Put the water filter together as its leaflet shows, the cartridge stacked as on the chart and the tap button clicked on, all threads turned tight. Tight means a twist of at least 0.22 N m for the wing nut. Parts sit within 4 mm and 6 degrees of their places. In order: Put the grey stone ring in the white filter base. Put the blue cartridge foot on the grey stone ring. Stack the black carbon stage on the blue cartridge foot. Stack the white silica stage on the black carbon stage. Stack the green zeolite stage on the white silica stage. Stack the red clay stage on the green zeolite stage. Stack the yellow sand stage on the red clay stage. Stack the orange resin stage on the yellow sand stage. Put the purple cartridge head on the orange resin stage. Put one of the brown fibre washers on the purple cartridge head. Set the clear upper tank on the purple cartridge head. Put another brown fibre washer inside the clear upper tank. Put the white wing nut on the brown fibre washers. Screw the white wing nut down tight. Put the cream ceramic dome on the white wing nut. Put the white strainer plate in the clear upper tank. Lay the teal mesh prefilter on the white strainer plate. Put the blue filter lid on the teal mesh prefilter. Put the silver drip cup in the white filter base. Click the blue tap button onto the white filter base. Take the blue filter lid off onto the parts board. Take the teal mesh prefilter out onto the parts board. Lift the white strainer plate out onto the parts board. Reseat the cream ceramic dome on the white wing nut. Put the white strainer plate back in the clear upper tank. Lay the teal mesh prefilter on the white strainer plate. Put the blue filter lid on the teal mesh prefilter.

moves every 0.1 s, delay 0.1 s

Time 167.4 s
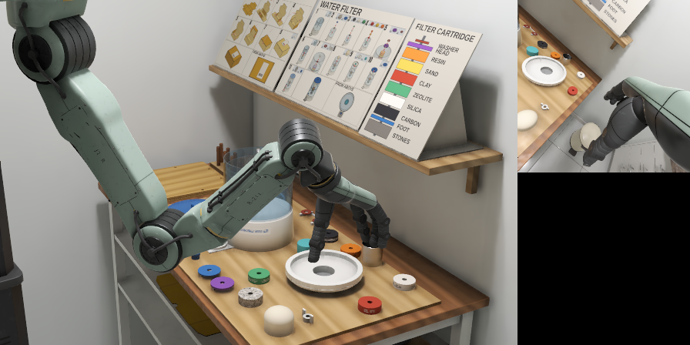C521 R541657565500600500581500558115t519487648i527625649m505626650r484626645e457654564

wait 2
Ri501500500m501500500r500488501
Ri502500500m502500500r500451492
Ri503500500m502500500r502430465
Rm502500500r503442438
Rr503474446
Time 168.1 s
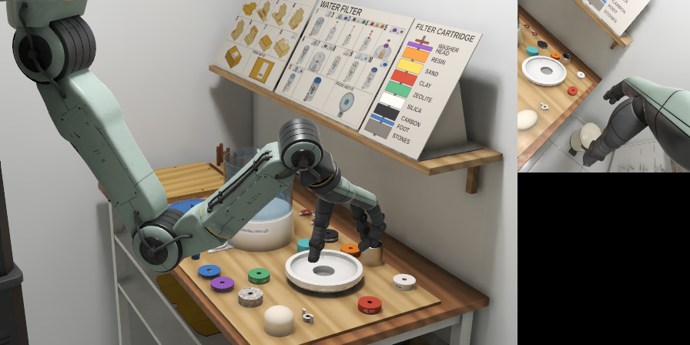C521 R541657565500600500581500558115t519487647i530625649m507626650r486553609e457654564

hold
Rr500500492
Ri500499500
R496503505500499500500t500504501i500494501m500496500
R491507512500497500500t500507501i500491501m500493500
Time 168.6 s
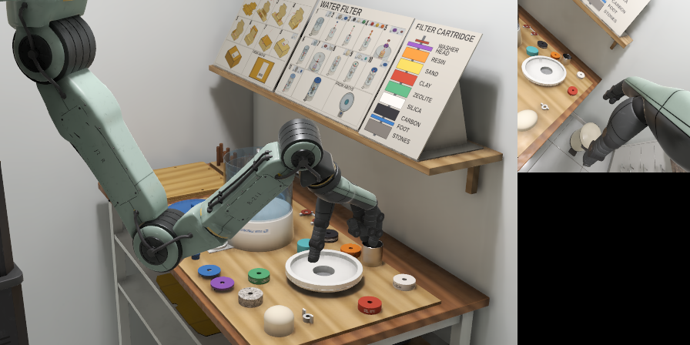C521 R540658565500600500581500559115t520488648i530622650m508625650r486548580e456655565

R485513521500495500500t500510501i500489500m500490500
R479520528500493500500t500510500i500490500m500490500
R475525532500492500500t500510500i500490500m500489500
R474530535500491500500t500505500i500496500m500495500
R473532536500491500500t500505500i500497500m500495500
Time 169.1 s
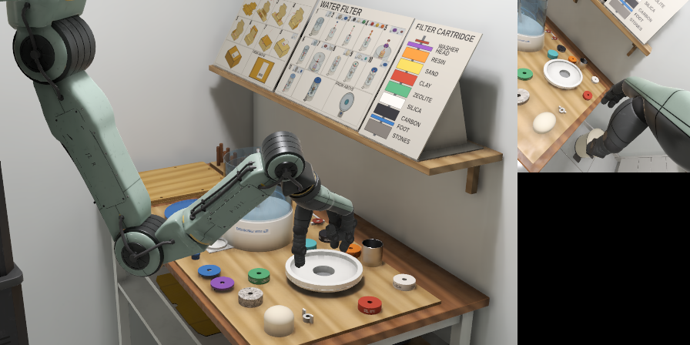C521 R529669581500600500573500569086t520503649i530606650m508609650r486548580e442662573

R473532537501491500500m500498500r500500499
R473532538501491500500t500513500i500494500m500494499r500500497
R473531537500492500500t500502500i501499500m500498500r500500499
R473531537500493500500t500507500i500497500m500495500
R473531537501493501500t500496500i500502500m500500501r500500501
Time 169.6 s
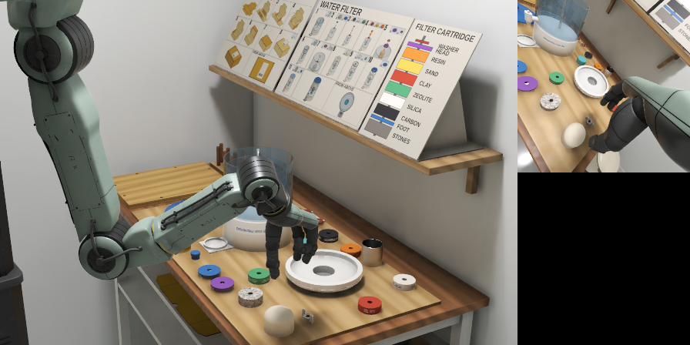C521 R513687601500600499561501580074t520511649i531603650m508604650r487548579e422667580

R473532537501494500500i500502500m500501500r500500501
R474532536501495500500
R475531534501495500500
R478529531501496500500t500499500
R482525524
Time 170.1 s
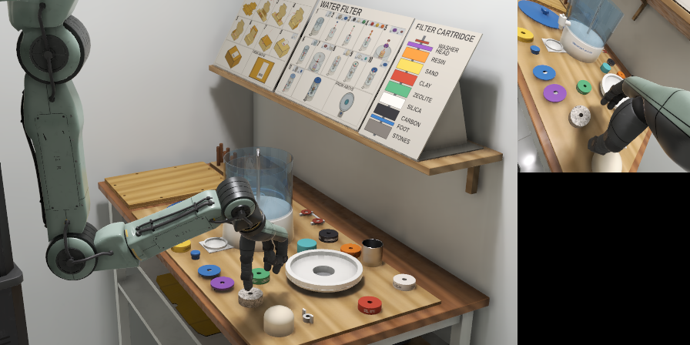C521 R499704621500600499552501585078t520508649i531605650m508605650r487548580e406668581

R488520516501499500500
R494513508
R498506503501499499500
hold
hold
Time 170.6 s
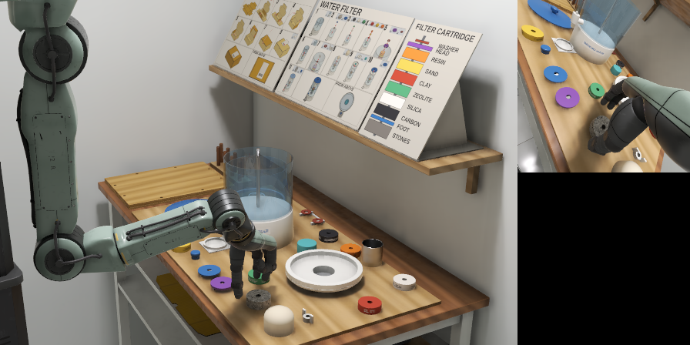C521 R496711625500600500551500586079t520507649i531605650m508605650r486548580e402668580

hold
hold
R504504499m500499500
R508509498t500504500i500496500m500496500
R507512497500500501500m500495500
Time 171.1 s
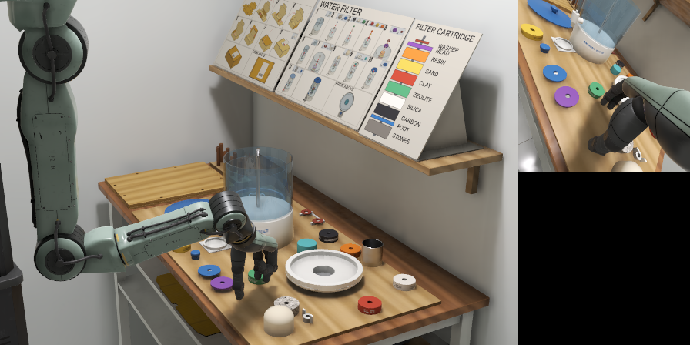C521 R497713625500600500551500586077t520508649i531604650m508604650r487548580e403668580

R505513498t500504500i500496500m500495500
R502513499t500504500i500496500m500495500
R500511500t500504500i500496500m500495500
R499506500t500504500i500495500m500495500
Rt500504500i500495500m500495500
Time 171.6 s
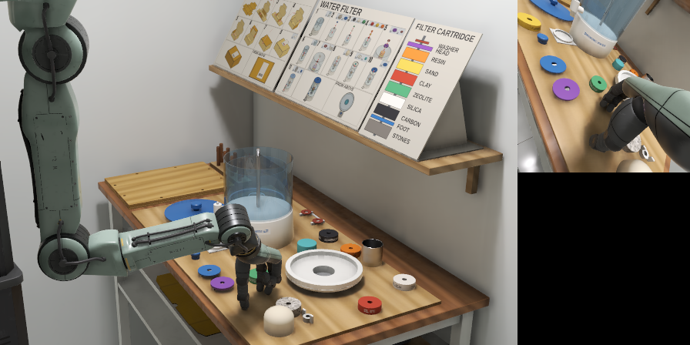C521 R498718624499600500551500586063t520514649i531597650m508596650r487548580e404668580

R500500500t500504500i500495500m500495500
Rt500504500i500495500m500495500
Rt500504500i500495500m500495500
R500500500t500504500i500495500m500495500
Rt500504500i500494500m500495500
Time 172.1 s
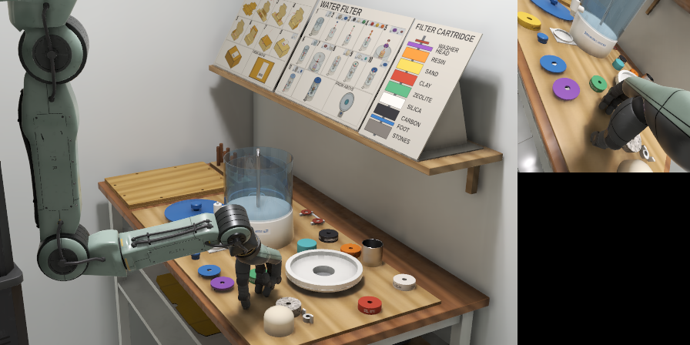C521 R498719624500600500551500586049t520520649i531589650m508588650r487548580e403668580

Rt500504500i500494500m500495500
Rt499505500i500494500m500495500
Rt499505500i500494500m500495500
Rt500505500i500494500m500495500
Rt500505500i500494500m500495500
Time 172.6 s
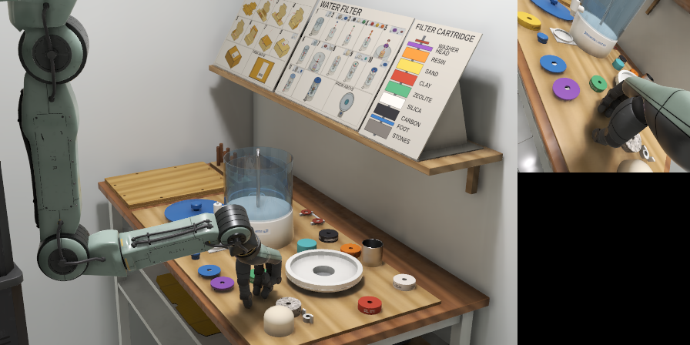C521 R498719624500600500551500586033t519527649i531579650m508580650r486548580e403668580

Rt500505500i500494500m500495500
Rt500500499i500506500m500506500
Rt500495500i500512500m500511500
Rt500491500i500514500m500513500
Rt500489500i500512500m500511500
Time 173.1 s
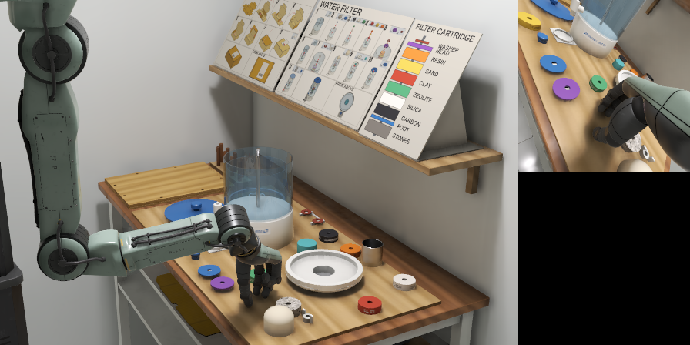C521 R498719624500600500551500586042t519526649i531587650m508587650r487548580e403668580

Rt500489500i500511500m500511500
Rt500488500i500511500m500511500
Rt500489500i500511500m500511500
Rt500492500
hold
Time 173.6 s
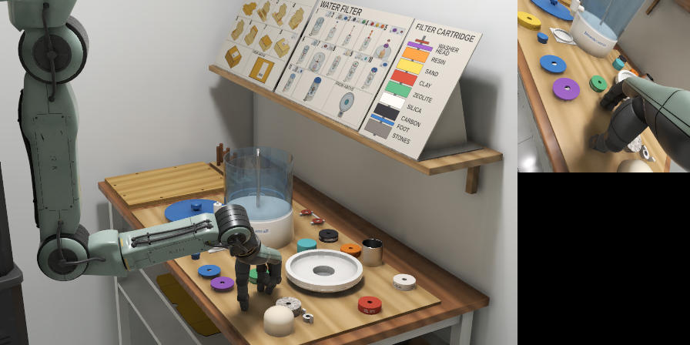C521 R498719624500600500551500586076t519509649i531604650m508604650r486548580e403668580

hold
R500498500
R498494501
R496489502
R495487502
R495488501
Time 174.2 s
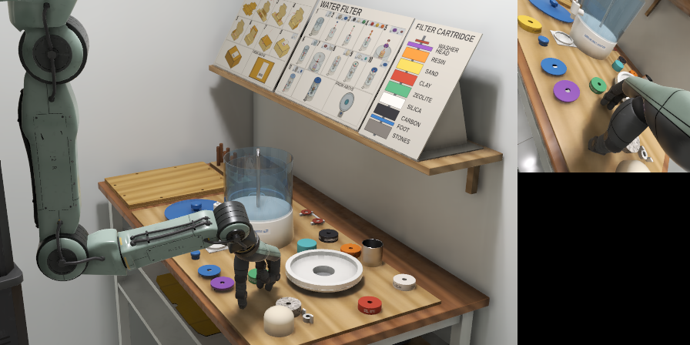C521 R497715625500600500551500586078t519508649i531605650m508605650r487548580e403668580

R496489501
R497490502
R498495501500500500500
hold
R500500500
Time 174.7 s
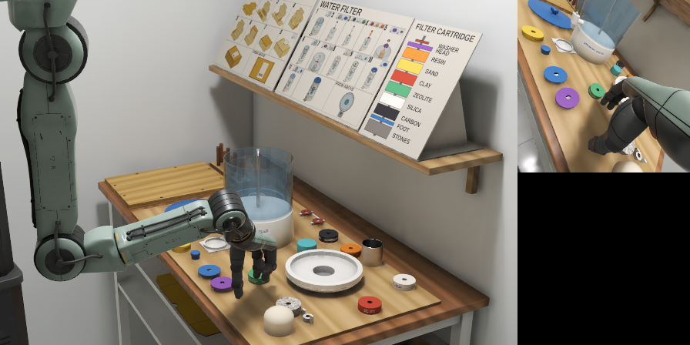C521 R496711625500600500551500586078t519508649i531605650m508605650r487548580e402668580

hold
R499497502
R497491508500501500500
R497483513500502500500
R501477513500502500500
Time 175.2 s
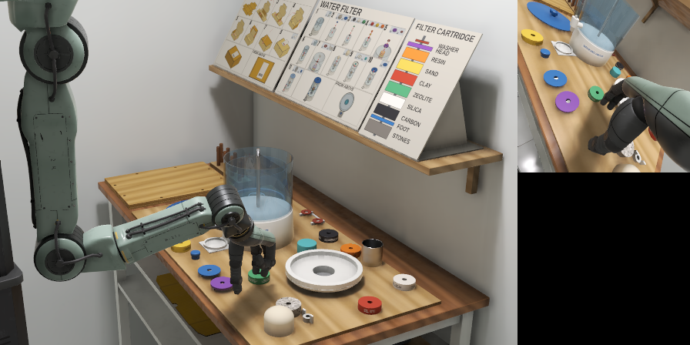C521 R495707629500600500552500585078t519508649i531605650m508605650r487548580e402668580

R507476510500503500500
R514485499500503500500
R516498490500503500500
R511513485501505500500
R504523485501505500500
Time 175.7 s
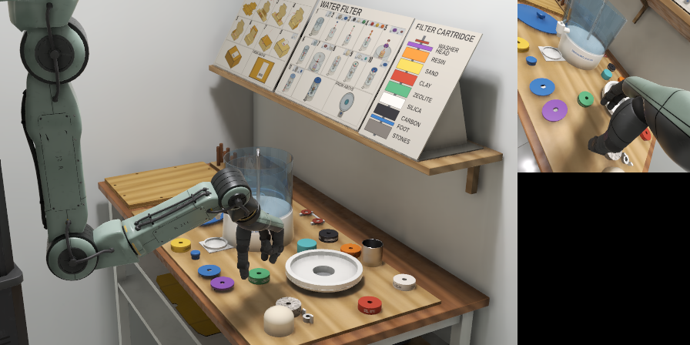C521 R501702627500600500558500582078t519508649i531605650m508605650r487548580e407668581

R496523490500504500500
R492518496
R494511499
R498504500
R500501500500501500500
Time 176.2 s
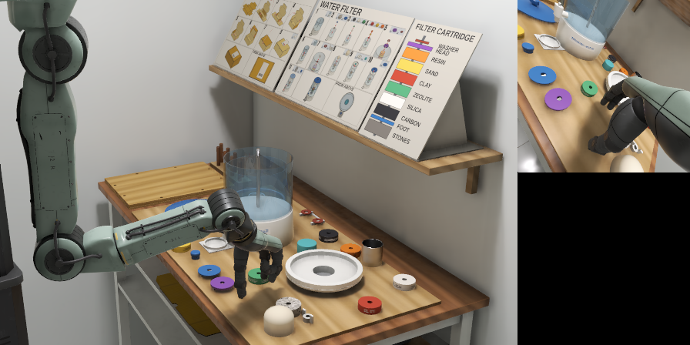C521 R499710624500600500561500579078t519508649i531605650m508605650r487548580e402668580

hold
hold
R502491499500503500500
R506482497500507500500
R513479493499511500500
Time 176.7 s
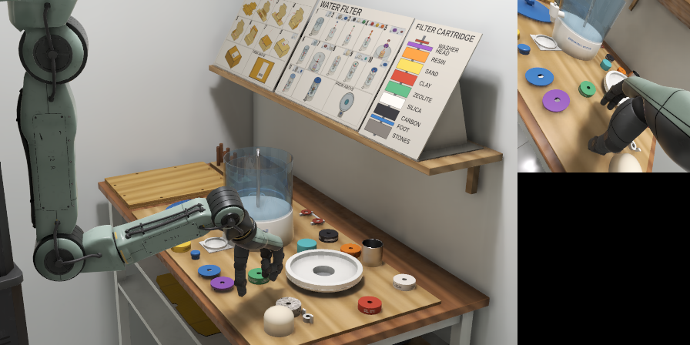C521 R500707624500600501565500576078t519508649i531605650m508605650r487548580e402668580

R520481488499514500500
R526489485500516500500
R528499484500517500500
R524509485500517500500
R519516488499515499500
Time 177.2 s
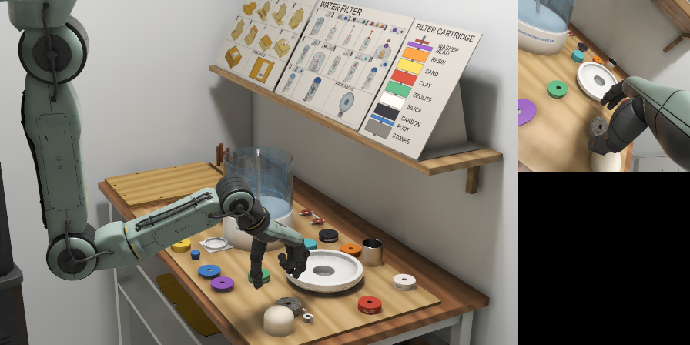C521 R513703616499600501585500552078t519508649i531605650m508605650r487548580e409668581

R512519493499511499500
R507517496500507499500
R503511498500504499500
R501505499
hold
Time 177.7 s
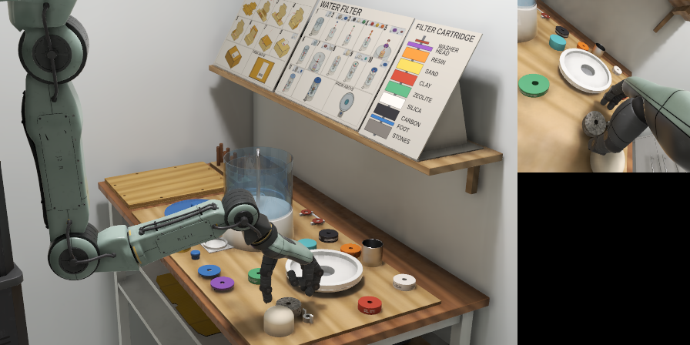C521 R517710614500600500591500541078t519508649i531605650m508605650r487548580e408668581

hold
hold
R501506501t500504500i500498500m500497500
R501511502t500506500i500497500m500495500
R501513501499501500500i500497500
R500514500t500504500i500496500m500495500
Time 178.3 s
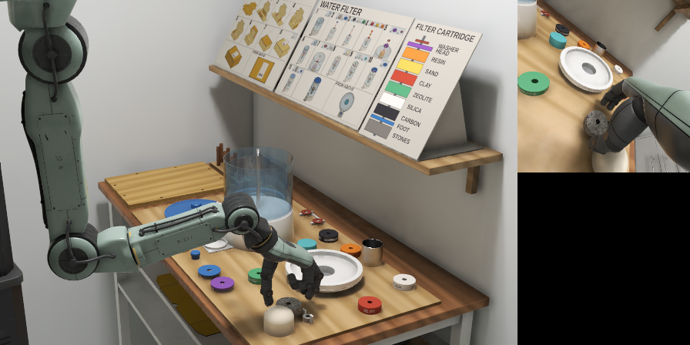C521 R517714614500600500591500541071t519512649i531602650m508601650r487548580e408668581

R500512500t500504500i500496500m500495500
R500510500t500504500i500496500m500495500
R500506500t500504500i500496500m500495500
Rt500503500i500495500m500495500
Rt500504500i500495500m500495500
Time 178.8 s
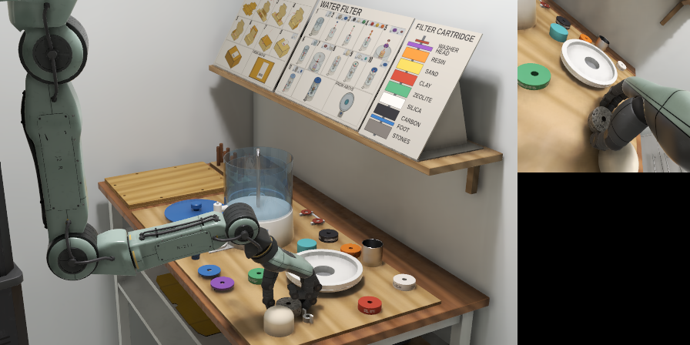C521 R517719614500600499591500541059t519517649i531596650m508594650r487548580e408668581

Rt500504500i500495500m500495500
Rt500504500i500494500m501500500
Rt500499500i500494500
Rt500502499i500498499m500498499
Rt501509499i500496499m500494499r500500498
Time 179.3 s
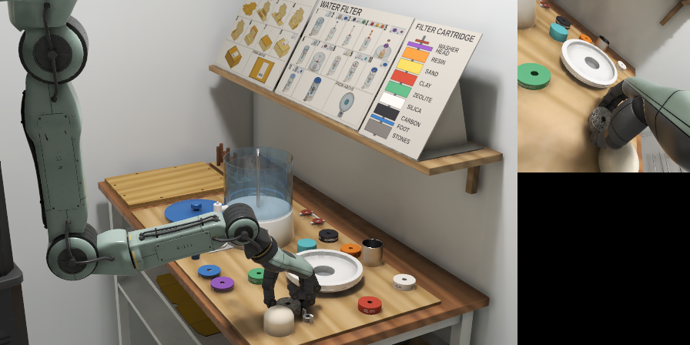C521 R518719614500600499591500541052t519519649i531590651m508591650r487548580e408668581

Rt501516498i499495499m500492499r500500496
Rt501516498i499493499m500493499
Rt501516498i499492499m499492498r500500496
Ri499491499r500500497
R500498500r500500497
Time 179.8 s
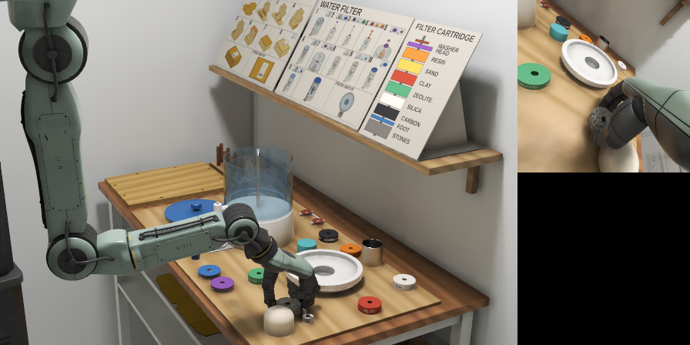C521 R517719614500600499591500541048t520522649i531590650m508589650r487548575e408668581

R500490500m500492498r500501497
R500480500
R500471504500497500500r500501497
R499465509500495500500
R497462519500493501500t500516497r500501497
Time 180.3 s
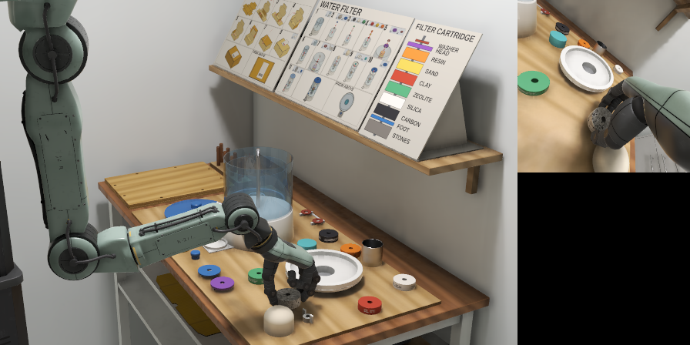C521 R517709615501600499590500543048t520521649i531589650m508588650r486550570e410668582

R496461530500492501500
R496462537500492501500
R495465540500492500500r500501499
R495466541500492500500
R496465541501493501500
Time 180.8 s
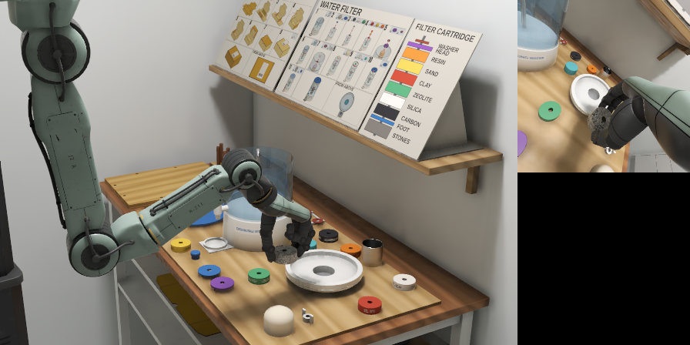C521 R515689633501600499583500556048t519522649i531589650m508588650r486551567e420667586

R496465541501493501500
R496466541501493501500
R495469542501494501500
R494471544500494500500
R493473545500495500500
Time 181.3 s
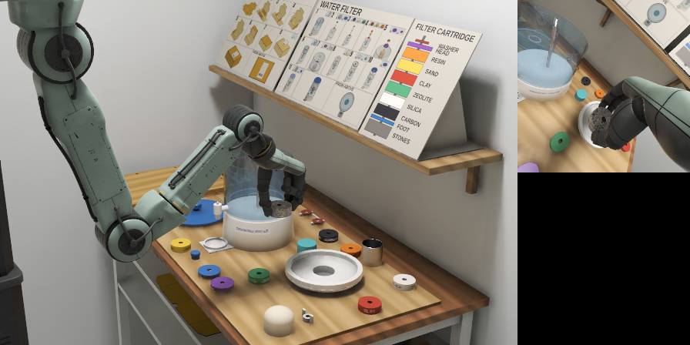C521 R512670656500600499576500565048t519522649i531589650m508588650r486551567e435663598

R493474546501495500500
R493475546501495500500
R493477546500495500500
R492477547500496500500
R492477548501497500500
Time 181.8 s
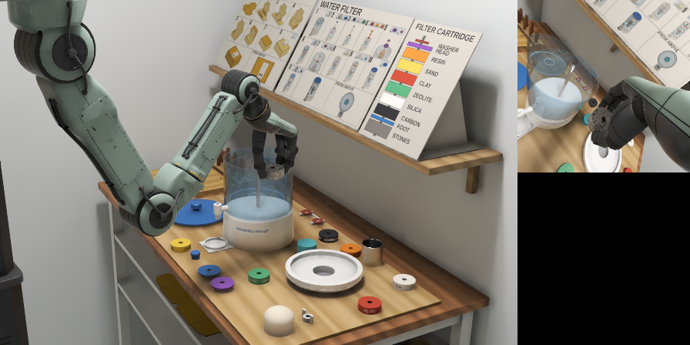C521 R508657682501600499569501572048t519522649i531589650m508588650r486551567e444655616

R492478547501497500500
R492480546501497500500
R493483543501497500500
R494486538
R496491529501499500500
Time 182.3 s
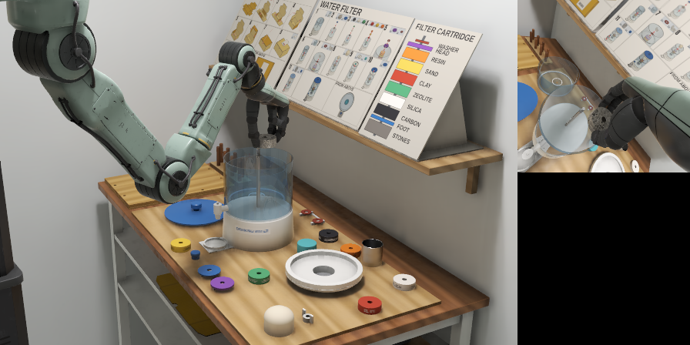C521 R504646707500600499565501576048t519522649i531589650m508588650r486551567e448645633

R497495520
R498498510
R499499503
hold
hold
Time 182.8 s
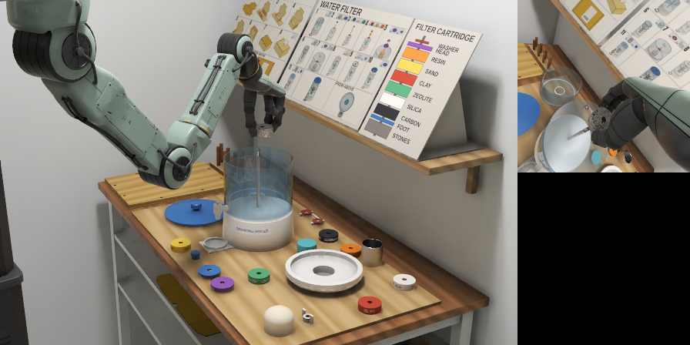C521 R502644715500600499565500576048t519522649i531589650m508588650r486551567e448642636

hold
hold
hold
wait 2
R497508498
R493515497
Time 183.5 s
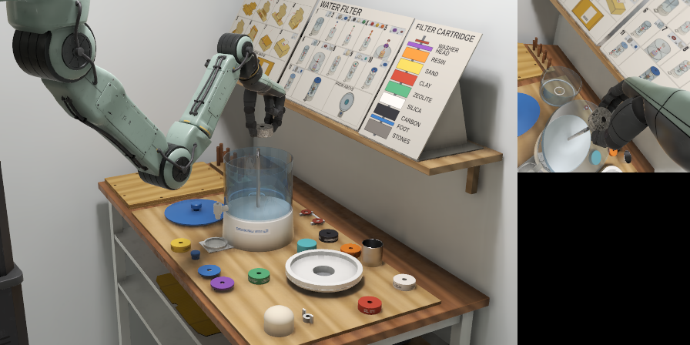C521 R502646715500600499565500576048t519522649i531589650m508588650r486551567e447643635

R493517498
R495515498500499499500
R497512499
R499508500500500500500
R500507500
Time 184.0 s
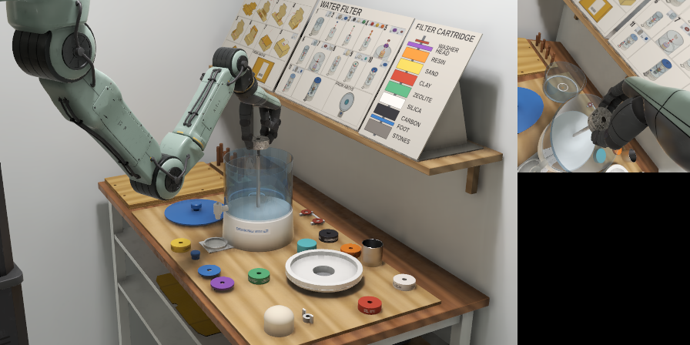C521 R500654714501600499564500577048t519522649i531589650m508588650r486551567e444647632

R500505500
R500502500
hold
hold
R500508500
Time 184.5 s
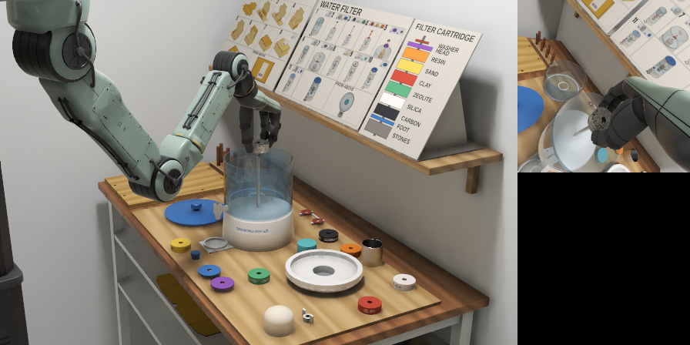C521 R500655714501600499564500577048t519522649i531589650m508588650r486551567e443648631

R500518500
R500525499
R500528499
R500529500
R500529500
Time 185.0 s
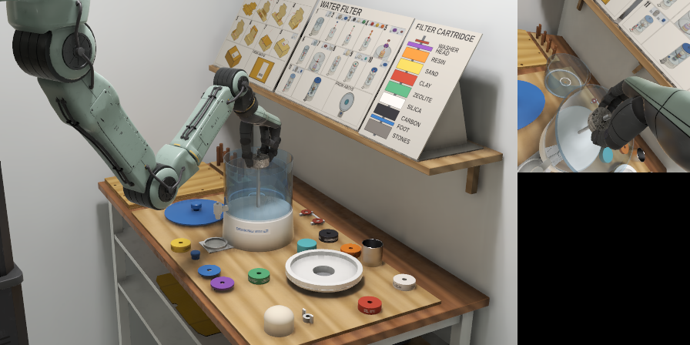C521 R500669714501600499564500577048t520522649i531589650m508588650r486551567e440652626

R500528500
R500527499
R500521499
R500515499
R500507500
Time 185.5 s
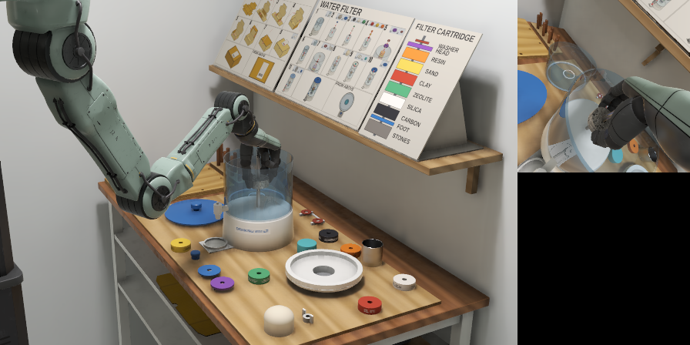C521 R500682714501600499564500577048t520522649i531589650m508588650r486551567e437655623

R500502500
hold
hold
Rt500512498i499494499m501493498
R500498500t500504500i500498500m500498500
Rt500499500i500501500m500501500
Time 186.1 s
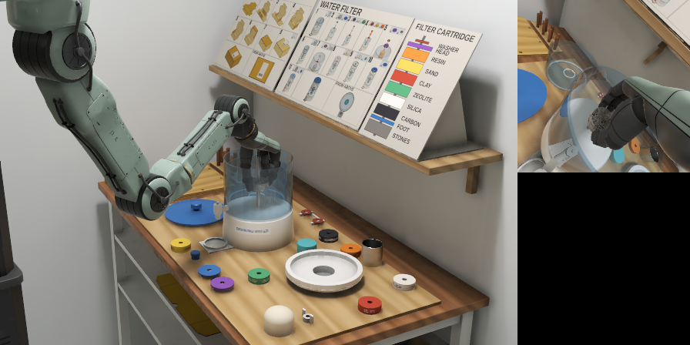C521 R500682714501600499564500577049t519521649i531589650m508588650r486551567e437655622

R500497500
R500490499i500501500m500501500
R500481499t500499500i500501500m500501500
R500471500t500497500i500504500m500504500r500499501
R499463500t500494500i500507500m500507500r500498506
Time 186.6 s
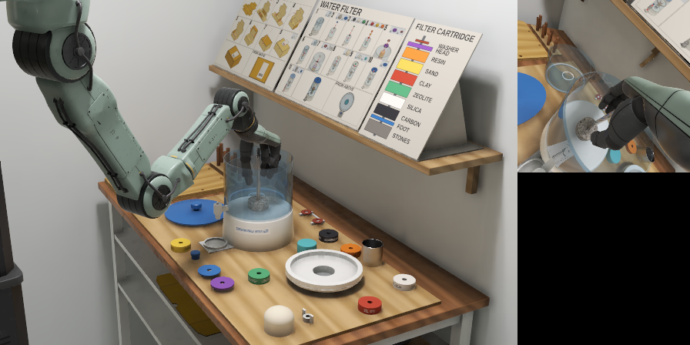C521 R500674714501600500564500577054t519519649i531592650m508591650r486551567e439653624

R500459500t500492500i500509500m500509500r500497508
R500459500t500494500m500507500r500498508
R499463499t500497500r500499506
R497469497r500500504
R491478489500499500500
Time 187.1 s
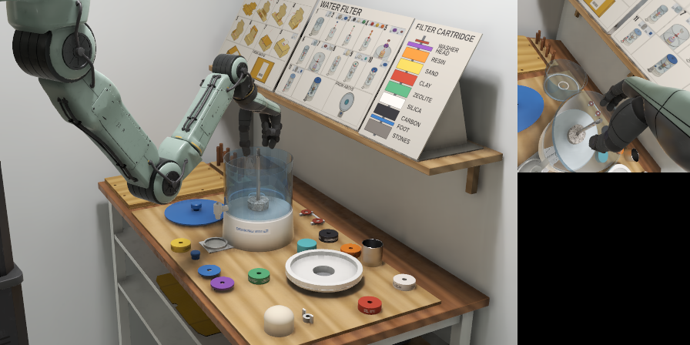C521 R499653713501600500564500577070t519511649i531601650m508601650r487548578e443648631

R483487479500497500500
R476493468500496500500r500500501
R471498461500496500500
R470505458500495501500
R471511457499494501500
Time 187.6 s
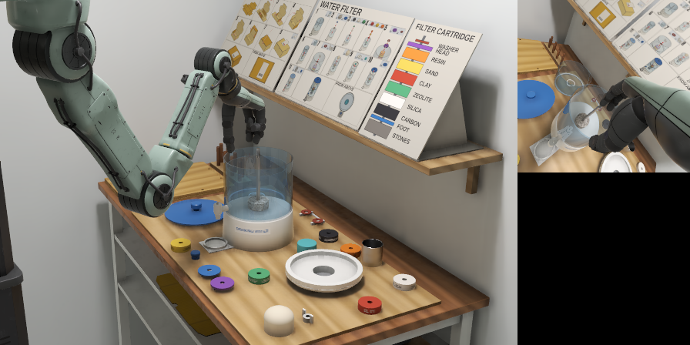C521 R486650696502600501558498581070t519511649i531601650m508601650r487548580e437656620

R473518458499493501500
R476524459500492501500
R480531461500491501500
R484537465499491500500
R490543471499490500500
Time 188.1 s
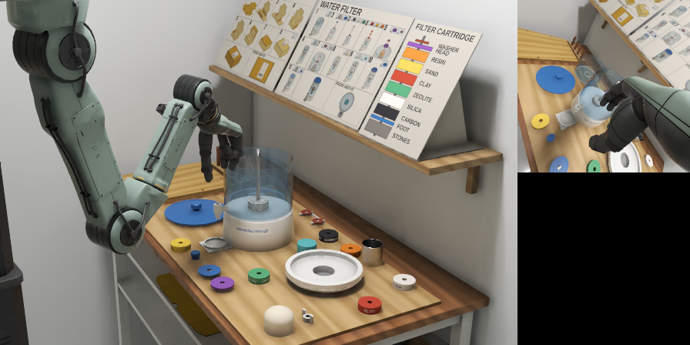C521 R474664674502600502545497589070t519511649i531601650m508601650r487548580e422666597

R495547476499490501500
R498549481499490501500
R500551484499489501500
R499551486499490501500
R497550486499491500500
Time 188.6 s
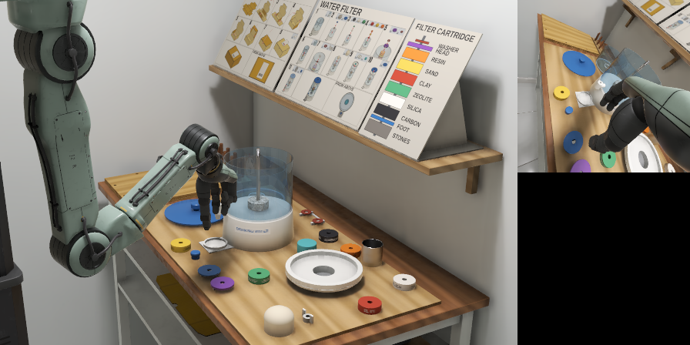C521 R472692663500600500526500597070t519511649i531601650m508601650r487548580e409668582

R495545488500493500500
R495539490500495500500
R496530493500497499500
R498521496500498499500
R499512499
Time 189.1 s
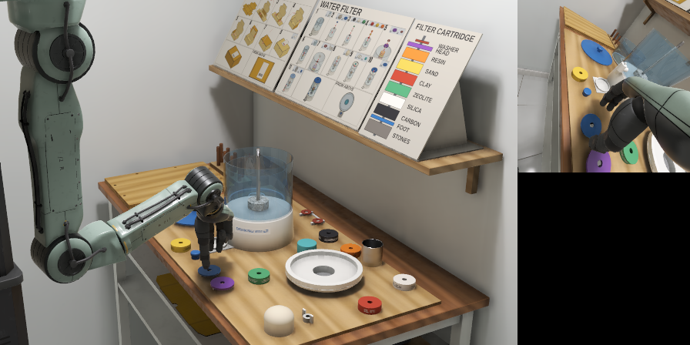C521 R470711659500600500517500599070t519511649i531601650m508601650r487548580e402668577

R500505500
R500501500
hold
hold
R498507500
R497514499500500501500
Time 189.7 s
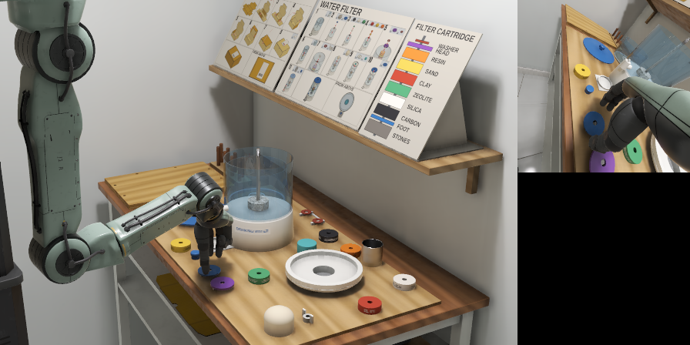C521 R470713659501600500517500599070t519511649i531601650m508601650r487548580e402668576

R498515499
R500513500
R500508500
R500503500
hold
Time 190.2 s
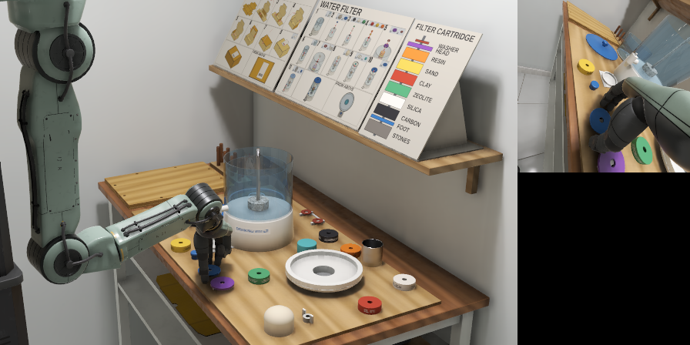C521 R470719659500600500517500599070t519511649i531601650m508600650r487548580e401668576

hold
Rt500503500i500497500m500496500
Rt500505500i500496500m500495500
Ri500496500
Rt500505500i500495500m500495500
Rt500505500m500495500
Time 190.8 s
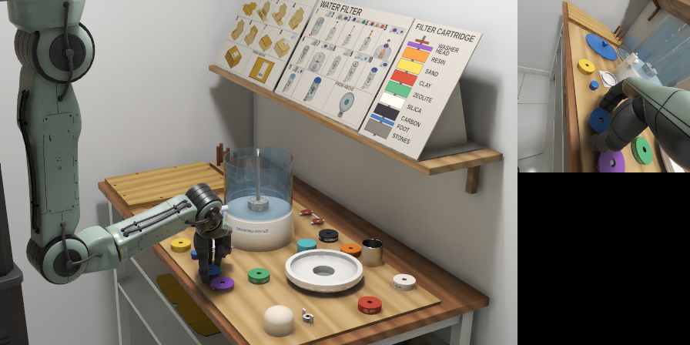C521 R470719659500600500517500599063t519514649i531597650m508595650r487548580e401668576

Ri500495500m500495500
Rt500504500i500494500m500495500
Rt500505500m500495500
Ri500494500m500495500
R499502499499500500500t500505500i500493500m500495500
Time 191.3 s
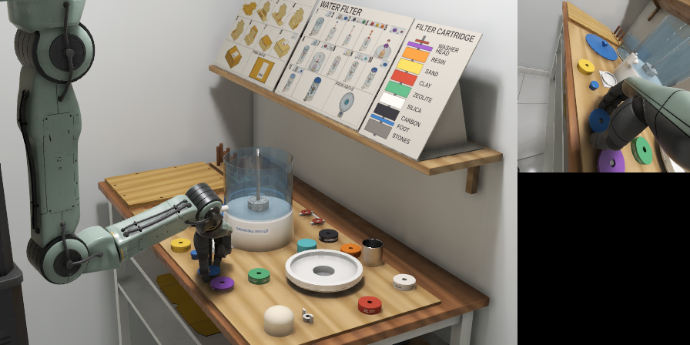C521 R470719659500600500517500599053t519517649i531592650m508588650r487548580e401668576

Rt500501500i500493500m500501500
Ri499493500m500501500
Ri499492499
Rt500503500i499496499m500498500
R500502499t501508499i500496499m500496499r500500499
Rt501512499i500495499m500495499r500500496
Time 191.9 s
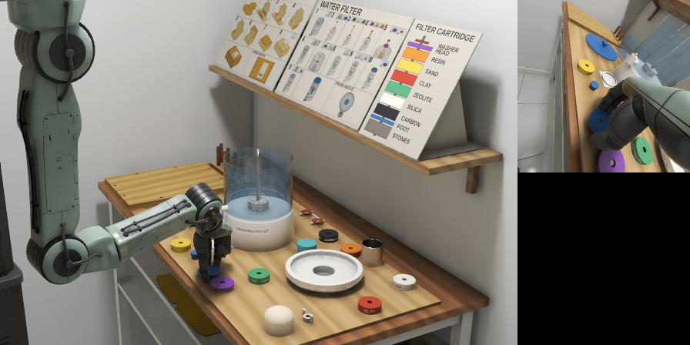C521 R469719659500600500517500599050t519517649i531586650m508587650r487548580e401668576

Rt501513499i499494499
Ri499493499m500495499r500500496
Rr500500497
Rt501512498r500500497
Rr500501497
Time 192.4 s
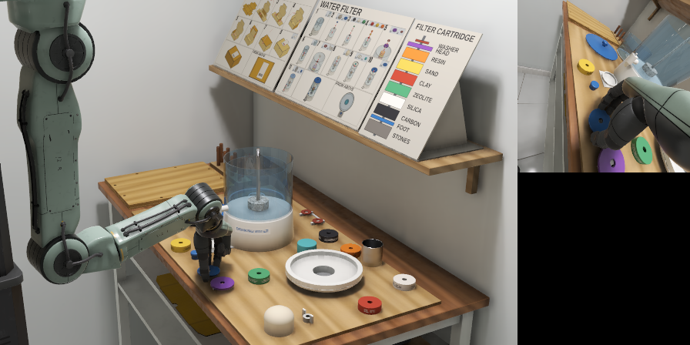C521 R470719659500600500517500599048t519519649i531586650m508586650r487548574e401668576

R500497499
R500487499r500501497
R501475502500501500500
R502466505500502500500r500501497
R506460510500503500500
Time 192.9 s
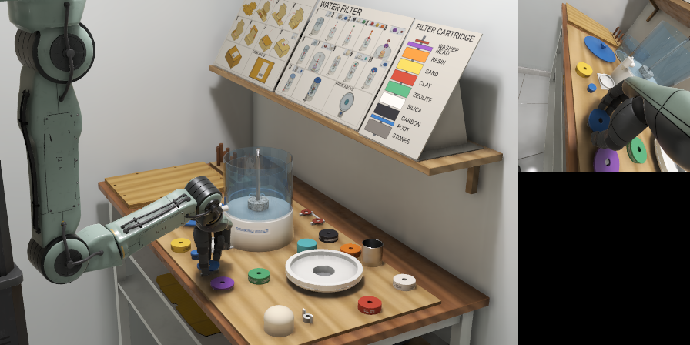C521 R470711659500600500518500598048t519519649i531586650m508586650r486550570e403668577

R510455515499504500500
R512452517499504500500r500502499
R512450517500505500500
R510449514500505501500
R508448510500505501500
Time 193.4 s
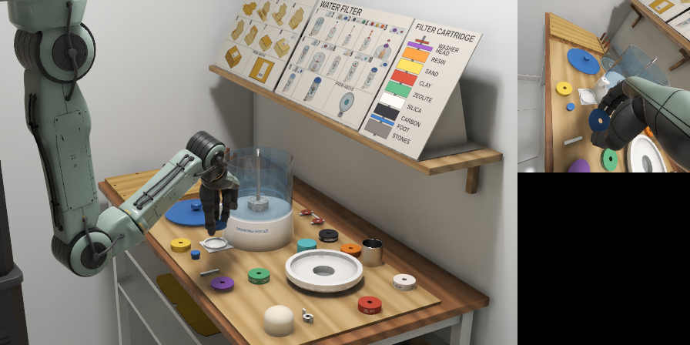C521 R475685667500600500526500596048t519519649i531586650m508586650r486552567e416668588

R510449511500505500500
R513451517500506500500
R516457525500506501500
R519465534499505501500
R522472540499504500500
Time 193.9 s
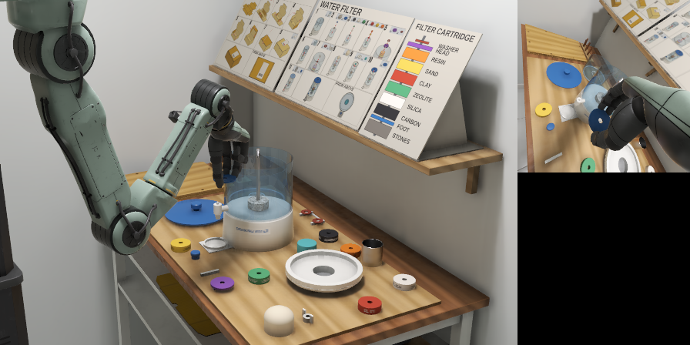C521 R482659677499600500537500593048t519519649i531586650m508586650r486552567e434661607

R524477543500504500500
R524481544501505499500
R524484545501504499500
R523488544501503499500
R522492540501503499500
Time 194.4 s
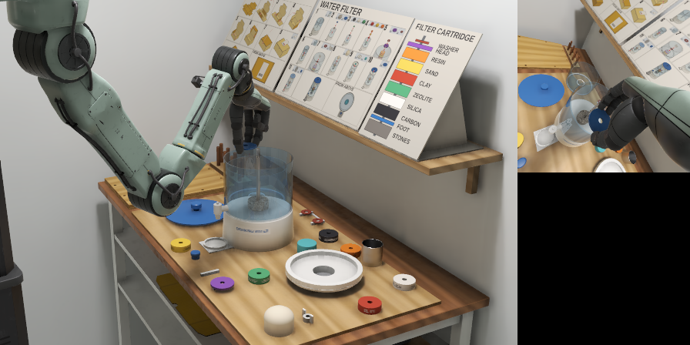C521 R495648701499600499544501590048t519519649i531586650m508586650r486552567e447648628

R518496533
R513500523501501499500
R508502513
R503502506
R501502502
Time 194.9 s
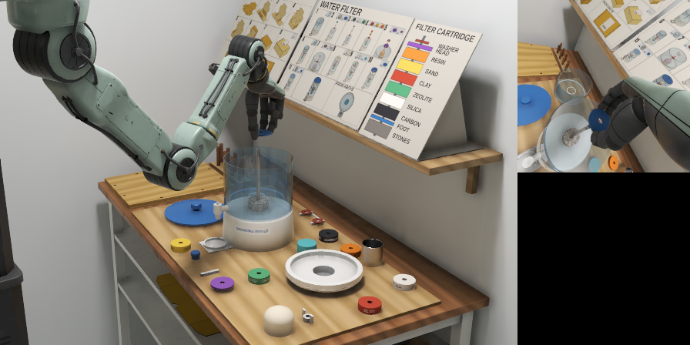C521 R502646715499600499546501589048t519519649i531586650m508586650r486552567e451642635

hold
hold
hold
hold
hold
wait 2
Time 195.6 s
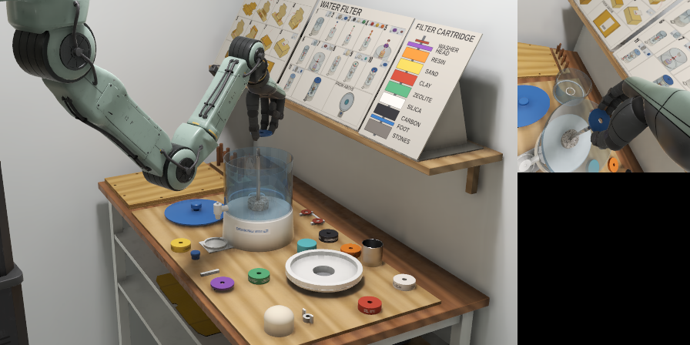C521 R503647716500600500546500589048t519519649i531586650m508586650r486552567e451642634

R497508498501501500500
R494516496
R494518495
R496515497
R498512499
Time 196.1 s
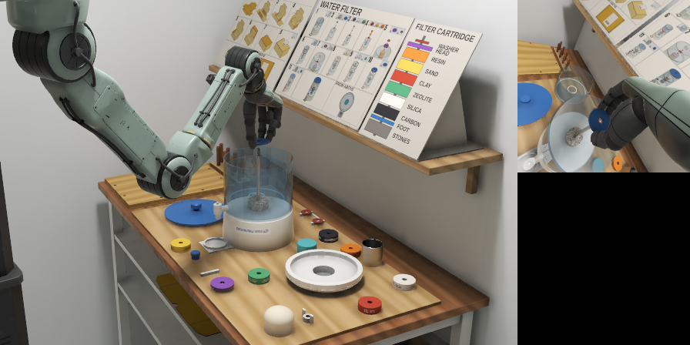C521 R500654714500600501547500588048t519519649i531586650m508586650r486552567e447647630

R499509500
R500507500
R500506500
hold
hold
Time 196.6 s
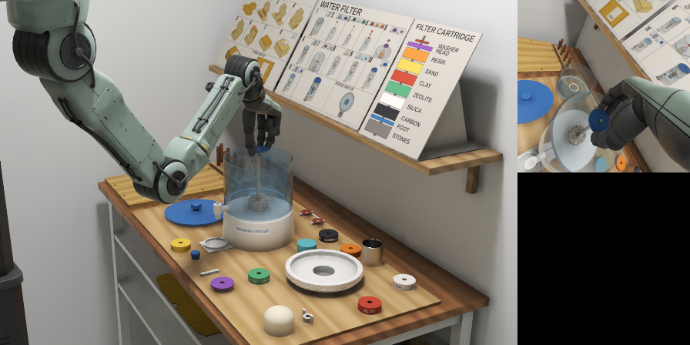C521 R500657714500600500547500588048t519520649i531586650m508586650r486552567e446648629

hold
R500508500
R500516500
R500519499
R500519499
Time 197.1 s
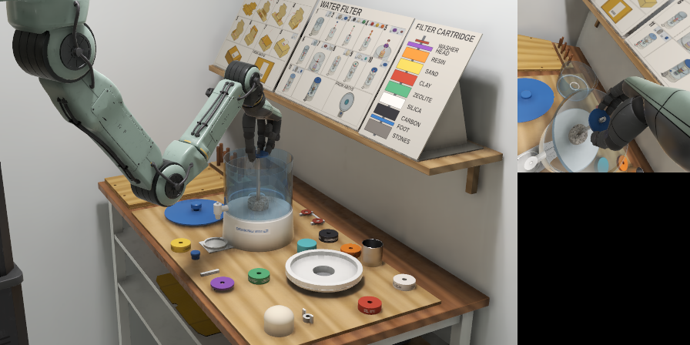C521 R500663714500600500547500588048t519520649i531586650m508586650r486552567e445650627

R500520500
R500520500
R500520500
R500520500
R500520500
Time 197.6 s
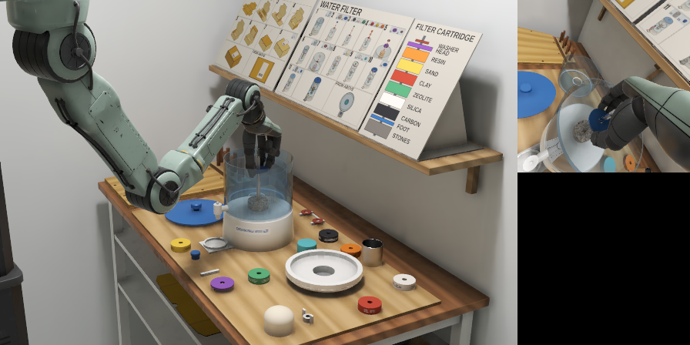C521 R500674714500600500547500588048t519520649i531587651m508587650r486552567e442653624

R499519500
R500517500
R500514500
R500508499
hold
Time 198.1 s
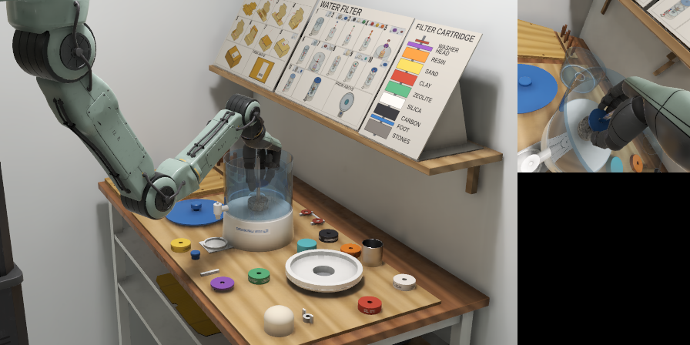C521 R500682714500600500547500588048t519520649i531587651m508586650r486552567e440654622

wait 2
R500499500t500508499i499494499
Rt500503500i500498500m500499500
R500498500t500499500i500501500m500501500
R500497500
R500490500i500501500m500501500
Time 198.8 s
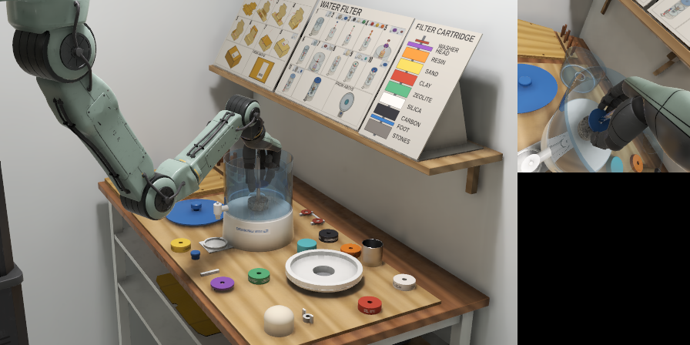C521 R500682714500600501547500588051t519518649i531588651m508588650r486552567e440654622

R500481500t500499500i500501500m500501500
R500470500t500497500i500503500m500503500
R500463500t500493500i500508500m500508500r500498503
R500458500t500492500i499511499m500511499r500497507
R500457500t500491500i499512499m500512499r500497508
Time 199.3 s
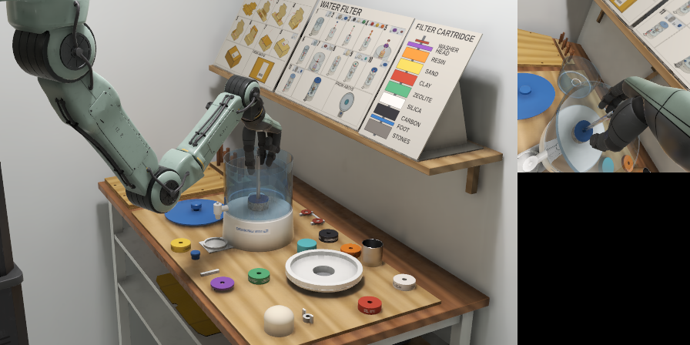C521 R500665714500600501547499588065t519512649i531596650m508596650r487550571e444651626

R499460498t500495500r500499507
R496465495t500499500r500500505
R489473484i500501500
R482481473t501502500r500500502
R477491467
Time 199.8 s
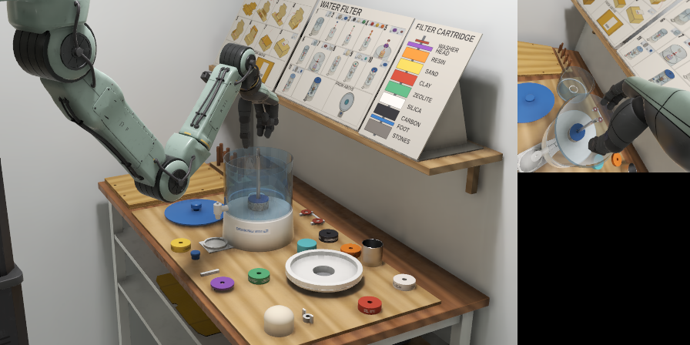C521 R496648707500600501547499588076t519508649i530604650m508604649r487549579e446649628

R476499466t500501500
R480504472
R486505480
R493503490
R498502497
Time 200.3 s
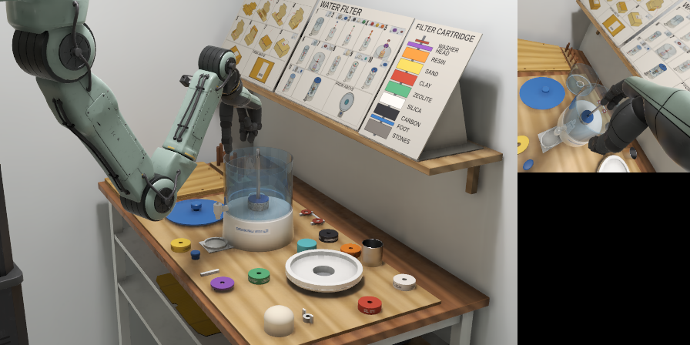C521 R486648694500600501547499588076t519509649i530604650m508604649r487549579e440655620

hold
hold
B501500499
B505500491
B513500476
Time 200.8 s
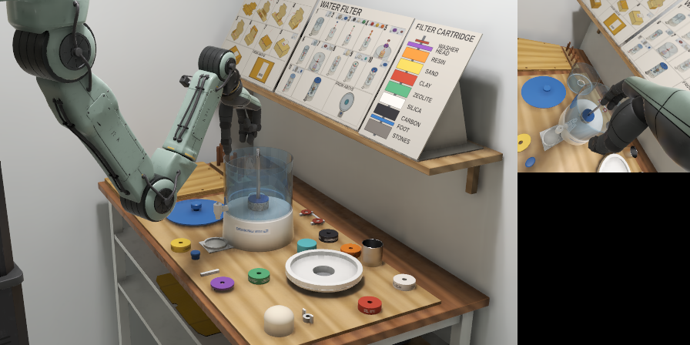C521 R488648694500600501548500588076t519509649i530604650m508604649r487549579e442655621

R503501500 B520499463
B524499456
B524499457
B520499464
B512500478
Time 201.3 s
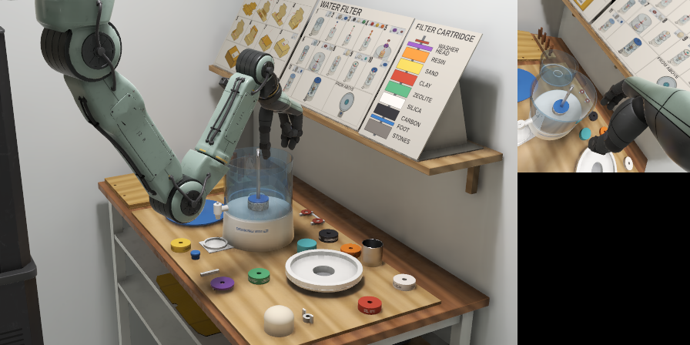C521 R517649684499600500560500580076t519509649i530604650m508604649r487549579e459655619

R496498499
R495498500
hold
hold
hold
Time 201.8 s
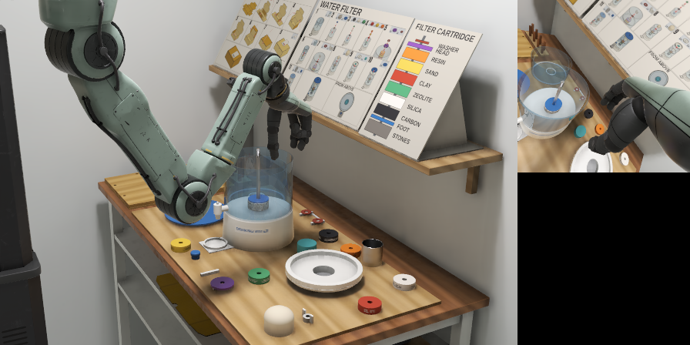C521 R518648683500600501561500579076t519509649i530604650m508604649r487549579e460655618

hold
hold
hold
R506505506
R514513512
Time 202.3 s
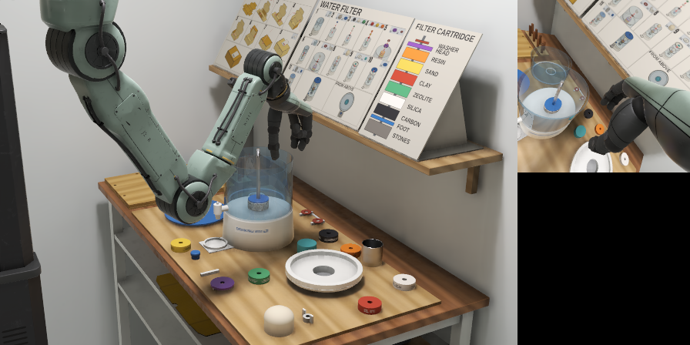C521 R519649684500600501561500579076t519509649i530604650m508604649r487549579e460655619

R517524514501499500500
R517535513502497499500
R514545508502496498500
R511551503502495497500
R509554500503493498500
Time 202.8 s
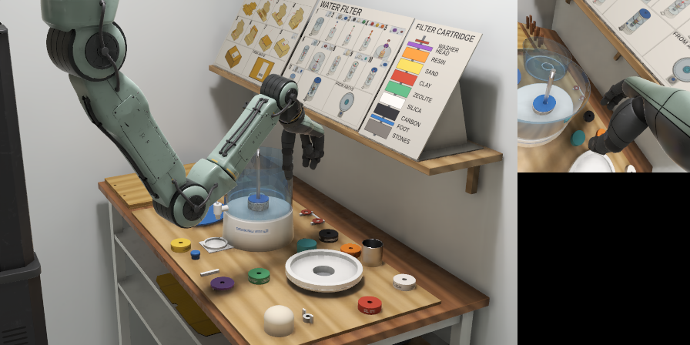C521 R527669690501600502556497583076t519509649i530604650m508604649r487549579e457657614

R511555501502492499500
R516552507501492499500
R520548514500491499500
R522538519499491500500
R522529521499492500500
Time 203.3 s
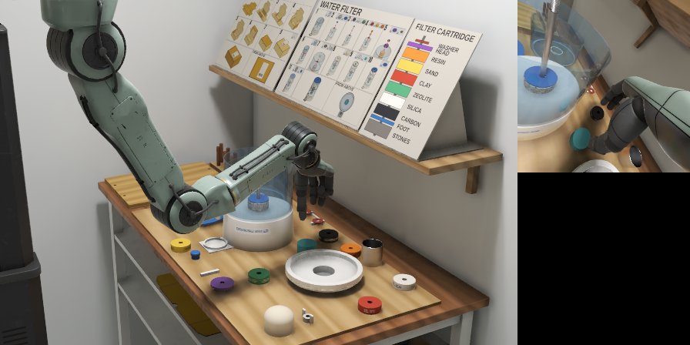C521 R537696695500600502542498591076t519509649i530604650m508604649r487549579e461656614

R521524522499493500500
R519521521499494500500
R518518521500494499500
R515517518500495499500
R512515514500497499500
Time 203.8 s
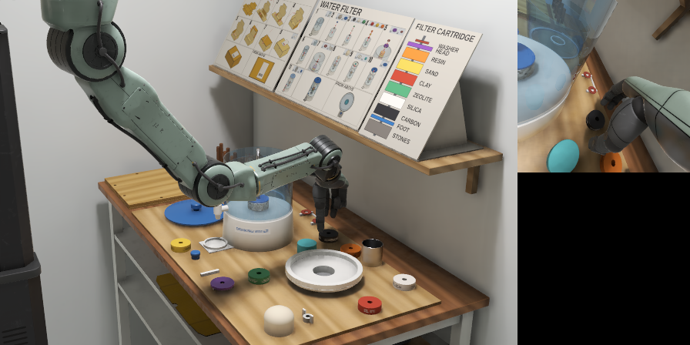C521 R547708707499600500530500595076t519509649i530604650m508604649r487549579e474644625

R508511509500498499500
R503506505
R501502502
hold
hold
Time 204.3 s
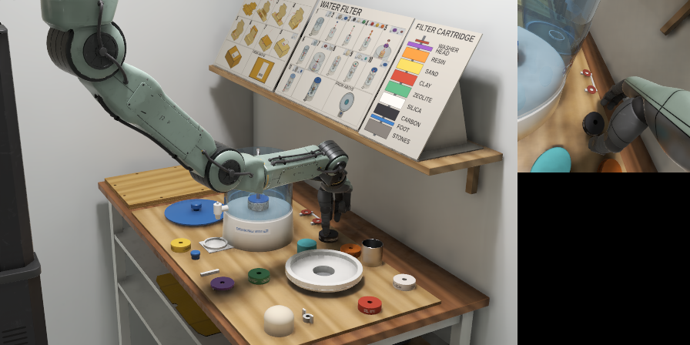C521 R549711709500600500529500596076t519509649i530604650m508604649r487549579e478640628

hold
R500506501t500502500i500498500m500498500
R499511501501499500500t500505500i500495500m500495500
R499513501i500495500
R500513501t500505500i500495500m500495500
R500512501t500504500i500495500m500495500
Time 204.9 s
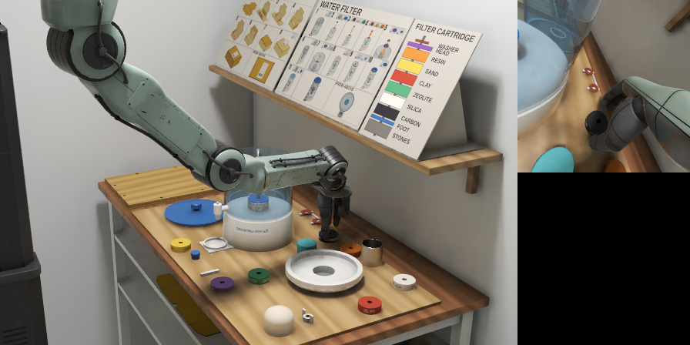C521 R549716710500600500528500596067t519513649i530599650m508599649r487549579e479639629

R500510500t500504500i500495500m500495500
Rt500504500i500495500m500495500
R500501500t500504500i500495500m500496500
Rt500504500i500495500m500496500
Rt500504500i500495500m500496500
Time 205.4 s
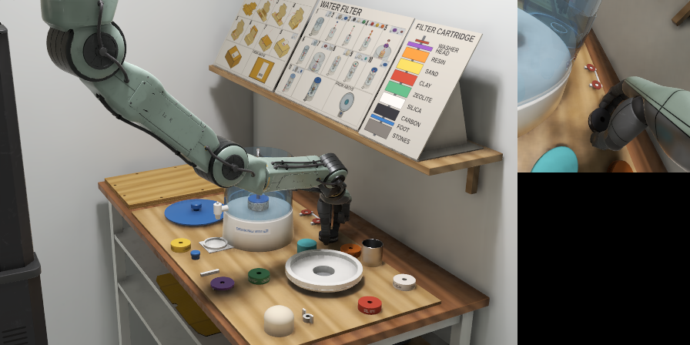C521 R549719710500600500528499596053t519519649i530591650m508592649r487549579e479638629

Rt500504500i500495500m500496500
Rt500504500i500495500m500496500
Rt500499500i500501500m500496500
Rm500496500
Rt500506499i500497499m500499499
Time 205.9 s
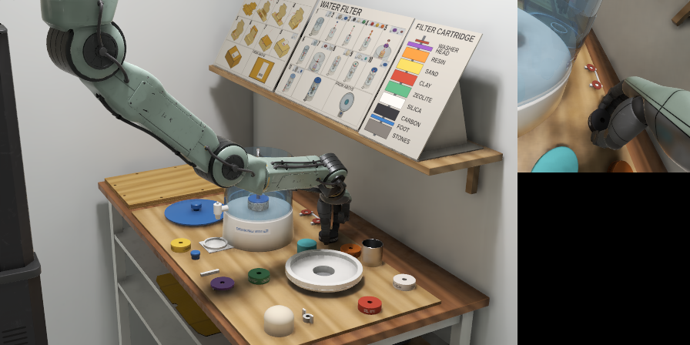C521 R549719710500600500528499596048t519520649i531588650m508586650r487549579e479638629

Rt501514498i500493499m500497499r500500497
Rt501519497i499491499m500495498
Rt501517498r500500496
R500499500m500493498r500500497
R500491500i499491498r500500497
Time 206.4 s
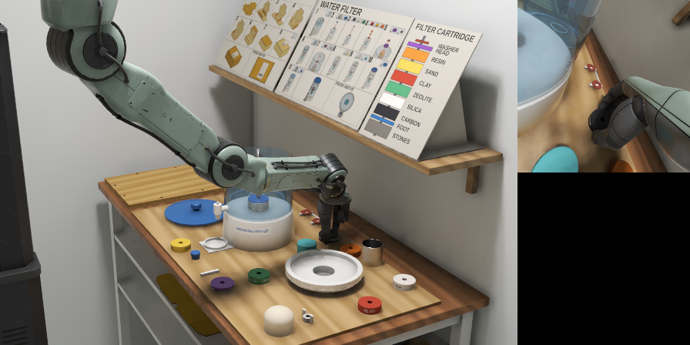C521 R549719710500600501528499596045t519523649i531587650m508586649r487549575e479638629

R500482499r500500497
R497476495500502500500
R494475491500503500500r500501497
R489476486500503501500
R486477481500503501500r500501497
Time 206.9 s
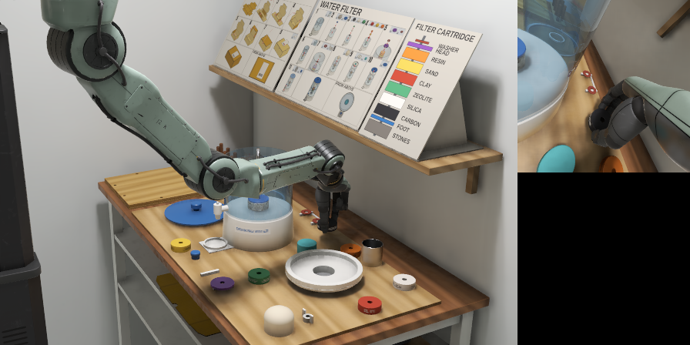C521 R546707706500600501531499595045t519523649i531587650m508586649r487550571e473646624

R485478479500503500500
R483474477499502500500r500501498
R481470475499502501500
R480466475499503501500
R480462476499503501500
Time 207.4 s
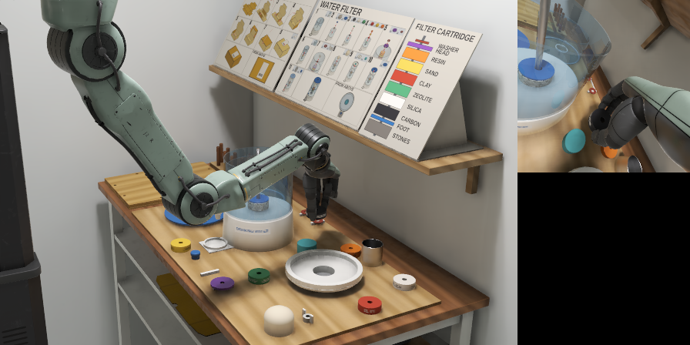C521 R536691693501600501537499593045t519522649i531586650m508586649r486551568e462656614

R481457480499502501500
R482455485499502501500
R483454492
R484452499499501501500
R485452508
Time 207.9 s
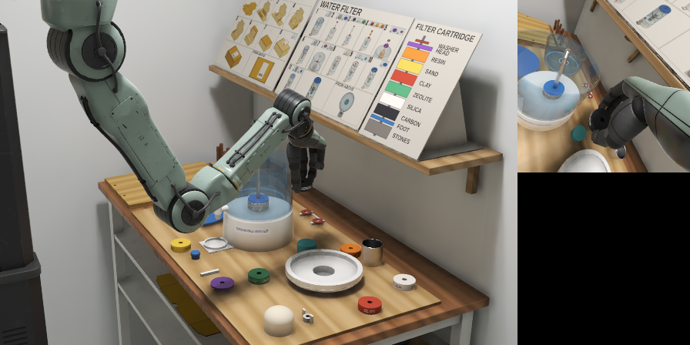C521 R526666686501600501540498592045t519522649i531586650m508586649r486551568e460656613

R484453517
R483457525
R481462531500500501500
R478471536
R474479538
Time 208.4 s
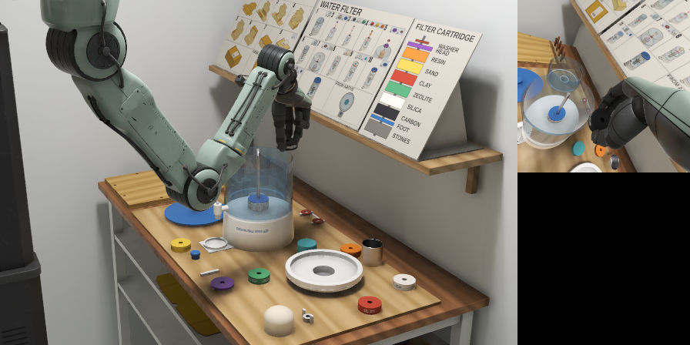C521 R516644700501600501541499591045t519522649i531586650m508586649r486551568e465648628

R473489535
R473497530
R478504521
R485508512
R492508505
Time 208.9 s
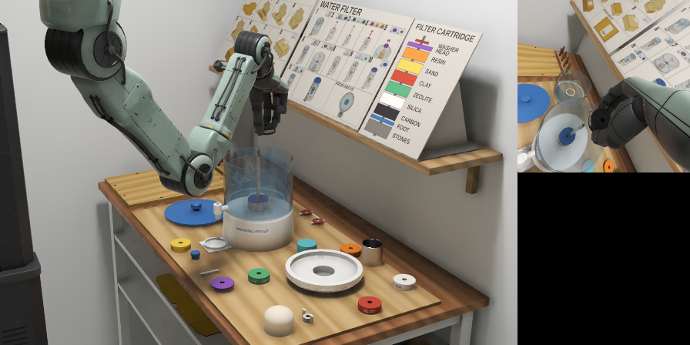C521 R503644714500600500540499591045t519522649i531586650m508586649r486551568e459647635

R497504502
hold
R500500500
hold
hold
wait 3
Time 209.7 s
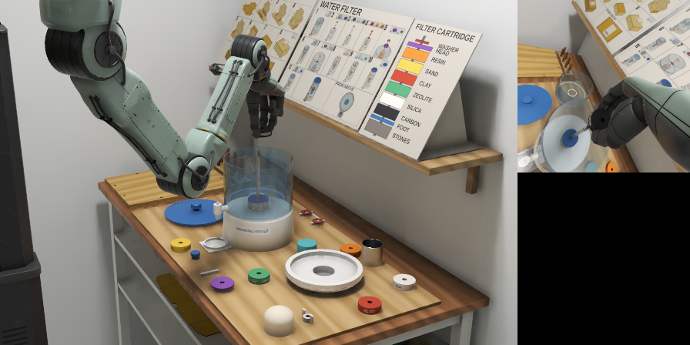C521 R503645715500600501540499591045t519522649i531586650m508586649r486551568e458647635

R497508499
R494516498
R494517498t502516497r500501499
R495515498
R498512499
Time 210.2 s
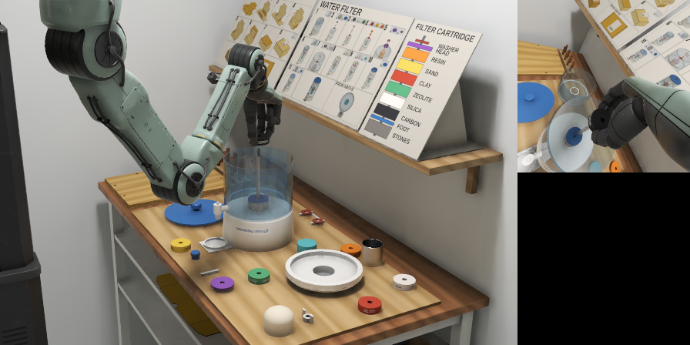C521 R500652714500600501540499591045t520523649i531587650m508586649r486552567e455651631

R500509500
R500506500
R500505500
R500503500
hold
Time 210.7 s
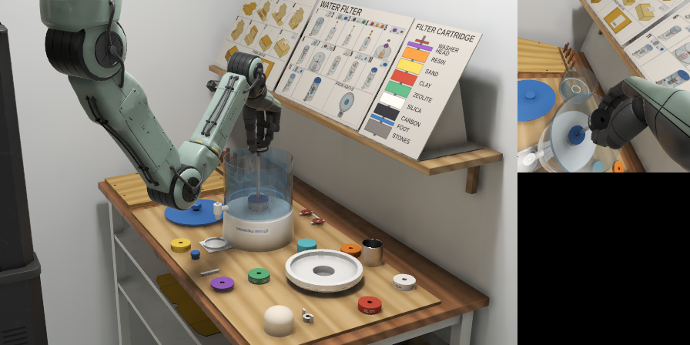C521 R500655714500600501540499591045t520523649i531587650m508586649r486552567e454652630

hold
R500509499
R500518499
R500524500
R500527500
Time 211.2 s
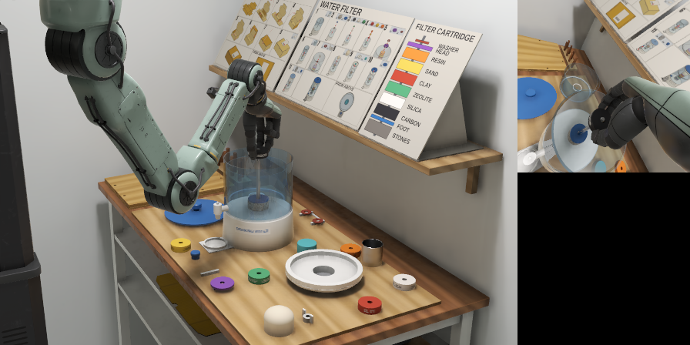C521 R500662714500600501540499591045t520523649i531587650m508586649r486552567e452654627

R499530500
R500529500500501500500
R500528500
R500526500
R500522499
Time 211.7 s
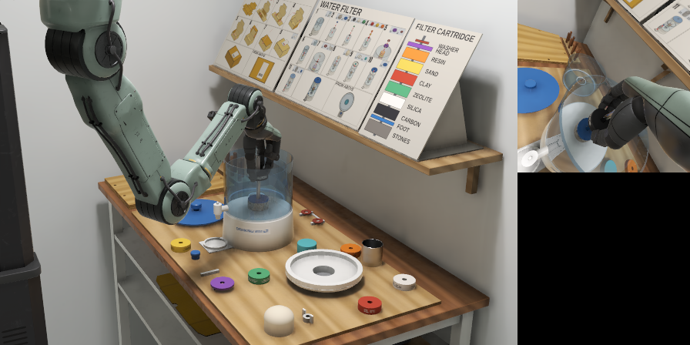C521 R500678714500600500541500591045t520523649i531587650m508586649r486552567e447658621

R500515499
R500508500
hold
hold
Rt501512498i499493499m500495499
R500498500t500504500i500498500m500498500
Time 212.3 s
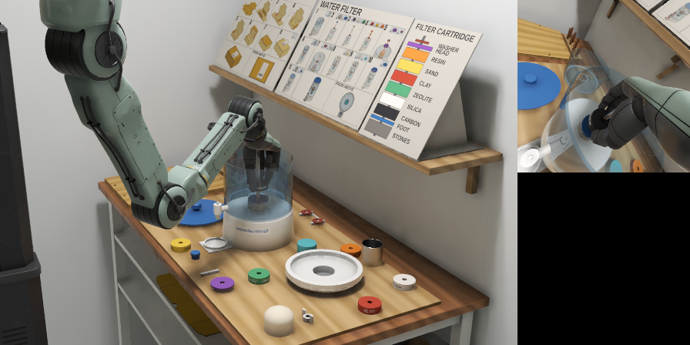C521 R500682714500600500541500591045t520522649i531587650m508586649r486552567e446659620

Rt500499500i500501500m500501500
R500497500
R500490499i500501500m500501500
R500480500t500499500i500501500m500501500
R500469500t500497500i500503500m500503500
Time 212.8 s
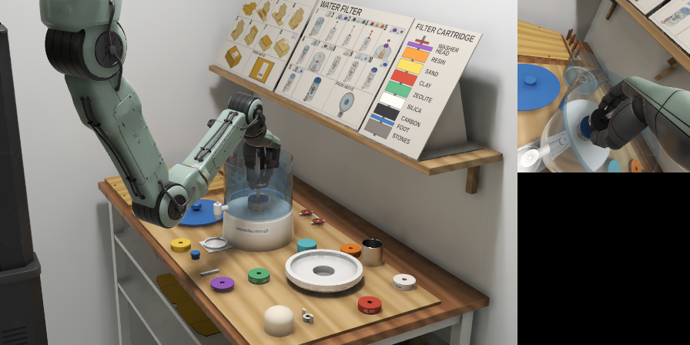C521 R500678714500600501541499591049t520520649i531589650m508588650r486552567e447658621

R500462500t500494500i500507500m500507500r500499503
R500458500t500492500i500510500m500510500r500497507
R500458499t500491500i500511500m500511500r500497508
R501464498m500508500r500498508
R504474496499501500500i500504500m500505500
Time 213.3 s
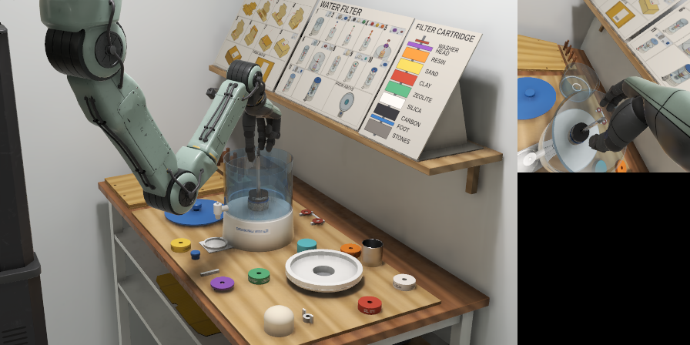C521 R500656714501600501541499591072t520510649i531602650m508601650r487548576e453653629

R512486488499503500500r500500503
R520496479500505501500r500500502
R528504470500508500500
R533509464500511500500
R535511461500512500500
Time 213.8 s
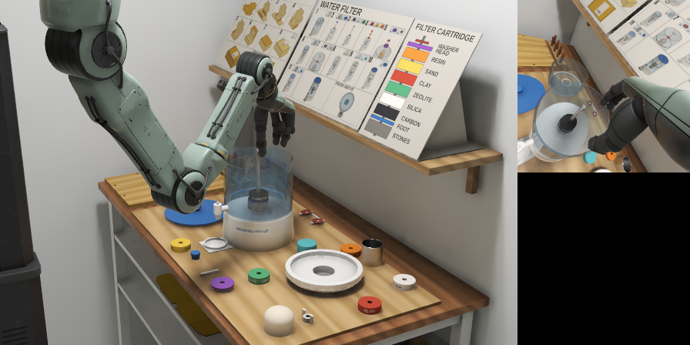C521 R513655701500600501552499585075t520509649i531603650m508603650r487548580e457654624

R535513461500513499500
R534516460500513499500
R534517461501513499500
R534518461500513499500
R533520461500512499500
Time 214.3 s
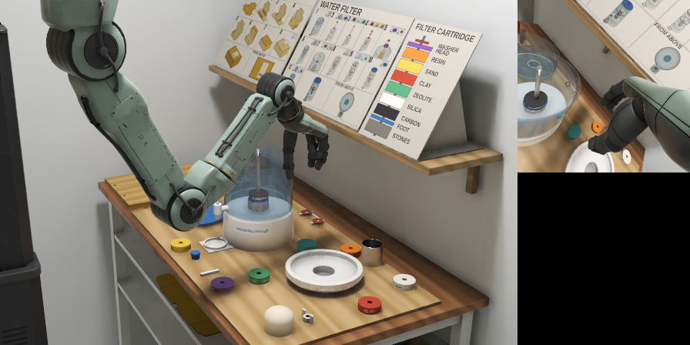C521 R532663679501600502572498570075t520509649i531603650m508603650r487548580e458658612

R532523463500511499500
R532526465499510499500
R531531468499509500500
R531535473500507500500
R533538479500506499500
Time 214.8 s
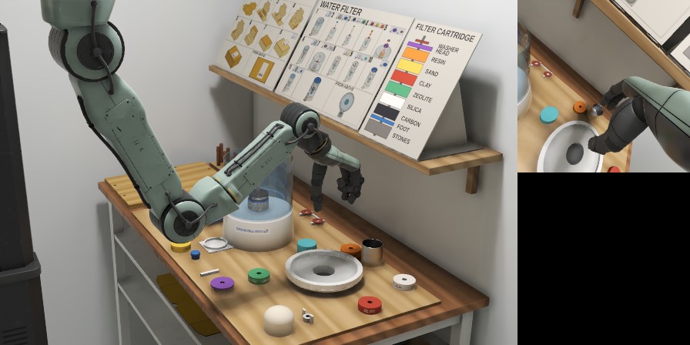C521 R550679660501600502583498556075t520509649i531603650m508603650r487548580e458660604

R535538484499505499500
R538536487499504500500
R541533487499503500500
R543531485
R543528483500502499500
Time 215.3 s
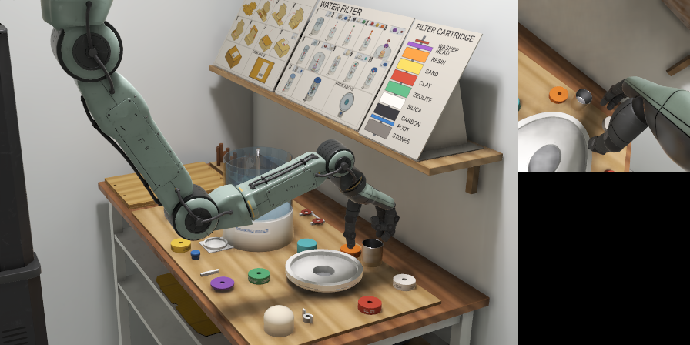C521 R571699652499600500586501550075t520509649i531603650m508603650r487548580e469655603

R539525483500503499500
R533522485
R524518489500501498500
R516513493500502498500
R508508497500501499500
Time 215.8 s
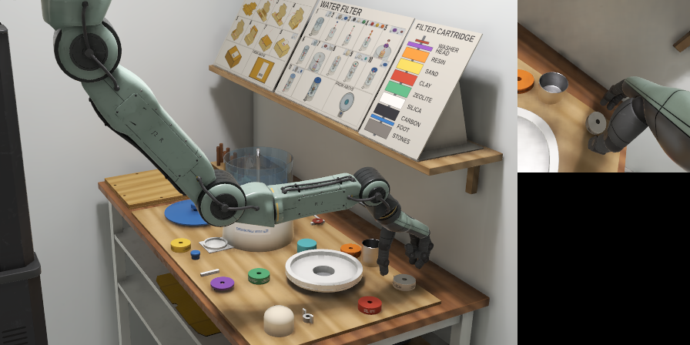C521 R588710644499600500588501547075t520509649i531603650m508603650r487548580e481648602

R503503500
hold
hold
hold
R501504501t500503500i500497500m500497500
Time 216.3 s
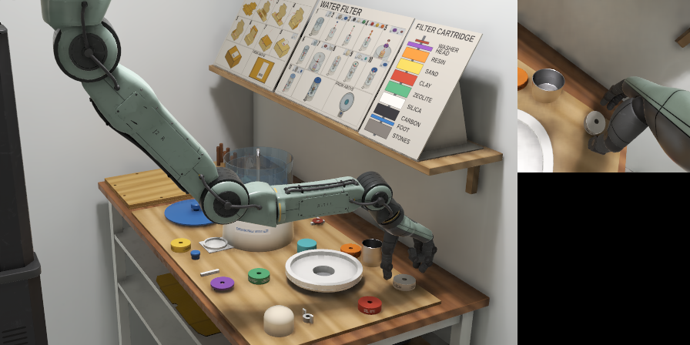C521 R588711644500600500588500547075t520509649i531603650m508603650r487548580e482647602

R502509502t500504500i500495500m500495500
R502512502t500504500m500495500
R501513501500500499500t500504500i500495500m500495500
R501512501t500504500i500495500m500495500
R500509501t500504500i500495500m500495500
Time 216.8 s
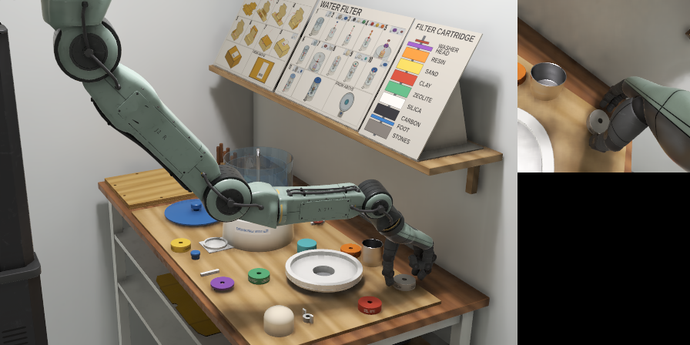C521 R589718645500600500588500547062t520514649i531596650m508596650r487548580e483646603

R500504500t500504500i500495500m500495500
Rt500504500i500495500m500495500
Rt500504500i500495500m500495500
R500500500t500504500i500495500m500495500
Rt500504500i500495500m500495500
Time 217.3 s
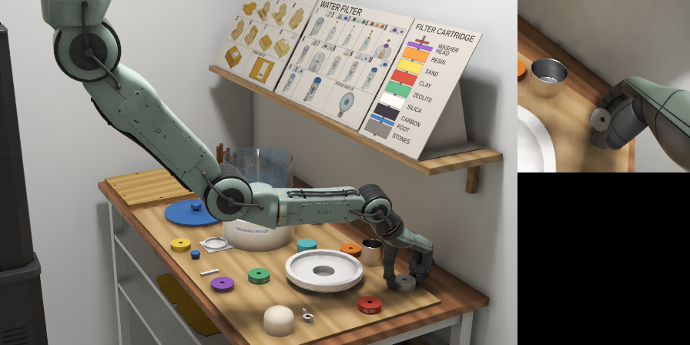C521 R589719645501600500588499547049t520520649i531588650m508588650r487548580e483646603

Rt500505500i500494500m500495500
Rt500504499i500498499m500499499
Rt500510498i499497499m500497499r500501497
Rt501516497i499494498m500495498r500500496
hold
Rt501516498i499491499m500492498r500500497
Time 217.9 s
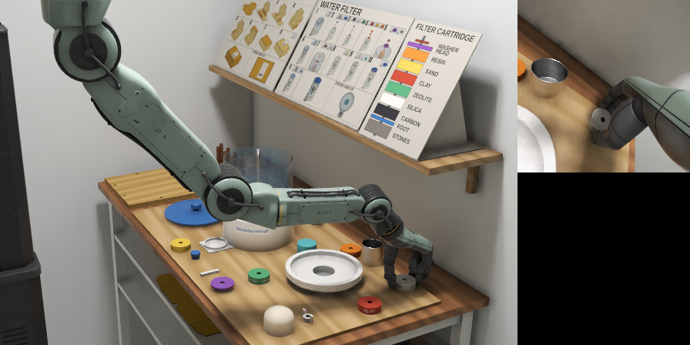C521 R589719645501600500588499547045t520522648i531586650m508587650r487549576e483646603

Rr500500497
R500498500r500500497
R500489500r500501497
R499480501r500501497
R493474505
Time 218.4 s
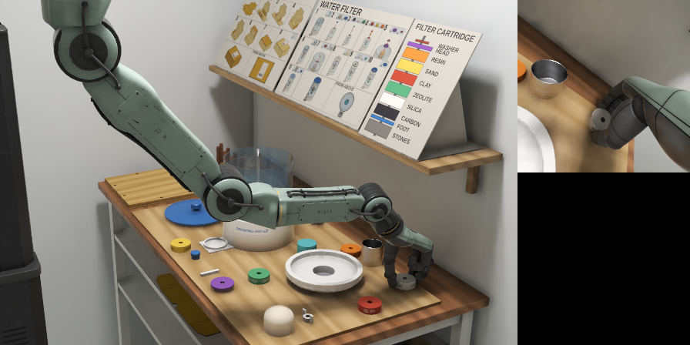C521 R589716645501600500588499547045t519522649i531585650m508586650r487549572e482646603

R485473510t502516497r500501497
R475472517500499500500
R467471523500498501500
R462471525499497501500i499492498r500502498
R460472525499497501500
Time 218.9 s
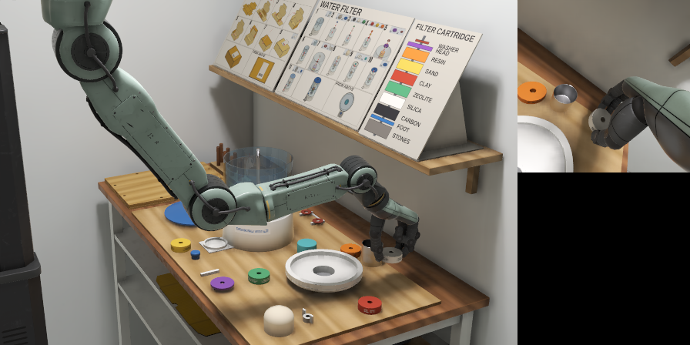C521 R577700653501600500588499548044t520522649i531586650m508586650r486550568e471654604

R458472525500496501500
R458472525500495501500
R458472523500495501500
R458471521500494501500
R458468520500494501500
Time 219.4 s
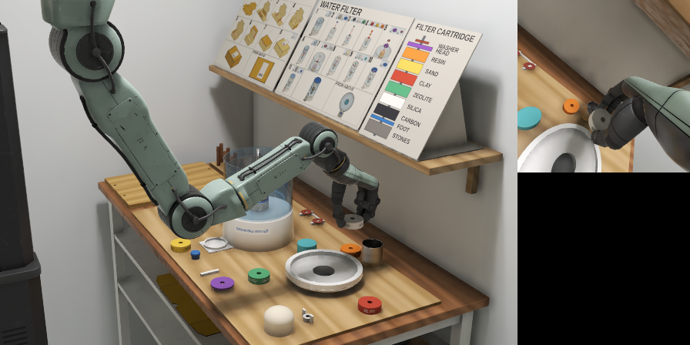C521 R554684666502600500583498555044t520522649i531586650m508586650r486552567e459659607

R460466521500493502500
R464466525500492502500
R467466529500492501500
R468468533499492501500
R468470537499492501500
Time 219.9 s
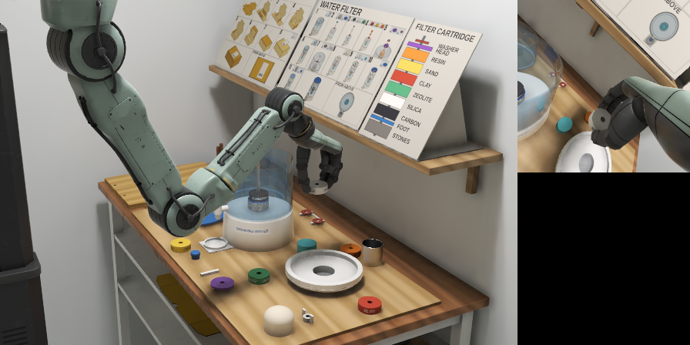C521 R533665679502600500575498566044t520522649i531586650m508586650r486552567e457657614

R469472539500492501500
R469474539500492501500
R468475539500493501500
R468476539500493501500
R470479536501493501500
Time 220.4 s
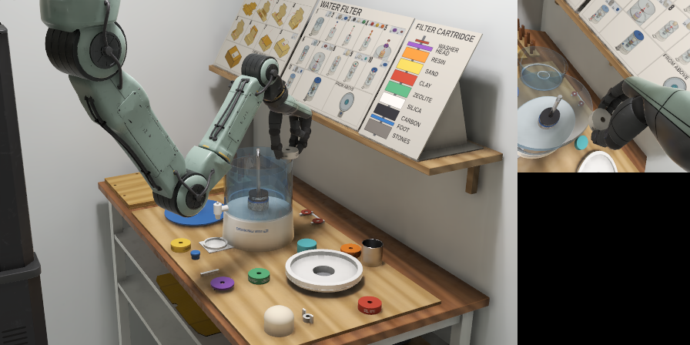C521 R515651701501600500565499576044t520522649i531586650m508586650r486552567e458651629

R474483532501495500500
R480490525500497500500
R486495517500498501500
R492498509
R497499503501499500500
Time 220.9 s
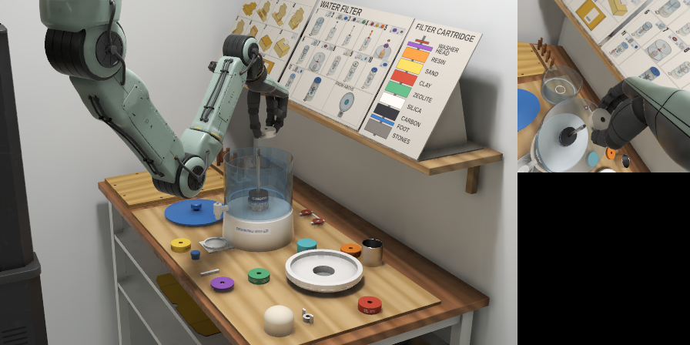C521 R504644715501600500560500580044t520522649i531586650m508586650r486552567e456647637

R500500500
hold
hold
hold
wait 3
R495507499
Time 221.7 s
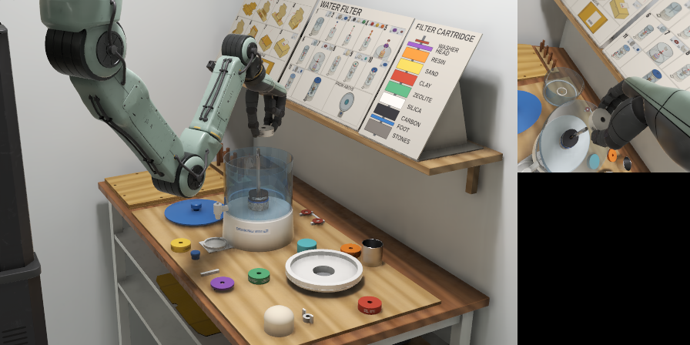C521 R503644715501600500559499581044t520522649i531586650m508586650r486552567e455648637

R491515497
R491517497
R494516498
R497513499
R499509500
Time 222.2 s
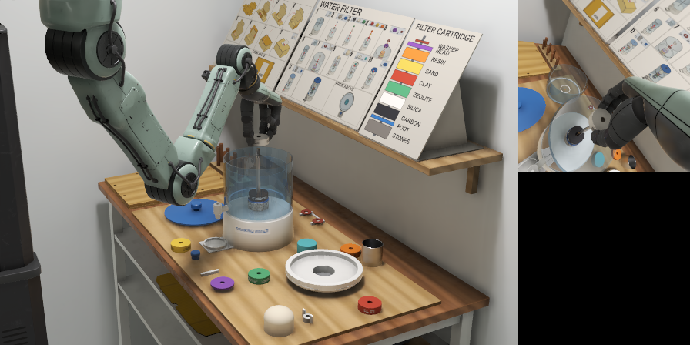C521 R500652714501600500559499581044t520522649i531586650m508586650r486552567e451652632

R500507500t503516498m499492498
R500506500
R500503500
hold
hold
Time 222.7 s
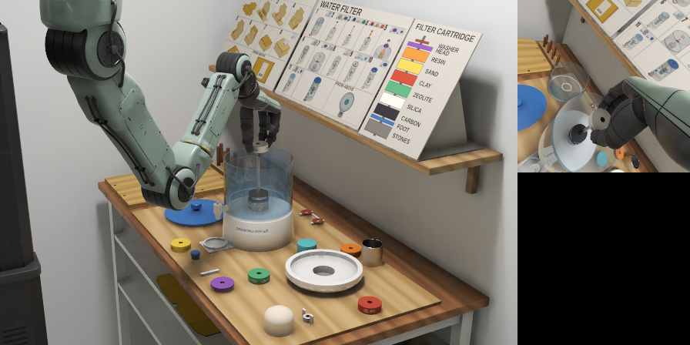C521 R500655714501600500559499581044t521522649i531586650m508585650r486552567e450653631

R500508500
R500518500
R500525499t500516497m500493498
R500527499
R500529500
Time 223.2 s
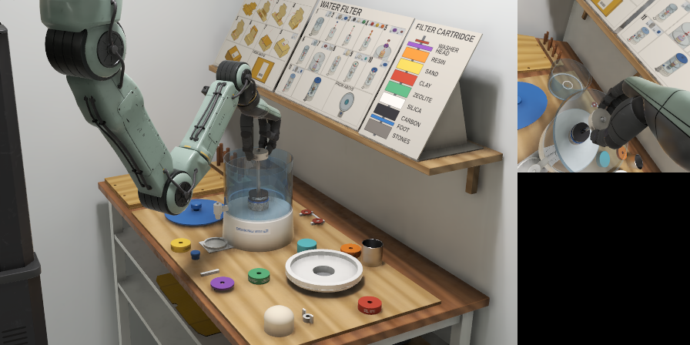C521 R500664714501600500559500581044t521522649i531585650m508586650r486552567e448656626

R500529500
R500528500
R500527499
R500522499
R499516500
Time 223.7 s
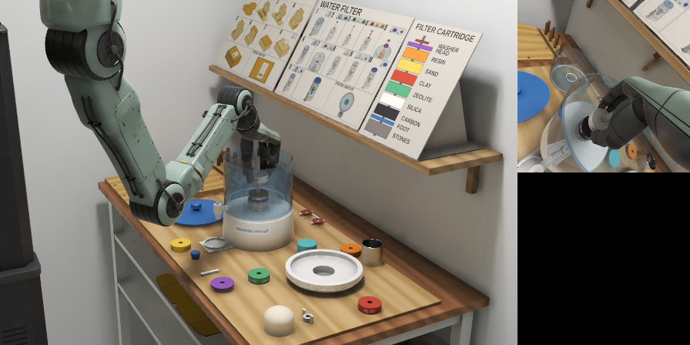C521 R500679714501600500559500581044t520522649i531585650m508586650r486552567e444659621

R500507500
hold
hold
hold
Rt500508499i500496499m500496499
R500499500t501500500i500499500m500499500
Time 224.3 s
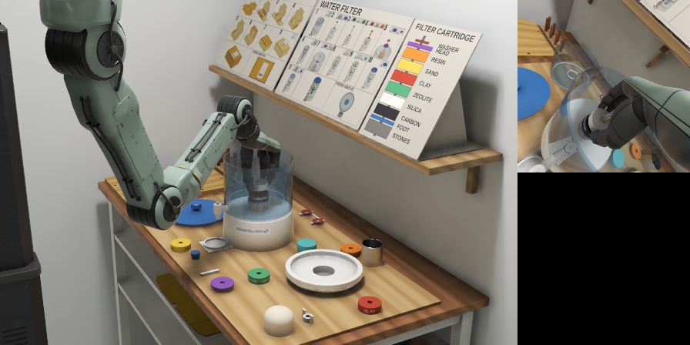C521 R500682714501600500559499581045t520522649i531585650m508586650r486552567e444660620

Rt500499500i500501500m500501500
R500497500
R500490500t499500500i500501500m500501500
R500482500t500499500i500501500m500501500
R500472500t500496500i500505500m500506500r500500501
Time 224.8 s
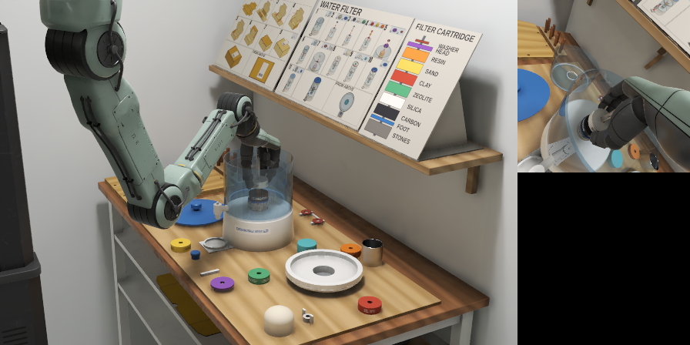C521 R500678714501600501559499581049t520519649i531587650m508587650r486552567e444659621

R500464500t500493500i500509500m500509500r500498505
R500459500t499492500i500512500m500511500r500496508
R500459500t499492500i500511500m500511500r500497508
R500463499m500507500r500499506
R500469497t500498500r500500505
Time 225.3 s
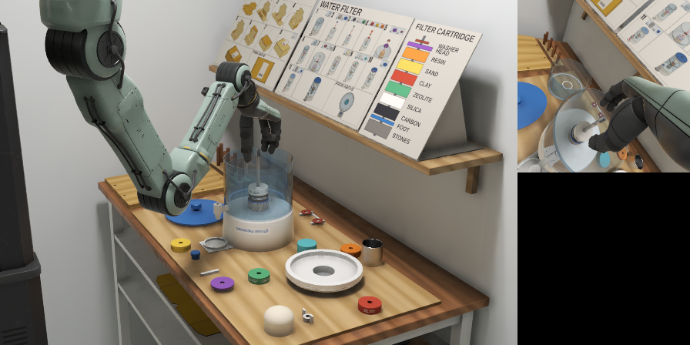C521 R500657714501600501559499581074t519509649i531602650m508602650r487549576e450654630

R501478487
R502486475
R503494463500498501500
R503498455
R503504450500497500500
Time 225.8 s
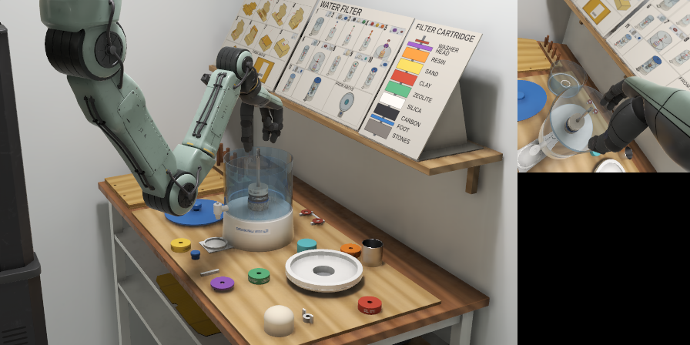C521 R501650698501600501558499582075t520509649i531603650m508603650r487549579e451656624

R502510449500496499500
R501516450500495500500
R500521452500494500500
R499529456499492500500
R498536462499491501500
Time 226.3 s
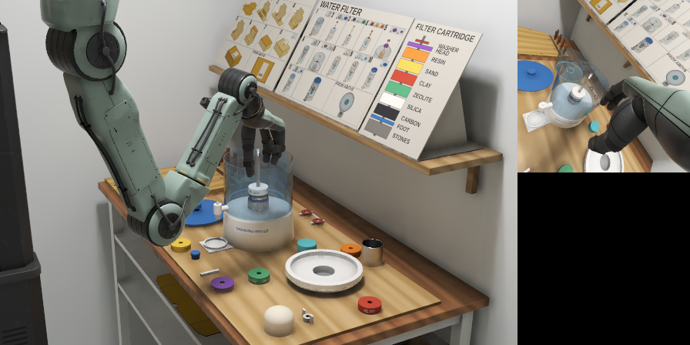C521 R501660672502600502548497588075t520509649i531603650m508603650r487549579e443664603

R498541470499490501500
R497546477499489500500
R497549483499489500500
R498550486499488500500
R499550486499488500500
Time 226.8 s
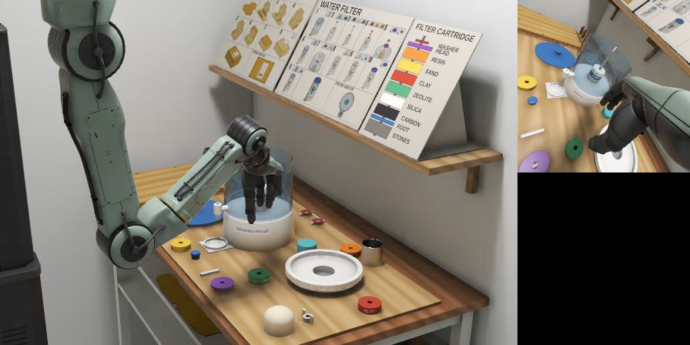C521 R500685659501600502528498596075t520509649i531603650m508603650r487549579e430668590

R500549486499489500500
R501544487499491500500
R501538487499493500500
R501529490499495500500
R501520494500497500500
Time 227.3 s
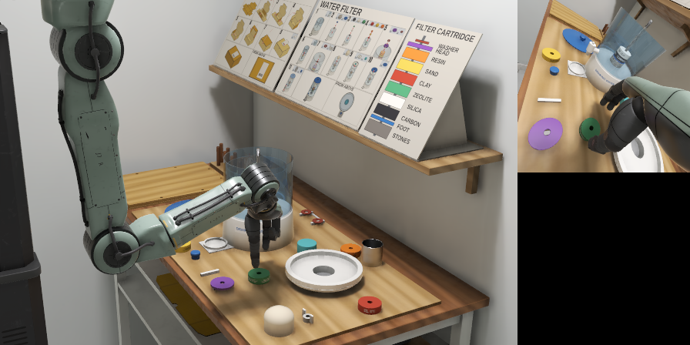C521 R500708652500600500512500599075t520509649i531603650m508603650r487549579e425668587

R501510497
R500504499
hold
hold
hold
R500505500t500503500i500497500m500496500
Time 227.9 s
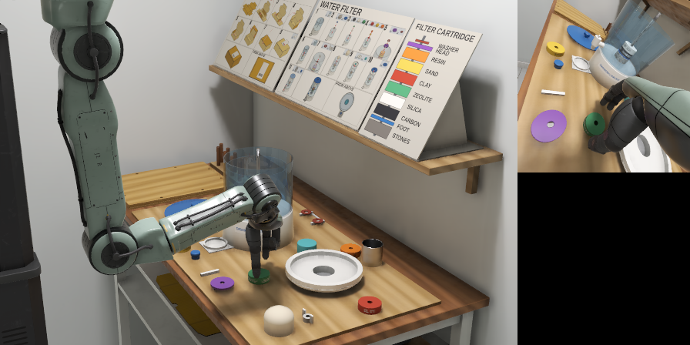C521 R501711652500600500511500599075t520509649i531603650m508603650r487549579e425668587

R500511500t500504500i500495500m500495500
R500514500m500495500
R500513501t500503500i500495500m500495500
R500512500t500503500i500495500m500495500
R500510500t500503500i500495500m500495500
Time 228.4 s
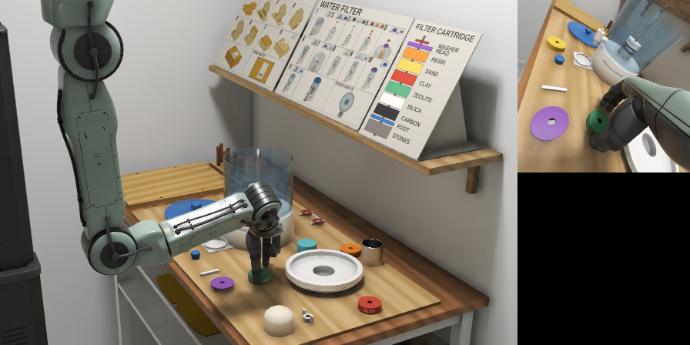C521 R501717652500600500511500599064t520513649i531597650m508596650r487549579e424668586

R500506500t500504500i500495500m500495500
R499501500500499499500t500504500i500494500m500495500
Rt500504500i500494500m500495500
R500500500t500504500i500494500m500495500
Rt500505500i500494500m500495500
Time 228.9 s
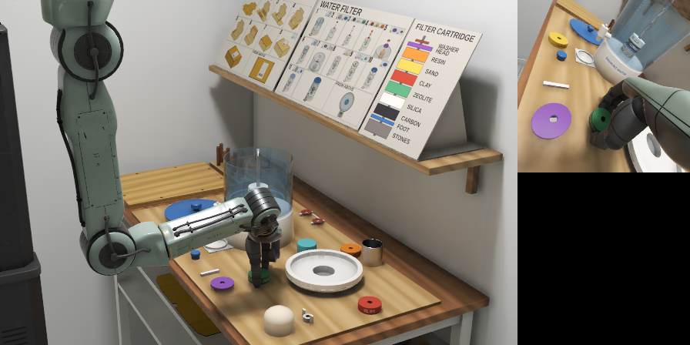C521 R501719652501600500510500599050t520519649i531588650m508588650r487549579e424668586

Rt500505500i500494500m500495500
Rt500501500i500499500m500498500
Rt500507499i499497499m500498499r500500499
Rt500513498i499495498m500495498r500500497
Rt501517497i499492498m500493497r500500496
hold
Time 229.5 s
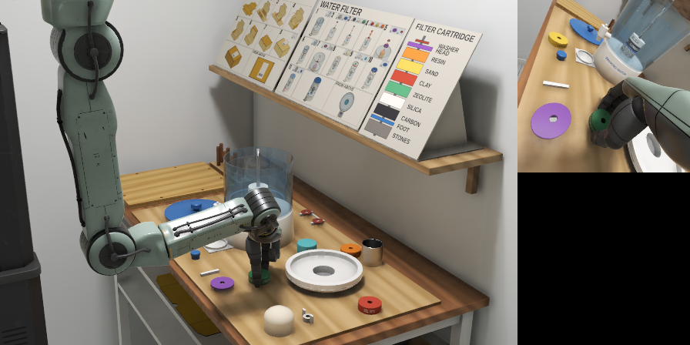C521 R501719652501600500510500599044t520521649i531584650m508585650r487549577e424668586

Rt501517497i499491499m500492498r500500497
R500498500r500500497
R500490500i499491498r500500497
R500480501r500501497
R500471504499501500500
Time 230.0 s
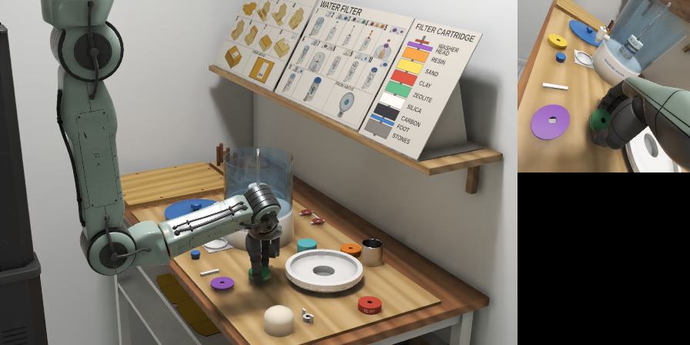C521 R501714652501600500510500599043t520522649i531583650m508585650r487549572e424668586

R500465509499502501500r500501497
R501458515500503501500
R502453518500503500500r500501497
R502451517500504500500
R503450516500505500500
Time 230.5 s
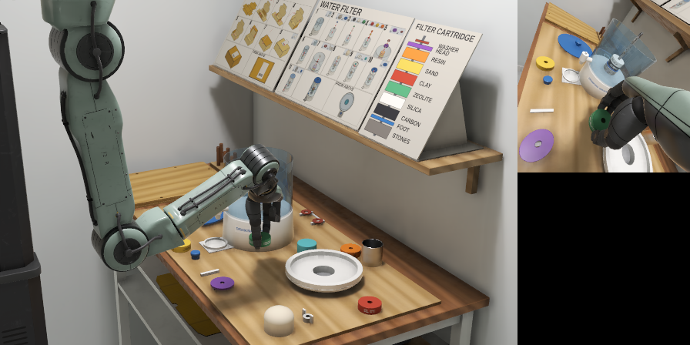C521 R501691659501600500516500599043t519522649i531583650m508585650r486551568e432668591

R505449513500505501500
R506449512500505501500
R507451517500506500500
R506455525500506500500
R503462535500505500500
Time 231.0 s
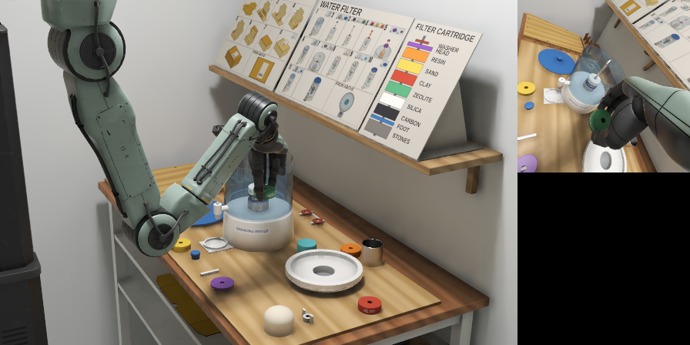C521 R504663669501600499527500596043t519522649i531583650m508585650r486551568e448663603

R501468542500505500500
R499474546501505500500
R498477548501505500500
R498480549501504500500t502517497m500491497r500501500
R497483549501504500500
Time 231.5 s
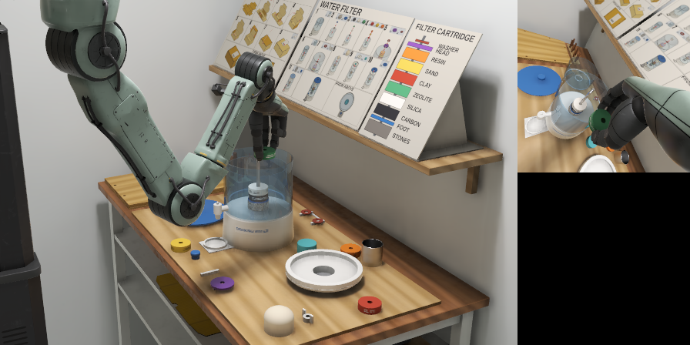C521 R504649695500600499536500593043t520522649i531583650m508585650r486551568e457654623

R497486546501504500500
R498489540
R498495530501501499500
R499500520501501499500
R500501511
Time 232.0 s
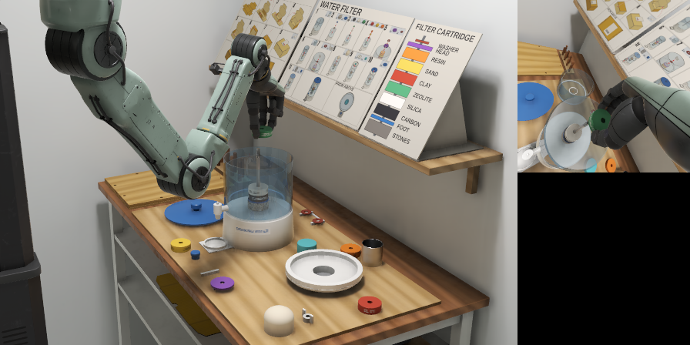C521 R502645714500600499540500592043t520522649i531583650m508584650r486552568e458647635

hold
R500500501
R500500500
hold
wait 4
R496508498
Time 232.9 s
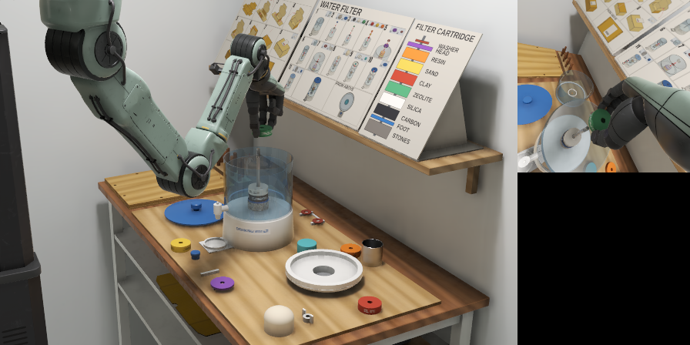C521 R502645715501600500540500592043t520522649i531583650m508584650r486552568e458647636

R493516497
R494518497499501500500
R496516498
R498512499500500500500
R500509500
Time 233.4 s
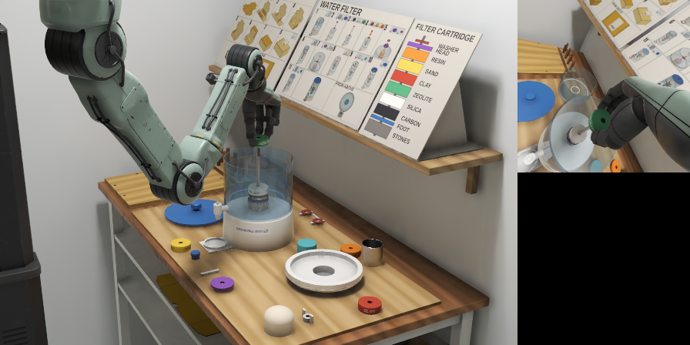C521 R500653714501600499541500591043t520522649i531583650m508584650r486552568e454651631

R501507500
R500505499
R500502499
R500501500
Rt503517497
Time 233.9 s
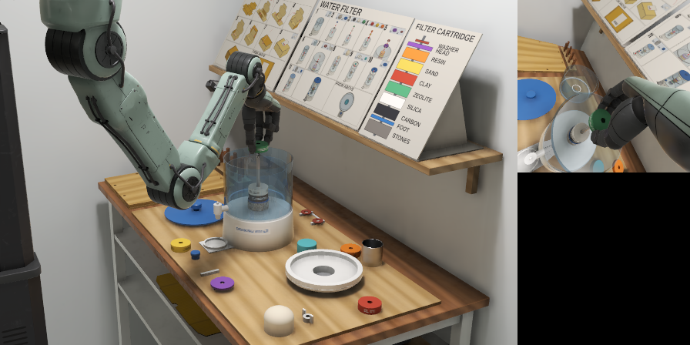C521 R500655714501600500541500591043t520522649i531583650m508584650r486552568e453652630

hold
R500500500
R500507500
R500516500
R500523499
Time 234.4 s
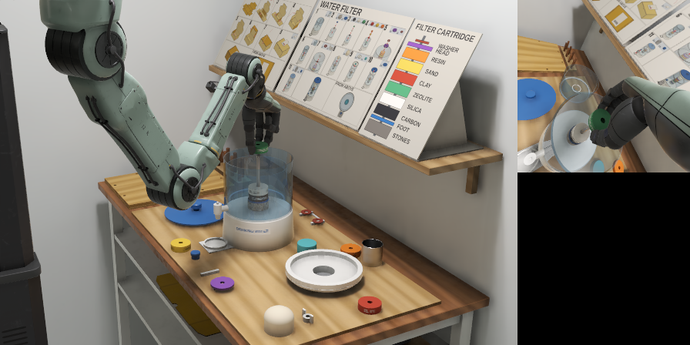C521 R500658714501600499541500591043t521522649i531584650m508584650r486552568e452653629

R500526499
R500530499t500517497m499493498
R500528500
R499527499
R499525499
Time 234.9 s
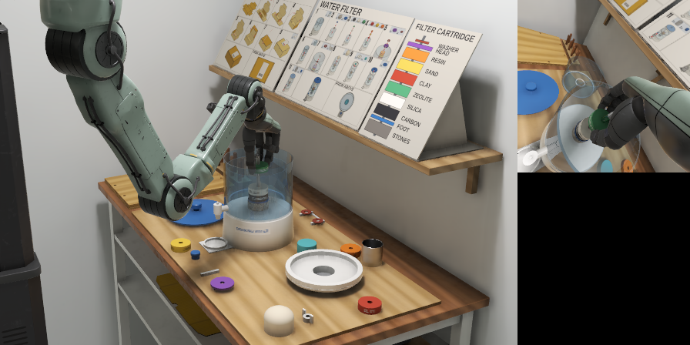C521 R500673714500600499541501591043t521522649i531583650m507584650r486552568e448657623

R500521500
R500515500
R500507499
hold
hold
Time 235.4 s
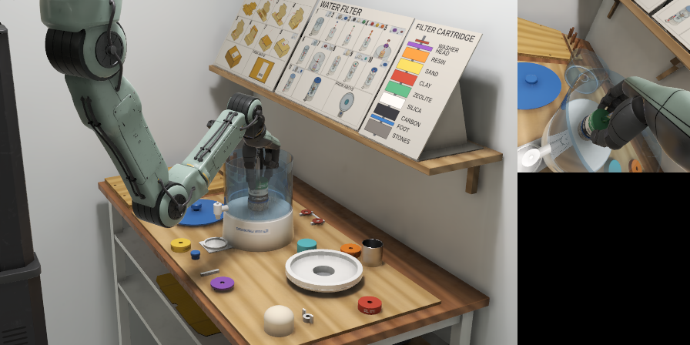C521 R500681714501600499541500591043t521522649i531584650m507584650r486552568e447659621

hold
Rt500508499i499495499m500496499
Rt500501500i500499500m500499500
R500499500t500499500i500501500m500501500
R500497500
R500489499t500499500i500501500m500501500
R500480500i500501500m500501500
R500470500t500495500i500505500m500505500r500500501
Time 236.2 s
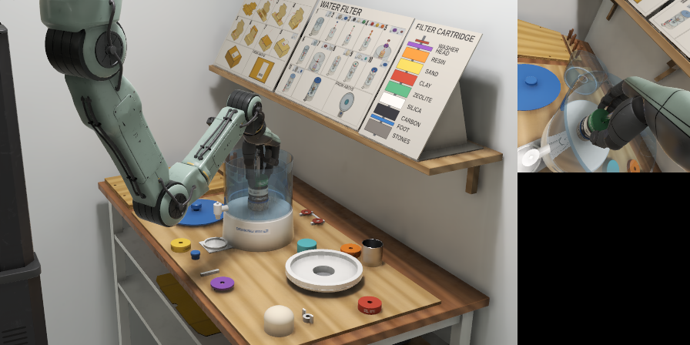C521 R500677714501600500541500591048t521519649i532586650m507587650r486552568e447658622

R500461500t499493500i499512500m500510500r500498505
R500458500t499491500i499513500m500512500r500497508
R500460500t499491500i499512500m501512500r500497508
R502467498500501500500t499495500r500499506
R505476494499502500500t500499500r500500504
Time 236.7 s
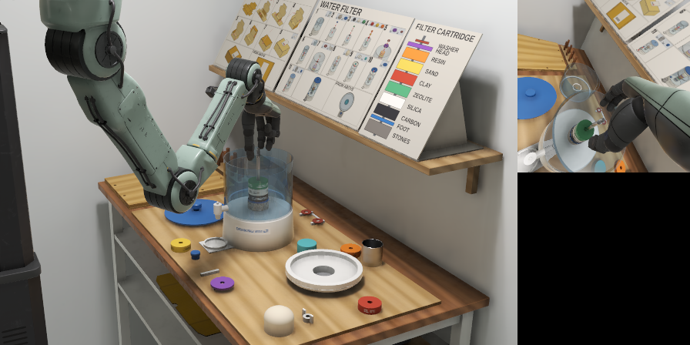C521 R500656714501600500541499591075t520508649i530602650m508602650r487548577e453653630

R511487484499504501500
R518497474500507501500
R525503465500508500500
R528507458500508500500
R530510456500509500500
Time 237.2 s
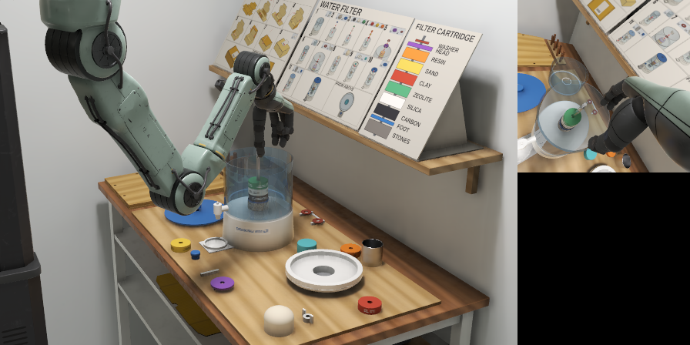C521 R511654698500600500552500585075t520509649i530603650m508603650r487548579e456654623

R530513456500509500500
R530514457500508499500
R529516457500508499500
R528519458500508499500
R527523459500508499500
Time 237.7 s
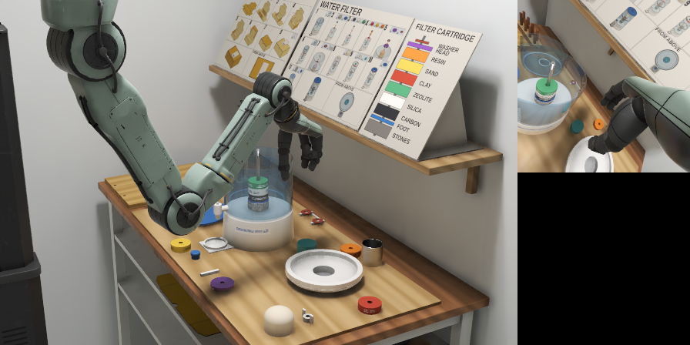C521 R528662674501600501565498576075t520509649i530603650m508603650r487548579e456659609

R524529461500508500500
R521534463499508500500
R520535465499507499500
R521535465499507499500
R522534464500507500500
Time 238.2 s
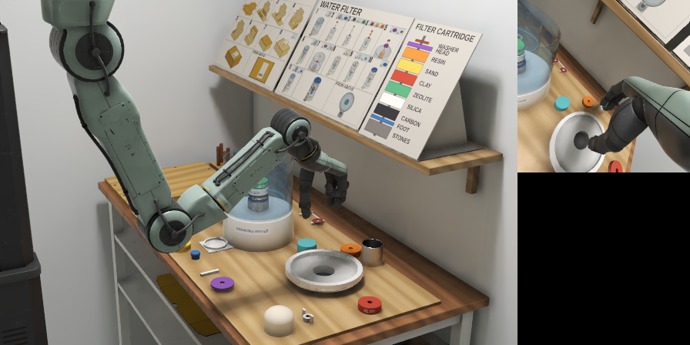C521 R540680654501600501575499566075t520509649i530603650m508603650r487548579e451663598

R523533463500507500500
R524532462499506500500
R525530462499506500500
R525529462499506499500
R525528463499505499500
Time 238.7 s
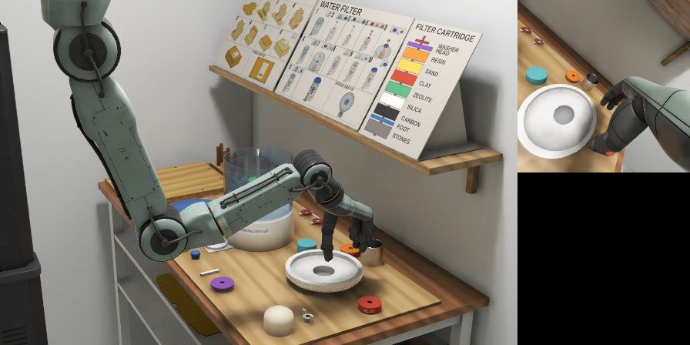C521 R554698632500600500583500556075t520509649i530603650m508603650r487548579e451664592

R524526466499504499500
R521523470499503499500
R515519478
R510514486500501499500
R505507493
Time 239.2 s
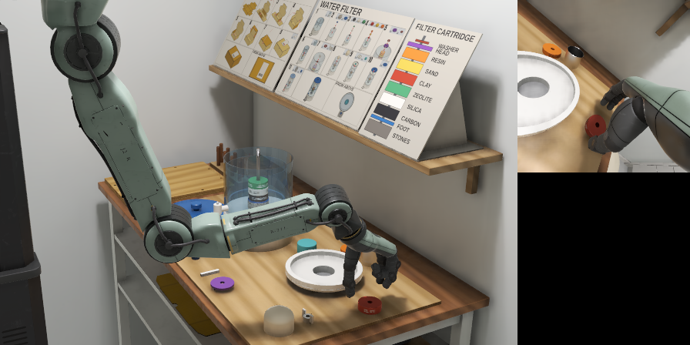C521 R564710618500600500585500552075t520509649i530603650m508603650r487548579e455662589

R502503498
hold
hold
hold
R500505501t500502500i500499500m500498500
R501510501500500501500t500505500i500496500m500495500
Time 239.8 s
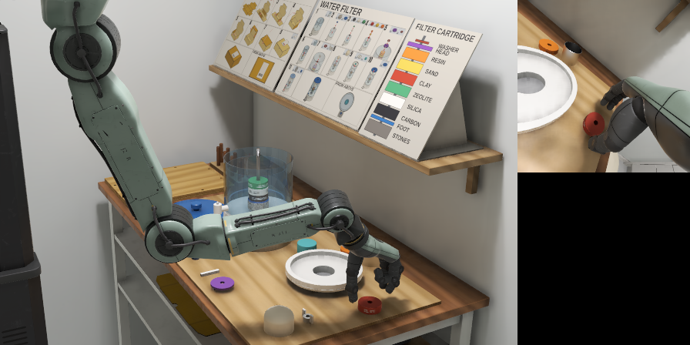C521 R564711617501600500585499552075t520509649i530603650m508603650r487548579e456662589

R501513501m500495500
R501513501t500504500i500496500m500495500
R500513500t500504500i500496500m500495500
R499510500i500496500m500495500
R499505500t499504500i500495500m500495500
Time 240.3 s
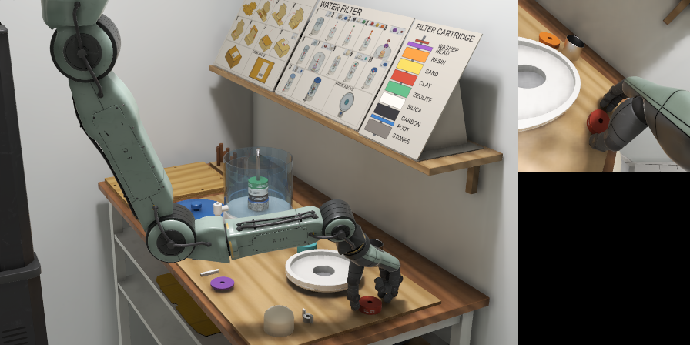C521 R565718618499600500585501552062t520515649i530597650m508596650r487548579e456662589

R500501500t499504500i500495500m500495500
Rt500504500i500495500m500494500
Rt500504500i500494500m500494500
Rt500504500i500494500m500494500
Rt500504500i500494500m500498500
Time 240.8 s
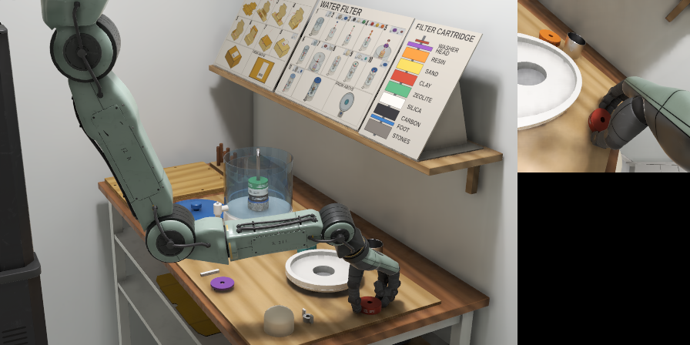C521 R565719618500600500585500552049t519521649i530589650m508587650r487548579e456662589

Rt500499500i500494500m500500499
Rt500502499i500499499m500498499
Rt501508499i500497499m500495499r500500499
Rt501516498i500495499m500493499r500500496
Rt501518497i499492499m500492498
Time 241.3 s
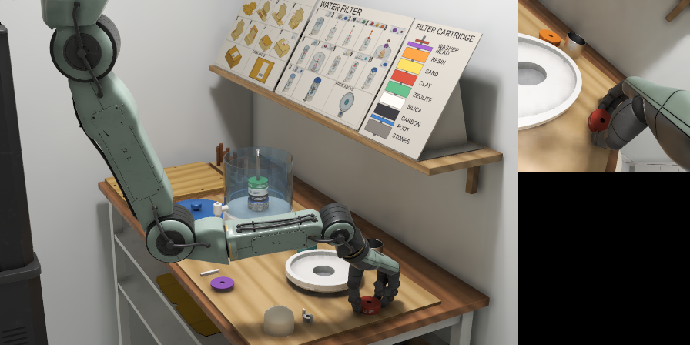C521 R565719618500600500585500552045t520521649i531585650m508586650r487548579e456662589

Rr500500496
R500499500500499500500i499491498m499491497r500500497
R500491500r500500497
R500481501r500501497
R497474505
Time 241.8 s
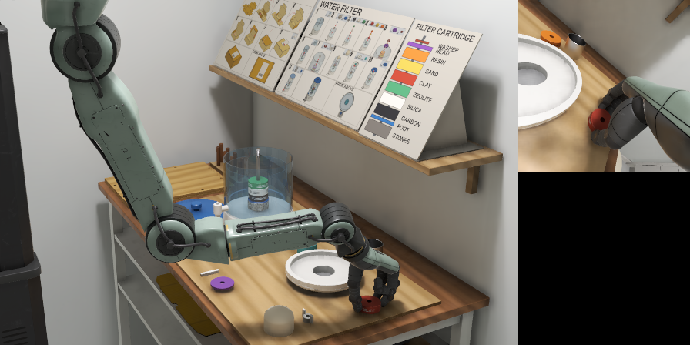C521 R565716618500600500585500553044t520522649i531585650m508585650r487549573e456662589

R493470511r500501497
R487469521500499500500
R482469529t501517497r500501497
R479469534500498501500
R478469536500497501500
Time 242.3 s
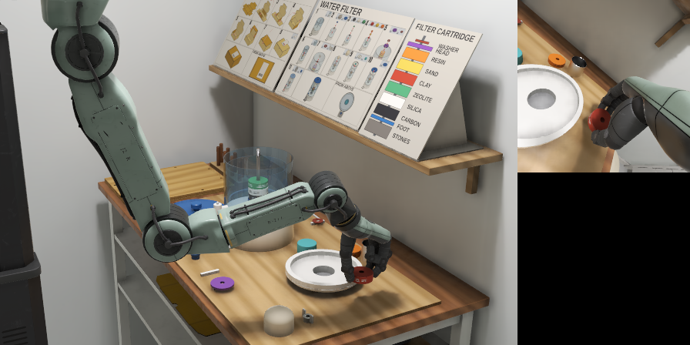C521 R558699628500600500584500554044t519522649i531585650m508585650r486550568e453663592

R478469536500497501500
R477469535500497501500
R476470536500496500500
R476472537500496500500
R476473538500496501500
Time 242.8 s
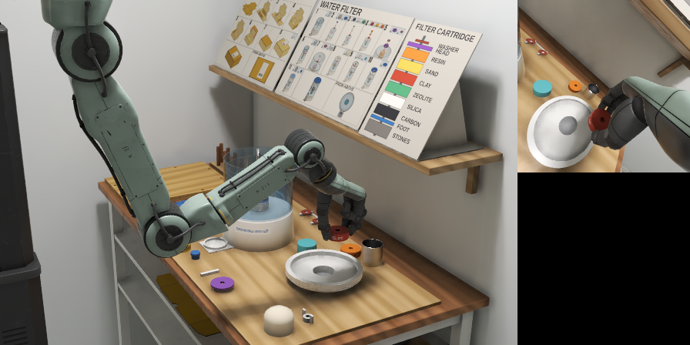C521 R545683648501600499581500559044t519522649i531585650m508585650r486551568e451663598

R477473539500495501500
R477474539501494501500
R476475539501494501500
R476475540500494501500
R476476540500494501500
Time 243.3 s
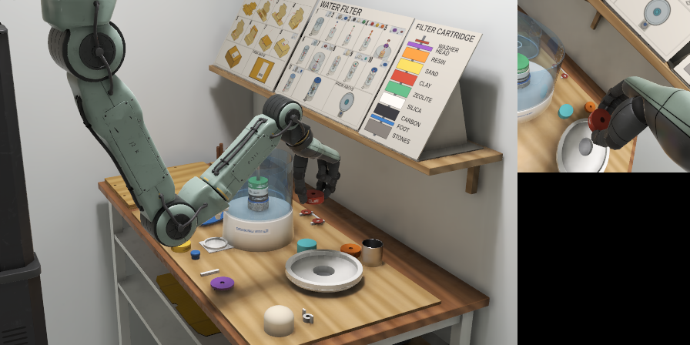C521 R531668669500600500575500566044t519522649i531585650m508585650r486551568e454660608

R476476540501494500500
R476476540501494500500
R476477540500494501500
R476477540500494501500
R476478540500495500500
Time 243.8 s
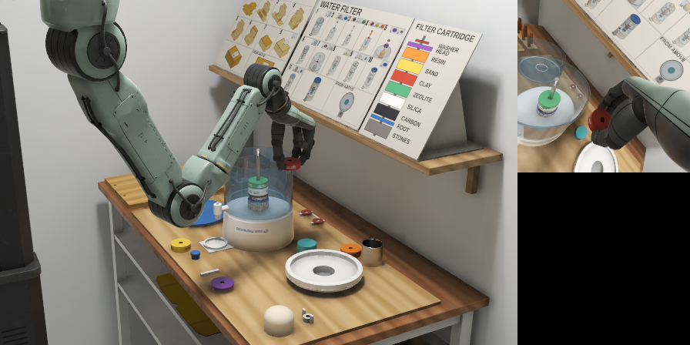C521 R518655692500600499567501575044t519522649i531585650m508585650r486551568e457654623

R476479540500495500500
R478481537501496501500
R481484532501497501500
R485490524501498500500
R490495516501498500500
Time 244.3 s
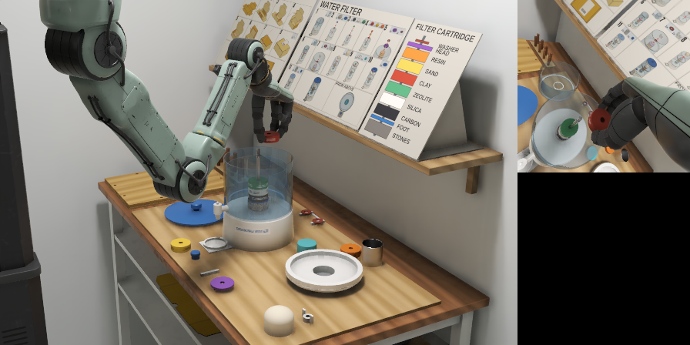C521 R506645712500600499561501579044t519522649i531585650m508585650r486551568e456648636

R495498509
R498499504
hold
hold
hold
hold
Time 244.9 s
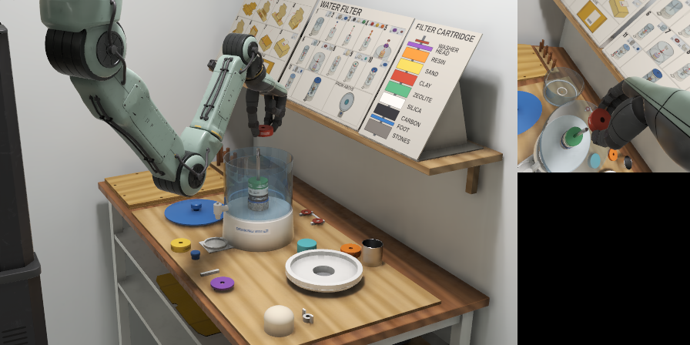C521 R504645715500600500560500580044t519522649i531585650m508585650r486551568e456647637

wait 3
R495507498
R491515496
R492517496
R494515497
R497512499
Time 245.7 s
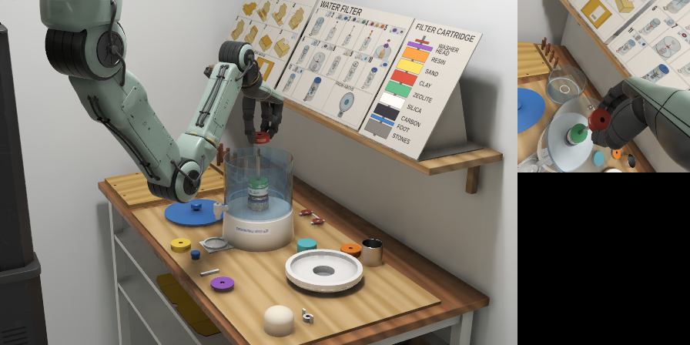C521 R501650714500600500560500580044t519522649i531585650m508585650r486551568e452651633

R499509499499500500500
R500507500
R500506500
hold
hold
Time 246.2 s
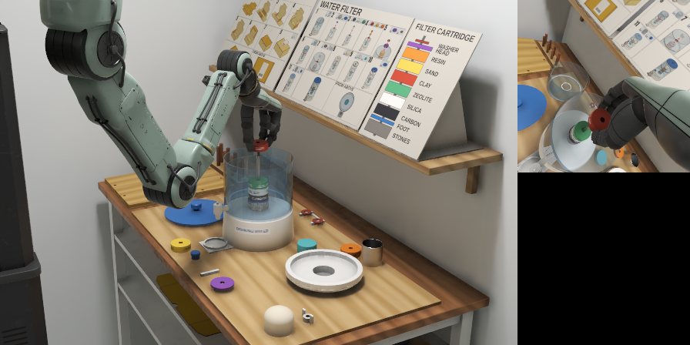C521 R500655714500600499560501580043t519522649i531585650m508585650r486551568e451652631

hold
hold
R500509499
R500519499
R500526499
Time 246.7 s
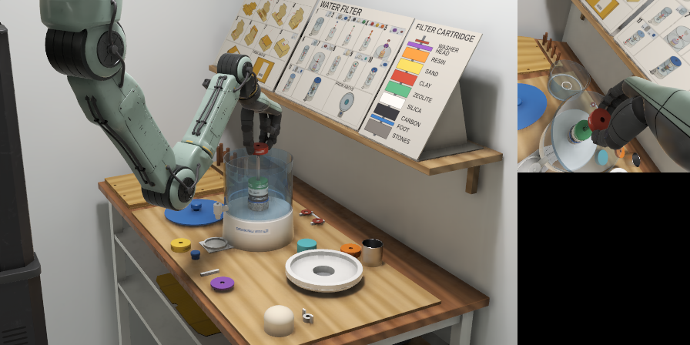C521 R500659714500600499560501580043t519523649i531585650m507585650r486551568e450654630

R499529499
R499530500
R500529499
R500523499
R500516499t501516498i498490498m501491498r500501500
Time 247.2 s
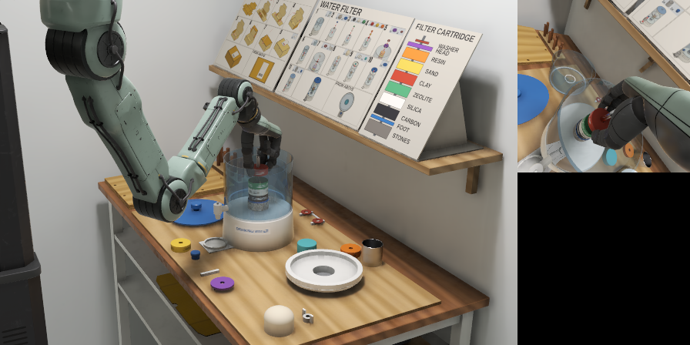C521 R500674714499600499560501580043t519523648i531585650m507585650r486551568e446658623

R499508499
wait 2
R500500500
hold
Rt501512498i499492499m500493498
Rt500504499i500498499m500498499
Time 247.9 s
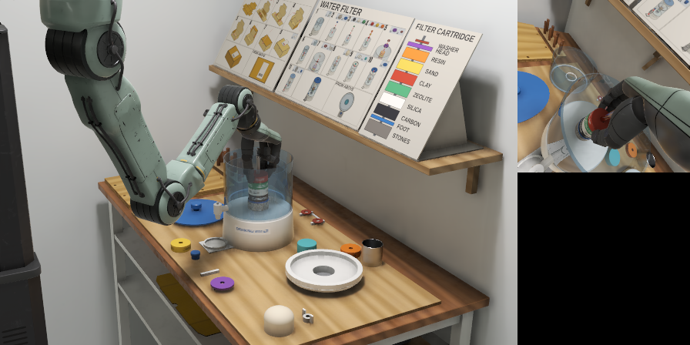C521 R500676714500600499560501580043t519523649i531585650m508585650r486551568e445658623

R500499499t500500499i500501500m500501500
R500498499t500499500
R500497500i500501500m500501500
R500490500m500501500
R499481500t500497500i500503500m500503500
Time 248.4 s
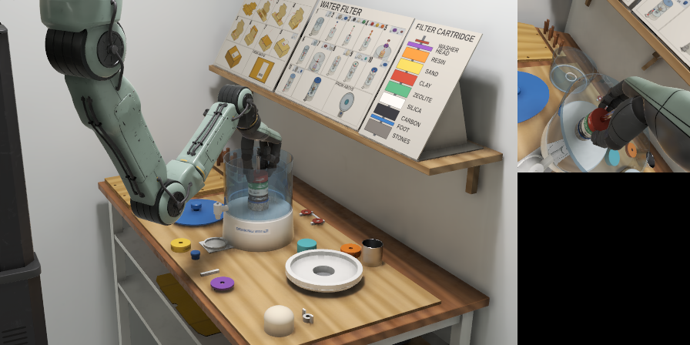C521 R500675714500600499560501580048t519521649i531588650m508587650r486551568e446658623

R500471500t500495500i499507500m500508500r500499503
R500464500t500492500i500510500m500510500r500498507
R500461500t500491500i500510500m500511500r500497508
R499464500t500492500i500509500m500509500r500498507
R493471499t500496500r500499505
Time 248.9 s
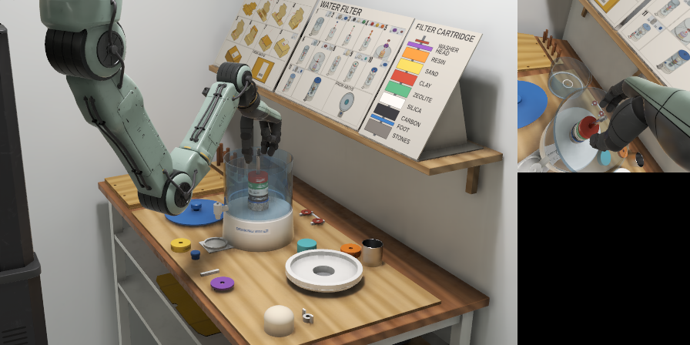C521 R500658714500600500560500580069t519512649i531599650m508600650r487549575e450653631

R484480498
R471489496500499500500r500500502
R461495494501498499500
R453502492501497499500
R450507491501497500500
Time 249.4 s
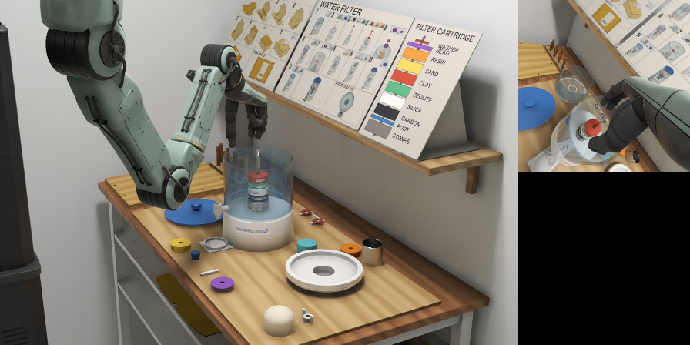C521 R486650712501600501558499581075t519509649i531603650m508604650r487548580e443656630

R451514490501496500500
R453520490501495499500
R458528488501495500500
R465535487501494501500
R474542487500494501500
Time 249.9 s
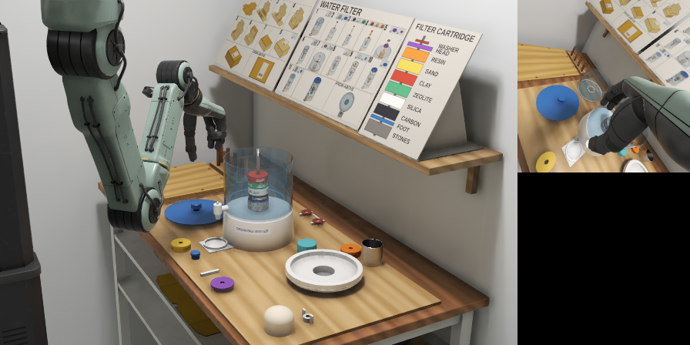C521 R460661706502600504551496586075t519509649i531603650m508604650r487548580e429664612

R482546487499494501500
R488549487499494501500
R490550487499495501500
R491550487499495501500
R491550488499495501500
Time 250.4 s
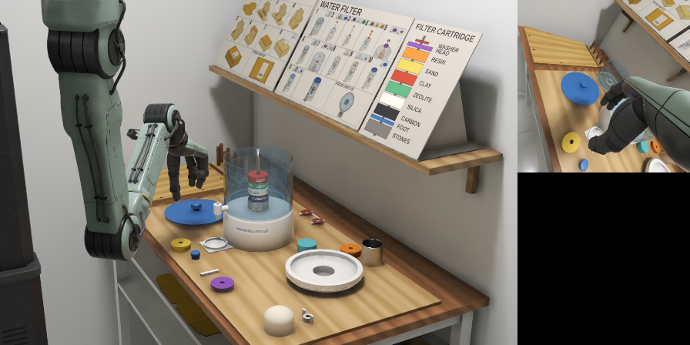C521 R451687698501600501542498591075t519509649i531603650m508604650r487548580e423668591

R493545490499496501500
R494540493499496501500
R497530496500497500500
R498521498
R499511499
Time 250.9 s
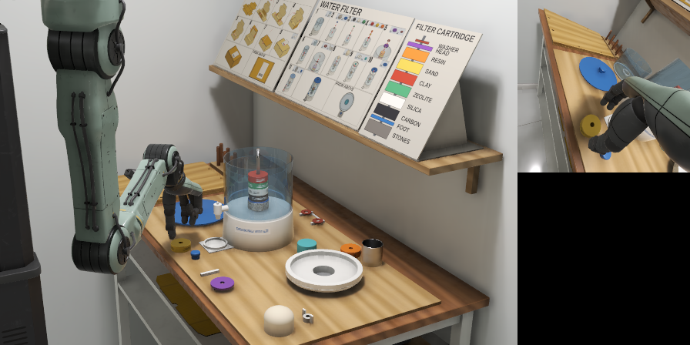C521 R448709694500600500535500594075t519509649i531603650m508604650r487548580e421668582

R500505499
hold
R500500500
hold
hold
R500505501500499500500t500503500i500497500m500496500
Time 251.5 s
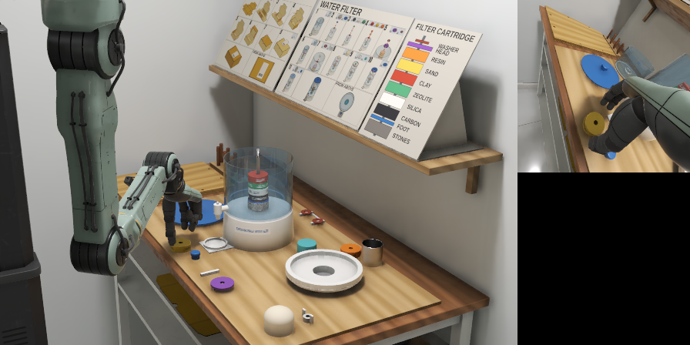C521 R448711694500600500535500594075t519509649i531603650m508604650r487548580e421668582

R500511501t500505500i500496500m500495500
R500513501i500496500m500495500
R500513500t500504500i500495500m500495500
R499512500t500504500i500495500m500494500
R500510500t500504500i500495500m500494500
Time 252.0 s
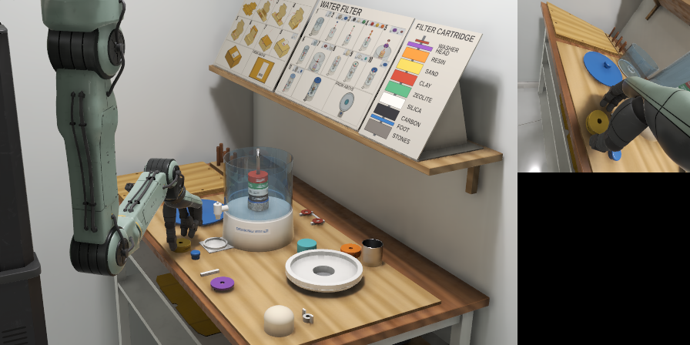C521 R448717694500600500534500594064t519514649i531597650m508597650r487548580e421668582

R500505500t500504500i500495500m500494500
R500502500t500504500i500495500m500494500
Rt500504500i500495500m500494500
Rt500504500i500494500m500494500
Rt500504500i500494500m500494500
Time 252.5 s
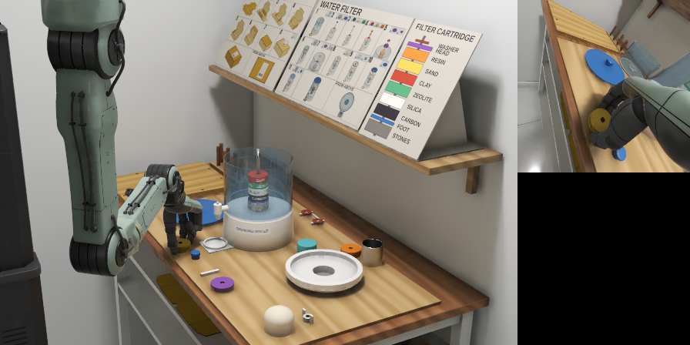C521 R448719694500600500534500594049t519520649i531589650m508588650r487548580e421668581

Rt500499500i500494500m500499499
Ri500498500
Rt500508499i500498499m500496498r500500499
Rt501515498i499496499m500493498r500500497
Rt501519497i499493498m500491498r500500496
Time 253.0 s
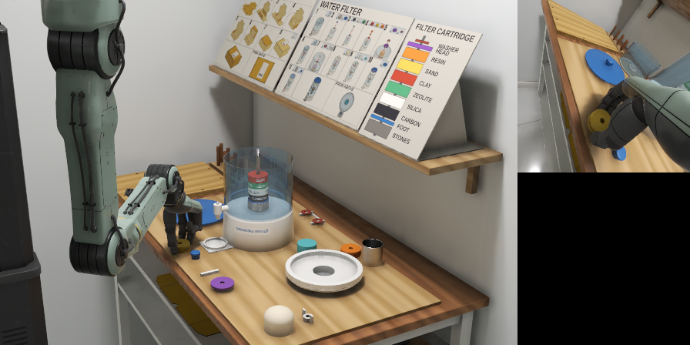C521 R448719694500600500534500594045t519521649i531585650m508586650r487548578e421668581

Rt501517497r500500496
Rm500491498r500500497
R500498500r500500497
R500490500r500501497
R500480500
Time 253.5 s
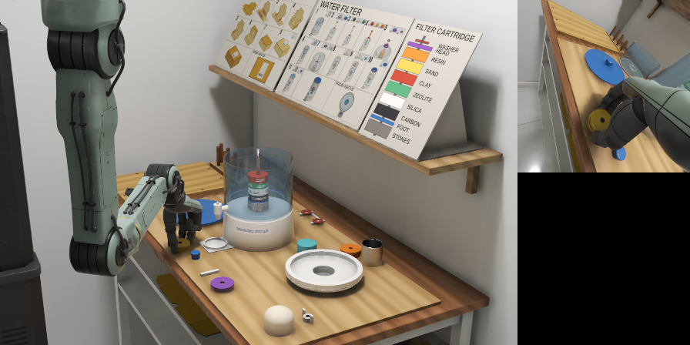C521 R448717694500600500534500594044t519522649i531585650m508585650r487548573e421668581

R502471502r500501497
R503464503500501500500
R503456505499502500500r500501497
R502451507
R502448508
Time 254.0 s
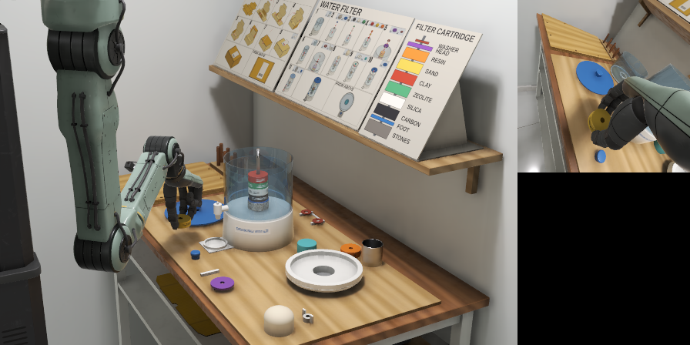C521 R449696696500600500536500593044t519522649i531585650m508585650r487550569e422668588

R503447508500501500500r500502499
R508448509
R514450510
R523454511
R530458512499501500500
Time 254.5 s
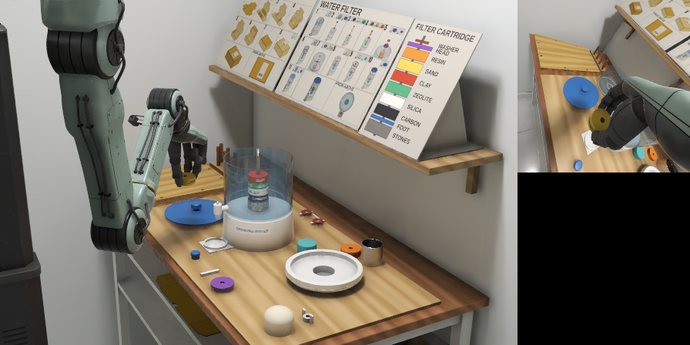C521 R455668701500600500537499593044t519522649i531585650m508585650r487552568e429665608

R536462512
R539466513499501500500
R542471513499502500500
R545475513
R547479513500501500500
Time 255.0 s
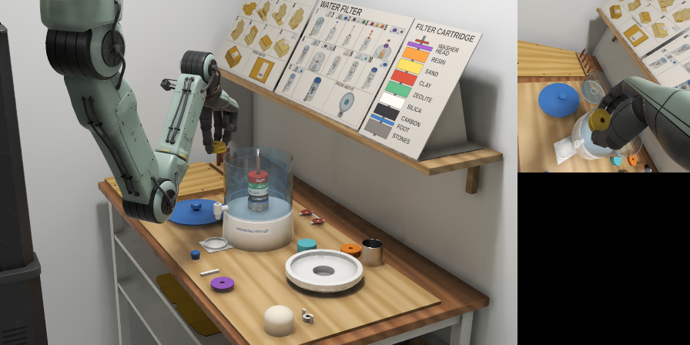C521 R477651709500600499539501592044t519522649i531585650m508585650r487552568e444656628

R547481513500502500500
R544485511
R539490510501501499500
R529497508
R519501505
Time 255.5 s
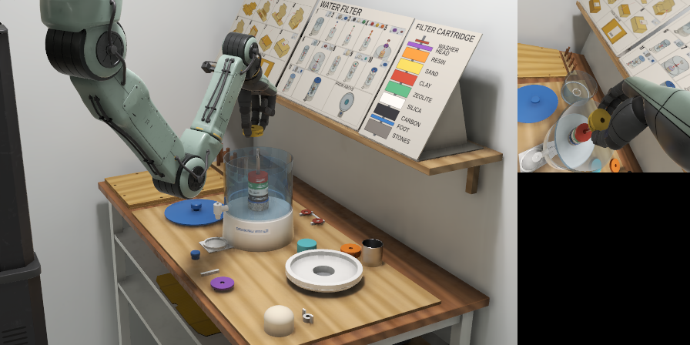C521 R500644715499600499541502591044t519522649i531585650m508585650r487552568e457647636

R510502503t502516498m499490497
R503501501
R500500500
hold
hold
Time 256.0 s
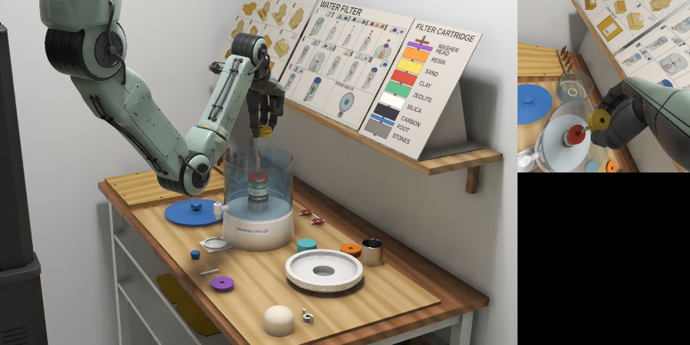C521 R502645716500600499541501591044t520521649i531585650m508585650r487552568e458647636

hold
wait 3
R497508498t500517497
R495516497
R495518497
R497515498501500500500
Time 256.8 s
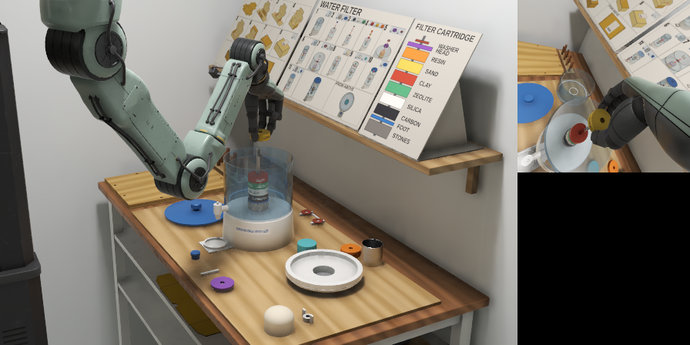C521 R501649715500600499541501591044t520521649i531585650m508585650r487552568e456650633

R498512499
R500509499
R500507500
R500505500
R500503500
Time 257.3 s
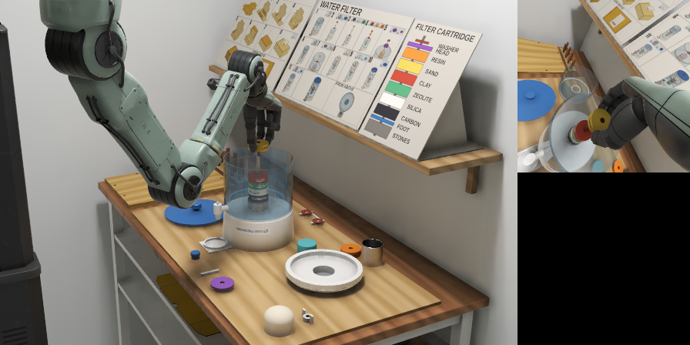C521 R500655714500600500541500591044t520521649i531585650m508585650r487552568e454652630

hold
hold
R500506500
R500514500
R499521499
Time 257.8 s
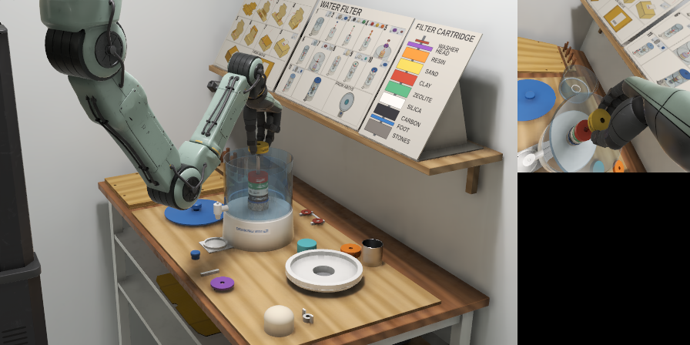C521 R501657715500600500541500591044t520521649i531585650m508585650r487552568e453653629

R500523500
R500523500
R500522499
R500518500
R500512500
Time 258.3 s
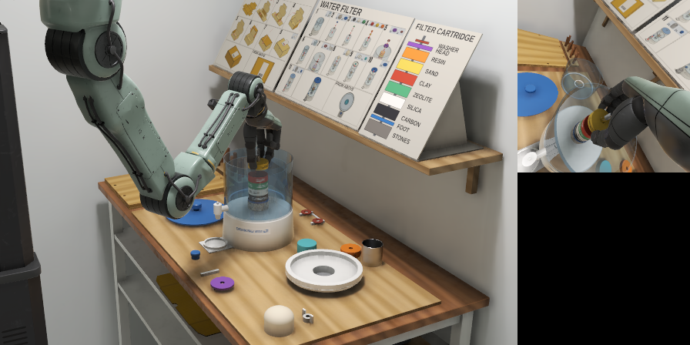C521 R500670714500600500541500591044t520521649i531585650m508585650r487552568e449656624

R500506500
hold
hold
Rt500512498i500495499m500493498
R500499500t500504500i500498500m500498500
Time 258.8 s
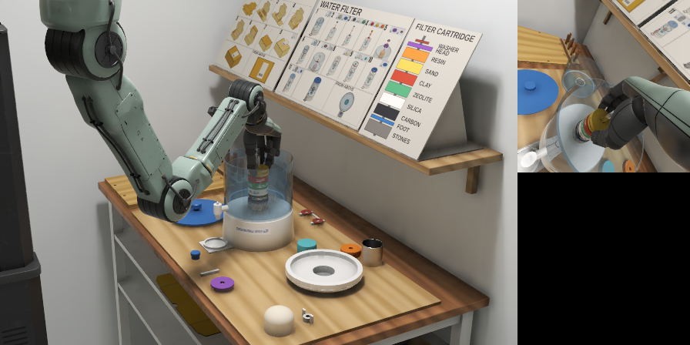C521 R500672714500600500541500591044t520521649i531585650m508585650r487552568e449657624

R500498500t500499500i500501500m500501500
R500497500
R500490499i500501500m500501500
R500481500t500499500i500501500m500501500
R500471500t500497500i500503500m500503500
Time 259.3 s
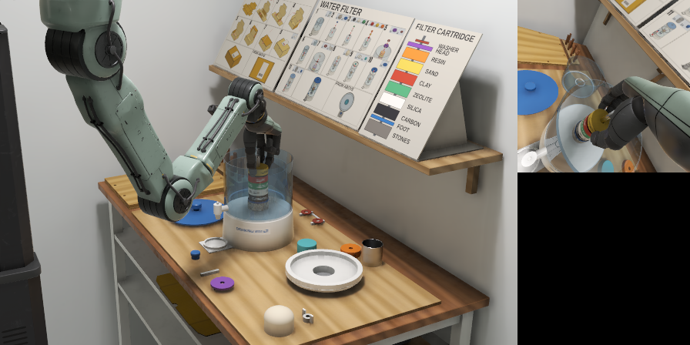C521 R500669714500600500541500591048t520519649i531586650m508587650r487552568e450656625

R500465500t500494500i500508500m500508500r500498503
R501465499t500493500i500511500m500511500r500497507
R504469496t500492500i500512500m500512500r500497508
R512477488t500494500i500509500m500509500r500499507
R520484480499499500500t500497500r500500505
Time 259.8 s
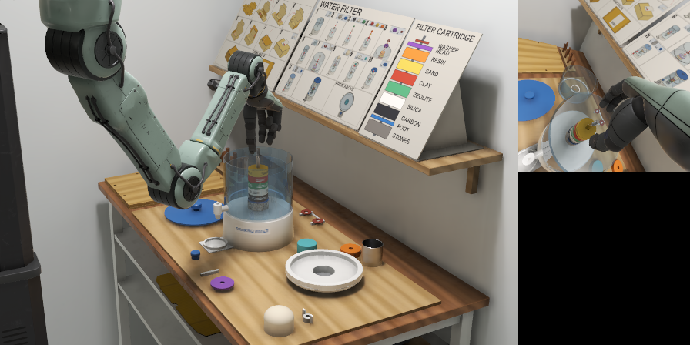C521 R502652713500600500541499591070t519511649i531600650m508600650r487549575e456651631

R528492470r500500503
R532499464500499499500
R532509462500498498500r500500501
R530518463500498498500
R527528468499498498500
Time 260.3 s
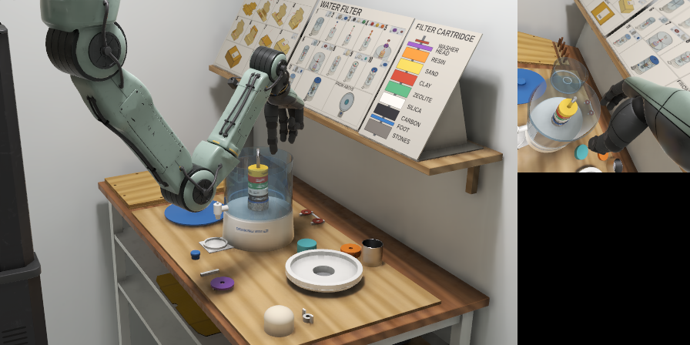C521 R518651695502600500538499592075t519509649i531603650m508603650r487549579e463653621

R525537475499497498500
R524543484499496498500
R524545490499496497500
R525545495499496497500
R527545499499495497500
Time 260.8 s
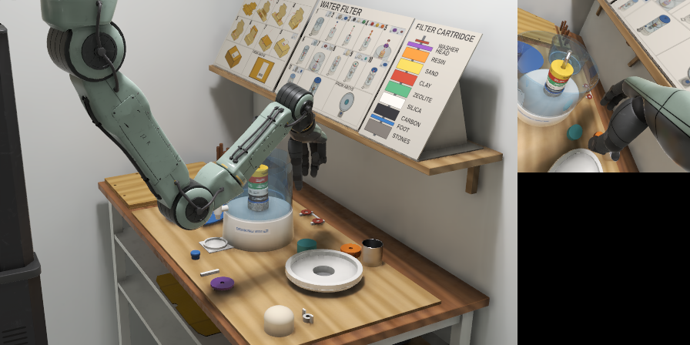C521 R532673685506600499532499595075t519509649i531603650m508603650r487549580e461656612

R528543502499494497500
R530541503499495497500
R532540503500495496500
R533537503500495496500
R530534503499496497500
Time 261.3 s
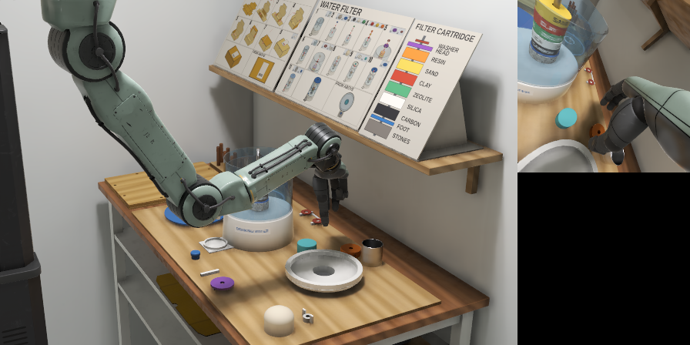C521 R549697685510599498522500598075t519509649i531603650m508603650r487549580e470652613

R527529503500497497500
R521523502500498498500
R513517501500499498500
R507509502501499498500
R502503501
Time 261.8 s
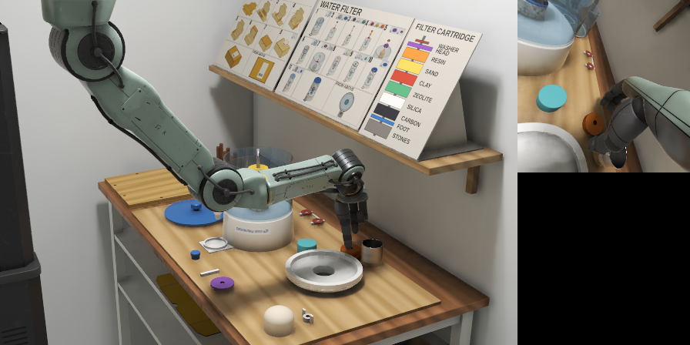C521 R560711686513599497517501599075t519509649i531603650m508603650r487549580e478646616

hold
hold
R500500501
hold
Ri500498500m500498500
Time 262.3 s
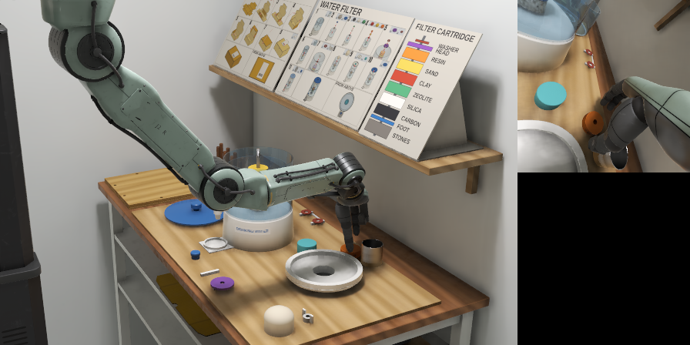C521 R561711687514599498517500599075t519509649i531603650m508603650r487549580e478646616

R501504501t500504500i500495500m500495500
R501510502500501500500i500495500
R501513501t500504500i500495500m500495500
R500513501t500504500i500495500m500494500
R500512500t500504500i500495500m500494500
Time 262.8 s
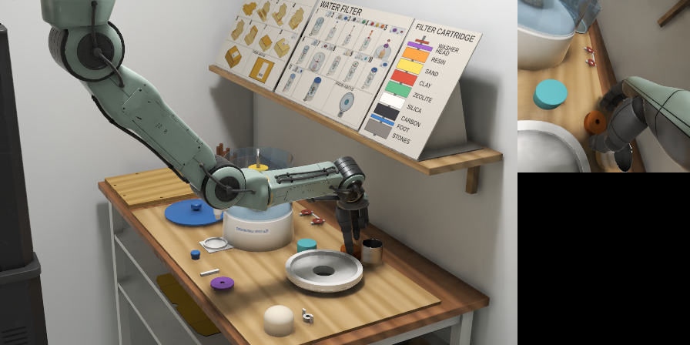C521 R561715687514599498518500598065t520513649i531597650m508597650r487549580e479645617

R500511500t500504500i500495500m500494500
R500506500t500504500i500495500m500494500
Rt500504500i500495500m501494500
Rt500504500i500495500m501494500
Rt500505500i500495500m500494500
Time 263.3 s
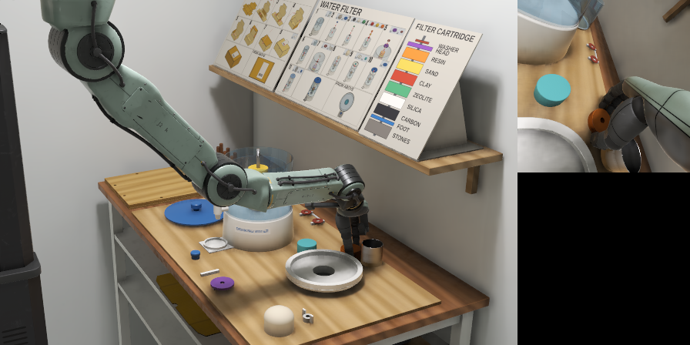C521 R561719687514599498518499598051t520519649i531590650m508587650r487549580e479644617

Rt500505500i500495500m500497500
R499502499499500500500t500500499i500495500m500499499
Ri500495500
Ri500494500
Ri500494500
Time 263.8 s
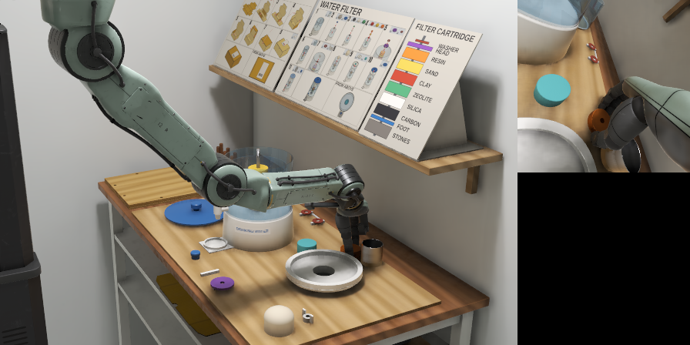C521 R561719687514599498518500598047t520519648i531585650m508585650r487549580e479644617

Rt500507500i500498499m500497499
Rt501514499i499496498m500495498r500500497
Rt501518498i499493498m499493498
R500501499i499492498r500500496
R500492499i499491499m500492498r500500497
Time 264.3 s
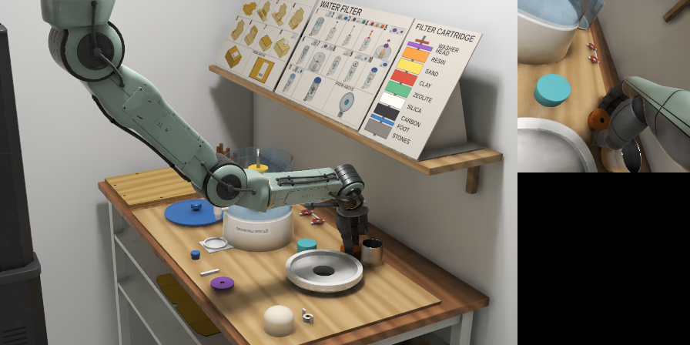C521 R561719687514599498518500598044t520522649i531585650m508585649r487549577e479644617

R499482500r500500497
R494473501500501500500r500500497
R486469502i499491498r500501497
R478467502500502500500
R472468502r500501497
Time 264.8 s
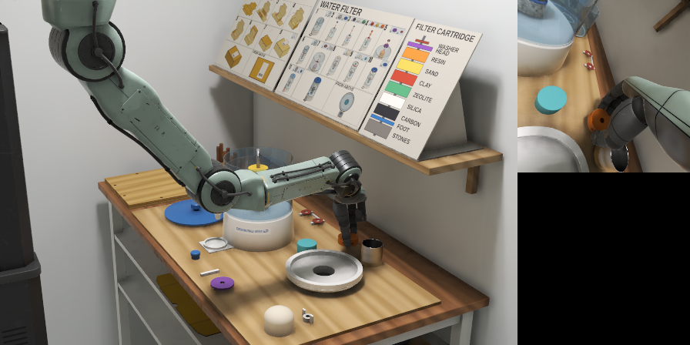C521 R557706688514599498519500598044t520521649i531584650m508584650r487549572e472650615

R468468501499503501500
R466465500499503501500r500501497
R466462497500503501500
R468458494500503501500
R472455493499504501500
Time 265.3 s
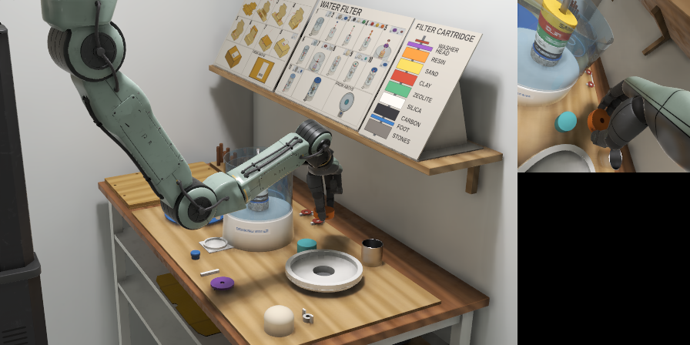C521 R539686687514599497524499597044t520521649i531584650m508584650r487551568e460657612

R477452496499504501500
R480452502500504501500
R480453513500504501500
R477457523499504501500
R474463531499504501500
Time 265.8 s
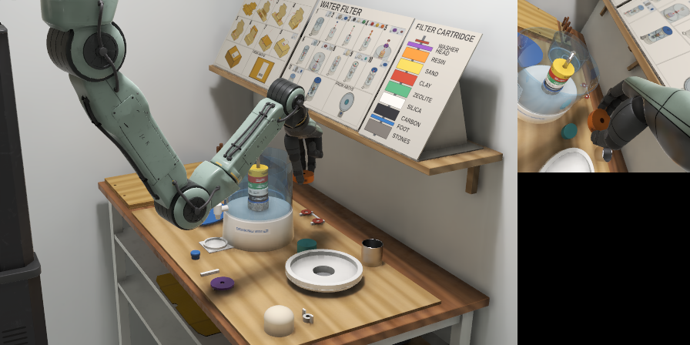C521 R527661689514599497532499595044t520521649i531584650m508584650r487551568e461654619

R471469536500504500500
R469474538500504500500
R469479536500504501500
R470484533500503501500
R475489528
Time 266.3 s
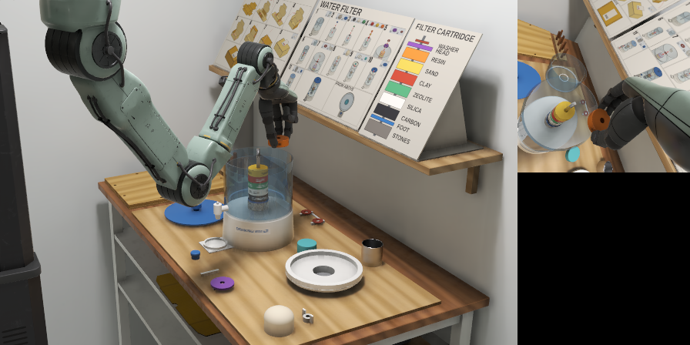C521 R510646708513599495540500592044t520521649i531584650m508584650r487551568e457648634

R481496520500501500500
R488499512
R495500506
R499500502
hold
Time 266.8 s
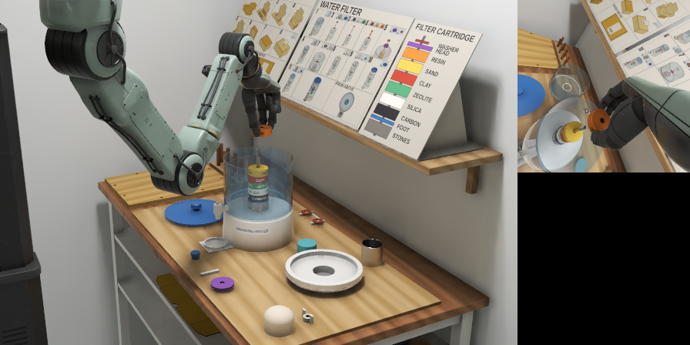C521 R503644716513599494541500591044t520521649i531584650m508584650r487551568e455647638

hold
hold
hold
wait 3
R496508497
R493515495
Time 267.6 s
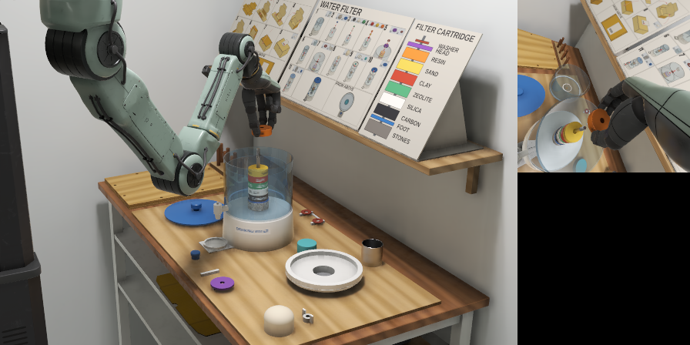C521 R502645716513599495541500591044t520521649i531584650m508584650r487551568e454648637

R494517495
R496515497
R498512498
R500509499
R500507500
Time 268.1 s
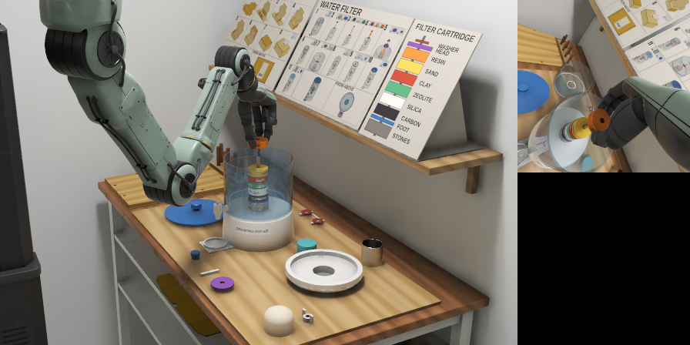C521 R500653714513599495541500591044t520521649i531584650m508584650r487551568e451652632

R500506500
R500503500
hold
hold
R500507500
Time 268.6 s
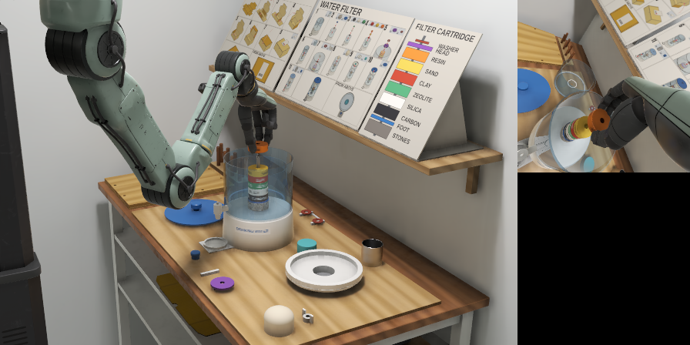C521 R500655714513599495541500591044t520521649i531584650m508584650r487551568e450653632

R500516500
R500521499
R500522500
R500519500
R500514499
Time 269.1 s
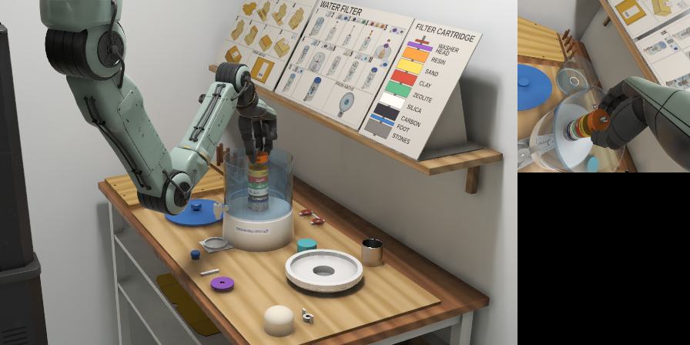C521 R500665714513599494541500591044t520521649i531584650m508584650r487551568e447656627

R500507499
hold
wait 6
Rt501508499i499496499m500497499
R500498500t500499500i500499500m500499500
Ri500501500m500501500
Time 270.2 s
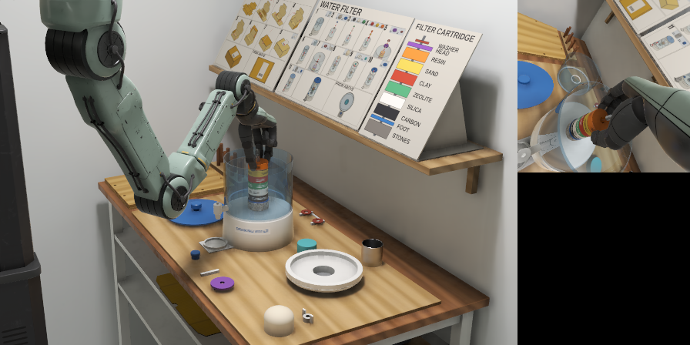C521 R500667714513599495541500591045t520520649i531585650m508585650r487551568e447656626

R500497499
R500490499t500500499i500501500m500501500
R500482500t500499500i500501500m500501500
R499474500t500495500i500505500m500505500r500500501
R499468499t500493501i500510500m500510500r500498505
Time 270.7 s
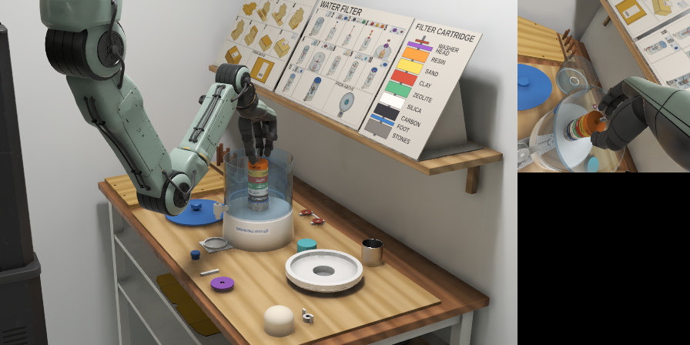C521 R500659714513599495541499591050t520518649i531588650m508587650r487551568e449654629

R498471493500499500500t500492500i500512500m500512500r500499506
R496478485500498500500t500494500i500509500m500510500r500499507
R493486473500497500500t500497500r500499506
R490493462500495500500t500501500r500499505
R488500454501493500500
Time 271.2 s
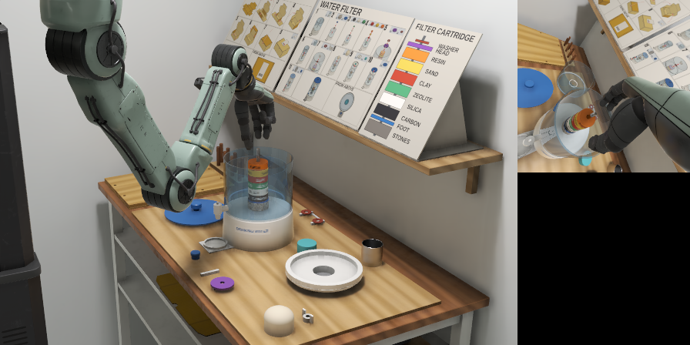C521 R497649703514599497536498593071t519510649i531600650m508601650r487548578e450655627

R487505450501491500500t500501500
R487511450500490500500
R488517451499489500500
R489524455499488501500
R491530458498487501500
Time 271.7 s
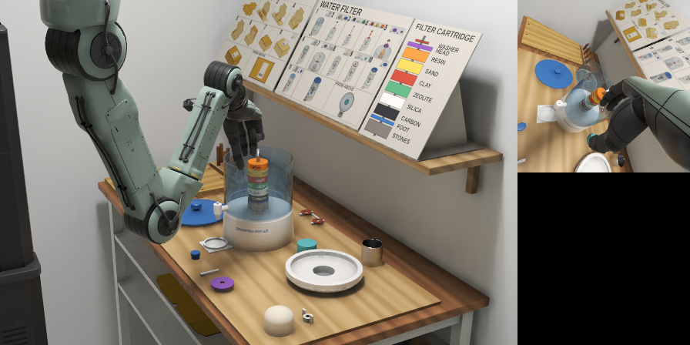C521 R490656677515599501517496599070t519511649i531600650m508601650r487548579e442664605

R492536462498488501500
R492538466498489501500
R493534468498490500500
R493529470498492500500
R494521476499495501500
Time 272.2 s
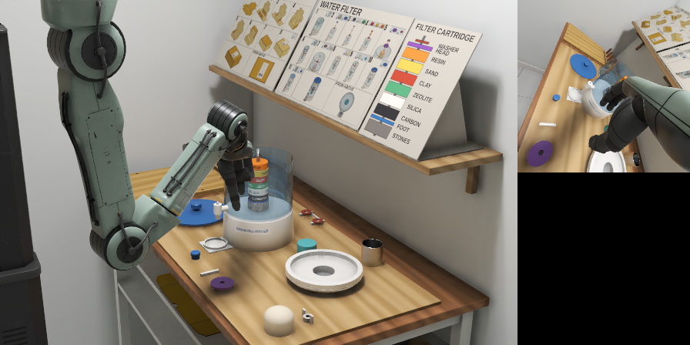C521 R486674657515599502496499600070t519511649i531600650m508601650r487548579e426668588

R495514482499497500500
R498507490
hold
R500500500
hold
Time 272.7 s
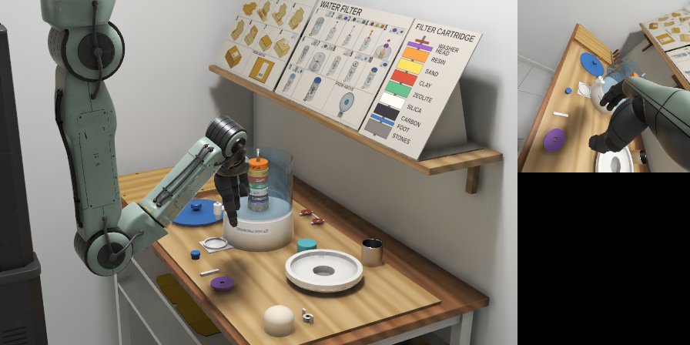C521 R485678652515599502493499600070t519511649i531600650m508601650r487548579e422668585

hold
hold
B497500497
B489500491
B482500487
B483500490
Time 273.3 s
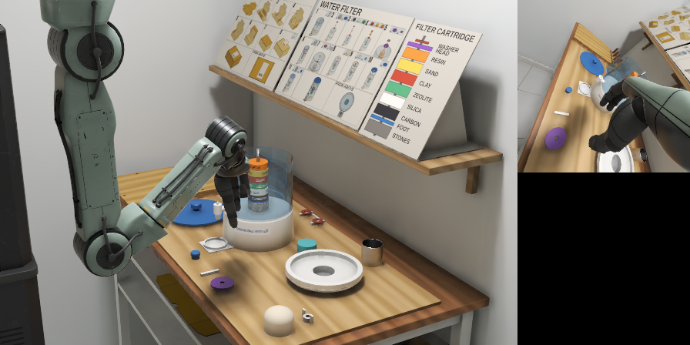C521 R485678649514599501496500600070t519511649i531600650m508601650r487548579e418668583

hold
hold
hold
hold
hold
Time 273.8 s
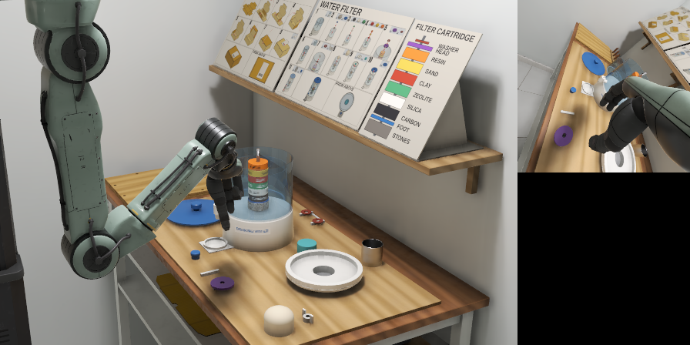C521 R482678648514599501497500600070t519511649i531600650m508601650r487548579e417668582

hold
hold
hold
hold
R500503500e500503500
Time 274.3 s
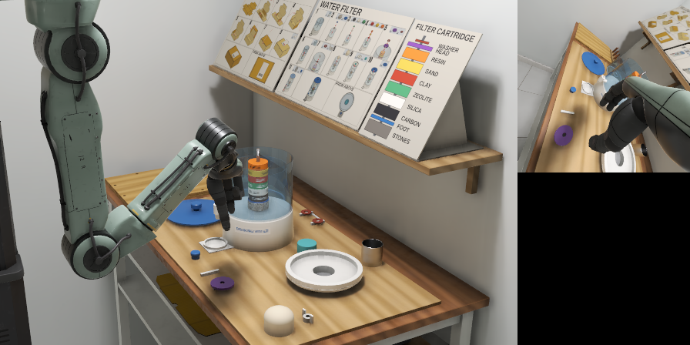C521 R482678647515599501497500600070t519511649i531600650m508601650r487548579e416668582

R499510499e500510500
R499518499e499517500
R500523500e498520499
R501525501e498520499
R500522500e499520499
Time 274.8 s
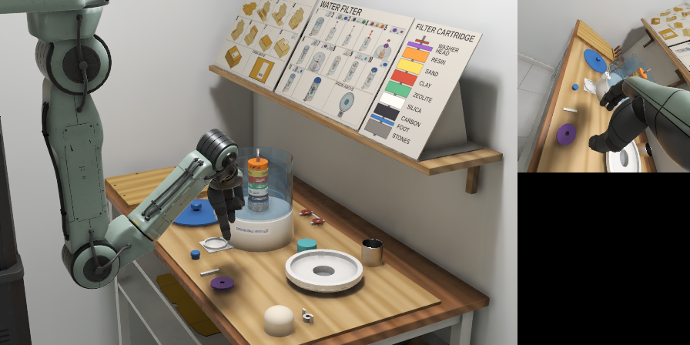C521 R482687647515599501497499600070t519511649i531600650m508601650r487548579e416677582

R499519500e500520500
R500514500e503520502
R500507500e504513502
hold
hold
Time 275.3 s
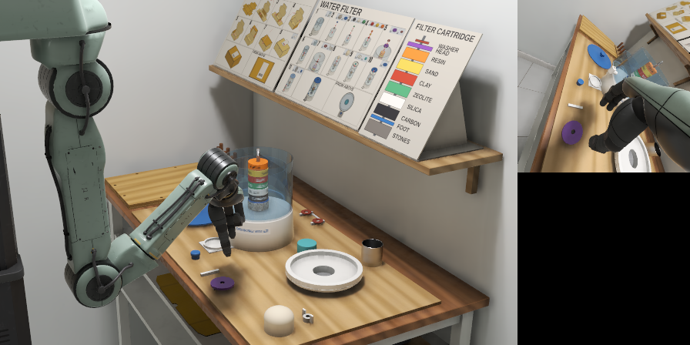C521 R482694647515599501497499600070t519511649i531600650m508601650r487548579e416685582

hold
hold
R498504495500500501500
R495510491500500503500
R495518490499500505500
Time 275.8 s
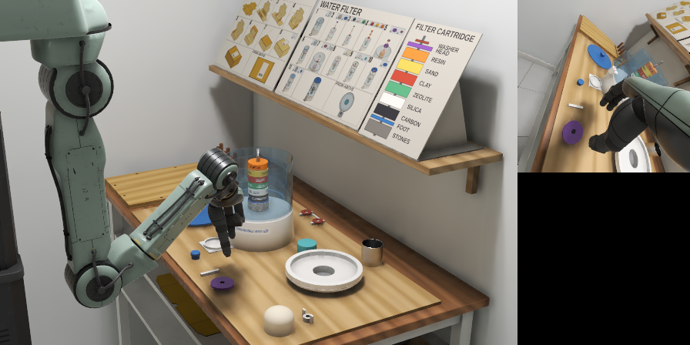C521 R481696645513599501497500600070t519511649i531600650m508601650r487548579e414685581

R496524491499501506500
R498528494500501507500
R499527497500501506500
R500522499500501504500
R500516500500500502500
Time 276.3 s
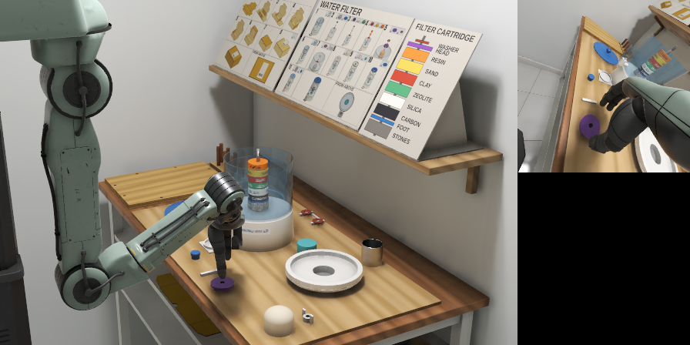C521 R479709642502600500498500600070t519511649i531600650m508601650r487548579e411684580

R500509500500500501500
R500503500
hold
hold
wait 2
R499501500
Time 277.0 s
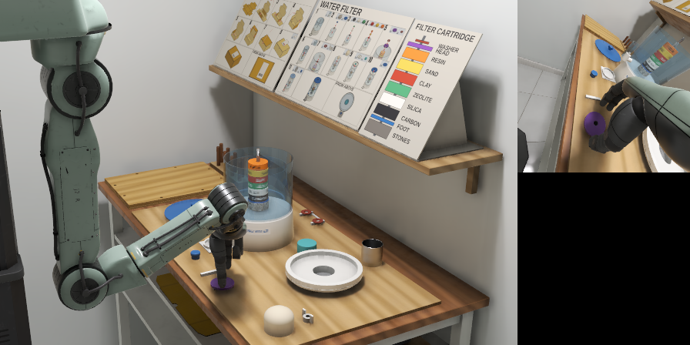C521 R479713642500600500499500600070t519511649i531600650m508601650r487548579e410684579

hold
hold
hold
R500507499500499501500
R499514499
R499515499500499500500
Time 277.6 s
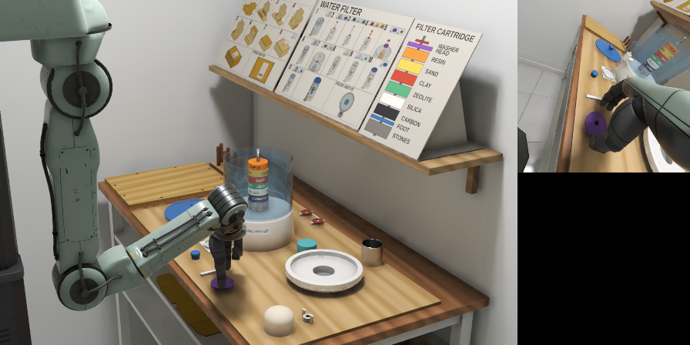C521 R479715642499600500498500600070t519511649i531600650m508601650r487548579e409684579

R500513500
R500508500
hold
hold
Rt500503500i499497500m500496500
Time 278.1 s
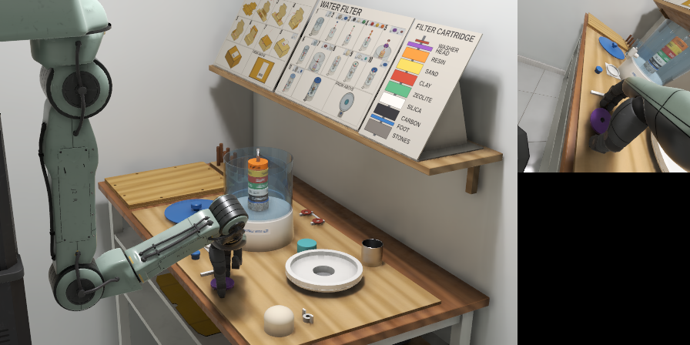C521 R478719642500600500497500600070t519511649i531600650m508601650r487548579e408684579

Rt500505500i499496500m500495500
hold
Ri500496500m500495500
Rt500505500i500495500m500495500
Rm500495500
Rt500505500i500495500m500495500
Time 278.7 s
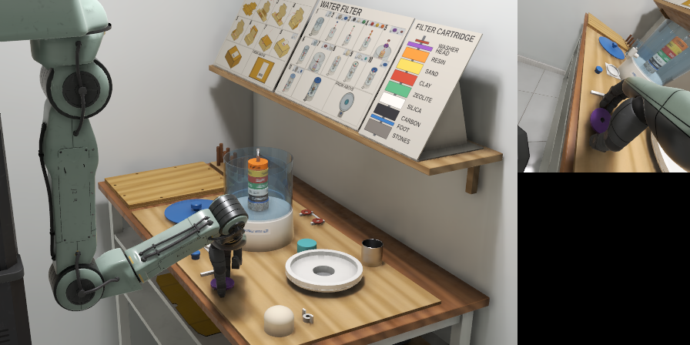C521 R478719642500600500497500600061t519515649i531597650m508593650r487548579e408684579

Ri500495500m500495500
Rt500505500i500494500m500495500
Rt500505500i500494499m500495500
Rt501500500i500494500m499500500
Ri500494500m500501500
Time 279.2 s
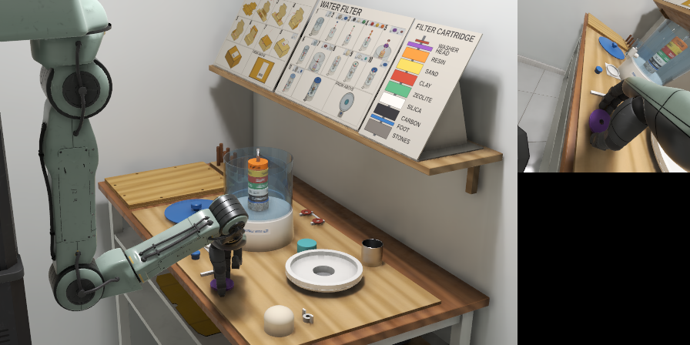C521 R478719642500600500497500600053t519517649i531590650m508587650r487548579e408684579

Ri500495500
Ri500494500
Rt500501500i500493500
R500502499499500500500t500503500i500498500m500499500
Rt500508499i499497499m500497499r500500499
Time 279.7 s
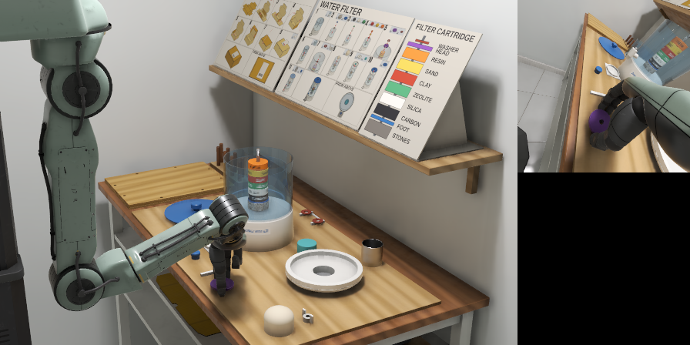C521 R478719642500600501497499600052t520516649i531586651m508588650r487548579e409684579

Rt500512499i499495499m500495499r500500496
Rt501512499i499493499
Ri499492499m500494499r500500496
Rr500500497
Ri499492498r500500497
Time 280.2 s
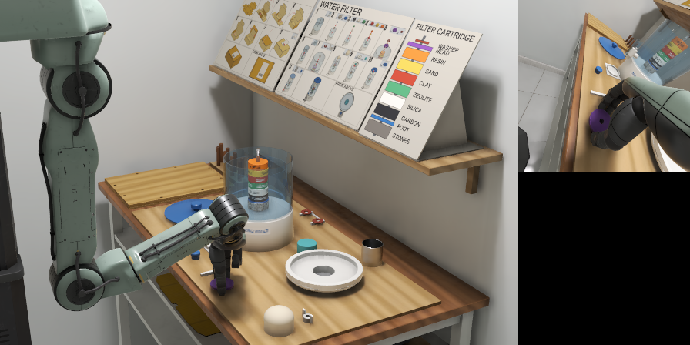C521 R478719642500600500497500600049t520519649i531587651m509587650r487548574e409684579

Rr500501497
R500498499
R500491499t500511499r500501497
R500483500
R500478501r500501497
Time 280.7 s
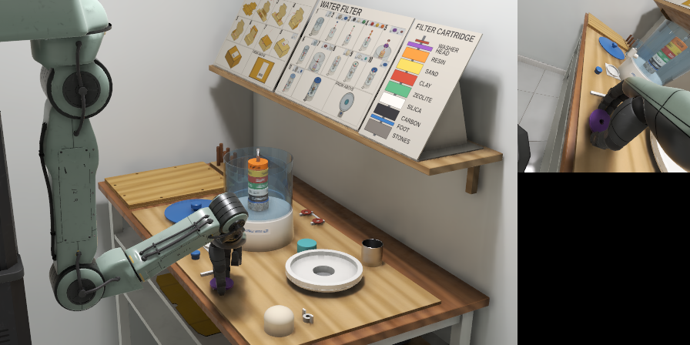C521 R478716642500600500497500600049t520518649i531586650m509586650r487550570e409684579

R500478501
R500481500
R500487500r500501499
hold
R500499500
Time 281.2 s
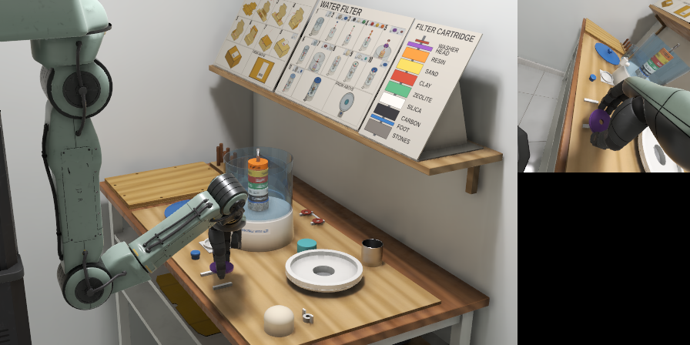C521 R478707642500600500497500600049t519518649i531586650m509586650r487551567e413685580

hold
hold
B496500500
B487500500
B479500500
B480500498
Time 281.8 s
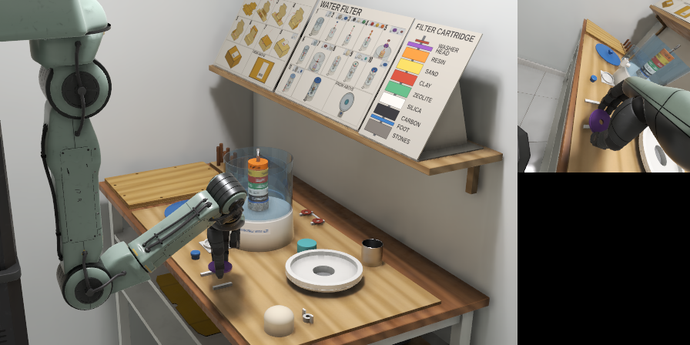C521 R475707641499600499496501600049t519518649i531586650m509586650r487551567e408685579

B489500498
hold
hold
hold
hold
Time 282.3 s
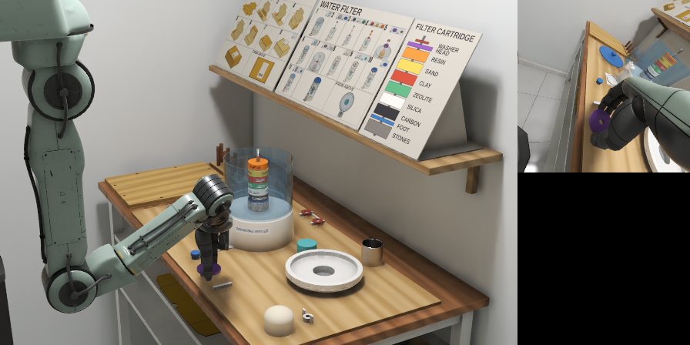C521 R472707639500600500497500600049t519518649i531586650m509586650r487551567e406685577

Rt502512498m499494498
hold
hold
hold
hold
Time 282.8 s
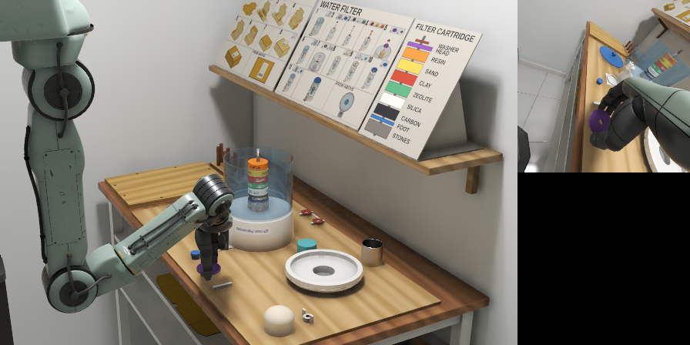C521 R471707639500600500497500600049t520518648i531586650m508586650r487551567e405685577

R502492506500503500500
R506485514500506500500
R512477521500508500500
R518471526500509500500t500512499m500495499
R523466528501511500500
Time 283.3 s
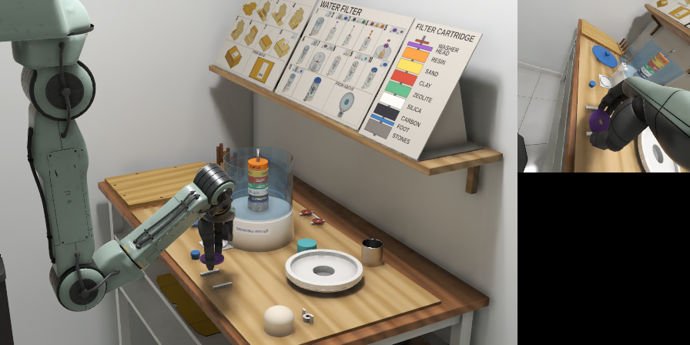C521 R475699646500600499507501600049t520518648i531586650m508586650r487551567e415684582

R528463527501512500500
R533462524501512500500
R536463521501511500500
R539465519500510499500
R539465518500510499500
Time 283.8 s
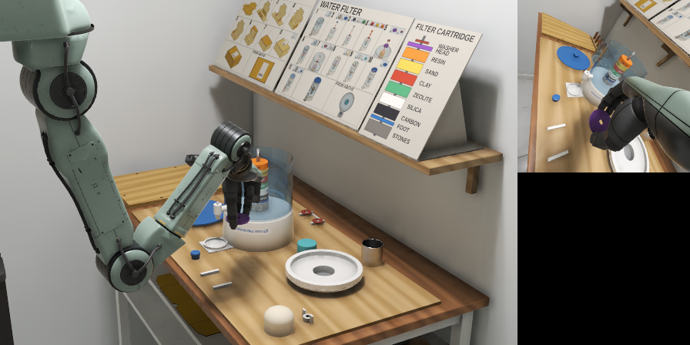C521 R492679659499600500528500596049t520518649i531586650m508586650r487551567e438679597

R536465521501509500500
R533466525501507499500
R525467534500505499500
R515469542500504499500
R504473547500504499500
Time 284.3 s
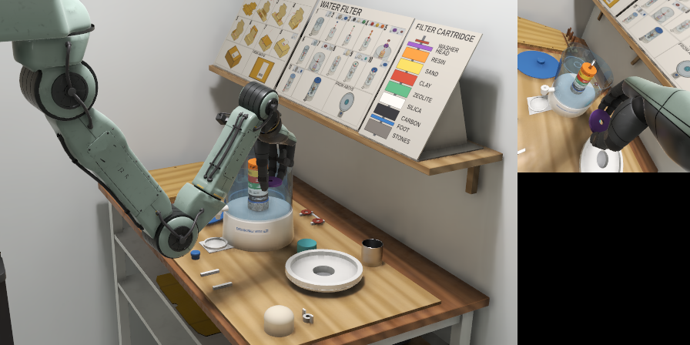C521 R510660675499600500541500591049t520518649i531586650m508586650r487551567e457665614

R497476550501503499500
R492479551501502499500
R488482551501502499500
R487487547
R487491542501501499500
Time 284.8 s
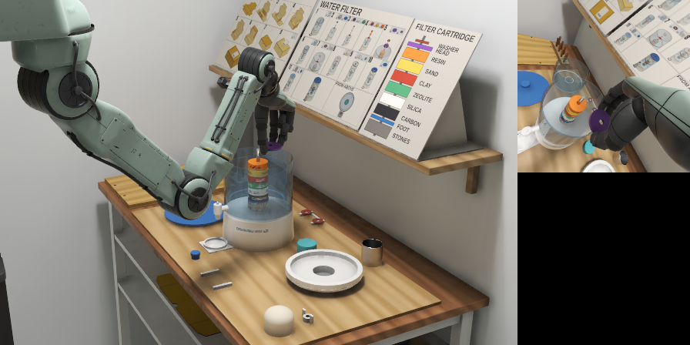C521 R507648702500600500546500589049t520518649i531586650m508586650r487551567e458654633

R489495532
R492500521
R495502511
R498501504t499512499i500494499
R500500501500501500500
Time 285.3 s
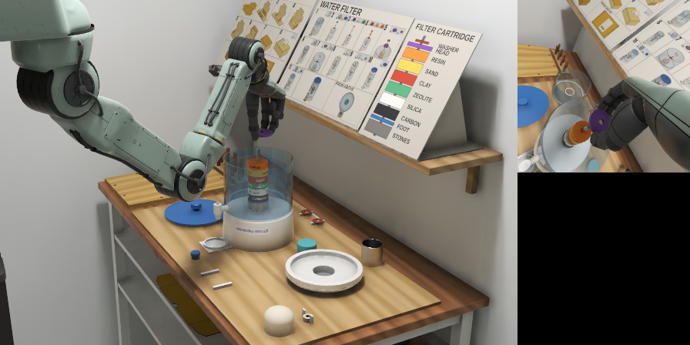C521 R503646715500600501547499588049t520518649i531586650m508586650r487551567e456651639

hold
hold
hold
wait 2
Rt502512499
hold
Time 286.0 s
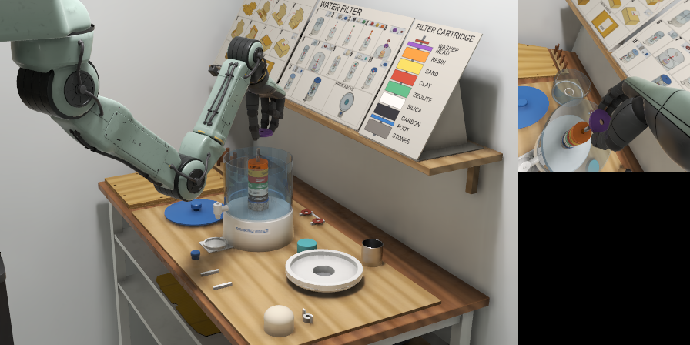C521 R503646716500600501547499588049t518518649i531585650m508586650r487551567e456651639

hold
R496508499
R493516498
R494519498
R496517498
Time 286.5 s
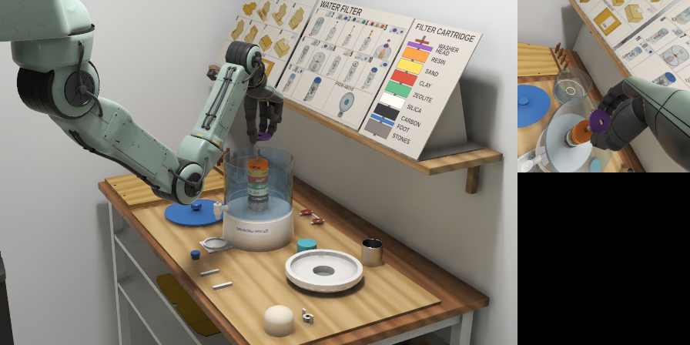C521 R501651715500600501547499588049t519518649i531585650m508586650r487551567e453654637

R498512499
R499509500
R500507500
R500506500
hold
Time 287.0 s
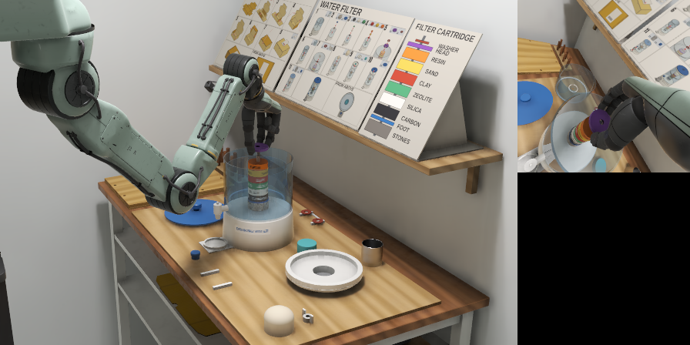C521 R500657715500600501547499588049t519518649i531585650m508586650r487551567e451657634

hold
hold
R500508499
R500517499
R500518500
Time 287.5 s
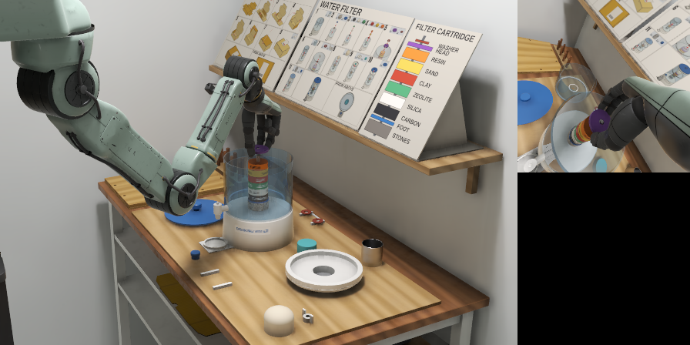C521 R500660715500600501547499588049t519518649i531586650m508586650r487551567e450659633

R500515500
R499511499
hold
hold
Rt501509499i499495499m500495498
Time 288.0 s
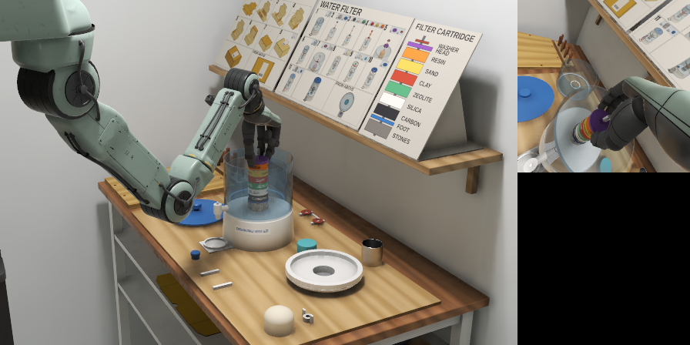C521 R500665715500600501547499588049t519518649i531586650m508587650r487551567e449661631

R500499500t500503500i500498500m500498500
R500498500t500499500i501500500m499500500
R500497500i500501500m500501500
R500490500t500499500
R500482500t500499500i499501500m500501500
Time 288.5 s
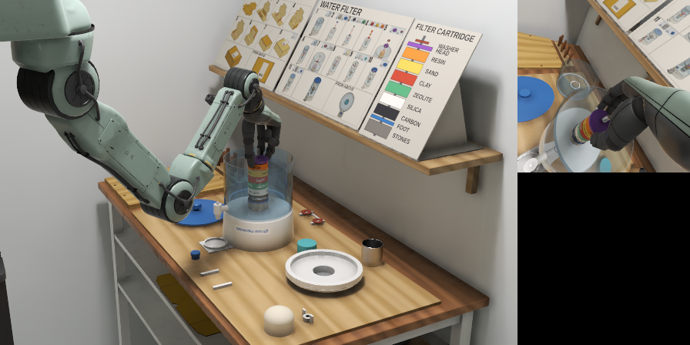C521 R500663715500600501547499588052t519516649i531587650m508588650r487551567e449660632

R500473499t500497500i500503500m500503500
R500468499t500494500i500508500m500508500r500499504
R500469500i500510500m500510500r500499506
R500476500t500498500r500499507
R500488500t500501500r500499507
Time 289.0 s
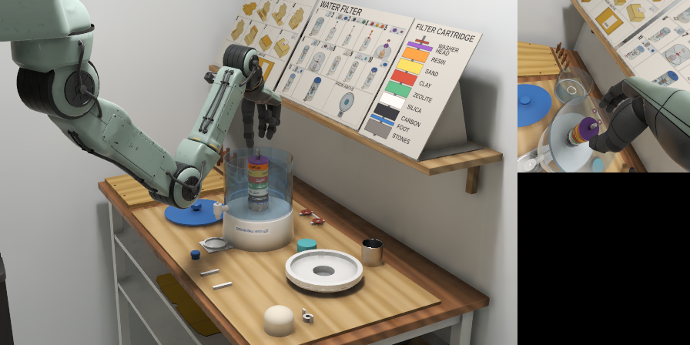C521 R500648715500600501547499588068t519511649i531597650m508598650r487550573e454653638

R500496500t501503500r500499506
Rr500499504
Rt500501500r500499502
hold
Rt500497501i499505501m500494498
Rt500489501i495513501m499478487
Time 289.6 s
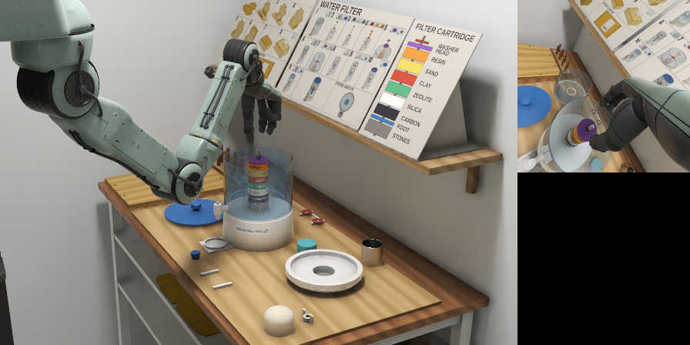C521 R500647715500600501547499588067t519512649i531600651m508598650r487548579e454652638

Rt500481500i493517500m499462466
Rt500480499i493520498m500463451
Rt500485498i493514497m502481459
Rm501493476
Rm500498490
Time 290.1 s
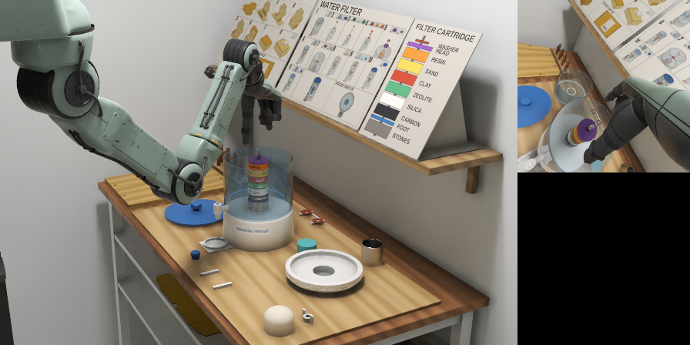C521 R500647715500600501547499588083t519488648i520625648m508554594r487548579e454652638

hold
R500500499t500505501i500498501
R501500491500502500500t500509501i500495501
R502500481500504500500t500511501i500492502
R503504470500507500500t500511500i500492500
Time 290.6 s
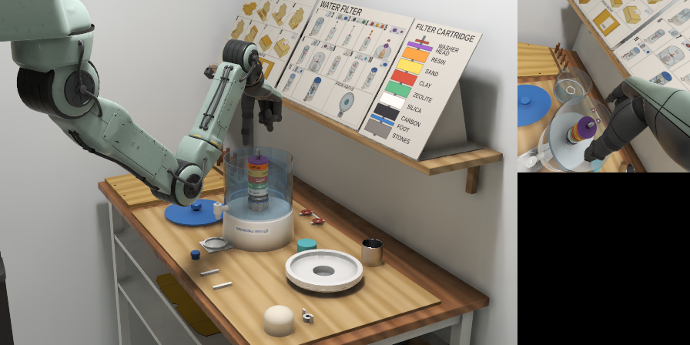C521 R500648711500600501550499587069t519496649i520616651m508552590r487548579e454654636

R504510461500509500500t500511500i500494499
R505515454500511500500t500511500i500495499
R505517451500512500500t500509497i500494499
R506518450500513500500t501510491i500492500
R507519449500514500500t502511484i500490495
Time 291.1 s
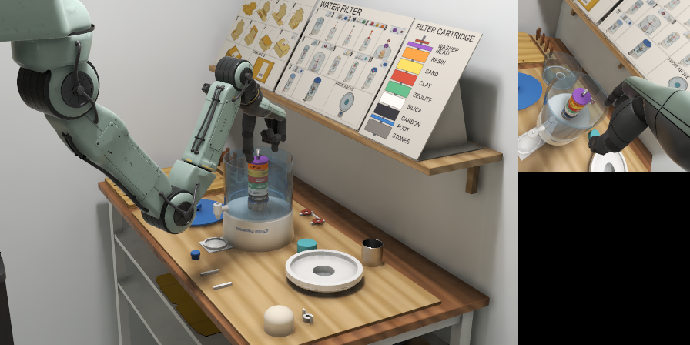C521 R503655686501600502567498574046t520514645i520605650m508552590r487548579e449666621

R506519449500514500500t501508485i500490489
R506519450499514499500t501504490i501491485
R507519450499514499500t501505495i502492486
R508519450499514500500i500499500
R508519449500514500500t501509497i500497504m500500498r500500498
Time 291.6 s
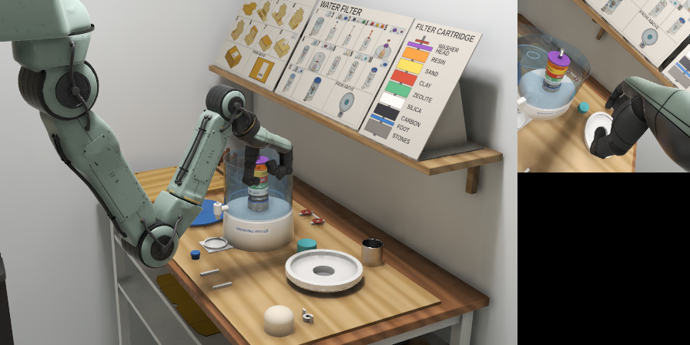C521 R507666658502600503584496553027t522525629i521591634m508552590r487548579e440677603

R508518449500514499500t500500499i501498496m501500500r500500501
R508517450499514499500t500499500i501498493r500500501
R508517450499514500500i501500495m500500501
R509516449499513500500t500502500i500500501
R510515449499513500500t500507498i500494499m500500497r500500497
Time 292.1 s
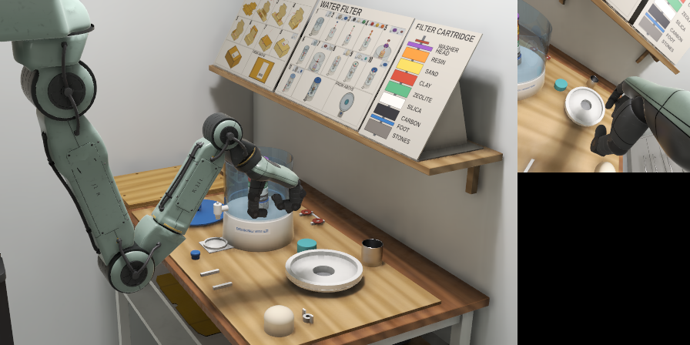C521 R512675630504600503595496530025t522527628i522589631m508552590r487548580e430682589

R510514449499512500500t500499500i500498499m500501500r500500501
R510512448498512500500t500501500i501497498m500500499r499500500
R510509447498512501500t500495501i500502500m500500502r500500501
R510506448499511501500t500497501
R509502447499510501500m500500501
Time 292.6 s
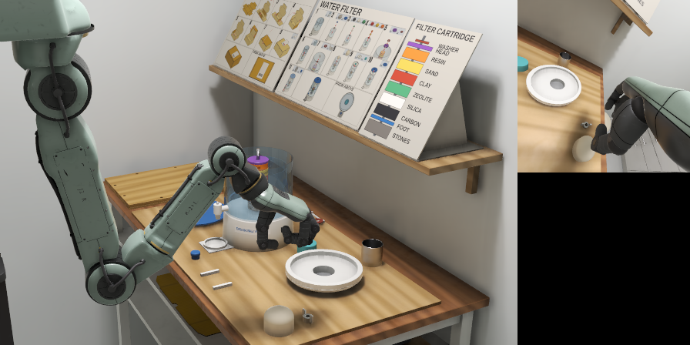C521 R517681601503600502600497508024t522526628i522587630m508552590r486548579e425683582

R506497447499509501500
R502492447499509501500
R498490447499509501500
R493491448499508501500
R489493449498507500500
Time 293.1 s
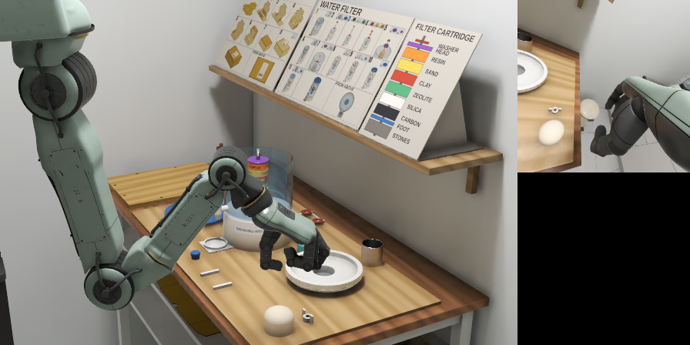C521 R517677571501600501600499491025t522526629i522587630m508552590r487548579e428683576

R488498452499506500500
R490502458499505501500
R493503466499504501500
R496503476
R498502488499501500500
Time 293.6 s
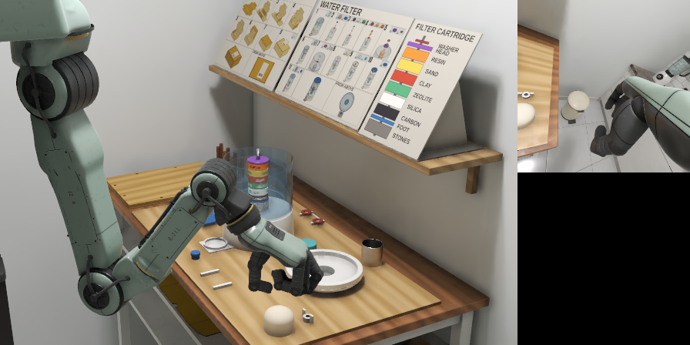C521 R512678550501600501599500483025t522526629i522587630m508552590r487548579e426683572

R499501496
hold
hold
hold
B499500503
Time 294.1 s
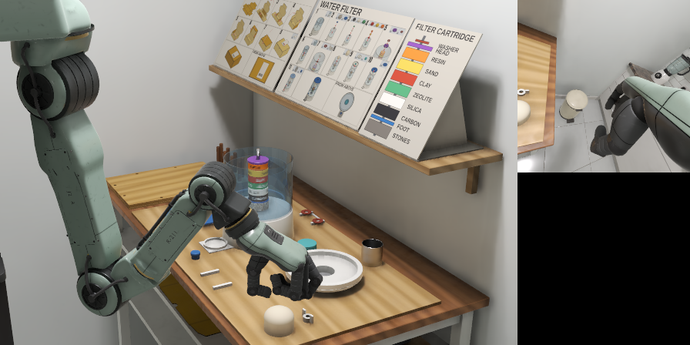C521 R512678549501600500598499483025t522526629i522587630m508552590r487548579e426683572

B497500508
B494500514
B492500520
B491500526
R500500501 B489500531
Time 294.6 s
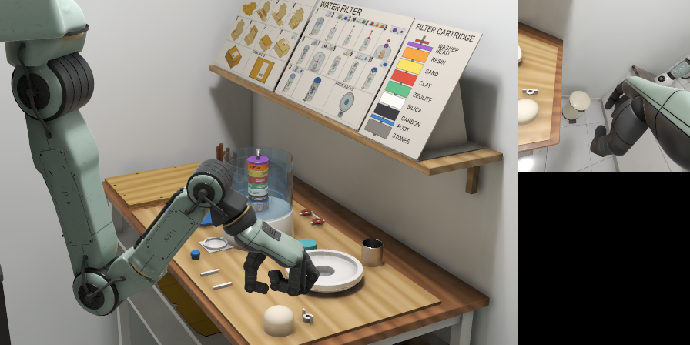C521 R510678555501600500599499489025t522526629i522587630m508552590r487548579e423683573

B486500536
B484499541
B483499546
B482499549
B480499553
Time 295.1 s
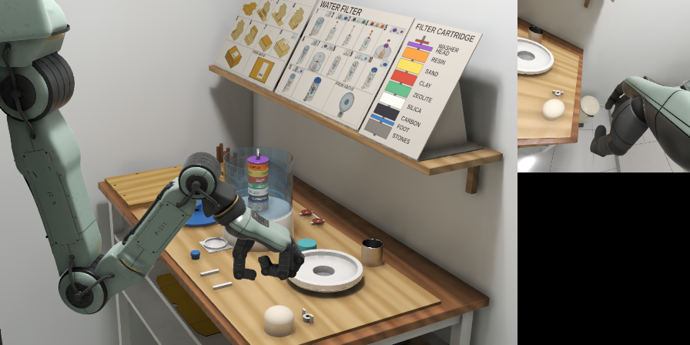C521 R503678571501600500600499505025t522526629i522587630m508552590r487548579e414683574

B478499557
B477499560
R499499500 B476499562
B476498565
B475498567
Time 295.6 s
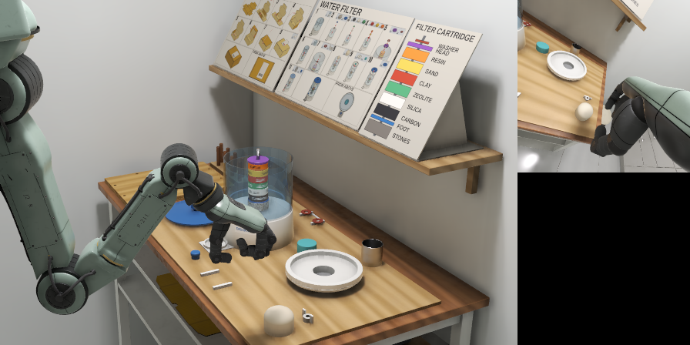C521 R489678591501600501596499528025t522526629i522587630m508552590r487548579e402683573

B474498566
R500500500 B474498566
B475498567
B475498567
B475498566
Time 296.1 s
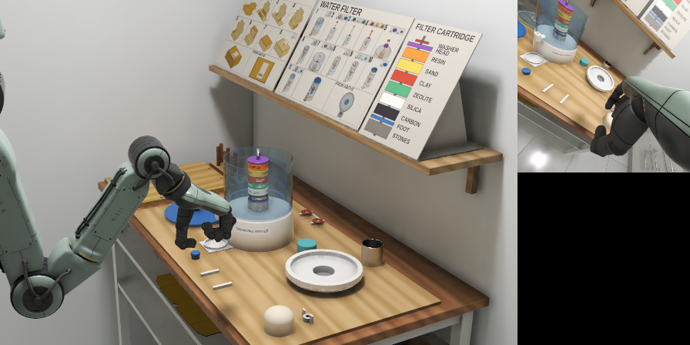C521 R468678609500600501585499553025t522526629i522587630m508552590r487548579e389683568

B475498565
B476498563
B476498560
B477498558
B479499554
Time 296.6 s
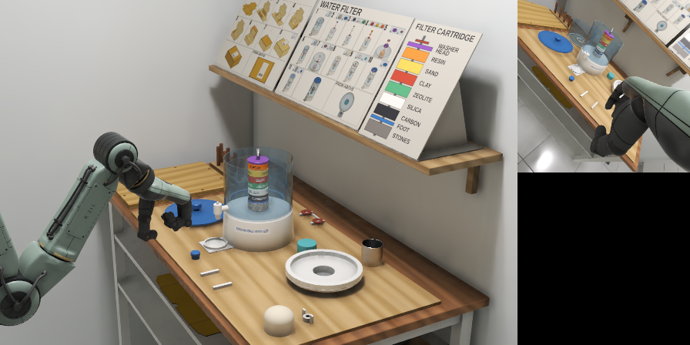C521 R445678620500600501570499572025t522526629i522587630m508552590r487548579e378683561

B481499551
B482499549
B483499545
B485499540
R501500499 B487499535
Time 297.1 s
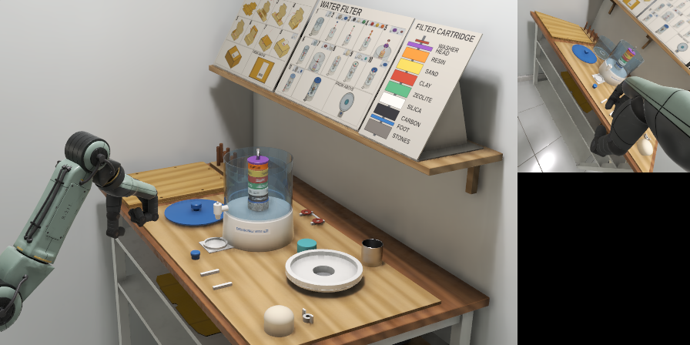C521 R426678624500600501556499583025t522526629i522587630m508552590r487548579e371683554

B489499529
B491499524
B494499519
B496499513
B498499508
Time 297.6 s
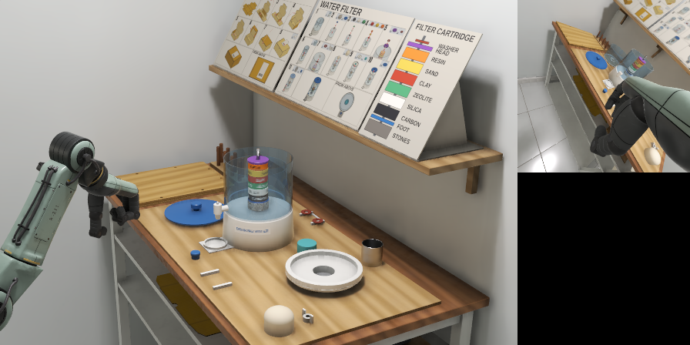C521 R418678625500600501549499587025t522526629i522587630m508552590r487548579e369683551

R501500500
B504499501
B510499501
B516499503
B521499505
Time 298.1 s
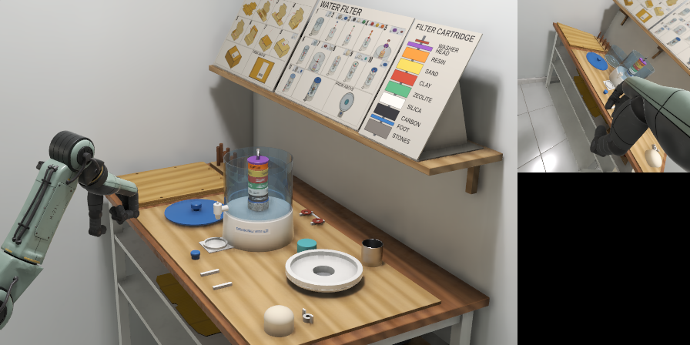C521 R418678628500600501549499587025t522526629i522587630m508552590r487548579e369683554

B527500506
B532500507
B536500506
B540500506
B545500506
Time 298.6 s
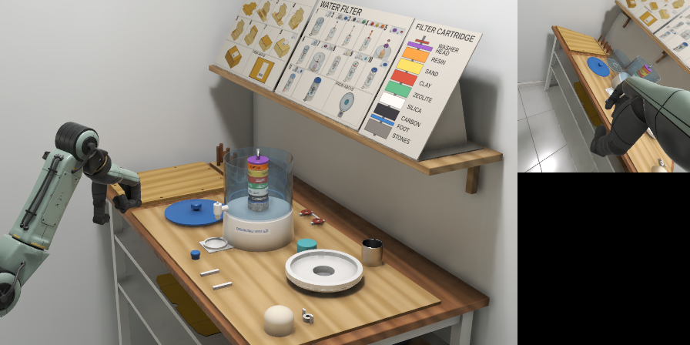C521 R417678646500600501549499587025t522526629i522587630m508552590r487548579e367683573

B548501506
B552501507
B555501505
B558501503
B560501503
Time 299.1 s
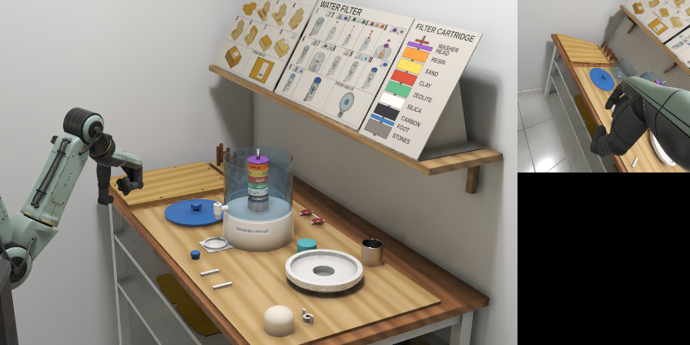C521 R413678676500600501548499588025t522526629i522587630m508552590r487548579e364683602

B562501503
B563501502
B564501501
B565501501
B565501500
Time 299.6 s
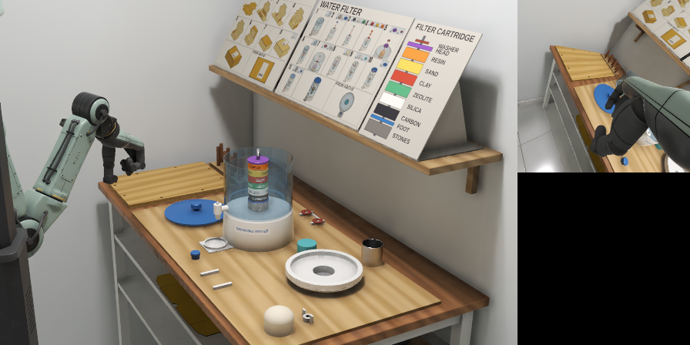C521 R409678712500600501547499588025t522526629i522587630m508552590r487548579e361683637

B564501500
B563501499
B562501499
B560500499
B557500499
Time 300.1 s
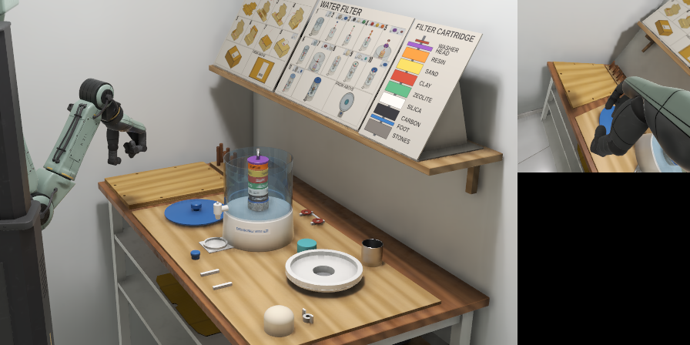C521 R405678747500600501547499588025t522526629i522587630m508552590r487548579e357683672

B554500500
B551500500
B547500500
B543500501
B539501501
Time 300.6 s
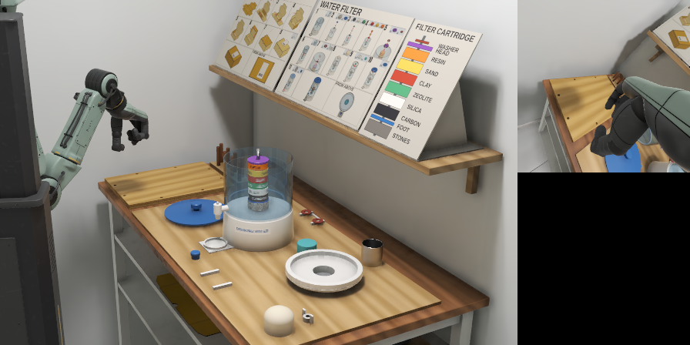C521 R402678775500600501547499588025t522526629i522587630m508552590r487548579e354683699

B534500501
B529500498
B525500500
B519500501
B513500500
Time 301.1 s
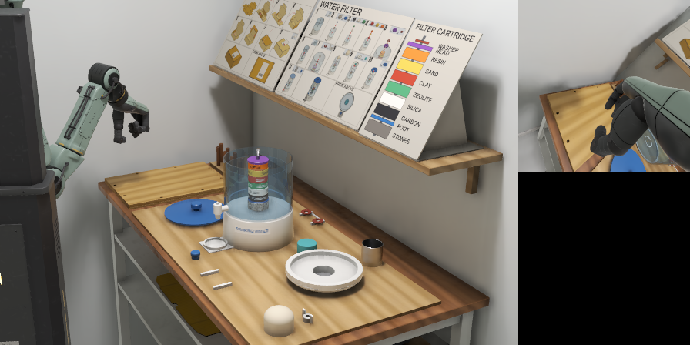C521 R400678790500600501547500588025t522526629i522587630m508552590r487548579e353683715

B508500500
B504500499
B501500495
B499500486
B499500476
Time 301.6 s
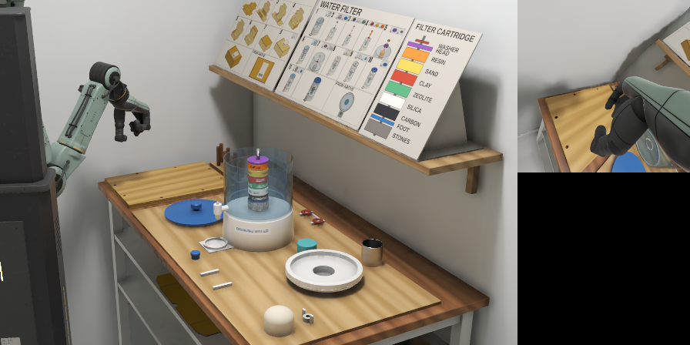C521 R402678791500600501548499587025t522526629i522587630m508552590r487548579e353683717

B500500467
B500500459
R501500500 B500500452
B500500446
B500500441
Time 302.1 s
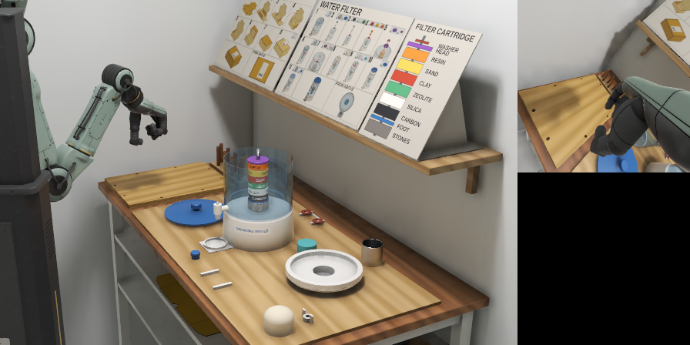C521 R420678779500600501562499578025t522526629i522587630m508552590r487548579e359683715

R500500499500501500500 B500500438
B500500437
B500500437
B500500438
B500500441
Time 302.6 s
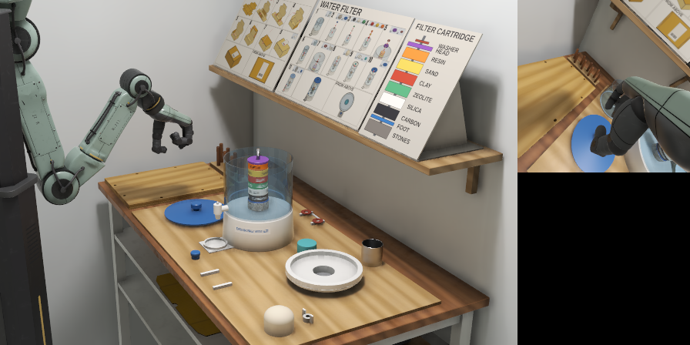C521 R441678758500600501580499560025t522526629i522587630m508552590r487548579e366683710

B500500446
B500500451
R500500501 B500500457
B500500466
B500500475
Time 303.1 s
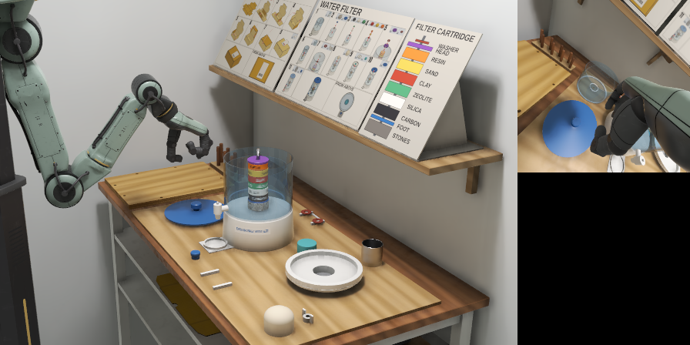C521 R452678739500600501589499545025t522526629i522587630m508552590r487548579e370683705

B500500484
R499500501500499500500 B500500493
hold
hold
hold
R509502503 B500500500
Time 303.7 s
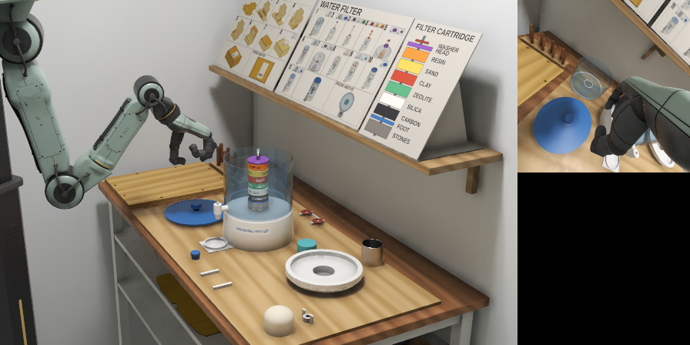C521 R454678736500600501590499543025t522526629i522587630m508552590r487548579e371683704

R518505507
R526506514500501500500
R533505520501503499500
R538503525501505498500
R541501527501506498500
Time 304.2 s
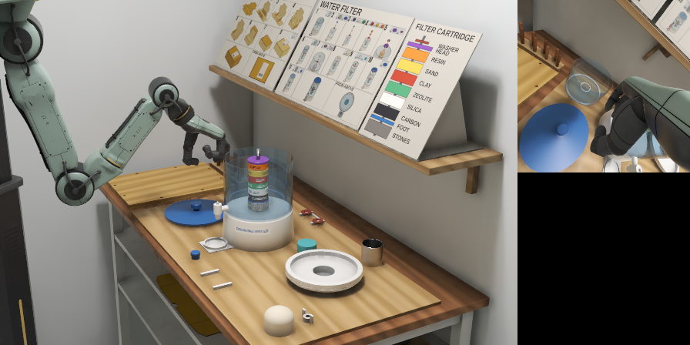C521 R467681743500600501591499540025t522525629i522587630m508552590r487548579e381680709

R544498527500507497500
R547496524500509497500
R548495519501511497500
R550494513501512497500
R551497504501513498500
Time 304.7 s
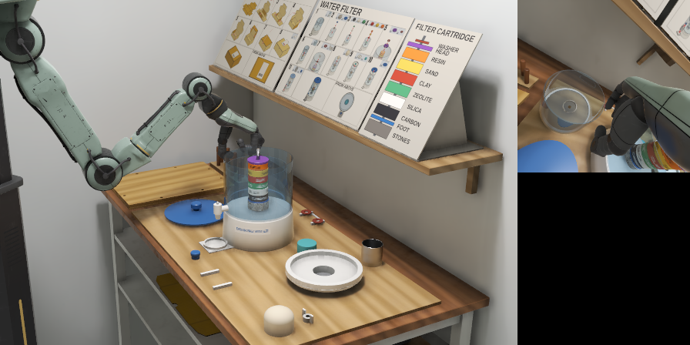C521 R493680756503600501597497525025t522525629i522587630m508552590r487548579e399672718

R550502496500514499500
R547512489500515499500
R544522485500515499500
R538531485500517500500
R533536488500518500500
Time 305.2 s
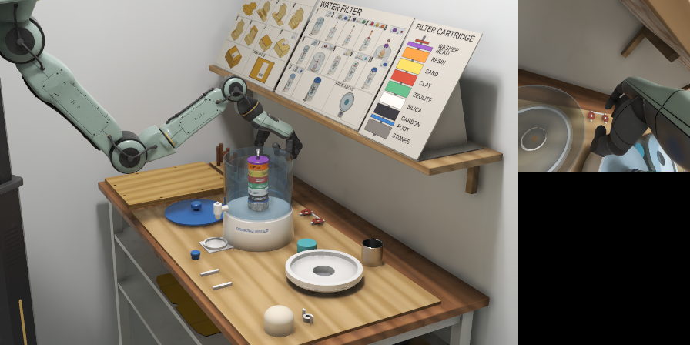C521 R519686752502600500600498498025t522525629i522587630m508552590r487548579e413662721

R527538492500517500500
R522537496500515500500
R518534499500514499500
R515531501500512499500
R513528502500510499500
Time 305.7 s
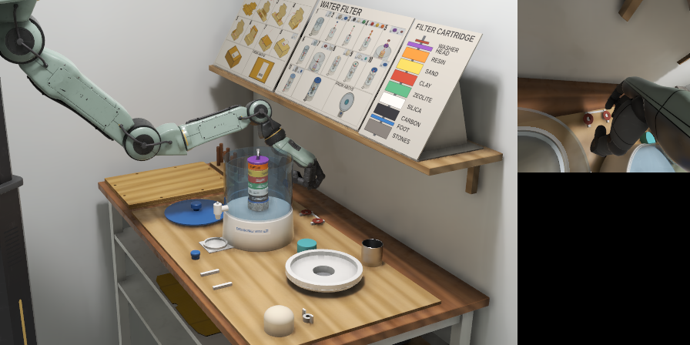C521 R532706750499600500595501469025t522525629i522587630m508552590r487548579e422653725

R510523502500508499500
R506518502500506499500
R503510501
R501503501
R500501500
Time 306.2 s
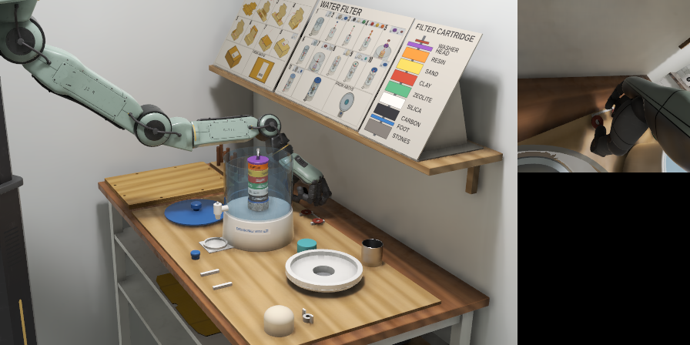C521 R536716750500600500591500459025t522525629i522587630m508552590r487548579e427647728

hold
hold
R499507499
R498513499
R498514499
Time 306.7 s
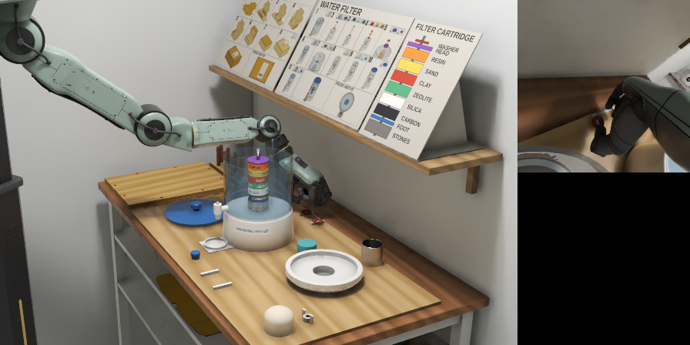C521 R535718750500600500591500459025t522525629i522587630m508552590r487548579e427647728

R499512500
R500508500
R500502500
hold
hold
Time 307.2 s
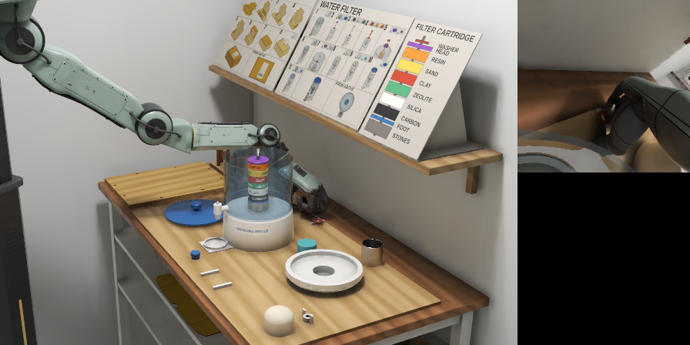C521 R535723750500600500591500459025t522525629i522587630m508552590r487548579e427647728

Rt500502500i500498500
Rt500505500i500495500
hold
Rt500504500i501495500
Ri501495500
Ri501495500
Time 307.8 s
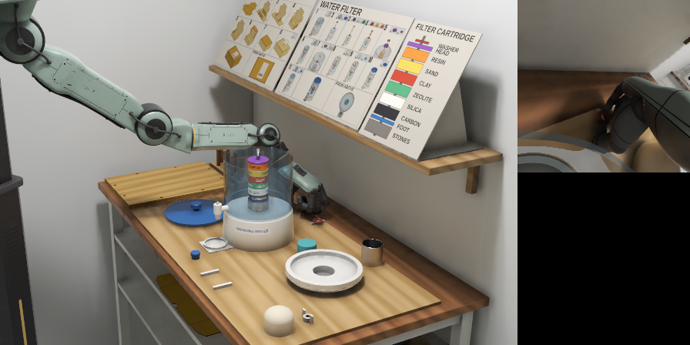C521 R535723750500600500591500459017t522531629i523581630m508552590r487548579e427647728

Rt500502500i501495500
Rt500503500i500495500
Rt500499500i500499500
Rt500502499i500498499m500500498r500500499
Rt500503498i500497498m500499496r500500496
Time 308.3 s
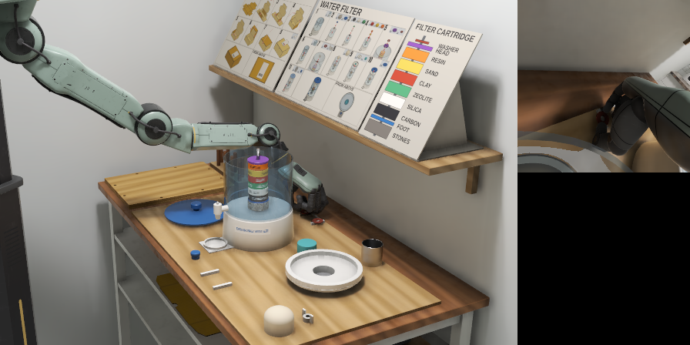C521 R535722750500600500591500459014t522531629i524576631m508552590r487548579e427647728

Rt500505498i500496498
Rt500503499i500497499m500500496r500500496
Rt500502499m500500496r500501497
hold
R500500500m500501498
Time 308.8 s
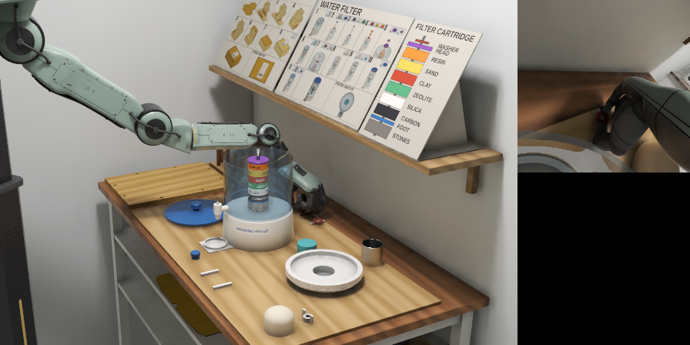C521 R535722750500600500591500459012t522533629i523577631m508552583r487549574e427647728

R500495500
R500489500
R500486500
R499487500
R499491500500497501500
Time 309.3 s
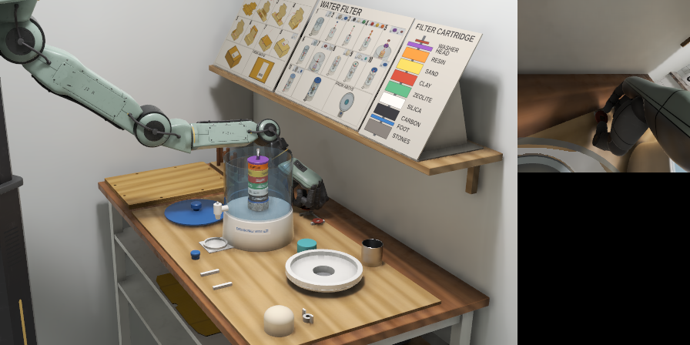C521 R535718750500600500591500459012t522534629i523576631m508553582r487549573e426648728

R500494500499494500500
R501492499499490500500
R499487500500487500500
R495476501501486500500
R490467503501485500500t500502499i501496499
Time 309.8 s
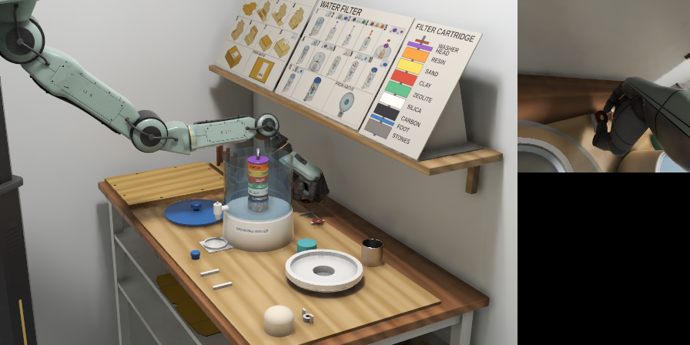C521 R535712750500600500597500475012t522534629i523576631m508553582r487549573e422653724

R484462505500486500500r500500499
R477462506500487501500t500503499m500500499
R471462508500488501500i501495498m500500498r500501498
R465463509500489501500m500500497r500501498
R460464510500490501500t500503498r500501498
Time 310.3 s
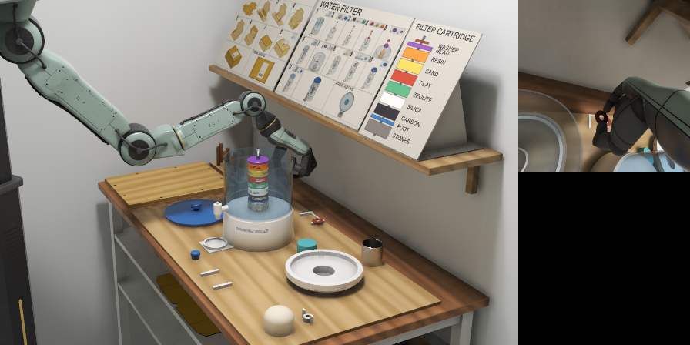C521 R523691753501600500600499500012t522534629i524576631m508553580r487550571e414662722

R457466509500491502500m500500498
R456468505500493502500
R457468499500495502500
R462469491500496502500
R473470478500497502500
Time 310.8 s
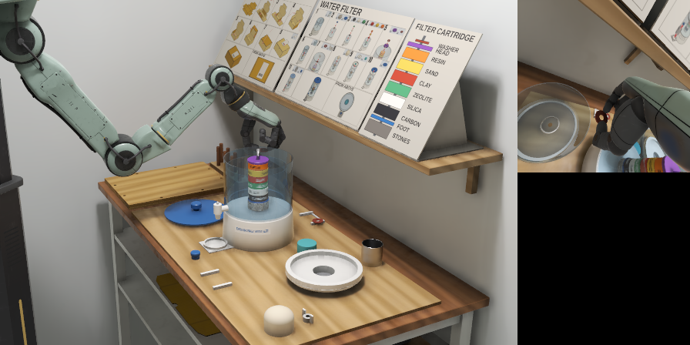C521 R499672755502600500599498514012t523534629i524576631m508553578r487551570e405668721

R485472466
R498473457
R507475452
R512479449
R514482451500500501500
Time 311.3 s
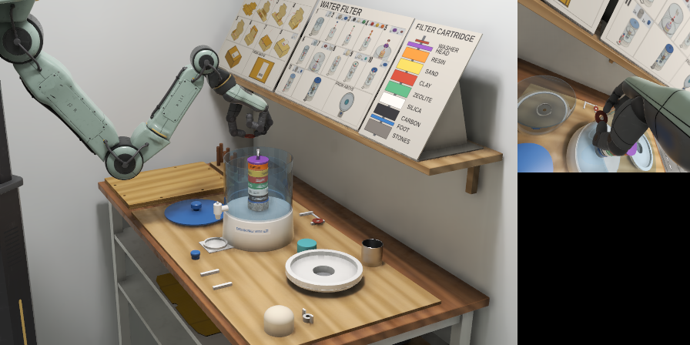C521 R496657734501600500599499516012t523534629i524576631m508553578r487551570e413665711

R514486455
R512491463
R509498474
R506501484
R503501493
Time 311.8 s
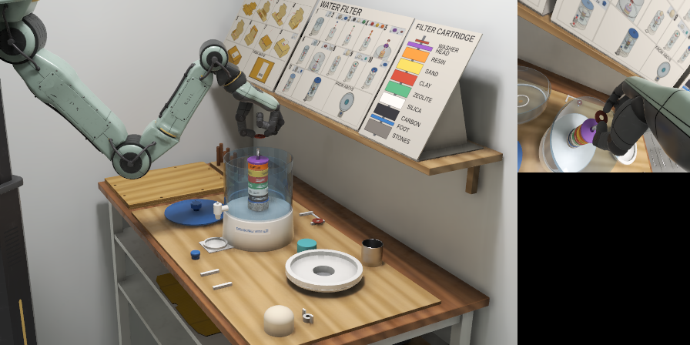C521 R502652713500600501599500517012t523534629i524576631m508553578r487551570e418661701

R500500498
hold
R500500500
hold
hold
hold
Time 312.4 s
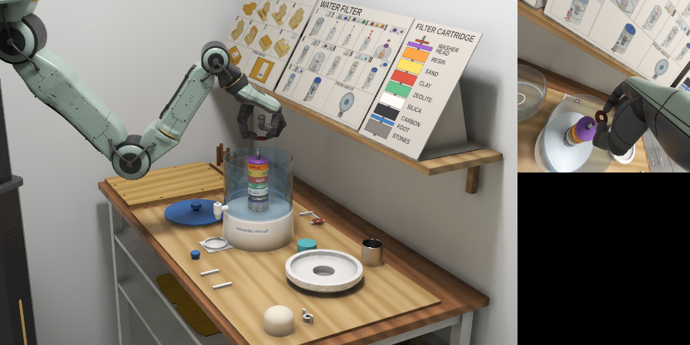C521 R503653712500600500599500516012t523534629i524576631m508553578r487551570e418661701

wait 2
R496506500
R494512500
R495513500500499499500
R497511500
R499509500500500500500
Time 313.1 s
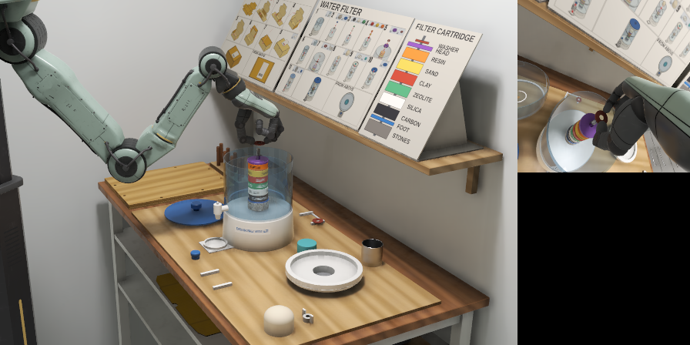C521 R501657712501600500599499517012t523534629i524576631m508553578r487551570e414664701

R500507500
R500506500
R500505500
hold
hold
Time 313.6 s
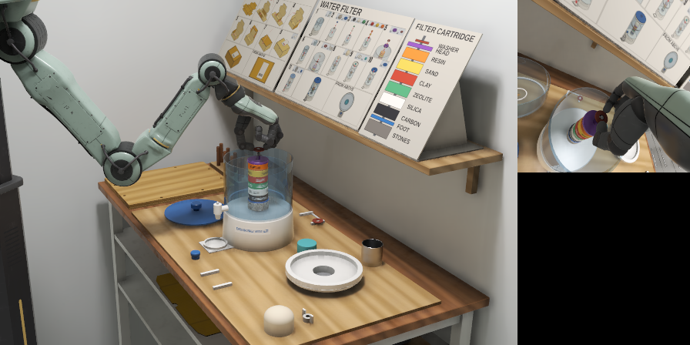C521 R501661712500600500599500517012t523534629i524576631m508553578r487551570e412666701

R500500500
hold
R500501500
R500506500
R500512500
R500514500
R500512500
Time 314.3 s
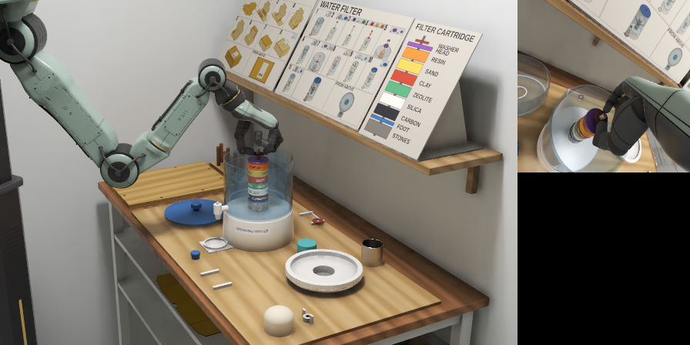C521 R501665712501600500599499517012t522534629i524576631m508553578r487551570e410667701

R500508500
hold
hold
hold
R500499500t500501499i500497499
Rt500499500i500499500
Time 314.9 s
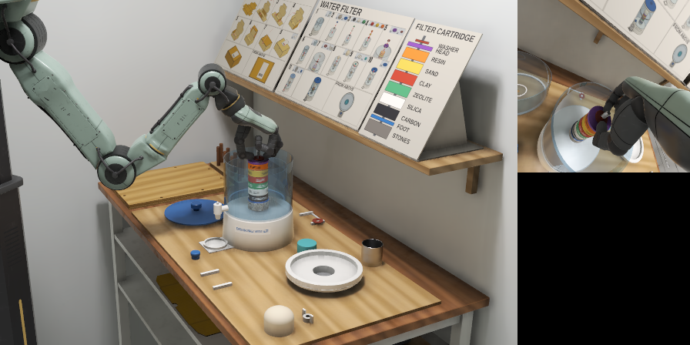C521 R501667712500600500599500517012t523534629i524576631m508553578r487551570e409668701

R500499500i500501500
R500498500t500499500
Rt500498500i500503500m500500501r500500501
R500498500t500495500i499506500m500499506r500498505
R500493500i499507500m500500507r500499506
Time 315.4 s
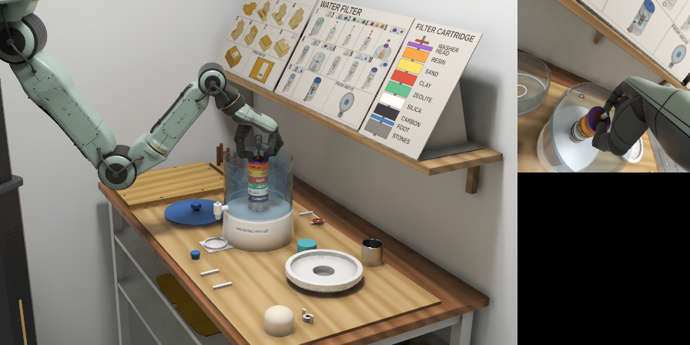C521 R501666712500600500599500517016t523531629i524579631m508553580r487550572e409668701

R500487500i499505499m500500507r500499506
R500479500m500500506r500499505
R500475500t500501500
R500476500
R499481500
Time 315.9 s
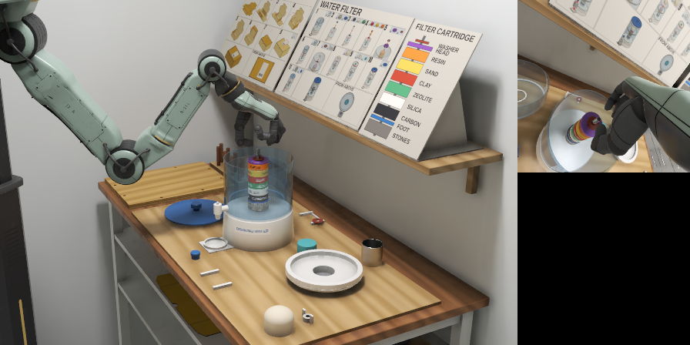C521 R501655712501600500599499517021t522529629i523584630m508552589r487548579e416663701

R499489500
hold
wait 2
Rt500499501i500501503m500500502
Rt500493509i499509512m499501514r500499506
Rt501480518i501525519m498516539r499503530
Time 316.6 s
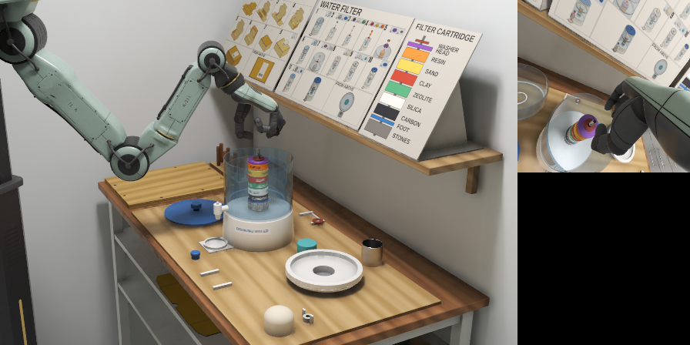C521 R501652712500600500599500517022t522528630i522586633m508552591r487548580e417662701

Rt501467517i502532515m497551554r497534560
Rt498468508i505525505m498567542r496567557
Ri504511500m499548518r499566531
Rt497493499i503506499m500523501r500544505
Rt498496499i501504499m500511500r501520498
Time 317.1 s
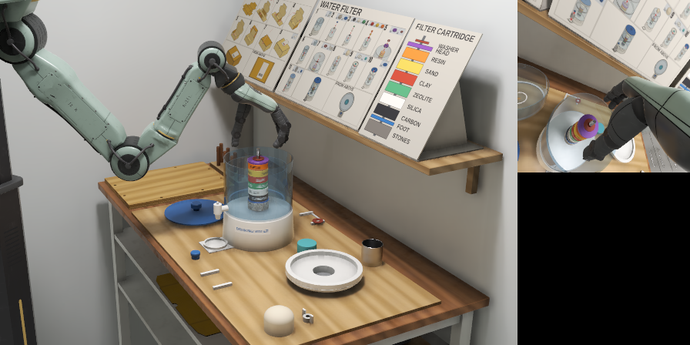C521 R501652712500600500599500517111t521489648i526623650m505617650r484613647e417662701

hold
Rt500499500
hold
R499498503500500499500t500508501i500497500m500496499r500497500
R496493509501500497500t500511501i500493500m500493499r500493500
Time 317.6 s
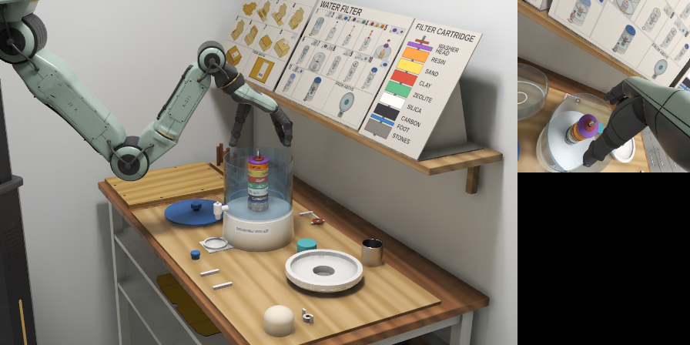C521 R501652712501600500599499517115t520487648i527623650m505625650r484626645e417662701

R494492515501500495500t500512501i500492500m500490500r500490500
R492495519501500495500i500493499m500490501r500490500
R491498520501500496500t500506500i500493499m500489500r500490500
R492500520501500496500i500491499m500489500r500490500
R492501520501500496500t500502498i500490500m500489500r500489500
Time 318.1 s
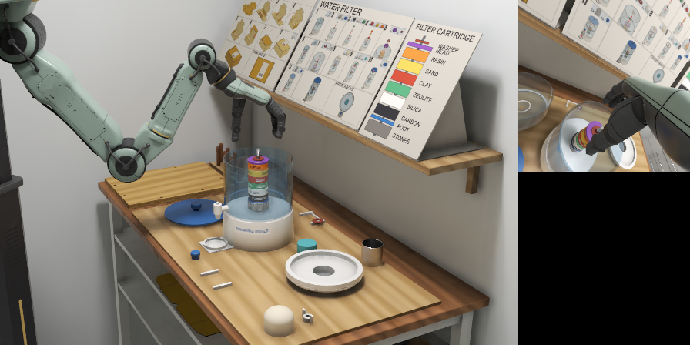C521 R497650721509600502598491517087t520503650i527609650m505609650r484611645e412665706

R491502521500500496500t500505499i500490500m500490500r500489500
R491503521500500496500t500508500i500490500m500490500r500489500
R492504520501500496500t500510500i500490500m500490500r500489500
R492504520501499497500t500511500i500489500m500489500r500489500
R492505520501499497500t500511500i500489500m500489500r500489500
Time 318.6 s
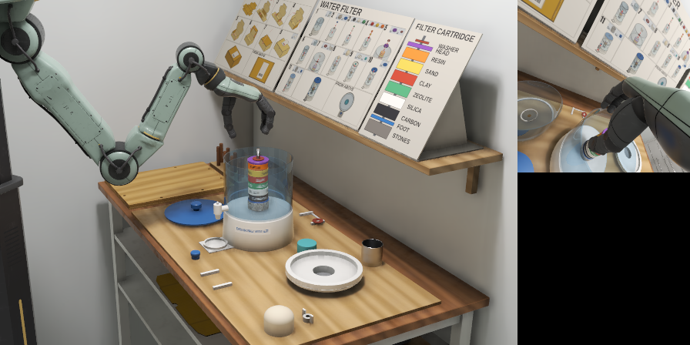C521 R493651733517599503597483517061t520512649i527593650m505593650r484593645e405670711

R491506520501500496500t500511500i500495500m500495500r500495500
R491507519t500511500i500497500m500497500r500497500
R491508519500500497500t500501500i500498500m500498500
R492509518501500497500t500508499i500492499m500495499
R492510517501500497500t500501500i501500500m500499500
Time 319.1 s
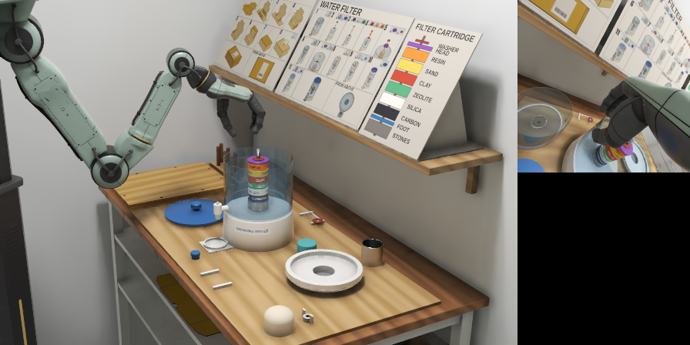C521 R488655744523597504596477517039t520525649i527583650m505584650r484585645e396674715

R492512516500500497500t500502500i501500500
R492514516500500497500t500500501i500504501
R492515516501499498500m500501500
R492515514501499498500i500501500
R493515513
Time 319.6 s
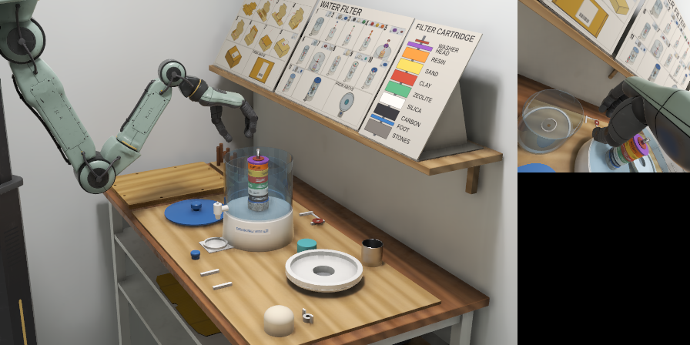C521 R484662753527596505595472517036t520528649i527584650m505583650r484585645e386678715

R493516514500500498500
R493515515
R492515515501500499500
R493514515501500499500
R493514515500500498500
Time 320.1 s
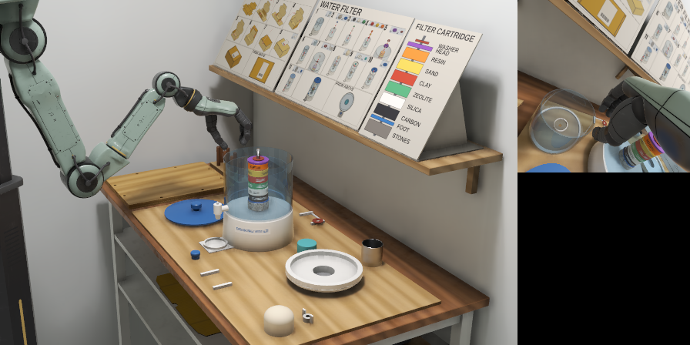C521 R480670761530595505594469516036t520529649i527584650m505584650r484585645e378680715

R493514516
R493515516500499499500
R494515515
R494515514501500499500
R495516513
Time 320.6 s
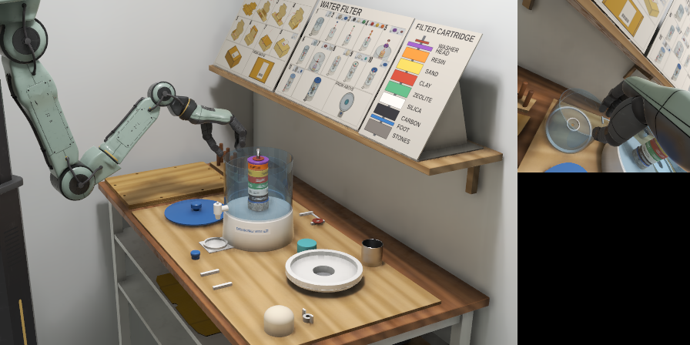C521 R477678769532595505593467517036t520529649i527584650m505584650r484585645e372682714

R496517511
R497517508500500499500
R498513504
R499507501
hold
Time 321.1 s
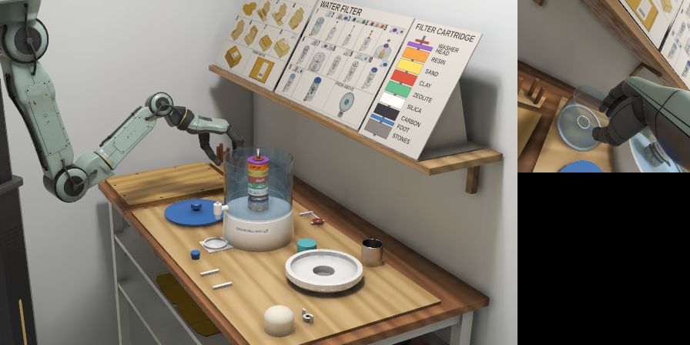C521 R475687774533594505593466517036t520529649i527584650m505584650r484585645e369682713

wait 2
R500500500
R500501500t500503500i500499500m500498500r500498500
R500507501t500506500i500495500m500495500r500495500
R500514501
R500519501t499501500i500499500m500499500r500496500
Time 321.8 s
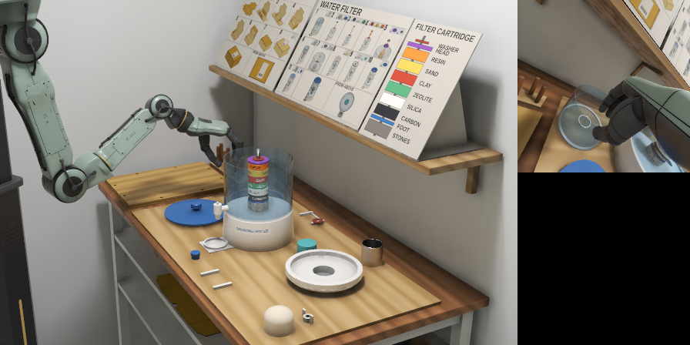C521 R475689774533594506593466517029t520533649i527581650m505580650r484581645e368683712

R500522501501500499500t500506498i500497499m500499499
R500524500t500501500i500499500m500499500
R500524500t500504499i500498500
R500523500t500507498i500496499m500498500
R499522500t500498500i500499500m500499500
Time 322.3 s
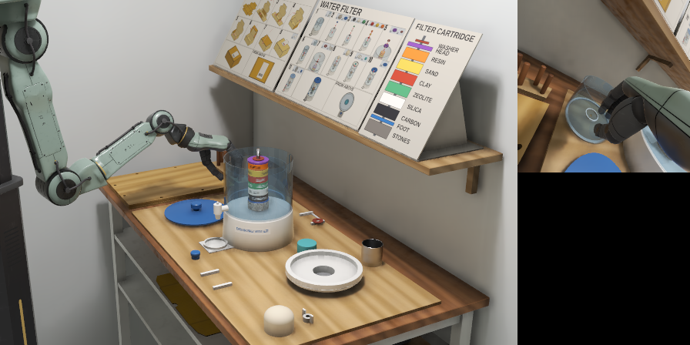C521 R475702774534594506592465516022t520537648i527578650m505578650r484579645e364684709

R499518500
R500513500i500502501
R500506500
hold
R500500500
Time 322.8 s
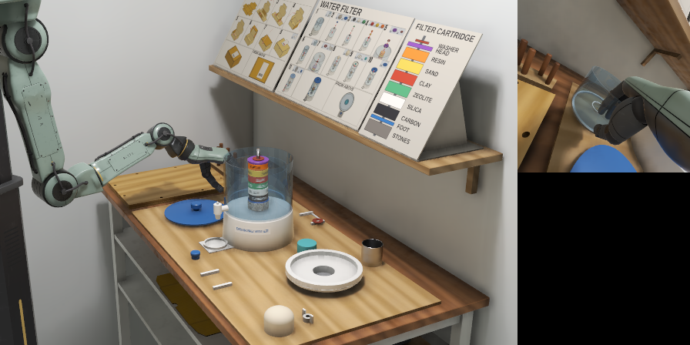C521 R475709774534594507592465516024t520535648i527578650m505578650r484579645e363684708

hold
Rt500501500i500498500m500499500r499498500
Rt500504500i500495500m500496500r499495500
Ri500495500m500496500r500495500
Rt500504500i500495500m500495500r500495500
Rt500503500i500495500m500495500r501500500
Rt500503500i500494500m500495500r500501499
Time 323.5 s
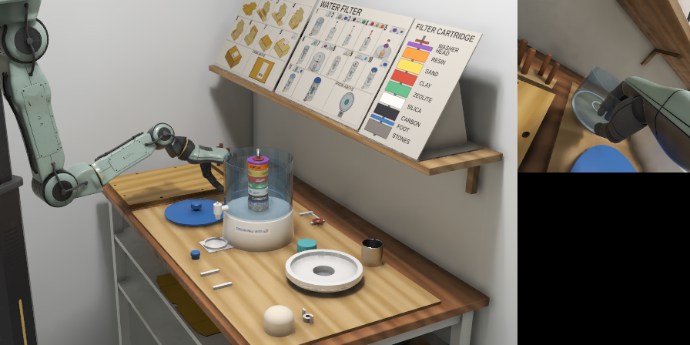C521 R475709774534594507592465516014t520539648i527572650m505572650r484574646e363684708

Rt500503500i500499500m500495500
Rt500504500m500495500
Rm500495500
Rt499504500m500495500
Rt500502499i500497499m500499499
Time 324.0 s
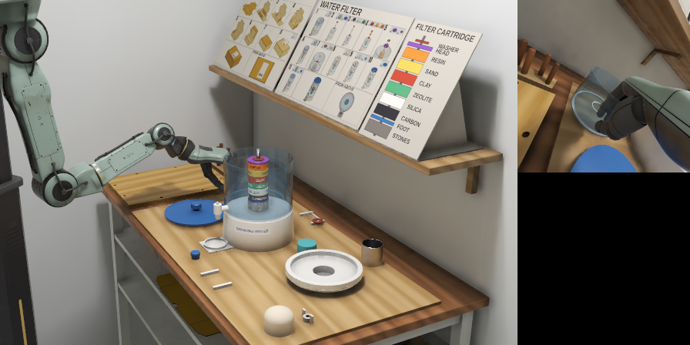C521 R475709774534594507592465516005t520543649i527570650m505565650r484576645e363684708

Rt501508497i500494498m500498498
Rt501514495i499491497m501496497r500499500
Rt502516494i499492497m501495497
Ri500494498m501494497
Rr500499500
Rt501514495
Rr500498500
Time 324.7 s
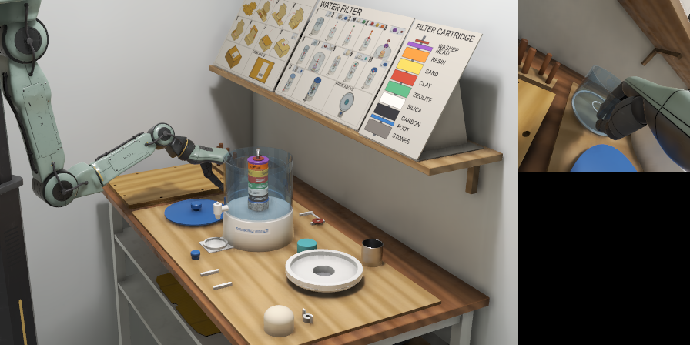C521 R475709774534594507593466516000t520546648i528565649m506565649r484574645e363684708

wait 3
R500499500
hold
hold
R500488500
R500477500i499496499r500498499
R500471498500496499500
R497467494500492499500
R493462486500487499500
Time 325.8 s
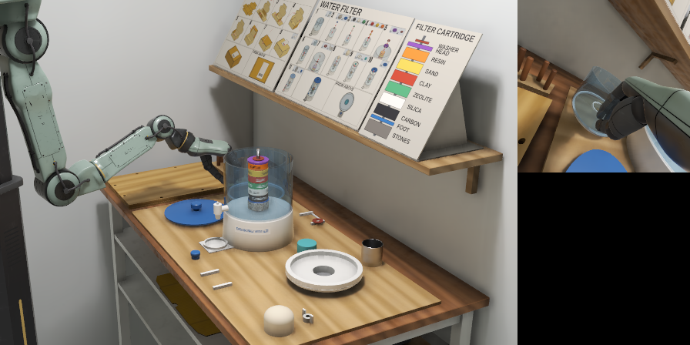C521 R475700774533594508592466520000t520545648i527565649m506564649r484573645e364684709

R489459479500484499500
R488459475501482499500
R487461474501481500500
R487462473500481500500
R488461474500481499500
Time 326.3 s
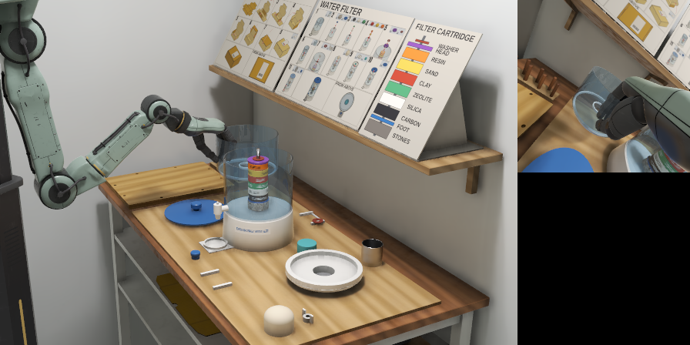C521 R468678762529594518581466548000t520545648i527565649m506564649r484573645e366684705

R488457473500482499500
R490454471500483500500
R494452470501487501500
R499453470501492501500
R507455468500498500500
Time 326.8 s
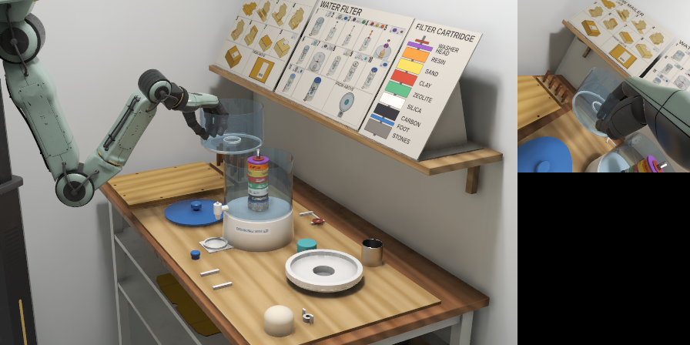C521 R463654747523594526563465570000t520545648i527565649m506564649r484573645e387679702

R513460464500503500500
R517468459500508501500
R520475454501511501500
R521482451501512500500
R520489450500512499500
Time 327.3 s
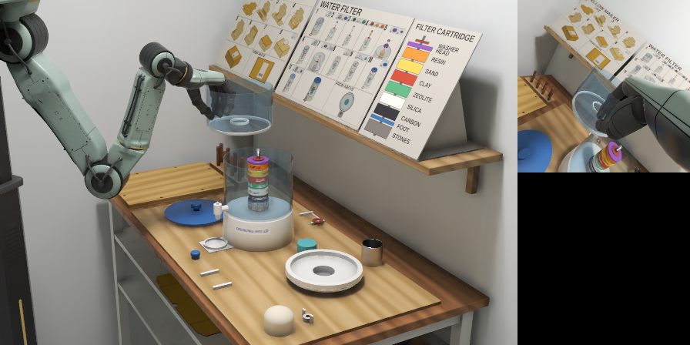C521 R472636725525594523570466562000t520545648i527565649m506564649r484573645e405670692

R517496453500510499500
R514501458500507499500
R509505469
R505508481
R502506491
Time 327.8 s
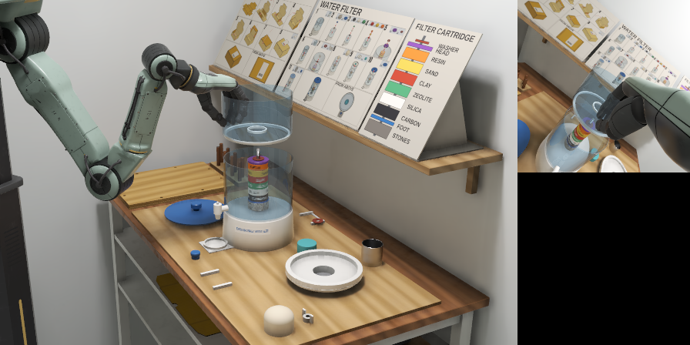C521 R480637702528594520578466553000t520545648i527565649m506564649r484572644e405669683

R500502497
hold
R500499500501501499500
hold
hold
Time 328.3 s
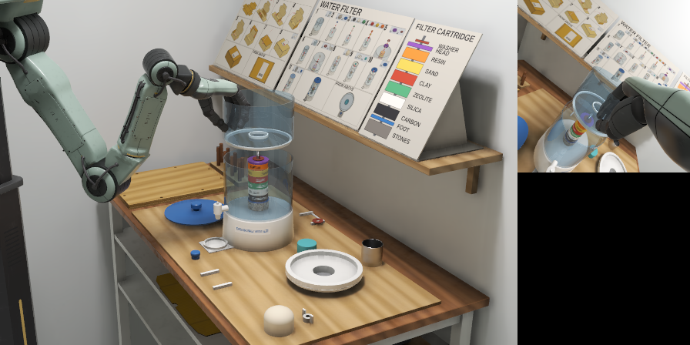C521 R480638701528594520578466553000t520545648i527565649m506564649r484573644e404669683

hold
hold
hold
R498506502501500498500
R497514504
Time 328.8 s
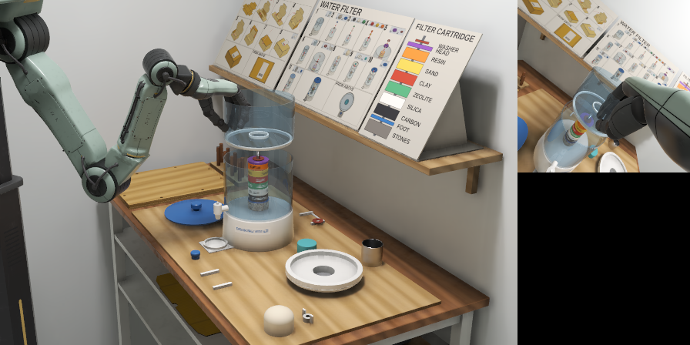C521 R480638701528594520578466552000t520545648i527565649m506564649r484573644e402670683

R497515503
R498512502
R499509501
R500506500t502515495m500496498
R499505499
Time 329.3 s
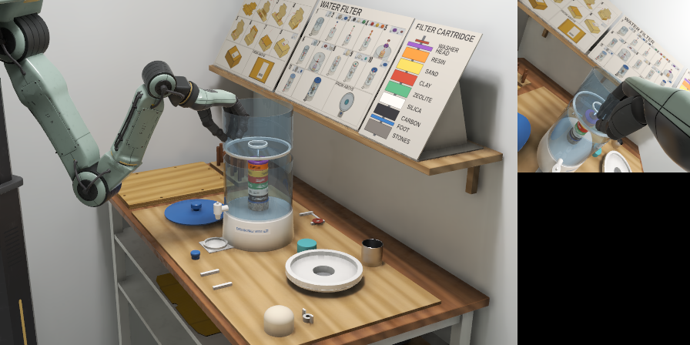C521 R480646702529594520578465552000t520545648i527565649m506564649r484573644e396674686

R499505500
hold
hold
hold
R500502499
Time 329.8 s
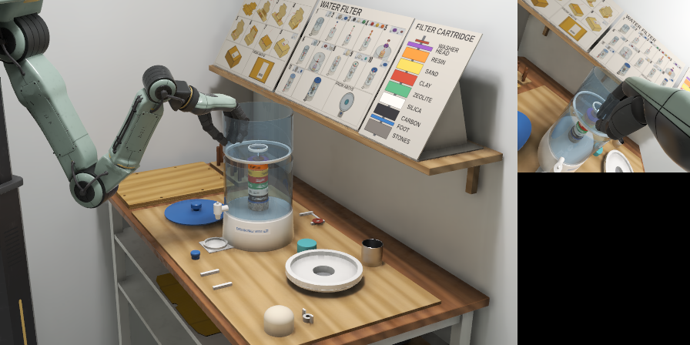C521 R480648702528594520578465552000t520545648i527565649m506564649r484572644e395674686

R499505500
R499507500
R499506500
R499506500
R500505500
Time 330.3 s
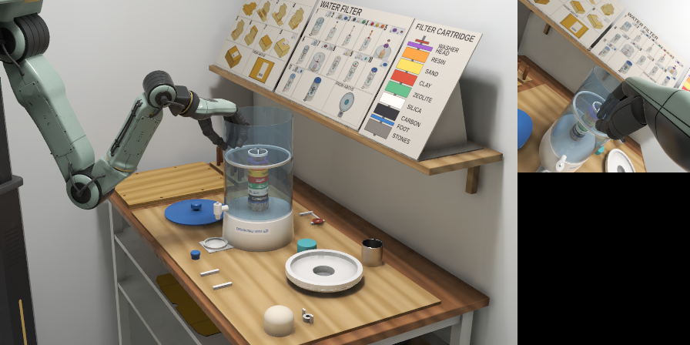C521 R480652702529594520578465552000t520546648i527565649m506564649r484572644e392676687

R500503500
R500502500
hold
hold
R500500501500500500500t501511497i500496499m500496499
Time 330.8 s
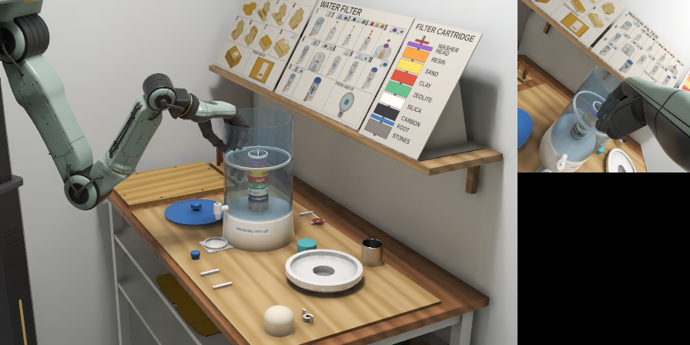C521 R480652702529594520578465552000t520546648i527565649m506564649r484572644e391676687

Rt500504499i500499500m500499500
R500499500t500499500i500501500m500501500r500501500
hold
Ri500501500r500502500
R499498500t500500499i500501500m500501500
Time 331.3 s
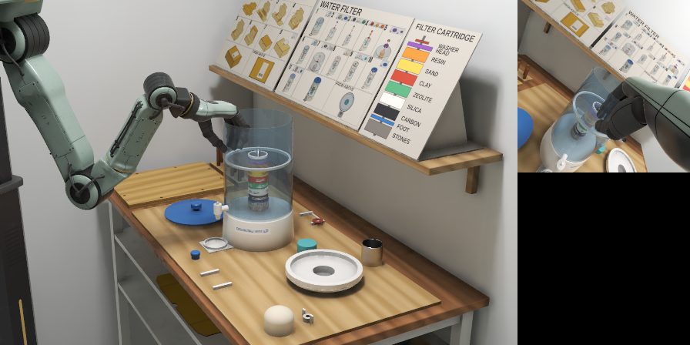C521 R480652702528594520578466552004t520544648i527567650m506566650r484574644e392676687

R499493500t500498500i500503500m500503500r500503500
R500487500t500492500i500508500m500509500r500507500
R500479500t500490500i500510500m500512500r500509501
R500473500t500493500
R500471500r500502501
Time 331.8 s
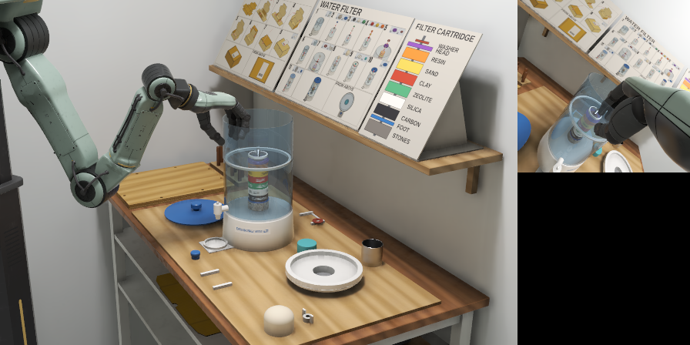C521 R480643702529594520578465552024t520535648i527577649m505577649r484583645e398673685

R500472500t499499501r500499500
R500476500r500498500
R500482500r500498500
R500490500r500497500
hold
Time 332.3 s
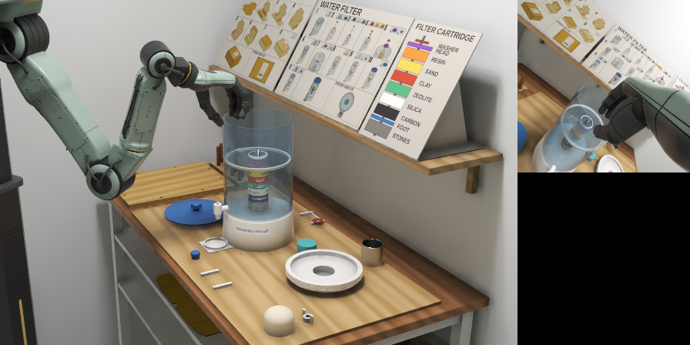C521 R480632702529594520578465552026t519533649i527578650m505579650r484581646e408667682

hold
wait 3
R499501500
hold
hold
hold
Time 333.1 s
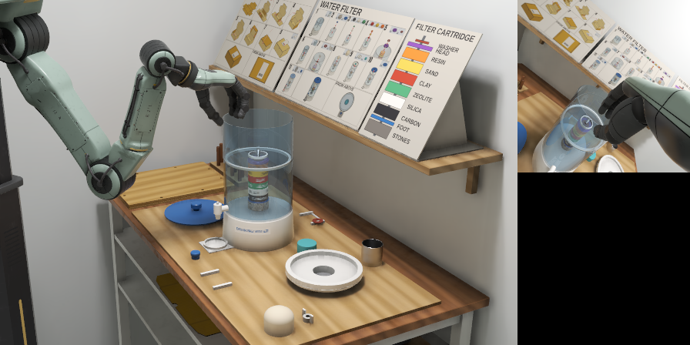C521 R479632702529594520578465552026t519533649i527578650m505579650r484579645e407667682

Rt500499500i500503501m500499500
Rt500489502i499514503m500492495r500494497
Rt500473502i496530502m501476472r501478482
Rt501465500i494535499m502474452r503468457
Rt500467497i494530496m502486456r503478446
Rt500478496i496517496m501499472r502492461
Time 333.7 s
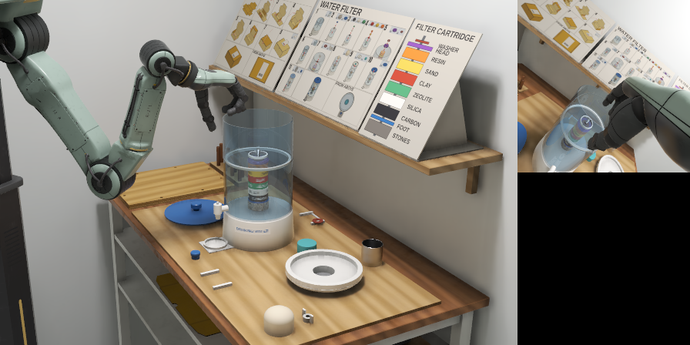C521 R479632702529594520578465552067t520498650i521618650m507551603r486547602e407667682

Rm501501488r500501479
Rt500496499m500500494r500501492
Ri500501500r500501496
hold
hold
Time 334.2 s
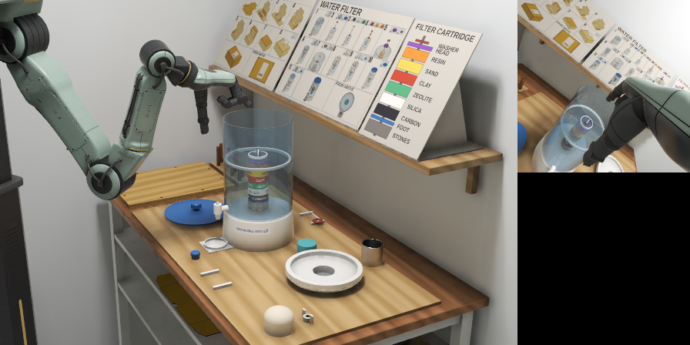C521 R479632702529594520578465552083t519487647i519626648m508552590r487548580e407667682

hold
R502495492500501500500t500508501i500497501
R504491483500503500500t500511501i500493501
R507491471500504499500t500513501i500491502
R509494460500506499500t500511500i500490500
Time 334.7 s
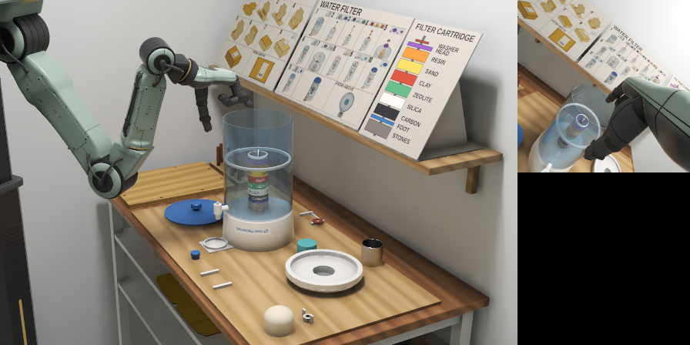C521 R481630695530594519579465549068t520498649i519618650m508552590r487548580e409665678

R510496452501508498500t500511500i500490500
R511496448501509497500t500509499i500490500
R510497447501509498500t500509494i500490499
R509496447501510498500t501511486i500490493
R508495447500511498500t502510484i501490488
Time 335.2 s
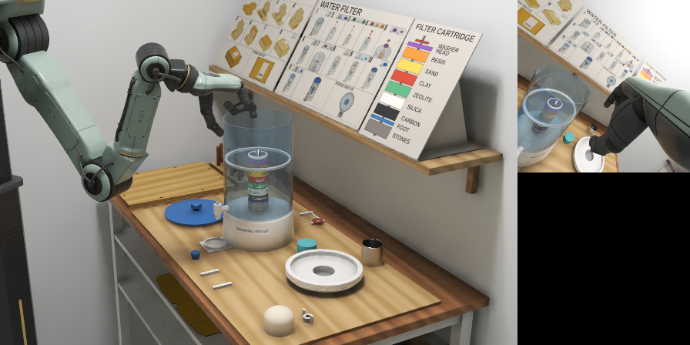C521 R487627666536592516585461535041t520516642i520600648m508552590r487548580e407661665

R506494448500511498500t501505489i502491484
R504491448499512499500t501505493i502491488
R502487448499512501500t501505496i501496493
R498482450499512501500t500500499i500501501
R496478452499512502500t500504498i500498498m500500498r500500498
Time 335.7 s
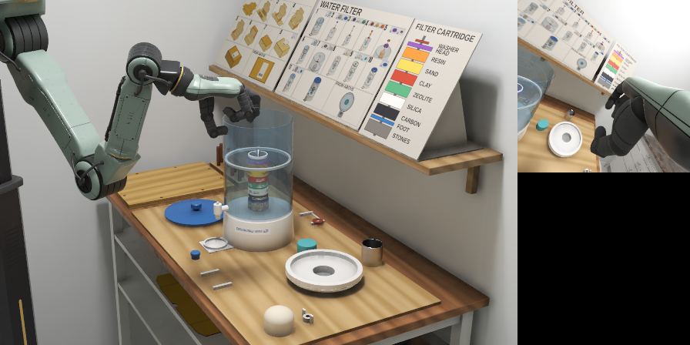C521 R489621637539592508591460516027t522525629i522589631m508552590r487548580e407654652

R495477453499512503500t500498500i501498499m500500499r500500499
R496478453499511503500t500501499
R500483454499509502500m500500501r500500501
R504489458499507501500t500501500
R505494466499505501500
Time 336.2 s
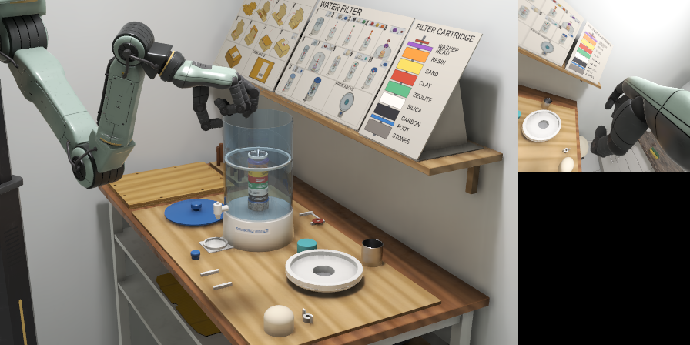C521 R489611611535594501594465499025t522525628i523587630m508552589r487548580e409641638

R504497476499503500500i499500500
R502499488
R501500497
hold
hold
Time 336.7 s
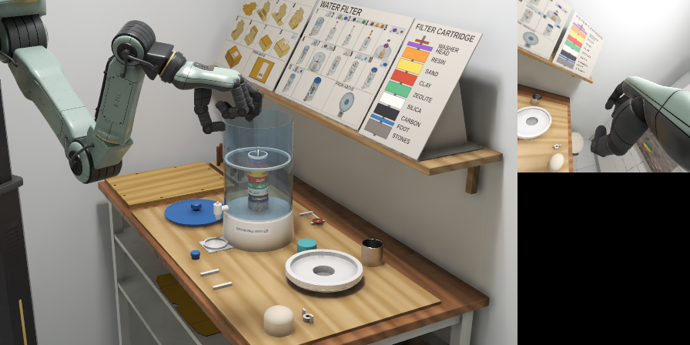C521 R490611604535594500594465497025t522526629i522587630m508552590r487548580e409639636

B499500501
B492500506
B479500516
B465499526
R497499496 B457499533
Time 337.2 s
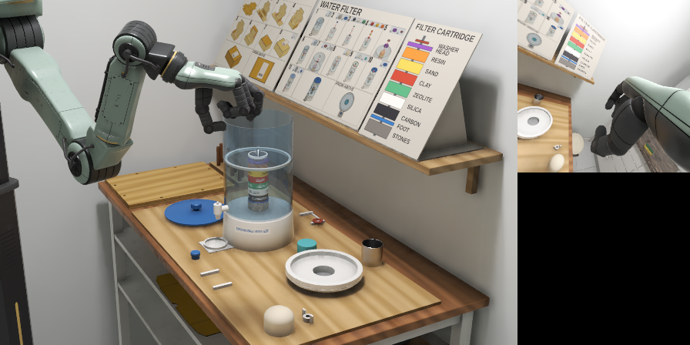C521 R490611605535594501594465501025t522526629i522587630m508552590r487548580e407639632

B455499533
B459499530
B470499524
B484500513
R501500504 B499500506
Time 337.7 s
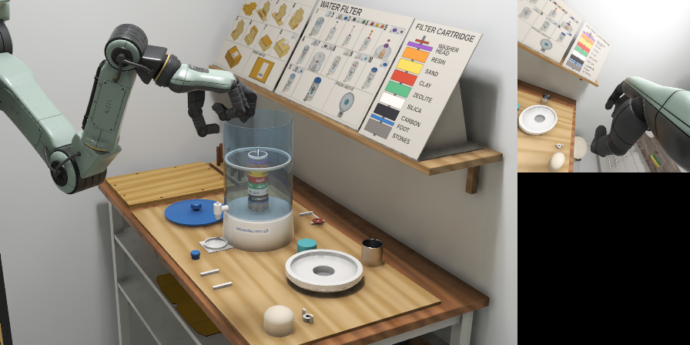C521 R487611601535594505593465510025t522526629i522587630m508552590r487548580e403639622

B515500510
R501500503 B528500520
R502500506 B539501531
R502500506 B547501538
B550502540
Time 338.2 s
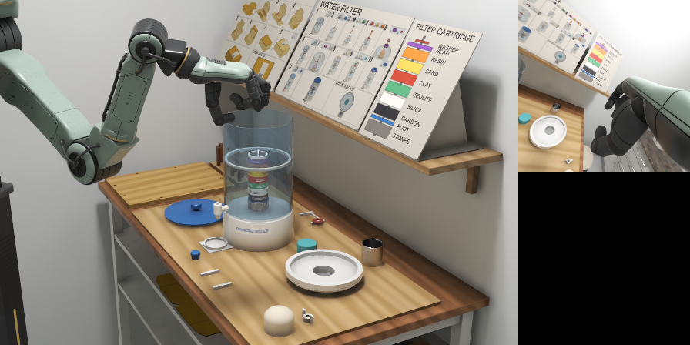C521 R498611631534594508592465519025t522526629i522587630m508552590r487548580e412639644

B550502540
B545501535
B537501528
B525500521
B512500509
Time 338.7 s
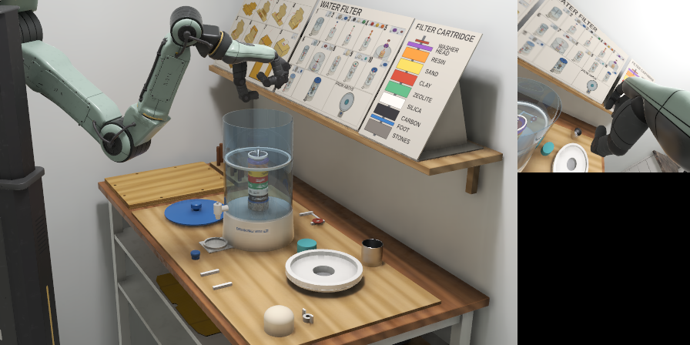C521 R507611674533594511589465530025t522526629i522587630m508552590r487548580e420639675

R499500494
hold
hold
hold
hold
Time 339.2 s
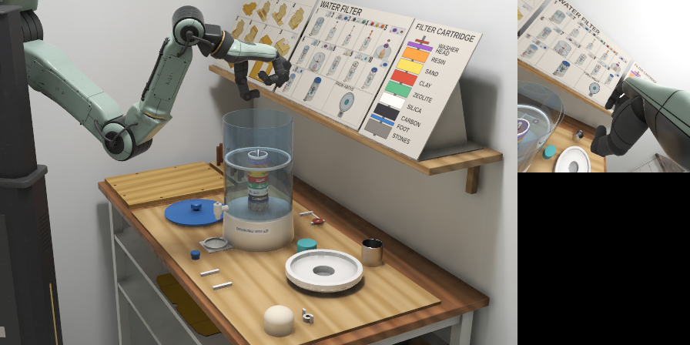C521 R507611674533594512589465530025t522526629i522587630m508552590r487548580e420639676

hold
hold
hold
R500502500
R500506501e500506500
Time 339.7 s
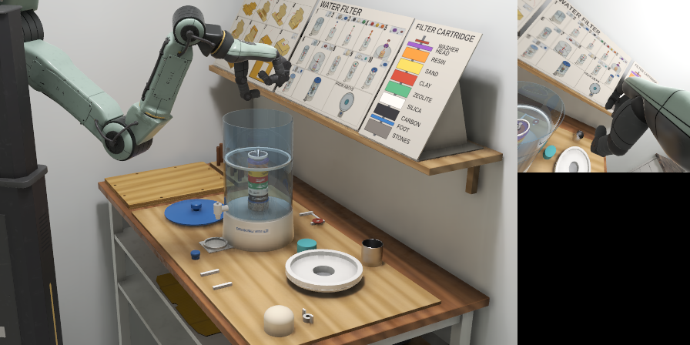C521 R507611674533594512589465530025t522526629i522587630m508552590r487548580e420639676

R500511501e501511500
R500515500e501516500
R500519500e500519500
R499523500e499522501
R499525500e498524501
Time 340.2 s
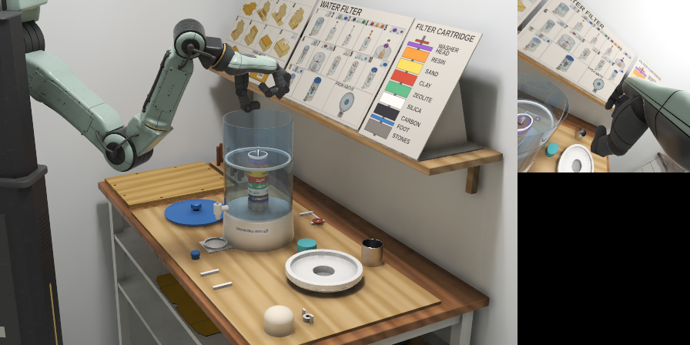C521 R507621674533594512589465530025t522526629i522587630m508552590r487548580e420648676

R500524500e499523501
R500521500e500521500
R500520500e500520500
R500519500e500519500
R500519500e500519500
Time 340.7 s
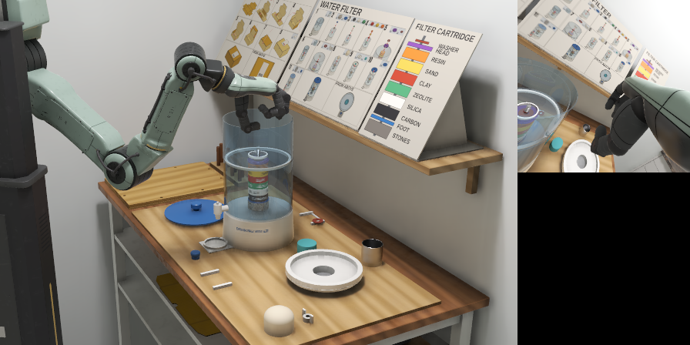C521 R507633674533594512589465530025t522526629i522587630m508552590r487548580e419660676

R499519500e500519500
R499518500e500519500
R500519500e500520500
R500519500e501520500
R500520501e501520500
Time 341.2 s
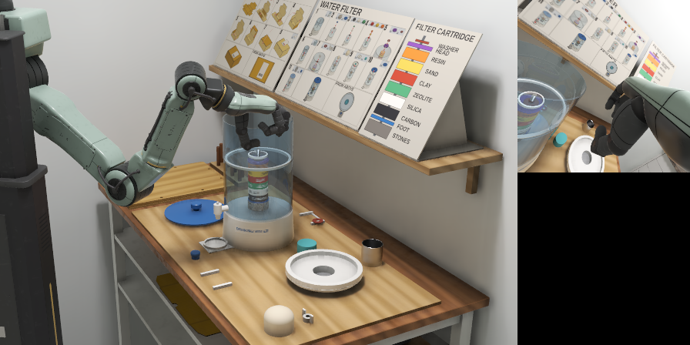C521 R507644674533594512589465530025t522526629i522587630m508552590r487548580e420671676

R500521501e500521500
R500521500e500521500
R500521500e500521500
R499520500e500521500
R499520500e500520500
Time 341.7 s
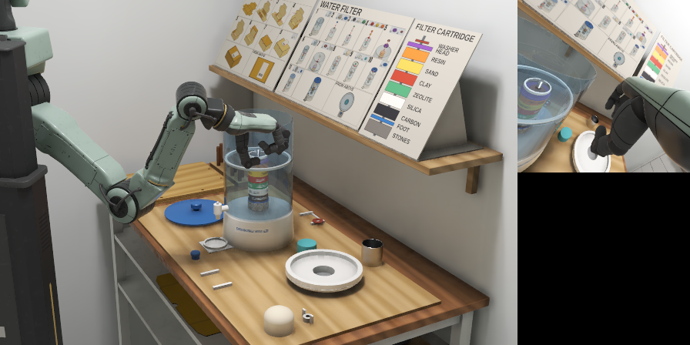C521 R507655674533594512589465530025t522526629i522587630m508552590r487548580e420683676

R500519500e500520500
R500521500e500520500
R500520500e500520500
R500518500e501519500
R500515500e502517499
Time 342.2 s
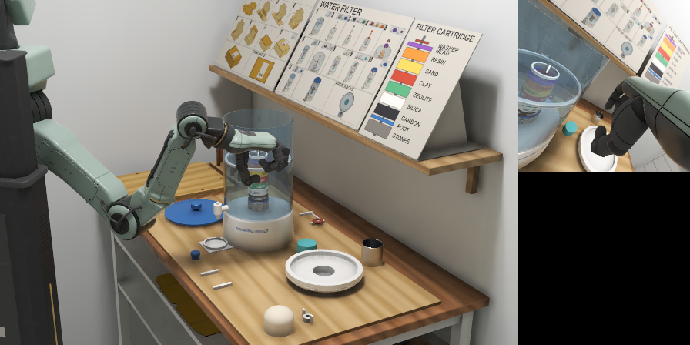C521 R507666674533594512589465530025t522526629i522587630m508552590r487548580e420694676

R500510500e502512499
R499505500e501506499
hold
hold
hold
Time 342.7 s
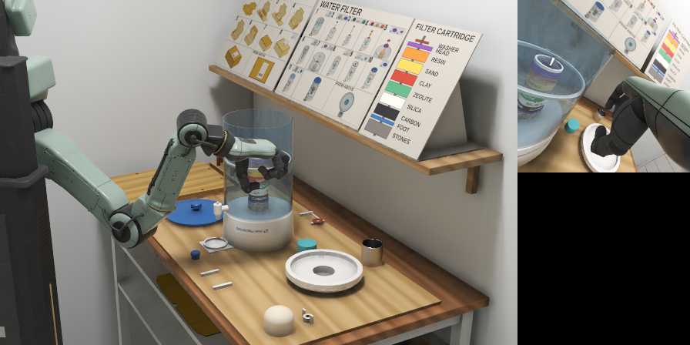C521 R507669674533594512589465530025t522526629i522587630m508552590r487548580e420698676

hold
R507500508
R514498516
R519487519500501500500
R523474517500502499500
R522461513501503498500
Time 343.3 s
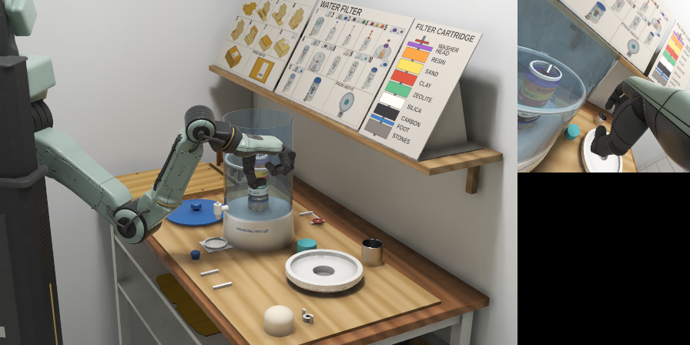C521 R514665681533594512589465529025t522525629i522587630m508552590r487548580e426692680

R519453510501504497500
R515448509501505496500
R512447509501506496500
R507447513501506495500
R502448517501506494500
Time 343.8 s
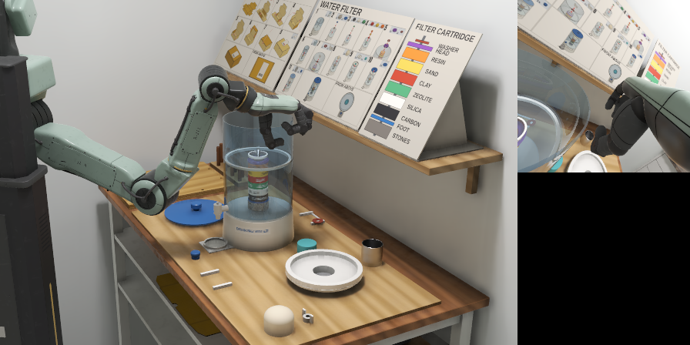C521 R523638686539592511589460520025t522525629i522587630m508552590r487548580e437672683

R497452524501507494500
R492456530501508495500
R487466539500509495500
R482477546500509496500
R479491550500510497500
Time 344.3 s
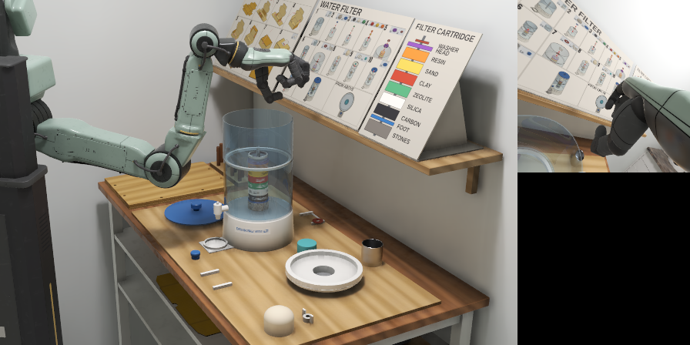C521 R519615703549587506587451506025t522525629i522587630m508552590r487548580e443663699

R478502551500510497500
R478514550500510498500
R479521548500511499500
R481528546500512500500
R483533544500512502500
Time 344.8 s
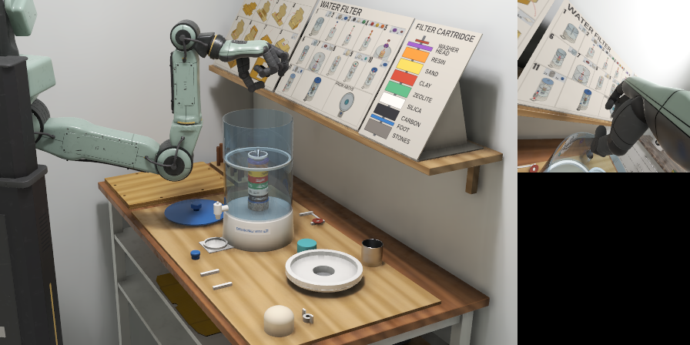C521 R508619729554584497583446488025t522525629i522587630m508552590r487548580e440675732

R485537541500512503500
R488540538501512503500
R490544535501512504500
R493546533501513506500
R496548529502513507500
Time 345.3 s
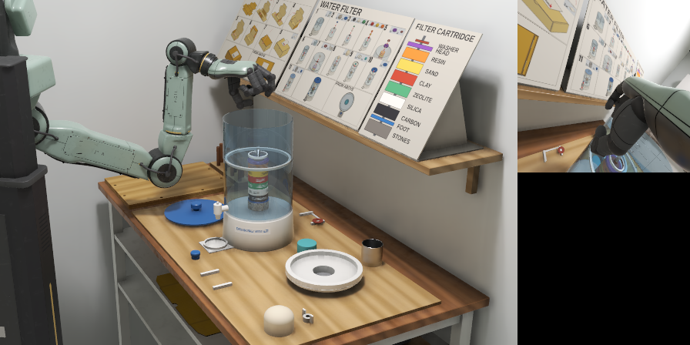C521 R500641750548587488581451468025t522525629i522587630m508552590r487548580e425690755

R499550526504513507500
R503551521505512507500
R506552516505512507500
R510552511506513507500
R515552507507513507500
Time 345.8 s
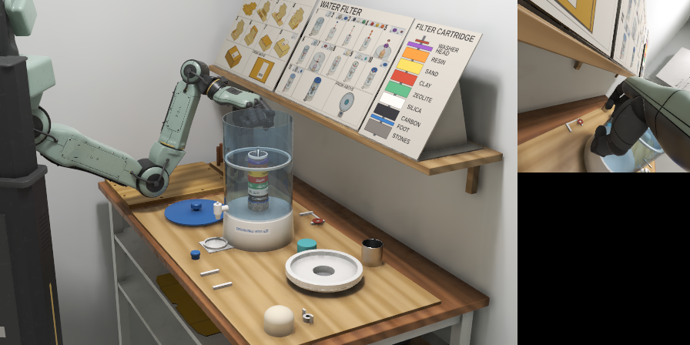C521 R501669762533593486575465444025t522525629i522587630m508552590r487548580e417699759

R519551500507512507500
R523548494507512506500
R528544487508512505500
R531541482508511505500
R534536477508511504500
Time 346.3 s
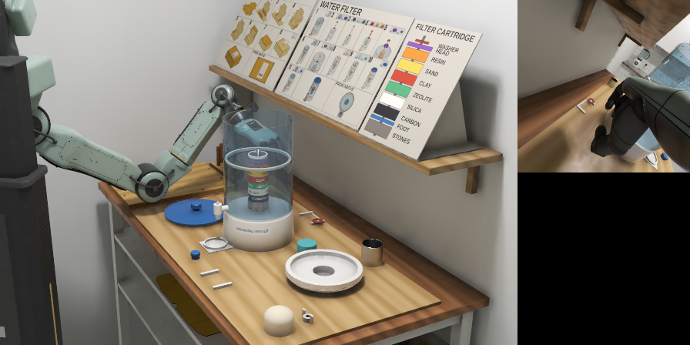C521 R513697759518598493562483424025t522525629i522587630m508552590r487548580e421699753

R536532473508511503500
R537526470507510502500
R537521468506509502500
R534515469505508501500
R531511471504507500500
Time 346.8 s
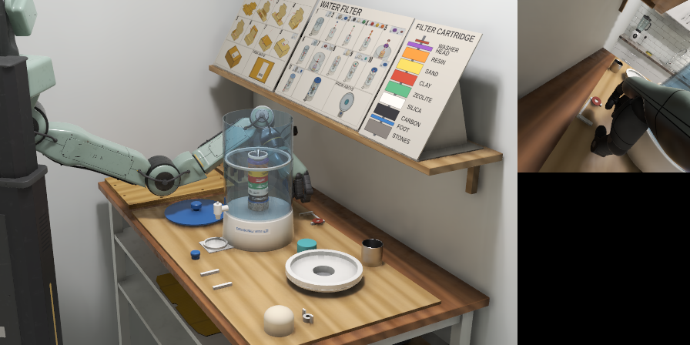C521 R532713744510599502546497411025t522525629i522587630m508552590r487548580e433685743

R525507477503505499500
R518504483501503498500
R511501490
R506499496500500499500
R502499499
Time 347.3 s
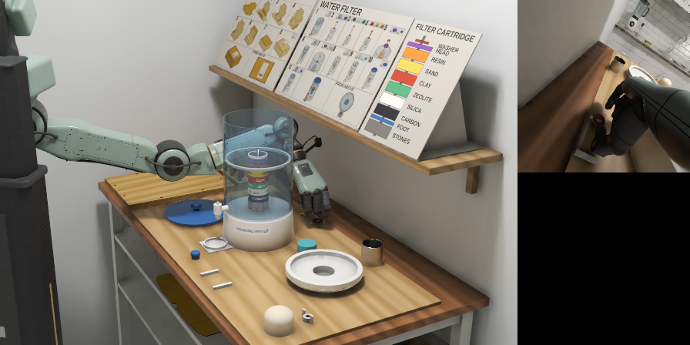C521 R543717735511599504540500408025t522525629i522587630m508552590r487548580e438675739

hold
hold
hold
hold
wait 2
R499506500501501500500
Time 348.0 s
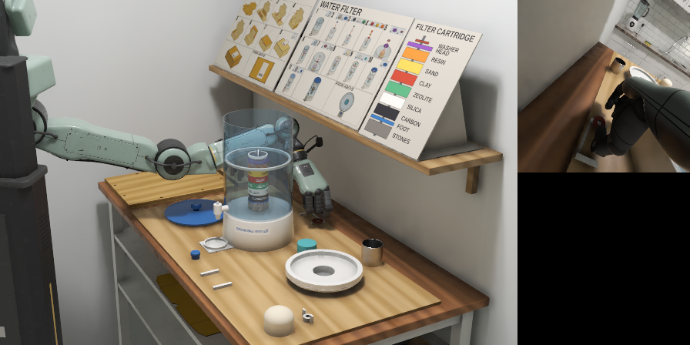C521 R543717735511599504540500408025t522525629i522587630m508552590r487548580e438676739

R498512500501502500500
R499514500500502500500
R500512500
hold
R499502500
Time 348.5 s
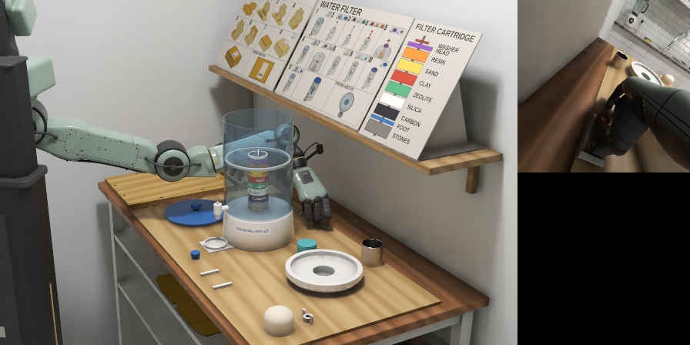C521 R543723735511599505537500407025t522525629i522587630m508552590r487548580e438677738

hold
hold
R500499500t500502500i500498500
Rt500505500i500495500
hold
Rt500504500i500495500
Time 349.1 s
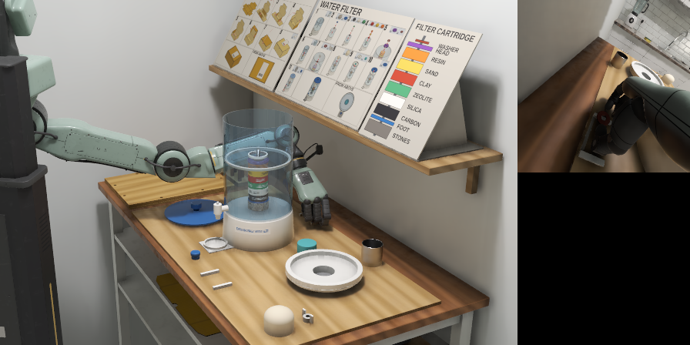C521 R543723735511599505537500407019t522529629i523583630m508552590r487548580e438677738

Ri500495500
Ri500495500
Rt500502500i500495500
Rt500503500i500495500
Rt500499500i500499500
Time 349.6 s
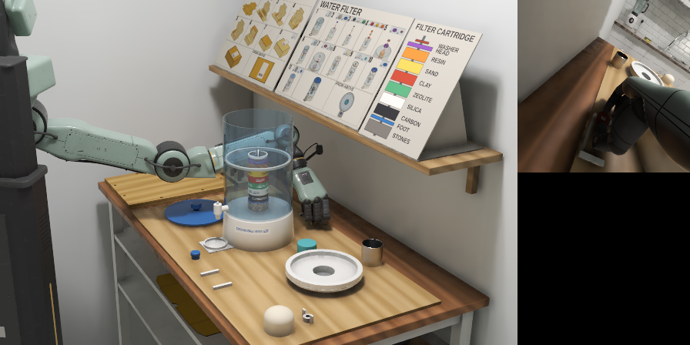C521 R543722735511599505537500407014t522532629i523577631m508552590r487548580e438677738

Rt501501499i501498499m500500499r500500499
Rt501503498i501497498m500500496r500500496
hold
Rt500504499i500496499m500500496r500500496
Rm500500496r500500497
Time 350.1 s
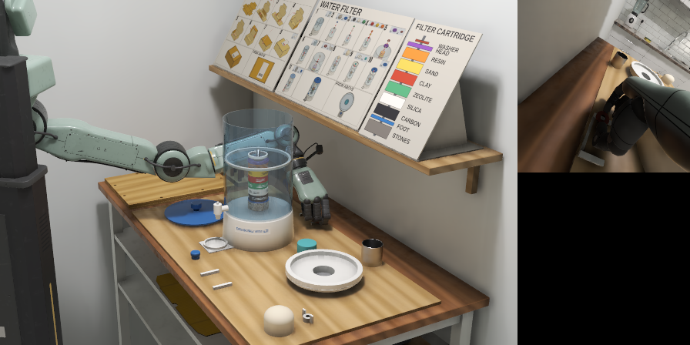C521 R543722735511599505537500407013t523533629i524577631m508552585r487548576e438677738

Rm500500496r500500497
R500500500i501495498m500500496r500500497
R500495500m500500496r500501497
R500489500
R500486500m500501498r500501498
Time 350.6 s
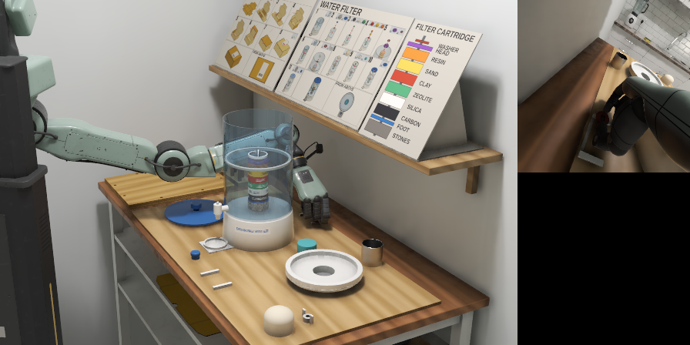C521 R543720735511599505537500407012t522533629i523577631m508552579r487549571e438676739

R500487500
R500490500499498499500r500501499
R498493501498495499500
R494492506497491499500
R490487512496488498500
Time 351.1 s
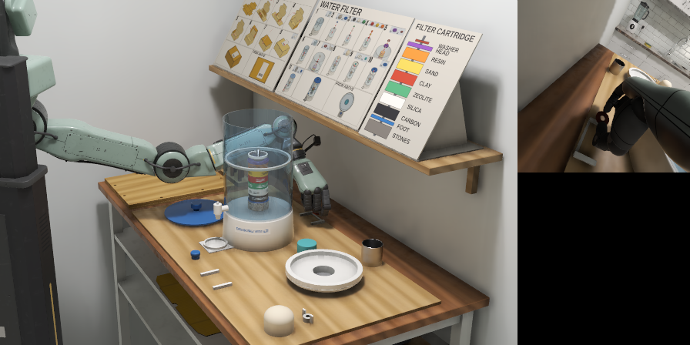C521 R542714736512599503545497411013t522533629i523577631m508553578r487550570e436681739

R483484517495488497500
R477481521495488497500
R473478524495488497500
R469474528495489497500
R466471530495489496500
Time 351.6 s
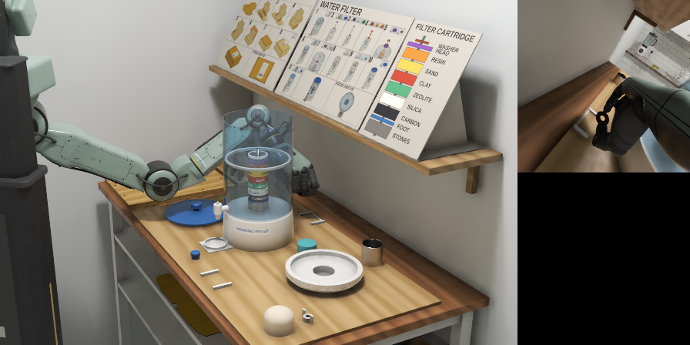C521 R529703747519598497563486424013t522533629i523577631m508553578r487550570e426696745

R465468530495490496500
R465466527494491496500
R466464524495492496500
R467461522495493496500
R468457518495493496500
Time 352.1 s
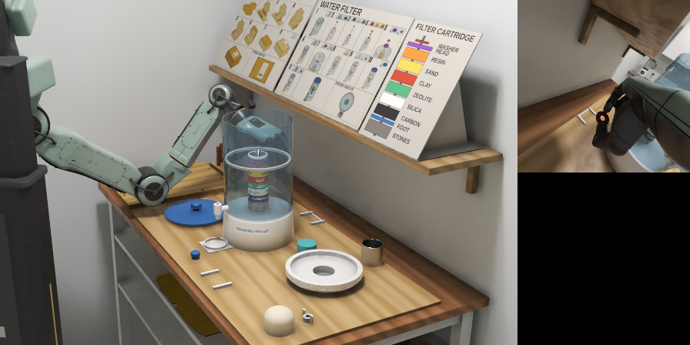C521 R510683761529595492573472438013t522533629i523577631m508553578r487550570e418702754

R471454512496493495500
R476452505496494495500
R481449497496495496500
R487449489497495497500
R495450480497495497500
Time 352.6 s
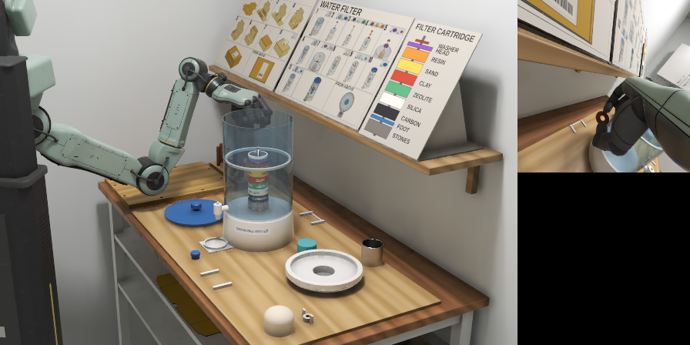C521 R498656762539591489577461449013t522533629i523577631m508553578r487550570e420694761

R502453472498495497500
R508457466498496497500
R512463462499496497500
R516467460499496498500
R519472457499496498500
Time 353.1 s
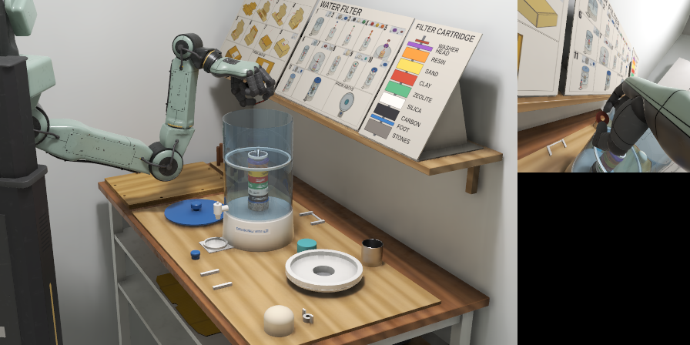C521 R503633743545589489579455457013t522533629i523577631m508553578r487550570e433680750

R521476455500496499500
R523480454501496500500
R524484452501497500500
R525489451501497500500
R525493451501497500500
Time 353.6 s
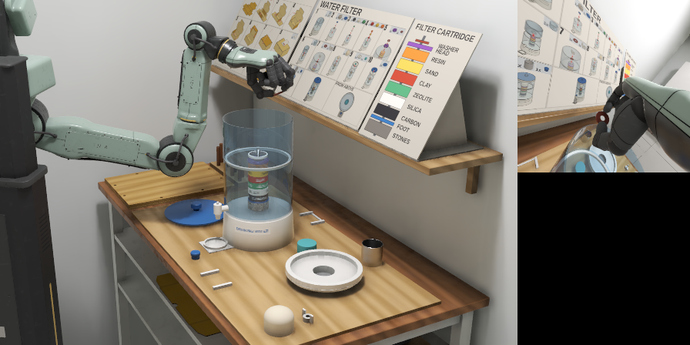C521 R517623717544589493582456463013t522533629i523577631m508553578r487550570e443669726

R523499450501497501500
R521505450502497502500
R517514450502498502500
R511521451502498501500
R502530455502498502500
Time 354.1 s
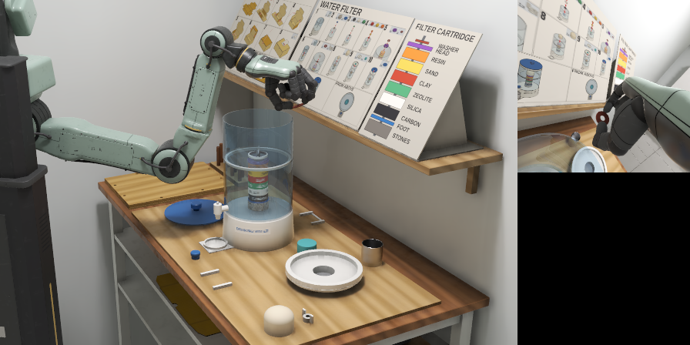C521 R527628690541591497586461466013t522533629i523577631m508553578r487550570e443667702

R493536460501498502500
R485539466501498502500
R479540471501498502500
R473540474501498501500
R470538477501499501500
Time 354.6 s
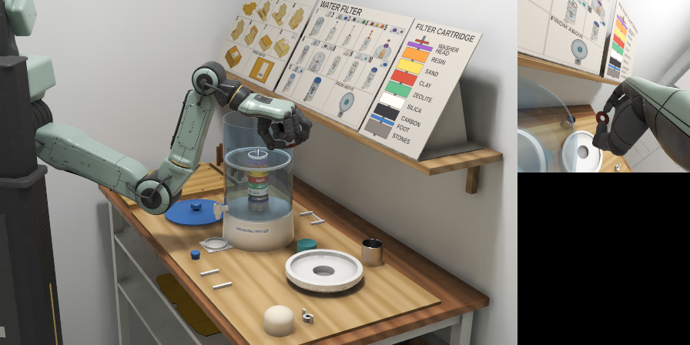C521 R517649671538593500588464469013t522533629i523577631m508553578r487550570e433685687

R470533480500499502500
R473528483500499502500
R478520487501499501500
R485512490
R493504495
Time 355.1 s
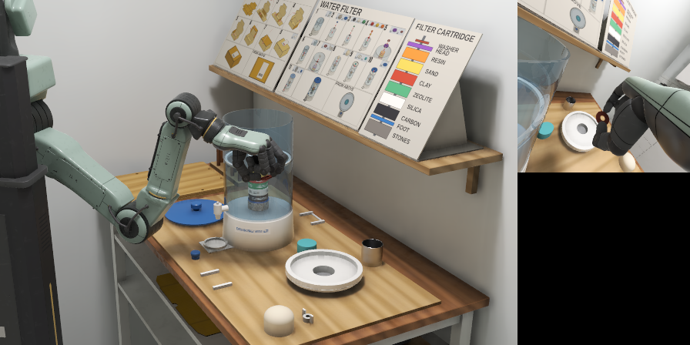C521 R504663663537593501589465470013t522533629i523577631m508553578r487550570e422698681

R498501499
hold
hold
R500499500
R500496500e500496500
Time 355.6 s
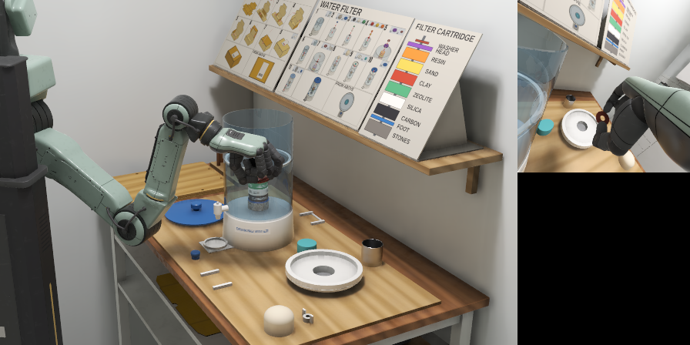C521 R504663662536593501589466470013t522533629i523577631m508553578r487550570e422698681

R500491500e500491500
R500486500e500487500
R499483500e500483500
R499479500e501479500
R500474500e502476499
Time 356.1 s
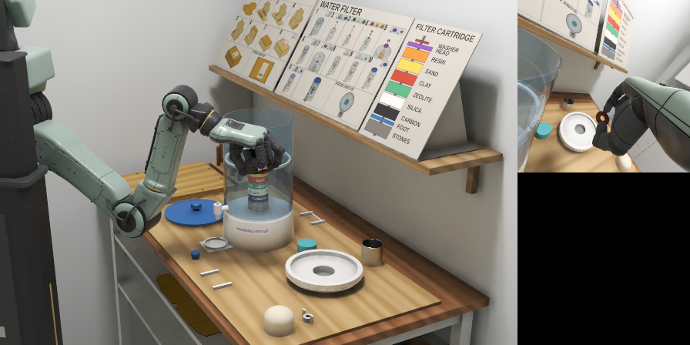C521 R504655662536593501589466470013t522533629i523577631m508553578r487550570e422690681

R500475500e502476499
R500479501e500479500
R500479501e500479500
R500479500e500479500
R499479500e500479500
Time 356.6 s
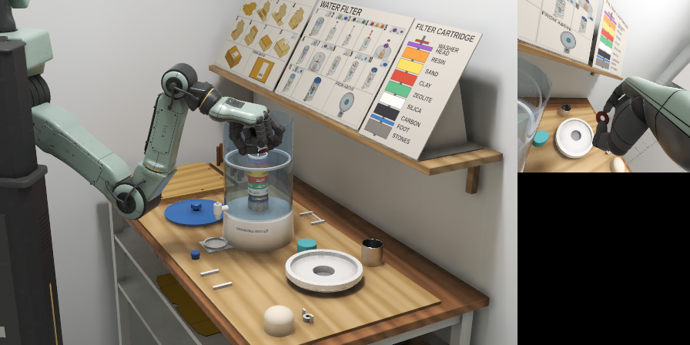C521 R504642663536593501589466470013t522533629i523577631m508553578r487550570e423677680

R499481500e499480500
R500480500e500480500
R500480500e500480500
R500479500e500479500
R500479500e500479500
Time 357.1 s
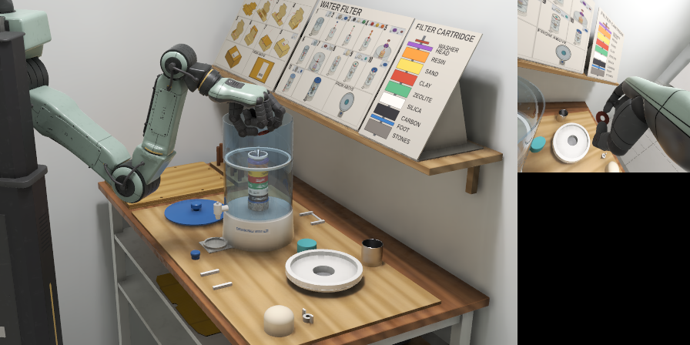C521 R504630663536593501589466470013t522533629i523577631m508553578r487550570e423666681

R500479500e500479500
R499479500e500479500
R499479500e500479500
R500479500e500479500
R500479500e500479500
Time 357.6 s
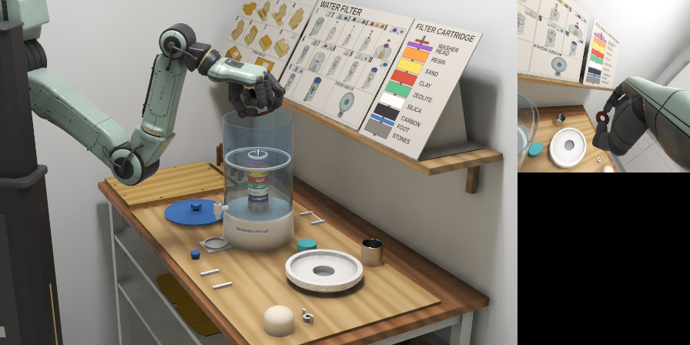C521 R504619662536593501589466470013t522533629i523577631m508553578r487550570e423654680

R500479500e500479500
R500480500e500480500
R500480500e500481500
R499481500e500481500
R499484500e498483501
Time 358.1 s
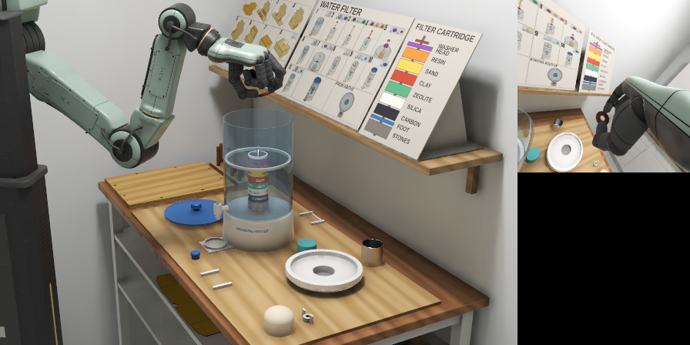C521 R504607662536593501589466470013t522533629i523577631m508553578r487550570e423643680

R500489500e497487502
R500493500e498492501
hold
hold
hold
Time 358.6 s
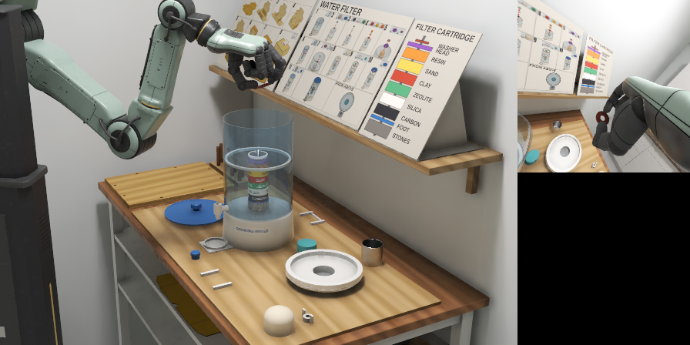C521 R504604662536593501589466470013t522533629i523577631m508553578r487550570e422640681

B497500504
B491500511
B484500520
R499499499 B477499528
B470499536
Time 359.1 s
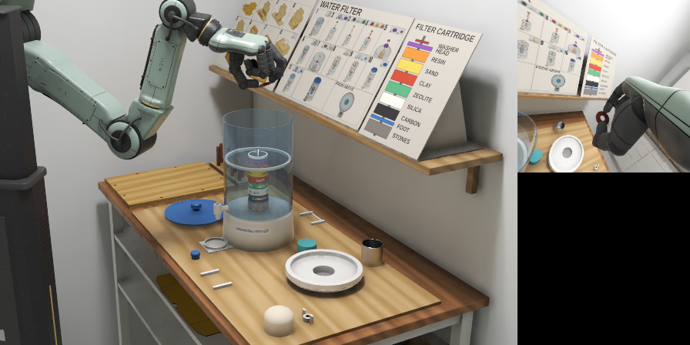C521 R505604667536593504591466476013t522533629i523577631m508553578r487550570e422640679

B464499542
R500500499500499500500 B459498549
B455498555
R500500500 B452498558
B449497562
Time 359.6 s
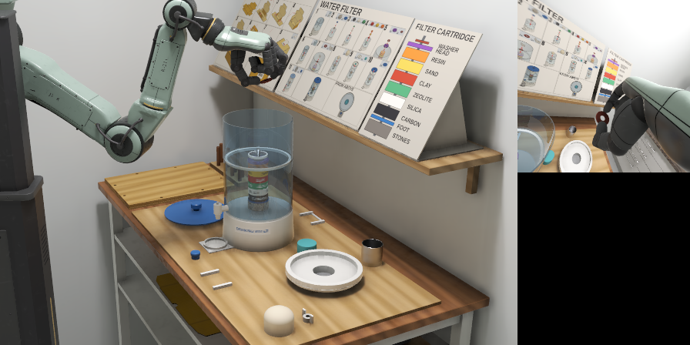C521 R505604676535593511594466494013t522533629i523577631m508553578r487550570e422640672

B448497565
B449497563
B450497561
B452497559
B455497555
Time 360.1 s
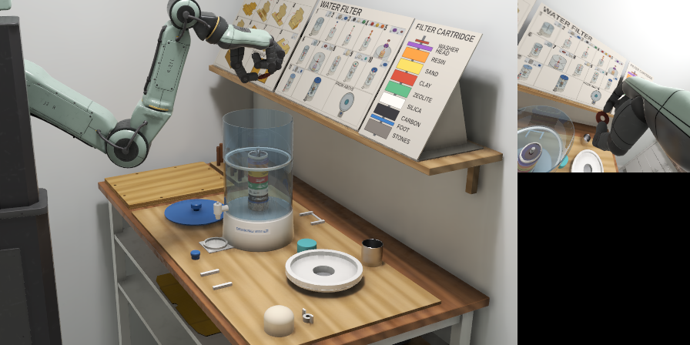C521 R504604688531593519592466517013t522533629i523577631m508553578r487550570e423640664

B459498550
B464498543
B470499537
R500500501 B476499528
B483499521
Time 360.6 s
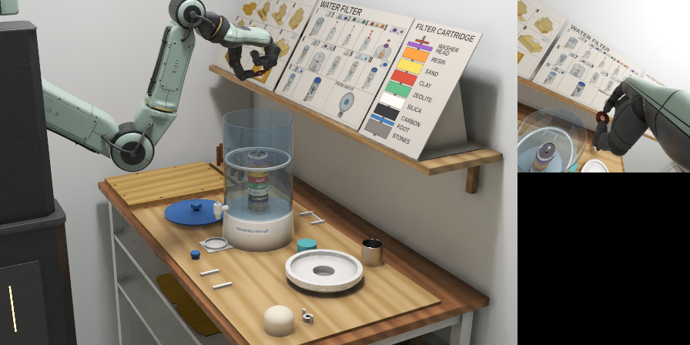C521 R502604695527593523588466532013t522533629i523577631m508553578r487550570e426640659

B491499512
R500499500 B496499504
B492499499
B483500495
R501500497500501500500 B472500488
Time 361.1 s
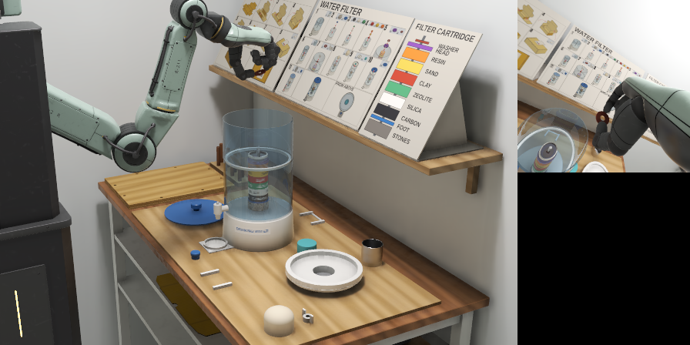C521 R503604693527593523588466534013t522533629i523577631m508553578r487550570e428639655

B462500483
B455501479
R501500497 B449501476
B445501477
B443501476
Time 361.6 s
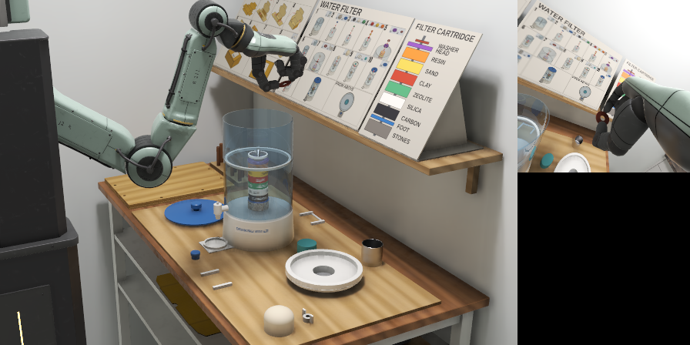C521 R520604659529593521590466527013t522533629i523577631m508553578r487550570e442640627

B444502475
B445502476
B449501480
Rt499503498 B455501482
R498499503 B463501484
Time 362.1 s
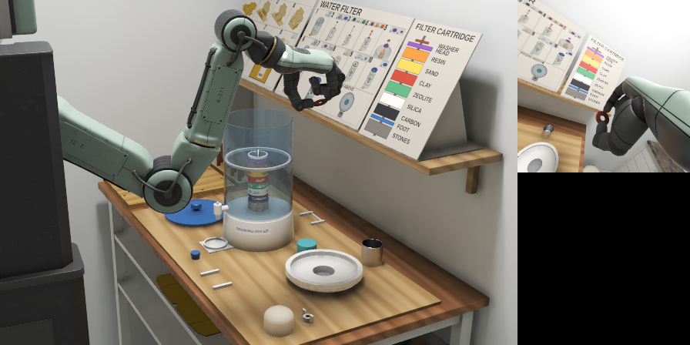C521 R536604618530593519592466519013t522533629i523577631m508553578r487550570e456640594

B472501488
B481501493
hold
hold
hold
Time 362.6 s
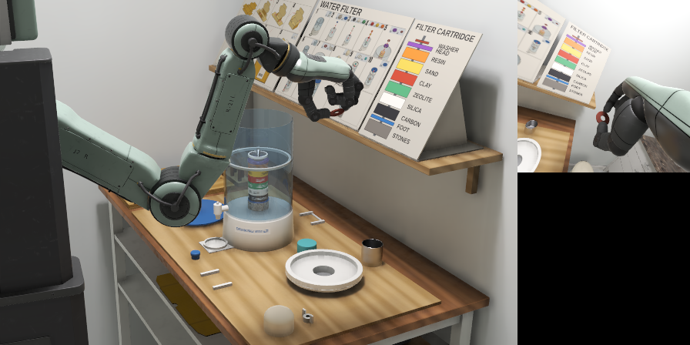C521 R540604606531593519593466517013t521533629i523577631m508553578r487550570e460640584

R499500502
hold
hold
hold
hold
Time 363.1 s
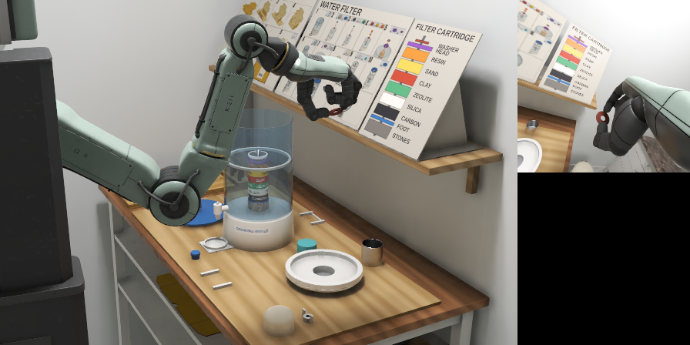C521 R540604607531593518593466517013t521533629i523577631m508553578r487550570e459640584

R496503510 B500500500
R493506519
R490509528500501501500
R488510536499501502500
R485512543499501503500
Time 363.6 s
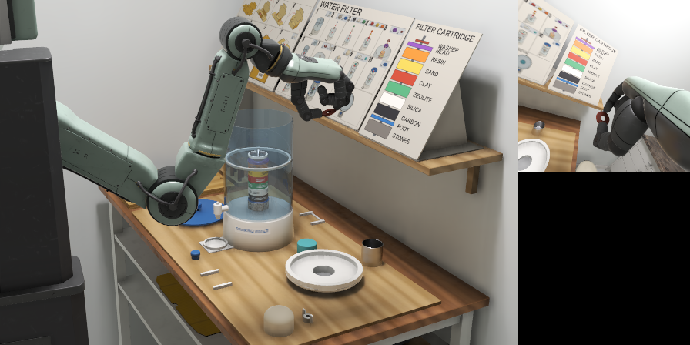C521 R536608619530594518593467516013t521533629i523577631m508553578r487550570e456643593

R482513547499501503500
R481512548499501503500
R481511547500502503500
R481511547500502504500
R480511548499502505500
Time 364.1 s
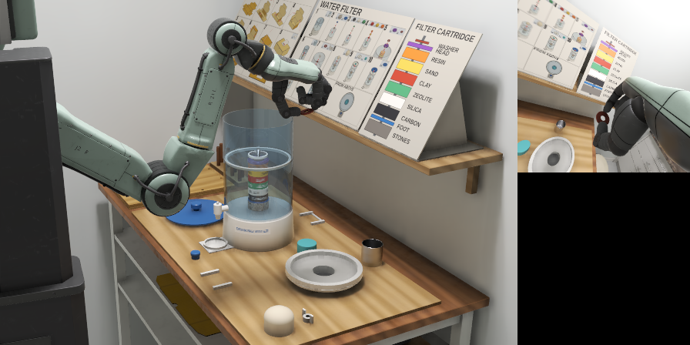C521 R525615645524596516595473513013t521533629i523577631m508553578r487550570e448645611

R480511548499502505500
R480511548499502504500
R480511548499501504500
R481511547500502505500
R481512547500502505500
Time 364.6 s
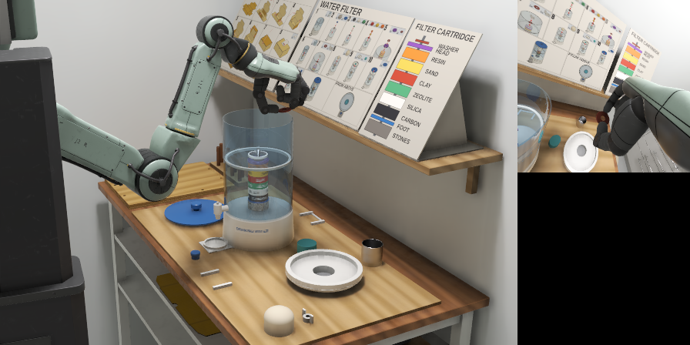C521 R514621672516598514598483510013t521533629i523577631m508553578r487550570e439644628

R481512547500502505500t502503498
R481513546500502505500
R482515546500501505500
R483518546500501505500
R485521545500502504500
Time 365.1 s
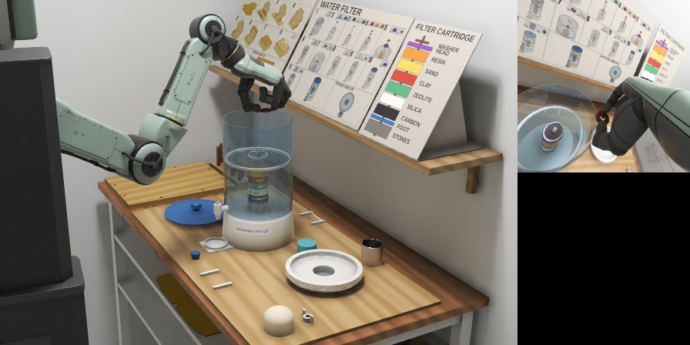C521 R503630698506599512600493507013t523533629i523577631m508553578r487550570e431639641

R488526541500502504500
R493531535500501503500
R499535522501501502500
R505535509501501502500
R506529502501500502500
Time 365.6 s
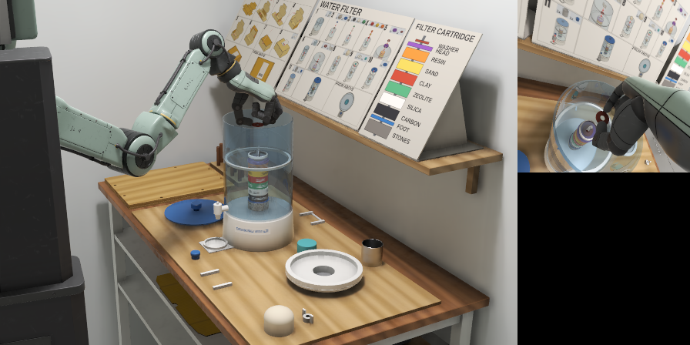C521 R500647713501599511600499503013t523533629i523577631m508553578r487550570e427639645

R504521498
R502512498
R501504499
hold
R500500499
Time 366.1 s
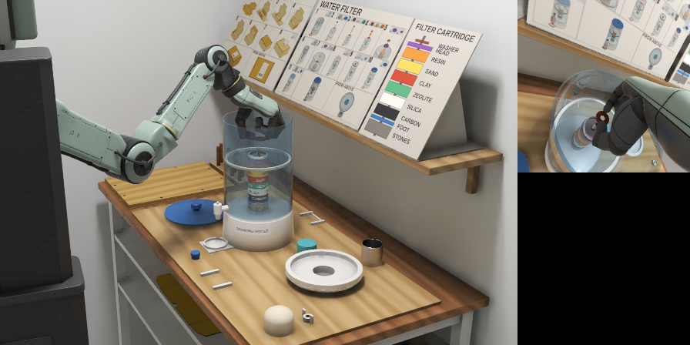C521 R502653713500599512600500504013t523533629i523577631m508553578r487550570e426642643

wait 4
R500500500
hold
Rt499503498
hold
R499501500
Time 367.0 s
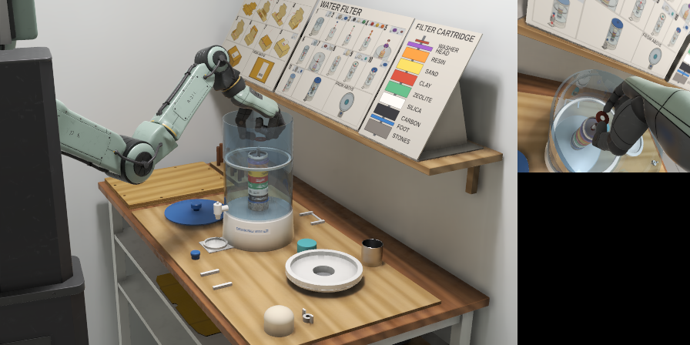C521 R502653713500599512600500504013t522533629i523577631m508553578r487550570e426642643

R497505500
R494510500500501501500
R495511500
R498510500
R500507500
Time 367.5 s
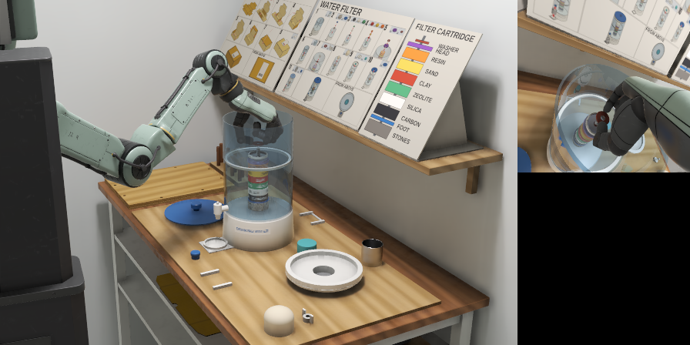C521 R500658713499599512600501503013t522534629i523577631m508553578r487550570e425644642

R500506500
R500505500
R499505500
hold
hold
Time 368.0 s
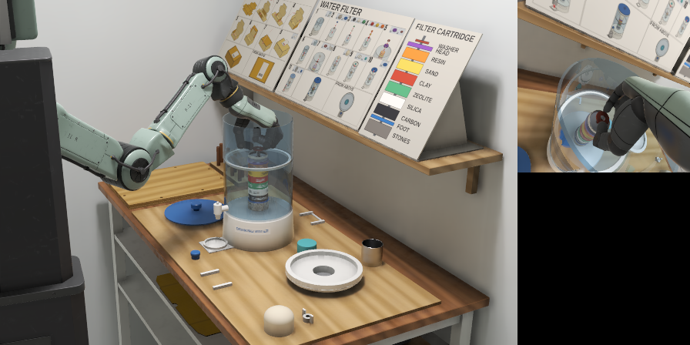C521 R500661713499599512600501503013t522534629i523577631m508553578r487550570e424645641

hold
R500502500
R500505500
hold
hold
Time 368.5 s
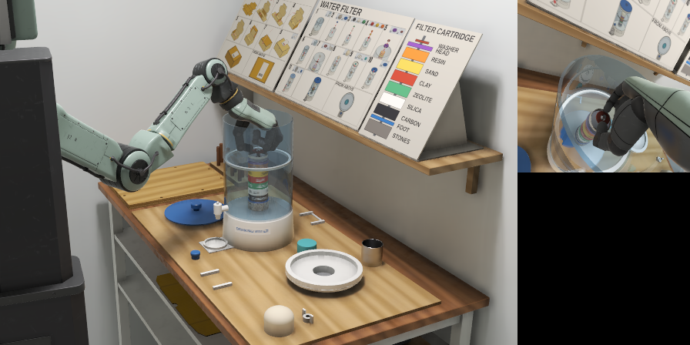C521 R500662713499599512600501503013t522534629i523577631m508553578r487550570e424646641

hold
Rt500501499i500498499
R500499500t500499500i500499500
R500498500i500501500
Rt500499500
Rt500498500i500503500m500500501r500500501
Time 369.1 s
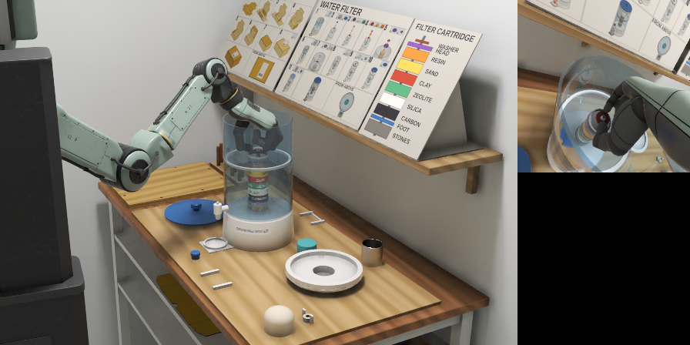C521 R500662713499599512600501503014t522533629i523578631m508553578r487550570e424646641

R500498500t500495500i499506500m500499506r500499505
R500491500m500500507r500499507
R499482500t500498500m500500507r500499506
R499471500i500501499m500500506r500499505
R500462500
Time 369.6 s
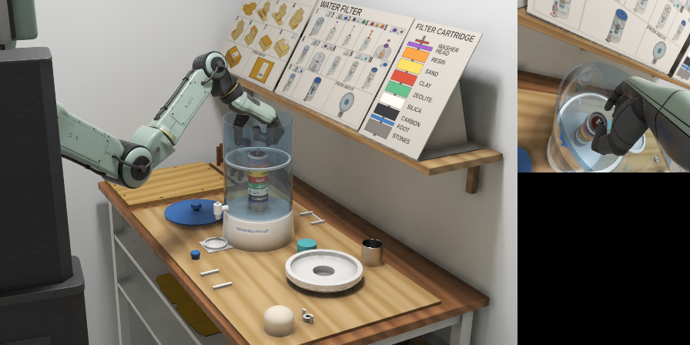C521 R500654713499599512600501503021t522528629i522584631m508553587r487549577e425642643

R500459500
R501462498500499500500m500500501r500500501
R503469493499498500500
R506477485499497500500
R511484473499494500500
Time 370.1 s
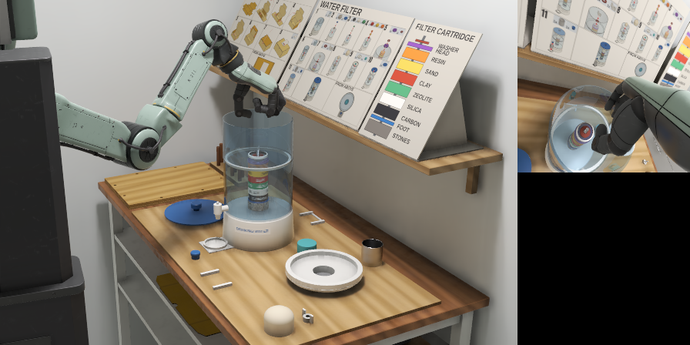C521 R501635710499599512600500506021t522528629i523584630m508552589r487548580e430634646

R515491462499492500500
R517497454499490500500
R518502451499488500500
R517509451499488500500
R516515452499487500500
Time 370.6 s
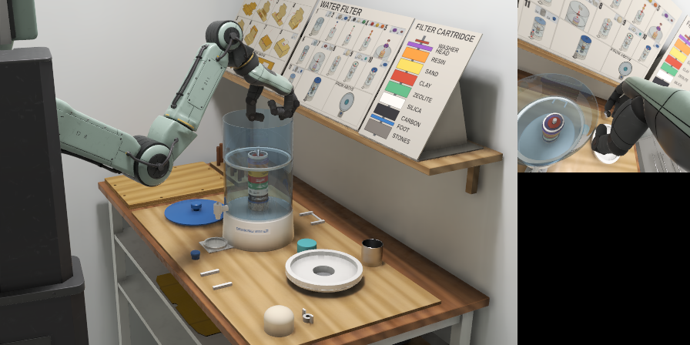C521 R510635685498600510597499526021t522528629i523584630m508552589r487548580e439642631

R514521454499486500500
R513526456498486500500
R511531459498485500500
R509534461499485499500
R508538463499486499500
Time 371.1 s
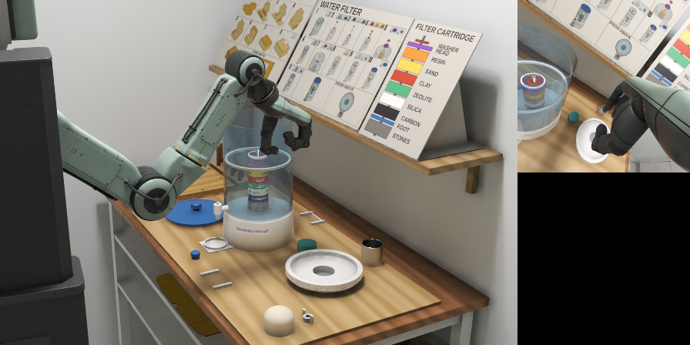C521 R517650661497600506586499552021t522528629i523584630m508552589r487548580e441653610

R507539465499486500500
R507540465499485500500
R507540465499485499500
R506539464499486499500
R506539464499487499500
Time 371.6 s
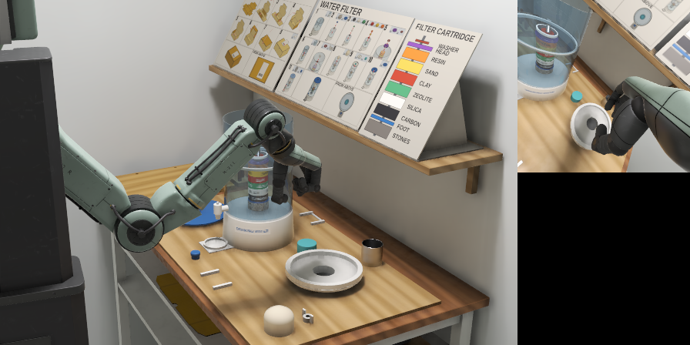C521 R521672642497600503567500574021t522528629i523584630m508552589r487548580e437662594

R507539465499487499500
R507538464499488499500
R507537463499489499500
R507537463499489499500
R508538463499490499500
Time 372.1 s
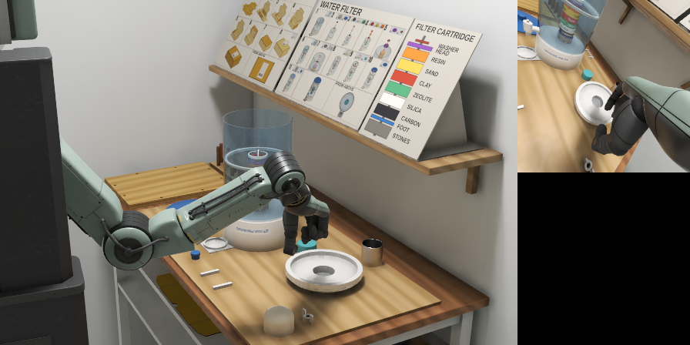C521 R525693621499600501548500588021t522528629i523584630m508552589r487548580e435665583

R508538464499491499500
R507535469500492499500
R505532475500494499500
R504526484499496499500
R502520492
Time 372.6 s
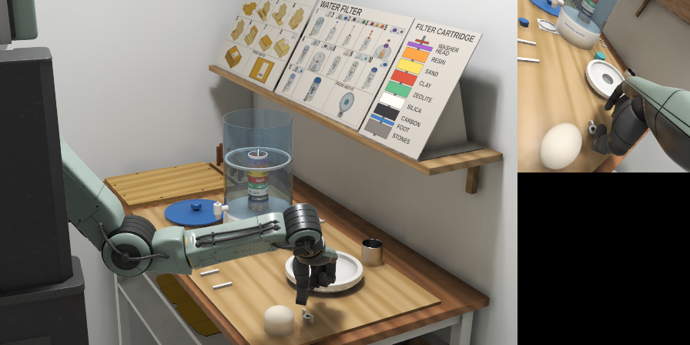C521 R529712606499600501536500593021t522528629i523584630m508552589r487548580e438663576

R501511497499499499500
R499504499
R499501500500500500500
hold
hold
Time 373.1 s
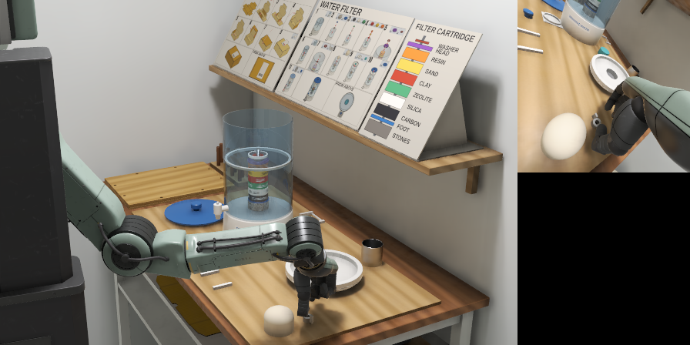C521 R529715605500600500535500594021t522528629i523584630m508552589r487548580e438663576

R500505499
R499511498
R498514498
R499515499
R500514500
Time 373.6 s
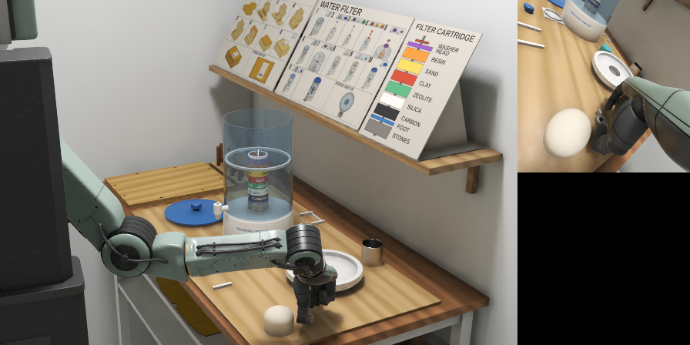C521 R529721605500600500535500594021t522528629i523584630m508552589r487548580e437663576

R500511500
R500506500
hold
hold
hold
hold
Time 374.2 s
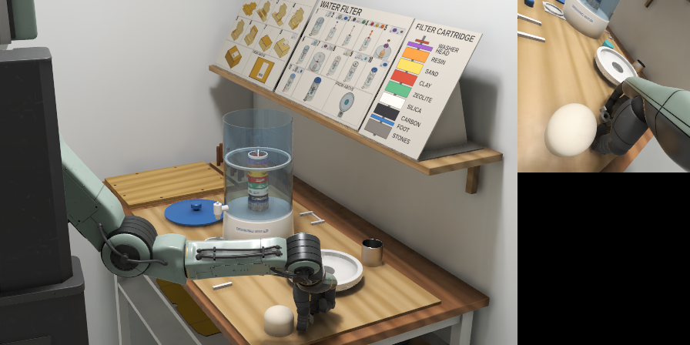C521 R529724604500600500535500594021t522528629i523584630m508552589r487548580e437663576

Ri500500501
R500501499
hold
Ri500501501
hold
Rt501502500i500499501
Rt500505500i500495500
Rt500505500
Ri500495500
Ri500495501
Rt500501500
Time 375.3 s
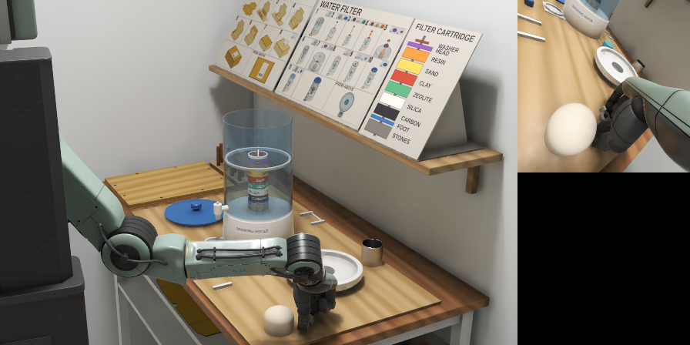C521 R529724604500600500535500594013t522534629i523579630m508552589r487548580e437663576

Rt500502500i500495501
R499501500t501503500i501495500
Rt501504500i501495500
Rt500500499i500499499
Rt500502498i500498498m500500498r500500498
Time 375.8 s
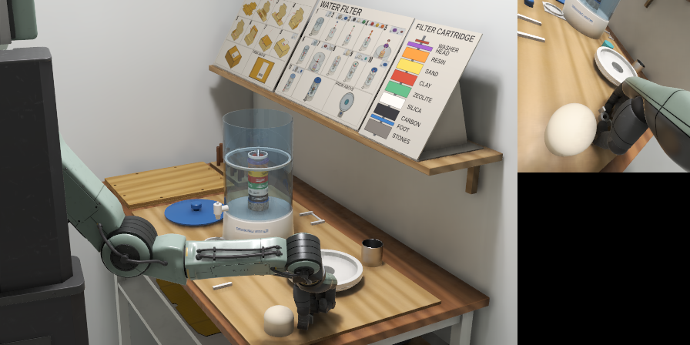C521 R529724604500600500535500594008t522536629i524573631m508552589r487548580e437663576

Rt500503498i500496498m500500496r500500496
hold
Rt501503499m500500496r500500496
Rt501504499i501496499m500500496r500500497
Rm500500496r500500497
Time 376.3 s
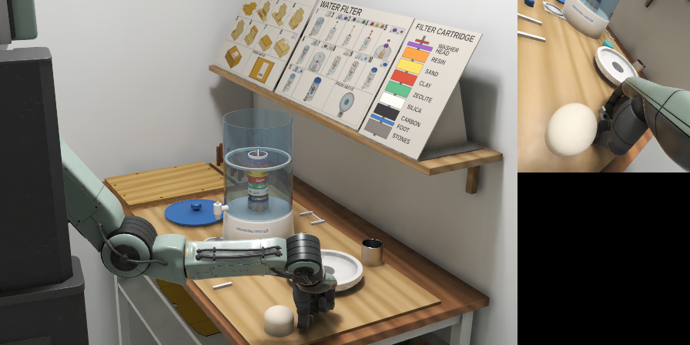C521 R529724604500600500535500594007t522537628i524573630m508553584r487549575e437664576

Rt500504499m500500496r500501497
R500500500
R500495500m500500496r500501497
R500490500
R500487500m500501497r500501497
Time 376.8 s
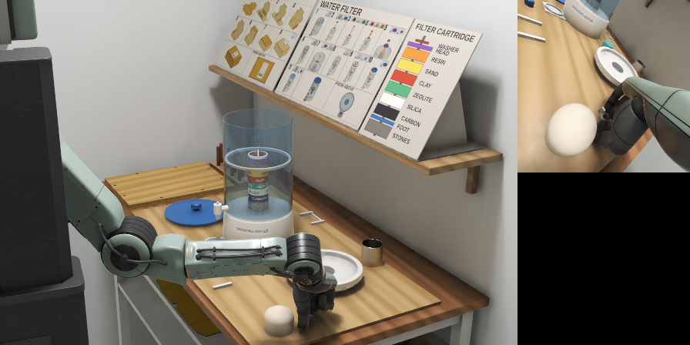C521 R529723604500600500535500594007t522537629i524572630m508553578r487550570e437664576

R500486500500499500500
R500485501500497500500
R500483504500496500500r499501499
R498480513500494500500
R496476522500491500500
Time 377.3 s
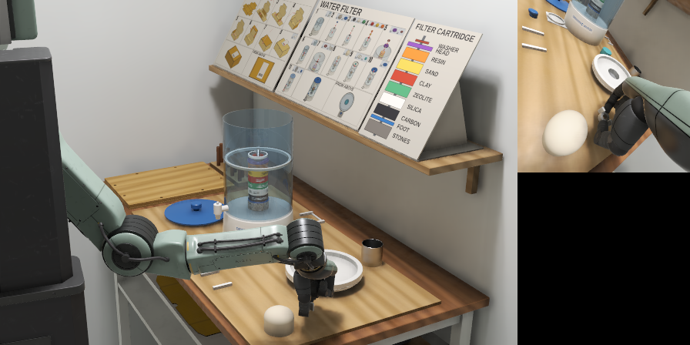C521 R529714606500600500530500595007t522537629i524572630m508554576r486551567e439662577

R492475532500489500500
R487476540500488500500
R481481544500489501500
R478484545500490501500
R475487544500490501500
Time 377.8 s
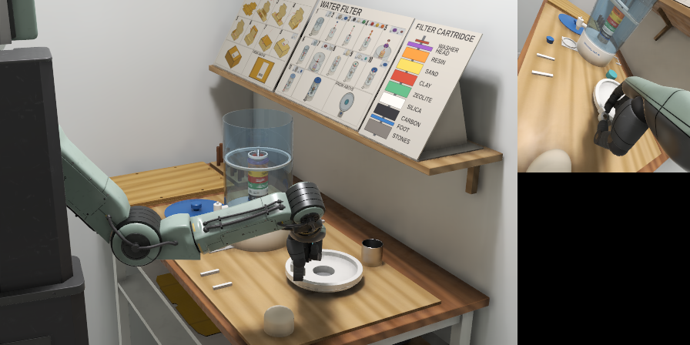C521 R521702626501600499510500599007t522537629i524572630m508554576r486551567e439661586

R473488544501492501500
R473489544501494500500
R474490544501494500500
R477491541500495501500
R481492537500497501500
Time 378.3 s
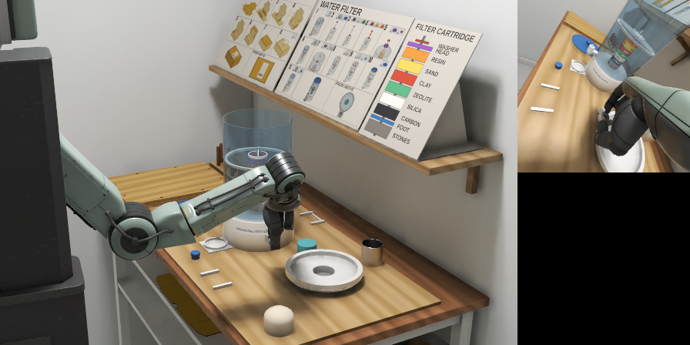C521 R507696650501600500496500600007t522537629i524572630m508554576r486551567e434663597

R487493529501498500500
R491495521
R495497511
hold
hold
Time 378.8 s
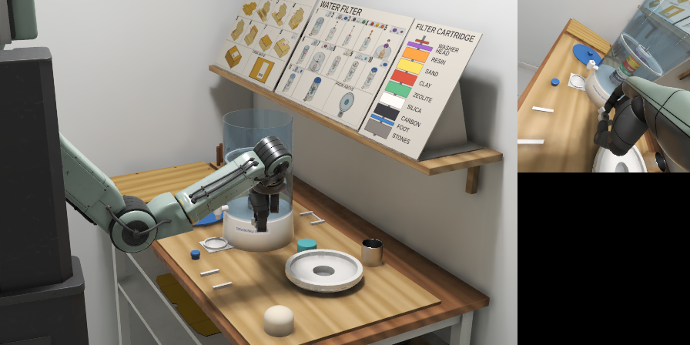C521 R501693663501600500494500600007t522537629i524572630m508554576r486551567e433663601

Rt502504498
R500500500 B499500499
B492500491
B479500477
B470501467
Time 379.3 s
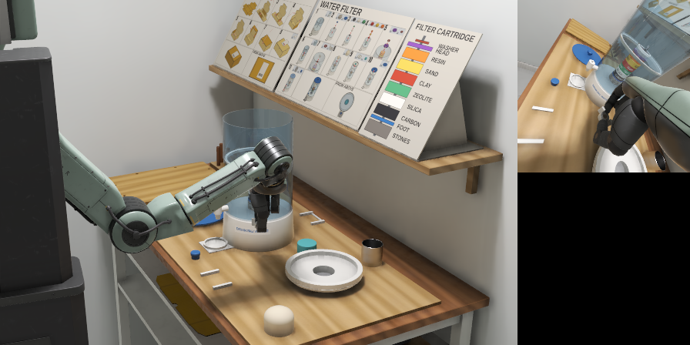C521 R504693659501600499496501600007t523537628i524572630m508554576r486551567e436663595

B469501465
R501499496 B476501475
B489500489
R497501507499499500500
hold
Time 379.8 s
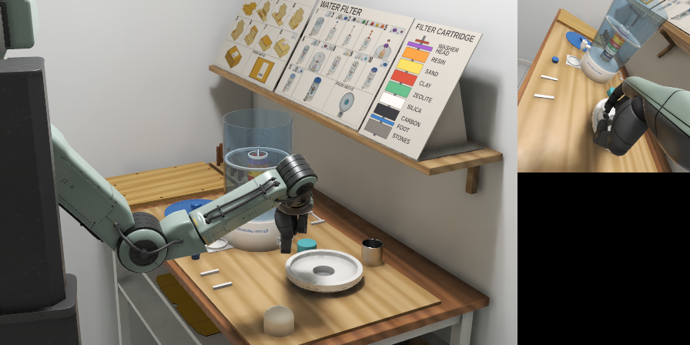C521 R516693634500600501504499600007t523537628i524572630m508554576r486551567e441663581

hold
R501499496
hold
hold
hold
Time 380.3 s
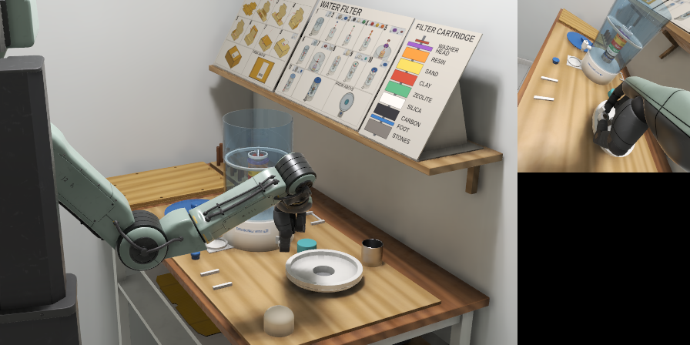C521 R516693635500600500504500600007t523537628i524572630m508554576r486551567e441663582

hold
hold
R498492502
R494485508500499500500
R488485518500497500500
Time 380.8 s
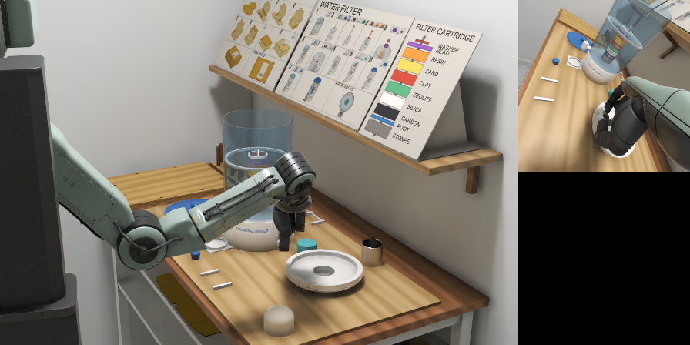C521 R515691637500600500503500600007t523537628i524572630m508554576r486551567e442662583

R483489526500496500500
R479497533500494500500
R476506536500491500500
R477511534500490500500
R480511529500491500500
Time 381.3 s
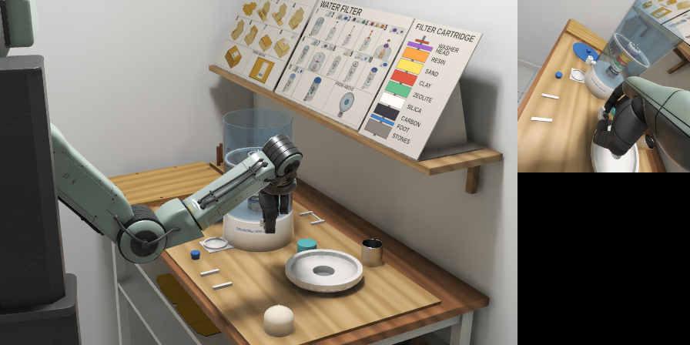C521 R504689653501600500491500600007t523537628i524572630m508554576r486551567e438663591

R485509523501494500500
R489506516501497501500
R494503508500498501500
hold
hold
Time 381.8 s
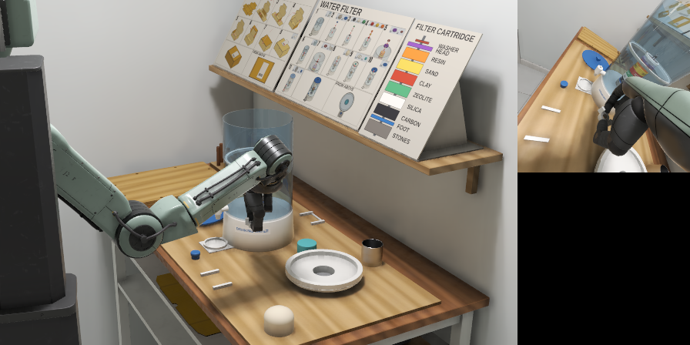C521 R498693662500600499483501598007t523537628i524572630m508554576r486551567e437662594

R500500500
R500499500
R499495500e499496499
R500487500e499488499
R500479500e500481500
R500475500e500479500
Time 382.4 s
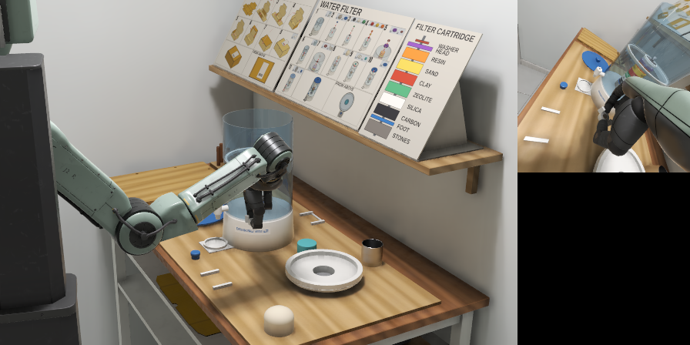C521 R498689662500600500483500598007t523537628i524572630m508554576r486551567e437658594

R500476500e500480500
R500480500e500481500
R500482500e499482499
R500487500e498483499
Re498490499
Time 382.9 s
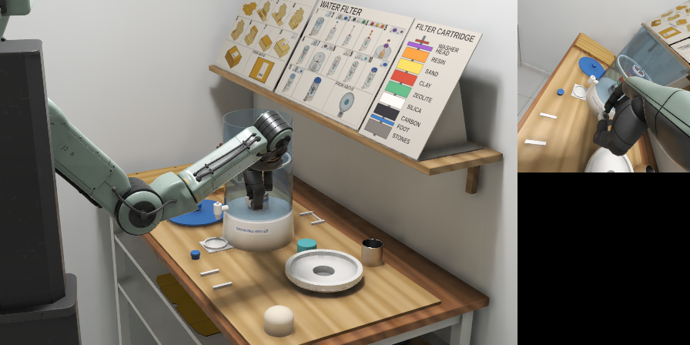C521 R498677662500600500483500598007t523537628i524572630m508554576r486551567e437647594

hold
hold
hold
hold
B498500499
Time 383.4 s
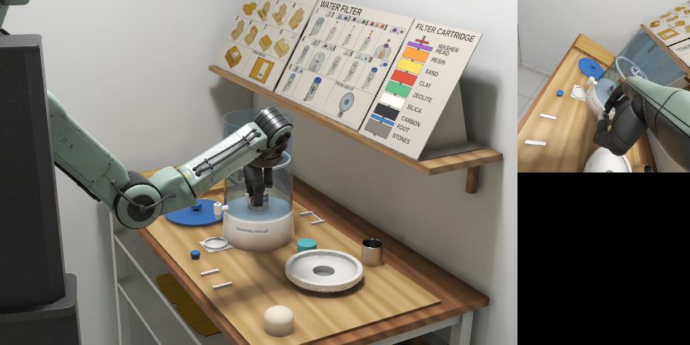C521 R498677662500600500483500598007t523537628i524572630m508554576r486551567e437646594

B489500492
Rt500503499i500495498 B476500480
R501498496501500500500 B464501470
B457502464
R501499495 B457502465
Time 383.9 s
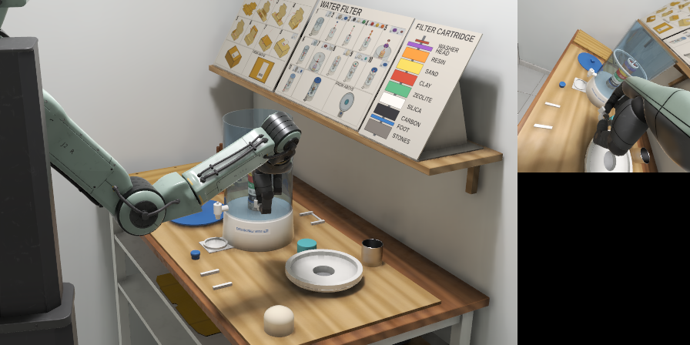C521 R508677643500600499489501599007t523537628i524572630m508554576r486551567e443646576

B463501472
B476501483
R498501506 B492500491
B508500490
B523500479
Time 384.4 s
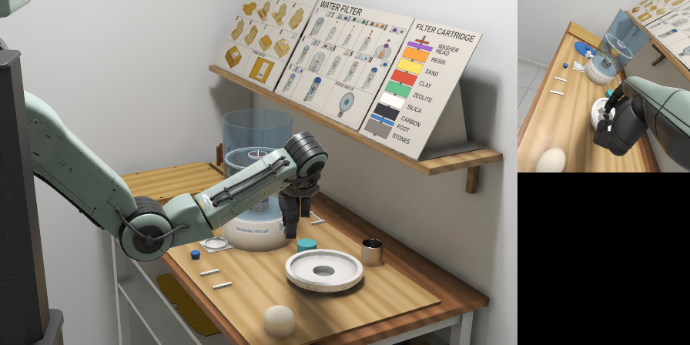C521 R518676619500600501497499600007t523537628i524572630m508554576r486551567e447646562

B536499465
B544498456
R501500501 B547498454
B544499457
R500500499 B536499464
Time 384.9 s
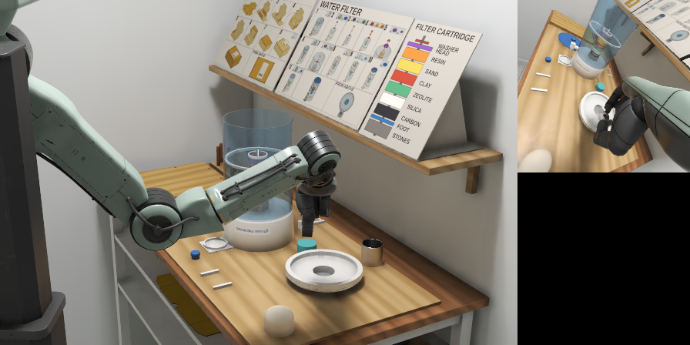C521 R531677621500600500512500599007t523537628i524572630m508554576r486551567e453646575

B524500476
B510500491
R498498498
hold
hold
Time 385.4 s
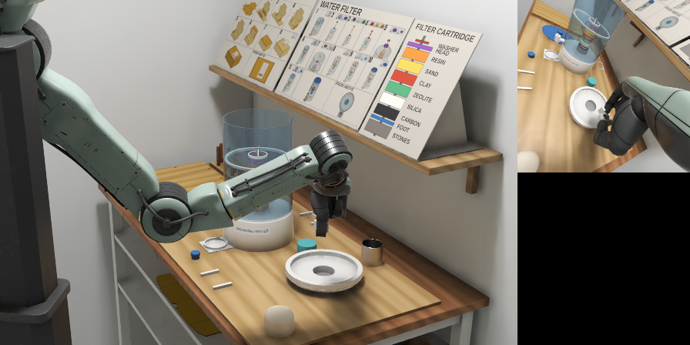C521 R536677621500600500518500598007t523537628i524572630m508554576r486551567e455646579

hold
hold
hold
hold
R497493507
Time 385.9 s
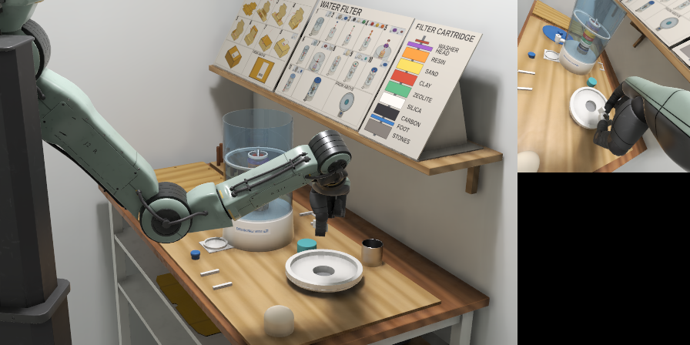C521 R536677622500600500517500598007t523537628i524572630m508554576r486551567e455646579

R495486517
R493480526500499500500
R491475532500497500500
R489470538500496500500
R487468541500495500500
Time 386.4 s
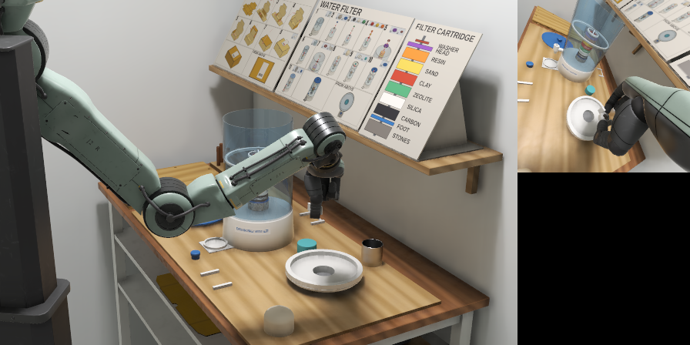C521 R532666634500600500515500599007t523537628i524572630m508554576r486551567e457644586

R486467543500493500500
R485468543500492501500
R484469543501491501500
R483470542501490500500
R482471542500488500500
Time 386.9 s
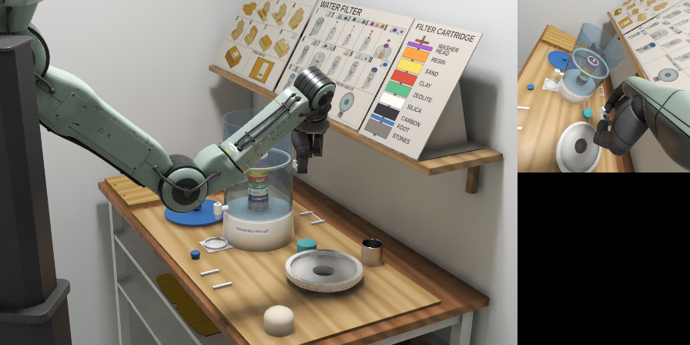C521 R524649658500600500500500600007t523537628i524572630m508554576r486551567e462635600

R481472544500486500500
R481474545501485500500
R480477545501485501500
R479480546500484501500
R478484547500483500500
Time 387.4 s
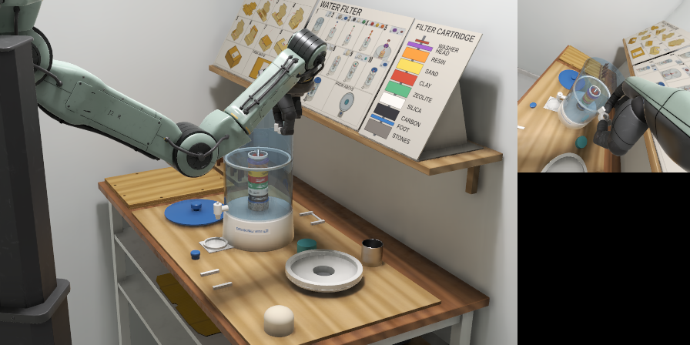C521 R513635683500600500472500596007t523537628i524572630m508554576r486551567e465620617

R478493548501482500500
R479502547501482500500
R483512539501484500500
R488520530501487500500
R492524523501489499500
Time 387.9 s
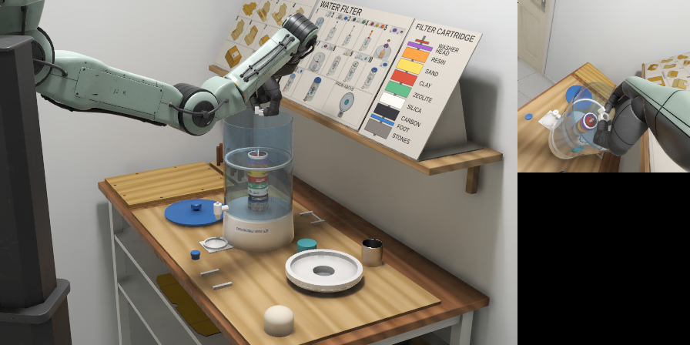C521 R502636707499600499443500582007t522537628i524572630m508554576r486551567e463605632

R496526515501490499500
R498527510501492500500
R499526508501493500500
R500523505501494499500
R501519502501496499500
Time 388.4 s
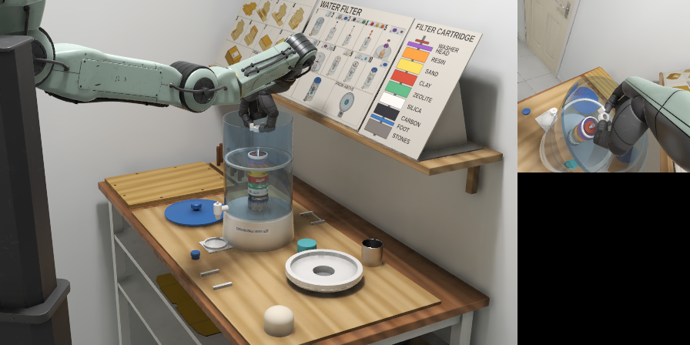C521 R500650714499600499429500571007t522537628i524572630m508554576r486551567e464595637

R501512501
R501504500500499500500
hold
hold
R500500500
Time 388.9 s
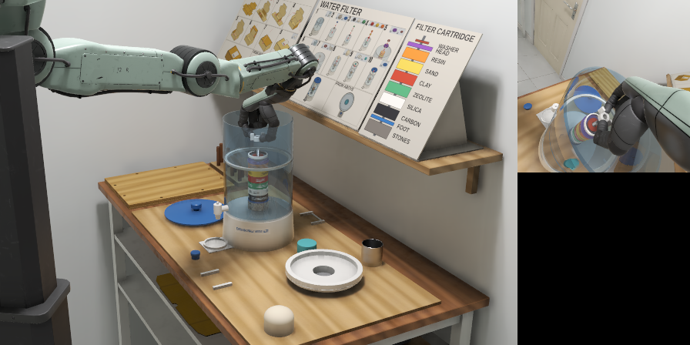C521 R500654714499600500427500568007t523537628i524572630m508554576r486551567e464590638

hold
hold
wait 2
R500504501500500499500
R500507501
R500508502e502481502
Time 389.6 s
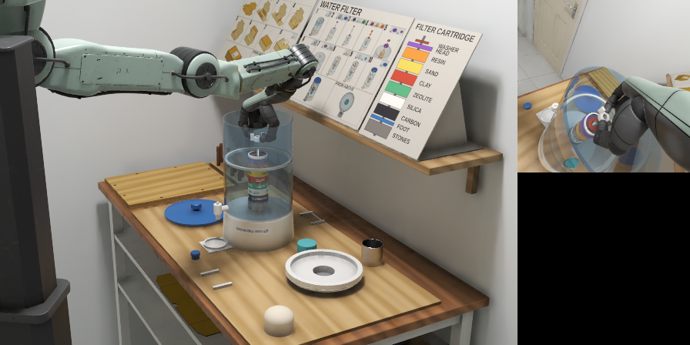C521 R500655715500600500427500568007t523537628i524572630m508554576r486551567e464590638

R500507501e504472504
R499507499
R500507499
hold
R500501500
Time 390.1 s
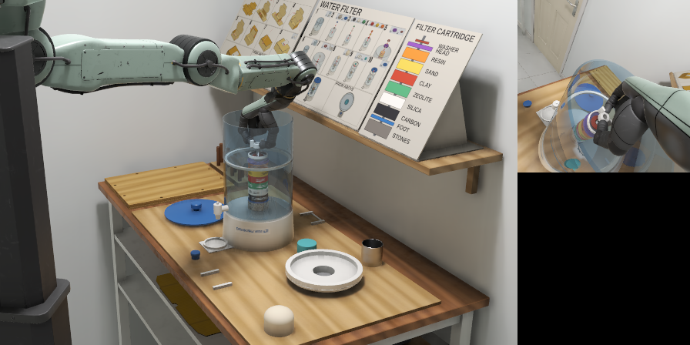C521 R500659715500600500427500568007t523537628i524572630m508554576r486551567e465585639

hold
hold
R500495500e498515498
R499490500e494528496
R498489499e495523496
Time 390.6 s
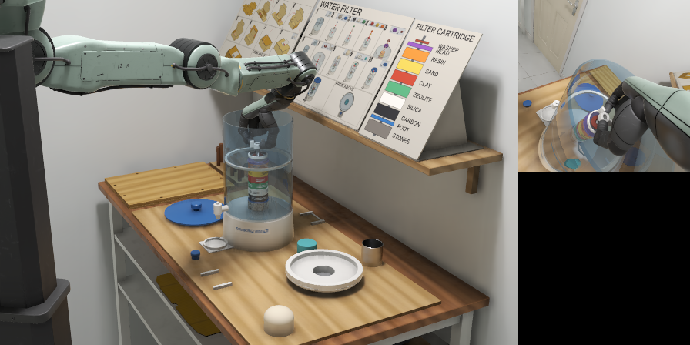C521 R500658715500600500427500568007t523537628i524572630m508554576r486551567e464591638

R498491498
R499494499
hold
R500498500
hold
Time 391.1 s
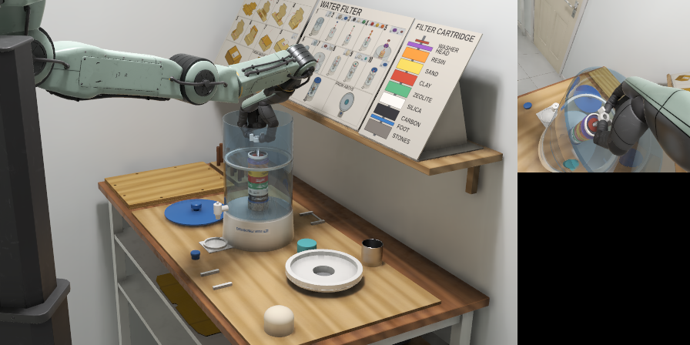C521 R499654714500600500427500568007t523537628i524572630m508554576r486551567e463594638

hold
hold
R499500499
R499500497 B503500500
R499501494 B506500500
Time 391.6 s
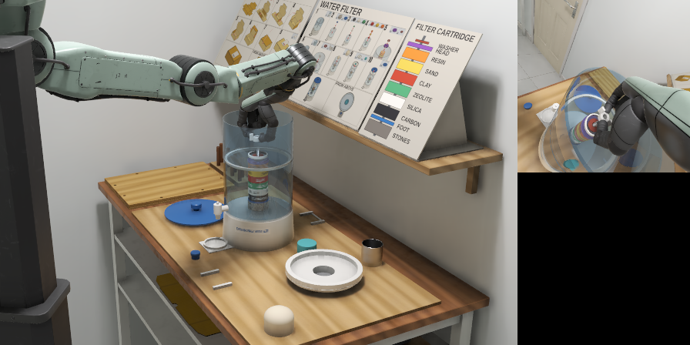C521 R499654714500600500427500568007t523537628i524572630m508554576r486551567e463596638

R499501493 B508500500
R499501492 B509500500
R498500490 B511500500
R498500488 B511500499
R499500489 B510500499
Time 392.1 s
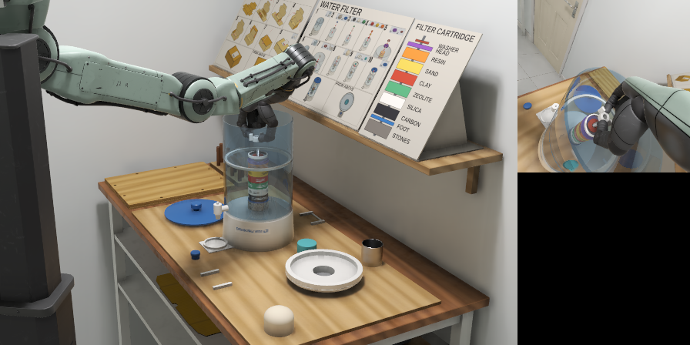C521 R499654714501600500427500568007t523537628i524572630m508554576r486551567e462606639

R499500491 B509500500
R498500494 B508500500
R498500496 B505500500
R499500498
hold
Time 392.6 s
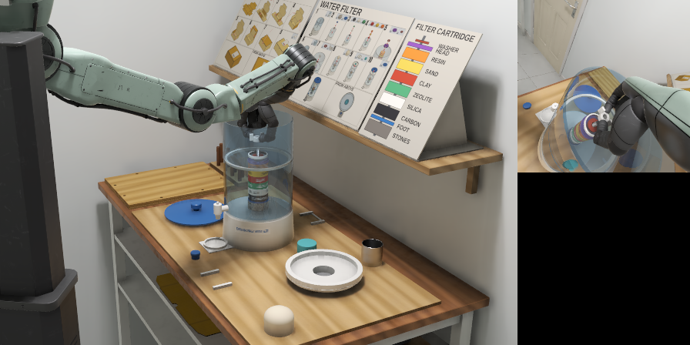C521 R499655715500600500427500568007t523537628i524572630m508554576r486551567e462610640

hold
R501506500
R502513502
R502512502
R501508500
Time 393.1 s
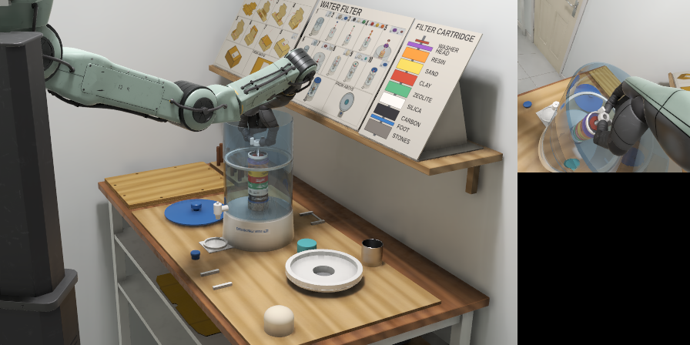C521 R500658715500600499427500568007t523537628i524572630m508554576r486551567e462609641

R500506499
R499506499
hold
hold
hold
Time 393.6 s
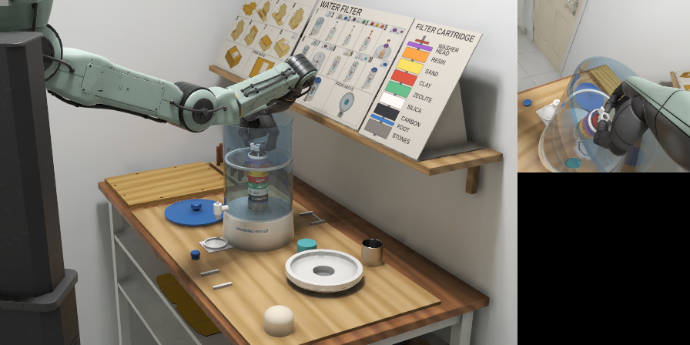C521 R500661715500600500427500568007t522537628i524572630m508554576r486551567e462610640

R500500500
hold
hold
R499502500
R499505500
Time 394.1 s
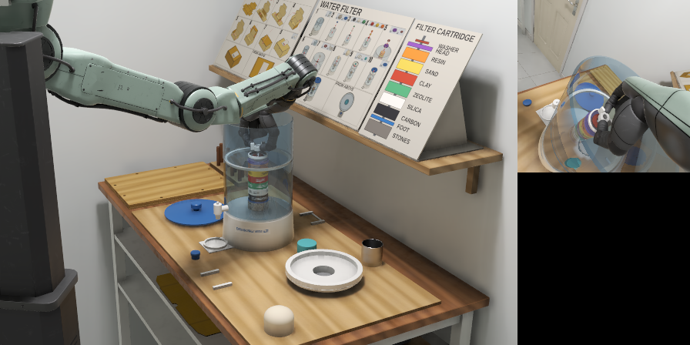C521 R500661715500600500427500568007t522537628i524572630m508554576r486551567e462610640

R500506500
R500505500500502500500
R500503500500510500500
R500501500500519500500
R500500499500525500500
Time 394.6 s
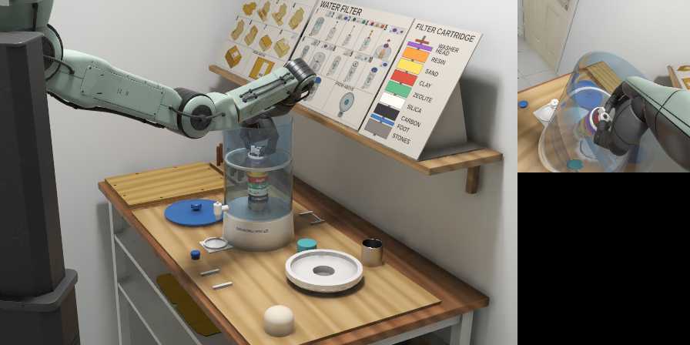C521 R500663715500600499438500578007t522537629i524572630m508554576r486551567e460617638

R500500499500528500500
R500501499500531500500
R501501499501533500500
R500500499501532500500
R500500499500531500500
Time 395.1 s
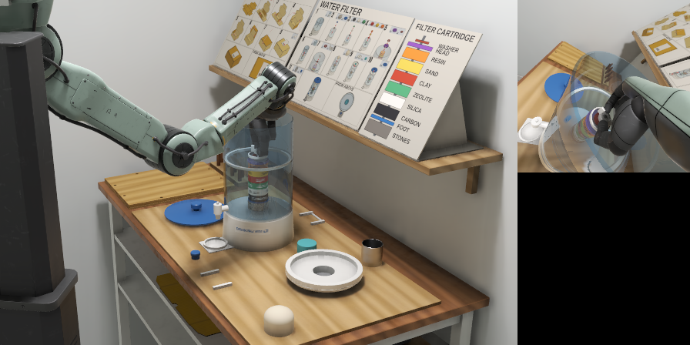C521 R501663714499600500491500600007t522537628i524572630m508554576r486551567e449635630

R500501499500528500500
R500501499500524499500
R500500499500515499500
hold
hold
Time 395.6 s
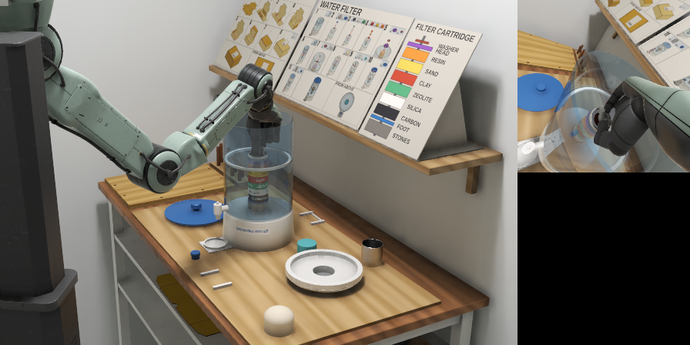C521 R501663714500600501526500597007t522537628i524572630m508554576r486551567e443641628

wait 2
Rt501501500i501497499
R500499499t500501500i500499500
Rt500499500i500501500
R500499500
Rt500498500i500501500
R500498500
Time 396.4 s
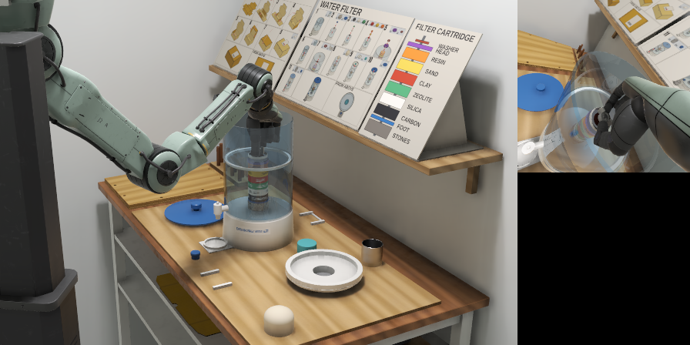C521 R501663714500600500526500597009t521535629i524574631m508554576r486551567e443641628

R500494500t500495500i499504500
R500488500t500497500i499504499
R500480500500501500500t500499500i499504500m500499503r500499502
R500474500500503500500i500503500m500499507r500499506
R500474500500508500500t501501500m500498509r500499507
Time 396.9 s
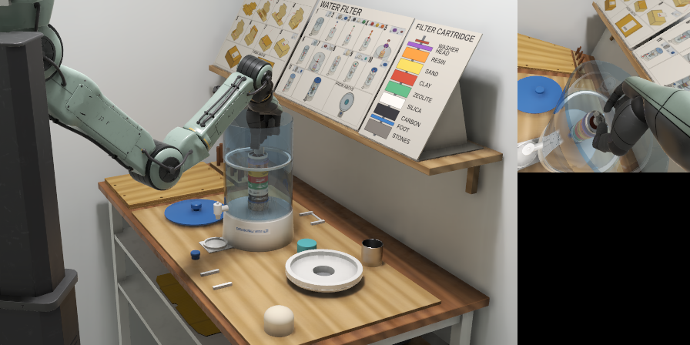C521 R501654714500600501528499596014t521532629i523579631m508553579r486550570e444639630

R499479500499511500500t501501500m500500507r501499507
R499484500499513500500m500500506r501499506
R499486500500514500500r500499505
R499488500500514500500r500499503
R499488499500513500500m500500501
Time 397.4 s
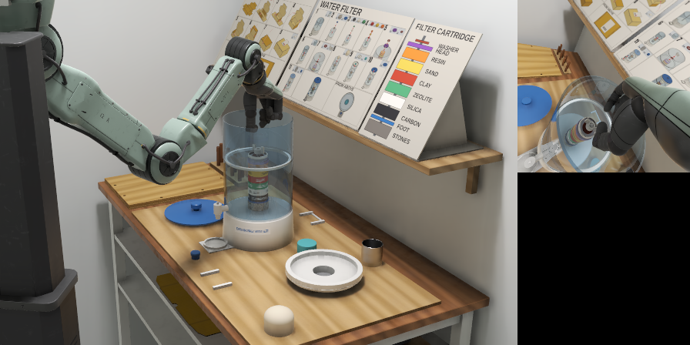C521 R501645714500600501551500586014t522533629i523580631m508552589r486549579e443638633

R497489499500513500500
R496489499499514500500
R496489498499514500500
R495487498500513500500
R495487498500513500500
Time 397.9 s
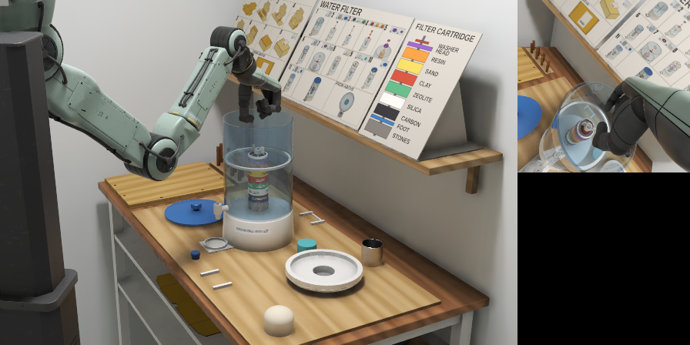C521 R499639713499600501572500570014t522533629i523580631m508552589r487548580e440637636

R495486498499512499500
R494487498499508500500
R494488498499505500500
R497491498499503500500
R499496499
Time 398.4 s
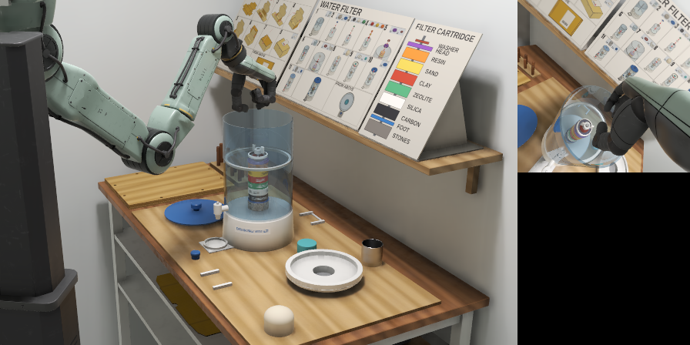C521 R496632712500600500581500558014t522533629i523580631m508552589r487548580e438635640

R500499500500500500500
hold
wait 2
Rt515508503i499510504m500501507r500500502
Rt543527499i499540510m498512537r500499519
Rt555549486i504569500m497563560r496530556
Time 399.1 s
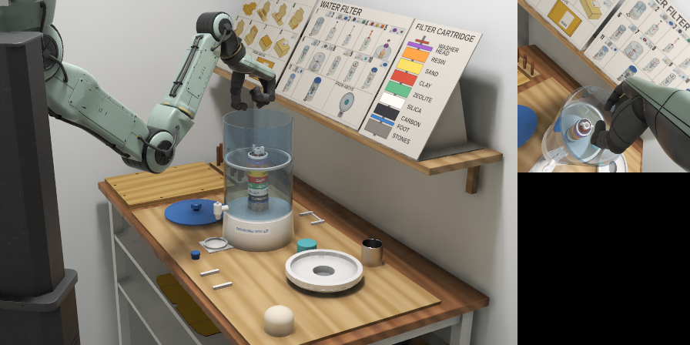C521 R496632712500600500581500558013t541542632i522595637m508553603r487547585e438634640

Rt541564469i509569486m498615534r492592555
Rt507564460i510548477m500610495r492616518
Rt489545469i508522484m501562475r496587483
Rt491521482i504505495r499535479
Rt493503500i497487513m500500501r499511490
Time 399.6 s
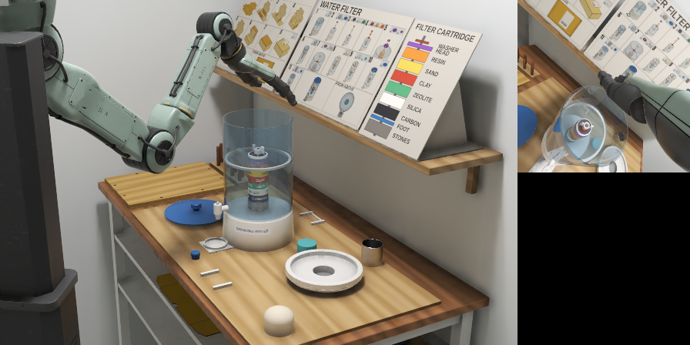C521 R496632712500600500581500558031t574623587i534669619m505677628r478666624e438634640

Rt495482513i489453531m499450522r500478513
Rt486465518i489418531m500394504r504416517
Rt474451510i495414516m502389459r508386477
Rt464450496i500438500m503434445r508414444
Rt472464495i501470495r504467446
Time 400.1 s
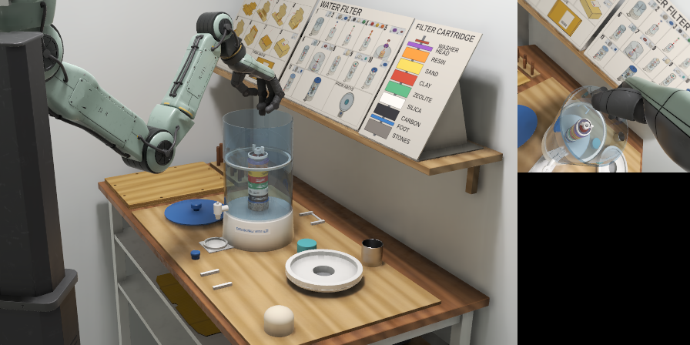C521 R496632712500600500581500558000t545573603i523571652m507555605r485553606e438634640

Rt485481497i500489498m501497490
Rt493496496i500495499m501499493r500500491
R500502500t497498497i501495499
R503509501498500498500t498498497i500497499m500500496
R505517502495500497500
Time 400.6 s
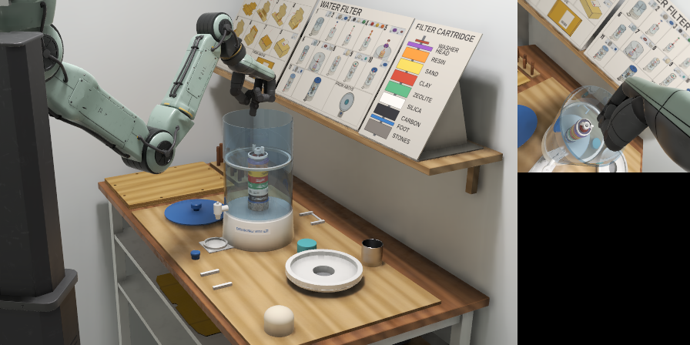C521 R497634712501600499581500558000t528554597i523557649m508552590r486548580e438635640

R502525502493501495500
R497531500492501494500
R492535498495500496500
R492535496498500498500
R495528496
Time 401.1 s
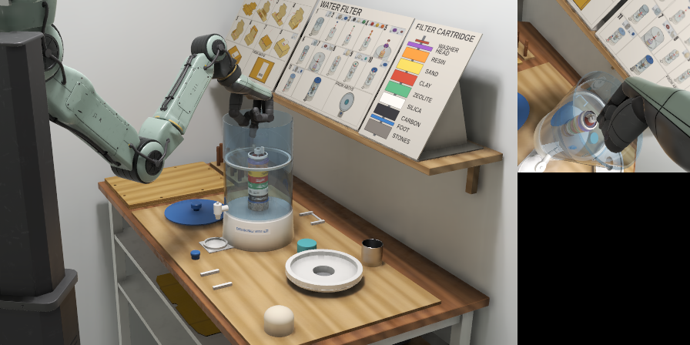C521 R495651711508599488582500558000t528553596i523557649m508552590r486548579e431642637

R498520498
R499511500
hold
hold
hold
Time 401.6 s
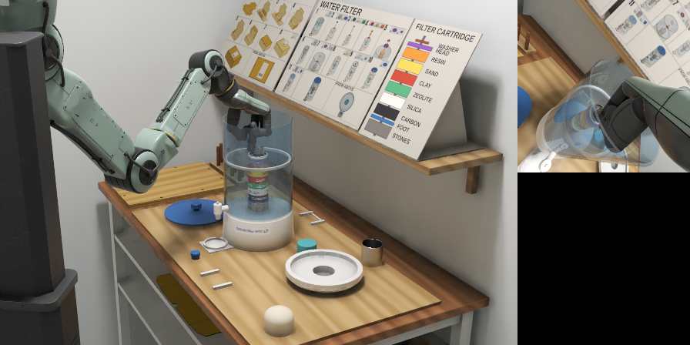C521 R495656711508599488582500558000t527553596i523557649m508552590r486548579e429644634

hold
hold
hold
R501499500
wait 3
R499500508
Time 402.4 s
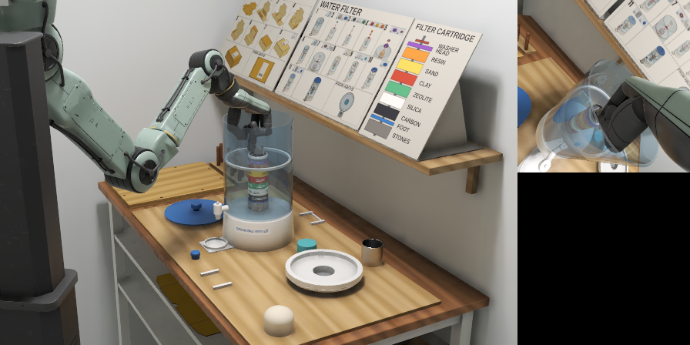C521 R495656710508599488582500558000t527553596i523557649m508552590r486548579e429644634

R499500516
R504500518
R510501516
R516500510
R520500502
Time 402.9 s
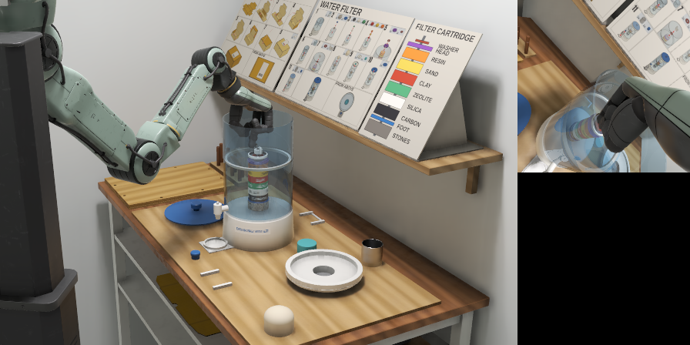C521 R498656718508599488582501558000t527553596i524554648m508552590r486548579e432639640

R519500494
R515500487i499504501
R508500482
R502500479i499504501
R494501481i499505502
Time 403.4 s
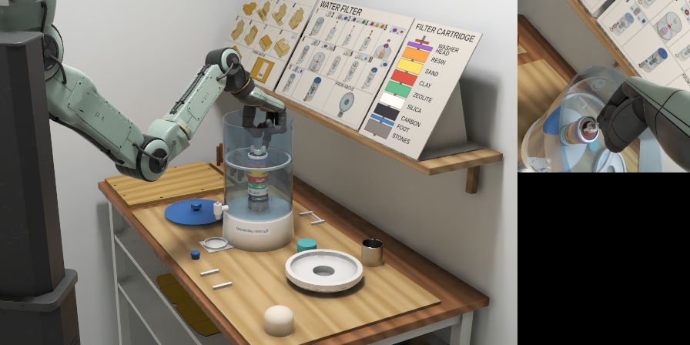C521 R505656713508599489582500558000t527553596i523558649m508552590r486548579e435640636

R488501485i500499500
R482501493
R480500500i501493498
R482500508i501493498
R486500514
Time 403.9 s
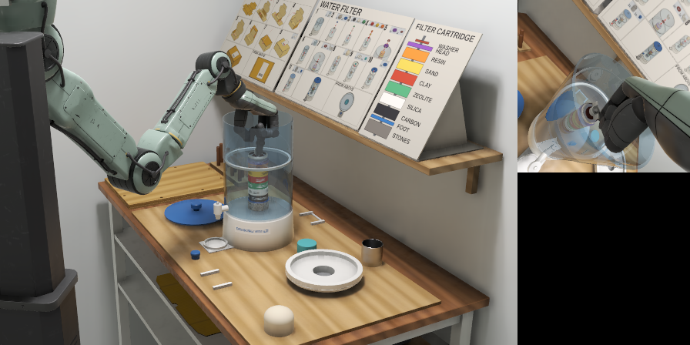C521 R498656708508599489582500558000t527553596i522562650m508552590r486548579e430644633

R492500519i501496498
R500500521
R508501518
R515500513
R519500505i500501500
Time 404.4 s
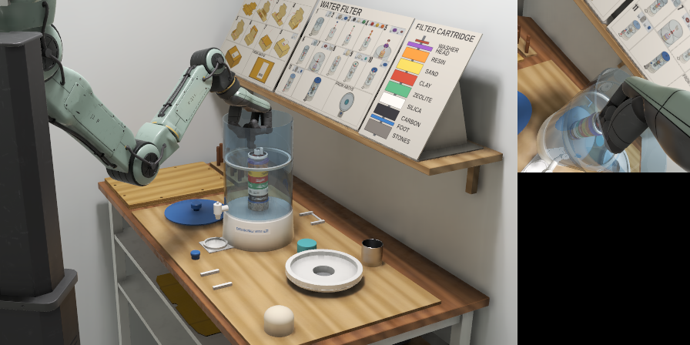C521 R497656718508599488582501558000t527552597i524554648m508552590r486548579e431639639

R520499498
R517500489
R512500483i499502500
R505500480
R498501480i499502501
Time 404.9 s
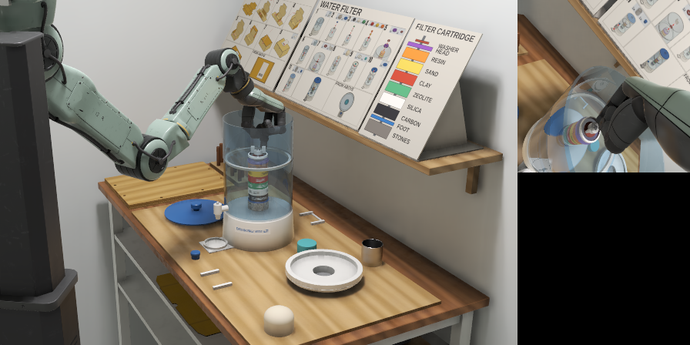C521 R505656714508599489582500558000t527552597i524555648m508552590r486548579e435640636

R490501483i499503501
R483500488i499503501
R480500498
R480500505
R484500512i500498499
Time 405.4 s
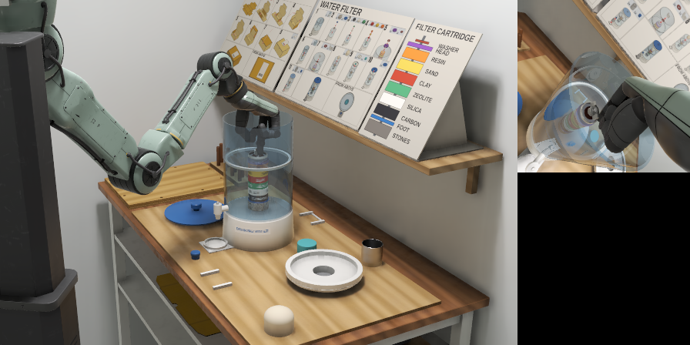C521 R499656708508599489582500558000t528553597i523561650m508552590r486548579e430645633

R489501517i500497499
R497501520i500498499
R505500520
R512500515
R517500509
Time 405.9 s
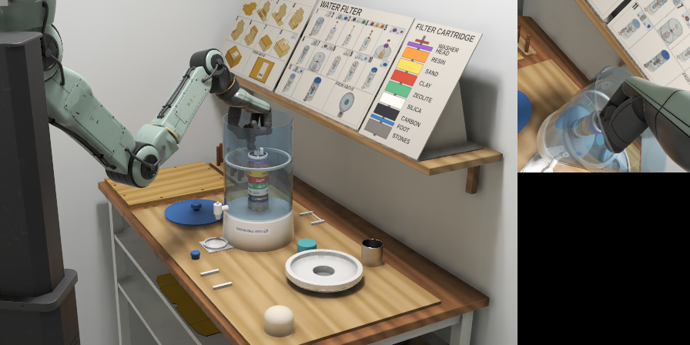C521 R496657717508599488582500558000t527552597i524555648m508552590r486548579e431640639

R520500501
R519500493
R514500485i499503501
R509500481i499504501
R501500480i499504501
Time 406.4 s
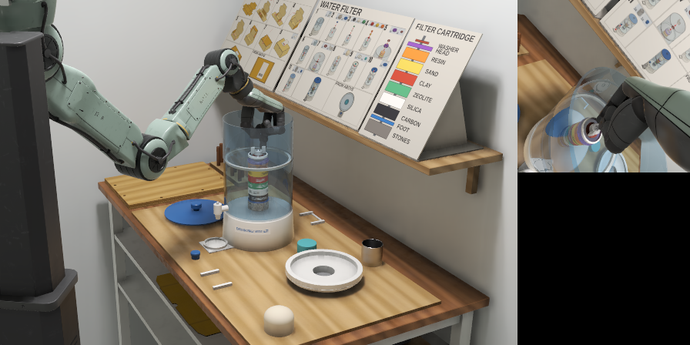C521 R505657715508599488582500558000t527552597i523556648m508552590r486548579e435639637

R493500481i499504501
R486501487i499504501
R481501494
R479500502
R482500509
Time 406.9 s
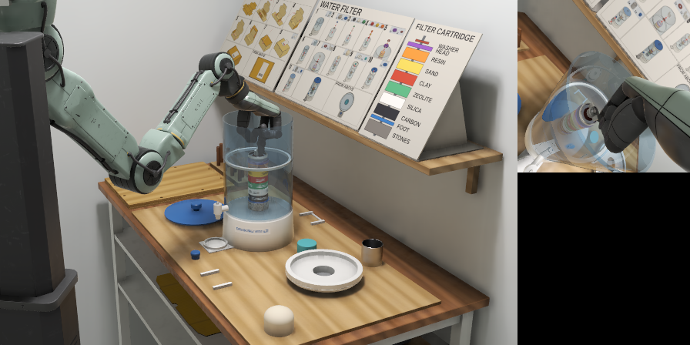C521 R499657708508599489582500558000t527552597i523559649m508552590r486548579e430645633

R487500515
R493500519
R501500520i499503501
R510500518
R516501512i499503501
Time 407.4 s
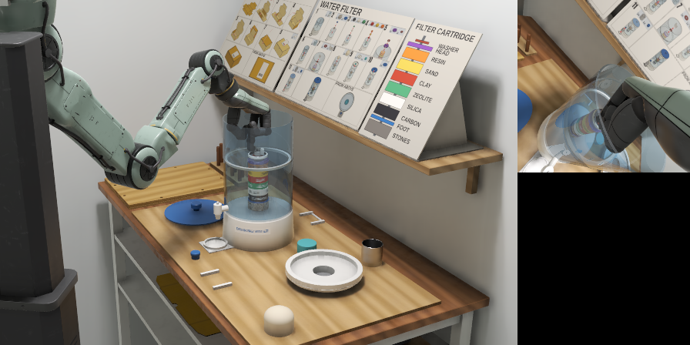C521 R496657716508599488582500558000t527552597i523557649m508552590r486548579e431640638

R519501504
R519500496i499503501
R517499488
R511500483
R504500480
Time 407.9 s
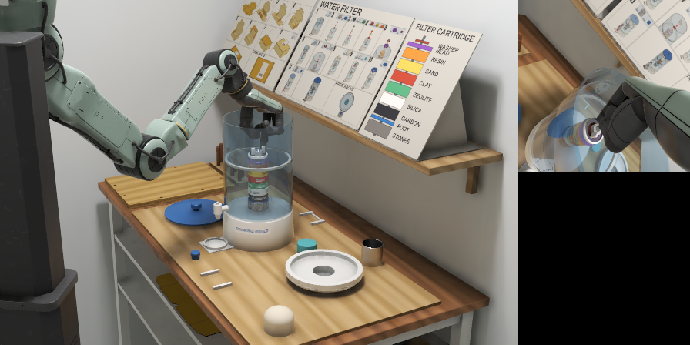C521 R505657715508599488582500558000t527553597i523559649m508552590r486548579e435639637

R495500481
R489500484
R483501491i500498499
R481500497i500497499
R487500500i500498499
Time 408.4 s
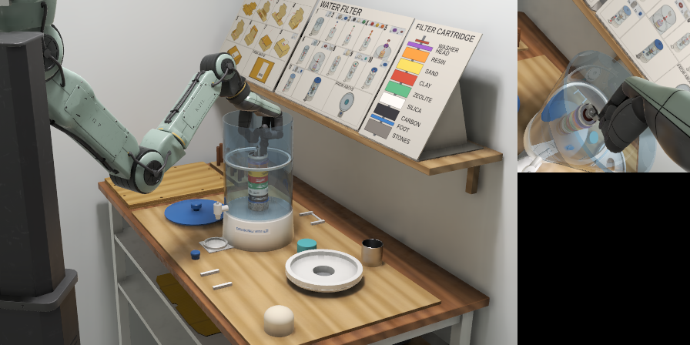C521 R500657708508599489582500558000t528553596i522563650m508552590r486548579e431645632

Ri501492498
Ri500496499
Ri501496499
Ri501496499
R499495501i501495498
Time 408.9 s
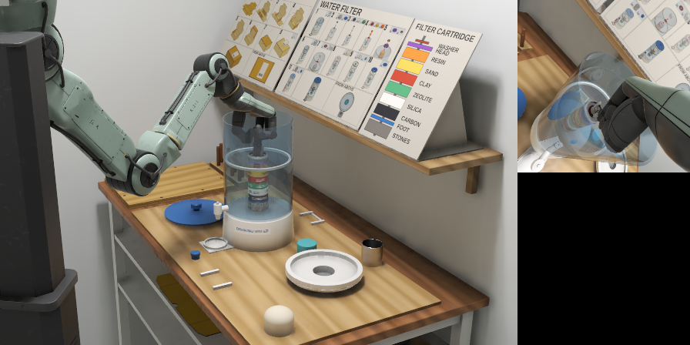C521 R498657708508599489582500558000t528553596i523560650m508552590r486548579e430645633

R499485501i501494498
R500476504501498500500
R504470509501496501500i499500500
R505470510502493502500i499502501
R504474509504489504500
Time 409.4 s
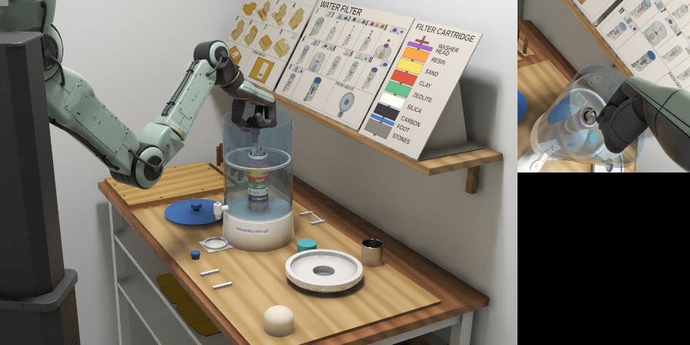C521 R499646711508599490579500561000t527552597i523556648m508552590r486548579e435639637

R501478505505486505500
R498480499505486505500
R495481497504488504500
R493483498503491503500
R494487499502495502500
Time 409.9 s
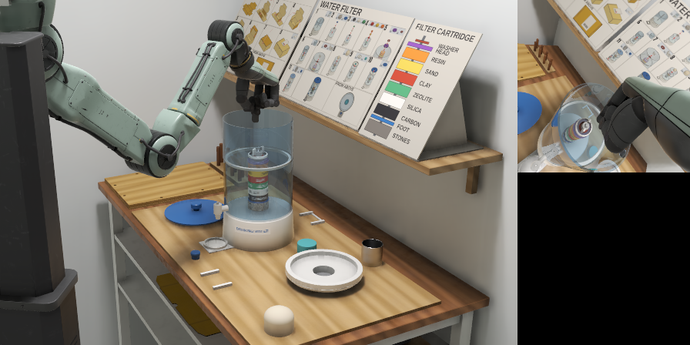C521 R498635712501600499562500578000t527552597i523557649m508552590r486548579e442635637

R497493499501498501500
hold
hold
hold
R499500500
hold
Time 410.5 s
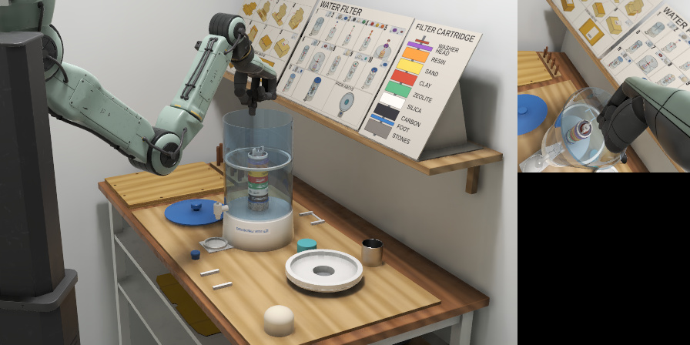C521 R496632712500600500560500580000t527552597i523557649m508552590r486548579e442634637

hold
R499500500
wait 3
Rt500501507i499510503
Rt498493532i497531506
Rt494466550i496546504
Rt493444541i498551498
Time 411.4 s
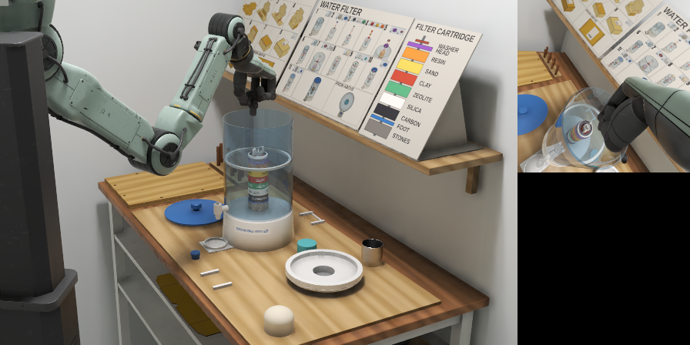C521 R496632712500600500560500580000t526550618i521577653m508552590r486548579e442634637

Rt495444518i500536496
Rt498470502i500523495
Rt500487498
Rt500495498
hold
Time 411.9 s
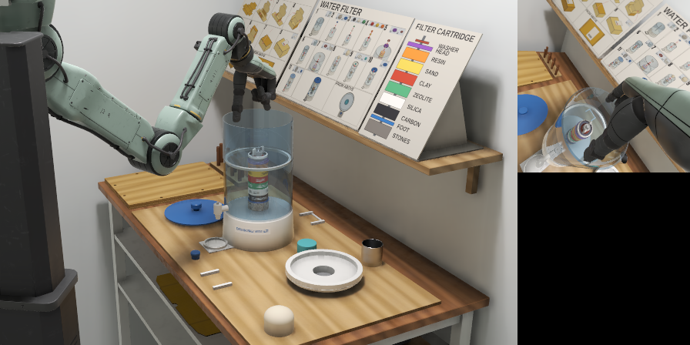C521 R496632712500600500560500580079t520490648i520624649m508552590r486548579e442634637

hold
R503504502500498500500t499506501i500499500
R506508503500496500500t500510501i500496501
R506507503500495500500t500512501i500493501
R505506502500495500500t500511501i500491501
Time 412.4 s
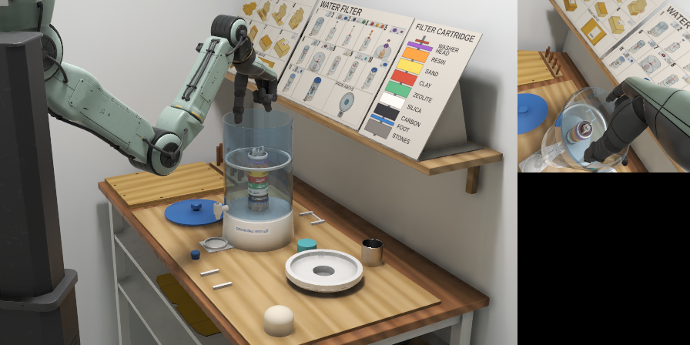C521 R498634713500600500557500582072t520496648i520622649m508552590r486548579e443634636

R504505502500495500500t500511500i500490500
R502504501500495500500t500511500i500490500
R501504501500495500500t500511500i500490500
R502504501501495500500t500511500i500490500
R501504501501494500500t500511500i500489500
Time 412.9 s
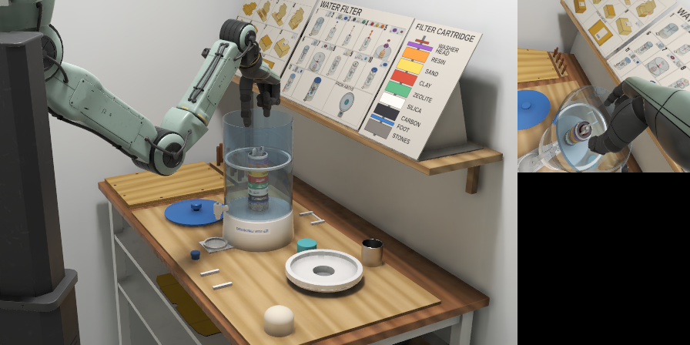C521 R499637714500600500548500588047t520513649i520605650m508552590r486548579e445634635

R501504500500495500500t500510500i500489500
R501504500500495500500t500509500i500489500
R501503500500495500500t500508500i500489500
R500504500500495500500t500508500i500489500
R500504500500495500500t500509500i501489500
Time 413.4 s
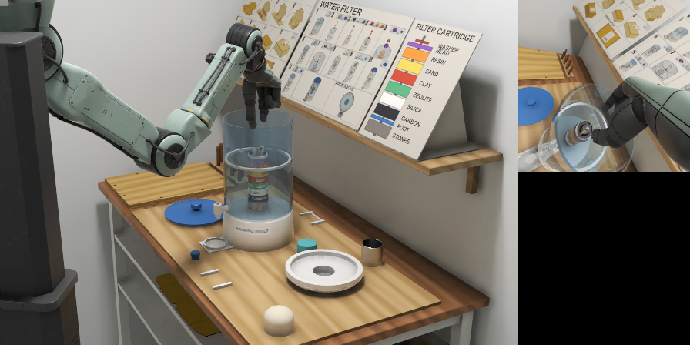C521 R500639714500600500539500592023t520527649i520587650m508552590r486548579e446634634

R500504500500494500500t500501500i500497500
R500503500500494500500t501511497i502488497m500500497r500500498
R499504500500495500500t500501500i500498500m500501500r500500501
R499504500500495500500m500500501r500500501
R500504500500495500500t501509498i501492498m500500499r500500499
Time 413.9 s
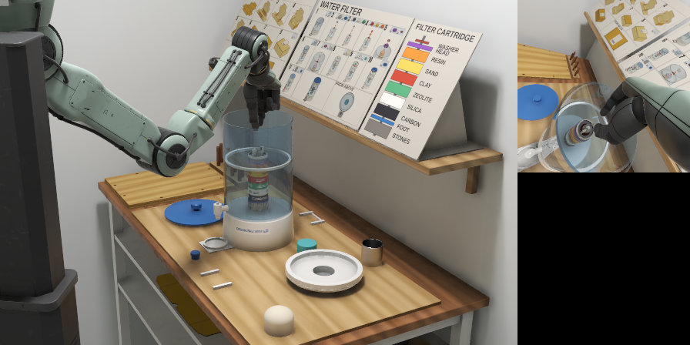C521 R500641714500600500529500596009t520536648i521576649m508553588r486548579e447634633

R500504500500495501500t500499500i500501500m500500501r501500500
R500504499500495500500t500503499i500497499m500500501r501500500
R500504499500495500500t500508498i501492498m500500498r500501498
R500504500500495500500t499498501i499502501m500500501r499500500
R500504500500495500500t500504500i500498500m500500498r499500499
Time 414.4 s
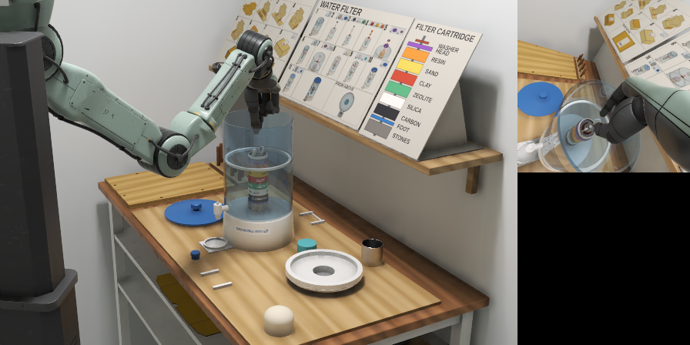C521 R500644714500600500519500598000t520543646i522569648m508552588r487549578e448634633

R500504500500495500500t499492502i498508502m500500502r500500502
R500504500500495500500i499505501
R500504500500495500500
R500504500500495500500
R500504500500495500500
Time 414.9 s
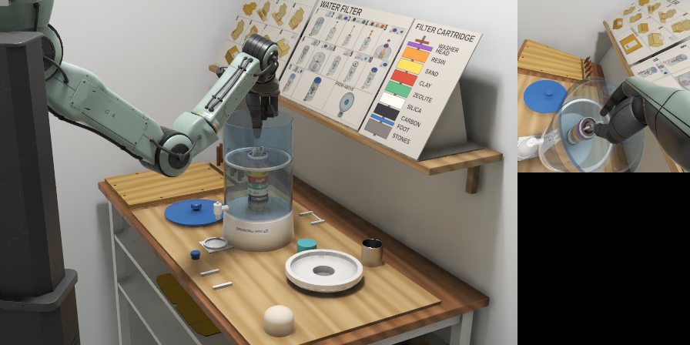C521 R500646714500600499509501600010t519535648i521577650m508552590r487549580e449633632

R500505500501496500500
R500506500501496500500
R500508500500496500500
R500509500500497500500
R500511500
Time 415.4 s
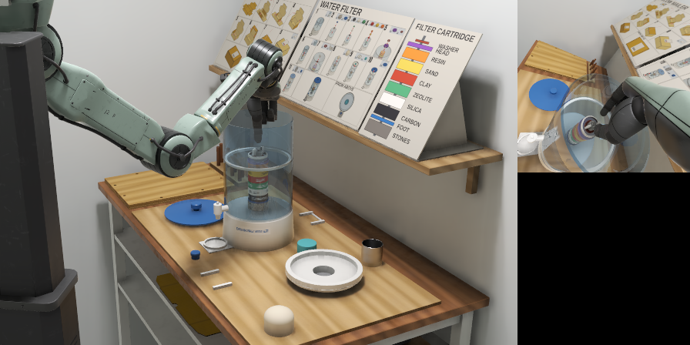C521 R500650714500600500501500600011t519535649i521577650m508552590r487549580e450633631

R500511500
R499510500
R499509500
R500509500
R500508500
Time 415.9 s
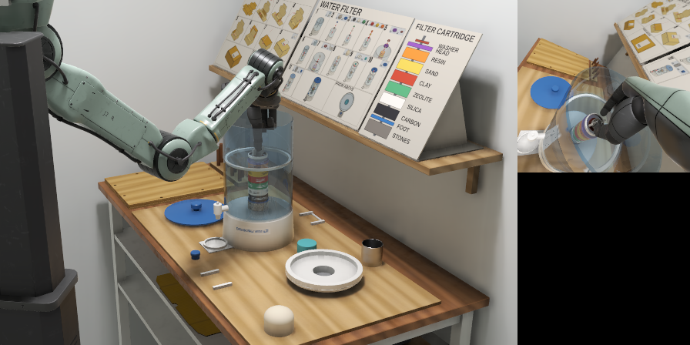C521 R500655714500600500501500600011t519535649i521577650m508552590r487549580e448635630

R500507499
R500505500
R500502500
hold
hold
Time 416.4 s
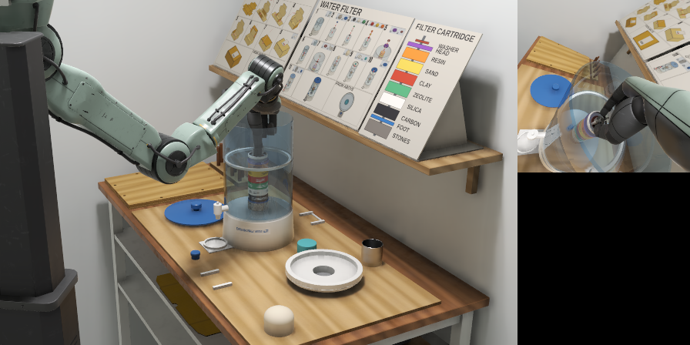C521 R500658714500600500501500600011t519535649i521577650m508552590r487549580e448636630

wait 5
R501499500500508500500
R501499500500517501500
R499500499500521500500
R499500500500523499500
R499500500500526500500
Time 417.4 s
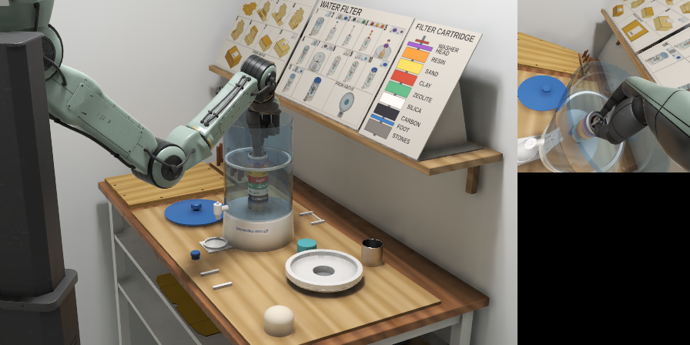C521 R500658714500600500526500596011t519535649i521577650m508552590r487549580e443641629

R500500500500528500500
R500500500499530500500
R500500500499531500500
R500500500499532499500t501501500
R500500500499532499500
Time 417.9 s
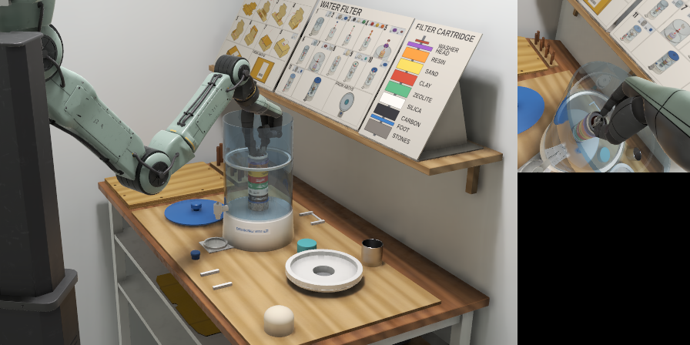C521 R500658714499600500574501567011t519534649i521578650m508552590r487549580e435643632

R500500500499532499500
R499500500499532499500t502501500
R500500499500532500500i500499500
R500500499500532500500i500499500
R500500500499530500500t502502500
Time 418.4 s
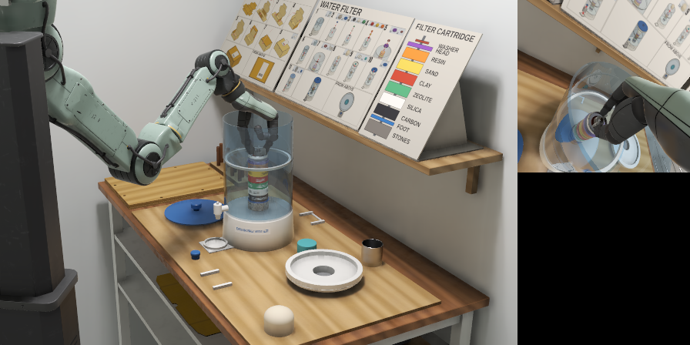C521 R500658714499600501599501511012t519534649i521577650m508552590r487549580e431638641

R499500500499529500500
R499500499499527500500t503502500
R499500499499525500500t504503500
R500500499499523500500i499499500
R500500499500519500500t505503500i498499500
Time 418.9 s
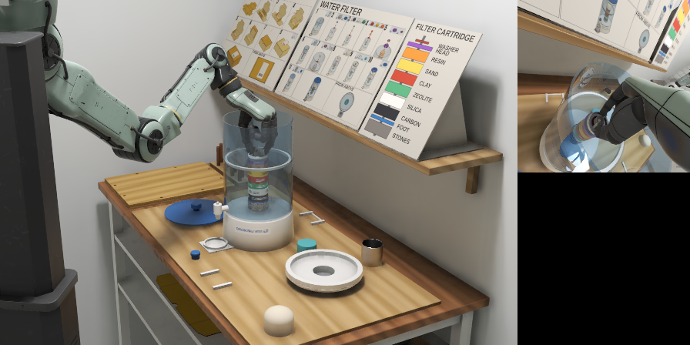C521 R500658714500600500592500461012t517534649i522578650m508552590r487549580e432628651

R499500499500512500500t507504499
hold
Rt509505499
hold
R499500498500500500500t510505499i498499499
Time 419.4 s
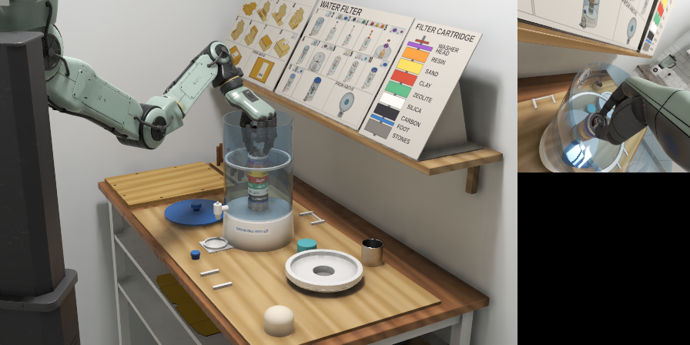C521 R500658714500600500586500448012t516533649i521577651m508552590r487549580e433625653

R499500499500495500500
R499500499500489501500t510506499
R500499499500485501500t510506499
R500499499500484500500
R500500500500485500500
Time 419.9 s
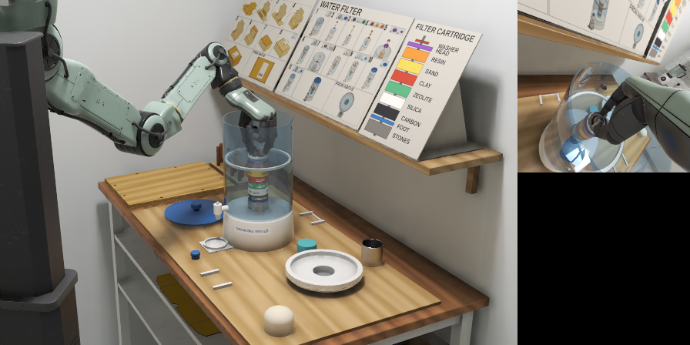C521 R500658713500600500594500465011t522535649i520577650m508552590r487549580e431631648

R501498501501487500500
R501492500501493500500t503504500
R501485500500498500500t502503500
R500477501500498500500t500503500i499500500
R500474501500495500500t498500500i500501500
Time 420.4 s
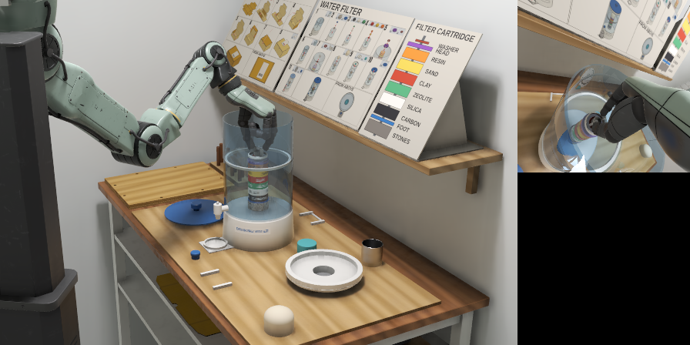C521 R500653713500600500598500481007t526538649i521577650m508552590r487549580e432632647

R500477500500492500500t495497500
R500482500500489500500t495496500
R500485500500487500500
R499486499500486500500
R498487499500486500500
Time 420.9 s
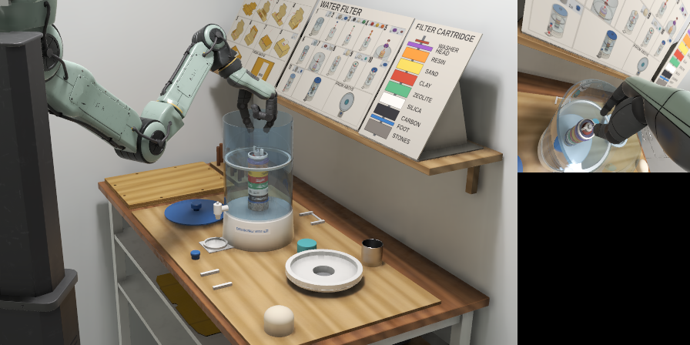C521 R500642714500600500600500500011t520535649i521577650m508552590r487549580e433632646

R498488499500487500500
R496488498500487500500
R494487497500488500500
R493486497500491501500
R494486497500493501500
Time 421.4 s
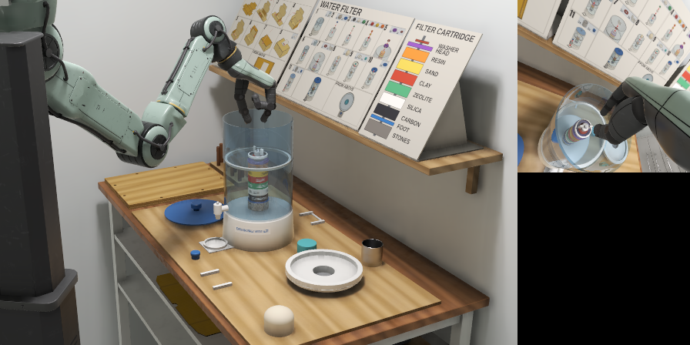C521 R498635712500600500597500525011t520535649i521577650m508552590r487549580e435633645

R496491498
hold
hold
hold
Rt500499501i500502501m500500501
Rt499489502i500514503m499500512
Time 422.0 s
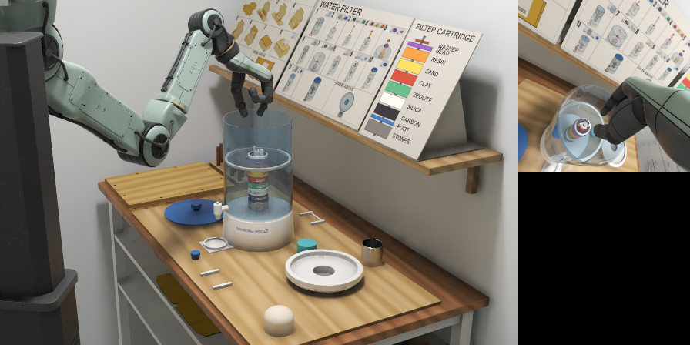C521 R496632712500600500596500529011t520535649i521578650m508552590r487549580e435632645

R500500500t499473503i504530503m498517540
Rt500462500i508535500m498549554
Rt501468498i506532496m500563544
Rt501478496i506519496m502549517
Rm502528502
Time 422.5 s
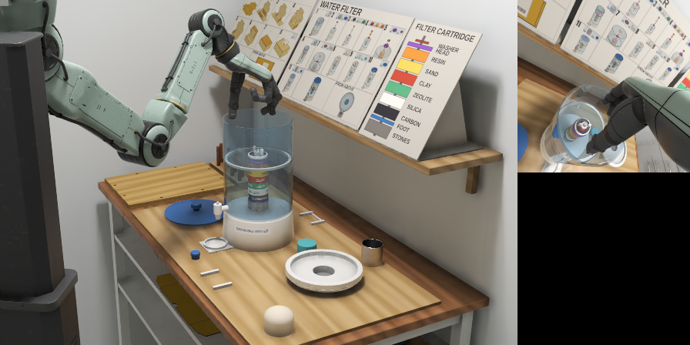C521 R496632712500600500596500529100t520494650i527621650m506606650r487549580e435632645

Rm501513499
R500500500i501500500
hold
R500498500t499508501i500497501m500495500
R500494500t499511501i500493501m500491500
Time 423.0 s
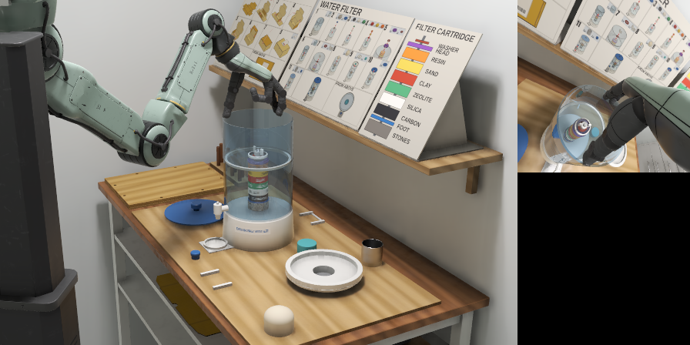C521 R496632712500600500596500529115t520487648i531625649m508625650r487549580e435632645

R500491500t500513501i500490501m500489500
R500490500t500505500i500490500m500489500
R500490500t500504500i500491499m500495500
R500491500t500503500i500497500m500496500
R500493500t500501500i500501500m501500500
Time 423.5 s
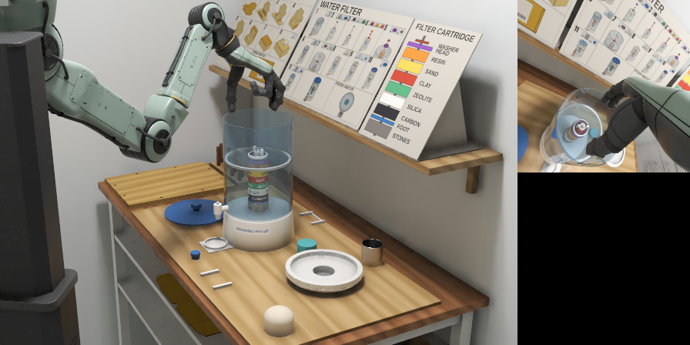C521 R496627712500600500596500529090t520501649i530610650m508611650r487549580e436629647

Rt500506500i500499500m500496500r500500499
Rt500501500i500500499m500499500r500499500
Rt500501500i500501500m500499500
Rt500498500i500499500
Rt500499500 B497500500
B487500500
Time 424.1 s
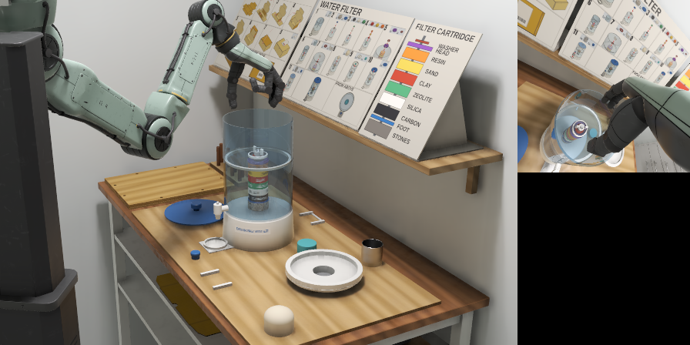C521 R496626712500600500596500529086t520504649i530610650m508608650r487548580e436629647

B477500500
R499497495 B477500499
B486500499
hold
hold
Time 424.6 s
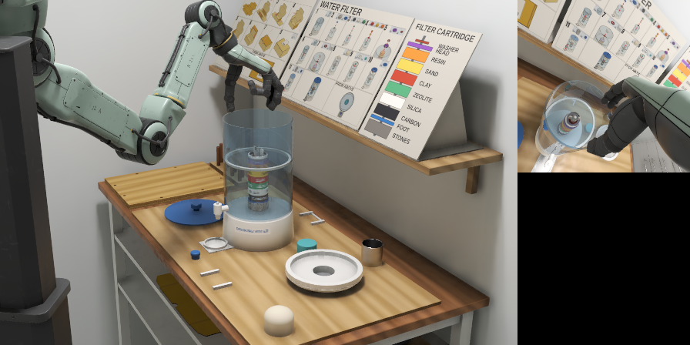C521 R495625700500600501596500529086t520504649i530609650m508608650r487548580e435629638

hold
hold
hold
hold
hold
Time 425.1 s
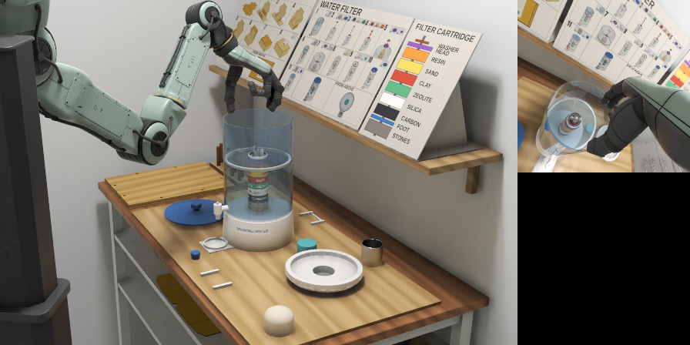C521 R495626702500600500596500529086t520504649i530609650m508608650r487548580e435629638

hold
hold
R504501490
R509501478
R516503470
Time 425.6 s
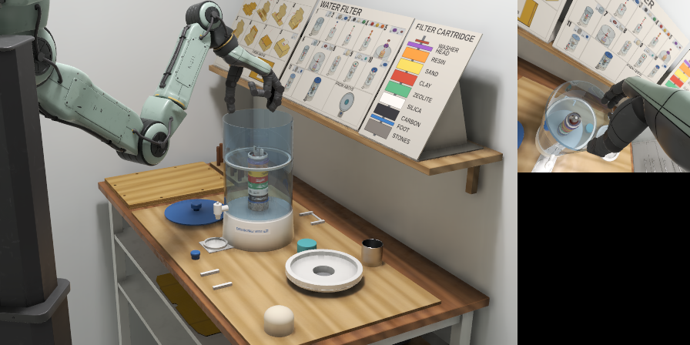C521 R497627700500600500596500529086t520504649i530609650m508608650r487548580e437631636

R522505466
R524510461
R522515457
R516522455
R510528455
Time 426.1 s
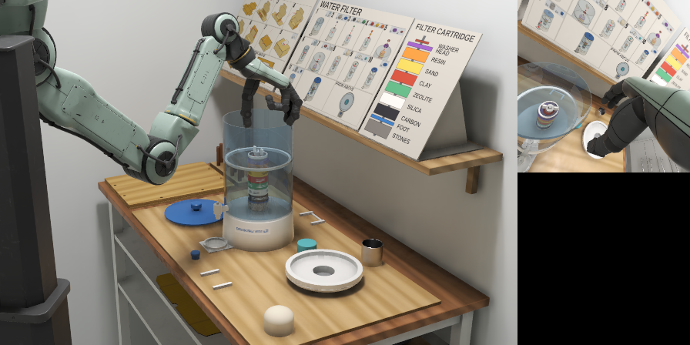C521 R508632679500600500596500529086t520504649i530609650m508608650r487548580e441640621

R504532457
R500535459
R498537460
R497537461
R497536461
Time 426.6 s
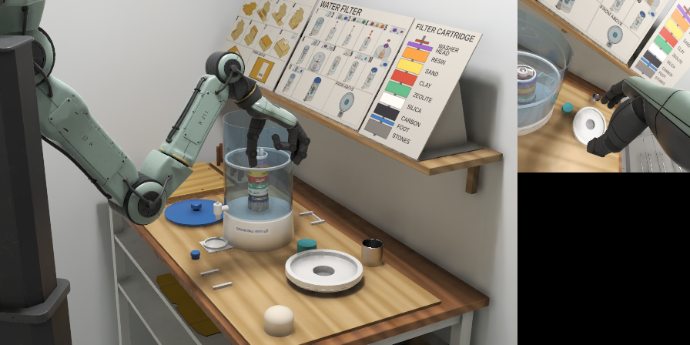C521 R510651656500600500596500529086t520504649i530609650m508608650r487548580e433655602

R497537460
R497537460
R498536460
R499535460500499500500
R500535459
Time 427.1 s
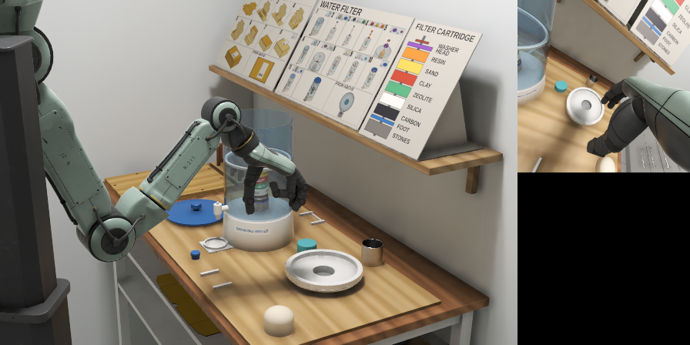C521 R508671634500600500596500529086t520504649i530609650m508608650r487548580e419664584

R501535459
R502535459
R503535459
R503534459
R504531462
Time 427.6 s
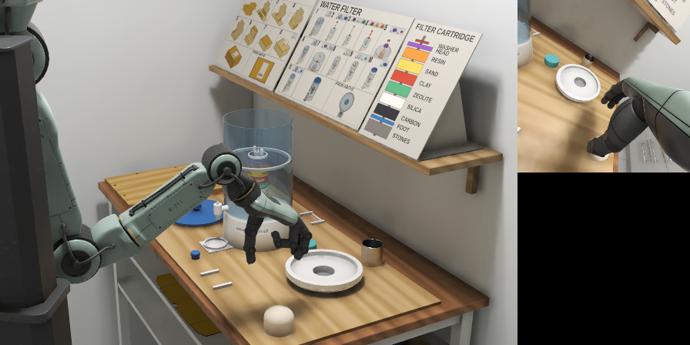C521 R510691611499600501595501530086t520504649i530609650m508608650r487548580e406667573

R504528467
R504522476
R503516485
R501509493
R500503498
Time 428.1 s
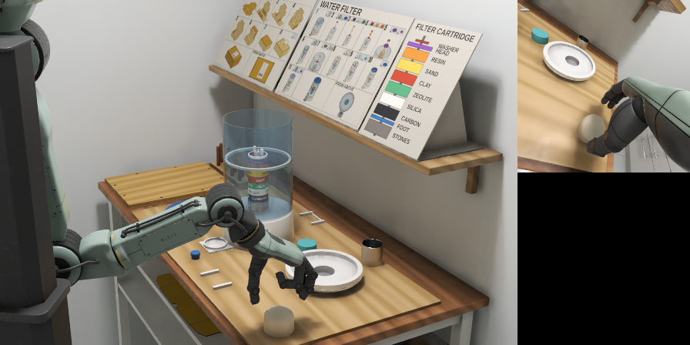C521 R512703597499600501595500530086t520504649i530609650m508608650r487548580e402668571

R500501499
hold
hold
hold
R500507500t500503500i500496500m500496500
R499515500t500504500i500495500m500495500
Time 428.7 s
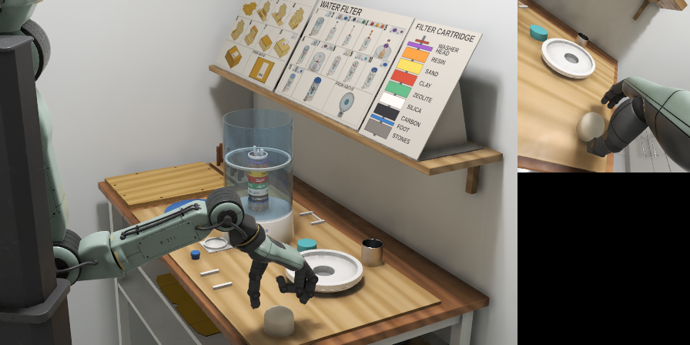C521 R512704596500600500595500530085t520504649i530609650m508608650r487548580e402668571

R499520500500499499500t500504500m500496500
R500522500t500507500i500497500m500497500r500501499
R500519499t499500500i500499500m500499500r500501500
R500514499t499500500
R500507500t500498500m500501500r500500501
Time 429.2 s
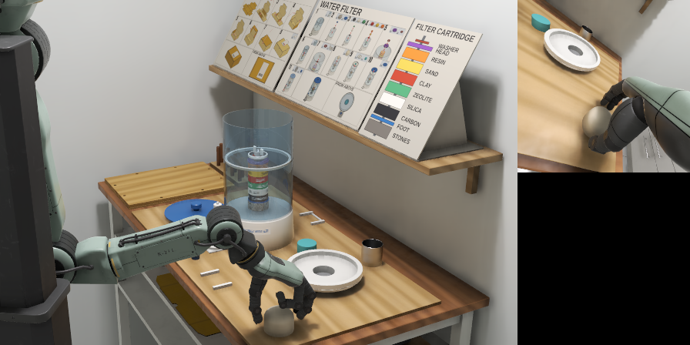C521 R512715596500600500595500531075t519509649i530603650m508603650r487549579e400668571

hold
hold
Rt500501500i500498500m500498500
Rt500504500i500495500m500495500
Rm500495500
Rt500504500i500495500m500495500
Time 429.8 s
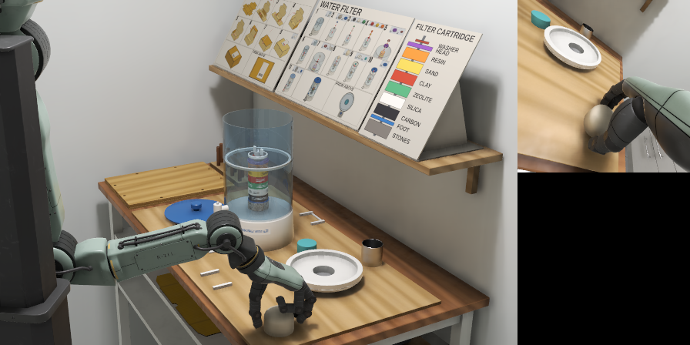C521 R512716596500600500595499531070t519510649i530600650m508600650r487549580e399668571

Rt500504500i500495500m500495500
Rt500504500i500495500m500495500
Rt500504500i500495500m500495500
Rt500499500i500501500m500495500
Rt500503500i500499500m500499500
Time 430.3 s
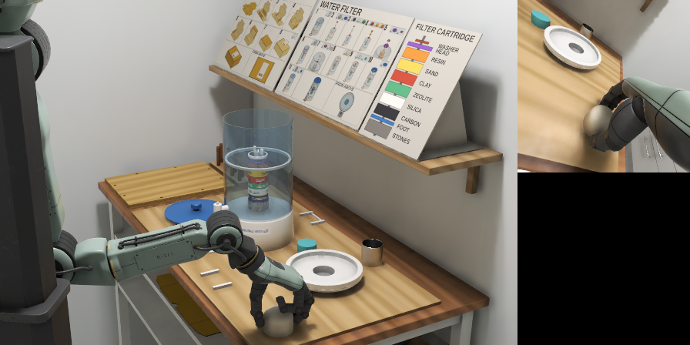C521 R512716596500600500595499531062t519513649i530595650m508593650r487549580e399668571

Rt501509499i500496500m500497499r500500497
Rt501516498i500493499m500495498r500500496
Rt501516498i500493499m500493498
Rt500516498i499491499m500491498r500500497
R500500500i499490499r500500497
Rr500500497
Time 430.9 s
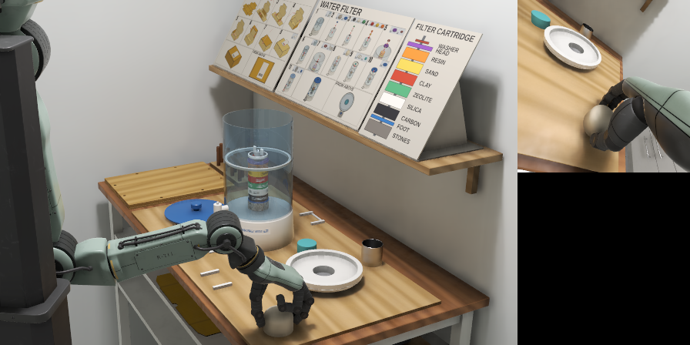C521 R512716596500600500595499531058t519516648i531594650m508593650r487549575e399668571

Ri499491499r500500497
Rt501517498r500501497
R500498500
R500490500r500501497
R500480501
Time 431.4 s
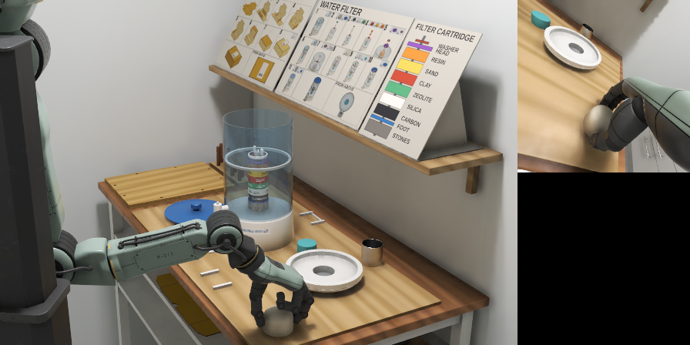C521 R512714596500600500595499531058t519516648i531593650m508593650r487550570e400668571

R500472506499498500500
R500467513499497500500r500501498
R501463524500496501500
R501462533500494501500
R502462537500493500500
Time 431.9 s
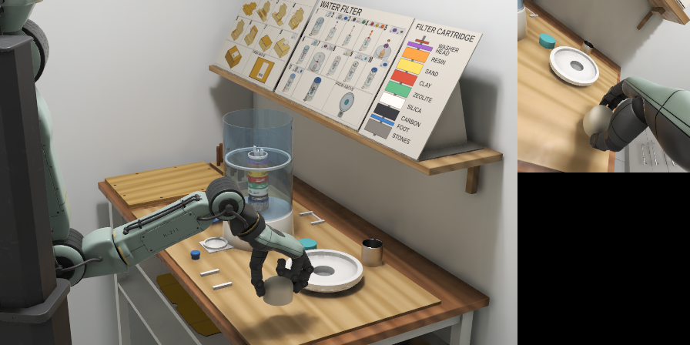C521 R512696606501600499593500537058t519516648i531593650m508593650r487551567e406667573

R501462538501492500500
R501462539501492501500
R501462539500492501500
R501463539500492501500
R500463539501492500500
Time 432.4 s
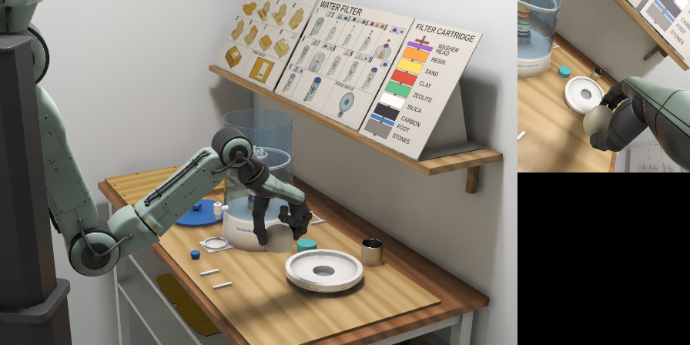C521 R512675627500600499587500550058t519516648i531593650m508593650r487551567e421664581

R500462539501492500500
R500462538501492500500
R500462538501493501500
R499462538500494501500
R499463538500494500500
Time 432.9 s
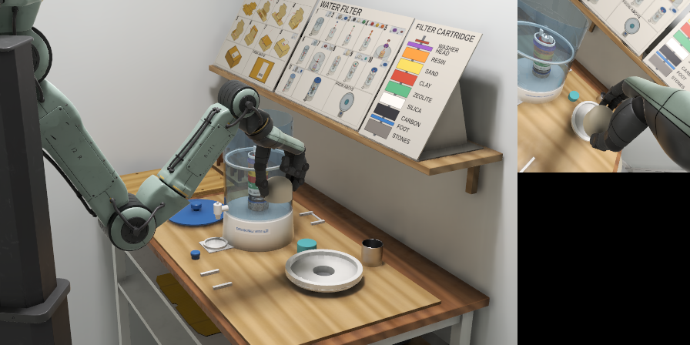C521 R512654649500600500579500562058t519516648i531593650m508593650r487551567e436655595

R498463539501495500500
R497463539501496500500
R497463539500496500500
R496465541500497500500
R495467542501498500500
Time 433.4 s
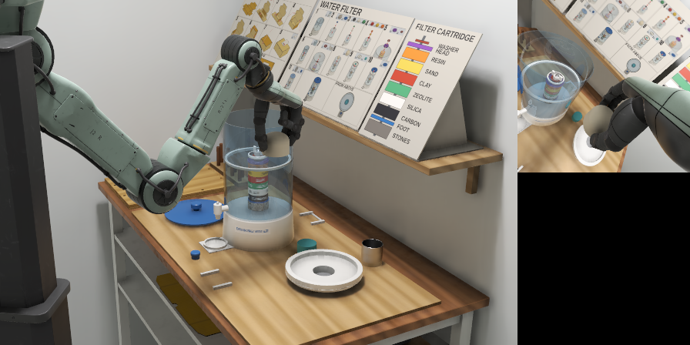C521 R510634671500600500574500568058t519516648i531593650m508593650r487551567e447641613

R493472544501498500500
R491476546501498500500
R489486548
R487497549501499499500t502517498r500501500
R486512547
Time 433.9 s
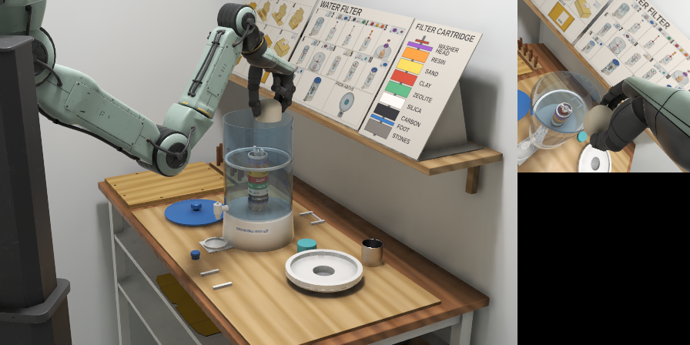C521 R505624697500600500572500570058t519516648i531593650m508593650r487551567e447629629

R486524542501498499500
R488533532
R491534522
R495529513501499500500
R498522506
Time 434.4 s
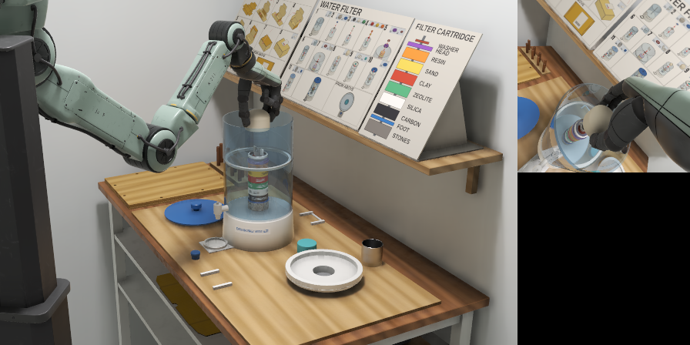C521 R499639713500600500570500571058t520516649i531593650m508593650r487552567e440632633

R499513502
R500505500
hold
hold
hold
hold
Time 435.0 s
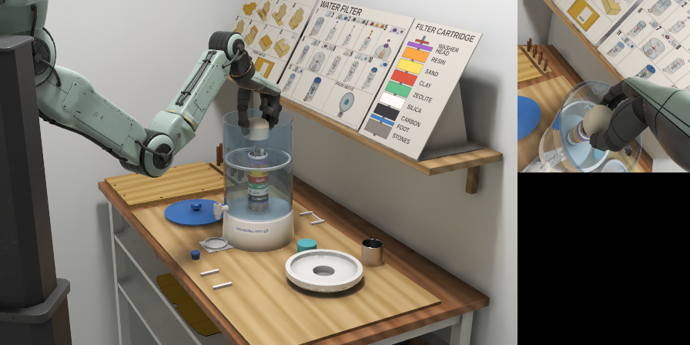C521 R499643714500600501570500572058t520516649i531593650m508593650r487552567e439633631

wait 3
R500509499
R501518499
R501521499
R501518500
R501515500
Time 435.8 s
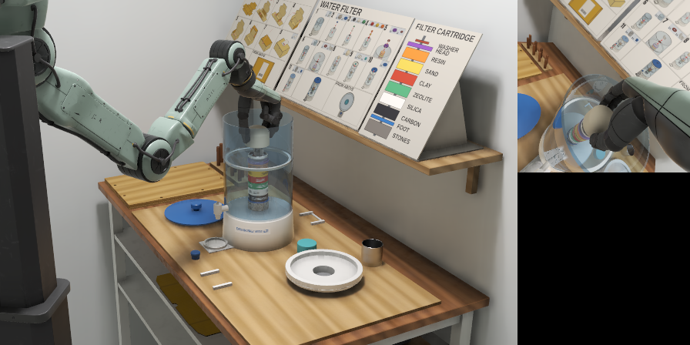C521 R500650714500600500570500572058t520516649i531593650m508593650r487552567e437637629

R500511500
R500507500500500499500
R500505500
R500505500t500516498
R500506500
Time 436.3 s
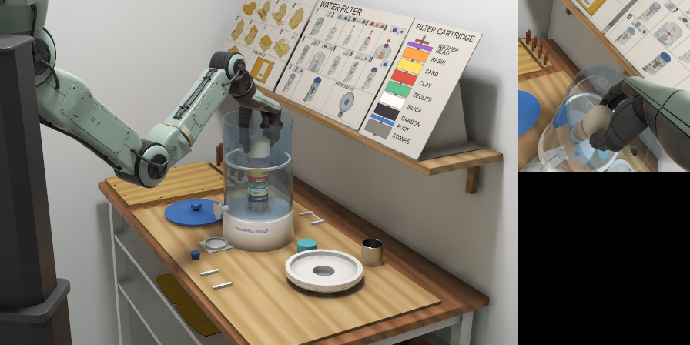C521 R500656714501600500570499572058t520516649i531593650m508593650r487552567e436638628

hold
hold
hold
Rt500513499i500493499m500494499
R499499500t500504500i500498500m500498500
Rt500499500i500501500m500501500
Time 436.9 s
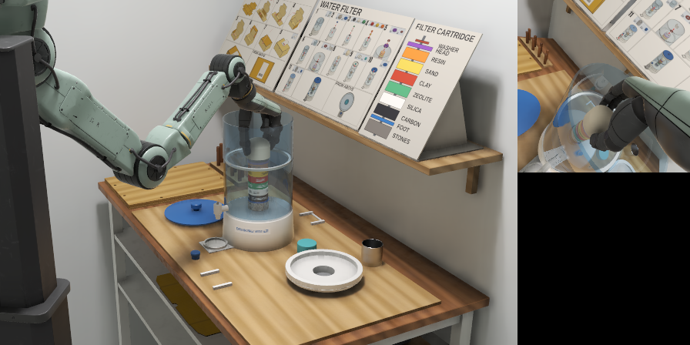C521 R500657714501600500570499572059t519515649i531593650m508593650r487552567e436639627

R500497500
R500490499i500501500m500501500
R500482500t500499500i500501500m500501500
R500471500t500497500i500503500m500503500
R500463500t500493500i500507500m500508500r500498503
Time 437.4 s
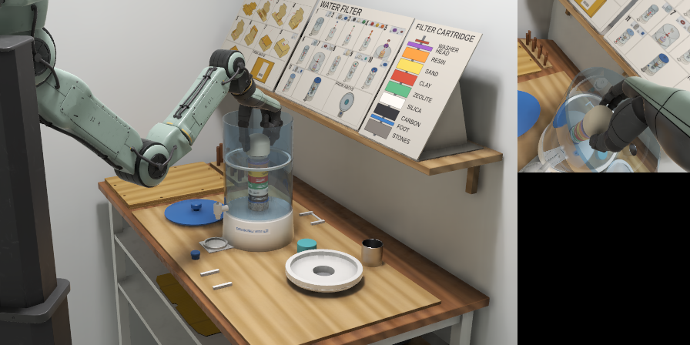C521 R500651714501600500570499572063t519513649i531596650m508595650r487552567e437636630

R500462500t500492500i500510500m500511500r500497507
R501464498t500495500r500497508
R506470491r500499507
R512476482r500500505
R520481471r500500504
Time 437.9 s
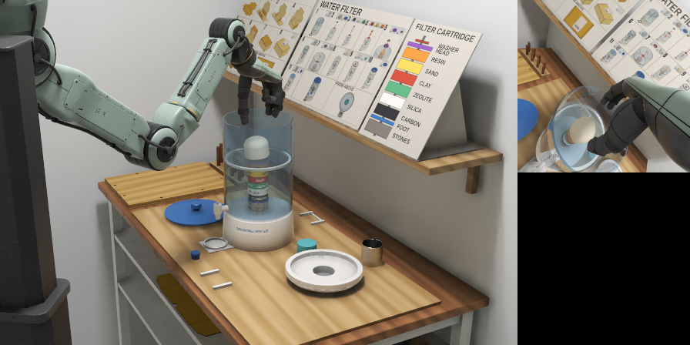C521 R502632711501600500570499572081t519505649i531606650m508606650r487549577e443629633

R525487462t500501500
R527495457
R526503456
R523514458
R520523461
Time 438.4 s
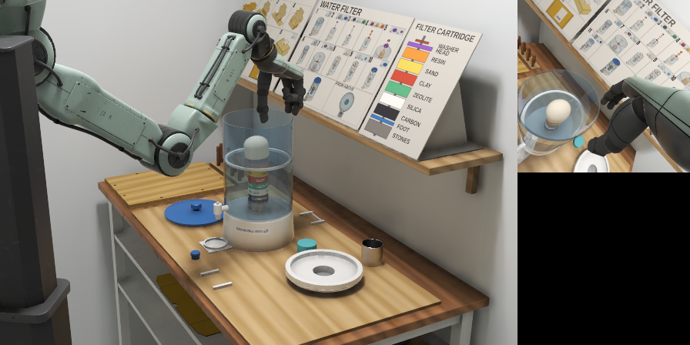C521 R515629689501600501570499572081t519506649i531606650m508606650r487548580e451632621

R517531463
R514536466
R511541470499501501500
R508544473
R506545475
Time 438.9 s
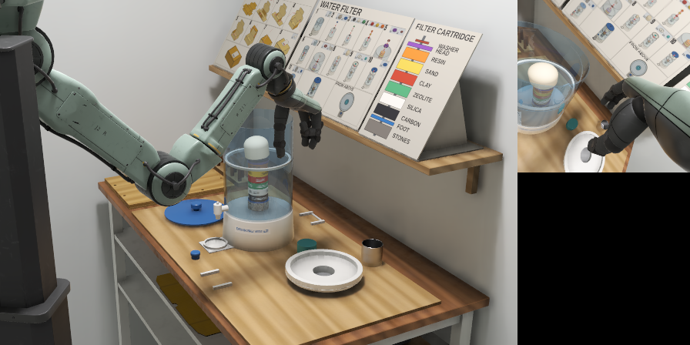C521 R524648670500600500570500571081t519506649i531606650m508606650r487548580e448644606

R505546477
R505546477
R504546477499500500500
R504546477
R505546476499500501500
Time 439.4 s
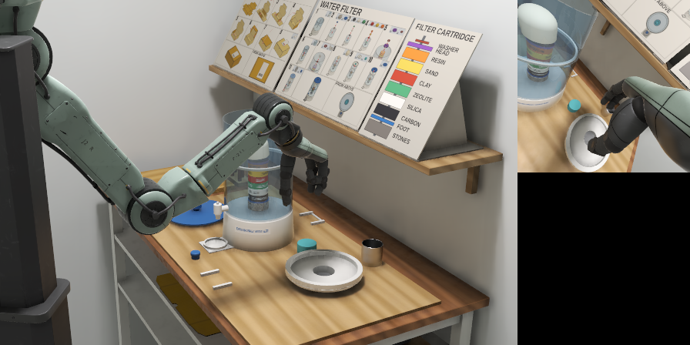C521 R526674657499600499570501571081t519506649i531606650m508606650r487548580e440653595

R505546475
R506544476
R506541478
R505536482
R503527488
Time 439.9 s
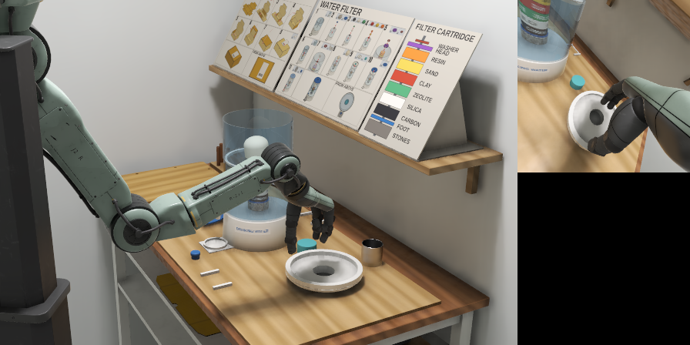C521 R530698644498600498570503571081t519506649i531606650m508606650r487548580e435657587

R501520494
R501511497
R500504499
hold
hold
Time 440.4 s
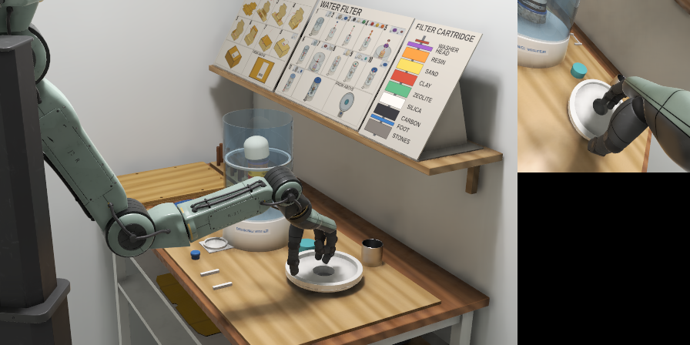C521 R530706642498600498570502571081t519506649i531606650m508606650r487548580e434658586

hold
hold
R501506500
R501513501
R500518501
R500519500
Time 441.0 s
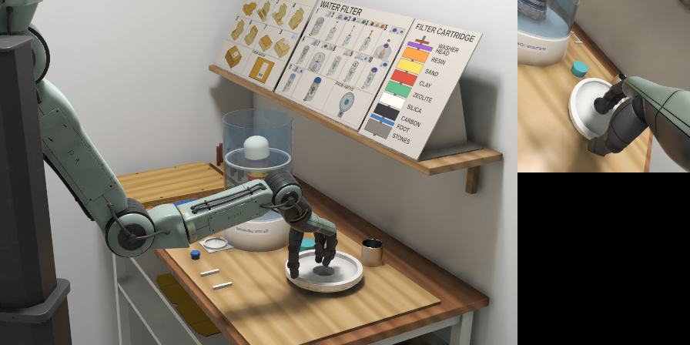C521 R531710642498600498570502571081t519506649i531606650m508606650r487548580e434658586

R499517500500500501500
R499512500
R500506500
hold
hold
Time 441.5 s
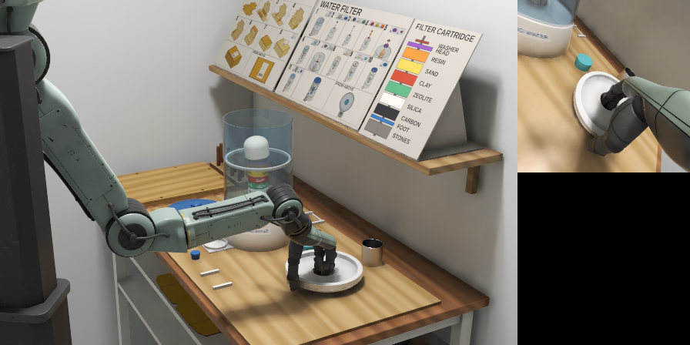C521 R531717642497600498570503571081t519506649i531606650m508606650r487548580e434658586

hold
Rt500504500i500497500m500497500
Rt500505500i500495500m500495500
Rt500505500i500495500m500495500
Rt500505500i500495500m500495500
Rt500505500i500495500m500495500
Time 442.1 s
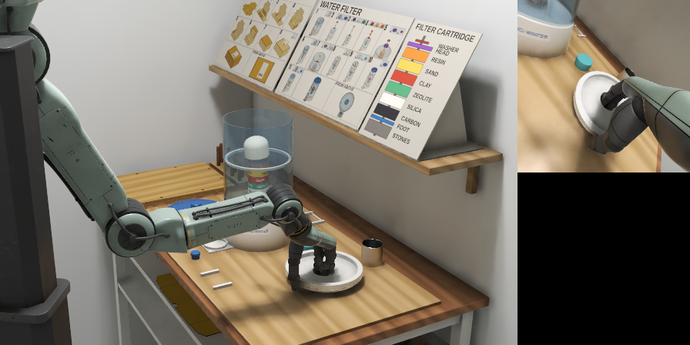C521 R531717642498600498570503571070t520511649i531600650m508601650r487548580e434658586

Rt500499500i500495500m500495500
Rt500503500i500499500m500499500
Rt500511500i499497500m500497499r500500498
Rt501519499i499494500m500494499r500500496
Rt501519498i499492499m500492498
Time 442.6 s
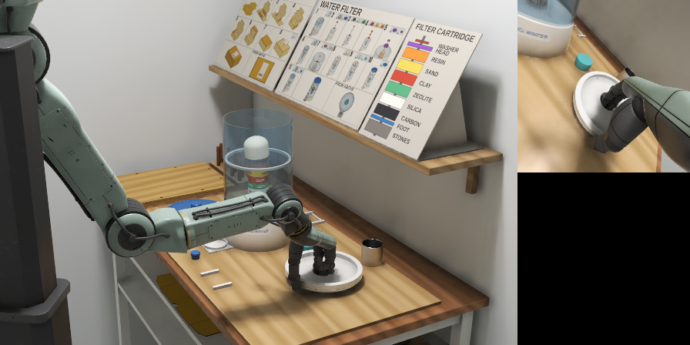C521 R531717642498600498570503571066t519514649i530599650m509599650r487549578e434658586

Rt501519498i500490499m499490498r500500496
Rr500500497
Ri500490499r500500497
Rr500501497
hold
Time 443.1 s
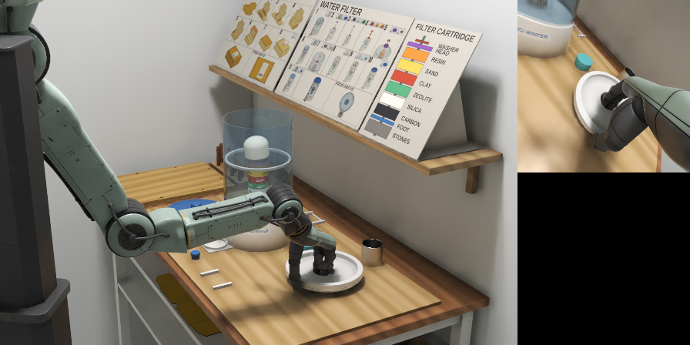C521 R531717642498600498570503571065t519514649i530598650m508598650r487549572e434658586

R500495500r500501497
R500485500
R499474500r500501497
R497466501500499499500
R493459503
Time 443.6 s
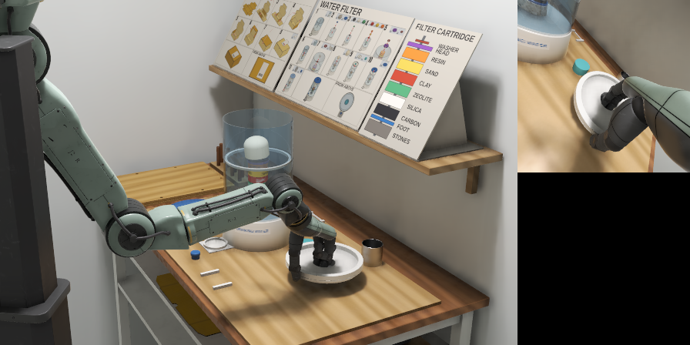C521 R530707642498600498570503572065t519514649i530598650m508598650r487550568e434658586

R488453504500498500500r500501499
R486450504500498501500
R485449505500498501500
R484449506
R484448506500498501500
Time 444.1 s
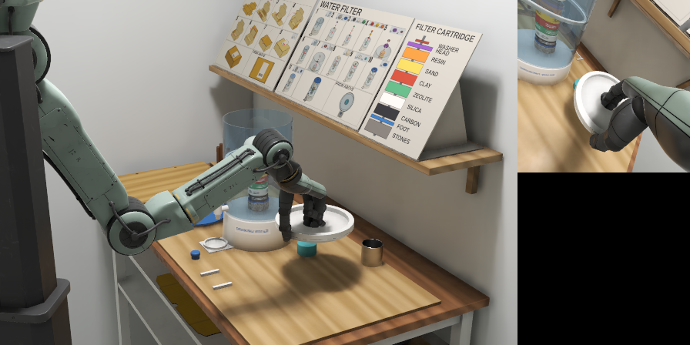C521 R522680645499600498568503574065t519514649i530598650m508598650r487551567e435657589

R486448505500498501500
R489448506500498501500
R492448509500497501500
R497447511500497500500
R502448515500497500500
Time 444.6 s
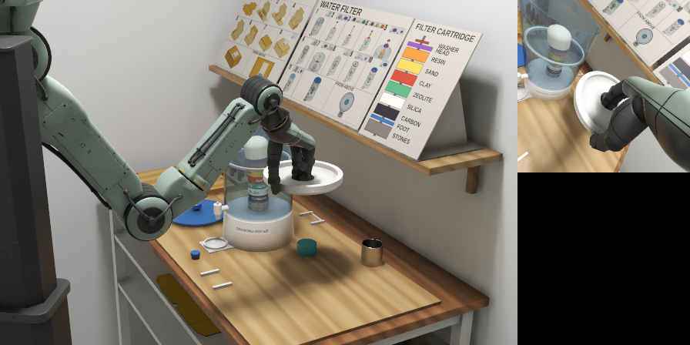C521 R517651649499600498564503577065t519514649i530598650m508598650r487551567e445650595

R506451521500496501500
R507455528500495501500
R506460534501495500500
R500466540501496500500
R492473544501496500500
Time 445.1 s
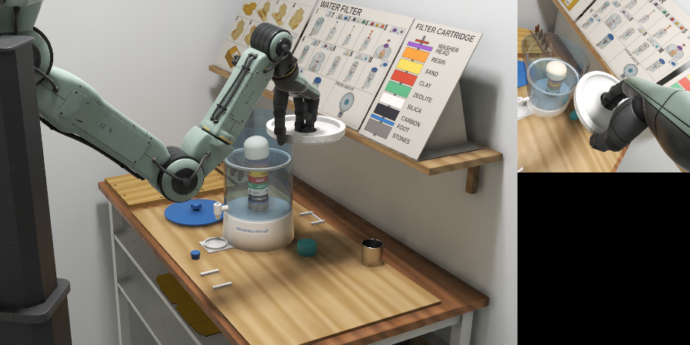C521 R520628665497600497558504582065t519514649i530598650m508598650r487551567e458634609

R484480546501495499500
R476486545501495499500
R470491543501496499500
R467496540501496499500
R466499536501497500500
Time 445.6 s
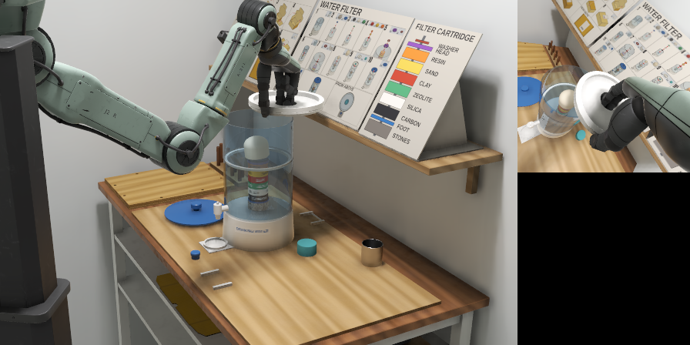C521 R506622690498600497550504586065t519514649i530598650m508598650r487551567e454627624

R467502530501497500500
R473504523
R481506515501499500500
R488506508
R494503503
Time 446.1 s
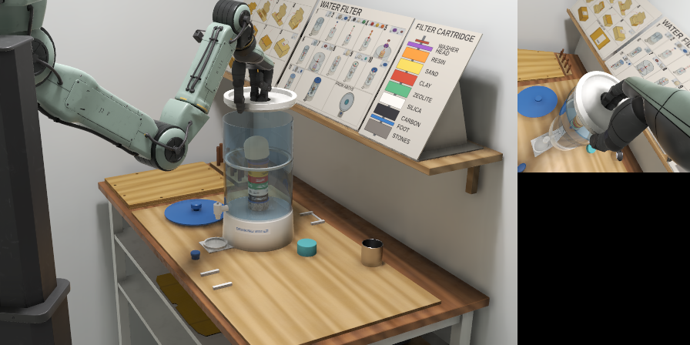C521 R493625701498600497548503588065t519514649i530598650m508598650r487551567e446629630

hold
R500499500
hold
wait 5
R500507499
R499514499501500499500
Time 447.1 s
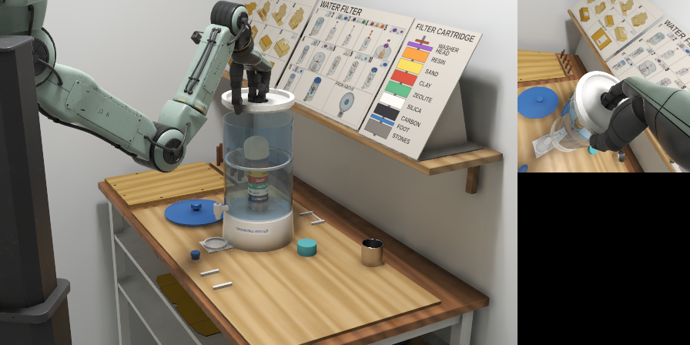C521 R493625701498600498548503588065t519514649i530598650m508598650r487551567e445630630

R499517498
R500515499502500500500
R500511499
R500508499
R499506500
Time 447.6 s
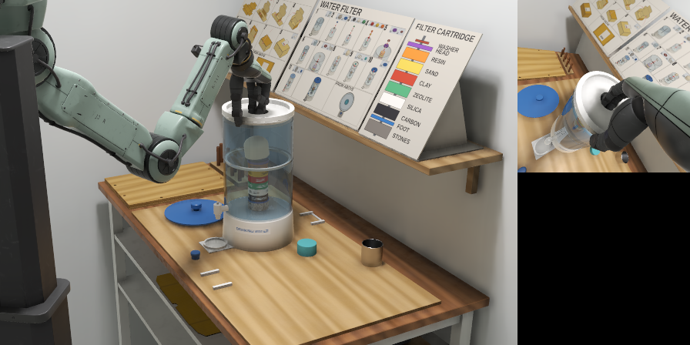C521 R493633701498600499548502588065t519514649i530598650m508598650r487551567e443635626

R499505500
R499504500
R500504500
hold
R500501500
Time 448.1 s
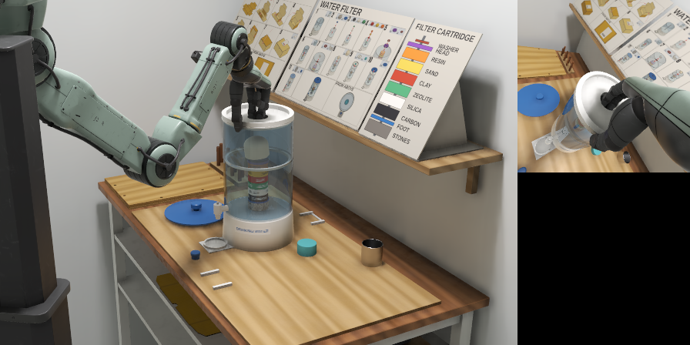C521 R493636701498600499548502588064t519514649i530598650m508598650r487551567e442637625

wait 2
R500501500500500500500t501509500i500495500m499495500
R500500500t500499500i500499500m500499500
Ri500501500m500501500
R500498500
R500491500t501500500i500501500m500501500
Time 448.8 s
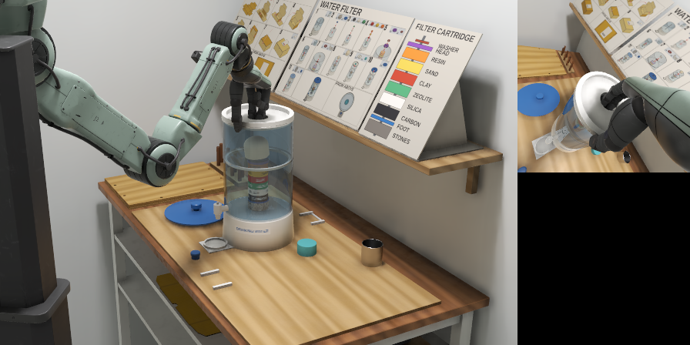C521 R493636701498600499548502588068t519512649i530599650m508599650r487551567e442636625

R500482500t500499500i500501500m500501500
R501475499t500496500i500505500m500505500r500500501
R505472496t500496500i500504500m500504500r500498506
R514476489r500497508
R524483482t500499500r500497508
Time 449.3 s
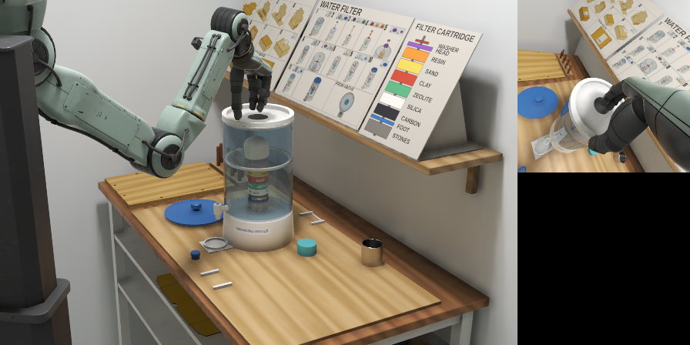C521 R494625700498600499548501588076t519509649i530603650m509603650r487550571e447630628

R534490474r500499506
R540497470r500500504
R541507469500499500500t500501500
R537519472
R530532479r500500501
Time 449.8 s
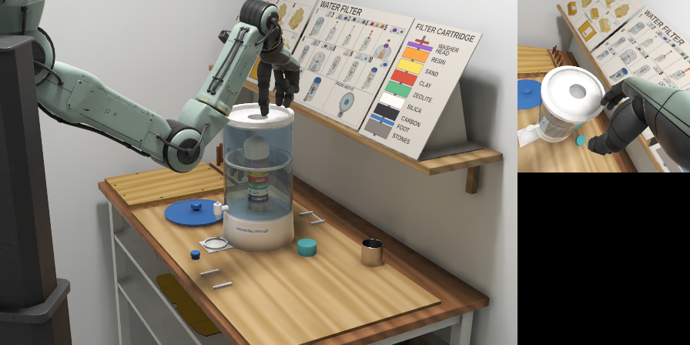C521 R514624685498600499547502588076t519508649i530603650m509603650r487548579e458627618

R524542486
R516548494
R511552499500501498500
R507553504
R505553506500501499500
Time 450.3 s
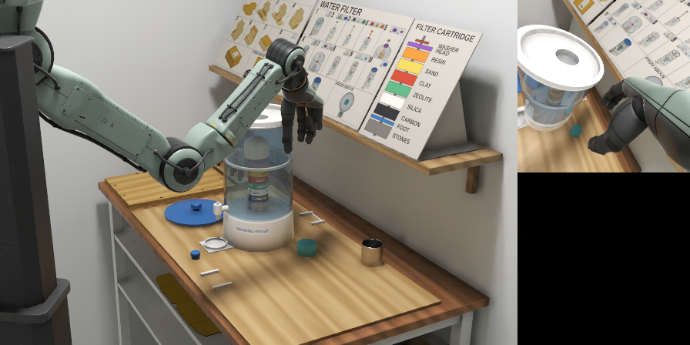C521 R525649680498600499547502588076t519509649i530604650m509603650r487548580e454637611

R505552508
R505553510501501499500
R505553510501502498500
R505553510
R506552510
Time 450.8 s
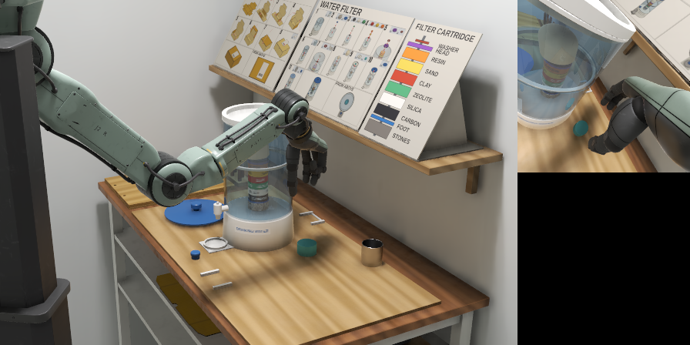C521 R529678684499600499549501587076t519509649i530604650m509603650r487548580e450641609

R507551509501501499500
R507547508501502499500
R506542506
R504531504
R502521502
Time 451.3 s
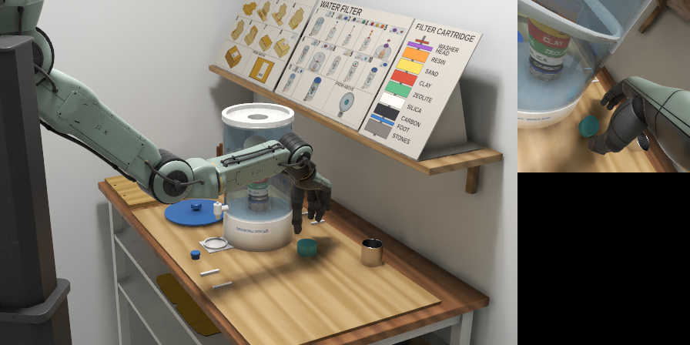C521 R532704688498600499551502586076t519509649i530604650m509603650r487548580e452639611

R500511501
R499504501
hold
R500501501500500499500
hold
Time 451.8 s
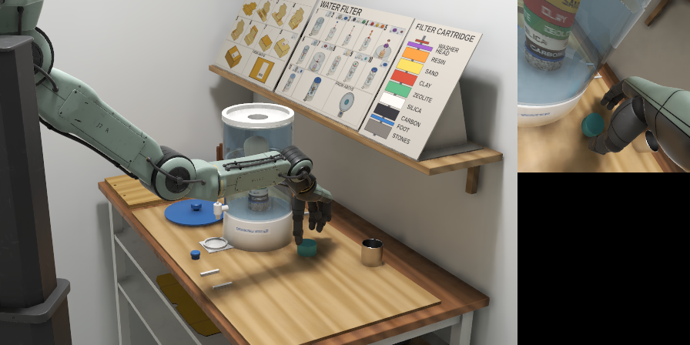C521 R533708689500600500551500586076t519509649i530604650m509603650r487548580e452638611

R499500500
hold
hold
R500504500t500501500i500498500m500498500
R499510500t500504500i500495500m500495500
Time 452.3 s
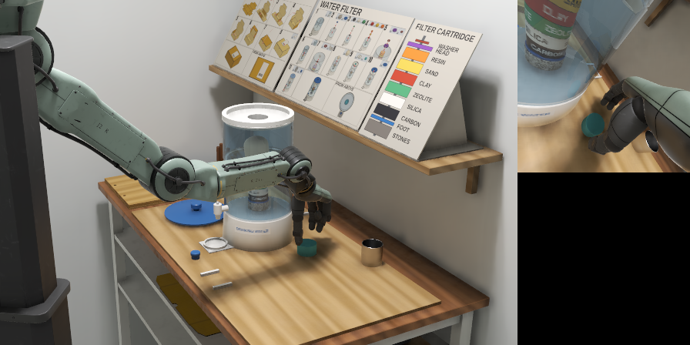C521 R533708689500600500551500586076t519509649i530603650m509603650r487548580e452638611

R499512500
R499512500t500504500i500495500m500495500
R500511500t500504500i500495500m500495500
R500509500t500504500i500495500m500495500
R500504500t500504500i500495500m500495500
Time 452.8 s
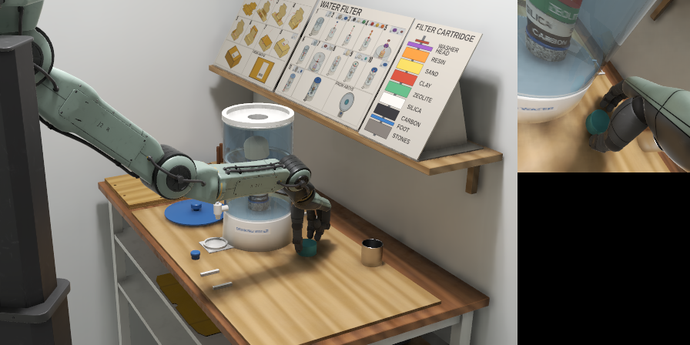C521 R532715689500600500551500586062t520514649i530596650m508596650r487548580e453637612

Rt500504500i500495500m500495500
Rt500504500i500495500m500495500
R500500500t500504500i500495500m500495500
Rt500504500i500495500m500495500
Rt500505500i501495500m500495500
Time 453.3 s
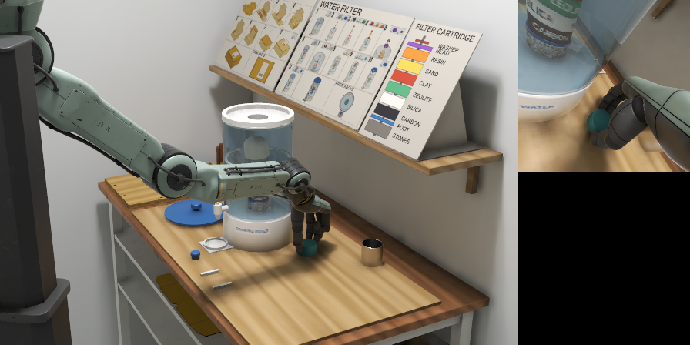C521 R532716689500600500551500586049t520520649i530588650m508588650r487548580e453637612

Rt499500500i500495500m500495500
Rt500504499i500499499m500499499
Rt501509498i499498499m500498498r500500497
Rt501515498i499497499m499496498r500500496
Ri499495499
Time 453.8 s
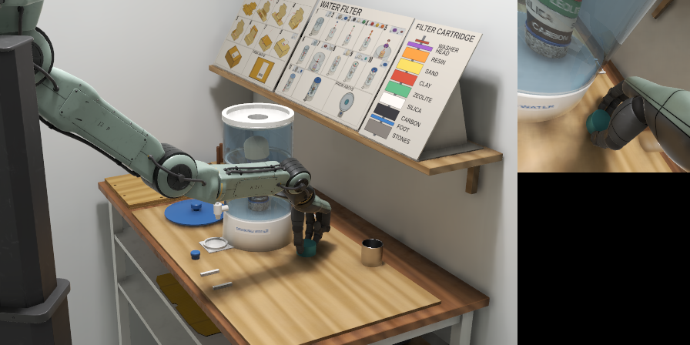C521 R532716689500600500551500586045t520522648i530586650m508586649r487548578e453637612

Ri500493499m500493498r500500496
R500498500
R500490500m500493499r500500497
R500480500r500501497
R499471500
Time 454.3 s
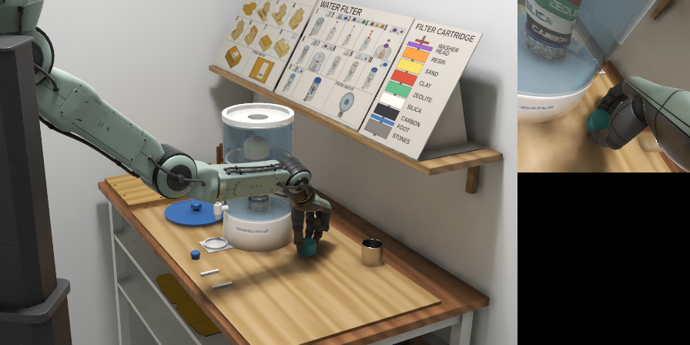C521 R532713689500600500551500586044t520522649i531585650m508586650r487548573e452638611

R497464499t501513498r500501497
R495457498500499501500
R494452497i499494499r500501497
R493449495
R491449493
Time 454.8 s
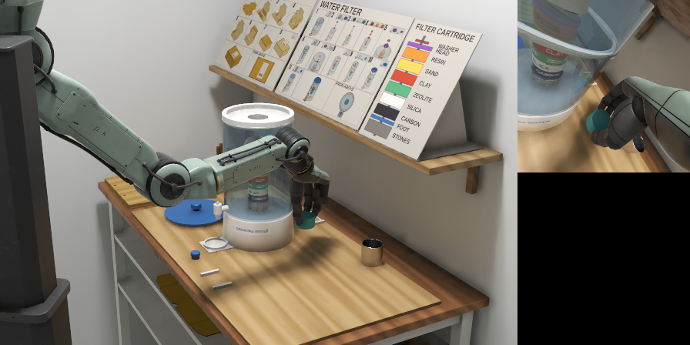C521 R530690687500600500550499586044t520522649i531585650m508585650r487550568e449642609

R491449491r500502499
R491449490
R492449490
R492449490
R492448491
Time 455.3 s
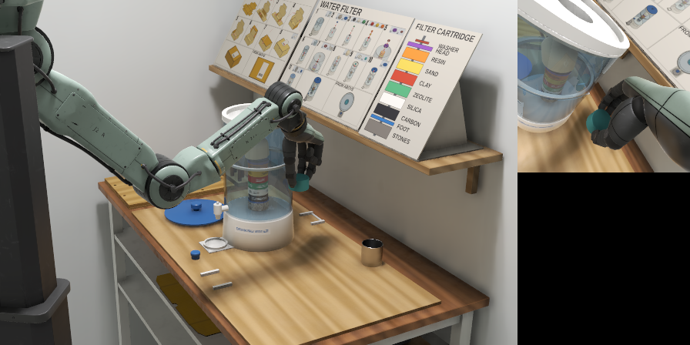C521 R525661682501600501550499586044t520522649i531586650m508585650r487552567e450641609

R491448493499501501500
R490448496
R489449501
R487450509
R483453517500501500500
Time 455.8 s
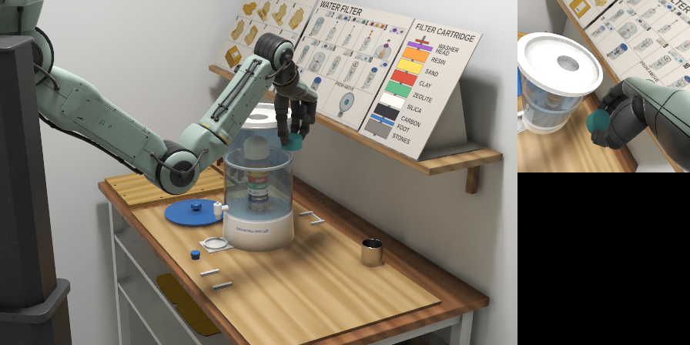C521 R520633680500600500551500586044t520522649i531585650m508585650r487552567e456632616

R479462527
R477471536499501500500
R476483542
R476493544500501501500
R478500541500501500500
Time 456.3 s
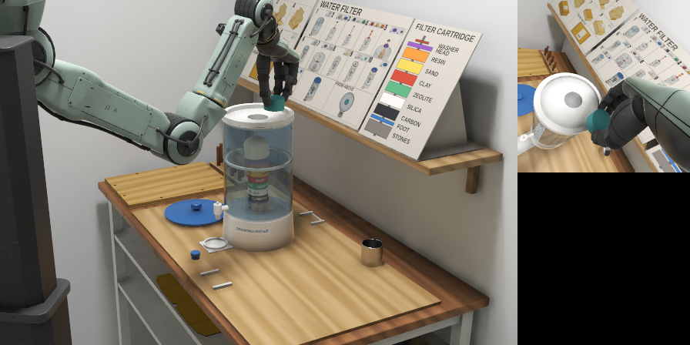C521 R507617698500600499553500585044t520522649i531586650m508585650r487552567e453622631

R482505535
R487509525
R491509516
R496506508
R499503502
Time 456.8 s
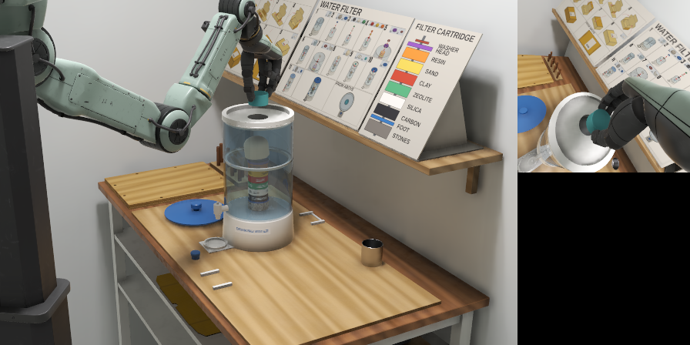C521 R499621713500600499553501585044t520522649i531586650m508585650r487552567e447621637

R500501500
hold
hold
hold
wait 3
R500508500
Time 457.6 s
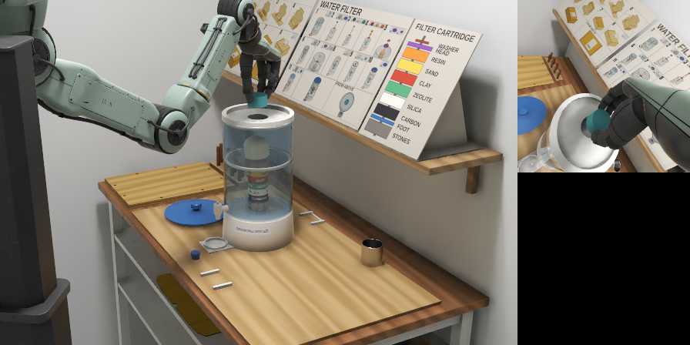C521 R500621714501600499553500585044t520522649i531586650m508585650r487552567e447621636

R501516501
R501516501500500501500
R500512500
R500510499
R500507500
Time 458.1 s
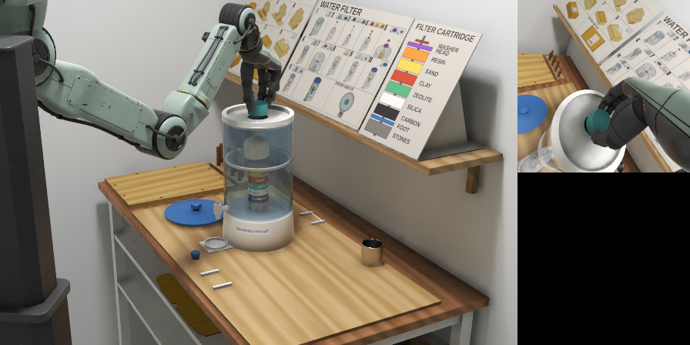C521 R500628714499600499553501585044t520522649i531586650m508585650r487552567e446625634

R500505500
R500506500
R500506500
R500506500
hold
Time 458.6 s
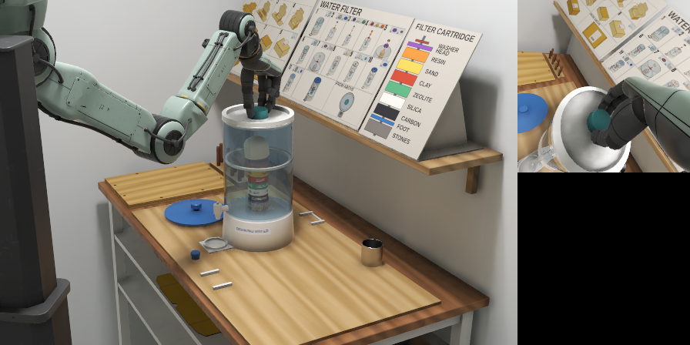C521 R500632714500600499553501585044t520522649i531586650m508585650r487552567e445627633

hold
hold
Rt501511498m500494498
Rt501505499i500497499m500497499
R500499500t500499500i500501500m500501500
R500497500
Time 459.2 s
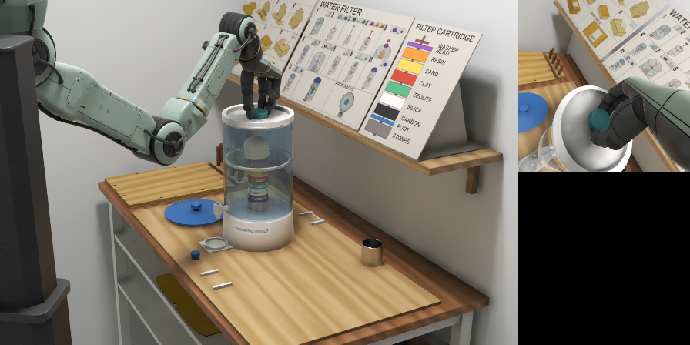C521 R500632714500600500553501585046t520521648i531586650m508586650r487552567e445627633

R499490500i500501500m500501500
R499483500t500499500i500501500m500501500
R496479502i500502500m500502500
R491478506t500495500i500506500m500506500r500499502
R481483514t500497500m500506500r500497507
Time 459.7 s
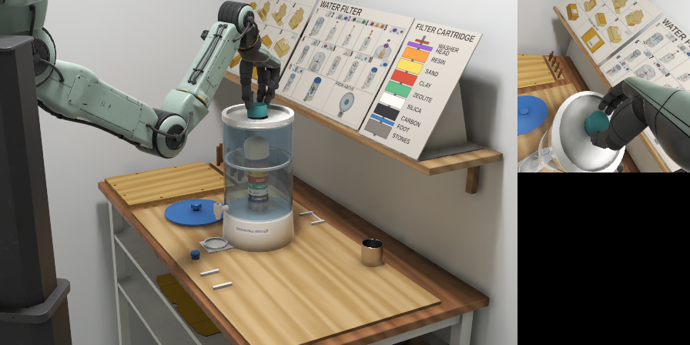C521 R498623715500600500553501585052t520519649i531590650m508589650r487552567e446622637

R472490522501499499500t500499500r500497508
R465500528r500498508
R461508530500498500500t500501500r500499506
R462518530500498500500t500501500
R466526528501498500500r500500502
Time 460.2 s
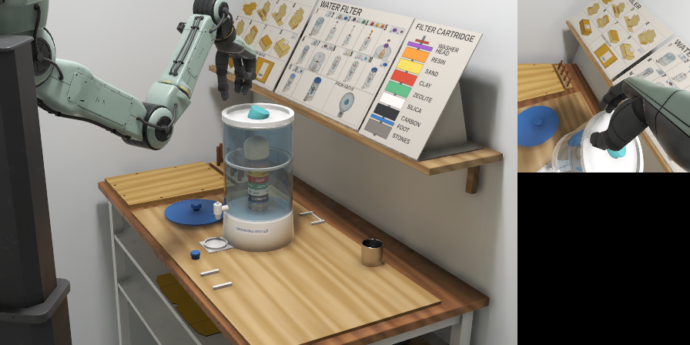C521 R479625730500600500551500586056t520518649i531593650m508594650r487548579e435622644

R471534524501498500500
R475539521502498499500
R479544518502498499500
R483546515501498500500
R487548513502498500500
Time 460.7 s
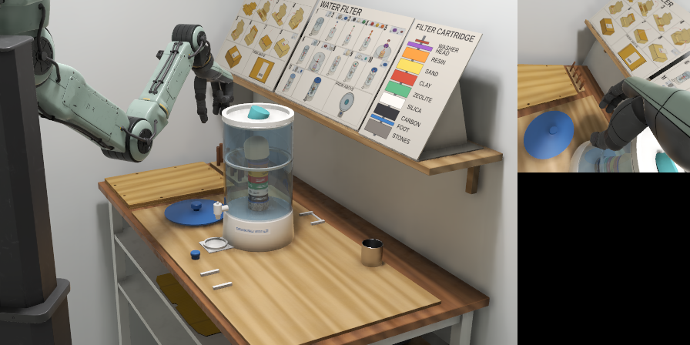C521 R466647741501600501548498588056t520518649i531593650m508594650r487548579e425631642

R489549511502499499500
R490551509502499499500
R491551508
R491551508502500499500
R491551507502500499500
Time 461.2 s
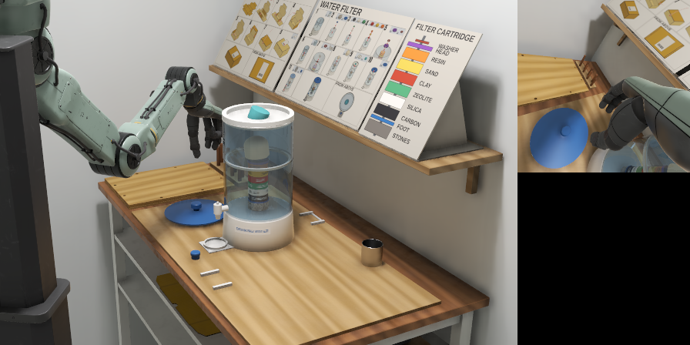C521 R460675747502600504546496588056t520518649i531593650m508594650r487548579e419638638

R491550507
R491549507502500499500
R490545507
R491539506
R494529505
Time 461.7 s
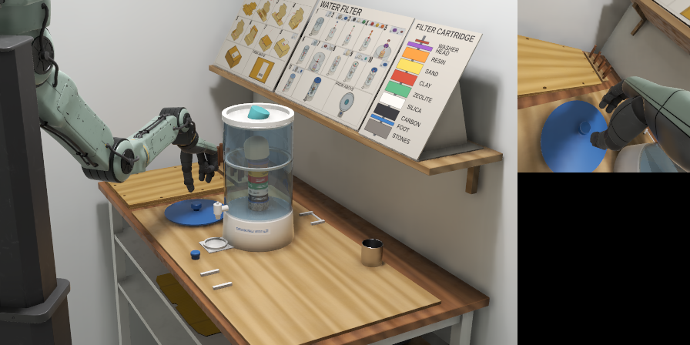C521 R455701751503600505546494588056t520518649i531593650m508594650r487548579e416639638

R497520503
R499511501501499500500
R500504500
hold
hold
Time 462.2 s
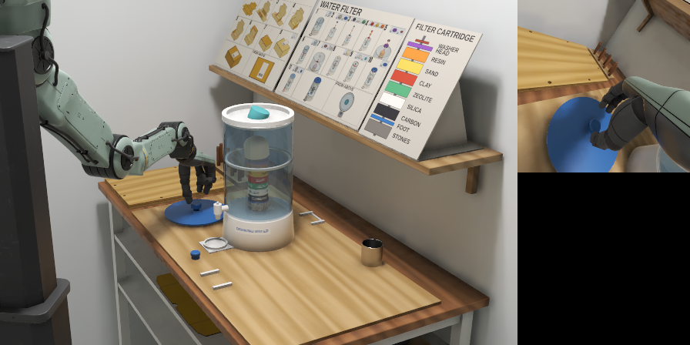C521 R454706752503600506545493589056t520518649i531593650m508594650r487548579e416638639

hold
R500505498t500504500i500497500m500496500
R500511497t500505500i500495500m500495500
R500514497501499500500t500505500m500495500
R500513498t500504500i500495500m500495500
R499512499t500504500i500496500m500495500
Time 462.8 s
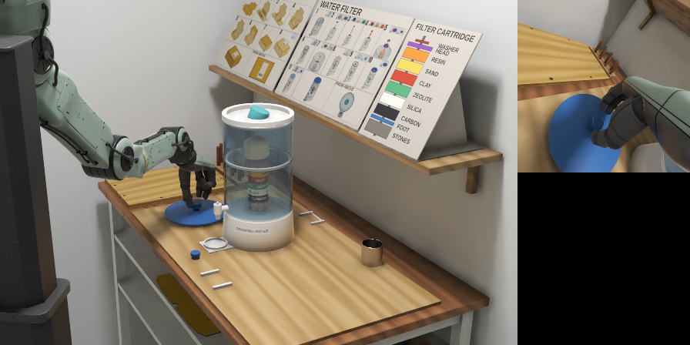C521 R454711751503600507545493589046t520523649i531588650m508588650r487548579e416639638

R499509500t499504500i500496500m500495500
R500505500t499504500i500496500m500495500
R500502500t500504500i500496500m500495500
Rt500504500i500496500m500495500
Rt500504500i500496500m500494500
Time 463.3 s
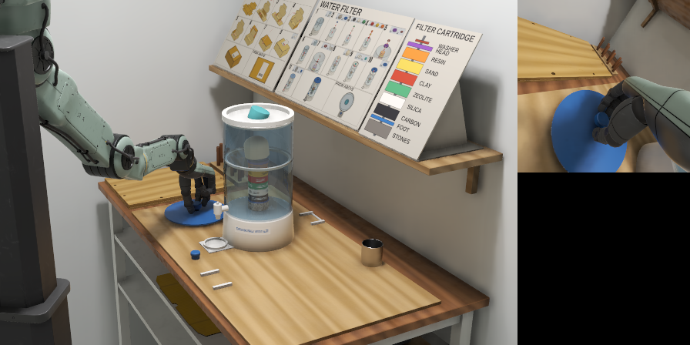C521 R454715751503600507545493589033t519529649i531582650m508580650r487548579e416638639

Rt500504500i500496500m500494500
Rt500505500i500496500m500500499
Rt500500499i500496500m500501499
Rt500501499i500501500m500498499
Rt501508498i499497499m500494499r500500499
Rt501515497i499495498m500492498r500500496
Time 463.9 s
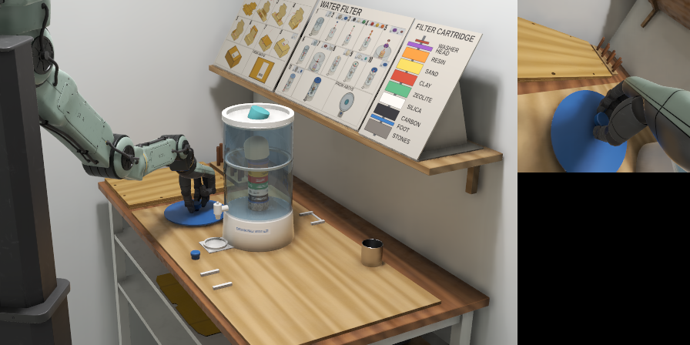C521 R454715751503600507545493589026t520532648i531577650m508576650r487548579e416638639

hold
Ri499495499r500500496
Rr500500497
Rr500500497
R500498500t501512497r500501497
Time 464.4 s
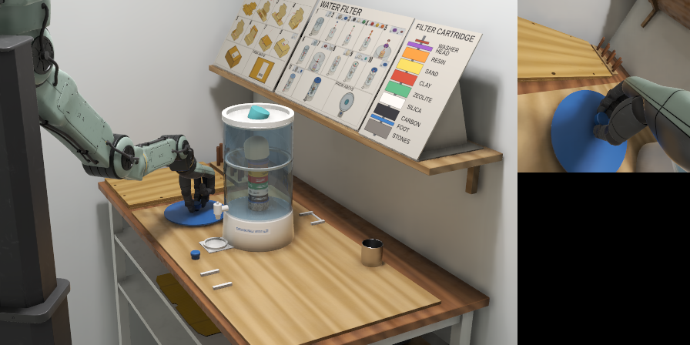C521 R454715751503600507545493589024t520533648i530577650m509576650r487549573e416638639

R500490500
R501480500t501513497m499493497r500501497
R502471500500501500500t501514497i499493498m499492497r500501497
R505463499500503500500t501516496m499491497
R508455500t501517496i499492498r500501498
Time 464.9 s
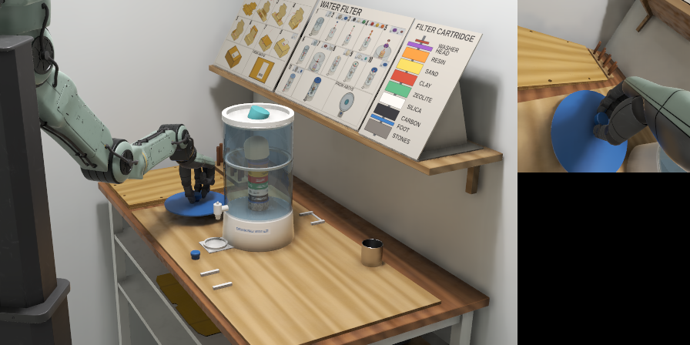C521 R455703750503600507547492588024t520533649i530577650m508576650r487550569e415640636

R510451501499502500500m500491496r500502499
R510448503t501517495
R509447505
R507447506500500500500
R506447507
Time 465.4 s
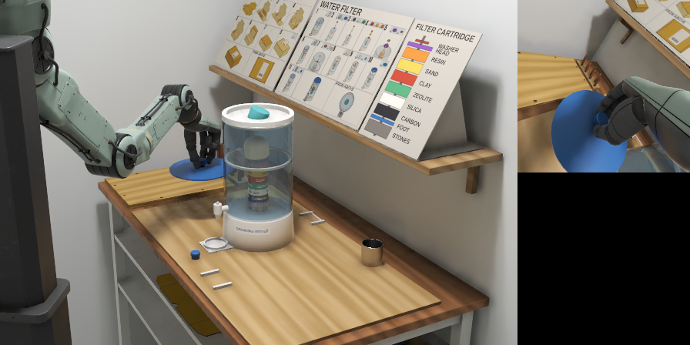C521 R459675752503600507548492587023t520534648i530577650m508576650r487552568e418636640

R504446509
R503446509
R503447508
R504448507
R506447505
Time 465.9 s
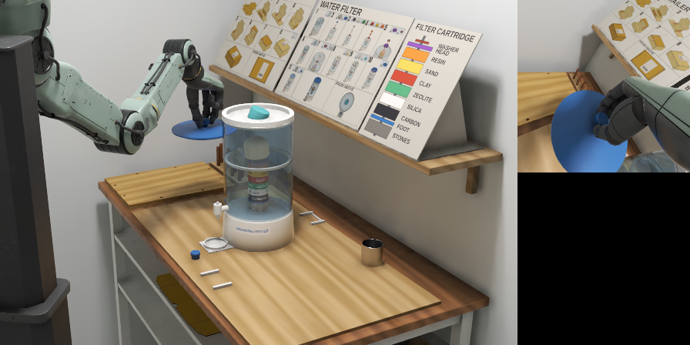C521 R461646757503600507548492587023t520534648i530577650m508576650r487552568e422623649

R508447501
R513449494
R519454486500501500500
R527462477500502500500
R531470471
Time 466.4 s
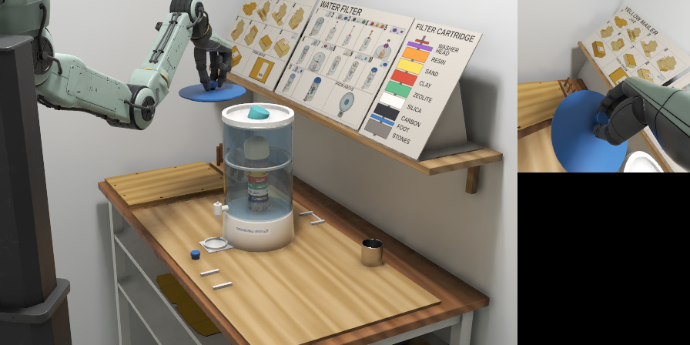C521 R470620752504600507549492587023t520534648i530577650m508576650r487552568e429613653

R534479466500502501500
R535485464
R536492462499502500500
R536495461499502500500
R536498461
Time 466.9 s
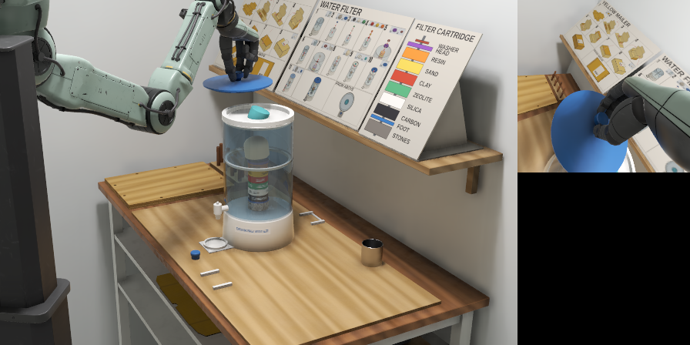C521 R490612732504600507552492585023t520534648i530577650m508576650r487552568e441615645

R536500462499502500500
R532503465
R527504470t500517495
R520505478
R513506485
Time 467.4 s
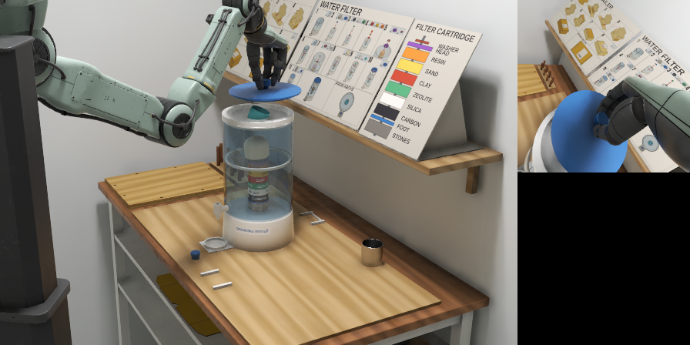C521 R506614714504600507553492584023t519534648i530576650m508576650r487552568e451618636

R507504492
R502501497
hold
hold
R500499500
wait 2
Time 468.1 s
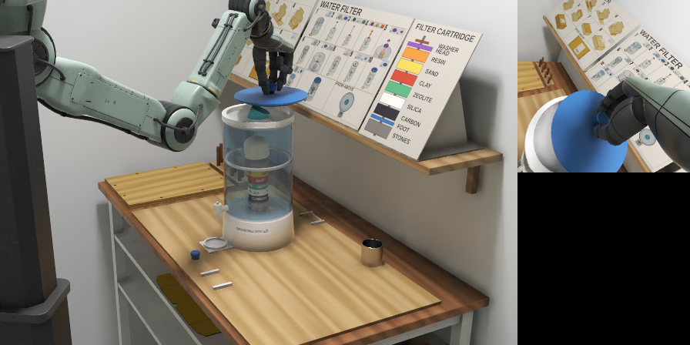C521 R508615712504600506554493584023t519534648i530576650m508576650r487552568e452619634

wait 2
R493504501501500500500
R486510502
R482513502501500501500
R482514503
R488514502
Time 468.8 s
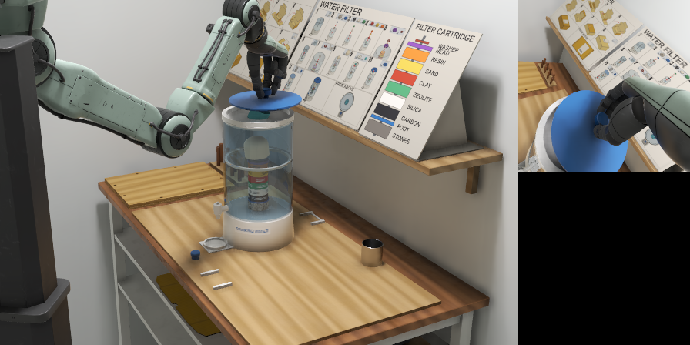C521 R502620713503600508554492584023t519534648i530576650m508576650r487552568e447625633

R494512501
R497509500
R499507500
R500505500
R499505500
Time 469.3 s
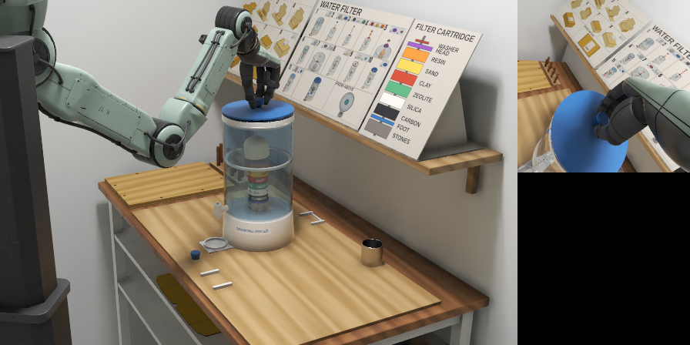C521 R500626713503600508554492584023t519534648i530576650m508576650r487552568e445628632

hold
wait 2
R500500500t500512497i500494498m500492497
Rt500504499i500498499m500497499
R500499500t500499500i500501500m500501500
R500497500
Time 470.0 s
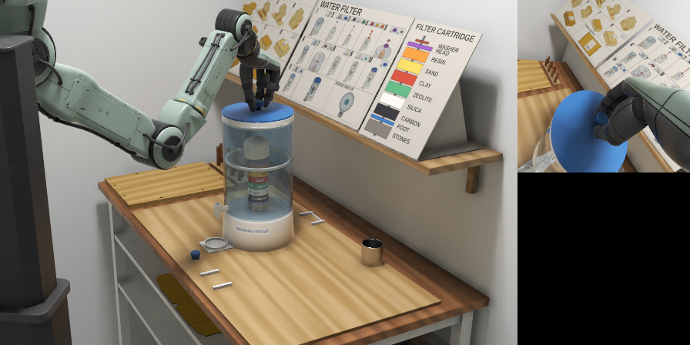C521 R500627714503600508554492584026t519532648i531577650m508576650r487552568e445629632

R500490499i499501500m500501500
R500482498501501500500t500500499i500501500m500501500
R500476493502502499500t500498500i500503500m500503500
R501475486504504497500t500494500i500507500m500508500r500498503
R503482472506506496500t500491501i500510500m500510500r500497507
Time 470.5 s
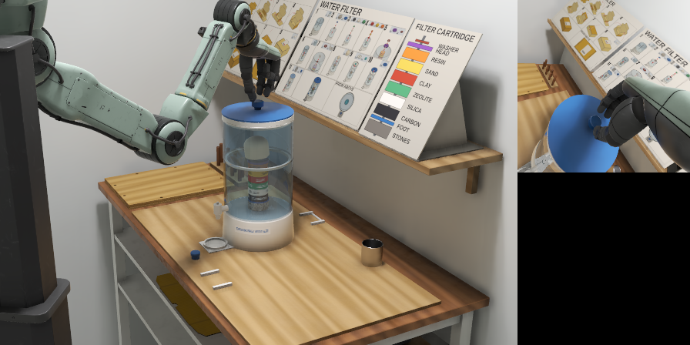C521 R500617711505599511556488582033t519529648i530581650m508581650r487552568e446627632

R504492459507507495500t500489500i500511500m500511500r500497508
R507503452508509494500t500489500i500511500m500511500r500499507
R509515451508509493500t500489500i500511500m500511500r500499505
R509527454507509493500t500492500i500508500m500509500
R507534459506508493500i500505500r500500502
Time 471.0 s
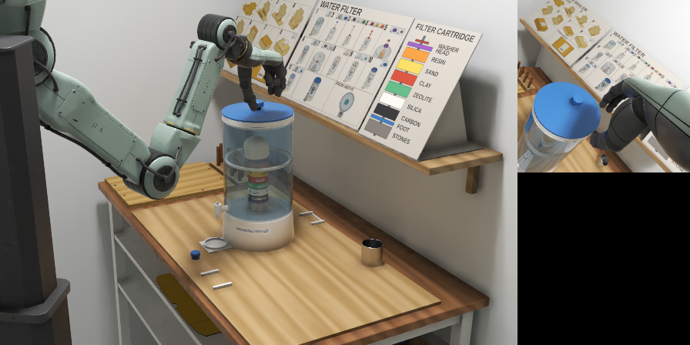C521 R505621686520595524566468568066t519513649i531599650m508599650r487548579e440645614

R504534464505507494500
R502531469504505496500
R501524475503503497500
R501516481501502498500
R501509489
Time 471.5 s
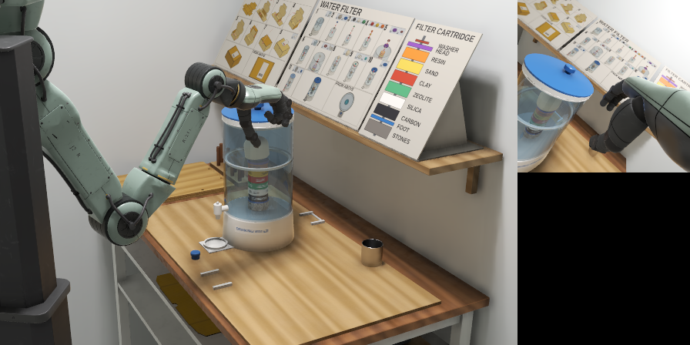C521 R506635671530591529568458560070t519512649i530600650m508601650r487549580e426659596

R500503497500501500500
hold
hold
B501500499
B506500491
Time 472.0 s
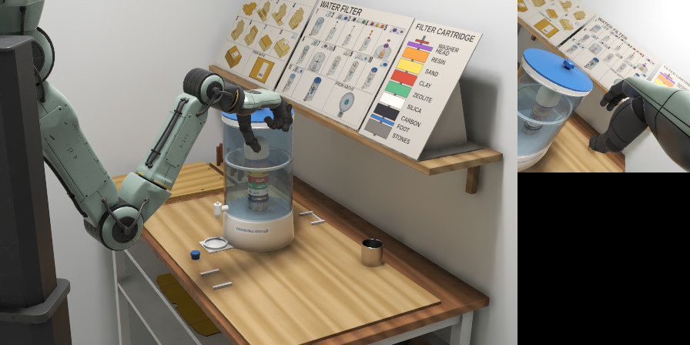C521 R507636670530591529569458559070t519512649i530600650m508601650r487549580e426659596

B516500477
R502501501 B527499464
B534499454
B536498452
B534499455
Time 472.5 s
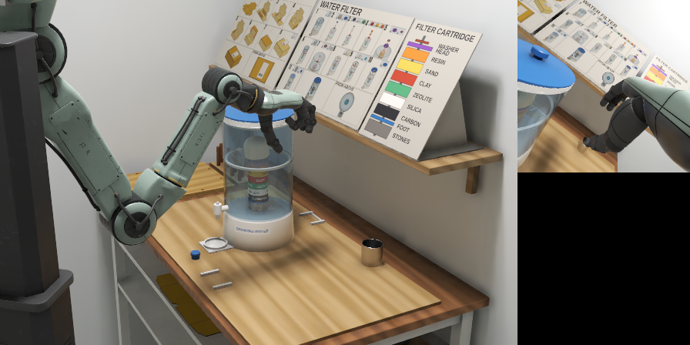C521 R525636667534591524576458549070t519512649i530600650m508601650r487549580e435659605

B527499466
B516500478
hold
R497498498
hold
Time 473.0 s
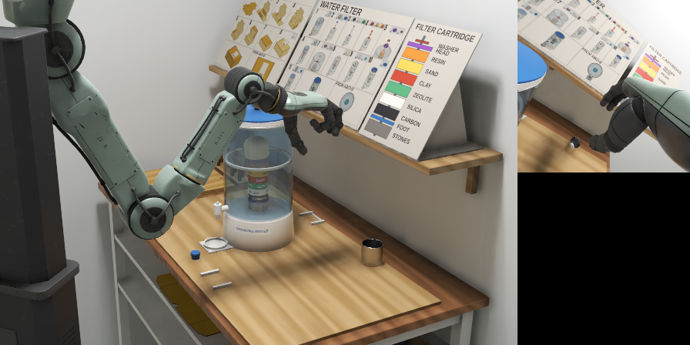C521 R535636665535591522580458544070t519512649i530600650m508601650r487549580e440659609

hold
R501501502
hold
R500500500
hold
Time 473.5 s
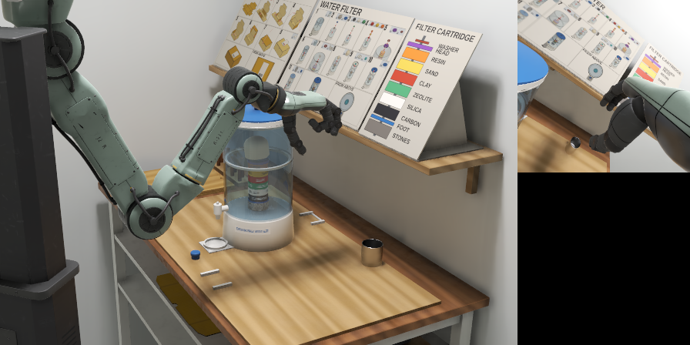C521 R534636665535591522580458544070t519512649i530600650m508601650r487549580e440659609

hold
hold
R505507501
R510516500
R510525498500501500500
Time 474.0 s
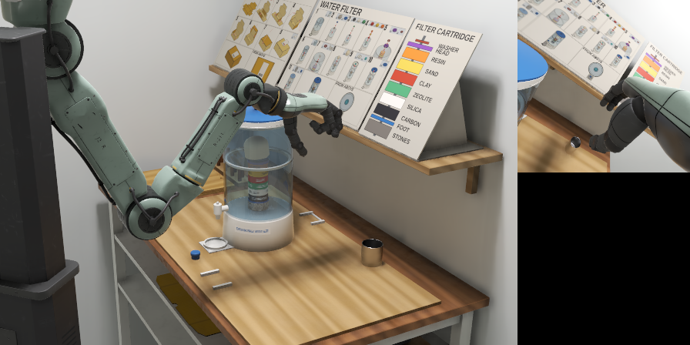C521 R536639665535591522580458544070t519512649i530601650m508601650r487549580e439660608

R508534497
R508542497500502501500
R509546497500503502500
R514547500499504503500
R519546504498505504500
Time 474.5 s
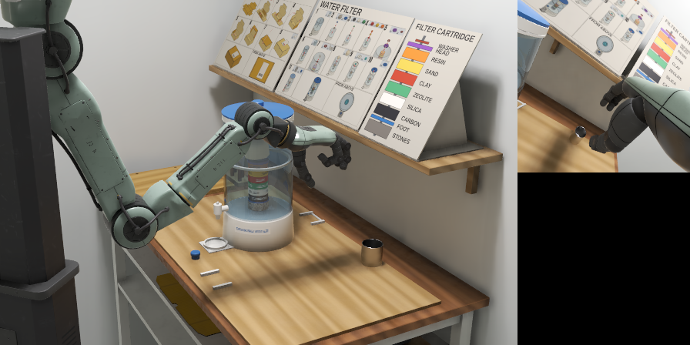C521 R542662664533592520583462541070t519512649i530601650m508601650r487549580e432663605

R527539509498506506500
R532534513498506508500
R534529515497507510500
R534526515497507510500
R531524512497507510500
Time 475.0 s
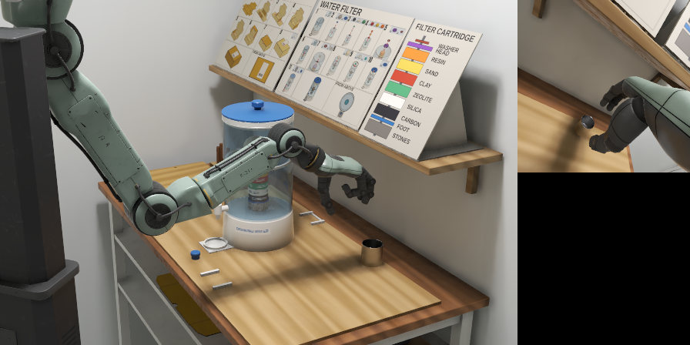C521 R559682670518598512593479532070t519512649i530601650m508601650r487549580e447655613

R527523509498507509500
R525522508498506508500
R521523507499506507500
R519524506499505507500
R515523504499504505500
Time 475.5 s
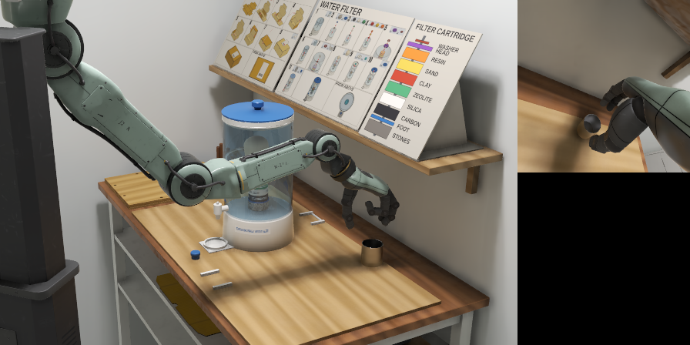C521 R571696674502600507598497521070t519512649i530601650m508601650r487549580e464642621

R510518502500503503500
R505513501500502502500
R503506500
hold
hold
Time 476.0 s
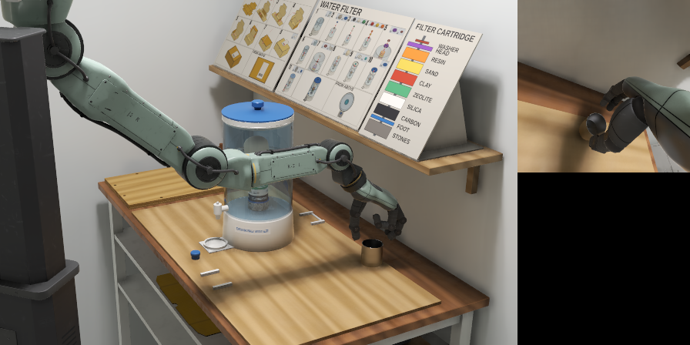C521 R574702675498600507598500519070t519512649i530601650m508601650r487549580e469636623

R500500500500501500500
hold
hold
R500506500t501503500i500497500m500497500
R500512501t501507500i500498500r500500499
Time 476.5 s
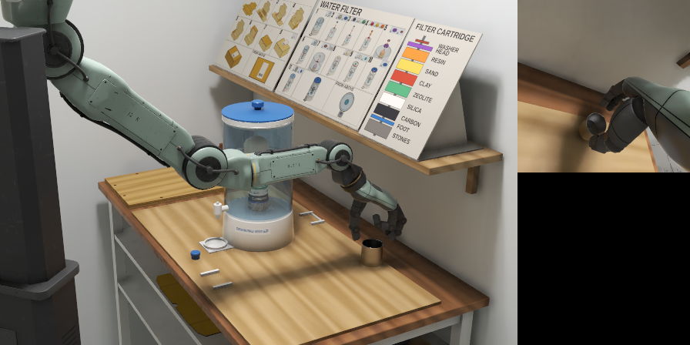C521 R574703675498600507598500518069t519512648i530600650m508600650r487549580e469636623

R500517501t500502500i500499500m500499500r500499500
R500518500i500499500m500499500
R500516500501501499500r500500501
R500511500
R499506500
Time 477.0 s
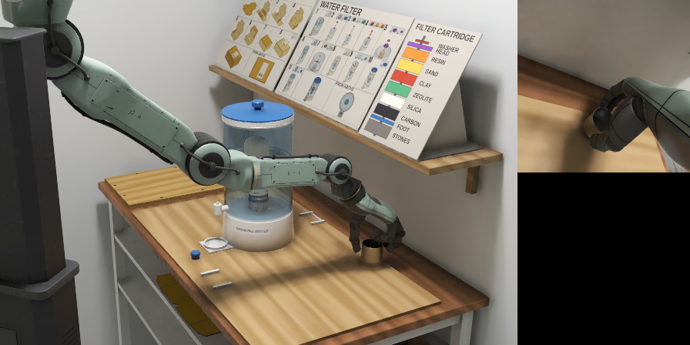C521 R574712675499600507599500517064t519514649i530598650m508598650r487548580e470634624

hold
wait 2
Rt500502500i500498500m500498500
Rt500505500i500495500m500495500
Rm500495500
Rt500505500i500495500m500494500
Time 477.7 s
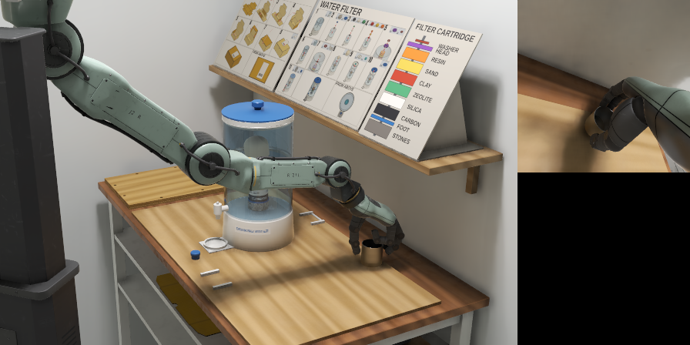C521 R574713675499600507599500517058t519517649i530595650m508594650r487548580e470634624

Rt500504500i500495500m500494500
Rt500504500i500495500m500494500
Rt500499500i500495500m500494500
Ri500495500m500500499
Rt500504500i500499500m500498499r500500499
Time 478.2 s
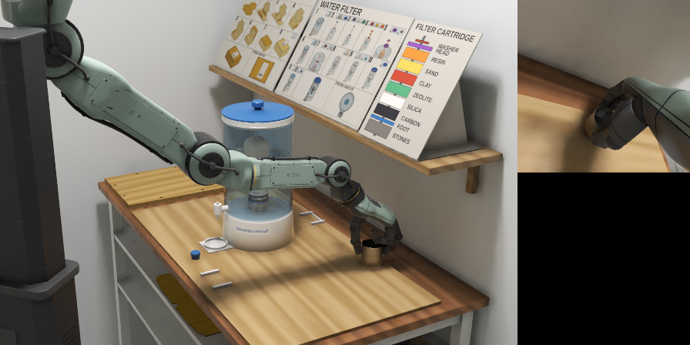C521 R574712675499600507599500517049t519519649i530588650m508587651r487548580e470634624

Rt501510499m500498499r500500497
Rt501511499i500499499m500496499r500500496
Ri500496499m500495499r500500496
Rt500508499r500500496
Rr500500497
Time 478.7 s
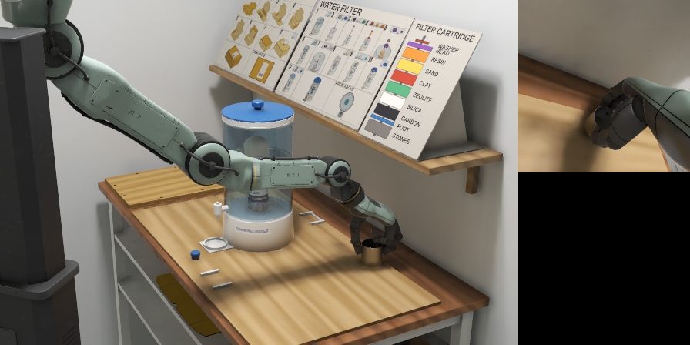C521 R574713675499600507599500517048t520521649i531588650m508588650r487548576e470634624

Rr500500497
R500498500r500501497
R500490500
R500481499r500501497
R496477495500503500500
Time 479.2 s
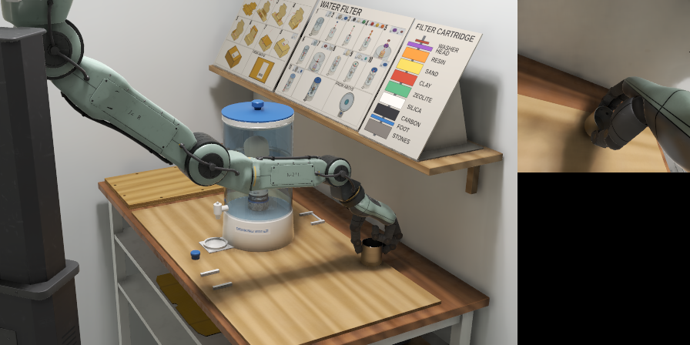C521 R574710675499600507599500517047t520521649i531588650m508588650r487549571e469636623

R491478490500507500500r500501497
R486481484499509500500
R482483479499511501500
R478485475500512501500r500501499
R475485471500514500500
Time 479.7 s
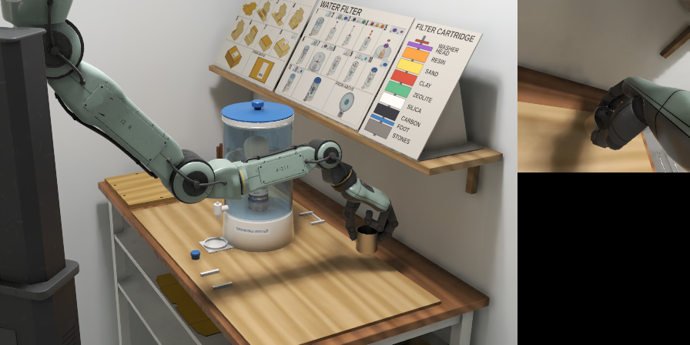C521 R567698667501600508600499501047t520521649i531588650m508588650r487551568e458647618

R472484467499516501500
R469484464499517501500
R468484463499518501500
R468485463499518501500
R469486463499518501500
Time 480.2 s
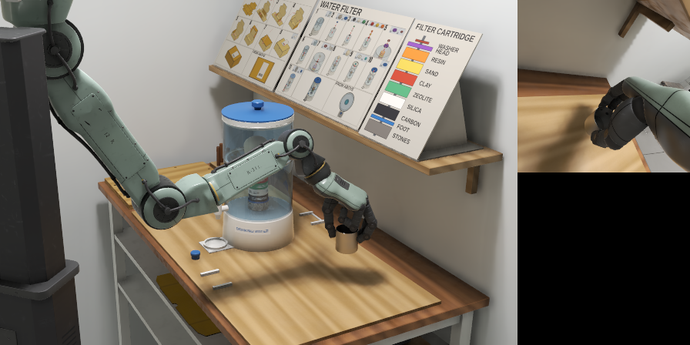C521 R551689647504600507595499470047t520521649i531588650m508588650r487551567e443658611

R469488464499518501500
R469489464499518501500
R469491464499518502500
R470493463500518502500
R470494461499518501500
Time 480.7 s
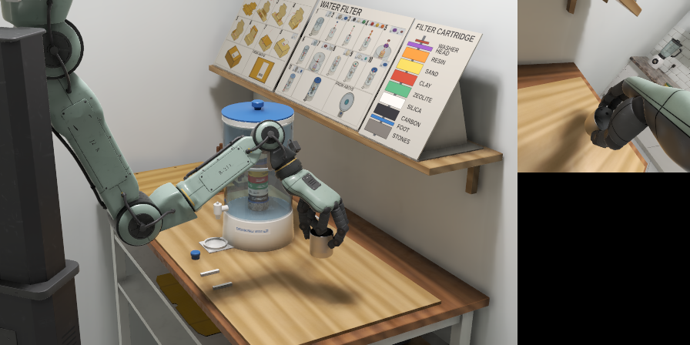C521 R534683627505600506580500440047t520521649i531588650m508588650r487551567e432663605

R470495460499518501500
R469495459499517501500
R470494459499516501500
R473494462499513501500
R477495467499510501500
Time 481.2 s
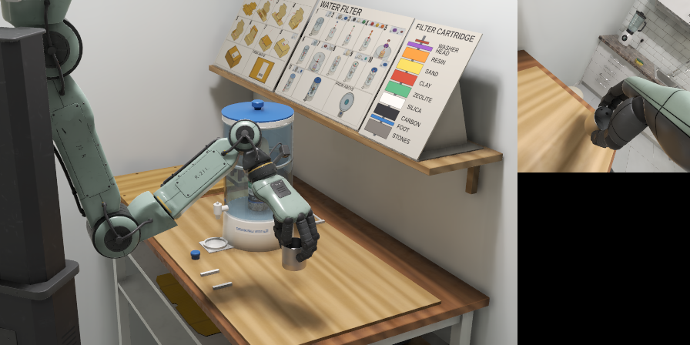C521 R517680605507600505557500418047t520521649i531588650m508588650r487551567e422666598

R481496473499507501500
R486497481499504501500
R493498491
hold
R500501500
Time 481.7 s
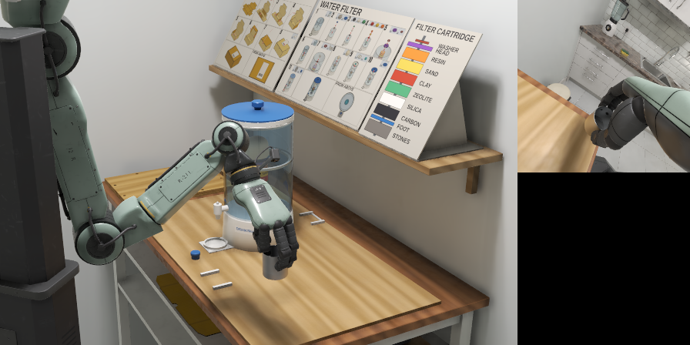C521 R509678595507600504550500413047t520521649i531588650m508588650r487551567e417667595

hold
hold
hold
B500500502
B500500508
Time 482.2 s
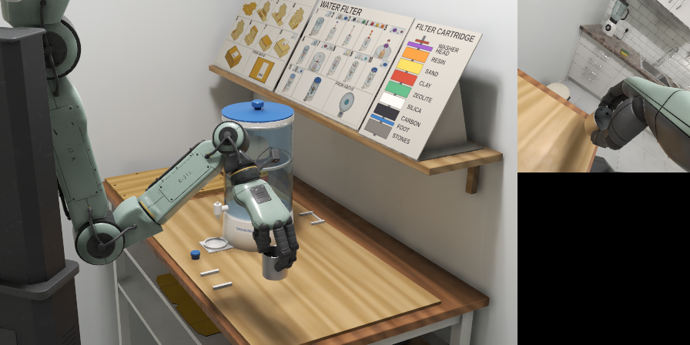C521 R509678595506600503550500413047t520521649i531588650m508588650r487551567e417667595

B500500516
B500500524
B500500531
R500499501 B500500538
B499500544
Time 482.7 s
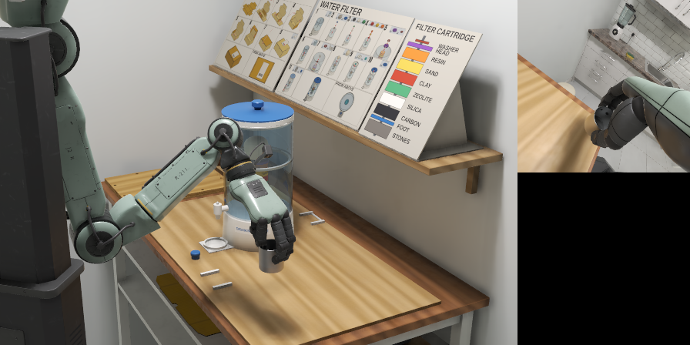C521 R507678606506600504558500419047t520521649i531588650m508588650r487551567e415667598

B499500550
R499500500 B499500555
B500500559
B500500562
B499500563
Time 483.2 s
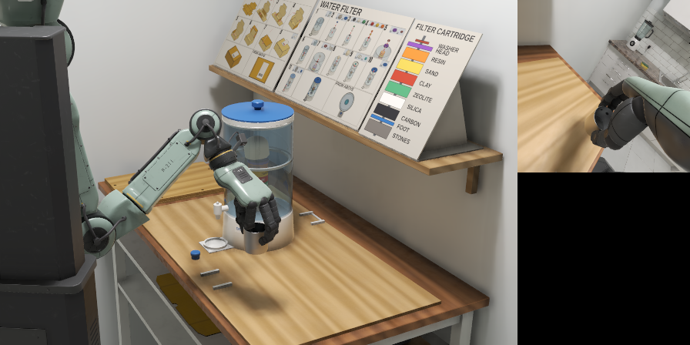C521 R496678629505600505574499433047t520521649i531588650m508588650r487551567e409667601

B499500565
B499500566
B499500565
B499500564
B499500561
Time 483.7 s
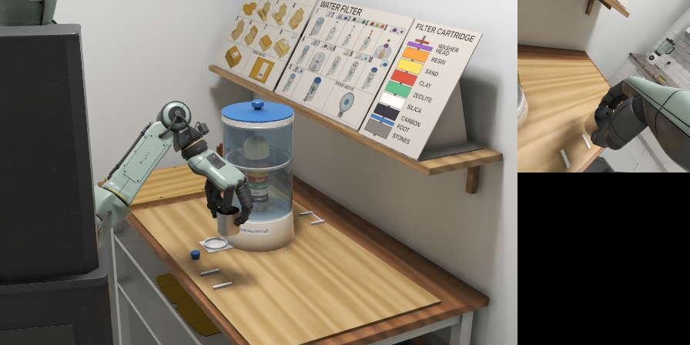C521 R479678652504600506589499454047t520521649i531588650m508588650r487551567e401667603

B499500558
B500500554
B500500549
B499500543
B499500536
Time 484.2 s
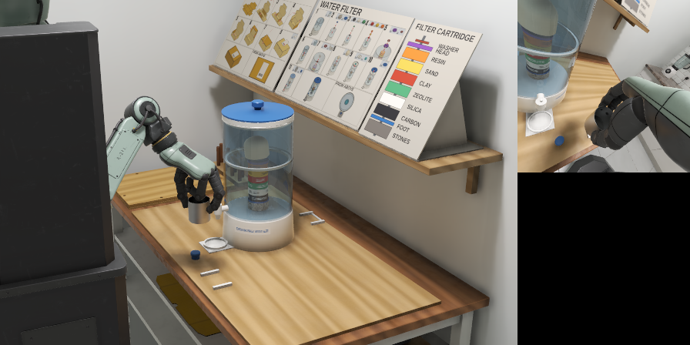C521 R461678667503600507596499472047t520521649i531588650m508588650r487551567e395667604

B500500530
B500500523
R501500500 B499500515
B499500507
B503500501
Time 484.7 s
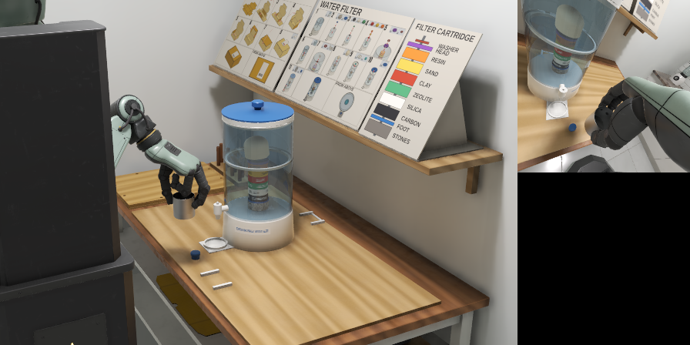C521 R454678672502600507598499480047t520521649i531588650m508588650r487551567e392667603

B509500499
B516500499
B524500499
B532500498
B538500498
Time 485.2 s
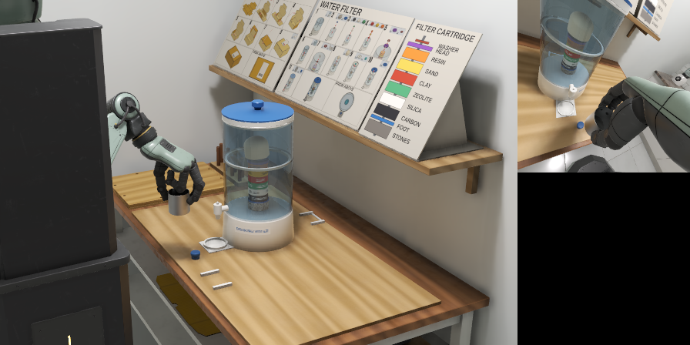C521 R448678681502600507598500480047t520521649i531588650m508588650r487551567e387667613

B544500498
B549500499
B554500500
B557500500
B560500501
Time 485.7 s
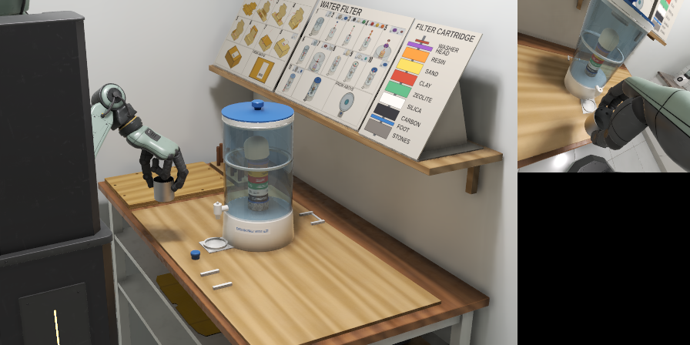C521 R435678706502600507598500480047t520521649i531588650m508588650r487551567e373667637

B561500501
B562500501
B561500501
B560500501
B558500501
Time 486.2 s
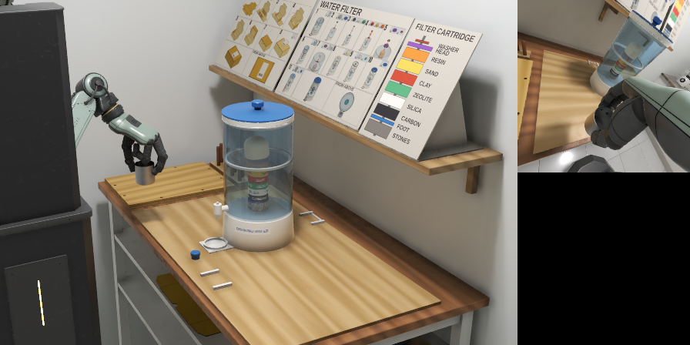C521 R417678736502600507598499481047t520521649i531588650m508588650r487551567e356667667

B554500501
B549500501
B544500501
B538500501
B531500501
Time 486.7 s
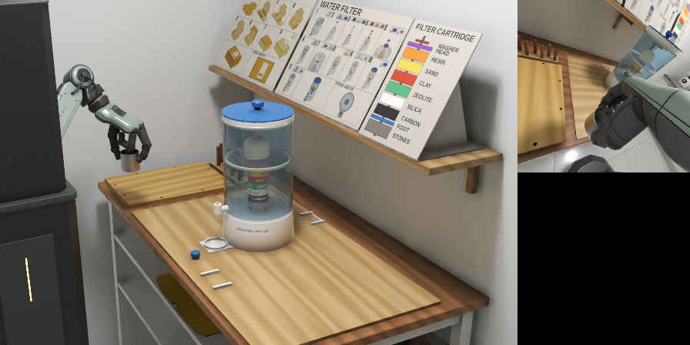C521 R404678759502600507598499481047t520521649i531588650m508588650r487551567e343667689

B524500501
R501499498 B516500500
B508500500
B502500498
B500500491
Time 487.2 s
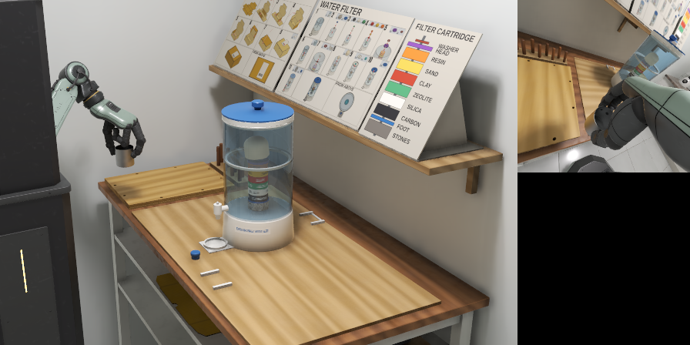C521 R401678765502600507598499480047t520521649i531588650m508588650r487551567e340667696

B500500478
B500500466
B500500456
R501500500 B500500448
B500500443
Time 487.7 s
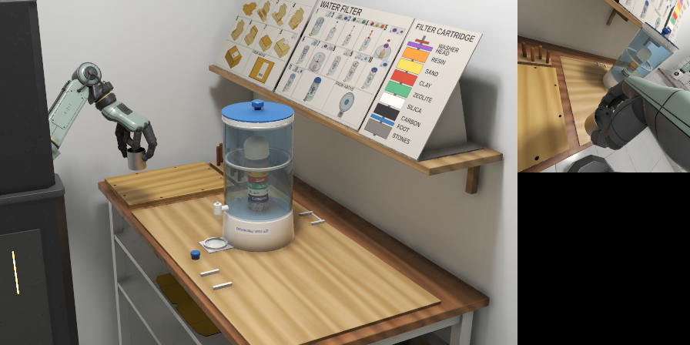C521 R414678756503600507594499467047t520521649i531588650m508588650r487551567e344667696

B500500441
R500499499 B500500442
B500500446
B500500452
B500500460
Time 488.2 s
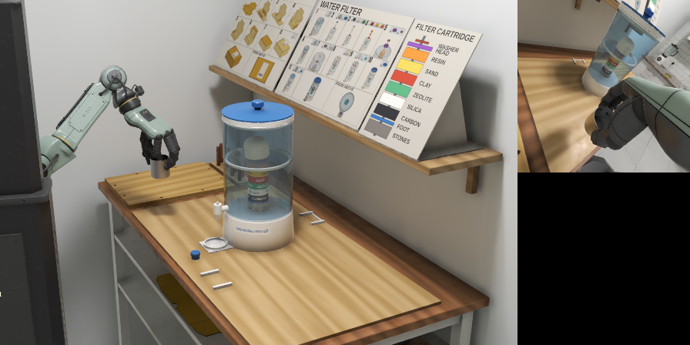C521 R433678739504600506585500448047t520521649i531588650m508588650r487551567e351667695

B500500471
R499500501 B500500483
hold
hold
hold
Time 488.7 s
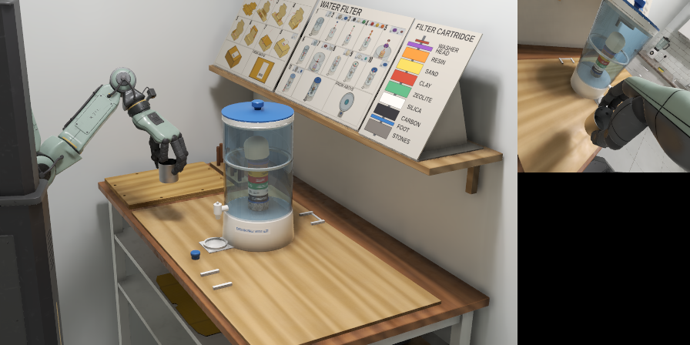C521 R437678733504600506582500443047t520521649i531588650m508588650r487551567e353667695

hold
hold
R504503493500502500500
R508506485500505500500
R512510478500507500500
R515514473500510500500
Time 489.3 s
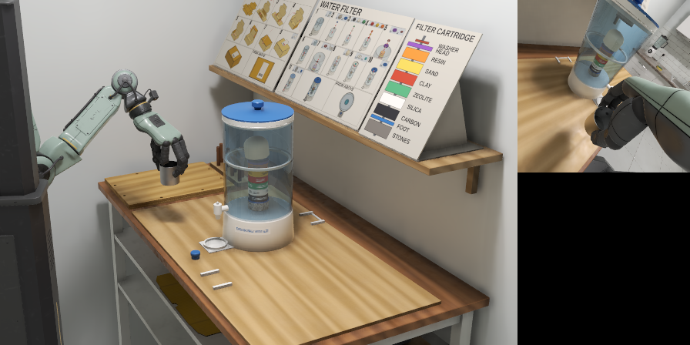C521 R439680729505600505579500439047t520521649i531588650m508588650r487551567e353667693

R517519468500513500500
R518522465500514499500
R519524464500513499500
R520524464499512499500
R520525465499510499500
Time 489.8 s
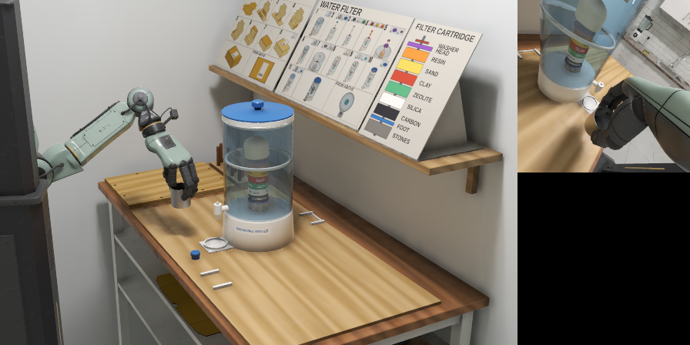C521 R449692710505600505562501422047t520521649i531588650m508588650r487551567e354667690

R520526466499507499500
R518524471499505499500
R514522476500503499500
R510518484500502499500
R506513490
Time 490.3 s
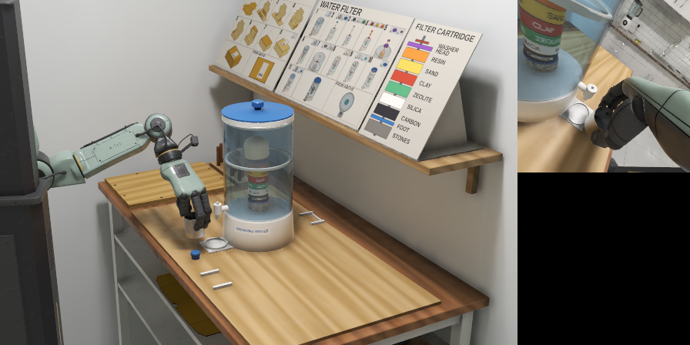C521 R459706694506600504554501416047t520521649i531588650m508588650r487551567e356667689

R503507495
R501503498
hold
R500500500
hold
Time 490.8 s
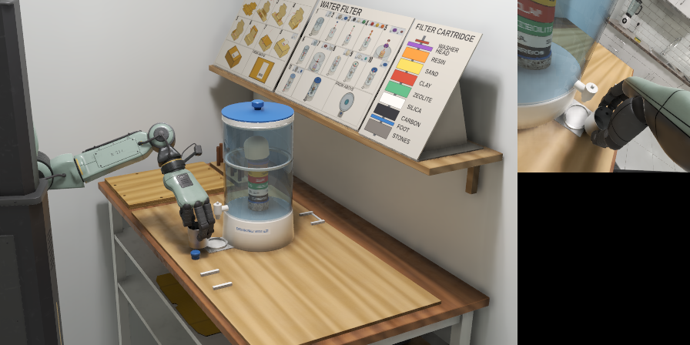C521 R460709692507600504553500415047t520521649i531588650m508588650r487551567e356667688

hold
R500500500500501500500
hold
hold
R508499505
R516499509
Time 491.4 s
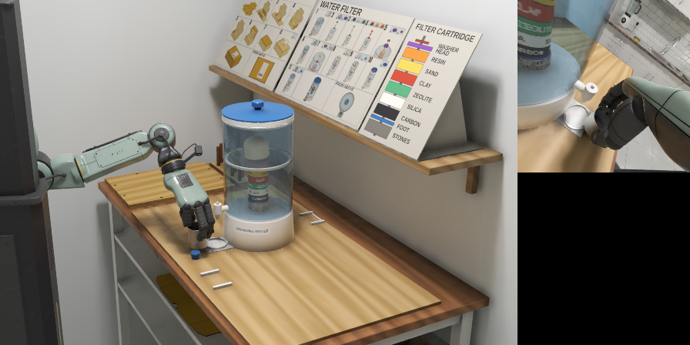C521 R461709693507600504552500415047t520521649i531588650m508588650r487551567e357667689

R519499511499500500500
R518500510
R514500508
R509500505
R506502503
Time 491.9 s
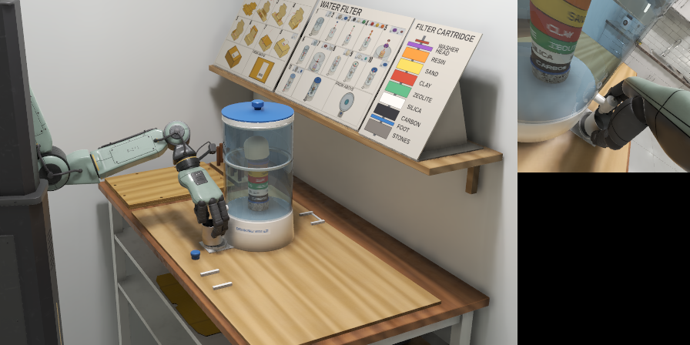C521 R470709698506600503552499415047t520521649i531588650m508588650r487551567e366665692

R503504502
R501506501
R501506500
hold
hold
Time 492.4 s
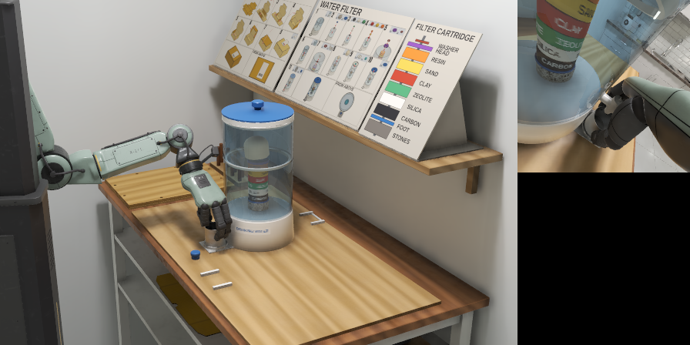C521 R471711699507600503552499415047t520521649i531588650m508588650r487551567e367665693

hold
Rt500504500i499498500m500497499
R499499500t499500500i500499500m500499500
Rt500499500i500501500m500501500
R500499500
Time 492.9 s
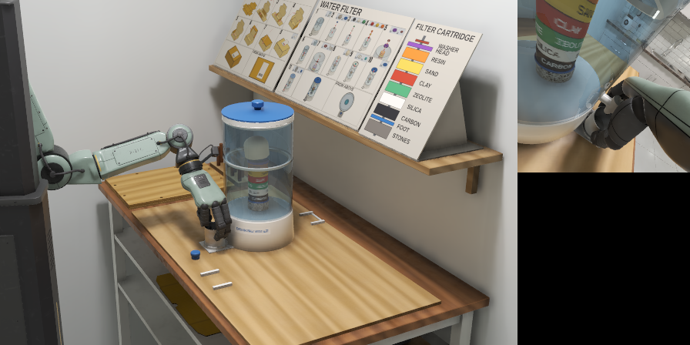C521 R471711698507600503552499415050t519519649i531588650m508588650r487551567e366665692

R500498500t501500500i500502500m500502500
R500497500t500499500i500502500
R500492500t500495500i500505500m500505500r500500501
R499486500t500494500i500507500m500507500r500498506
R495484497t500497500r500497508
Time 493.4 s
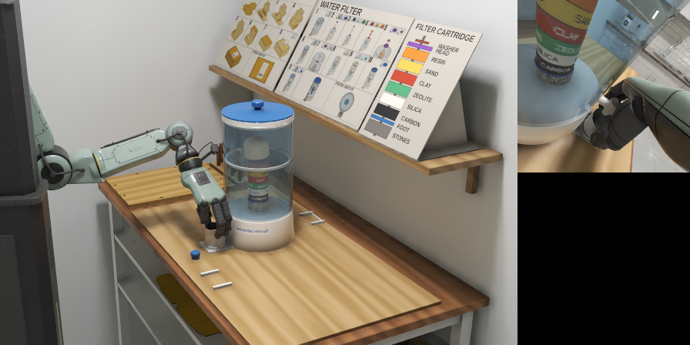C521 R471708698507600503553499415059t520515649i531594650m508594650r487551569e367665693

R489486494r500497508
R482491491t500501500r500499506
R478496489r500500504
R478498488500498500500r500501503
R479499486500496501500
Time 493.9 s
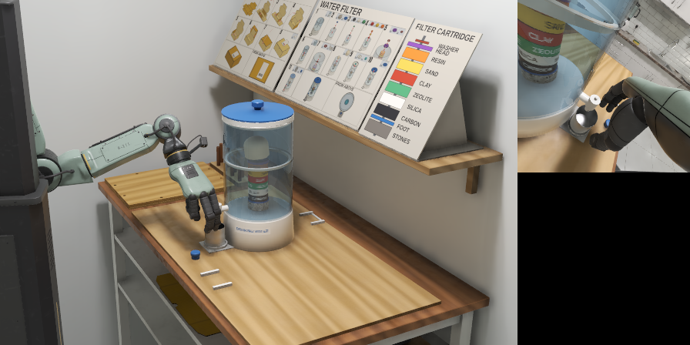C521 R461703693507600503554499416062t520515649i531597650m508597650r487548579e358667689

R485501481501492501500r500500501
R493504476501488500500
R499509476501487500500
R504513479500488499500
R505514486500491499500
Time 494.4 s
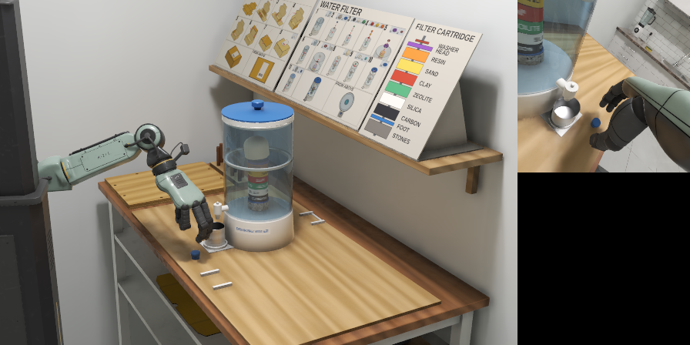C521 R458706682505600506570501428062t520515649i531597650m508597650r487548580e347668685

R504514493500494499500
R502510498
R501504499500499500500
R500501499500499500500
hold
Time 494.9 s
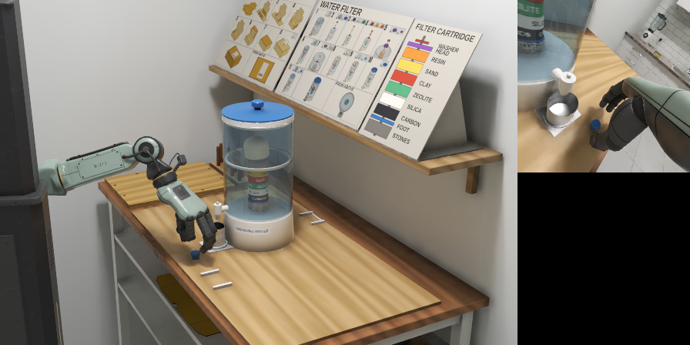C521 R459711680505600507574501433062t520515649i531597650m508597650r487548580e346668684

R500500500
hold
R500501501t500502500i500498500m500498500
R499505501t500505500i500495500m500494500
R499510501t500509500i500491500m500491500
R499512501499501499500t500510500i500494500m500495500
R499513501t500504500i500495500m500494500
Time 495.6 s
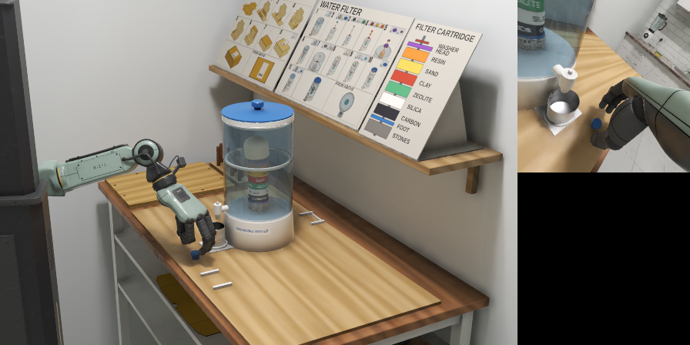C521 R459714680506600507574500433049t520522649i531590650m508590650r487548580e345668684

R499512501500500500500t500503500i500496500
R499510500i500498500m500498500
R500506499t500511498i499495499m500495498r500500498
Rt500502500i500499500m500499500r499500500
R500500500t500505499i500497500m500497499r500500499
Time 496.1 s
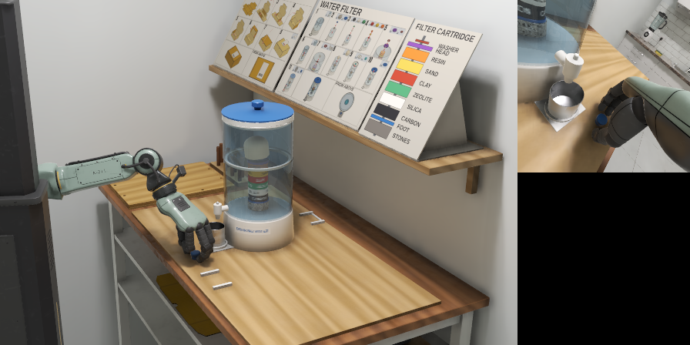C521 R459719680506600506574500433034t520531648i531584649m508583649r487548579e345668684

Rt499496501i500501501m500502501r500500501
Rt500499500i500499500m500499500
Rt500503501i500496500m500496501
Rt500505500i500494500
Rt500505500i500495500m500495500
Rt500505500i500495500m500494500
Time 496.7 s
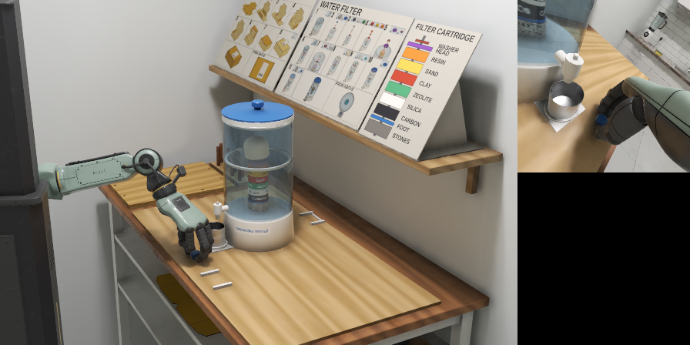C521 R459719680506600506574500433026t520534649i531578650m508579650r486548580e345668684

Rt500504500i500494500m500494500
Rt500504500i500495500m500495500
Rt499500500m500499500
Rt500506498m500498498r500500499
Rt501511497i499496499m500496498r500500497
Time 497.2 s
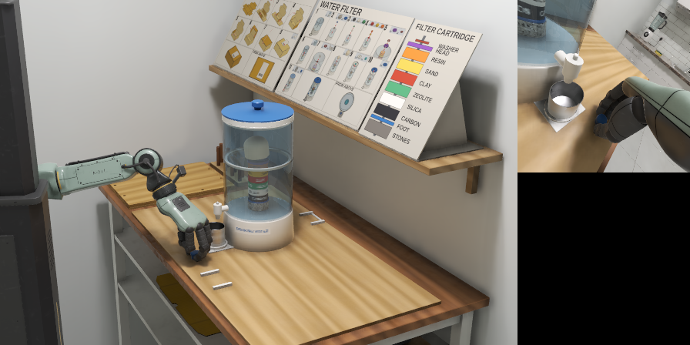C521 R459719680506600506574500433019t519536649i531574650m508575650r486548579e345668684

Rt501515496i499495498m499494498r500500496
Rt501513497i499494498m499494498
Rt501513497i499493498m500493498r500500497
Rr500500497
Rr500500497
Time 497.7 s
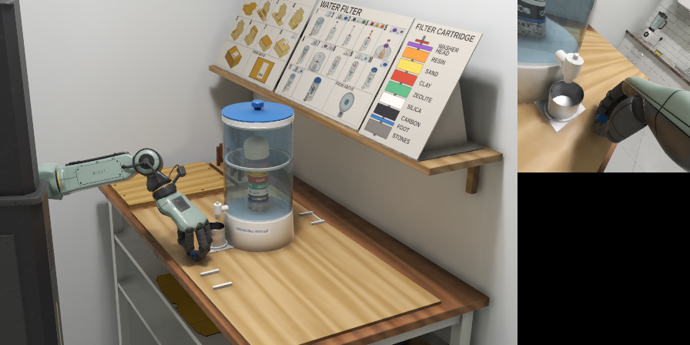C521 R459719680506600506574500433017t520538649i531574650m508574650r486548574e345668684

R500499500r500501497
R500491500
R500482500r500501497
R501474501500502500500
R501467502500504500500t502513496r500501497
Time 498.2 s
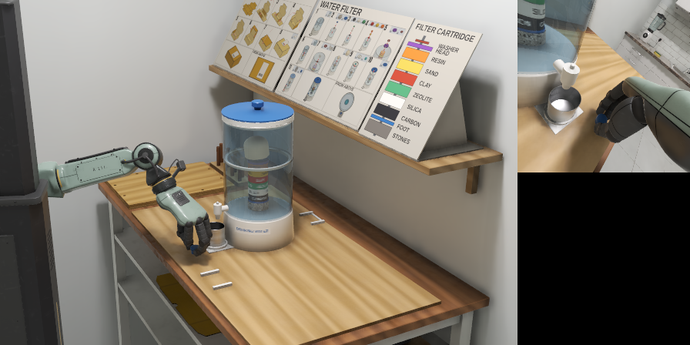C521 R459712680506600506573499432017t520537649i531573650m509574650r486550570e345668684

R502460503500507500500
R503455505500510500500
R505453509500512501500r500501499
R508454513500512501500
R512460518500511501500
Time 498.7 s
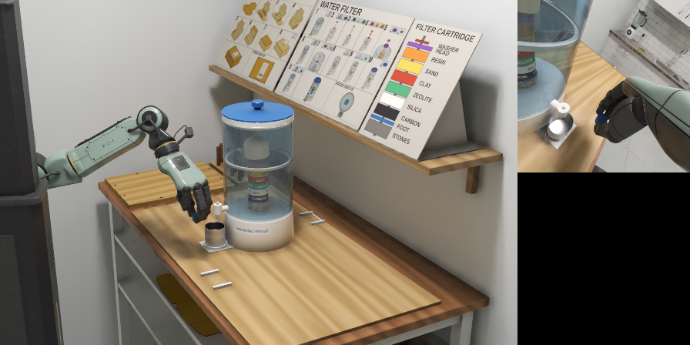C521 R461687684508600505559499419017t520538649i531574650m509574650r486551567e358667687

R516468524500510501500
R519481527500508501500
R519494526500505501500
R515504519500503500500
R509509511500502500500
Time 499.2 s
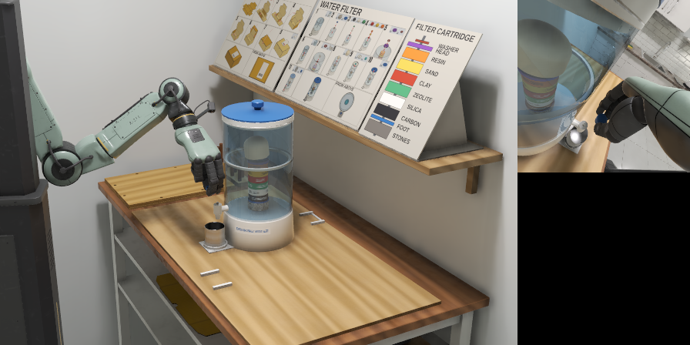C521 R470680697508600503548499412017t520538649i531574650m509574650r486551567e374662695

R504507505500501500500
R501503502
hold
hold
hold
hold
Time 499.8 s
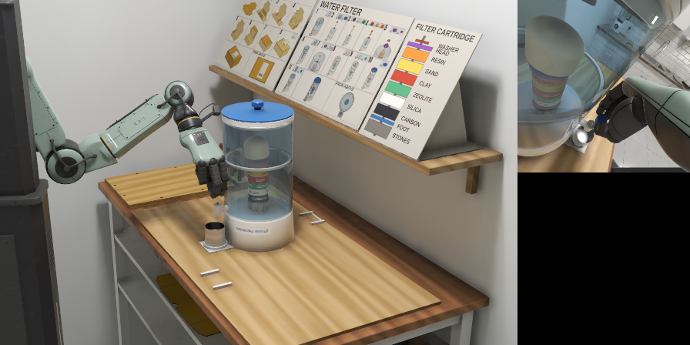C521 R471682698508600503547499412017t520538649i531574650m509574650r486551567e375662696

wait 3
R503504503
R505508505
R504509504
R501508501
R500507500
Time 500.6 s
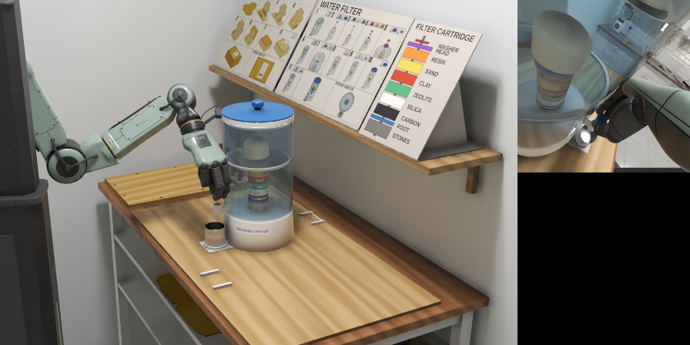C521 R473685700508600503547499412017t520538649i531574650m509574650r486551567e375662696

R500506500
R499505500
R499504500
R500503500
hold
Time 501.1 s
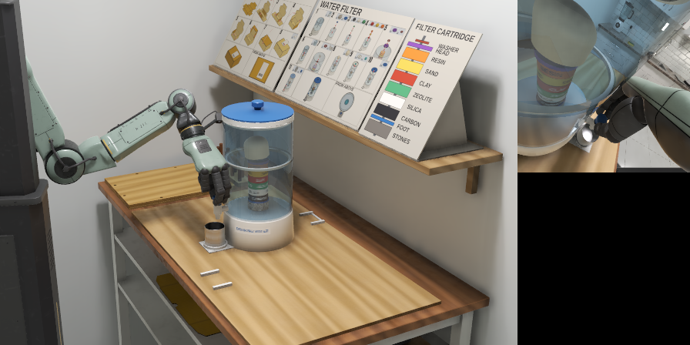C521 R472688700508600503547499412017t520538649i531574650m509574650r486551567e374662696

hold
hold
R500502500
R500504500
R500505500
R500507500
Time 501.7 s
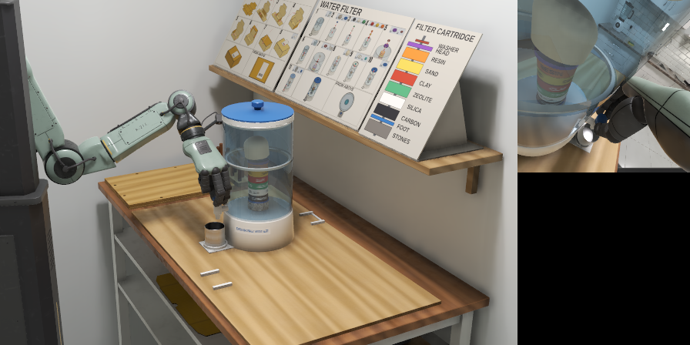C521 R473688700508600503547499412017t520537649i531573650m509574650r486551567e374662696

hold
hold
hold
R500503500
R500501500
R500499500
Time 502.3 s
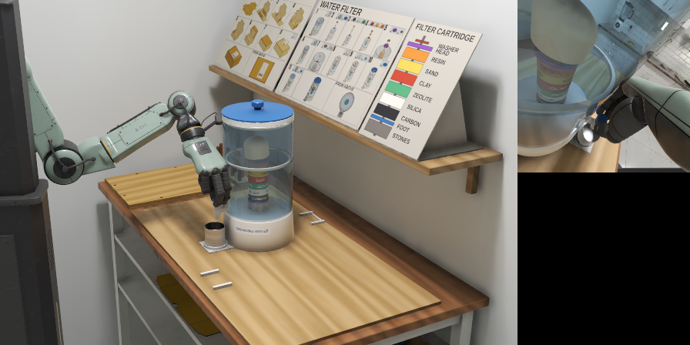C521 R473689700508600504547499412017t520537648i531573650m509573650r486551567e374662695

R500497500
R500497500
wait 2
R500499500t500507499i499497499m500497499
R500500500t500499500i500499500m500499500
R499500500i500501500m500501500
Ri500501500
Rt500500499i500501500m500501500
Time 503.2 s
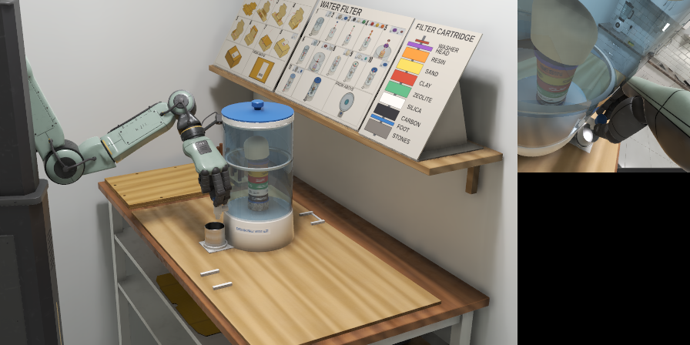C521 R473688700508600503547499412021t520535649i531575651m509575650r486551567e374662696

Rt500499500i500501500m500502500
Rt500495500i500505500m500506500r500500501
Rt500494500i499509499m500509499r500498506
Rt500496500i500506499m500505499r500497508
Rt500499500i500502500r500497508
Rt500499500i500501500m500501500r500499506
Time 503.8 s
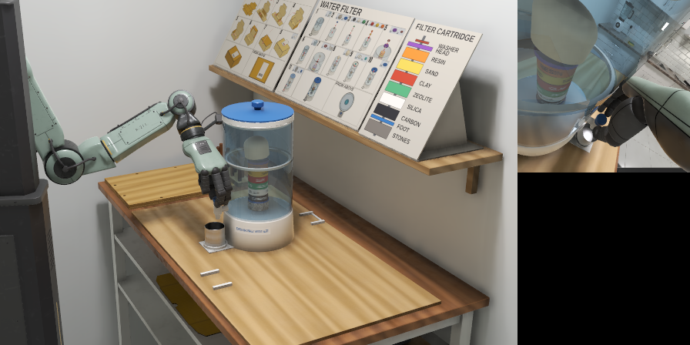C521 R472688700508600503547499412034t520530649i531583650m509583650r486549574e374662695

Rt500495500i500504500m500504500r500500504
R500498500t500492500i500508500m500508500
R500490500t500490500i500510500m500510500
R498483499t500491500i500509500m500509500r500500501
R490484495
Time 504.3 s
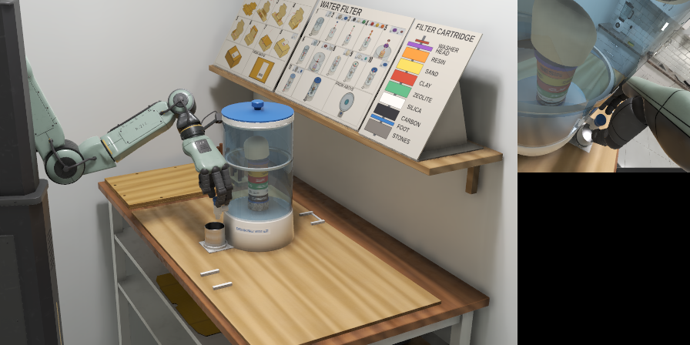C521 R472685700508600503547499412052t520521649i531592650m509592650r486548579e375662696

R482487491
R474489487
R468491484
R463495480500501501500
R461500477
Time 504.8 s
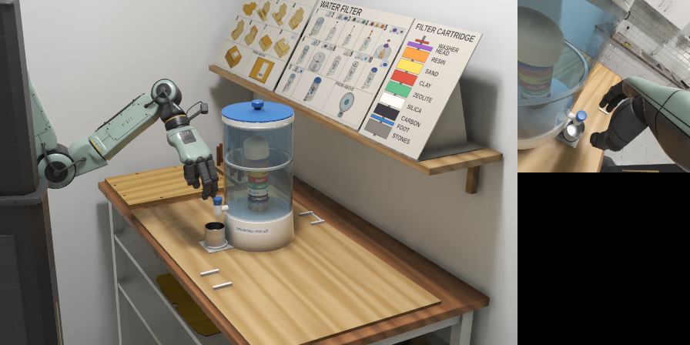C521 R459679693508600504547499412059t520517649i531596650m509596650r486548580e364666691

R463504478500501500500
R467505480500502500500
R474504484
R481503490
R491502495
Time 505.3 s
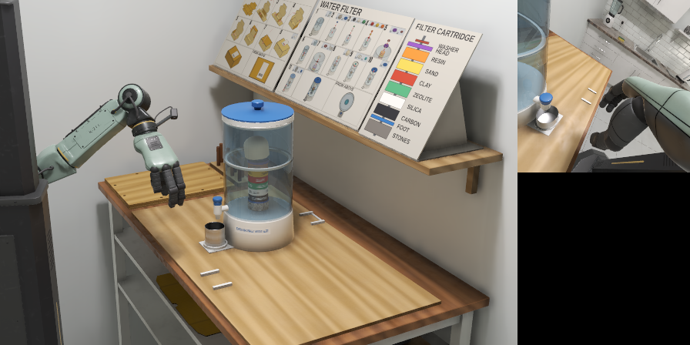C521 R441680682509600504545500411059t520517649i531596650m509596650r486548580e347668685

R498501498
R500500500
hold
R500499500
R500495500e501495500
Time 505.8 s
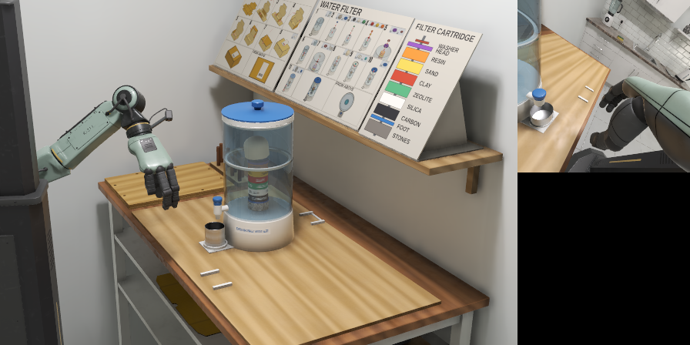C521 R440681681508600504545500411059t520517649i531596650m509596650r486548580e347668685

R500487500e501486500
R500480500e501480500
R500477500e501479500
R500479500e501479500
R500485500e499482500
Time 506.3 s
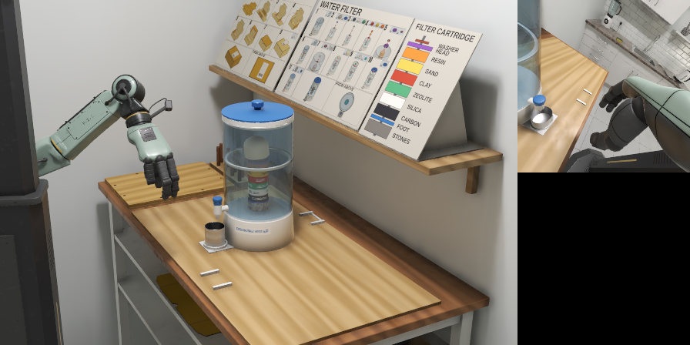C521 R440671681508600504545500411059t520517649i531596650m509596650r486548580e347659685

Re499491500
hold
hold
hold
hold
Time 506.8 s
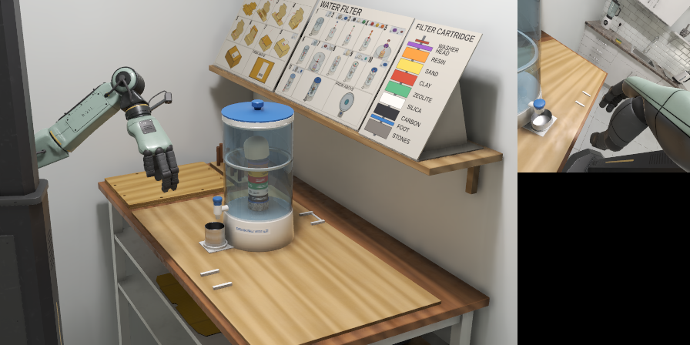C521 R440669681508600504545500411059t520517649i531596650m509596650r486548580e347656685

B499500499
B492500499
B480500500
B466500500
B457500500
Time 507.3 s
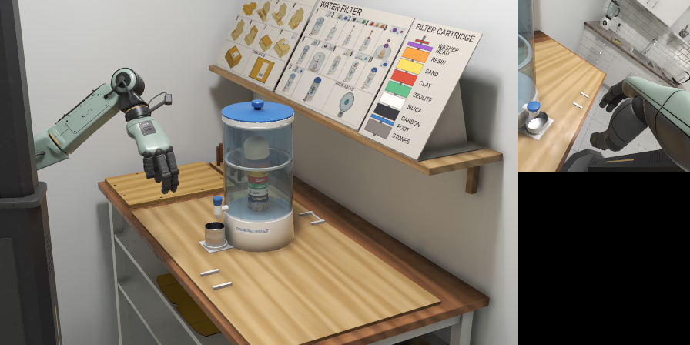C521 R441669674508600503545499411060t520517649i531596650m509596650r486548580e348656677

B452500500
B452500500
B458500500
B469500500
B482500500
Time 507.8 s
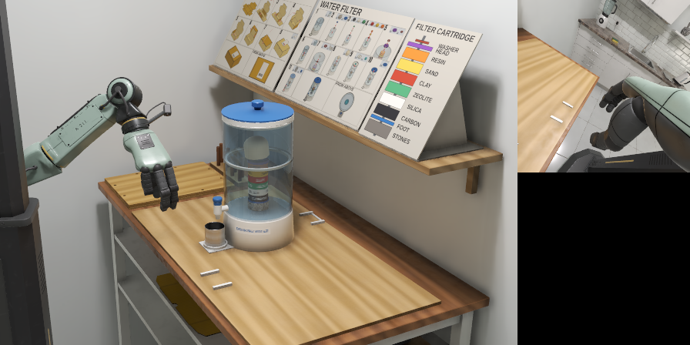C521 R443669649508600504545500411060t520517649i531596650m509596650r486548580e350656654

hold
hold
hold
hold
hold
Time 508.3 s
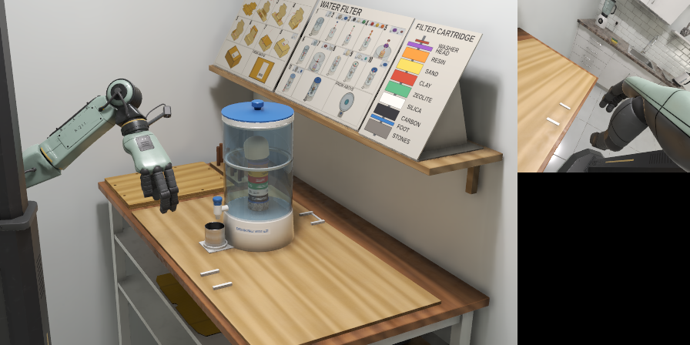C521 R443669649508600503545500411060t520517649i531596650m509596650r486548580e350656652

R504492501500497500500t500502500i500499500m499499500
R510483507500493500500t500504500
R519477515499489500500t500508500i500497500m500497500r500501498
R528474519498485501500t499500500i500499500m500499500r500501500
R534473521498483501500m500499500r500500501
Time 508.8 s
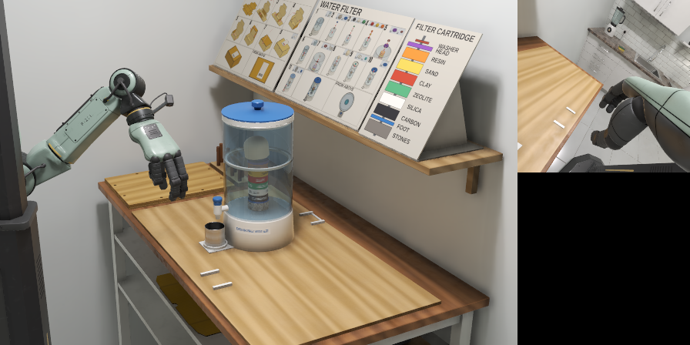C521 R451659654507600503559499419052t520522649i531593650m508594650r486549579e360655655

R536473521499482500500t500496500
R535473520499481499500
R534472519498481499500
R532472518498481499500
R531472516499481498500
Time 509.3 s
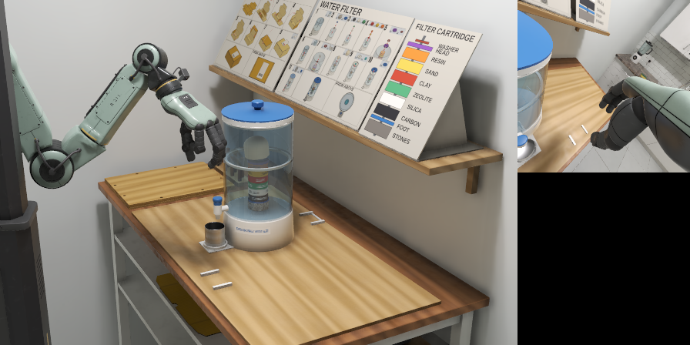C521 R470644665506600501584496445056t519519649i531594650m508594650r486548580e381649661

R530472515499481499500
R528472515500481500500
R525472516500482500500
R523472518500482500500
R520473521500481500500
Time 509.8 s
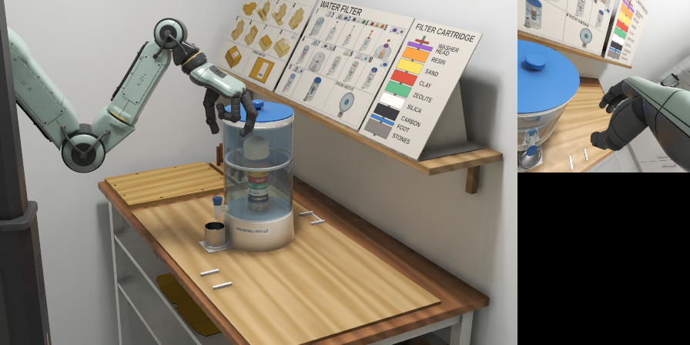C521 R486629674505600502598496478056t519519649i531594650m508594650r486548580e400639663

R518475525500481500500
R517478530500481501500
R515482535500481501500
R514486541500481501500
R513490545499482502500
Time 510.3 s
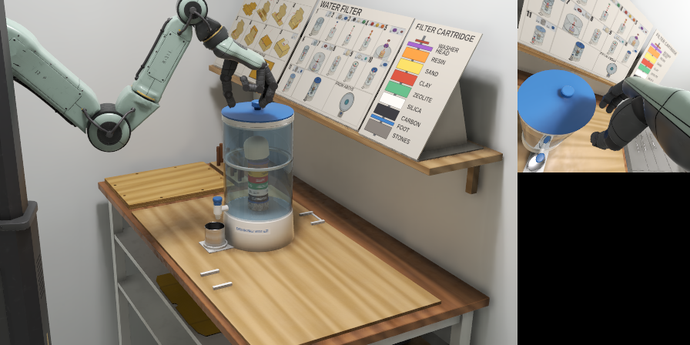C521 R495617692502600501599498515056t519519649i531594650m508594650r486548580e413628669

R511495546499484501500
R510500542500487500500
R507505532501491500500
R505507521501495500500
R502506511
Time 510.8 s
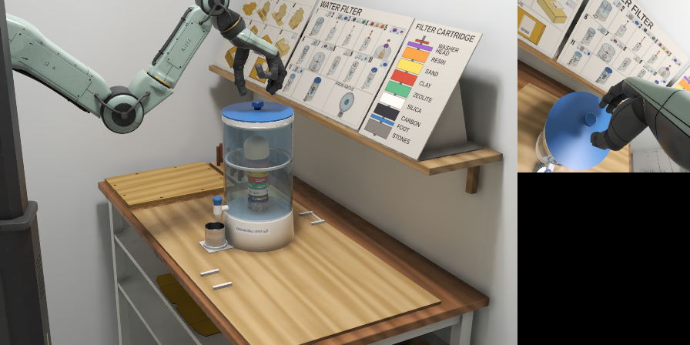C521 R500618712499600500593501536056t520519649i531594650m508594650r486548580e417621676

R500503504501499499500
hold
R500501500
hold
hold
R499505502t500502500i500498500m500498500
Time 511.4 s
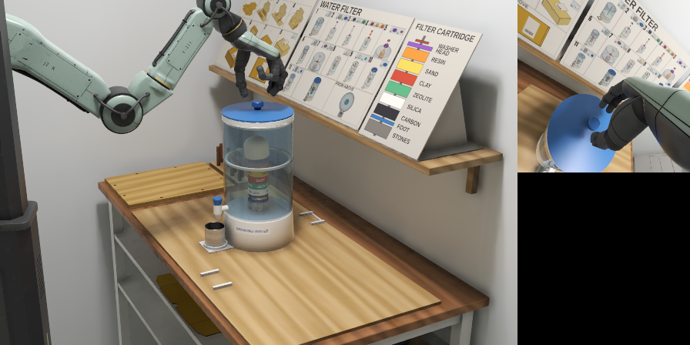C521 R500618713500600500593500537056t519519649i531594650m508594650r486548580e417622676

R498510503t500505500i500495500m500495500
R498513502
R499513501t500501500i500499500m501500500
R500512501t500506499i500497499m500497499r500500499
R500510500t499500500i500499500m500499500
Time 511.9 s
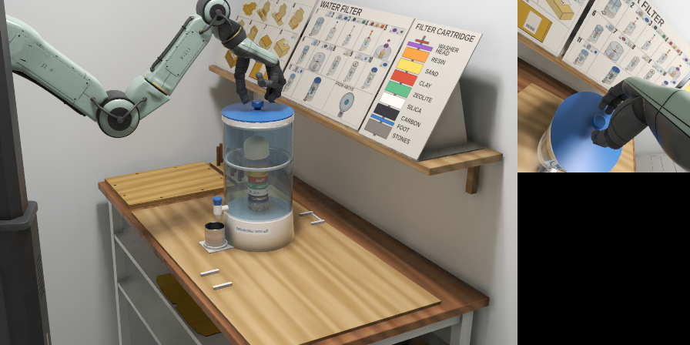C521 R499624714500600500593500537048t520523649i531590650m508590650r486548580e413625676

R500506500t500502500i500499500
Rt501510499i499495500m500495500r500500498
Rt500501500i499500500m500499500r500500501
Rt500498500i500501500r500500501
Rt499498501i501500501m500499501
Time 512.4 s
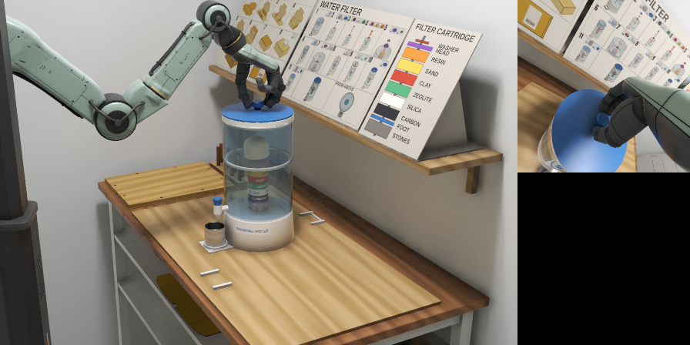C521 R500627714500600500593500537038t520529648i530587650m508586649r486548579e413626676

Rt500503500i501496500m500496500
Rt500504500i500495500m500495500
Rt500505500i500494500m500495500
Ri500495500m500495500
Rt500503500i500495500m500495500
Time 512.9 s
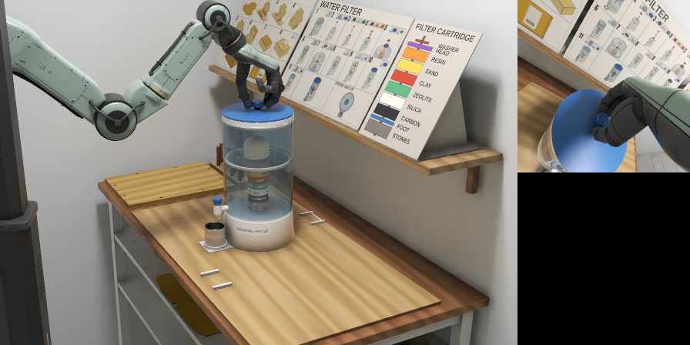C521 R500627714500600500593500537031t520531649i531581650m508581650r486548580e413626676

Rt500498500i500494500m500495500
Ri500495500m500499500
Ri500494500
Rt500503499i499498499m500498499
Rt501510498i499496498m500495498r500500498
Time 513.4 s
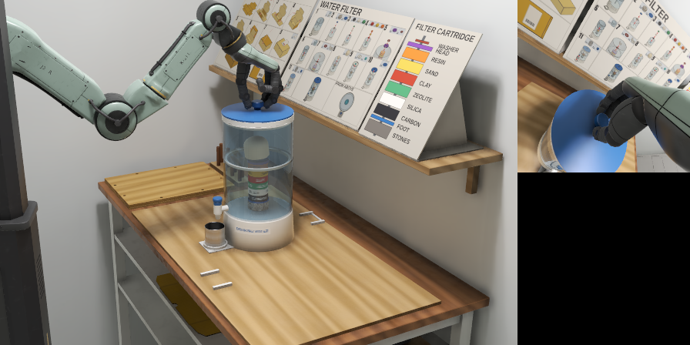C521 R500627714500600500593500537026t519530648i531575650m508577650r486548580e413626676

Rt501511498i499496498m500494498r500500496
Rt501512498i499494498
Rm500494498r500500496
Rr500500497
Rr500500497
Rr500501497
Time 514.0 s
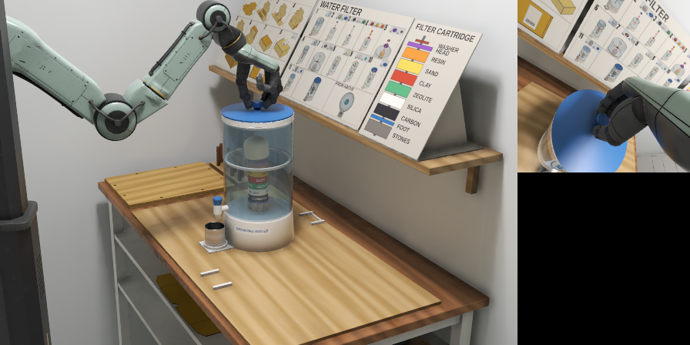C521 R500627714500600500593500537024t520532648i531575650m509576649r486549574e413626676

R500498500
R500492500t500512497m499494498r500501497
R499484500
R499480499r500501497
R499480501t501512497
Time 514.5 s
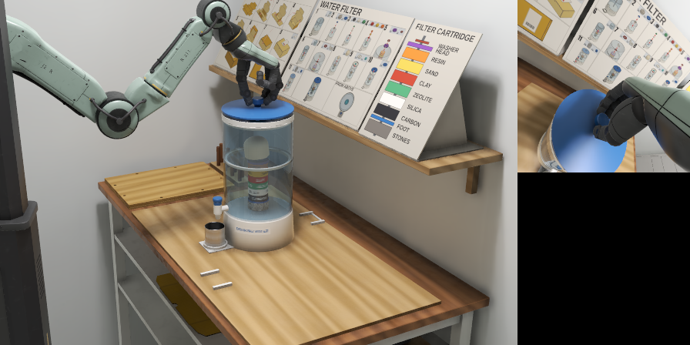C521 R500622714500600500593500537024t519532648i531575650m508576650r486550569e415624676

R494482507t501514496i499493498m500493497r500502498
R488484516t501516496i499492498m500492497
R481489526m500491497
R474492534
R469496539t502516496
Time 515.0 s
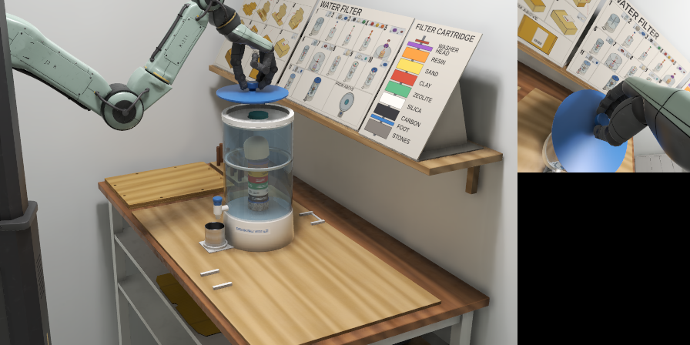C521 R493614722500600501593500537023t519533648i531574650m508576650r486552567e414621684

R468499541
R467503541500499501500
R467507540
R467512538500499500500
R467517536500499500500
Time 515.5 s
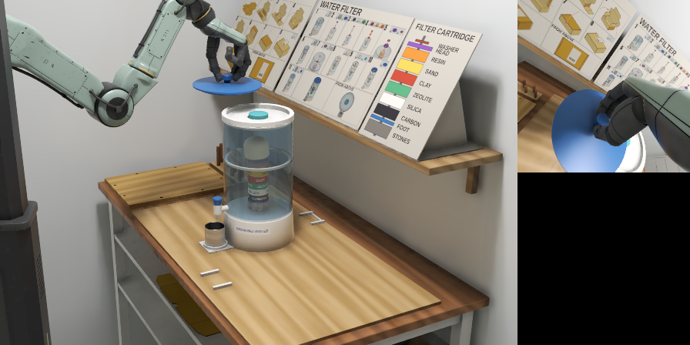C521 R475616745500600500593500538023t519533648i531574650m508576650r486552567e403625696

R467525531
R469533524
R474541514500499500500
R478545506
R482548499
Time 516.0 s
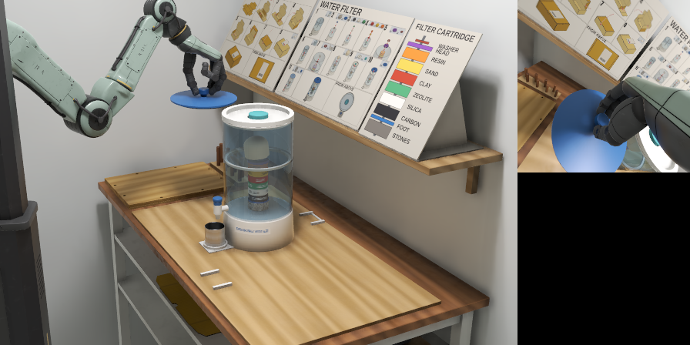C521 R459634758500600500592500539023t520533648i531574650m508576650r486552567e387636695

R485549494
R486550492501499500500
R487550490
R488550489
R488550490
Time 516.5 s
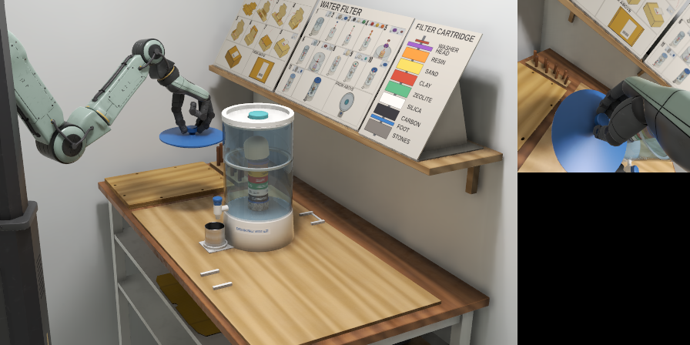C521 R451662754500600500592500540023t520533648i531574650m508576650r486552567e373648681

R488550490
R487549491
R487549492
R487549494
R487545495
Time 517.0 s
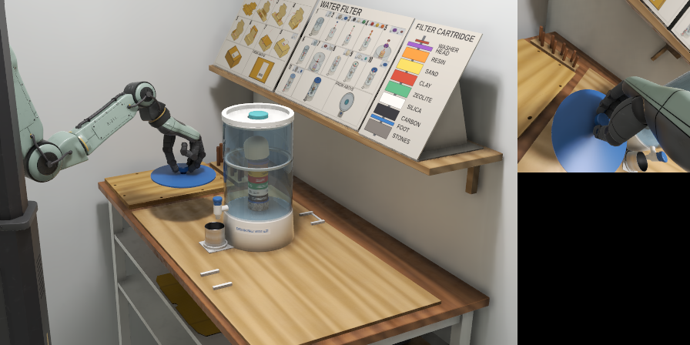C521 R444690749500600500592500540023t520533648i531574650m508576650r486552567e361653670

R489539497
R493530499
R495521500
R497511500
hold
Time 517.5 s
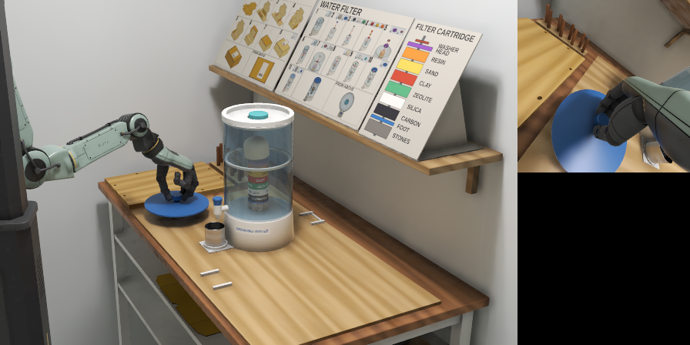C521 R439708748500600500592500540023t520533648i531574650m508576650r486552567e358654666

R500500499
hold
hold
hold
R501505501
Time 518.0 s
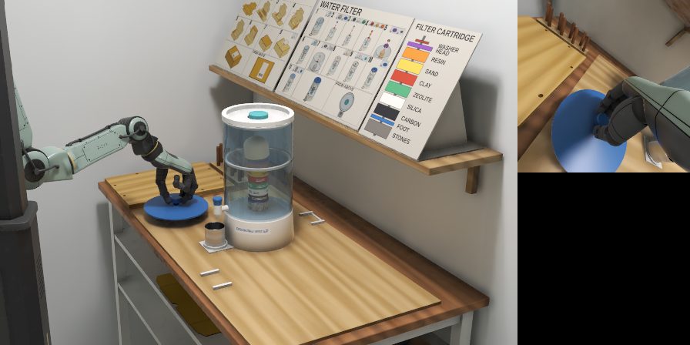C521 R439709748500600501592500540023t520533648i531574650m508576650r486552567e358655666

R501511500
R501512500
R501510500
R500505500
hold
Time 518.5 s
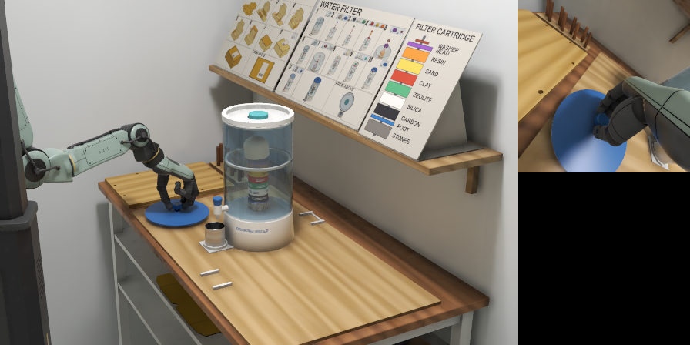C521 R440714748500600500592500540023t520533648i531574650m508576650r486552567e358654667

hold
hold
Rt500512497i499495498m499493497
R501499500t500504499i500498499m500498499
R501498500t500499500i500501500m500501500
R500498500
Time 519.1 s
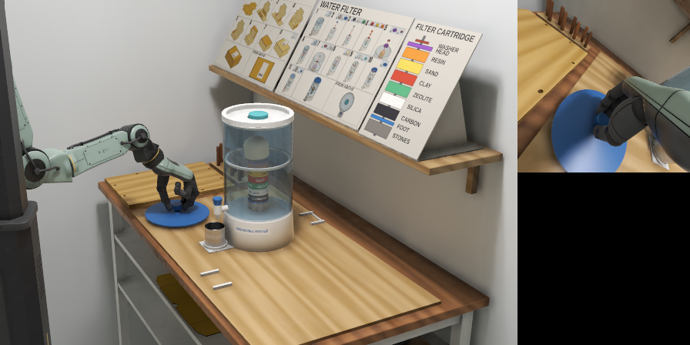C521 R440714748500600501592500540025t519531648i531575650m508576650r486552567e358654667

Ri500501500m500501500
Rt500499500i500501500m500501500
R500499500t500497500i500503500m500503500
R500497500t500493500i500508500m500509500r500498504
R500491499t500491500i500512500m500511500r500497507
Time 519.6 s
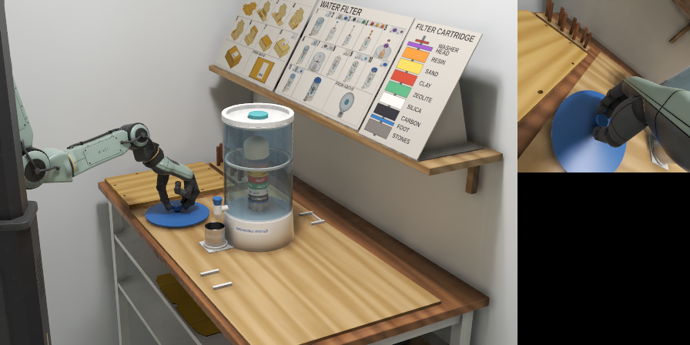C521 R440713749500600501592500540034t519527648i531579650m508581650r486551568e358654667

R500483499t500490500i500513500m500511500r500497508
R501472499t500490500i500512500m500510500r500499507
R503463499t500490500i500510500m500510500r500500505
R509456496t500494500
R515452494t500498500r500500502
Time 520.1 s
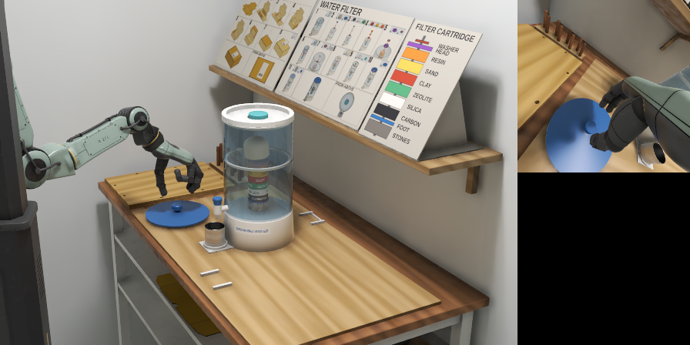C521 R442696747500600501592499540066t519513648i531597650m508598650r486549578e359654667

R518452493500501500500
R519451493
R519451492
R519451493499501499500
R519451495
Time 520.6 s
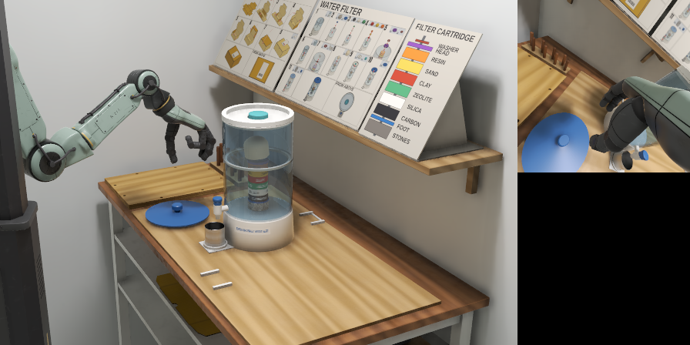C521 R452669743502600501592498538067t519513648i531598650m508599650r486549579e369651674

R518450496500501499500
R518450495
R518450495500502500500
R518451494
R520452493499501500500
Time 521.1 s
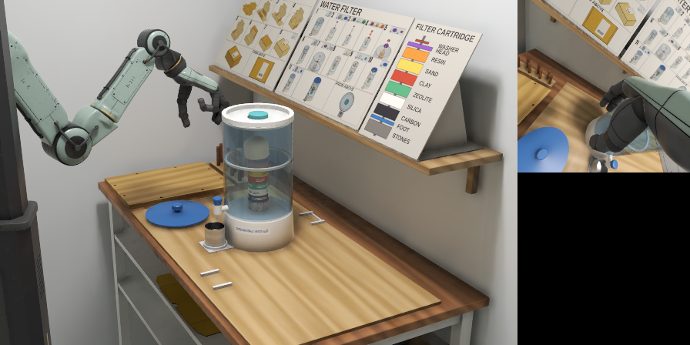C521 R462641741503600502593497536067t519513648i531598650m508599650r486549579e385642684

R524456489499501500500
R529461483500502500500
R534470477
R538479472500501500500
R540489469
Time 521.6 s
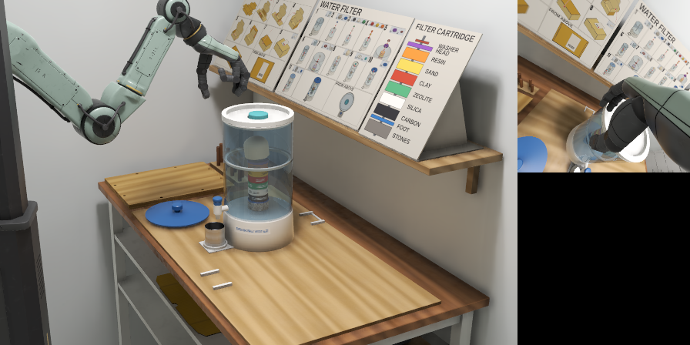C521 R479622730502600501594497534067t519513648i531598650m508599650r486549579e403631686

R540496468500501500500
R537501470
R531505474500501499500
R522508481
R514508488500501499500
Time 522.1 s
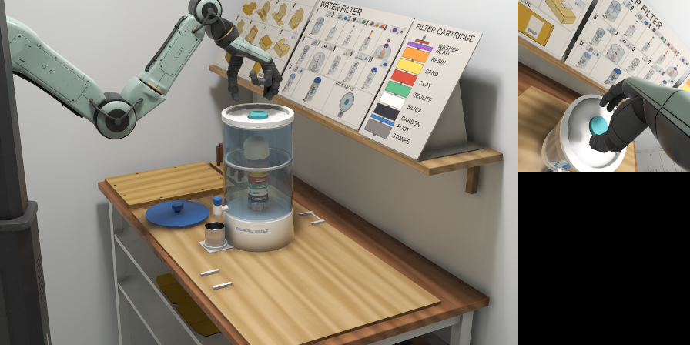C521 R498624715502600501594498533067t519513648i531598650m508599650r486549579e412626677

R507505494
R502502498
hold
R500500500
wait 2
R499505500t500503500i500498500m500498500
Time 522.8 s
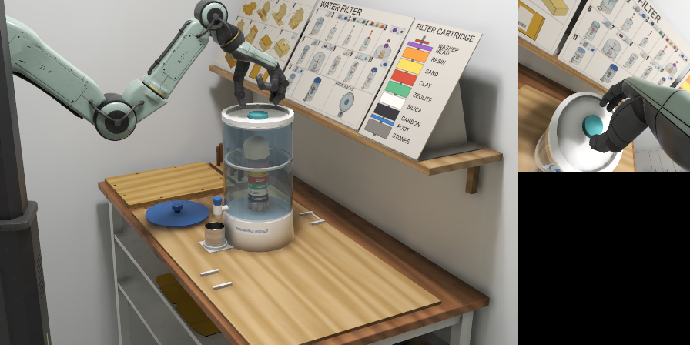C521 R500625714502600501595497532067t519513648i531598650m508599650r486549579e412626676

R498511500t501504500i499498500
R498513500t501511500i499495500m500495499r500500498
R499513500t500501500i500499500m500499500r500499500
R500512500t500499500m500499500r500500501
R499510500
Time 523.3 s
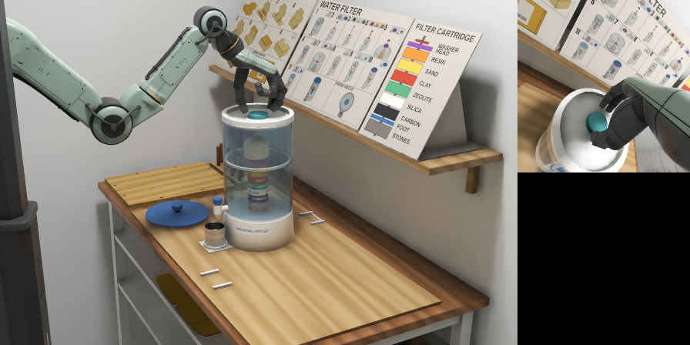C521 R500631714502600501595497532057t520519649i531595650m508596650r486548579e409630675

R499505500
R500503500
Rt500498500
R500503500
hold
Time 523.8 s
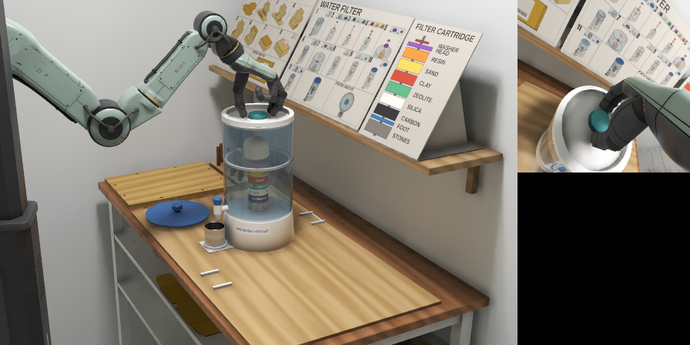C521 R500632714502600501595498532059t519518648i531596650m508596650r486549580e409630675

R500502500t500498501
R500501500
hold
Rt500497500
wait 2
Rt500503500i500496500m500496500
Rt500505500i500495500m500495500
Ri500495500m500495500
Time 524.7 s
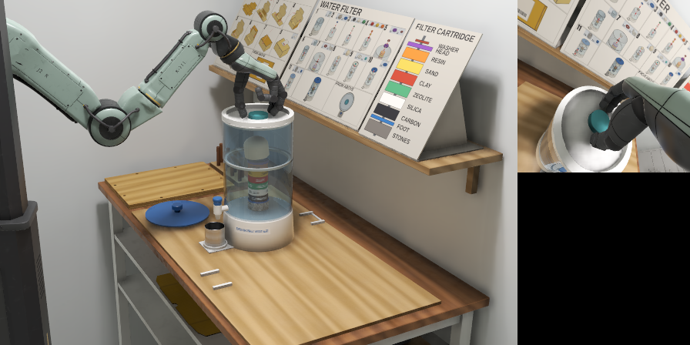C521 R500632714502600501595498532057t519517649i531594650m508593650r486549580e409630675

Rt500505500i500495500m500495500
Rt500504500i500495500m500495500
Rt500505500i500495500m500495500
Rt500505500i500495500m500495500
Rt500505500i499500500m500500499
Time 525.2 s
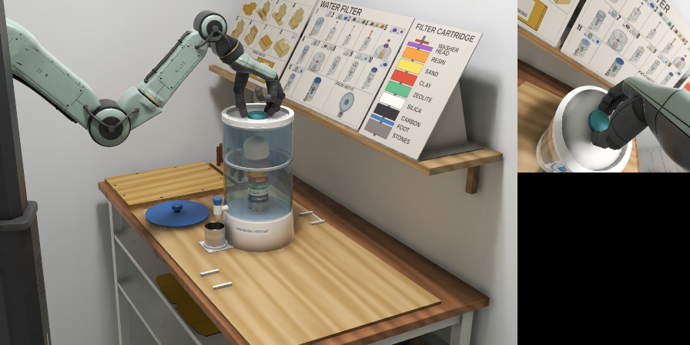C521 R500632714502600501595498532046t519521649i531586650m508586650r486549580e409630675

Rt500504499i500499499m500499499
Rt501509499i499497500m500496499r500500497
Rt501513498i500493499m500493499r500500496
Rt501513498i499493499
Rt501514498i499492499m500492498r500500497
Rr500500497
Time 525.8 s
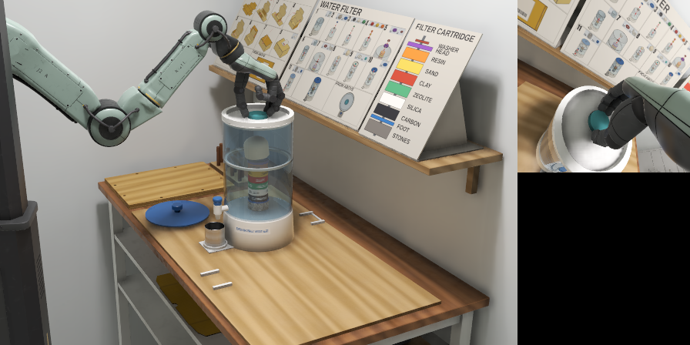C521 R500632714502600501595498532043t520523649i531585650m508585650r486549576e409630675

Rt500512498i499494499m500494498r500500497
Rt500507499i500496499m500496499r500501497
hold
R500498500
R499490500
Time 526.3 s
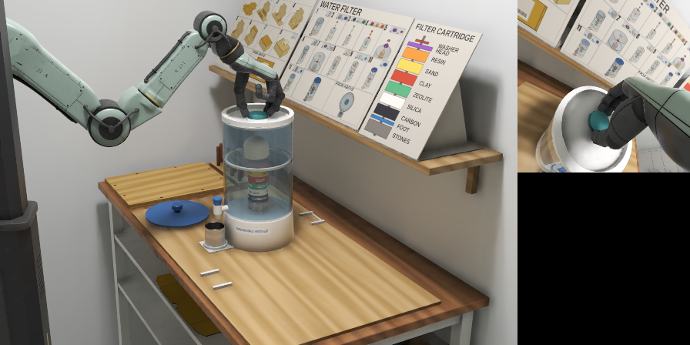C521 R500632714502600501595497532044t519522649i531585650m508585650r486550572e409630675

R500482500
R500480500
R500480500i499497499r500500501
R499480500
R499481495
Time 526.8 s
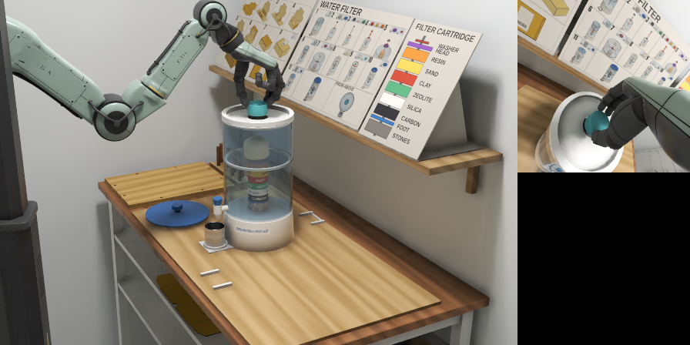C521 R500623714503600501595497532044t519522649i531585650m508585650r486550572e413625677

R500481486
R499483473
R498487461
R497495452
R497505449
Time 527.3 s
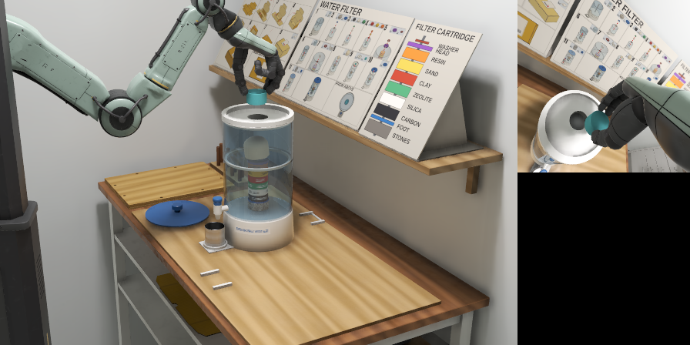C521 R499614700503600501595497532044t519522649i531585650m508585650r486550573e417624669

R497516453
R496528458499501501500
R496538466
R496544475500501500500
R496548482
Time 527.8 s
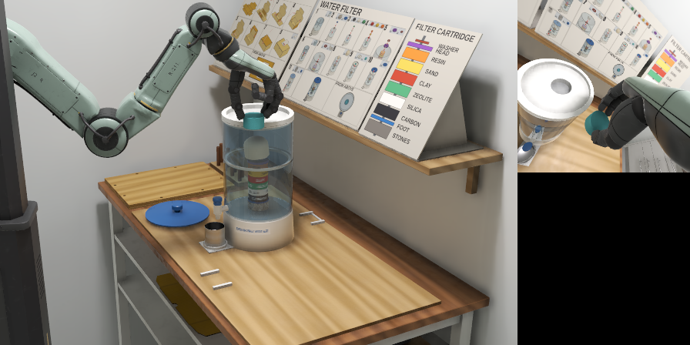C521 R497628677502600501595498531044t519522649i531585650m508585650r486550573e408634656

R496551487
R497552491500501500500
R498553494
R499553495
R499553496500501499500
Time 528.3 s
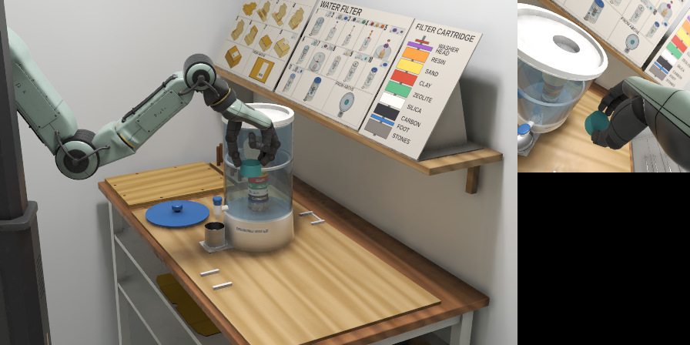C521 R496657671502600501595498530044t519522649i531585650m508585650r486550573e392645653

R498553496
R498552496
R499552496500501500500
R501552495500502500500
R501550494
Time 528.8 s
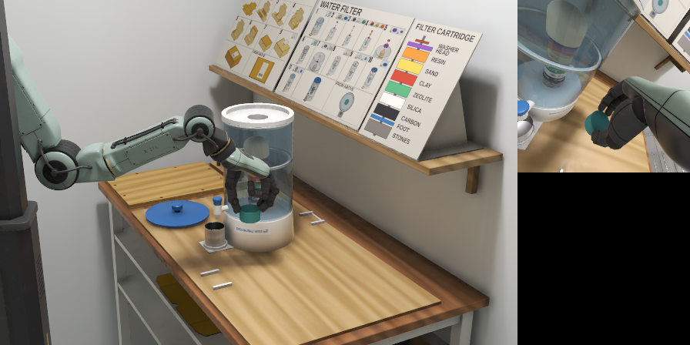C521 R495687668501600501596499529044t519522649i531585650m508585650r486550573e383649652

R500544494
R500536495
R500526496500501499500
R500515497
R500507499
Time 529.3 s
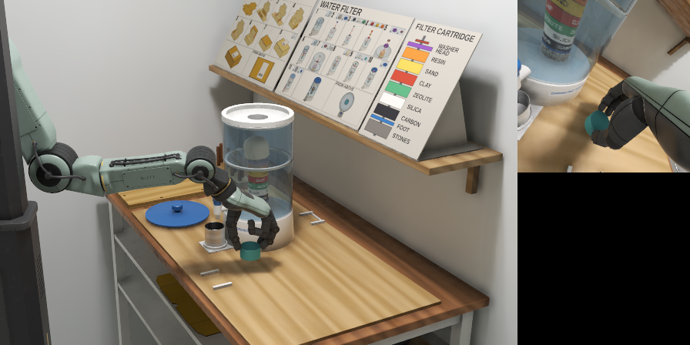C521 R495707666501600501596498527044t519522649i531585650m508585650r486550573e381650651

R501502500
hold
R500500500
hold
hold
R499505501499500497500
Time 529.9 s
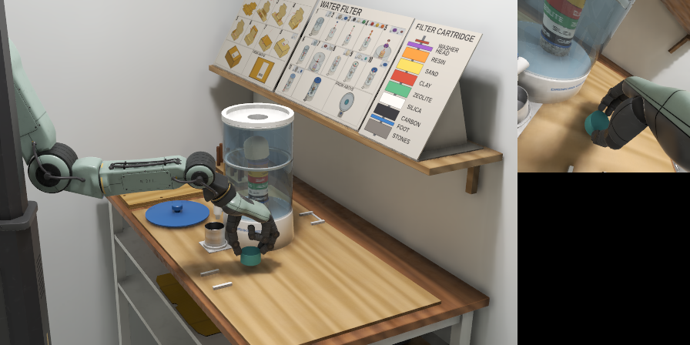C521 R496708665502600501596498527044t519522649i531585650m508585650r486550573e381650651

R499511501498500496500
R499513501498500496500
R499511500498500496500
R499507500
hold
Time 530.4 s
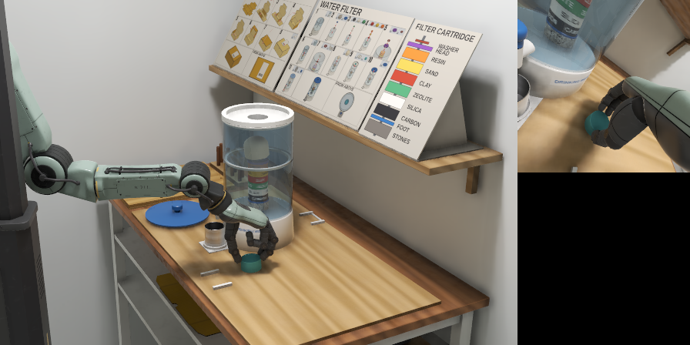C521 R496714666508600498596493528044t519522649i531585650m508585650r486550573e378651651

hold
Rt500506499i500497500m500497499
R500499500t500502500i500499500m500499500
Rt500499500i500501500m500501500
R500499500
R500499500t500498500i500502500m500502500
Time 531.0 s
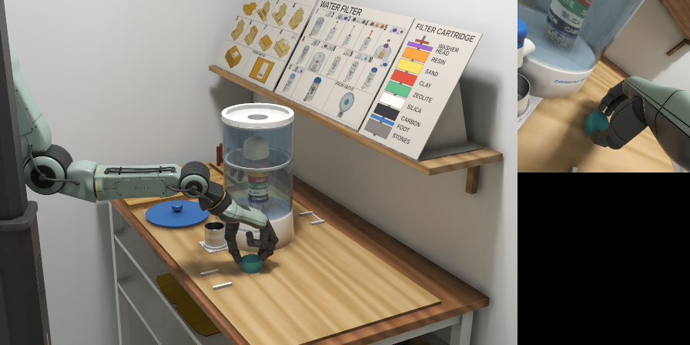C521 R496713666508600498596492528044t519522649i531585650m508585650r486550573e377651651

R500499500t500498500i500503500m500503500r500500501
R500499500t500496500i500506500m500507500r500499504
R500498500t500493500i500509500m500510500r500499505
R500491500t500491500i500511500m500511500r500499505
R499482500t500490500i500511500m500511500
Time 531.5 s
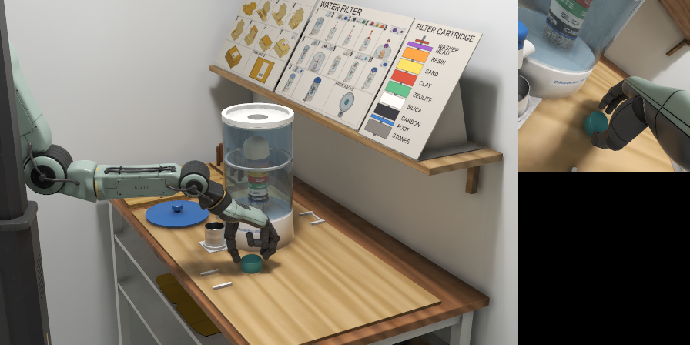C521 R496712666508600498596493528059t519516649i531594650m508595650r486549577e377651651

R499471502t500490500i500510500m500510500r500500502
R498462504500499500500t500494500
R498454506500498501500t500498500
R497449508500497501500
R500447507501497501500
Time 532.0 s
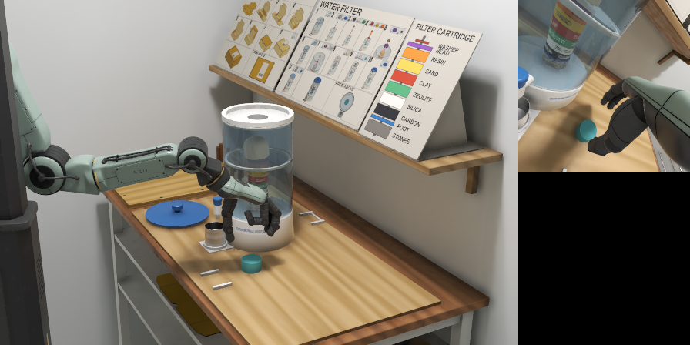C521 R495692667509600498595492529081t519506649i531606650m508606650r486549580e378651652

R502447504501497501500
R505447502500497502500
R507447501500497502500
R508447501501497502500
R508447501501496502500
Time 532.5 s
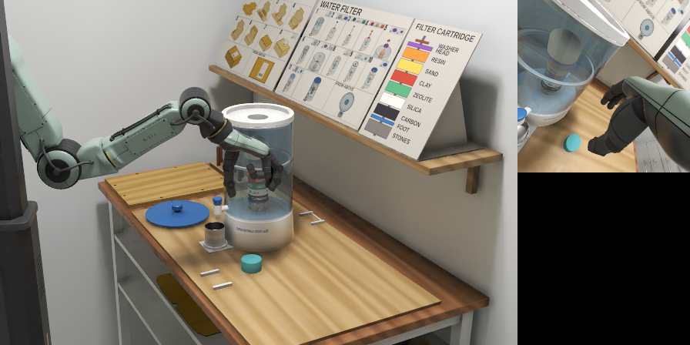C521 R497663669507600499594493534081t519506649i531606650m508606650r486549580e391645652

R508446503500496502500
R508447505500496502500
R506448512500495503500
R502451519500495503500
R496458528499495503500
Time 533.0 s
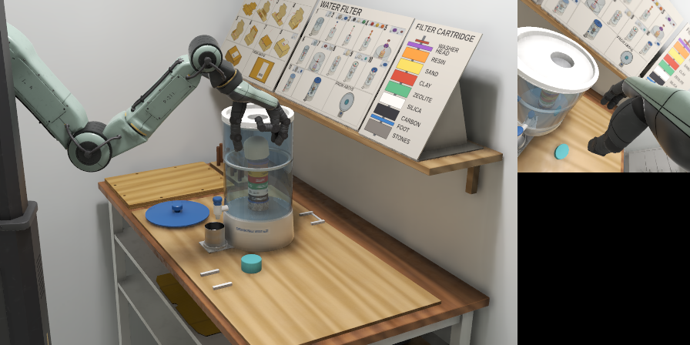C521 R500634673504600500591497542081t519506649i531606650m508606650r486549580e410633654

R491467537499495503500
R485479544500496503500
R481490547500496502500
R481499543499497502500
R482505536500498502500
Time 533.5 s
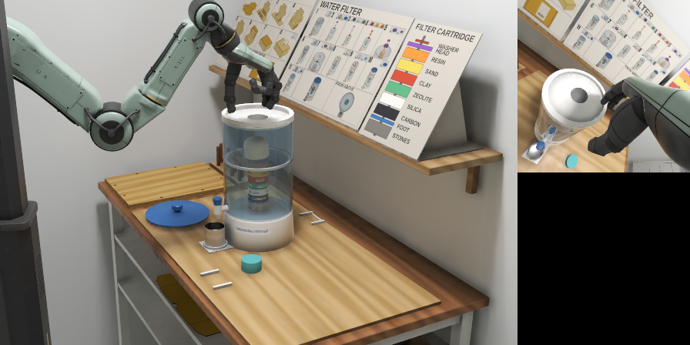C521 R493621695499600499587501549081t519506649i531606650m508606650r486549580e413628666

R487509527500498501500
R491510517
R495506508
R498502503
hold
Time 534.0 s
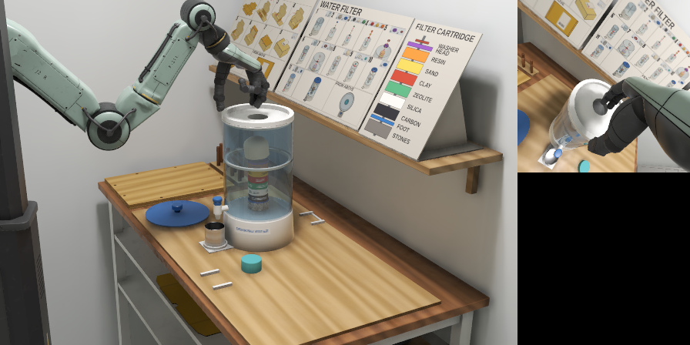C521 R487625706498600498586503551081t519506649i531606650m508606650r486549580e409631671

hold
R500506500
R499513500
R499518500501500500500
R500519500
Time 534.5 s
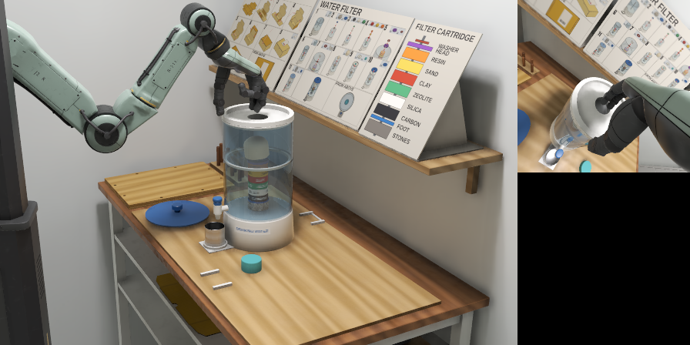C521 R487630706498600499586502551081t519506649i531606650m508606650r486549580e407633670

R500517500
R500513500
R499506500500499500500
R499502500
hold
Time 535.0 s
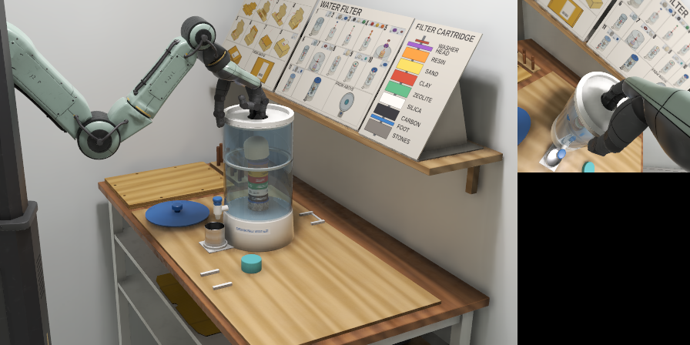C521 R487636706498600499586502552081t519506649i531606650m508606650r486549580e404636669

hold
Rt501502500i500498500m500498500
Rt501505500i500495500m500495500
hold
Rt500504500i500495500m500495500
Rt500504500i500495500m500495500
Rt500504500i500501500m500495500
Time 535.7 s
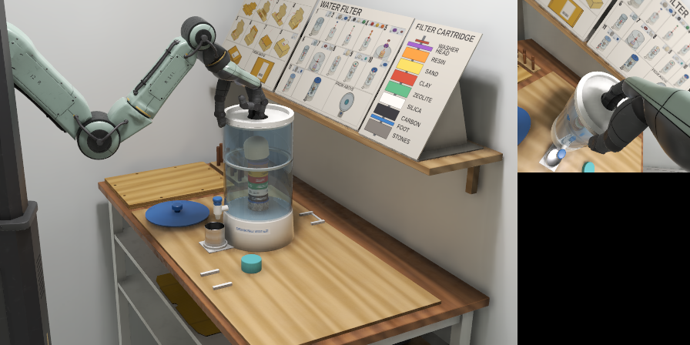C521 R487636706498600499586502552070t520511649i531601650m508600650r486549580e404636669

Rt500504500i500501500m500495500
Rt500499500i500499500m500499500
Rt500506500i500496500m500497499r500500499
Rt500513499i500492500m500493498r500500496
Rt501519498i499491499m500491498
Rr500500496
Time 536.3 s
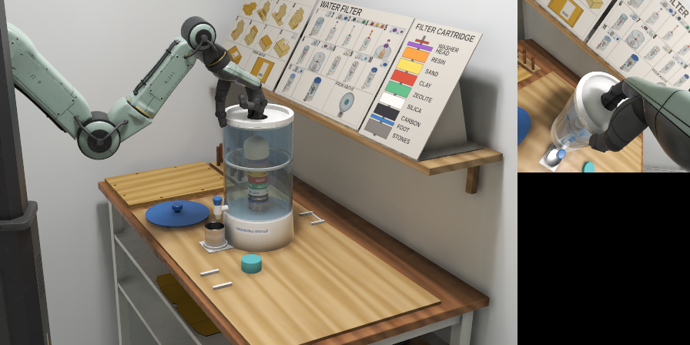C521 R487636706498600499586502552065t520514649i531599650m509597650r486549576e404636669

Rt501519498i500491499m499490498r500500497
R500499500r500500497
Rr500501497
Rr500501497
hold
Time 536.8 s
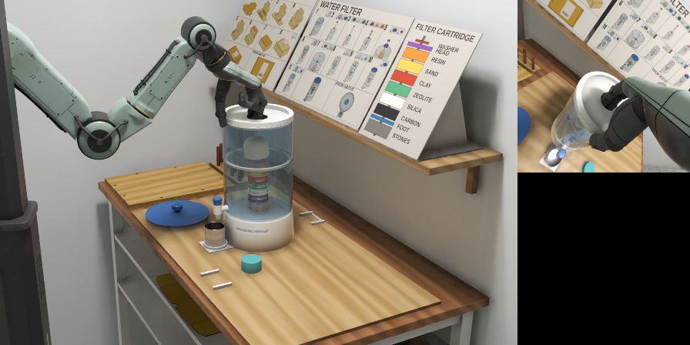C521 R487636706498600499586503552064t520514649i530598650m508597650r486550571e404636669

Rr500501497
hold
hold
R499490500r500501498
R499482500
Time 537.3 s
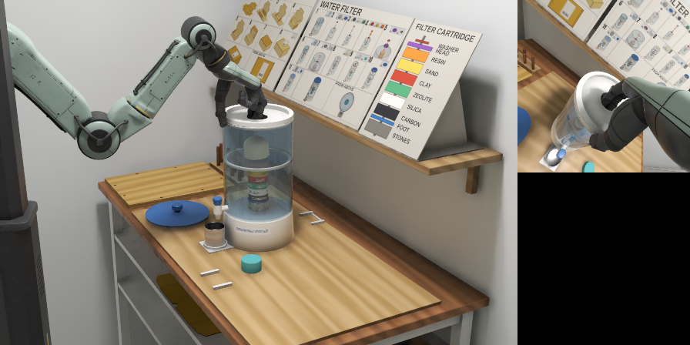C521 R487635706498600499586503552064t520515649i530598650m509597650r486551568e405635669

R500480500
R500480500
R500479501
R499480504
R498484515
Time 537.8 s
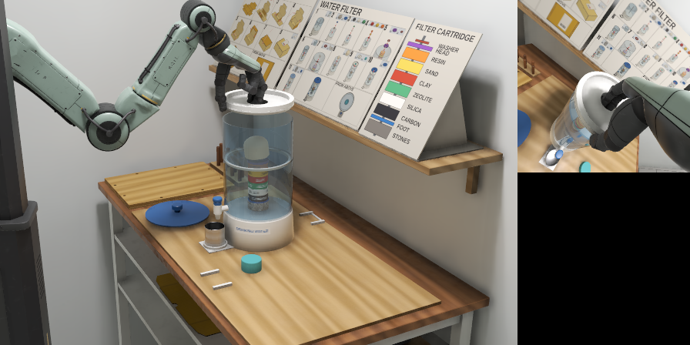C521 R487624707498600499586503552064t520515649i530598650m509597650r486551567e410630671

R497487527
R494492539
R490496547
R486499550500499499500
R482501550
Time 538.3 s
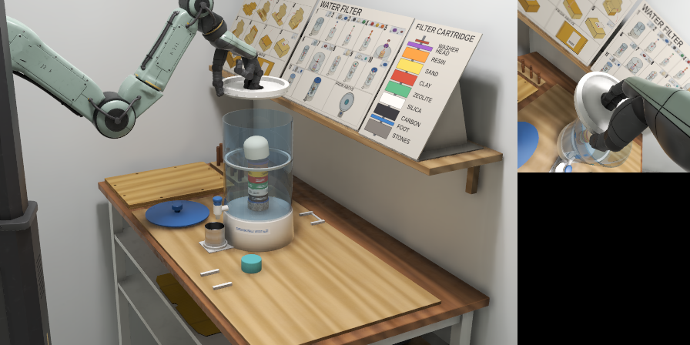C521 R483620729497600498585503552064t520515649i530598650m508597650r486551567e409626684

R478505548501499500500
R475510545501498500500
R473517540
R473525535501499499500
R476535528
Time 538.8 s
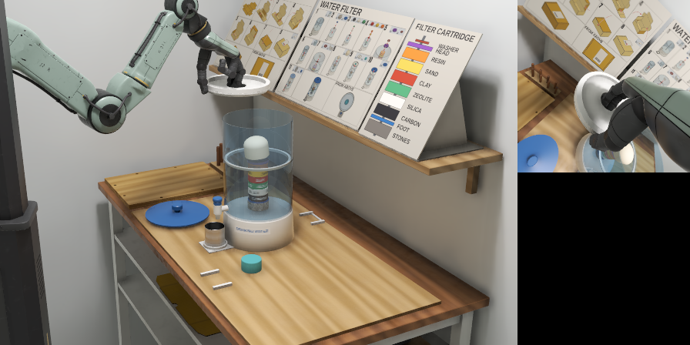C521 R469629753497600499584503554064t520515649i530598650m508597650r486551567e399629694

R480542520
R488547513
R496551509
R502552506
R506552505
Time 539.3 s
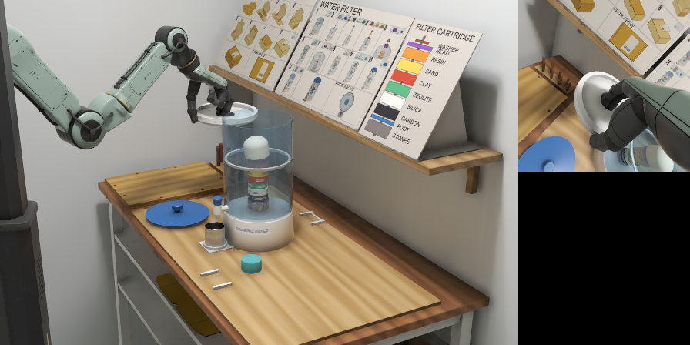C521 R464655761497600499584503554064t520515649i530598650m508597650r486551567e387639690

R510551505
R512551504
R514550504501501499500
R516550504
R517549504501501499500
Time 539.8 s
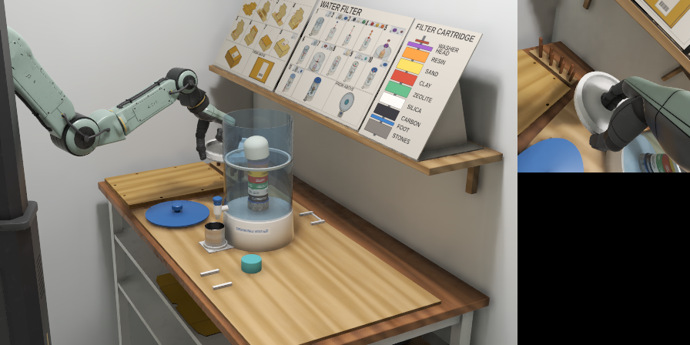C521 R470684764497600498584504554064t520515649i530598650m508597650r486551567e386640688

R518548505
R516544505501501498500
R513538503
R509529502
R506519501
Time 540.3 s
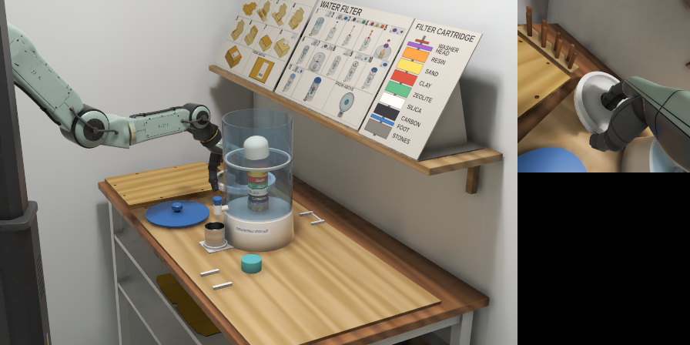C521 R477708766497600498585504553064t520515649i530598650m508597650r486551567e392635691

R504509500
R502503499
hold
hold
R500499500
hold
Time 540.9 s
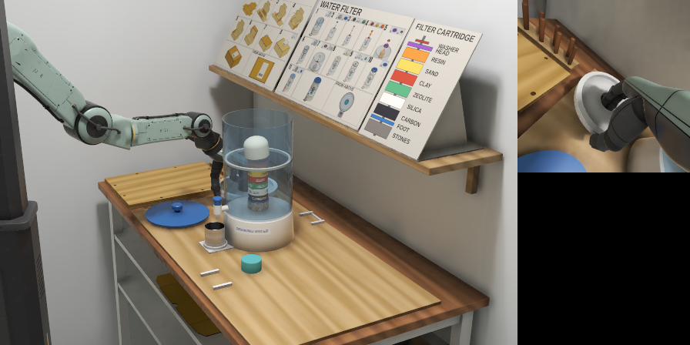C521 R478711766498600499585502553064t520515649i530598650m508597650r486551567e393634692

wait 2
R500505500
R500512500
R500513501
R501511501
R500506500
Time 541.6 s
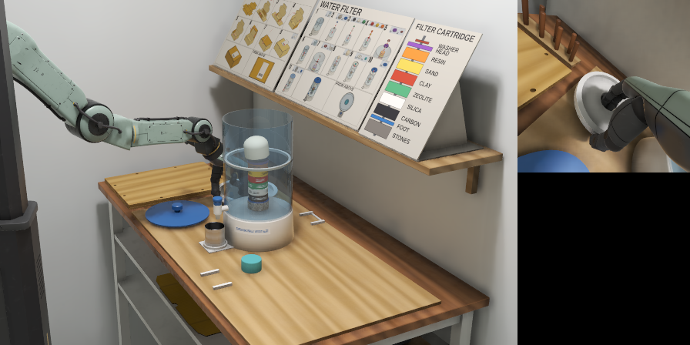C521 R478716767498600499585503553064t520515649i530598650m508597650r486551567e394632694

hold
hold
hold
hold
hold
R500500500
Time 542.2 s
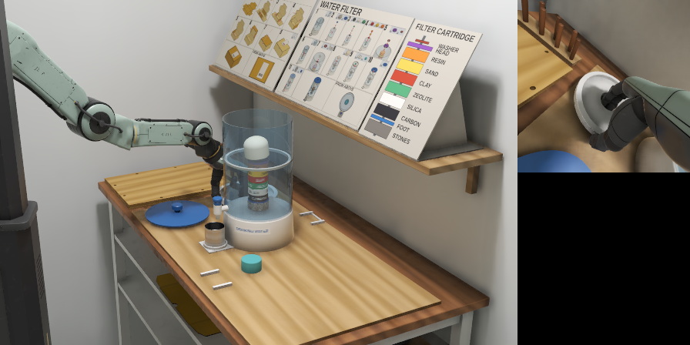C521 R478717766498600499585502553064t520515649i530598650m508597650r486551567e394633694

hold
R500500500
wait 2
Rt500509499i500496500m499495499
Rt499500500i500499500m500499500
R500499500t500499500i500501500m500501500
hold
R500499500t501500500i500501500m500501500
Rt500499500i500502500m500501500
R500498500t500496500i500506500m500506500r500500501
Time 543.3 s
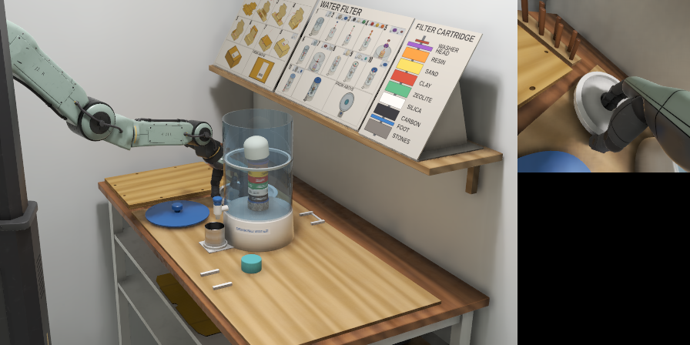C521 R479717766498600499585502553068t520512649i530600650m509599650r486551567e394633694

R500497500t500493500i500507500m500508500r500498506
R499491500500500501500t500495500i500504500m500506500r500497508
R499483500t500498500r500497508
R500472500r500499506
R500463499r500500504
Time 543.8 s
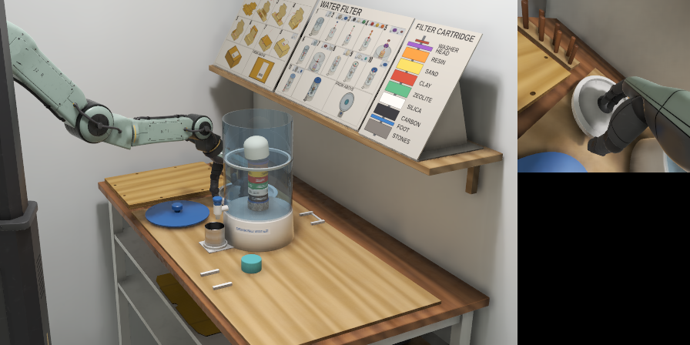C521 R478709767497600499585502553081t520506649i530606650m509606650r486548577e393635692

R501454497r500501503
R501450494500500500500
R501448492r500500501
R501447490
R501448489499499500500
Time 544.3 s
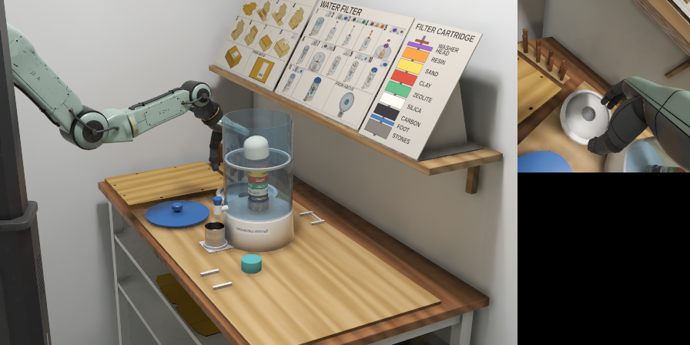C521 R479681763498600500585501553080t519506649i530606650m509606650r486548580e391637689

R501448488
R501449485
R501449483
R501450481
R502451478500500500500
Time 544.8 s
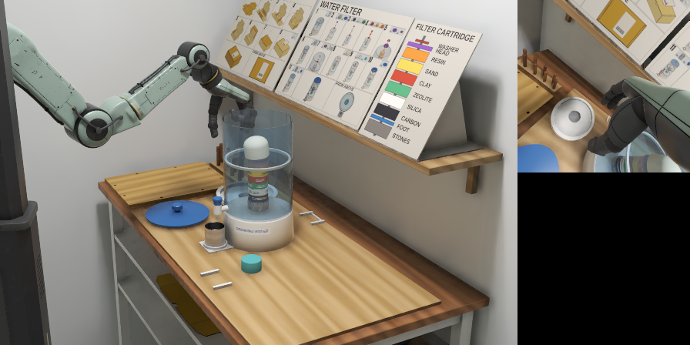C521 R479653754499600500585501553080t519506649i530606650m509606650r486548580e395635688

R504453474
R505455471
R508459466
R511466461
R516477457499501501500
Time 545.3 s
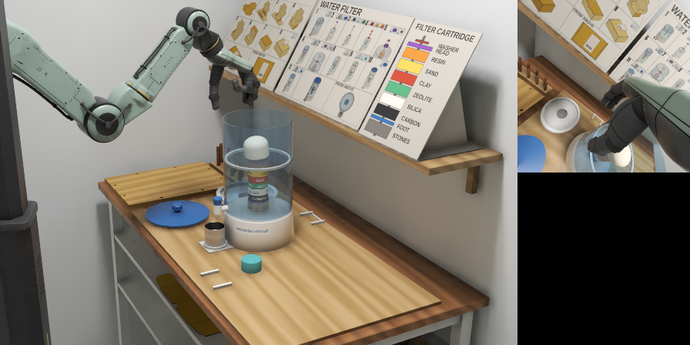C521 R483630737500600500585500553080t519506649i530606650m509606650r486548580e404630685

R521488455
R526503457500501500500
R528516462500501500500
R524526472500501500500
R519531482
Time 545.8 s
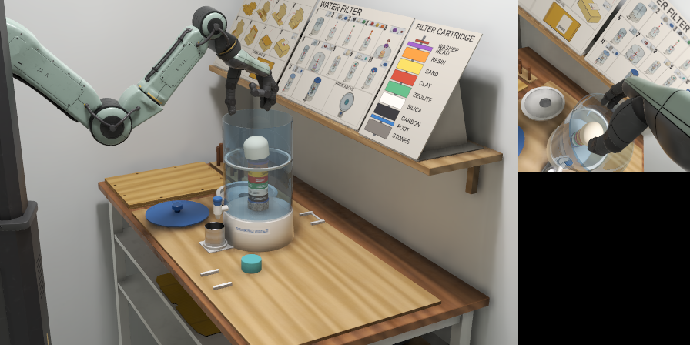C521 R496634716499600500586500552080t519506649i530606650m509606650r486548580e410630673

R510528491
R504520497
R501512500
R500505500
hold
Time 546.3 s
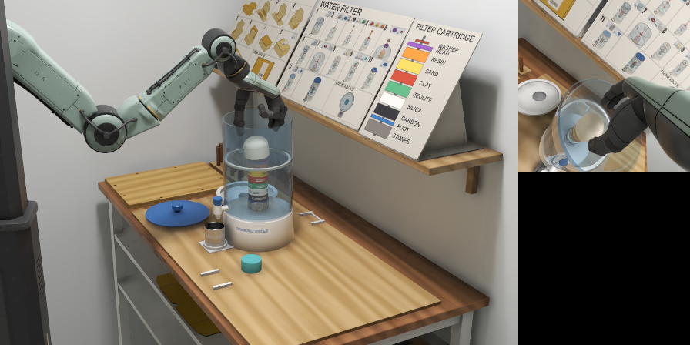C521 R499644713499600500586500552080t519506649i530606650m509606650r486548580e407632671

hold
hold
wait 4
R497505499501500498500t500501500i500499500m499499500
R495511498502500496500t500506500i500496500m499497500r500500499
R495513498502500495500t500501500i500498500m500499500r501500500
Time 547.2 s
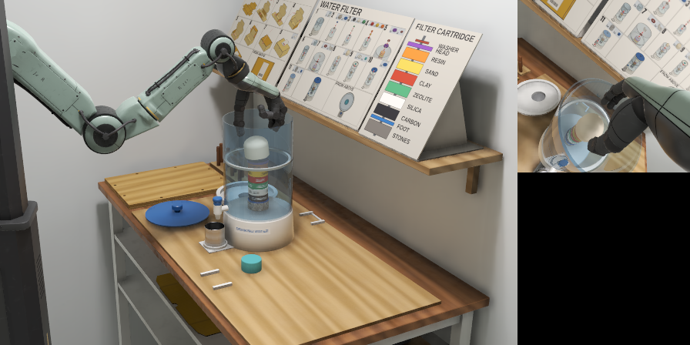C521 R499645713502600501586498552079t520507649i530605650m508606650r486548580e404635670

R496511498503500495500t500504500i500497500m500498500r500500499
R498514499503500495500t500499500i501500500m500499500r500500501
R500517500502500496500
R500517501i500501500
R501513501
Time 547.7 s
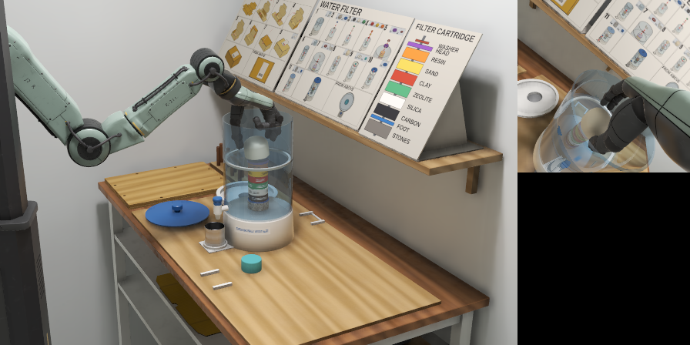C521 R498653713510599506585489551075t520509649i531603650m508603650r487548580e397641667

R500507501
R500502500
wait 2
Rt500502500i500498500m500498500
Rt500505500i500494500m500495500
Rm500495500
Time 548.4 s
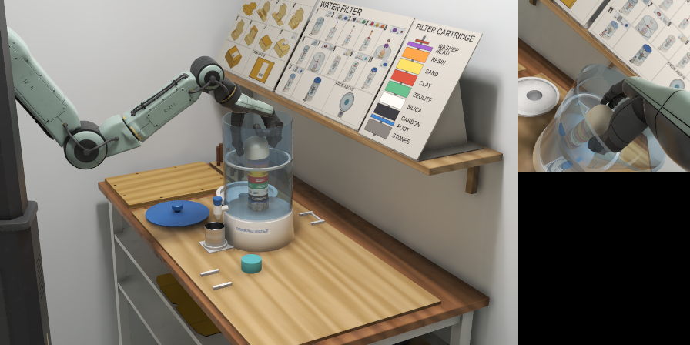C521 R498656713510599506585489551073t520510649i530602650m508602650r487548580e396641667

Rt500504500i500495500m500495500
Rt500504500i500495500m500495500
Rt500504500i500495500m500495500
Rt500504500i500501500m500495500
Rt500502500i500499500m500499500r500500499
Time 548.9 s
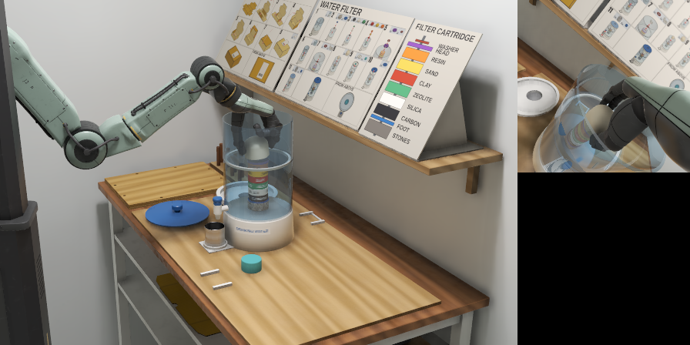C521 R498656713510599506585489551061t520515649i531596650m508595650r487548580e396641667

Rt500508499i500496500m500497499r500500497
Rt501514498i500493499m500494498r500500496
Rt501515498i499492499m500492498r500500496
Rt501515498i499491499m500491498r500500496
Rr500500497
Rr500500497
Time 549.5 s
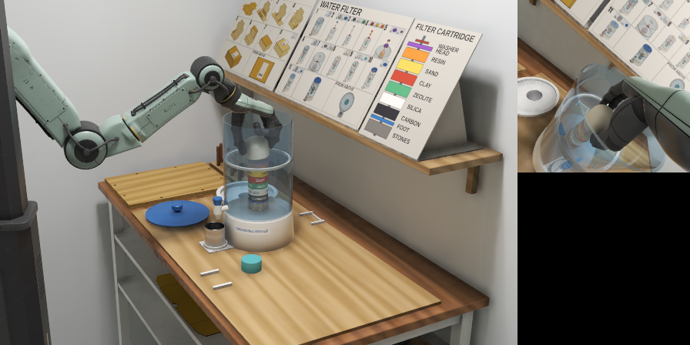C521 R498656713510599506585489551058t520517648i531595650m508595650r487549574e396641667

Rr500501497
R500499500
R500493500500500501500r500501497
R500488501499500502500
R502487501498500503500t500516498r500501497
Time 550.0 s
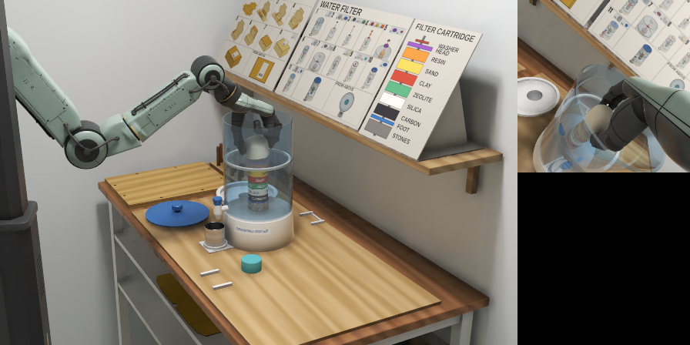C521 R498654713509599505585489551058t520517648i531594650m508594650r487550570e398640668

R503488502497500505500
R503487502496500506500
R503486502497500505500r500501499
R501485501498500503500
R500485500
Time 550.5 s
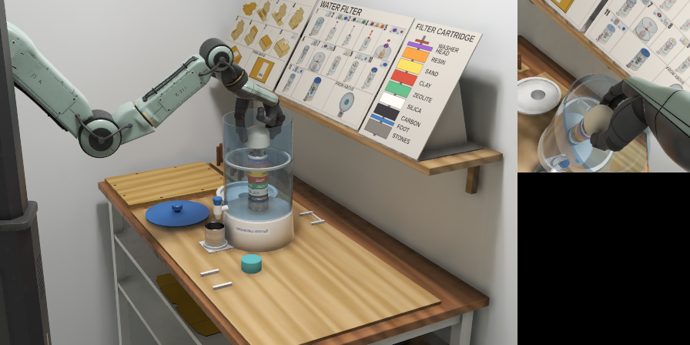C521 R499647714500600500586500551058t519517648i531594650m508594650r487551567e406633671

R499490500
R499496500
R500498500
hold
hold
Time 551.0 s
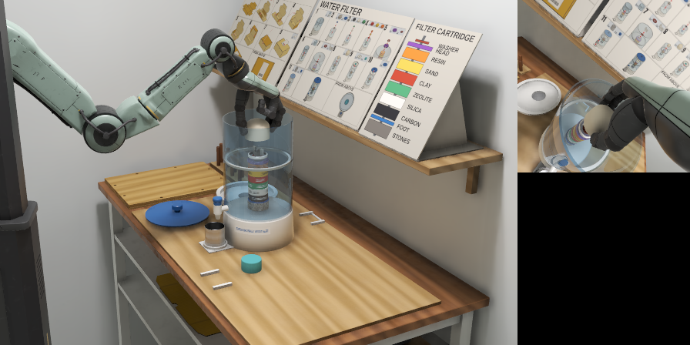C521 R499644714500600500586500552058t519517648i531594650m508594650r487551567e407632671

hold
hold
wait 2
R500509500
R499517500
R499520500
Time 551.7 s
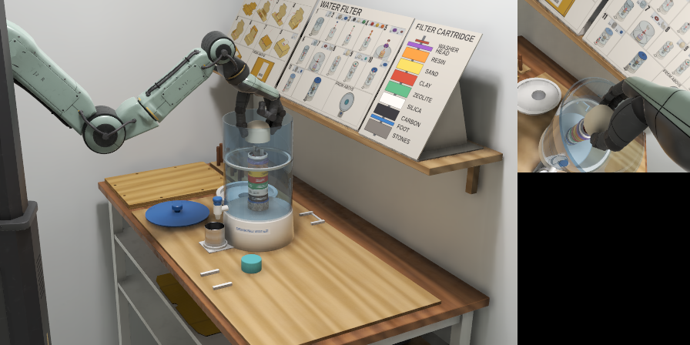C521 R499648714500600499586500551058t519517648i531594650m508594650r487551567e406634671

R499518500
R500514500t502516498
R500510500
R500507500
R499506500
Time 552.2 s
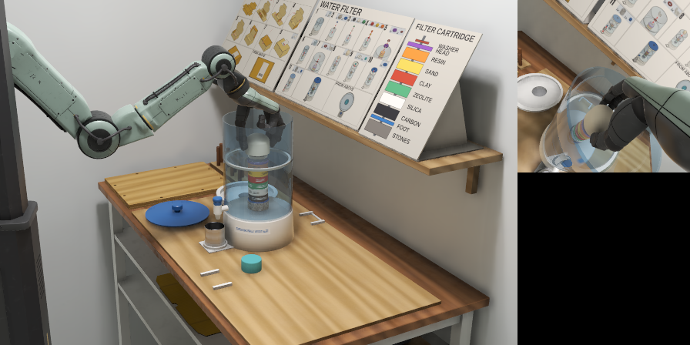C521 R499655714500600499586500552058t520517648i531594650m508594650r487551567e403636670

R499506500
R500505500
hold
hold
hold
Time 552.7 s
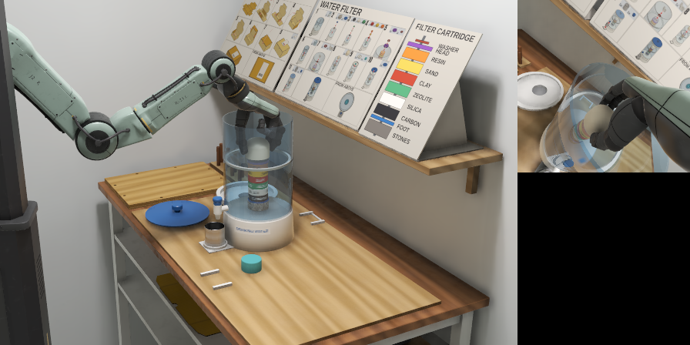C521 R499657714500600500586500552059t520517649i531595650m508594650r487551567e402636670

Rt500508500i500496500m500496500
Rt499500500i500499500m500499500
Rt500499500i500501500m500501500
R499501500
Rt501500500i500501500m500501500
R500500500t500499500i500501500m500501500
R500500500t500495500i500505500m500505500r500500501
Rt500491500i500508500m500509500r500498506
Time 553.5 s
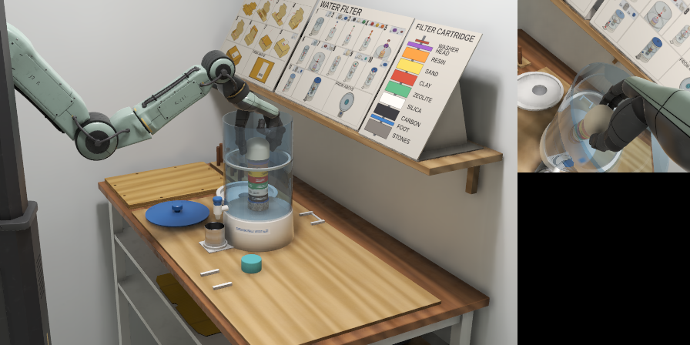C521 R499657714500600500586500552065t520513649i531598650m508597650r487551567e402636670

Ri500508500m500509500r500497508
Rt500496500m500505500r500497508
Rr500499506
Rr500500504
hold
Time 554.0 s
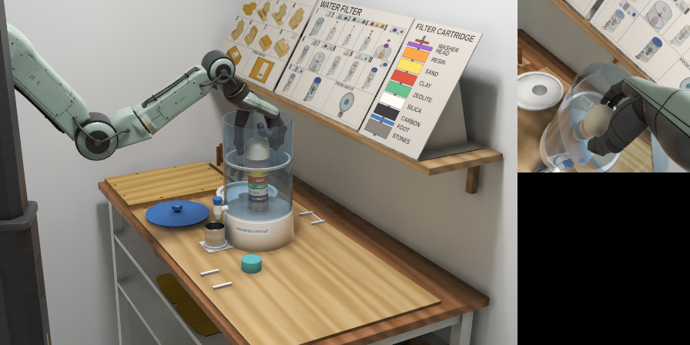C521 R499657714500600500586500552080t520506649i531605650m508606650r487548578e402637670

Rr500500502
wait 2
R500490500
R500480500
R500470500
R499464500
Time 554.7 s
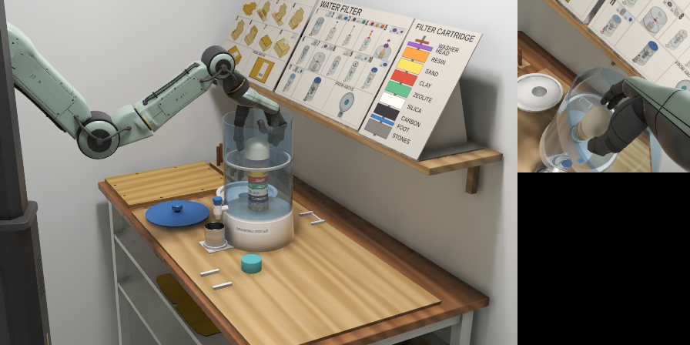C521 R499651714500600500586500551080t520506649i531605650m508606650r487548580e405634671

R500461500
R499462502
R496468510
R492475520
R486482532
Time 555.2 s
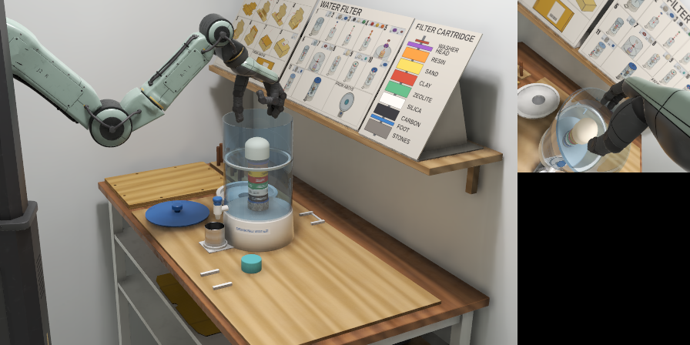C521 R498632717500600500586500551080t520506649i531605650m508606650r487548580e411628675

R482488542500499500500
R481498546
R481509545500499500500
R483522541500498500500
R485532536
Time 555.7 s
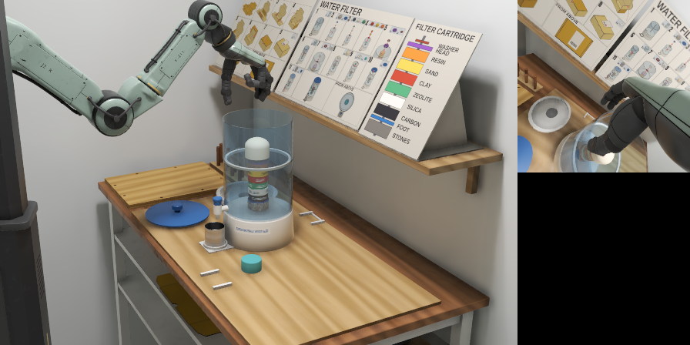C521 R488631740500600499585500553080t520506649i531605650m508606650r487548580e406627687

R488540529
R491544524501499500500
R493548519
R494549516
R495550513500501500500
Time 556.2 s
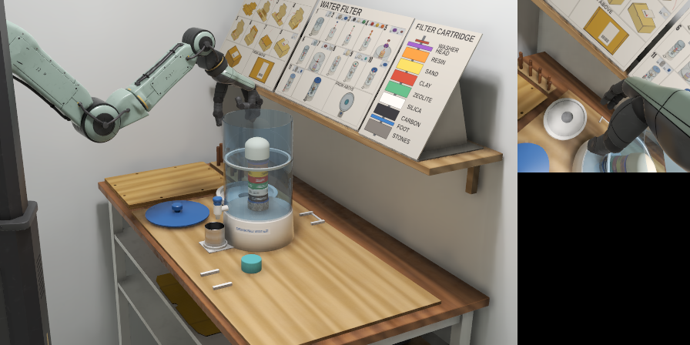C521 R483655754499600499584501554080t520506649i531605650m508606650r487548580e396634689

R495551512
R496551511
R496551511501501500500
R497551511501502500500
R497550510500501500500
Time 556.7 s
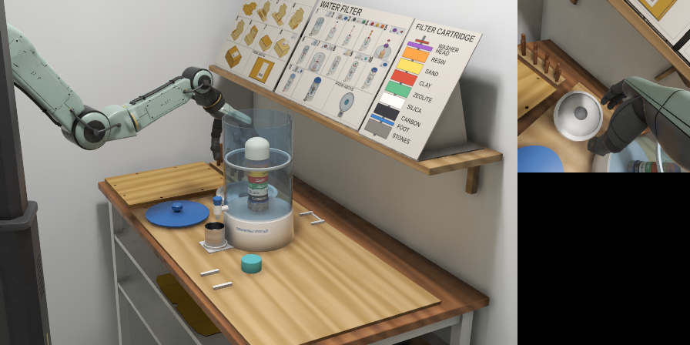C521 R480683761498600499585502553080t520506649i531605650m508606650r487548580e391637689

R497546509500501500500
R497539509
R498530507
R499520504
R500511501
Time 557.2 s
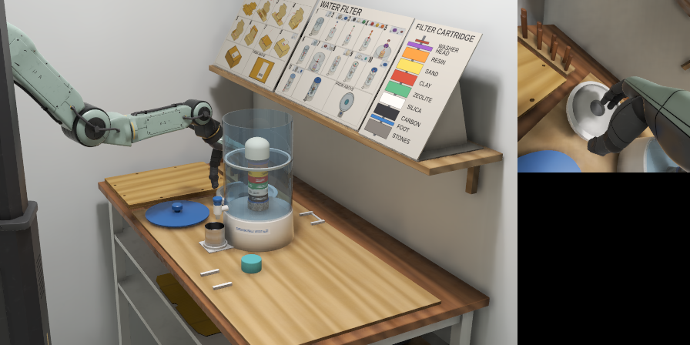C521 R478704766497600498585503552080t520506649i531605650m508606650r487548580e392635692

R500505500
hold
hold
hold
R499506499
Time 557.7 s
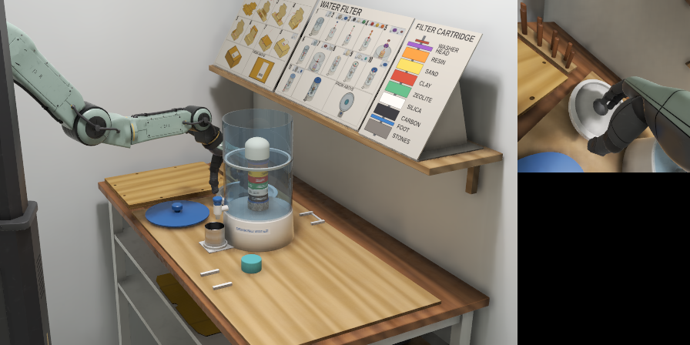C521 R478706766498600499585502552080t520506649i531605650m508606650r487548580e392635692

R499513499
R500517499500499500500
R500518500
R500516500
R500512500500500500500
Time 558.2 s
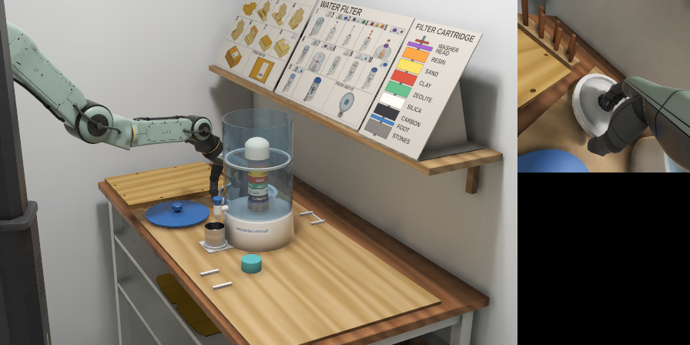C521 R478715766498600499585503553080t520506649i531605650m508606650r487548580e394633693

hold
hold
R500500500
hold
hold
Rt500502500i500498500m500498500
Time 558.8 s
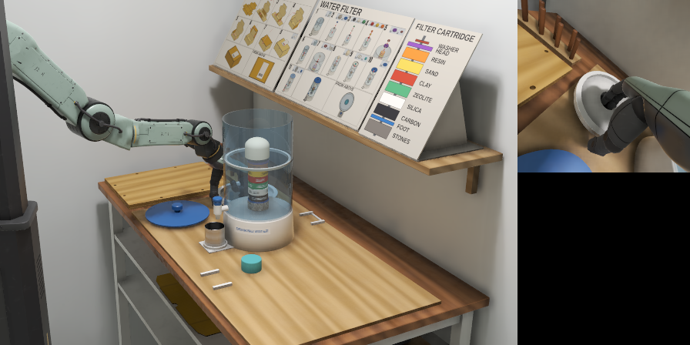C521 R478717766498600499585503553080t520506649i531605650m508606650r487548580e394633693

Rt500505500i500494500m500495500
Rt500505500
Rt499505500i500495500m500495500
Rt499505500i499500500m500495500
Ri500501500m500495500
Rt500502500i500498500m500499500
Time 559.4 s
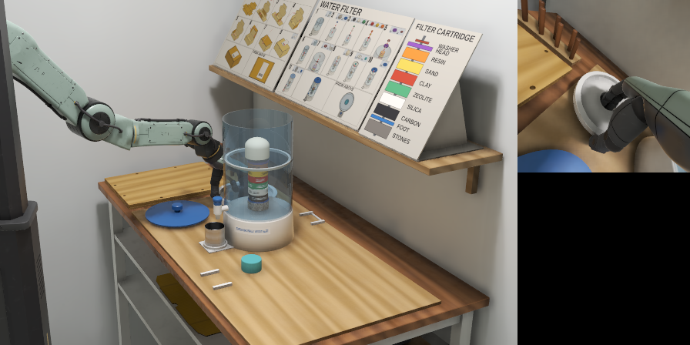C521 R478717766498600499585503553068t519513649i531600650m508599650r487548580e394633693

Rt501509500i500494500m500496499r500501498
Rt501516499i499491500m500493499r500500496
Rt501518498i499491499m500491498
Rt501519498i499491499m500490498r500500496
Ri500491499r500500497
Rr500500497
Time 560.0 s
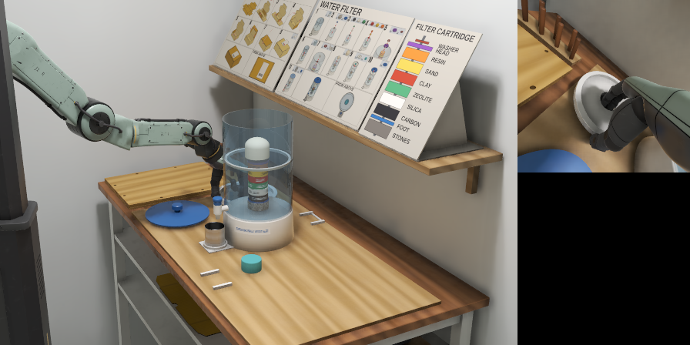C521 R478717766498600499585503553064t519515649i530597650m508598650r487549575e394633693

Rr500501497
hold
R499498500r500501497
R500490500
R500480500r500501497
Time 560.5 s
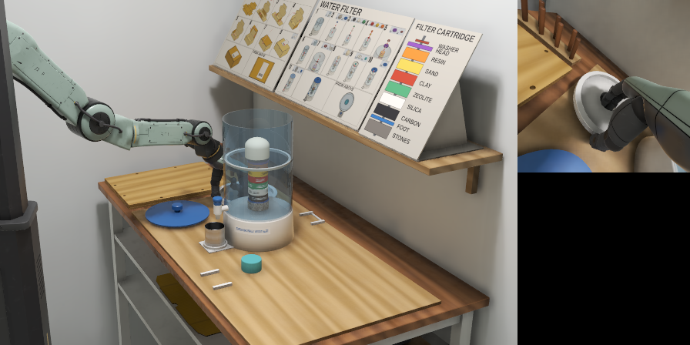C521 R478716766497600498585503553064t520515649i531597650m509598650r487550570e394633693

R498469498
R495463495500499500500
R493457493500498500500r500501499
R492454491
R490452490
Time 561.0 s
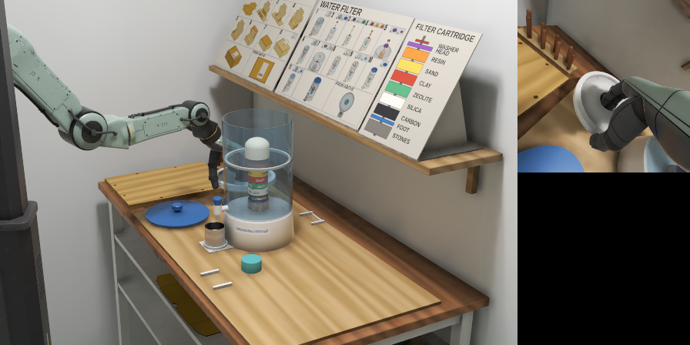C521 R476697764498600499584503554064t520515649i531597650m509598650r487551568e388639688

R489450491500499500500
R489448491
R489448492
R489447493499499501500
R489447494
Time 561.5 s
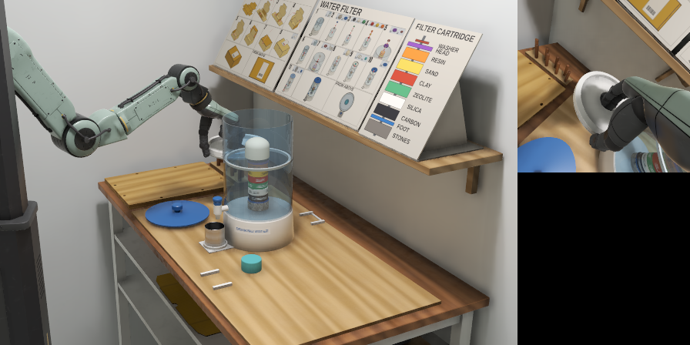C521 R470669759498600499584502555064t520515649i531597650m509598650r487551567e387640687

R490447495
R492446495
R494446494
R497446492
R503452487
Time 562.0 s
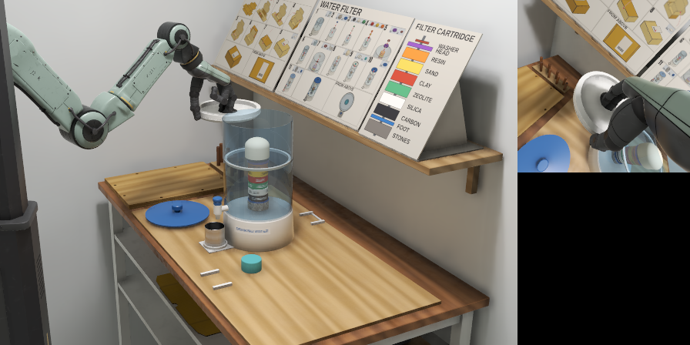C521 R465640755498600499583502555064t520515649i531597650m509598650r487551567e393634692

R509458481
R516469471
R522479461
R523488454
R523493452
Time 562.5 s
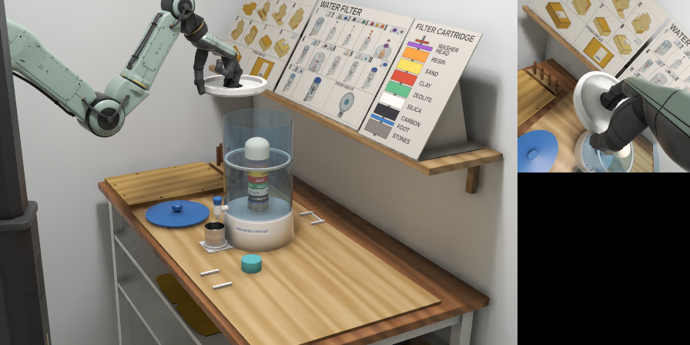C521 R473623740498600498583503555064t520515649i531597650m509598650r487551567e404629687

R522497451
R520499452
R517501455
R514502459
R510504469
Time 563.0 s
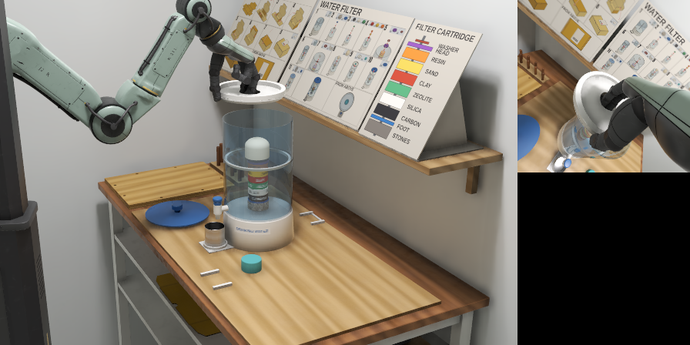C521 R484623714497600498583503556064t519515649i531597650m509598650r487551567e410629673

R507505479
R504503489
R501501496
R500500499500500499500
hold
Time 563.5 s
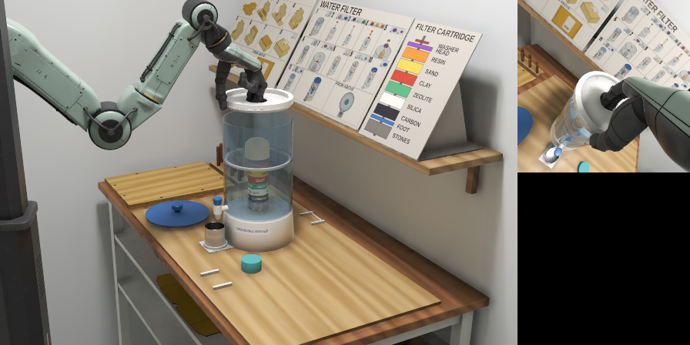C521 R487625706497600498583503555064t519515649i531597650m509598650r487551567e411630670

hold
hold
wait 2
Rt502519498m498490499
hold
hold
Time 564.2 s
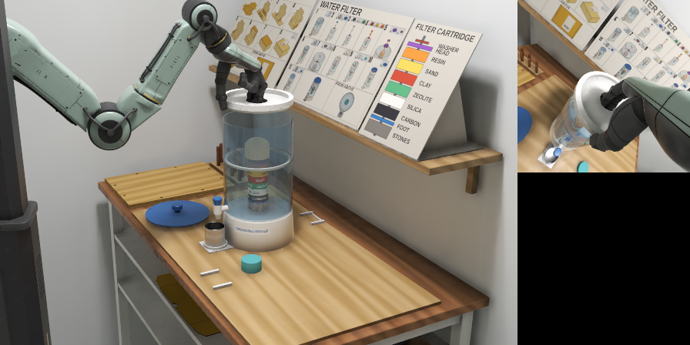C521 R487625705498600498583503555064t520515649i530597650m508598650r487551567e410630670

hold
R500507500501500500500
R500514500502500500500
R500517500502500499500
R500515499502500499500
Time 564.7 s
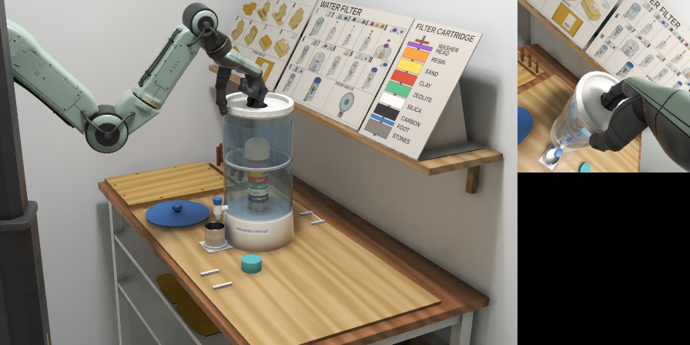C521 R487630706498600500583502556064t520515649i530597650m507597650r487551567e408633668

R499511499
R499508500
R500506500
R500505500
R500504500
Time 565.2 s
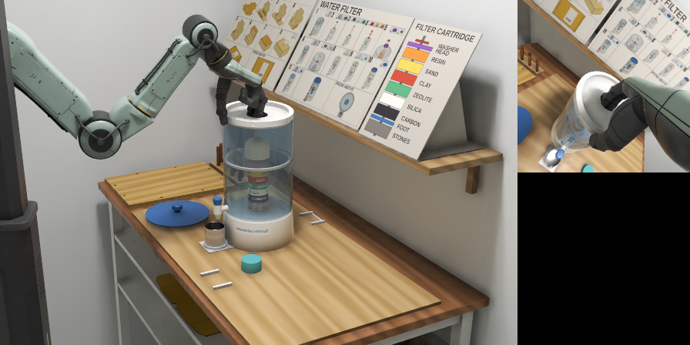C521 R487635706498600501583501556064t520515649i530597650m507597650r487551567e405635667

R499504500
Rt500519498m500491498
hold
R500501500
hold
R500501500500500500500t500514499i501493500m499493499
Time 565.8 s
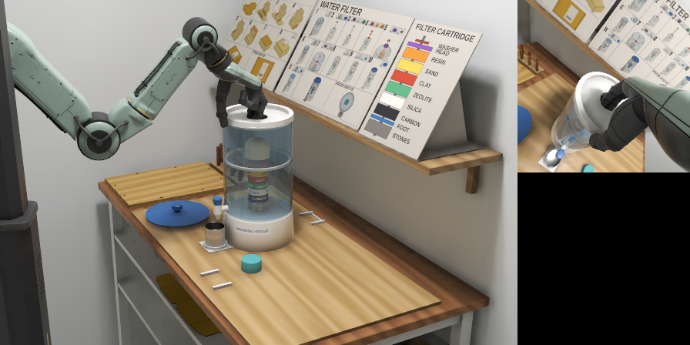C521 R487636706498600501583501555063t520515649i530597650m508597650r487551567e404635667

Rt500505500i500498500m500498500
R500500500t500499500i499500500m500501500
Ri500501500
R500498500t500499500m500501500
R499491499i500501500m500501500
R499482499t500498500i500503500m500503500
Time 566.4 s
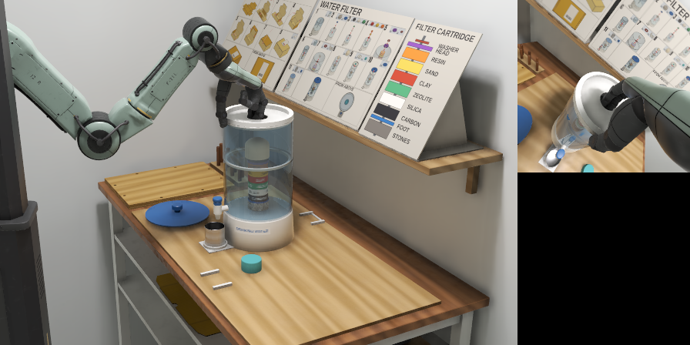C521 R487635706498600501583502555068t520512649i530599650m508599650r487551567e405635667

R501474498t500496500i500506500m500505500r500499503
R502472495500501500500i500504500r500497507
R506476484500502500500m500502500r500497508
R511483472500503500500r500499507
R515491462500504499500r500500505
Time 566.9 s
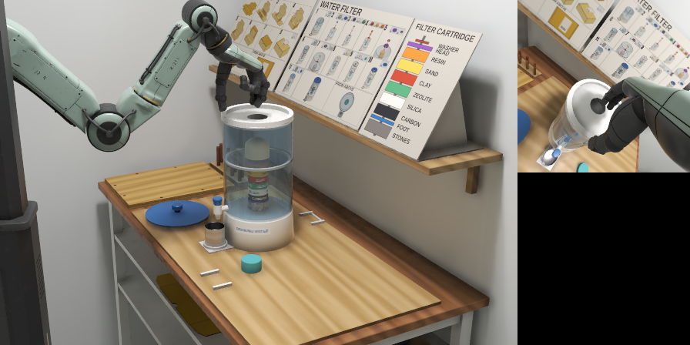C521 R489622701498600501584501554076t520509649i530604650m508604650r487548575e413629666

R517499455500505499500t499500500
R516510453501505499500r500500502
R514520456501505498500
R510532464500505498500
R507542473499505499500
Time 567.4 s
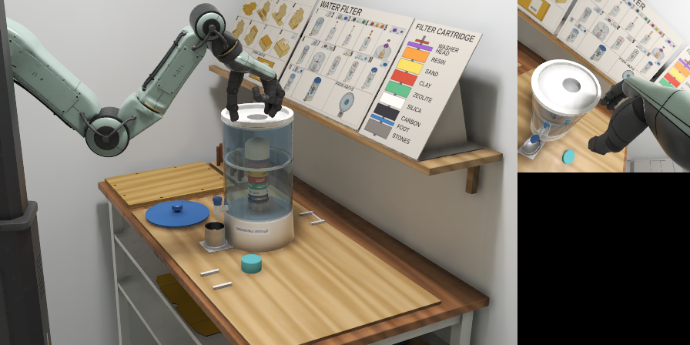C521 R498627677501600502589498545077t519508649i530604650m508604650r487548579e411632653

R503548483500505499500
R500551489500505498500
R498552493499504499500
R496552497499504499500
R496553499499504499500
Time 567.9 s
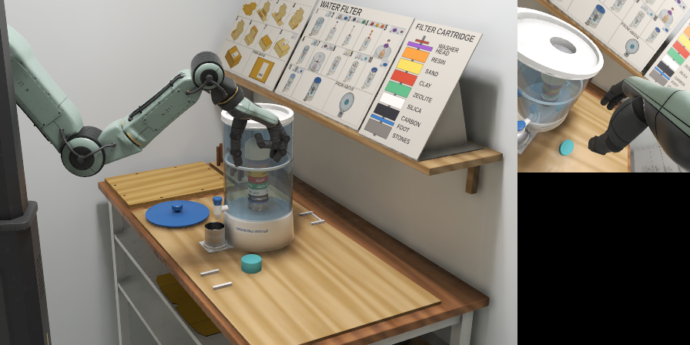C521 R499654669502600502593498538077t519508649i530604650m508604650r487548579e396642651

R496553499499503500500
R496552499500502500500
R495553499500503500500
R495553498499503501500
R496551497
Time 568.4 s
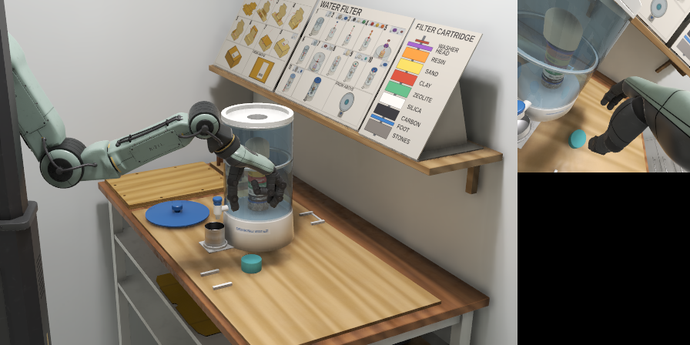C521 R497684668500600501595499532077t519508649i530604650m508604650r487548579e385648651

R498546496499501500500
R498542496
R499531497500501499500
R499521498500501499500
R499511500
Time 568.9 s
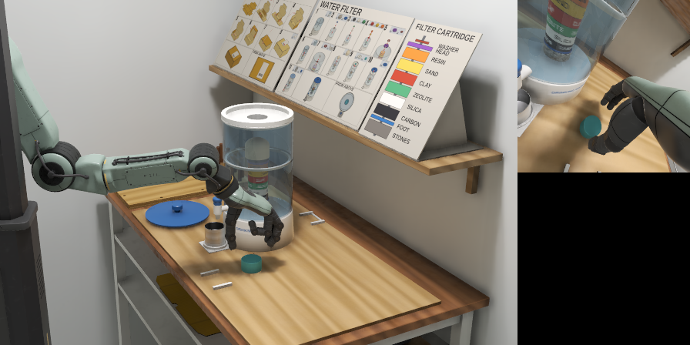C521 R496706665500600500595500530077t519508649i530604650m508604650r487548579e383649651

R499505500
R500501500
hold
hold
R500505501t500503500i501497500m500496500
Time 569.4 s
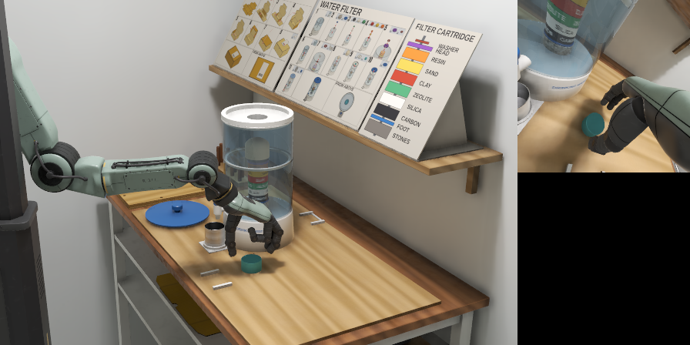C521 R496708665500600500595500530077t519508649i530604650m508604650r487548579e382649651

R500510501t500504500i501495500m500495500
R500512501t500504500m500495500
R500511501t500504500i500495500m500495500
R499511500t500504500i500495500m500494500
R499509500t500504500i500495500m500494500
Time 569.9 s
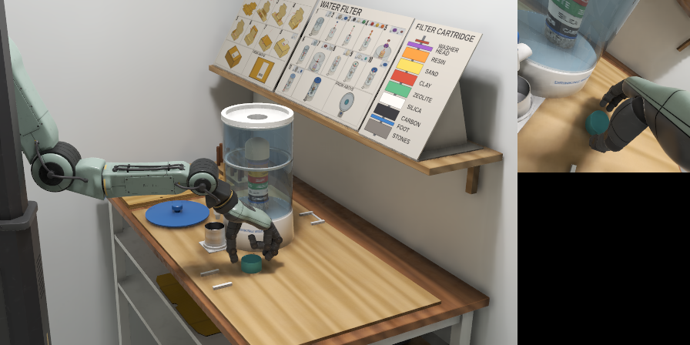C521 R496714666500600500595500530063t519514649i531597650m508596650r487548579e383649651

R500505500t500504500i500495500m500494500
Rt500504500i500495500m500494500
Rt500504500i500495500m500494500
Rt500504500i500495500m500494500
Rt500504500i500495500m500494500
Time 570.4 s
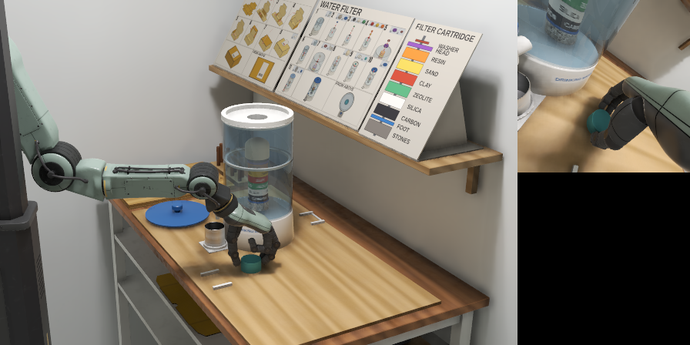C521 R496716666500600500595500530049t520520649i531589650m508587650r487548579e383649651

Rt500500499i500495500m500499500
Ri500495500
Ri500495500m500500499
Rt500505500i499499500m500496499
Rt501511499i499498499m500494498r500500498
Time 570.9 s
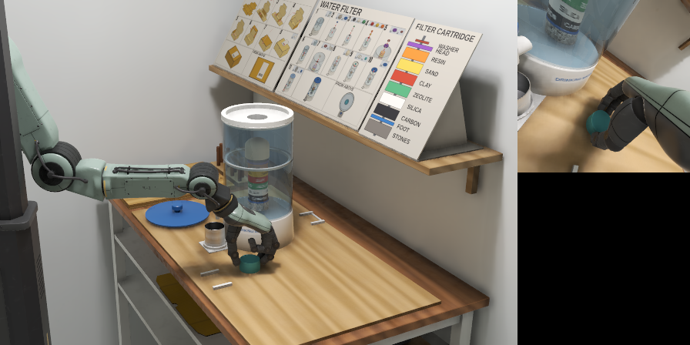C521 R496716666500600500595500530046t519519648i531583650m508585650r487548579e383649651

Rt501515499i499496499m500493498r500500496
Ri499494498
Rt501514498m500492498r500500496
Rr500500497
R500498500r500500497
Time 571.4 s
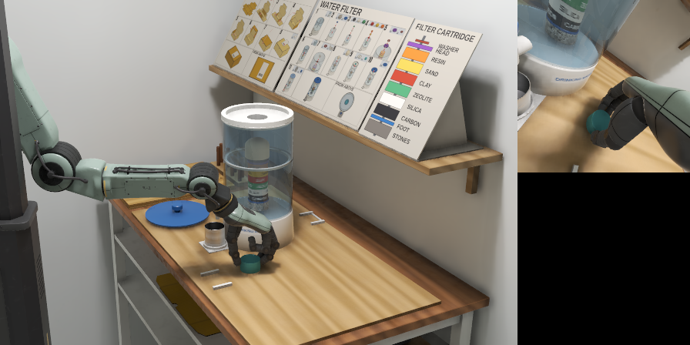C521 R496716666500600500595500530044t520521649i530584650m508584650r487549574e383649651

R500490500i500494499r500501497
R500481500
R500472501t500514498r500501497
R500465503
R502457505r500501497
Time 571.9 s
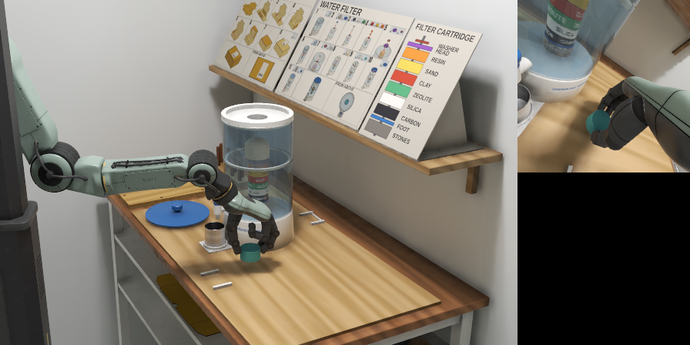C521 R496704666500600500595500530044t520521649i531584650m508584650r487550569e382649651

R503451507
R503449508
R503448508
R502448507
R501447505
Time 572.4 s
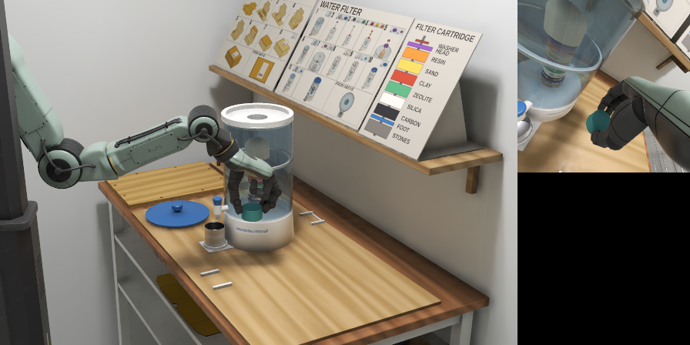C521 R497676670501600500595499530044t520521649i531584650m508584650r487551568e388647653

R500448504
R500447504
R499447504
R499447504
R498448507
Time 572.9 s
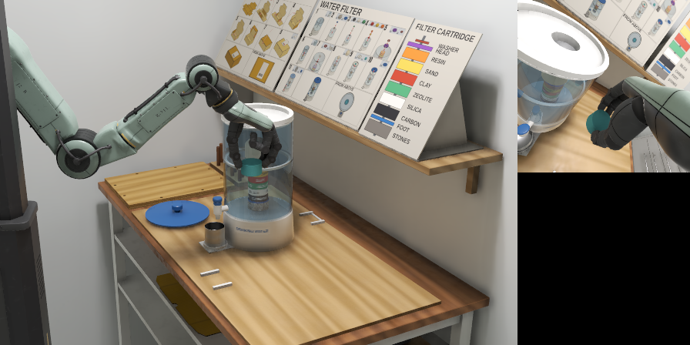C521 R496647672501600500595499530044t520521649i531584650m508584650r487551568e400640654

R498448511
R499450517
R500454524
R502462534
R503472542
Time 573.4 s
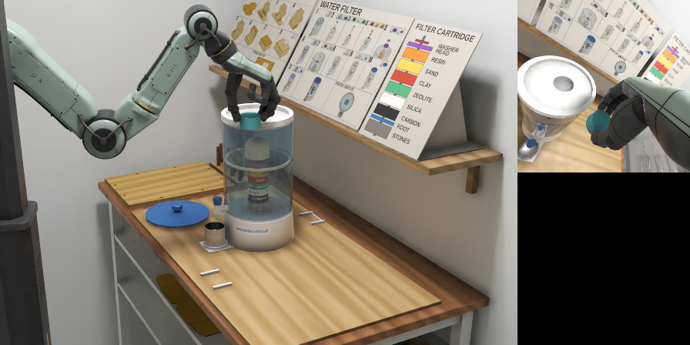C521 R496621684500600500595500530044t520521649i531584650m508584650r487551568e413629661

R504483548
R506492550
R506500546
R505506539
R504509528
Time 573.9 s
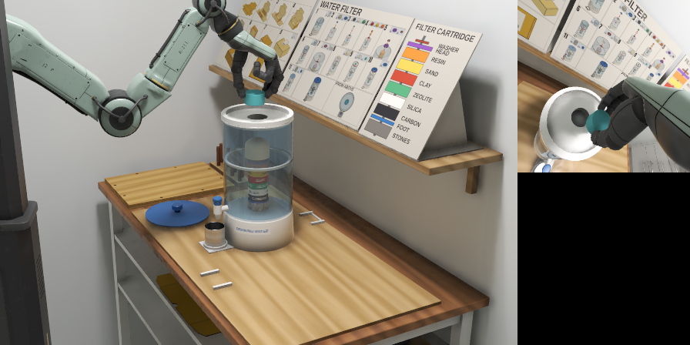C521 R499618709499600500595501530044t520521649i531584650m508584650r487551568e416623676

R503509517
R501507508
R500503502
hold
R500500500
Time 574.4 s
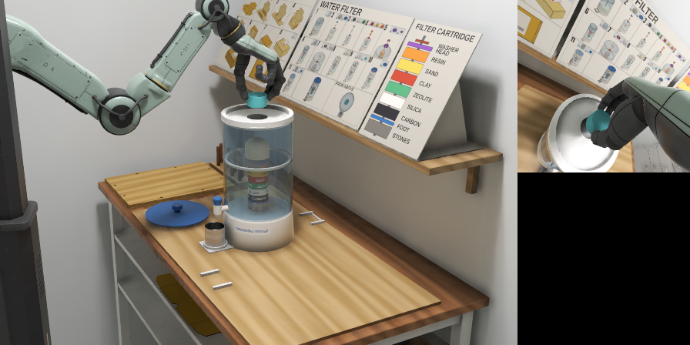C521 R500621714500600500595500530044t520521649i531584650m508584650r487551568e415623678

hold
hold
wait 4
R500508500
R500515500
R500516500
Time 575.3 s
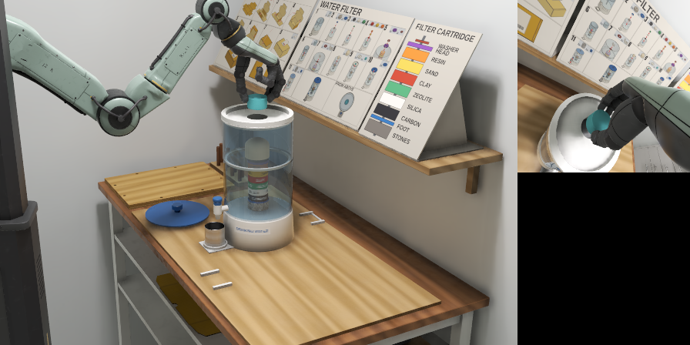C521 R500625714500600500595500530044t520521649i531584650m508584650r487551568e413625677

R499512500
R499509500
R500507500
R500507500
R500506500
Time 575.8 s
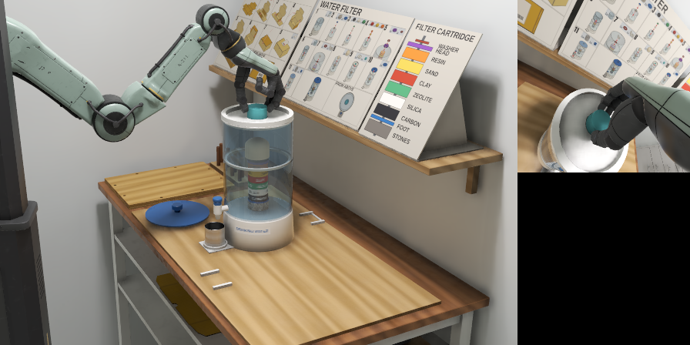C521 R500630714500600500595500530044t520521649i531584650m508584650r487551568e411628676

R500506500
R500505500
R499503500
hold
hold
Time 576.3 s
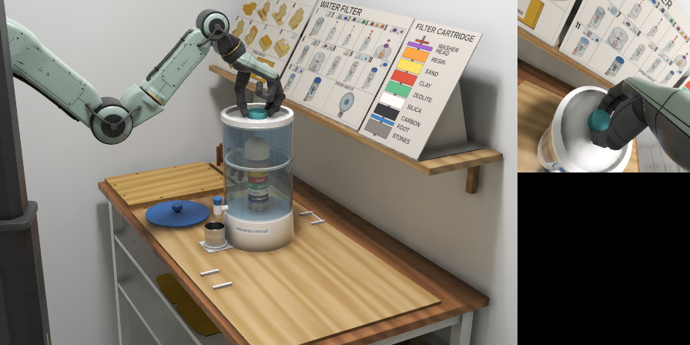C521 R500632714500600500595500530044t520521649i531584650m508584650r487551568e410629676

hold
R500499500t500507500i500497500m500496499r500501500
Rt500501500i500499500m500499500r500500499
R500499500t500499500i500501500m500501500r500499500
R500499500r500499500
R500498500i500502500m500501500
R499497500t500499500m500501500
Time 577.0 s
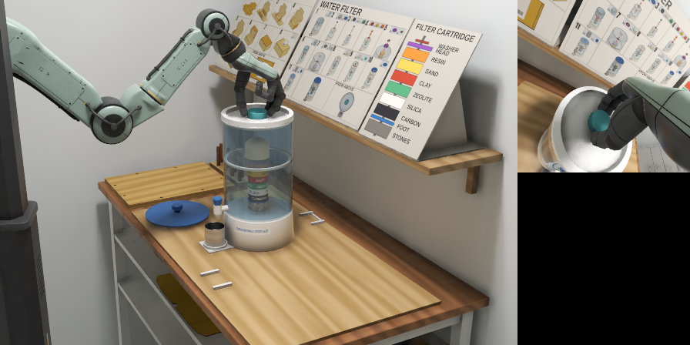C521 R500632714500600500595500530047t520519649i531585650m508586650r487550567e410628676

R499490500t500496500i500505500m500506500r500500501
R499482500t500495500i500507500m500509500r500499506
R496479504t500498500m500507500r500498509
R490480509500499500500t500501500i499503500m500503500r500499509
R480484518500498500500t500503500r500500506
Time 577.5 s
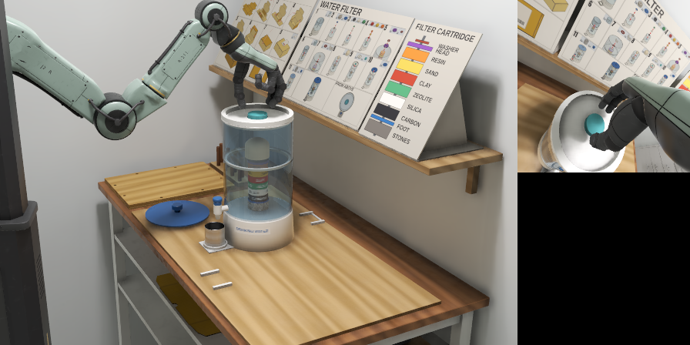C521 R498624715500600500595500530059t520515649i531593650m508594650r487548575e413625678

R470489526500498500500t500503500
R462497532i500501500m500499499r500500502
R459504534500498501500
R458513533500497501500
R460520529
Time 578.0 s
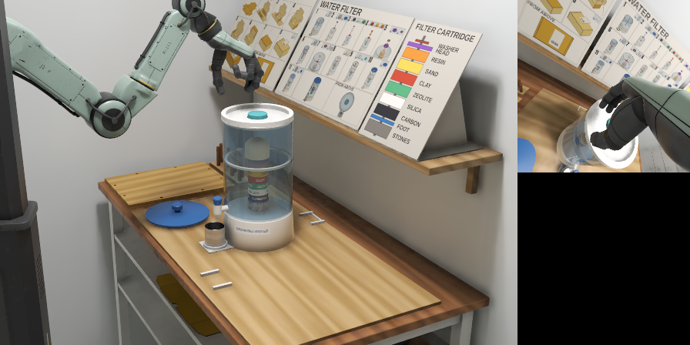C521 R480622731500600501594499534056t520518649i531594650m508593649r487548580e402630687

R464530524500498500500
R468538519500498500500
R472545513500498501500
R477549508500498501500
R481551504
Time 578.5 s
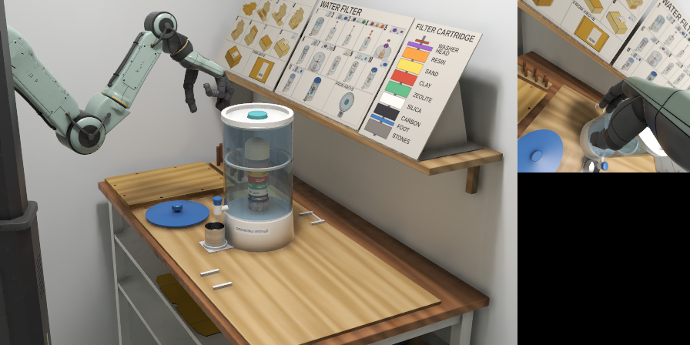C521 R462642742500600500593500537056t520518649i531594650m508593649r487549580e384643684

R483552503500499500500
R484553502500499500500
R484553502501499500500
R484552502501499500500
R483551503500499500500
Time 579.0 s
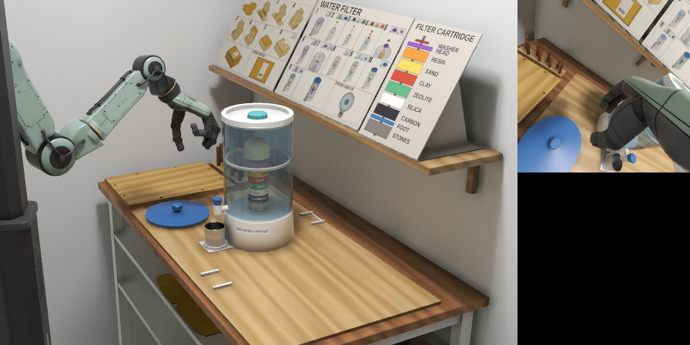C521 R452671743500600500592500539056t520518649i531594650m508593649r487549580e368651673

R481551505500499500500
R481550507
R482546508501499500500
R484540508
R488530506
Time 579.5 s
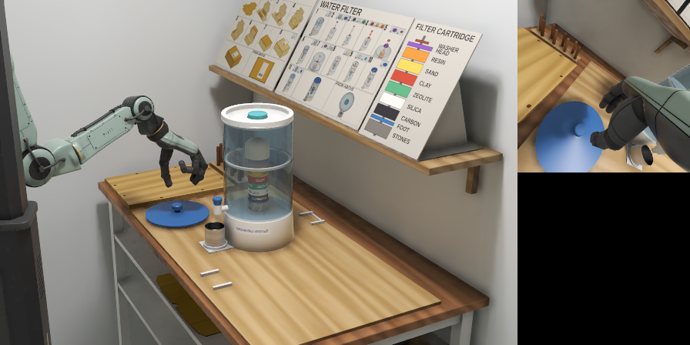C521 R442698747499600500591501541056t520518649i531594650m508593649r487549580e359654667

R493521503
R497512501
R499505501
hold
hold
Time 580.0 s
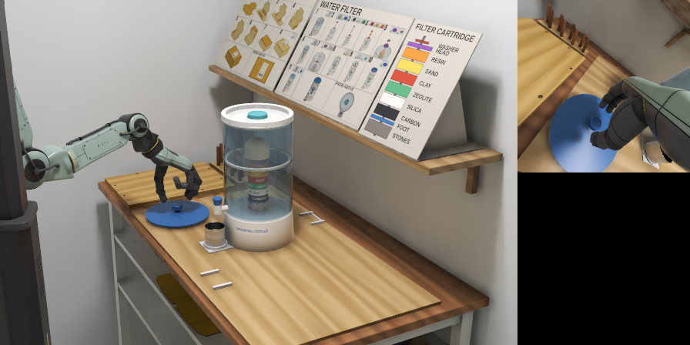C521 R440707748500600500591500541056t520518649i531594650m508593649r487549580e358654666

hold
R500505500t500503500i500497500m500497500
R501510500500500499500t500505500i500495500m500496500
R501513500i500495500m500496500
R500513500t500504500i500495500m500496500
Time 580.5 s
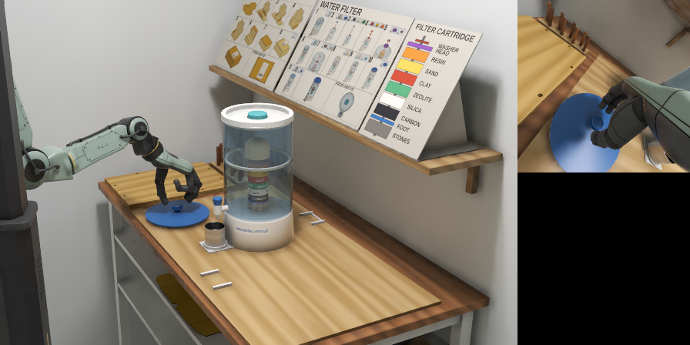C521 R440710748500600500591500541048t520522649i531589650m508590649r487549580e358654666

R500511500t500504500i500495500m500496500
R500509500t499504500i500495500m500496500
R500506500t499504500i500495500m500496501
Rt500505500i500495500m500496501
Rt500505500i500495500m500495500
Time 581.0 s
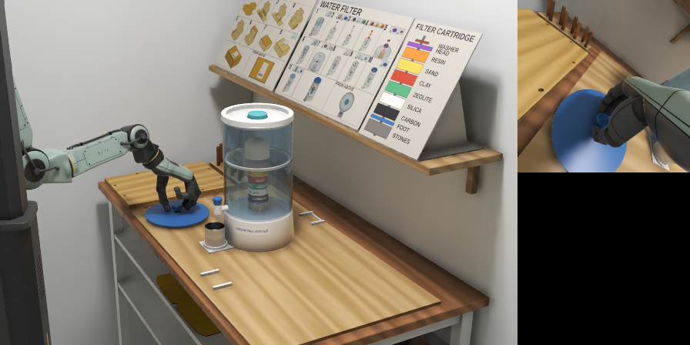C521 R440715748500600500591500541035t519528649i531582650m508584650r487549580e358654666

Rt500505500i500495500m500494500
Rt500505500i500495500m500494500
Rt500501500i500495500m500495500
Rt500501500i500499500m500499500
Rt500508498i500497499m500497498r500500499
Rt501516496i499495498m499494497r500500496
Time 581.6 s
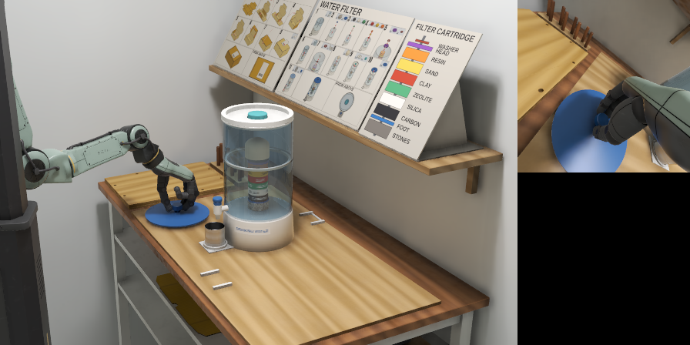C521 R440714748500600500591499541026t519532649i531576650m508577650r487549580e358654666

Rt502520494i499492497m499492496
Rr500500496
Ri499491497m500491497r500500497
Rr500500497
Rr500500497
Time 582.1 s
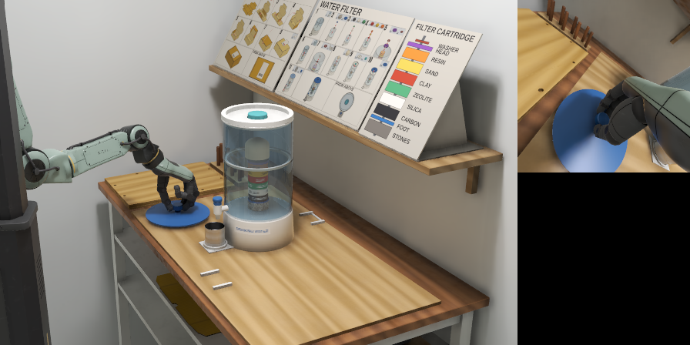C521 R440715748500600500591499541023t520534648i531576650m508577650r487549573e358655666

Ri498491498r500501497
hold
R500494500r500501497
R500484500
R501473500
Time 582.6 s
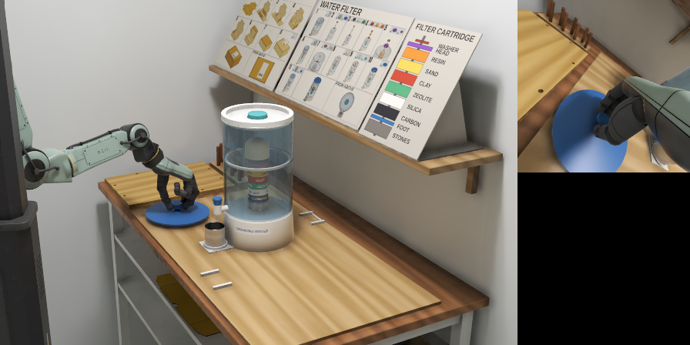C521 R440711748501600500591499541023t520534648i531576650m508577650r487550569e358655666

R502465499r500502499
R505458499
R508452500
R510447501
R511446502
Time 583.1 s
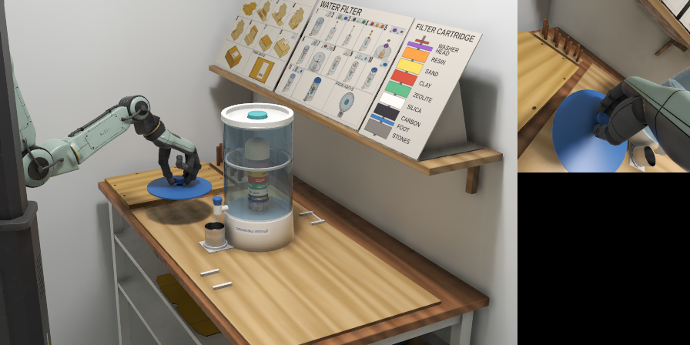C521 R443688748501600501591499541023t520534648i531576650m508577650r487552568e361653670

R512446504499501501500
R512446506
R512446508
R512447509
R512447509
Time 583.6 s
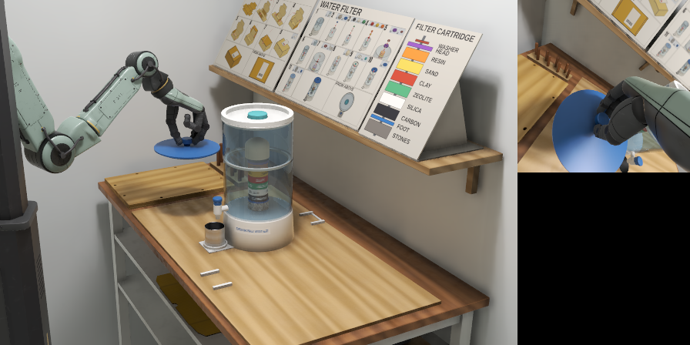C521 R450658752500600500592500540023t520534648i531576650m508577650r487552568e374647682

R513447509500501500500
R515447507
R518449505
R523452500
R528454493
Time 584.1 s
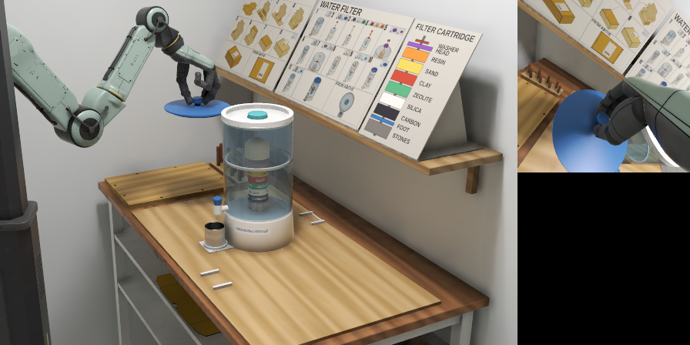C521 R459630755500600500592500539023t520534648i531576650m508577650r487552568e390634696

R531461484500501500500
R535468475
R537476469
R537483464
R536489461
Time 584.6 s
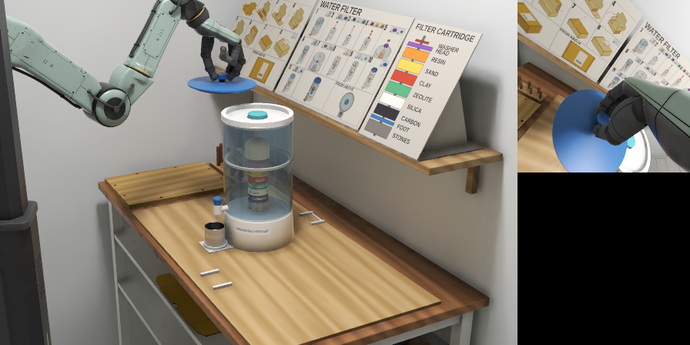C521 R479614741500600500592500538023t520534648i531576650m508577650r487552568e407623694

R536492460t501517496r500500499
R534496459500501499500
R534497458
R531500460
R528502463
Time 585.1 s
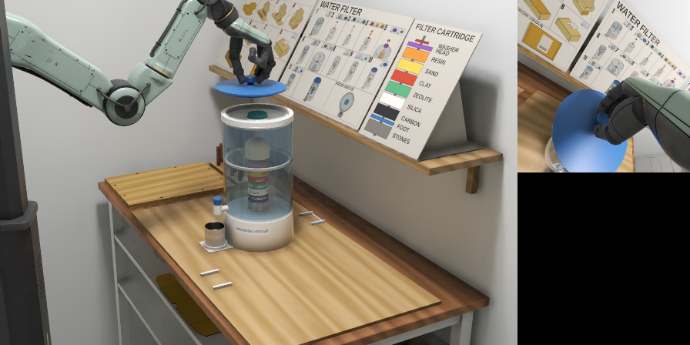C521 R498612718500600500593500538023t519534649i531576650m508577650r487552567e418618680

R522504470
R515505479
R508505488
R503502495
R501500499
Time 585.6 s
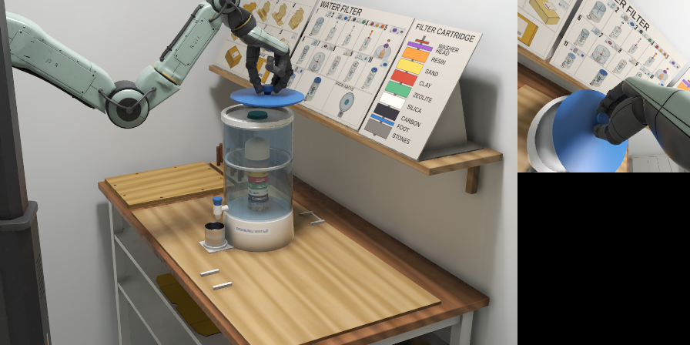C521 R506615708500600500593499538023t519534649i531576650m508577650r487552567e421618674

hold
hold
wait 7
R499499499
hold
hold
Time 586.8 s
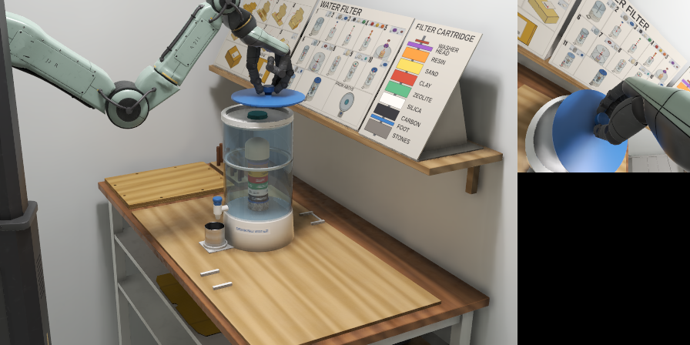C521 R506615708501600500593499538023t519534649i531576650m508577650r487552567e421618674

hold
R494504504
R488510509501500499500
R485513512
R485513512500500499500
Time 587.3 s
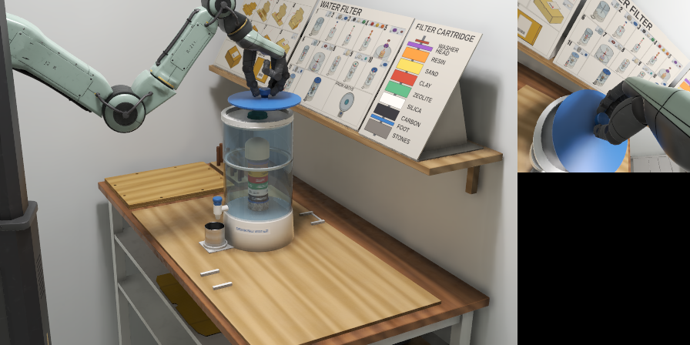C521 R502619711502600501593498537023t519534649i531576650m508577650r487552567e417622675

R489513509
R494512505
R497510502
R499508501
R500506500
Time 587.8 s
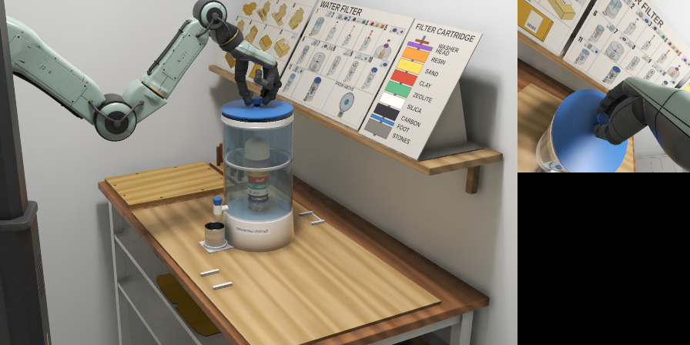C521 R499625714502600501593498538023t519534649i531576650m508577650r487552567e412627676

R500505500
Ri498490497
R499503500
hold
hold
R500494499
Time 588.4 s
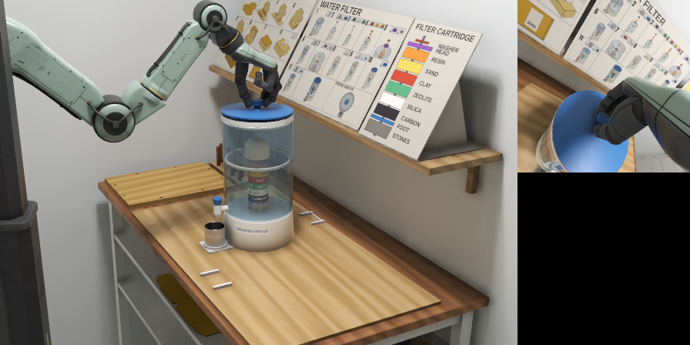C521 R499626714502600501593497538023t519534649i530576650m508577650r487552567e412627675

R502485497
R508480492
R513480488
R513483487
R511486489
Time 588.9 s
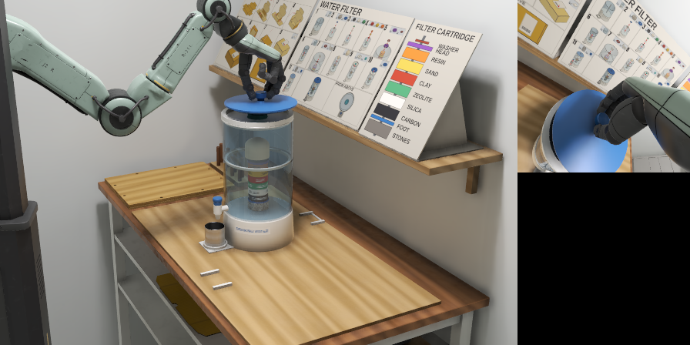C521 R503618710502600501593498538023t519534649i530576650m508577650r487552567e418621674

R507492494
R502496498
hold
R499499500
R500499500
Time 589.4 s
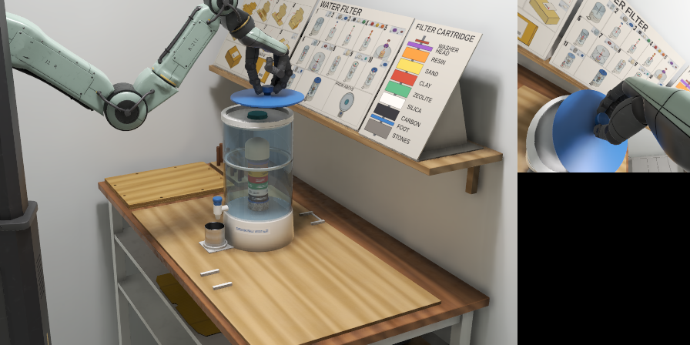C521 R505615708502600501593498538023t519534649i530576650m508577650r487552567e420619674

hold
hold
hold
hold
R494504504
R489510509
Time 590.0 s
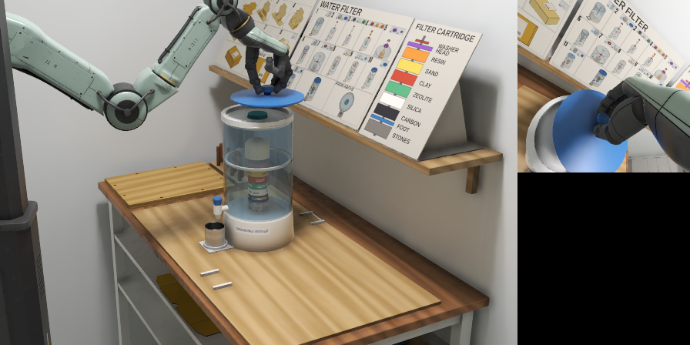C521 R505616708502600501593498538023t519534649i530576650m508577650r487552567e419620674

R487514513
R487513513500500499500
R490513509
R494512505
R497510502
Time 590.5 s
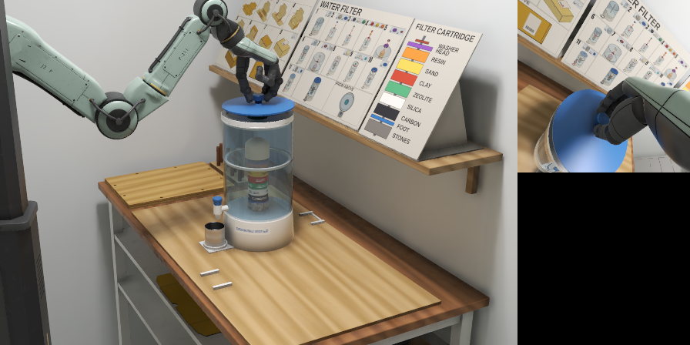C521 R499624714503600501593497538023t519534649i530576650m508577650r487552567e413626676

R500507500
R500506500
R499505500
hold
hold
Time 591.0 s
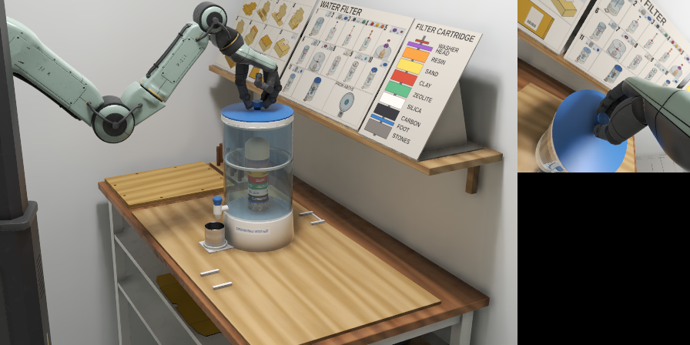C521 R499627714503600501593497538023t519534649i530576650m508577650r487552567e411628675

hold
R500500500t501513497i499492498m500493498
Rt500504499i500497499m500498499
R500499500t500499500i500501500m500501500
R500498500
R500491500i499501500m500501500
R500482499t500499500i500501500
R503472498t500498500i500503500m500503500
R507466496t500494500i500508500m500506500r500499504
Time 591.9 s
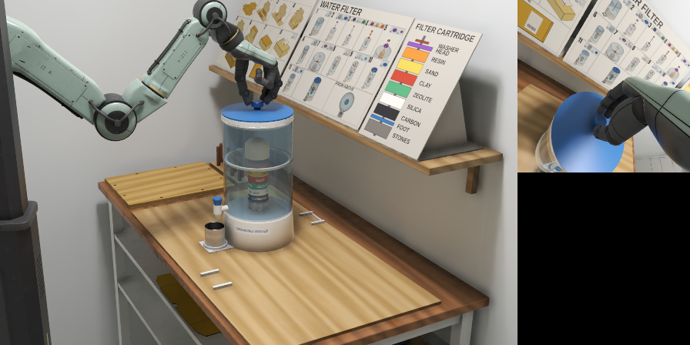C521 R499621714503600501593497538027t519532649i530578650m508579650r487552567e415624676

R515463492t500492500i500510500m500509500r500498506
R523463487t500490500i500511500m500510500r500499506
R525466486t501490500i500510500m500511500r500499507
R522472487i500508500r500499506
R516478490r500499505
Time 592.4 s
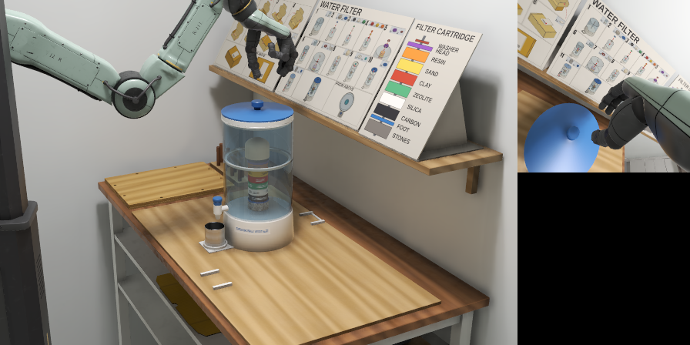C521 R510602708502600501593497538055t519519649i530593650m508593650r487550576e428608675

R510483494
R505491497
hold
hold
R499501500500499500500
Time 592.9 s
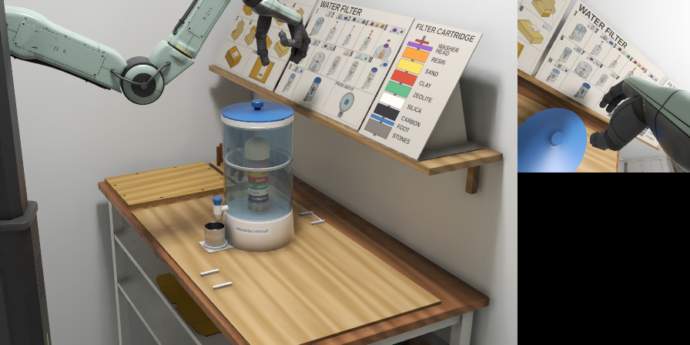C521 R514596706503600501593497538060t520517649i530596650m508596650r487549579e431603674

R499500500
hold
hold
hold
hold
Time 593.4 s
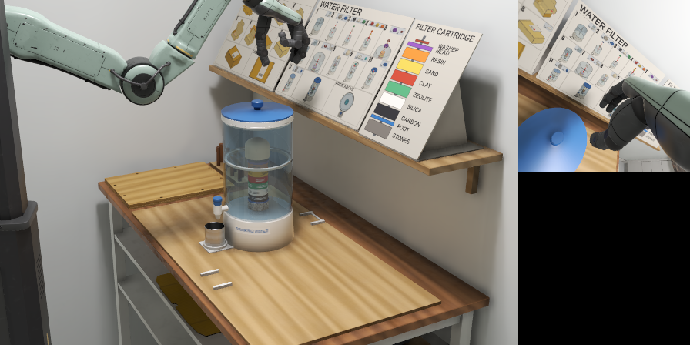C521 R514596706503600501592497539060t520517649i530596650m508596650r487549579e431603674

R500500500
hold
hold
hold
hold
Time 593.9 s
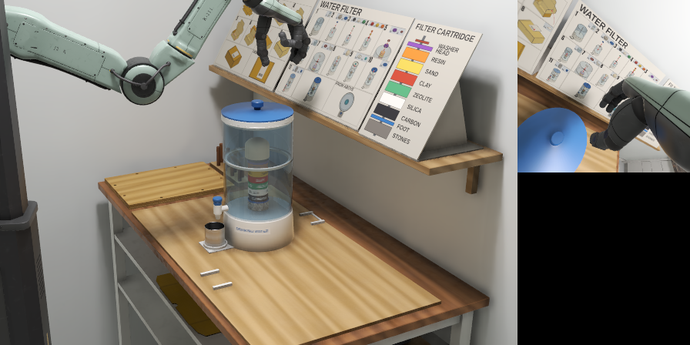C521 R514596706503600501592497539060t520517649i530596650m508596650r487549579e431603674

done
